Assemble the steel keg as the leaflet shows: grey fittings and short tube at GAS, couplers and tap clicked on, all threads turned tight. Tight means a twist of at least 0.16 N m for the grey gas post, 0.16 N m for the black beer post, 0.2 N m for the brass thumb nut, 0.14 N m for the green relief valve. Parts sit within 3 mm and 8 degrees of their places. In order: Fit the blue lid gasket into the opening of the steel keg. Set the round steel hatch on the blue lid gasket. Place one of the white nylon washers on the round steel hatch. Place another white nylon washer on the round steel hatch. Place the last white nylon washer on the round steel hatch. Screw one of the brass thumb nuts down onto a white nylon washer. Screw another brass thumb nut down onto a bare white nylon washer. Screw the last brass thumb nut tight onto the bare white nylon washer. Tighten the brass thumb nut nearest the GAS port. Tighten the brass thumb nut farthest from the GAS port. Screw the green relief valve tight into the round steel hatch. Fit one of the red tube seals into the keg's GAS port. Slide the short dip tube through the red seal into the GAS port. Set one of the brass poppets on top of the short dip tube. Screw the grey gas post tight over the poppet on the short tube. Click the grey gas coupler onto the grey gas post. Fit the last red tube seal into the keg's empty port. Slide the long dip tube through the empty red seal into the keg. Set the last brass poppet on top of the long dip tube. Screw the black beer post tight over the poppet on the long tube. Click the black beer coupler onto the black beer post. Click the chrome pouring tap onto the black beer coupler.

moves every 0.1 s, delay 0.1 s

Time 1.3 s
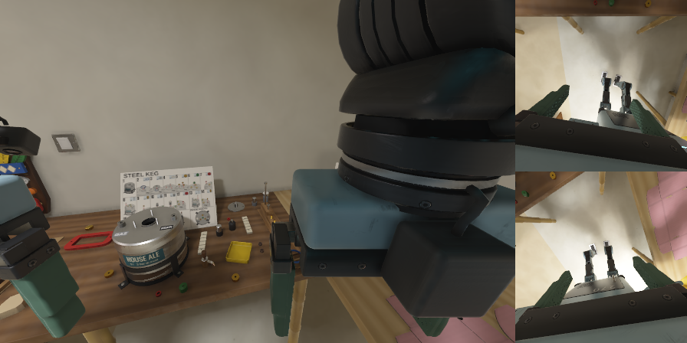C521 R519543272501600501600499499110e593506276 L442545272500600500600500500110e376497234 E500522

hold
R508503504
R520507510
R533511516500500501500
R542514520e539524490
R546516522e540525486
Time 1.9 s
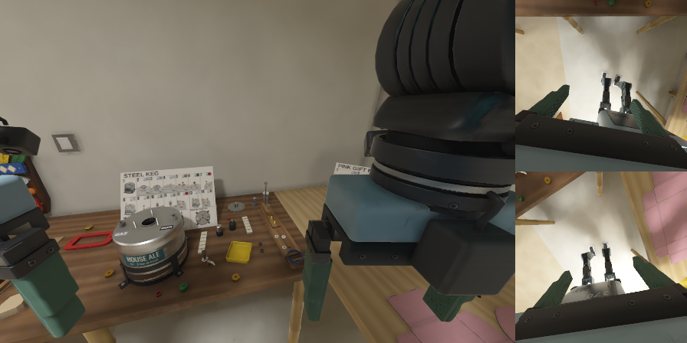C521 R529547277500600500600500500110e601511275 L442545272500600500600500500110e376497234 E500522

R547516523e538527484
R547516523e535528483
R546516523e531525481
R546516522
R546516522
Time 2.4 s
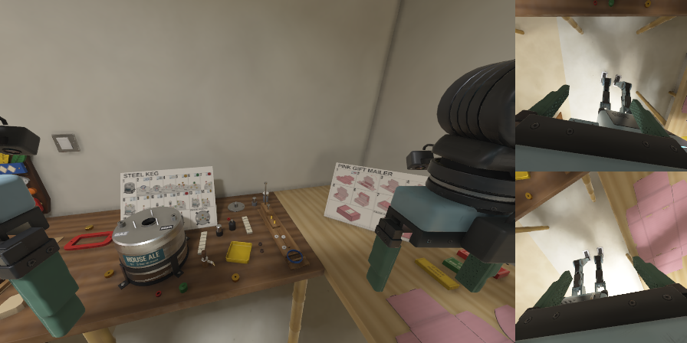C521 R555556289499600500600501500110e621525266 L442545272500600500600500500110e376497234 E500522

R544515521
R540514520
R529510515
R517506508
R507502503
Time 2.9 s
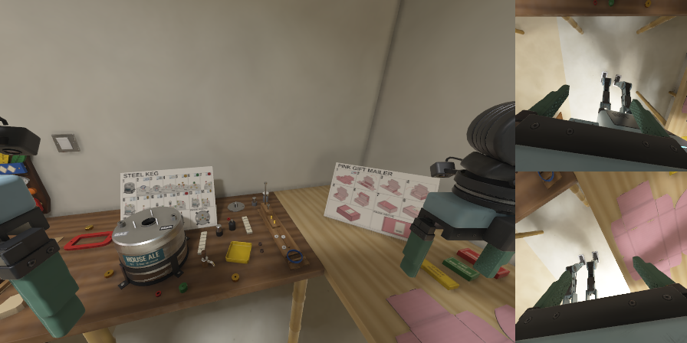C521 R575563298499600500600501500110e631536256 L442545272500600500600500500110e376497234 E500522

hold
hold
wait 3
L499500500
L497500500500499500500
L495499501501498500500
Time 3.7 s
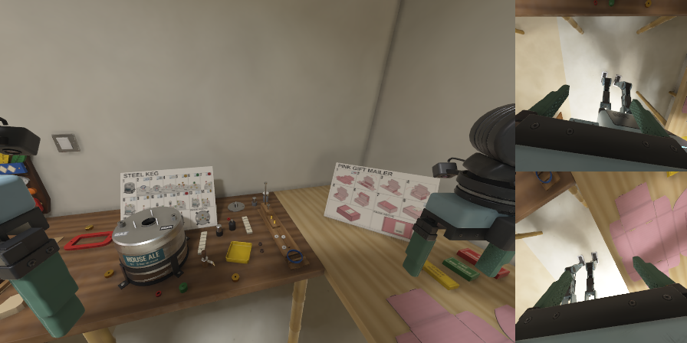C521 R576563299500600500600500500110e632537256 L441545272500600500600500500110e376497234 E500522

L492499501501497500500e496502492
Re500497498 L489498501501496499500e495502489
R500500500 L486498501502495499500e493504487
L484498501502494499500e492506486
L482499501502494499500e491508485
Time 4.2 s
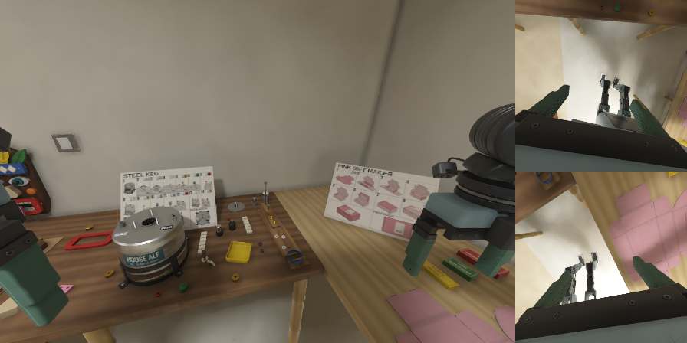C521 R576563299500600500600500500110e632536255 L436544273501600502600499507110e373498229 E500522

L480499501502493499500e490509484
L479499500502493498500e489510482
L478500499502492498500e489513482
L477501498502492497500e488515482
L477503498501493497500e487518482
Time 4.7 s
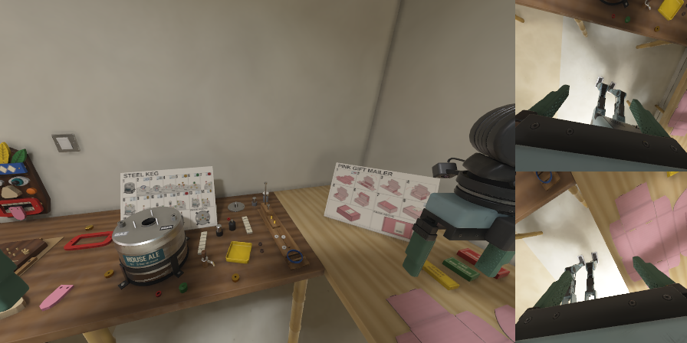C521 R576563299500600500600500500110e632536255 L425544273504600506598495521110e368504220 E500522

L477504497501493496500e487520483
L477507497501493496500e487523484
L479507497501493496500e487524486
L481510497501494495500e488526488
L483511498500496494500e489527491
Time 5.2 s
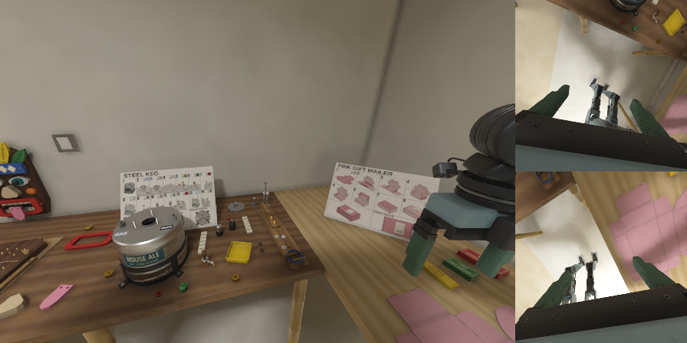C521 R576563299500600500600500500110e632536255 L413547272512599509593486533110e360516212 E500522

L485513499500497495500e489529495
L488514500499497495500e490528498
L492514501499499495500e491528501
L495515502499500495500e492529505
L498516503499502496500e493528509
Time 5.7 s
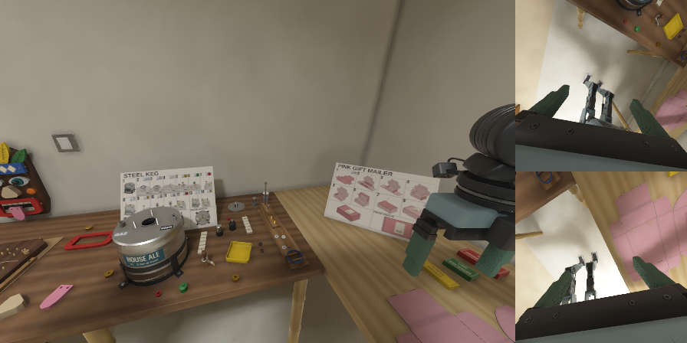C521 R576563299500600500600500500110e632536255 L407554271522597509590477536110e354531210 E500522

L501515504499503497500e495525513
L503515505498504497500e496524516
L506514506498505498500e497522519
L508512507499505499500e498517521
L510512507499506501500e500517523
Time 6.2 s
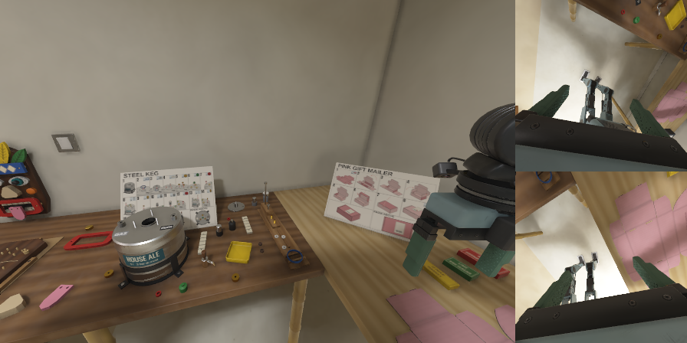C521 R576563299500600500600500500110e632536255 L409562274528596505591472531110e352545217 E500522

Re499499500 L511510508499507501500e501513525
L511509508499507502500
L511507508500507503500e503509527
L512506507500507504500e503499523
Re500498499 L512503507500507505500e504494522
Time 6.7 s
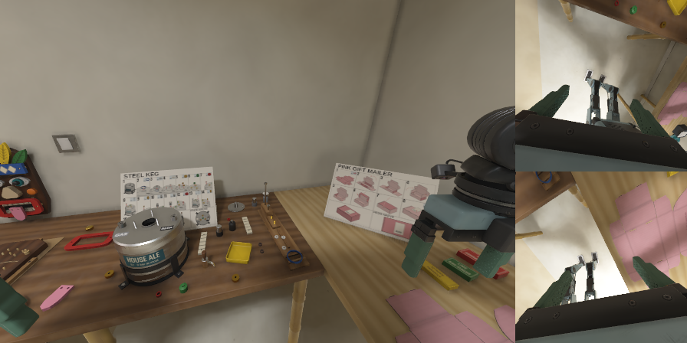C521 R576564299500600500600500500110e632537255 L415567278524597500595476519110e353552230 E500522

L511502507500506506500e505493522
L510503506500506506500e505494520
L509502505501506506500e505495518
L507501505501505506500e506493517
L506501504501504506500e505492514
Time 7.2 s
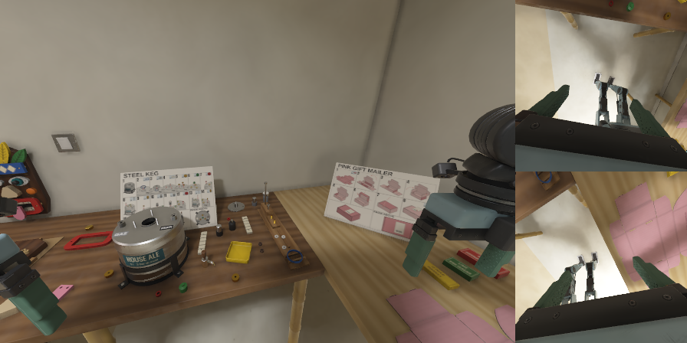C521 R576563299500600500600500500110e632536255 L420568281513599499599487508110e356549242 E500522

L506500504501504505500e505491512
L505500503501504505500e505492511
L503499503501503504500e504494509
L502500502500502504500
L502500502500501503500e503494507
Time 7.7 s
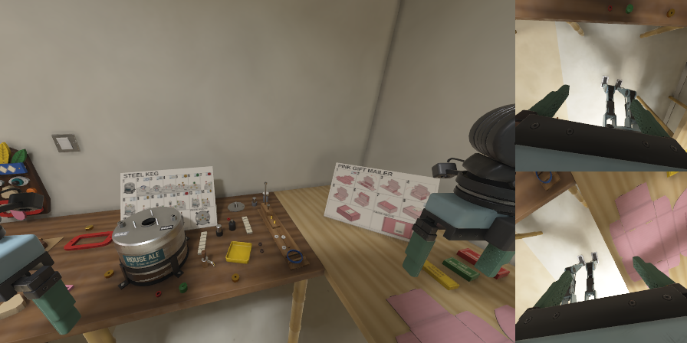C521 R576563298500600500600500500110e632536255 L423568283503600500600497501110e359545249 E500522

L502500502500501502500e502494503
L501500501501501501500
L500500500
hold
hold
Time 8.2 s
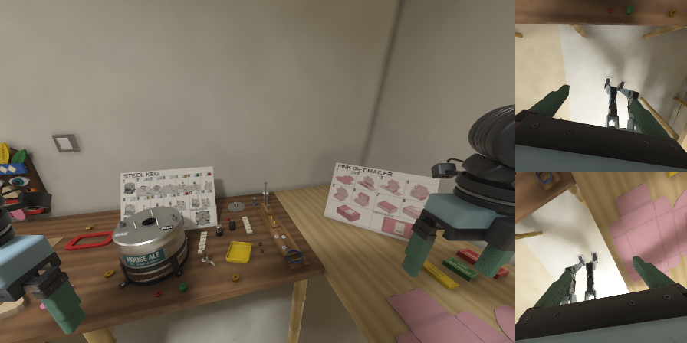C521 R576563299500600500600500500110e632536255 L423569284500600500600500500110e360544250 E500522

E500509
E500532
E500562
E500582
E500582
E500559
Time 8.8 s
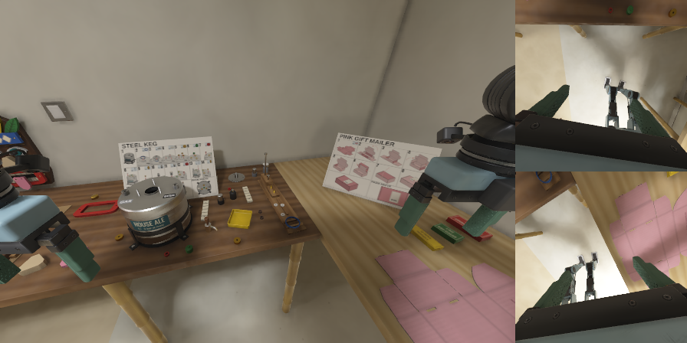C533 R576559300500600500600500500110e632531256 L423564285501600500600499500110e360539251 E500533

hold
hold
hold
hold
hold
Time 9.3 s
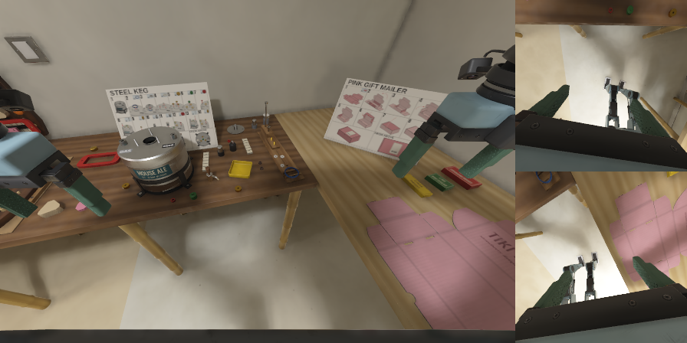C545 R576554302500600500600500500110e632527259 L423559287501600500600499500110e360535253 E500545

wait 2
B504502504
B514505512
B526510523
L498502504499500500500 B537515532
L498502504 B545519540
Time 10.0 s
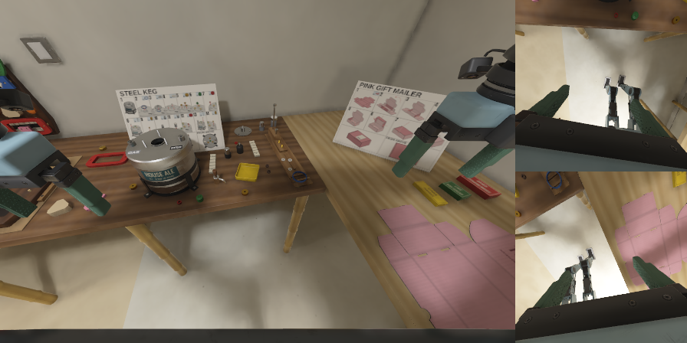C545 R575554302500600500600500500110e633527256 L423559287500600501600500500110e361535253 E500545

B552522546
B557524551
B559525553
B559526554
B557525552
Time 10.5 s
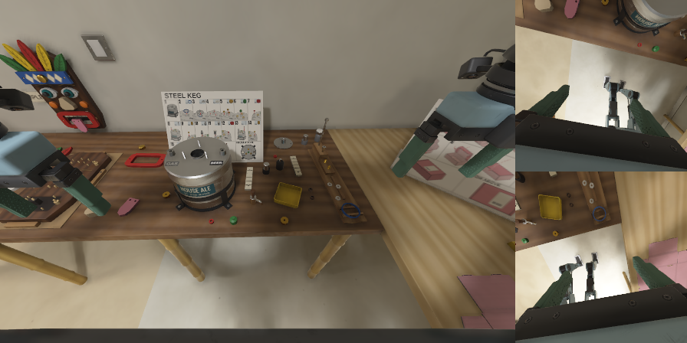C545 R575554302500600500600500500110e634527252 L423559287500600500600500500110e362535252 E500545

B553523548
B547520542
B538516535
L501499498 B528511526
B517507516
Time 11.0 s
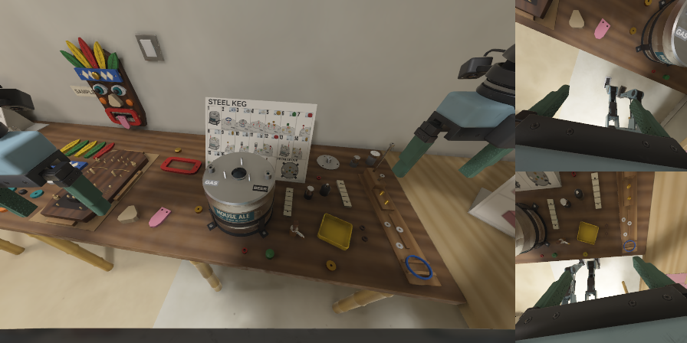C545 R576554302500600500600500500110e633527255 L423560287501600500600499500110e361534252 E500545

hold
hold
hold
hold
hold
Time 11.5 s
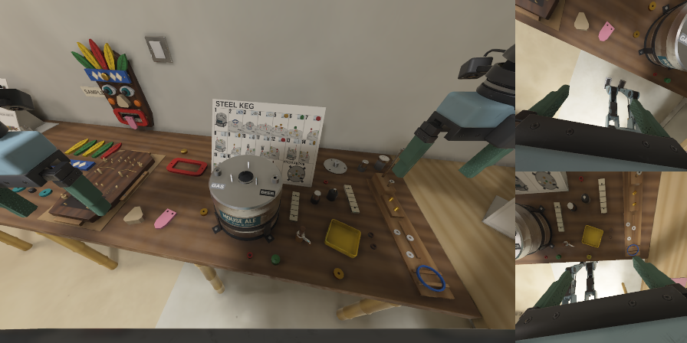C545 R576554302500600500600500500110e632527259 L423559287500600500600500500110e360535254 E500545

hold
R500500500
hold
hold
R501501500500500500470
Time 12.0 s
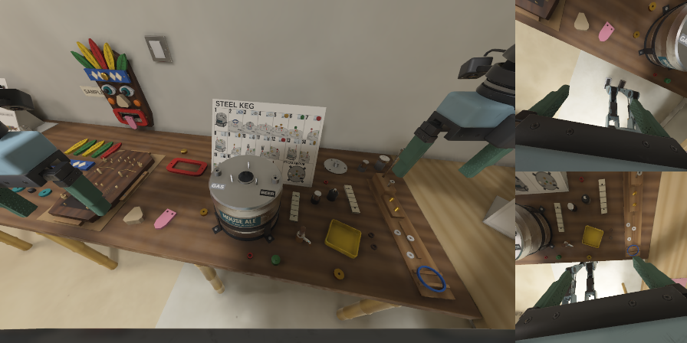C545 R576554302500600500600500500110e632527259 L423559287500600500600500500110e360535253 E500545

R505508497500501500500
R511516493500503500500
R518528488500503500500
R523538485500503500500
R525543484500503500500
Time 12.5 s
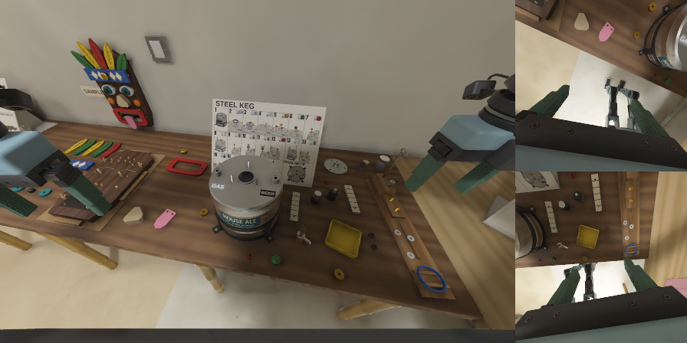C545 R581564298500600500600500497080e636531253 L423559287500600500600500500110e360535253 E500545

R525543484500503500500
R525544484500503500500
R525544484500503500500
R525544484500503499500
R525544484500503499500
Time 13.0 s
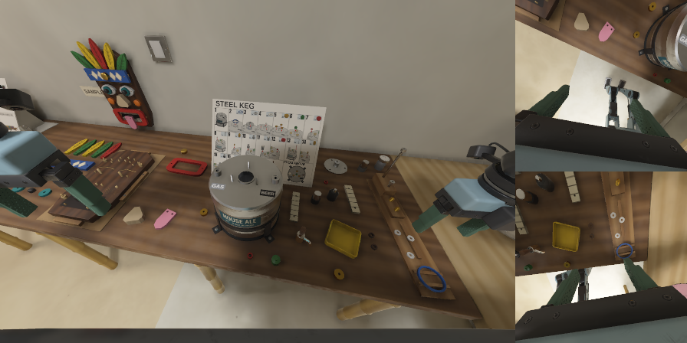C545 R595587289500600500600500491080e643541234 L423559287500600500600500500110e360535253 E500545

R524544484500503500500
R524544484500503500500
R524544485500503500500
R522544487501504500500e500504478
R518539489501504500500e500504486
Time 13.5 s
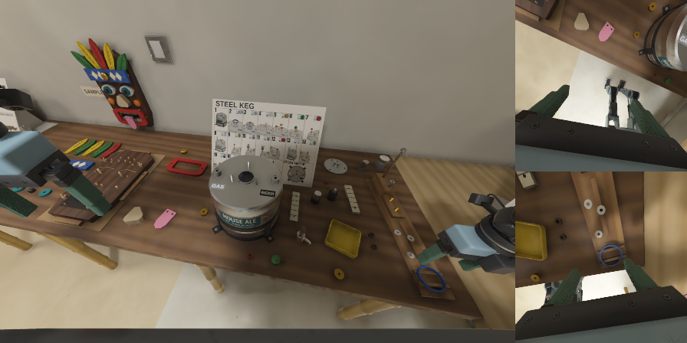C545 R607611281500600500599500485080e645544217 L423559287500600500600500500110e360534253 E500545

R512531492500503500500e501502492
R507516496e501499497
R502506498e501500500
Re501500500
hold
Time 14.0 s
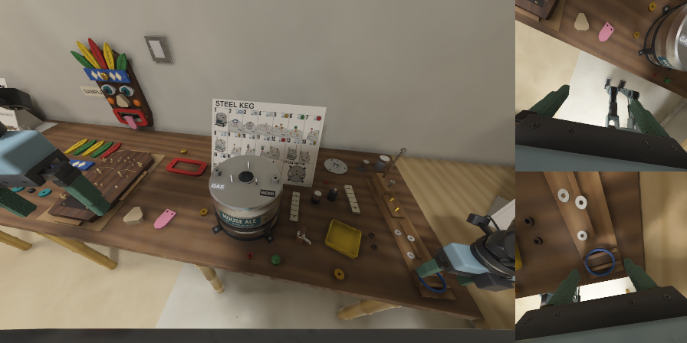C545 R612622278500600500598500482080e644545212 L423559287500600500600500500110e360535253 E500545

hold
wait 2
R499509501500500499490
R498517502
R499516501
R500509501
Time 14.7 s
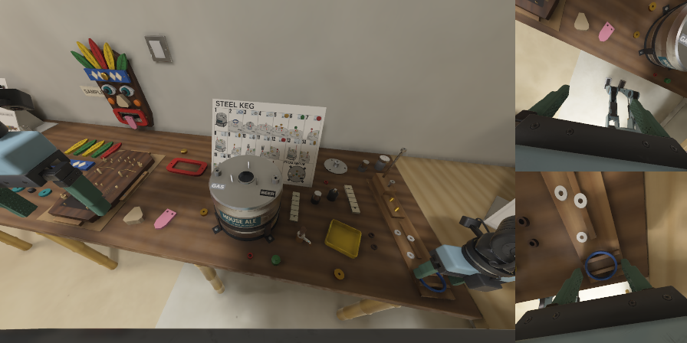C545 R611627278501600500598499482070e645545214 L423559287500600500600500500110e360535253 E500545

R500505500
R500503500
hold
hold
R500500500500500500486
hold
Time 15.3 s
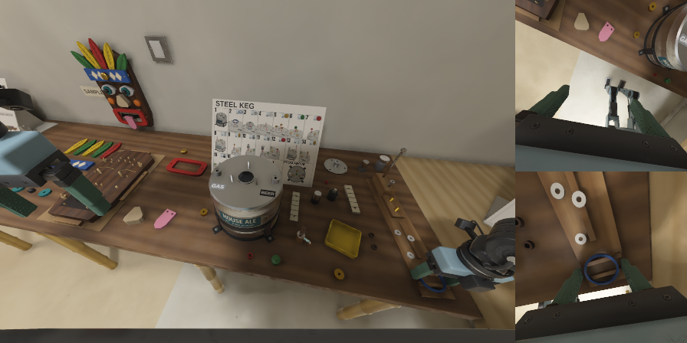C545 R611629278501600500598499482070e645545216 L423559287500600500600500500110e360535253 E500545

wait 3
R500500500500500500496
hold
hold
R490493504
R480484508
R468476514500499501500
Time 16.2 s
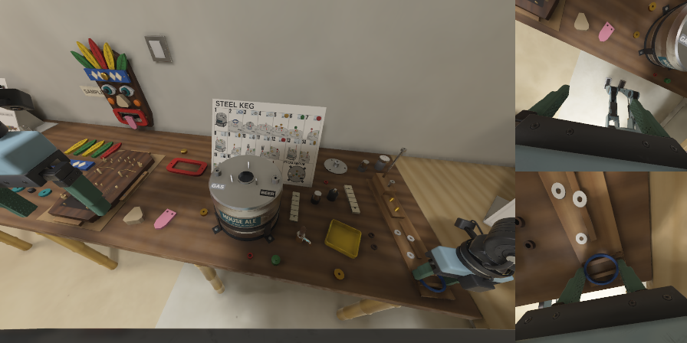C545 R610628279500600500598500482058e645546217 L423559287500600500600500500110e360535253 E500545

R461472517
R457471519
R456472519
R455472519500499500500e489495549
R454473519e485489552
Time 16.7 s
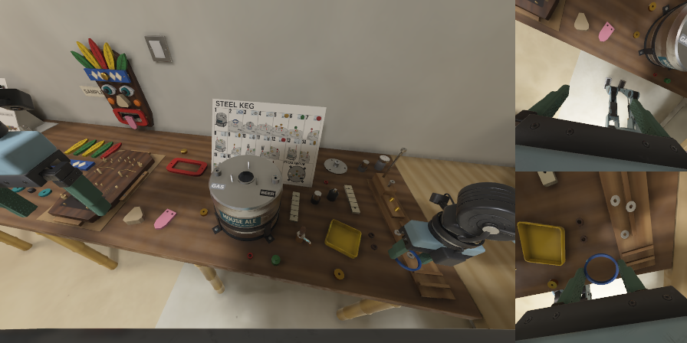C545 R590613288500600500598500482058e643546235 L423559287500600500600500500110e360535253 E500545

R454474520e482489551
R454475520e478491550
R453475520500499501500e474489548
R453477520
R453477521
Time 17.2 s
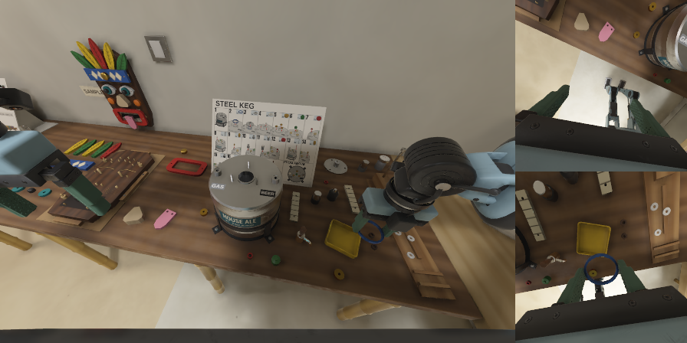C545 R565599299500600500599500484058e632540262 L423559287500600500600500500110e360534253 E500545

R453478520
R452478520
R453480521e460486533
R453481521500499500500e457485530
R452481521e455487527
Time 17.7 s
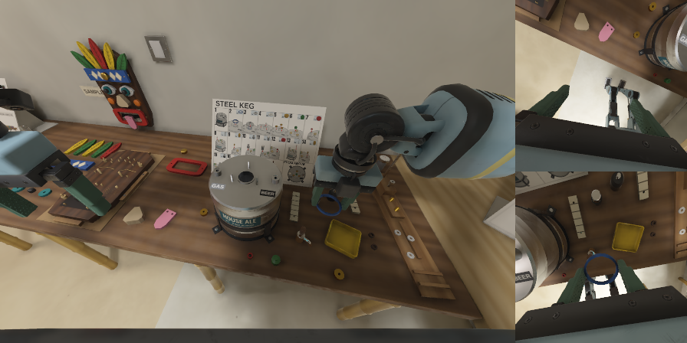C545 R540588310500600500599500484058e611534284 L423559287500600500600500500110e360535253 E500545

R452483520500499501500e454489523
R451483521
R451485521
R450487521
R450490522
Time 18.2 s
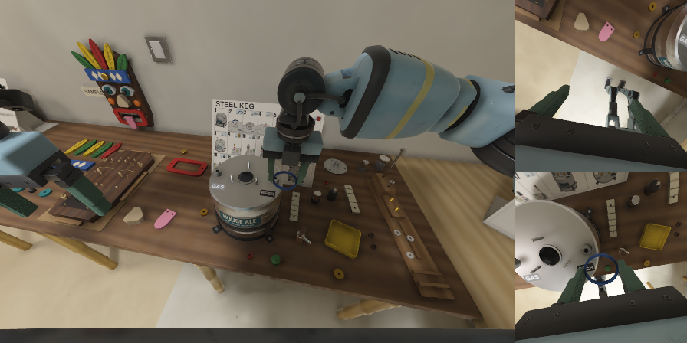C545 R514578322500600500599500485058e585528296 L423560287500600500600500500110e360535253 E500545

R452494521501499500500
R462503517
R473510512
R487511507
R496508503
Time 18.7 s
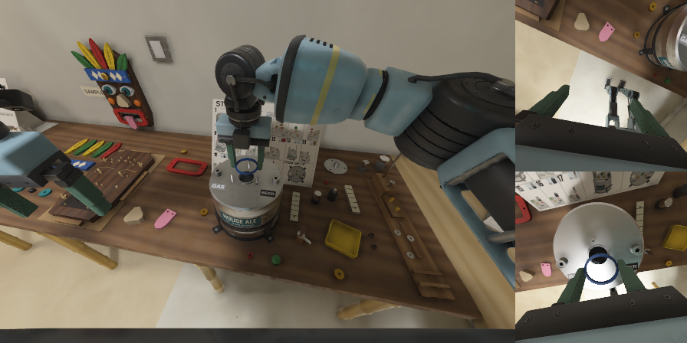C545 R492577332500600500599500486058e561528300 L423560287500600500600500500110e360535253 E500545

hold
R501502500
hold
hold
hold
hold
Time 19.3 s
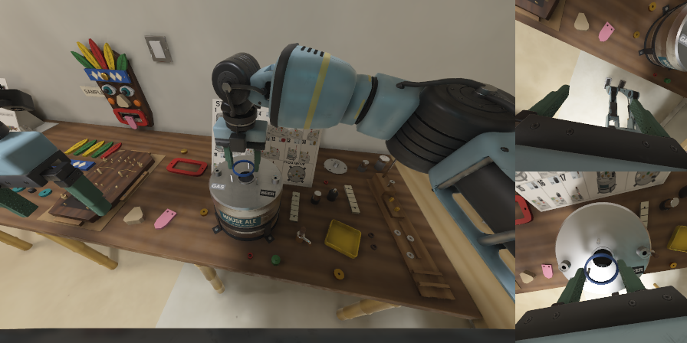C545 R491579333500600501599500486058e560530300 L423560287500600500600500500110e360535253 E500545

hold
R502502502
R504506503
R503510503
R501513501
R500515500
R500514500
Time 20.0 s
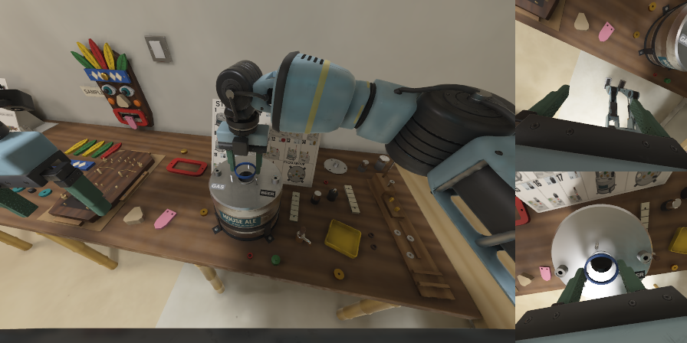C545 R492583334500600500599500486058e560532301 L423560287500600500600500500110e360535253 E500545

R500509500
hold
hold
hold
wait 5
R500502500
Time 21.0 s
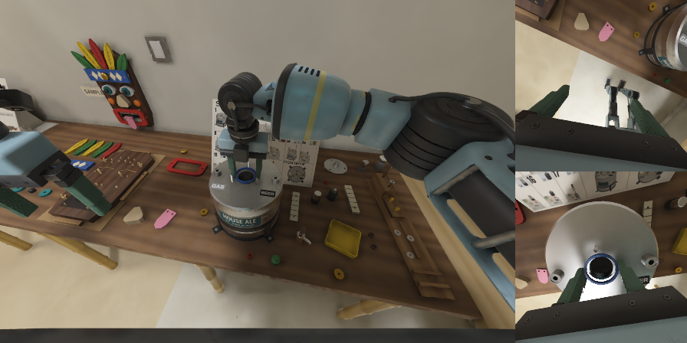C545 R492587334500600501599500486058e561534301 L423560287500600500600500500110e360535253 E500545

R500504500
R500505500
R500504501
R500503500
R500502500
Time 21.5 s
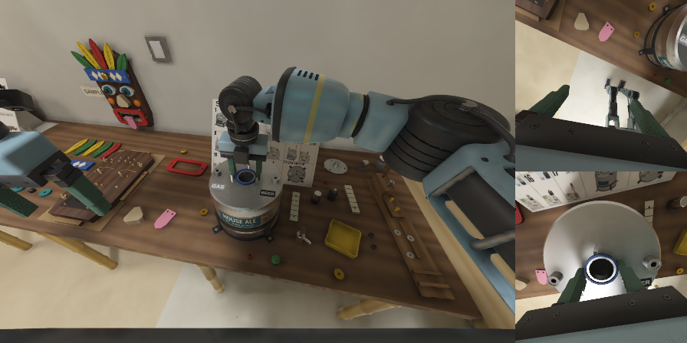C545 R492589334500600501599500486058e561535301 L423560287500600500600500500110e360535253 E500545

hold
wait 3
R500501500500500500510
R500501500500500500508
hold
hold
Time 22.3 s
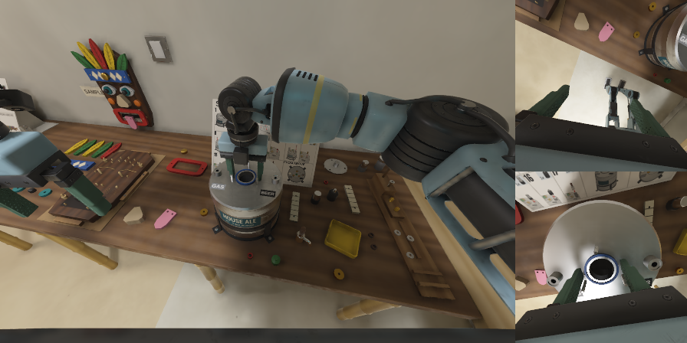C545 R492589334500600501599500486066e561535301 L423560287500600500600500500110e360535253 E500545

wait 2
R501496500
R503490500500500501475
R517483503502500501500
R534480505505500500500e534484496
R546480509506501499500
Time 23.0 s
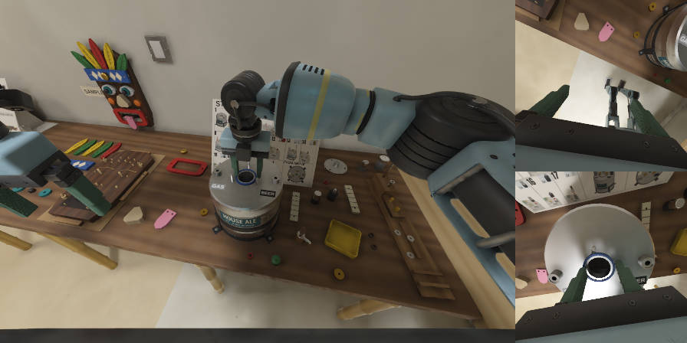C545 R495586334500600502599500486045e564533301 L423560287500600500600500500110e360535253 E500545

R550484513505501499500
R550489518505500499500
R550493521506500499500
R549498522506500499500
R549502524506501499500
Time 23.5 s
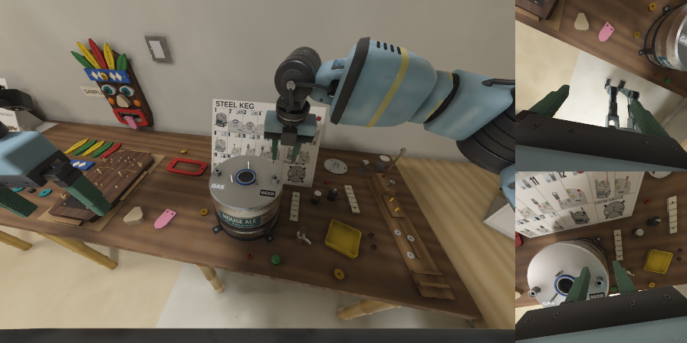C545 R521578342501599512599501485041e586528296 L423559287500600500600500500110e360535253 E500545

R549505526505501499500
R547507527505501499500
R546510529506501499500e522506490
R544513529506500499500e518505491
R543515529506500499500
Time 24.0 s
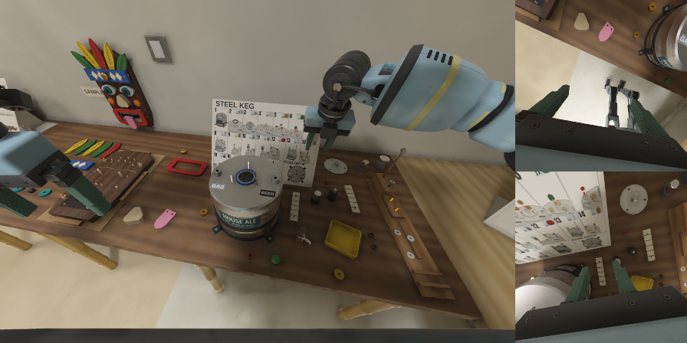C545 R546581355503597522599501484041e600531290 L423559287500600500600500500110e360535253 E500545

R542516530506501499500
R541523530506501498500
R538523531507500499500
R536527531506501499500
R534529530506501499500
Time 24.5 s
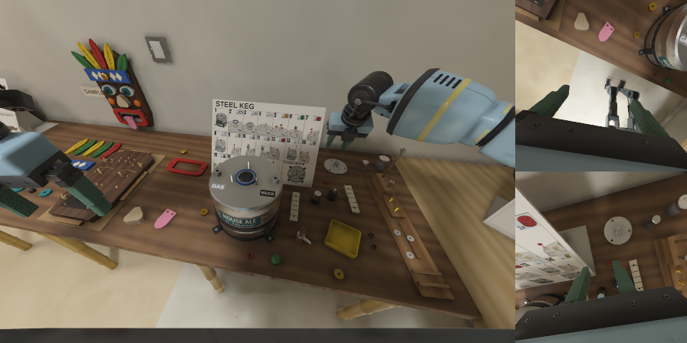C545 R571593373505594534599501484041e606540288 L423560287500600500600500500110e360535253 E500545

R530533529506500499500
R527536528506501499500
R520540527506501499500
R514541524507501499500
R508534517507500499500
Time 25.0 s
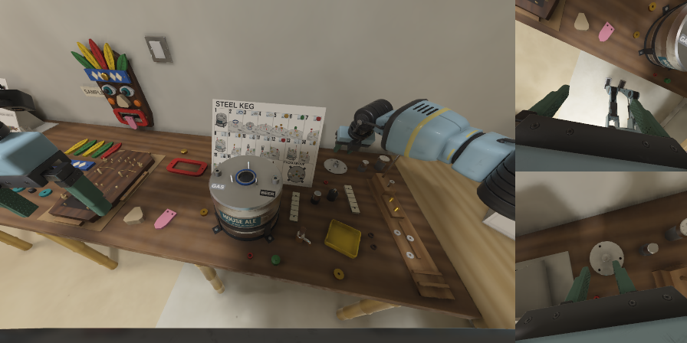C545 R585610387507591542598500483041e602549291 L423560287500600500600500500110e360535253 E500545

R503524511506500499500
R499512505
hold
R499500500
hold
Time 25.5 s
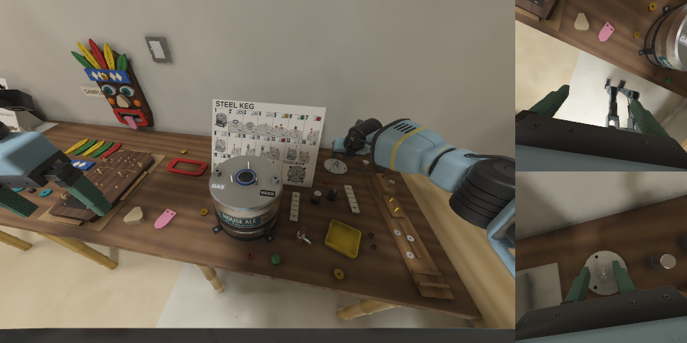C545 R587621392508587549598500483041e598556292 L423560287500600500600500500110e360535253 E500545

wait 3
R500504498501501500495
R501509497
R501513497
R501514499
R500515500
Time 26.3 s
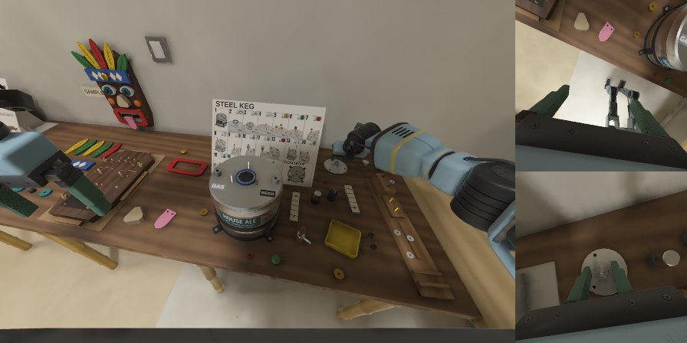C545 R588624391509586549598500482036e598557292 L423560287500600500600500500110e360535253 E500545

R500514500
R500510500
R500505500
hold
hold
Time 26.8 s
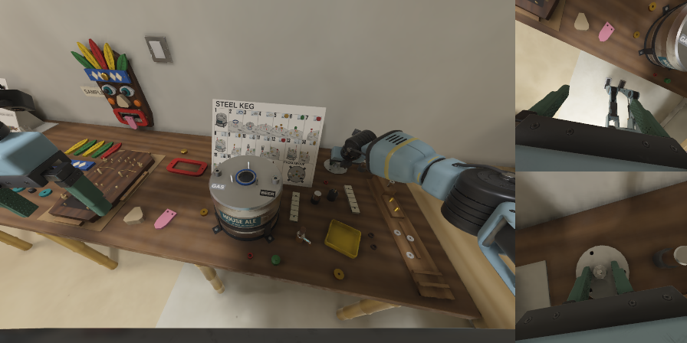C545 R588630391509586549598500482036e597560292 L423560287500600500600500500110e360535253 E500545

R500500500500500500481
hold
hold
R500500500500500500493
hold
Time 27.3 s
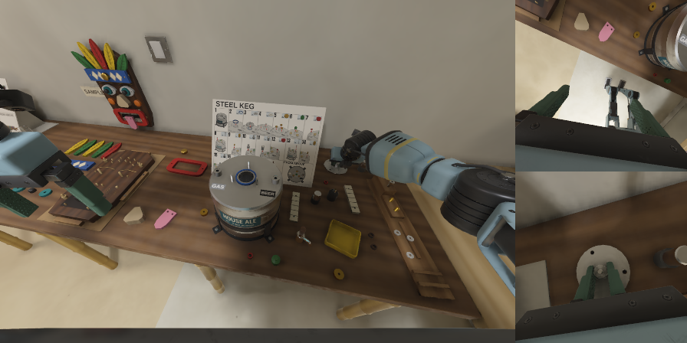C545 R588630391509586549598500482021e597560292 L423560287500600500600500500110e360535253 E500545

hold
R500489497500502500500
R499477493500503500500
R497461488500503500500
R493452483500503500500
R488449480500503500500
R483451478500503500500
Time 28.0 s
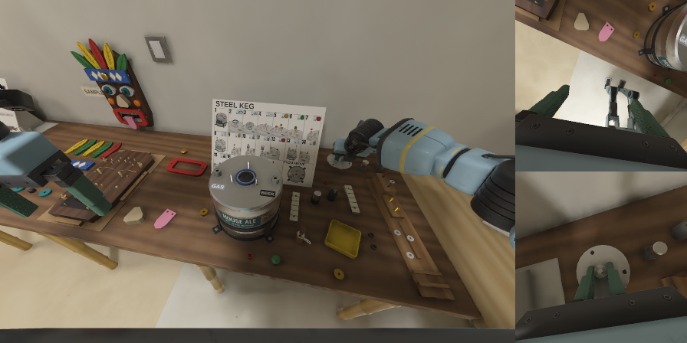C545 R586616386511586549597500477021e605552289 L423560287500600500600500500110e360535253 E500545

R478454476500503500500e512473493
R474456475500503500500e508474494
R470460474500503500500e503478497
R466464473499503500500e498481500
R462468473499502500500e494484503
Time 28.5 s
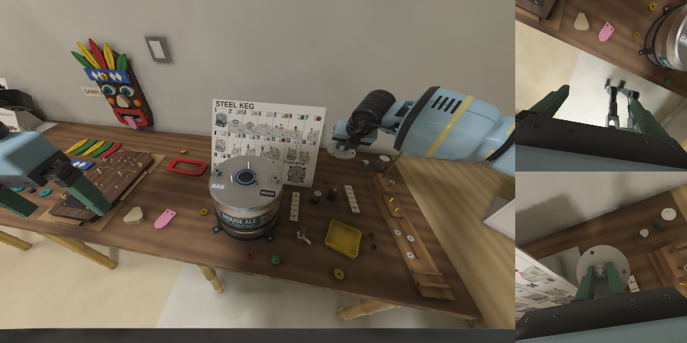C545 R574593373514586548596500471021e611539285 L423560287500600500600500500110e360535253 E500545

R459471473500502500500e490484505
R457476472500503500500e486484507
R455477472500503500500
R454483473499503500500
R453484474500503500500
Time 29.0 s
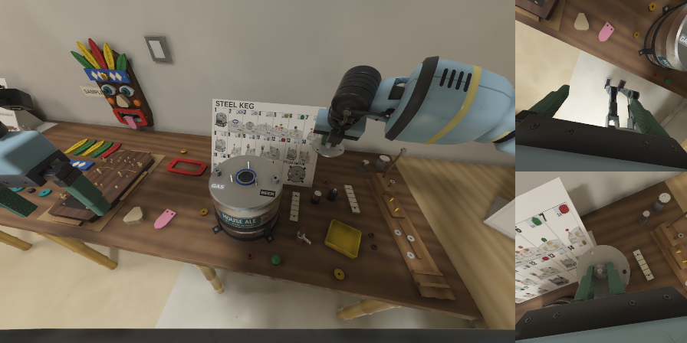C545 R550577357517587547594500466021e602528289 L423559287500600500600500500110e360535253 E500545

R452488474500503500500
R451490474500503500500
R451492475500503500500
R450494475500503500500
R449497476499503501500
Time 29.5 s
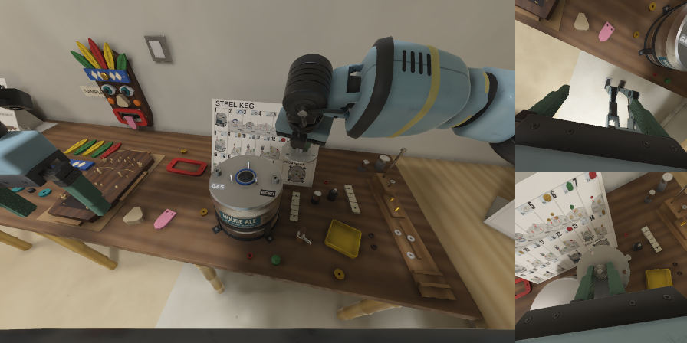C545 R527572345520586546592500461021e588525295 L423559287500600500600500500110e360535253 E500545

R449500478499503501500
R449503481500503500500
R451506484500502500500
R459508492500502500500
R472510500500503500500
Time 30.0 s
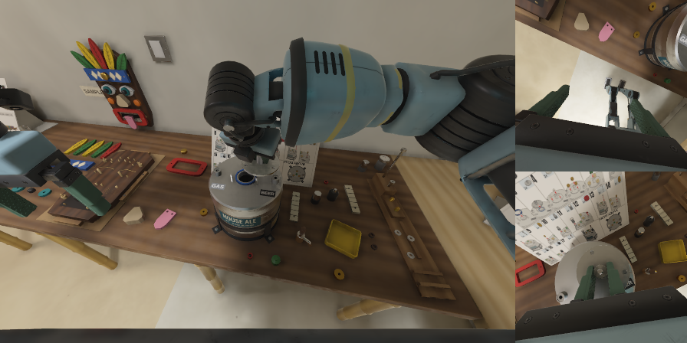C545 R500573334522587544590500456021e563524299 L423559287500600500600500500110e360535253 E500545

R486511503
R496510501
R500505500
hold
hold
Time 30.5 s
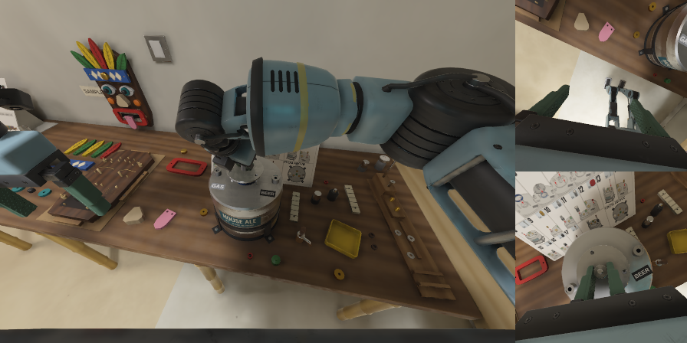C545 R492578334523587544589500453021e554527299 L423559287500600500600500500110e360535253 E500545

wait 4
R501500500
hold
R501502500
R501503500
R500504500
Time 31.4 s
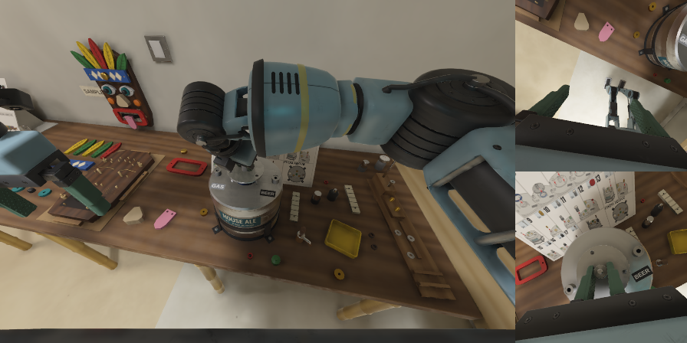C545 R492579335523587544589500454021e555527299 L423559287500600500600500500110e360535253 E500545

R500504500
R500504500
R500504500
R500504500
R500504499
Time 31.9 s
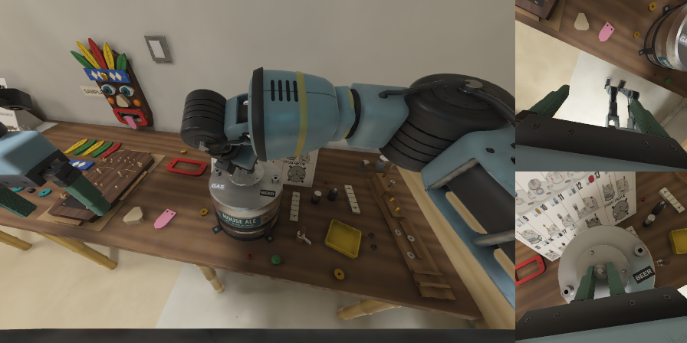C545 R492581335523587544589500454021e555528300 L423559287500600500600500500110e360535253 E500545

R500504499
R500504500
R500504500
R500504500
R500503500
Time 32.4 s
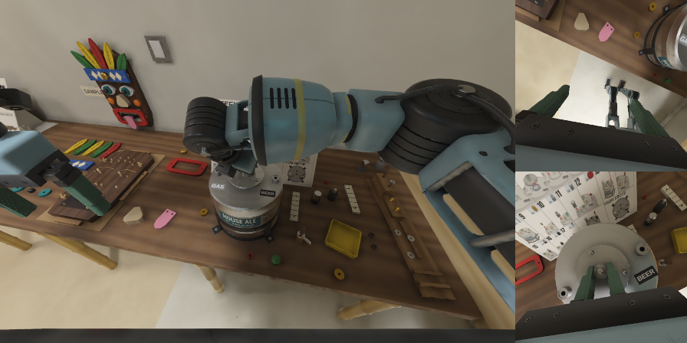C545 R492584335523587544589500454021e555530300 L423559287500600500600500500110e360535253 E500545

hold
hold
R500499500
hold
R500499500500500500500
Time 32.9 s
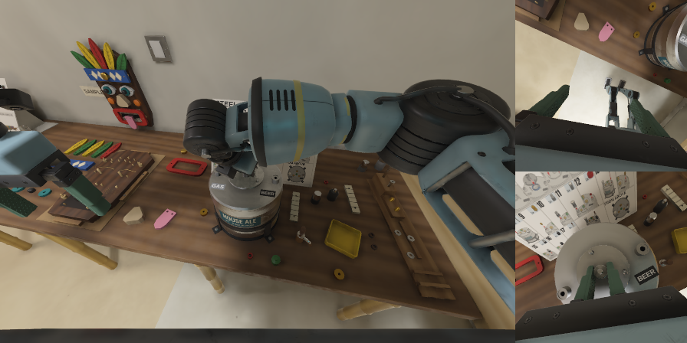C545 R492584335523587544589500454021e555530300 L423559287500600500600500500110e360535253 E500545

hold
hold
hold
R500500499500500500511
hold
hold
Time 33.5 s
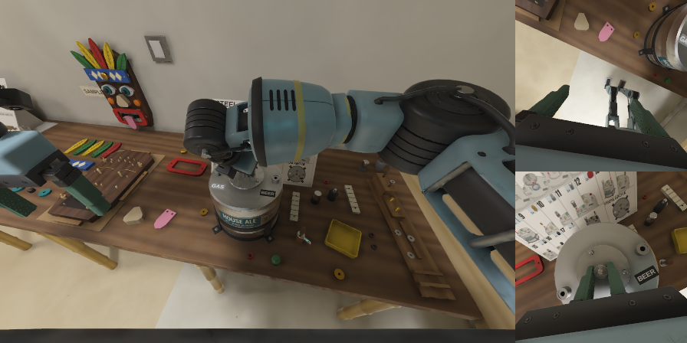C545 R492584335523587544589500454030e555530300 L423559287500600500600500500110e360535253 E500545

hold
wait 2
R500486500
R501473500
R508471498498499501500
R518479496496499502500
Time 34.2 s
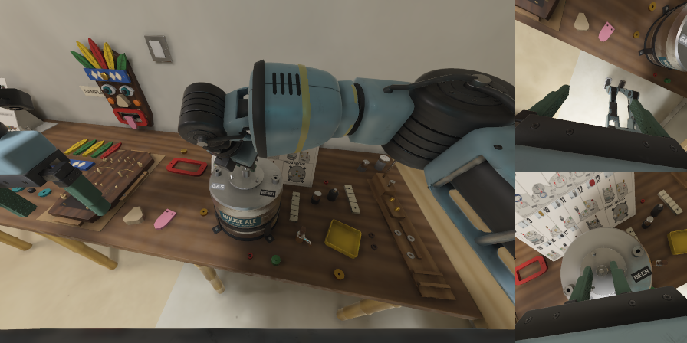C545 R493577334523587544589500454032e555527300 L423559287500600500600500500110e360535253 E500545

R533489494495499503500
R545499491495499503500
R551507490495499503500
R551512490495499502500
R550516490495499502500
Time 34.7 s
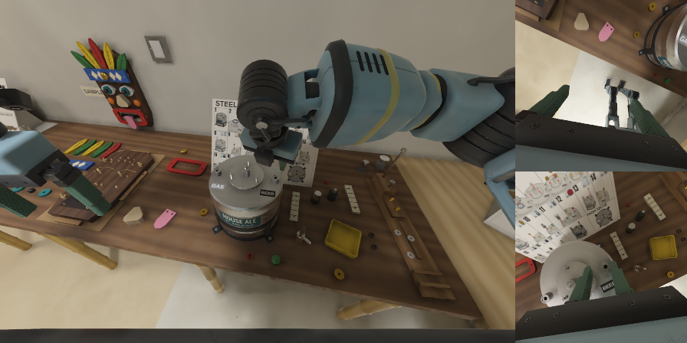C545 R514575330517591536590501456032e576526298 L423559287500600500600500500110e360535253 E500545

R550517490495499502500
R550518490495499502500
R550519490495499502500
R549520490495498502500
R549520490495498501500e544512470
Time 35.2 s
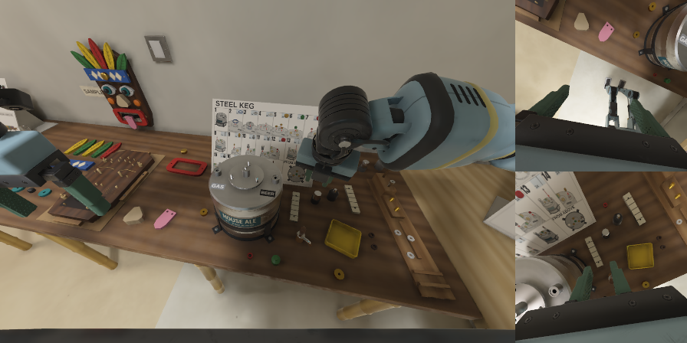C545 R541585324512595528591501458032e604533289 L423559287500600500600500500110e360535253 E500545

R548521490495499502500e539511468
R548521491495499502500e536511466
R548522491495499502500e535511463
R548523490495499502500e530511463
R547523490495499502500e526510463
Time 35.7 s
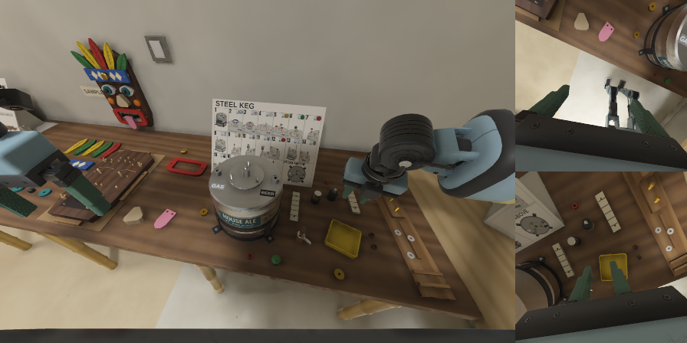C545 R567596318508598520592501460032e626540270 L423559287500600500600500500110e360534253 E500545

R547523490495499501500
R547523490496499501500
R547525490495499502500
R547525491495499502500
R547525491495499502500
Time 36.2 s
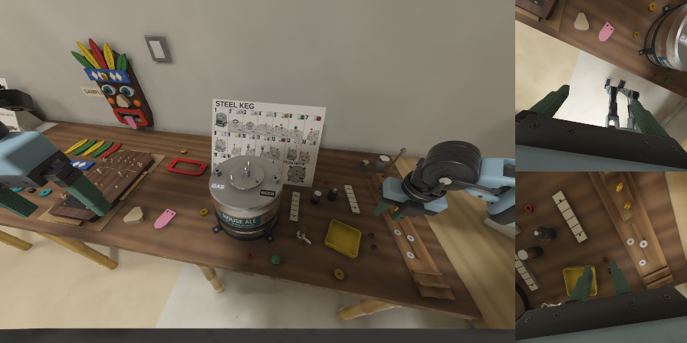C545 R592610313504599511593500462032e638545251 L423560287500600500600500500110e360535253 E500545

R546526490496499502500
R544527490495499501500
R537525492495499501500
R528521495496499501500
R514512497498499501500
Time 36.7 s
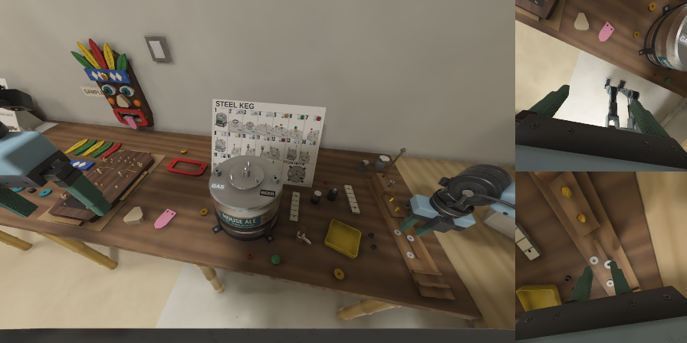C545 R614623308500600502593500464032e642548239 L423559287500600500600500500110e360535253 E500545

hold
R500500500
R500500500
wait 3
R498504496499500500493
R497508493
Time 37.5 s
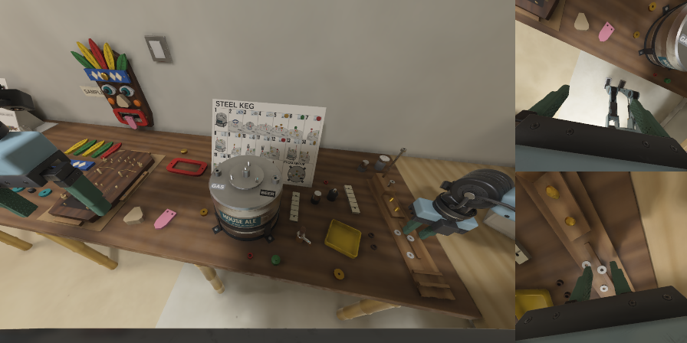C545 R617625307500600500594500465032e642548238 L423559287500600500600500500110e360535253 E500545

R498507494
R499504498
R499502500
R499502500
R500502500
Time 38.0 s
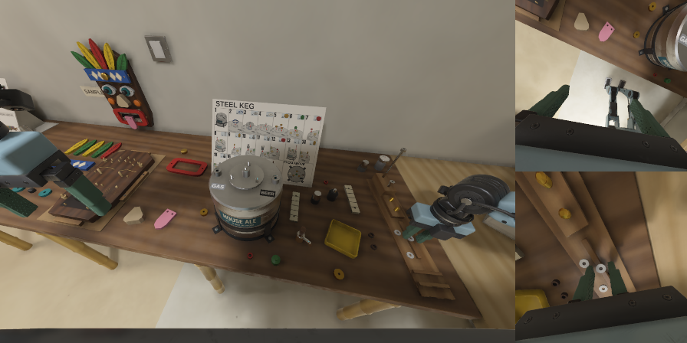C545 R616628305500600500594500465025e642549238 L423559287500600500600500500110e360535253 E500545

R500503500
hold
hold
R500499500500500500490
hold
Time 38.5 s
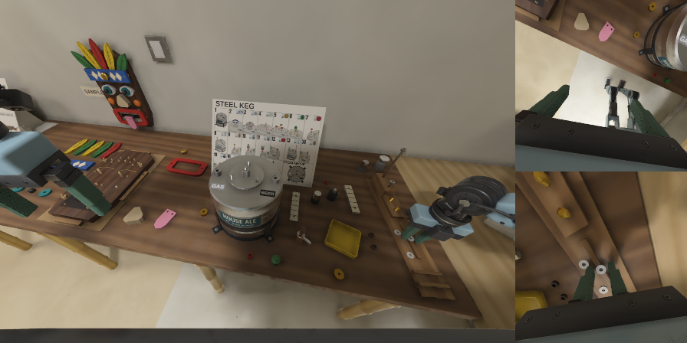C545 R616629305500600500594500465025e642549238 L423559287500600500600500500110e360535253 E500545

R500500500
R500500500500500500497
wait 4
R500497500
R498493501
R485484503
R471476505
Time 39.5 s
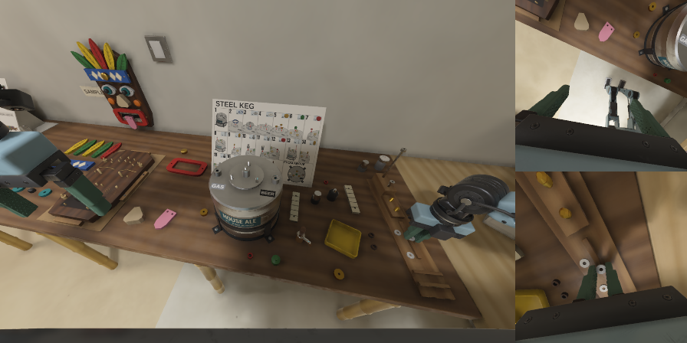C545 R615628305500600500594500465017e642549238 L423559287500600500600500500110e360535253 E500545

R462472507500501499500e495493519
R458471508
R456470508
R455472507
R454474508
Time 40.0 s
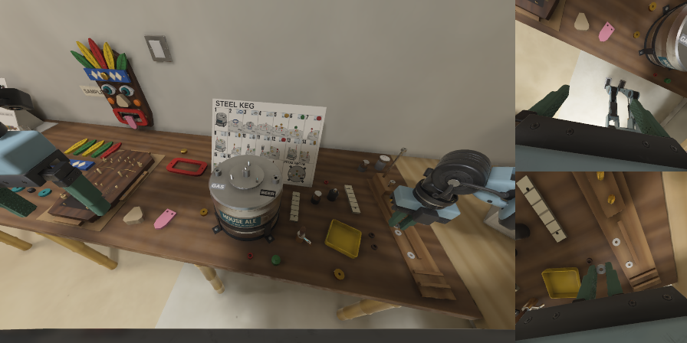C545 R596613309501600500593499464017e639546247 L423559287500600500600500500110e360535253 E500545

R453475508
R453476509499501501500
R453477508e478489535
R453478508e474486535
R452479508
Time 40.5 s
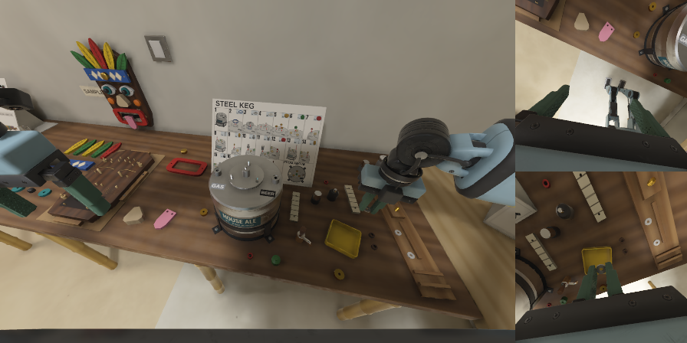C545 R571599313500600499593500463017e630542266 L423559287500600500600500500110e360534253 E500545

R452480509
R452482509500501500500
R451481509
R450482508
R450483508e458486526
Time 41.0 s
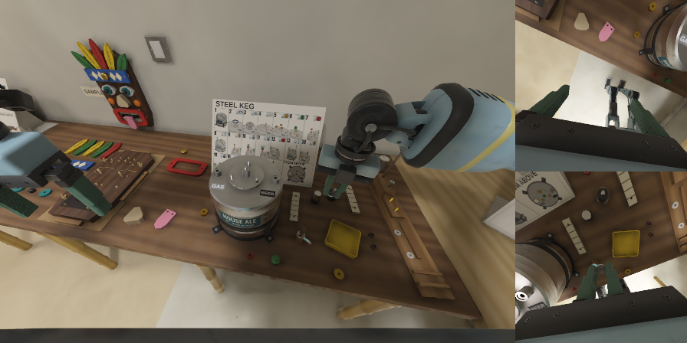C545 R545589319501600500593499462017e612537284 L423560287500600500600500500110e360535253 E500545

R450484509
R450485509
R450487509500501501500
R449489509
R451491508
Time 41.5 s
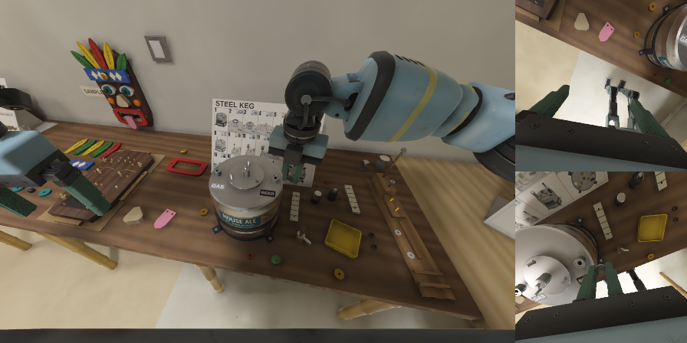C545 R518580324500600499592499462017e588531296 L423559287500600500600500500110e360535253 E500545

R460497507
R472503505
R486508503
R496509501
R500506500
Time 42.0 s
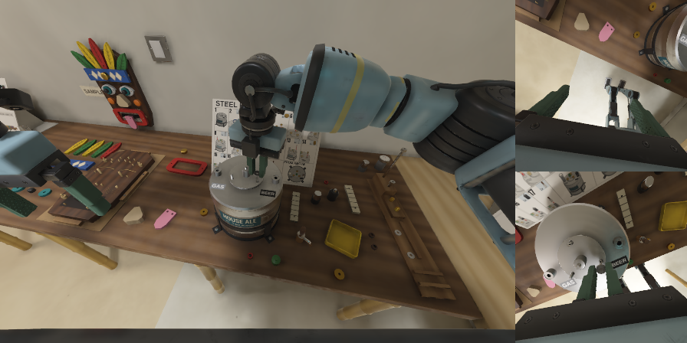C545 R499579327500600500592500461017e570530300 L423559287500600500600500500110e360535253 E500545

hold
R500500500
hold
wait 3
R500501500
R501502500
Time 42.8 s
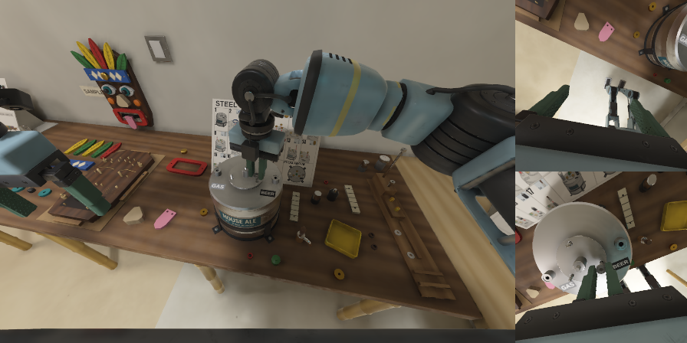C545 R499581327500600500592500461017e570531300 L423559287500600500600500500110e360535253 E500545

R501503500
R500504500
R500505500
R500505500
R500505500
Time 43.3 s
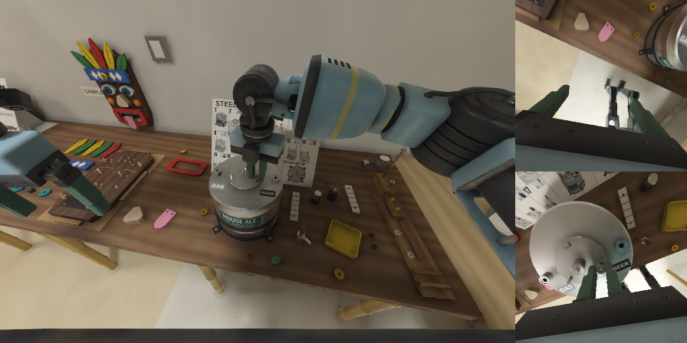C545 R499583327500600500592500461017e571532300 L423559287500600500600500500110e360535253 E500545

R500505500
R500505500
R500505500
R500504500
R500504500
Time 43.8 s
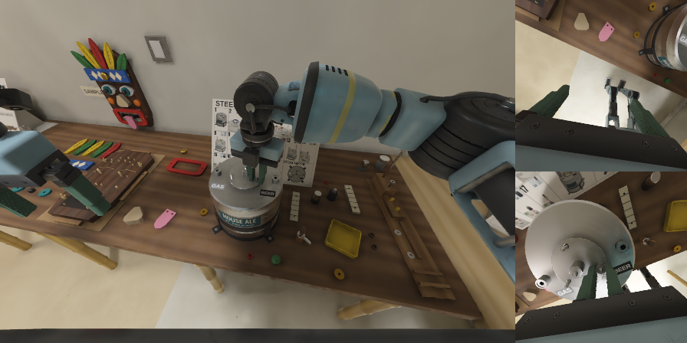C545 R499586327500600500592500461017e571533300 L423559287500600500600500500110e360535253 E500545

R500504500
hold
R500500500
hold
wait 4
R500500500500501500506
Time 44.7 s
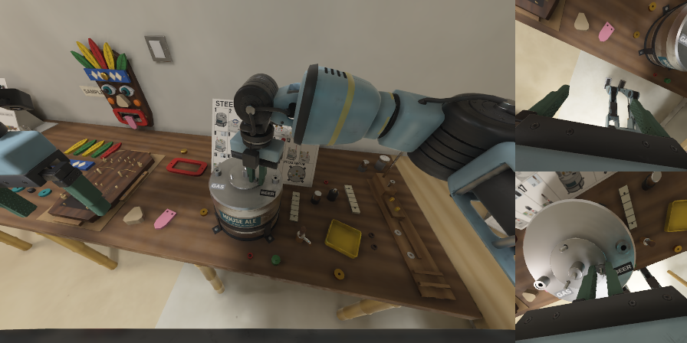C545 R499586327500600500592500461017e571534300 L423559287500600500600500500110e360535253 E500545

hold
hold
hold
R500491500
R504482500500501500507
R520482498500505500500
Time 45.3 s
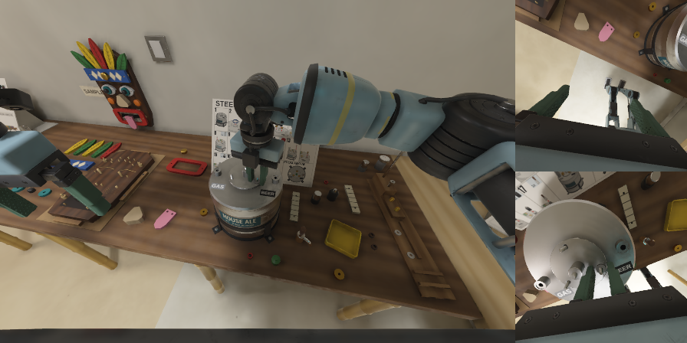C545 R499585327500600500592500461023e571533300 L423559287500600500600500500110e360535253 E500545

R538489495500511500500
R551496494500514500500
R554501494500514500500
R554506493500514500500
R553509493500514499500e547503479
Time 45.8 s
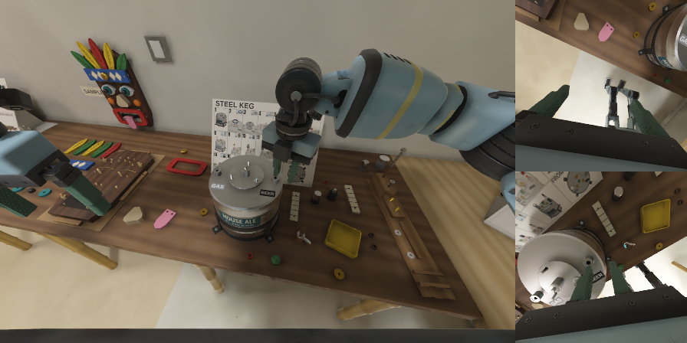C545 R519580324500600500583500444030e589531295 L423559287500600500600500500110e360535253 E500545

R553513494499514499500
R553515494499514500500
R552518494500515500500
R551520494500514500500
R551522494500514499500
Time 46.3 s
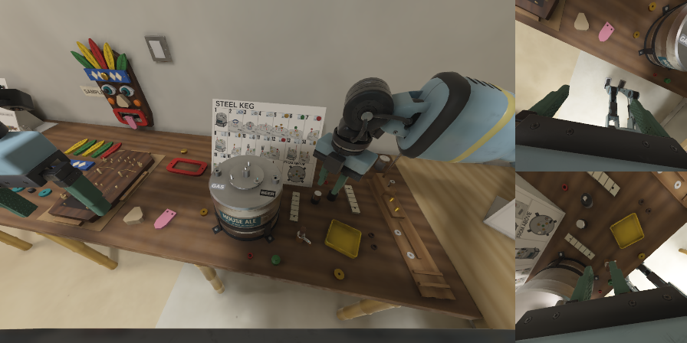C545 R548587321500600500565500424030e614536282 L423559287500600500600500500110e360535253 E500545

R550523494500514499500e530509469
R548524495500514500500e528509468
R548526495500514500500e525509468
R547527494500514500500
R547527494500514500500
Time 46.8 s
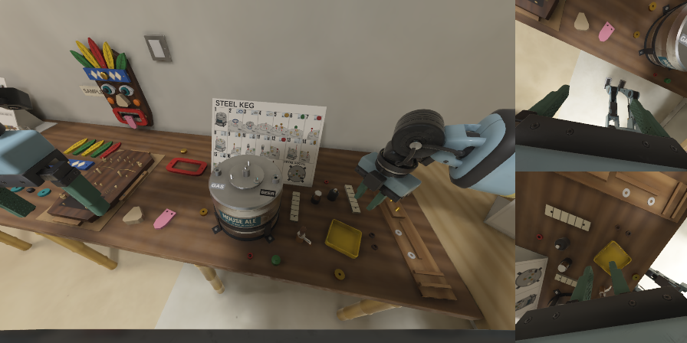C545 R574600317500600500543500410030e630541265 L423559287500600500600500500110e360534253 E500545

R547529494499514499500
R546531495500514499500
R544532495500514500500
R542533495500515500500
R535531496500514500500
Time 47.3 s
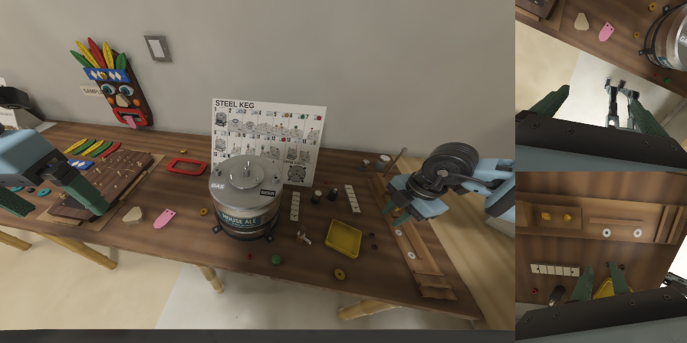C545 R599616313500600500518500402030e638547250 L423559287500600500600500500110e360534253 E500545

R525526497500513500500
R513515498501508499500
R504505500501503499500
hold
R499500500
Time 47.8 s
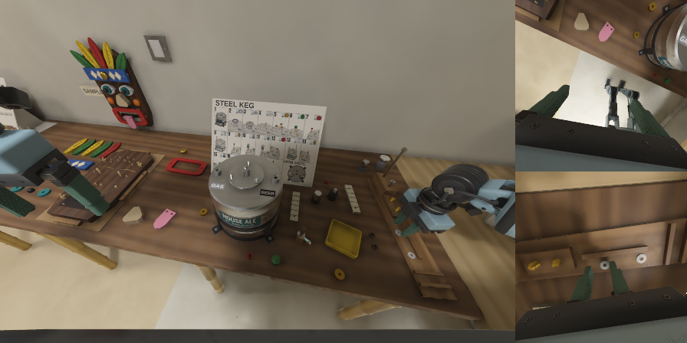C545 R611626312501600500499500400030e640549245 L423559287500600500600500500110e360534253 E500545

hold
hold
hold
R497504496500500501494e500496500
R496508493e500498499
R497507495
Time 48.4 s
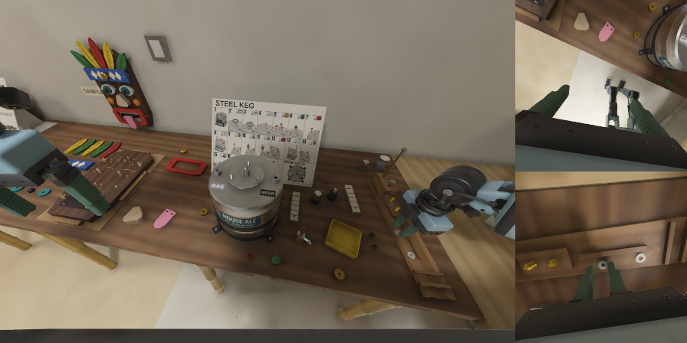C545 R610628311500600500499500400024e640549245 L423559287500600500600500500110e360535253 E500545

R499504498499500500500
R500502501
R500502501
R500503500
R500502499
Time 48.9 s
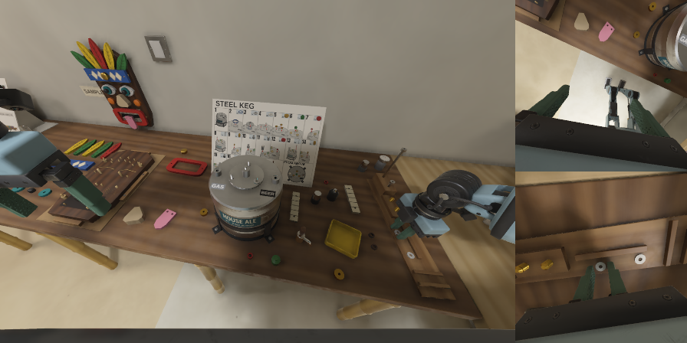C545 R609630310500600499499499400024e640549246 L423559287500600500600500500110e360535253 E500545

hold
R500501500
R500500501500500500491
R500500500
hold
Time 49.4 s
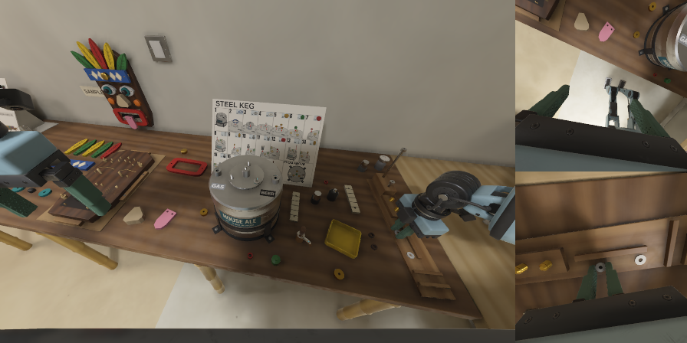C545 R609631310500600499499499400017e640550246 L423559287500600500600500500110e360535253 E500545

hold
R500500500500500500497
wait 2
R500497500
R498493501
R485484505501499500500
R470475508
R461470511500499500500
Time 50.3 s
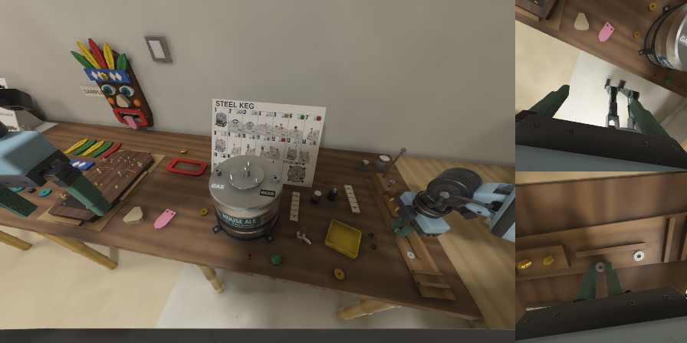C545 R607627311500600500500500400017e639549246 L423559287500600500600500500110e360535253 E500545

R457469512500499500500
R455469512500498500500
R455471512e484490531
R454472512500499500500
R454473512500498500500
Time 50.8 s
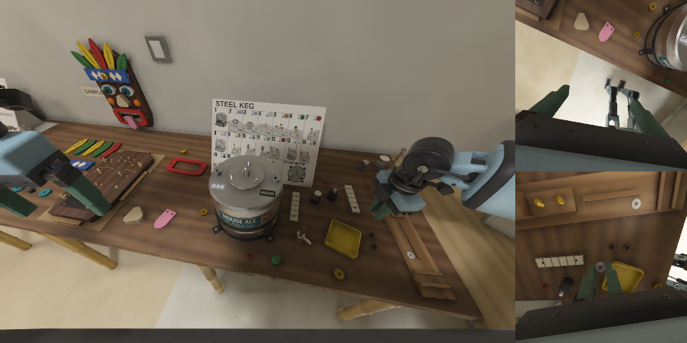C545 R584611317500600500502500400017e633546260 L423559287500600500600500500110e360535253 E500545

R453473513
R453475513499499501500
R453475513500499501500
R453476512500498500500e466486531
R452477512e463485530
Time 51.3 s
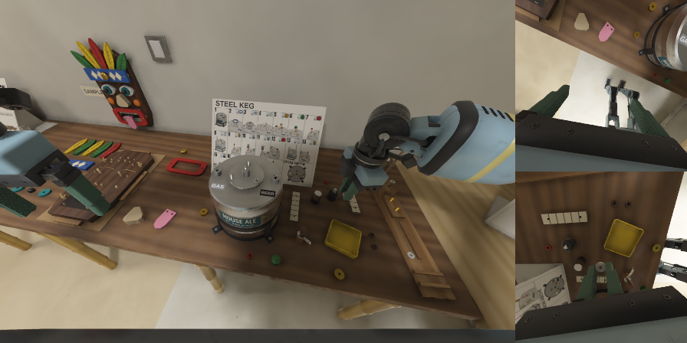C545 R559597325500600500505500400017e619541278 L423559287500600500600500500110e360534253 E500545

R451478513500499500500e462486527
R451479513500498501500
R451480513
R451482513500498500500
R450482513
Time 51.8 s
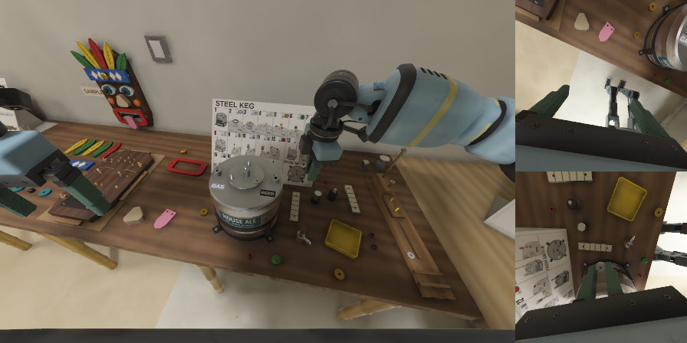C545 R533585332500600500508500400017e598534292 L423559287500600500600500500110e360535253 E500545

R449483514500499500500
R449485514501499500500
R449489514501498500500
R450494513
R460503510500499501500
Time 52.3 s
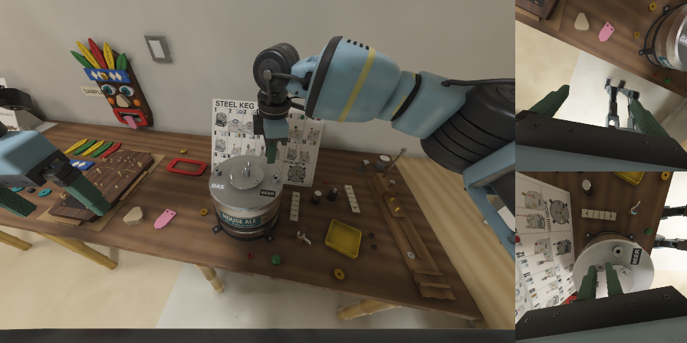C545 R505576340500600500510500401017e570530300 L423559287500600500600500500110e360535253 E500545

R472510508500498501500
R487513505
R497511502501500500500
hold
hold
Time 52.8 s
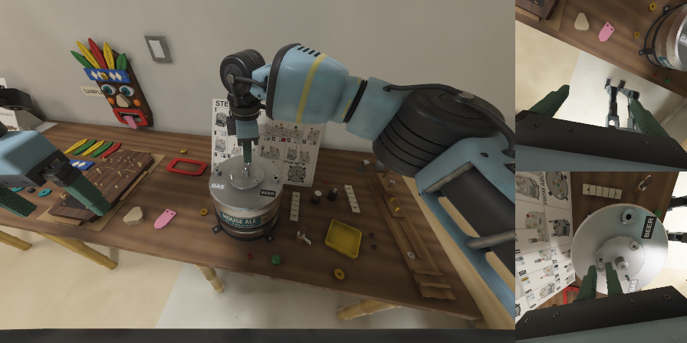C545 R492580343500600500512500401017e556532300 L423559287500600500600500500110e360535253 E500545

R500500500
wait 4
R500501499
R499502499
R499503500
R500504500
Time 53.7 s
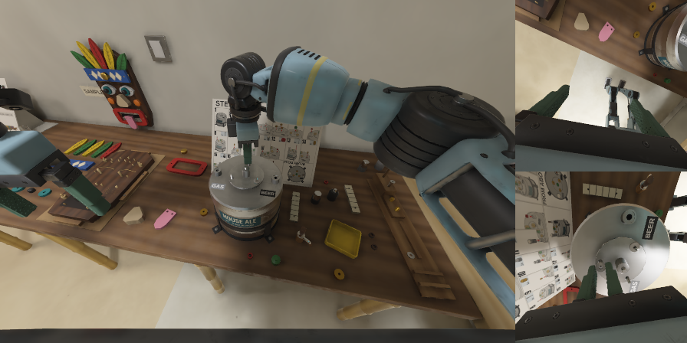C545 R492581343500600500512500401017e556532301 L423559287500600500600500500110e360535253 E500545

R500505500
R500505500
R500505500
R500505500
R500505500
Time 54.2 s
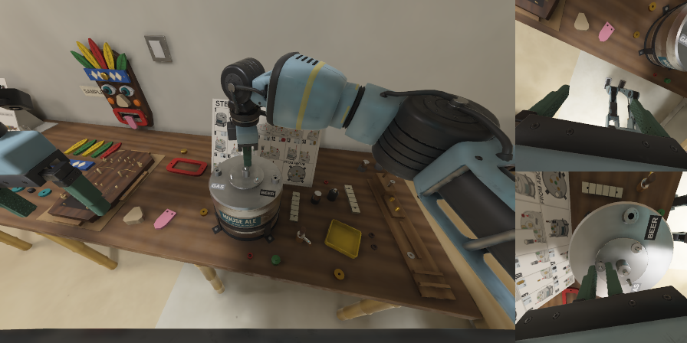C545 R492584343500600500512500401017e556534301 L423559287500600500600500500110e360535253 E500545

R500504500
R500504500
R500505500
R500504500
hold
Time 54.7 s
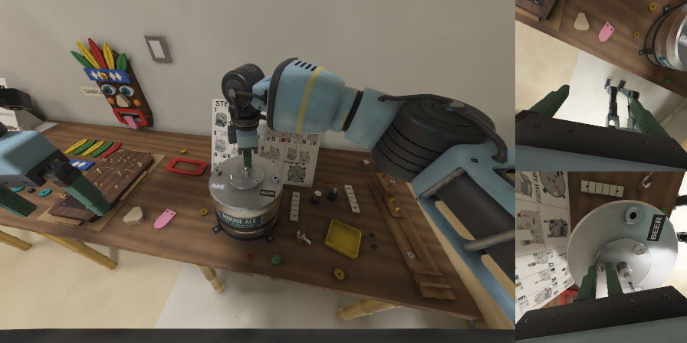C545 R492586343500600500512501401017e556535301 L423559287500600500600500500110e360535253 E500545

hold
R500502500500500500506
hold
hold
hold
hold
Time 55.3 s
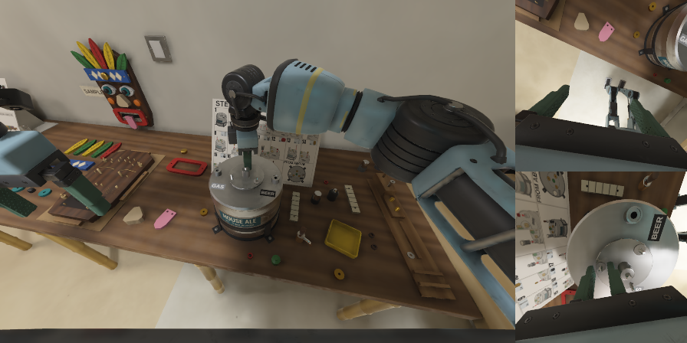C545 R492586343500600501512501401023e556535301 L423559287500600500600500500110e360535253 E500545

hold
R501492500
R504483499500500500506
R519482493500501500500
R536489485
R547495481499501500500e554493495
R551499480499501500500e557496491
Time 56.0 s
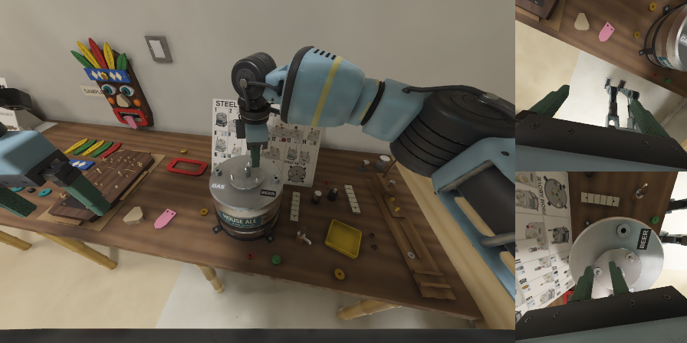C545 R500580340500600501511501401029e566532301 L423559287500600500600500500110e360535253 E500545

R552503480500502500500
R552507480
R551510480499501499500
R551513480499501499500
R550515480499502500500
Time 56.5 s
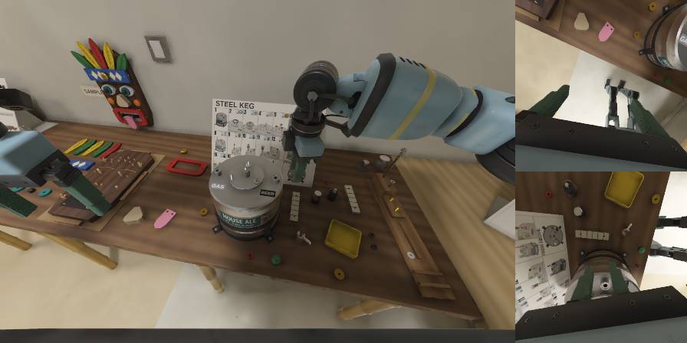C545 R527583329500600500509500400029e595533293 L423559287500600500600500500110e360535253 E500545

R550516480500502500500
R549518481e543508469
R548519481500501499500e538507468
R547521481499502500500e535510466
R547522482499502500500e535511462
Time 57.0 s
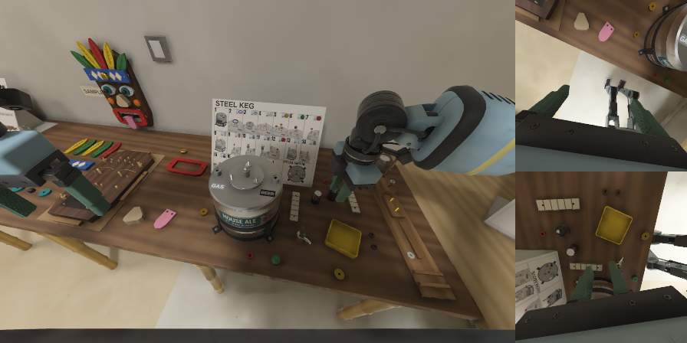C545 R554592318500600501506501400029e619538278 L423559287500600500600500500110e360535253 E500545

R548524482e531511461
R547524482500501499500e527509460
R546525481500502499500
R545526482500502500500
R545529482
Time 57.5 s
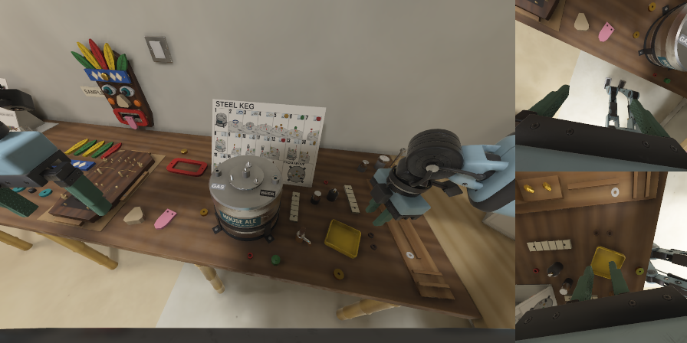C545 R579605308500600500503500400029e635544256 L423560287500600500600500500110e360535253 E500545

R545529483500501500500
R544529483500502499500
R542530484500502499500
R534530486
R525525490500501500500
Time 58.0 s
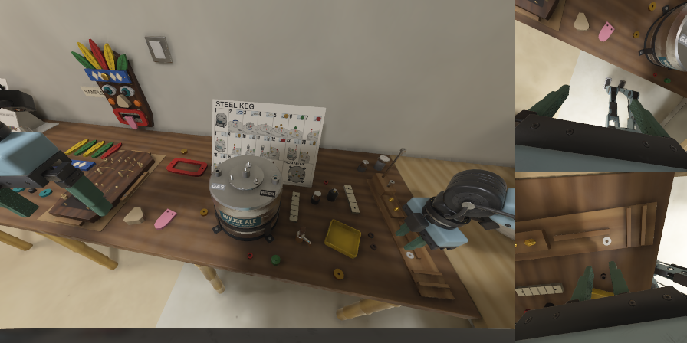C545 R603621298500600500501500400029e643547236 L423560287500600500600500500110e360535253 E500545

R513515495500501500500
hold
hold
hold
hold
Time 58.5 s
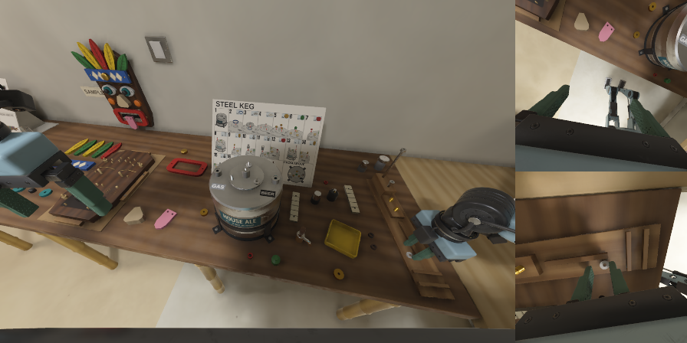C545 R609628295500600500499500400029e643548232 L423560287500600500600500500110e360535253 E500545

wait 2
R497504497500500500494
R495507494
R496506495
R499503498501501500500
R500502500
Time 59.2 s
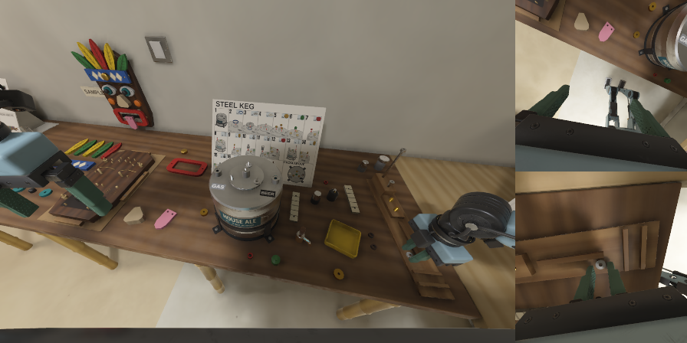C545 R608630294500600500499500400023e643548232 L423560287500600500600500500110e360535253 E500545

R501502500500500500500
R500503500
R500503500
hold
hold
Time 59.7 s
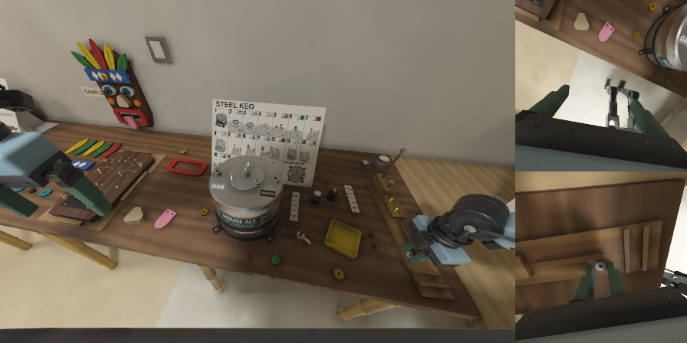C545 R608631294500600500499500400023e643548232 L423560287500600500600500500110e360535253 E500545

R500500500500500500492
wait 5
R500500500500500500497
hold
hold
R500497500
R498493500
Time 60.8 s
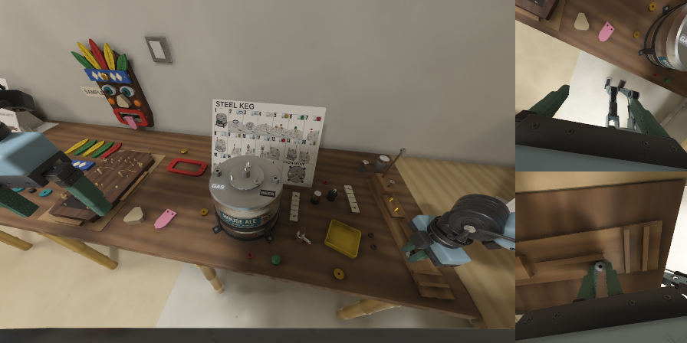C545 R608631294500600500499500400017e643548232 L423560287500600500600500500110e360535253 E500545

R489486503
R477479506500499500500
R465474510500498500500
R457473512
R453473512499499500500e491496536
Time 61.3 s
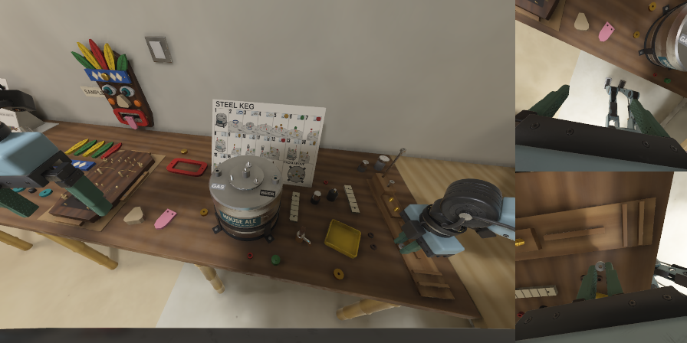C545 R597621297500600500501500400017e643548236 L423560287500600500600500500110e360535253 E500545

R452473513499498500500e487493541
R452473513e484492542
R452474513500499501500
R452475513500499501500
R451475514500498500500
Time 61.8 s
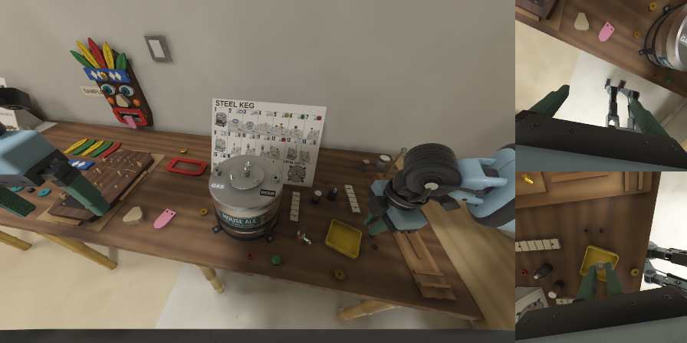C545 R571606304500600500503500400017e635544258 L423559287500600500600500500110e360534253 E500545

R451476514
R450477513500499500500e465487540
R451477513500499501500
R451477513500498501500
R451478513
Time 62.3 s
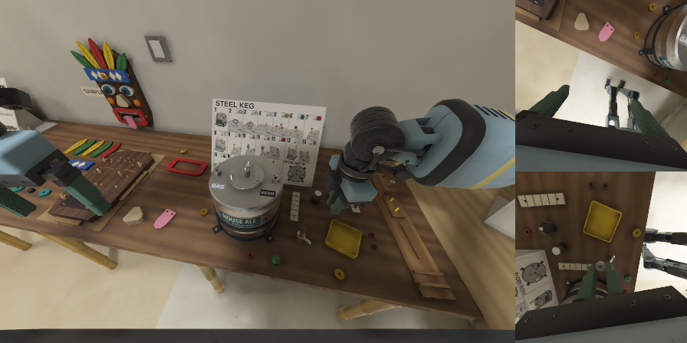C545 R545593311500600500505500400017e617539280 L423559287500600500600500500110e360534253 E500545

R450479513500499500500
R450479514500498500500
R450480514e454484520
R450481513500499501500
R450482513500499501500
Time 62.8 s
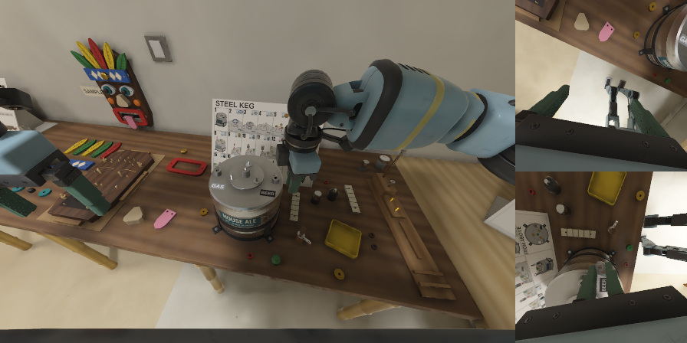C545 R518582319500600500508500400017e593532294 L423559287500600500600500500110e360535253 E500545

R449484514500498500500
R448486514501498500500
R447491514
R450496514501499501500
R462506511500498501500
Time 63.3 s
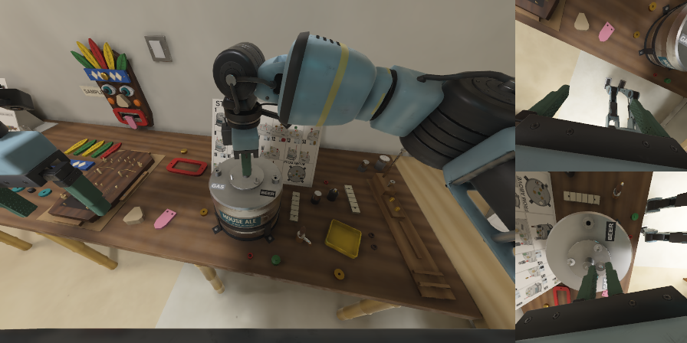C545 R490575327500600500510500401017e564528300 L423559287500600500600500500110e360535253 E500545

R475515507
R489517504
R497512502501500500500
R501506500
hold
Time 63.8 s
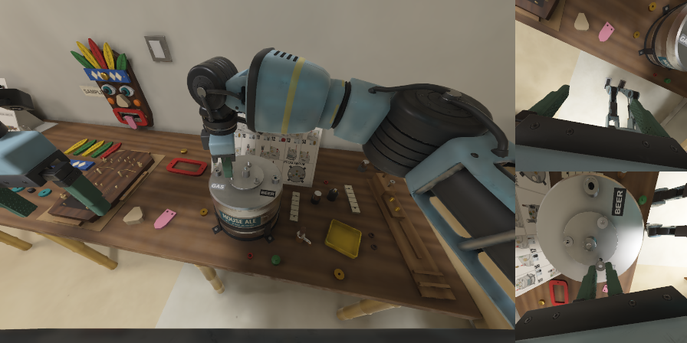C545 R481581330500600500512500401017e551531300 L423559287500600500600500500110e360535253 E500545

hold
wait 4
R500501501
R500502502
R499504502
R499504501
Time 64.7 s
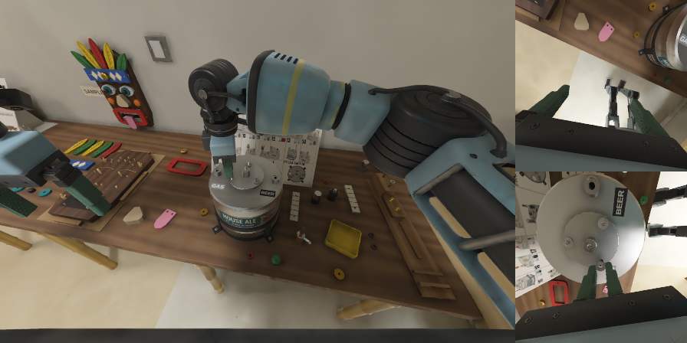C545 R481581330500600500512500401017e551531300 L423559287500600500600500500110e360535253 E500545

R500505500
R500505499
R500500500
hold
hold
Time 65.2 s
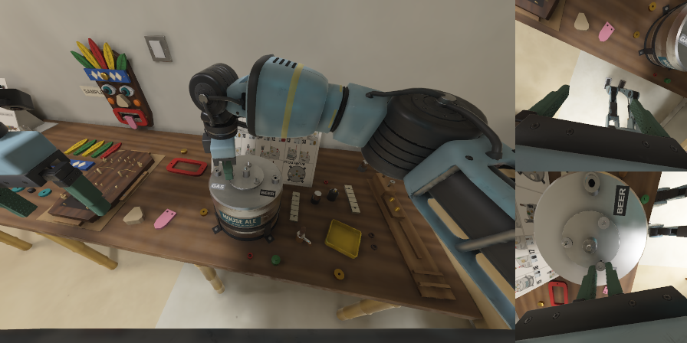C545 R481582330500600500512500401017e551532300 L423559287500600500600500500110e360535253 E500545

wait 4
R500499500
hold
R500501499
R500504499
R501506500
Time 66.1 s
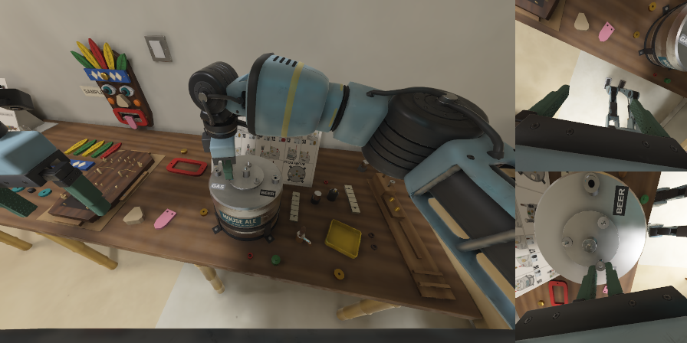C545 R481583330500600500512500401017e551532300 L423559287500600500600500500110e360535253 E500545

R501506500
R500505500
R500505500
R500505500
R500505500
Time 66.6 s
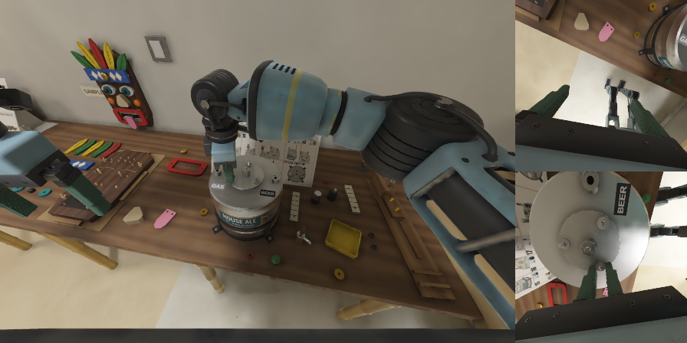C545 R481586330500600500512500401017e551533300 L423559287500600500600500500110e360535253 E500545

R500503500
hold
R500500500
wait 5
R500500500500500500506
hold
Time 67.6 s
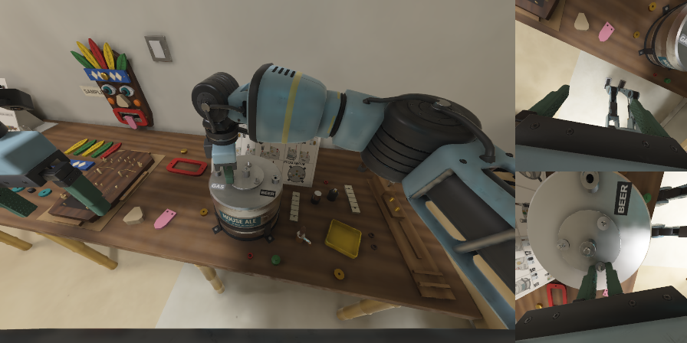C545 R481586330500600500512500401018e551534300 L423559287500600500600500500110e360535253 E500545

hold
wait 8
R500491500
R502481499500499500518
R513473492500494500500
R526472484500489500500
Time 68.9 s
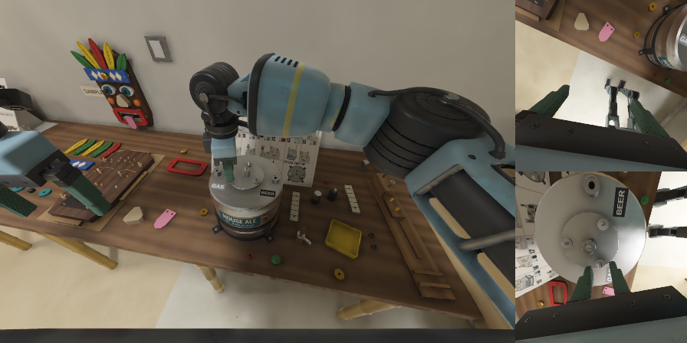C545 R482581329500600500514500401037e552532300 L423559287500600500600500500110e360535253 E500545

R537476478500487500500
R542485474499487500500
R545496472500486500500
R545506471500486500500
R544515472499486500500
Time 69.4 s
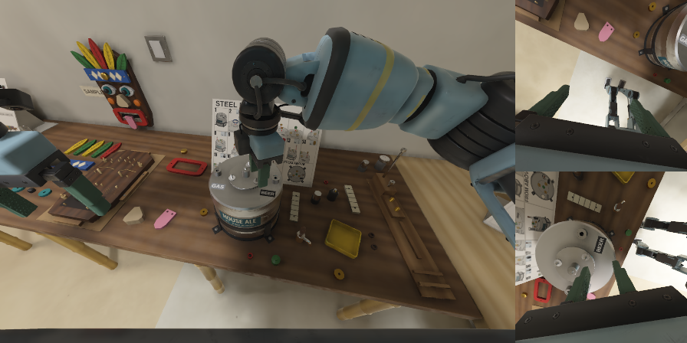C545 R502573316499600501538501407041e574528299 L423559287500600500600500500110e360535253 E500545

R543521473499486499500
R541526475499486499500
R539530476500486500500e542516484
R537533476500487500500e539516482
R536534477499487500500
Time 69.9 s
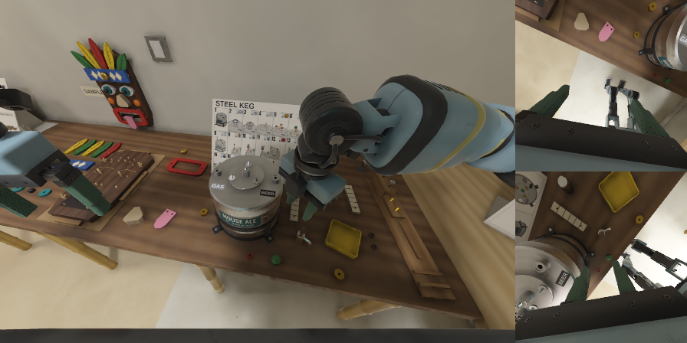C545 R524586302499600501560501420041e598535292 L423559287500600500600500500110e360535253 E500545

R535537478499487499500
R533538480500487499500
R532539480500486500500
R531540481500486500500
R530542482500487500500
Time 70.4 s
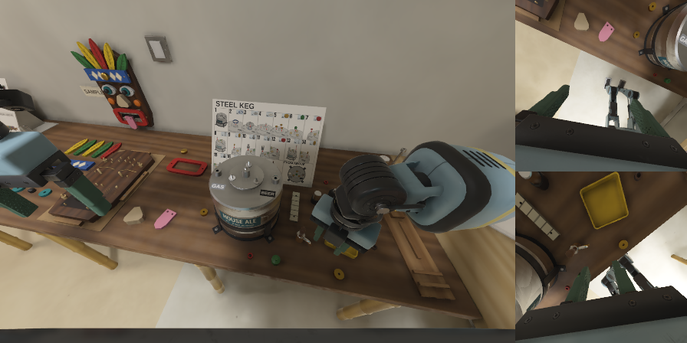C545 R542606290500600500578500438041e617547280 L423560287500600500600500500110e360535253 E500545

R527542483500487500500e522515474
R521538487500486499500
R515531491500487499500
R508517495500492500500
R503506498
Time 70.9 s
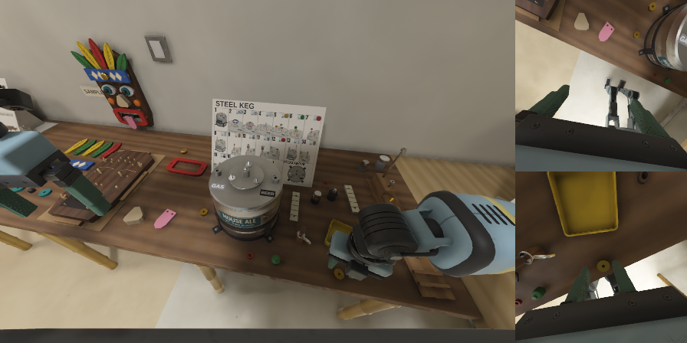C545 R554626283500600499591500459041e627555268 L423559287500600500600500500110e360535253 E500545

hold
hold
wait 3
R499504499500500500494
R498507497501500500500
R498507497
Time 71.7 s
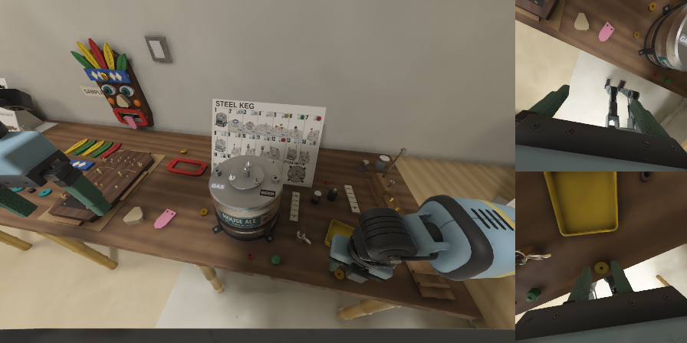C545 R554627282500600500591500459035e627556267 L423559287500600500600500500110e360535253 E500545

R499504499
R500506500
R500509500
R500508500
R500504500
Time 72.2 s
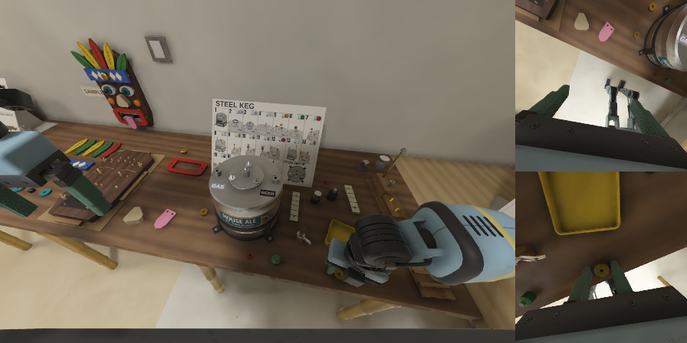C545 R553631282500600500591500459035e627558268 L423559287500600500600500500110e360535253 E500545

hold
hold
R500500500500500500487
hold
hold
R500500500500500500495
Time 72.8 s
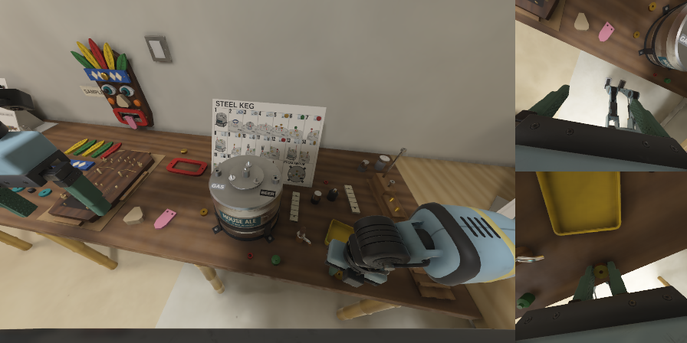C545 R553631282500600500591500459025e627559268 L423559287500600500600500500110e360535253 E500545

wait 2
R495491504500492500500 L500501501501485500460
R489481509500485500500 L501502503502470501460
R482471514500482500500 L502503504502464501460
R478465518500483500500e481481524 L502505505502463501460
R475462520500483500500e478478526 L503508507502463501463
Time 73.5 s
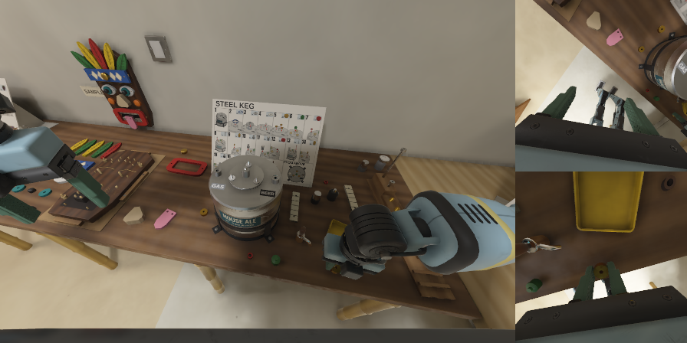C545 R549624285500600501597500476025e623555272 L424560288499600502594500534080e360534254 E500545

R474463521500482500500e475478525 L504510508502464502500
R474465521499482500500 L505512509502464502500
R473465522500482500500 L505512510502463502500e505497510
R473467522500483500500 L505514510501464502500e508497512
R472467523500483500500 L505513509500464503500e507498513
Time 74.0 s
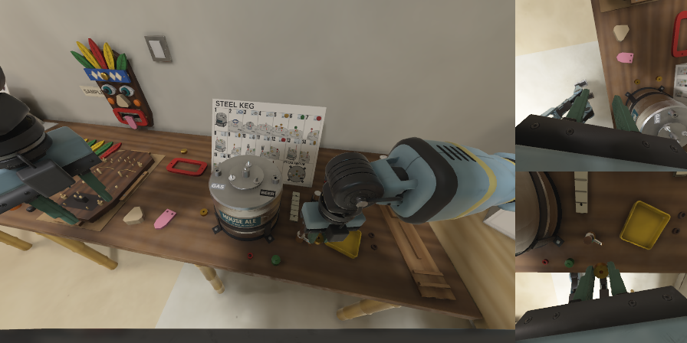C545 R535605297500600500600500509025e611544285 L426566292493600504551500586043e362534258 E500545

R471468523500483500500 L506514509500463503500
R471469523500482500500 L506514509500463503500
R470470524500482501500 L506514509500464503500
R469471525500483501500 L506514509500464503500
R469473526501483500500 L506514509499463502500
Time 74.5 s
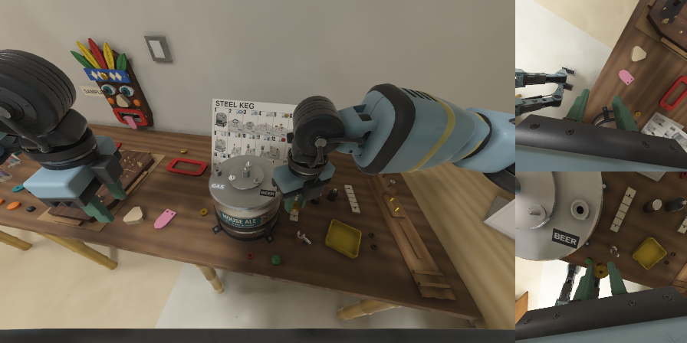C545 R520587310500600499591500541025e594536294 L429573297487599498485501599043e367534266 E500545

R468475526501482500500 L506513508499464502500e506502509
R467480526501482500500 L506513508499464502500e506500508
R469486525501483500500 L507513508498464502500e506501508
R477498519500483500500 L507514508498464502500
R486507512500484500500 L507514509498464502500
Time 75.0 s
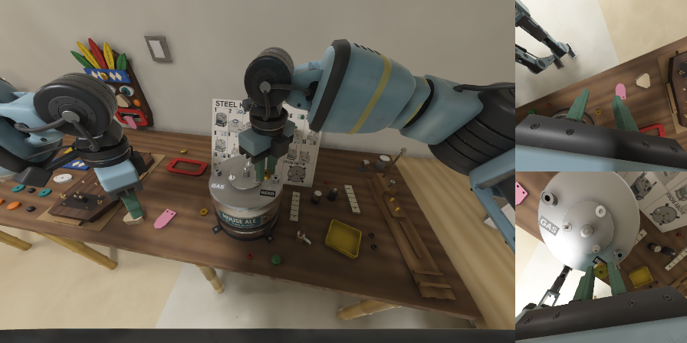C545 R503575324501600500573500568025e574530299 L432580302488598486426500567043e371535272 E500545

R494513505501490501500 L508514509497464501500
R499510502501496501500 L509514508497464501500
R500506500 L508513508497464501500
L508513509497463500500e501504501
L508514510498463499500e499503499
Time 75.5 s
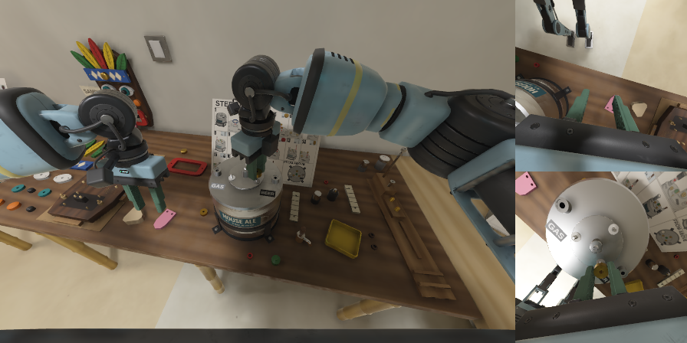C545 R499580327500600500561500579025e570533300 L436588306498597476400500506043e374539275 E500545

L508514510498464499500
L508514510497464499500
L508513511498464499500
L508514511498464498500
L508514511498463498500
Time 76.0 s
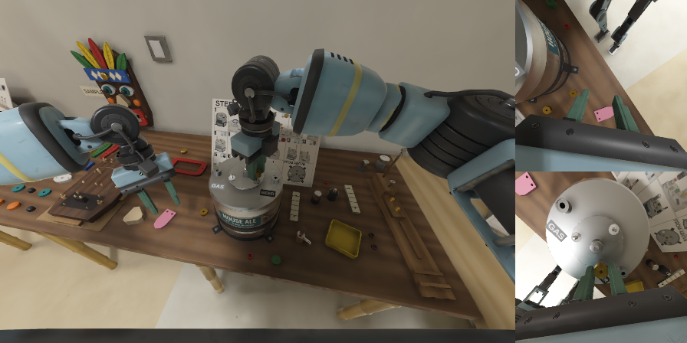C545 R499580327500600500561500579025e570533300 L441595312516596477419500442043e373542274 E500545

L508514512498464498500
L508514512499464498500e495503494
L507514512499467498500
L507513512499471498500
L507515510500483498500
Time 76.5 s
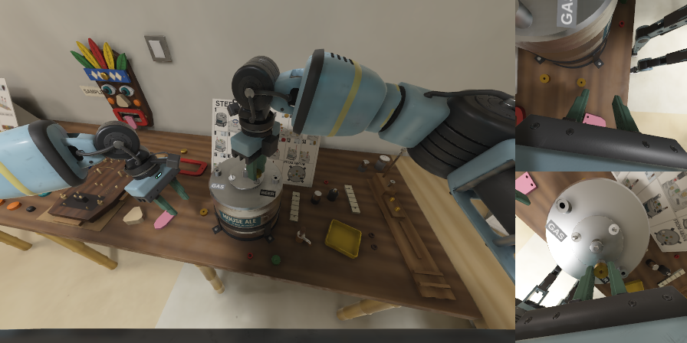C545 R499580327500600500561500579025e570533300 L446603318531595491472500404043e371545271 E500545

L506514509500494499500
L506514510
L506514510
L506515509
L505515509
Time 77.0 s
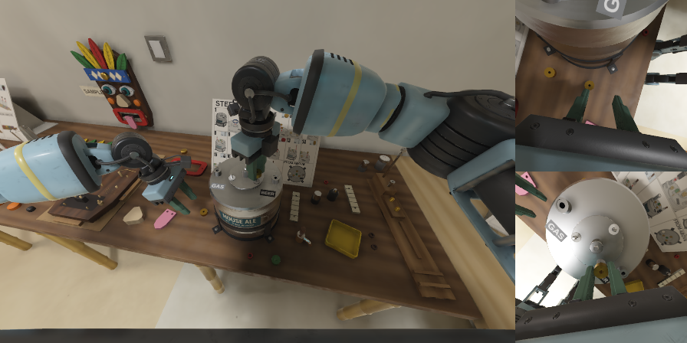C545 R499580327500600500561500579025e570533300 L449611323534594495487499401043e373549274 E500545

L505515509
L505515509
L505515508
L505514507
L504512506
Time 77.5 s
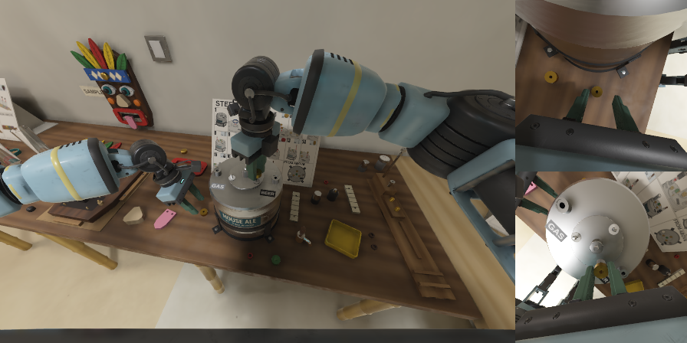C545 R499580327500600500561500579025e570533300 L452619328534594495487499401043e378552278 E500545

L503511505
L502509503
L501506502
L500503501
hold
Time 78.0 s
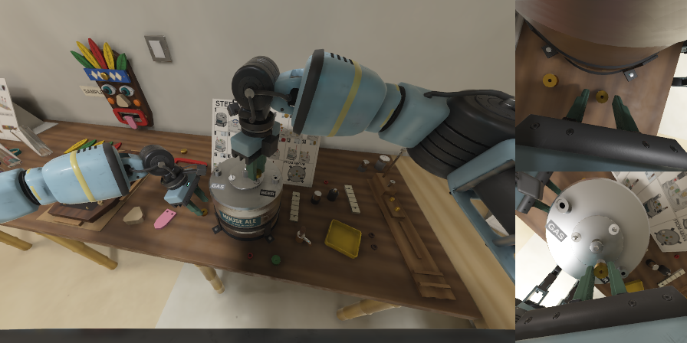C545 R499580327500600500561500579025e570533300 L454624330534594495487500401043e380555280 E500545

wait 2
R500501500
R500503500
R500504500
R501505500
R501505500
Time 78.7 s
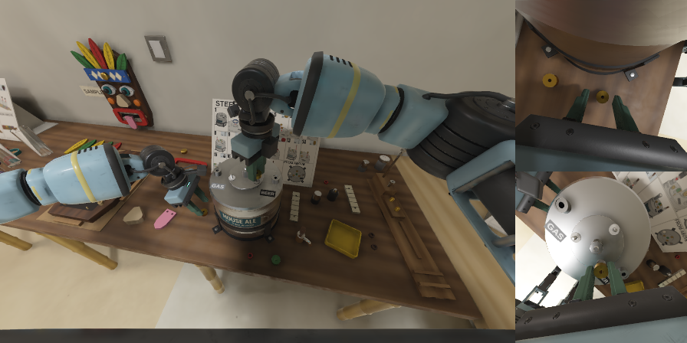C545 R499581327500600500561500579025e570534300 L454624330534594495487500401043e380555280 E500545

R500506500
R500506500
R500506500
hold
R500500500
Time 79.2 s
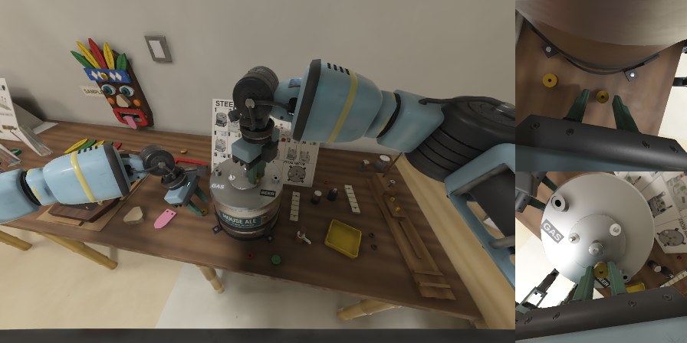C545 R499583327500600500561500579025e570535301 L454624330534594495487500401043e381555280 E500545

hold
hold
hold
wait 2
R501500500500524500500
R501500501499549500500
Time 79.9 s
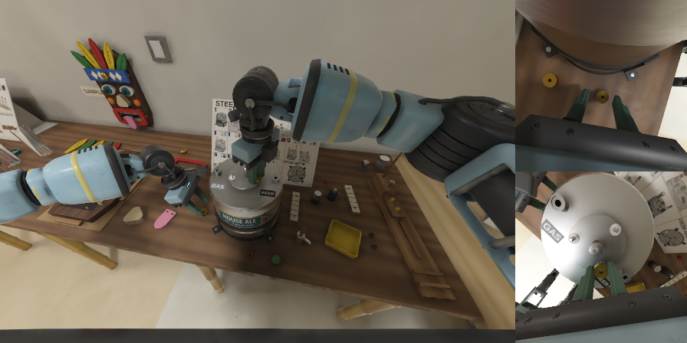C545 R499583327500600500565500576025e570535300 L454624330534594495487500401043e380555280 E500545

R501500501499558500500
R501500500499558500500
R501500500499558500500
R500500500499559500500
R500500500499559499500e499492499
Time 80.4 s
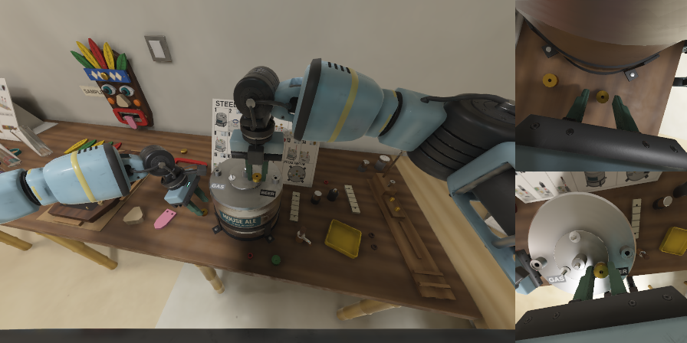C545 R499583327500600500598500480025e571534300 L454624330534594495487500401043e380555280 E500545

R500500500499558499500
R500500500500558500500
R500500500500559500500
R500500500499559500500
R500500500499559500500
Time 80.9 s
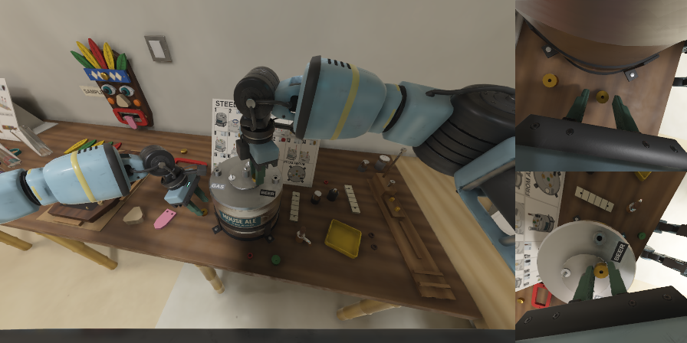C545 R499584327500600500528500404025e571531300 L454624330534594495487500401043e380555280 E500545

R500500501499558500500
R500500501499559500500
R500500501499559500500e499493499
R500500501499559499500
R500500501499559499500
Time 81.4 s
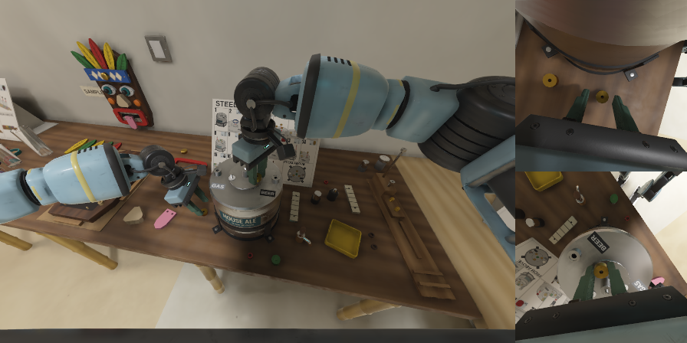C545 R499584327500600500428500431025e571529300 L454624331534594495487500401043e380555280 E500545

R500500501500559500500
R500500501500559500500
R500500501500558500500e499490498
R500500501500559500500
R500500501499559500500
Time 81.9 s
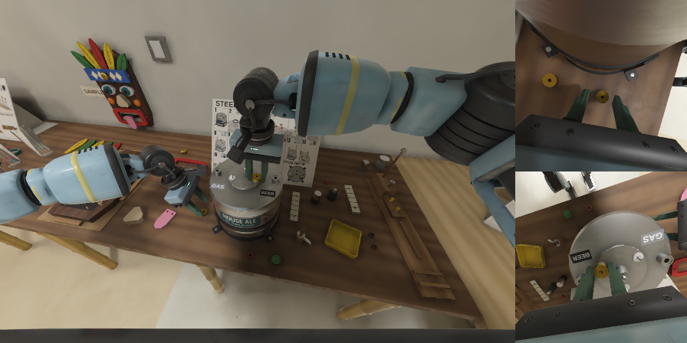C545 R499584327500600500405500532025e570525299 L454624330534594495487500401043e380555280 E500545

R500500501499558500500
R500500501499558499500
R500500501499559499500
R500500501500555499500e496489497
R500500501500535500500
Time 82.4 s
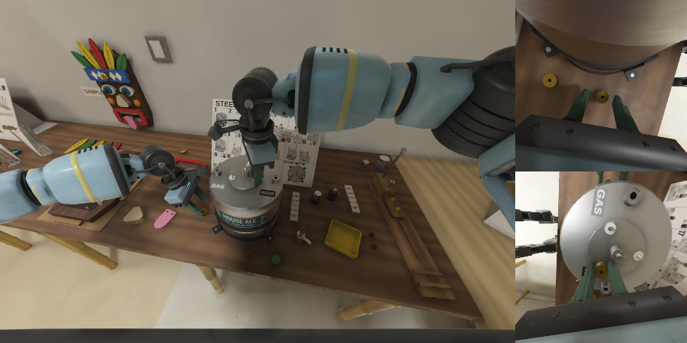C545 R499584327500600500484500599025e569521298 L454624330534594495487500401043e380555280 E500545

hold
R500500501500502500500
hold
R500500501500497500510
R500500501500479500506
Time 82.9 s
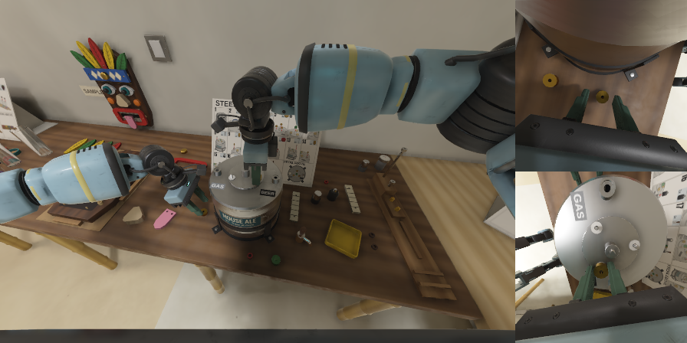C545 R499583327500600500504500600025e569519297 L454624330534594495487500401043e380555280 E500545

R501500500500458500500
R501501500500446500500
R500500499500442500500
R500500500501440500500
R500500500501440500500e501505501
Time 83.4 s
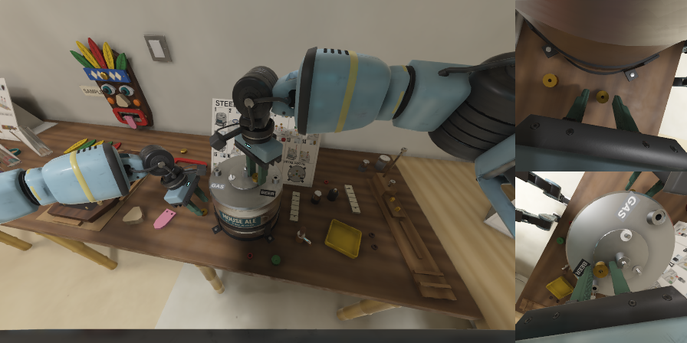C545 R499583327500600500428500569031e570523298 L454624330534594495487500401043e380555280 E500545

R500501500501440500500
R499500500500439500500
R500501500500439500500
R500500500500440500500
R501500500501440500500
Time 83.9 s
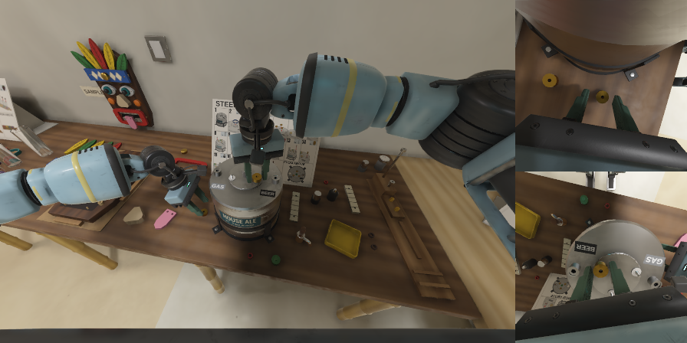C545 R499584327500600500406500465031e570527299 L454625330534594495487500401043e381555280 E500545

R500500500501439501500
R500500499500440501500e500503501
R500500500500440500500
R500500500501440500500
R500500500501440500500
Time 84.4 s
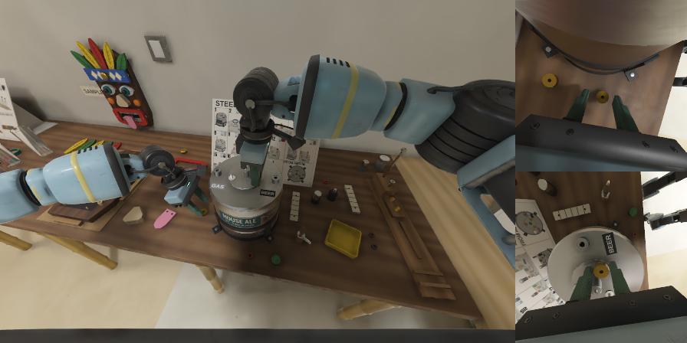C545 R499584327500600500491500400031e571530300 L454624330534594495487500401043e380555280 E500545

R501500500500441500500
R500500500500442500500
R500500500500443500500
R500500500500443501500e501501500
R500500500500443501500
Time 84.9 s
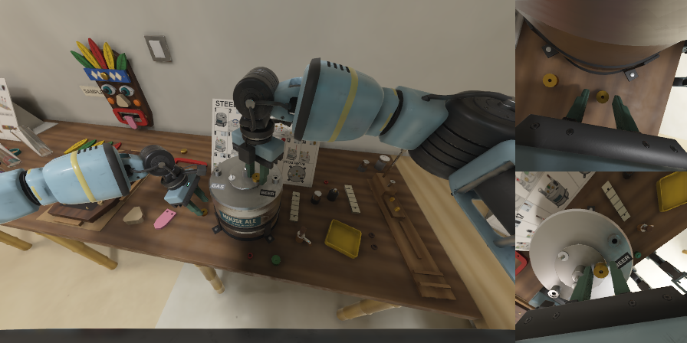C545 R499584327500600500584500445031e571533300 L454624330534594495487500401043e380555280 E500545

R500500500501442500500
R500500500501442500500
R500500500501443500500
R501500500500443500500
R500500500500442500500
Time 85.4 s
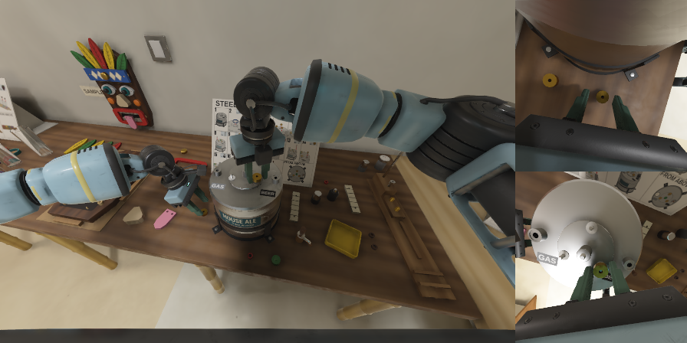C545 R499584327500600500583500556031e571535300 L454624330534594495487500401043e380555280 E500545

R500500500500455500491
R500500500500479500500
hold
hold
hold
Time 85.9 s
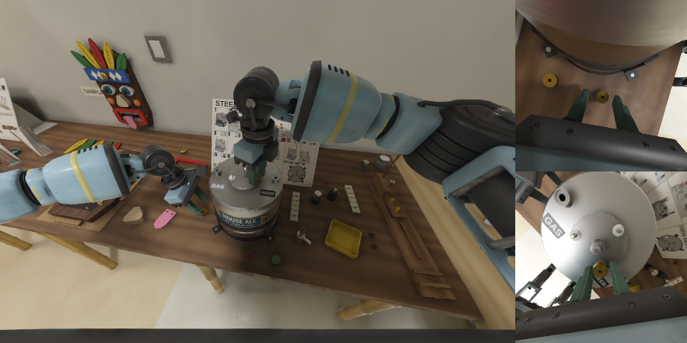C545 R499584327500600499554500584030e570536301 L454624330534594495487500401043e380555280 E500545

R501500500501500500500
hold
R500500500500500500495
hold
hold
R501500500500524500500e502494499
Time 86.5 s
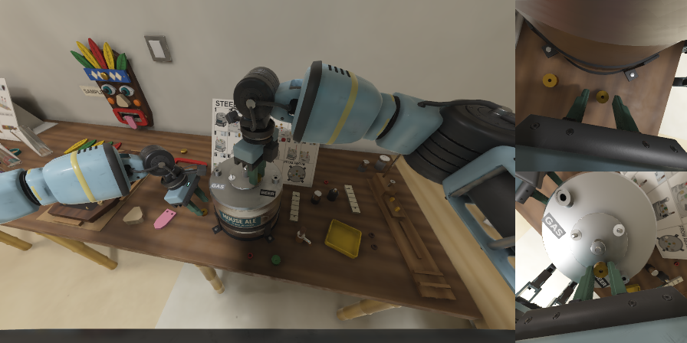C545 R499584327500600500554500584025e571536301 L454624330534594495487500401043e380555280 E500545

R501500500500549500500
R501500500499559500500
R501500501499560500500
R501500501499560500500
R501500501499560500500
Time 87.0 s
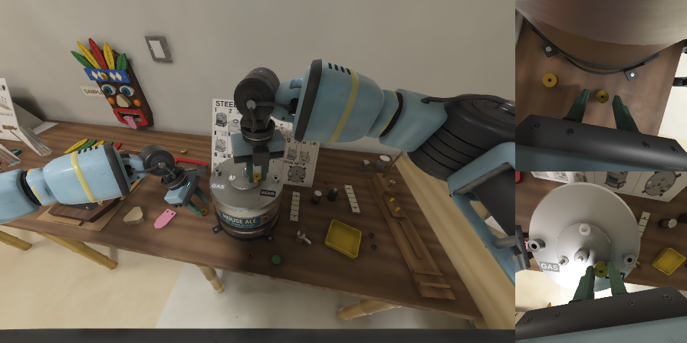C545 R499584327500600500600500510025e571534300 L454624330534594495487500401043e381555280 E500545

R501500501499560499500
R501500501499560499500
R501500501500560500500e501493499
R501500501500560500500
R501500500499559499500
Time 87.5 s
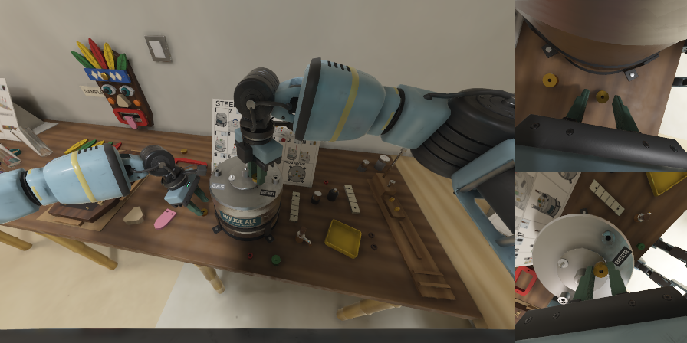C545 R499584327499600500553500415025e571532300 L454624330534594495487500401043e381555280 E500545

R501500500499559499500
R501500500499560500500
R501500500499560500500
R501500500499560500500e499492499
R501501500499560499500
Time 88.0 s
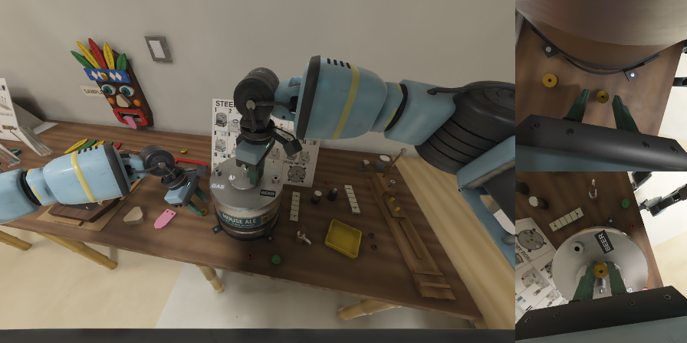C545 R499584327499600501448500415025e571530300 L454624330534594495487500401043e381555280 E500545

R501501500499559499500
R501501500499559500500
R501501500499560500500
R501501500499560500500
R501501500499559500500e498489498
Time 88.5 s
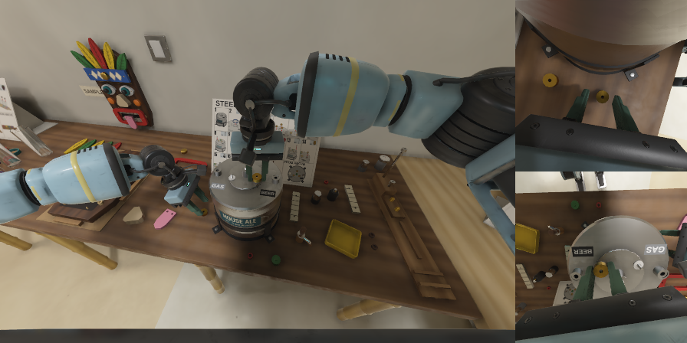C545 R499584327500600500400500508025e571526299 L454624330534594495487500401043e380555280 E500545

R501501500499559500500
R501501500499559500500
R500501500499560499500
R500501500499560499500
R500501500499555500500
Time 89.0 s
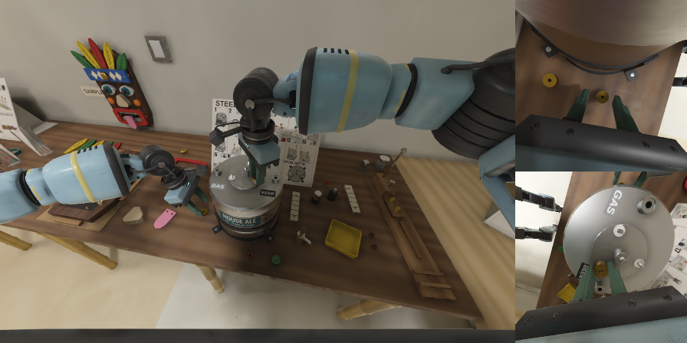C545 R499584327500600500463500593025e570522298 L454624330534594495487500401043e380555280 E500545

R500501500500536500500
hold
hold
hold
R500500500500478500510
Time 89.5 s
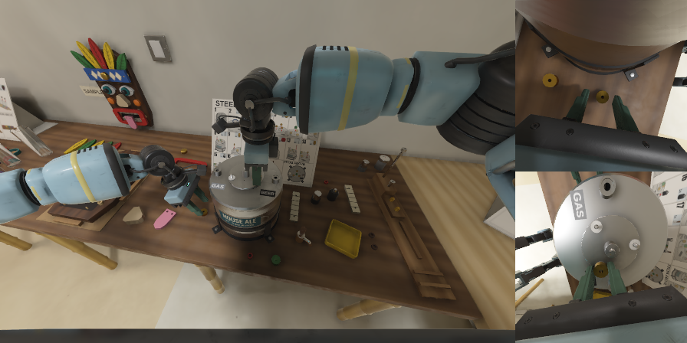C545 R499584327500600500504500600025e569519297 L454624330534594495487500401043e380555280 E500545

R500500500500457499506
R500500500500446499500
R500500500500442500500
R500501500500440501500
R500500500501439501500
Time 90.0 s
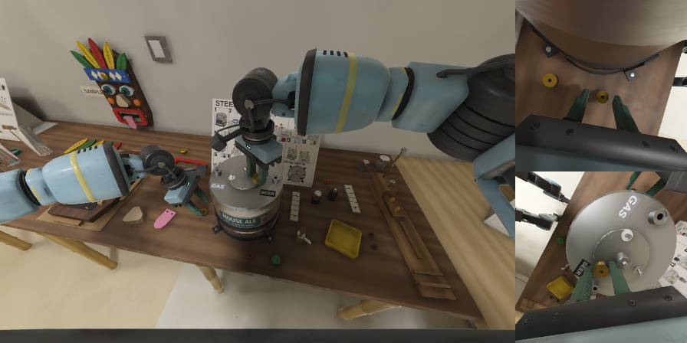C545 R499584327501600500428501569031e570523298 L454624330534594495487500401043e380555280 E500545

R500500500501439500500e501505501
R500500500501440500500
R500500500501440500500
R500500500500440500500
R500500501500439500500
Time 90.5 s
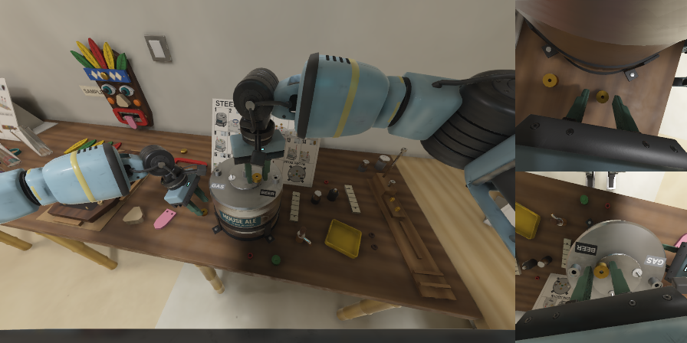C545 R499584327500600501406500465031e571527299 L454624330534594495487500401043e380555280 E500545

R500500500500440500500e502504500
R500500500501441501500
R500499500501443501500
R500501500500442500500
R500501500500442500500
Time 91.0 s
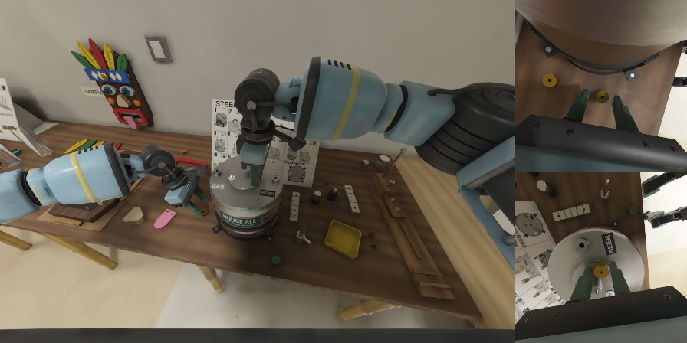C545 R499584327499600500488500401031e571531300 L454625330534594495487500401043e380555280 E500545

R500500500501443500500
R500500500501443500500e501502500
R500500500500443500500
R500500500500443500500
R500500500500442500500
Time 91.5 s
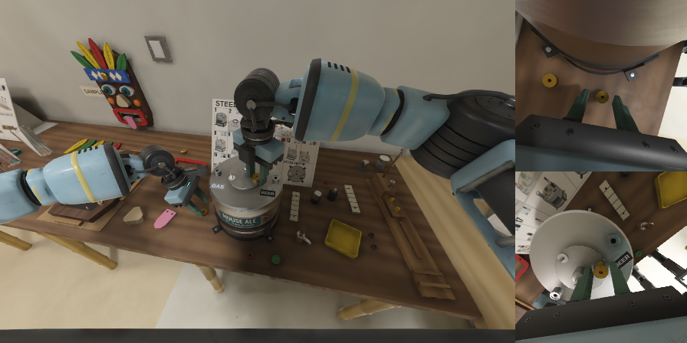C545 R499584327500600500581500442031e571533300 L454624330534594495487500401043e380555280 E500545

R500500500500442500500
R500500500501443501500
R500500500501443501500e501501500
R500500500501442500500
R500500500500442500500
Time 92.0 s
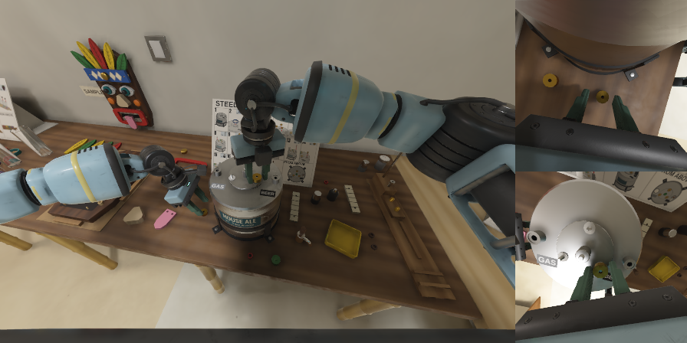C545 R499584327500600500590501544031e571535300 L454624330534594495487500401043e380555280 E500545

R500501500500452500491
R500500500500474500500
hold
hold
R501500500501500500495
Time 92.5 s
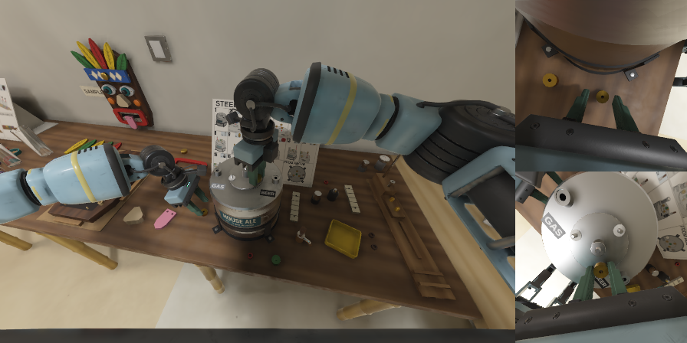C545 R499584327500600499554501584025e571536301 L454624330534594495487500401043e381555280 E500545

hold
hold
R501500500499525499500
R501500500499549499500
R501500500499559500500
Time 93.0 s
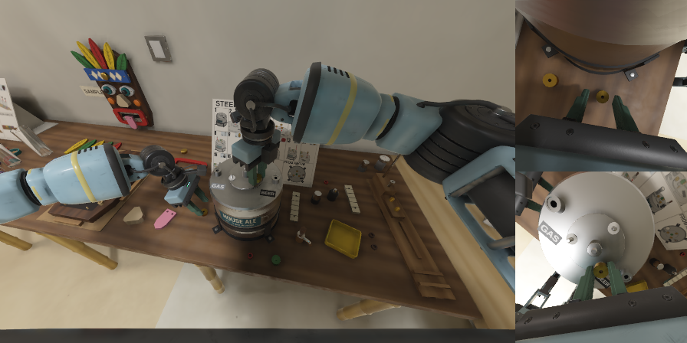C545 R499584327500600499572500569025e571536301 L454624330534594495487500401043e381555280 E500545

R501500500500560500500e502492499
R501500500499560500500
R501500500499561500500
R501500500499560500500
R501500500499560499500
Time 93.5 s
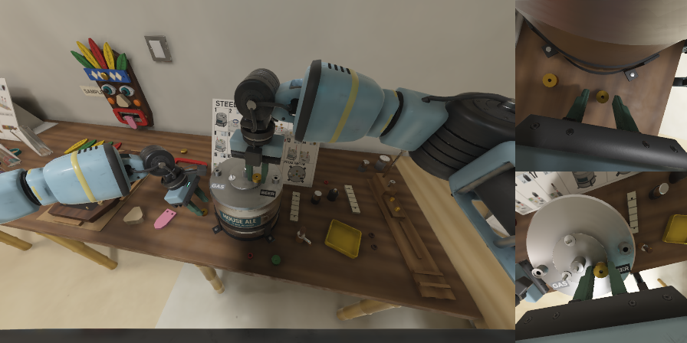C545 R499584327499600500594501467025e571534300 L454624330534594495487500401043e381555280 E500545

R501500500499561499500
R501500500500560499500
R501500500500560500500
R501500500499560500500
R501500500499560500500e499492499
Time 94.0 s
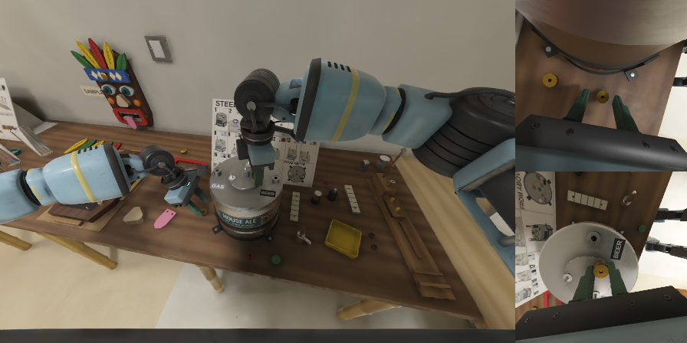C545 R499584327499600501512501401025e571532300 L454624330534594495487500401043e381555280 E500545

R501500500499560499500
R501500500499560499500
R501500500499560500500
R501500500499559500500
R501500500499560500500
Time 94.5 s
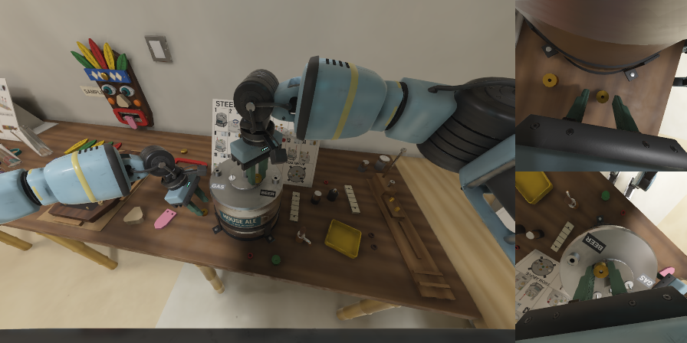C545 R499585327500600501417500445025e571529300 L454625330534594495487500401043e381555280 E500545

R501500500499560500500e500490498
R501500500499560500500
R501500500499560499500
R501500500499560499500
R501500500499560499500
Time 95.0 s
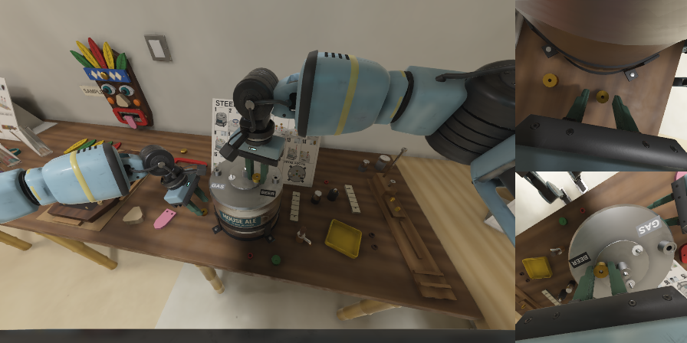C545 R499584327500600500414500550025e570525299 L454624330534594495487500401043e380555280 E500545

R501500500500560499500
R501500500500560499500
R500500500499555500500
R500500500499535500500
R500500500500513500500
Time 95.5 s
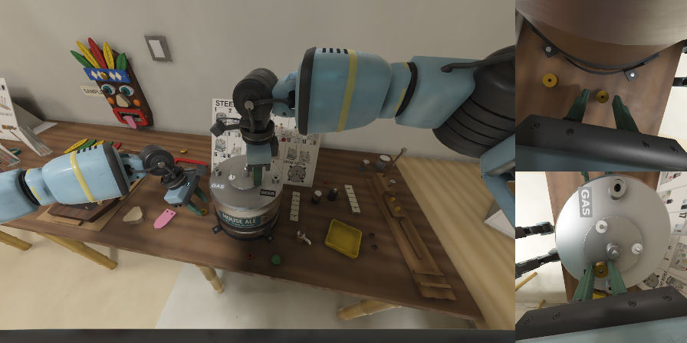C545 R499584327500600500500500600025e569521298 L454624330534594495487500401043e380555280 E500545

hold
hold
R500500500500478500510
R500500500500456500506
R501500500501445500500e502505502
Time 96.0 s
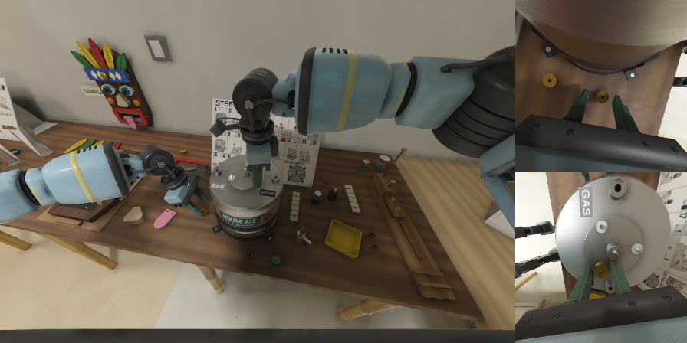C545 R499584327500600500483500599033e569521298 L454624330534594495487500401043e380555280 E500545

R500501500501442500500
R499500500500440500500
R500500500500440500500
R500500500500439501500
R500500500501439501500
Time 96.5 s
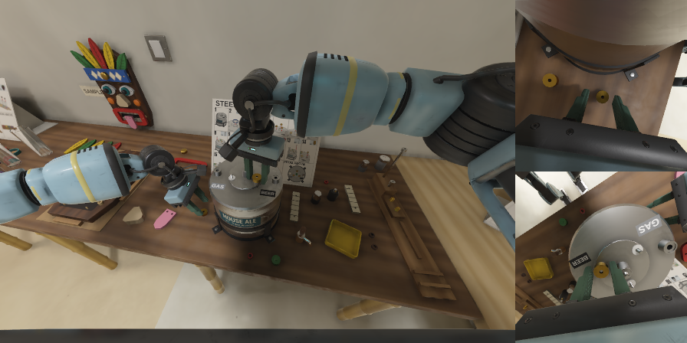C545 R499584327500600500405500531031e570525299 L454624330534594495487500401043e380555280 E500545

R500500500501440500500e500505501
R500500500501440500500
R500500500500440500500
R501501500500440500500
R500500501501440501500
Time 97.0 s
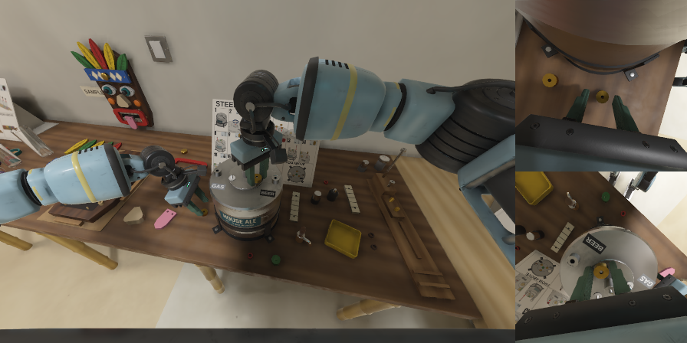C545 R499585327500600500431500428031e571530300 L454625330534594495487500401043e381555280 E500545

R500500500501440500500e502503500
R500500499500441500500
R500499500500442500500
R500500500500442500500
R500500500501442500500
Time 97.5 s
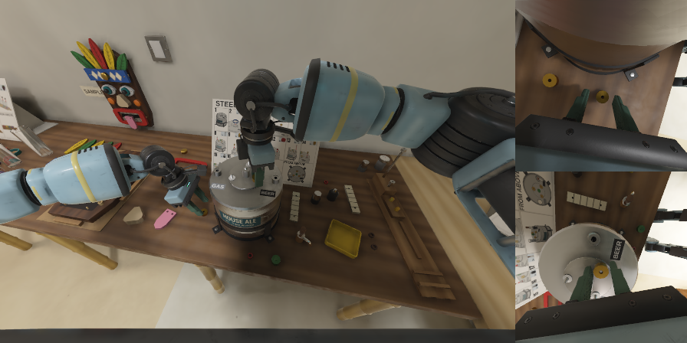C545 R499584327500600500532500405031e571532300 L454624330534594495487500401043e381555280 E500545

R500501500501443501500
R500500500500443501500e501501500
R500500500500443500500
R500500500501442500500
R500500500501442500500
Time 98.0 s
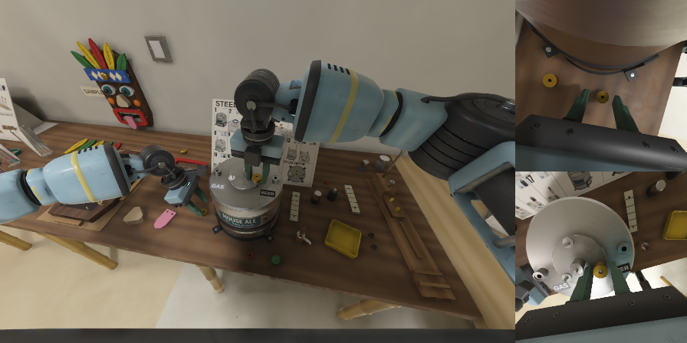C545 R499584327500600500599500483031e571534300 L454624330534594495487500401043e380555280 E500545

R500500500501443500500
R500500500500443500500
R500500500500443500500
R500500500500454500491
R500500500500476500500
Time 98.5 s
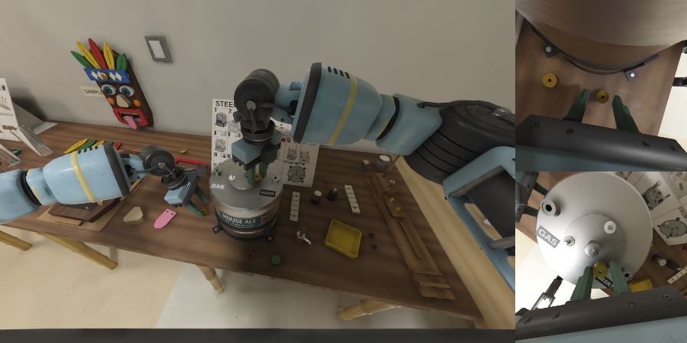C545 R499584327500600500564500577031e571536301 L454625330534594495487500401043e380555280 E500545

hold
R500500500501500500494
hold
hold
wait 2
R500500500500525500500e499495500
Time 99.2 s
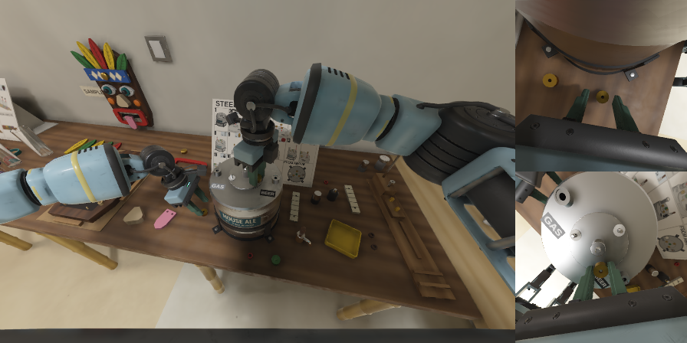C545 R499584327500600500554500584025e571537301 L454625330534594495487500401043e380555280 E500545

R500500500499549500500
R500500501499558500500
R500500501499560500500
R501500501499560500500
R501500501499560500500
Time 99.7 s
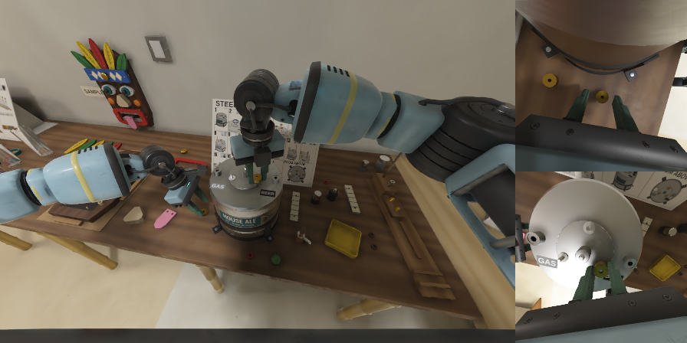C545 R499584327500600500598500521025e571535301 L454624330534594495487500401043e381555280 E500545

R501500501500559500500
R501500501500559499500e500493499
R501500501499560499500
R501500501499560499500
R501500501500559500500
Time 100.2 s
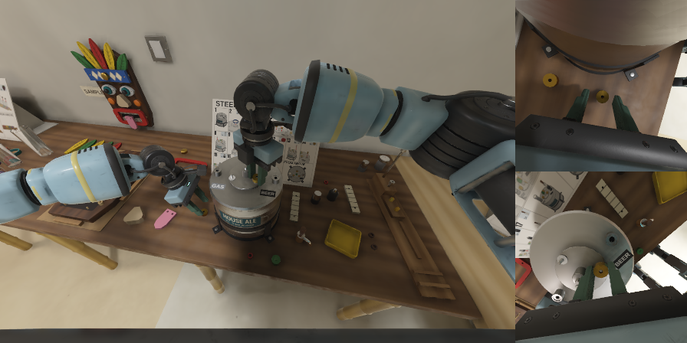C545 R499585327500600500562500422025e571533300 L454624331534594495487500401043e381555280 E500545

R502500500500559500500
R502500500499560499500
R502501500499560499500e499492499
R501501500499560500500
R501501500499560500500
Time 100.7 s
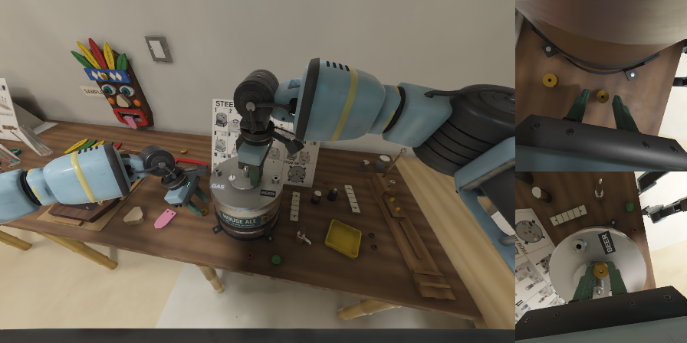C545 R499585327500600500458500409025e571530300 L454625330534594495487500401043e381555280 E500545

R501501500499559500500
R501501500499559500500
R501501499499560500500
R501501499499560500500
R501501499499560500500e499490498
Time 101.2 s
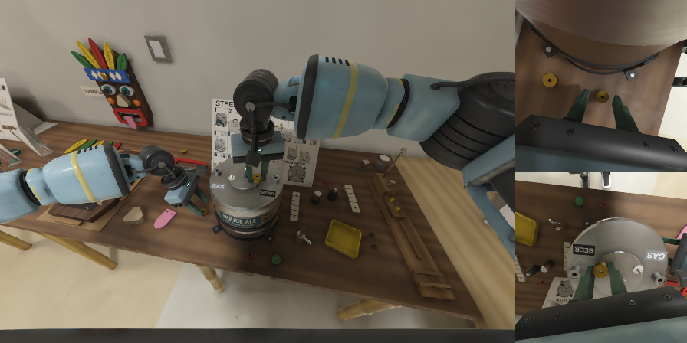C545 R499584327500600501400500497025e571527299 L454624330534594495487500401043e381555280 E500545

R501501499499560500500
R500501500499560500500
R500501500499559500500
R500501500499560500500
R500501500499556500500
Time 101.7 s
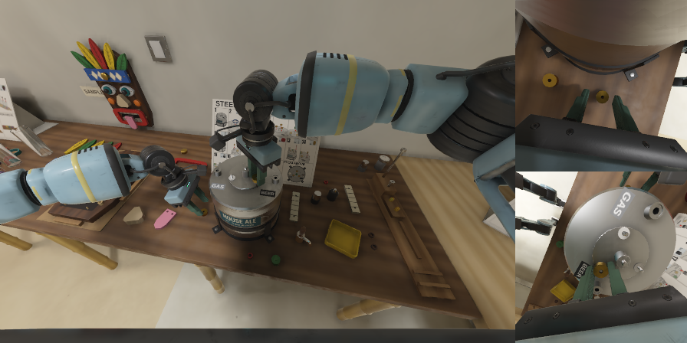C545 R499585327500600501453499588025e570523299 L454625330534594495487500401043e380555280 E500545

R500501500499535500500
R500501500499512500500
hold
R500500500500500500500
hold
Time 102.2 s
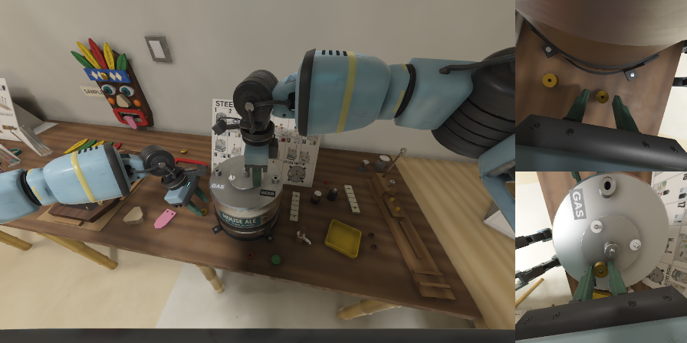C545 R499585327500600500505500600025e569521298 L454625330534594495487500401043e380555280 E500545

hold
L499507498500508500492
L498513496500515500500
L499515497500511500500
L500512499
L500509499
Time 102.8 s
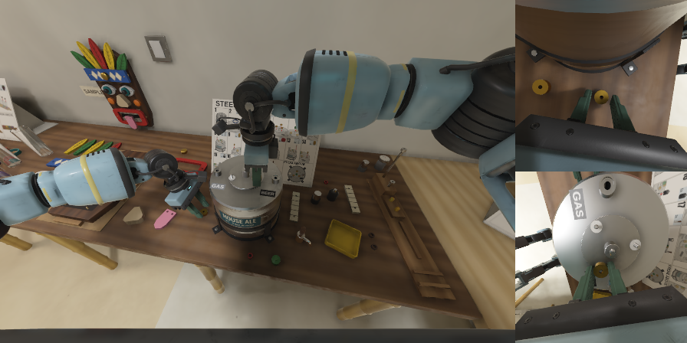C545 R499585327500600500504500600025e570521298 L453629329533594490473500404035e382558281 E500545

L500505500
hold
hold
R500500500500500500510 L500500500500500500487
R500500500500500500506
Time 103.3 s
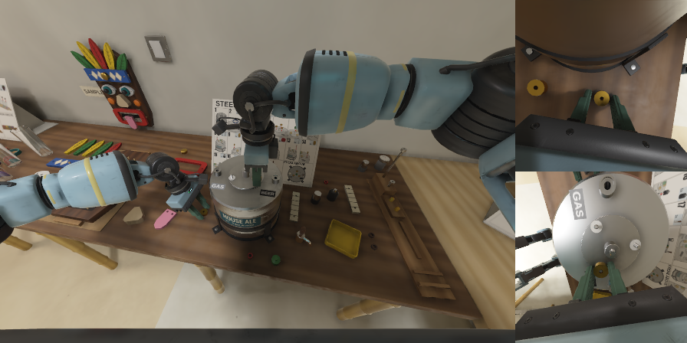C545 R499585327500600500504500600025e570521298 L453631329533594490473500404035e382559281 E500545

hold
L500500500500500500495
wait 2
R500494500
R500488500500498500510
R501488499500485500500
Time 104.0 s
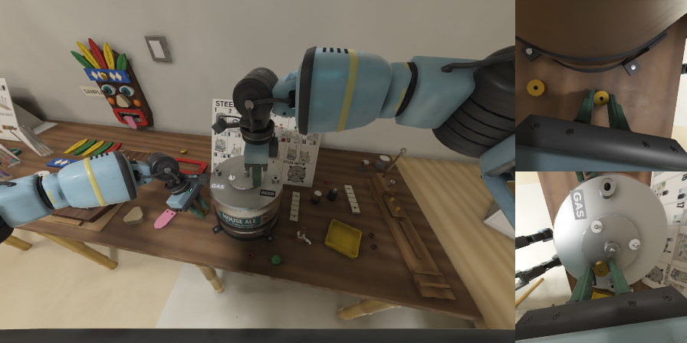C545 R499583327500600500504500600031e569521298 L453631329533594490473500404024e382559281 E500545

R502491496500471500500
R503493492500465500500
R504494489500464500500 L499498500
R506497485500465500500 L498487500501499500500
R507499482500465500500e512499498 L496473499501498500500e496494499
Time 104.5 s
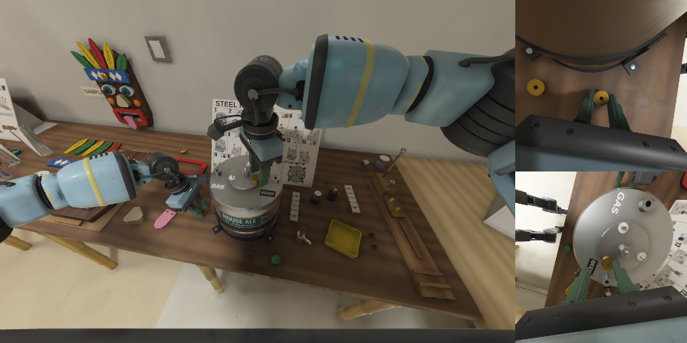C545 R501579323500600500451500587041e572520297 L453631329533594490473500404024e382559281 E500545

R508501479500464500500 L496458498500498500500e490480495
R508503479500464500500 L497449497500497500500
R508505480500464500500 L500443498500497500500
R508507481500464500500 L505444498499498500500
R507510482500464500500 L511445499499498500500
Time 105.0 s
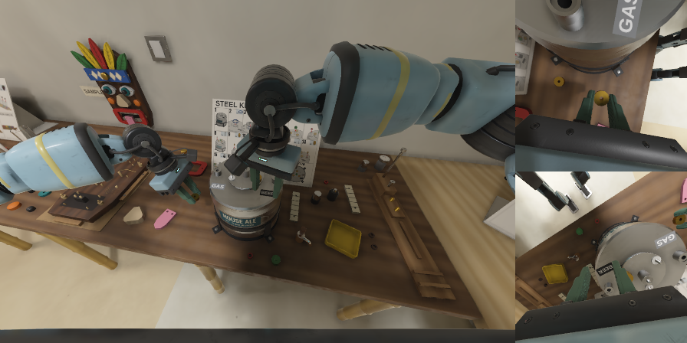C545 R505580312500600500407500538041e579522297 L452605328533594493478501402024e378549279 E500545

R507511482500465500500 L517448500499498500500
R507513483500465500500 L524450501500498500500e514475511
R506514484500464500500 L531454501500497500500
R506516485500464500500 L540462502500497500500
R506517486500464500500e506509500 L545473503500498499500
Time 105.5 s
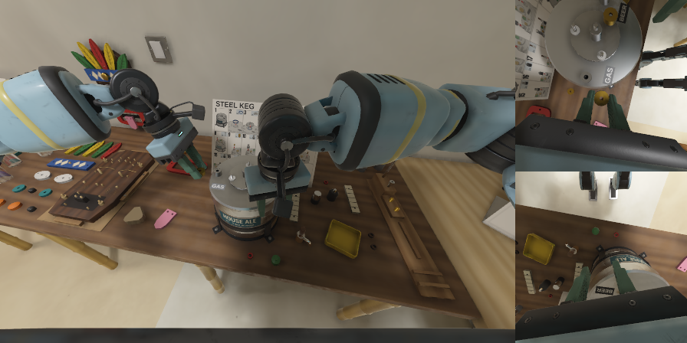C545 R508587303500600500404500472041e584527297 L464579329533594494483500402024e383536283 E500545

R505518488500464500500 L545487504500498499500
R504518489500465500500 L540499504500497500500
R503520490500464500500 L524505503
R503520491500464500500 L508506501
R503521492500464500500 L500505500
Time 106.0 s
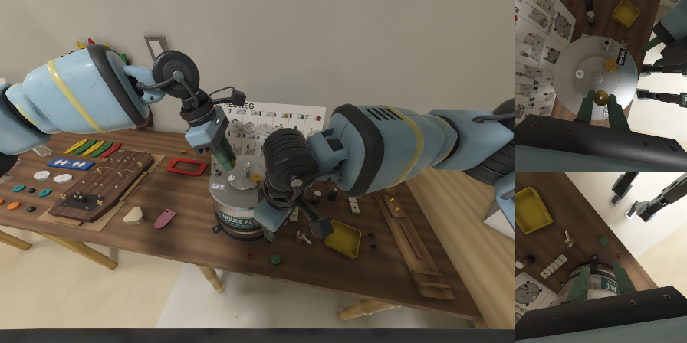C545 R511597296500600500443500418041e586534297 L482575330533594496486500401024e398532292 E500545

R502521493501465500500e502511501
R502522494500464500500e501510501
R502521495500464500500e501510500
R501521496500464501500e501510500
R501523496500464500500
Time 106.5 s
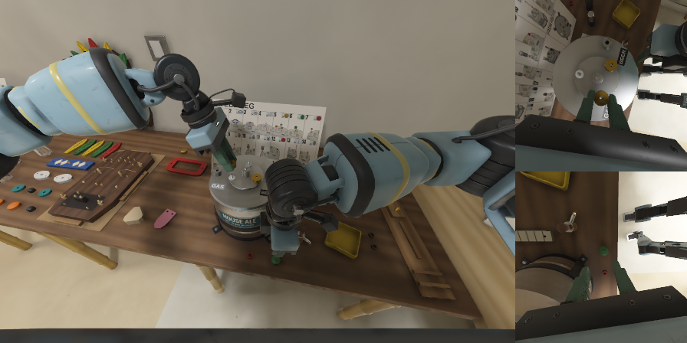C545 R512609293500600500506500400041e587540297 L483576330533594496486501401024e398533292 E500545

R501522497500464500500
R501520499501464500500
R501519499500465500500
R500516499500464500500e498505500
R500512500500464500500e498499501
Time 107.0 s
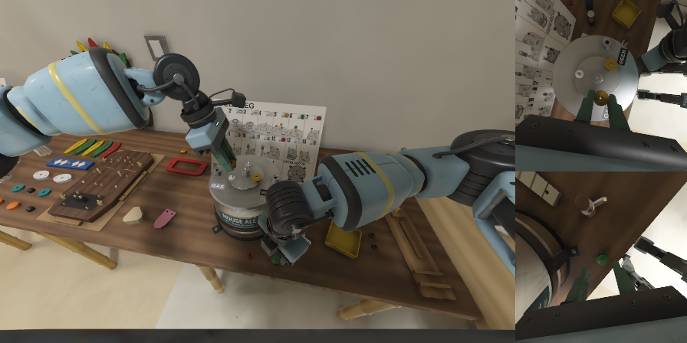C545 R512619292500600500567500425041e586546297 L482576330533594496486500401024e398533292 E500545

R500508500501464500500
R500507499500464500500
R500504500500466500500 L500498500
R500503500500479500500
hold
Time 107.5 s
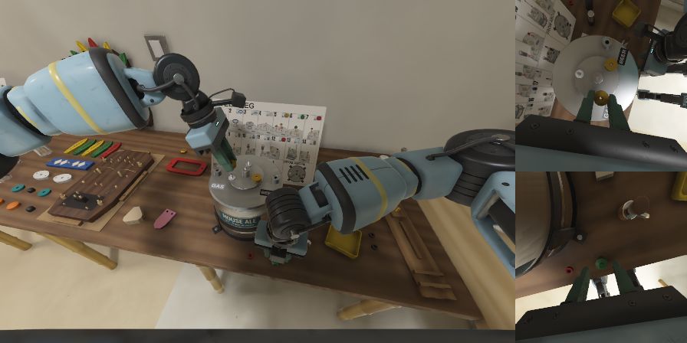C545 R512623292500600500598500480041e585546298 L482576330533594496486500401024e398533292 E500545

hold
hold
L499503498
L497506495
L497509496
L499510499
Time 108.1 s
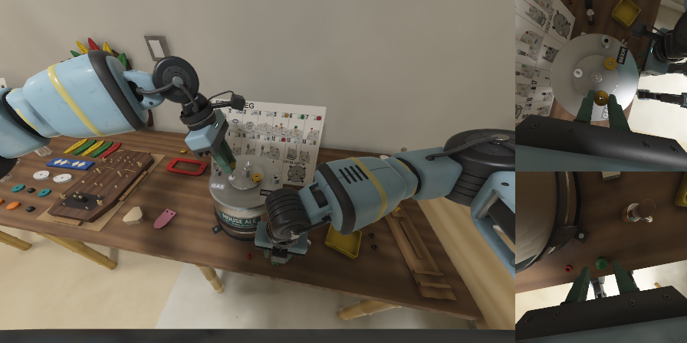C545 R512623292500600500598500482041e585546298 L482577329533594496486500401024e397533292 E500545

L501507500
hold
L500500500
hold
hold
hold
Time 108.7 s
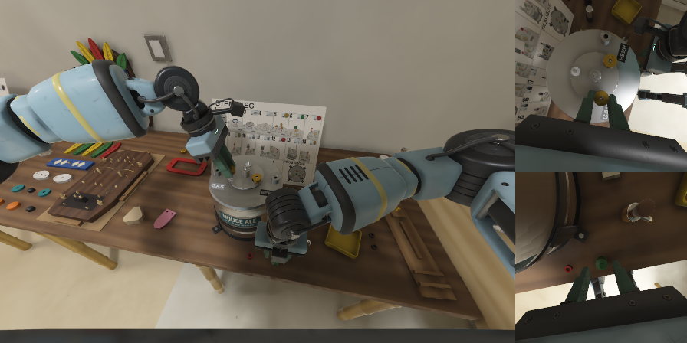C545 R512623292500600500598500482041e585546298 L482580329533594496486500401024e396535292 E500545

hold
L500500500
L500501500
L500503500
L500504500
L500505500
L500506500
L500506500
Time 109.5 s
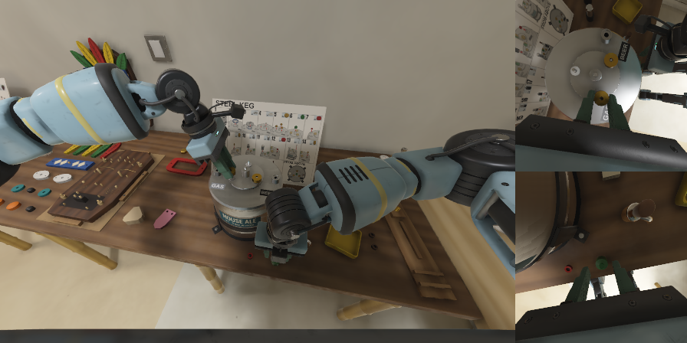C545 R512623292500600500598500482041e585546298 L482581329533594496486500401024e396535292 E500545

L500505500
L500504500e499498499
hold
L500500500
hold
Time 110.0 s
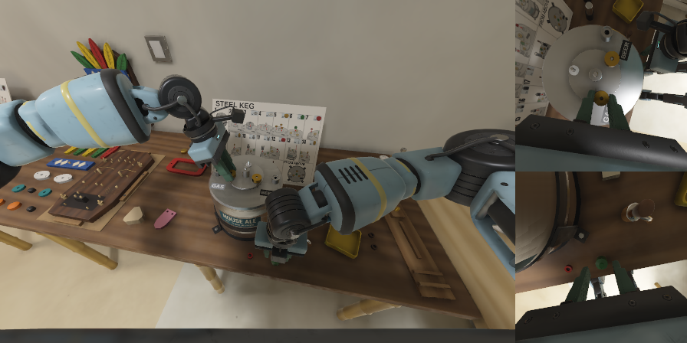C545 R512624292500600500598500482041e585546298 L482583329534594496486500401024e396536292 E500545

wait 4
L500500500500500500510
L500500500500500500509
hold
hold
hold
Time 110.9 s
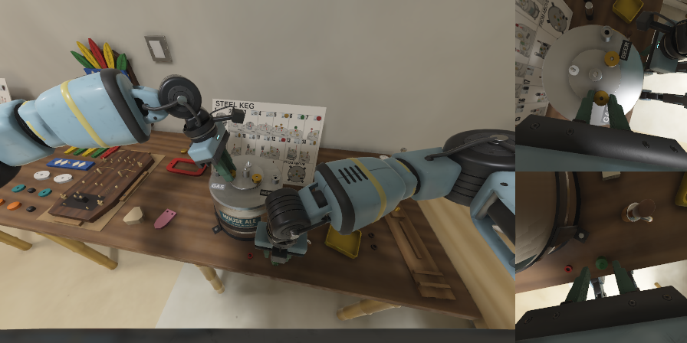C545 R512624292500600500598500482041e585546298 L482583329534594496486500401032e396536292 E500545

hold
L500500500500500503500
L499498500501500511500
L500498500502500519500
L500500500503500523500
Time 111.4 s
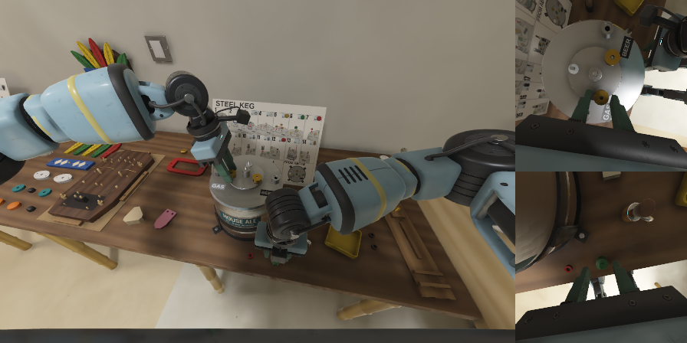C545 R512624292500600500598500482041e585546298 L481583329523597497486500401033e399534293 E500545

L499503500503500521500
L499502501502500511500
hold
L499500500500500500500
hold
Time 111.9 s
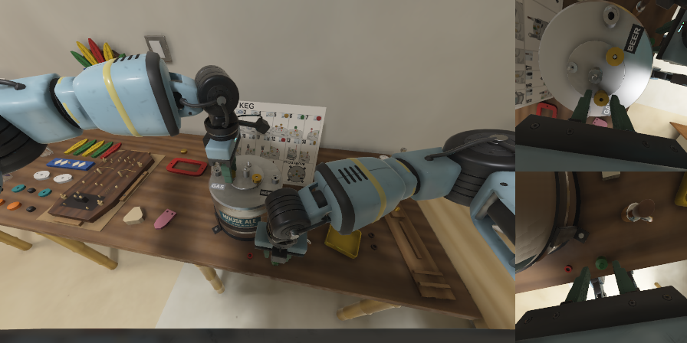C545 R512624292500600500598500482041e585546298 L481584329500600500486500401033e410527296 E500545

hold
hold
hold
L500500501
L501500501500500500488
hold
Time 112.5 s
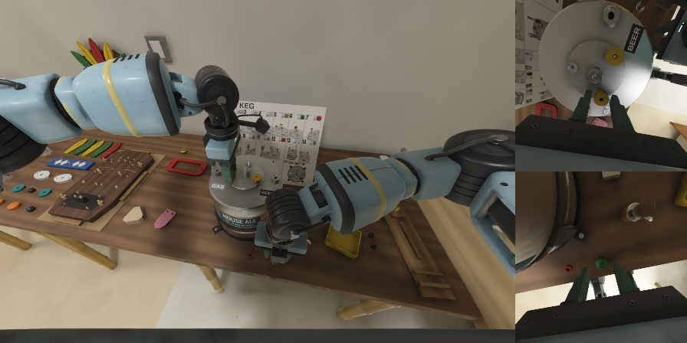C545 R512624292500600500598500482041e585546298 L481584329500600500486500401033e410527296 E500545

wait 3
L500501501500500500496
hold
hold
L500501500500524500500
L500501500501548500500
L500501500501557500500
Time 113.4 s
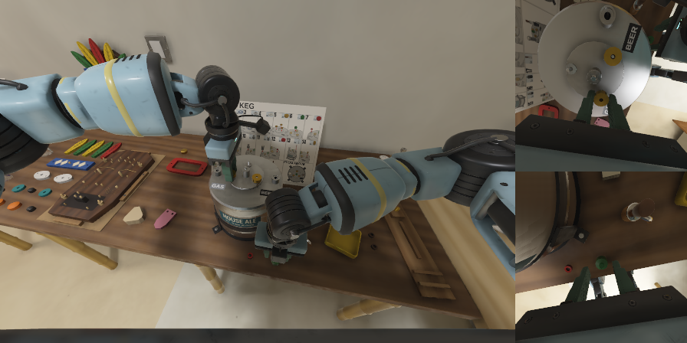C545 R512624292500600500598500482041e585546298 L481584329500600500473500404025e411528296 E500545

L500501500501557500500
L500501500501558500500
L500501500501558500500
L500501500501557500500
L500501500500558500500
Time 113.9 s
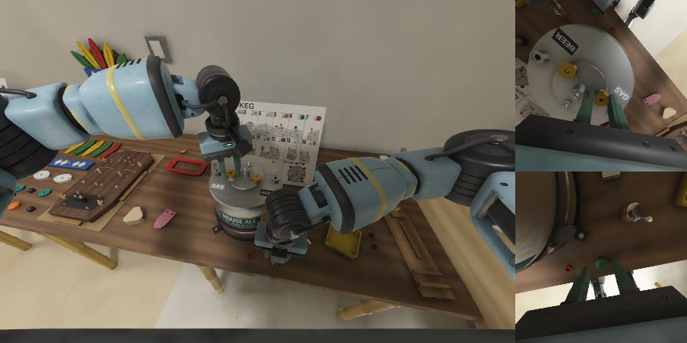C545 R512624292500600500598500482041e585546298 L481584329500600500403500477025e411531297 E500545

L500501500500558500500
L499501500501558499500
L499501500501557499500e498502500
L499501500500558500500
L499501500500558500500
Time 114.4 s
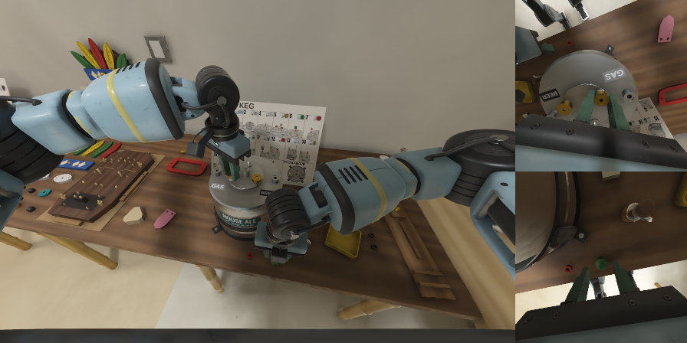C545 R512623292500600500598500482041e585546298 L481583329500600500434500575025e410534297 E500545

L499501500501558500500
L499501500501558500500
L499501500501558500500
L499501501501558500500e500501500
L499501501501558500500
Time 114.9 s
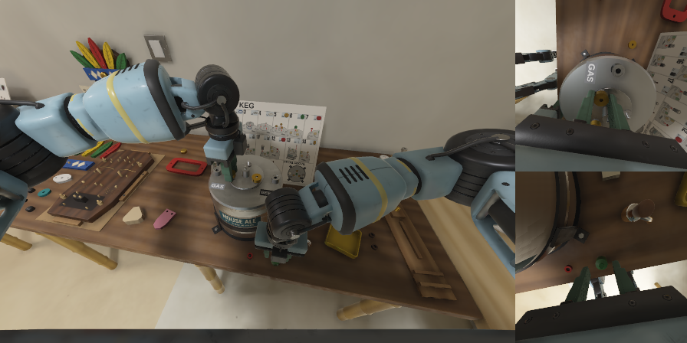C545 R512623292500600500598500482041e585546298 L481583329500600500534500594025e410536297 E500545

L499501501501558500500
L499501501501557500500
L499501501501557500500
L499501501501558500500
L499501501501558500500e500499500
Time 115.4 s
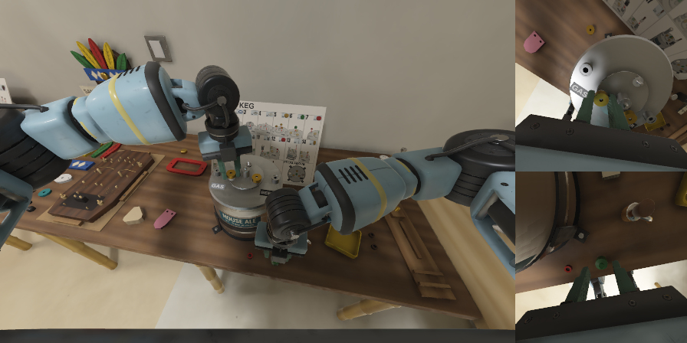C545 R512624292500600500598500482041e585546298 L481584329500600500599500515025e410537298 E500545

L499501501501558500500
L499501501501558500500
L499501501500554500500
L500501501500534500500
hold
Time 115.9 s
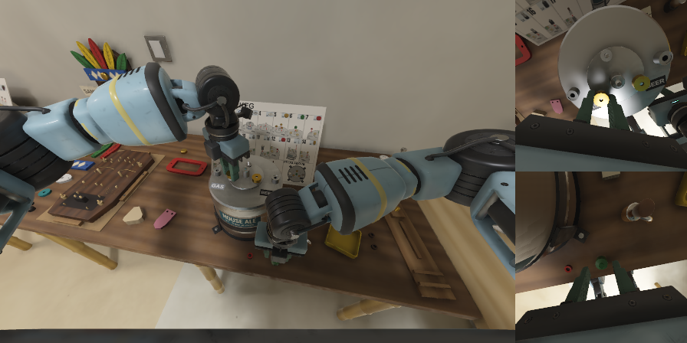C545 R512623292500600500598500482041e585546298 L481584329500600500561500421025e411538298 E500545

hold
L500501501500500500500
hold
hold
L500500500500500500500
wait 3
L500501501500478500510
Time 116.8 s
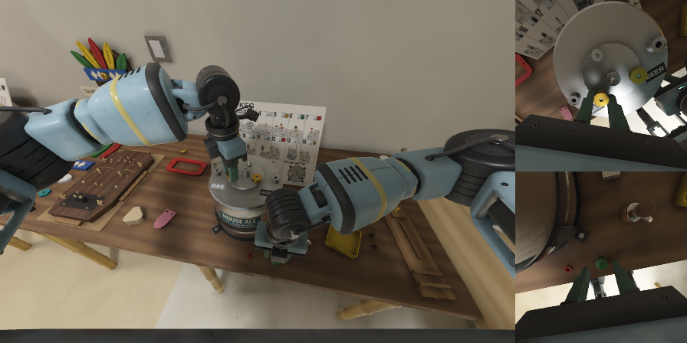C545 R512623292500600500598500482041e585546298 L481584329500600500552500415025e411538298 E500545

L500501501500456500506
L500501501500447500500
L500500500500444500500
L500500500500443500500
L500500500500443500500
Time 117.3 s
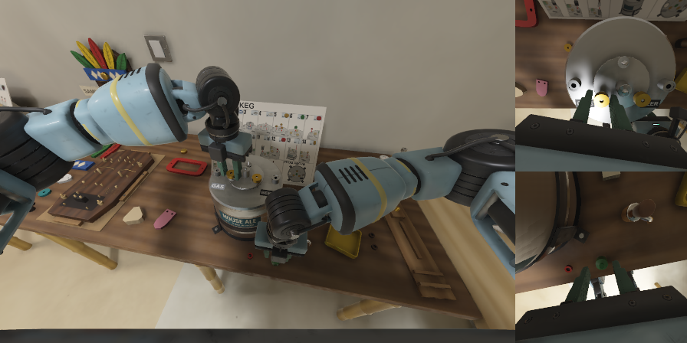C545 R512623292500600500598500482041e585546298 L481584329500600500596500471031e411538298 E500545

L500500500500442500500e501494500
L500500500499443500500
L500500499499442500500
L500500499499443500500
L500500500500443500500
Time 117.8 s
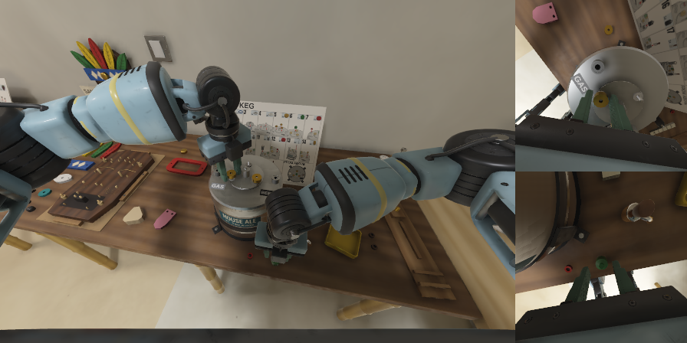C545 R512623292500600500598500482041e585546298 L481584329500600500572500570031e411537298 E500545

L500500500500442500500
L500500500500442500500
L500500500499442500500e499494499
L500500500499443500500
L500500500499443500500
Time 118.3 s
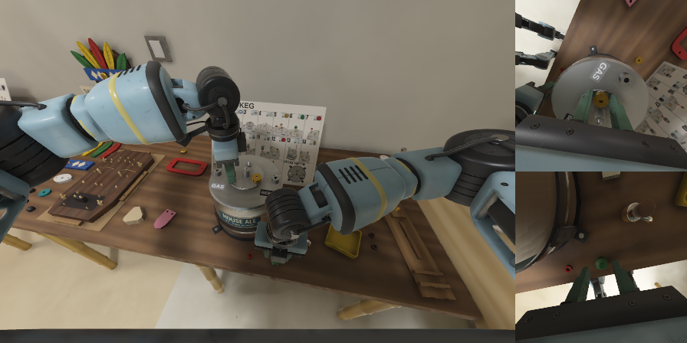C545 R512623292500600500598500482041e585546298 L481584329500600500474500596031e411535298 E500545

L500500500500443500500
L500500500500442500500
L500500500499442500500
L500500500499443500500
L500500500499442500500
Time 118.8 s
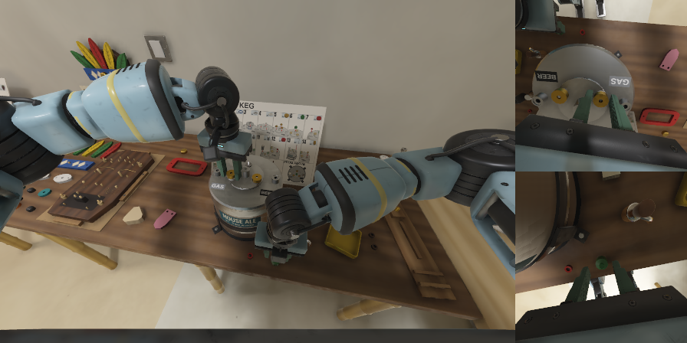C545 R512623292500600500598500482041e585546298 L481584329500600500403500524031e410534297 E500545

L500500500499442500500e500493499
L500500500499443501500
L500499500500443501500
L500500500500443500500
L500500500500442500500
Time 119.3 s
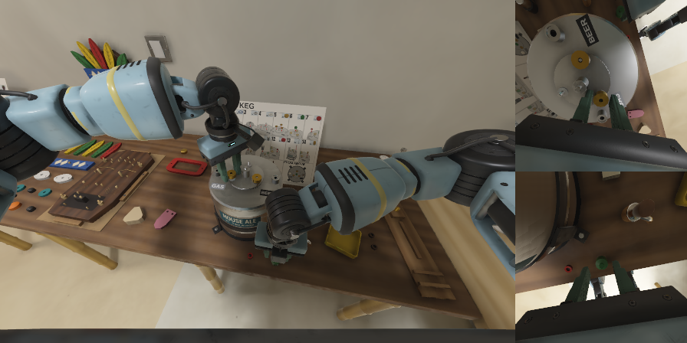C545 R512624292500600500598500482041e585546298 L481584329500600500432500426031e410531297 E500545

L500500500499444500491
L500500500499463500500
L500500500500484500500
L500500500500497500500
L500500500500500500495
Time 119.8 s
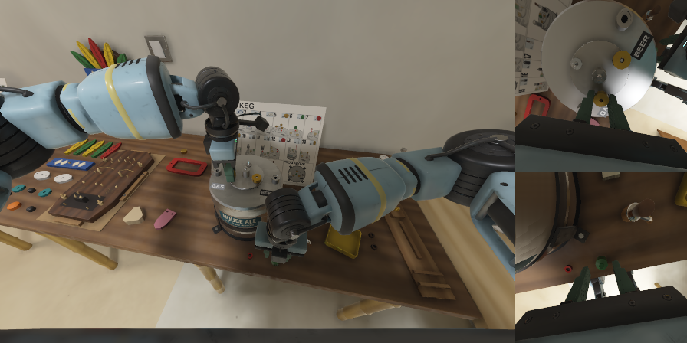C545 R512624292500600500598500482041e585546298 L481584329500600500503500400025e410530297 E500545

hold
hold
L500500500500525500500e500500500
L500500500500550500500
L500500500500559500500
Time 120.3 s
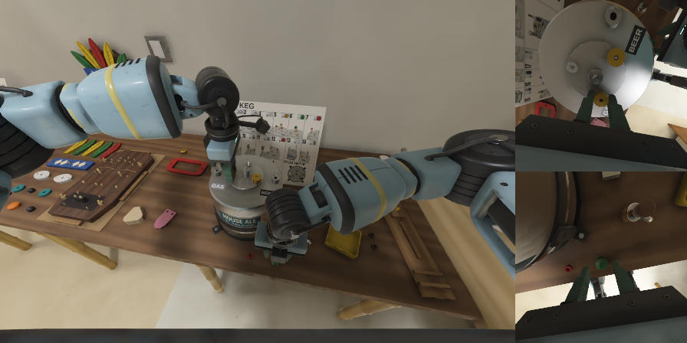C545 R512624292500600500598500482041e585546298 L481584329500600500478500402025e410530297 E500545

L500500500501559500500
L500500499501560500500
L499500499501560500500e499502500
L499500499500560499500
L499501499500560500500
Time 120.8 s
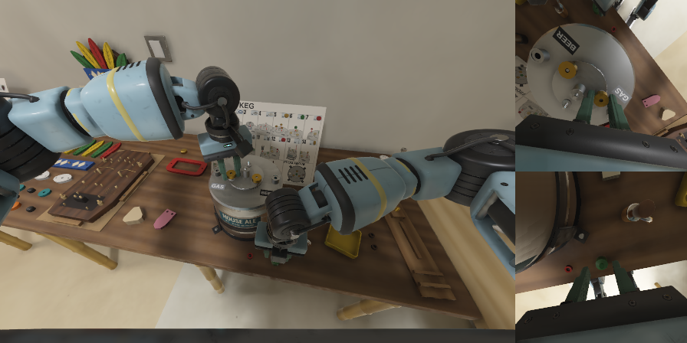C545 R512624292500600500598500482041e585546298 L481584329500600500403500476025e410532297 E500545

L499501499501560500500
L499501499501560499500
L499501499500559500500
L499501499500560500500e500500500
L499501499500560500500
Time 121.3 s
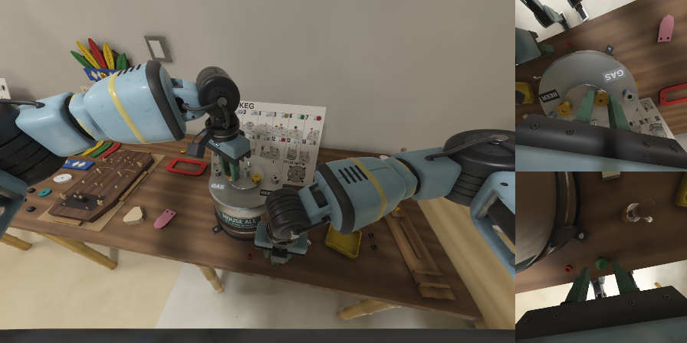C545 R512624292500600500598500482041e585546298 L481584329500600500435500576025e410535297 E500545

L499501499500560500500
L499501499500560500500
L499501500501560500500
L499501500501560500500
L499501500501560500500
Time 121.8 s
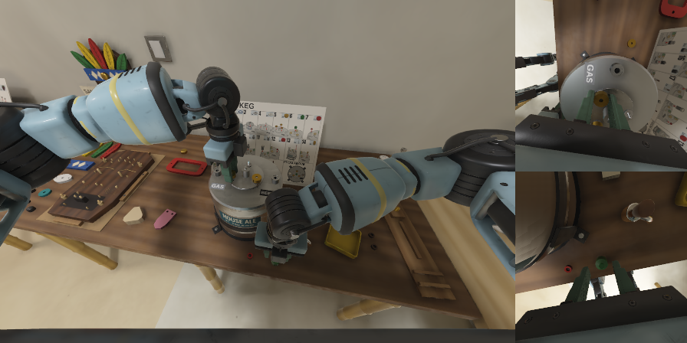C545 R512624292500600500598500482041e585546298 L481584329500600500539500592025e410536298 E500545

L499501500501560500500
L499501500501560500500
L499501500501560500500e499500500
L499501500501559500500
L499501500501559500500
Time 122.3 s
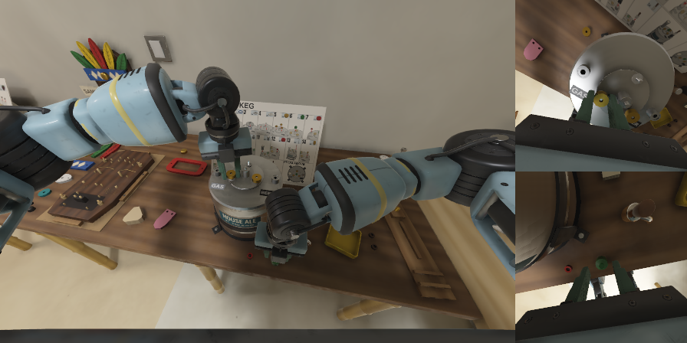C545 R512623292500600500598500482041e585546298 L481584329500600500600500505025e410538298 E500545

L499501500500560500500
L499501500500560500500
L499501500500556500500
L499501500500535500500
hold
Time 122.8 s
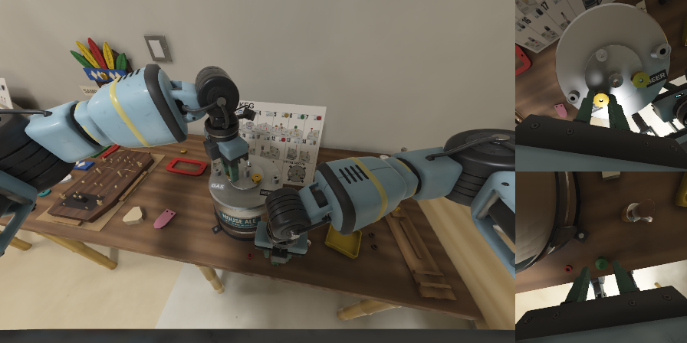C545 R512623292500600500598500482041e585546298 L481584329500600500555500416025e410539298 E500545

L499501500500502500500
hold
hold
L499501500500478500510e498497499
L499501500500456501506
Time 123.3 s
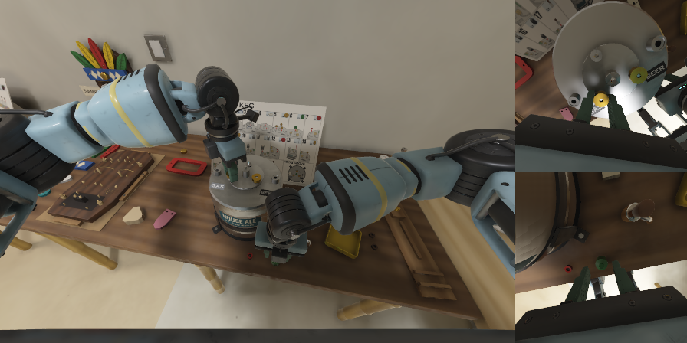C545 R512623292500600500598500482041e585546298 L481584329500600500553500415025e410539298 E500545

L500500500499446500500
L501499500499444500500
L500500500500443500500
L500500500500442500500e498496499
L500500500499442500500
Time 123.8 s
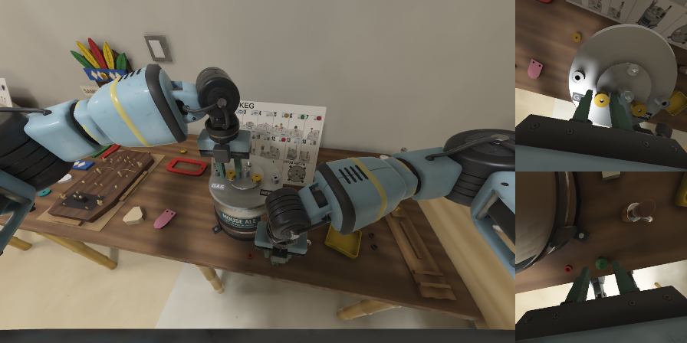C545 R512623292500600500598500482041e585546298 L481584329500600500600500500031e410538298 E500545

L500500500499443500500
L500500500500443500500
L500500500500443500500
L500500500499443500500e499495499
L500500500499443500500
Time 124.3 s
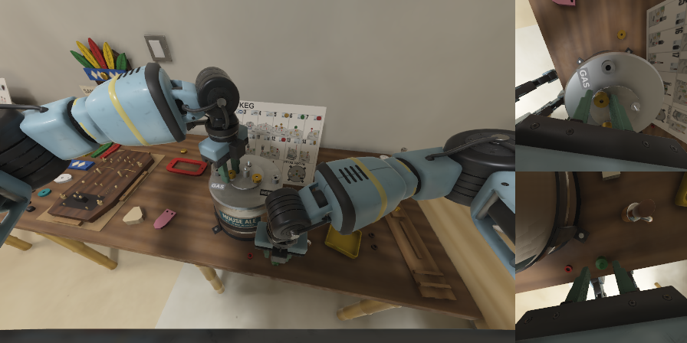C545 R512623292500600500598500482041e585546298 L481584329500600500548500588031e410537298 E500545

L500499500500443500500
L500500500500443500500
L500500500499443500500
L500500500499443500500
L500500500500443500500
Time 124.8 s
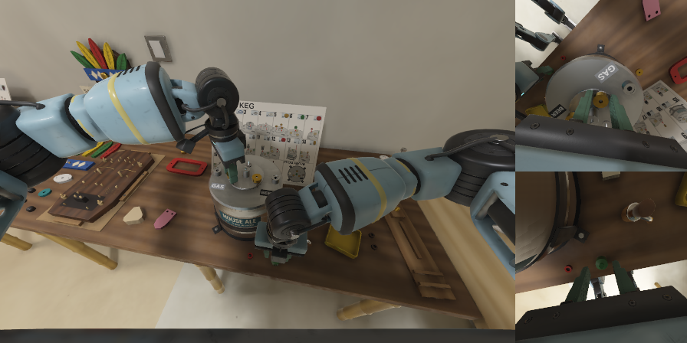C545 R512624292500600500598500482041e585546298 L481584329500600500446501584031e410536297 E500545

L500500500500442500500e499493499
L500500500499442500500
L500500500499442500500
L500500500499443500500
L500500500499443500500
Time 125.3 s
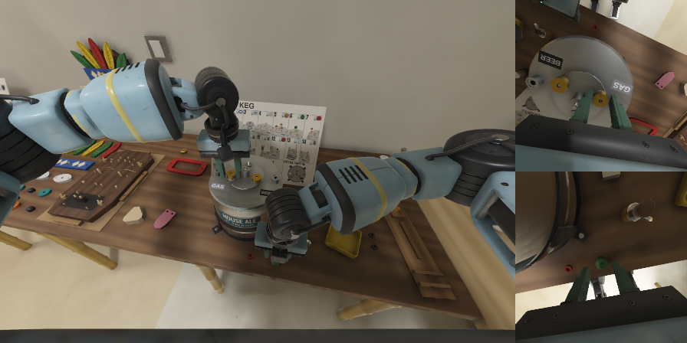C545 R512623292500600500598500482041e585546298 L481584329500600500400500493031e410533297 E500545

L500500500499443500500
L500500500499442501500
L500500500500442501500e501492499
L501500500500442500500
L500500500499444500491
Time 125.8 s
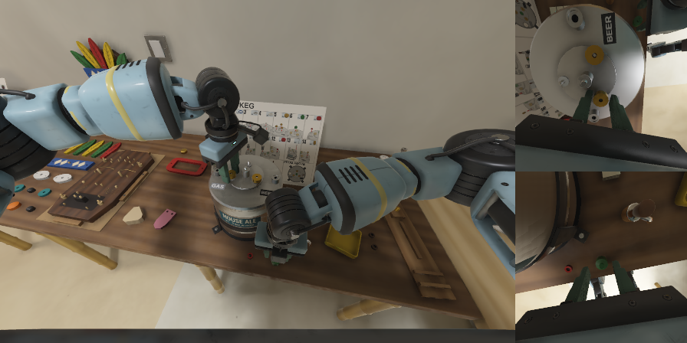C545 R512623292500600500598500482041e585546298 L481584329500600501458500409031e410531297 E500545

L500500500499463500500
L500500500500485500500
L500500500500498500495
hold
hold
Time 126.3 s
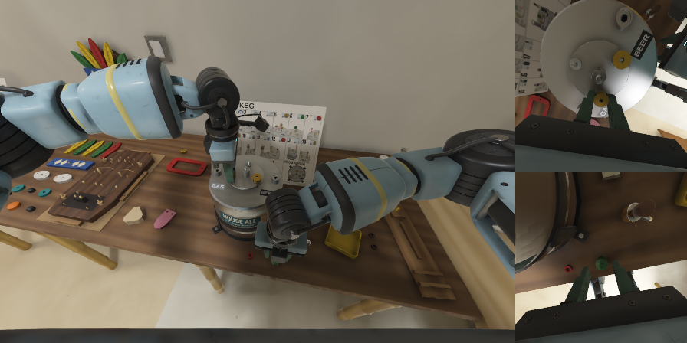C545 R512623292500600500598500482041e585546298 L481584329500600500501500400024e410530297 E500545

L500500500500524500500
L500500500501549500500
L500500500501559500500
L500500500501559500500
L500500499501560500500e499502500
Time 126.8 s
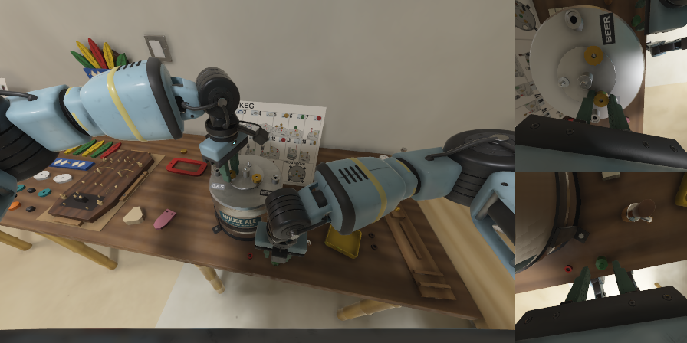C545 R512623292500600500598500482041e585546298 L481584329500600500438500422024e410532297 E500545

L500500499501560499500
L499500499501559499500
L499500499501559500500
L499500499500560500500
L499500499500560500500
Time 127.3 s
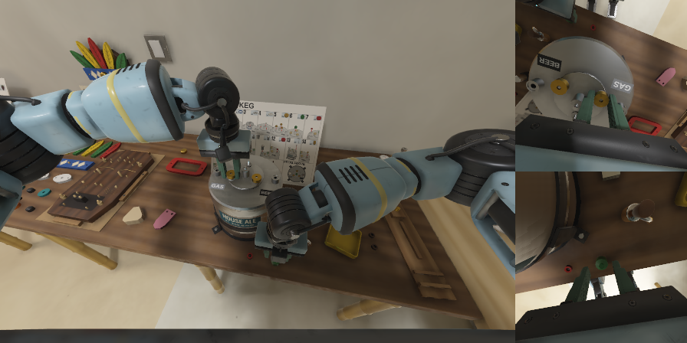C545 R512623292500600500598500482041e585546298 L481584329500600500402500520024e410534297 E500545

L499500499500560500500e500501500
L499500499500560500500
L499500499501559500500
L499500499501560500500
L499500499500560500500
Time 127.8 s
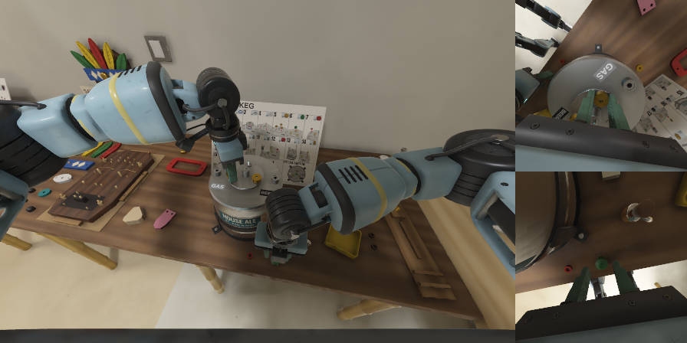C545 R512624292500600500598500482041e585546298 L481584329500600500475500597024e410536297 E500545

L499500499500560500500
L499500500501559500500e500499500
L498500500501559500500
L499500500501559500500
L499500500501559500500
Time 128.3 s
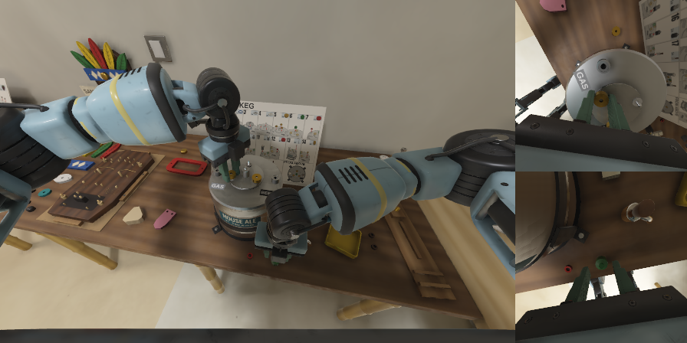C545 R512623292500600500598500482041e585546298 L481584329500600500575500566024e410537298 E500545

L499500500501560500500
L499500500500560500500
L499501500500560500500
L499501500501559500500
L499501500501560500500e497499499
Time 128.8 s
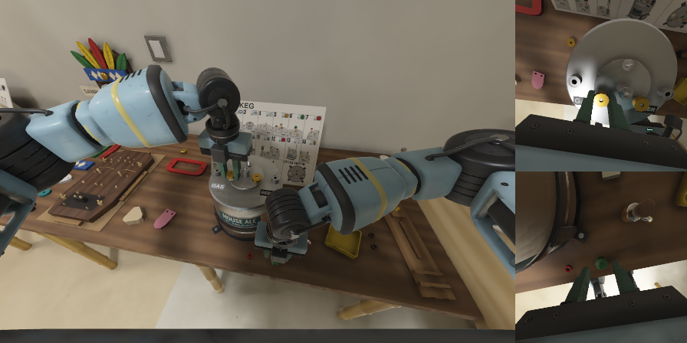C545 R512623292500600500598500482041e585546298 L481584329500600500593500462024e411539298 E500545

L499501500500556500500
L499501500500535500500
L499501500500513500500
hold
hold
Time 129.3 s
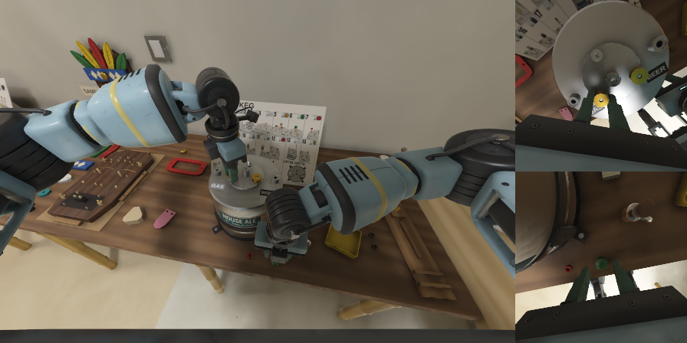C545 R512623292500600500598500482041e585546298 L481584329500600500551500414024e410539298 E500545

L499500500500478500510
L499500500499456500506
L499500500499446500500
L500500500499444500500
L501500500500443500500
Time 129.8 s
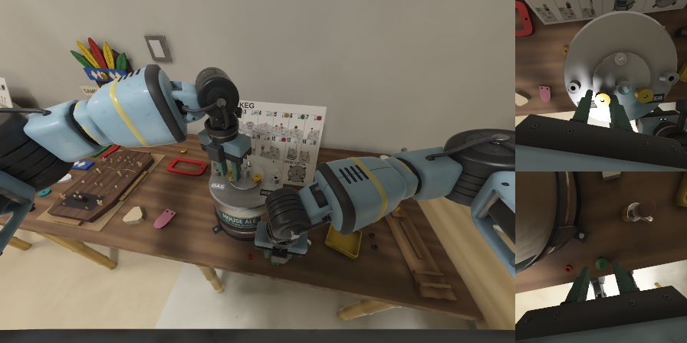C545 R512623292500600500598500482041e585546298 L481584329500600500591500459030e410539298 E500545

L501500500500442500500e499494499
L500500500499442500500
L500500500499443500500
L500501500499443500500
L500500500500442500500
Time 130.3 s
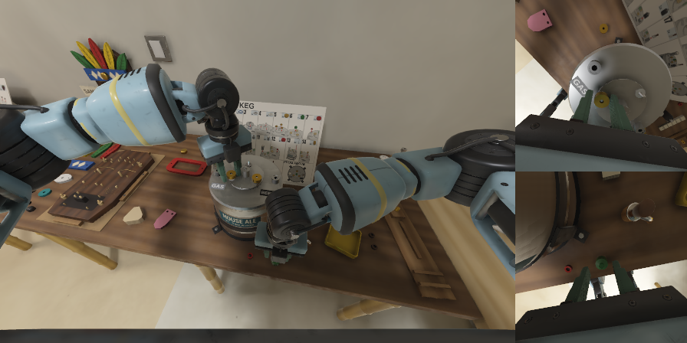C545 R512624292500600500598500482041e585546298 L481585329500600500580500560030e410537298 E500545

L500500500500443500500
L500500500499443500500
L500500500499443500500
L500500500500443500500e501494500
L500500500500443500500
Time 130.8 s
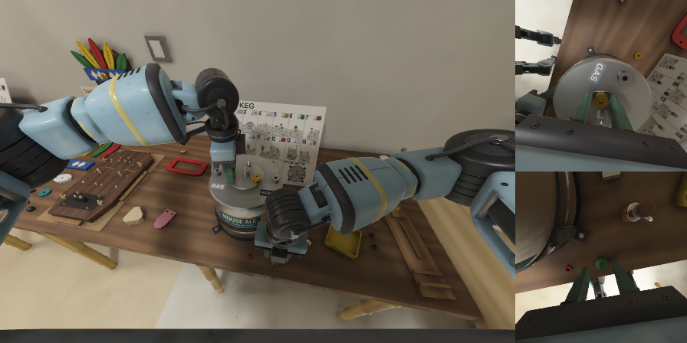C545 R512623292500600500598500482041e585546298 L481585329500600500486500599030e410537297 E500545

L500499500499443500500
L500500500499442500500
L500500500499442500500
L500500500499443500500
L500500500500443501500
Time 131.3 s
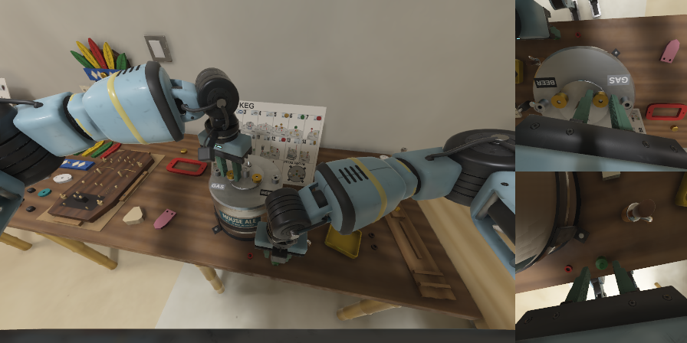C545 R512623292500600500598500482041e585546298 L481585329500600500406501535030e410535297 E500545

L500500500500443501500e500493499
L500500500500442500500
L500500500499442500500
L500500500499441500500
L500499500499441500500
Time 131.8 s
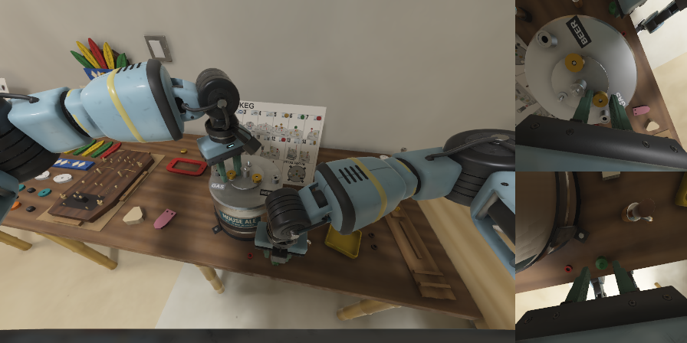C545 R512623292500600500598500482041e585546298 L481585329500600500425500434030e410532297 E500545

L500500500500441500500e500493499
L500500500500444500491
L500500500499465500500
L500500500500487500500
hold
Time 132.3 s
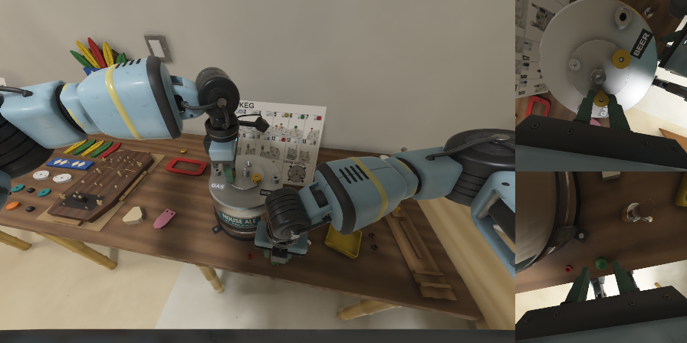C545 R512623292500600500598500482041e585546298 L481584329500600500501500400025e410530297 E500545

L500500500500500500500
L500500500500500500495
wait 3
L500500500500525500500
L500500500500549500500
L500500500500559500500
L500500499501560500500
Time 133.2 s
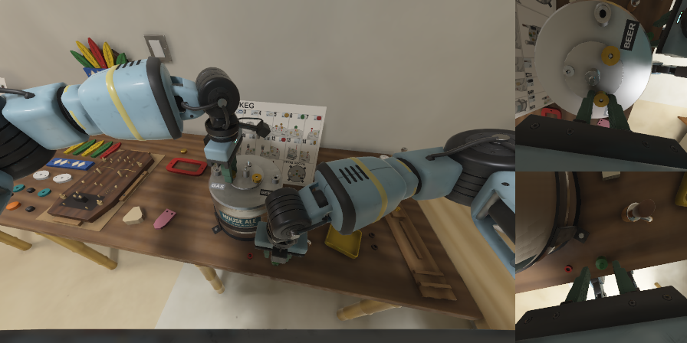C545 R512623292500600500598500482041e585546298 L481584329500600500467500406025e410531297 E500545

L500500499501560500500e499503500
L500500499500560500500
L500500499500560500500
L499500499500560500500
L499500499500560500500
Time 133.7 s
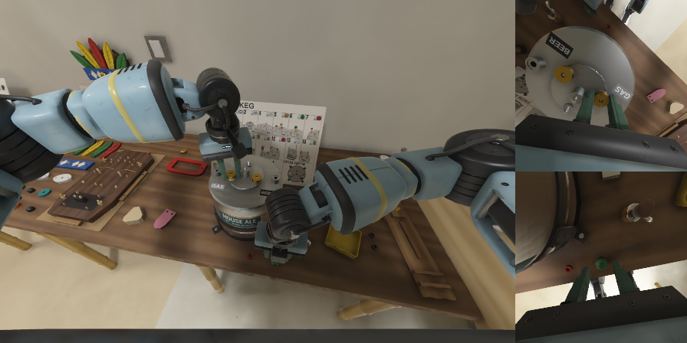C545 R512623292500600500598500482041e585546298 L481585329500600500401500488025e410534297 E500545

L499500499501560499500e499501500
L499500499501559499500
L499500499500560500500
L499500499500560501500
L498500499500559500500
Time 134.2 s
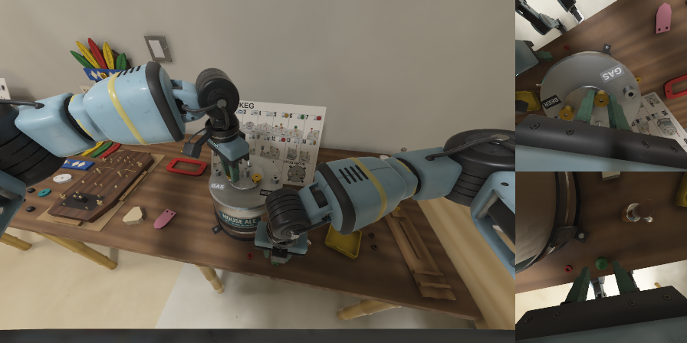C545 R512623292500600500598500482041e585546298 L481585329500600500445500583025e410535297 E500545

L498500499501559500500
L498500499501560500500e500499500
L498500500501560500500
L498500500501560500500
L498501500501559500500
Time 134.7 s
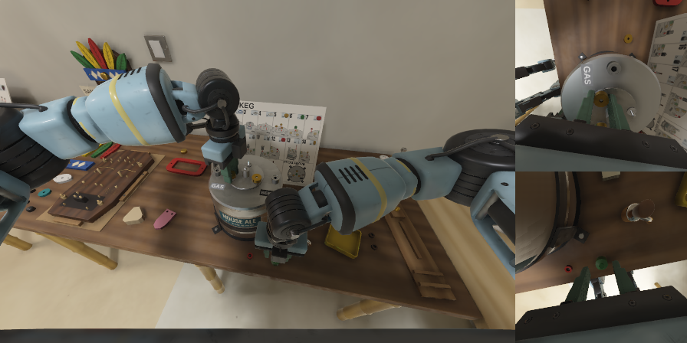C545 R512624292500600500598500482041e585546298 L481585329501600500550500587025e410537298 E500545

L498501500501559500500
L499501500501559500500
L499501500501559500500
L499501500500560500500
L499501500500560500500e500499500
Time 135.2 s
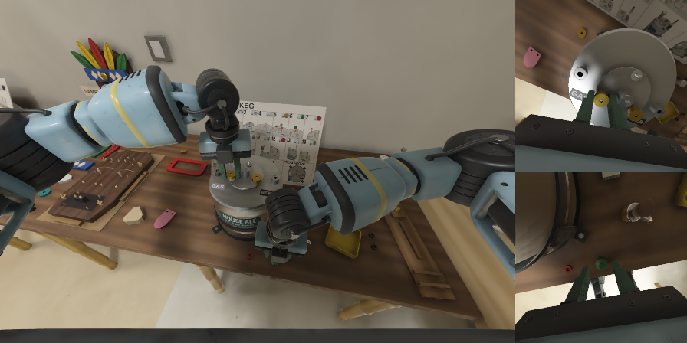C545 R512624292500600500598500482041e585546298 L481585329500600500600500495025e410539298 E500545

L499501500501560500500
L499501500501556500500
L499501500500536500500
hold
hold
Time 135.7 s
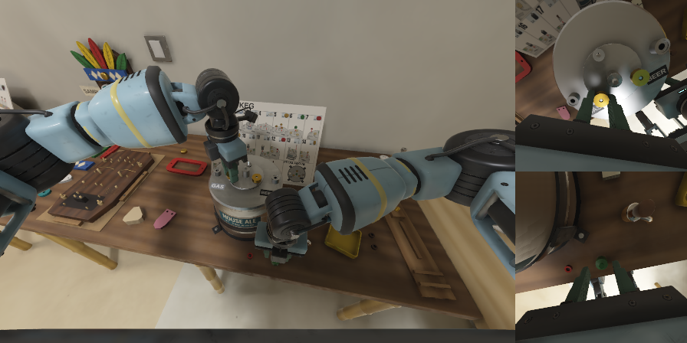C545 R512623292500600500598500482041e585546298 L481585329500600500552500415025e410539298 E500545

hold
L499501500500500501510
L499501500500500501506
hold
hold
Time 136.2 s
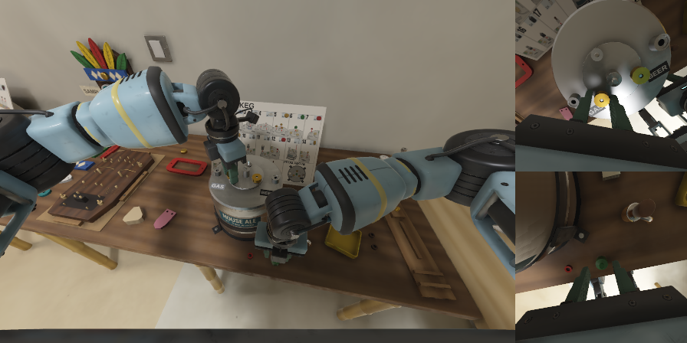C545 R512623292500600500598500482041e585546298 L481585329500600500551500414031e411539298 E500545

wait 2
L500493500
L500487500500497499510
L497485503501484499500
L492487506501471499500
L488487509502465498500
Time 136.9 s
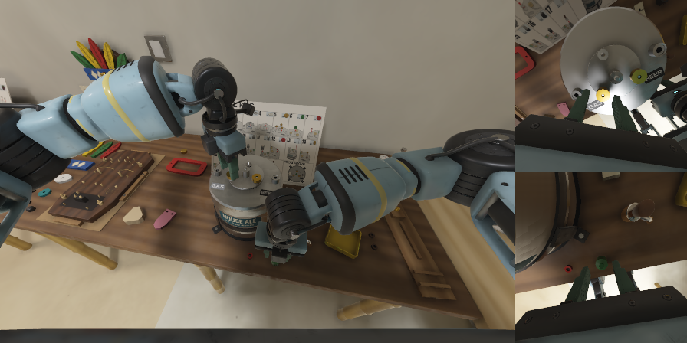C545 R512623292500600500598500482041e585546298 L480579330501600501569500427041e409537297 E500545

L486486510502463498500
L485486511502463499500
L484488513502463499500
L483491514502463499500e491491495
L482494514502463500500
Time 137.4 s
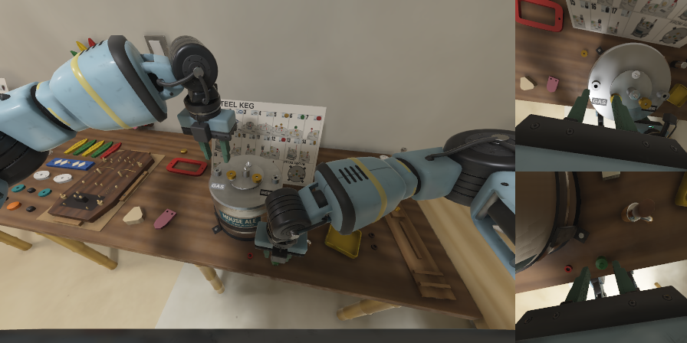C545 R512623292500600500598500482041e585546298 L472573336501600506598500481041e405534296 E500545

L483498514502464500500
L483502514502464501500
L483505514503463501500
L484509514503463501500
L485514513502464502500
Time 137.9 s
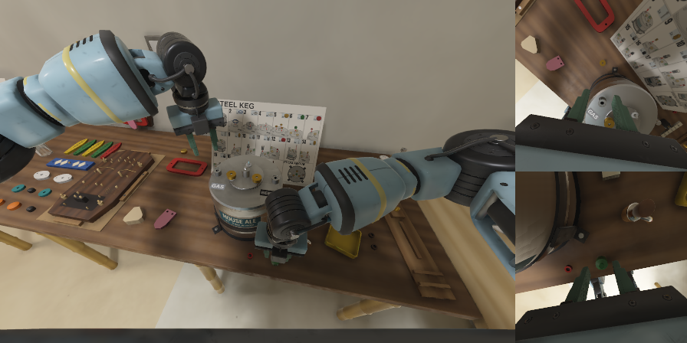C545 R512624292500600500598500482041e585546298 L463574343495599510588500548041e403532294 E500545

L486516512501463502500
L488517510501463502500
L489518509501463503500
L491519508501463503500
L492521508501463503500
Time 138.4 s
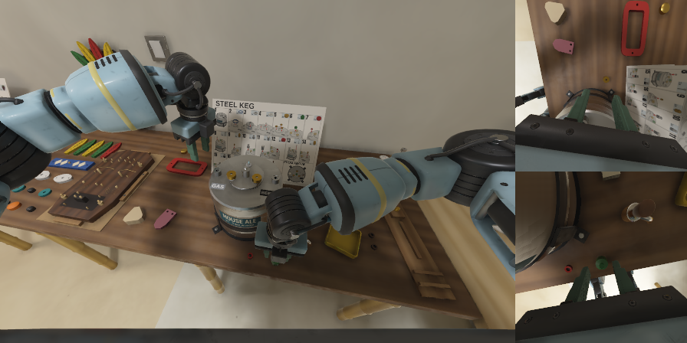C545 R512624292500600500598500482041e585546298 L456583349485599505537501593041e405535296 E500545

L493522507501463503500
L494521506500463502500
L495521504499464502500
L496522504499464503500
L497523503499464503500
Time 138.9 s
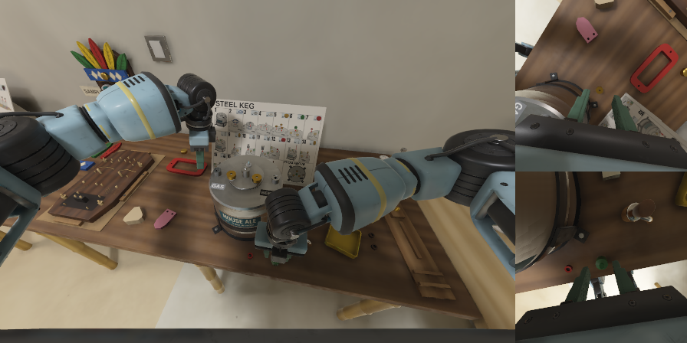C545 R512624292500600500598500482041e585546298 L453594353481598493470501595041e411541298 E500545

L498522503499463503500
L499522503499463502500
L499523503498463502500
L500523502498464501500
L502523502498464501500
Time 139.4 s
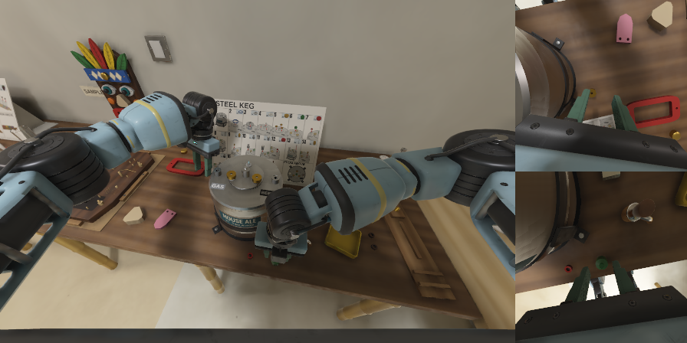C545 R512624292500600500598500482041e585546298 L452606354486597478416500554041e419548300 E500545

L503523502498463501500
L504523502497463501500
L505522501497463500500
L507521501498464500500
L507519500498463500500
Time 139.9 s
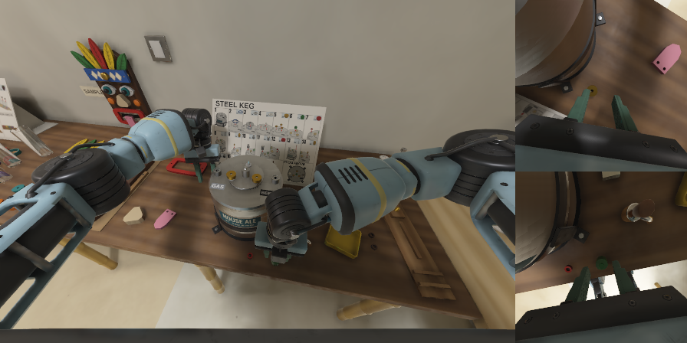C545 R512624292500600500598500482041e585546298 L454619355504595470401500487041e424556300 E500545

L509515500497464499500
L508511500497463498500
L507507500498466499500e476505494
L504503499499479499500e482501496
hold
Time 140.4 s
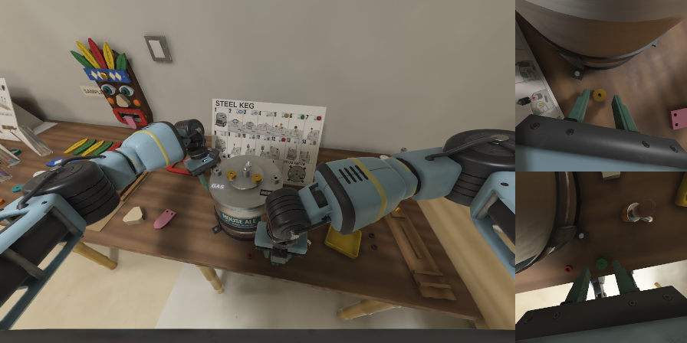C545 R512623292500600500598500482041e585546298 L459625355524594475428500430041e417561298 E500545

L501499500500499500500
hold
hold
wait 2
L500505501500500500494
L500510502501500500500
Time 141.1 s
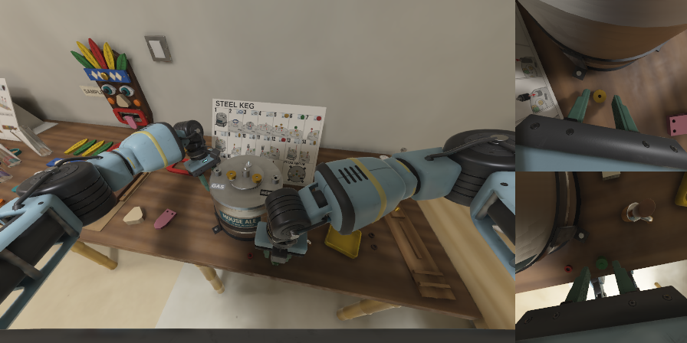C545 R512624292500600500598500482041e585546298 L459625355525594476430500428041e416561297 E500545

L500513501
L499512500
L500509500
L500505500
hold
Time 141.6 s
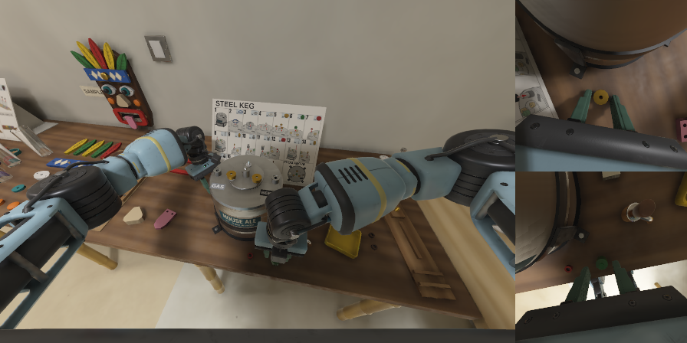C545 R512624292500600500598500482041e585546298 L459631355525594476430500428035e418564297 E500545

hold
hold
L500500501500500500487
hold
hold
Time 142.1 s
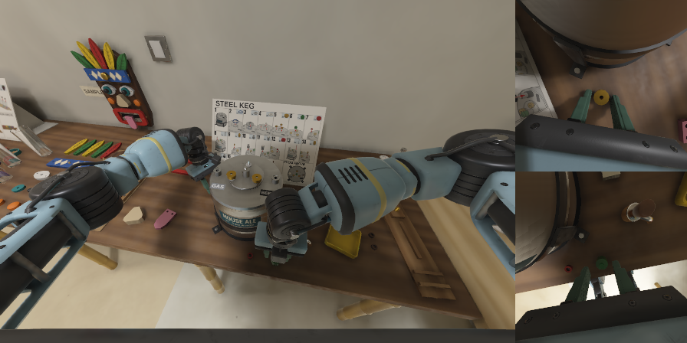C545 R512624292500600500598500482041e585546298 L459631355525594476430500428035e418564297 E500545

hold
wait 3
L500500500500500500495
hold
hold
L501489504500495500500
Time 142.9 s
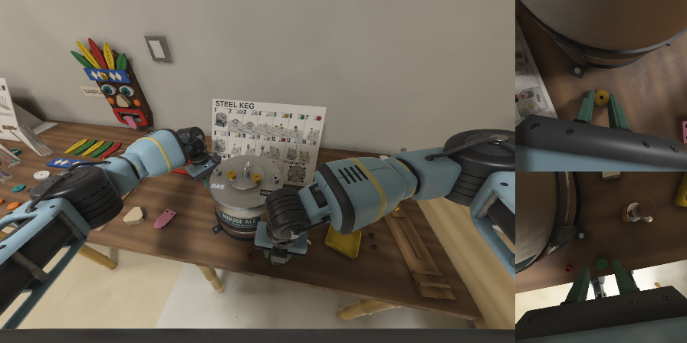C545 R512624292500600500598500482041e585546298 L459631355525594476430500428024e418564297 E500545

L501476509499491500500
L503463513500490500500
L506456514500490500500
L509451513500489500500
L512451510499489500500
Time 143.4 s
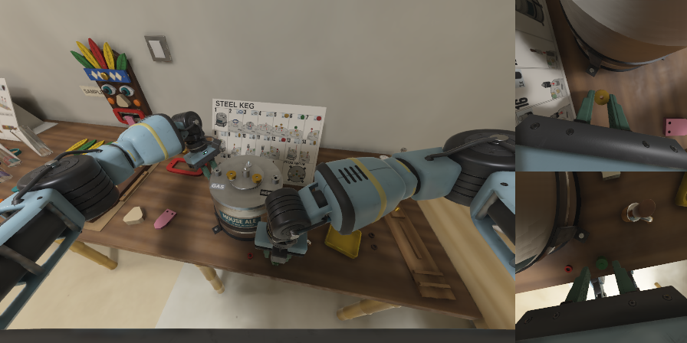C545 R512624292500600500598500482041e585546298 L460617360528594480441500419024e418557299 E500545

L516451506499490500500
L521452502500490500500
L525455497500490500500
L528458492500489500500
L532463486500489499500
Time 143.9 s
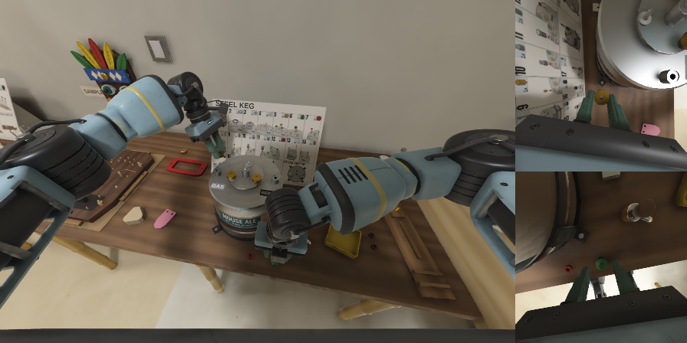C545 R512624292500600500598500482041e585546298 L470591362531594486458500409024e420545300 E500545

L534469480500490499500
L536476473499490500500
L535483469499489500500
L528494467499489499500
L519504470499490499500
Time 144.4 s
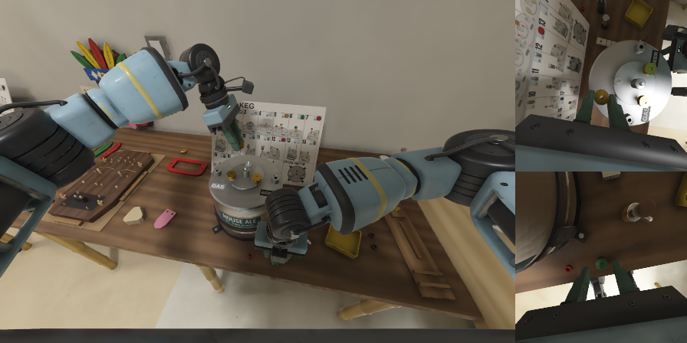C545 R512624292500600500598500482041e585546298 L488576350533594492477500403024e417539300 E500545

L509509482
L503510494500498500500
L500507500
hold
hold
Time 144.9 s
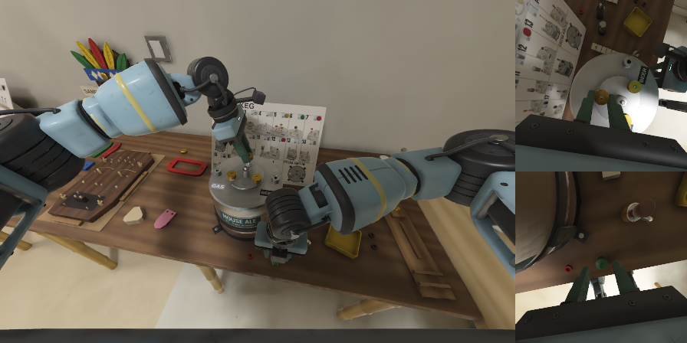C545 R512624292500600500598500482041e585546298 L493579342534594495487500401024e413540299 E500545

hold
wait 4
L499502500
L499504500
L500506500
L500506500
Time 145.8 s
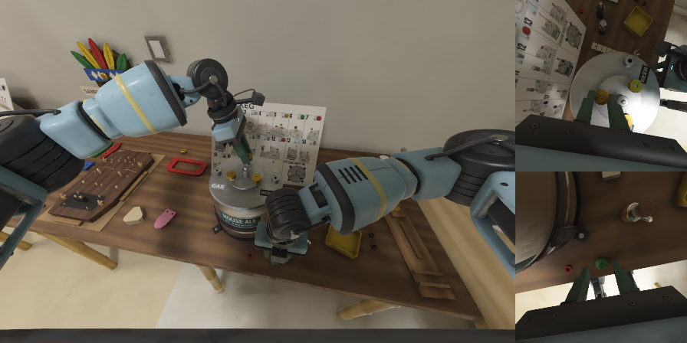C545 R512624292500600500598500482041e585546298 L493580342534594495486500401024e412541299 E500545

L500506500
L500505500
L500506500
hold
L500500500
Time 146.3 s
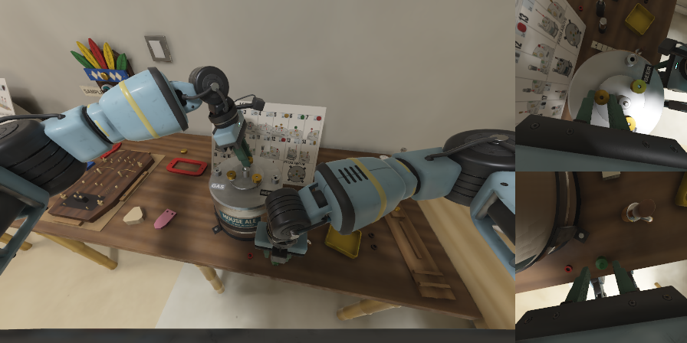C545 R512624292500600500598500482041e585546298 L493583342534594495486500401024e412543299 E500545

hold
hold
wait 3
L500500500500500500510
L500500500500500500509
hold
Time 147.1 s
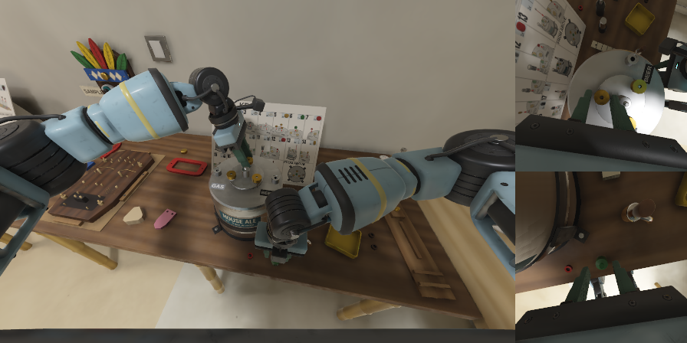C545 R512624292500600500598500482041e585546298 L493583342534594495486500401034e412543299 E500545

L500499500501500506500
L500497500502500515500
L501498500502500521500
L501502500503500523500
L500503500502500518500
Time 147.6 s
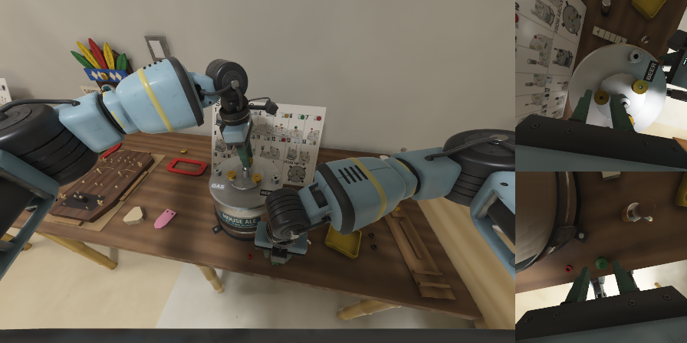C545 R512624292500600500598500482041e585546298 L493583342511599498486500401033e420537300 E500545

L499501500501500508500
hold
hold
L501500500
hold
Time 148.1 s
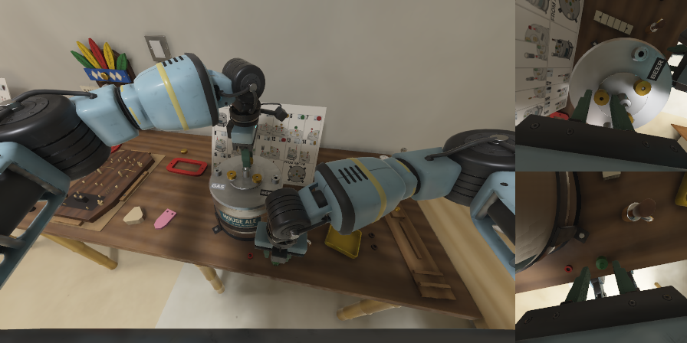C545 R512624292500600500598500482041e585546298 L492583342500600500487500401033e427534301 E500545

hold
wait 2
L501501500500500500488
hold
L501500500
hold
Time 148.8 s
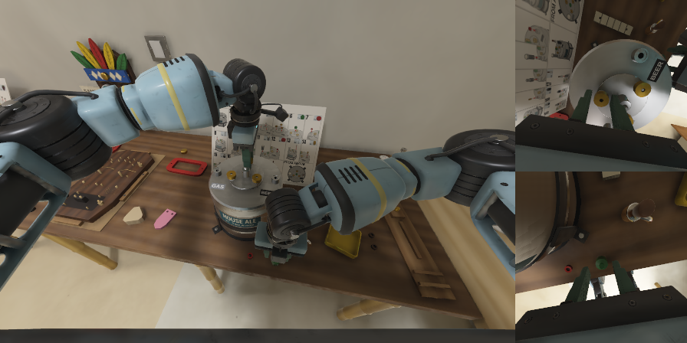C545 R512624292500600500598500482041e585546298 L493584342500600500486500401033e427534301 E500545

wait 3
L500500501500500500495
hold
hold
L500500501500523500500
L500500501501547500500
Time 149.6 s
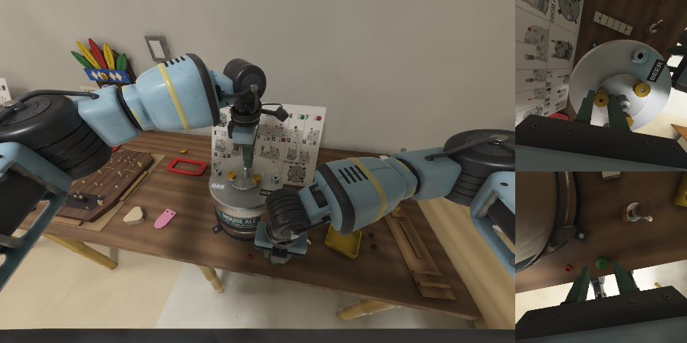C545 R512624292500600500598500482041e585546298 L493584342500600500486500401024e427534301 E500545

L500500501501556500500
L500500501501557500500
L500500501501557499500
L500500501501557499500
L500500501501557499500
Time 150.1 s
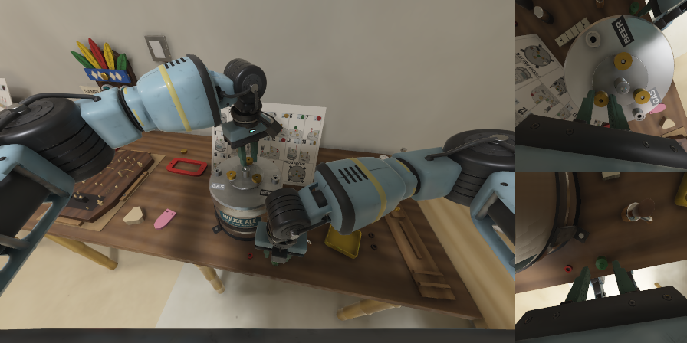C545 R512624292500600500598500482041e585546298 L493584342500600499411499454024e428536301 E500545

L500500501501556499500
L500500501501557499500
L500500501501557499500
L500500501501556499500
L500500501501556499500
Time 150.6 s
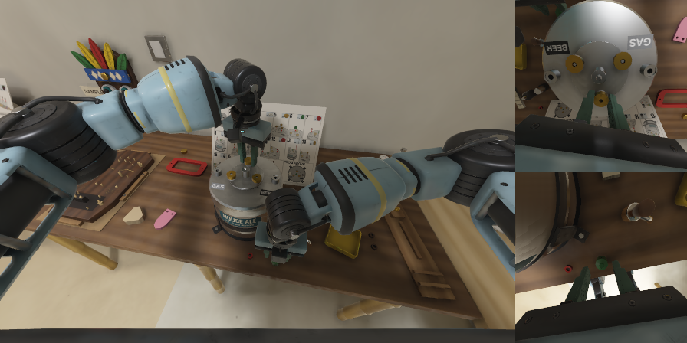C545 R512624292500600500598500482041e585546298 L493584342499600500417500555024e428537301 E500545

L500500501501556499500
L500500501501557500500
L500500501501557500500
L500501501501557499500
L500501501501556499500
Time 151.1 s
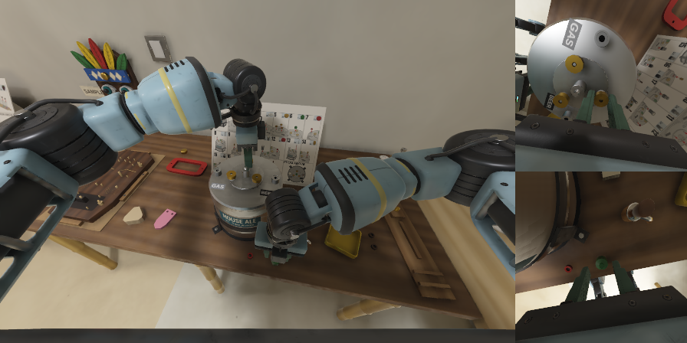C545 R512624292500600500598500482041e585546298 L493584342500600500506500600024e427538301 E500545

L500501501501556500500
L501501501501556500500
L501501501501557500500
L500501501501557500500
L500501501501557499500
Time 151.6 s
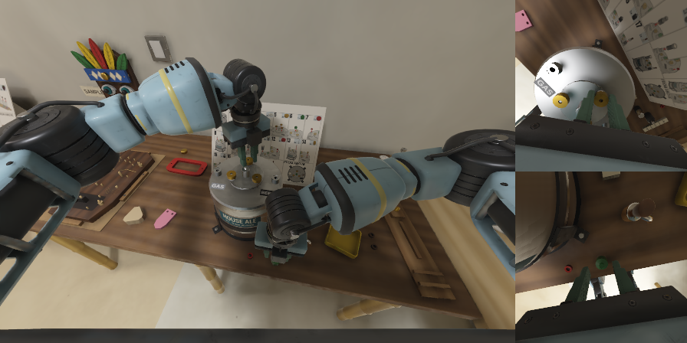C545 R512624292500600500598500482041e585546298 L493584342500600500590500544024e428538301 E500545

L500501500501557499500
L500501500501557499500
L500501500500557500500
L500501500500553500500
L500501500500533500500
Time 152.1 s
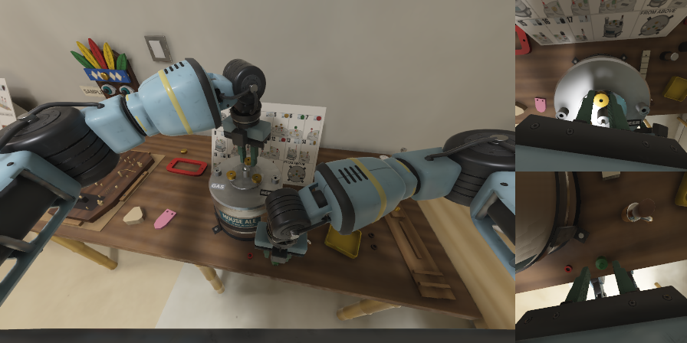C545 R512624292500600500598500482041e585546298 L493584342500600500583500444024e428539301 E500545

L500501500500512500500
hold
hold
L500501501500479500510e500496500
L500501501500457500506
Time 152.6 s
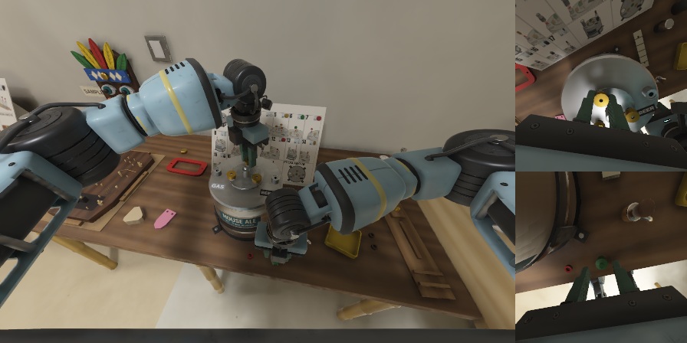C545 R512624292500600500598500482041e585546298 L493584342500600500563500422024e428539301 E500545

L500501501500446500500
L500501500500443500500
L500501500500442500500
L500501500499441500500
L500501500499442500500
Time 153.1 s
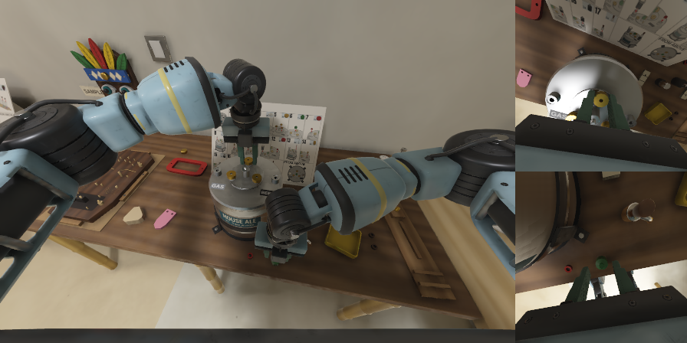C545 R512624292500600500598500482041e585546298 L493584342500600500600500504027e427538301 E500545

L500499500499442500500
L501499500500442500500
L501500500500443500500
L500500500499443500500
L500500500499443500500
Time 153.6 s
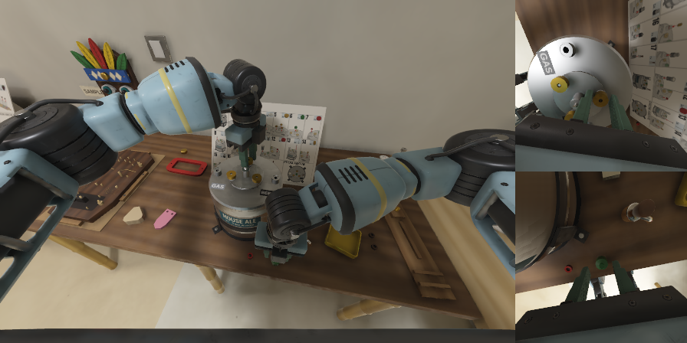C545 R512624292500600500598500482041e585546298 L493584342500600500544500590030e427537301 E500545

L500500500499443500500
L500500500500442501500
L500500500500442501500
L500500500500443500500
L500500500499443500500e499496499
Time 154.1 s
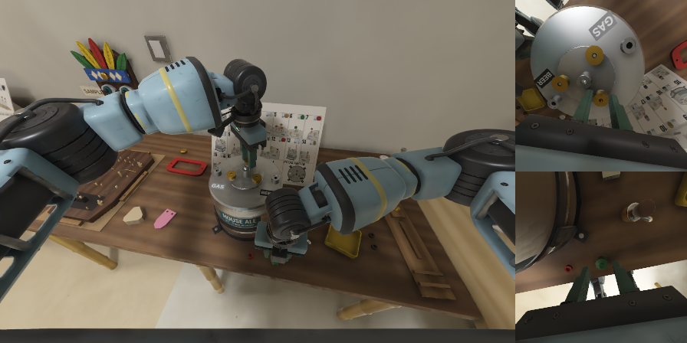C545 R512624292500600500598500482041e585546298 L493584342500600500443500582030e428537301 E500545

L500500500499442500500
L500500500500443500500
L500500500500443500500
L500499500499442500500
L500500500499443500500
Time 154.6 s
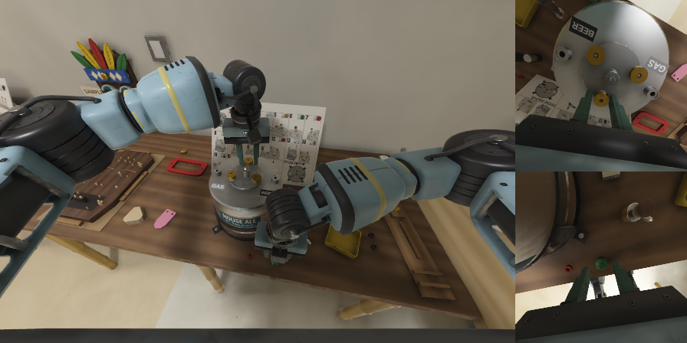C545 R512624292500600500598500482041e585546298 L493584342500600500401500489030e427536301 E500545

L500500500500443500500
L500500500500443500500
L500500500499442500500
L500500500499443500500
L500500500499444500491
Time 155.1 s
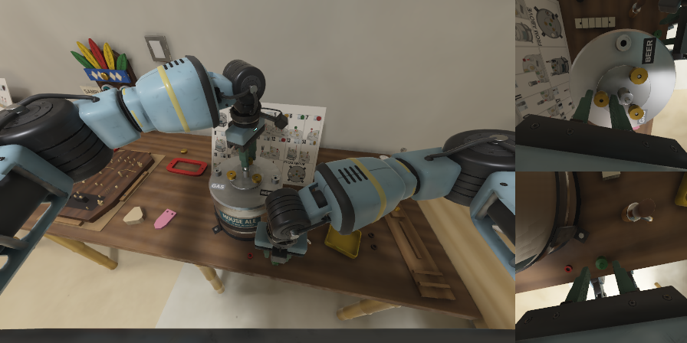C545 R512624292500600500598500482041e585546298 L493584342501600500461500408030e427535301 E500545

L500500500499462500500
L500500500500484500500
hold
hold
L500500501500501500495
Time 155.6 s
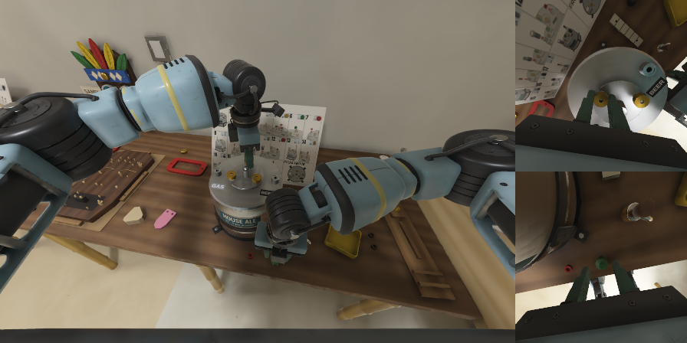C545 R512624292500600500598500482041e585546298 L493584342501600500516500401025e427535301 E500545

hold
hold
L500500501500524500500
L500500501501549500500
L500500501501559500500
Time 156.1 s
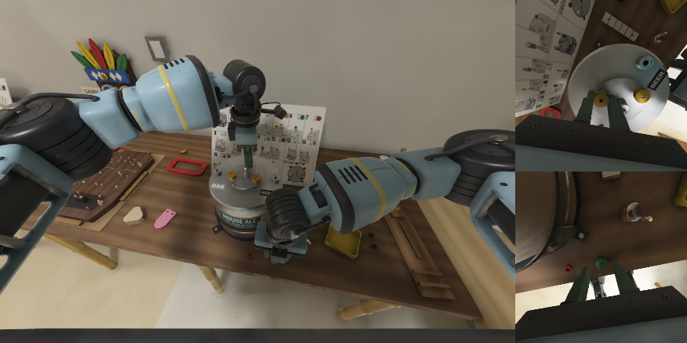C545 R512624292500600500598500482041e585546298 L493584342501600500481500402024e427536301 E500545

L500500501501560500500
L500500501501560500500
L500500501501560500500
L500500501501560499500
L500500501501560499500
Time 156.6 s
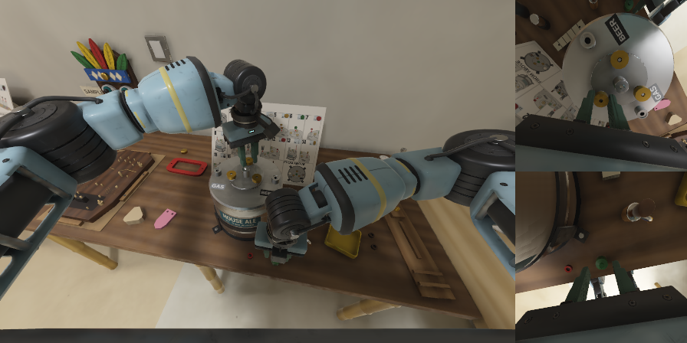C545 R512624292500600500598500482041e585546298 L493584342500600499407499463024e428536301 E500545

L500501501501560499500e499498500
L500501501501559499500
L500501501501560499500
L500501501501560499500
L501501501501560499500
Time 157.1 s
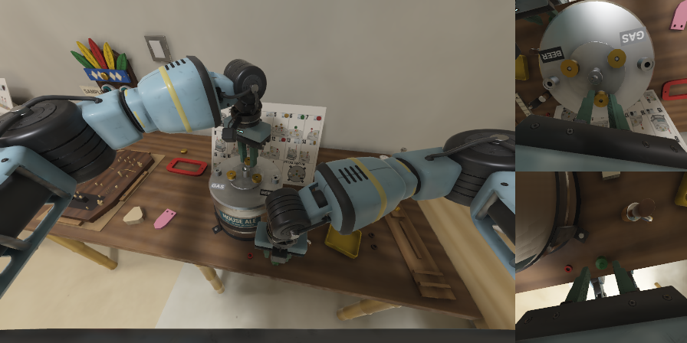C545 R512623292500600500598500482041e585546298 L493584342499600499426500567024e428536301 E500545

L501501501501559499500
L501501501500559499500
L501501501500560499500
L501501501501560499500
L501501501501560499500
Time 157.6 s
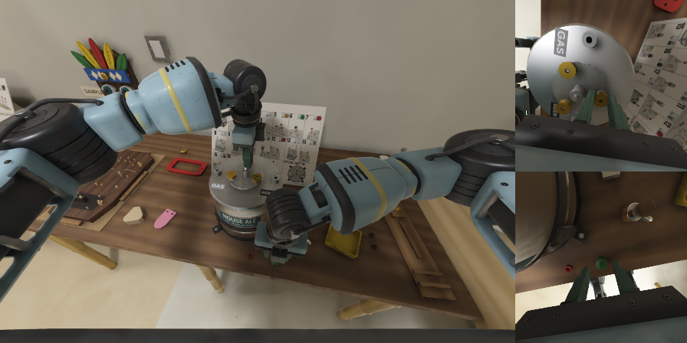C545 R512623292500600500598500482041e585546298 L493584342500600500526500597024e428537301 E500545

L501501501501560500500
L501501500501559500500
L501501500501560499500
L500501500500560499500
L500501500500560500500
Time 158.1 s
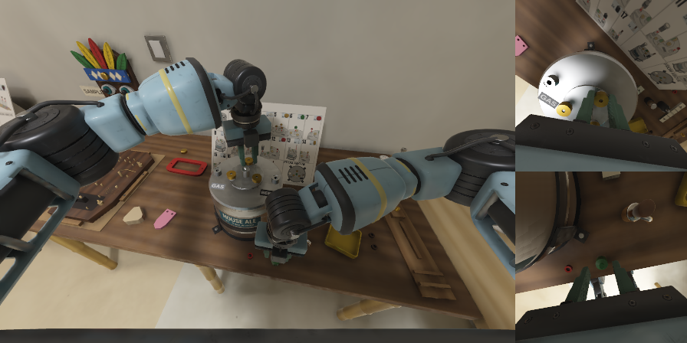C545 R512624292500600500598500482041e585546298 L493584342500600500598500520024e428538301 E500545

L500501500501560500500
L500501500501560499500
L500501500500556500500
L500501500500535500500
hold
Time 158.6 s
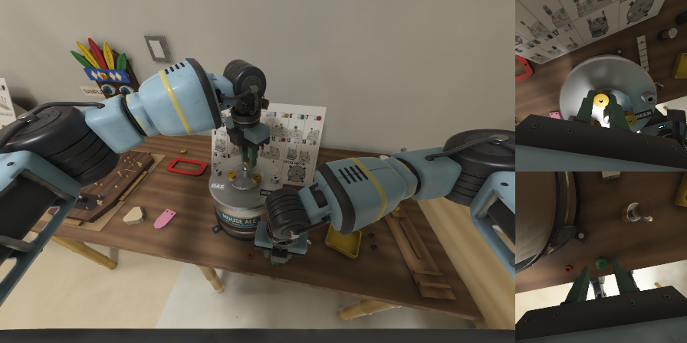C545 R512624292500600500598500482041e585546298 L493584342500600500566500425024e428539301 E500545

hold
L500501500500500500500
hold
L500501500500496500510
L500501500500478500506
L500500500500459500500
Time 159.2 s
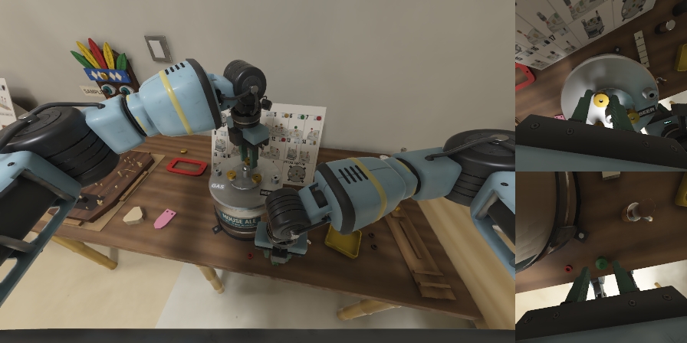C545 R512624292500600500598500482041e585546298 L493584342500600500567500426034e428539301 E500545

L500499500499448500500e499496499
L500499500499444500500
L500500501500443500500
L500501500500443500500
L500500500500443500500
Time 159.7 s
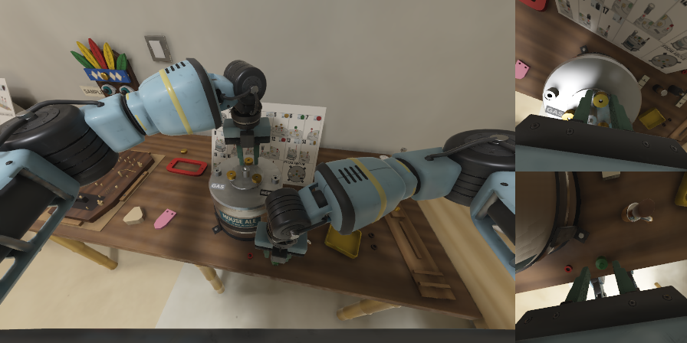C545 R512624292500600500598500482041e585546298 L493584342500600500599500515030e428538301 E500545

L500500500500442500500
L500500500499442500500
L500500500499443500500
L500500500500443500500
L500500500500443500500
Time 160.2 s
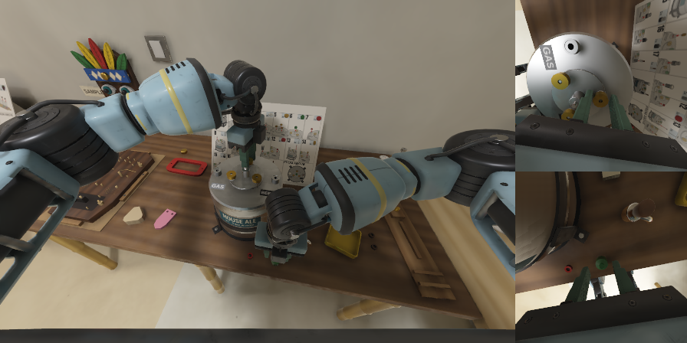C545 R512624292500600500598500482041e585546298 L493584342500600500535500594030e428538301 E500545

L500500500500442500500
L500500500500443500500
L500500500500443500500
L500500500499443500500
L500500500499443500500e501496500
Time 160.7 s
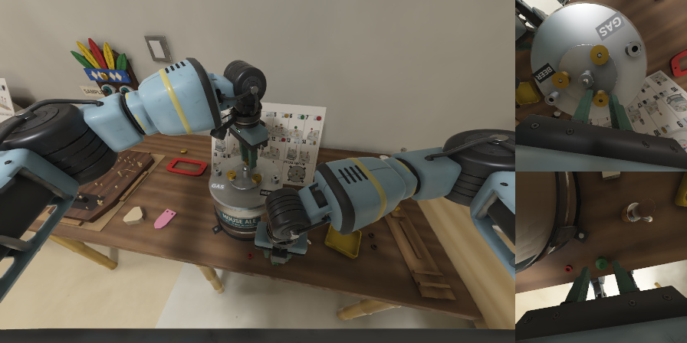C545 R512624292500600500598500482041e585546298 L493584342500600500435500576030e427538301 E500545

L500500500500442500500
L500499500500442500500
L500500500499443500500
L500500500499443500500
L500500500499443500500
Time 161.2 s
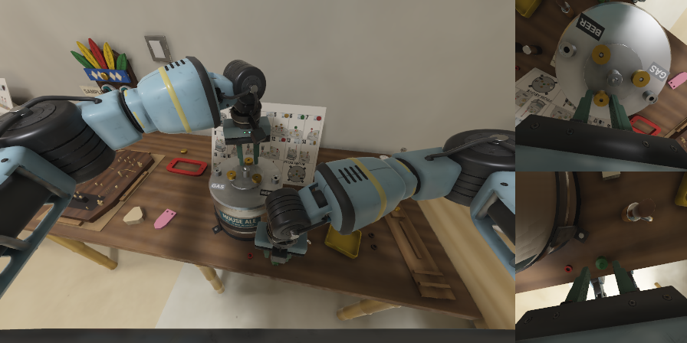C545 R512624292500600500598500482041e585546298 L493584342500600500402500479030e427536301 E500545

L500500500500443500500
L500500500500443500500
L500500500499442500500
L500500500499442500500
L501500500499444501491
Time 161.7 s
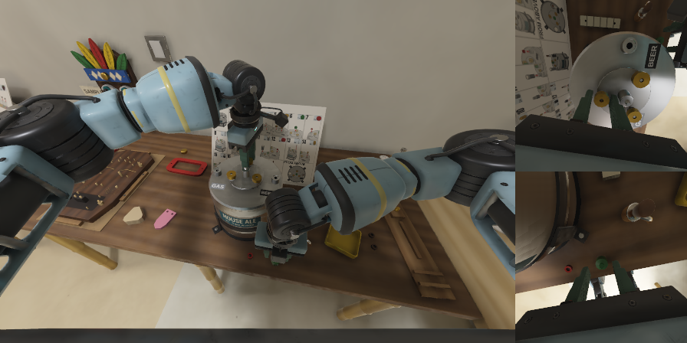C545 R512624292500600500598500482041e585546298 L493584342501600500471500404030e427536301 E500545

L500500500499462500500
L500500501500485500500
hold
L500500501500500500495
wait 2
L500500501500525500500
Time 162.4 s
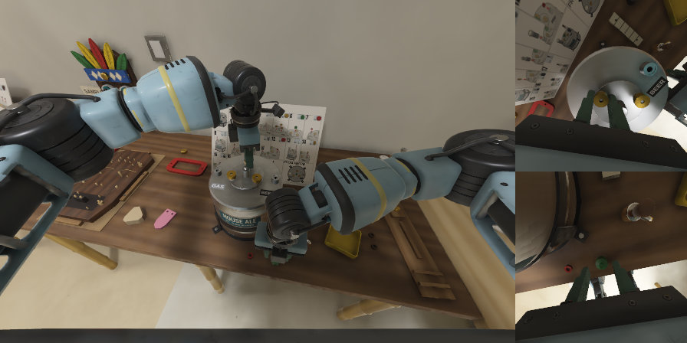C545 R512624292500600500598500482041e585546298 L493584342500600500516500401025e427535301 E500545

L500500501501550500500
L500500501501560500500
L500500501501560500500
L500500501501559499500e499499500
L500500501501560499500
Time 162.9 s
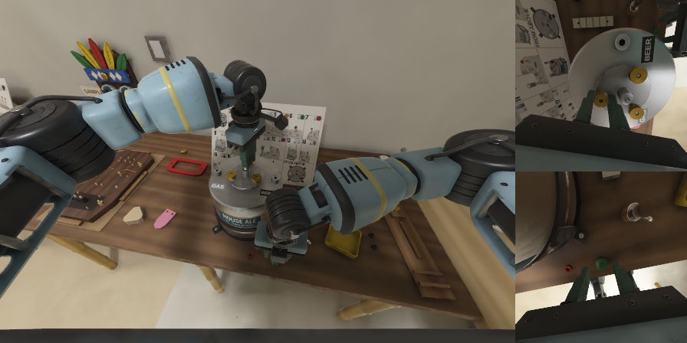C545 R512624292500600500598500482041e585546298 L493584342500600499440499420025e428536301 E500545

L500500501501560499500
L500500501501560499500
L500500501501560499500
L500500501501560499500
L500500501501560499500
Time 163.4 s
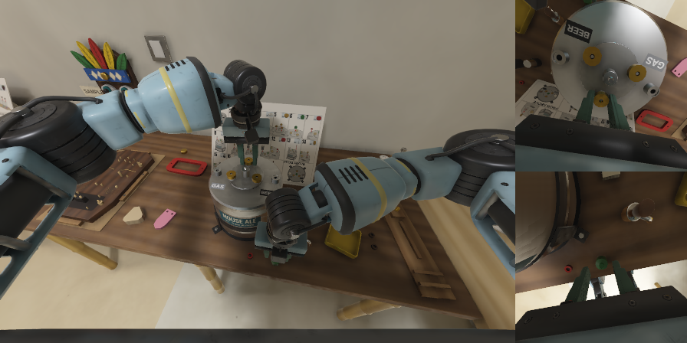C545 R512623292500600500598500482041e585546298 L493584342500600499402500518025e428536301 E500545

L500500501501559499500
L500500501501559500500
L500500501501559500500
L500500501501560500500
L500500501501560499500
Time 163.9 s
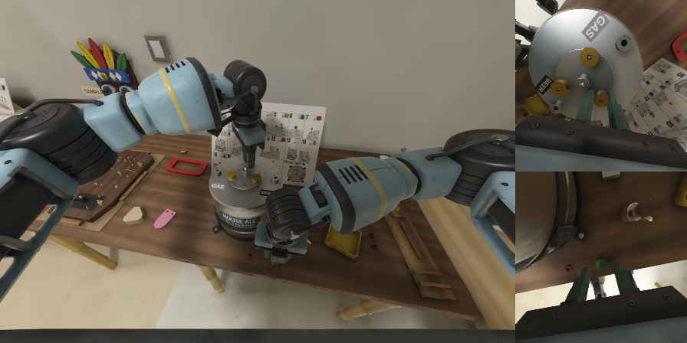C545 R512623292500600500598500482041e585546298 L493584342500600500472500596025e428537301 E500545

L500500501501560499500
L500500501501559500500
L500500501501559500500
L500500501501560500500
L500501501501560499500
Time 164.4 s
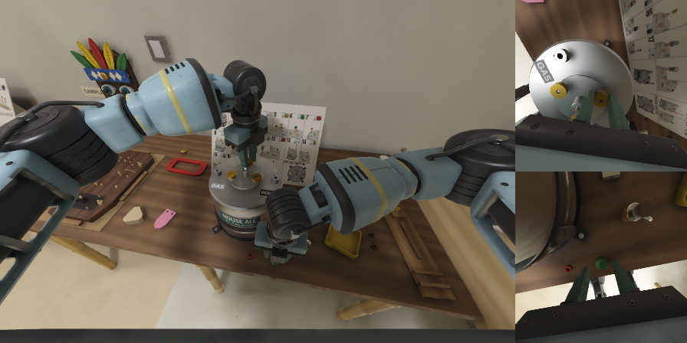C545 R512623292500600500598500482041e585546298 L493584342500600500573500568025e427538301 E500545

L500501501501560499500
L500501501501559500500
L500501501501559500500
L500501501501560500500
L500501501500556500500
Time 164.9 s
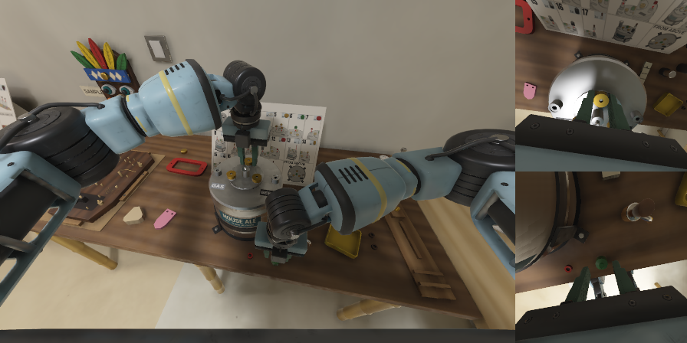C545 R512623292500600500598500482041e585546298 L493584342500600500594500465025e427539301 E500545

L500501501500535500500
hold
hold
hold
L500500501500479500510e500496500
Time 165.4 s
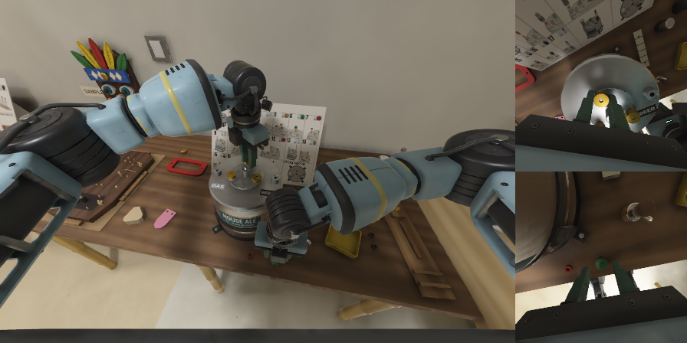C545 R512623292500600500598500482041e585546298 L493584342500600500563500422025e428539301 E500545

L500500501500457500506
L500501500500446500500
L500501499500444500500
L500500500500443500500
L500500500499443500500
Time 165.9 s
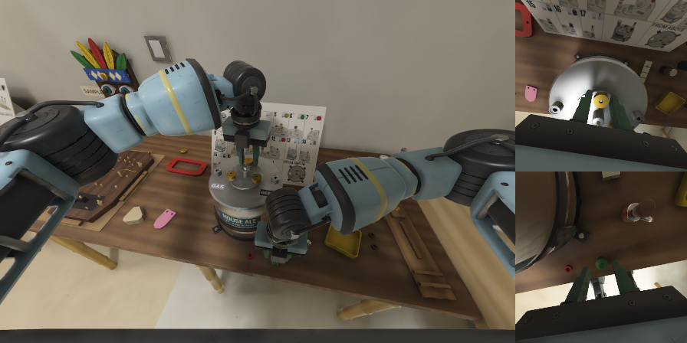C545 R512623292500600500598500482041e585546298 L493585342500600500599500483031e427538301 E500545

L500500500499442500500
L500500500500443500500
L500500500500443500500
L500500500499443500500
L500500500499442500500
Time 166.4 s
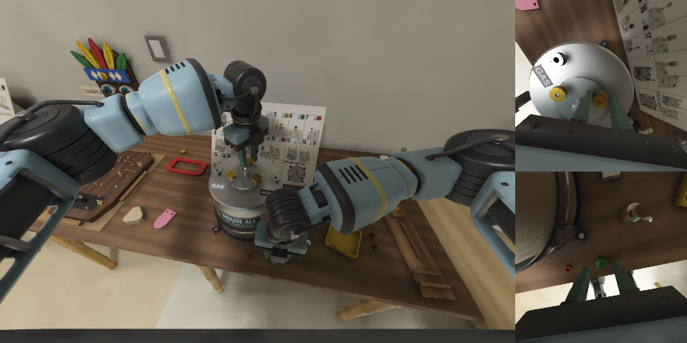C545 R512623292500600500598500482041e585546298 L493584342500600500563500578031e427538301 E500545

L500500500500442500500
L500500500500443500500
L500500500499443500500
L500500500499443500500
L500500499500442500500e499495500
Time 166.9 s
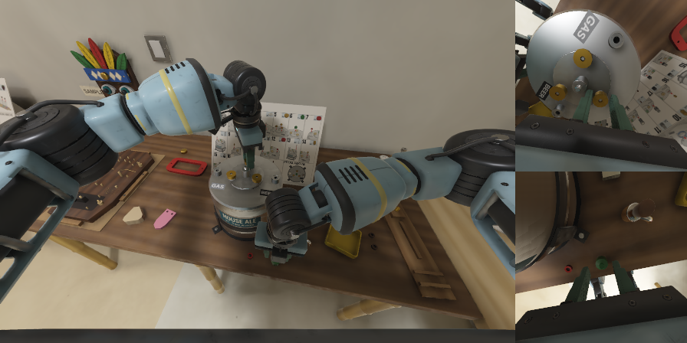C545 R512623292500600500598500482041e585546298 L493584342500600500462500593031e428538301 E500545

L500500500500443500500
L500499500499443500500
L501500500499443500500
L501500500499443501500
L500500500499442501500
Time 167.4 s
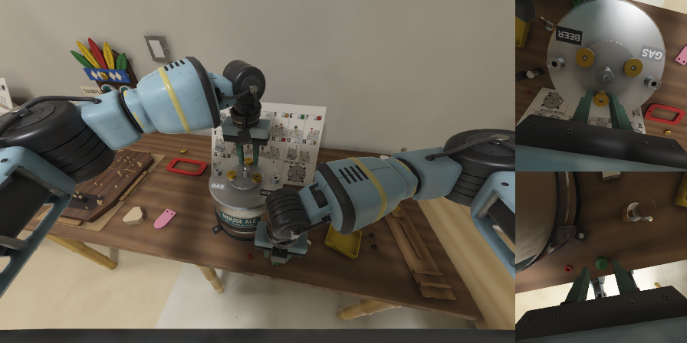C545 R512623292500600500598500482041e585546298 L493584342500600500401500511031e427536301 E500545

L500500500500442500500
L500500500500443500500
L500500500500443500500
L500500500499443500500
L500500500499442500500
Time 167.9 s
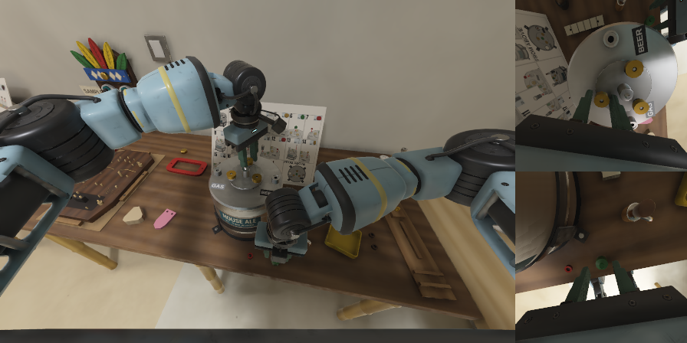C545 R512623292500600500598500482041e585546298 L493584342500600500442500419031e427536301 E500545

L499500500499444500491
L500500500500462500500
L500500500500485500500
L500500501500497500494
hold
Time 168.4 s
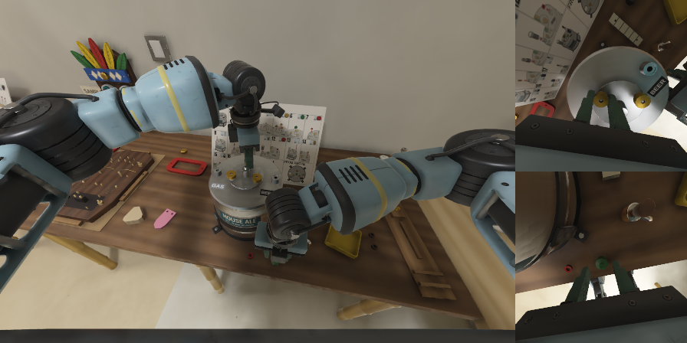C545 R512623292500600500598500482041e585546298 L493584342501600500515500401025e427535301 E500545

hold
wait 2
L500500501500525500500
L500500501500550500500
L500500501501559500500
L500500501501560500500
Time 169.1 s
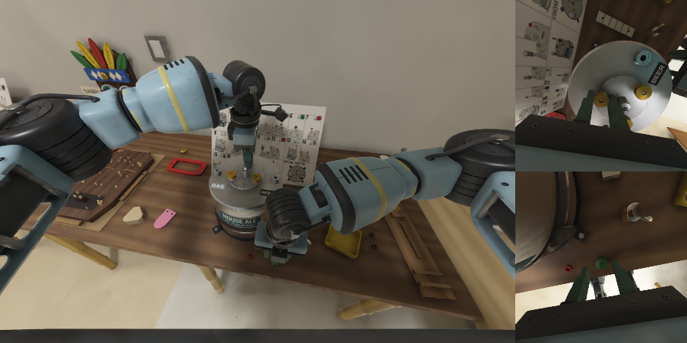C545 R512623292500600500598500482041e585546298 L493584342501600500480500402025e427536301 E500545

L500500501501560500500
L500500501501560500500
L500500501501560499500
L500500501501559499500
L500500501501560499500
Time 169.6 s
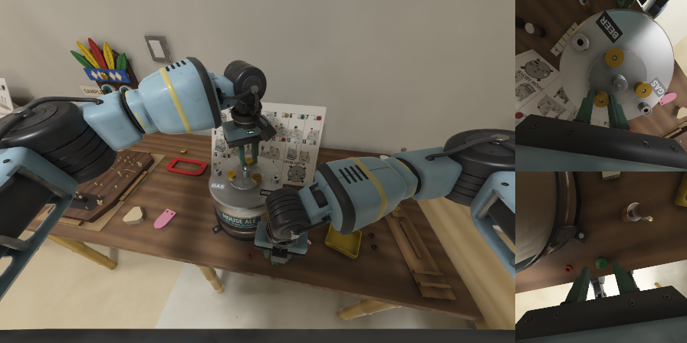C545 R512623292500600500598500482041e585546298 L493584342500600499403499474025e428537301 E500545

L500500501501560499500
L500500501501559499500e500497500
L500500501501560499500
L500500501501560499500
L500500501501559499500
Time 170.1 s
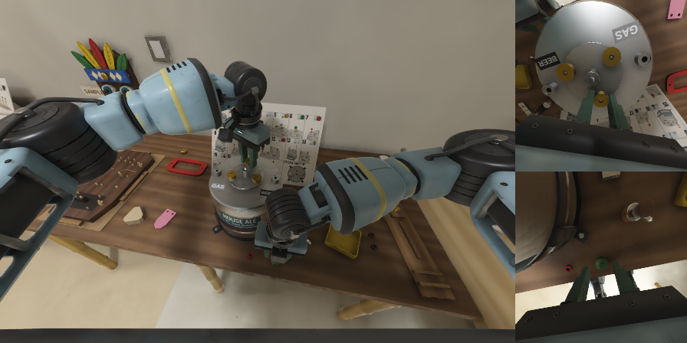C545 R512624292500600500598500482041e585546298 L493585342499600500434500575025e428537301 E500545

L500501501500559499500
L500501501500560500500
L500501501501560500500
L500501501501560500500
L500501501501560500500
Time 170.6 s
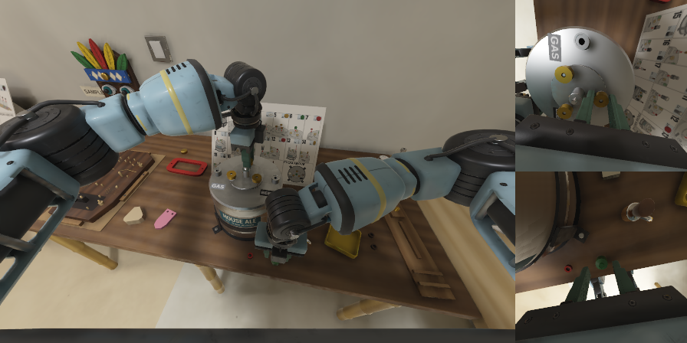C545 R512624292500600500598500482041e585546298 L493585342499600500537500593025e428538301 E500545

L500501501501560499500
L500501501501560499500
L500501501501559500500
L500501501501560500500
L500501500501560500500
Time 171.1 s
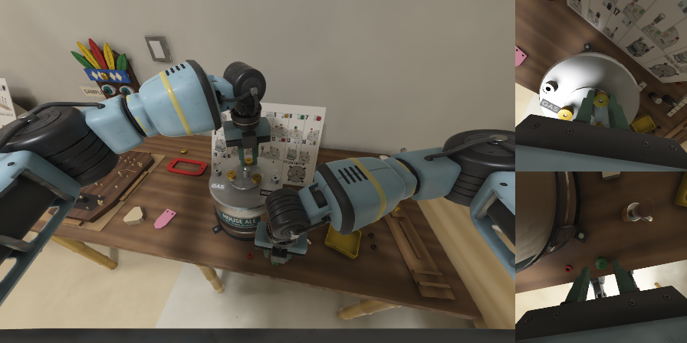C545 R512624292500600500598500482041e585546298 L493585342500600500600500508025e427539301 E500545

L500501500500560500500
L500501500500556500500
L500501501500535500500
L500501501500513500500
hold
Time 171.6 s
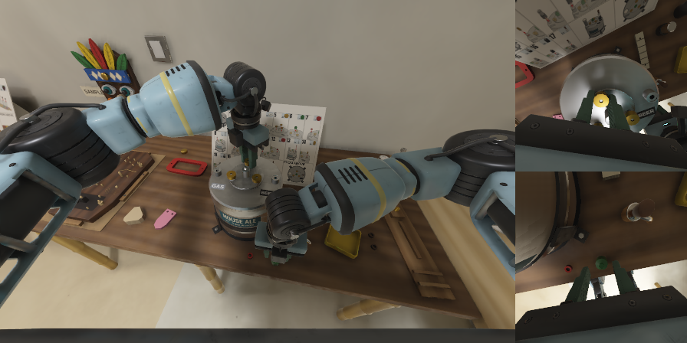C545 R512624292500600500598500482041e585546298 L493585342500600500564500423025e427539301 E500545

hold
L500501501500478500510
L500501501500457500506
L500500500500447500500
L500499499500446500500
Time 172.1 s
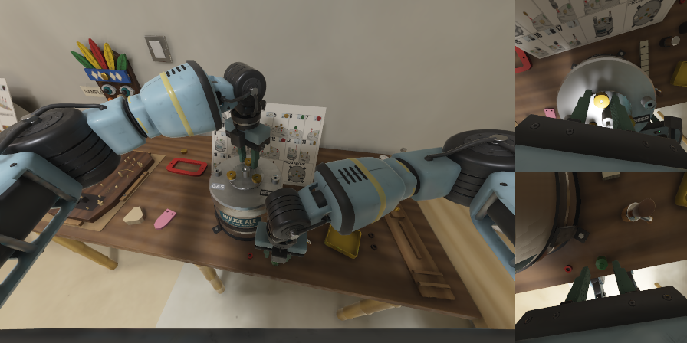C545 R512624292500600500598500482041e585546298 L493585343500600500583500444035e428539301 E500545

L500499500500445500500
L500500500500444500500
L500500500499445500500e501496500
L500500500499445500500
L500500500500445500500
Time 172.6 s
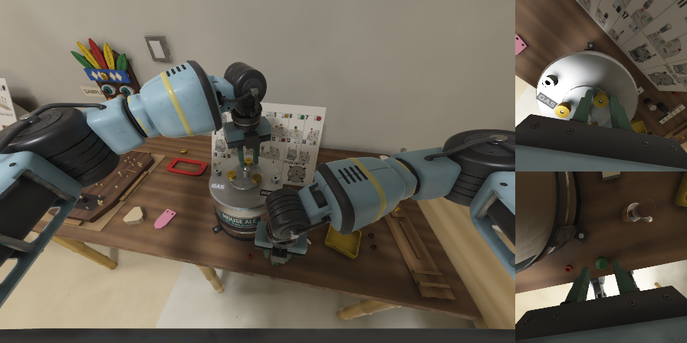C545 R512624292500600500598500482041e585546298 L493585342499600500591500541031e428539301 E500545

L500500499500445500500
L500500500500445500500
L500500500500445500500
L500500500500445500500
L500500500499445500500
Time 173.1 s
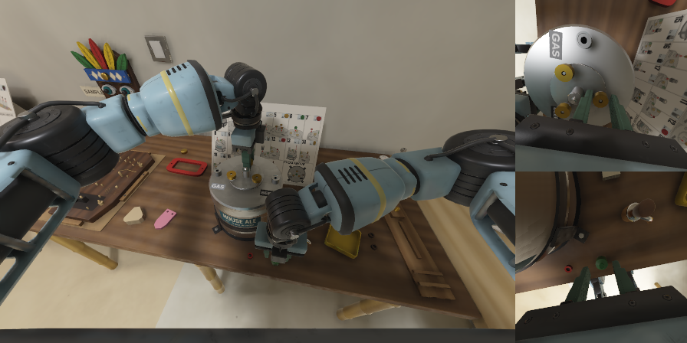C545 R512624292500600500598500482041e585546298 L493585342499600500512500599031e428538301 E500545

L500500500499445500500
L500500500500445500500
L500500500500445500500
L500499500500449500469
L500500500499467500500
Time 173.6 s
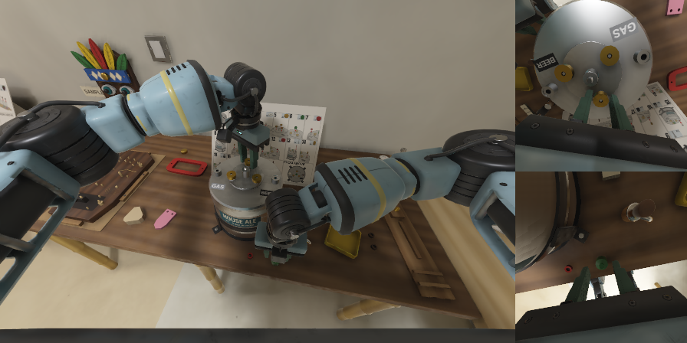C545 R512624292500600500598500482041e585546298 L493585342500600500422500562031e427538301 E500545

L500500500
L500500500500498500500
hold
hold
hold
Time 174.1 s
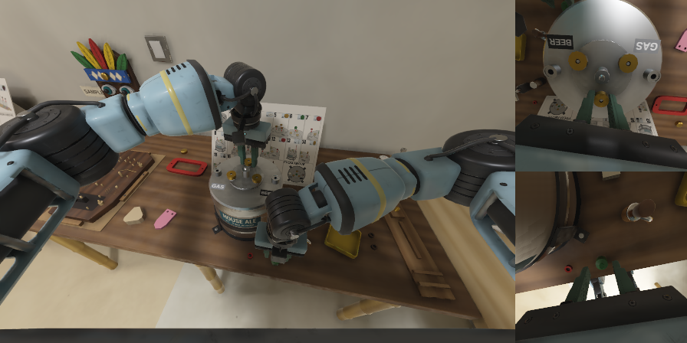C545 R512624292500600500598500482041e585546298 L493585342500600499407500536024e428538301 E500545

hold
L500500500500524500500
L500500500500548500500
L500500500501556500500
L500500500501557500500
L500500500501557500500
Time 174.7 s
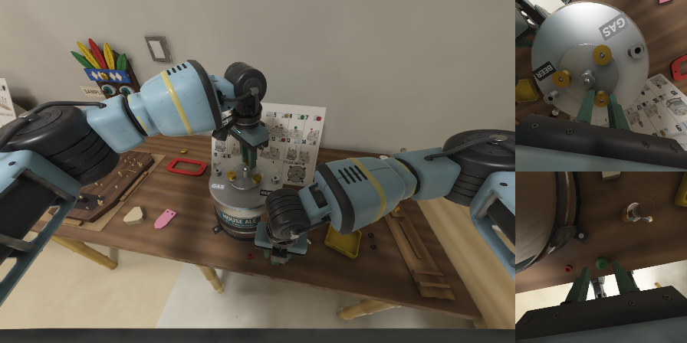C545 R512624292500600500598500482041e585546298 L493585342499600500458500591024e428538301 E500545

L500500501501557500500
L500500501501557500500
L500500501501554500500
L500500501501545500500
L500500501501533499500
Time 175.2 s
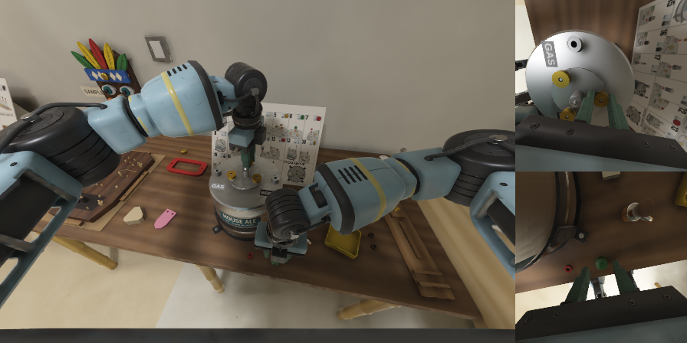C545 R512624292500600500598500482041e585546298 L493585342499600500547501588024e428539301 E500545

L500500501501527499500
L500500501501526500500
L500500501501526500500
L500500501501527499500
L500500501501527499500
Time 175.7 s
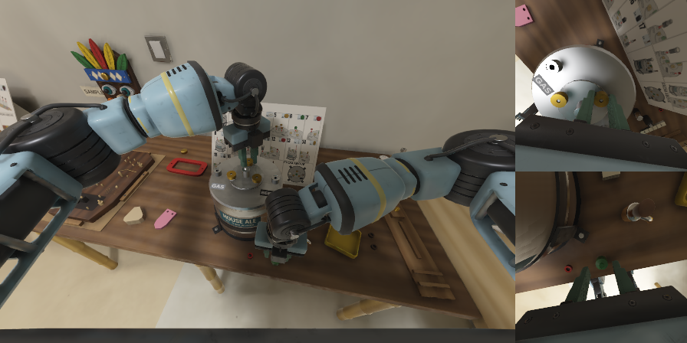C545 R512624292500600500598500482041e585546298 L493585342499600500584501554024e428539301 E500545

L500500501501526499500
L500500501501526500500
L500500501501526500500
L500500501501526499500
L500500501500526499500
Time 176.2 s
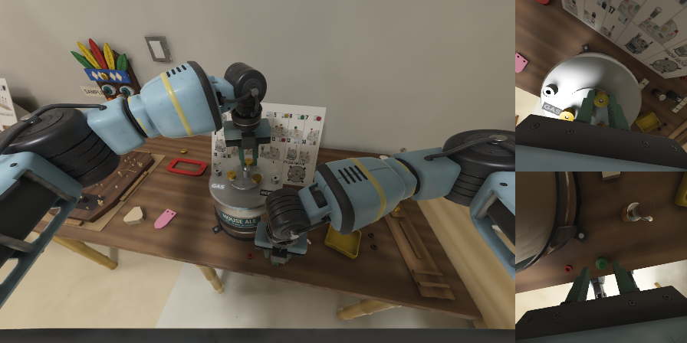C545 R512624292500600500598500482041e585546298 L493585342499600500600501507024e428539301 E500545

L500500501500526499500
L500500501501526499500
L500500501501526499500
L500500501500526499500
L501500501500526499500
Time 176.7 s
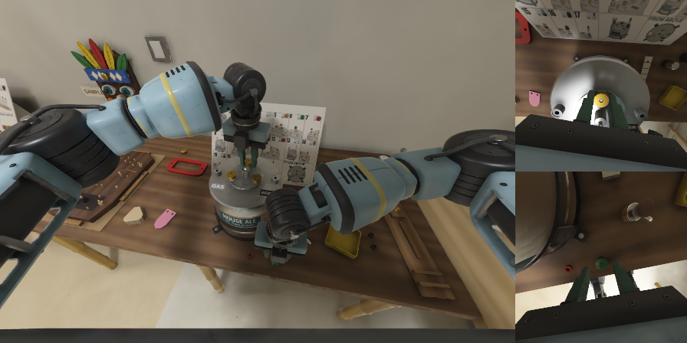C545 R512624292500600500598500482041e585546298 L493585342500600500591500460024e427539301 E500545

L501500501500526499500
L501500501500526499500
L501500501500525499500
L501500501500516499500
hold
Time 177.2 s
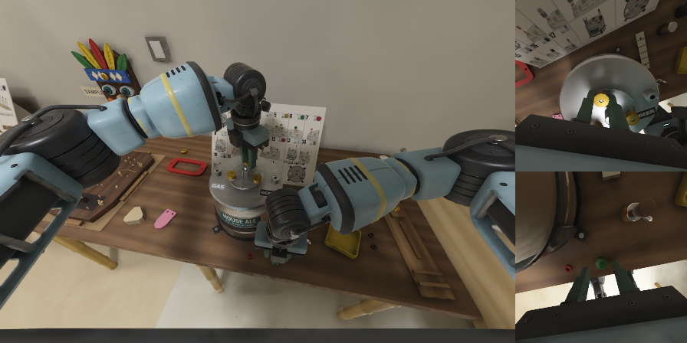C545 R512624292500600500598500482041e585546298 L493585342500600500564500423024e427540301 E500545

hold
L500500500500500500500
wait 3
L501500501500479499510
L501500501500457499506
L501500501500446500500
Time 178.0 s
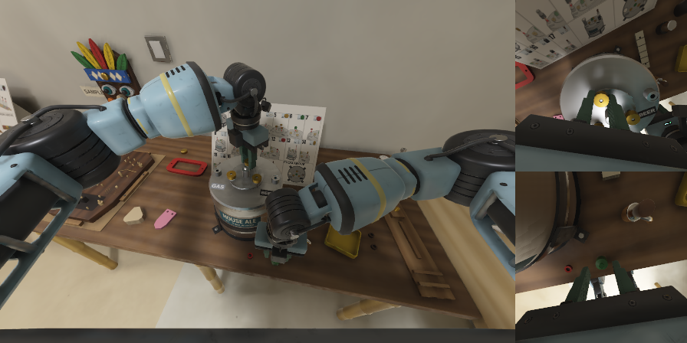C545 R512624292500600500598500482041e585546298 L493585342500600500571500430025e427540301 E500545

L500500500500444500500
L500500500500443500500
L500500500499443500500
L500500500499443500500
L500500500500442500500
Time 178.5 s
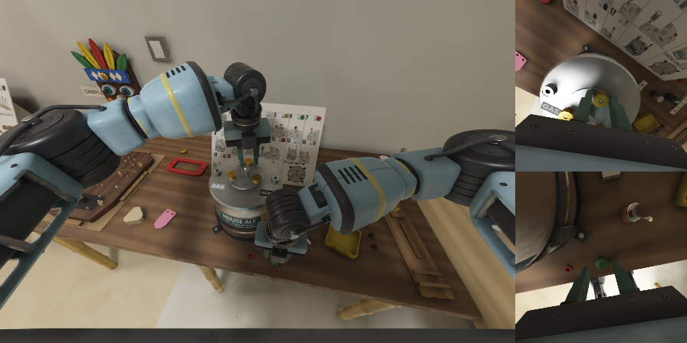C545 R512624292500600500598500482041e585546298 L493585342500600501597500525030e428540301 E500545

L500500500500442500500
L499500500500447500470
L500500500499466500500
hold
hold
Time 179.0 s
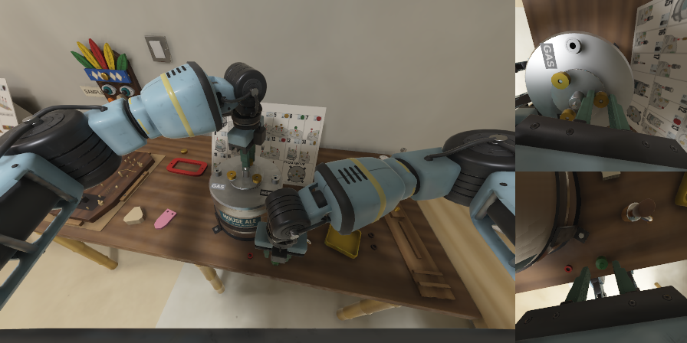C545 R512624292500600500598500482041e585546298 L493585342499600500538500592025e428540301 E500545

hold
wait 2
L501500501500512500500
L501500501501524500500
L501500501501529500500
L501500501501529500500
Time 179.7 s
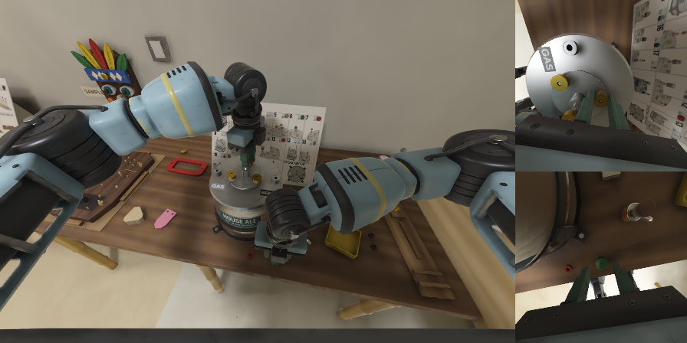C545 R512624292500600500598500482041e585546298 L493585342499600500551500586025e428540301 E500545

L501500501501529499500
L501500500501529499500
L501500500501530499500
L501500500501528499500
L501500500501522499500
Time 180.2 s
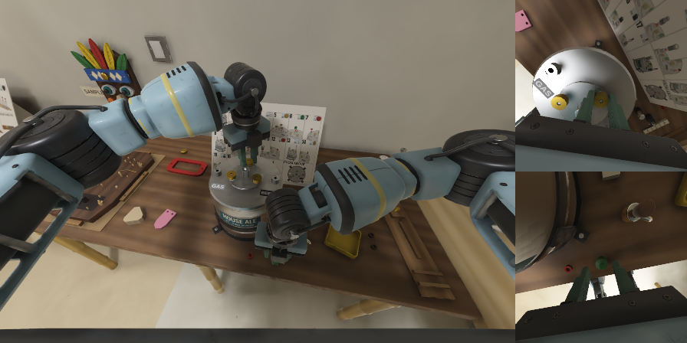C545 R512624292500600500598500482041e585546298 L493585342499600500587500549025e428540301 E500545

L500500500500515499500
L500500500500494500500
hold
hold
hold
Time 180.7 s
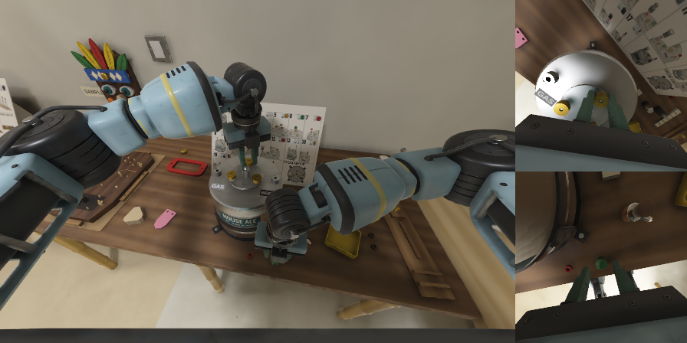C545 R512624292500600500598500482041e585546298 L493585342499600501592500539025e427540301 E500545

hold
L500500500500500500510
L500500500500500500508
hold
hold
L500494500
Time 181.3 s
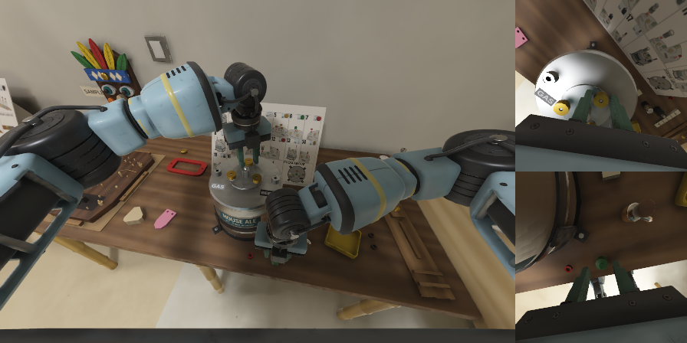C545 R512624292500600500598500482041e585546298 L493585342499600501592500539032e427540301 E500545

L500480500
L498474498500490500500
L495482492499471499500
L491492489499457499500
L489496488499451499500
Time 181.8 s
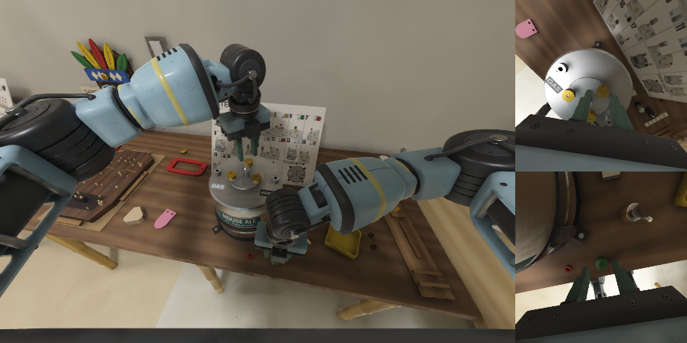C545 R512624292500600500598500482041e585546298 L492577341500600501583500556032e426536301 E500545

L489498488499450500500
L490499488499450500500
L491500488499450500500
L490500488499450500500
L490501488499450500500
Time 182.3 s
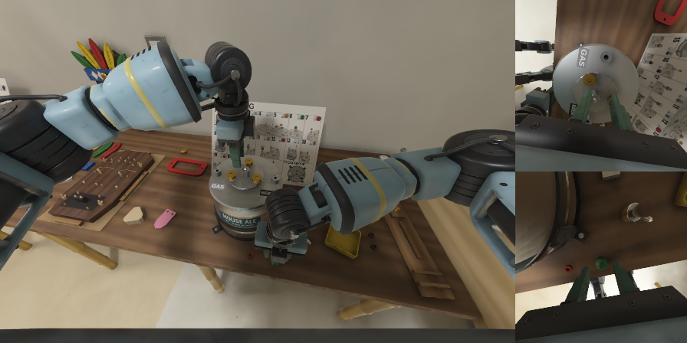C545 R512624292500600500598500482041e585546298 L486576335500600500505500600032e418536300 E500545

L490501488499450500500
L491503490499450501500
L496506495499450501500e494498498
L499512499500459500500
L500519500500479500500
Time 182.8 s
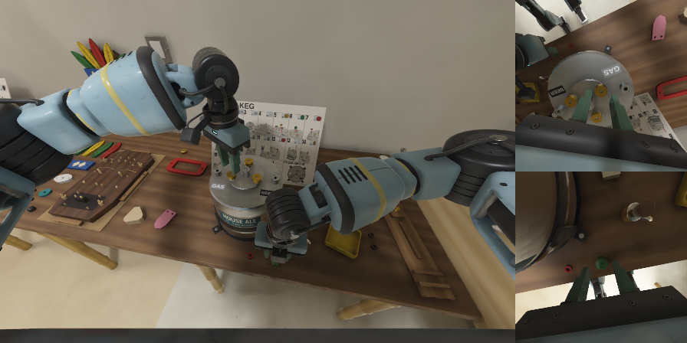C545 R512624292500600500598500482041e585546298 L482577329500600500423500564032e412536298 E500545

L500520500500494500500
L500513500
L500504500500500500468
L500501500
hold
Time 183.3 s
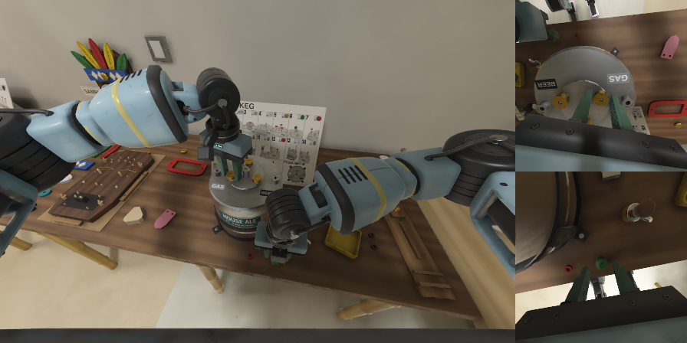C545 R512624292500600500598500482041e585546298 L482585329500600500413500548026e411539298 E500545

hold
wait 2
L500500500500521500500
L500500500500542500500
L500500500501549500500
L500500500501549500500
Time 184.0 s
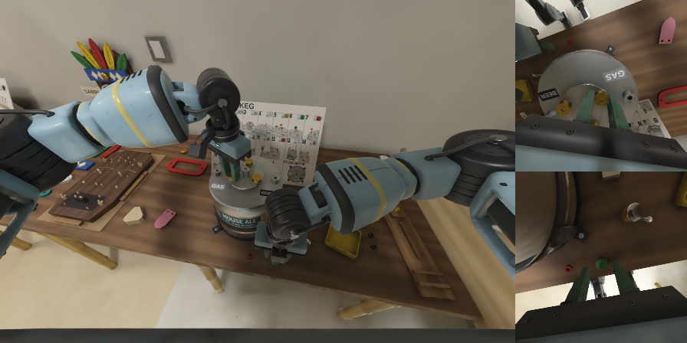C545 R512624292500600500598500482041e585546298 L482585329500600500431500572024e411539298 E500545

L500501501501550500500
L500501501501550500500
L500501501501549500500
L500501501501548500500
L500501501501540499500e500498500
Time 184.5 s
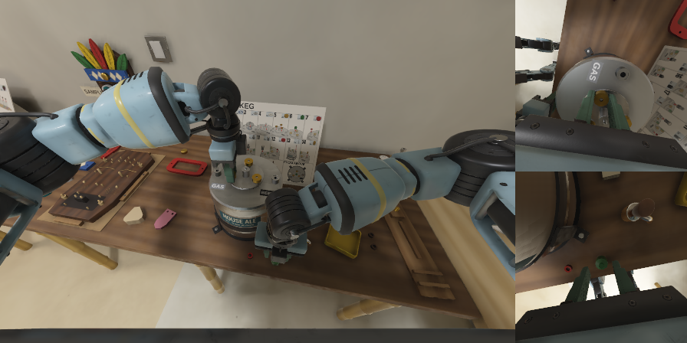C545 R512624292500600500598500482041e585546298 L482585329500600499516501599024e411541298 E500545

L500501501501532499500
L500501501501528499500
L500501501501527499500
L500501501501527499500
L500500502501527499500
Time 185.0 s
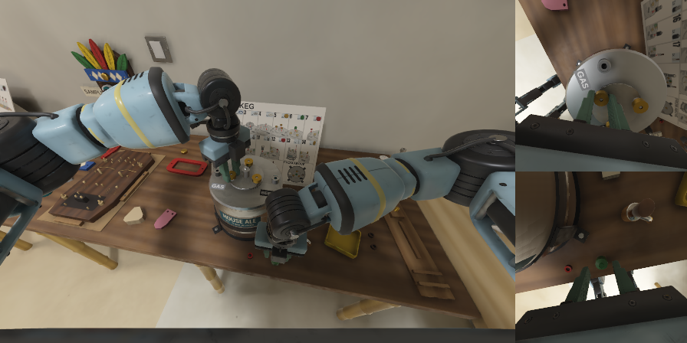C545 R512624292500600500598500482041e585546298 L482585329500600499570501572024e411541298 E500545

L500500502501527499500
L500500502501527499500
L500500502501527499500
L500500502501526499500
L500500502501520499500
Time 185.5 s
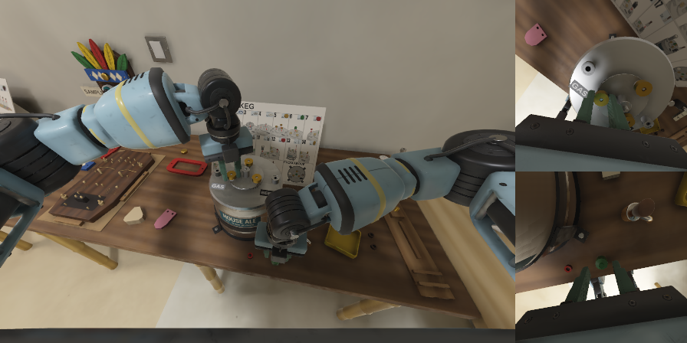C545 R512624292500600500598500482041e585546298 L482585329499600499596501529024e411541298 E500545

L500500502501514499500
L500500502501510499500
L500500502501509499500
L500500502501510499500
L500500502501510499500
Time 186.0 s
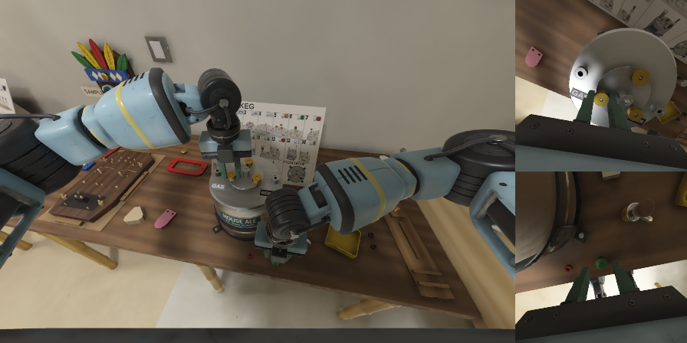C545 R512624292500600500598500482041e585546298 L481585329499600499600501504024e411541299 E500545

L500500501500499500500
hold
hold
hold
hold
L500500500500499500510
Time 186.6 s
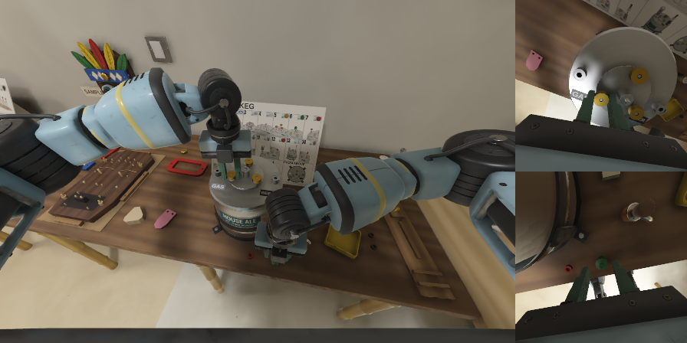C545 R512624292500600500598500482041e585546298 L481585329499600499600501501024e412541298 E500545

L500500500500500500508
hold
hold
hold
L500490500
L501477500500498500500
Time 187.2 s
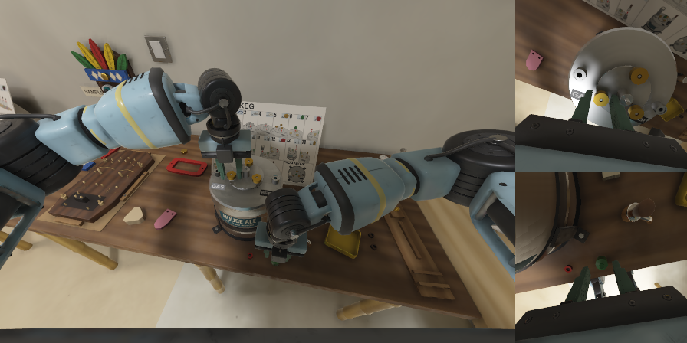C545 R512624292500600500598500482041e585546298 L481585329499600499600501501032e412541298 E500545

L506477499501482500500e503470498
L512487498501460499500e506466498
L515493498500447499500e509476499
L515497498499444500500
L516498498500443500500
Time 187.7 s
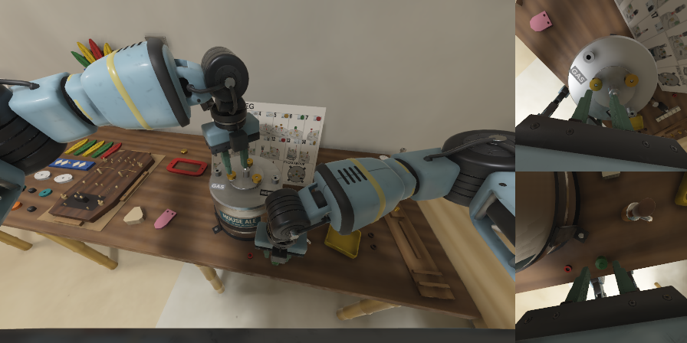C545 R512624292500600500598500482041e585546298 L486576328500600500582500557032e414529298 E500545

L516499497500443500500
L516499497500443500500
L516500497499442500500
L516501497499442500500e513491500
L516502498500443500500
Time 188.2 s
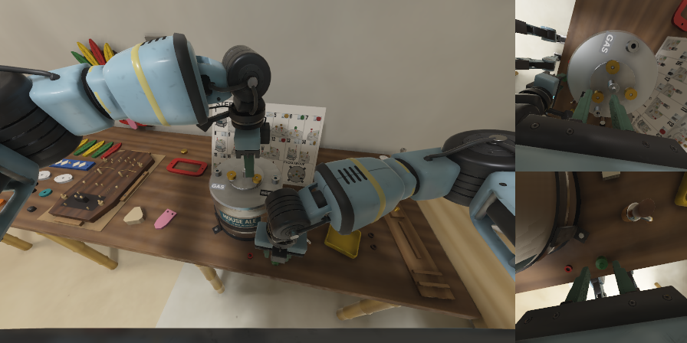C545 R512624292500600500598500482041e585546298 L495576327500600500489500599032e422526299 E500545

L511504498500443500500
L505507499500443500500
L500513500500459500500
L500520500
L499519500500497500500
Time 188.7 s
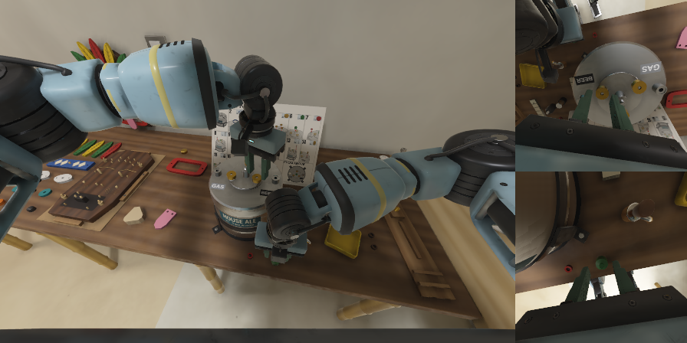C545 R512624292500600500598500482041e585546298 L499581326500600500416500554032e426524299 E500545

L500510501500500500468
L500503500
hold
hold
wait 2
L500501499500520500500
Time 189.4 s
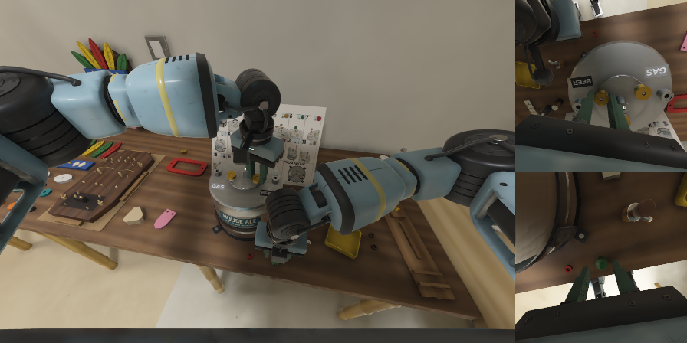C545 R512624292500600500598500482041e585546298 L499584326499600500416499554025e426526299 E500545

L500501499500540500500
L500501500500548500500
L500501500500549500500e499502500
L500501500500549500500
L500501500501548500500
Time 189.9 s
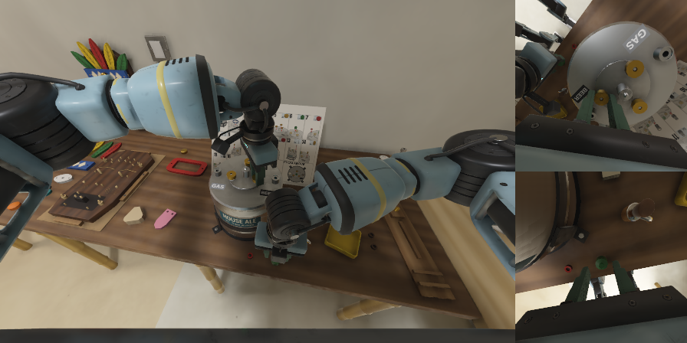C545 R512624292500600500598500482041e585546298 L499584326499600500473500596025e426528300 E500545

L500501500501548499500
L500501501501548499500
L500501501501540500500
L500501501501532500500
L500501501501528500500
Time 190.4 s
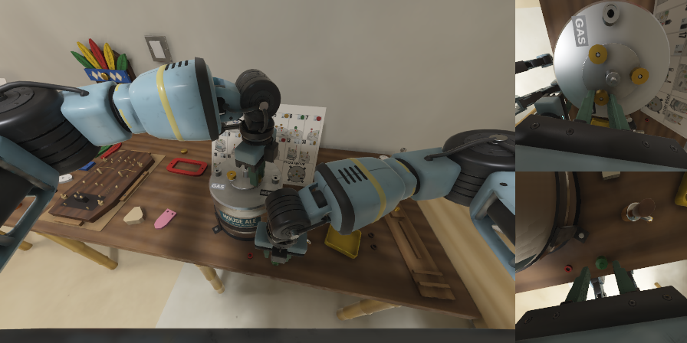C545 R512624292500600500598500482041e585546298 L499584326500600500551500586024e426531300 E500545

L500501501501528499500
L500501502501528499500
L500501502501528499500
L500501502501528499500
L500501502501527499500
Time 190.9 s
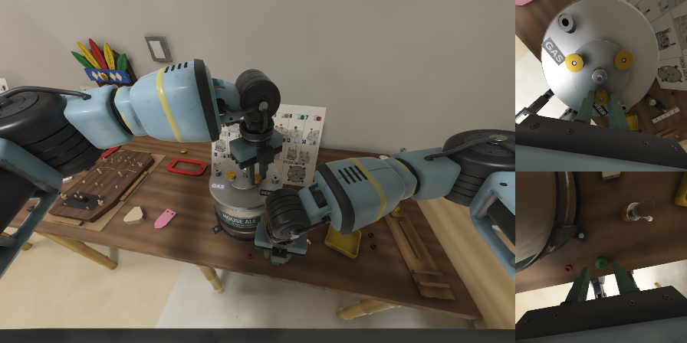C545 R512624292500600500598500482041e585546298 L499584326500600500587501550025e425532301 E500545

L500501502501520499500e499500500
L500501502501514499500
L500500500500498500500
hold
hold
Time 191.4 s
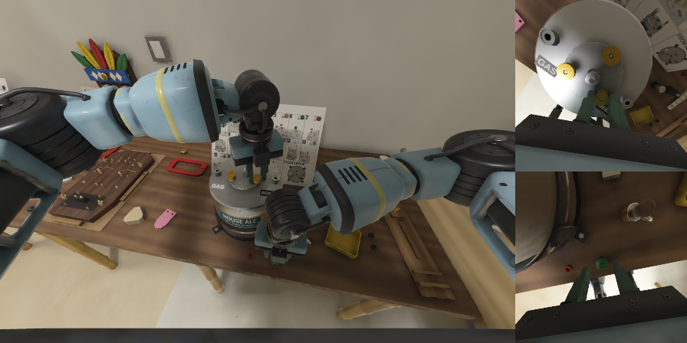C545 R512624292500600500598500482041e585546298 L498585326500600500595500532025e425533300 E500545

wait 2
R500505499500500500494
R500510498
R500512498
R500512500
R500513500
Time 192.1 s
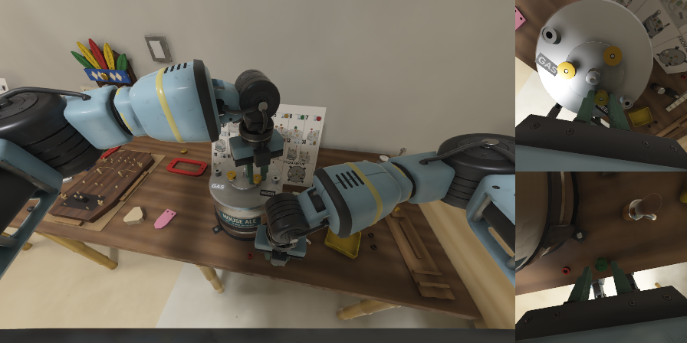C545 R512627291500600500598500482035e585548298 L498585326500600500595500532025e425533300 E500545

R500512500
R500508500
R500504500
R500502500
hold
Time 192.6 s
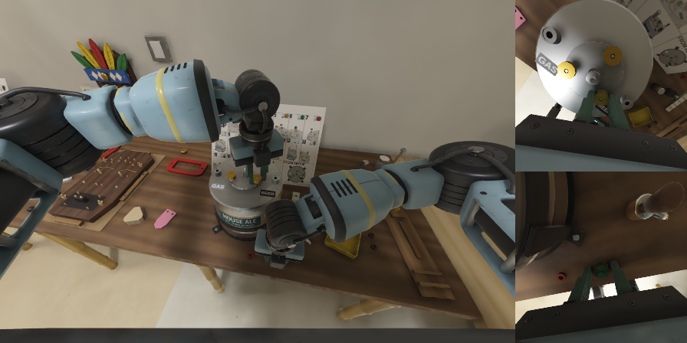C545 R512632291500600500598500482035e584551298 L498585326500600500594500533025e425533300 E500545

hold
R500500500500500500486 L500500500500500500510
L500500500500500500506
hold
hold
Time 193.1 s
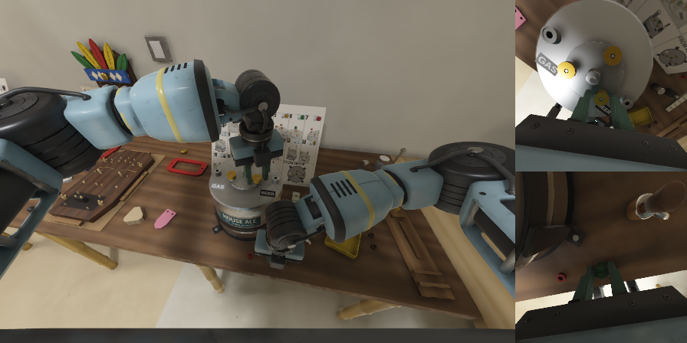C545 R512633291500600500598500482024e584552298 L498585326500600500594501533031e425533300 E500545

hold
R500500500500500500496
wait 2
L500494500
R500498500500499500500 L497488500
R500490500500493500500 L482486500500501500500
R500479500500487500500 L466489499500502500500
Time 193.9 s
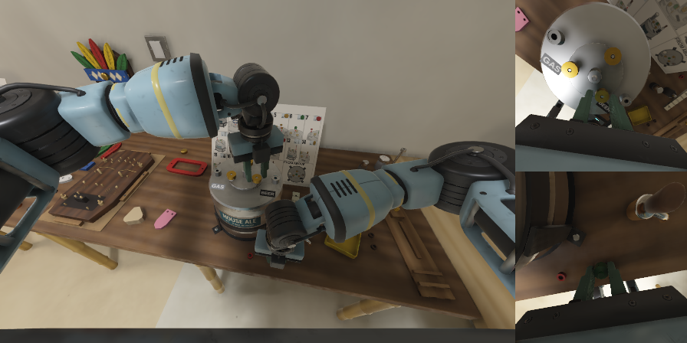C545 R512632291500600500599500484024e584551298 L497581326500600500595501533031e425531300 E500545

R499465501500484500500 L455491498500503499500
R498455503500484500500 L451494498500504500500
R497451505500484500500e502467499 L451495498500504500500
R496451508500484500500e500469498 L452496498500503500500
R495451511500484499500e499470497 L450498498500503500500
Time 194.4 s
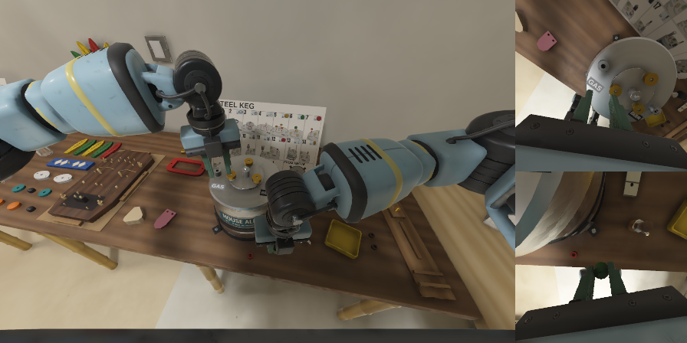C545 R511610293499600500599500513024e586538297 L473577325500600500596500527031e404530294 E500545

R493451514500484500500 L450498499500503500500
R490454518499484500500 L450501499499503501500
R488457523499484500500 L451503498500503501500
R486461528500484500500 L452505498500503500500
R483465532501484500500 L452507498500503500500e471503474
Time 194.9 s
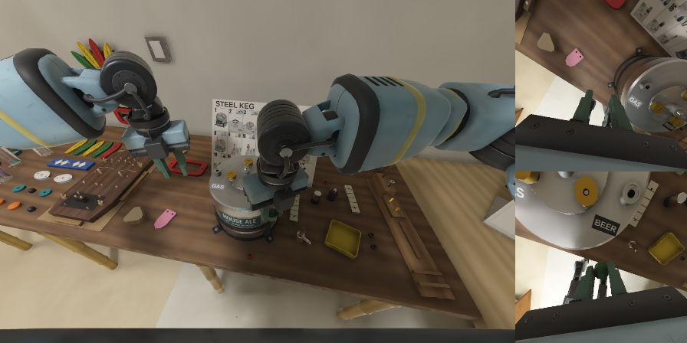C545 R507585303500600499591501542024e583526296 L446578324500600500598500521031e383533283 E500545

R480472537501484500500 L462510499500503501500e478503479
R479480541500484500500 L475512500500503501500
R479489544500483500500 L487509500
R479494544501483500500 L496502500500501500500
R483502535501484500500 L500500500
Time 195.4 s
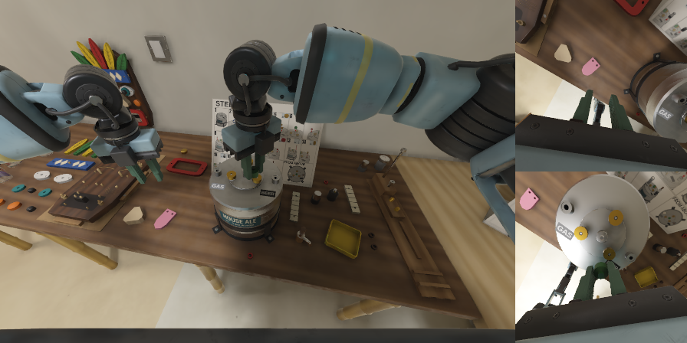C545 R496573324500600499574501567024e569523298 L431582324500600500599500517031e373536273 E500545

R487506525501485501500
R493508514501491501500
R498508505501497500500
hold
hold
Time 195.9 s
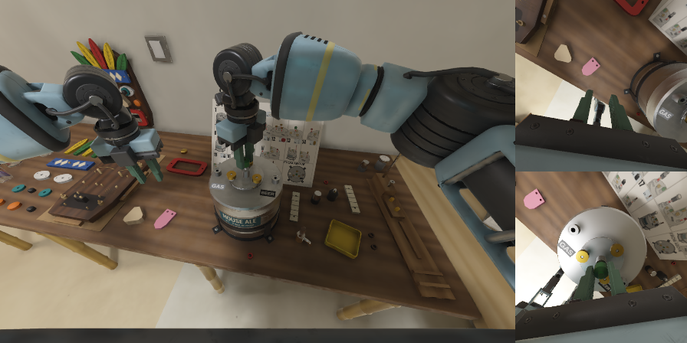C545 R491576334500600500561500579024e560527300 L431582324500600500599500517031e373536273 E500545

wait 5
R500501500
R500503500
R500505500e502498499
R500505500e500499500
R500505500
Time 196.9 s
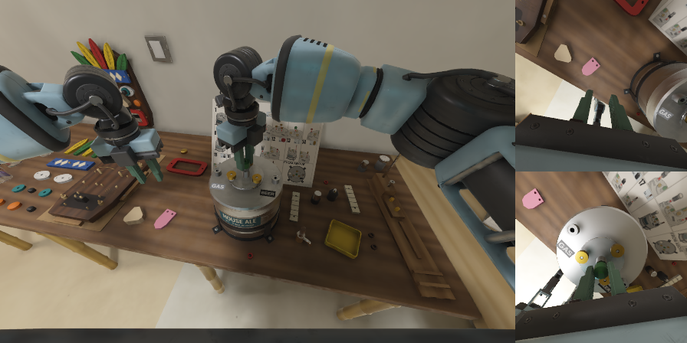C545 R491578334500600500561500579024e560527300 L431582324500600500599500517031e373536273 E500545

R500505500
R500500500
hold
hold
hold
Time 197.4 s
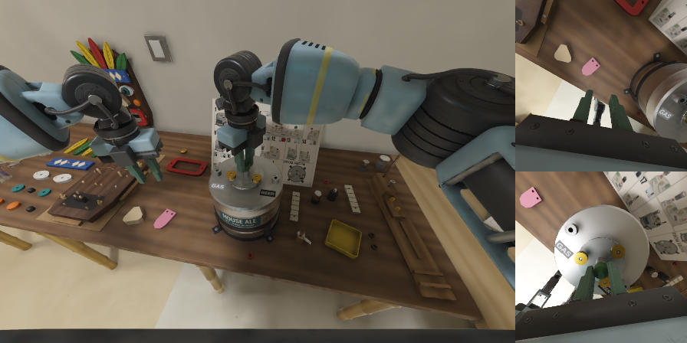C545 R492579333500600500561500579024e560527300 L431582324500600500599500517031e373536273 E500545

hold
hold
R500501500500524500500
R500500500500549500500
R499500500499559500500
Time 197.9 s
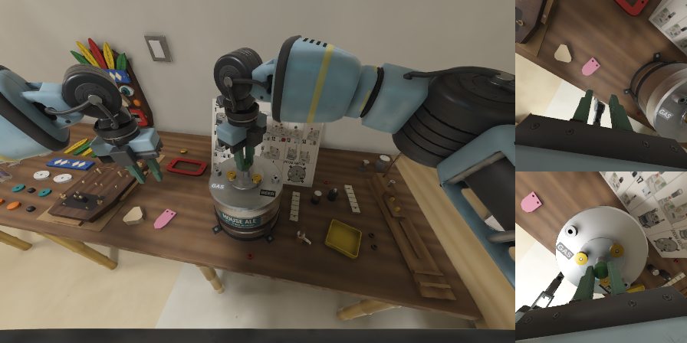C545 R492578333500600500572500570024e560526300 L431582324500600500599500517031e373536273 E500545

R499500500499559500500
R499501500499559500500e498490498
R499501500500560500500
R499501500500560500500
R498501500499560500500
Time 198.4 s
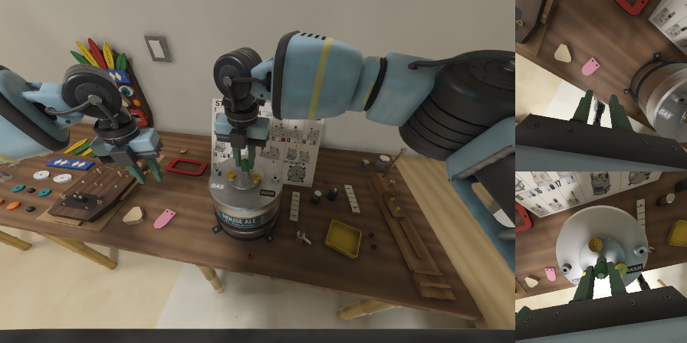C545 R491578334500600500595500468024e559522299 L431582324500600500599500517031e373536273 E500545

R498501500499560500500
R498501500500560500500
R498501501500559500500
R498501501500559501500e498490497
R498501501500559501500
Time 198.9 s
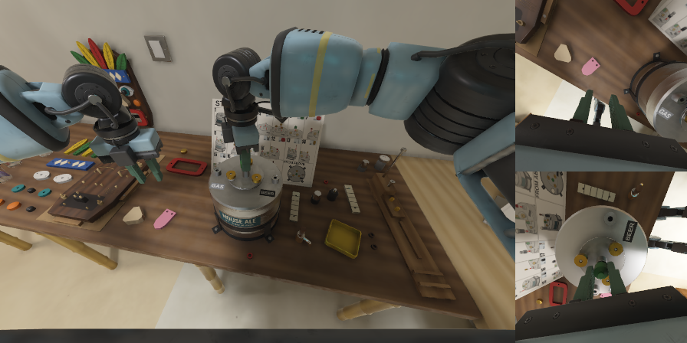C545 R491578334501600500513500401024e558519298 L431581324500600500599500517031e373536274 E500545

R498501501500560500500
R498501501500560500500
R499501501500560500500
R499502501500560500500e497489495
R500502500499560500500
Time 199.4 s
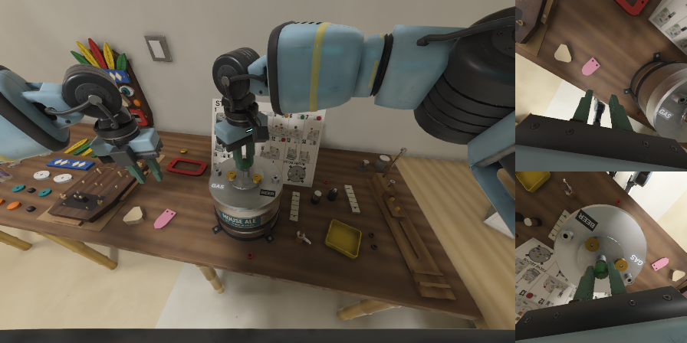C545 R491578334500600500417500444024e557514296 L431582324500600500599500517031e373536273 E500545

R500502499499559500500
R500502499499559500500e495488494
R500502499500559500500
R500502499499559500500
R500502499499559500500
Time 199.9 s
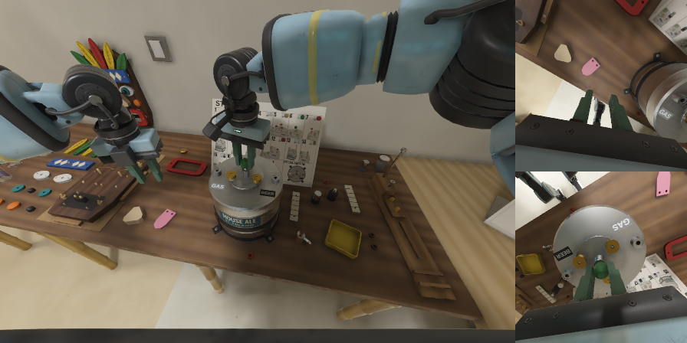C545 R492578334500600500413499549024e555507293 L431582324500600500599500517031e373536273 E500545

R500502499499560499500
R499502499499560500500
R499502499499555500500e488488491
R499502499499535500500
hold
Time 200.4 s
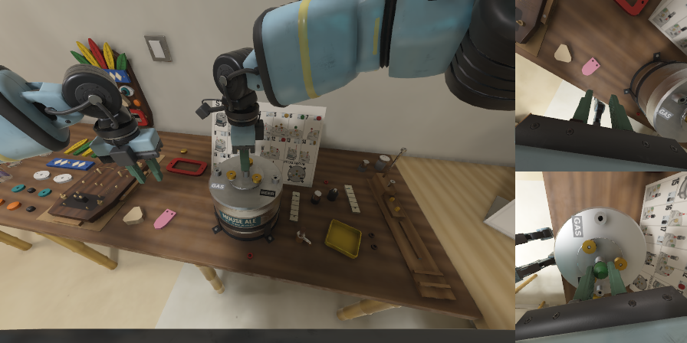C545 R492577334500600500504500600024e550501289 L431581324500600500599500517031e373536273 E500545

R499502499500502500500
hold
hold
R500500500500500500500
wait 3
R500501500500478500510
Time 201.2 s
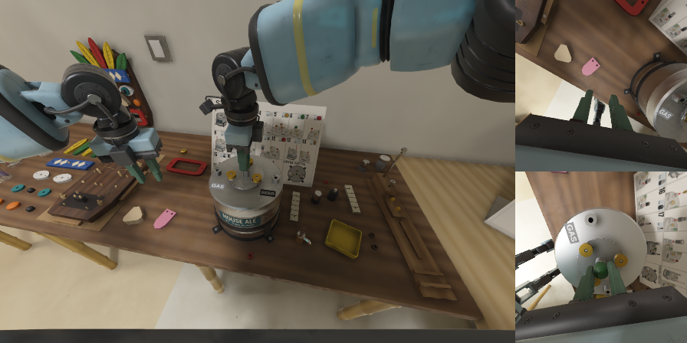C545 R492577333500600500516500599024e549500288 L431581324500600500599500517031e373536273 E500545

R500502499500456500508
R500502500500445500500
R500501500500442499500
R500500500501440500500
R500500500501440500500
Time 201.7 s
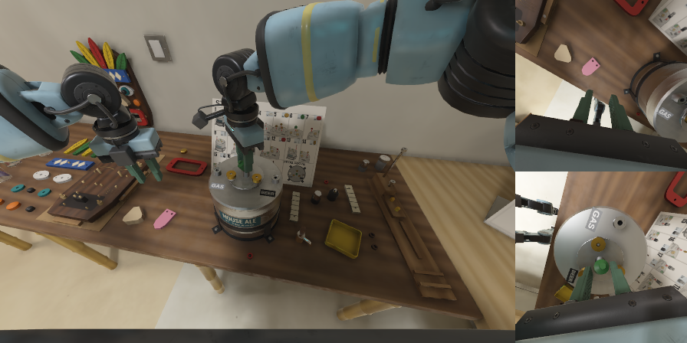C545 R492578333500600500444500583032e553505291 L431581324500600500599500517031e373536273 E500545

R501500500500440500500
R500500500500440500500e504510505
R500500500501440500500
R500500500501440500500
R500500500500440500500
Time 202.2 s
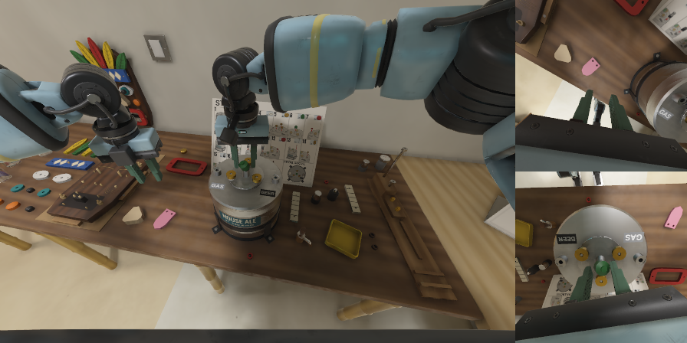C545 R492577333500600500401500486032e556511294 L431581324500600500599500517031e373536273 E500545

R500501500500440500500
R500501500500440500500e503508503
R500500500501440500500
R499499500501440500500
R500501500500440500500
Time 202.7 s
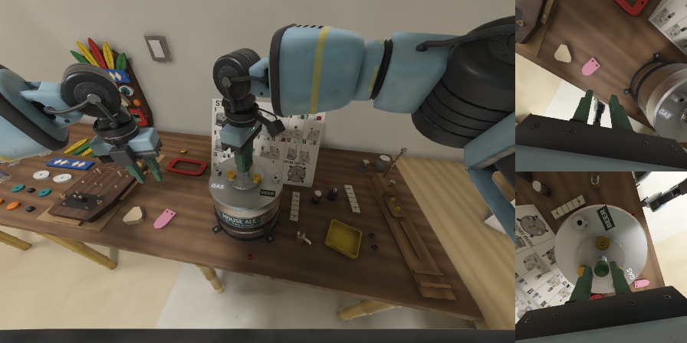C545 R492578334500600501469501405032e558517297 L431581324500600500599500517031e373536273 E500545

R500500500500440500500
R500500500500439500500
R499500500500440500500e501507502
R500501500500440500500
R500500500500440500500
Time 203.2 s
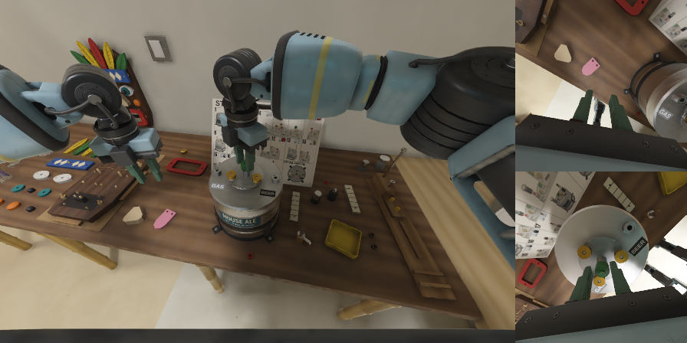C545 R491578334500600500572500431032e559522299 L431581324500600500599500517031e373536273 E500545

R500501500500440500500
R500500500501440501500e502503501
R500500500501440501500
R500499500500440500500
R500499500500444500489
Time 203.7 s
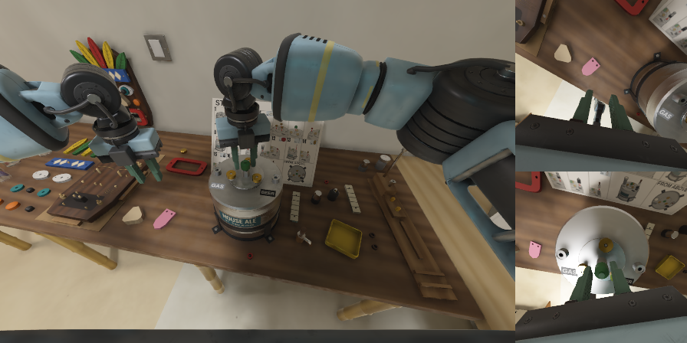C545 R491578333500600500594500535032e560525299 L431581323500600500599500517031e373536273 E500545

R500501500500465500500
R500501500500487500500
hold
hold
R500500500500500500495
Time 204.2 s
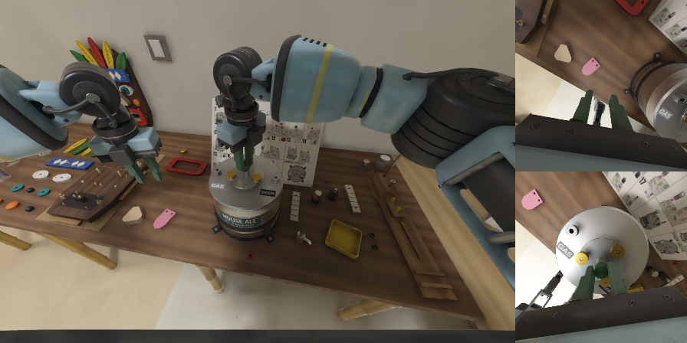C545 R491577333500600499562501578024e560527300 L431581323500600500599500517031e373536273 E500545

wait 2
R500500500500525500500
R500500500500549500500
R500500500500558500500e501491498
R500500500499559500500
R499500500499560500500
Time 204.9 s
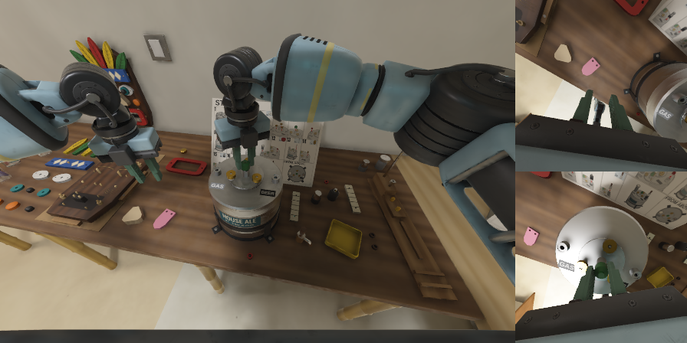C545 R491577333500600500595500532024e560525299 L431581323500600500599500517031e373536273 E500545

R499500499499560500500
R498500499499560500500
R498500500499560500500e497492498
R497500500500560500500
R497500500500559500500
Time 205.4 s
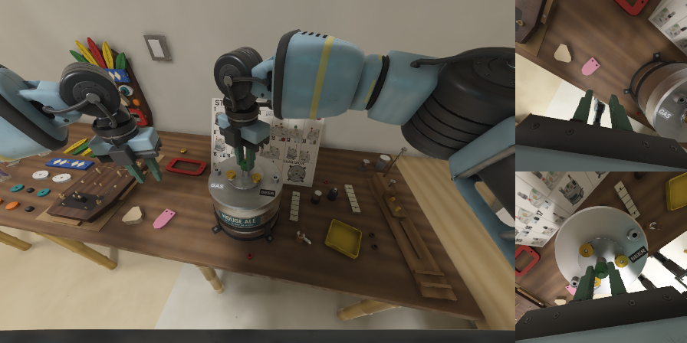C545 R492578333500600500571500429024e559522298 L431581324500600500599500517031e373536273 E500545

R497500500500559500500
R497500501500560500500e497489496
R496500501500560501500
R496500502500559501500
R496500502500559501500
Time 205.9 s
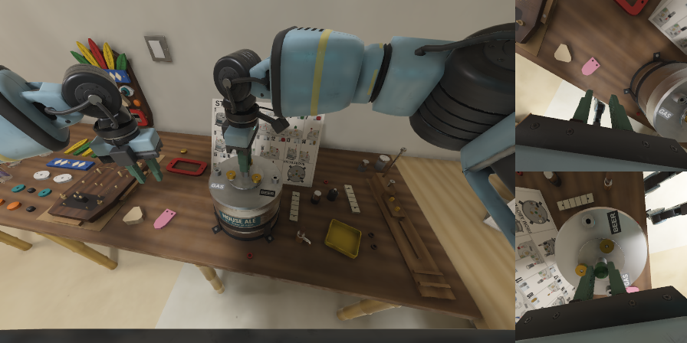C545 R492578333501600500468500405024e558517297 L431581324500600500599500517031e373536274 E500545

R497500503500560501500e495489496
R497500503500560501500
R497500503501560500500
R497500503501559500500
R498500504500559500500
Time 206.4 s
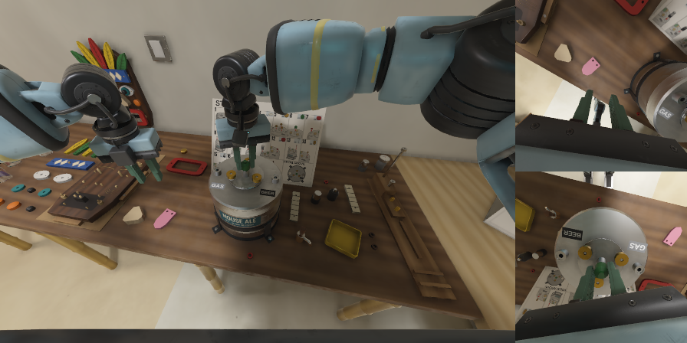C545 R492578333501600500401501486024e556511295 L431581324500600500599500517031e373536274 E500545

R498501504500560500500e492487493
R498501504501560500500
R499501503501559500500
R499501503500559500500
R499501503500560500500
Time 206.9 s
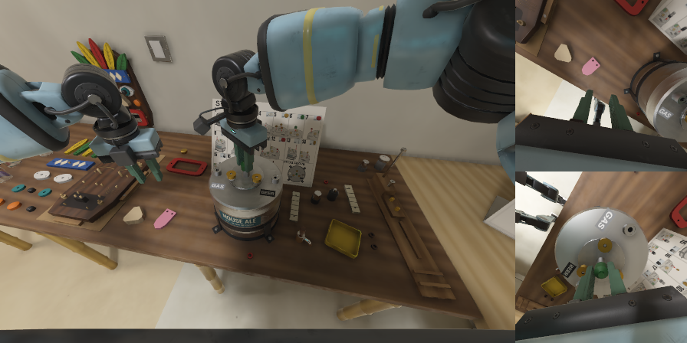C545 R491578333500600500443500582024e553505292 L431581324500600500599500517031e373536274 E500545

R499501502500556500500
R500501502500535500500
R500501502500513500500
hold
hold
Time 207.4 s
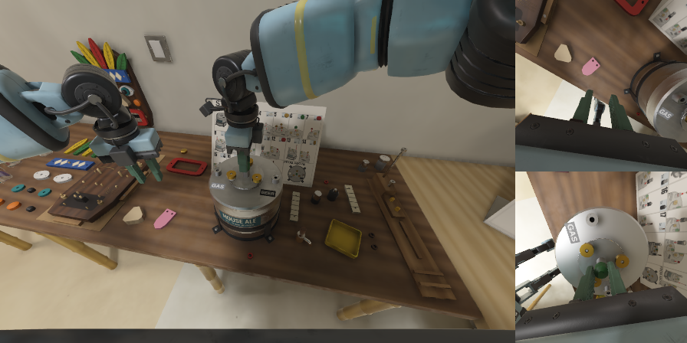C545 R491578333500600500515500599024e550501289 L431581324500600500599500517031e373536274 E500545

R500500500
hold
hold
hold
R500500501500478500510
R500501501501457499508
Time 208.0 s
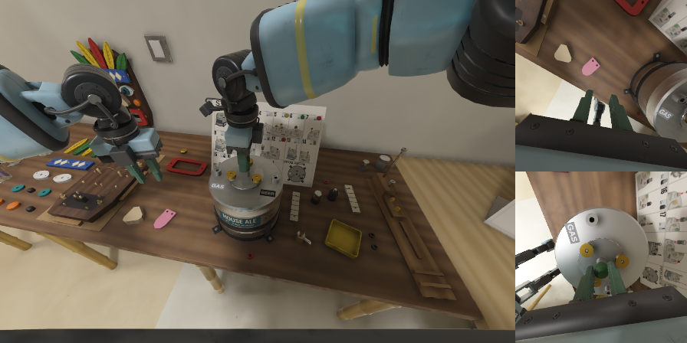C545 R491578333500600500515500599024e550501289 L431581324500600500599500517031e373536273 E500545

R500501502501446500500
R500500500500442500500
R500499500500440500500
R500500500501440500500
R500501500501440500500
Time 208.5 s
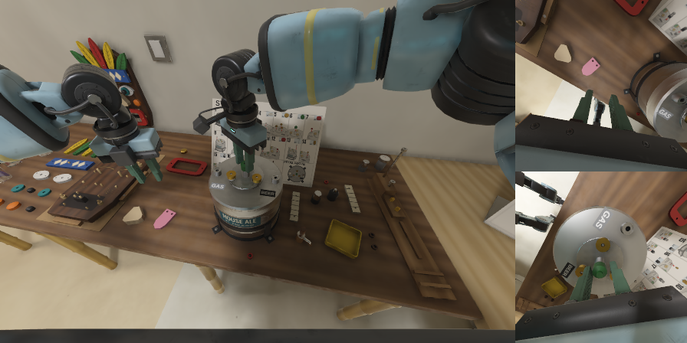C545 R491578333500600500427500569032e554507293 L431581324500600500599500517031e373536273 E500545

R500500500500440500500e505509504
R500500500500440500500
R500500500501440500500
R500500500501440500500
R500500500500440500500
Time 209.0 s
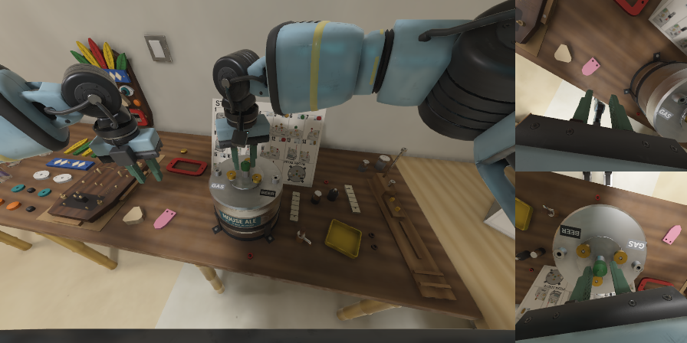C545 R491578334500600500406500465032e557513296 L431581324500600500599500517031e373536273 E500545

R500500500500439500500
R500500500500440500500e502509503
R500501500500440500500
R500500500501440501500
R500501500501440501500e502508503
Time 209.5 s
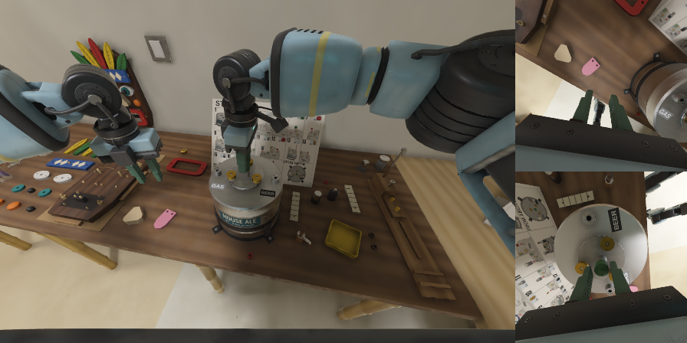C545 R491578334500600500491500400032e558519298 L431581324500600500599500517031e373536273 E500545

R500500500500440500500
R500500499500439500500
R500500499501439500500
R501500500501440500500e501504501
R500500500500440500500
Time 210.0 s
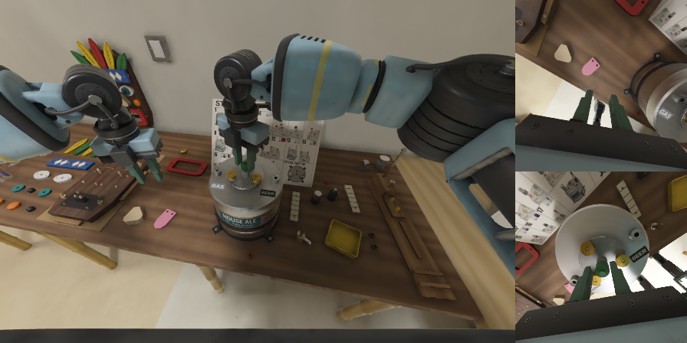C545 R491578333500600500586500449032e560524299 L431582324500600500599500517031e373536273 E500545

R500500501500440500500
R500500500501440500500
R500500500501440500500
R500500500500444500489
R500500500500465500500e500501500
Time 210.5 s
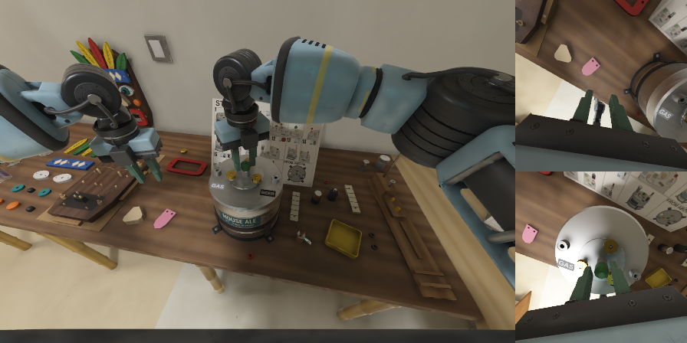C545 R491578333500600500584500555032e560527300 L431581324500600500599500517031e373536273 E500545

hold
hold
R500501500500500500500
R500501500500500500495
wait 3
R500501500500525500500
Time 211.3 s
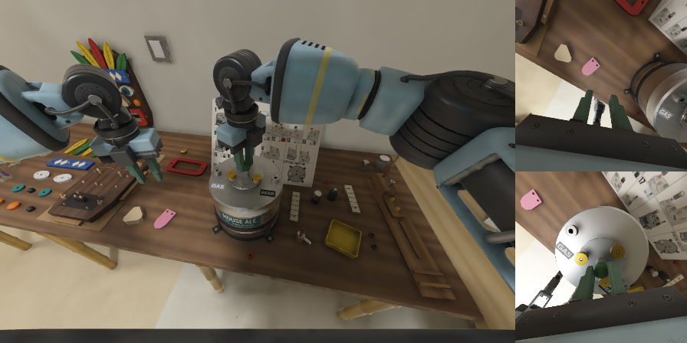C545 R491578334500600500563500578024e560527300 L431582324500600500599500517031e373536273 E500545

R500501500500549500500
R500501500499558500500
R500501500499560500500e498492499
R499501500499560500500
R499501500500560500500
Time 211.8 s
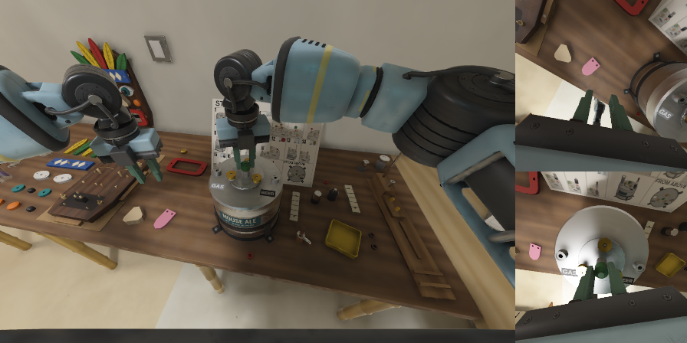C545 R492578334500600500599500510024e560525299 L431582324500600500599500517031e373536273 E500545

R498501500499560500500
R498501500499559500500
R498501500500559500500
R497501500500560500500e498490497 Le500500500
R497501501499559500500
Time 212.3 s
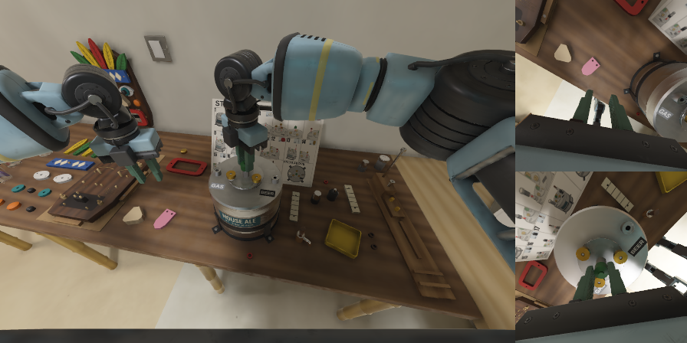C545 R492578334500600500553500415024e559522299 L431581324500600500599500517031e373536274 E500545

R497501501500559500500
R497501501500560500500
R497500502500560501500e497488496
R497501502500560501500
R497501502501559500500
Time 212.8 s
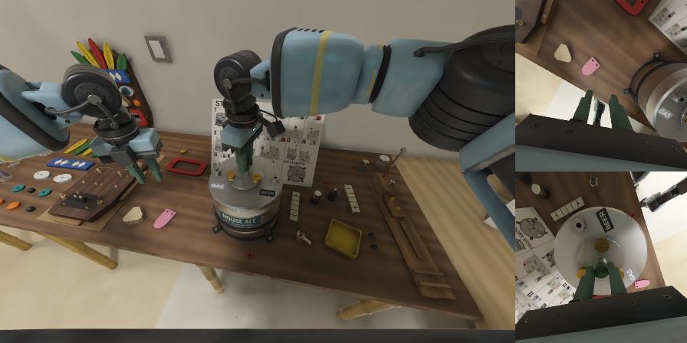C545 R492578333500600499448500415024e558517297 L431581324500600500599500517031e373536274 E500545

R497501503500560500500
R497501503500559501500
R498501503501559500500
R498501503501560500500
R498501503501560500500e492486493
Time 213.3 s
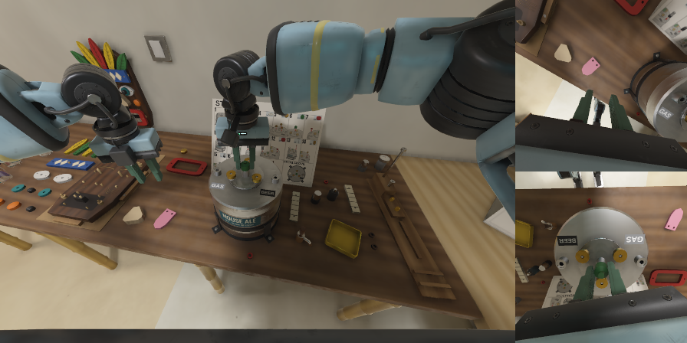C545 R492578333500600499400500508024e556512295 L431581324500600500599500517031e373536274 E500545

R498501503500560500500
R499501503500560500500
R499501503500560500500
R499501503500559500500
R499501502500555500500
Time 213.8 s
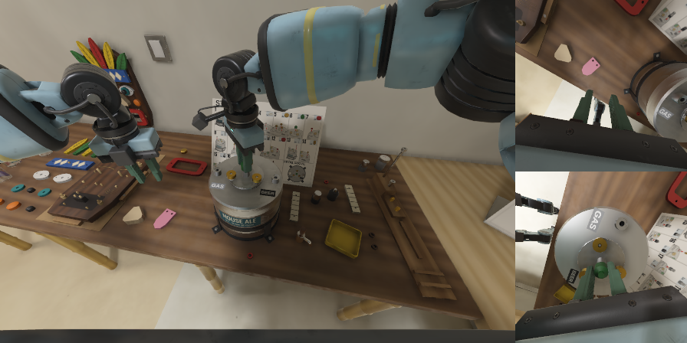C545 R491578333500600500463500593024e553505292 L431581324500600500599500517031e373536274 E500545

R499501502500535500500
R499501502500513500500
hold
hold
R500500501500500500500
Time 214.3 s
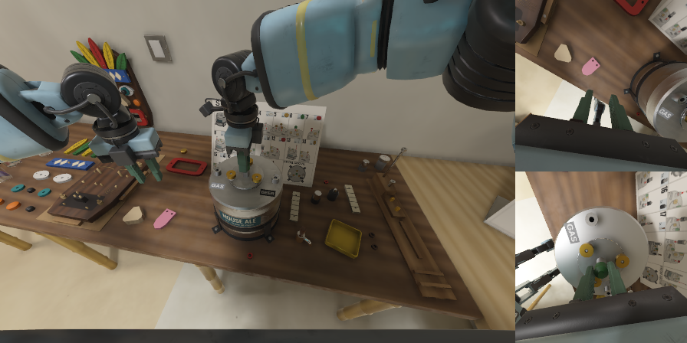C545 R491578333500600500516500599024e550502290 L431581324500600500599500517031e373536273 E500545

hold
hold
hold
R500500500500500500500
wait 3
R500500500500496500510
R500500501500477500508
R500501501500458500500
R500501501500447500500
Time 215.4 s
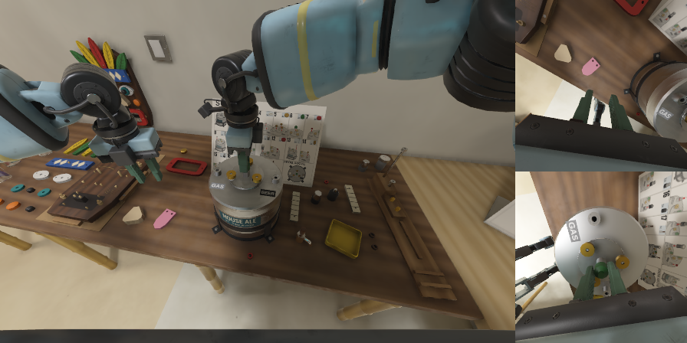C545 R491578333500600500502500600024e551503290 L431581324500600500599500517031e373536273 E500545

R500501502501442500500
R499501501500440500500
R500500500500440500500
R500500499501440500500
R500500499501440501500e506508504
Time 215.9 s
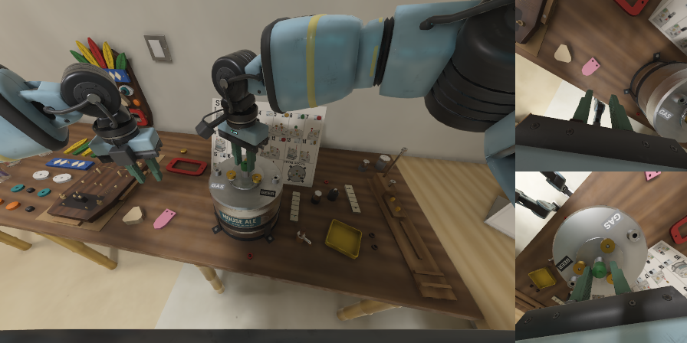C545 R491578333500600500414500551032e555510294 L431581324500600500599500517031e373536273 E500545

R500500500500440500500
R500499500500440500500
R500500500500440500500
R500500500500444500468
R500500500500465500500
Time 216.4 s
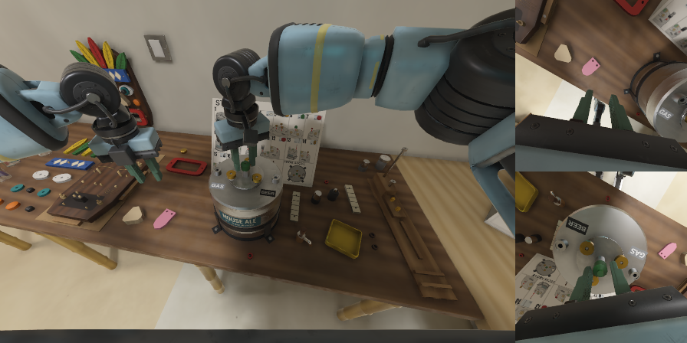C545 R491578333500600500417500445032e558515296 L431581323500600500599500517031e373536273 E500545

hold
R500500500
hold
hold
R500500500500522500500
R500500500500544500500e498489496
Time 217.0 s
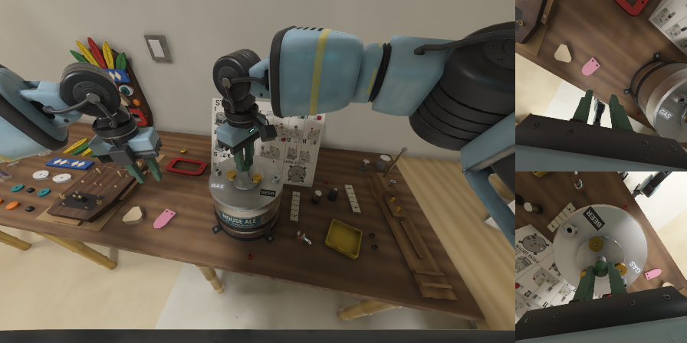C545 R491578333500600500437500422024e558517297 L431581324500600500599500517031e373536273 E500545

R500500500500553500500
R499500499500552500500
R499500499500543500500
R499500499500533500500
R499500499500528500500
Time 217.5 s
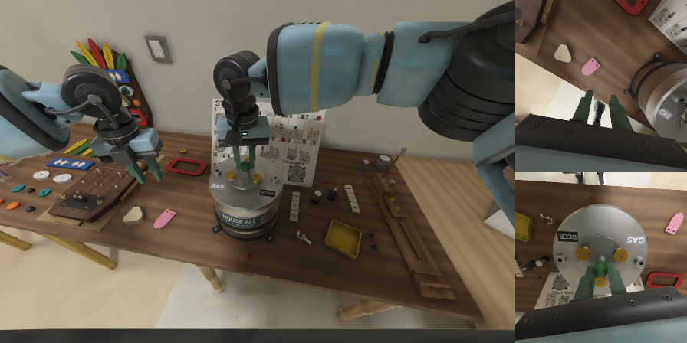C545 R492579333500600500400500496024e557513295 L431581324500600500599500517031e373536273 E500545

R498500499500527500500
R498500499500527500500
R498500499500528500500
R498500499499528500500
R498500499499527500500e495493496
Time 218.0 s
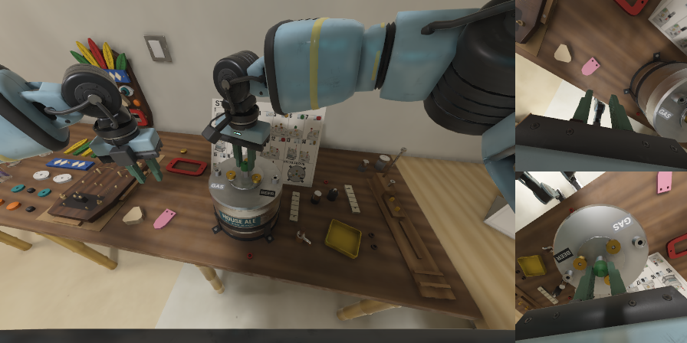C545 R492579333500600501412500547024e556510294 L431581324500600500599500517031e373536273 E500545

R498500499499527500500
R497500500500527500500
R497500500500527500500
R497500500499527500500
R497500500499527500500
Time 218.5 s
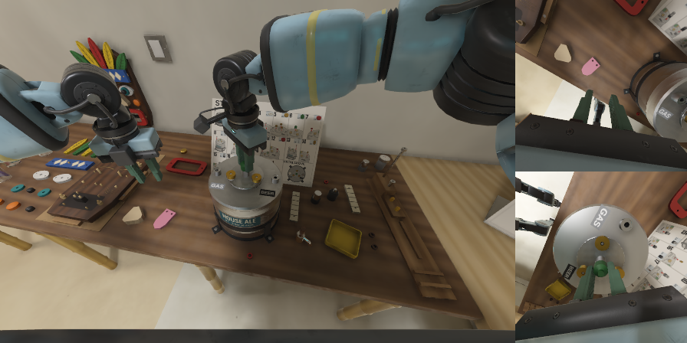C545 R492578333500600501446500584024e554506292 L431581324500600500599500517031e373536273 E500545

R497500500500528501500
R497500500500528501500
R497500500499527501500
R497500501499527501500
R496500501499526501500
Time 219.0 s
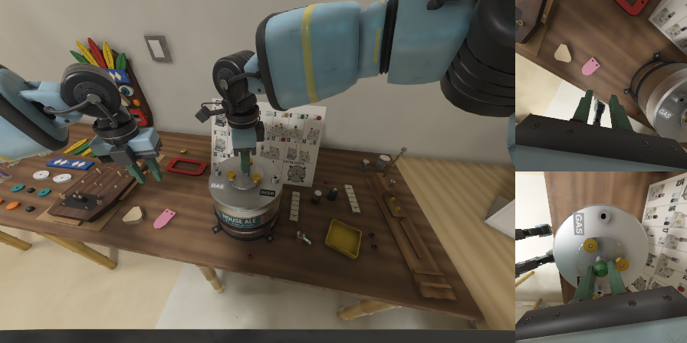C545 R492578333501600501495500600024e552504291 L431581324500600500599500517031e373536273 E500545

R496500501500516501500
hold
hold
R499500501500500500500
hold
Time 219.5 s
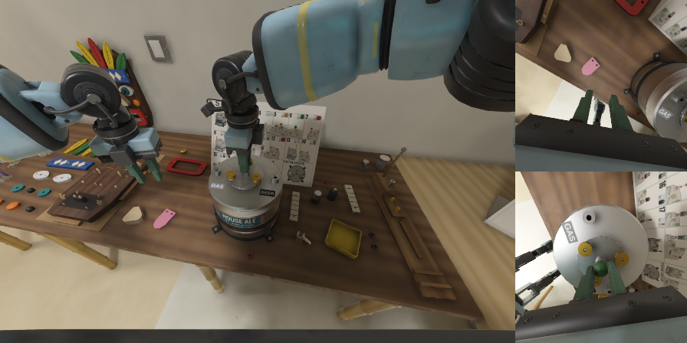C545 R492578333501600500519499598024e551502290 L431581324500600500599500517031e373536273 E500545

hold
hold
R500500500500500500500
hold
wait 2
R499500500499496500510
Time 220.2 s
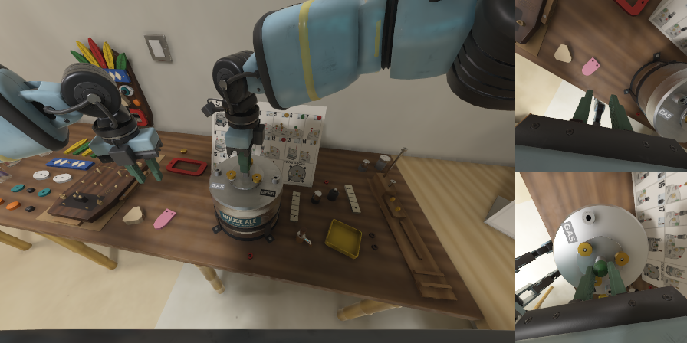C545 R492578333501600501520499598024e551502289 L431581324500600500599500517031e373536273 E500545

R498500501499478501508
R497500501499458502500
R498500501499447501500
R500500500500444500500
R500500500501443500500
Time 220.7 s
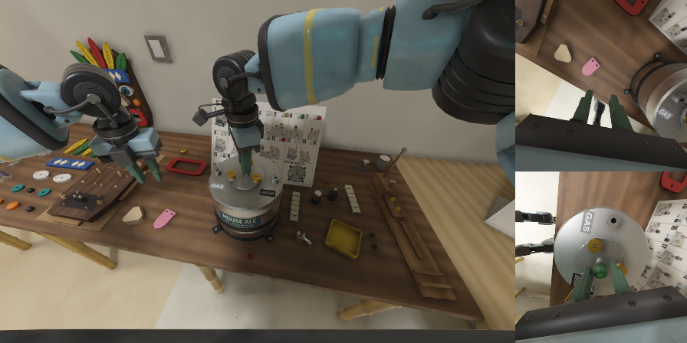C545 R491578333500600499458501591032e553506292 L431581324500600500599500517031e373536273 E500545

R500500500501443500500
R500500499500442500500
R501500500500443500500e504509504
R500500500500443500500
R500500500500446500468
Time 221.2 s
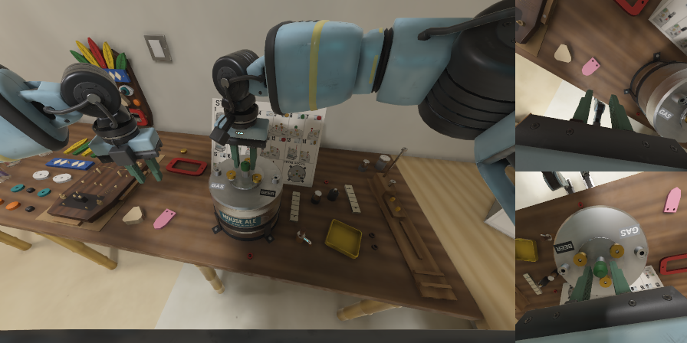C545 R492578333501600499400501508032e556512295 L431581324500600500599500517031e373536273 E500545

R500501500500467500500 L500500500
R499500500500488501500
hold
hold
R499500500500511500500
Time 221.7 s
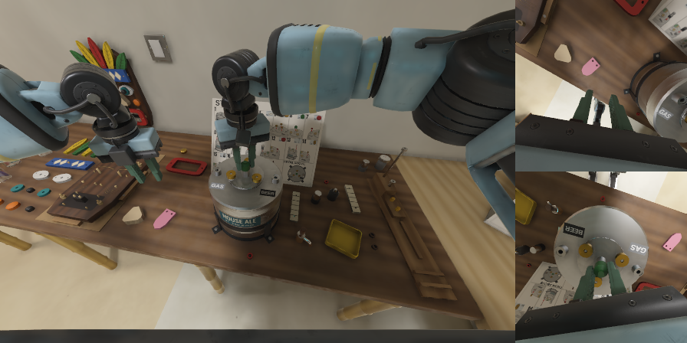C545 R492578333501600499405501468024e557515296 L431581324500600500599500517031e373536273 E500545

R499500500500522501500
R499500500500526501500
R499500500500526500500
R499500500500526500500e498493497
R499500500500526501500
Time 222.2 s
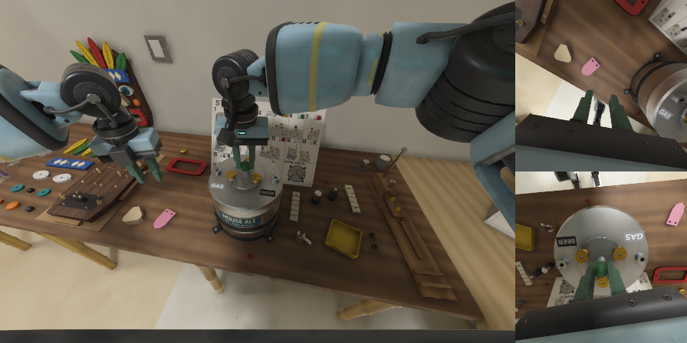C545 R492578333501600499400501507024e557513296 L431581324500600500599500517031e373536273 E500545

R499500500500525501500
R499500500500525500500
R498500500500526500500
R498500500500526500500
R498500500500526501500
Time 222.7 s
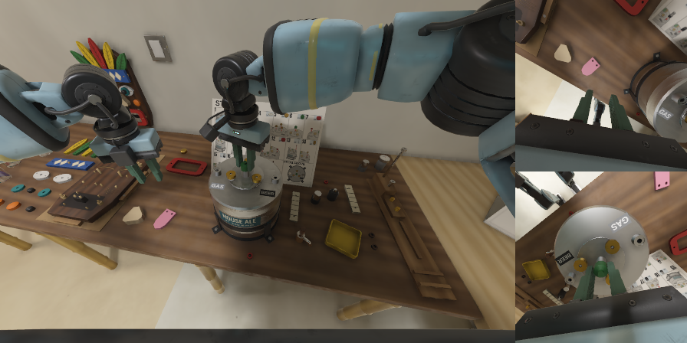C545 R492579333501600499415501552024e555511294 L431581324500600500599500517031e373536273 E500545

R498500500500526501500
R498500500500525500500
R498500500500525500500
R498500500500526501500e496492496
R498500500500526501500
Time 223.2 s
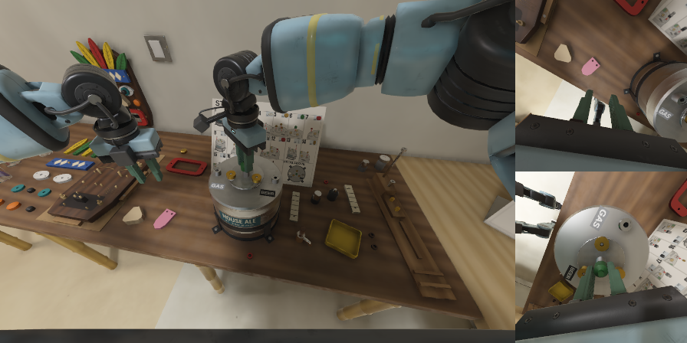C545 R492579333500600499449501586024e555508293 L431581324500600500599500517031e373536273 E500545

R498500500500525500500
R498500501500525500500
R498500501500526501500
R498500501500526501500
R498500501500526500500
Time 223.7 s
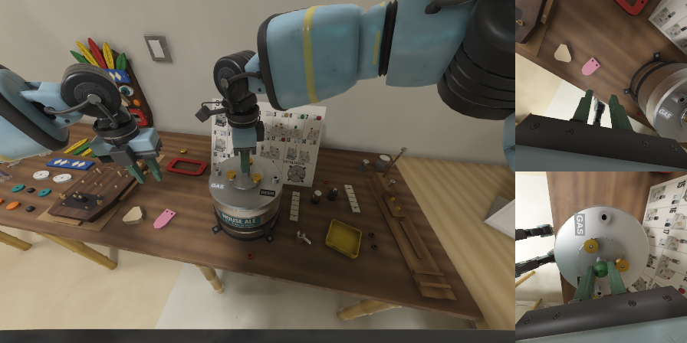C545 R492578333500600499494501600024e553505291 L431581324500600500599500517031e373536273 E500545

R498500501500524501500
R498500501500515501500
hold
hold
R500500500500500500500
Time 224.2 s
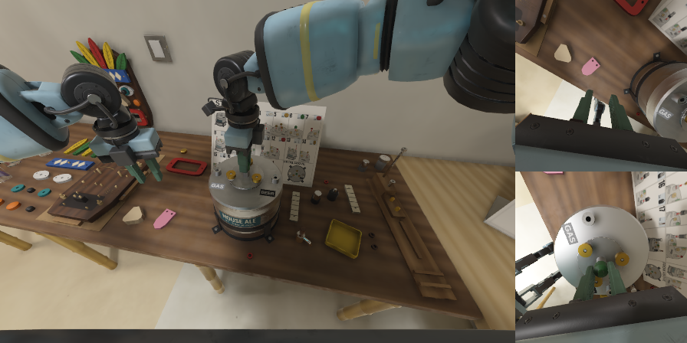C545 R492578333500600500522500598024e551503290 L431581324500600500599500517031e373536273 E500545

hold
hold
hold
R498500501500478500510
R498500501500457500508
R499500501500447500500
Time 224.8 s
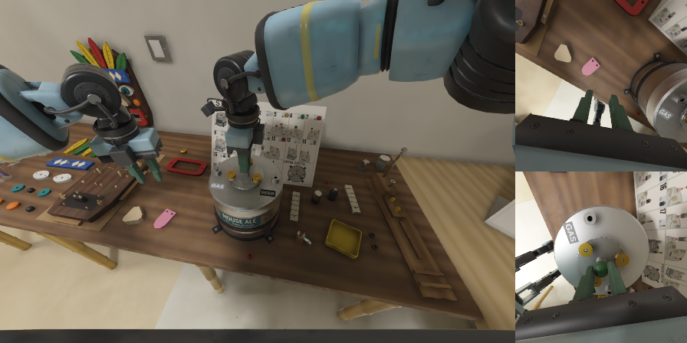C545 R492578333500600500510500600031e552503291 L431581324500600500599500517031e373536273 E500545

R500500500500443500500
R500500500501442500500
R500500500501443501500
R500501500500443500500
R501500500500443500500e502508504
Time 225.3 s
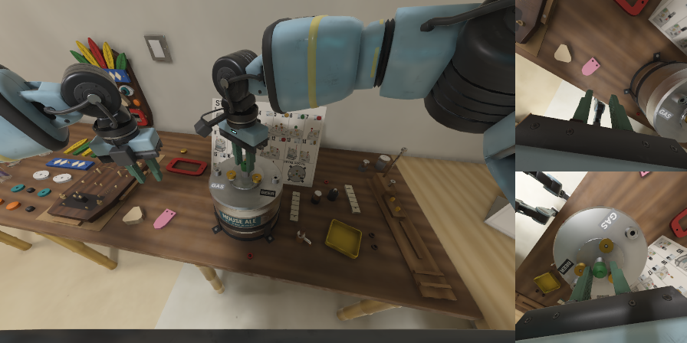C545 R491578333500600500419500559032e556510294 L431581324500600500599500517031e373536273 E500545

R500500500500442500500
R500500500501446500468
R500501500500467500500
hold
hold
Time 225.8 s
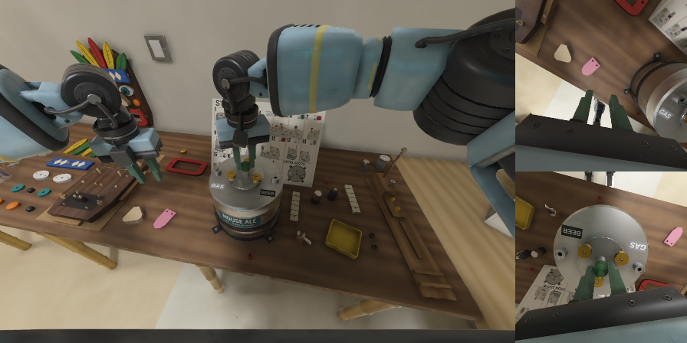C545 R492579333501600499404501471024e557515296 L431581324500600500599500517031e373536273 E500545

R499500500500500501500
hold
hold
hold
hold
R499500500500512500500
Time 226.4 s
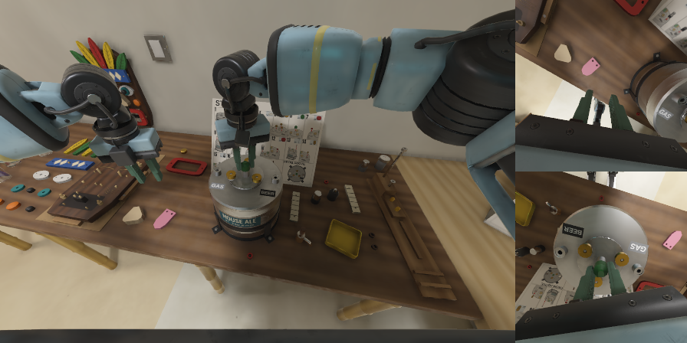C545 R492579333501600499405501470024e557515296 L431581324500600500599500517031e373536273 E500545

R499500500500523500500
R499500500500528501500
R499500500500528501500
R499500500500528500500
R498500500500528500500
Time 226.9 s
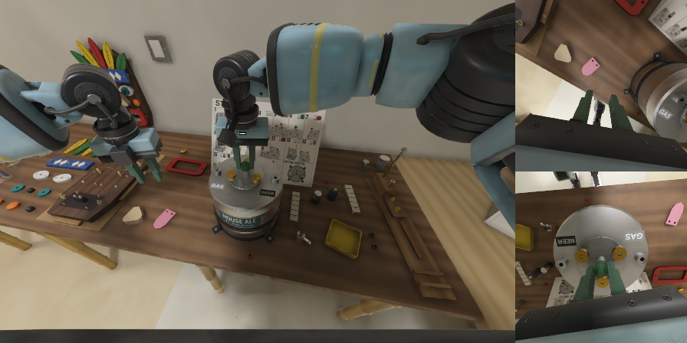C545 R492579333501600499400501507024e557513296 L431581324500600500599500517031e373536273 E500545

R498500500500529501500
R498500500500529501500
R498500500500528500500
R498500500500528500500e496492496
R498500500500528501500
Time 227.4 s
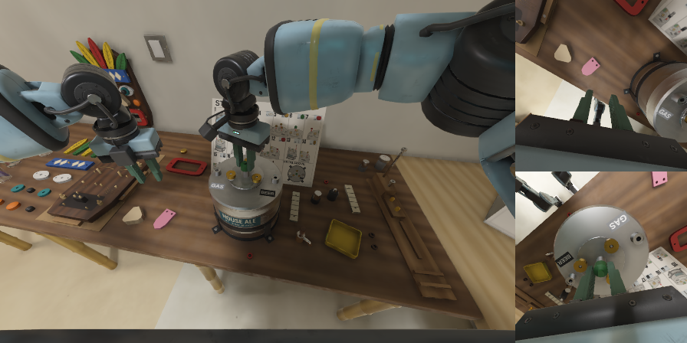C545 R492579333501600500417501556024e556511295 L431581324500600500599500517031e373536273 E500545

R498500500500528501500
R497500500500528501500
R497500500500528500500
R497500500500528501500
R497500500500529501500
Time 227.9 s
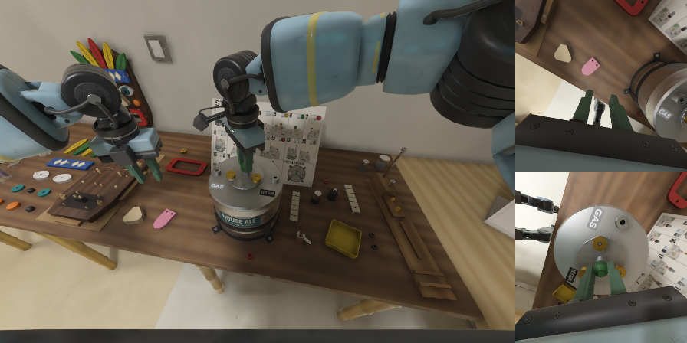C545 R492579333500600500456500590024e554507293 L431581324500600500599500517031e373536273 E500545

R497500500500529501500
R497500501500528501500
R497500501500528501500
R497500501500527501500
R497500501500517501500
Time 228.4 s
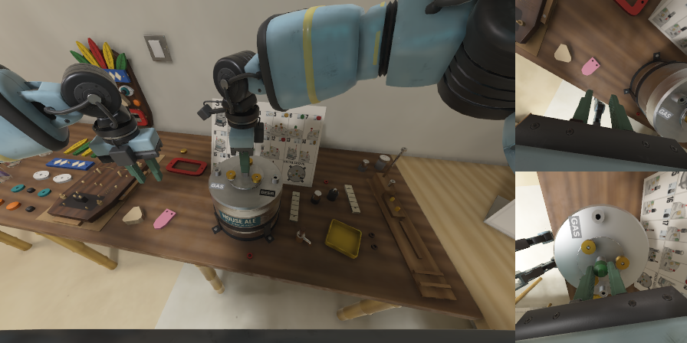C545 R492579333500600500507500600024e552504291 L431581324500600500599500517031e373536273 E500545

R497500501500506501500
hold
hold
R499500500500500500500
hold
hold
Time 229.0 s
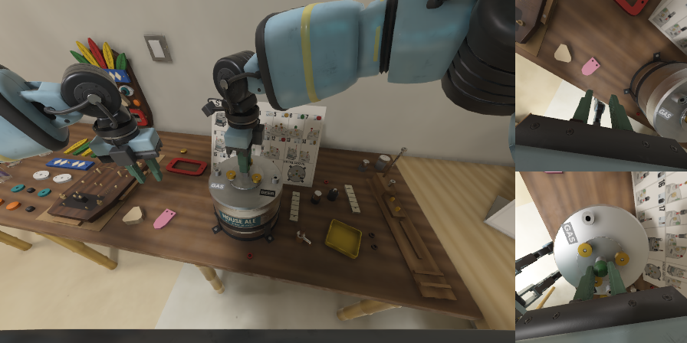C545 R492579333500600500522500598024e552503290 L431581324500600500599500517031e373536273 E500545

hold
R500500500
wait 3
R498500500500479501510
R497500501500457501509
R498500501500446501500
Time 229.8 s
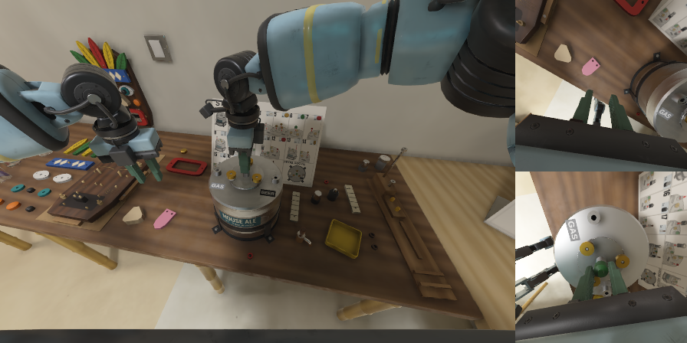C545 R492579333499600500501500600033e553504291 L431581324500600500599500517031e373536273 E500545

R500500501500444500500
R500500500501443500500
R500500499501442500500
R500500500500443500500
R500500500500443500500e503508503
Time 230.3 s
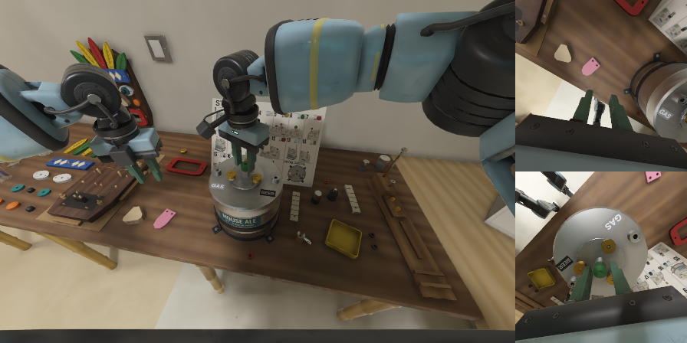C545 R491578333500600500414500550033e556511295 L431581324500600500599500517031e373536273 E500545

R500500500501442500500
R500500500501446500467
R500500500500466500500
hold
R499500500
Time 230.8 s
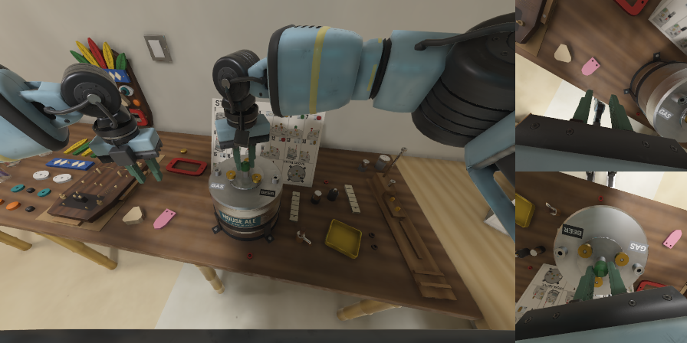C545 R491578333501600499405501470024e557515296 L431581324500600500599500517031e373536273 E500545

hold
hold
R499500500500512501500
R499500500500523501500
R499500500500528501500
R499500500500528501500
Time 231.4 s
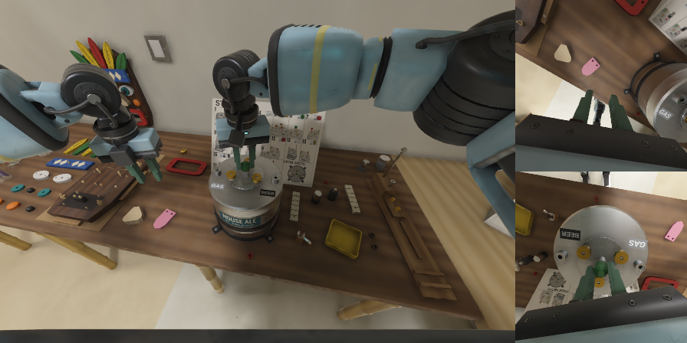C545 R492578333501600500401501486024e557515296 L431581324500600500599500517031e373536273 E500545

R499500500500528501500
R498500500500528501500
R498500500500528501500
R498500500500528501500
R498500500500527501500
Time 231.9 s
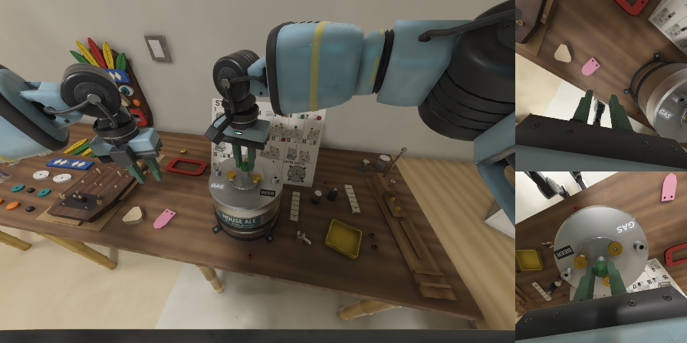C545 R492578333500600500407501538024e557512295 L431581324500600500599500517031e373536273 E500545

R498500500500527501500e496492497
R498500500500528501500
R498500500500528501500
R498500500500527501500
R498500500500528501500
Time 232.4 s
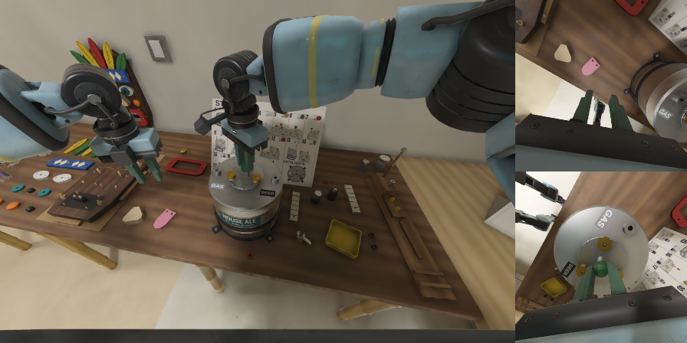C545 R492579333500600500442501582024e555509293 L431581324500600500599500517031e373536273 E500545

R498500501500528501500
R498500501500528501500
R498500501500528501500
R498500501500527501500
R500500500500498500500
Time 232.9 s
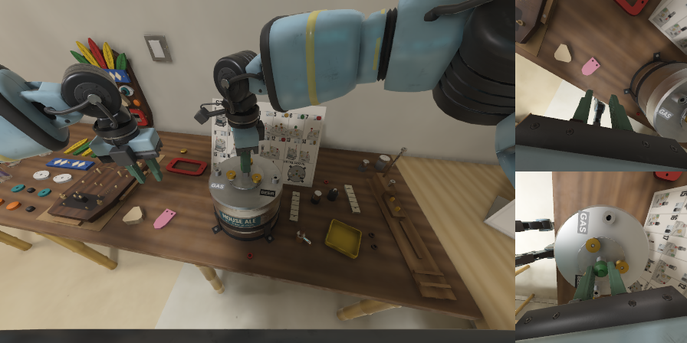C545 R492579333500600500485500599024e554506292 L431581324500600500599500517031e373536273 E500545

hold
hold
hold
hold
R501500501500499499510
R501500501500499499508
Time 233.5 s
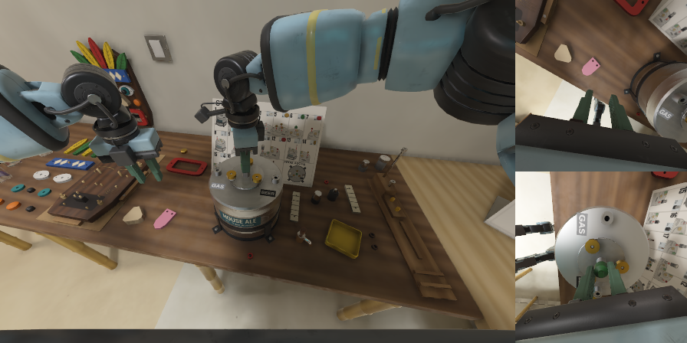C545 R492579333500600499484501599024e554507292 L431581324500600500599500517031e373536273 E500545

R500500500500499500500
hold
hold
hold
R500489500 L505501489502500500500
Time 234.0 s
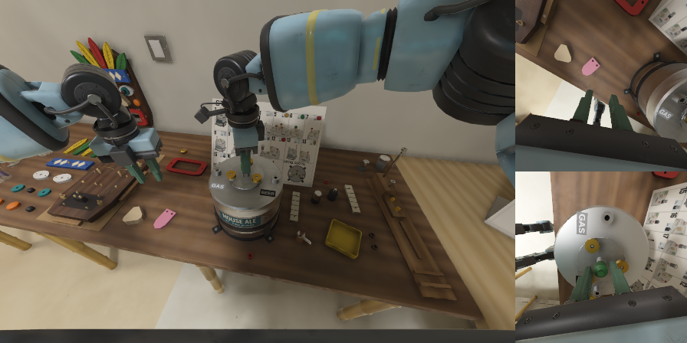C545 R492579333500600499483501599032e554507292 L431581324500600500599500517031e373536273 E500545

R502479500500498500503 L512503477505500501500
R509481501500485502500 L521509469506500501500
R518492502500471503500 L528515468505500501500
R532500505499465504500 L533520471505500501500
R542504507498464504500 L534523475505500501500
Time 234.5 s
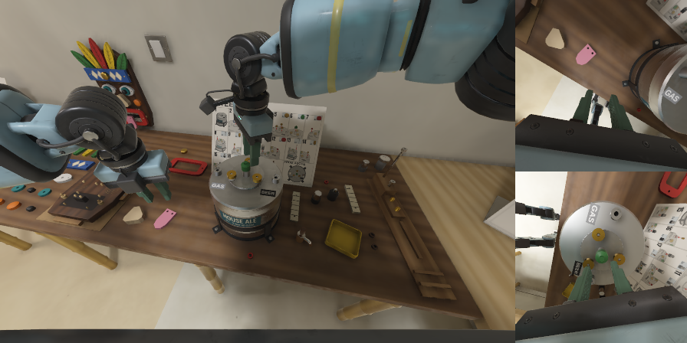C545 R497572334497600499456500590035e560505292 L441586310498600509599500517031e372537272 E500545

R547507506498463503500 L536526478505500501500e518505520
R547508505497463503500 L536527481505500501500
R548509505497463502500 L537528483505500501500
R547510506497464502500 L537529485505500501500
R547510506496463501500e525513497 L537529488505500501500
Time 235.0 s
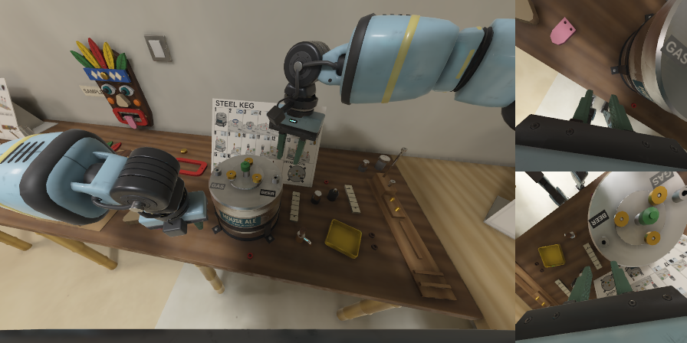C545 R522576336495599490409500542035e581513293 L460600299496598519599500517031e383541283 E500545

R548511506496463500500e520512498 L537530489505500501500
R548511506496463500500e521513496 L537531491504500500500
R548511506496463500500e519510495 L538531493
R549512506497463499500e516510497 L538532496501500500500
R549512507497463498500e516509495 L537530498
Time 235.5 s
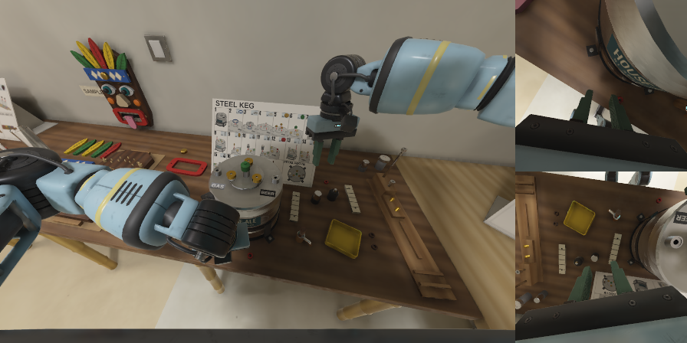C545 R548582339504598482403499475035e593520291 L481617294496597525599500517031e405552296 E500545

R549513506497463497500 L530525501
R548511507497464497500 L522517505
R548513507497464497500 L511510504
R548514508498463497500 L504503502
R548514509498463496500
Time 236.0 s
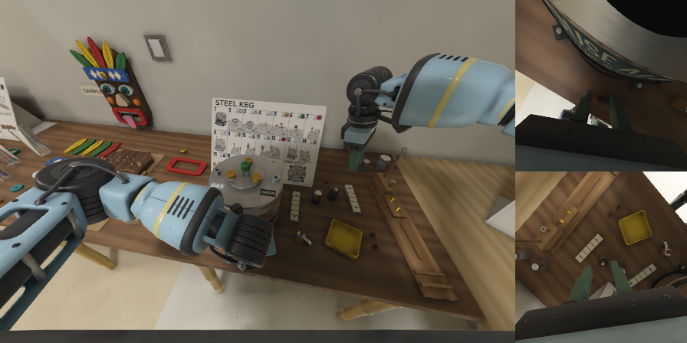C545 R575588343521597484441500419035e603524288 L493626295495597526599500517031e421560299 E500545

R547514509499463495500e519503488
R548514509500463495500e522502485
R547514509500464496500
R546517510500464496500
R545517510501463495500 L500500500
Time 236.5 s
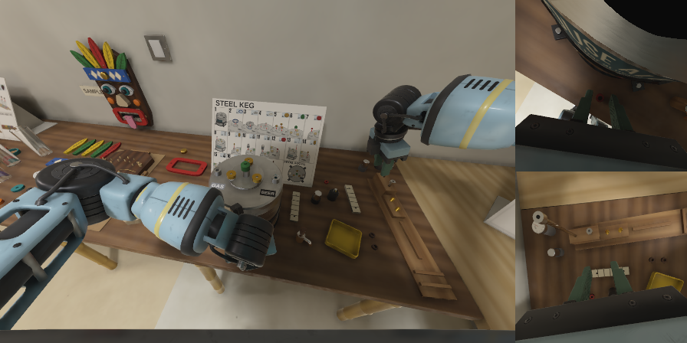C545 R600597347533594502505500400035e614528281 L493627295496597526599500517031e421560299 E500545

R544518510502463495500
R541520509502463496500
R531521508502463496500e520509478
R519518507502466496500
R508510504502479498500
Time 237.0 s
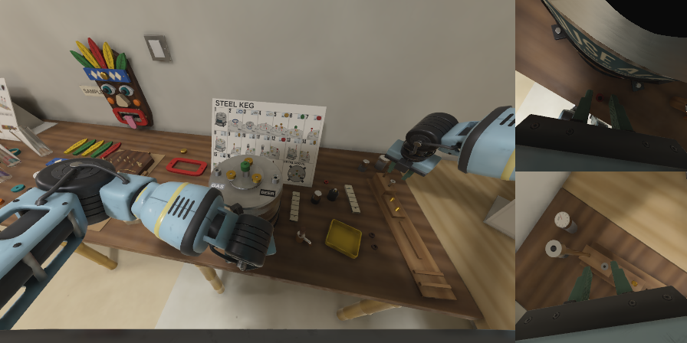C545 R620608352530591527567500426035e626534269 L493627295496597526599500517031e421561299 E500545

hold
R500500500500499500500
hold
hold
L500504500500500500495
L500508500
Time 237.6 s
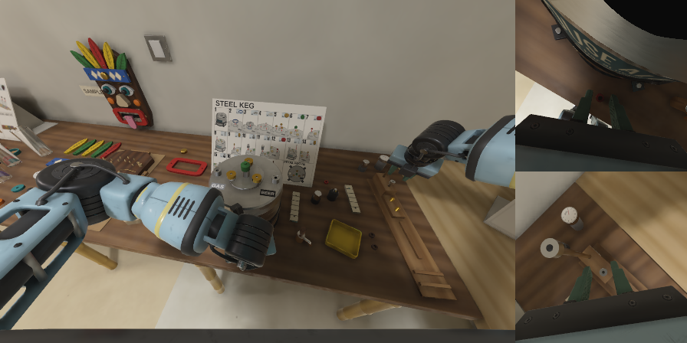C545 R622609353528591532576500435035e629535266 L493627295496597526599500517031e421560299 E500545

L500508500
L500506500
L500505500
L500503500
hold
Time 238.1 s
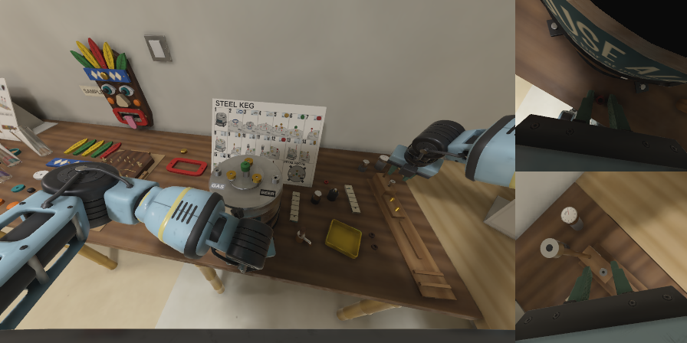C545 R622609353528591532576500435035e629535266 L493631295496597526599500517026e421562298 E500545

L500501500500500500487
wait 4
L500500500500500500496
hold
hold
L498489496500501500500
L496477493
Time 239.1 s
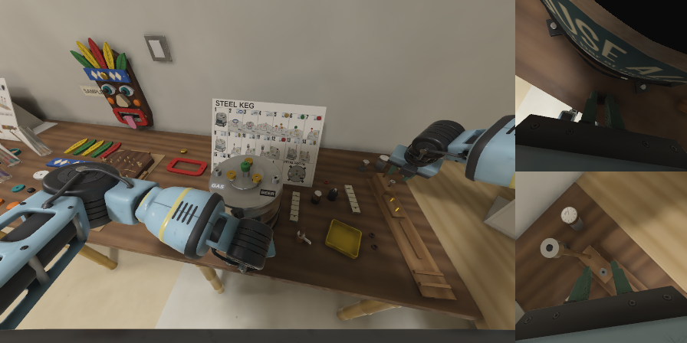C545 R622609353528591532576500435035e629535266 L493631295496597526599500517015e421563298 E500545

L493464492
L491456492
L488451496500501500500
L486451501
L484452508
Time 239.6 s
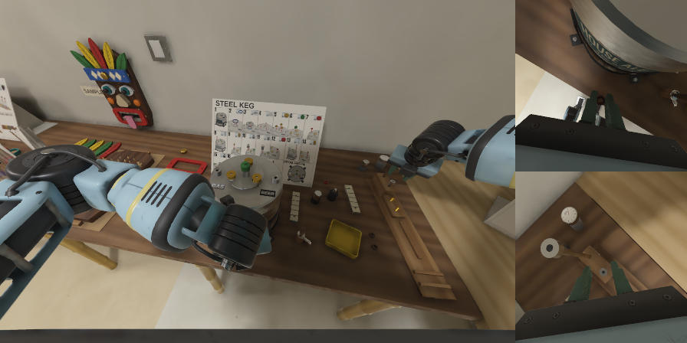C545 R622609353528591532576500435035e629535266 L489611292496596526599500515015e416552299 E500545

L484454514499500500500
L483458520499501500500
L482461527
L482465533
L482470537
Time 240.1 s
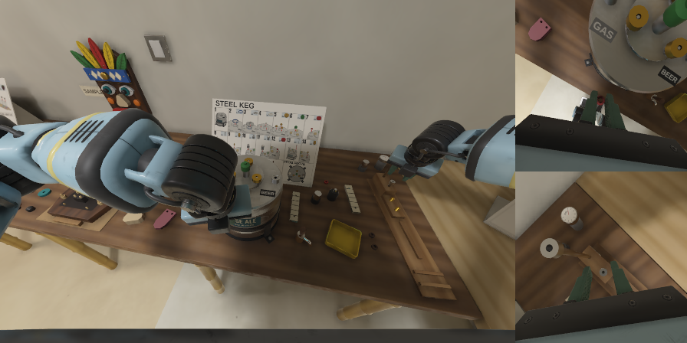C545 R622609353528591532576500435035e629535266 L480588300497597525599500514015e404538296 E500545

L483476542501501500500
L484483545
L486491549e495495497
L490498548
L495507542500501500500
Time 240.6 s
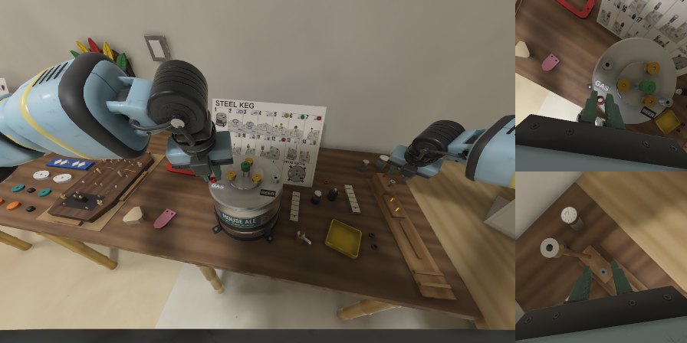C545 R622609353528591532576500435035e629535266 L471576323497597525599500513015e398533292 E500545

L500514532
L502516519
L501513506
L500507500501500500500
hold
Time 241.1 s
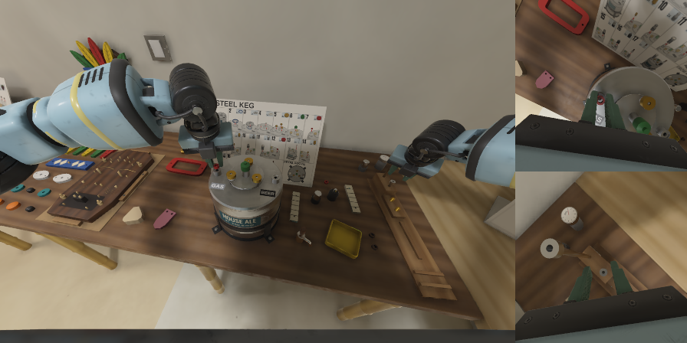C545 R622609353528591532576500435035e629535266 L470582338497597525599500512015e401537294 E500545

hold
R500500500
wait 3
L500501500
L500502500
L500503500
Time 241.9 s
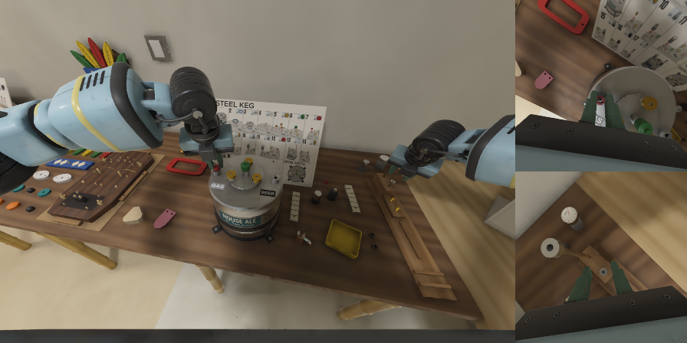C545 R622609353528591532576500435035e629535266 L470582337497597525599500512015e401537294 E500545

L500504500
L500504500
L500503500
L500504500
L500500500
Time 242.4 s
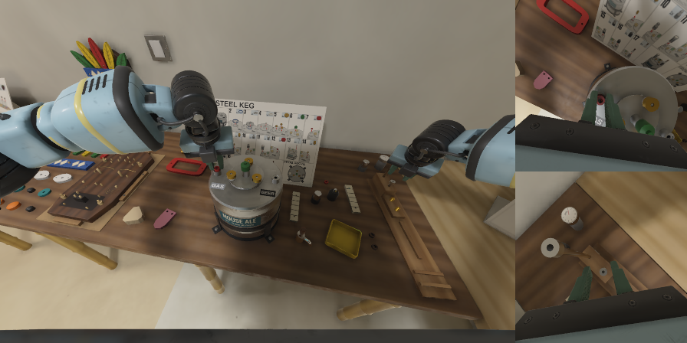C545 R622609353528591532576500435035e629535266 L471583338497597526599500512015e400538294 E500545

hold
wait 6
L499499500
hold
L500499500
L500502500
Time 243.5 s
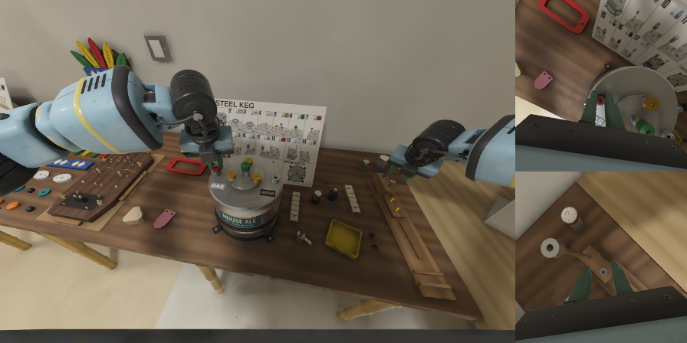C545 R622609353528591532576500435035e629535266 L470583337497597525599500512015e400537294 E500545

L500504500
hold
hold
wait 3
R499508499500500500493
R498515497
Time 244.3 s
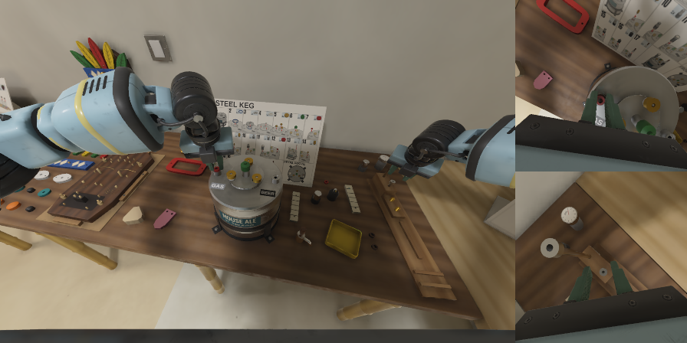C545 R622609353528591532576500435035e629535266 L470584337497597526599500512015e400538294 E500545

R499516498
R500512499
R500508500
R500504500
hold
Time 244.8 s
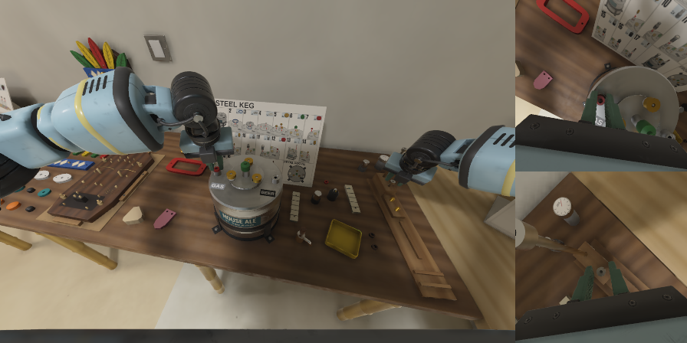C545 R621616352528591532576500435028e628538267 L470584337497597526599500512015e400538294 E500545

hold
R500500500500500500483 L500502500500500500510
L500502500500500500509
hold
hold
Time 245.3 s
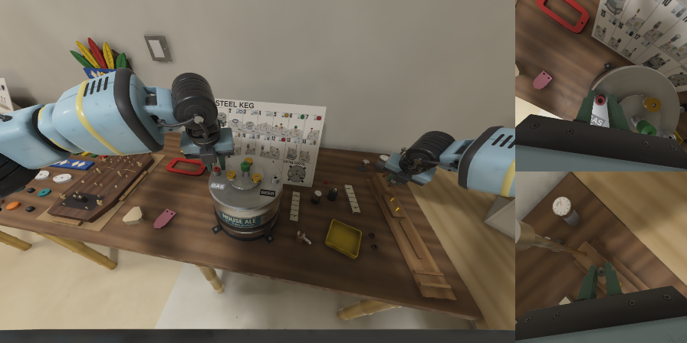C545 R621616352528591532576500435015e628538267 L470584337497597525599500512024e400538294 E500545

hold
R500500500500500500495
R500500500500500500504
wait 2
R500490500 L500496500
R500480500 L497492499
R500475500 L482490495498499500500
R497476499 L465490491495497499500
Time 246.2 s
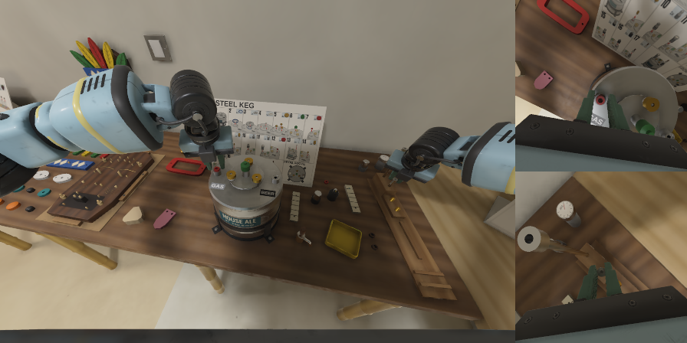C545 R621612352528591532576500435015e629536266 L470583337497597526599500512024e400537293 E500545

R482477497500499500500 L455490489494496499500
R467479494e497488502 L452492488494497499500
R458481493500499500500e494487507 L451494488494497499500
R454482492500499500500e491488508 L450495488494496499500
R453484491500498500500e489489511 L451497488494496499500
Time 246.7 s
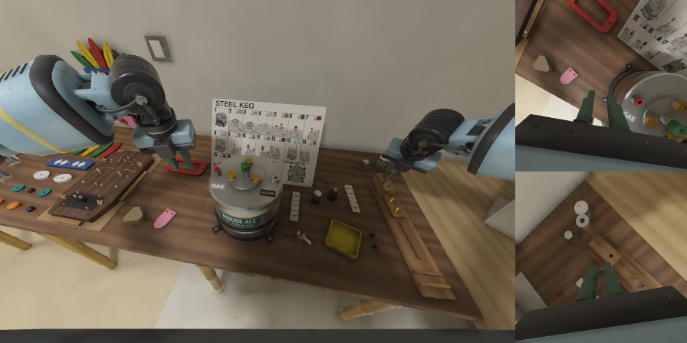C545 R607599349527591532577500436015e627530267 L444578331497599515598500519024e380537280 E500545

R453484492e486488514 L452498488495497499500
R452487491 L451501487494497499500
R451487491500499501500 L453503488494497499500
R451490491499498500500 L462509491494496499500
R452491492499498500500 L475511493495497499500
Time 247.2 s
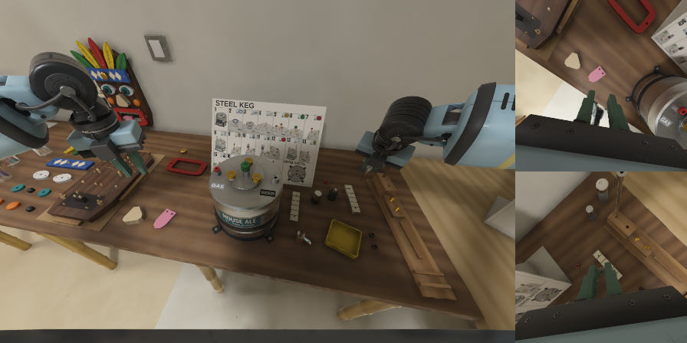C545 R584592345526590534578501438015e621525273 L421578325499600505597500524024e368538268 E500545

R451494491e475489519 L487509496497498499500
R453496491500499500500e474490518 L496503499e498497496
R463502493500498500500e478495515 Le500496499
R474506496
R488507498
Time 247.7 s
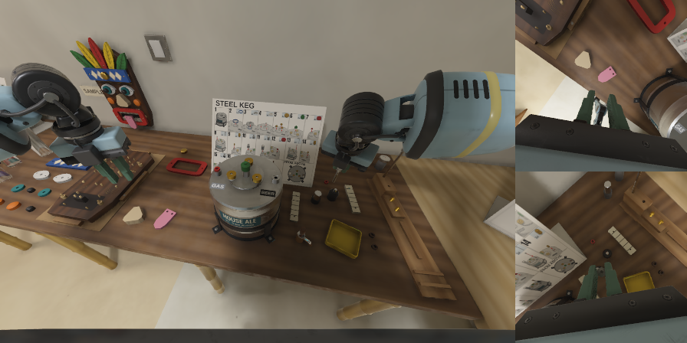C545 R559589341526590534580500440015e608521283 L414581324501600501596499527024e366539264 E500545

R496501500
hold
hold
B503499505
B510498520
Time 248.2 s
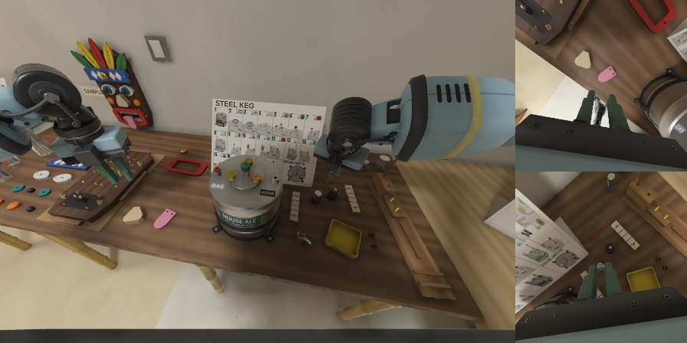C545 R556591341525591534580500440015e606521285 L414581324500600500596500527024e365539264 E500545

B519497537
B526496549
B526496550
B521496540
B511498521
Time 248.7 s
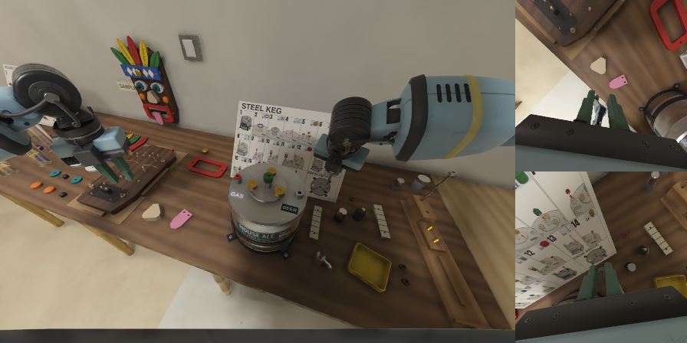C545 R556591340525591534580500440015e607521281 L414581323500600500596500527024e366539264 E500545

hold
hold
hold
hold
R500501501
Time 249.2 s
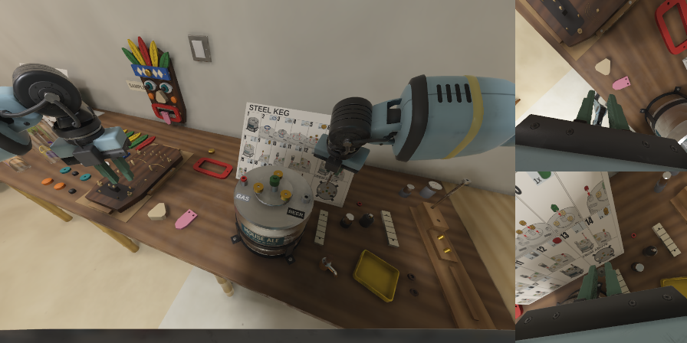C545 R556591341525591534580500440015e606521285 L414581324500600500596500527024e365539264 E500545

hold
hold
R496486499
R490473498500499500500
R480465496
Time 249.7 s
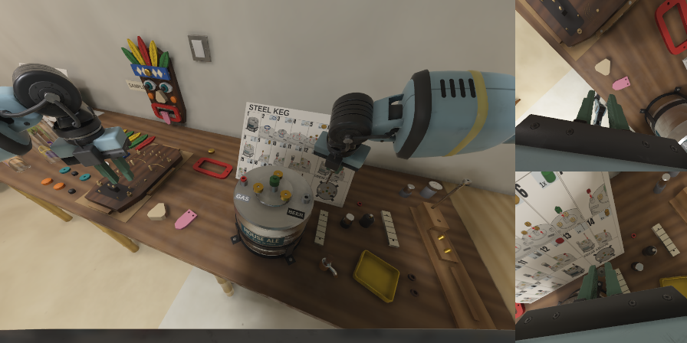C545 R555587340525591534580500440015e606520284 L414581324500600500596500527024e365539264 E500545

R470465494500499500500
R462467493500498500500
R458471493e467480508
R456475492500499500500
R455477491500499500500
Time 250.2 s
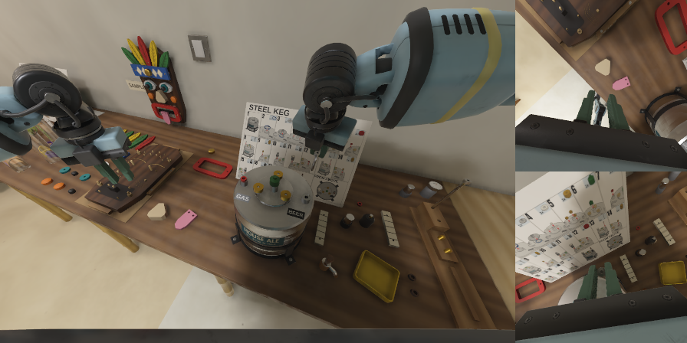C545 R537569337524590535582500442015e594511287 L414581324500600500596500527024e365539264 E500545

R453481491
R452484491500498500500
R451487491
R451489490e456493503
R450493490500499500500e455495501
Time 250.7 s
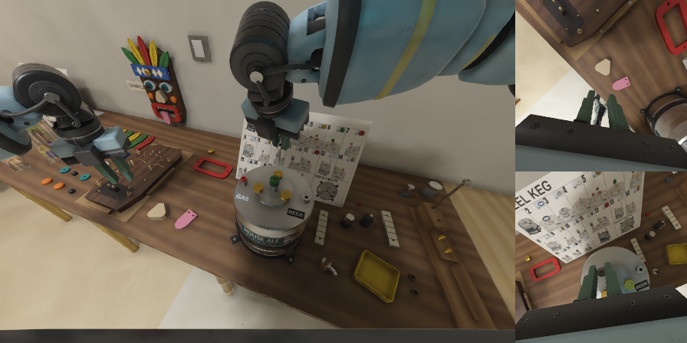C545 R511560333524590535583500444015e573505291 L414581324500600500596500527024e365539264 E500545

R452498491500498500500e457499500
R463507493e467504501
R475514496500499501500e478506502
R488513498
R497509499
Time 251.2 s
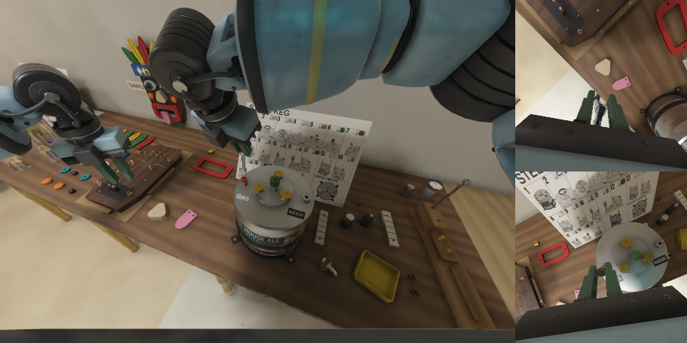C545 R491563329523591536584500446015e553505292 L414581324500600500596500527024e366540264 E500545

hold
R501501501
hold
hold
R500500500
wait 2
R501502500
R502505499
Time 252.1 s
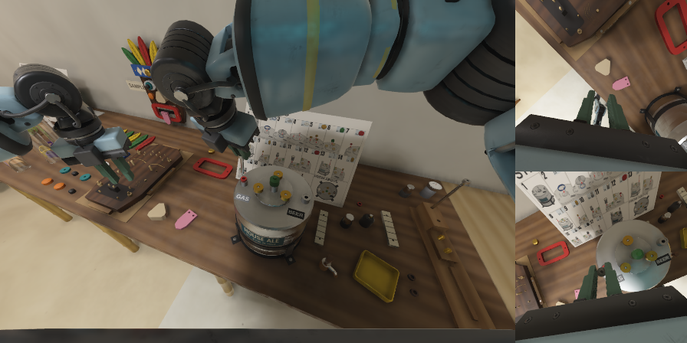C545 R491564329523591536584500446015e553506292 L414581324500600500596500527024e365540264 E500545

R502509499
R501510500
R500507500
hold
hold
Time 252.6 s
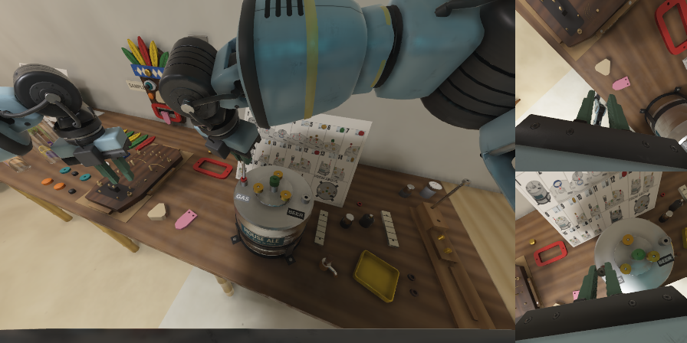C545 R492568329523591536584500446015e553508293 L414581324500600500596500527024e365540264 E500545

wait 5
R499501500
R499503500
R500504500
R500505500
R500506501
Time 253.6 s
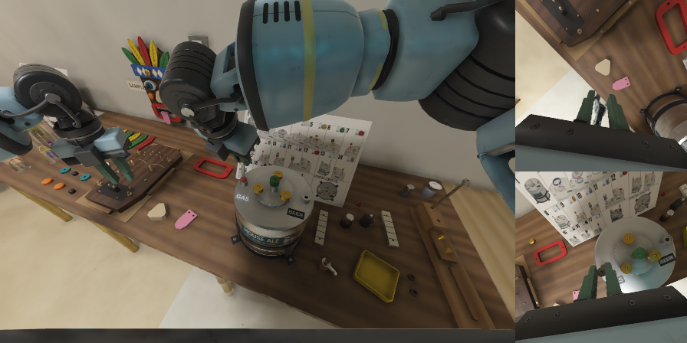C545 R492569329523591536584500446015e553508293 L414581324500600500596500527024e365540264 E500545

R500506500
R500505500
R500504500
hold
hold
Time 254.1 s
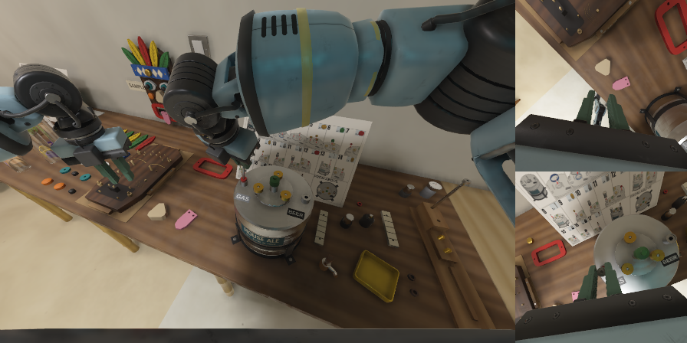C545 R491572329523591536584500446015e553510294 L414581324500600500596500527024e365540264 E500545

hold
R500510500
R500519500500500499500
R500524500
R500522500500500499500
R500515500
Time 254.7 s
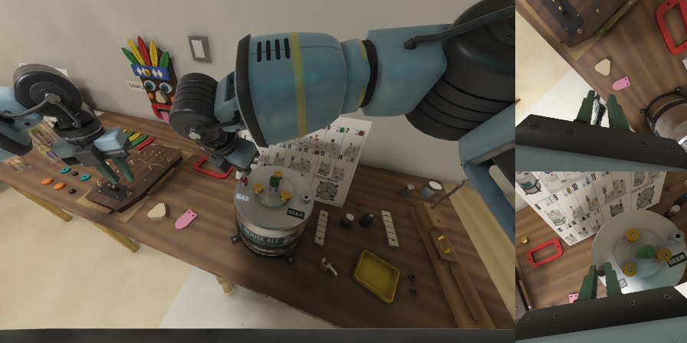C545 R491579329524590536584499446015e552513295 L414581324500600500596500527024e365540264 E500545

R500507500
hold
hold
hold
R500502500499500499510
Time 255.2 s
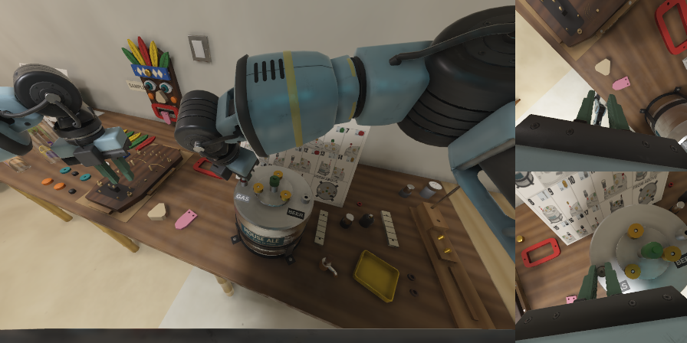C545 R491583329524590536584499446015e551515296 L414581324500600500596500527024e365540264 E500545

R500502500499500500509
R500501500
R500499500500500500500
hold
R500500500
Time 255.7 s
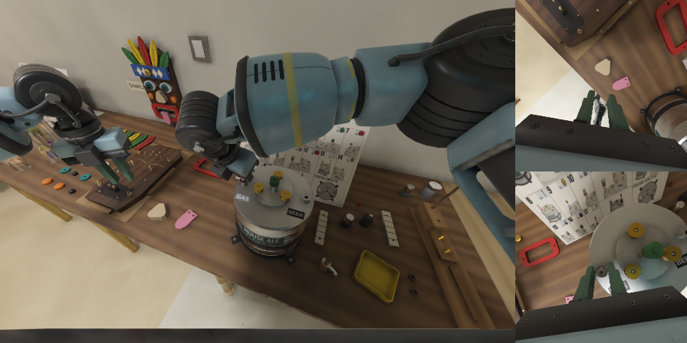C545 R491583329524590535584498446024e551515296 L414581324500600500596500527024e365540264 E500545

hold
hold
R500494500
R501486500500500500504
R507475499499500502500
R516470497498499503500
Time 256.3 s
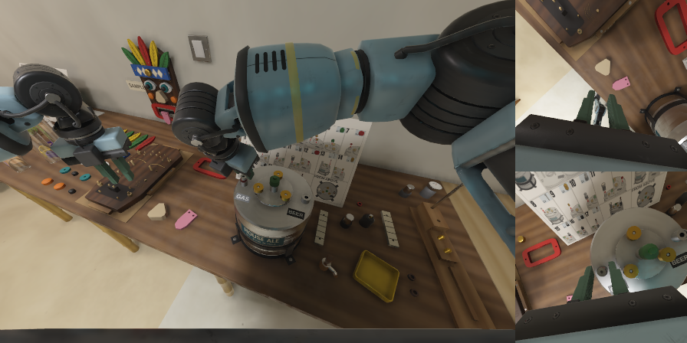C545 R492579329524591535584498446028e551514295 L414581324500600500596500527024e366540264 E500545

R532473496498499503500
R545481494497500502500
R552489493497500502500e554492491
R553497492496500502500e555497489
R553502492496500502500e554502487
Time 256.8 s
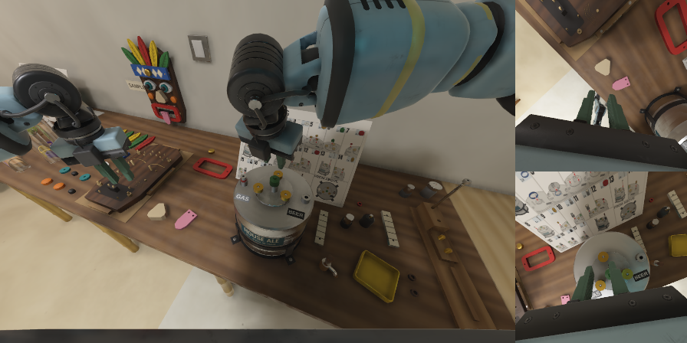C545 R513568325519593531585500447028e573507292 L414581324500600500596500527024e365539264 E500545

R553505493497500502500
R553508493497500502500
R554509493496500501500
R554511493496500501500e548513476
R553513493496500502500e546513472
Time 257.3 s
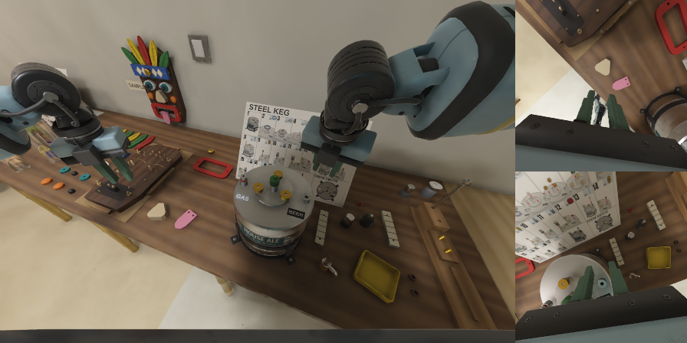C545 R541572321515596525585500447028e602511283 L414581324500600500596500527024e365539264 E500545

R552514493497500502500
R552515493497500501500
R552516492496499501500
R551516493496499502500
R552517493497500502500
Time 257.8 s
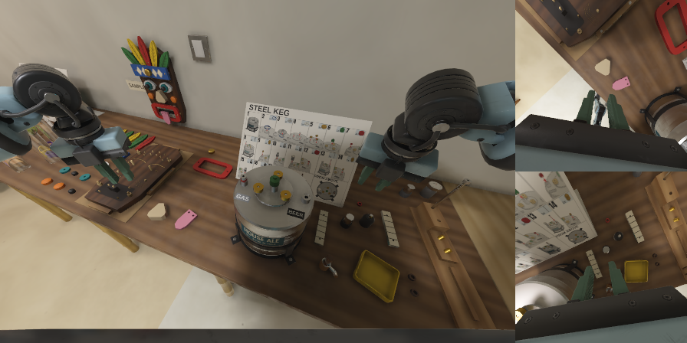C545 R569580317511598518586500448028e625522267 L414581324500600500596500527024e365539264 E500545

R551518493497500501500e526519463
R551520492497500501500e522518463
R550520493497500502500
R550522493496500502500
R550522493496500501500
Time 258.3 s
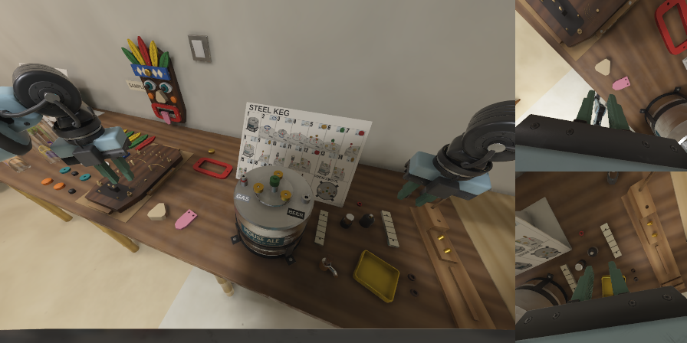C545 R597591312507599513586501449028e639533247 L414581324500600500596499527024e365539264 E500545

R549523493497500501500
R548524493497500502500
R547526493497500502500
R546528493497500501500
R543532494497499501500
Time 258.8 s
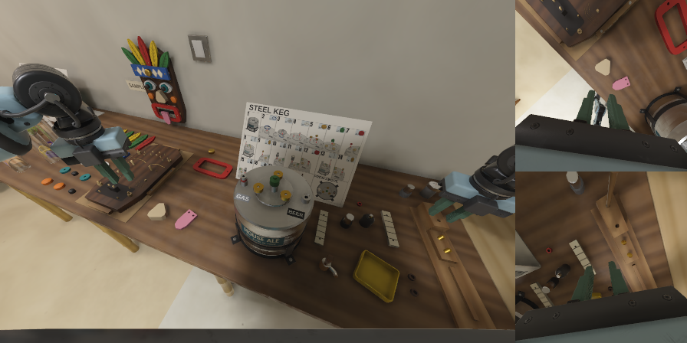C545 R623604308503600506586501449028e643541233 L414581324500600500596500527024e365539264 E500545

R539534495497499501500
R528531496497500502500
R516525497497500502500
R506514499
hold
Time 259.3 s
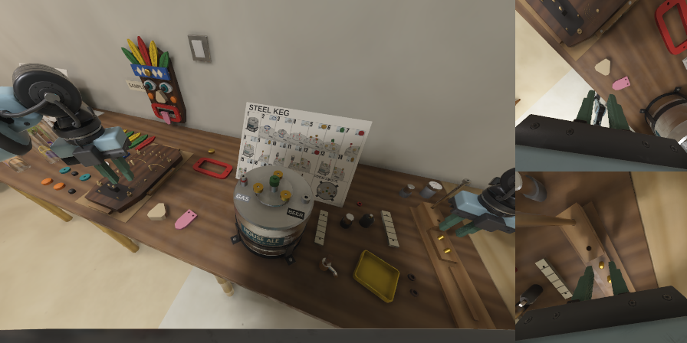C545 R638620306500600500586500450028e643544232 L414581324500600500596500527024e365539264 E500545

hold
hold
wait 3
R497507497499500500494
R494512495
R495510496
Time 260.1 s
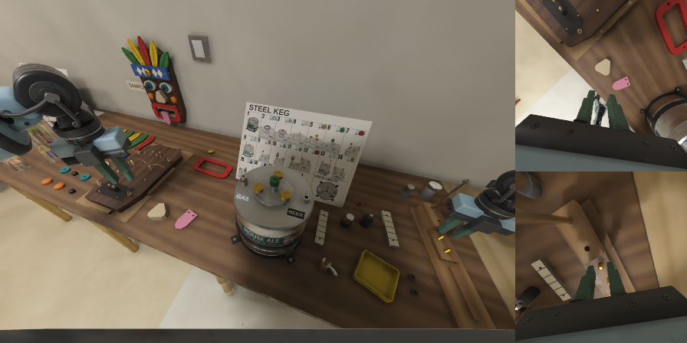C545 R637622305500600500586500450022e643544232 L414581324500600500596500527024e365539264 E500545

R498505498
R500507500
R500511500
R500509500
R500505500
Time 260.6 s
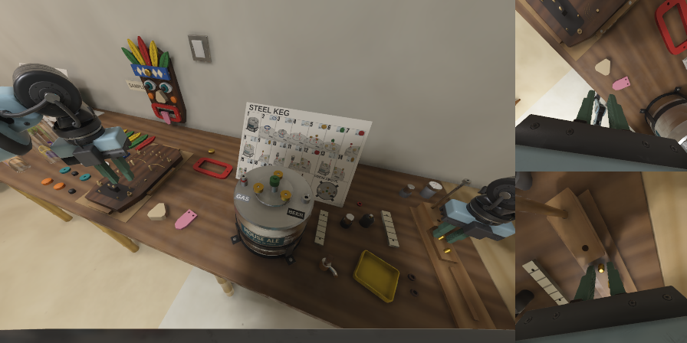C545 R636626304500600499586500450022e643545233 L414581324500600500596500527024e365539264 E500545

hold
hold
R500500501500500500487
hold
R500500500
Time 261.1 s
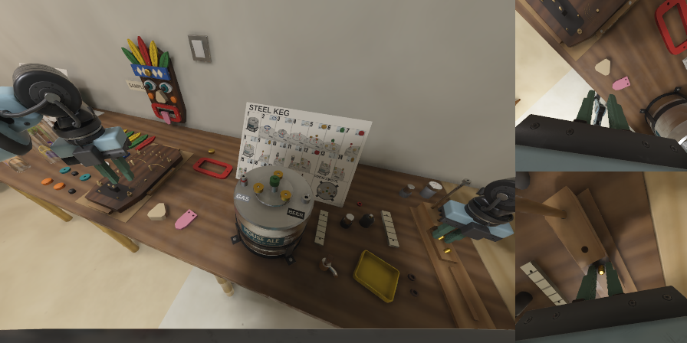C545 R636627304500600499586500450012e643545233 L414581324500600500596500527024e365539264 E500545

hold
hold
R500500500500500500497
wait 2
R500495500
R498489500
R486480502
R473474504e501494502
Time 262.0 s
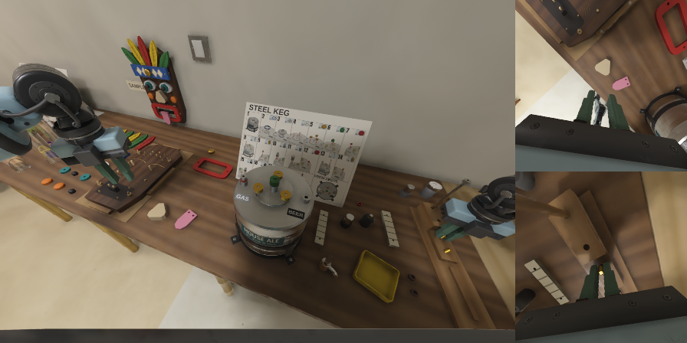C545 R635624304500600500586500450011e643545233 L414581324500600500596500527024e365539264 E500545

R464469506e499492507
R460467506500501500500e499490510
R458468506
R457469507
R456471507
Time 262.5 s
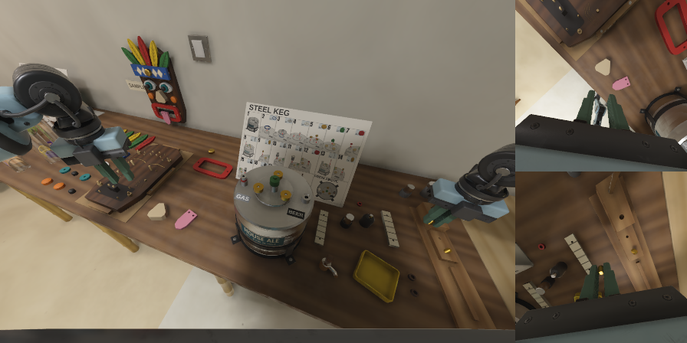C545 R615607308500600500586500449011e643541236 L414581324500600500596500527024e365539264 E500545

R455472507
R455473507
R454474507e488482526
R453474507e485480529
R453476507e482479530
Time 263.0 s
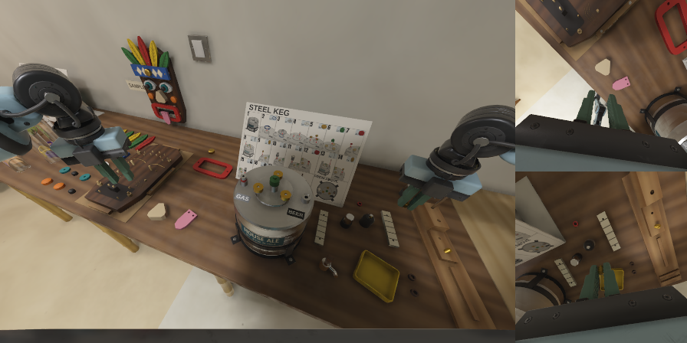C545 R591592312500600500586500449011e638533250 L414581324500600500596500527024e365539264 E500545

R452478507500501501500
R452478507
R451479507
R451480507
R451482507e467480529
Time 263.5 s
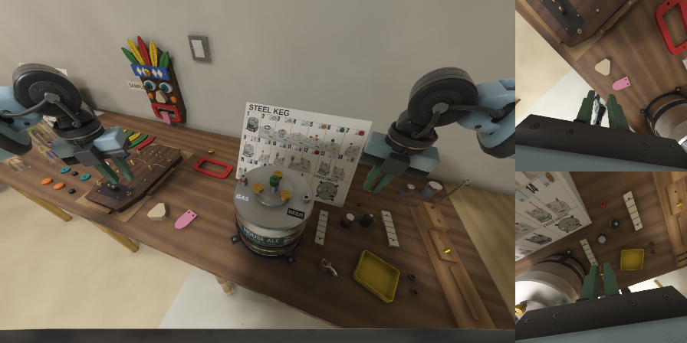C545 R565580316500600500585500448011e626523266 L414581324500600500596500527024e365539264 E500545

R450483507
R450484507500501500500
R449485507
R449487508e458486523
R449488508e457487520
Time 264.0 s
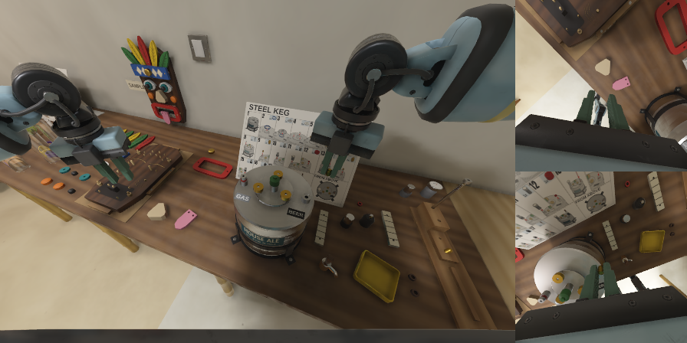C545 R538571320501600500585499447011e606514281 L414581324500600500596500527024e365539264 E500545

R448490507e455491519
R448493507e454495517
R448495508500501501500e452497515
R448498508e452499512
R449504508e451503511
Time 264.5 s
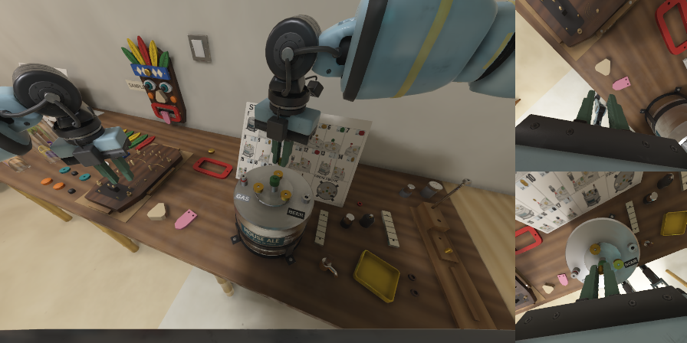C545 R510567325500600500584500446011e581510291 L414581324500600500596500527024e365540264 E500545

R452512507e454508509
R465520505
R479525503
R491520502
R498514500
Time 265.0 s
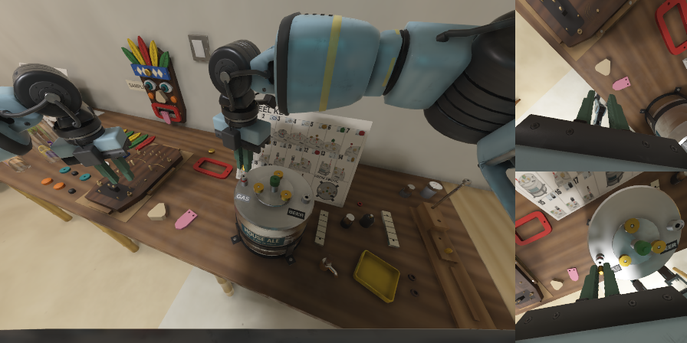C545 R491575328500600500584500446011e561514296 L414581324500600500596500527024e366539264 E500545

R500507500
hold
hold
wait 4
R500501500
R500503500
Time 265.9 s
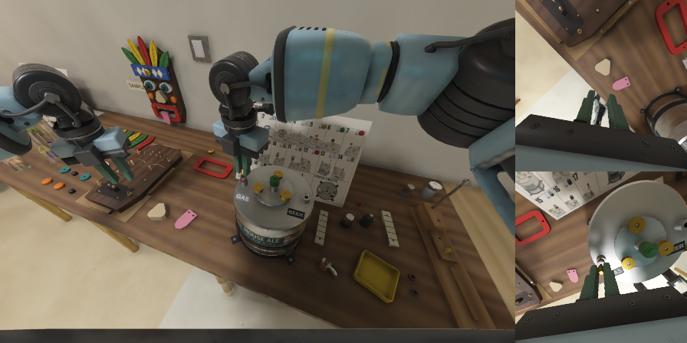C545 R491578328500600500584500446011e560516297 L414581324500600500596500527024e365539264 E500545

R501504500
R500505500
R500505500
R500506500
R500504500
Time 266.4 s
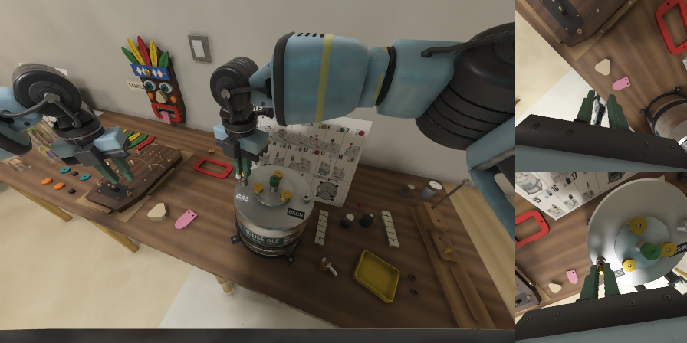C545 R491580328500600500584500446011e560517297 L414581324500600500596500527024e365539264 E500545

hold
hold
R500501500500500500511
hold
hold
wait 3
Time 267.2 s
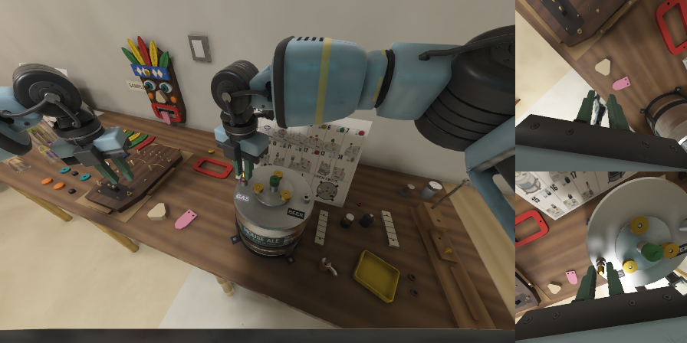C545 R491581328500600500584500446022e560518297 L414581324500600500596500527024e365539264 E500545

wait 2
R500492500
R501484500500500500527
R509477502
R520476503
R534480506
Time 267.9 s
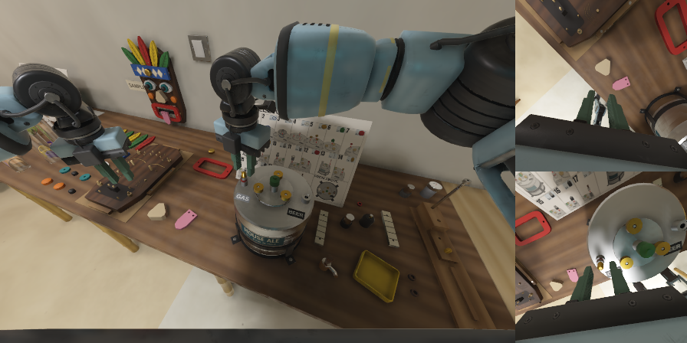C545 R492575328500600500584500446037e562515296 L414581324500600500596500527024e366539264 E500545

R546486508e537491493
R552492509
R552495508
R552499508
R553501509
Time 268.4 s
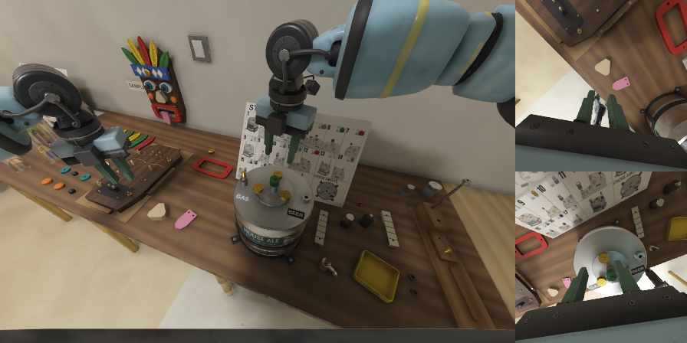C545 R516569332500600500584501446049e582512292 L414581324500600500596500527024e365540264 E500545

R553503509500502499500e536504487
R552504509500503499500e533504486
R551504509500505500500e531504485
R552505509500506500500
R552505509500507499500
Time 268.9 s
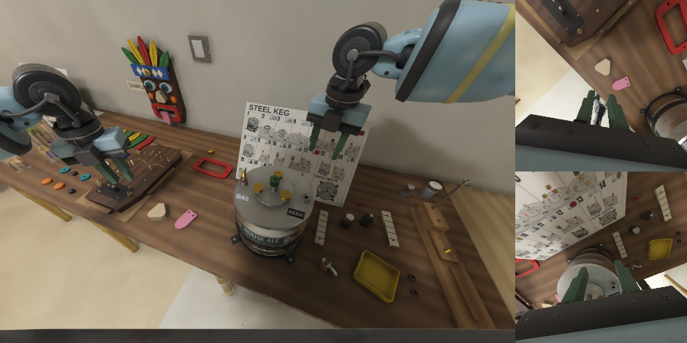C545 R544570336500600500582500443049e601515285 L414581324500600500596500527024e365539264 E500545

R552507509500507499500
R551508509500507500500
R552509509500507500500e521509486
R552510508500507500500e518507487
R551510508500507500500e516508488
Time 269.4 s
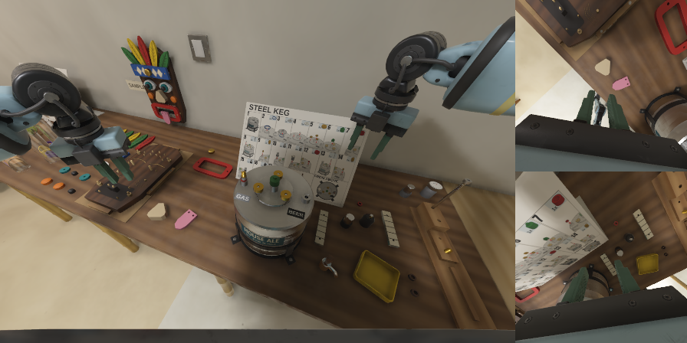C545 R572574340500600500574500433049e615520277 L414581324500600500596500527024e365539264 E500545

R551511509500507499500e514508488
R551512509500507499500
R551513509500507500500
R551514508500507500500
R550515508500506500500
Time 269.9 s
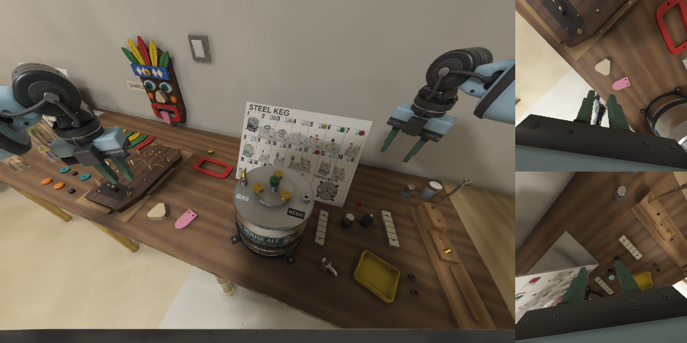C545 R600580345500600499564500424049e622525272 L414581324500600500596500527024e365539264 E500545

R549516508501506499500
R549519508501507499500
R548521508500507500500
R545525508500507500500
R540527508500507500500
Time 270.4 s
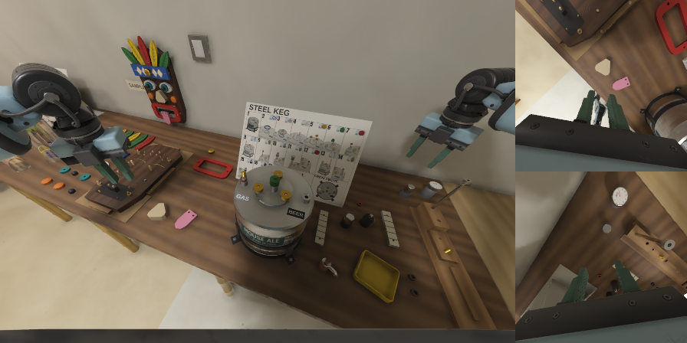C545 R627590349500600499554500416049e623532273 L414581324500600500596500527024e365539264 E500545

R528527505500507499500
R515523503501506499500
R506513502
R502504501500501500500
hold
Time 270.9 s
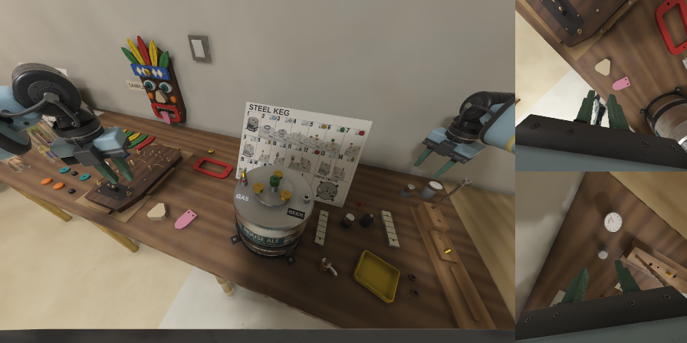C545 R640602351500600500545500411049e620539277 L414581324500600500596500527024e365539264 E500545

hold
hold
hold
hold
R500504500
R500510500
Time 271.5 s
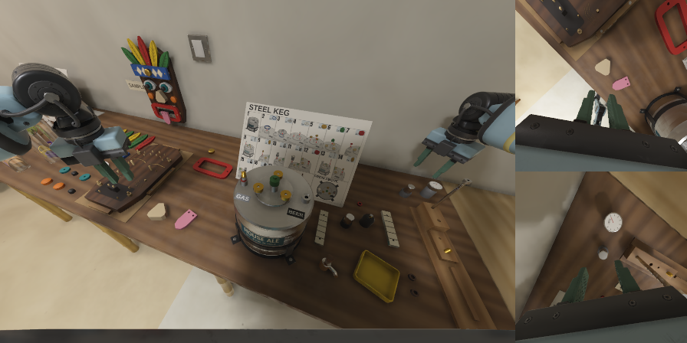C545 R640602351500600500545500411049e619539278 L414581324500600500596500527024e365539264 E500545

R500522500
R500531500501500500500e499511502
R500531500
R499524500
R499513500
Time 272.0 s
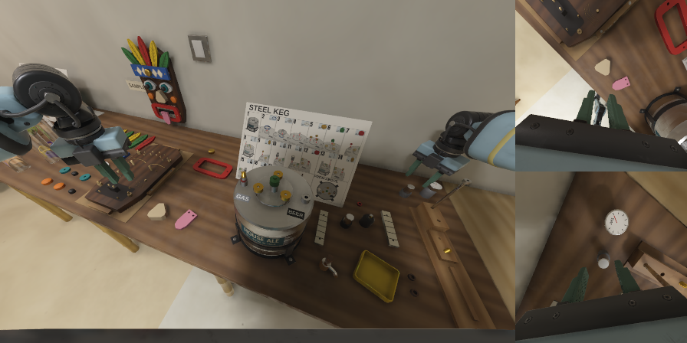C545 R640615351500600500545500411049e619544278 L414581324500600500596500527024e365539264 E500545

R500504500
hold
hold
R500500500
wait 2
R499505497499500500495
R498509494
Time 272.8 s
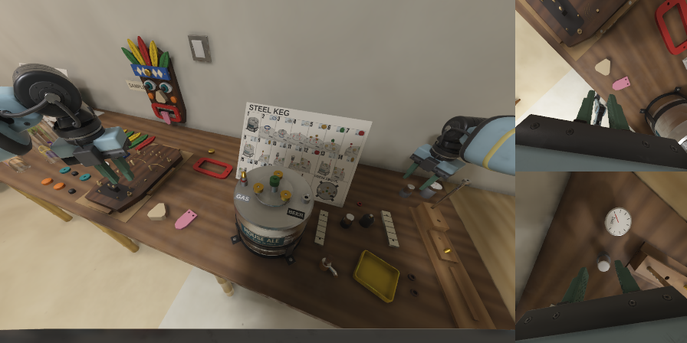C545 R640617351500600500545500411048e618546279 L414581324500600500596500527024e365539264 E500545

R499508495
R500505499
R500510500
R500517500
R500521500
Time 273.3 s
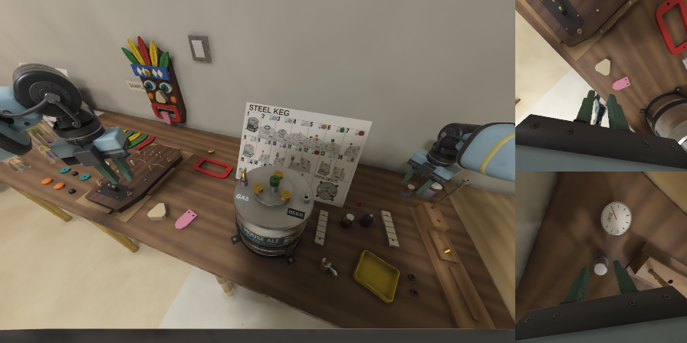C545 R640623349500600500545500411044e619549278 L414581324500600500596500527024e365539264 E500545

R500521500
R500514500
R500506501
hold
hold
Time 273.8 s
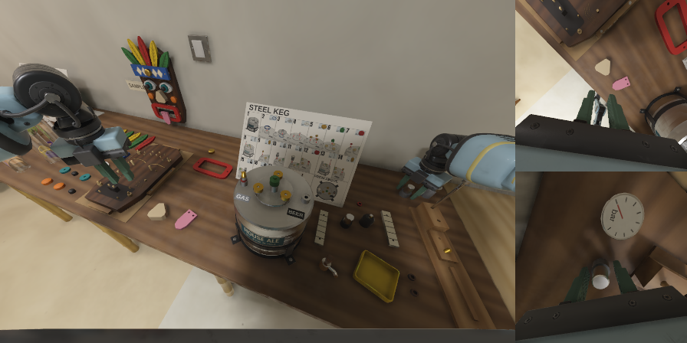C545 R640630349500600500545500411044e617553279 L414581324500600500596500527024e365539264 E500545

R500500500500500500484
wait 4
R500500500500500500496
hold
hold
R490493499
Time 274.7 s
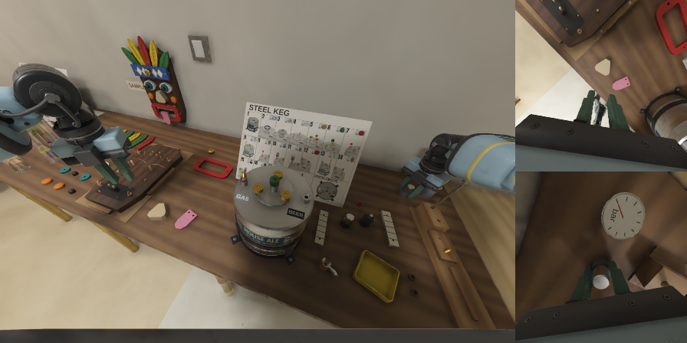C545 R640630349500600500545500411031e617553280 L414581324500600500596500527024e365539264 E500545

R479486497
R467477495
R458473493
R454471492e510476489
R453471492e505478494
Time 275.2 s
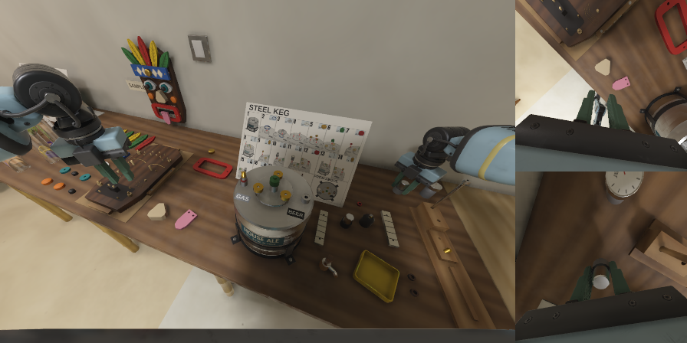C545 R626621348500600500545500411030e623545274 L414581324500600500596500527024e365539264 E500545

R452472492
R452472493500498500500
R452474493500494500500
R451473493500488501500
R451474492499481501500e491484507
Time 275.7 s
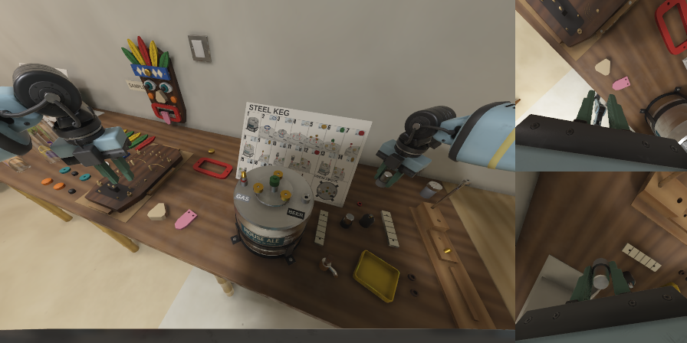C545 R601606344501600501548500413030e624535272 L414581324500600500596500527024e365539264 E500545

R451475492499476500500
R450475492500474500500
R451476492500474500500
R451476493500473500500
R450476493500473500500
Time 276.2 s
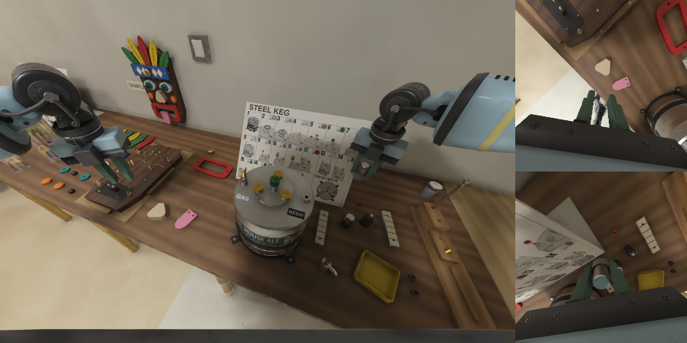C545 R574592339500600500580500440030e618527277 L414581324500600500596500527024e365539264 E500545

R450477492500473500500e477487515
R450478492500473501500e473485516
R449478492500474501500
R450480492499474500500
R449480492500473500500
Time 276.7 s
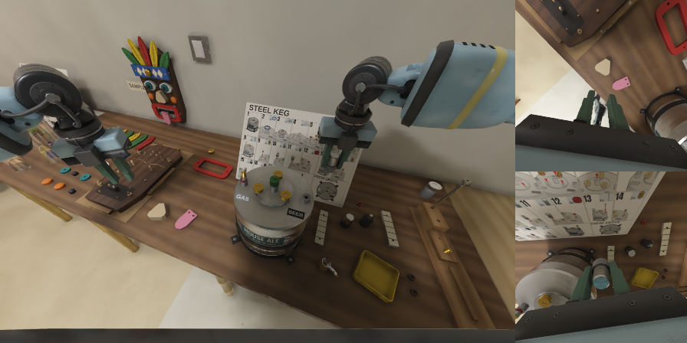C545 R547580336500600500599500487030e605521285 L414581324500600500596500527024e365540264 E500545

R448481492500474500500
R448482491500474500500e462490513
R448484491500474500500e461491511
R447485492500473501500e459493510
R446487492500473501500
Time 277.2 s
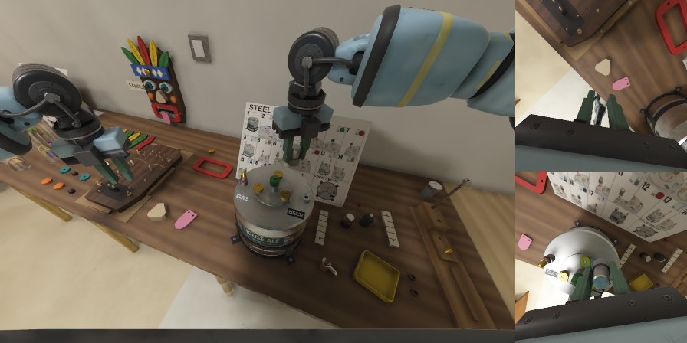C545 R520570332500600500593500536030e585516293 L414581324500600500596500527024e365539264 E500545

R447494492500474500500
R450502492500474500500
R462511494501473501500
R477519496501475501500
R490520498500485501500
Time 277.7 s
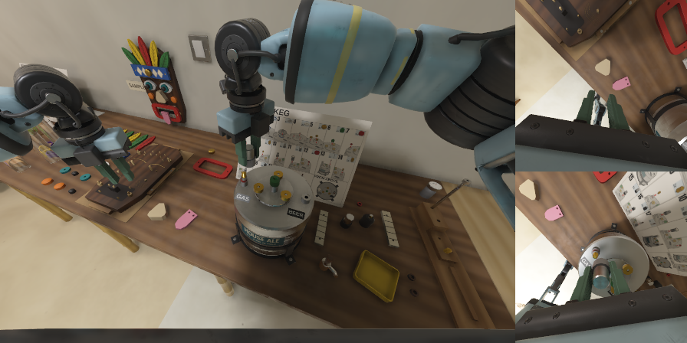C545 R493569328500600500564500576030e563518297 L414581324500600500596500527024e366540264 E500545

R498516500500495500500
R501511500
R500507500e501501501
R500504500e500499500
Re500499500
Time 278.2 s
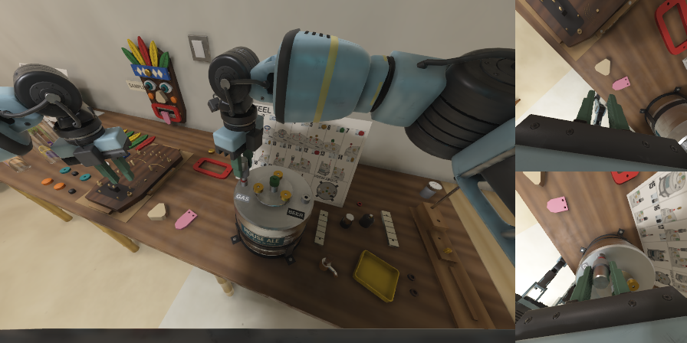C545 R491577328500600500554500584030e561522299 L414581324500600500596500527024e365540264 E500545

hold
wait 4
R500501500
R500503500
R500508500
R500512501
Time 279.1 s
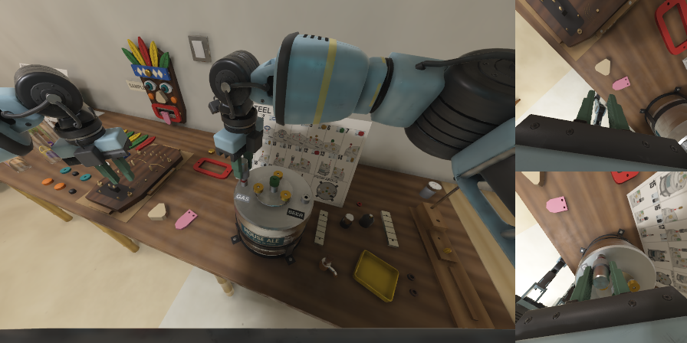C545 R491578328500600500554500584030e561522299 L414582324500600500596500527024e365540264 E500545

R500509501
hold
hold
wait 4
R500500499
R499501499
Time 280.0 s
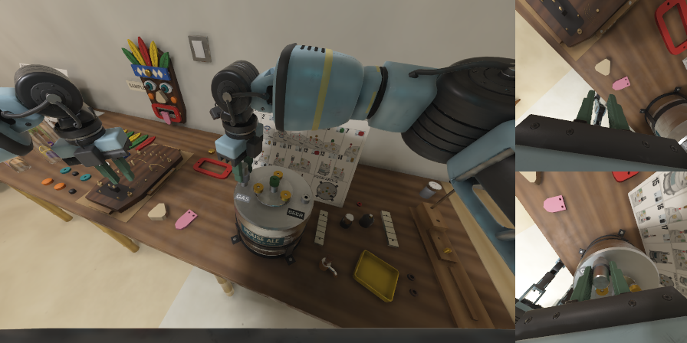C545 R491581328500600500554500584030e561524299 L414582324500600500596500527024e365540264 E500545

R499502500
R500505500
R500506500
R500506500
R500505500
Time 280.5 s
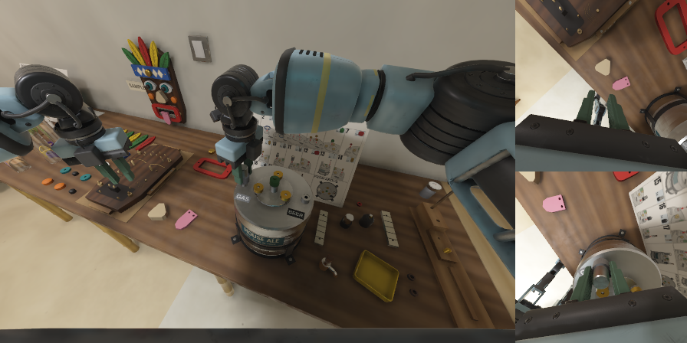C545 R490583328500600500554500584030e561525299 L414582324500600500596500527024e365540264 E500545

R500506500
R500505500
hold
R500500500
hold
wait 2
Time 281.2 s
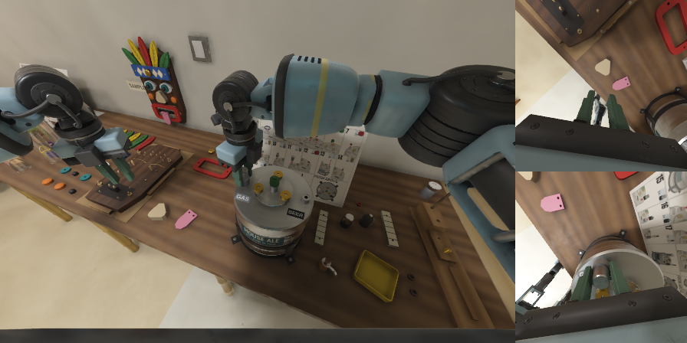C545 R490585328500600500554500584030e561526300 L414582324500600500596500527024e365540264 E500545

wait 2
R500500500500524500500
R500500500500549500500
R500500499499559500500
R499500499499559500500e498491498
R499500499499560500500
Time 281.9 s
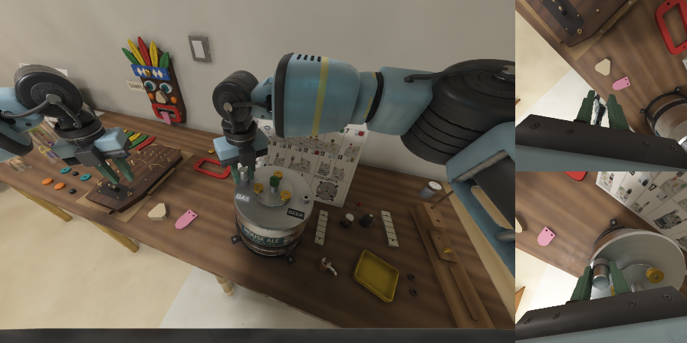C545 R491585328500600500595500532030e561525299 L414582324500600500596500527024e365540264 E500545

R499500500499560500500
R499500500499559500500
R499500500499560500500e497488496
R499500500500560500500
R499500500500560500500
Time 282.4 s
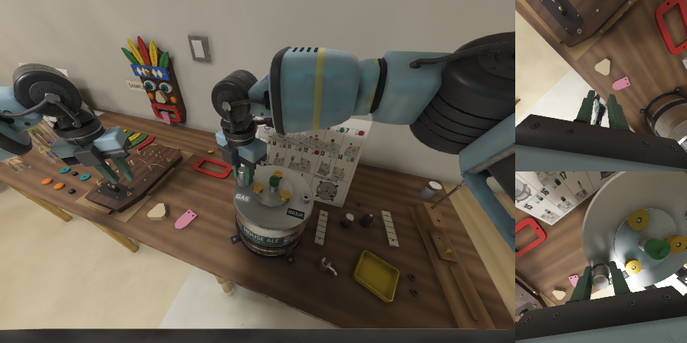C545 R490585328500600500571500429030e560519298 L414581324500600500596500527024e365539264 E500545

R498500500499560500500
R498500500499560500500
R498500501500560500500e495488495
R498500501500560500500
R499500501499560500500
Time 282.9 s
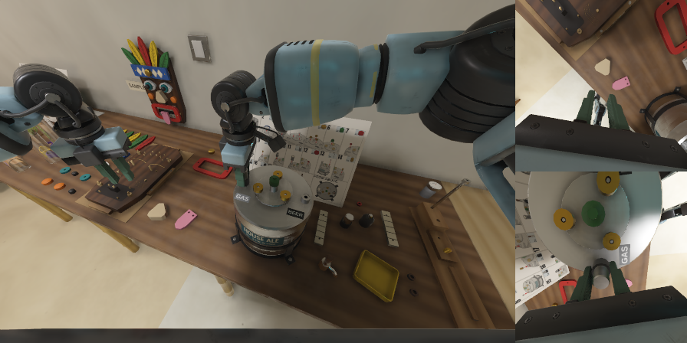C545 R490585328501600500467500405030e558514296 L414581324500600500596500527024e365540264 E500545

R499500501499560500500e493487494
R499500501500560500500
R499500501500560500500
R499500501500560500500
R499500501500559500500e489485491
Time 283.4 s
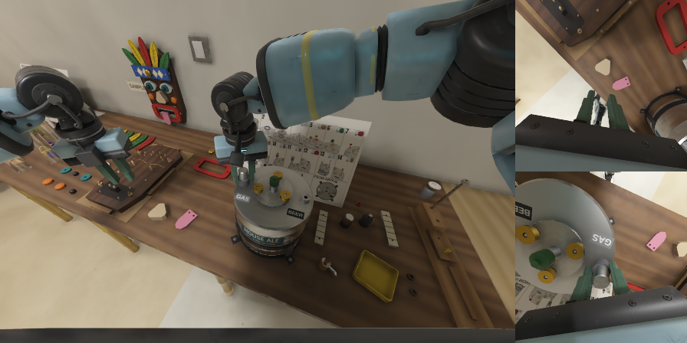C545 R491586328500600500400500499030e553506292 L414582324500600500596500527024e365540264 E500545

R499500501500560500500
R499500501500560500500
R499501501500560500500
R499501501500560500500
R499501501500560500500
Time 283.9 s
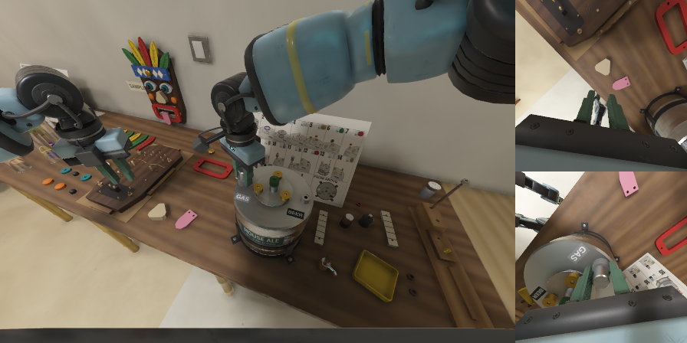C545 R491586328500600500445500584030e548500288 L414582324500600500596500527024e365540264 E500545

R499501500500555500500e483488487
R499501500500535500500
hold
R499501500500502500500
hold
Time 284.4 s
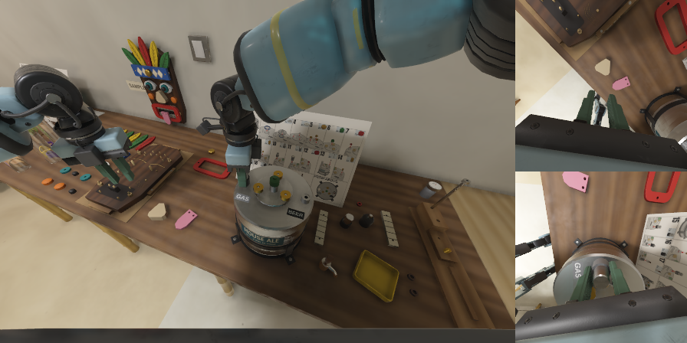C545 R491585328500600500507500600030e542495283 L414581324500600500596500527024e365540264 E500545

hold
R499501500499478500510e518514514
R499501500499456500508e533528525
R501500501500445501500
R501499501501442501500
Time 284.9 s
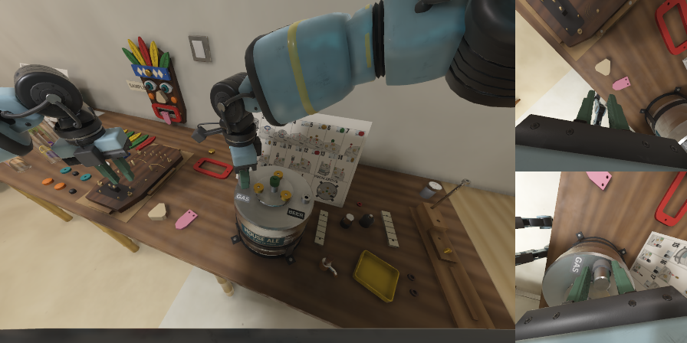C545 R490586327500600499466501594038e549501289 L414582324500600500596500527024e365540264 E500545

R500499500501440500500
R499500499500441500500
R500500500500440500500
R501501501501439500500
R501500501501440500500
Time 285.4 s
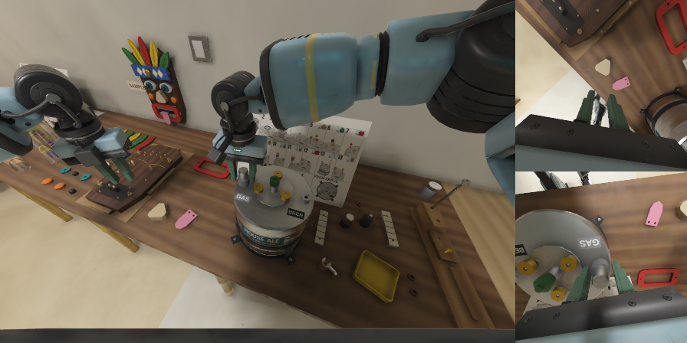C545 R490585328500600499401500511038e556510294 L414581324500600500596500527024e365540264 E500545

R500500500500440500500e505510504
R499500500500440500500
R500500500501441500500
R500501500501440500500
R500500500500440500500
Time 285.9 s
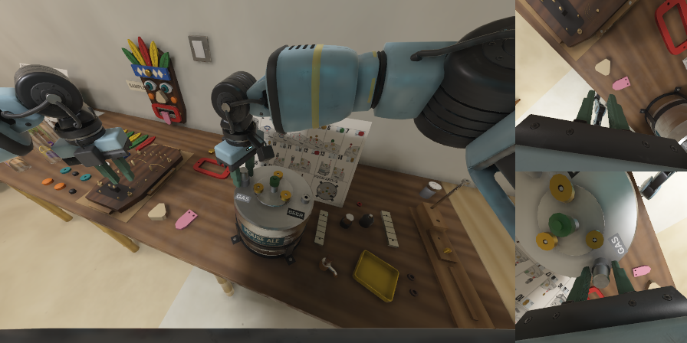C545 R491585328501600500447501416038e559516297 L414582324500600500596500527024e365540264 E500545

R499500500500440500500e503510503
R500500500500440500500
R500500500500440500500
R500500500500439500500e503506502
R500500500500440501500
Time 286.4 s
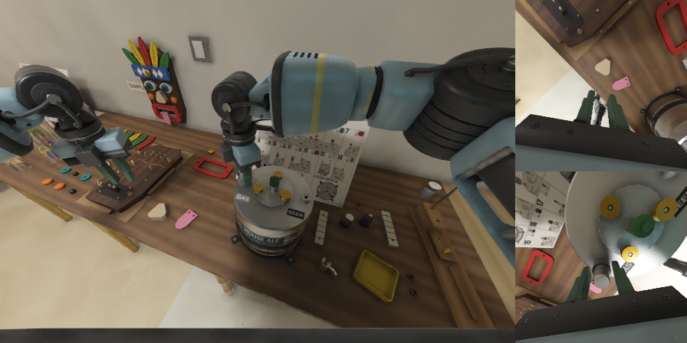C545 R490585328500600500553500415038e560522299 L414582324500600500596500527024e365540264 E500545

R500500500501440500500
R500500500501440500500
R500501500500440500500
R500500500500440500500e502507501
R500500500500440500500
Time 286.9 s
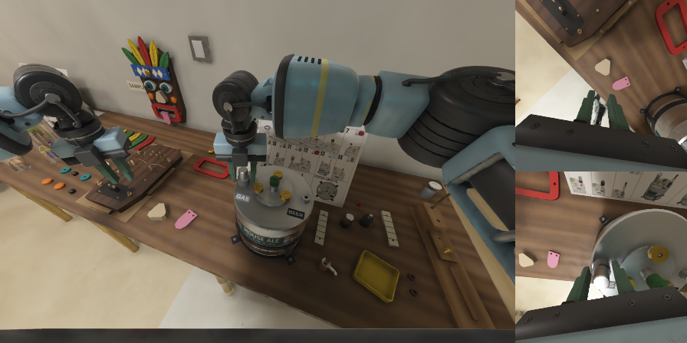C545 R490585328500600500599500510038e561526300 L414581324500600500596500527024e365540264 E500545

R499500500501440500500
R500502500500443500489e500505501
R500500500500464500500
R500499500
R500499500
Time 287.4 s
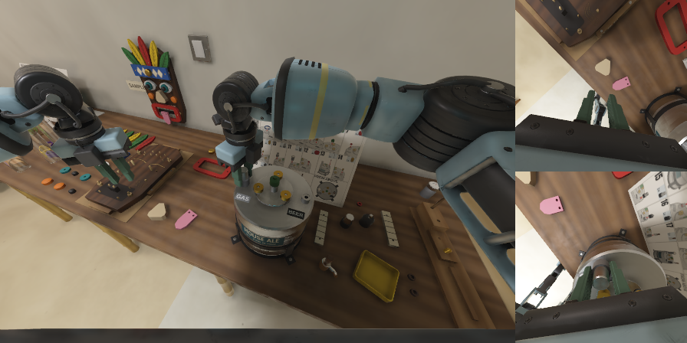C545 R490585328500600500556500583031e562529300 L414581324500600500596500527024e366540264 E500545

hold
R500499500500500500495
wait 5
R500498500
hold
hold
R500498500500525500500
R500498500500549500500
R500498500500558500500
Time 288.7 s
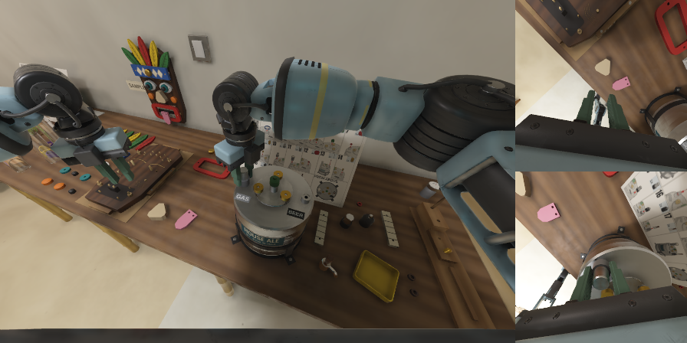C545 R490586328500600500574500567031e561529300 L414581324500600500596500527024e365540264 E500545

R500498500500560500500e499490498
R500498500499560500500
R499498500499560500500
R499498499500559500500
R499498500500559500500
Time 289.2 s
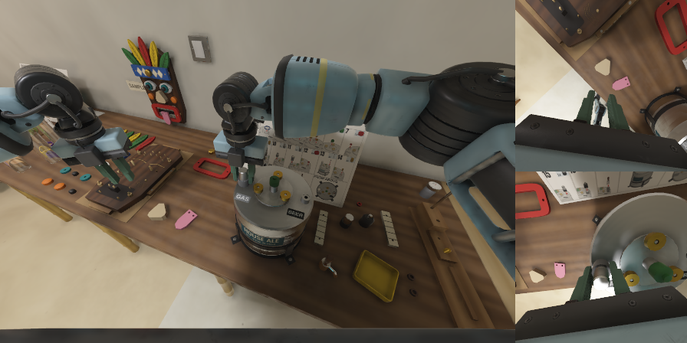C545 R490586328500600500593500464031e561525299 L414582324500600500596500527024e365540264 E500545

R499498500500559500500e498489498
R498498500500560500500
R498498500500560500500
R498498500500560501500e497489497
R498498500500560501500
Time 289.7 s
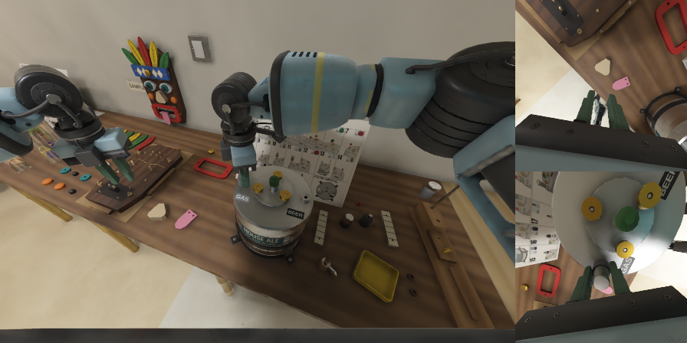C545 R491586328501600500509500400031e560521298 L414582324500600500596500527024e365540264 E500545

R498498501500560501500
R498498501500559500500e495489496
R498498501500560500500
R498498501500559501500
R498499502500560501500e494487495
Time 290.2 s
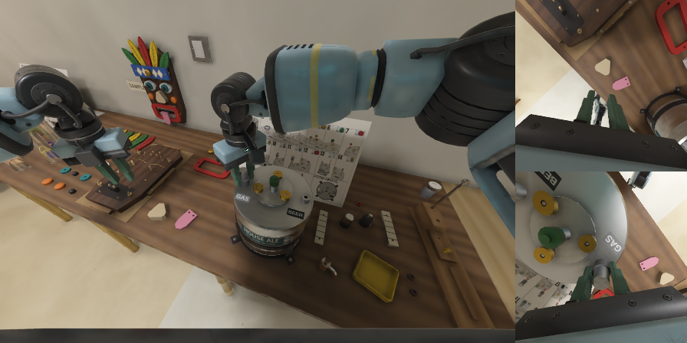C545 R491586327501600500415501447031e558515297 L414581324500600500596500527024e365540264 E500545

R498499502500560500500
R498499501500560500500
R499499501500559500500
R499499501500560500500
R499499501500560500500e491484491
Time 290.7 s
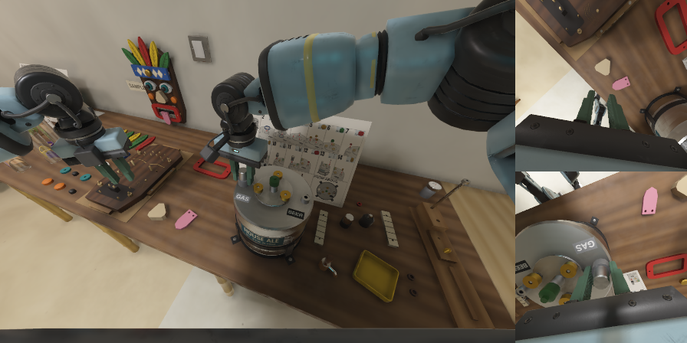C545 R490586328500600499414500552031e555509294 L414581324500600500596500527024e365540264 E500545

R499499501500560500500
R499499501500560500500
R499499501499555500500
R499499501499535500500
R499499501500513500500
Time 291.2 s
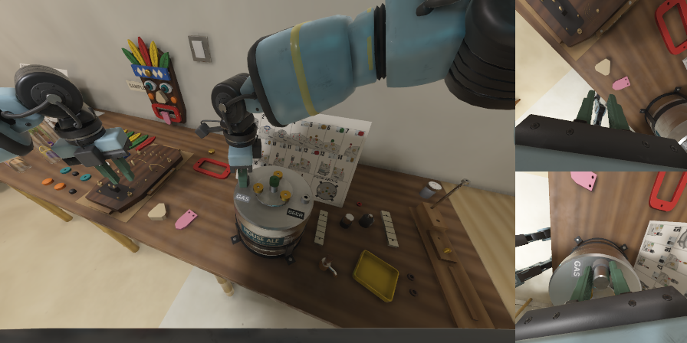C545 R490586328500600500502500600031e550502289 L414582324500600500596500527024e365540264 E500545

hold
hold
R499499501500478500510
R499499501500456500508
R500499500500445500500
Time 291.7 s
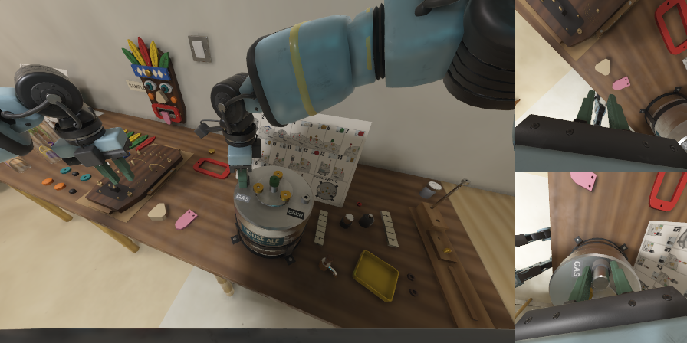C545 R490586328500600500486500599040e550502289 L414582324500600500596500527024e365540264 E500545

R501501500500442500500
R501500500501440500500
R500500500501440500500e508511506
R500500500500440500500
R500501500500440500500
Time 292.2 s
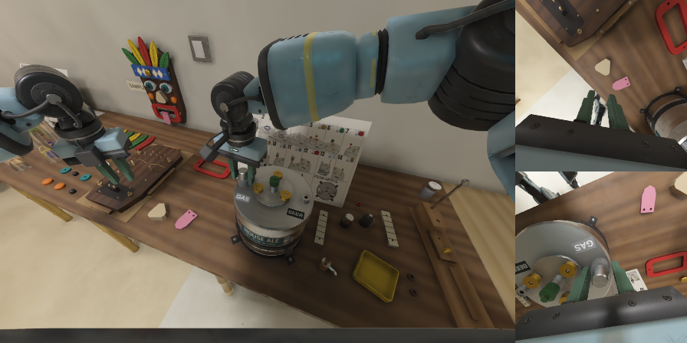C545 R490586328500600500406500533039e555509294 L414582324500600500596500527024e365540264 E500545

R500500500500440500500
R500500500500440500500e504510504
R500500500500439501500
R500500500501439501500
R500500500501440500500
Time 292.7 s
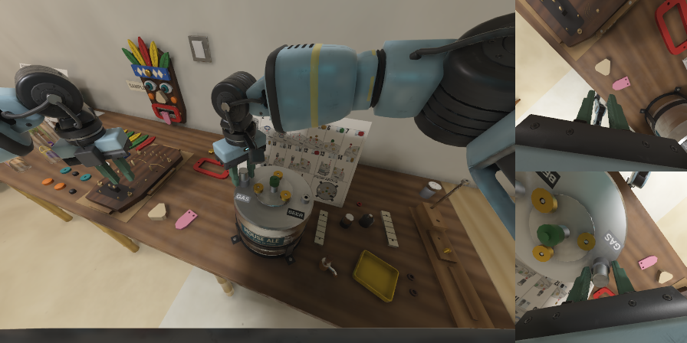C545 R490586328500600500438500422039e559517297 L414582324500600500596500527024e365540264 E500545

R500500500501440500500
R500500500500440500500e502507502
R500500500500440500500
R500500500501440500500
R500500500501440500500
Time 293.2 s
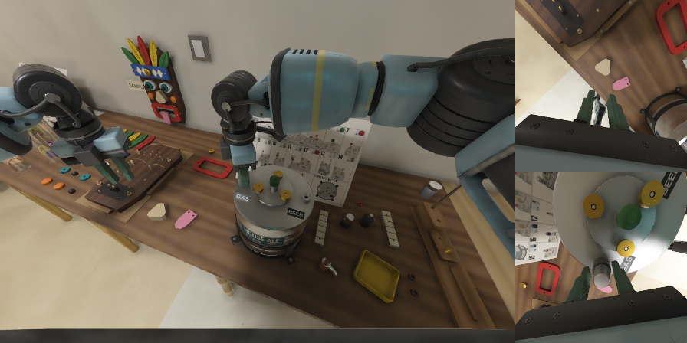C545 R490585328500600500533500405039e560520298 L414581324500600500596500527024e365540264 E500545

R500501500500439500500
R500500500500440500500e500507502
R500500500500440500500
R500500500501440500500
R500500500500440500500
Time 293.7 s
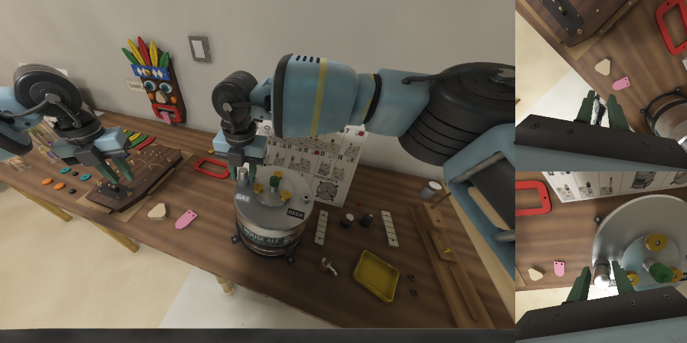C545 R490585328500600500599500488039e561525299 L414581324500600500596500527024e365540264 E500545

R500500500500440500500e500505501
R500500500500440500500
R500500499501444500489
R500500500500465500500
R500500500500487500500
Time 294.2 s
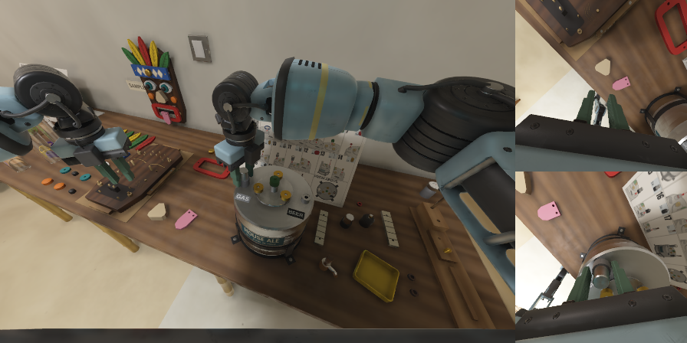C545 R490585328500600500559500580032e562529300 L414581324500600500596500527024e365540264 E500545

hold
hold
R500500500500500500495
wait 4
R500501500
hold
hold
R500501500500525500500
R500501500500550500500e500494499
R500501500499559500500
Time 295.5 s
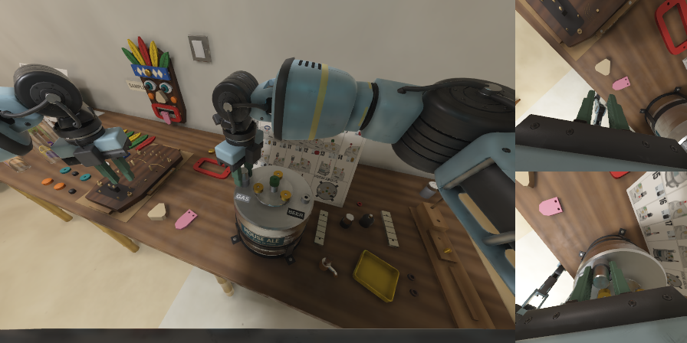C545 R490585328500600500566500575031e562529300 L414581324500600500596500527024e365540264 E500545

R500501500499559500500
R499501500499559500500e499492498
R499501500500559500500
R499501500500560500500
R499501500499560500500
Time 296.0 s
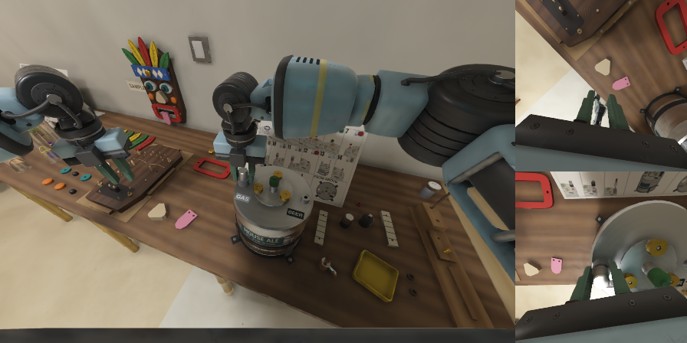C545 R490586328500600500597500475031e561526300 L414582324500600500596500527024e365540264 E500545

R499501500499559500500
R498501500500559500500e497490498
R498501500500560500500
R498501500500560500500
R498501501500560500500
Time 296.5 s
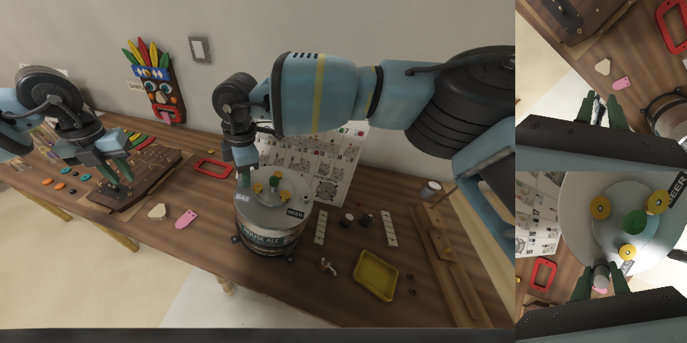C545 R491586328501600500521500402031e560521299 L414582324500600500596500527024e365540264 E500545

R498501501500559500500e497489496
R498501501500559501500
R498501501500559501500
R498501501500560500500e495490496
R498501502500559500500
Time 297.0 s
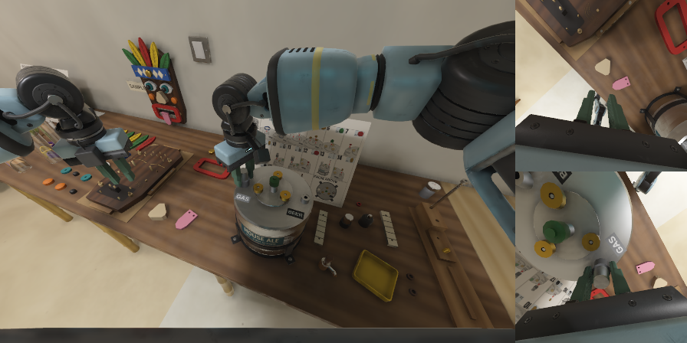C545 R491586328501600500422500438031e558517297 L414582324500600500596500527024e365540264 E500545

R498501502500560501500e494486494
R498501502500560500500
R498501502500560500500
R499501502500559500500
R499501502500559500500
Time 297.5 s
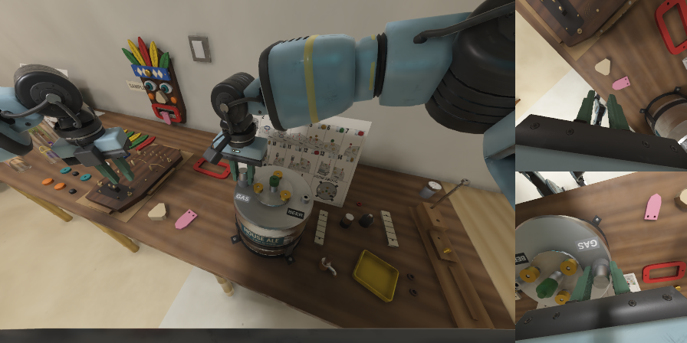C545 R490586328500600499409501542031e555509294 L414581324500600500596500527024e365540264 E500545

R499501502500560500500
R499501501500560500500
R499501501500555500500e488486491
R499501501500535500500
hold
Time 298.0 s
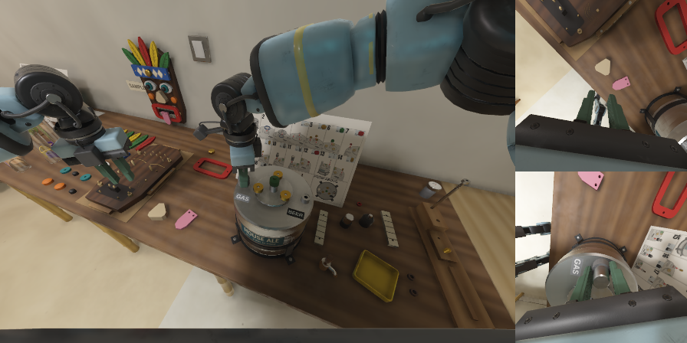C545 R490586328500600500495500600031e550503290 L414581324500600500596500527024e365540264 E500545

R499501501500502500500
hold
R500500500
hold
hold
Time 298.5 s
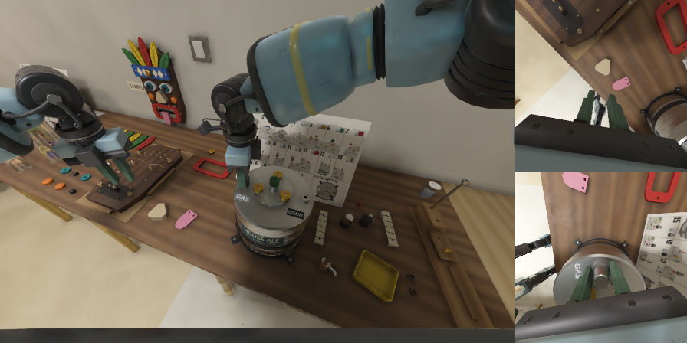C545 R491586328500600500507500600031e550502289 L414582324500600500596500527024e365540264 E500545

hold
R499501501500478500510
R499501501500456500507
R500501501501445500500
R500500501501442500500
R500500500500441500500
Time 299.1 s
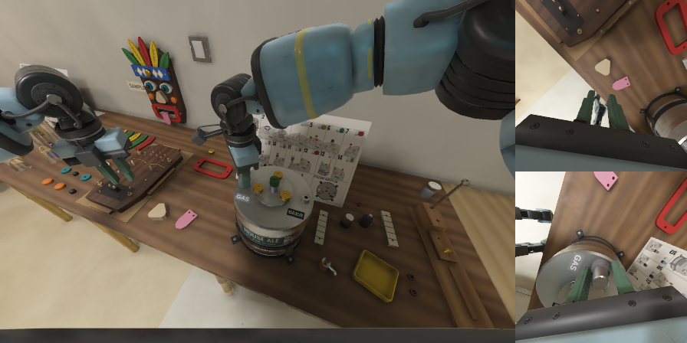C545 R490586328500600500455500590038e553506292 L414582324500600500596500527024e365540264 E500545

R500500500500440500500
R500500500501439500500
R500500500501440500500e506511505
R500500500500441500500
R500501500500440500500
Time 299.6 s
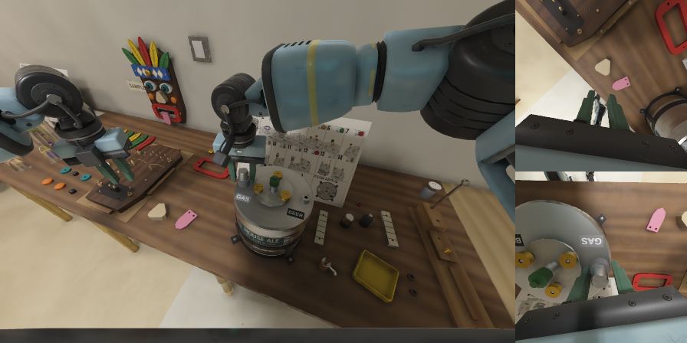C545 R490586328500600500400500499038e557513295 L414582324500600500596500527024e365540264 E500545

R500501500500440500500e504511504
R501500500500440500500
R500499500500440501500
R500500500500440501500e503509503
R500501500501440500500
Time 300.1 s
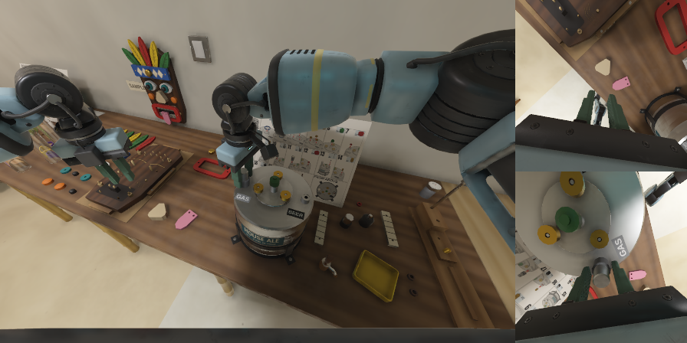C545 R490586328500600500457500410038e559519298 L414582324500600500596500527024e365540264 E500545

R500500500501439500500
R500500499500440500500
R500500500500440500500e501508502
R500500500501440500500
R500500500501440500500
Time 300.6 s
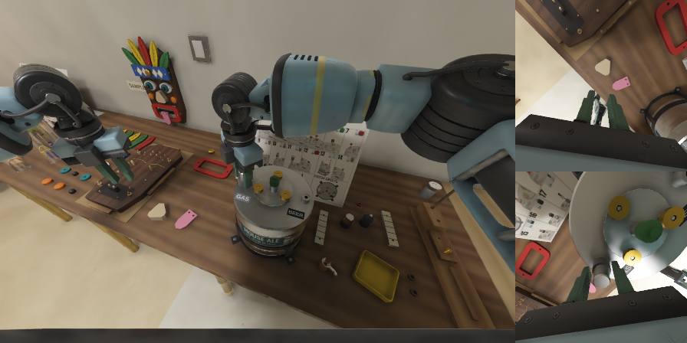C545 R490586328500600500562500422038e560524299 L414581324500600500596500527024e365540264 E500545

R500500500500440500500e502507501
R501500500500440500500
R500500500500439500500
R500502500500440500500
R499500500500440500500e499505501
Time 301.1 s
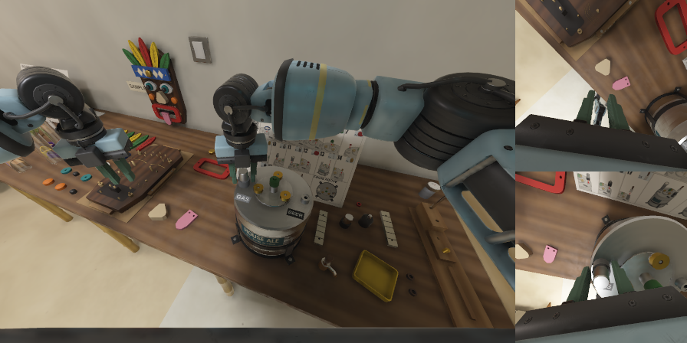C545 R490587328500600500598500522038e561529300 L414582324500600500596500527024e365540264 E500545

R500500500501443500462
R500500500500464500500
R500500500500488500500
hold
hold
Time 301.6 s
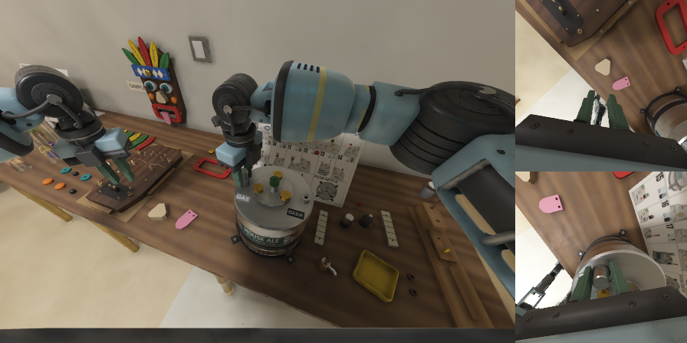C545 R490586328500600500555500583031e561530301 L414582324500600500596500527024e365540264 E500545

hold
hold
R500500500500524500500
R500500500500548500500e499493499
R500500500499558500500
R500500500499559500500
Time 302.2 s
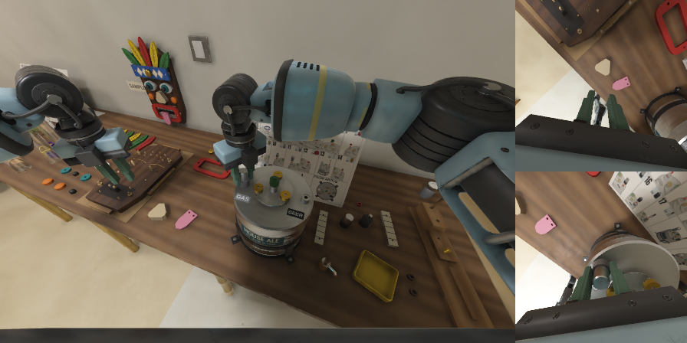C545 R490586328500600500586500551031e561529300 L414582324500600500596500527024e365540264 E500545

R500500500499559500500
R499500499499559500500e499491498
R499500499500558500500
R499500499500559500500
R499500500499559500500
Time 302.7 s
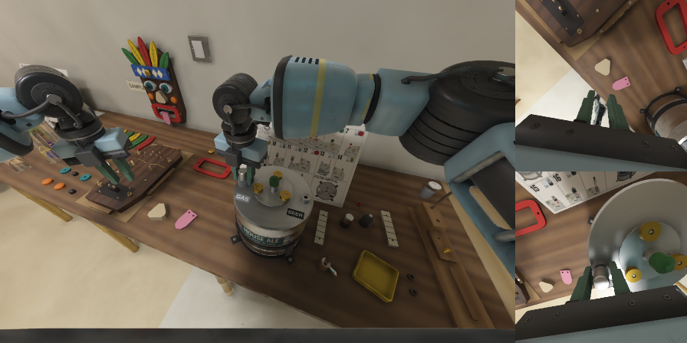C545 R491586328500600500585500447031e561525299 L414582324500600500596500527024e365540264 E500545

R498500500499558500500
R498500500500559500500
R498500500500559500500e497490498
R498500500499559500500
R498500501499559500500
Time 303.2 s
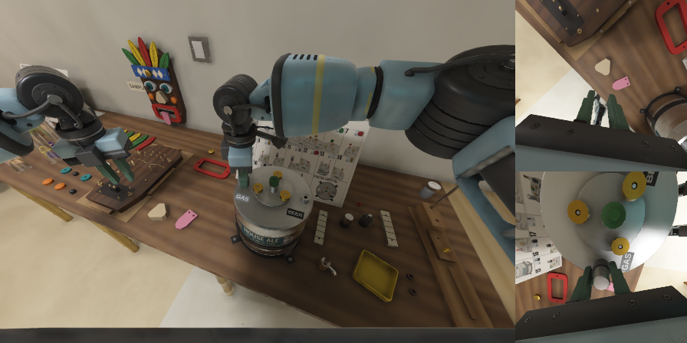C545 R491587328500600500492500400031e560522299 L414582324500600500596500527024e365540264 E500545

R498500501500559500500e495488496
R498500501500558501500
R498500502500558501500
R498500502500557500500
R498500502500546501500
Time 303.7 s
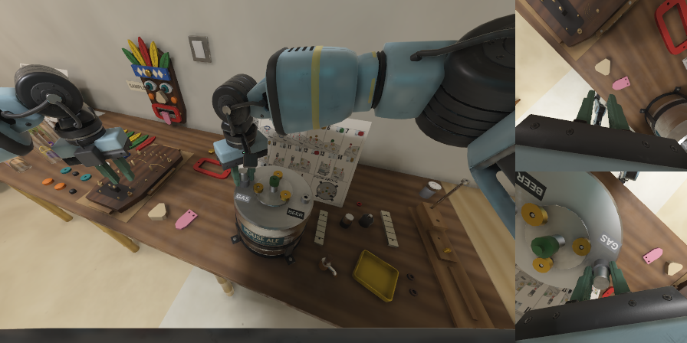C545 R491586328501600500408500461031e558516297 L414581324500600500596500527024e365540264 E500545

R498500502500534501500
R498500502500529501500
R499500502500527501500e496492497
R499500502500527501500
R499500502500527500500
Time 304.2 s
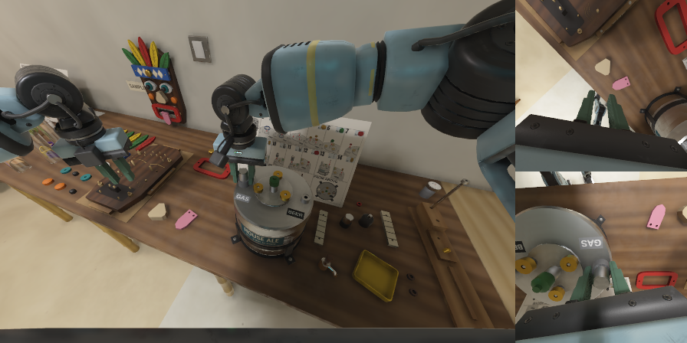C545 R490587328500600500402500522031e557512295 L414582324500600500596500527024e365540264 E500545

R499500502500527500500
R499500502500527501500
R499500502500527500500
R499500502501527500500
R499500502501527500500
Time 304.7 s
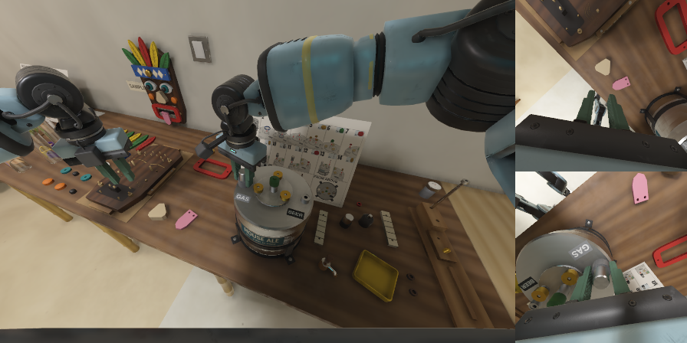C545 R490587328500600499425501566030e555509294 L414582324500600500596500527024e365540264 E500545

R499500501500527500500
R499500501500528501500
R499500501500527501500
R499500501500521500500
R500500500500494500500
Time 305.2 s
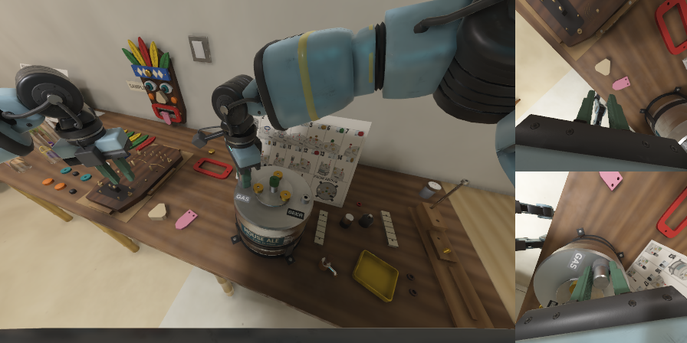C545 R490587328500600500463500593031e553506292 L414582324500600500596500527024e365540264 E500545

hold
hold
hold
hold
R500500500500499500510
R500500500500499500508
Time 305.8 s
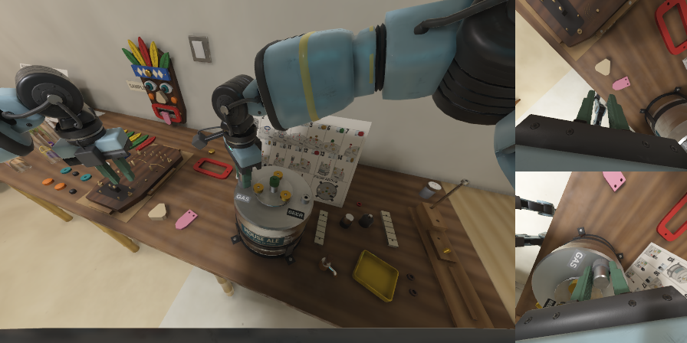C545 R490587328500600500455500589030e553507293 L414582324500600500596500527024e365540264 E500545

hold
hold
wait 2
R500493500
R501484500500501500520
R508474501500506501500
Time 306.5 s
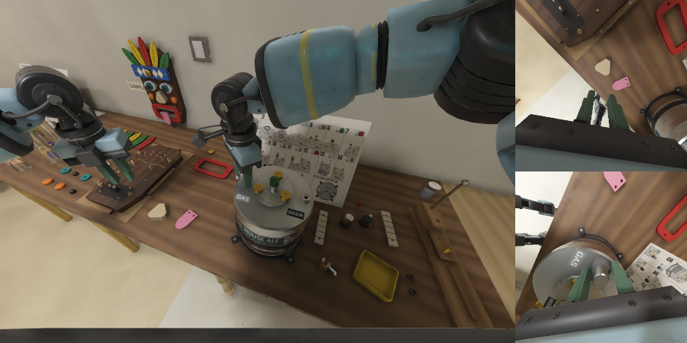C545 R490585328500600500455500589038e554506292 L414582324500600500596500527024e365540264 E500545

R517469502500512502500
R530472504499514502500
R542479506499514502500
R550486508499515502500
R552492508499515501500e546500493
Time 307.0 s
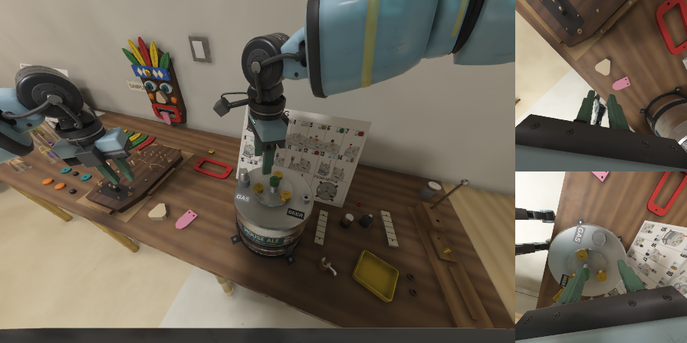C545 R508571330496600500479500598058e571498287 L414582324500600500596500527024e365540264 E500545

R552497508499514501500e547506493
R553500508500514502500e548512493
R553502508500515502500e545511490
R552504507500515502500
R552505507500514501500e538512487
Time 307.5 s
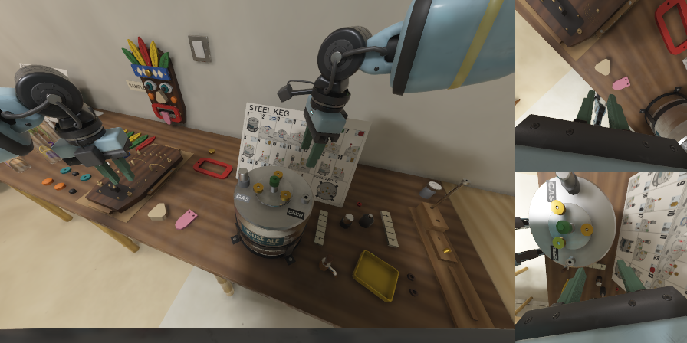C545 R534571333493600500503500600058e591501283 L414582324500600500596500527024e365540264 E500545

R552506508500514501500e539518487
R552508508500515502500e535516485
R552508508500515502500e534517483
R552510507500514502500e531521485
R552510508501514502500e527518485
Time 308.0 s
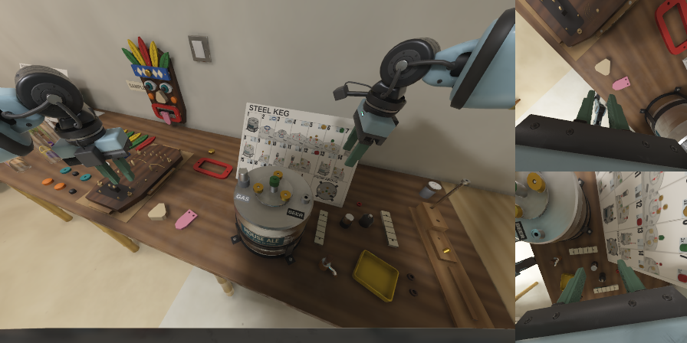C545 R562575337489599503530500595058e611510275 L414582324500600500596500527024e365540264 E500545

R552511508501515501500
R551511508501515501500
R551513508501515501500
R550513508501514502500
R551513508501514502500e515519489
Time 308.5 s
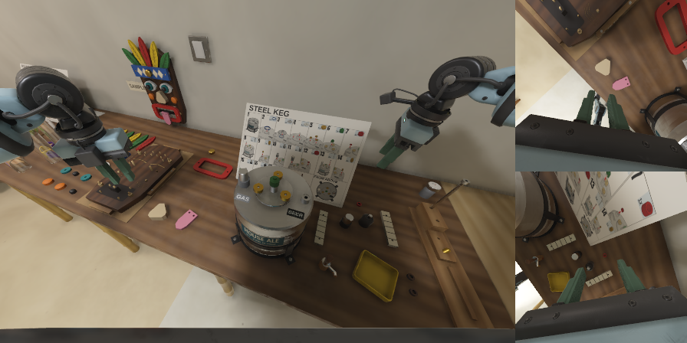C545 R590581341488599508555500584058e624518267 L414582324500600500596500527024e365540264 E500545

R551515508502515501500
R551515508502515501500
R550515507502514501500
R550517507501514501500
R550518508502515501500
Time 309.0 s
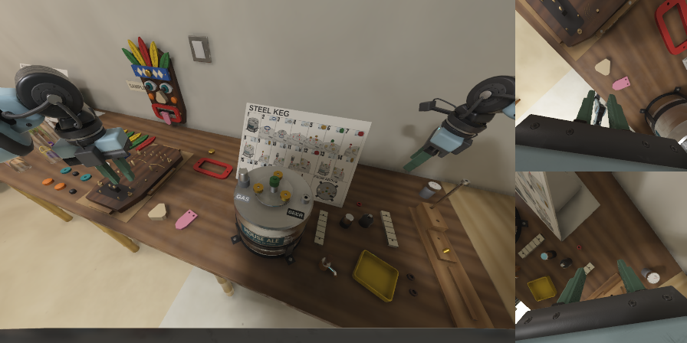C545 R617589345488598514575500566058e630527262 L414582324500600500596500527024e365540264 E500545

R550519508502515501500
R549520508502515501500
R547522508502514501500
R546525508502514500500
R545528507502515500500
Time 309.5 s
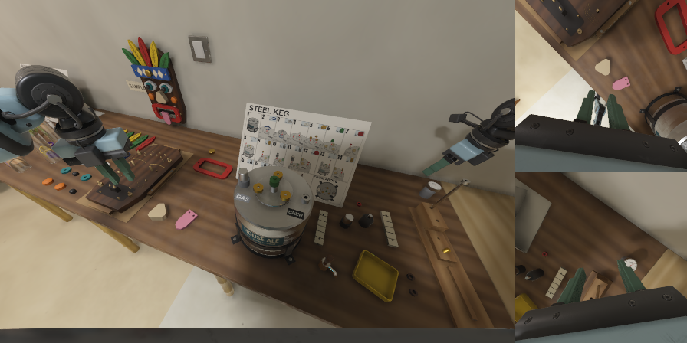C545 R644600349490597520590501543058e630534264 L414582324500600500596500527024e365540264 E500545

R541530507502515500500
R530528505502515500500
R516523503502513500500
R507514501502508500500
R502505501501503500500
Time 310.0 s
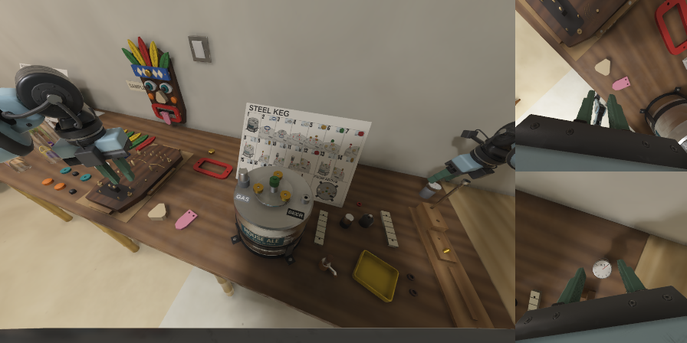C545 R660614351495597525598500519058e625545272 L414582324500600500596500527024e365540264 E500545

hold
hold
hold
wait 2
R499505497500500500494
R499509494
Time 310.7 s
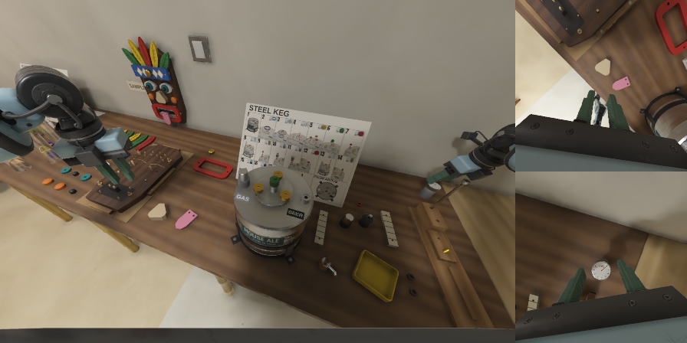C545 R660615351496597525598500517058e625546272 L414582324500600500596500527024e365540264 E500545

R500508495
R500505498
R499510500
R500516500
R500513500
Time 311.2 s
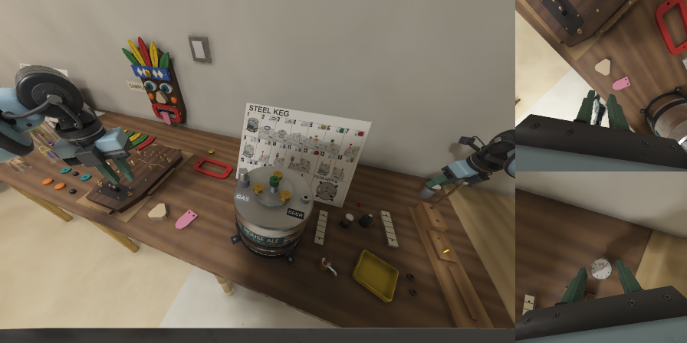C545 R660619350496597525598500517052e626547270 L414582324500600500596500527024e365540264 E500545

R500506501
hold
hold
hold
R500500499500500500460
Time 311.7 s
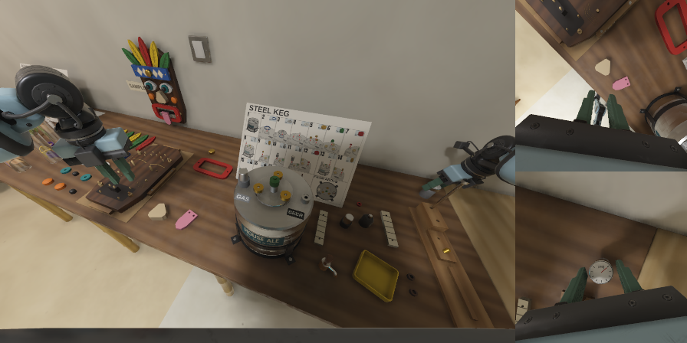C545 R660622350496597525598500517052e625550271 L414582324500600500596500527024e365540264 E500545

R500500499500500500460
R500500500500500500460
R500500500500500500461
hold
hold
hold
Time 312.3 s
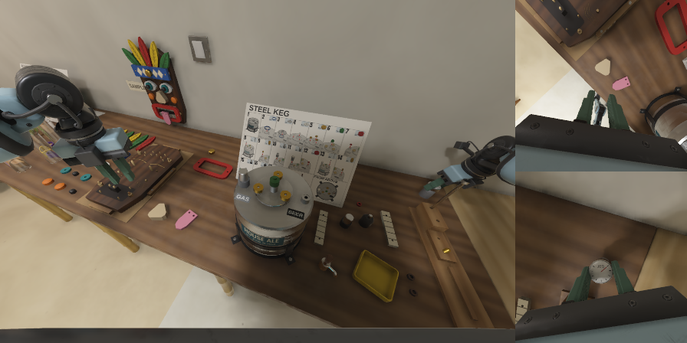C545 R660622350496597525598500517038e625549271 L414582324500600500596500527024e365540264 E500545

hold
R499490500500492500500
R497479500500484500500
R493466499500481500500
R488457498500481500500e505473493
R481453497500480500500e507470489
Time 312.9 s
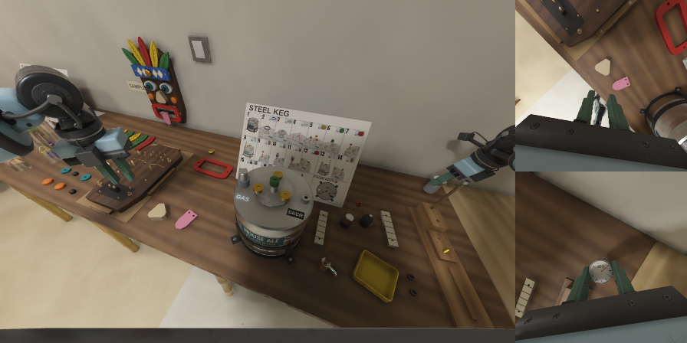C545 R657612349490597524592500539038e626546270 L414582324500600500596500527024e365540264 E500545

R475455496500480500500e508475487
R469459496500481500500
R465462496500481500500
R462467494500480500500
R459470494500480500500
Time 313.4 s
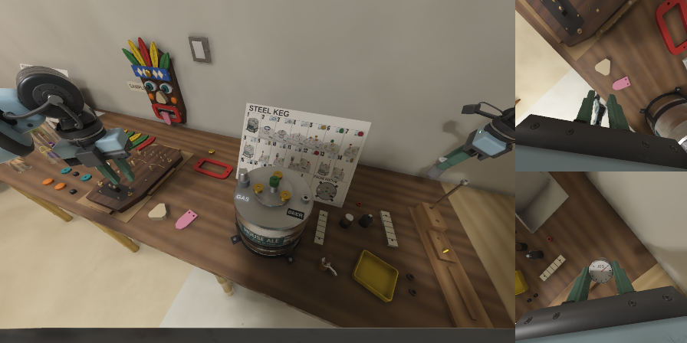C545 R642590347482597519572500569038e630533264 L414582324500600500596500527024e365540264 E500545

R457473494499481500500
R455475494499481500500
R453477494500480501500
R453480494500481501500
R452482493500481500500e494488505
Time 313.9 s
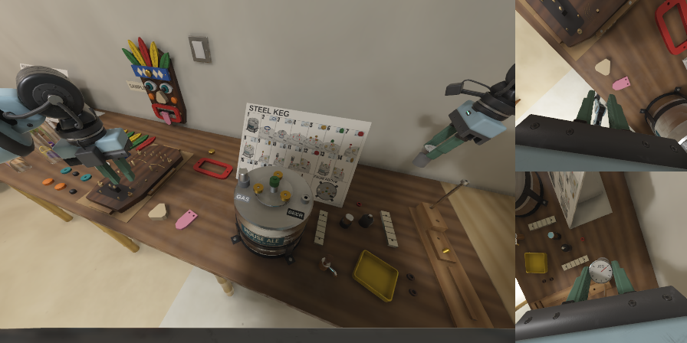C545 R618576344477597511542500591038e630527262 L414582324500600500596500527024e365540264 E500545

R452483493500481500500e492486506
R451485493500480500500
R451487493500480501500
R451488493500480501500
R451489493499481500500
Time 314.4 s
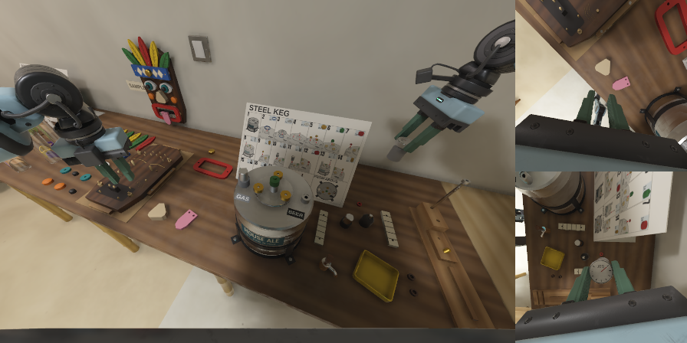C545 R592567341474597502507499600038e626521265 L414581324500600500596500527024e365540264 E500545

R450490493499481500500
R450491493500481500500
R450492493500481500500
R451493493500481500500e477490518
R450494493500480501500e475490518
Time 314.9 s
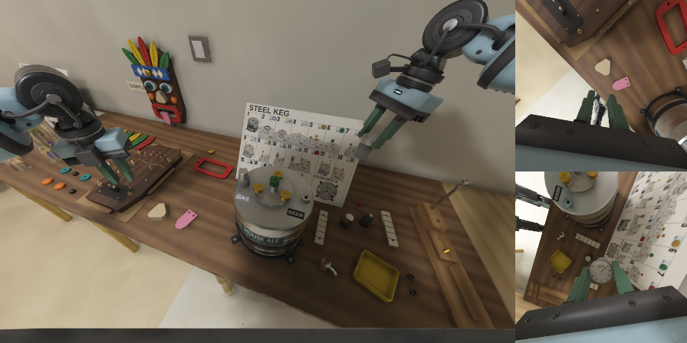C545 R565562337476597492471500596038e617517274 L414582324500600500596500527024e365540264 E500545

R450494493500480501500
R450496493500481500500
R451496493500481500500
R451497493500481500500
R450498493500481501500
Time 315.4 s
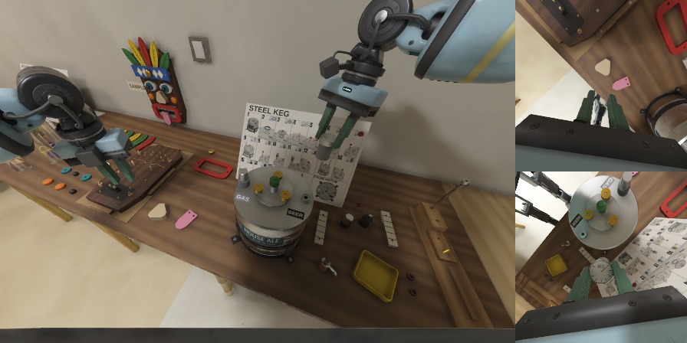C545 R538560334480597484438500579038e602513285 L414582324500600500596500527024e365540264 E500545

R450498493500481501500
R450499493500480500500
R450500493500480500500e454498513
R450502493500481500500
R452502493501481500500
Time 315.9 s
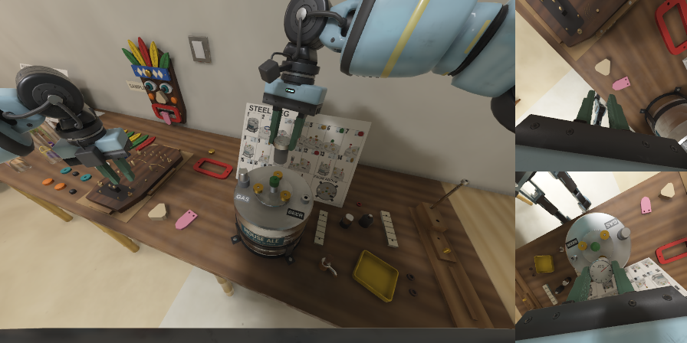C545 R511560330487596477414500551038e579513293 L414582324500600500596500527024e365540264 E500545

R453504493501481501500
R461506494500481501500
R473509496500482500500
R485510498500489500500
R496510500
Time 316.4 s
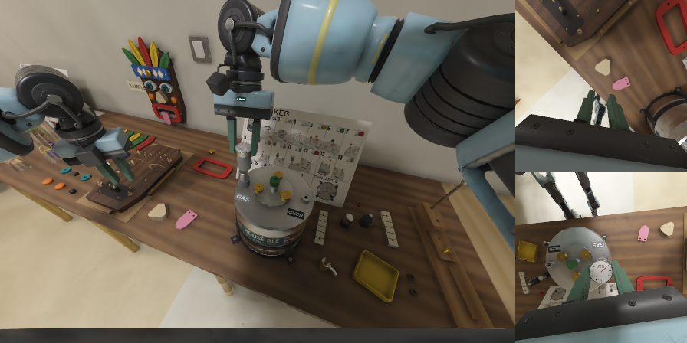C545 R490563327496597474402500518038e555516297 L414582324500600500596500527024e366540264 E500545

R501506501
hold
hold
hold
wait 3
R500500499500498500500
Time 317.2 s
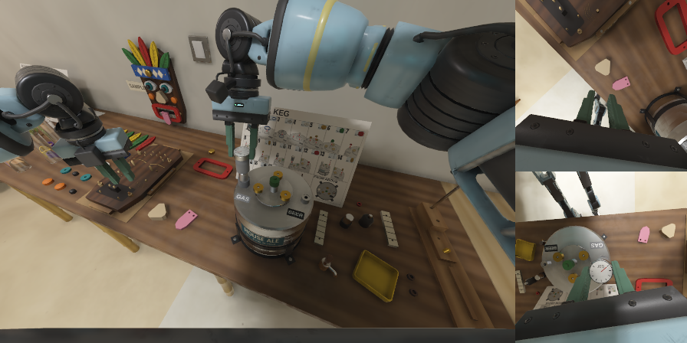C545 R490565328495597474402500519038e555517297 L414582324500600500596500527024e365540264 E500545

R500501499500496500500
R500503499500496500500
R500504500
R500505500
R500505500
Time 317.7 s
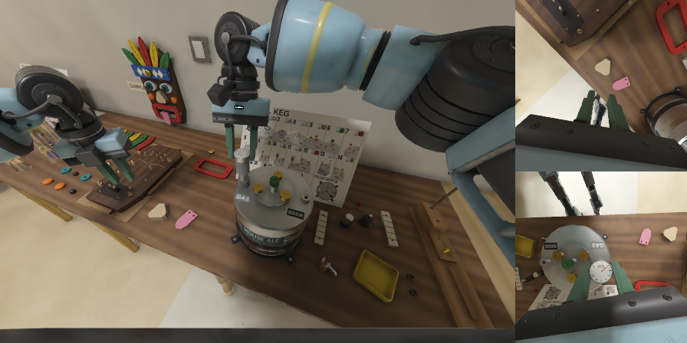C545 R491566327496597474401500514038e555518297 L414582324500600500596500527024e365540264 E500545

R500505500
R500505500
R500505500
R500505500
R500505500
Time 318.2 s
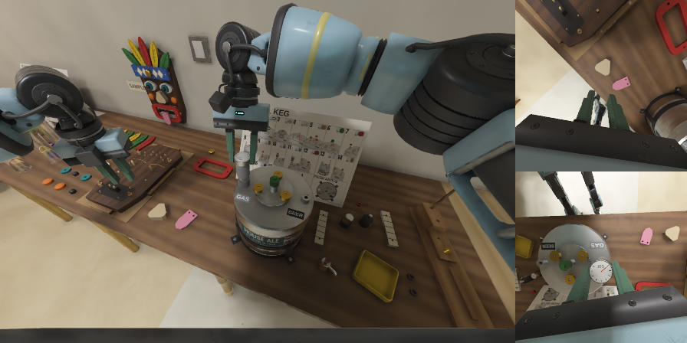C545 R491569327496596474401500514038e555519298 L414582324500600500596500527024e365540264 E500545

R500505500
R500505500
R500505500
R500505500
R500505500
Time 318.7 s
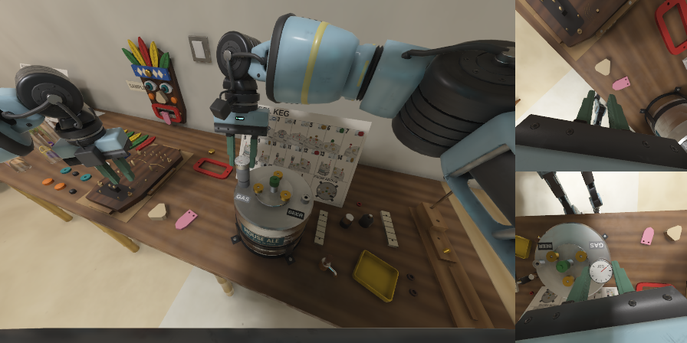C545 R490572327496596474401500514038e555521298 L414582324500600500596500527024e365540264 E500545

R500505500
R500505500
R500508500
R500510500
R500512500
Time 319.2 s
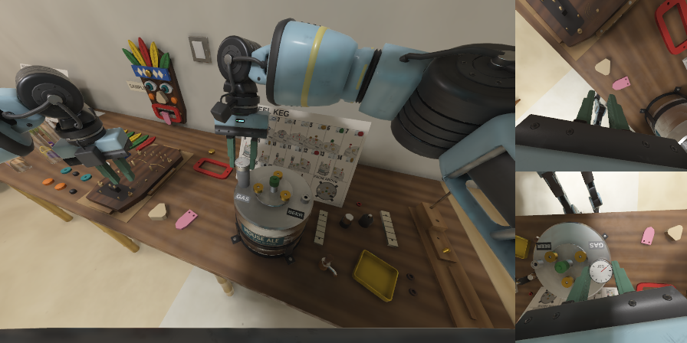C545 R490573328496597474401500514038e555521299 L414582324500600500596500527024e365540264 E500545

R500515500
R500516500
R500519500
R500501502 L500501502
R500501501
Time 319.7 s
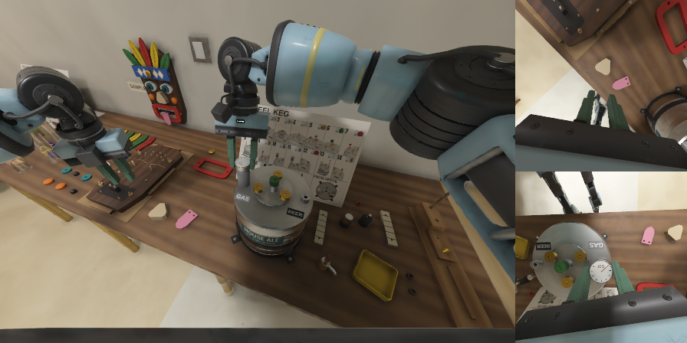C545 R490573328496597474401500514038e555522299 L414582324500600500596500527024e365540265 E500545

hold
hold
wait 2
R500500500
R500499500
hold
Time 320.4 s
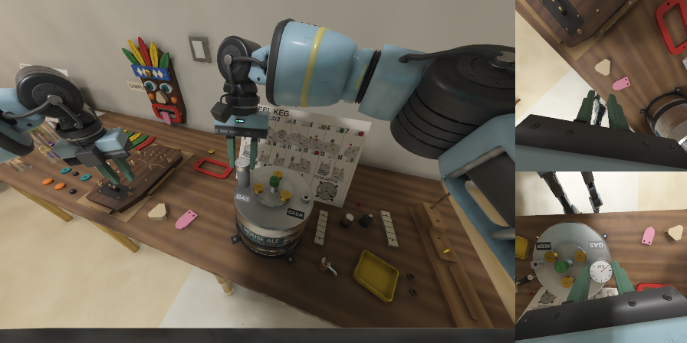C545 R490573327496596474401500514038e555521298 L414582324500600500596500527024e365540264 E500545

hold
hold
R500499500500500500512
hold
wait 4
R500489499
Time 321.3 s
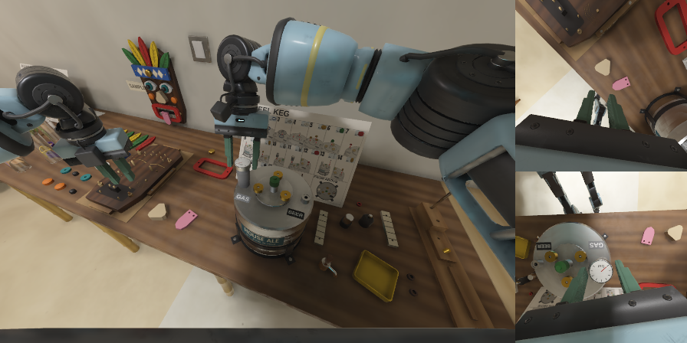C545 R490573327496596474401500514050e555521298 L414582324500600500596500527024e365540264 E500545

R503480500501501500482
R519483503502511500500
R537492506503522499500
R549499508503528499500
R551503508503528498500
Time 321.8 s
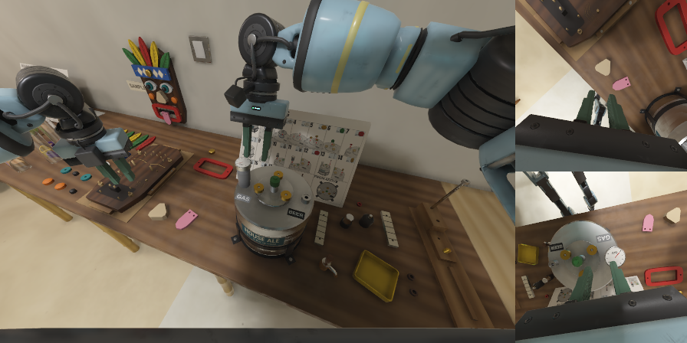C545 R501567329492597479406500535032e565517297 L414582324500600500596499527024e366540264 E500545

R551507507503528497500
R550510507503528497500
R551513508503528497500e543496483
R552515508503528497500
R551516508503528496500
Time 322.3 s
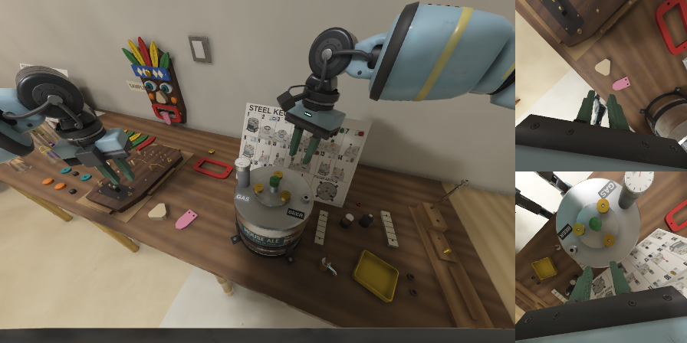C545 R529572333488599490437500578032e592514290 L414582324500600500596500527024e365540264 E500545

R550519507502528496500
R549521507501528496500
R548523507501528496500
R547525507501528495500
R546528506500528495500
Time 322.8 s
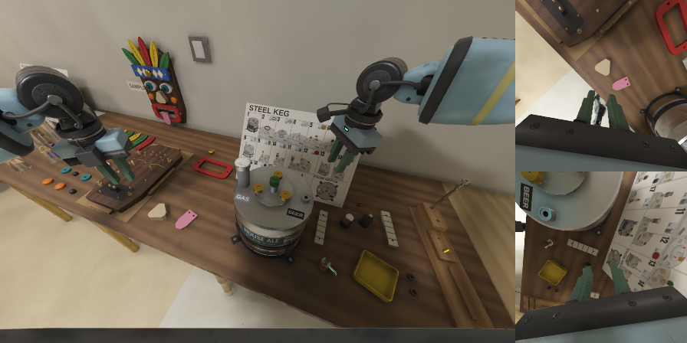C545 R555583336493600499485500599032e609517281 L414582324500600500596500527024e365540264 E500545

R545530505499528496500e515509491
R544532505499527496500e512509493
R541534505500521496500
R538537504500514498500
R535540504500507499500
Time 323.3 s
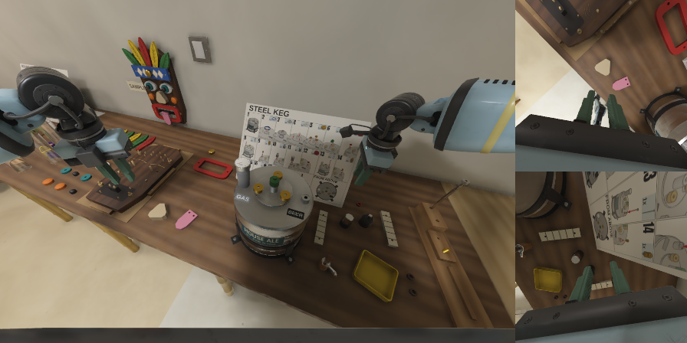C545 R578601338500600500530500595032e617523277 L414582324500600500596500527024e366540264 E500545

R530543504
R524546503e506528500
R518545502
R511537501
R504524501
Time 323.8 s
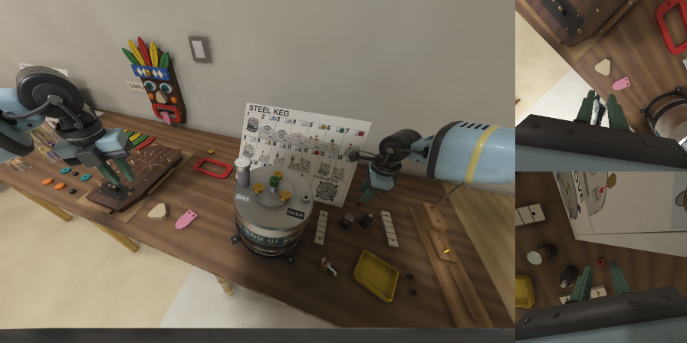C545 R592624339500600499534500594032e621536276 L414582324500600500596500527024e365540264 E500545

R500512501
R500504500
R500500500
hold
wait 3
R499505498500500500494
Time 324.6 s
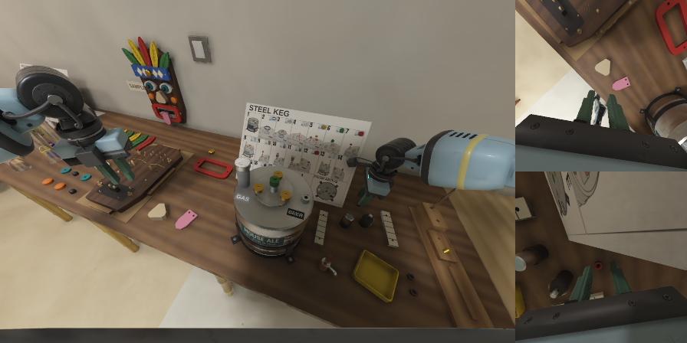C545 R593628340500600500534500594032e620539277 L414582324500600500596500527024e365540264 E500545

R498510495
R498509496
R500504499
R500502500
R500503500
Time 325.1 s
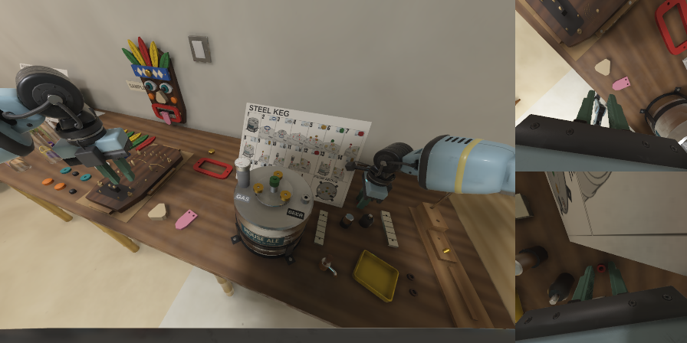C545 R592631339500600500534500594026e620541277 L414582324500600500596500527024e365540264 E500545

R500504500
R500503500
R500502500
hold
R500500500500500500487
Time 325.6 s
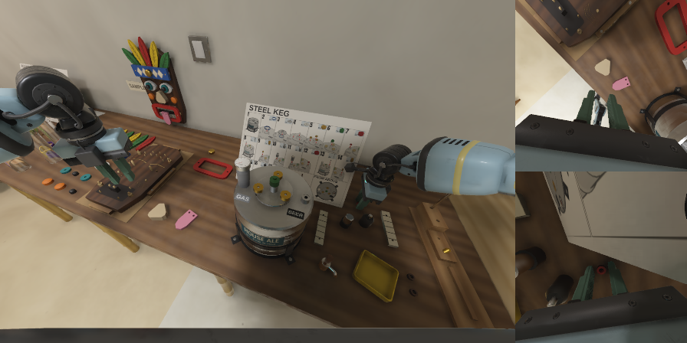C545 R592633339500600500534500594026e620541277 L414582324500600500596500527024e365540264 E500545

hold
hold
R500500500500500500496
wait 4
R499487499500495500500
R496472498500490500500
R490460496500488500500
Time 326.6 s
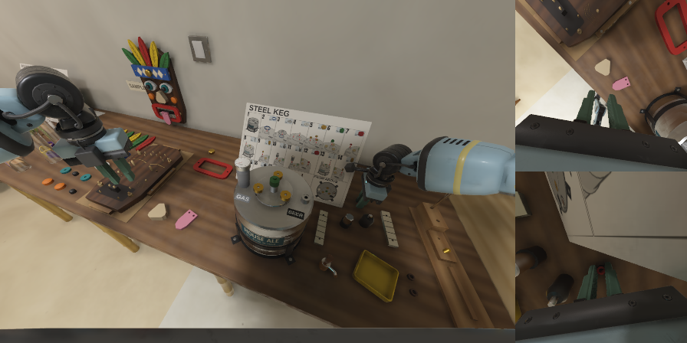C545 R592631338500600500531500595015e620540277 L414582324500600500596500527024e365540264 E500545

R483456493500488500500
R475455491500488500500
R470458488499488500500e498478498
R466462486499488500500e494479500
R464465485499488500500e492481503
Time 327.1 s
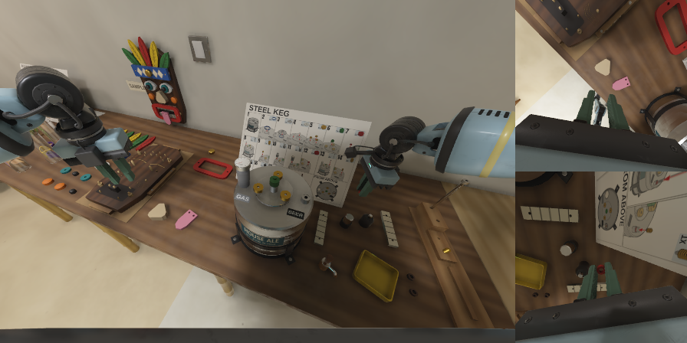C545 R581608334500600500509500600015e622530274 L414582324500600500596500527024e365540264 E500545

R461468484500488500500e491483504
R459471483500488501500e488483506
R458474483499488501500
R457475483499488500500
R456477482500488500500
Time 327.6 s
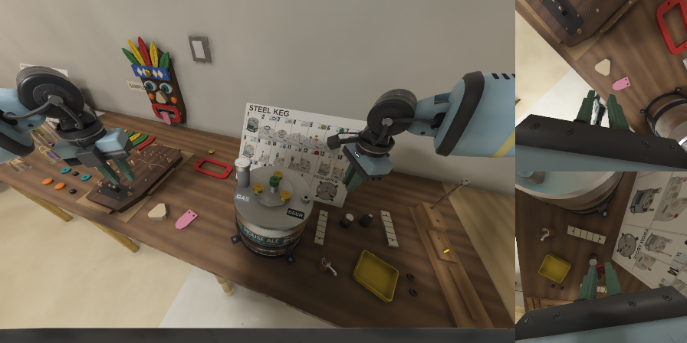C545 R560591326500600500486500599015e616520276 L414582324500600500596500527024e365540264 E500545

R455479481500488500500
R454483481500488501500
R455487482500488501500
R464494485499488500500e475491512
R474501490500488500500e482495509
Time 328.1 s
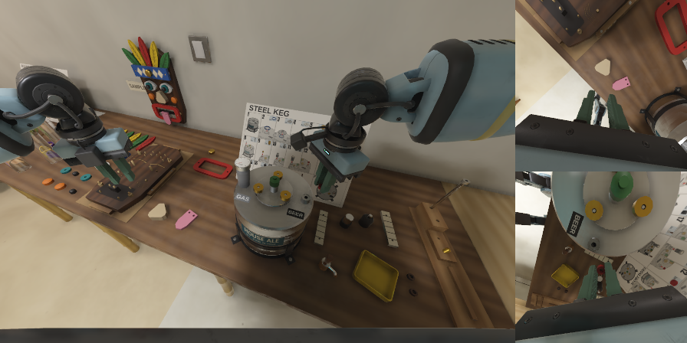C545 R536581316500600500465500594015e604514283 L414582324500600500596500527024e366540264 E500545

R487507495500493501500e491502506
R496509498e498504503
R500507500
hold
hold
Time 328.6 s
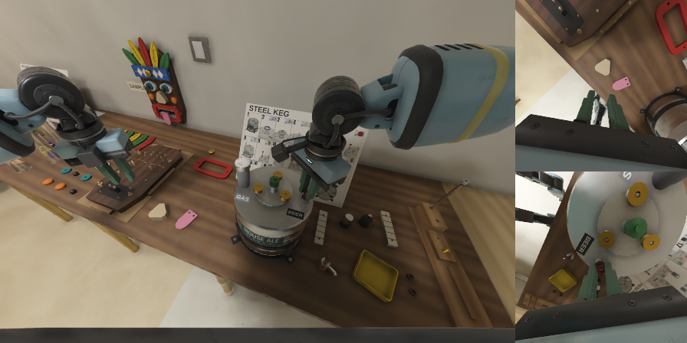C545 R529584314499600500455500589015e599514286 L414582324500600500596500527024e365540264 E500545

hold
hold
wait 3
R501501498
R501502498
R500503499
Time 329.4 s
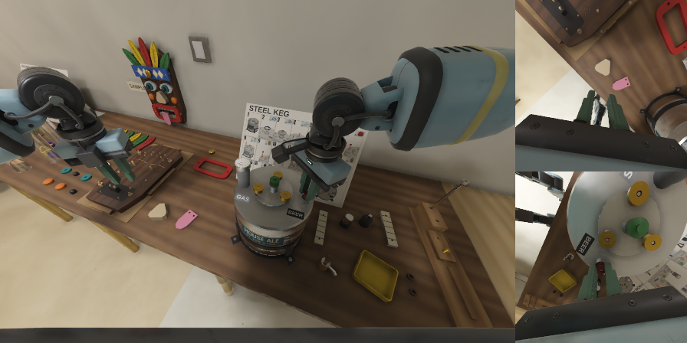C545 R529584313499600500455500589015e599514286 L414582324500600500596500527024e366540264 E500545

R500504500
R500505500
hold
R500500500
hold
hold
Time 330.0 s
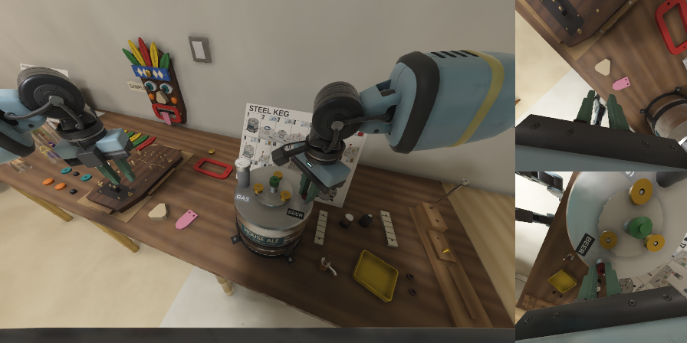C545 R529585313500600500455500589015e599514286 L414582324500600500596500527024e365540264 E500545

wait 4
R499499500
hold
R499499499
hold
R500502500
R500504500
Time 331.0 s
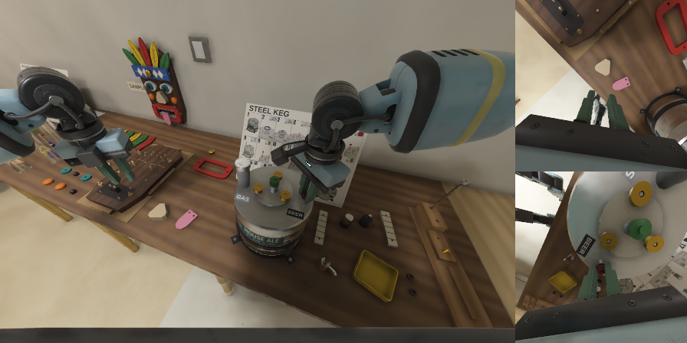C545 R529585313499600500455500589015e599514286 L414582324500600500596500527024e365540264 E500545

hold
R500501500
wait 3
R500501500500500500510
R500501500500500500509
hold
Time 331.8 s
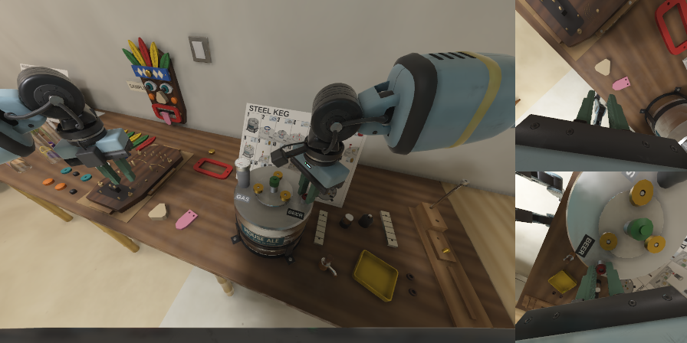C545 R529586313500600500455500589025e599515287 L414582324500600500596500527024e365540264 E500545

hold
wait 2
R500497500
R502493501500500500510
R511490502500501500500
R523490503
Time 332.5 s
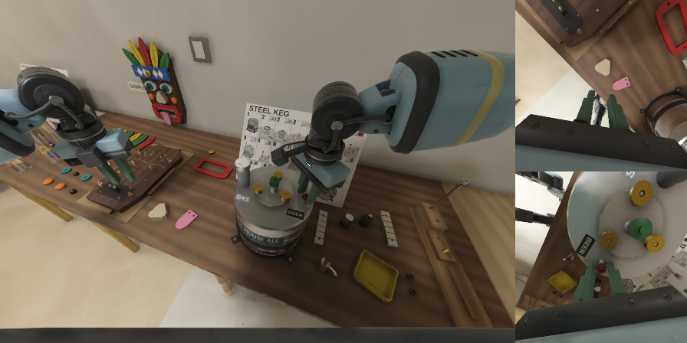C545 R529585313500600500455500589028e599514286 L414582324500600500596500527024e366540264 E500545

R538492505500501500500
R548494507500502500500
R553496508e535506474
R553497508500501500500e532506473
R553497508500501499500
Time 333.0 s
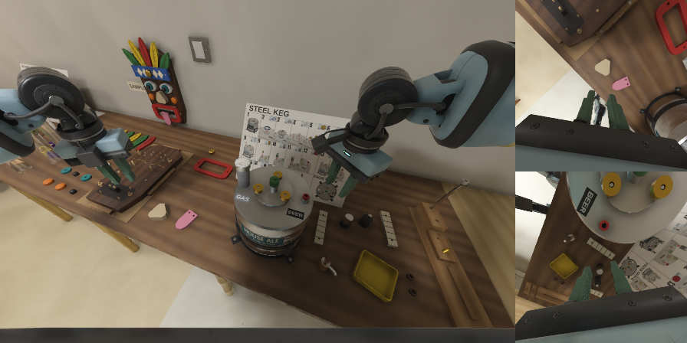C545 R550581316499600500457500590034e614516276 L414582324500600500596500527024e365540264 E500545

R553498508500502499500
R553499508
R553500508500502500500
R553500508e518509477
R553500508500501499500
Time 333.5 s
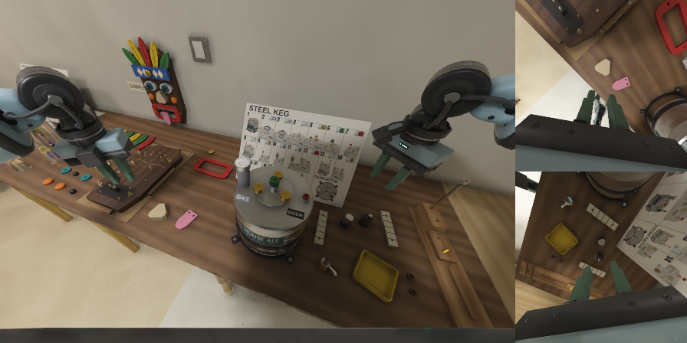C545 R578580320499600500460500591034e629522262 L414582324500600500596499527024e365540264 E500545

R553500508501502499500
R553501508
R553502508
R552502508500501499500e506506490
R552502508500502499500e504504493
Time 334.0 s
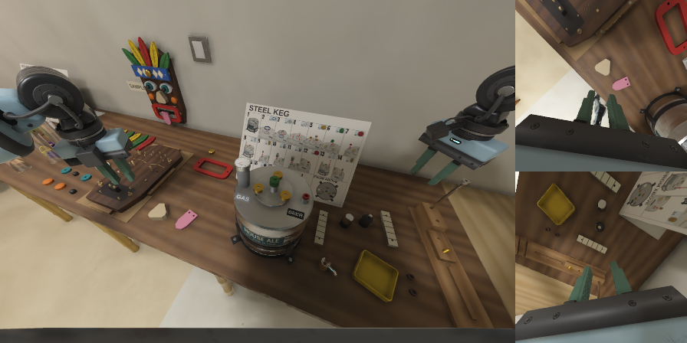C545 R607580324499600500462500592034e635528253 L414582324500600500596500527024e365540264 E500545

R552503508500502500500e502502497
R552505507500502500500
R551506507
R542508506500501499500
R530508505501502499500
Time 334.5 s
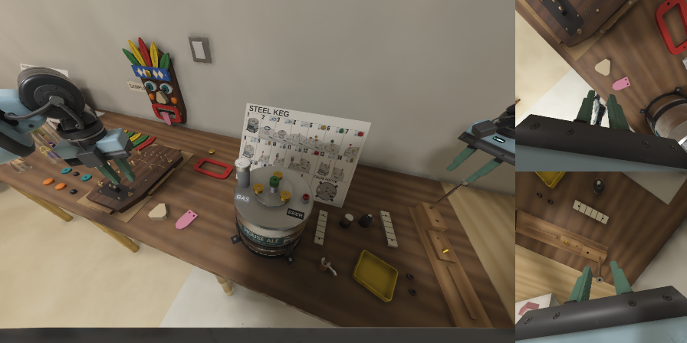C545 R635583328499600500464500593034e636530252 L414582324500600500596500527024e365540264 E500545

R516506504
hold
hold
hold
hold
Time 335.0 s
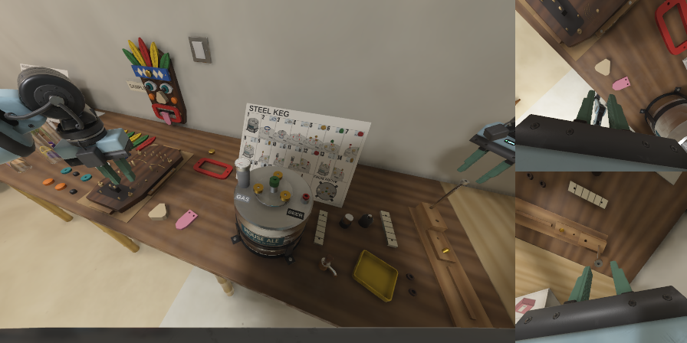C545 R644585329500600500466500594034e636531253 L414582324500600500596500527024e366540264 E500545

hold
hold
R499505497499500500494
R498510495
R498509497
R499504499
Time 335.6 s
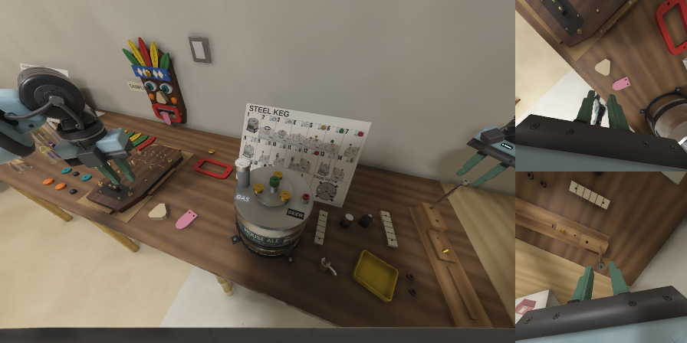C545 R643588328500600499466500594028e636532252 L414582324500600500596500527024e366540264 E500545

R500504500
R500506500
R500506500
R500504500
hold
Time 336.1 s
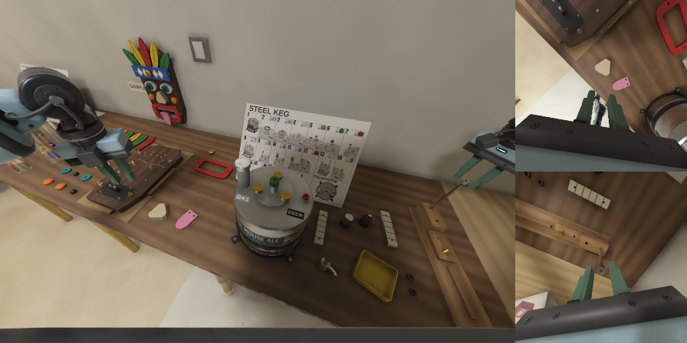C545 R643590328500600500466500594028e637533252 L414582324500600500596500527024e365540264 E500545

hold
R500500500500499500483
hold
R500500500500500500500
hold
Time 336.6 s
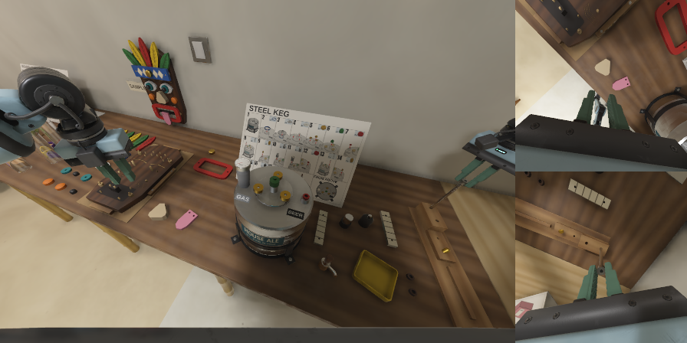C545 R643591328500600499465500594015e637533252 L414582324500600500596500527024e365540264 E500545

hold
R500500500500500500495
R500500500500500500504
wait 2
R500490500
R500480500
R500475500
R498476499
R487479498e499490497
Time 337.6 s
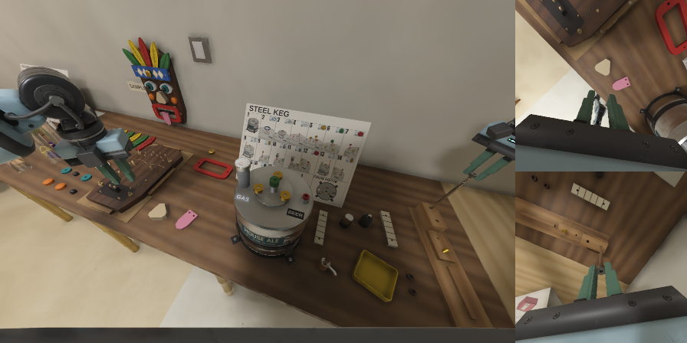C545 R643583328500600500466500594015e636531252 L414582324500600500596500527024e366540264 E500545

R473483496500499500500
R460482495500498500500
R453481493500498500500
R449479493
R448480493499499501500
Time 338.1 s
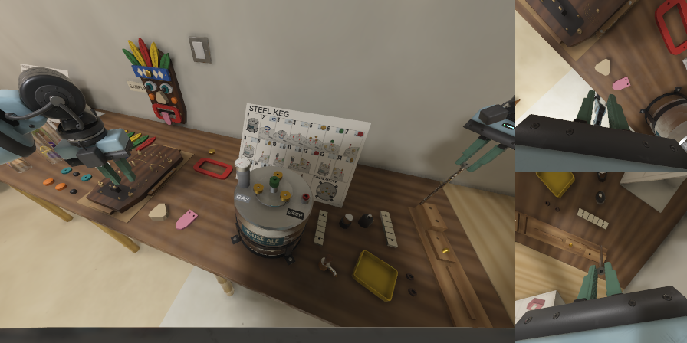C545 R624572325501600500463500593015e636527250 L414583324500600500596500527024e366540264 E500545

R448480493499498501500e493486507
R449481493500498500500e491484509
R448480493500498500500e489484512
R448480493e487483514
R448480493500499501500e485482515
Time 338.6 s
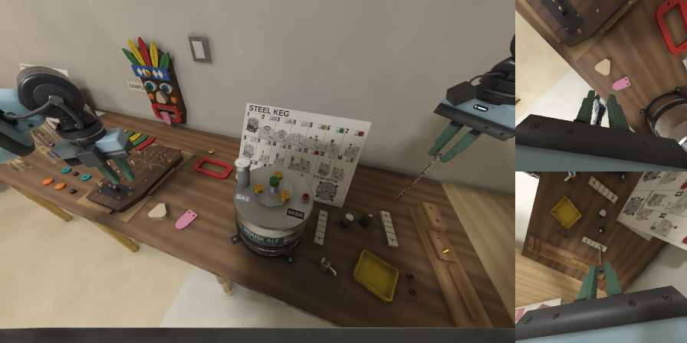C545 R596561322501600500461500592015e632520255 L414582324500600500596500527024e365540264 E500545

R448482493500498501500e483481515
R448482492
R448481492500498500500
R448482493
R447482493499498501500
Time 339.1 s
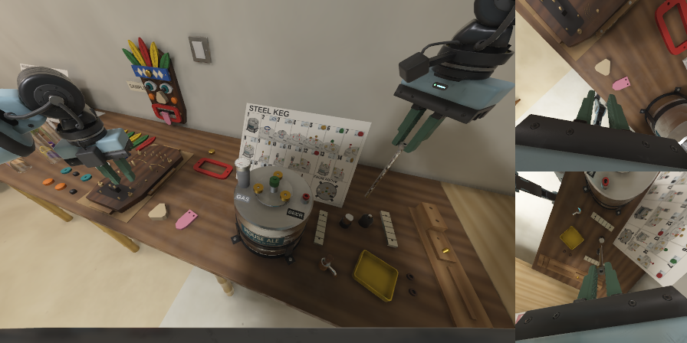C545 R568551318501600500458500591015e622510263 L414582324500600500596500527024e365540264 E500545

R447482493e469478517
R447483492500498500500
R447484492
R449487493500499501500
R458492494500498501500
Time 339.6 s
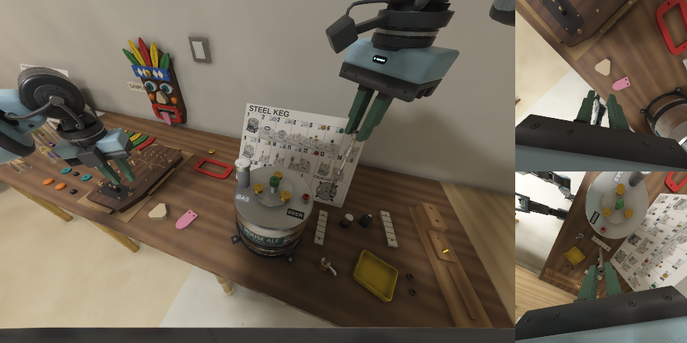C545 R540542314501600500456500590015e605499273 L414582324500600500596500527024e366540264 E500545

R470498496
R484503498
R495506499
hold
hold
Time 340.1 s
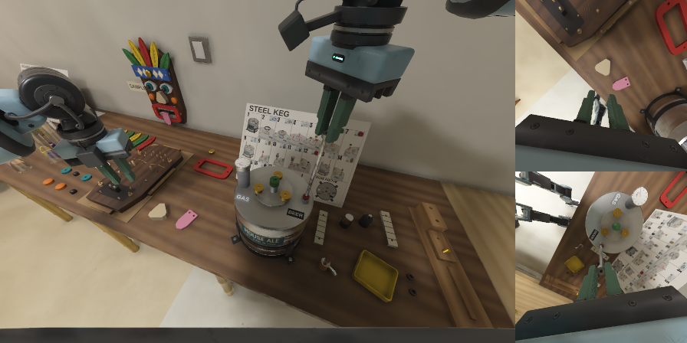C545 R529542313500600500454500589015e596496277 L414582324500600500596500527024e366540264 E500545

hold
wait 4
R500501501
R500501502
R501501503
hold
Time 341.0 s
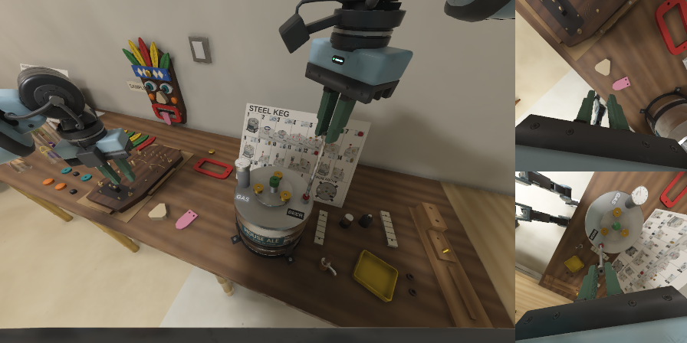C545 R529542313500600500454500589015e596496277 L414582324500600500596500527024e365540264 E500545

R500502501
R500503500
R500504500
R500504500
R500505500
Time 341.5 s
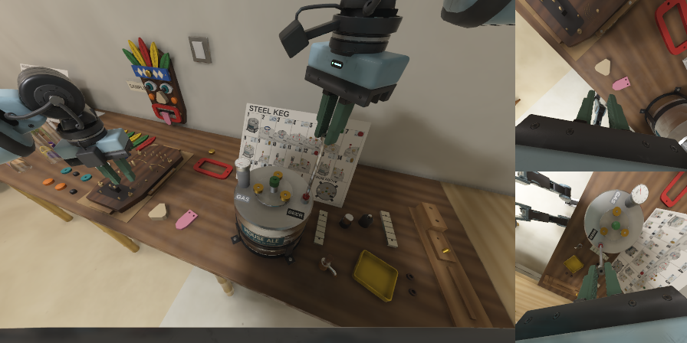C545 R529544314500600500454500589015e596497278 L414582324500600500596500527024e365540264 E500545

R500505500
R500505500
R500504500
R500503500
R500502500
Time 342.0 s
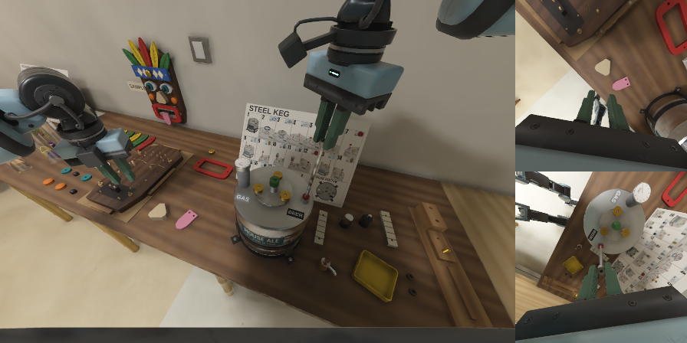C545 R529546314500600500454500589015e596498278 L414582324500600500596500527024e365540264 E500545

hold
hold
hold
R500512500e501501500
R500524500
R500529500
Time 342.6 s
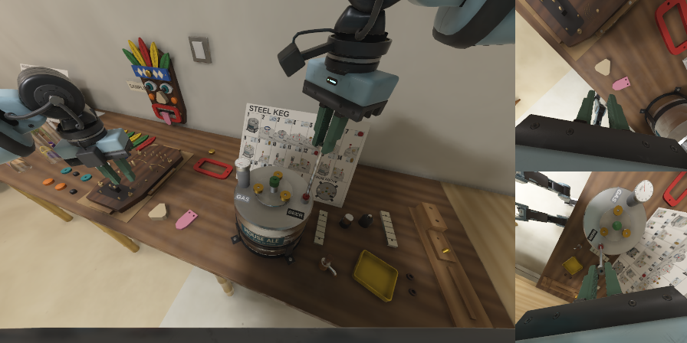C545 R529550314500600500454500589015e597498278 L414582324500600500596500527024e366540264 E500545

R500528500
R500528500
R500528500
R500528501
R500529501
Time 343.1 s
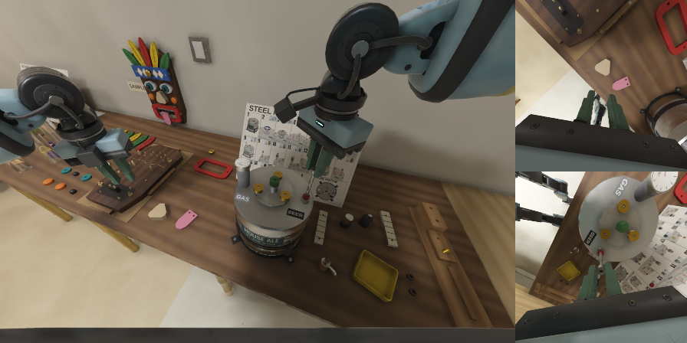C545 R529565314500600500454500589015e598503281 L414582324500600500596500527024e365540264 E500545

R500528500
R500528500501500500500
R500528500
R500527501e498508505
R500519501
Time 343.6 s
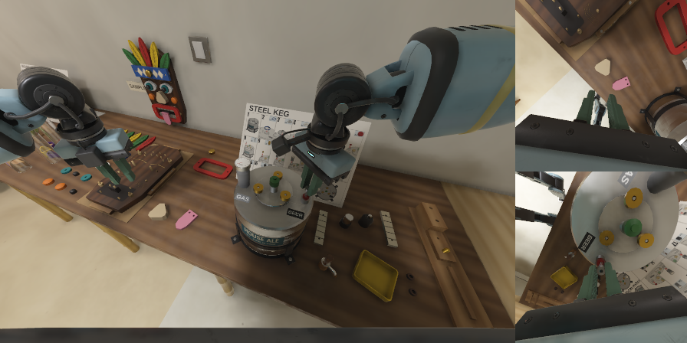C545 R529581314500600500454500589015e598510285 L414582324500600500596500527024e365540264 E500545

R499508501
R499502501
hold
hold
R500500500
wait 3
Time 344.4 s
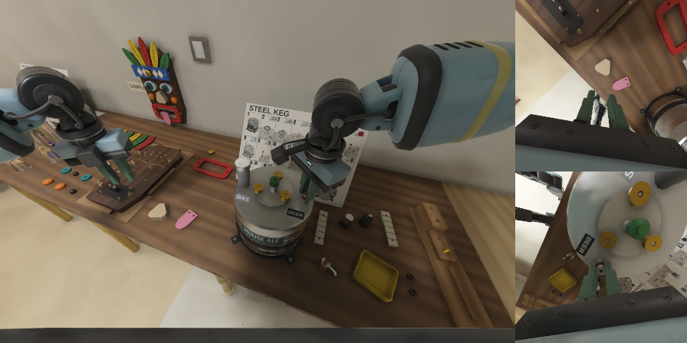C545 R529584313500600501454499589015e598511285 L414582324500600500596500527024e365540264 E500545

R500500501500500500510
R500500501500500500509
hold
hold
hold
hold
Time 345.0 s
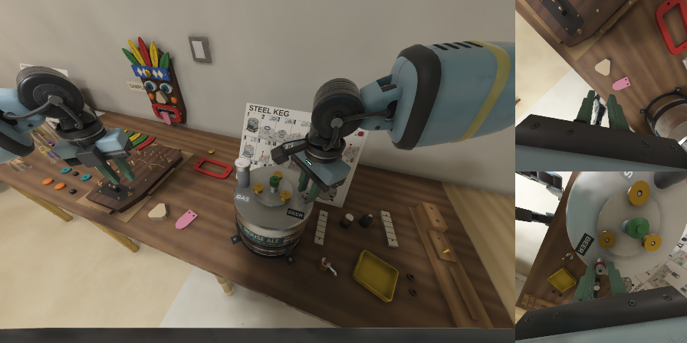C545 R529584314500600501454499589024e598511285 L414582324500600500596500527024e365540264 E500545

hold
hold
R500494500
R501489500500500500504
R510490499499500501500
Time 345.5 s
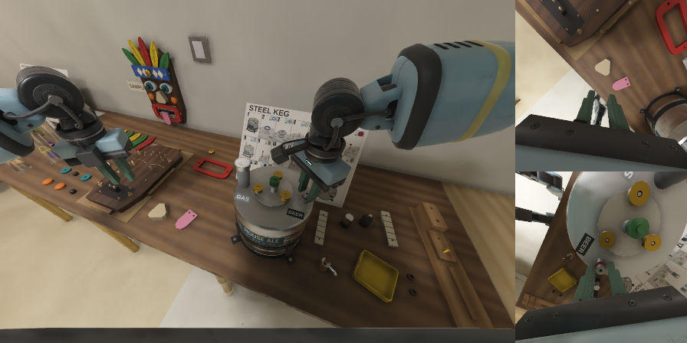C545 R529583313500600501454499589024e598511285 L414582324500600500596500527024e365540264 E500545

R522496497498499502500
R536503495498499502500
R547509494498500503500
R552512493498500503500
R552513492499499502500e541516467
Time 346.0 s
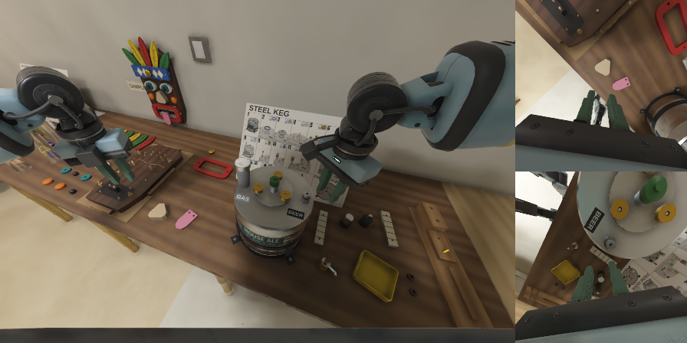C545 R543583311496600498454500589028e612514278 L414582324500600500596499527024e366540264 E500545

R551514492499499502500e538518465
R551515492498500502500e535520464
R551516493498500502500e531523464
R551517493499499502500e526522464
R551517493498499502500e523522464
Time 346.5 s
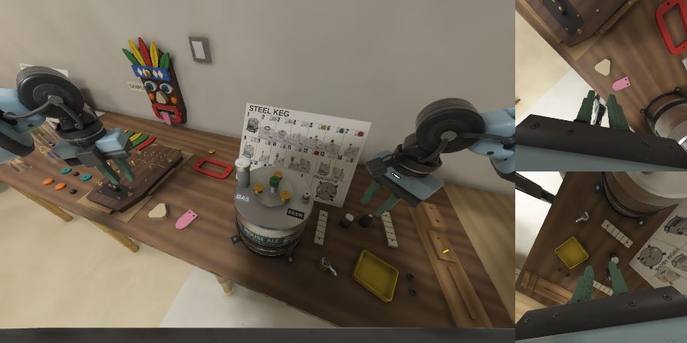C545 R571590307491599495453500588028e632525259 L414582324500600500596499527024e365540264 E500545

R550516493498500503500e519521465
R550518493498500503500e515520467
R550519492499499502500e512518469
R550520492499499502500
R549520493499500502500
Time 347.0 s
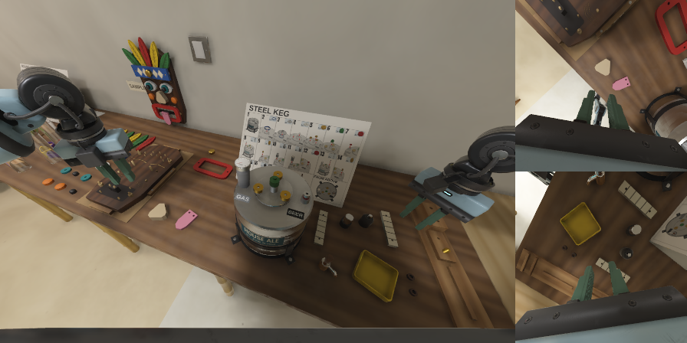C545 R598600303485599492451500587028e641537240 L414582324500600500596500527024e365540264 E500545

R549522493498500502500
R548522493498499502500
R547524493499499502500
R544526494499499502500
R534525495498499502500
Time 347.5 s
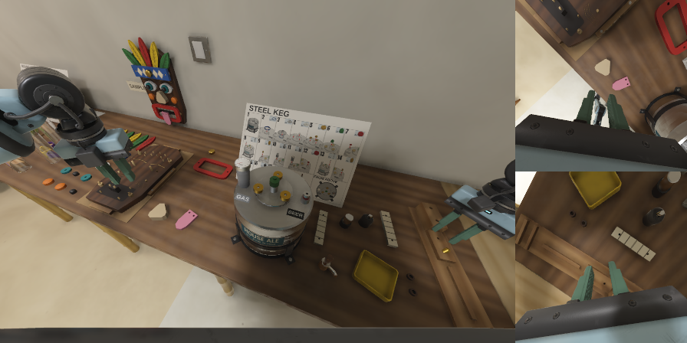C545 R624612299481597489450500587028e644543230 L414582324500600500596500527024e365540264 E500545

R522522497499500502500
R510513499500500501500
R503505500
hold
hold
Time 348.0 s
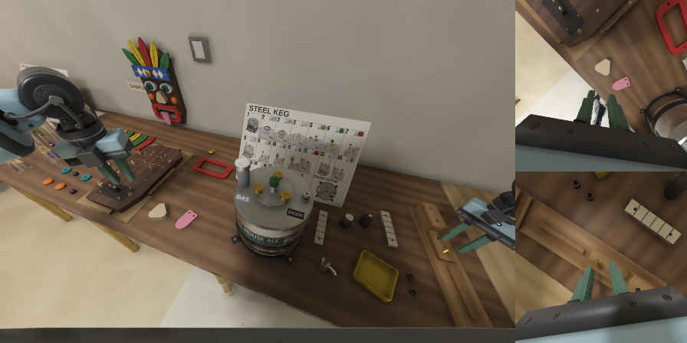C545 R634621297478597487450500586028e644544231 L414582324500600500596500527024e365540264 E500545

hold
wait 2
R497505496499500500494
R494509493
R496507494
R499504498
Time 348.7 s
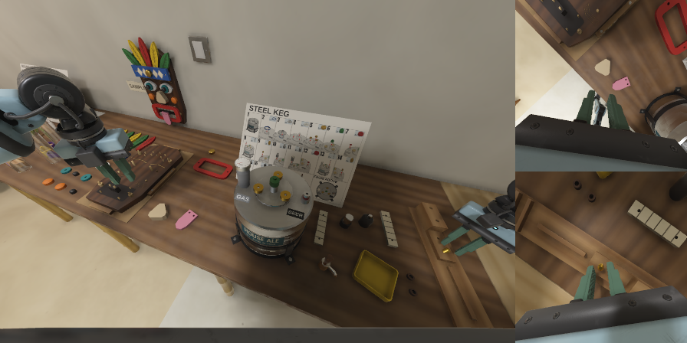C545 R633624295478597486450501586022e644545231 L414582324500600500596500527024e365540264 E500545

R500507500
R499512501
R500510500
R500505500
hold
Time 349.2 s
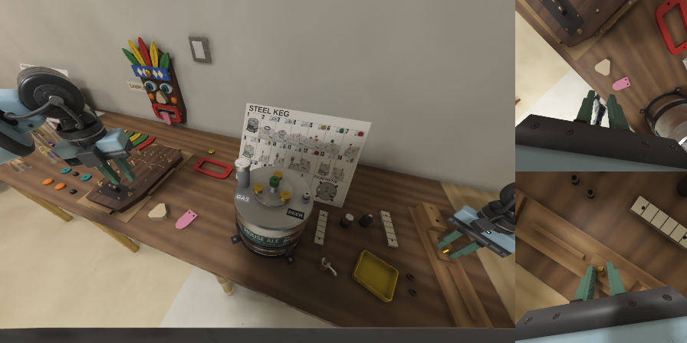C545 R633628295478597486450501586022e643545232 L414582324500600500596500527024e365540264 E500545

hold
R500500500500500500487
hold
hold
hold
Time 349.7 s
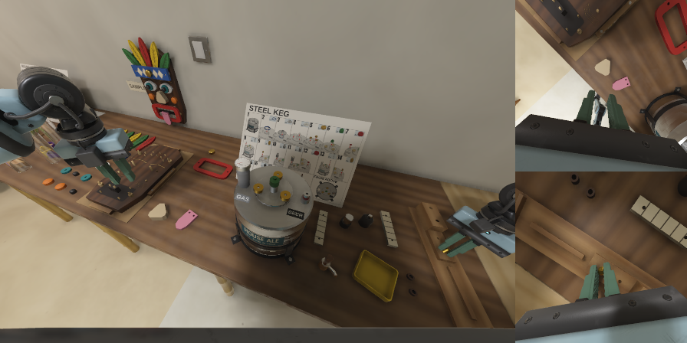C545 R633628295478597486450501587011e644545232 L414582324500600500596500527024e365540264 E500545

hold
R500500501500500500497
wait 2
R500495500
R498490500
R489486502501501501500
R477484504
R464479506
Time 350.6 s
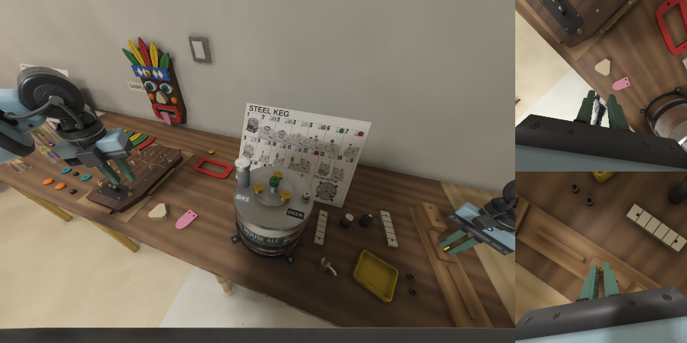C545 R629623295477596487451500587011e644545231 L414582324500600500596500527024e365540264 E500545

R456476508
R453475508
R453476508500501500500
R453476508
R453476508
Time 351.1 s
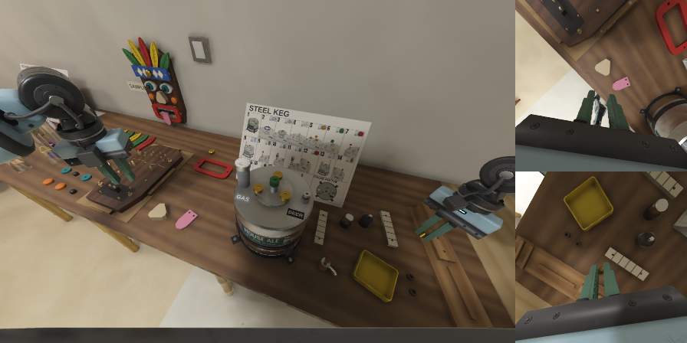C545 R606611300478597488451500587011e643543235 L414582324500600500596500527024e365540264 E500545

R452476508
R452477508
R452477508500501501500e489485529
R452477508e487483530
R452476508e483482531
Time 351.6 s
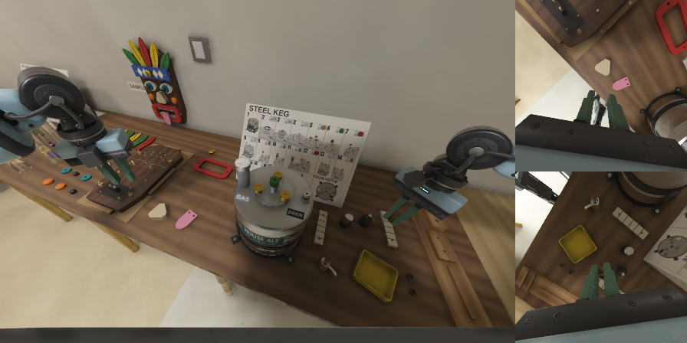C545 R580598304477597488452499588011e639537248 L414582324500600500596500527024e365540264 E500545

R452477508e481483532
R452477508e477481533
R452478508500501500500
R451478508
R451479508
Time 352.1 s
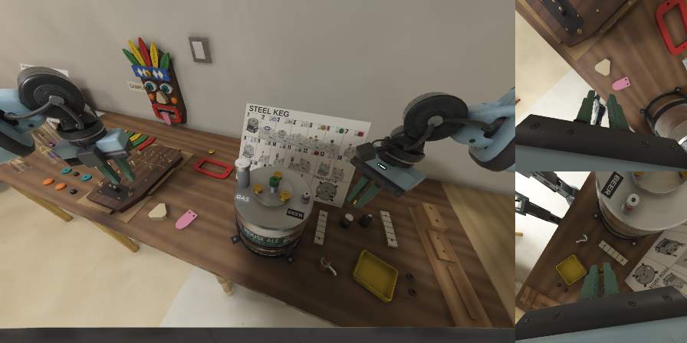C545 R555586309478597489453500588011e628527266 L414582324500600500596500527024e365540264 E500545

R451479509500500501500
R453482508500501501500e466484526
R461488506e471487520
R472495504e479493514
R486503502
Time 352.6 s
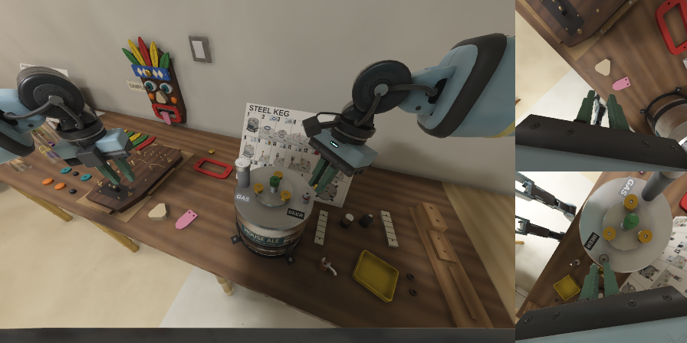C545 R531576313477597489454499589011e611518280 L414582324500600500596500527024e366540264 E500545

R496509501
hold
R501502500
hold
hold
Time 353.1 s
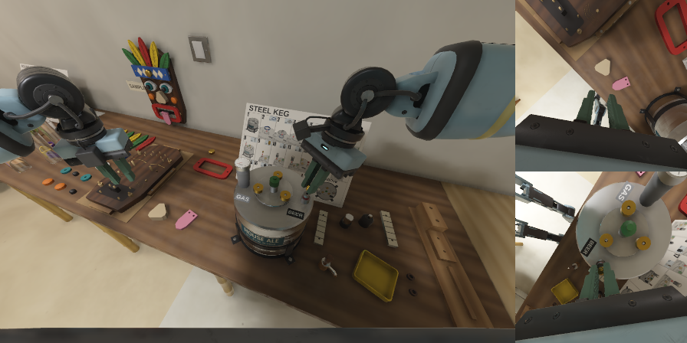C545 R529579314477597489454499589011e608519283 L414582324500600500596500527024e366540264 E500545

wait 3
R500501499
R499502498
R499502497
hold
R500501500
R500503501
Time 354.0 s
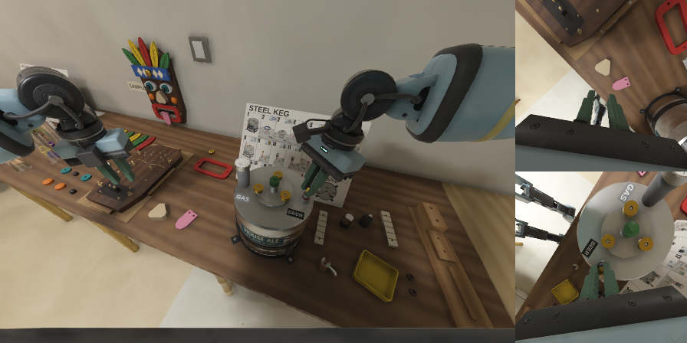C545 R529579313477597489454499589011e608519282 L414582324500600500596500527024e365540264 E500545

R500504500
R500505500
R500505500
R500504500
R500503500
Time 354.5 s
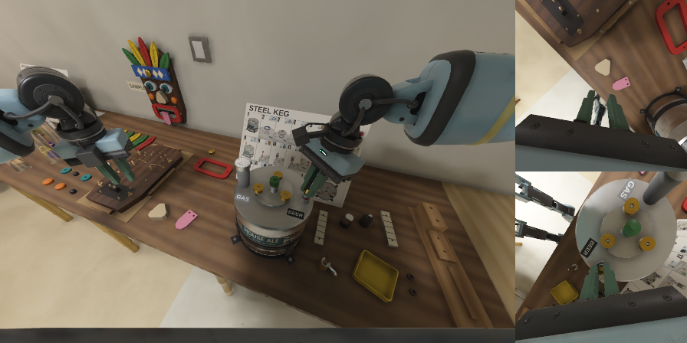C545 R529582313477597489454499589011e608520283 L414582324500600500596500527024e365540264 E500545

hold
R500500500
hold
hold
hold
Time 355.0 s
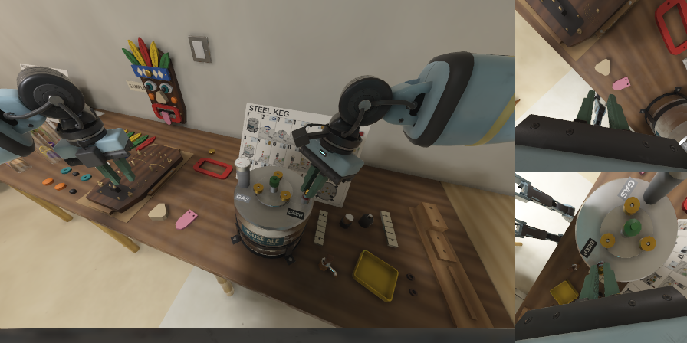C545 R529582313477597489454499589011e608520283 L414582324500600500596500527024e365540264 E500545

hold
hold
R500500500500500500511
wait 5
R500492500
R501485500500500500527
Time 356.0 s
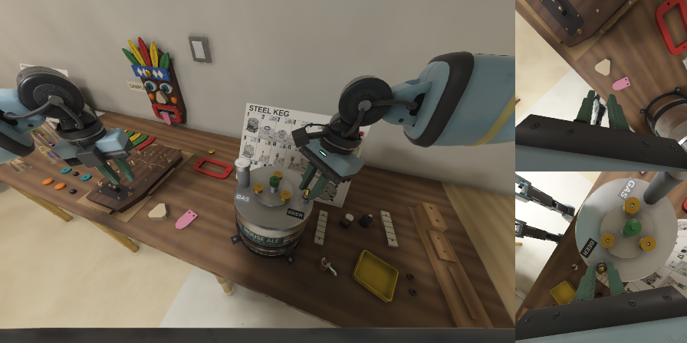C545 R529582313477597489454499589022e608520283 L414582324500600500596500527024e365540264 E500545

R508487501499500500500
R517495502
R523502504
R526507504
R525511504
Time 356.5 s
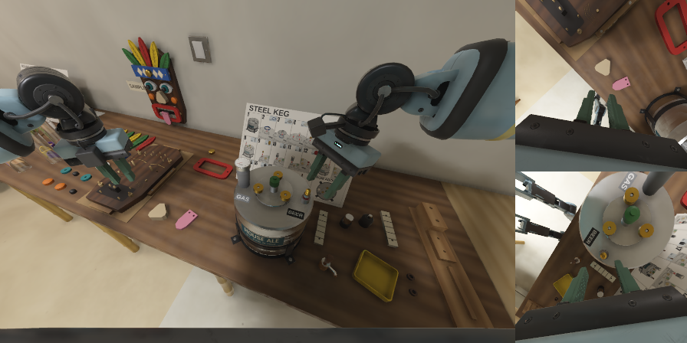C545 R536578314477596488454500589049e612520280 L414582324500600500596500527024e365540264 E500545

R524514504500498499500
R524517504501490498500
R523519503502480497500
R522520503502471497500e503508500
R522520503503466497500e501508502
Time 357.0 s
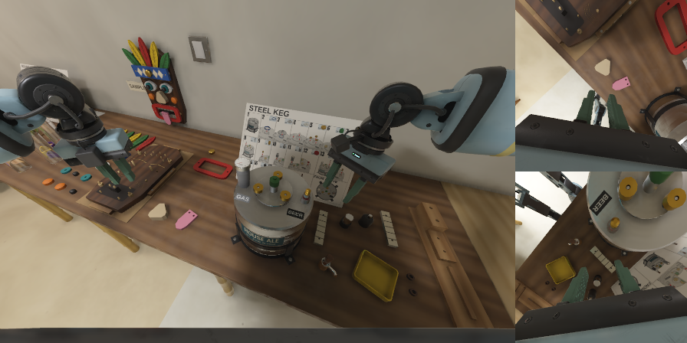C545 R549587315482597485436500577049e618525276 L414582324500600500596500527024e365540264 E500545

R521521503504464497500e500508501
R521522502504464497500e501509501
R520522503505464498500e503508499
R519523504505464499500
R518522504505464499500
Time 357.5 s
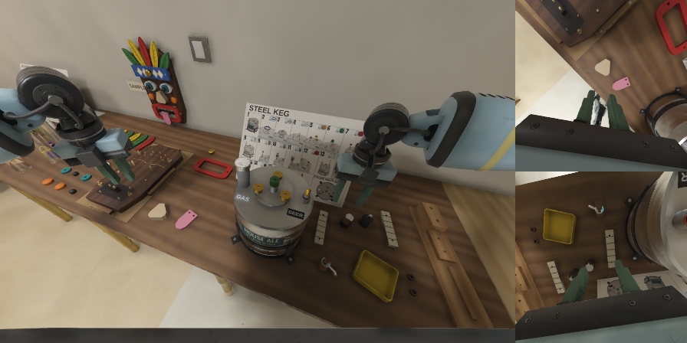C545 R560598317497599485402500521049e619530276 L414582324500600500596500527024e365540264 E500545

R517523504505464500500
R516524504505464501500
R515524504505463501500
R514523503504464501500e507507493
R511522503504464502500
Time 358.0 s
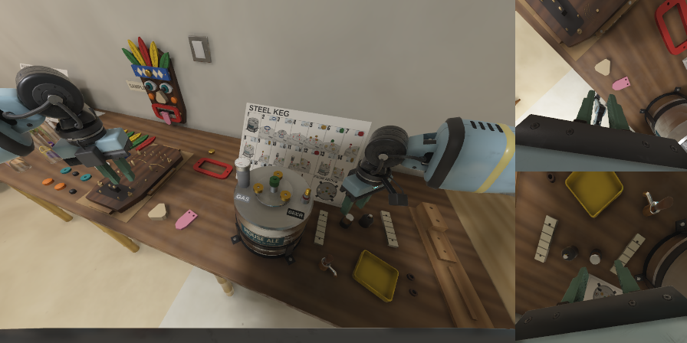C545 R569611319503600494411500455049e623536274 L414582324500600500596500527024e365540264 E500545

R507517503504464503500
R504514501503466503500
R501506501502478502500
hold
hold
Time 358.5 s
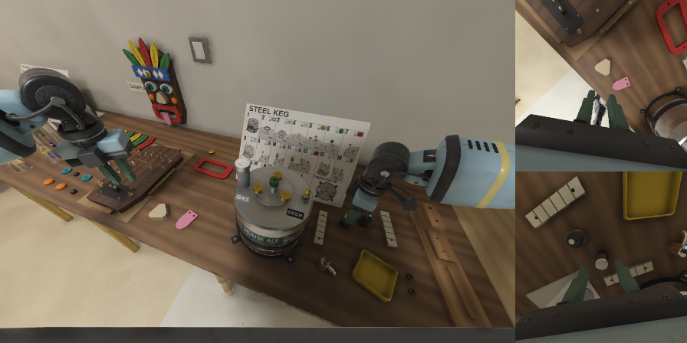C545 R572618320500600500445500416049e626541271 L414583324500600500596500527024e365540264 E500545

R500500500
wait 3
R500506499500500500495
R501511498
R501517498
R500520499
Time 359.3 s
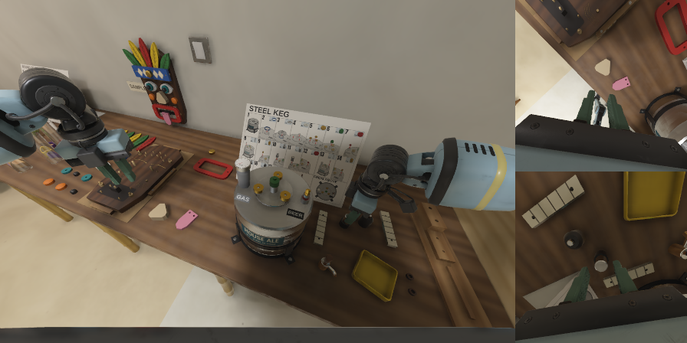C545 R572621320500600500445500416044e626542271 L414583324500600500596500527024e366540264 E500545

R499522500e497506504
R500521501e497505504
R500514500
R500506500
R500501500
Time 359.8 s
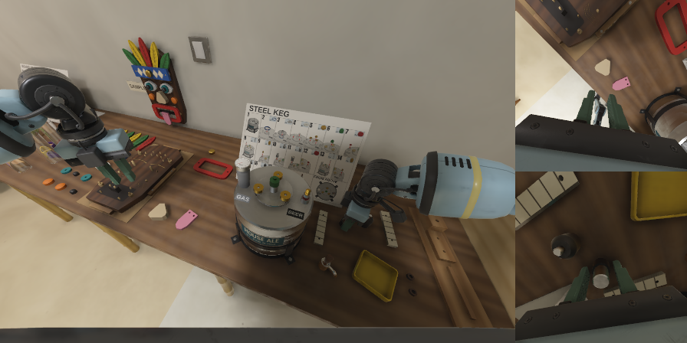C545 R572631319500600500445500416044e624545273 L414583324500600500596500527024e366540264 E500545

hold
R500500500500500501484
hold
hold
hold
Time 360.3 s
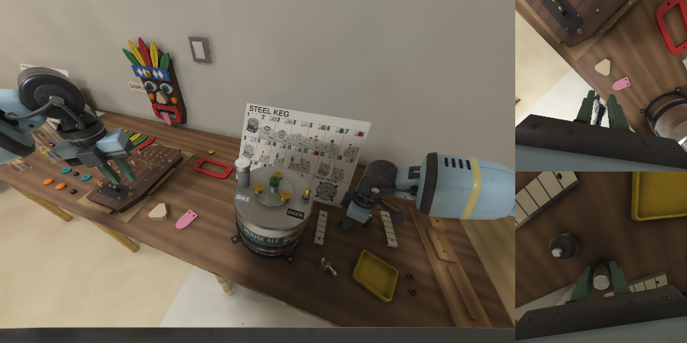C545 R572631319500600500445500416031e624545273 L414582324500600500596500527024e365540264 E500545

hold
R500500500500500500496
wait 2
R496489499500491499500
R492477499501482499500
R487464499501478500500
R484456497500478500500
R481453496499478500500e496478503
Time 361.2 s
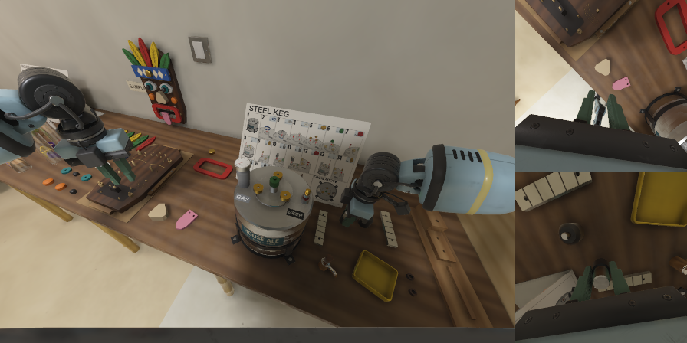C545 R569622319500600501464501407030e624542273 L414582324500600500596500527024e365540264 E500545

R478454497499478500500e491477507
R476455497500479500500
R474455496500479500500
R473457495500478500500
R470459495500478500500
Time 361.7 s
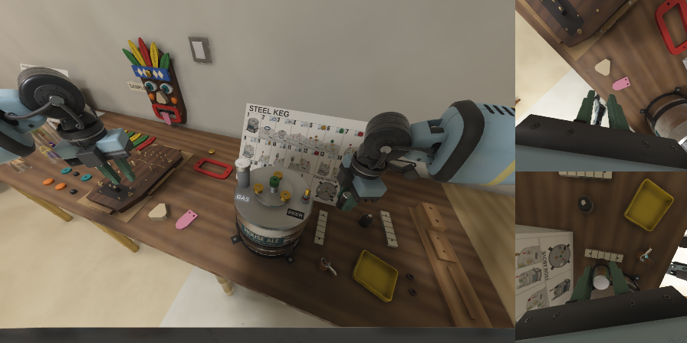C545 R557597317500600501504501400030e620531276 L414582324500600500596500527024e366540264 E500545

R467461495500478500500e478478513
R465464495500478500500
R462467494500478500500
R461474494499479500500
R468487496500478500500
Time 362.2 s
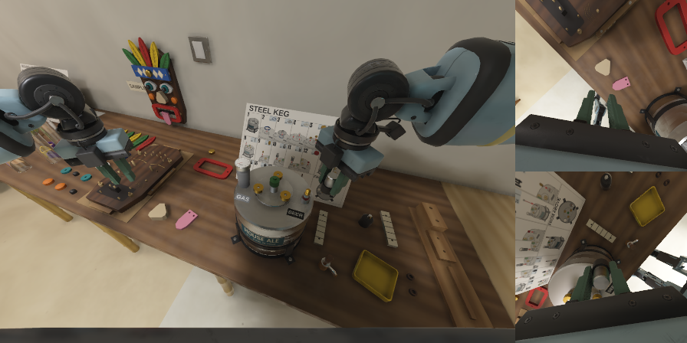C545 R539577315500600501545501410030e609520283 L414582324500600500596500527024e366540264 E500545

R479500497500480500500
R490508498500488501500
R497511499500496501500e498503502
R500511500
R500508501
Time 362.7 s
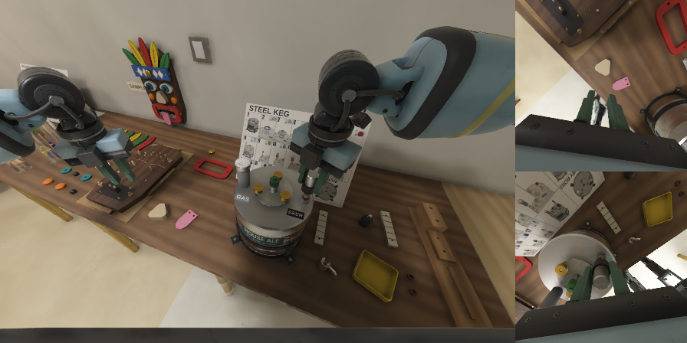C545 R529576313500600500567500426030e601520287 L414582324500600500596500527024e365540264 E500545

hold
R501502500
hold
R500500500
hold
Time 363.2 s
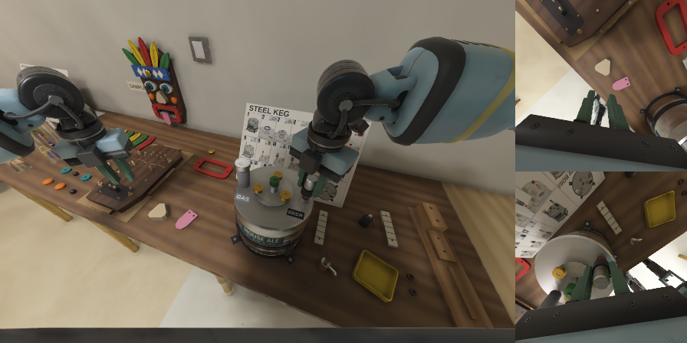C545 R529578313499600500567501426030e601520288 L414582324500600500596500527024e365540264 E500545

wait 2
R501501500
R501503500
R501508500
R501512500
R500509500
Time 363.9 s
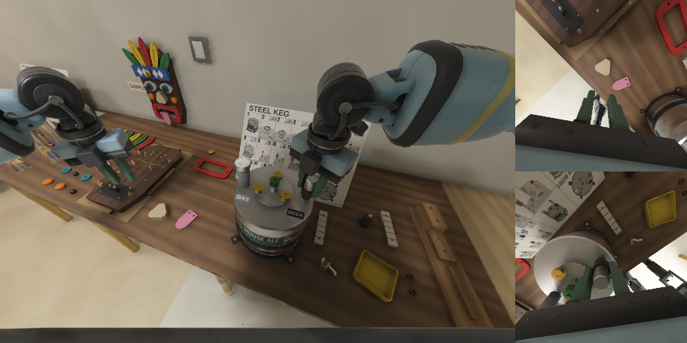C545 R529580313500600500567501426030e601521288 L414582324500600500596500527024e365540264 E500545

hold
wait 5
R500500500
R501501500
R501503500
R501505500
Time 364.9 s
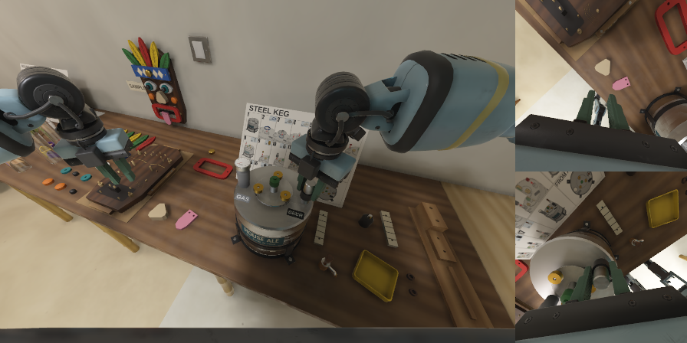C545 R529582313499600500567501426030e602523288 L414582324500600500596500527024e366540264 E500545

R500506500
R500506500
R500506500
R500506500
R500504500
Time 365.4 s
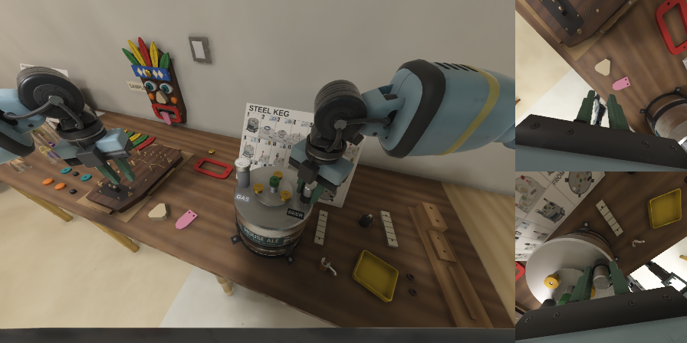C545 R530585313500600500567501426030e602524288 L414582324500600500596500527024e365540264 E500545

R500500500
hold
hold
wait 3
R501500500500524500500
R501500500500548500500
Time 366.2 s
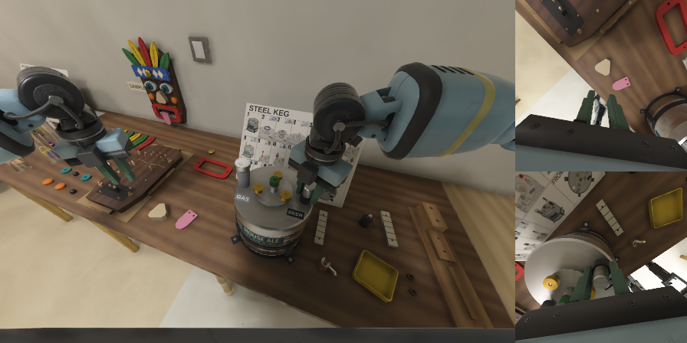C545 R529586313499600500564501423030e602524288 L414582324500600500596500527024e365540264 E500545

R501500500499558499500e498493499
R500500500499558500500
R500500500500558500500e499491498
R500500500499558500500
R500500500499558500500e497489498
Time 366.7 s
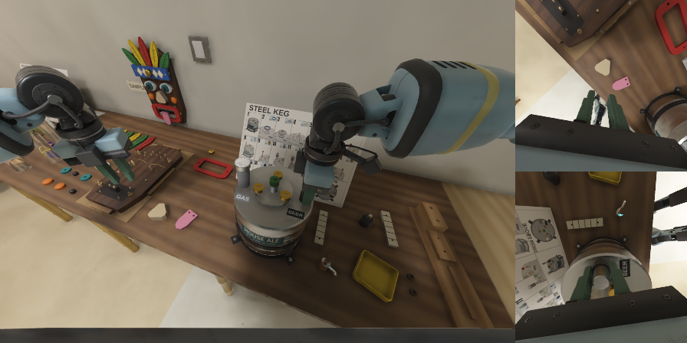C545 R529586313500600501464501407030e601521288 L414582324500600500596500527024e365540264 E500545

R500500500500558500500
R500500500499559500500
R500500500499559500500
R500500500500558500500e498489497
R500500500500558500500
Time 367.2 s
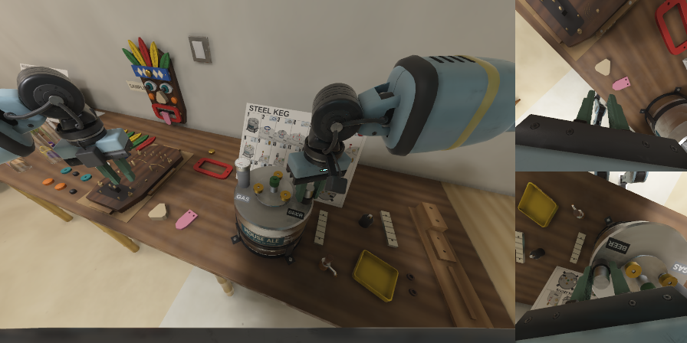C545 R529586313500600500401500488030e600517287 L414582324500600500596500527024e366540264 E500545

R500500500499559500500
R500500500500558500500e496489497
R500500500500558500500
R500500501500558500500
R500500501500558500500e495486496
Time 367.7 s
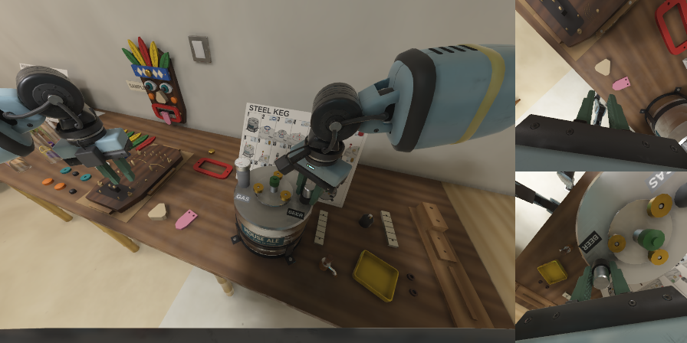C545 R529586313500600500443500582030e598511286 L414582324500600500596500527024e366540264 E500545

R500500501500555500500
R500500501500534500500
R500500500500513500500
hold
hold
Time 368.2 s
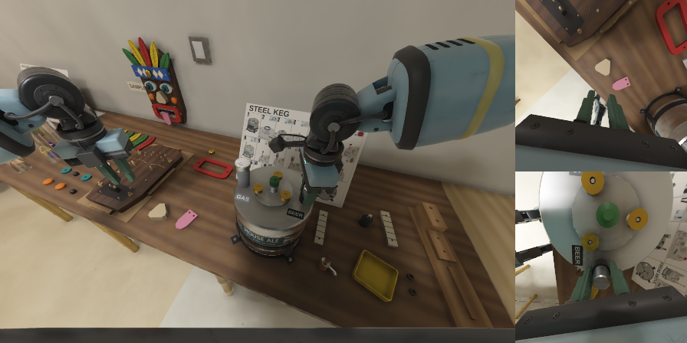C545 R529586313500600500503500600030e595506284 L414582324500600500596500527024e365540264 E500545

R500500500500478500510
R500500500500457500508
R501500500500445500500
R501500500500442500500e504511503
R500500500500440500500
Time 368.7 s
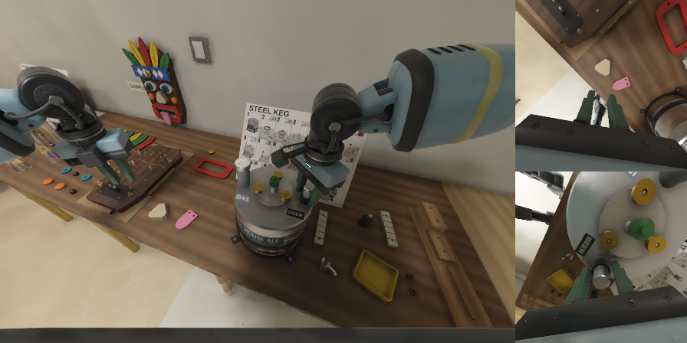C545 R529586313500600500443500582038e597510285 L414582324500600500596500527024e365540264 E500545

R499500500500440500500
R500500500500440500500e503510503
R501500500500440500500
R500500500500439500500
R500501500500440500500e502509502
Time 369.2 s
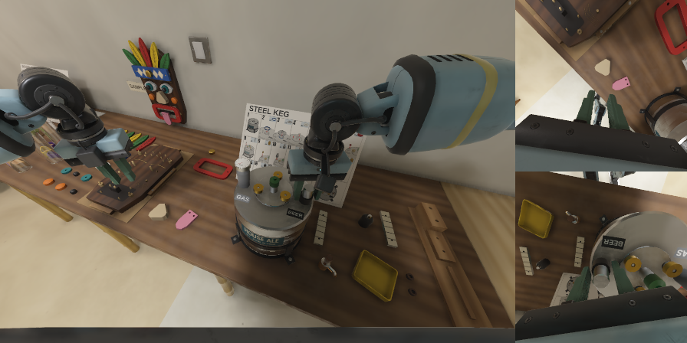C545 R529586313501600500401500485038e599516287 L414583324500600500596500527024e365540264 E500545

R500500500500440500500
R500500500501439500500
R500500500501439501500e503508501
R500500500500440500500
R500500500500440500500
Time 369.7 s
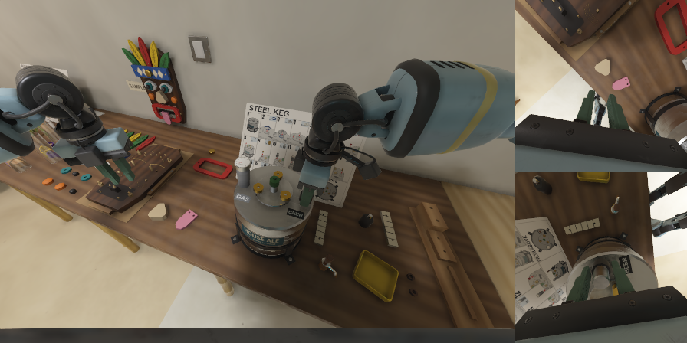C545 R529586313500600500471500404038e601521288 L414582324500600500596500527024e365540264 E500545

R500501500500440500500e502507501
R500500500500440500500
R500500500501440500500
R500500500501440500500e501506501
R500500500500439500500
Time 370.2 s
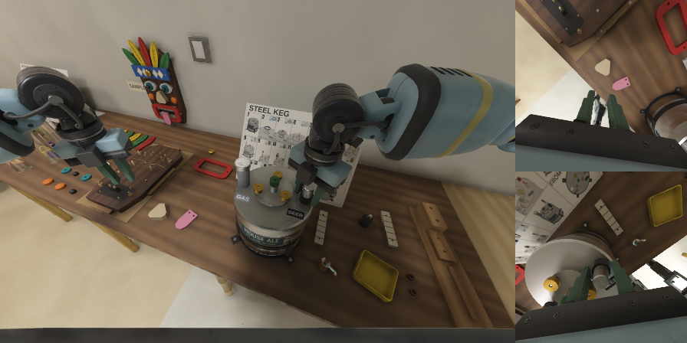C545 R529586313500600501573501431038e602525289 L414582324500600500596500527024e366540264 E500545

R500500500500440500500
R500500500500441500500e500505501
R500500500500441500500
R499500500500441500500
R500501500501443500500e500505501
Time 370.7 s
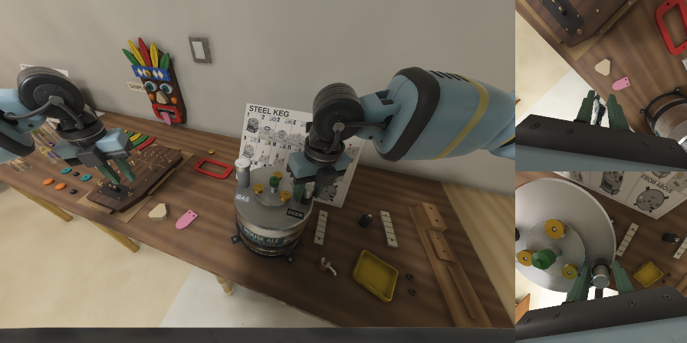C545 R529586313500600500594501535038e602529289 L414582324500600500596500527024e365540264 E500545

R500500500501444500489
R500500500500462500500
R500500500500484500500
hold
R500500500500500500495
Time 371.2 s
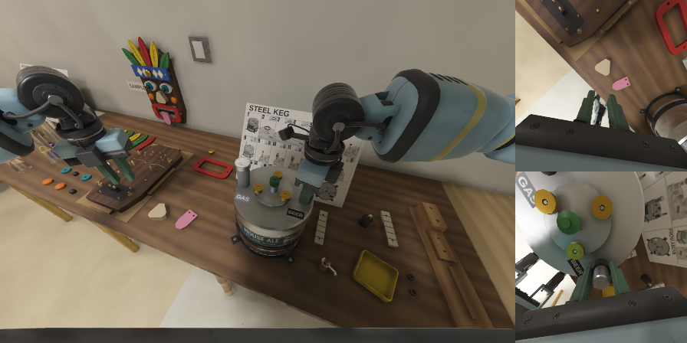C545 R529586313500600500552500585031e602531290 L414582324500600500596500527024e365540264 E500545

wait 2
R500500500500525500500e500495499
R500500500500550500500
R500500500499558500500
R500500500499559500500e500494499
R500500500500560500500
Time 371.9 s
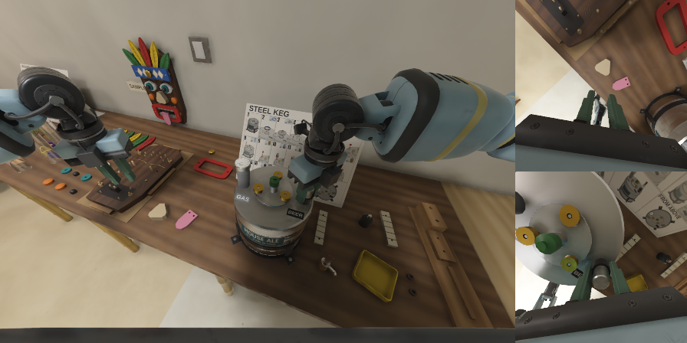C545 R529586313500600500590500543031e602529290 L414582324500600500596500527024e365540264 E500545

R500500500500560500500
R500500500499559500500e499493499
R500500500499560500500
R500500500500560500500
R500500500500559500500e499493500
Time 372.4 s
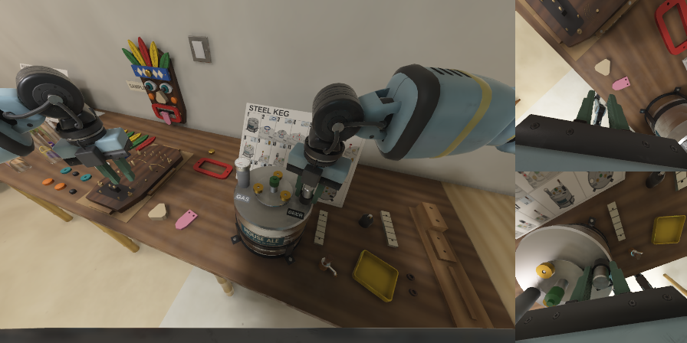C545 R529586313500600500579500439031e601526289 L414582324500600500596500527024e365540264 E500545

R500500500500559500500
R500500500500560500500e498490498
R500500500499560500500
R500500500499559500500
R500500500500559500500e499492498
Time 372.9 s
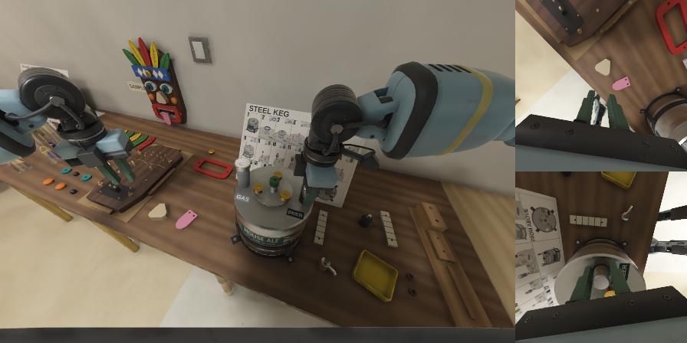C545 R529587313500600500480501402031e601522288 L414583324500600500596500527024e365540264 E500545

R500500500500559500500
R500500500499560500500e497490498
R500500500500560500500
R500500500500559500500
R500500500500559500500e497491498
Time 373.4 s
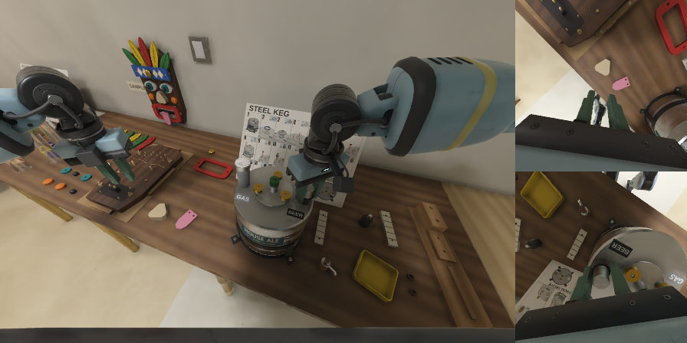C545 R529586313501600500404501473031e599517287 L414582324500600500596500527024e365540264 E500545

R500500500500560500500
R500500500500560500500e497489497
R500500501499560500500
R500500501500559501500e496488496
R500500501500560500500
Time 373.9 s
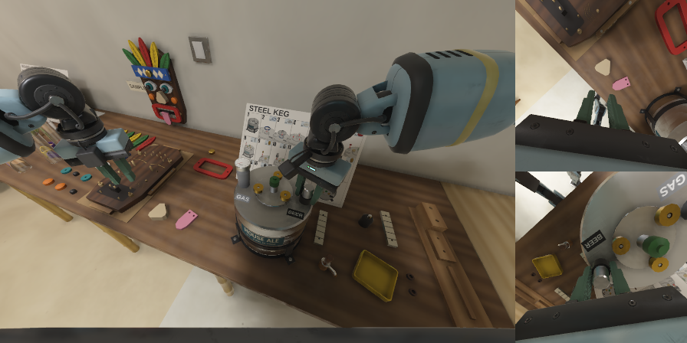C545 R529587313500600499433501574031e598512286 L414582324500600500596500527024e366540264 E500545

R500500500500556500500
R500500500500535500500
hold
R500500500500502500500
hold
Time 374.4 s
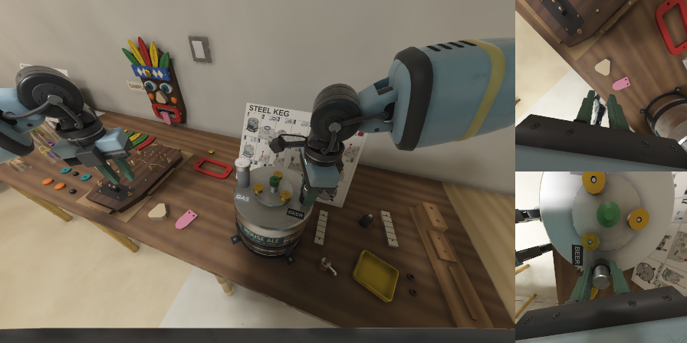C545 R529586313500600500502500600031e596507285 L414582324500600500596500527024e365540264 E500545

R500500500500496500510
R500500500500478500507
R500500500500459500500e503506502
R500500501501447500500
R500500501501442500500
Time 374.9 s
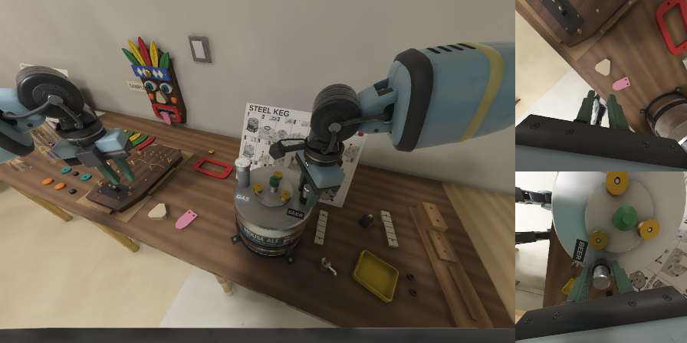C545 R529586313500600499471500596038e597509285 L414582324500600500596500527024e365540264 E500545

R501501499500441500500
R500500500500440500500e504509502
R500500500501439500500
R500500500501440500500
R500500500500440500500e502508502
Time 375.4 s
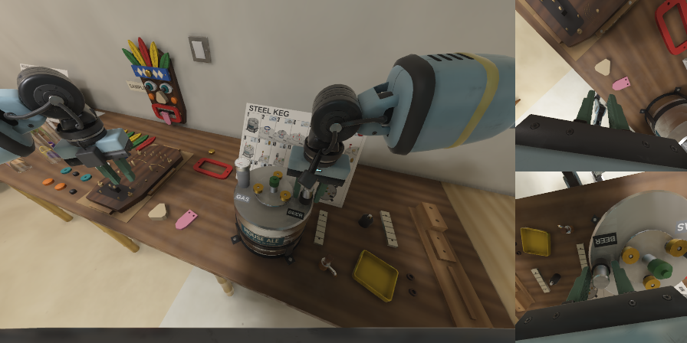C545 R529586313500600500401500517038e599515287 L414582324500600500596500527024e365540264 E500545

R500500500500440500500
R499500500500440500500
R500500500501440500500
R500500500501440500500e502506501
R500500499500440500500
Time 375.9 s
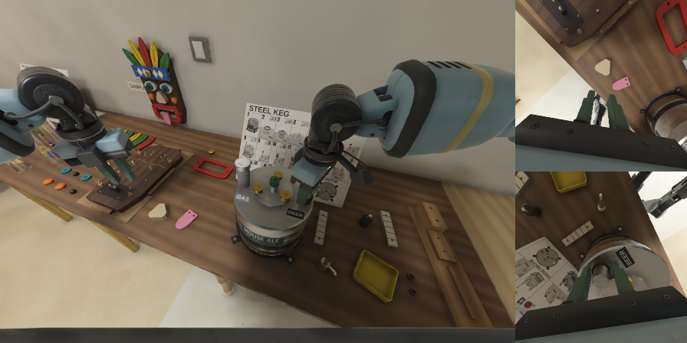C545 R529586313500600500441500419038e601521288 L414582324500600500596500527024e366540264 E500545

R500500500500439500500
R500501501500439500500e502507501
R500500500501440500500
R500500500500440500500
R500500500500440500500e502507501
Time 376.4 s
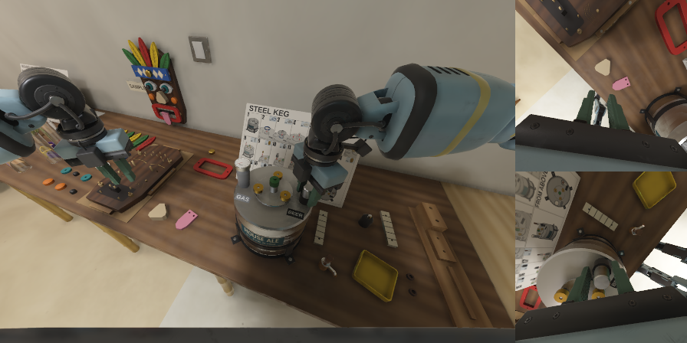C545 R529587313500600500547500412038e601524289 L414582324500600500596500527024e365540264 E500545

R500500500500440500500
R500500500501440500500
R500500500501440500500e500505501
R500500500500440500500
R500500500500439500500e500505501
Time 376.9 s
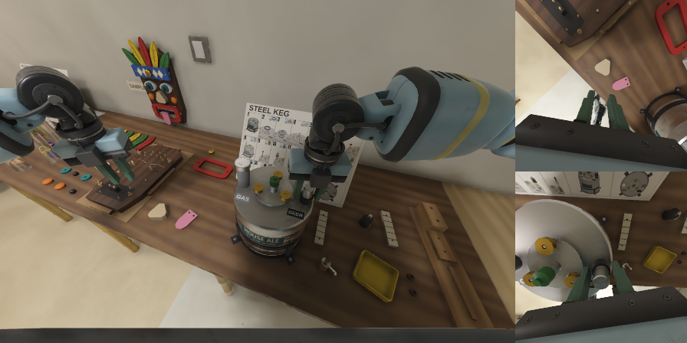C545 R529586313500600500600500504038e602528289 L414582324500600500596500527024e365540264 E500545

R500500500500440500500
R500500500501444500490
R500500500500465500500e500500500
R500500500500487500500
R500500500500498500494
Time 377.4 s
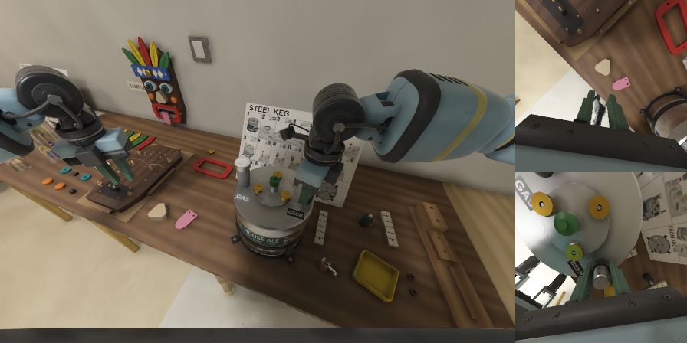C545 R529586313500600500553500585031e602530290 L414582324500600500596500527024e365540264 E500545

hold
hold
hold
hold
R500500500500525500500
R500500500500549500500
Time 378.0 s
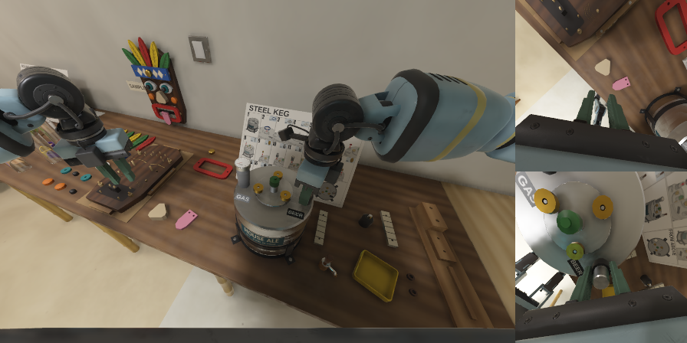C545 R529586313500600500563500578031e602530290 L414582324500600500596500527024e365540264 E500545

R500500500499558500500
R500500500499559500500e499493499
R500500500499560500500
R500500500500560500500
R500500500500560500500e499493499
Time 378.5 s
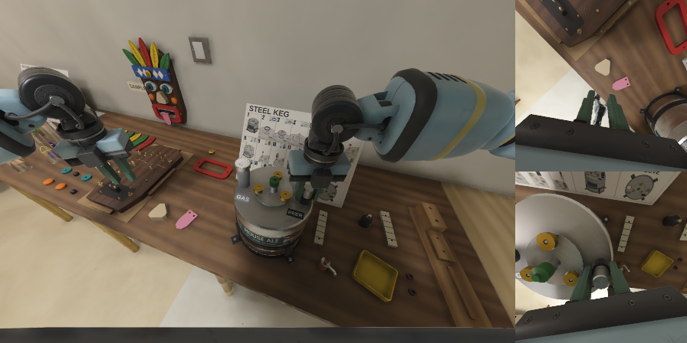C545 R529587314500600500599500490031e602528290 L414583324500600500596500527024e365540264 E500545

R500500500499559500500
R500500500499559500500
R500500500500559500500e499493500
R500500500500559500500
R500500500500560500500e498490498
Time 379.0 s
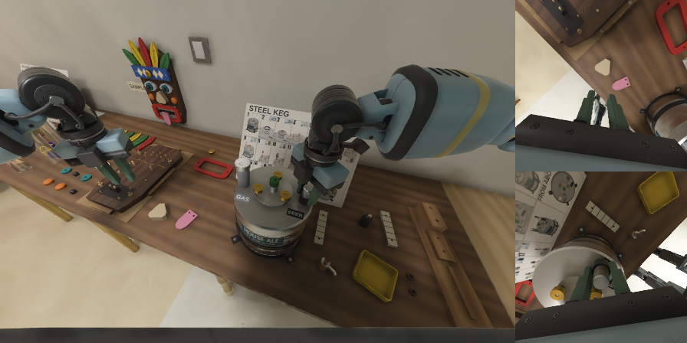C545 R529587313500600500536500407031e601525289 L414582324500600500596500527024e365540264 E500545

R500500500499560500500
R500500500499559500500
R500500500500560500500e498491498
R500500500500559500500
R500500500499559500500
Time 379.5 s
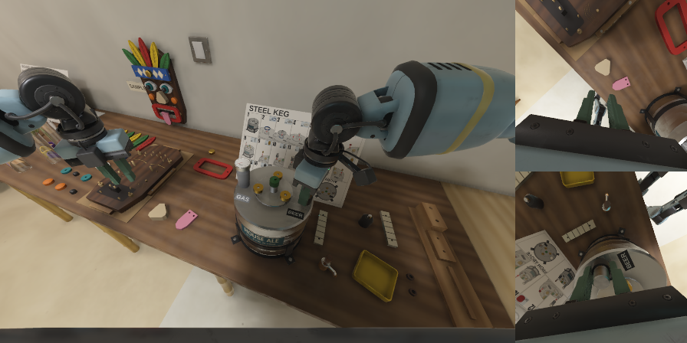C545 R529587313500600500433500426031e600520288 L414582324500600500596500527024e365540264 E500545

R500500500499560500500e498491498
R500500501500560500500
R500500501500560500500
R500500501500559500500e496490498
R500500501500559500500
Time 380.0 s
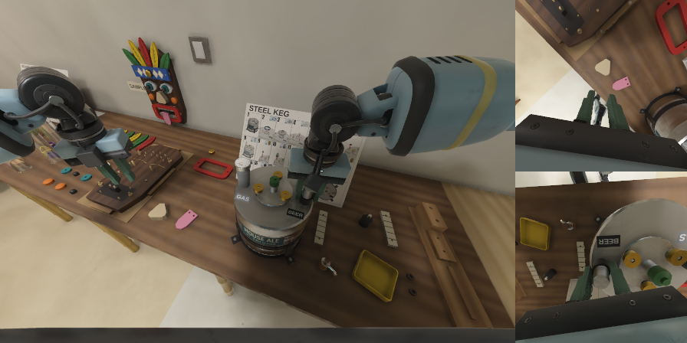C545 R529587313500600500404500527031e599516287 L414582324500600500596500527024e365540264 E500545

R500500501500559500500
R500500501500560500500e496489497
R500500501500560500500
R500500501500556500500e495487496
R500500501500534500500
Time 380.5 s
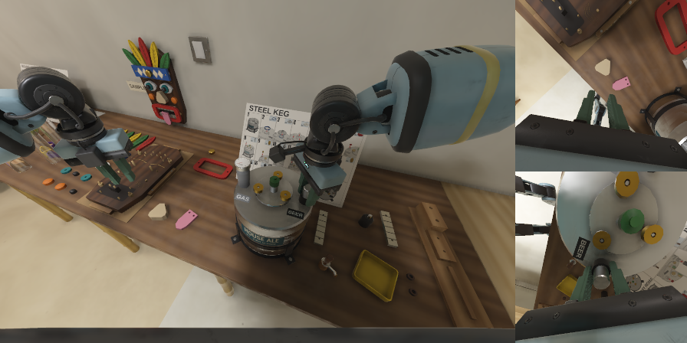C545 R529587313500600500481500598031e597510286 L414582324500600500596500527024e365540264 E500545

R500500501500513500500
hold
hold
R500500500500478501510
R500500500500456501507
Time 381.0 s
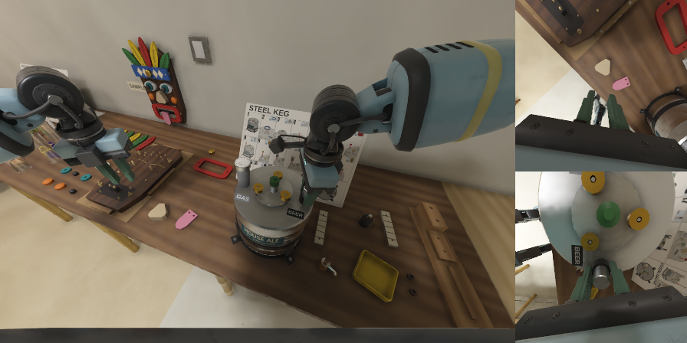C545 R529587313500600500499500600031e596508285 L414582324500600500596500527024e365540264 E500545

R500500500500445500500e505511503
R500500500501442500500
R500500500501440500500
R500501500500439500500e503510503
R500500500500440500500
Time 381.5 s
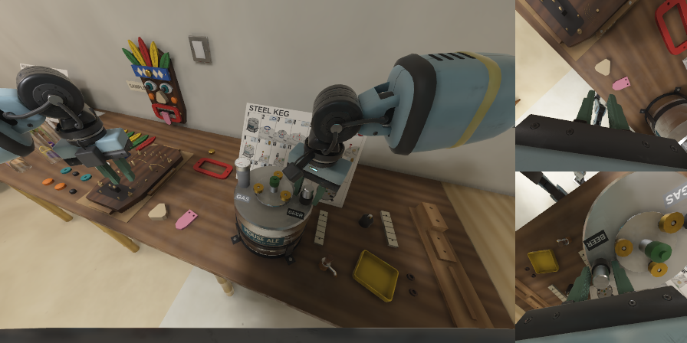C545 R529587313500600500413500549038e599514286 L414582324500600500596500527024e365540264 E500545

R500500500500440500500
R500501500500440500500e502508502
R500500500501439500500
R500500500501439500500
R500500500500440500500
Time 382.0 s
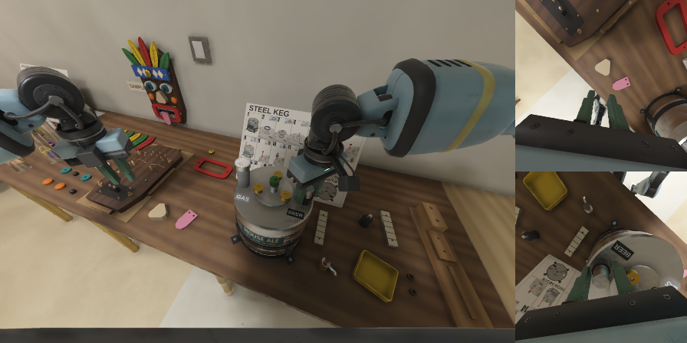C545 R529587313500600500418500442038e600519288 L414582324500600500596500527024e366540264 E500545

R500500500500440500500e502506501
R500500500500440500500
R500500500500440500500
R500500500500440500500e502508502
R500500500501440500500
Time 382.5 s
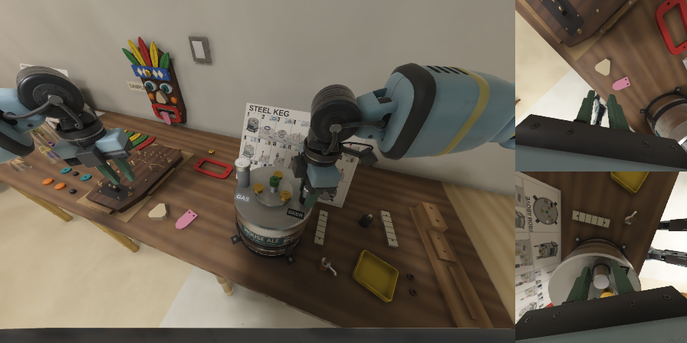C545 R529587313501600500516500401038e601523289 L414582324500600500596500527024e366540264 E500545

R500500500501440500500e503505500
R500500500500440500500
R500500500500440500500
R500500500500440500500e500505501
R500500500500440500500
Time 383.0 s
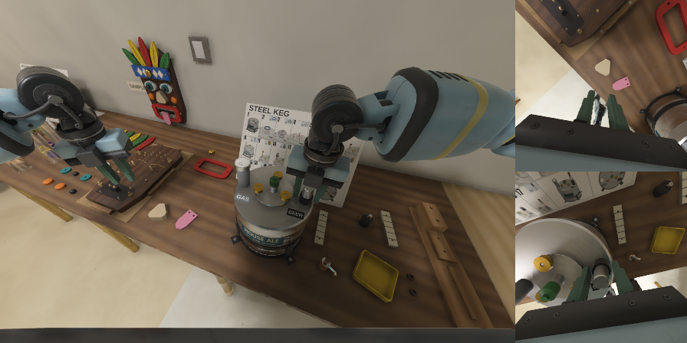C545 R529587313500600500596500472038e602527289 L414582324500600500596500527024e365540264 E500545

R500500500500441500500
R500501500501442500500e502505500
R500500500501443500500
R500500500500444500490
R500501500500462500500
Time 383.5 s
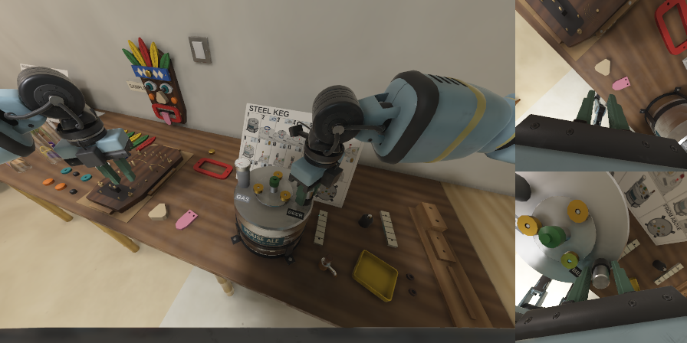C545 R529587313500600501570500571038e602530290 L414582324500600500596500527024e365540264 E500545

R500500500500485500500
R500500500500497500495
hold
hold
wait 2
R500500500500524500500e500494499
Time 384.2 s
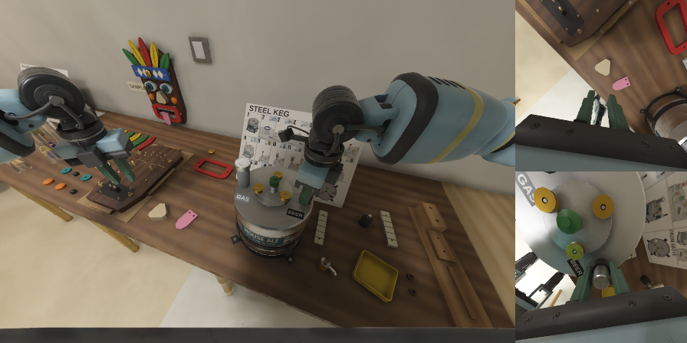C545 R529587313500600500551500586030e602532290 L414582324500600500596500527024e366540264 E500545

R500500500500549500500
R500500500500558500500
R500500500499558500500e499492499
R500500500499558500500
R500500500499559500500
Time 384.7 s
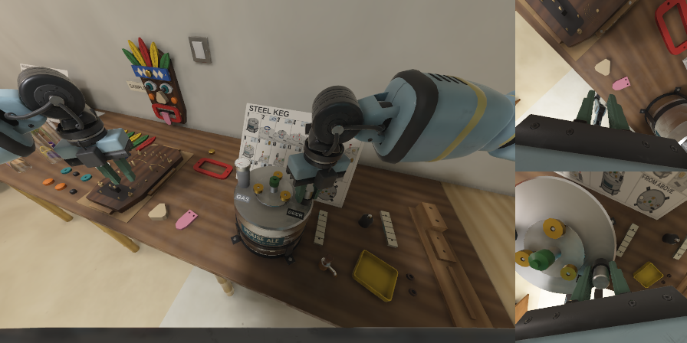C545 R529587313500600501599500514030e602529289 L414582324500600500596500527024e365540264 E500545

R500500500499559500500
R500500500500559500500e499493499
R500500500500558500500
R500500500499558500500
R500500500499559500500e499492499
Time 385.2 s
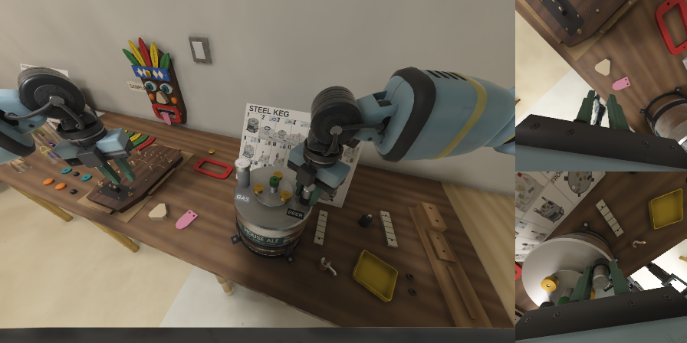C545 R529587313500600500559500420030e601526289 L414583324500600500596500527024e365540264 E500545

R500500500500559500500
R500500500500558500500
R500500500499559500500e498494499
R500500500499559500500
R500500500499559500500e498491498
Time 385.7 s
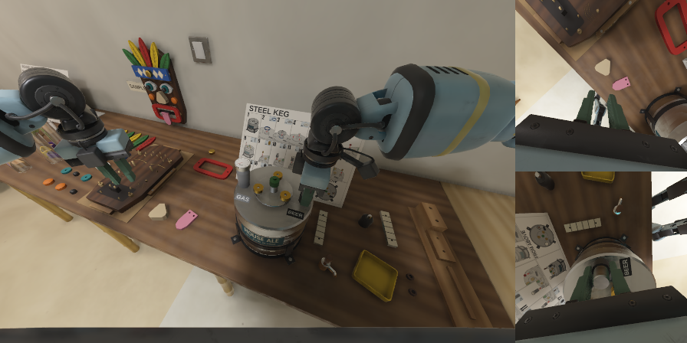C545 R529587313500600500456500410030e601522289 L414583324500600500596500527024e365540264 E500545

R500500500499558500500
R500500500499559500500
R500500500499558500500e498491498
R500500500499558500500
R500500500500559500500
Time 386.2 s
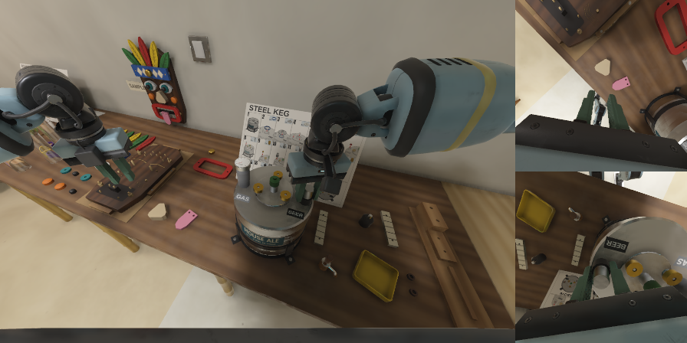C545 R529587313500600500400500497030e600518287 L414582324500600500596500527024e365540264 E500545

R500500500500558500500e497489497
R500500500500558501500
R500500500500558500500
R500500501500559500500
R500500501500555501500e496487496
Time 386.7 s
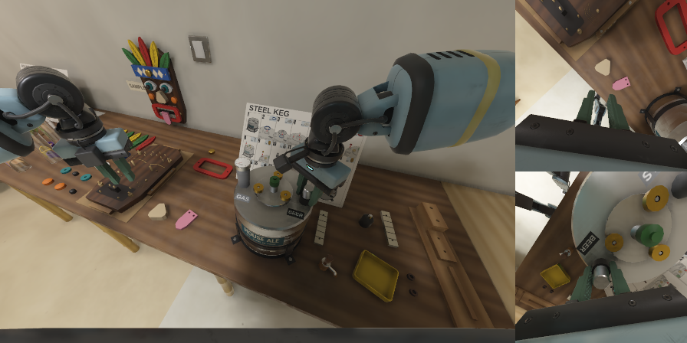C545 R529587313500600500451500587030e598512286 L414582324500600500596500527024e365540264 E500545

R500500501500534500500
R500500501500513500500
hold
hold
R500500500500478500510
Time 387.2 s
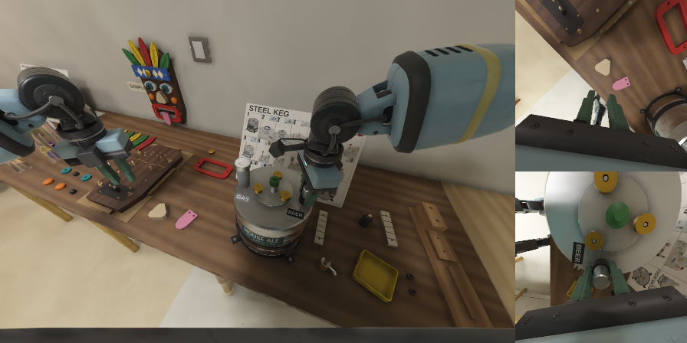C545 R529587313500600500491500600030e597509285 L414582324500600500596500527024e365540264 E500545

R500500500500456500508
R500500500500446500500
R500500500500444500500
R500500500501443500500e502508502
R500500500501443500500
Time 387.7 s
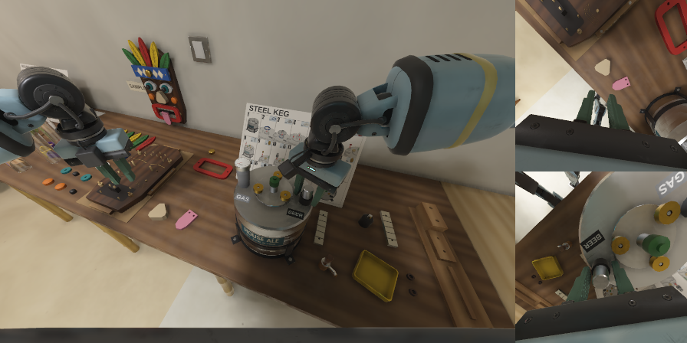C545 R529587313500600500420500560038e599514287 L414582324500600500596500527024e365540264 E500545

R500500500500442500500
R500500500500442500500e501509503
R500500500500443500500
R500500500501446500462
R500501500501466500500
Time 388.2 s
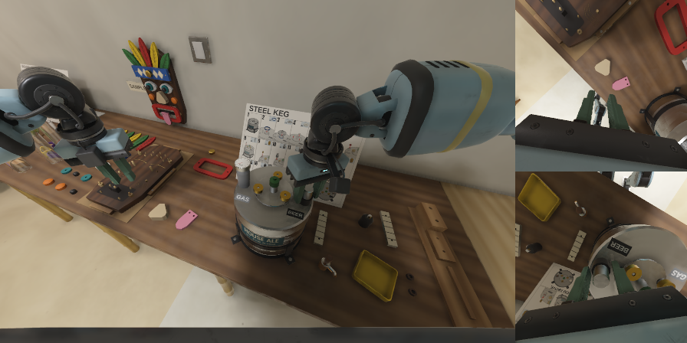C545 R529587314500600500409500459038e600519288 L414583324500600500596500527024e365540264 E500545

R500500500500488500500
hold
hold
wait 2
R500500500500514500500
R500500500500526500500e499492498
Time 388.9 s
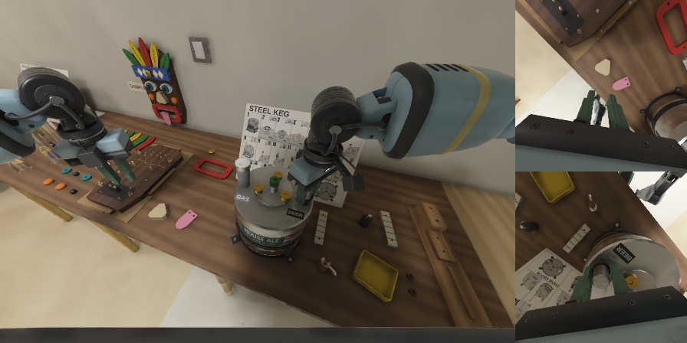C545 R529587314500600500419500442031e600520288 L414582324500600500596500527024e366540264 E500545

R500500500500529500500
R500500500500528500500
R500500500500527500500
R500500500500526500500
R500500500500527500500
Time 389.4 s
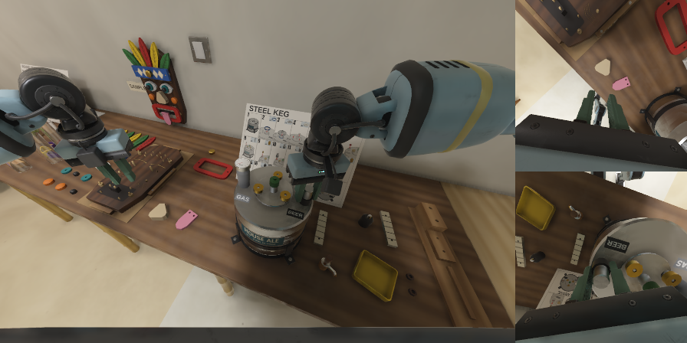C545 R529587314500600500401500488031e600518288 L414583324500600500596500527024e365540264 E500545

R500500500500527500500
R500500500500527500500
R500500500499526500500e499493498
R500500500499526500500
R500500500500527500500
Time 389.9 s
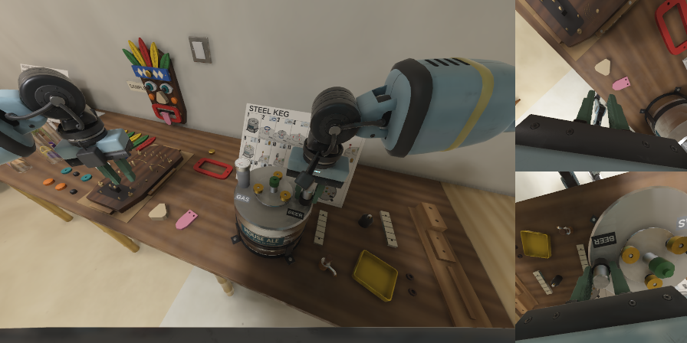C545 R529587314500600500407500537031e599516287 L414583324500600500596500527024e365540264 E500545

R500500500500527500500
R500500500500527500500
R500500500500527500500
R499500500500527500500
R499500500500527500500e498493498
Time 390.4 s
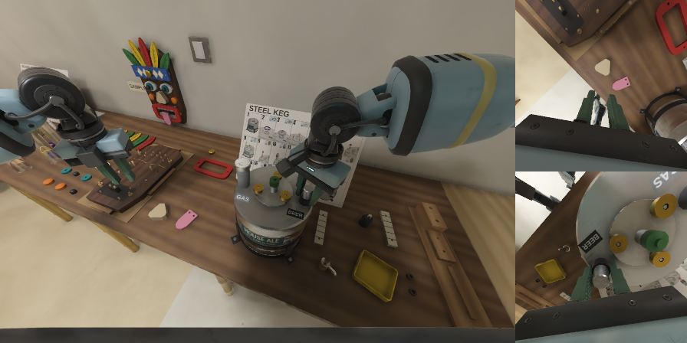C545 R529587313500600500436500577031e598513286 L414582324500600500596500527024e365540264 E500545

R499500500500526500500
R500500500500499500500
hold
hold
hold
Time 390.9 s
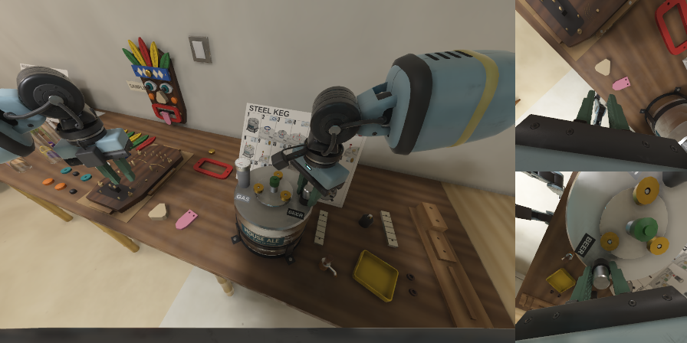C545 R529587313500600500452500588031e598512286 L414582324500600500596500527024e366540264 E500545

hold
R500500500500499500510
R500500500500499500508
hold
hold
hold
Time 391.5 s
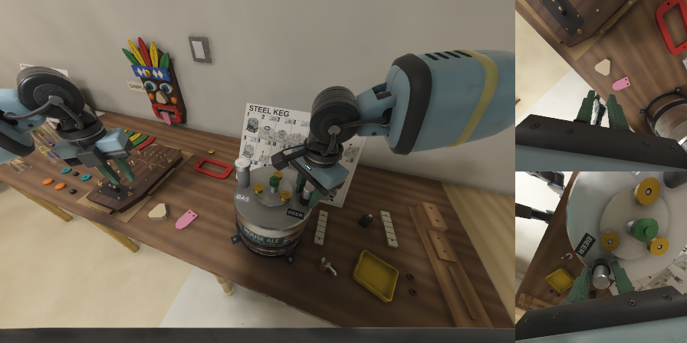C545 R529587313500600500451500587039e598512286 L414582324500600500596500527024e365540264 E500545

hold
R500493500
R501486500500500500513
R507484501500501500500
R515488502500502500500
R529497505500503500500
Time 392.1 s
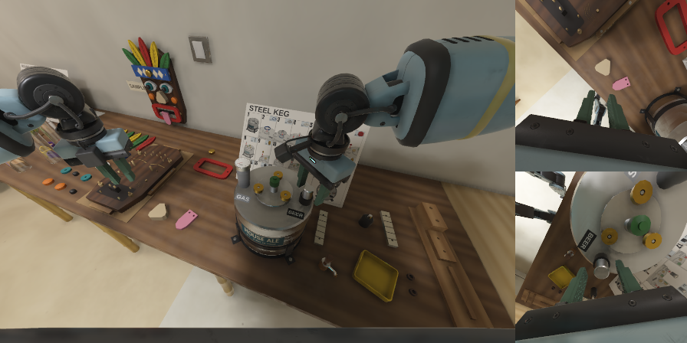C545 R531582314500600500452500588052e599510285 L414582324500600500596500527024e366540264 E500545

R540507506500503500500
R545514506500503500500
R545518506500503500500e530513482
R544522506500502500500e527513482
R543523507500502500500
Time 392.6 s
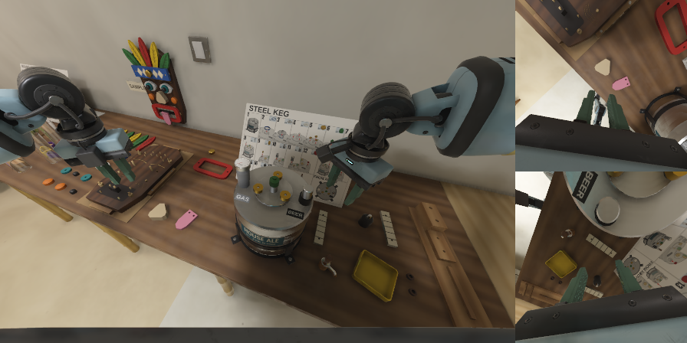C545 R553588316500600500456500590052e614516277 L414582324500600500596500527024e365540264 E500545

R543525506500503500500
R543526506500503499500
R541528506500503499500
R540529506501503500500
R537532506501503500500
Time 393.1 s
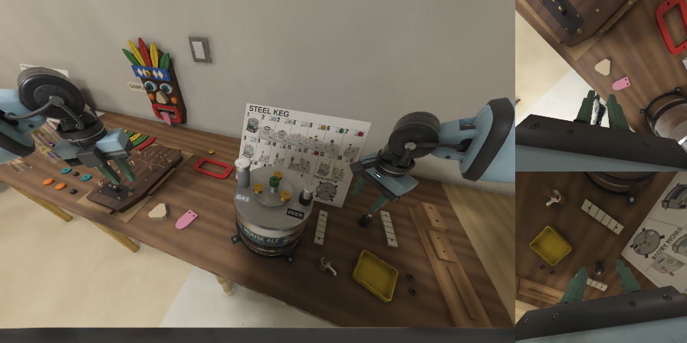C545 R575602319500600500461500592052e626525268 L414582324500600500596500527024e365540264 E500545

R534533505500503500500e511522490 Le500499500
R524530503500503500500
R515524502
R506513501500501499500
hold
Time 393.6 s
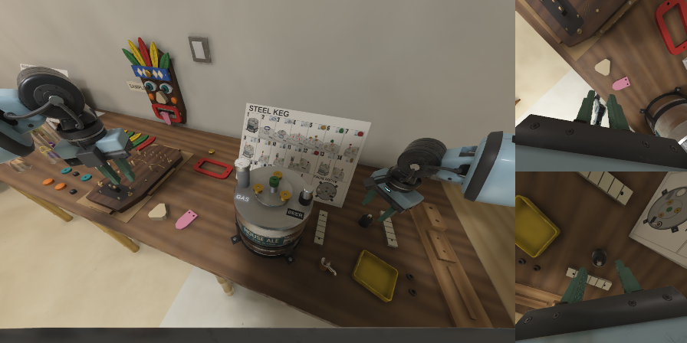C545 R589617321500600500465500594052e631535263 L414582324500600500596500527024e365540264 E500545

hold
hold
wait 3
R499505499501501501494
R498511498
R499517497
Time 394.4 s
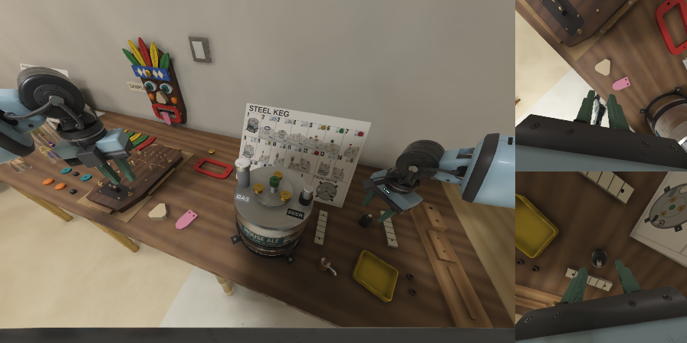C545 R589618321500600500466500594046e631535263 L414582324500600500596500527024e366540264 E500545

R499520499
R500522500
R500521500
R500514500e499509502
R500507500e501508499
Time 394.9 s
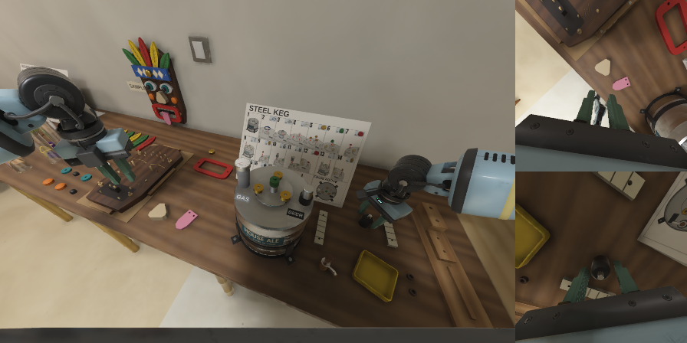C545 R588629320499600500466500594046e630540265 L414582324500600500596500527024e365540264 E500545

R500502500
hold
hold
R500500500500500500460
R500500500500500500460
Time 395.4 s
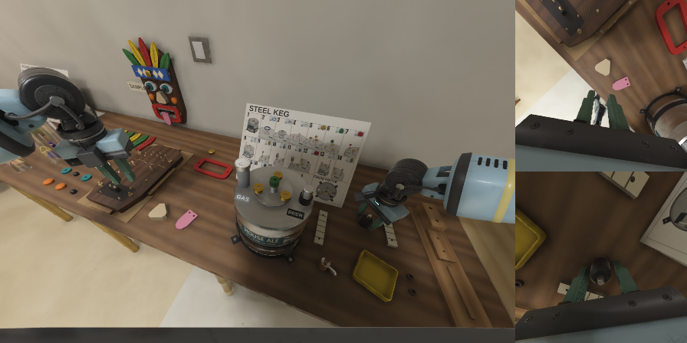C545 R588630320499600501466499594046e630542265 L414583324500600500596500527024e365540264 E500545

R500500500500500500460
R500500500500500500467
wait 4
R493489499499499500500
R486477498499498500500
R478466497500498499500
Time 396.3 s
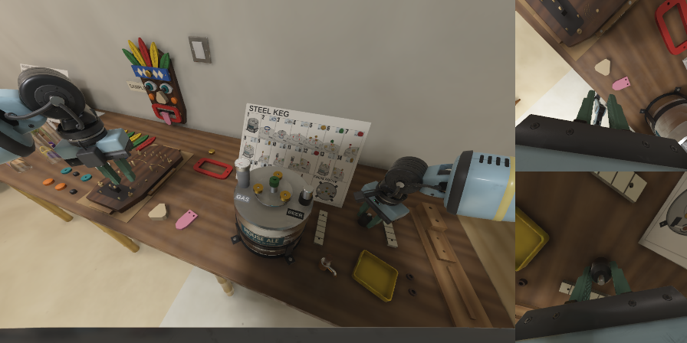C545 R586627320499600500465500594033e630541265 L414582324500600500596500527024e365540264 E500545

R473460496500498500500
R470457496499498500500
R469458496499498500500e490480510
R467459496500498500500e489478511
R467459496500498500500
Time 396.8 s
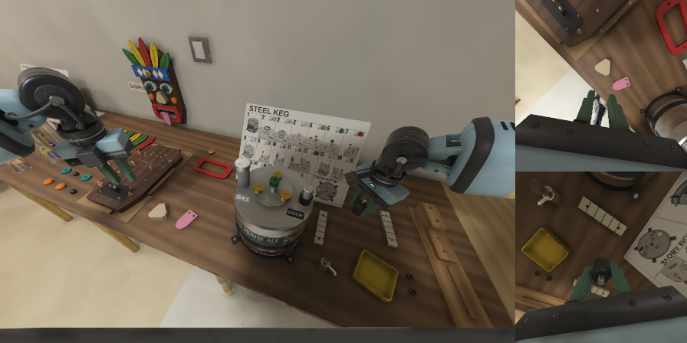C545 R571606318500600500462500592033e627533268 L414582324500600500596500527024e365540264 E500545

R466460495499498500500
R465461495499498500500
R464462495500498500500
R463462495500498500500
R462464495500498501500e475477513
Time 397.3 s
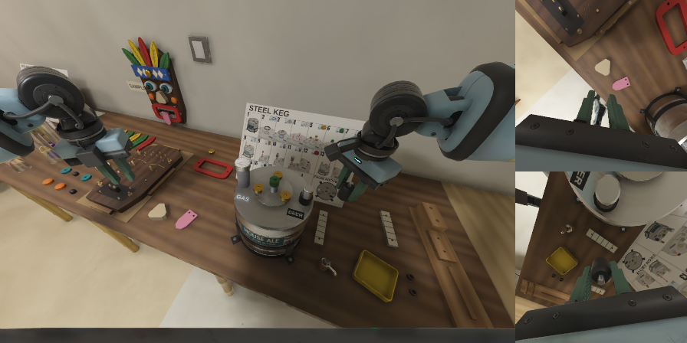C545 R553584316500600500458500591033e618522275 L414582324500600500596500527024e365540264 E500545

R462466495500498501500e473476512
R461470495500498500500
R462477495499498500500
R470491497500498500500
R481504498500498500500
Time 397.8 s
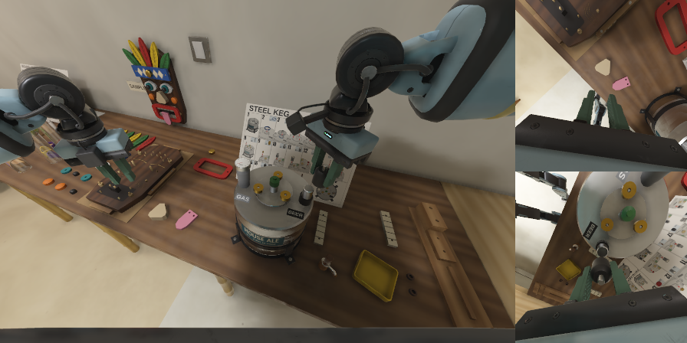C545 R533569314500600500455501589033e603511282 L414582324500600500596500527024e366540264 E500545

R492511499
R498511500500499501500
hold
R501502500
hold
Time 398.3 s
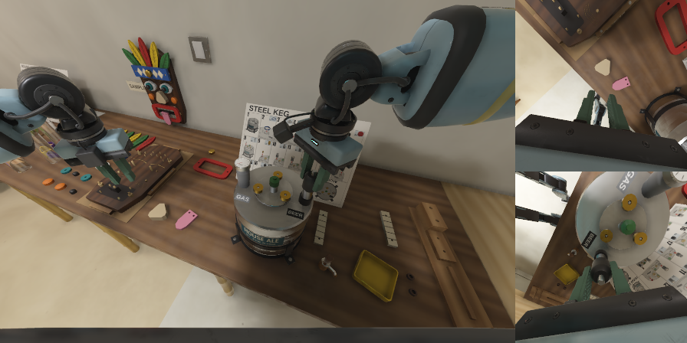C545 R529573313500600500453500589033e600512285 L414582324500600500596500527024e365540264 E500545

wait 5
R499501500
R499503500
R500505500
R500505500
R500505500
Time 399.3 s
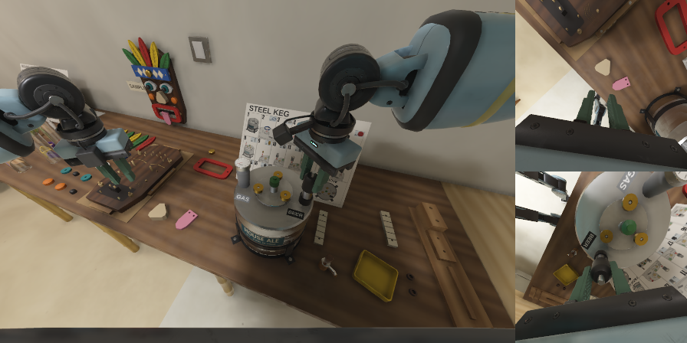C545 R529574313500600500453500588033e600513285 L414582324500600500596500527024e365540264 E500545

R500505500
R500506500
R500506500
R500505500
R500505500
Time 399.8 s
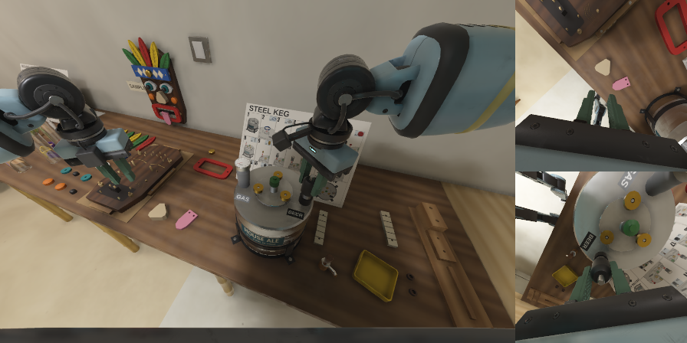C545 R529577313500600500453500588033e600514286 L414582324500600500596500527024e365540264 E500545

R500505500
R500505500
R500505500
R500505500
R500505500
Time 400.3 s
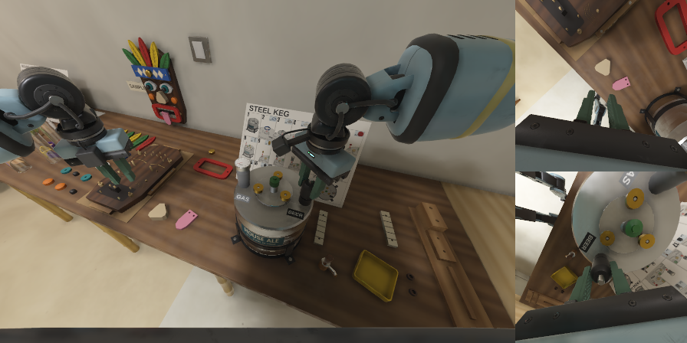C545 R529580313500600500453500588033e600515286 L414582324500600500596500527024e365540264 E500545

R500505500
R500506500
R500508500
R500511500
R500513500
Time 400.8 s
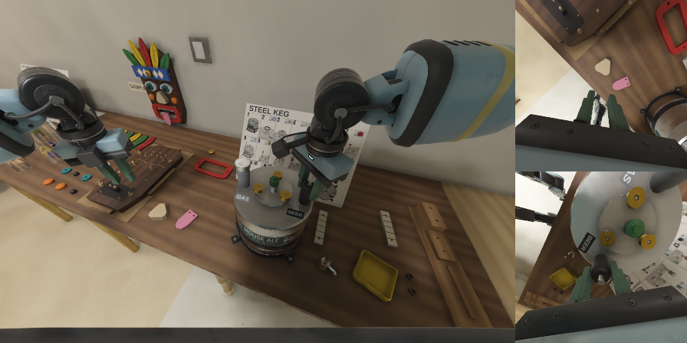C545 R529581314500600501453499589033e600516287 L414582324500600500596500527024e365540265 E500545

R500516500
R500518500
R500500502500500500500 L500501502
R500500501
R500500501500500500500
hold
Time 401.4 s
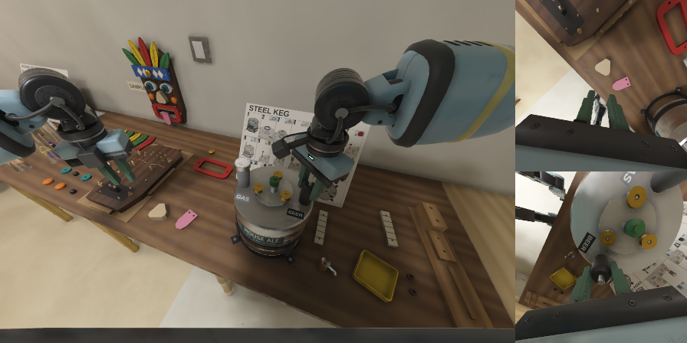C545 R529581313500600500454500589033e600516286 L414583324500600500596500527024e365540264 E500545

hold
hold
R500499500
R500498500
hold
hold
hold
R500500500
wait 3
R500500500500500500512
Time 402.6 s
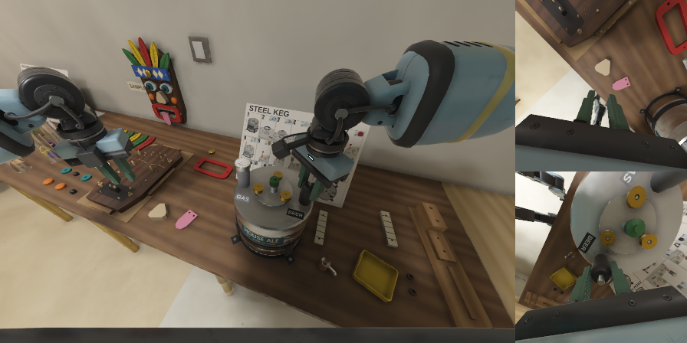C545 R529581313500600500454500589033e600516287 L414582324500600500596500527024e365540264 E500545

hold
hold
hold
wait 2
R500491500
R500483500
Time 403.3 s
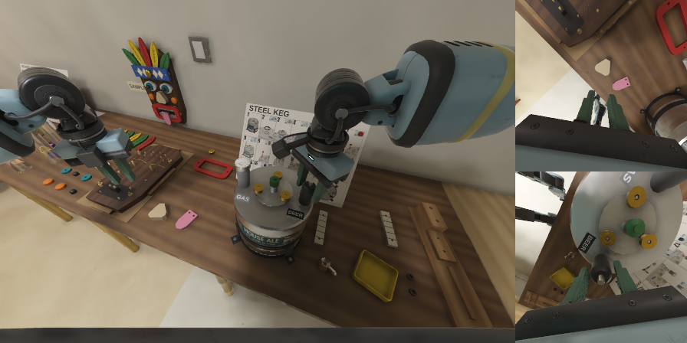C545 R529581313500600500454500589045e600516287 L414582324500600500596500527024e365540264 E500545

R500479500
R501480499499498500491
R505478492499490500500
R511479484500481499500
R515490478500476500500
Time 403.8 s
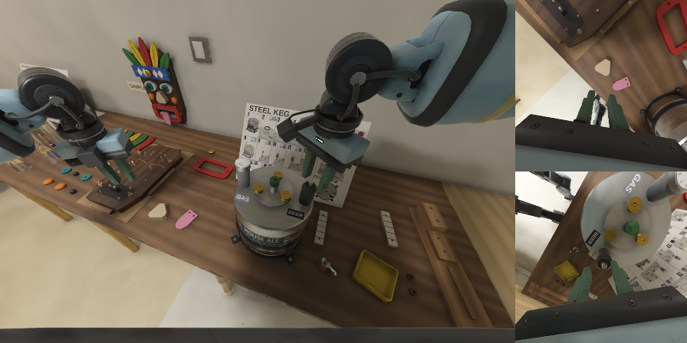C545 R531569311500600499445500583036e601512284 L414583324500600500596500527024e366540264 E500545

R516505476500475500500
R517523476500475500500
R516534477500475500500e520517492
R514541479500475500500 L500500500
R513543481500476499500
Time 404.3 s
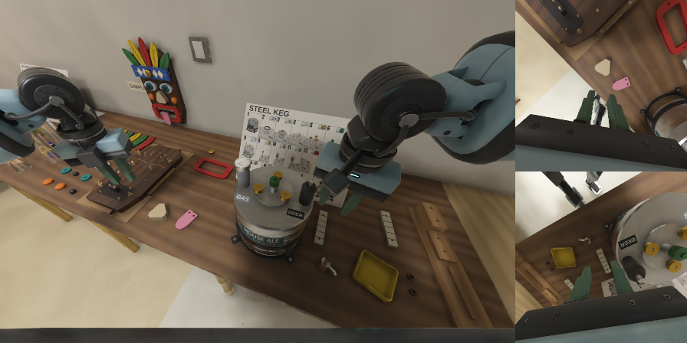C545 R539578298500600500413500549036e612517279 L414582324500600500596500527024e365540264 E500545

R511544483500477499500
R510545485500479500500
R509547487500487500500e508523499
R507545490e504520501
R505537493
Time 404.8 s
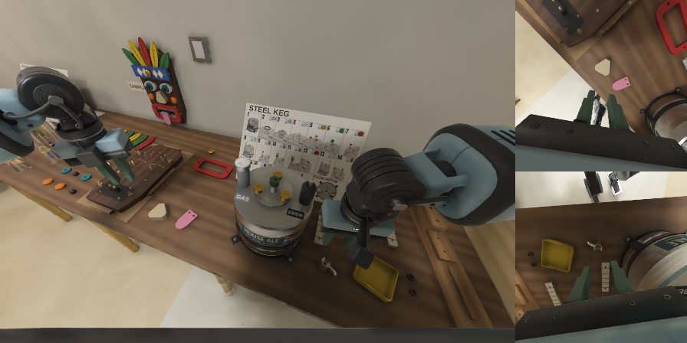C545 R544603290501600500401501517036e618530278 L414582324500600500596500527024e365540264 E500545

R503528496
R501515498
R500505500500500500500
hold
R500500500
hold
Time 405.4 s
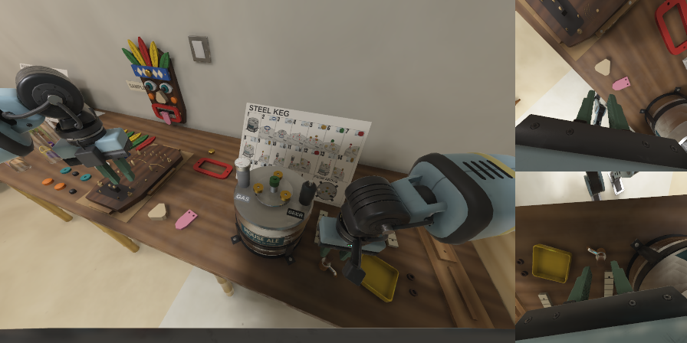C545 R545612288501600500402501517036e618537279 L414582324500600500596500527024e365539264 E500545

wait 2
R499505499500500501495
R499510498
R499512499
R499513500
R500514500
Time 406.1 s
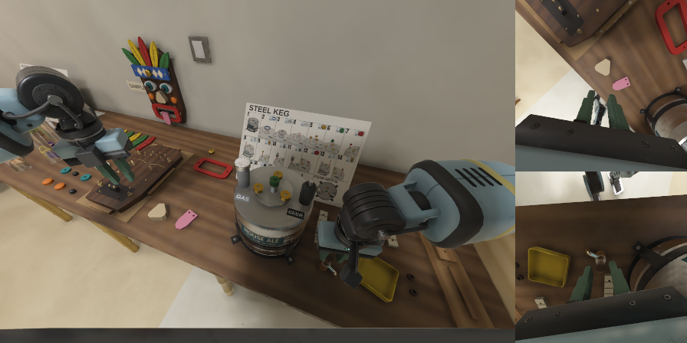C545 R545616288500600500402500517031e618539279 L414582324500600500596500527024e365539264 E500545

R500513500
R500509500
R500504500
R500502500
hold
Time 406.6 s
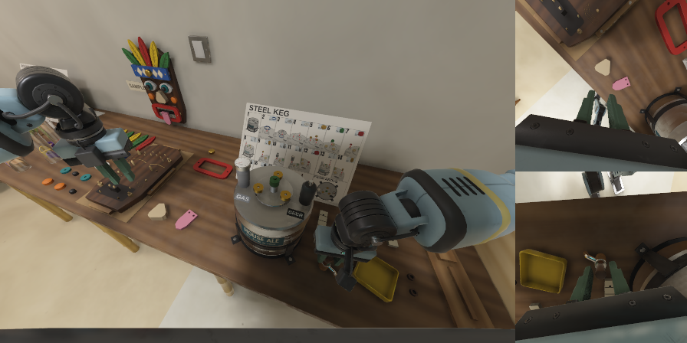C545 R545621288500600500402500517031e617542280 L414582324500600500596500527024e365539264 E500545

hold
R500499500500500500470
hold
R500500500
hold
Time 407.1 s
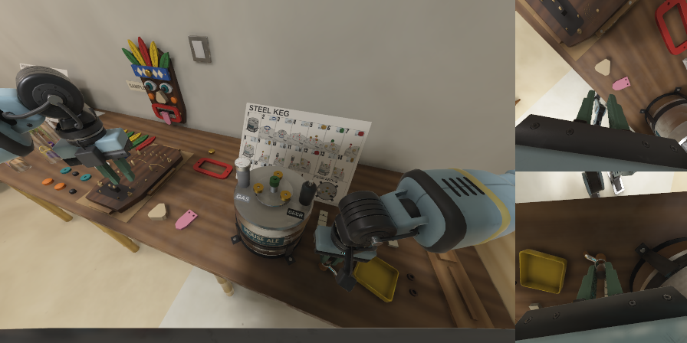C545 R545621288500600500402500517016e617542280 L414582324500600500596500527024e365539264 E500545

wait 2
R499490501e499491500
R498477503e500484499
R496462506e500477498
R495453507499501500500e498475498
R494447509500506500500e498471497
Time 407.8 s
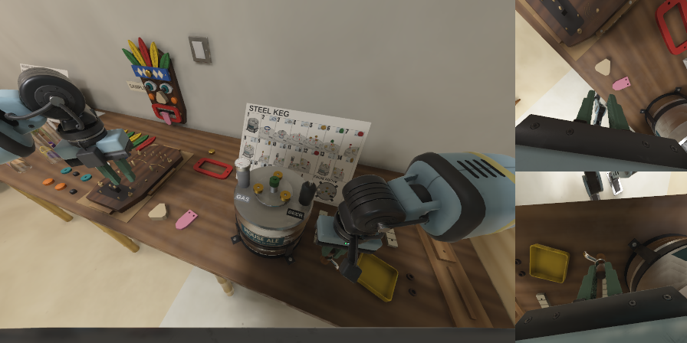C545 R544610290500600500402500518016e617537279 L414583324500600500596500527024e365540264 E500545

R494447509500513500500e497473498
R493446511500519500500e494472497
R492449512499523500500e491473499
R491449514499525500500e489472499
R489449516500525500500
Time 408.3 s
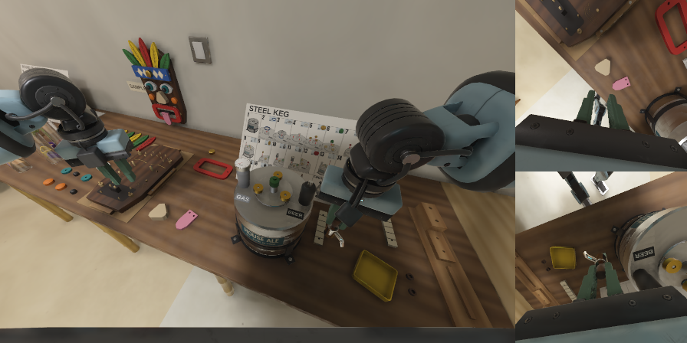C545 R540582296500600500412500547016e615522278 L414583324500600500596500527024e365540264 E500545

R488451518500525500500
R486454521500525500500
R483459526500525500500
R482468528500525500500
R485486524500525500500
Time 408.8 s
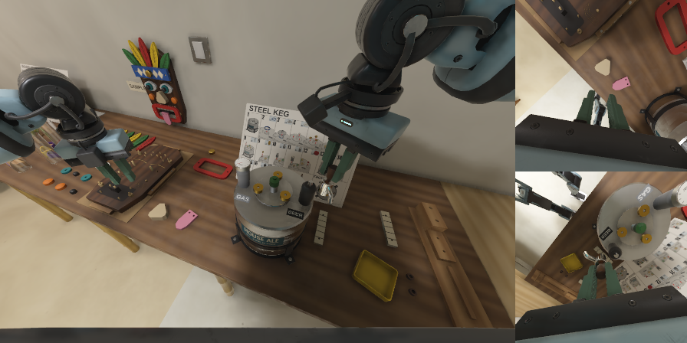C545 R533557307500600500443500582016e605508280 L414582324500600500596500527024e365540264 E500545

R490502517500523500500
R495510509500514500500e493498503
R498510503501505500500
R500506500
R501502500500500500500
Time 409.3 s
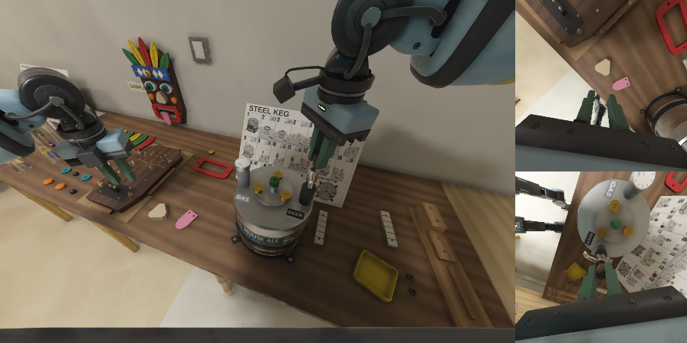C545 R529558314500600500467500594016e598505282 L414583324500600500596500527024e365540264 E500545

R500500500
hold
hold
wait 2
R501500500500501500500
R501501500500502500500
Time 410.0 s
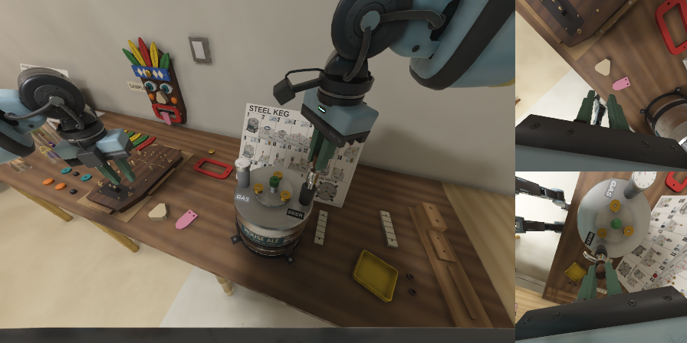C545 R529559314500600500467500595016e599506282 L414583324500600500596500527024e365540264 E500545

R501503501500502500500
R500504501
R500504500
R500504499
R500504500
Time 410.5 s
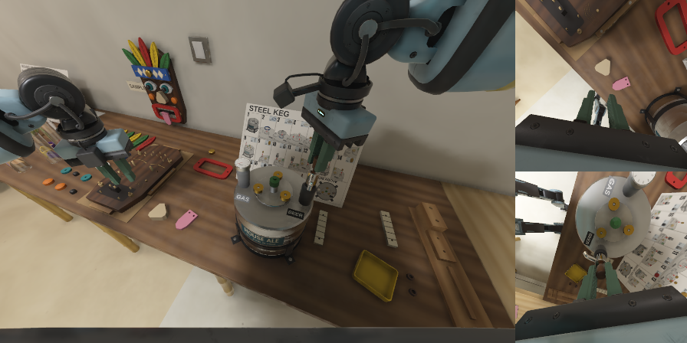C545 R529560314500600500469500595016e599506282 L414583324500600500596500527024e365540264 E500545

R500504500
R500504500
R500505500
hold
R500500500
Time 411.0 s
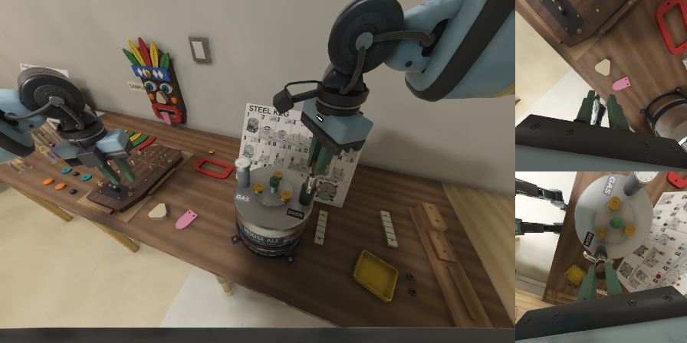C545 R529562314500600500469500595016e599507283 L414583324500600500596500527024e365540264 E500545

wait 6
R500502500
R500504500
R500506500
R500509500
R500511500
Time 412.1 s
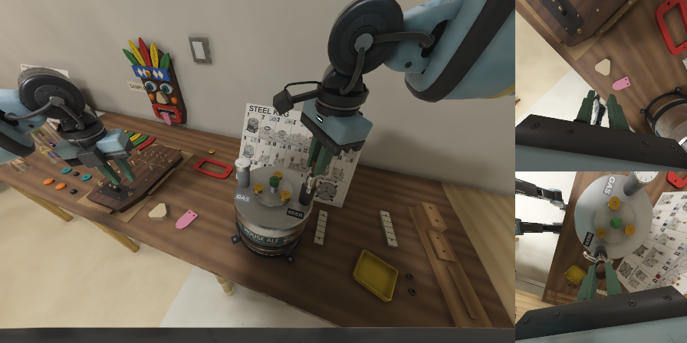C545 R529562314500600500469500595016e599507283 L414583324500600500596500527024e365540265 E500545

R501514500
R501516501
R500518501
R501520501
R501522501
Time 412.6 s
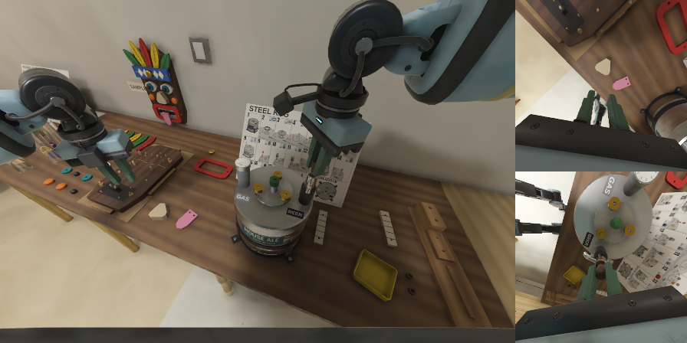C545 R529563314499600501470499595016e600508284 L414583324500600500596500527024e365540265 E500545

R500499501499500500500 L500501502
hold
hold
hold
hold
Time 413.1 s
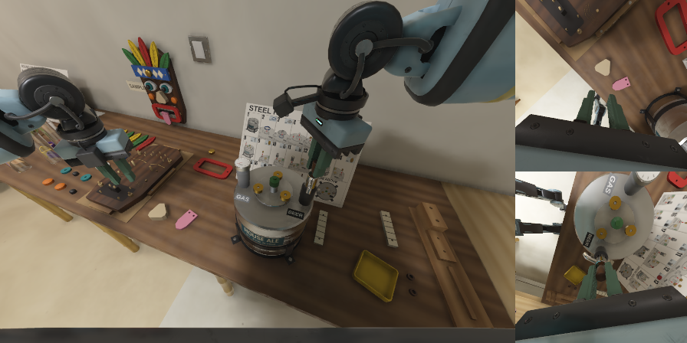C545 R529564314499600500470500595016e600508283 L414583324500600500596500527024e365540264 E500545

hold
R500496501500500500500
hold
R500495501
hold
hold
R500500500
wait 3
R500500500500500500512
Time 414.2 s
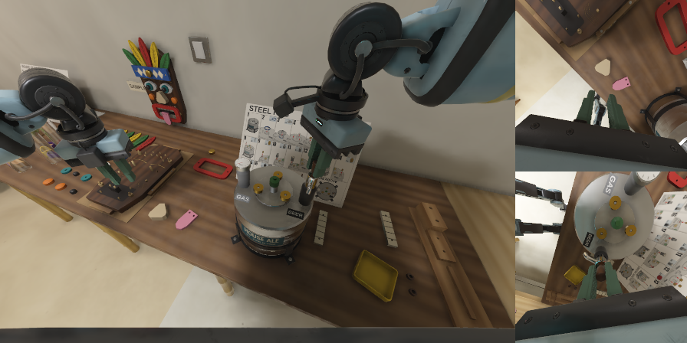C545 R529564314500600500470500595016e600508283 L414583324500600500596500527024e365540264 E500545

hold
hold
hold
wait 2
R500484500
R501470500
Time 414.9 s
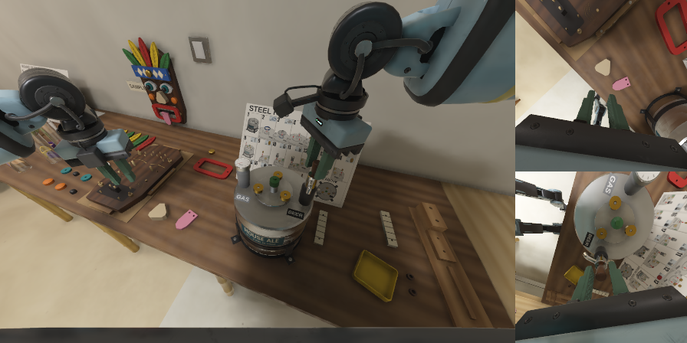C545 R529563313500600500470500595028e600508283 L414583324500600500596500527024e365540264 E500545

R507472498
R516485496499500499500
R530496493
R540502490
R545507489
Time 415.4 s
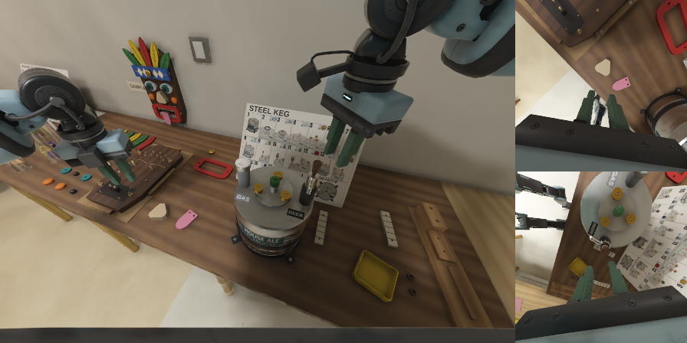C545 R539554311500600499470501595028e605506278 L414583324500600500596499527024e366540264 E500545

R546510488
R544513489e535514472
R541516489
R532517492
R522517495
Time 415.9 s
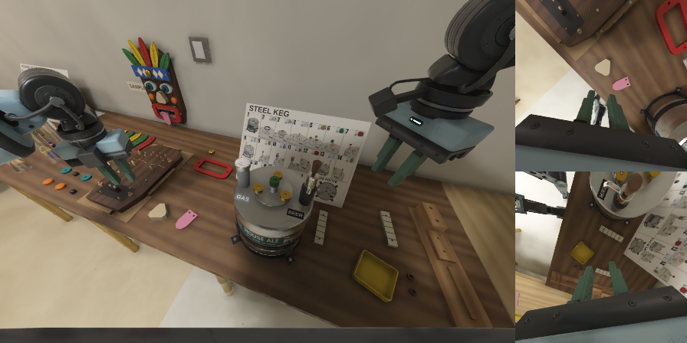C545 R561560305500600499470500595028e623514265 L414583324500600500596500527024e365540264 E500545

R511511498
R503504499
hold
hold
hold
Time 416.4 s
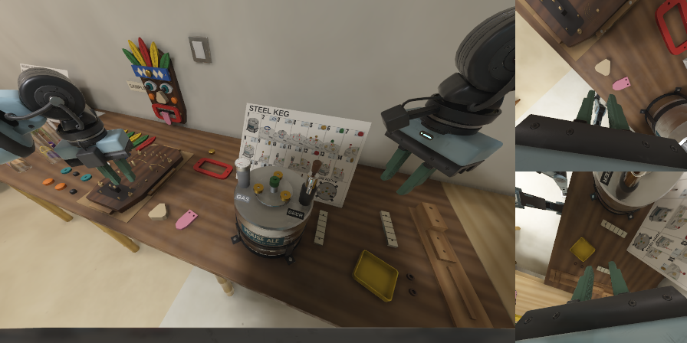C545 R565564304500600499469501595028e628518261 L414583324500600500596500527024e365540264 E500545

hold
hold
R500500500501500500500
hold
hold
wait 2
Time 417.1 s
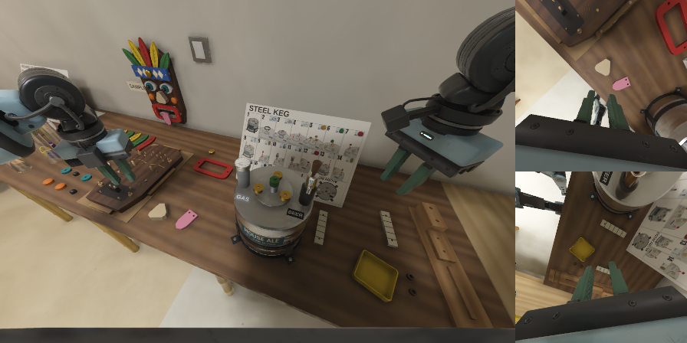C545 R565564304500600500469500595028e628518261 L414583324500600500596500527024e365540264 E500545

hold
hold
hold
hold
hold
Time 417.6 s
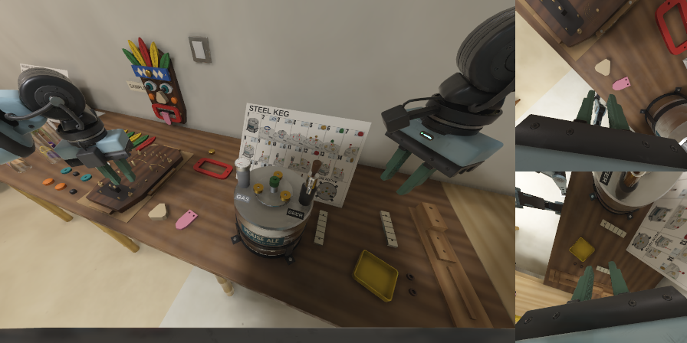C545 R565564304500600500469500595028e628518261 L414583324500600500596500527024e365540264 E500545

done
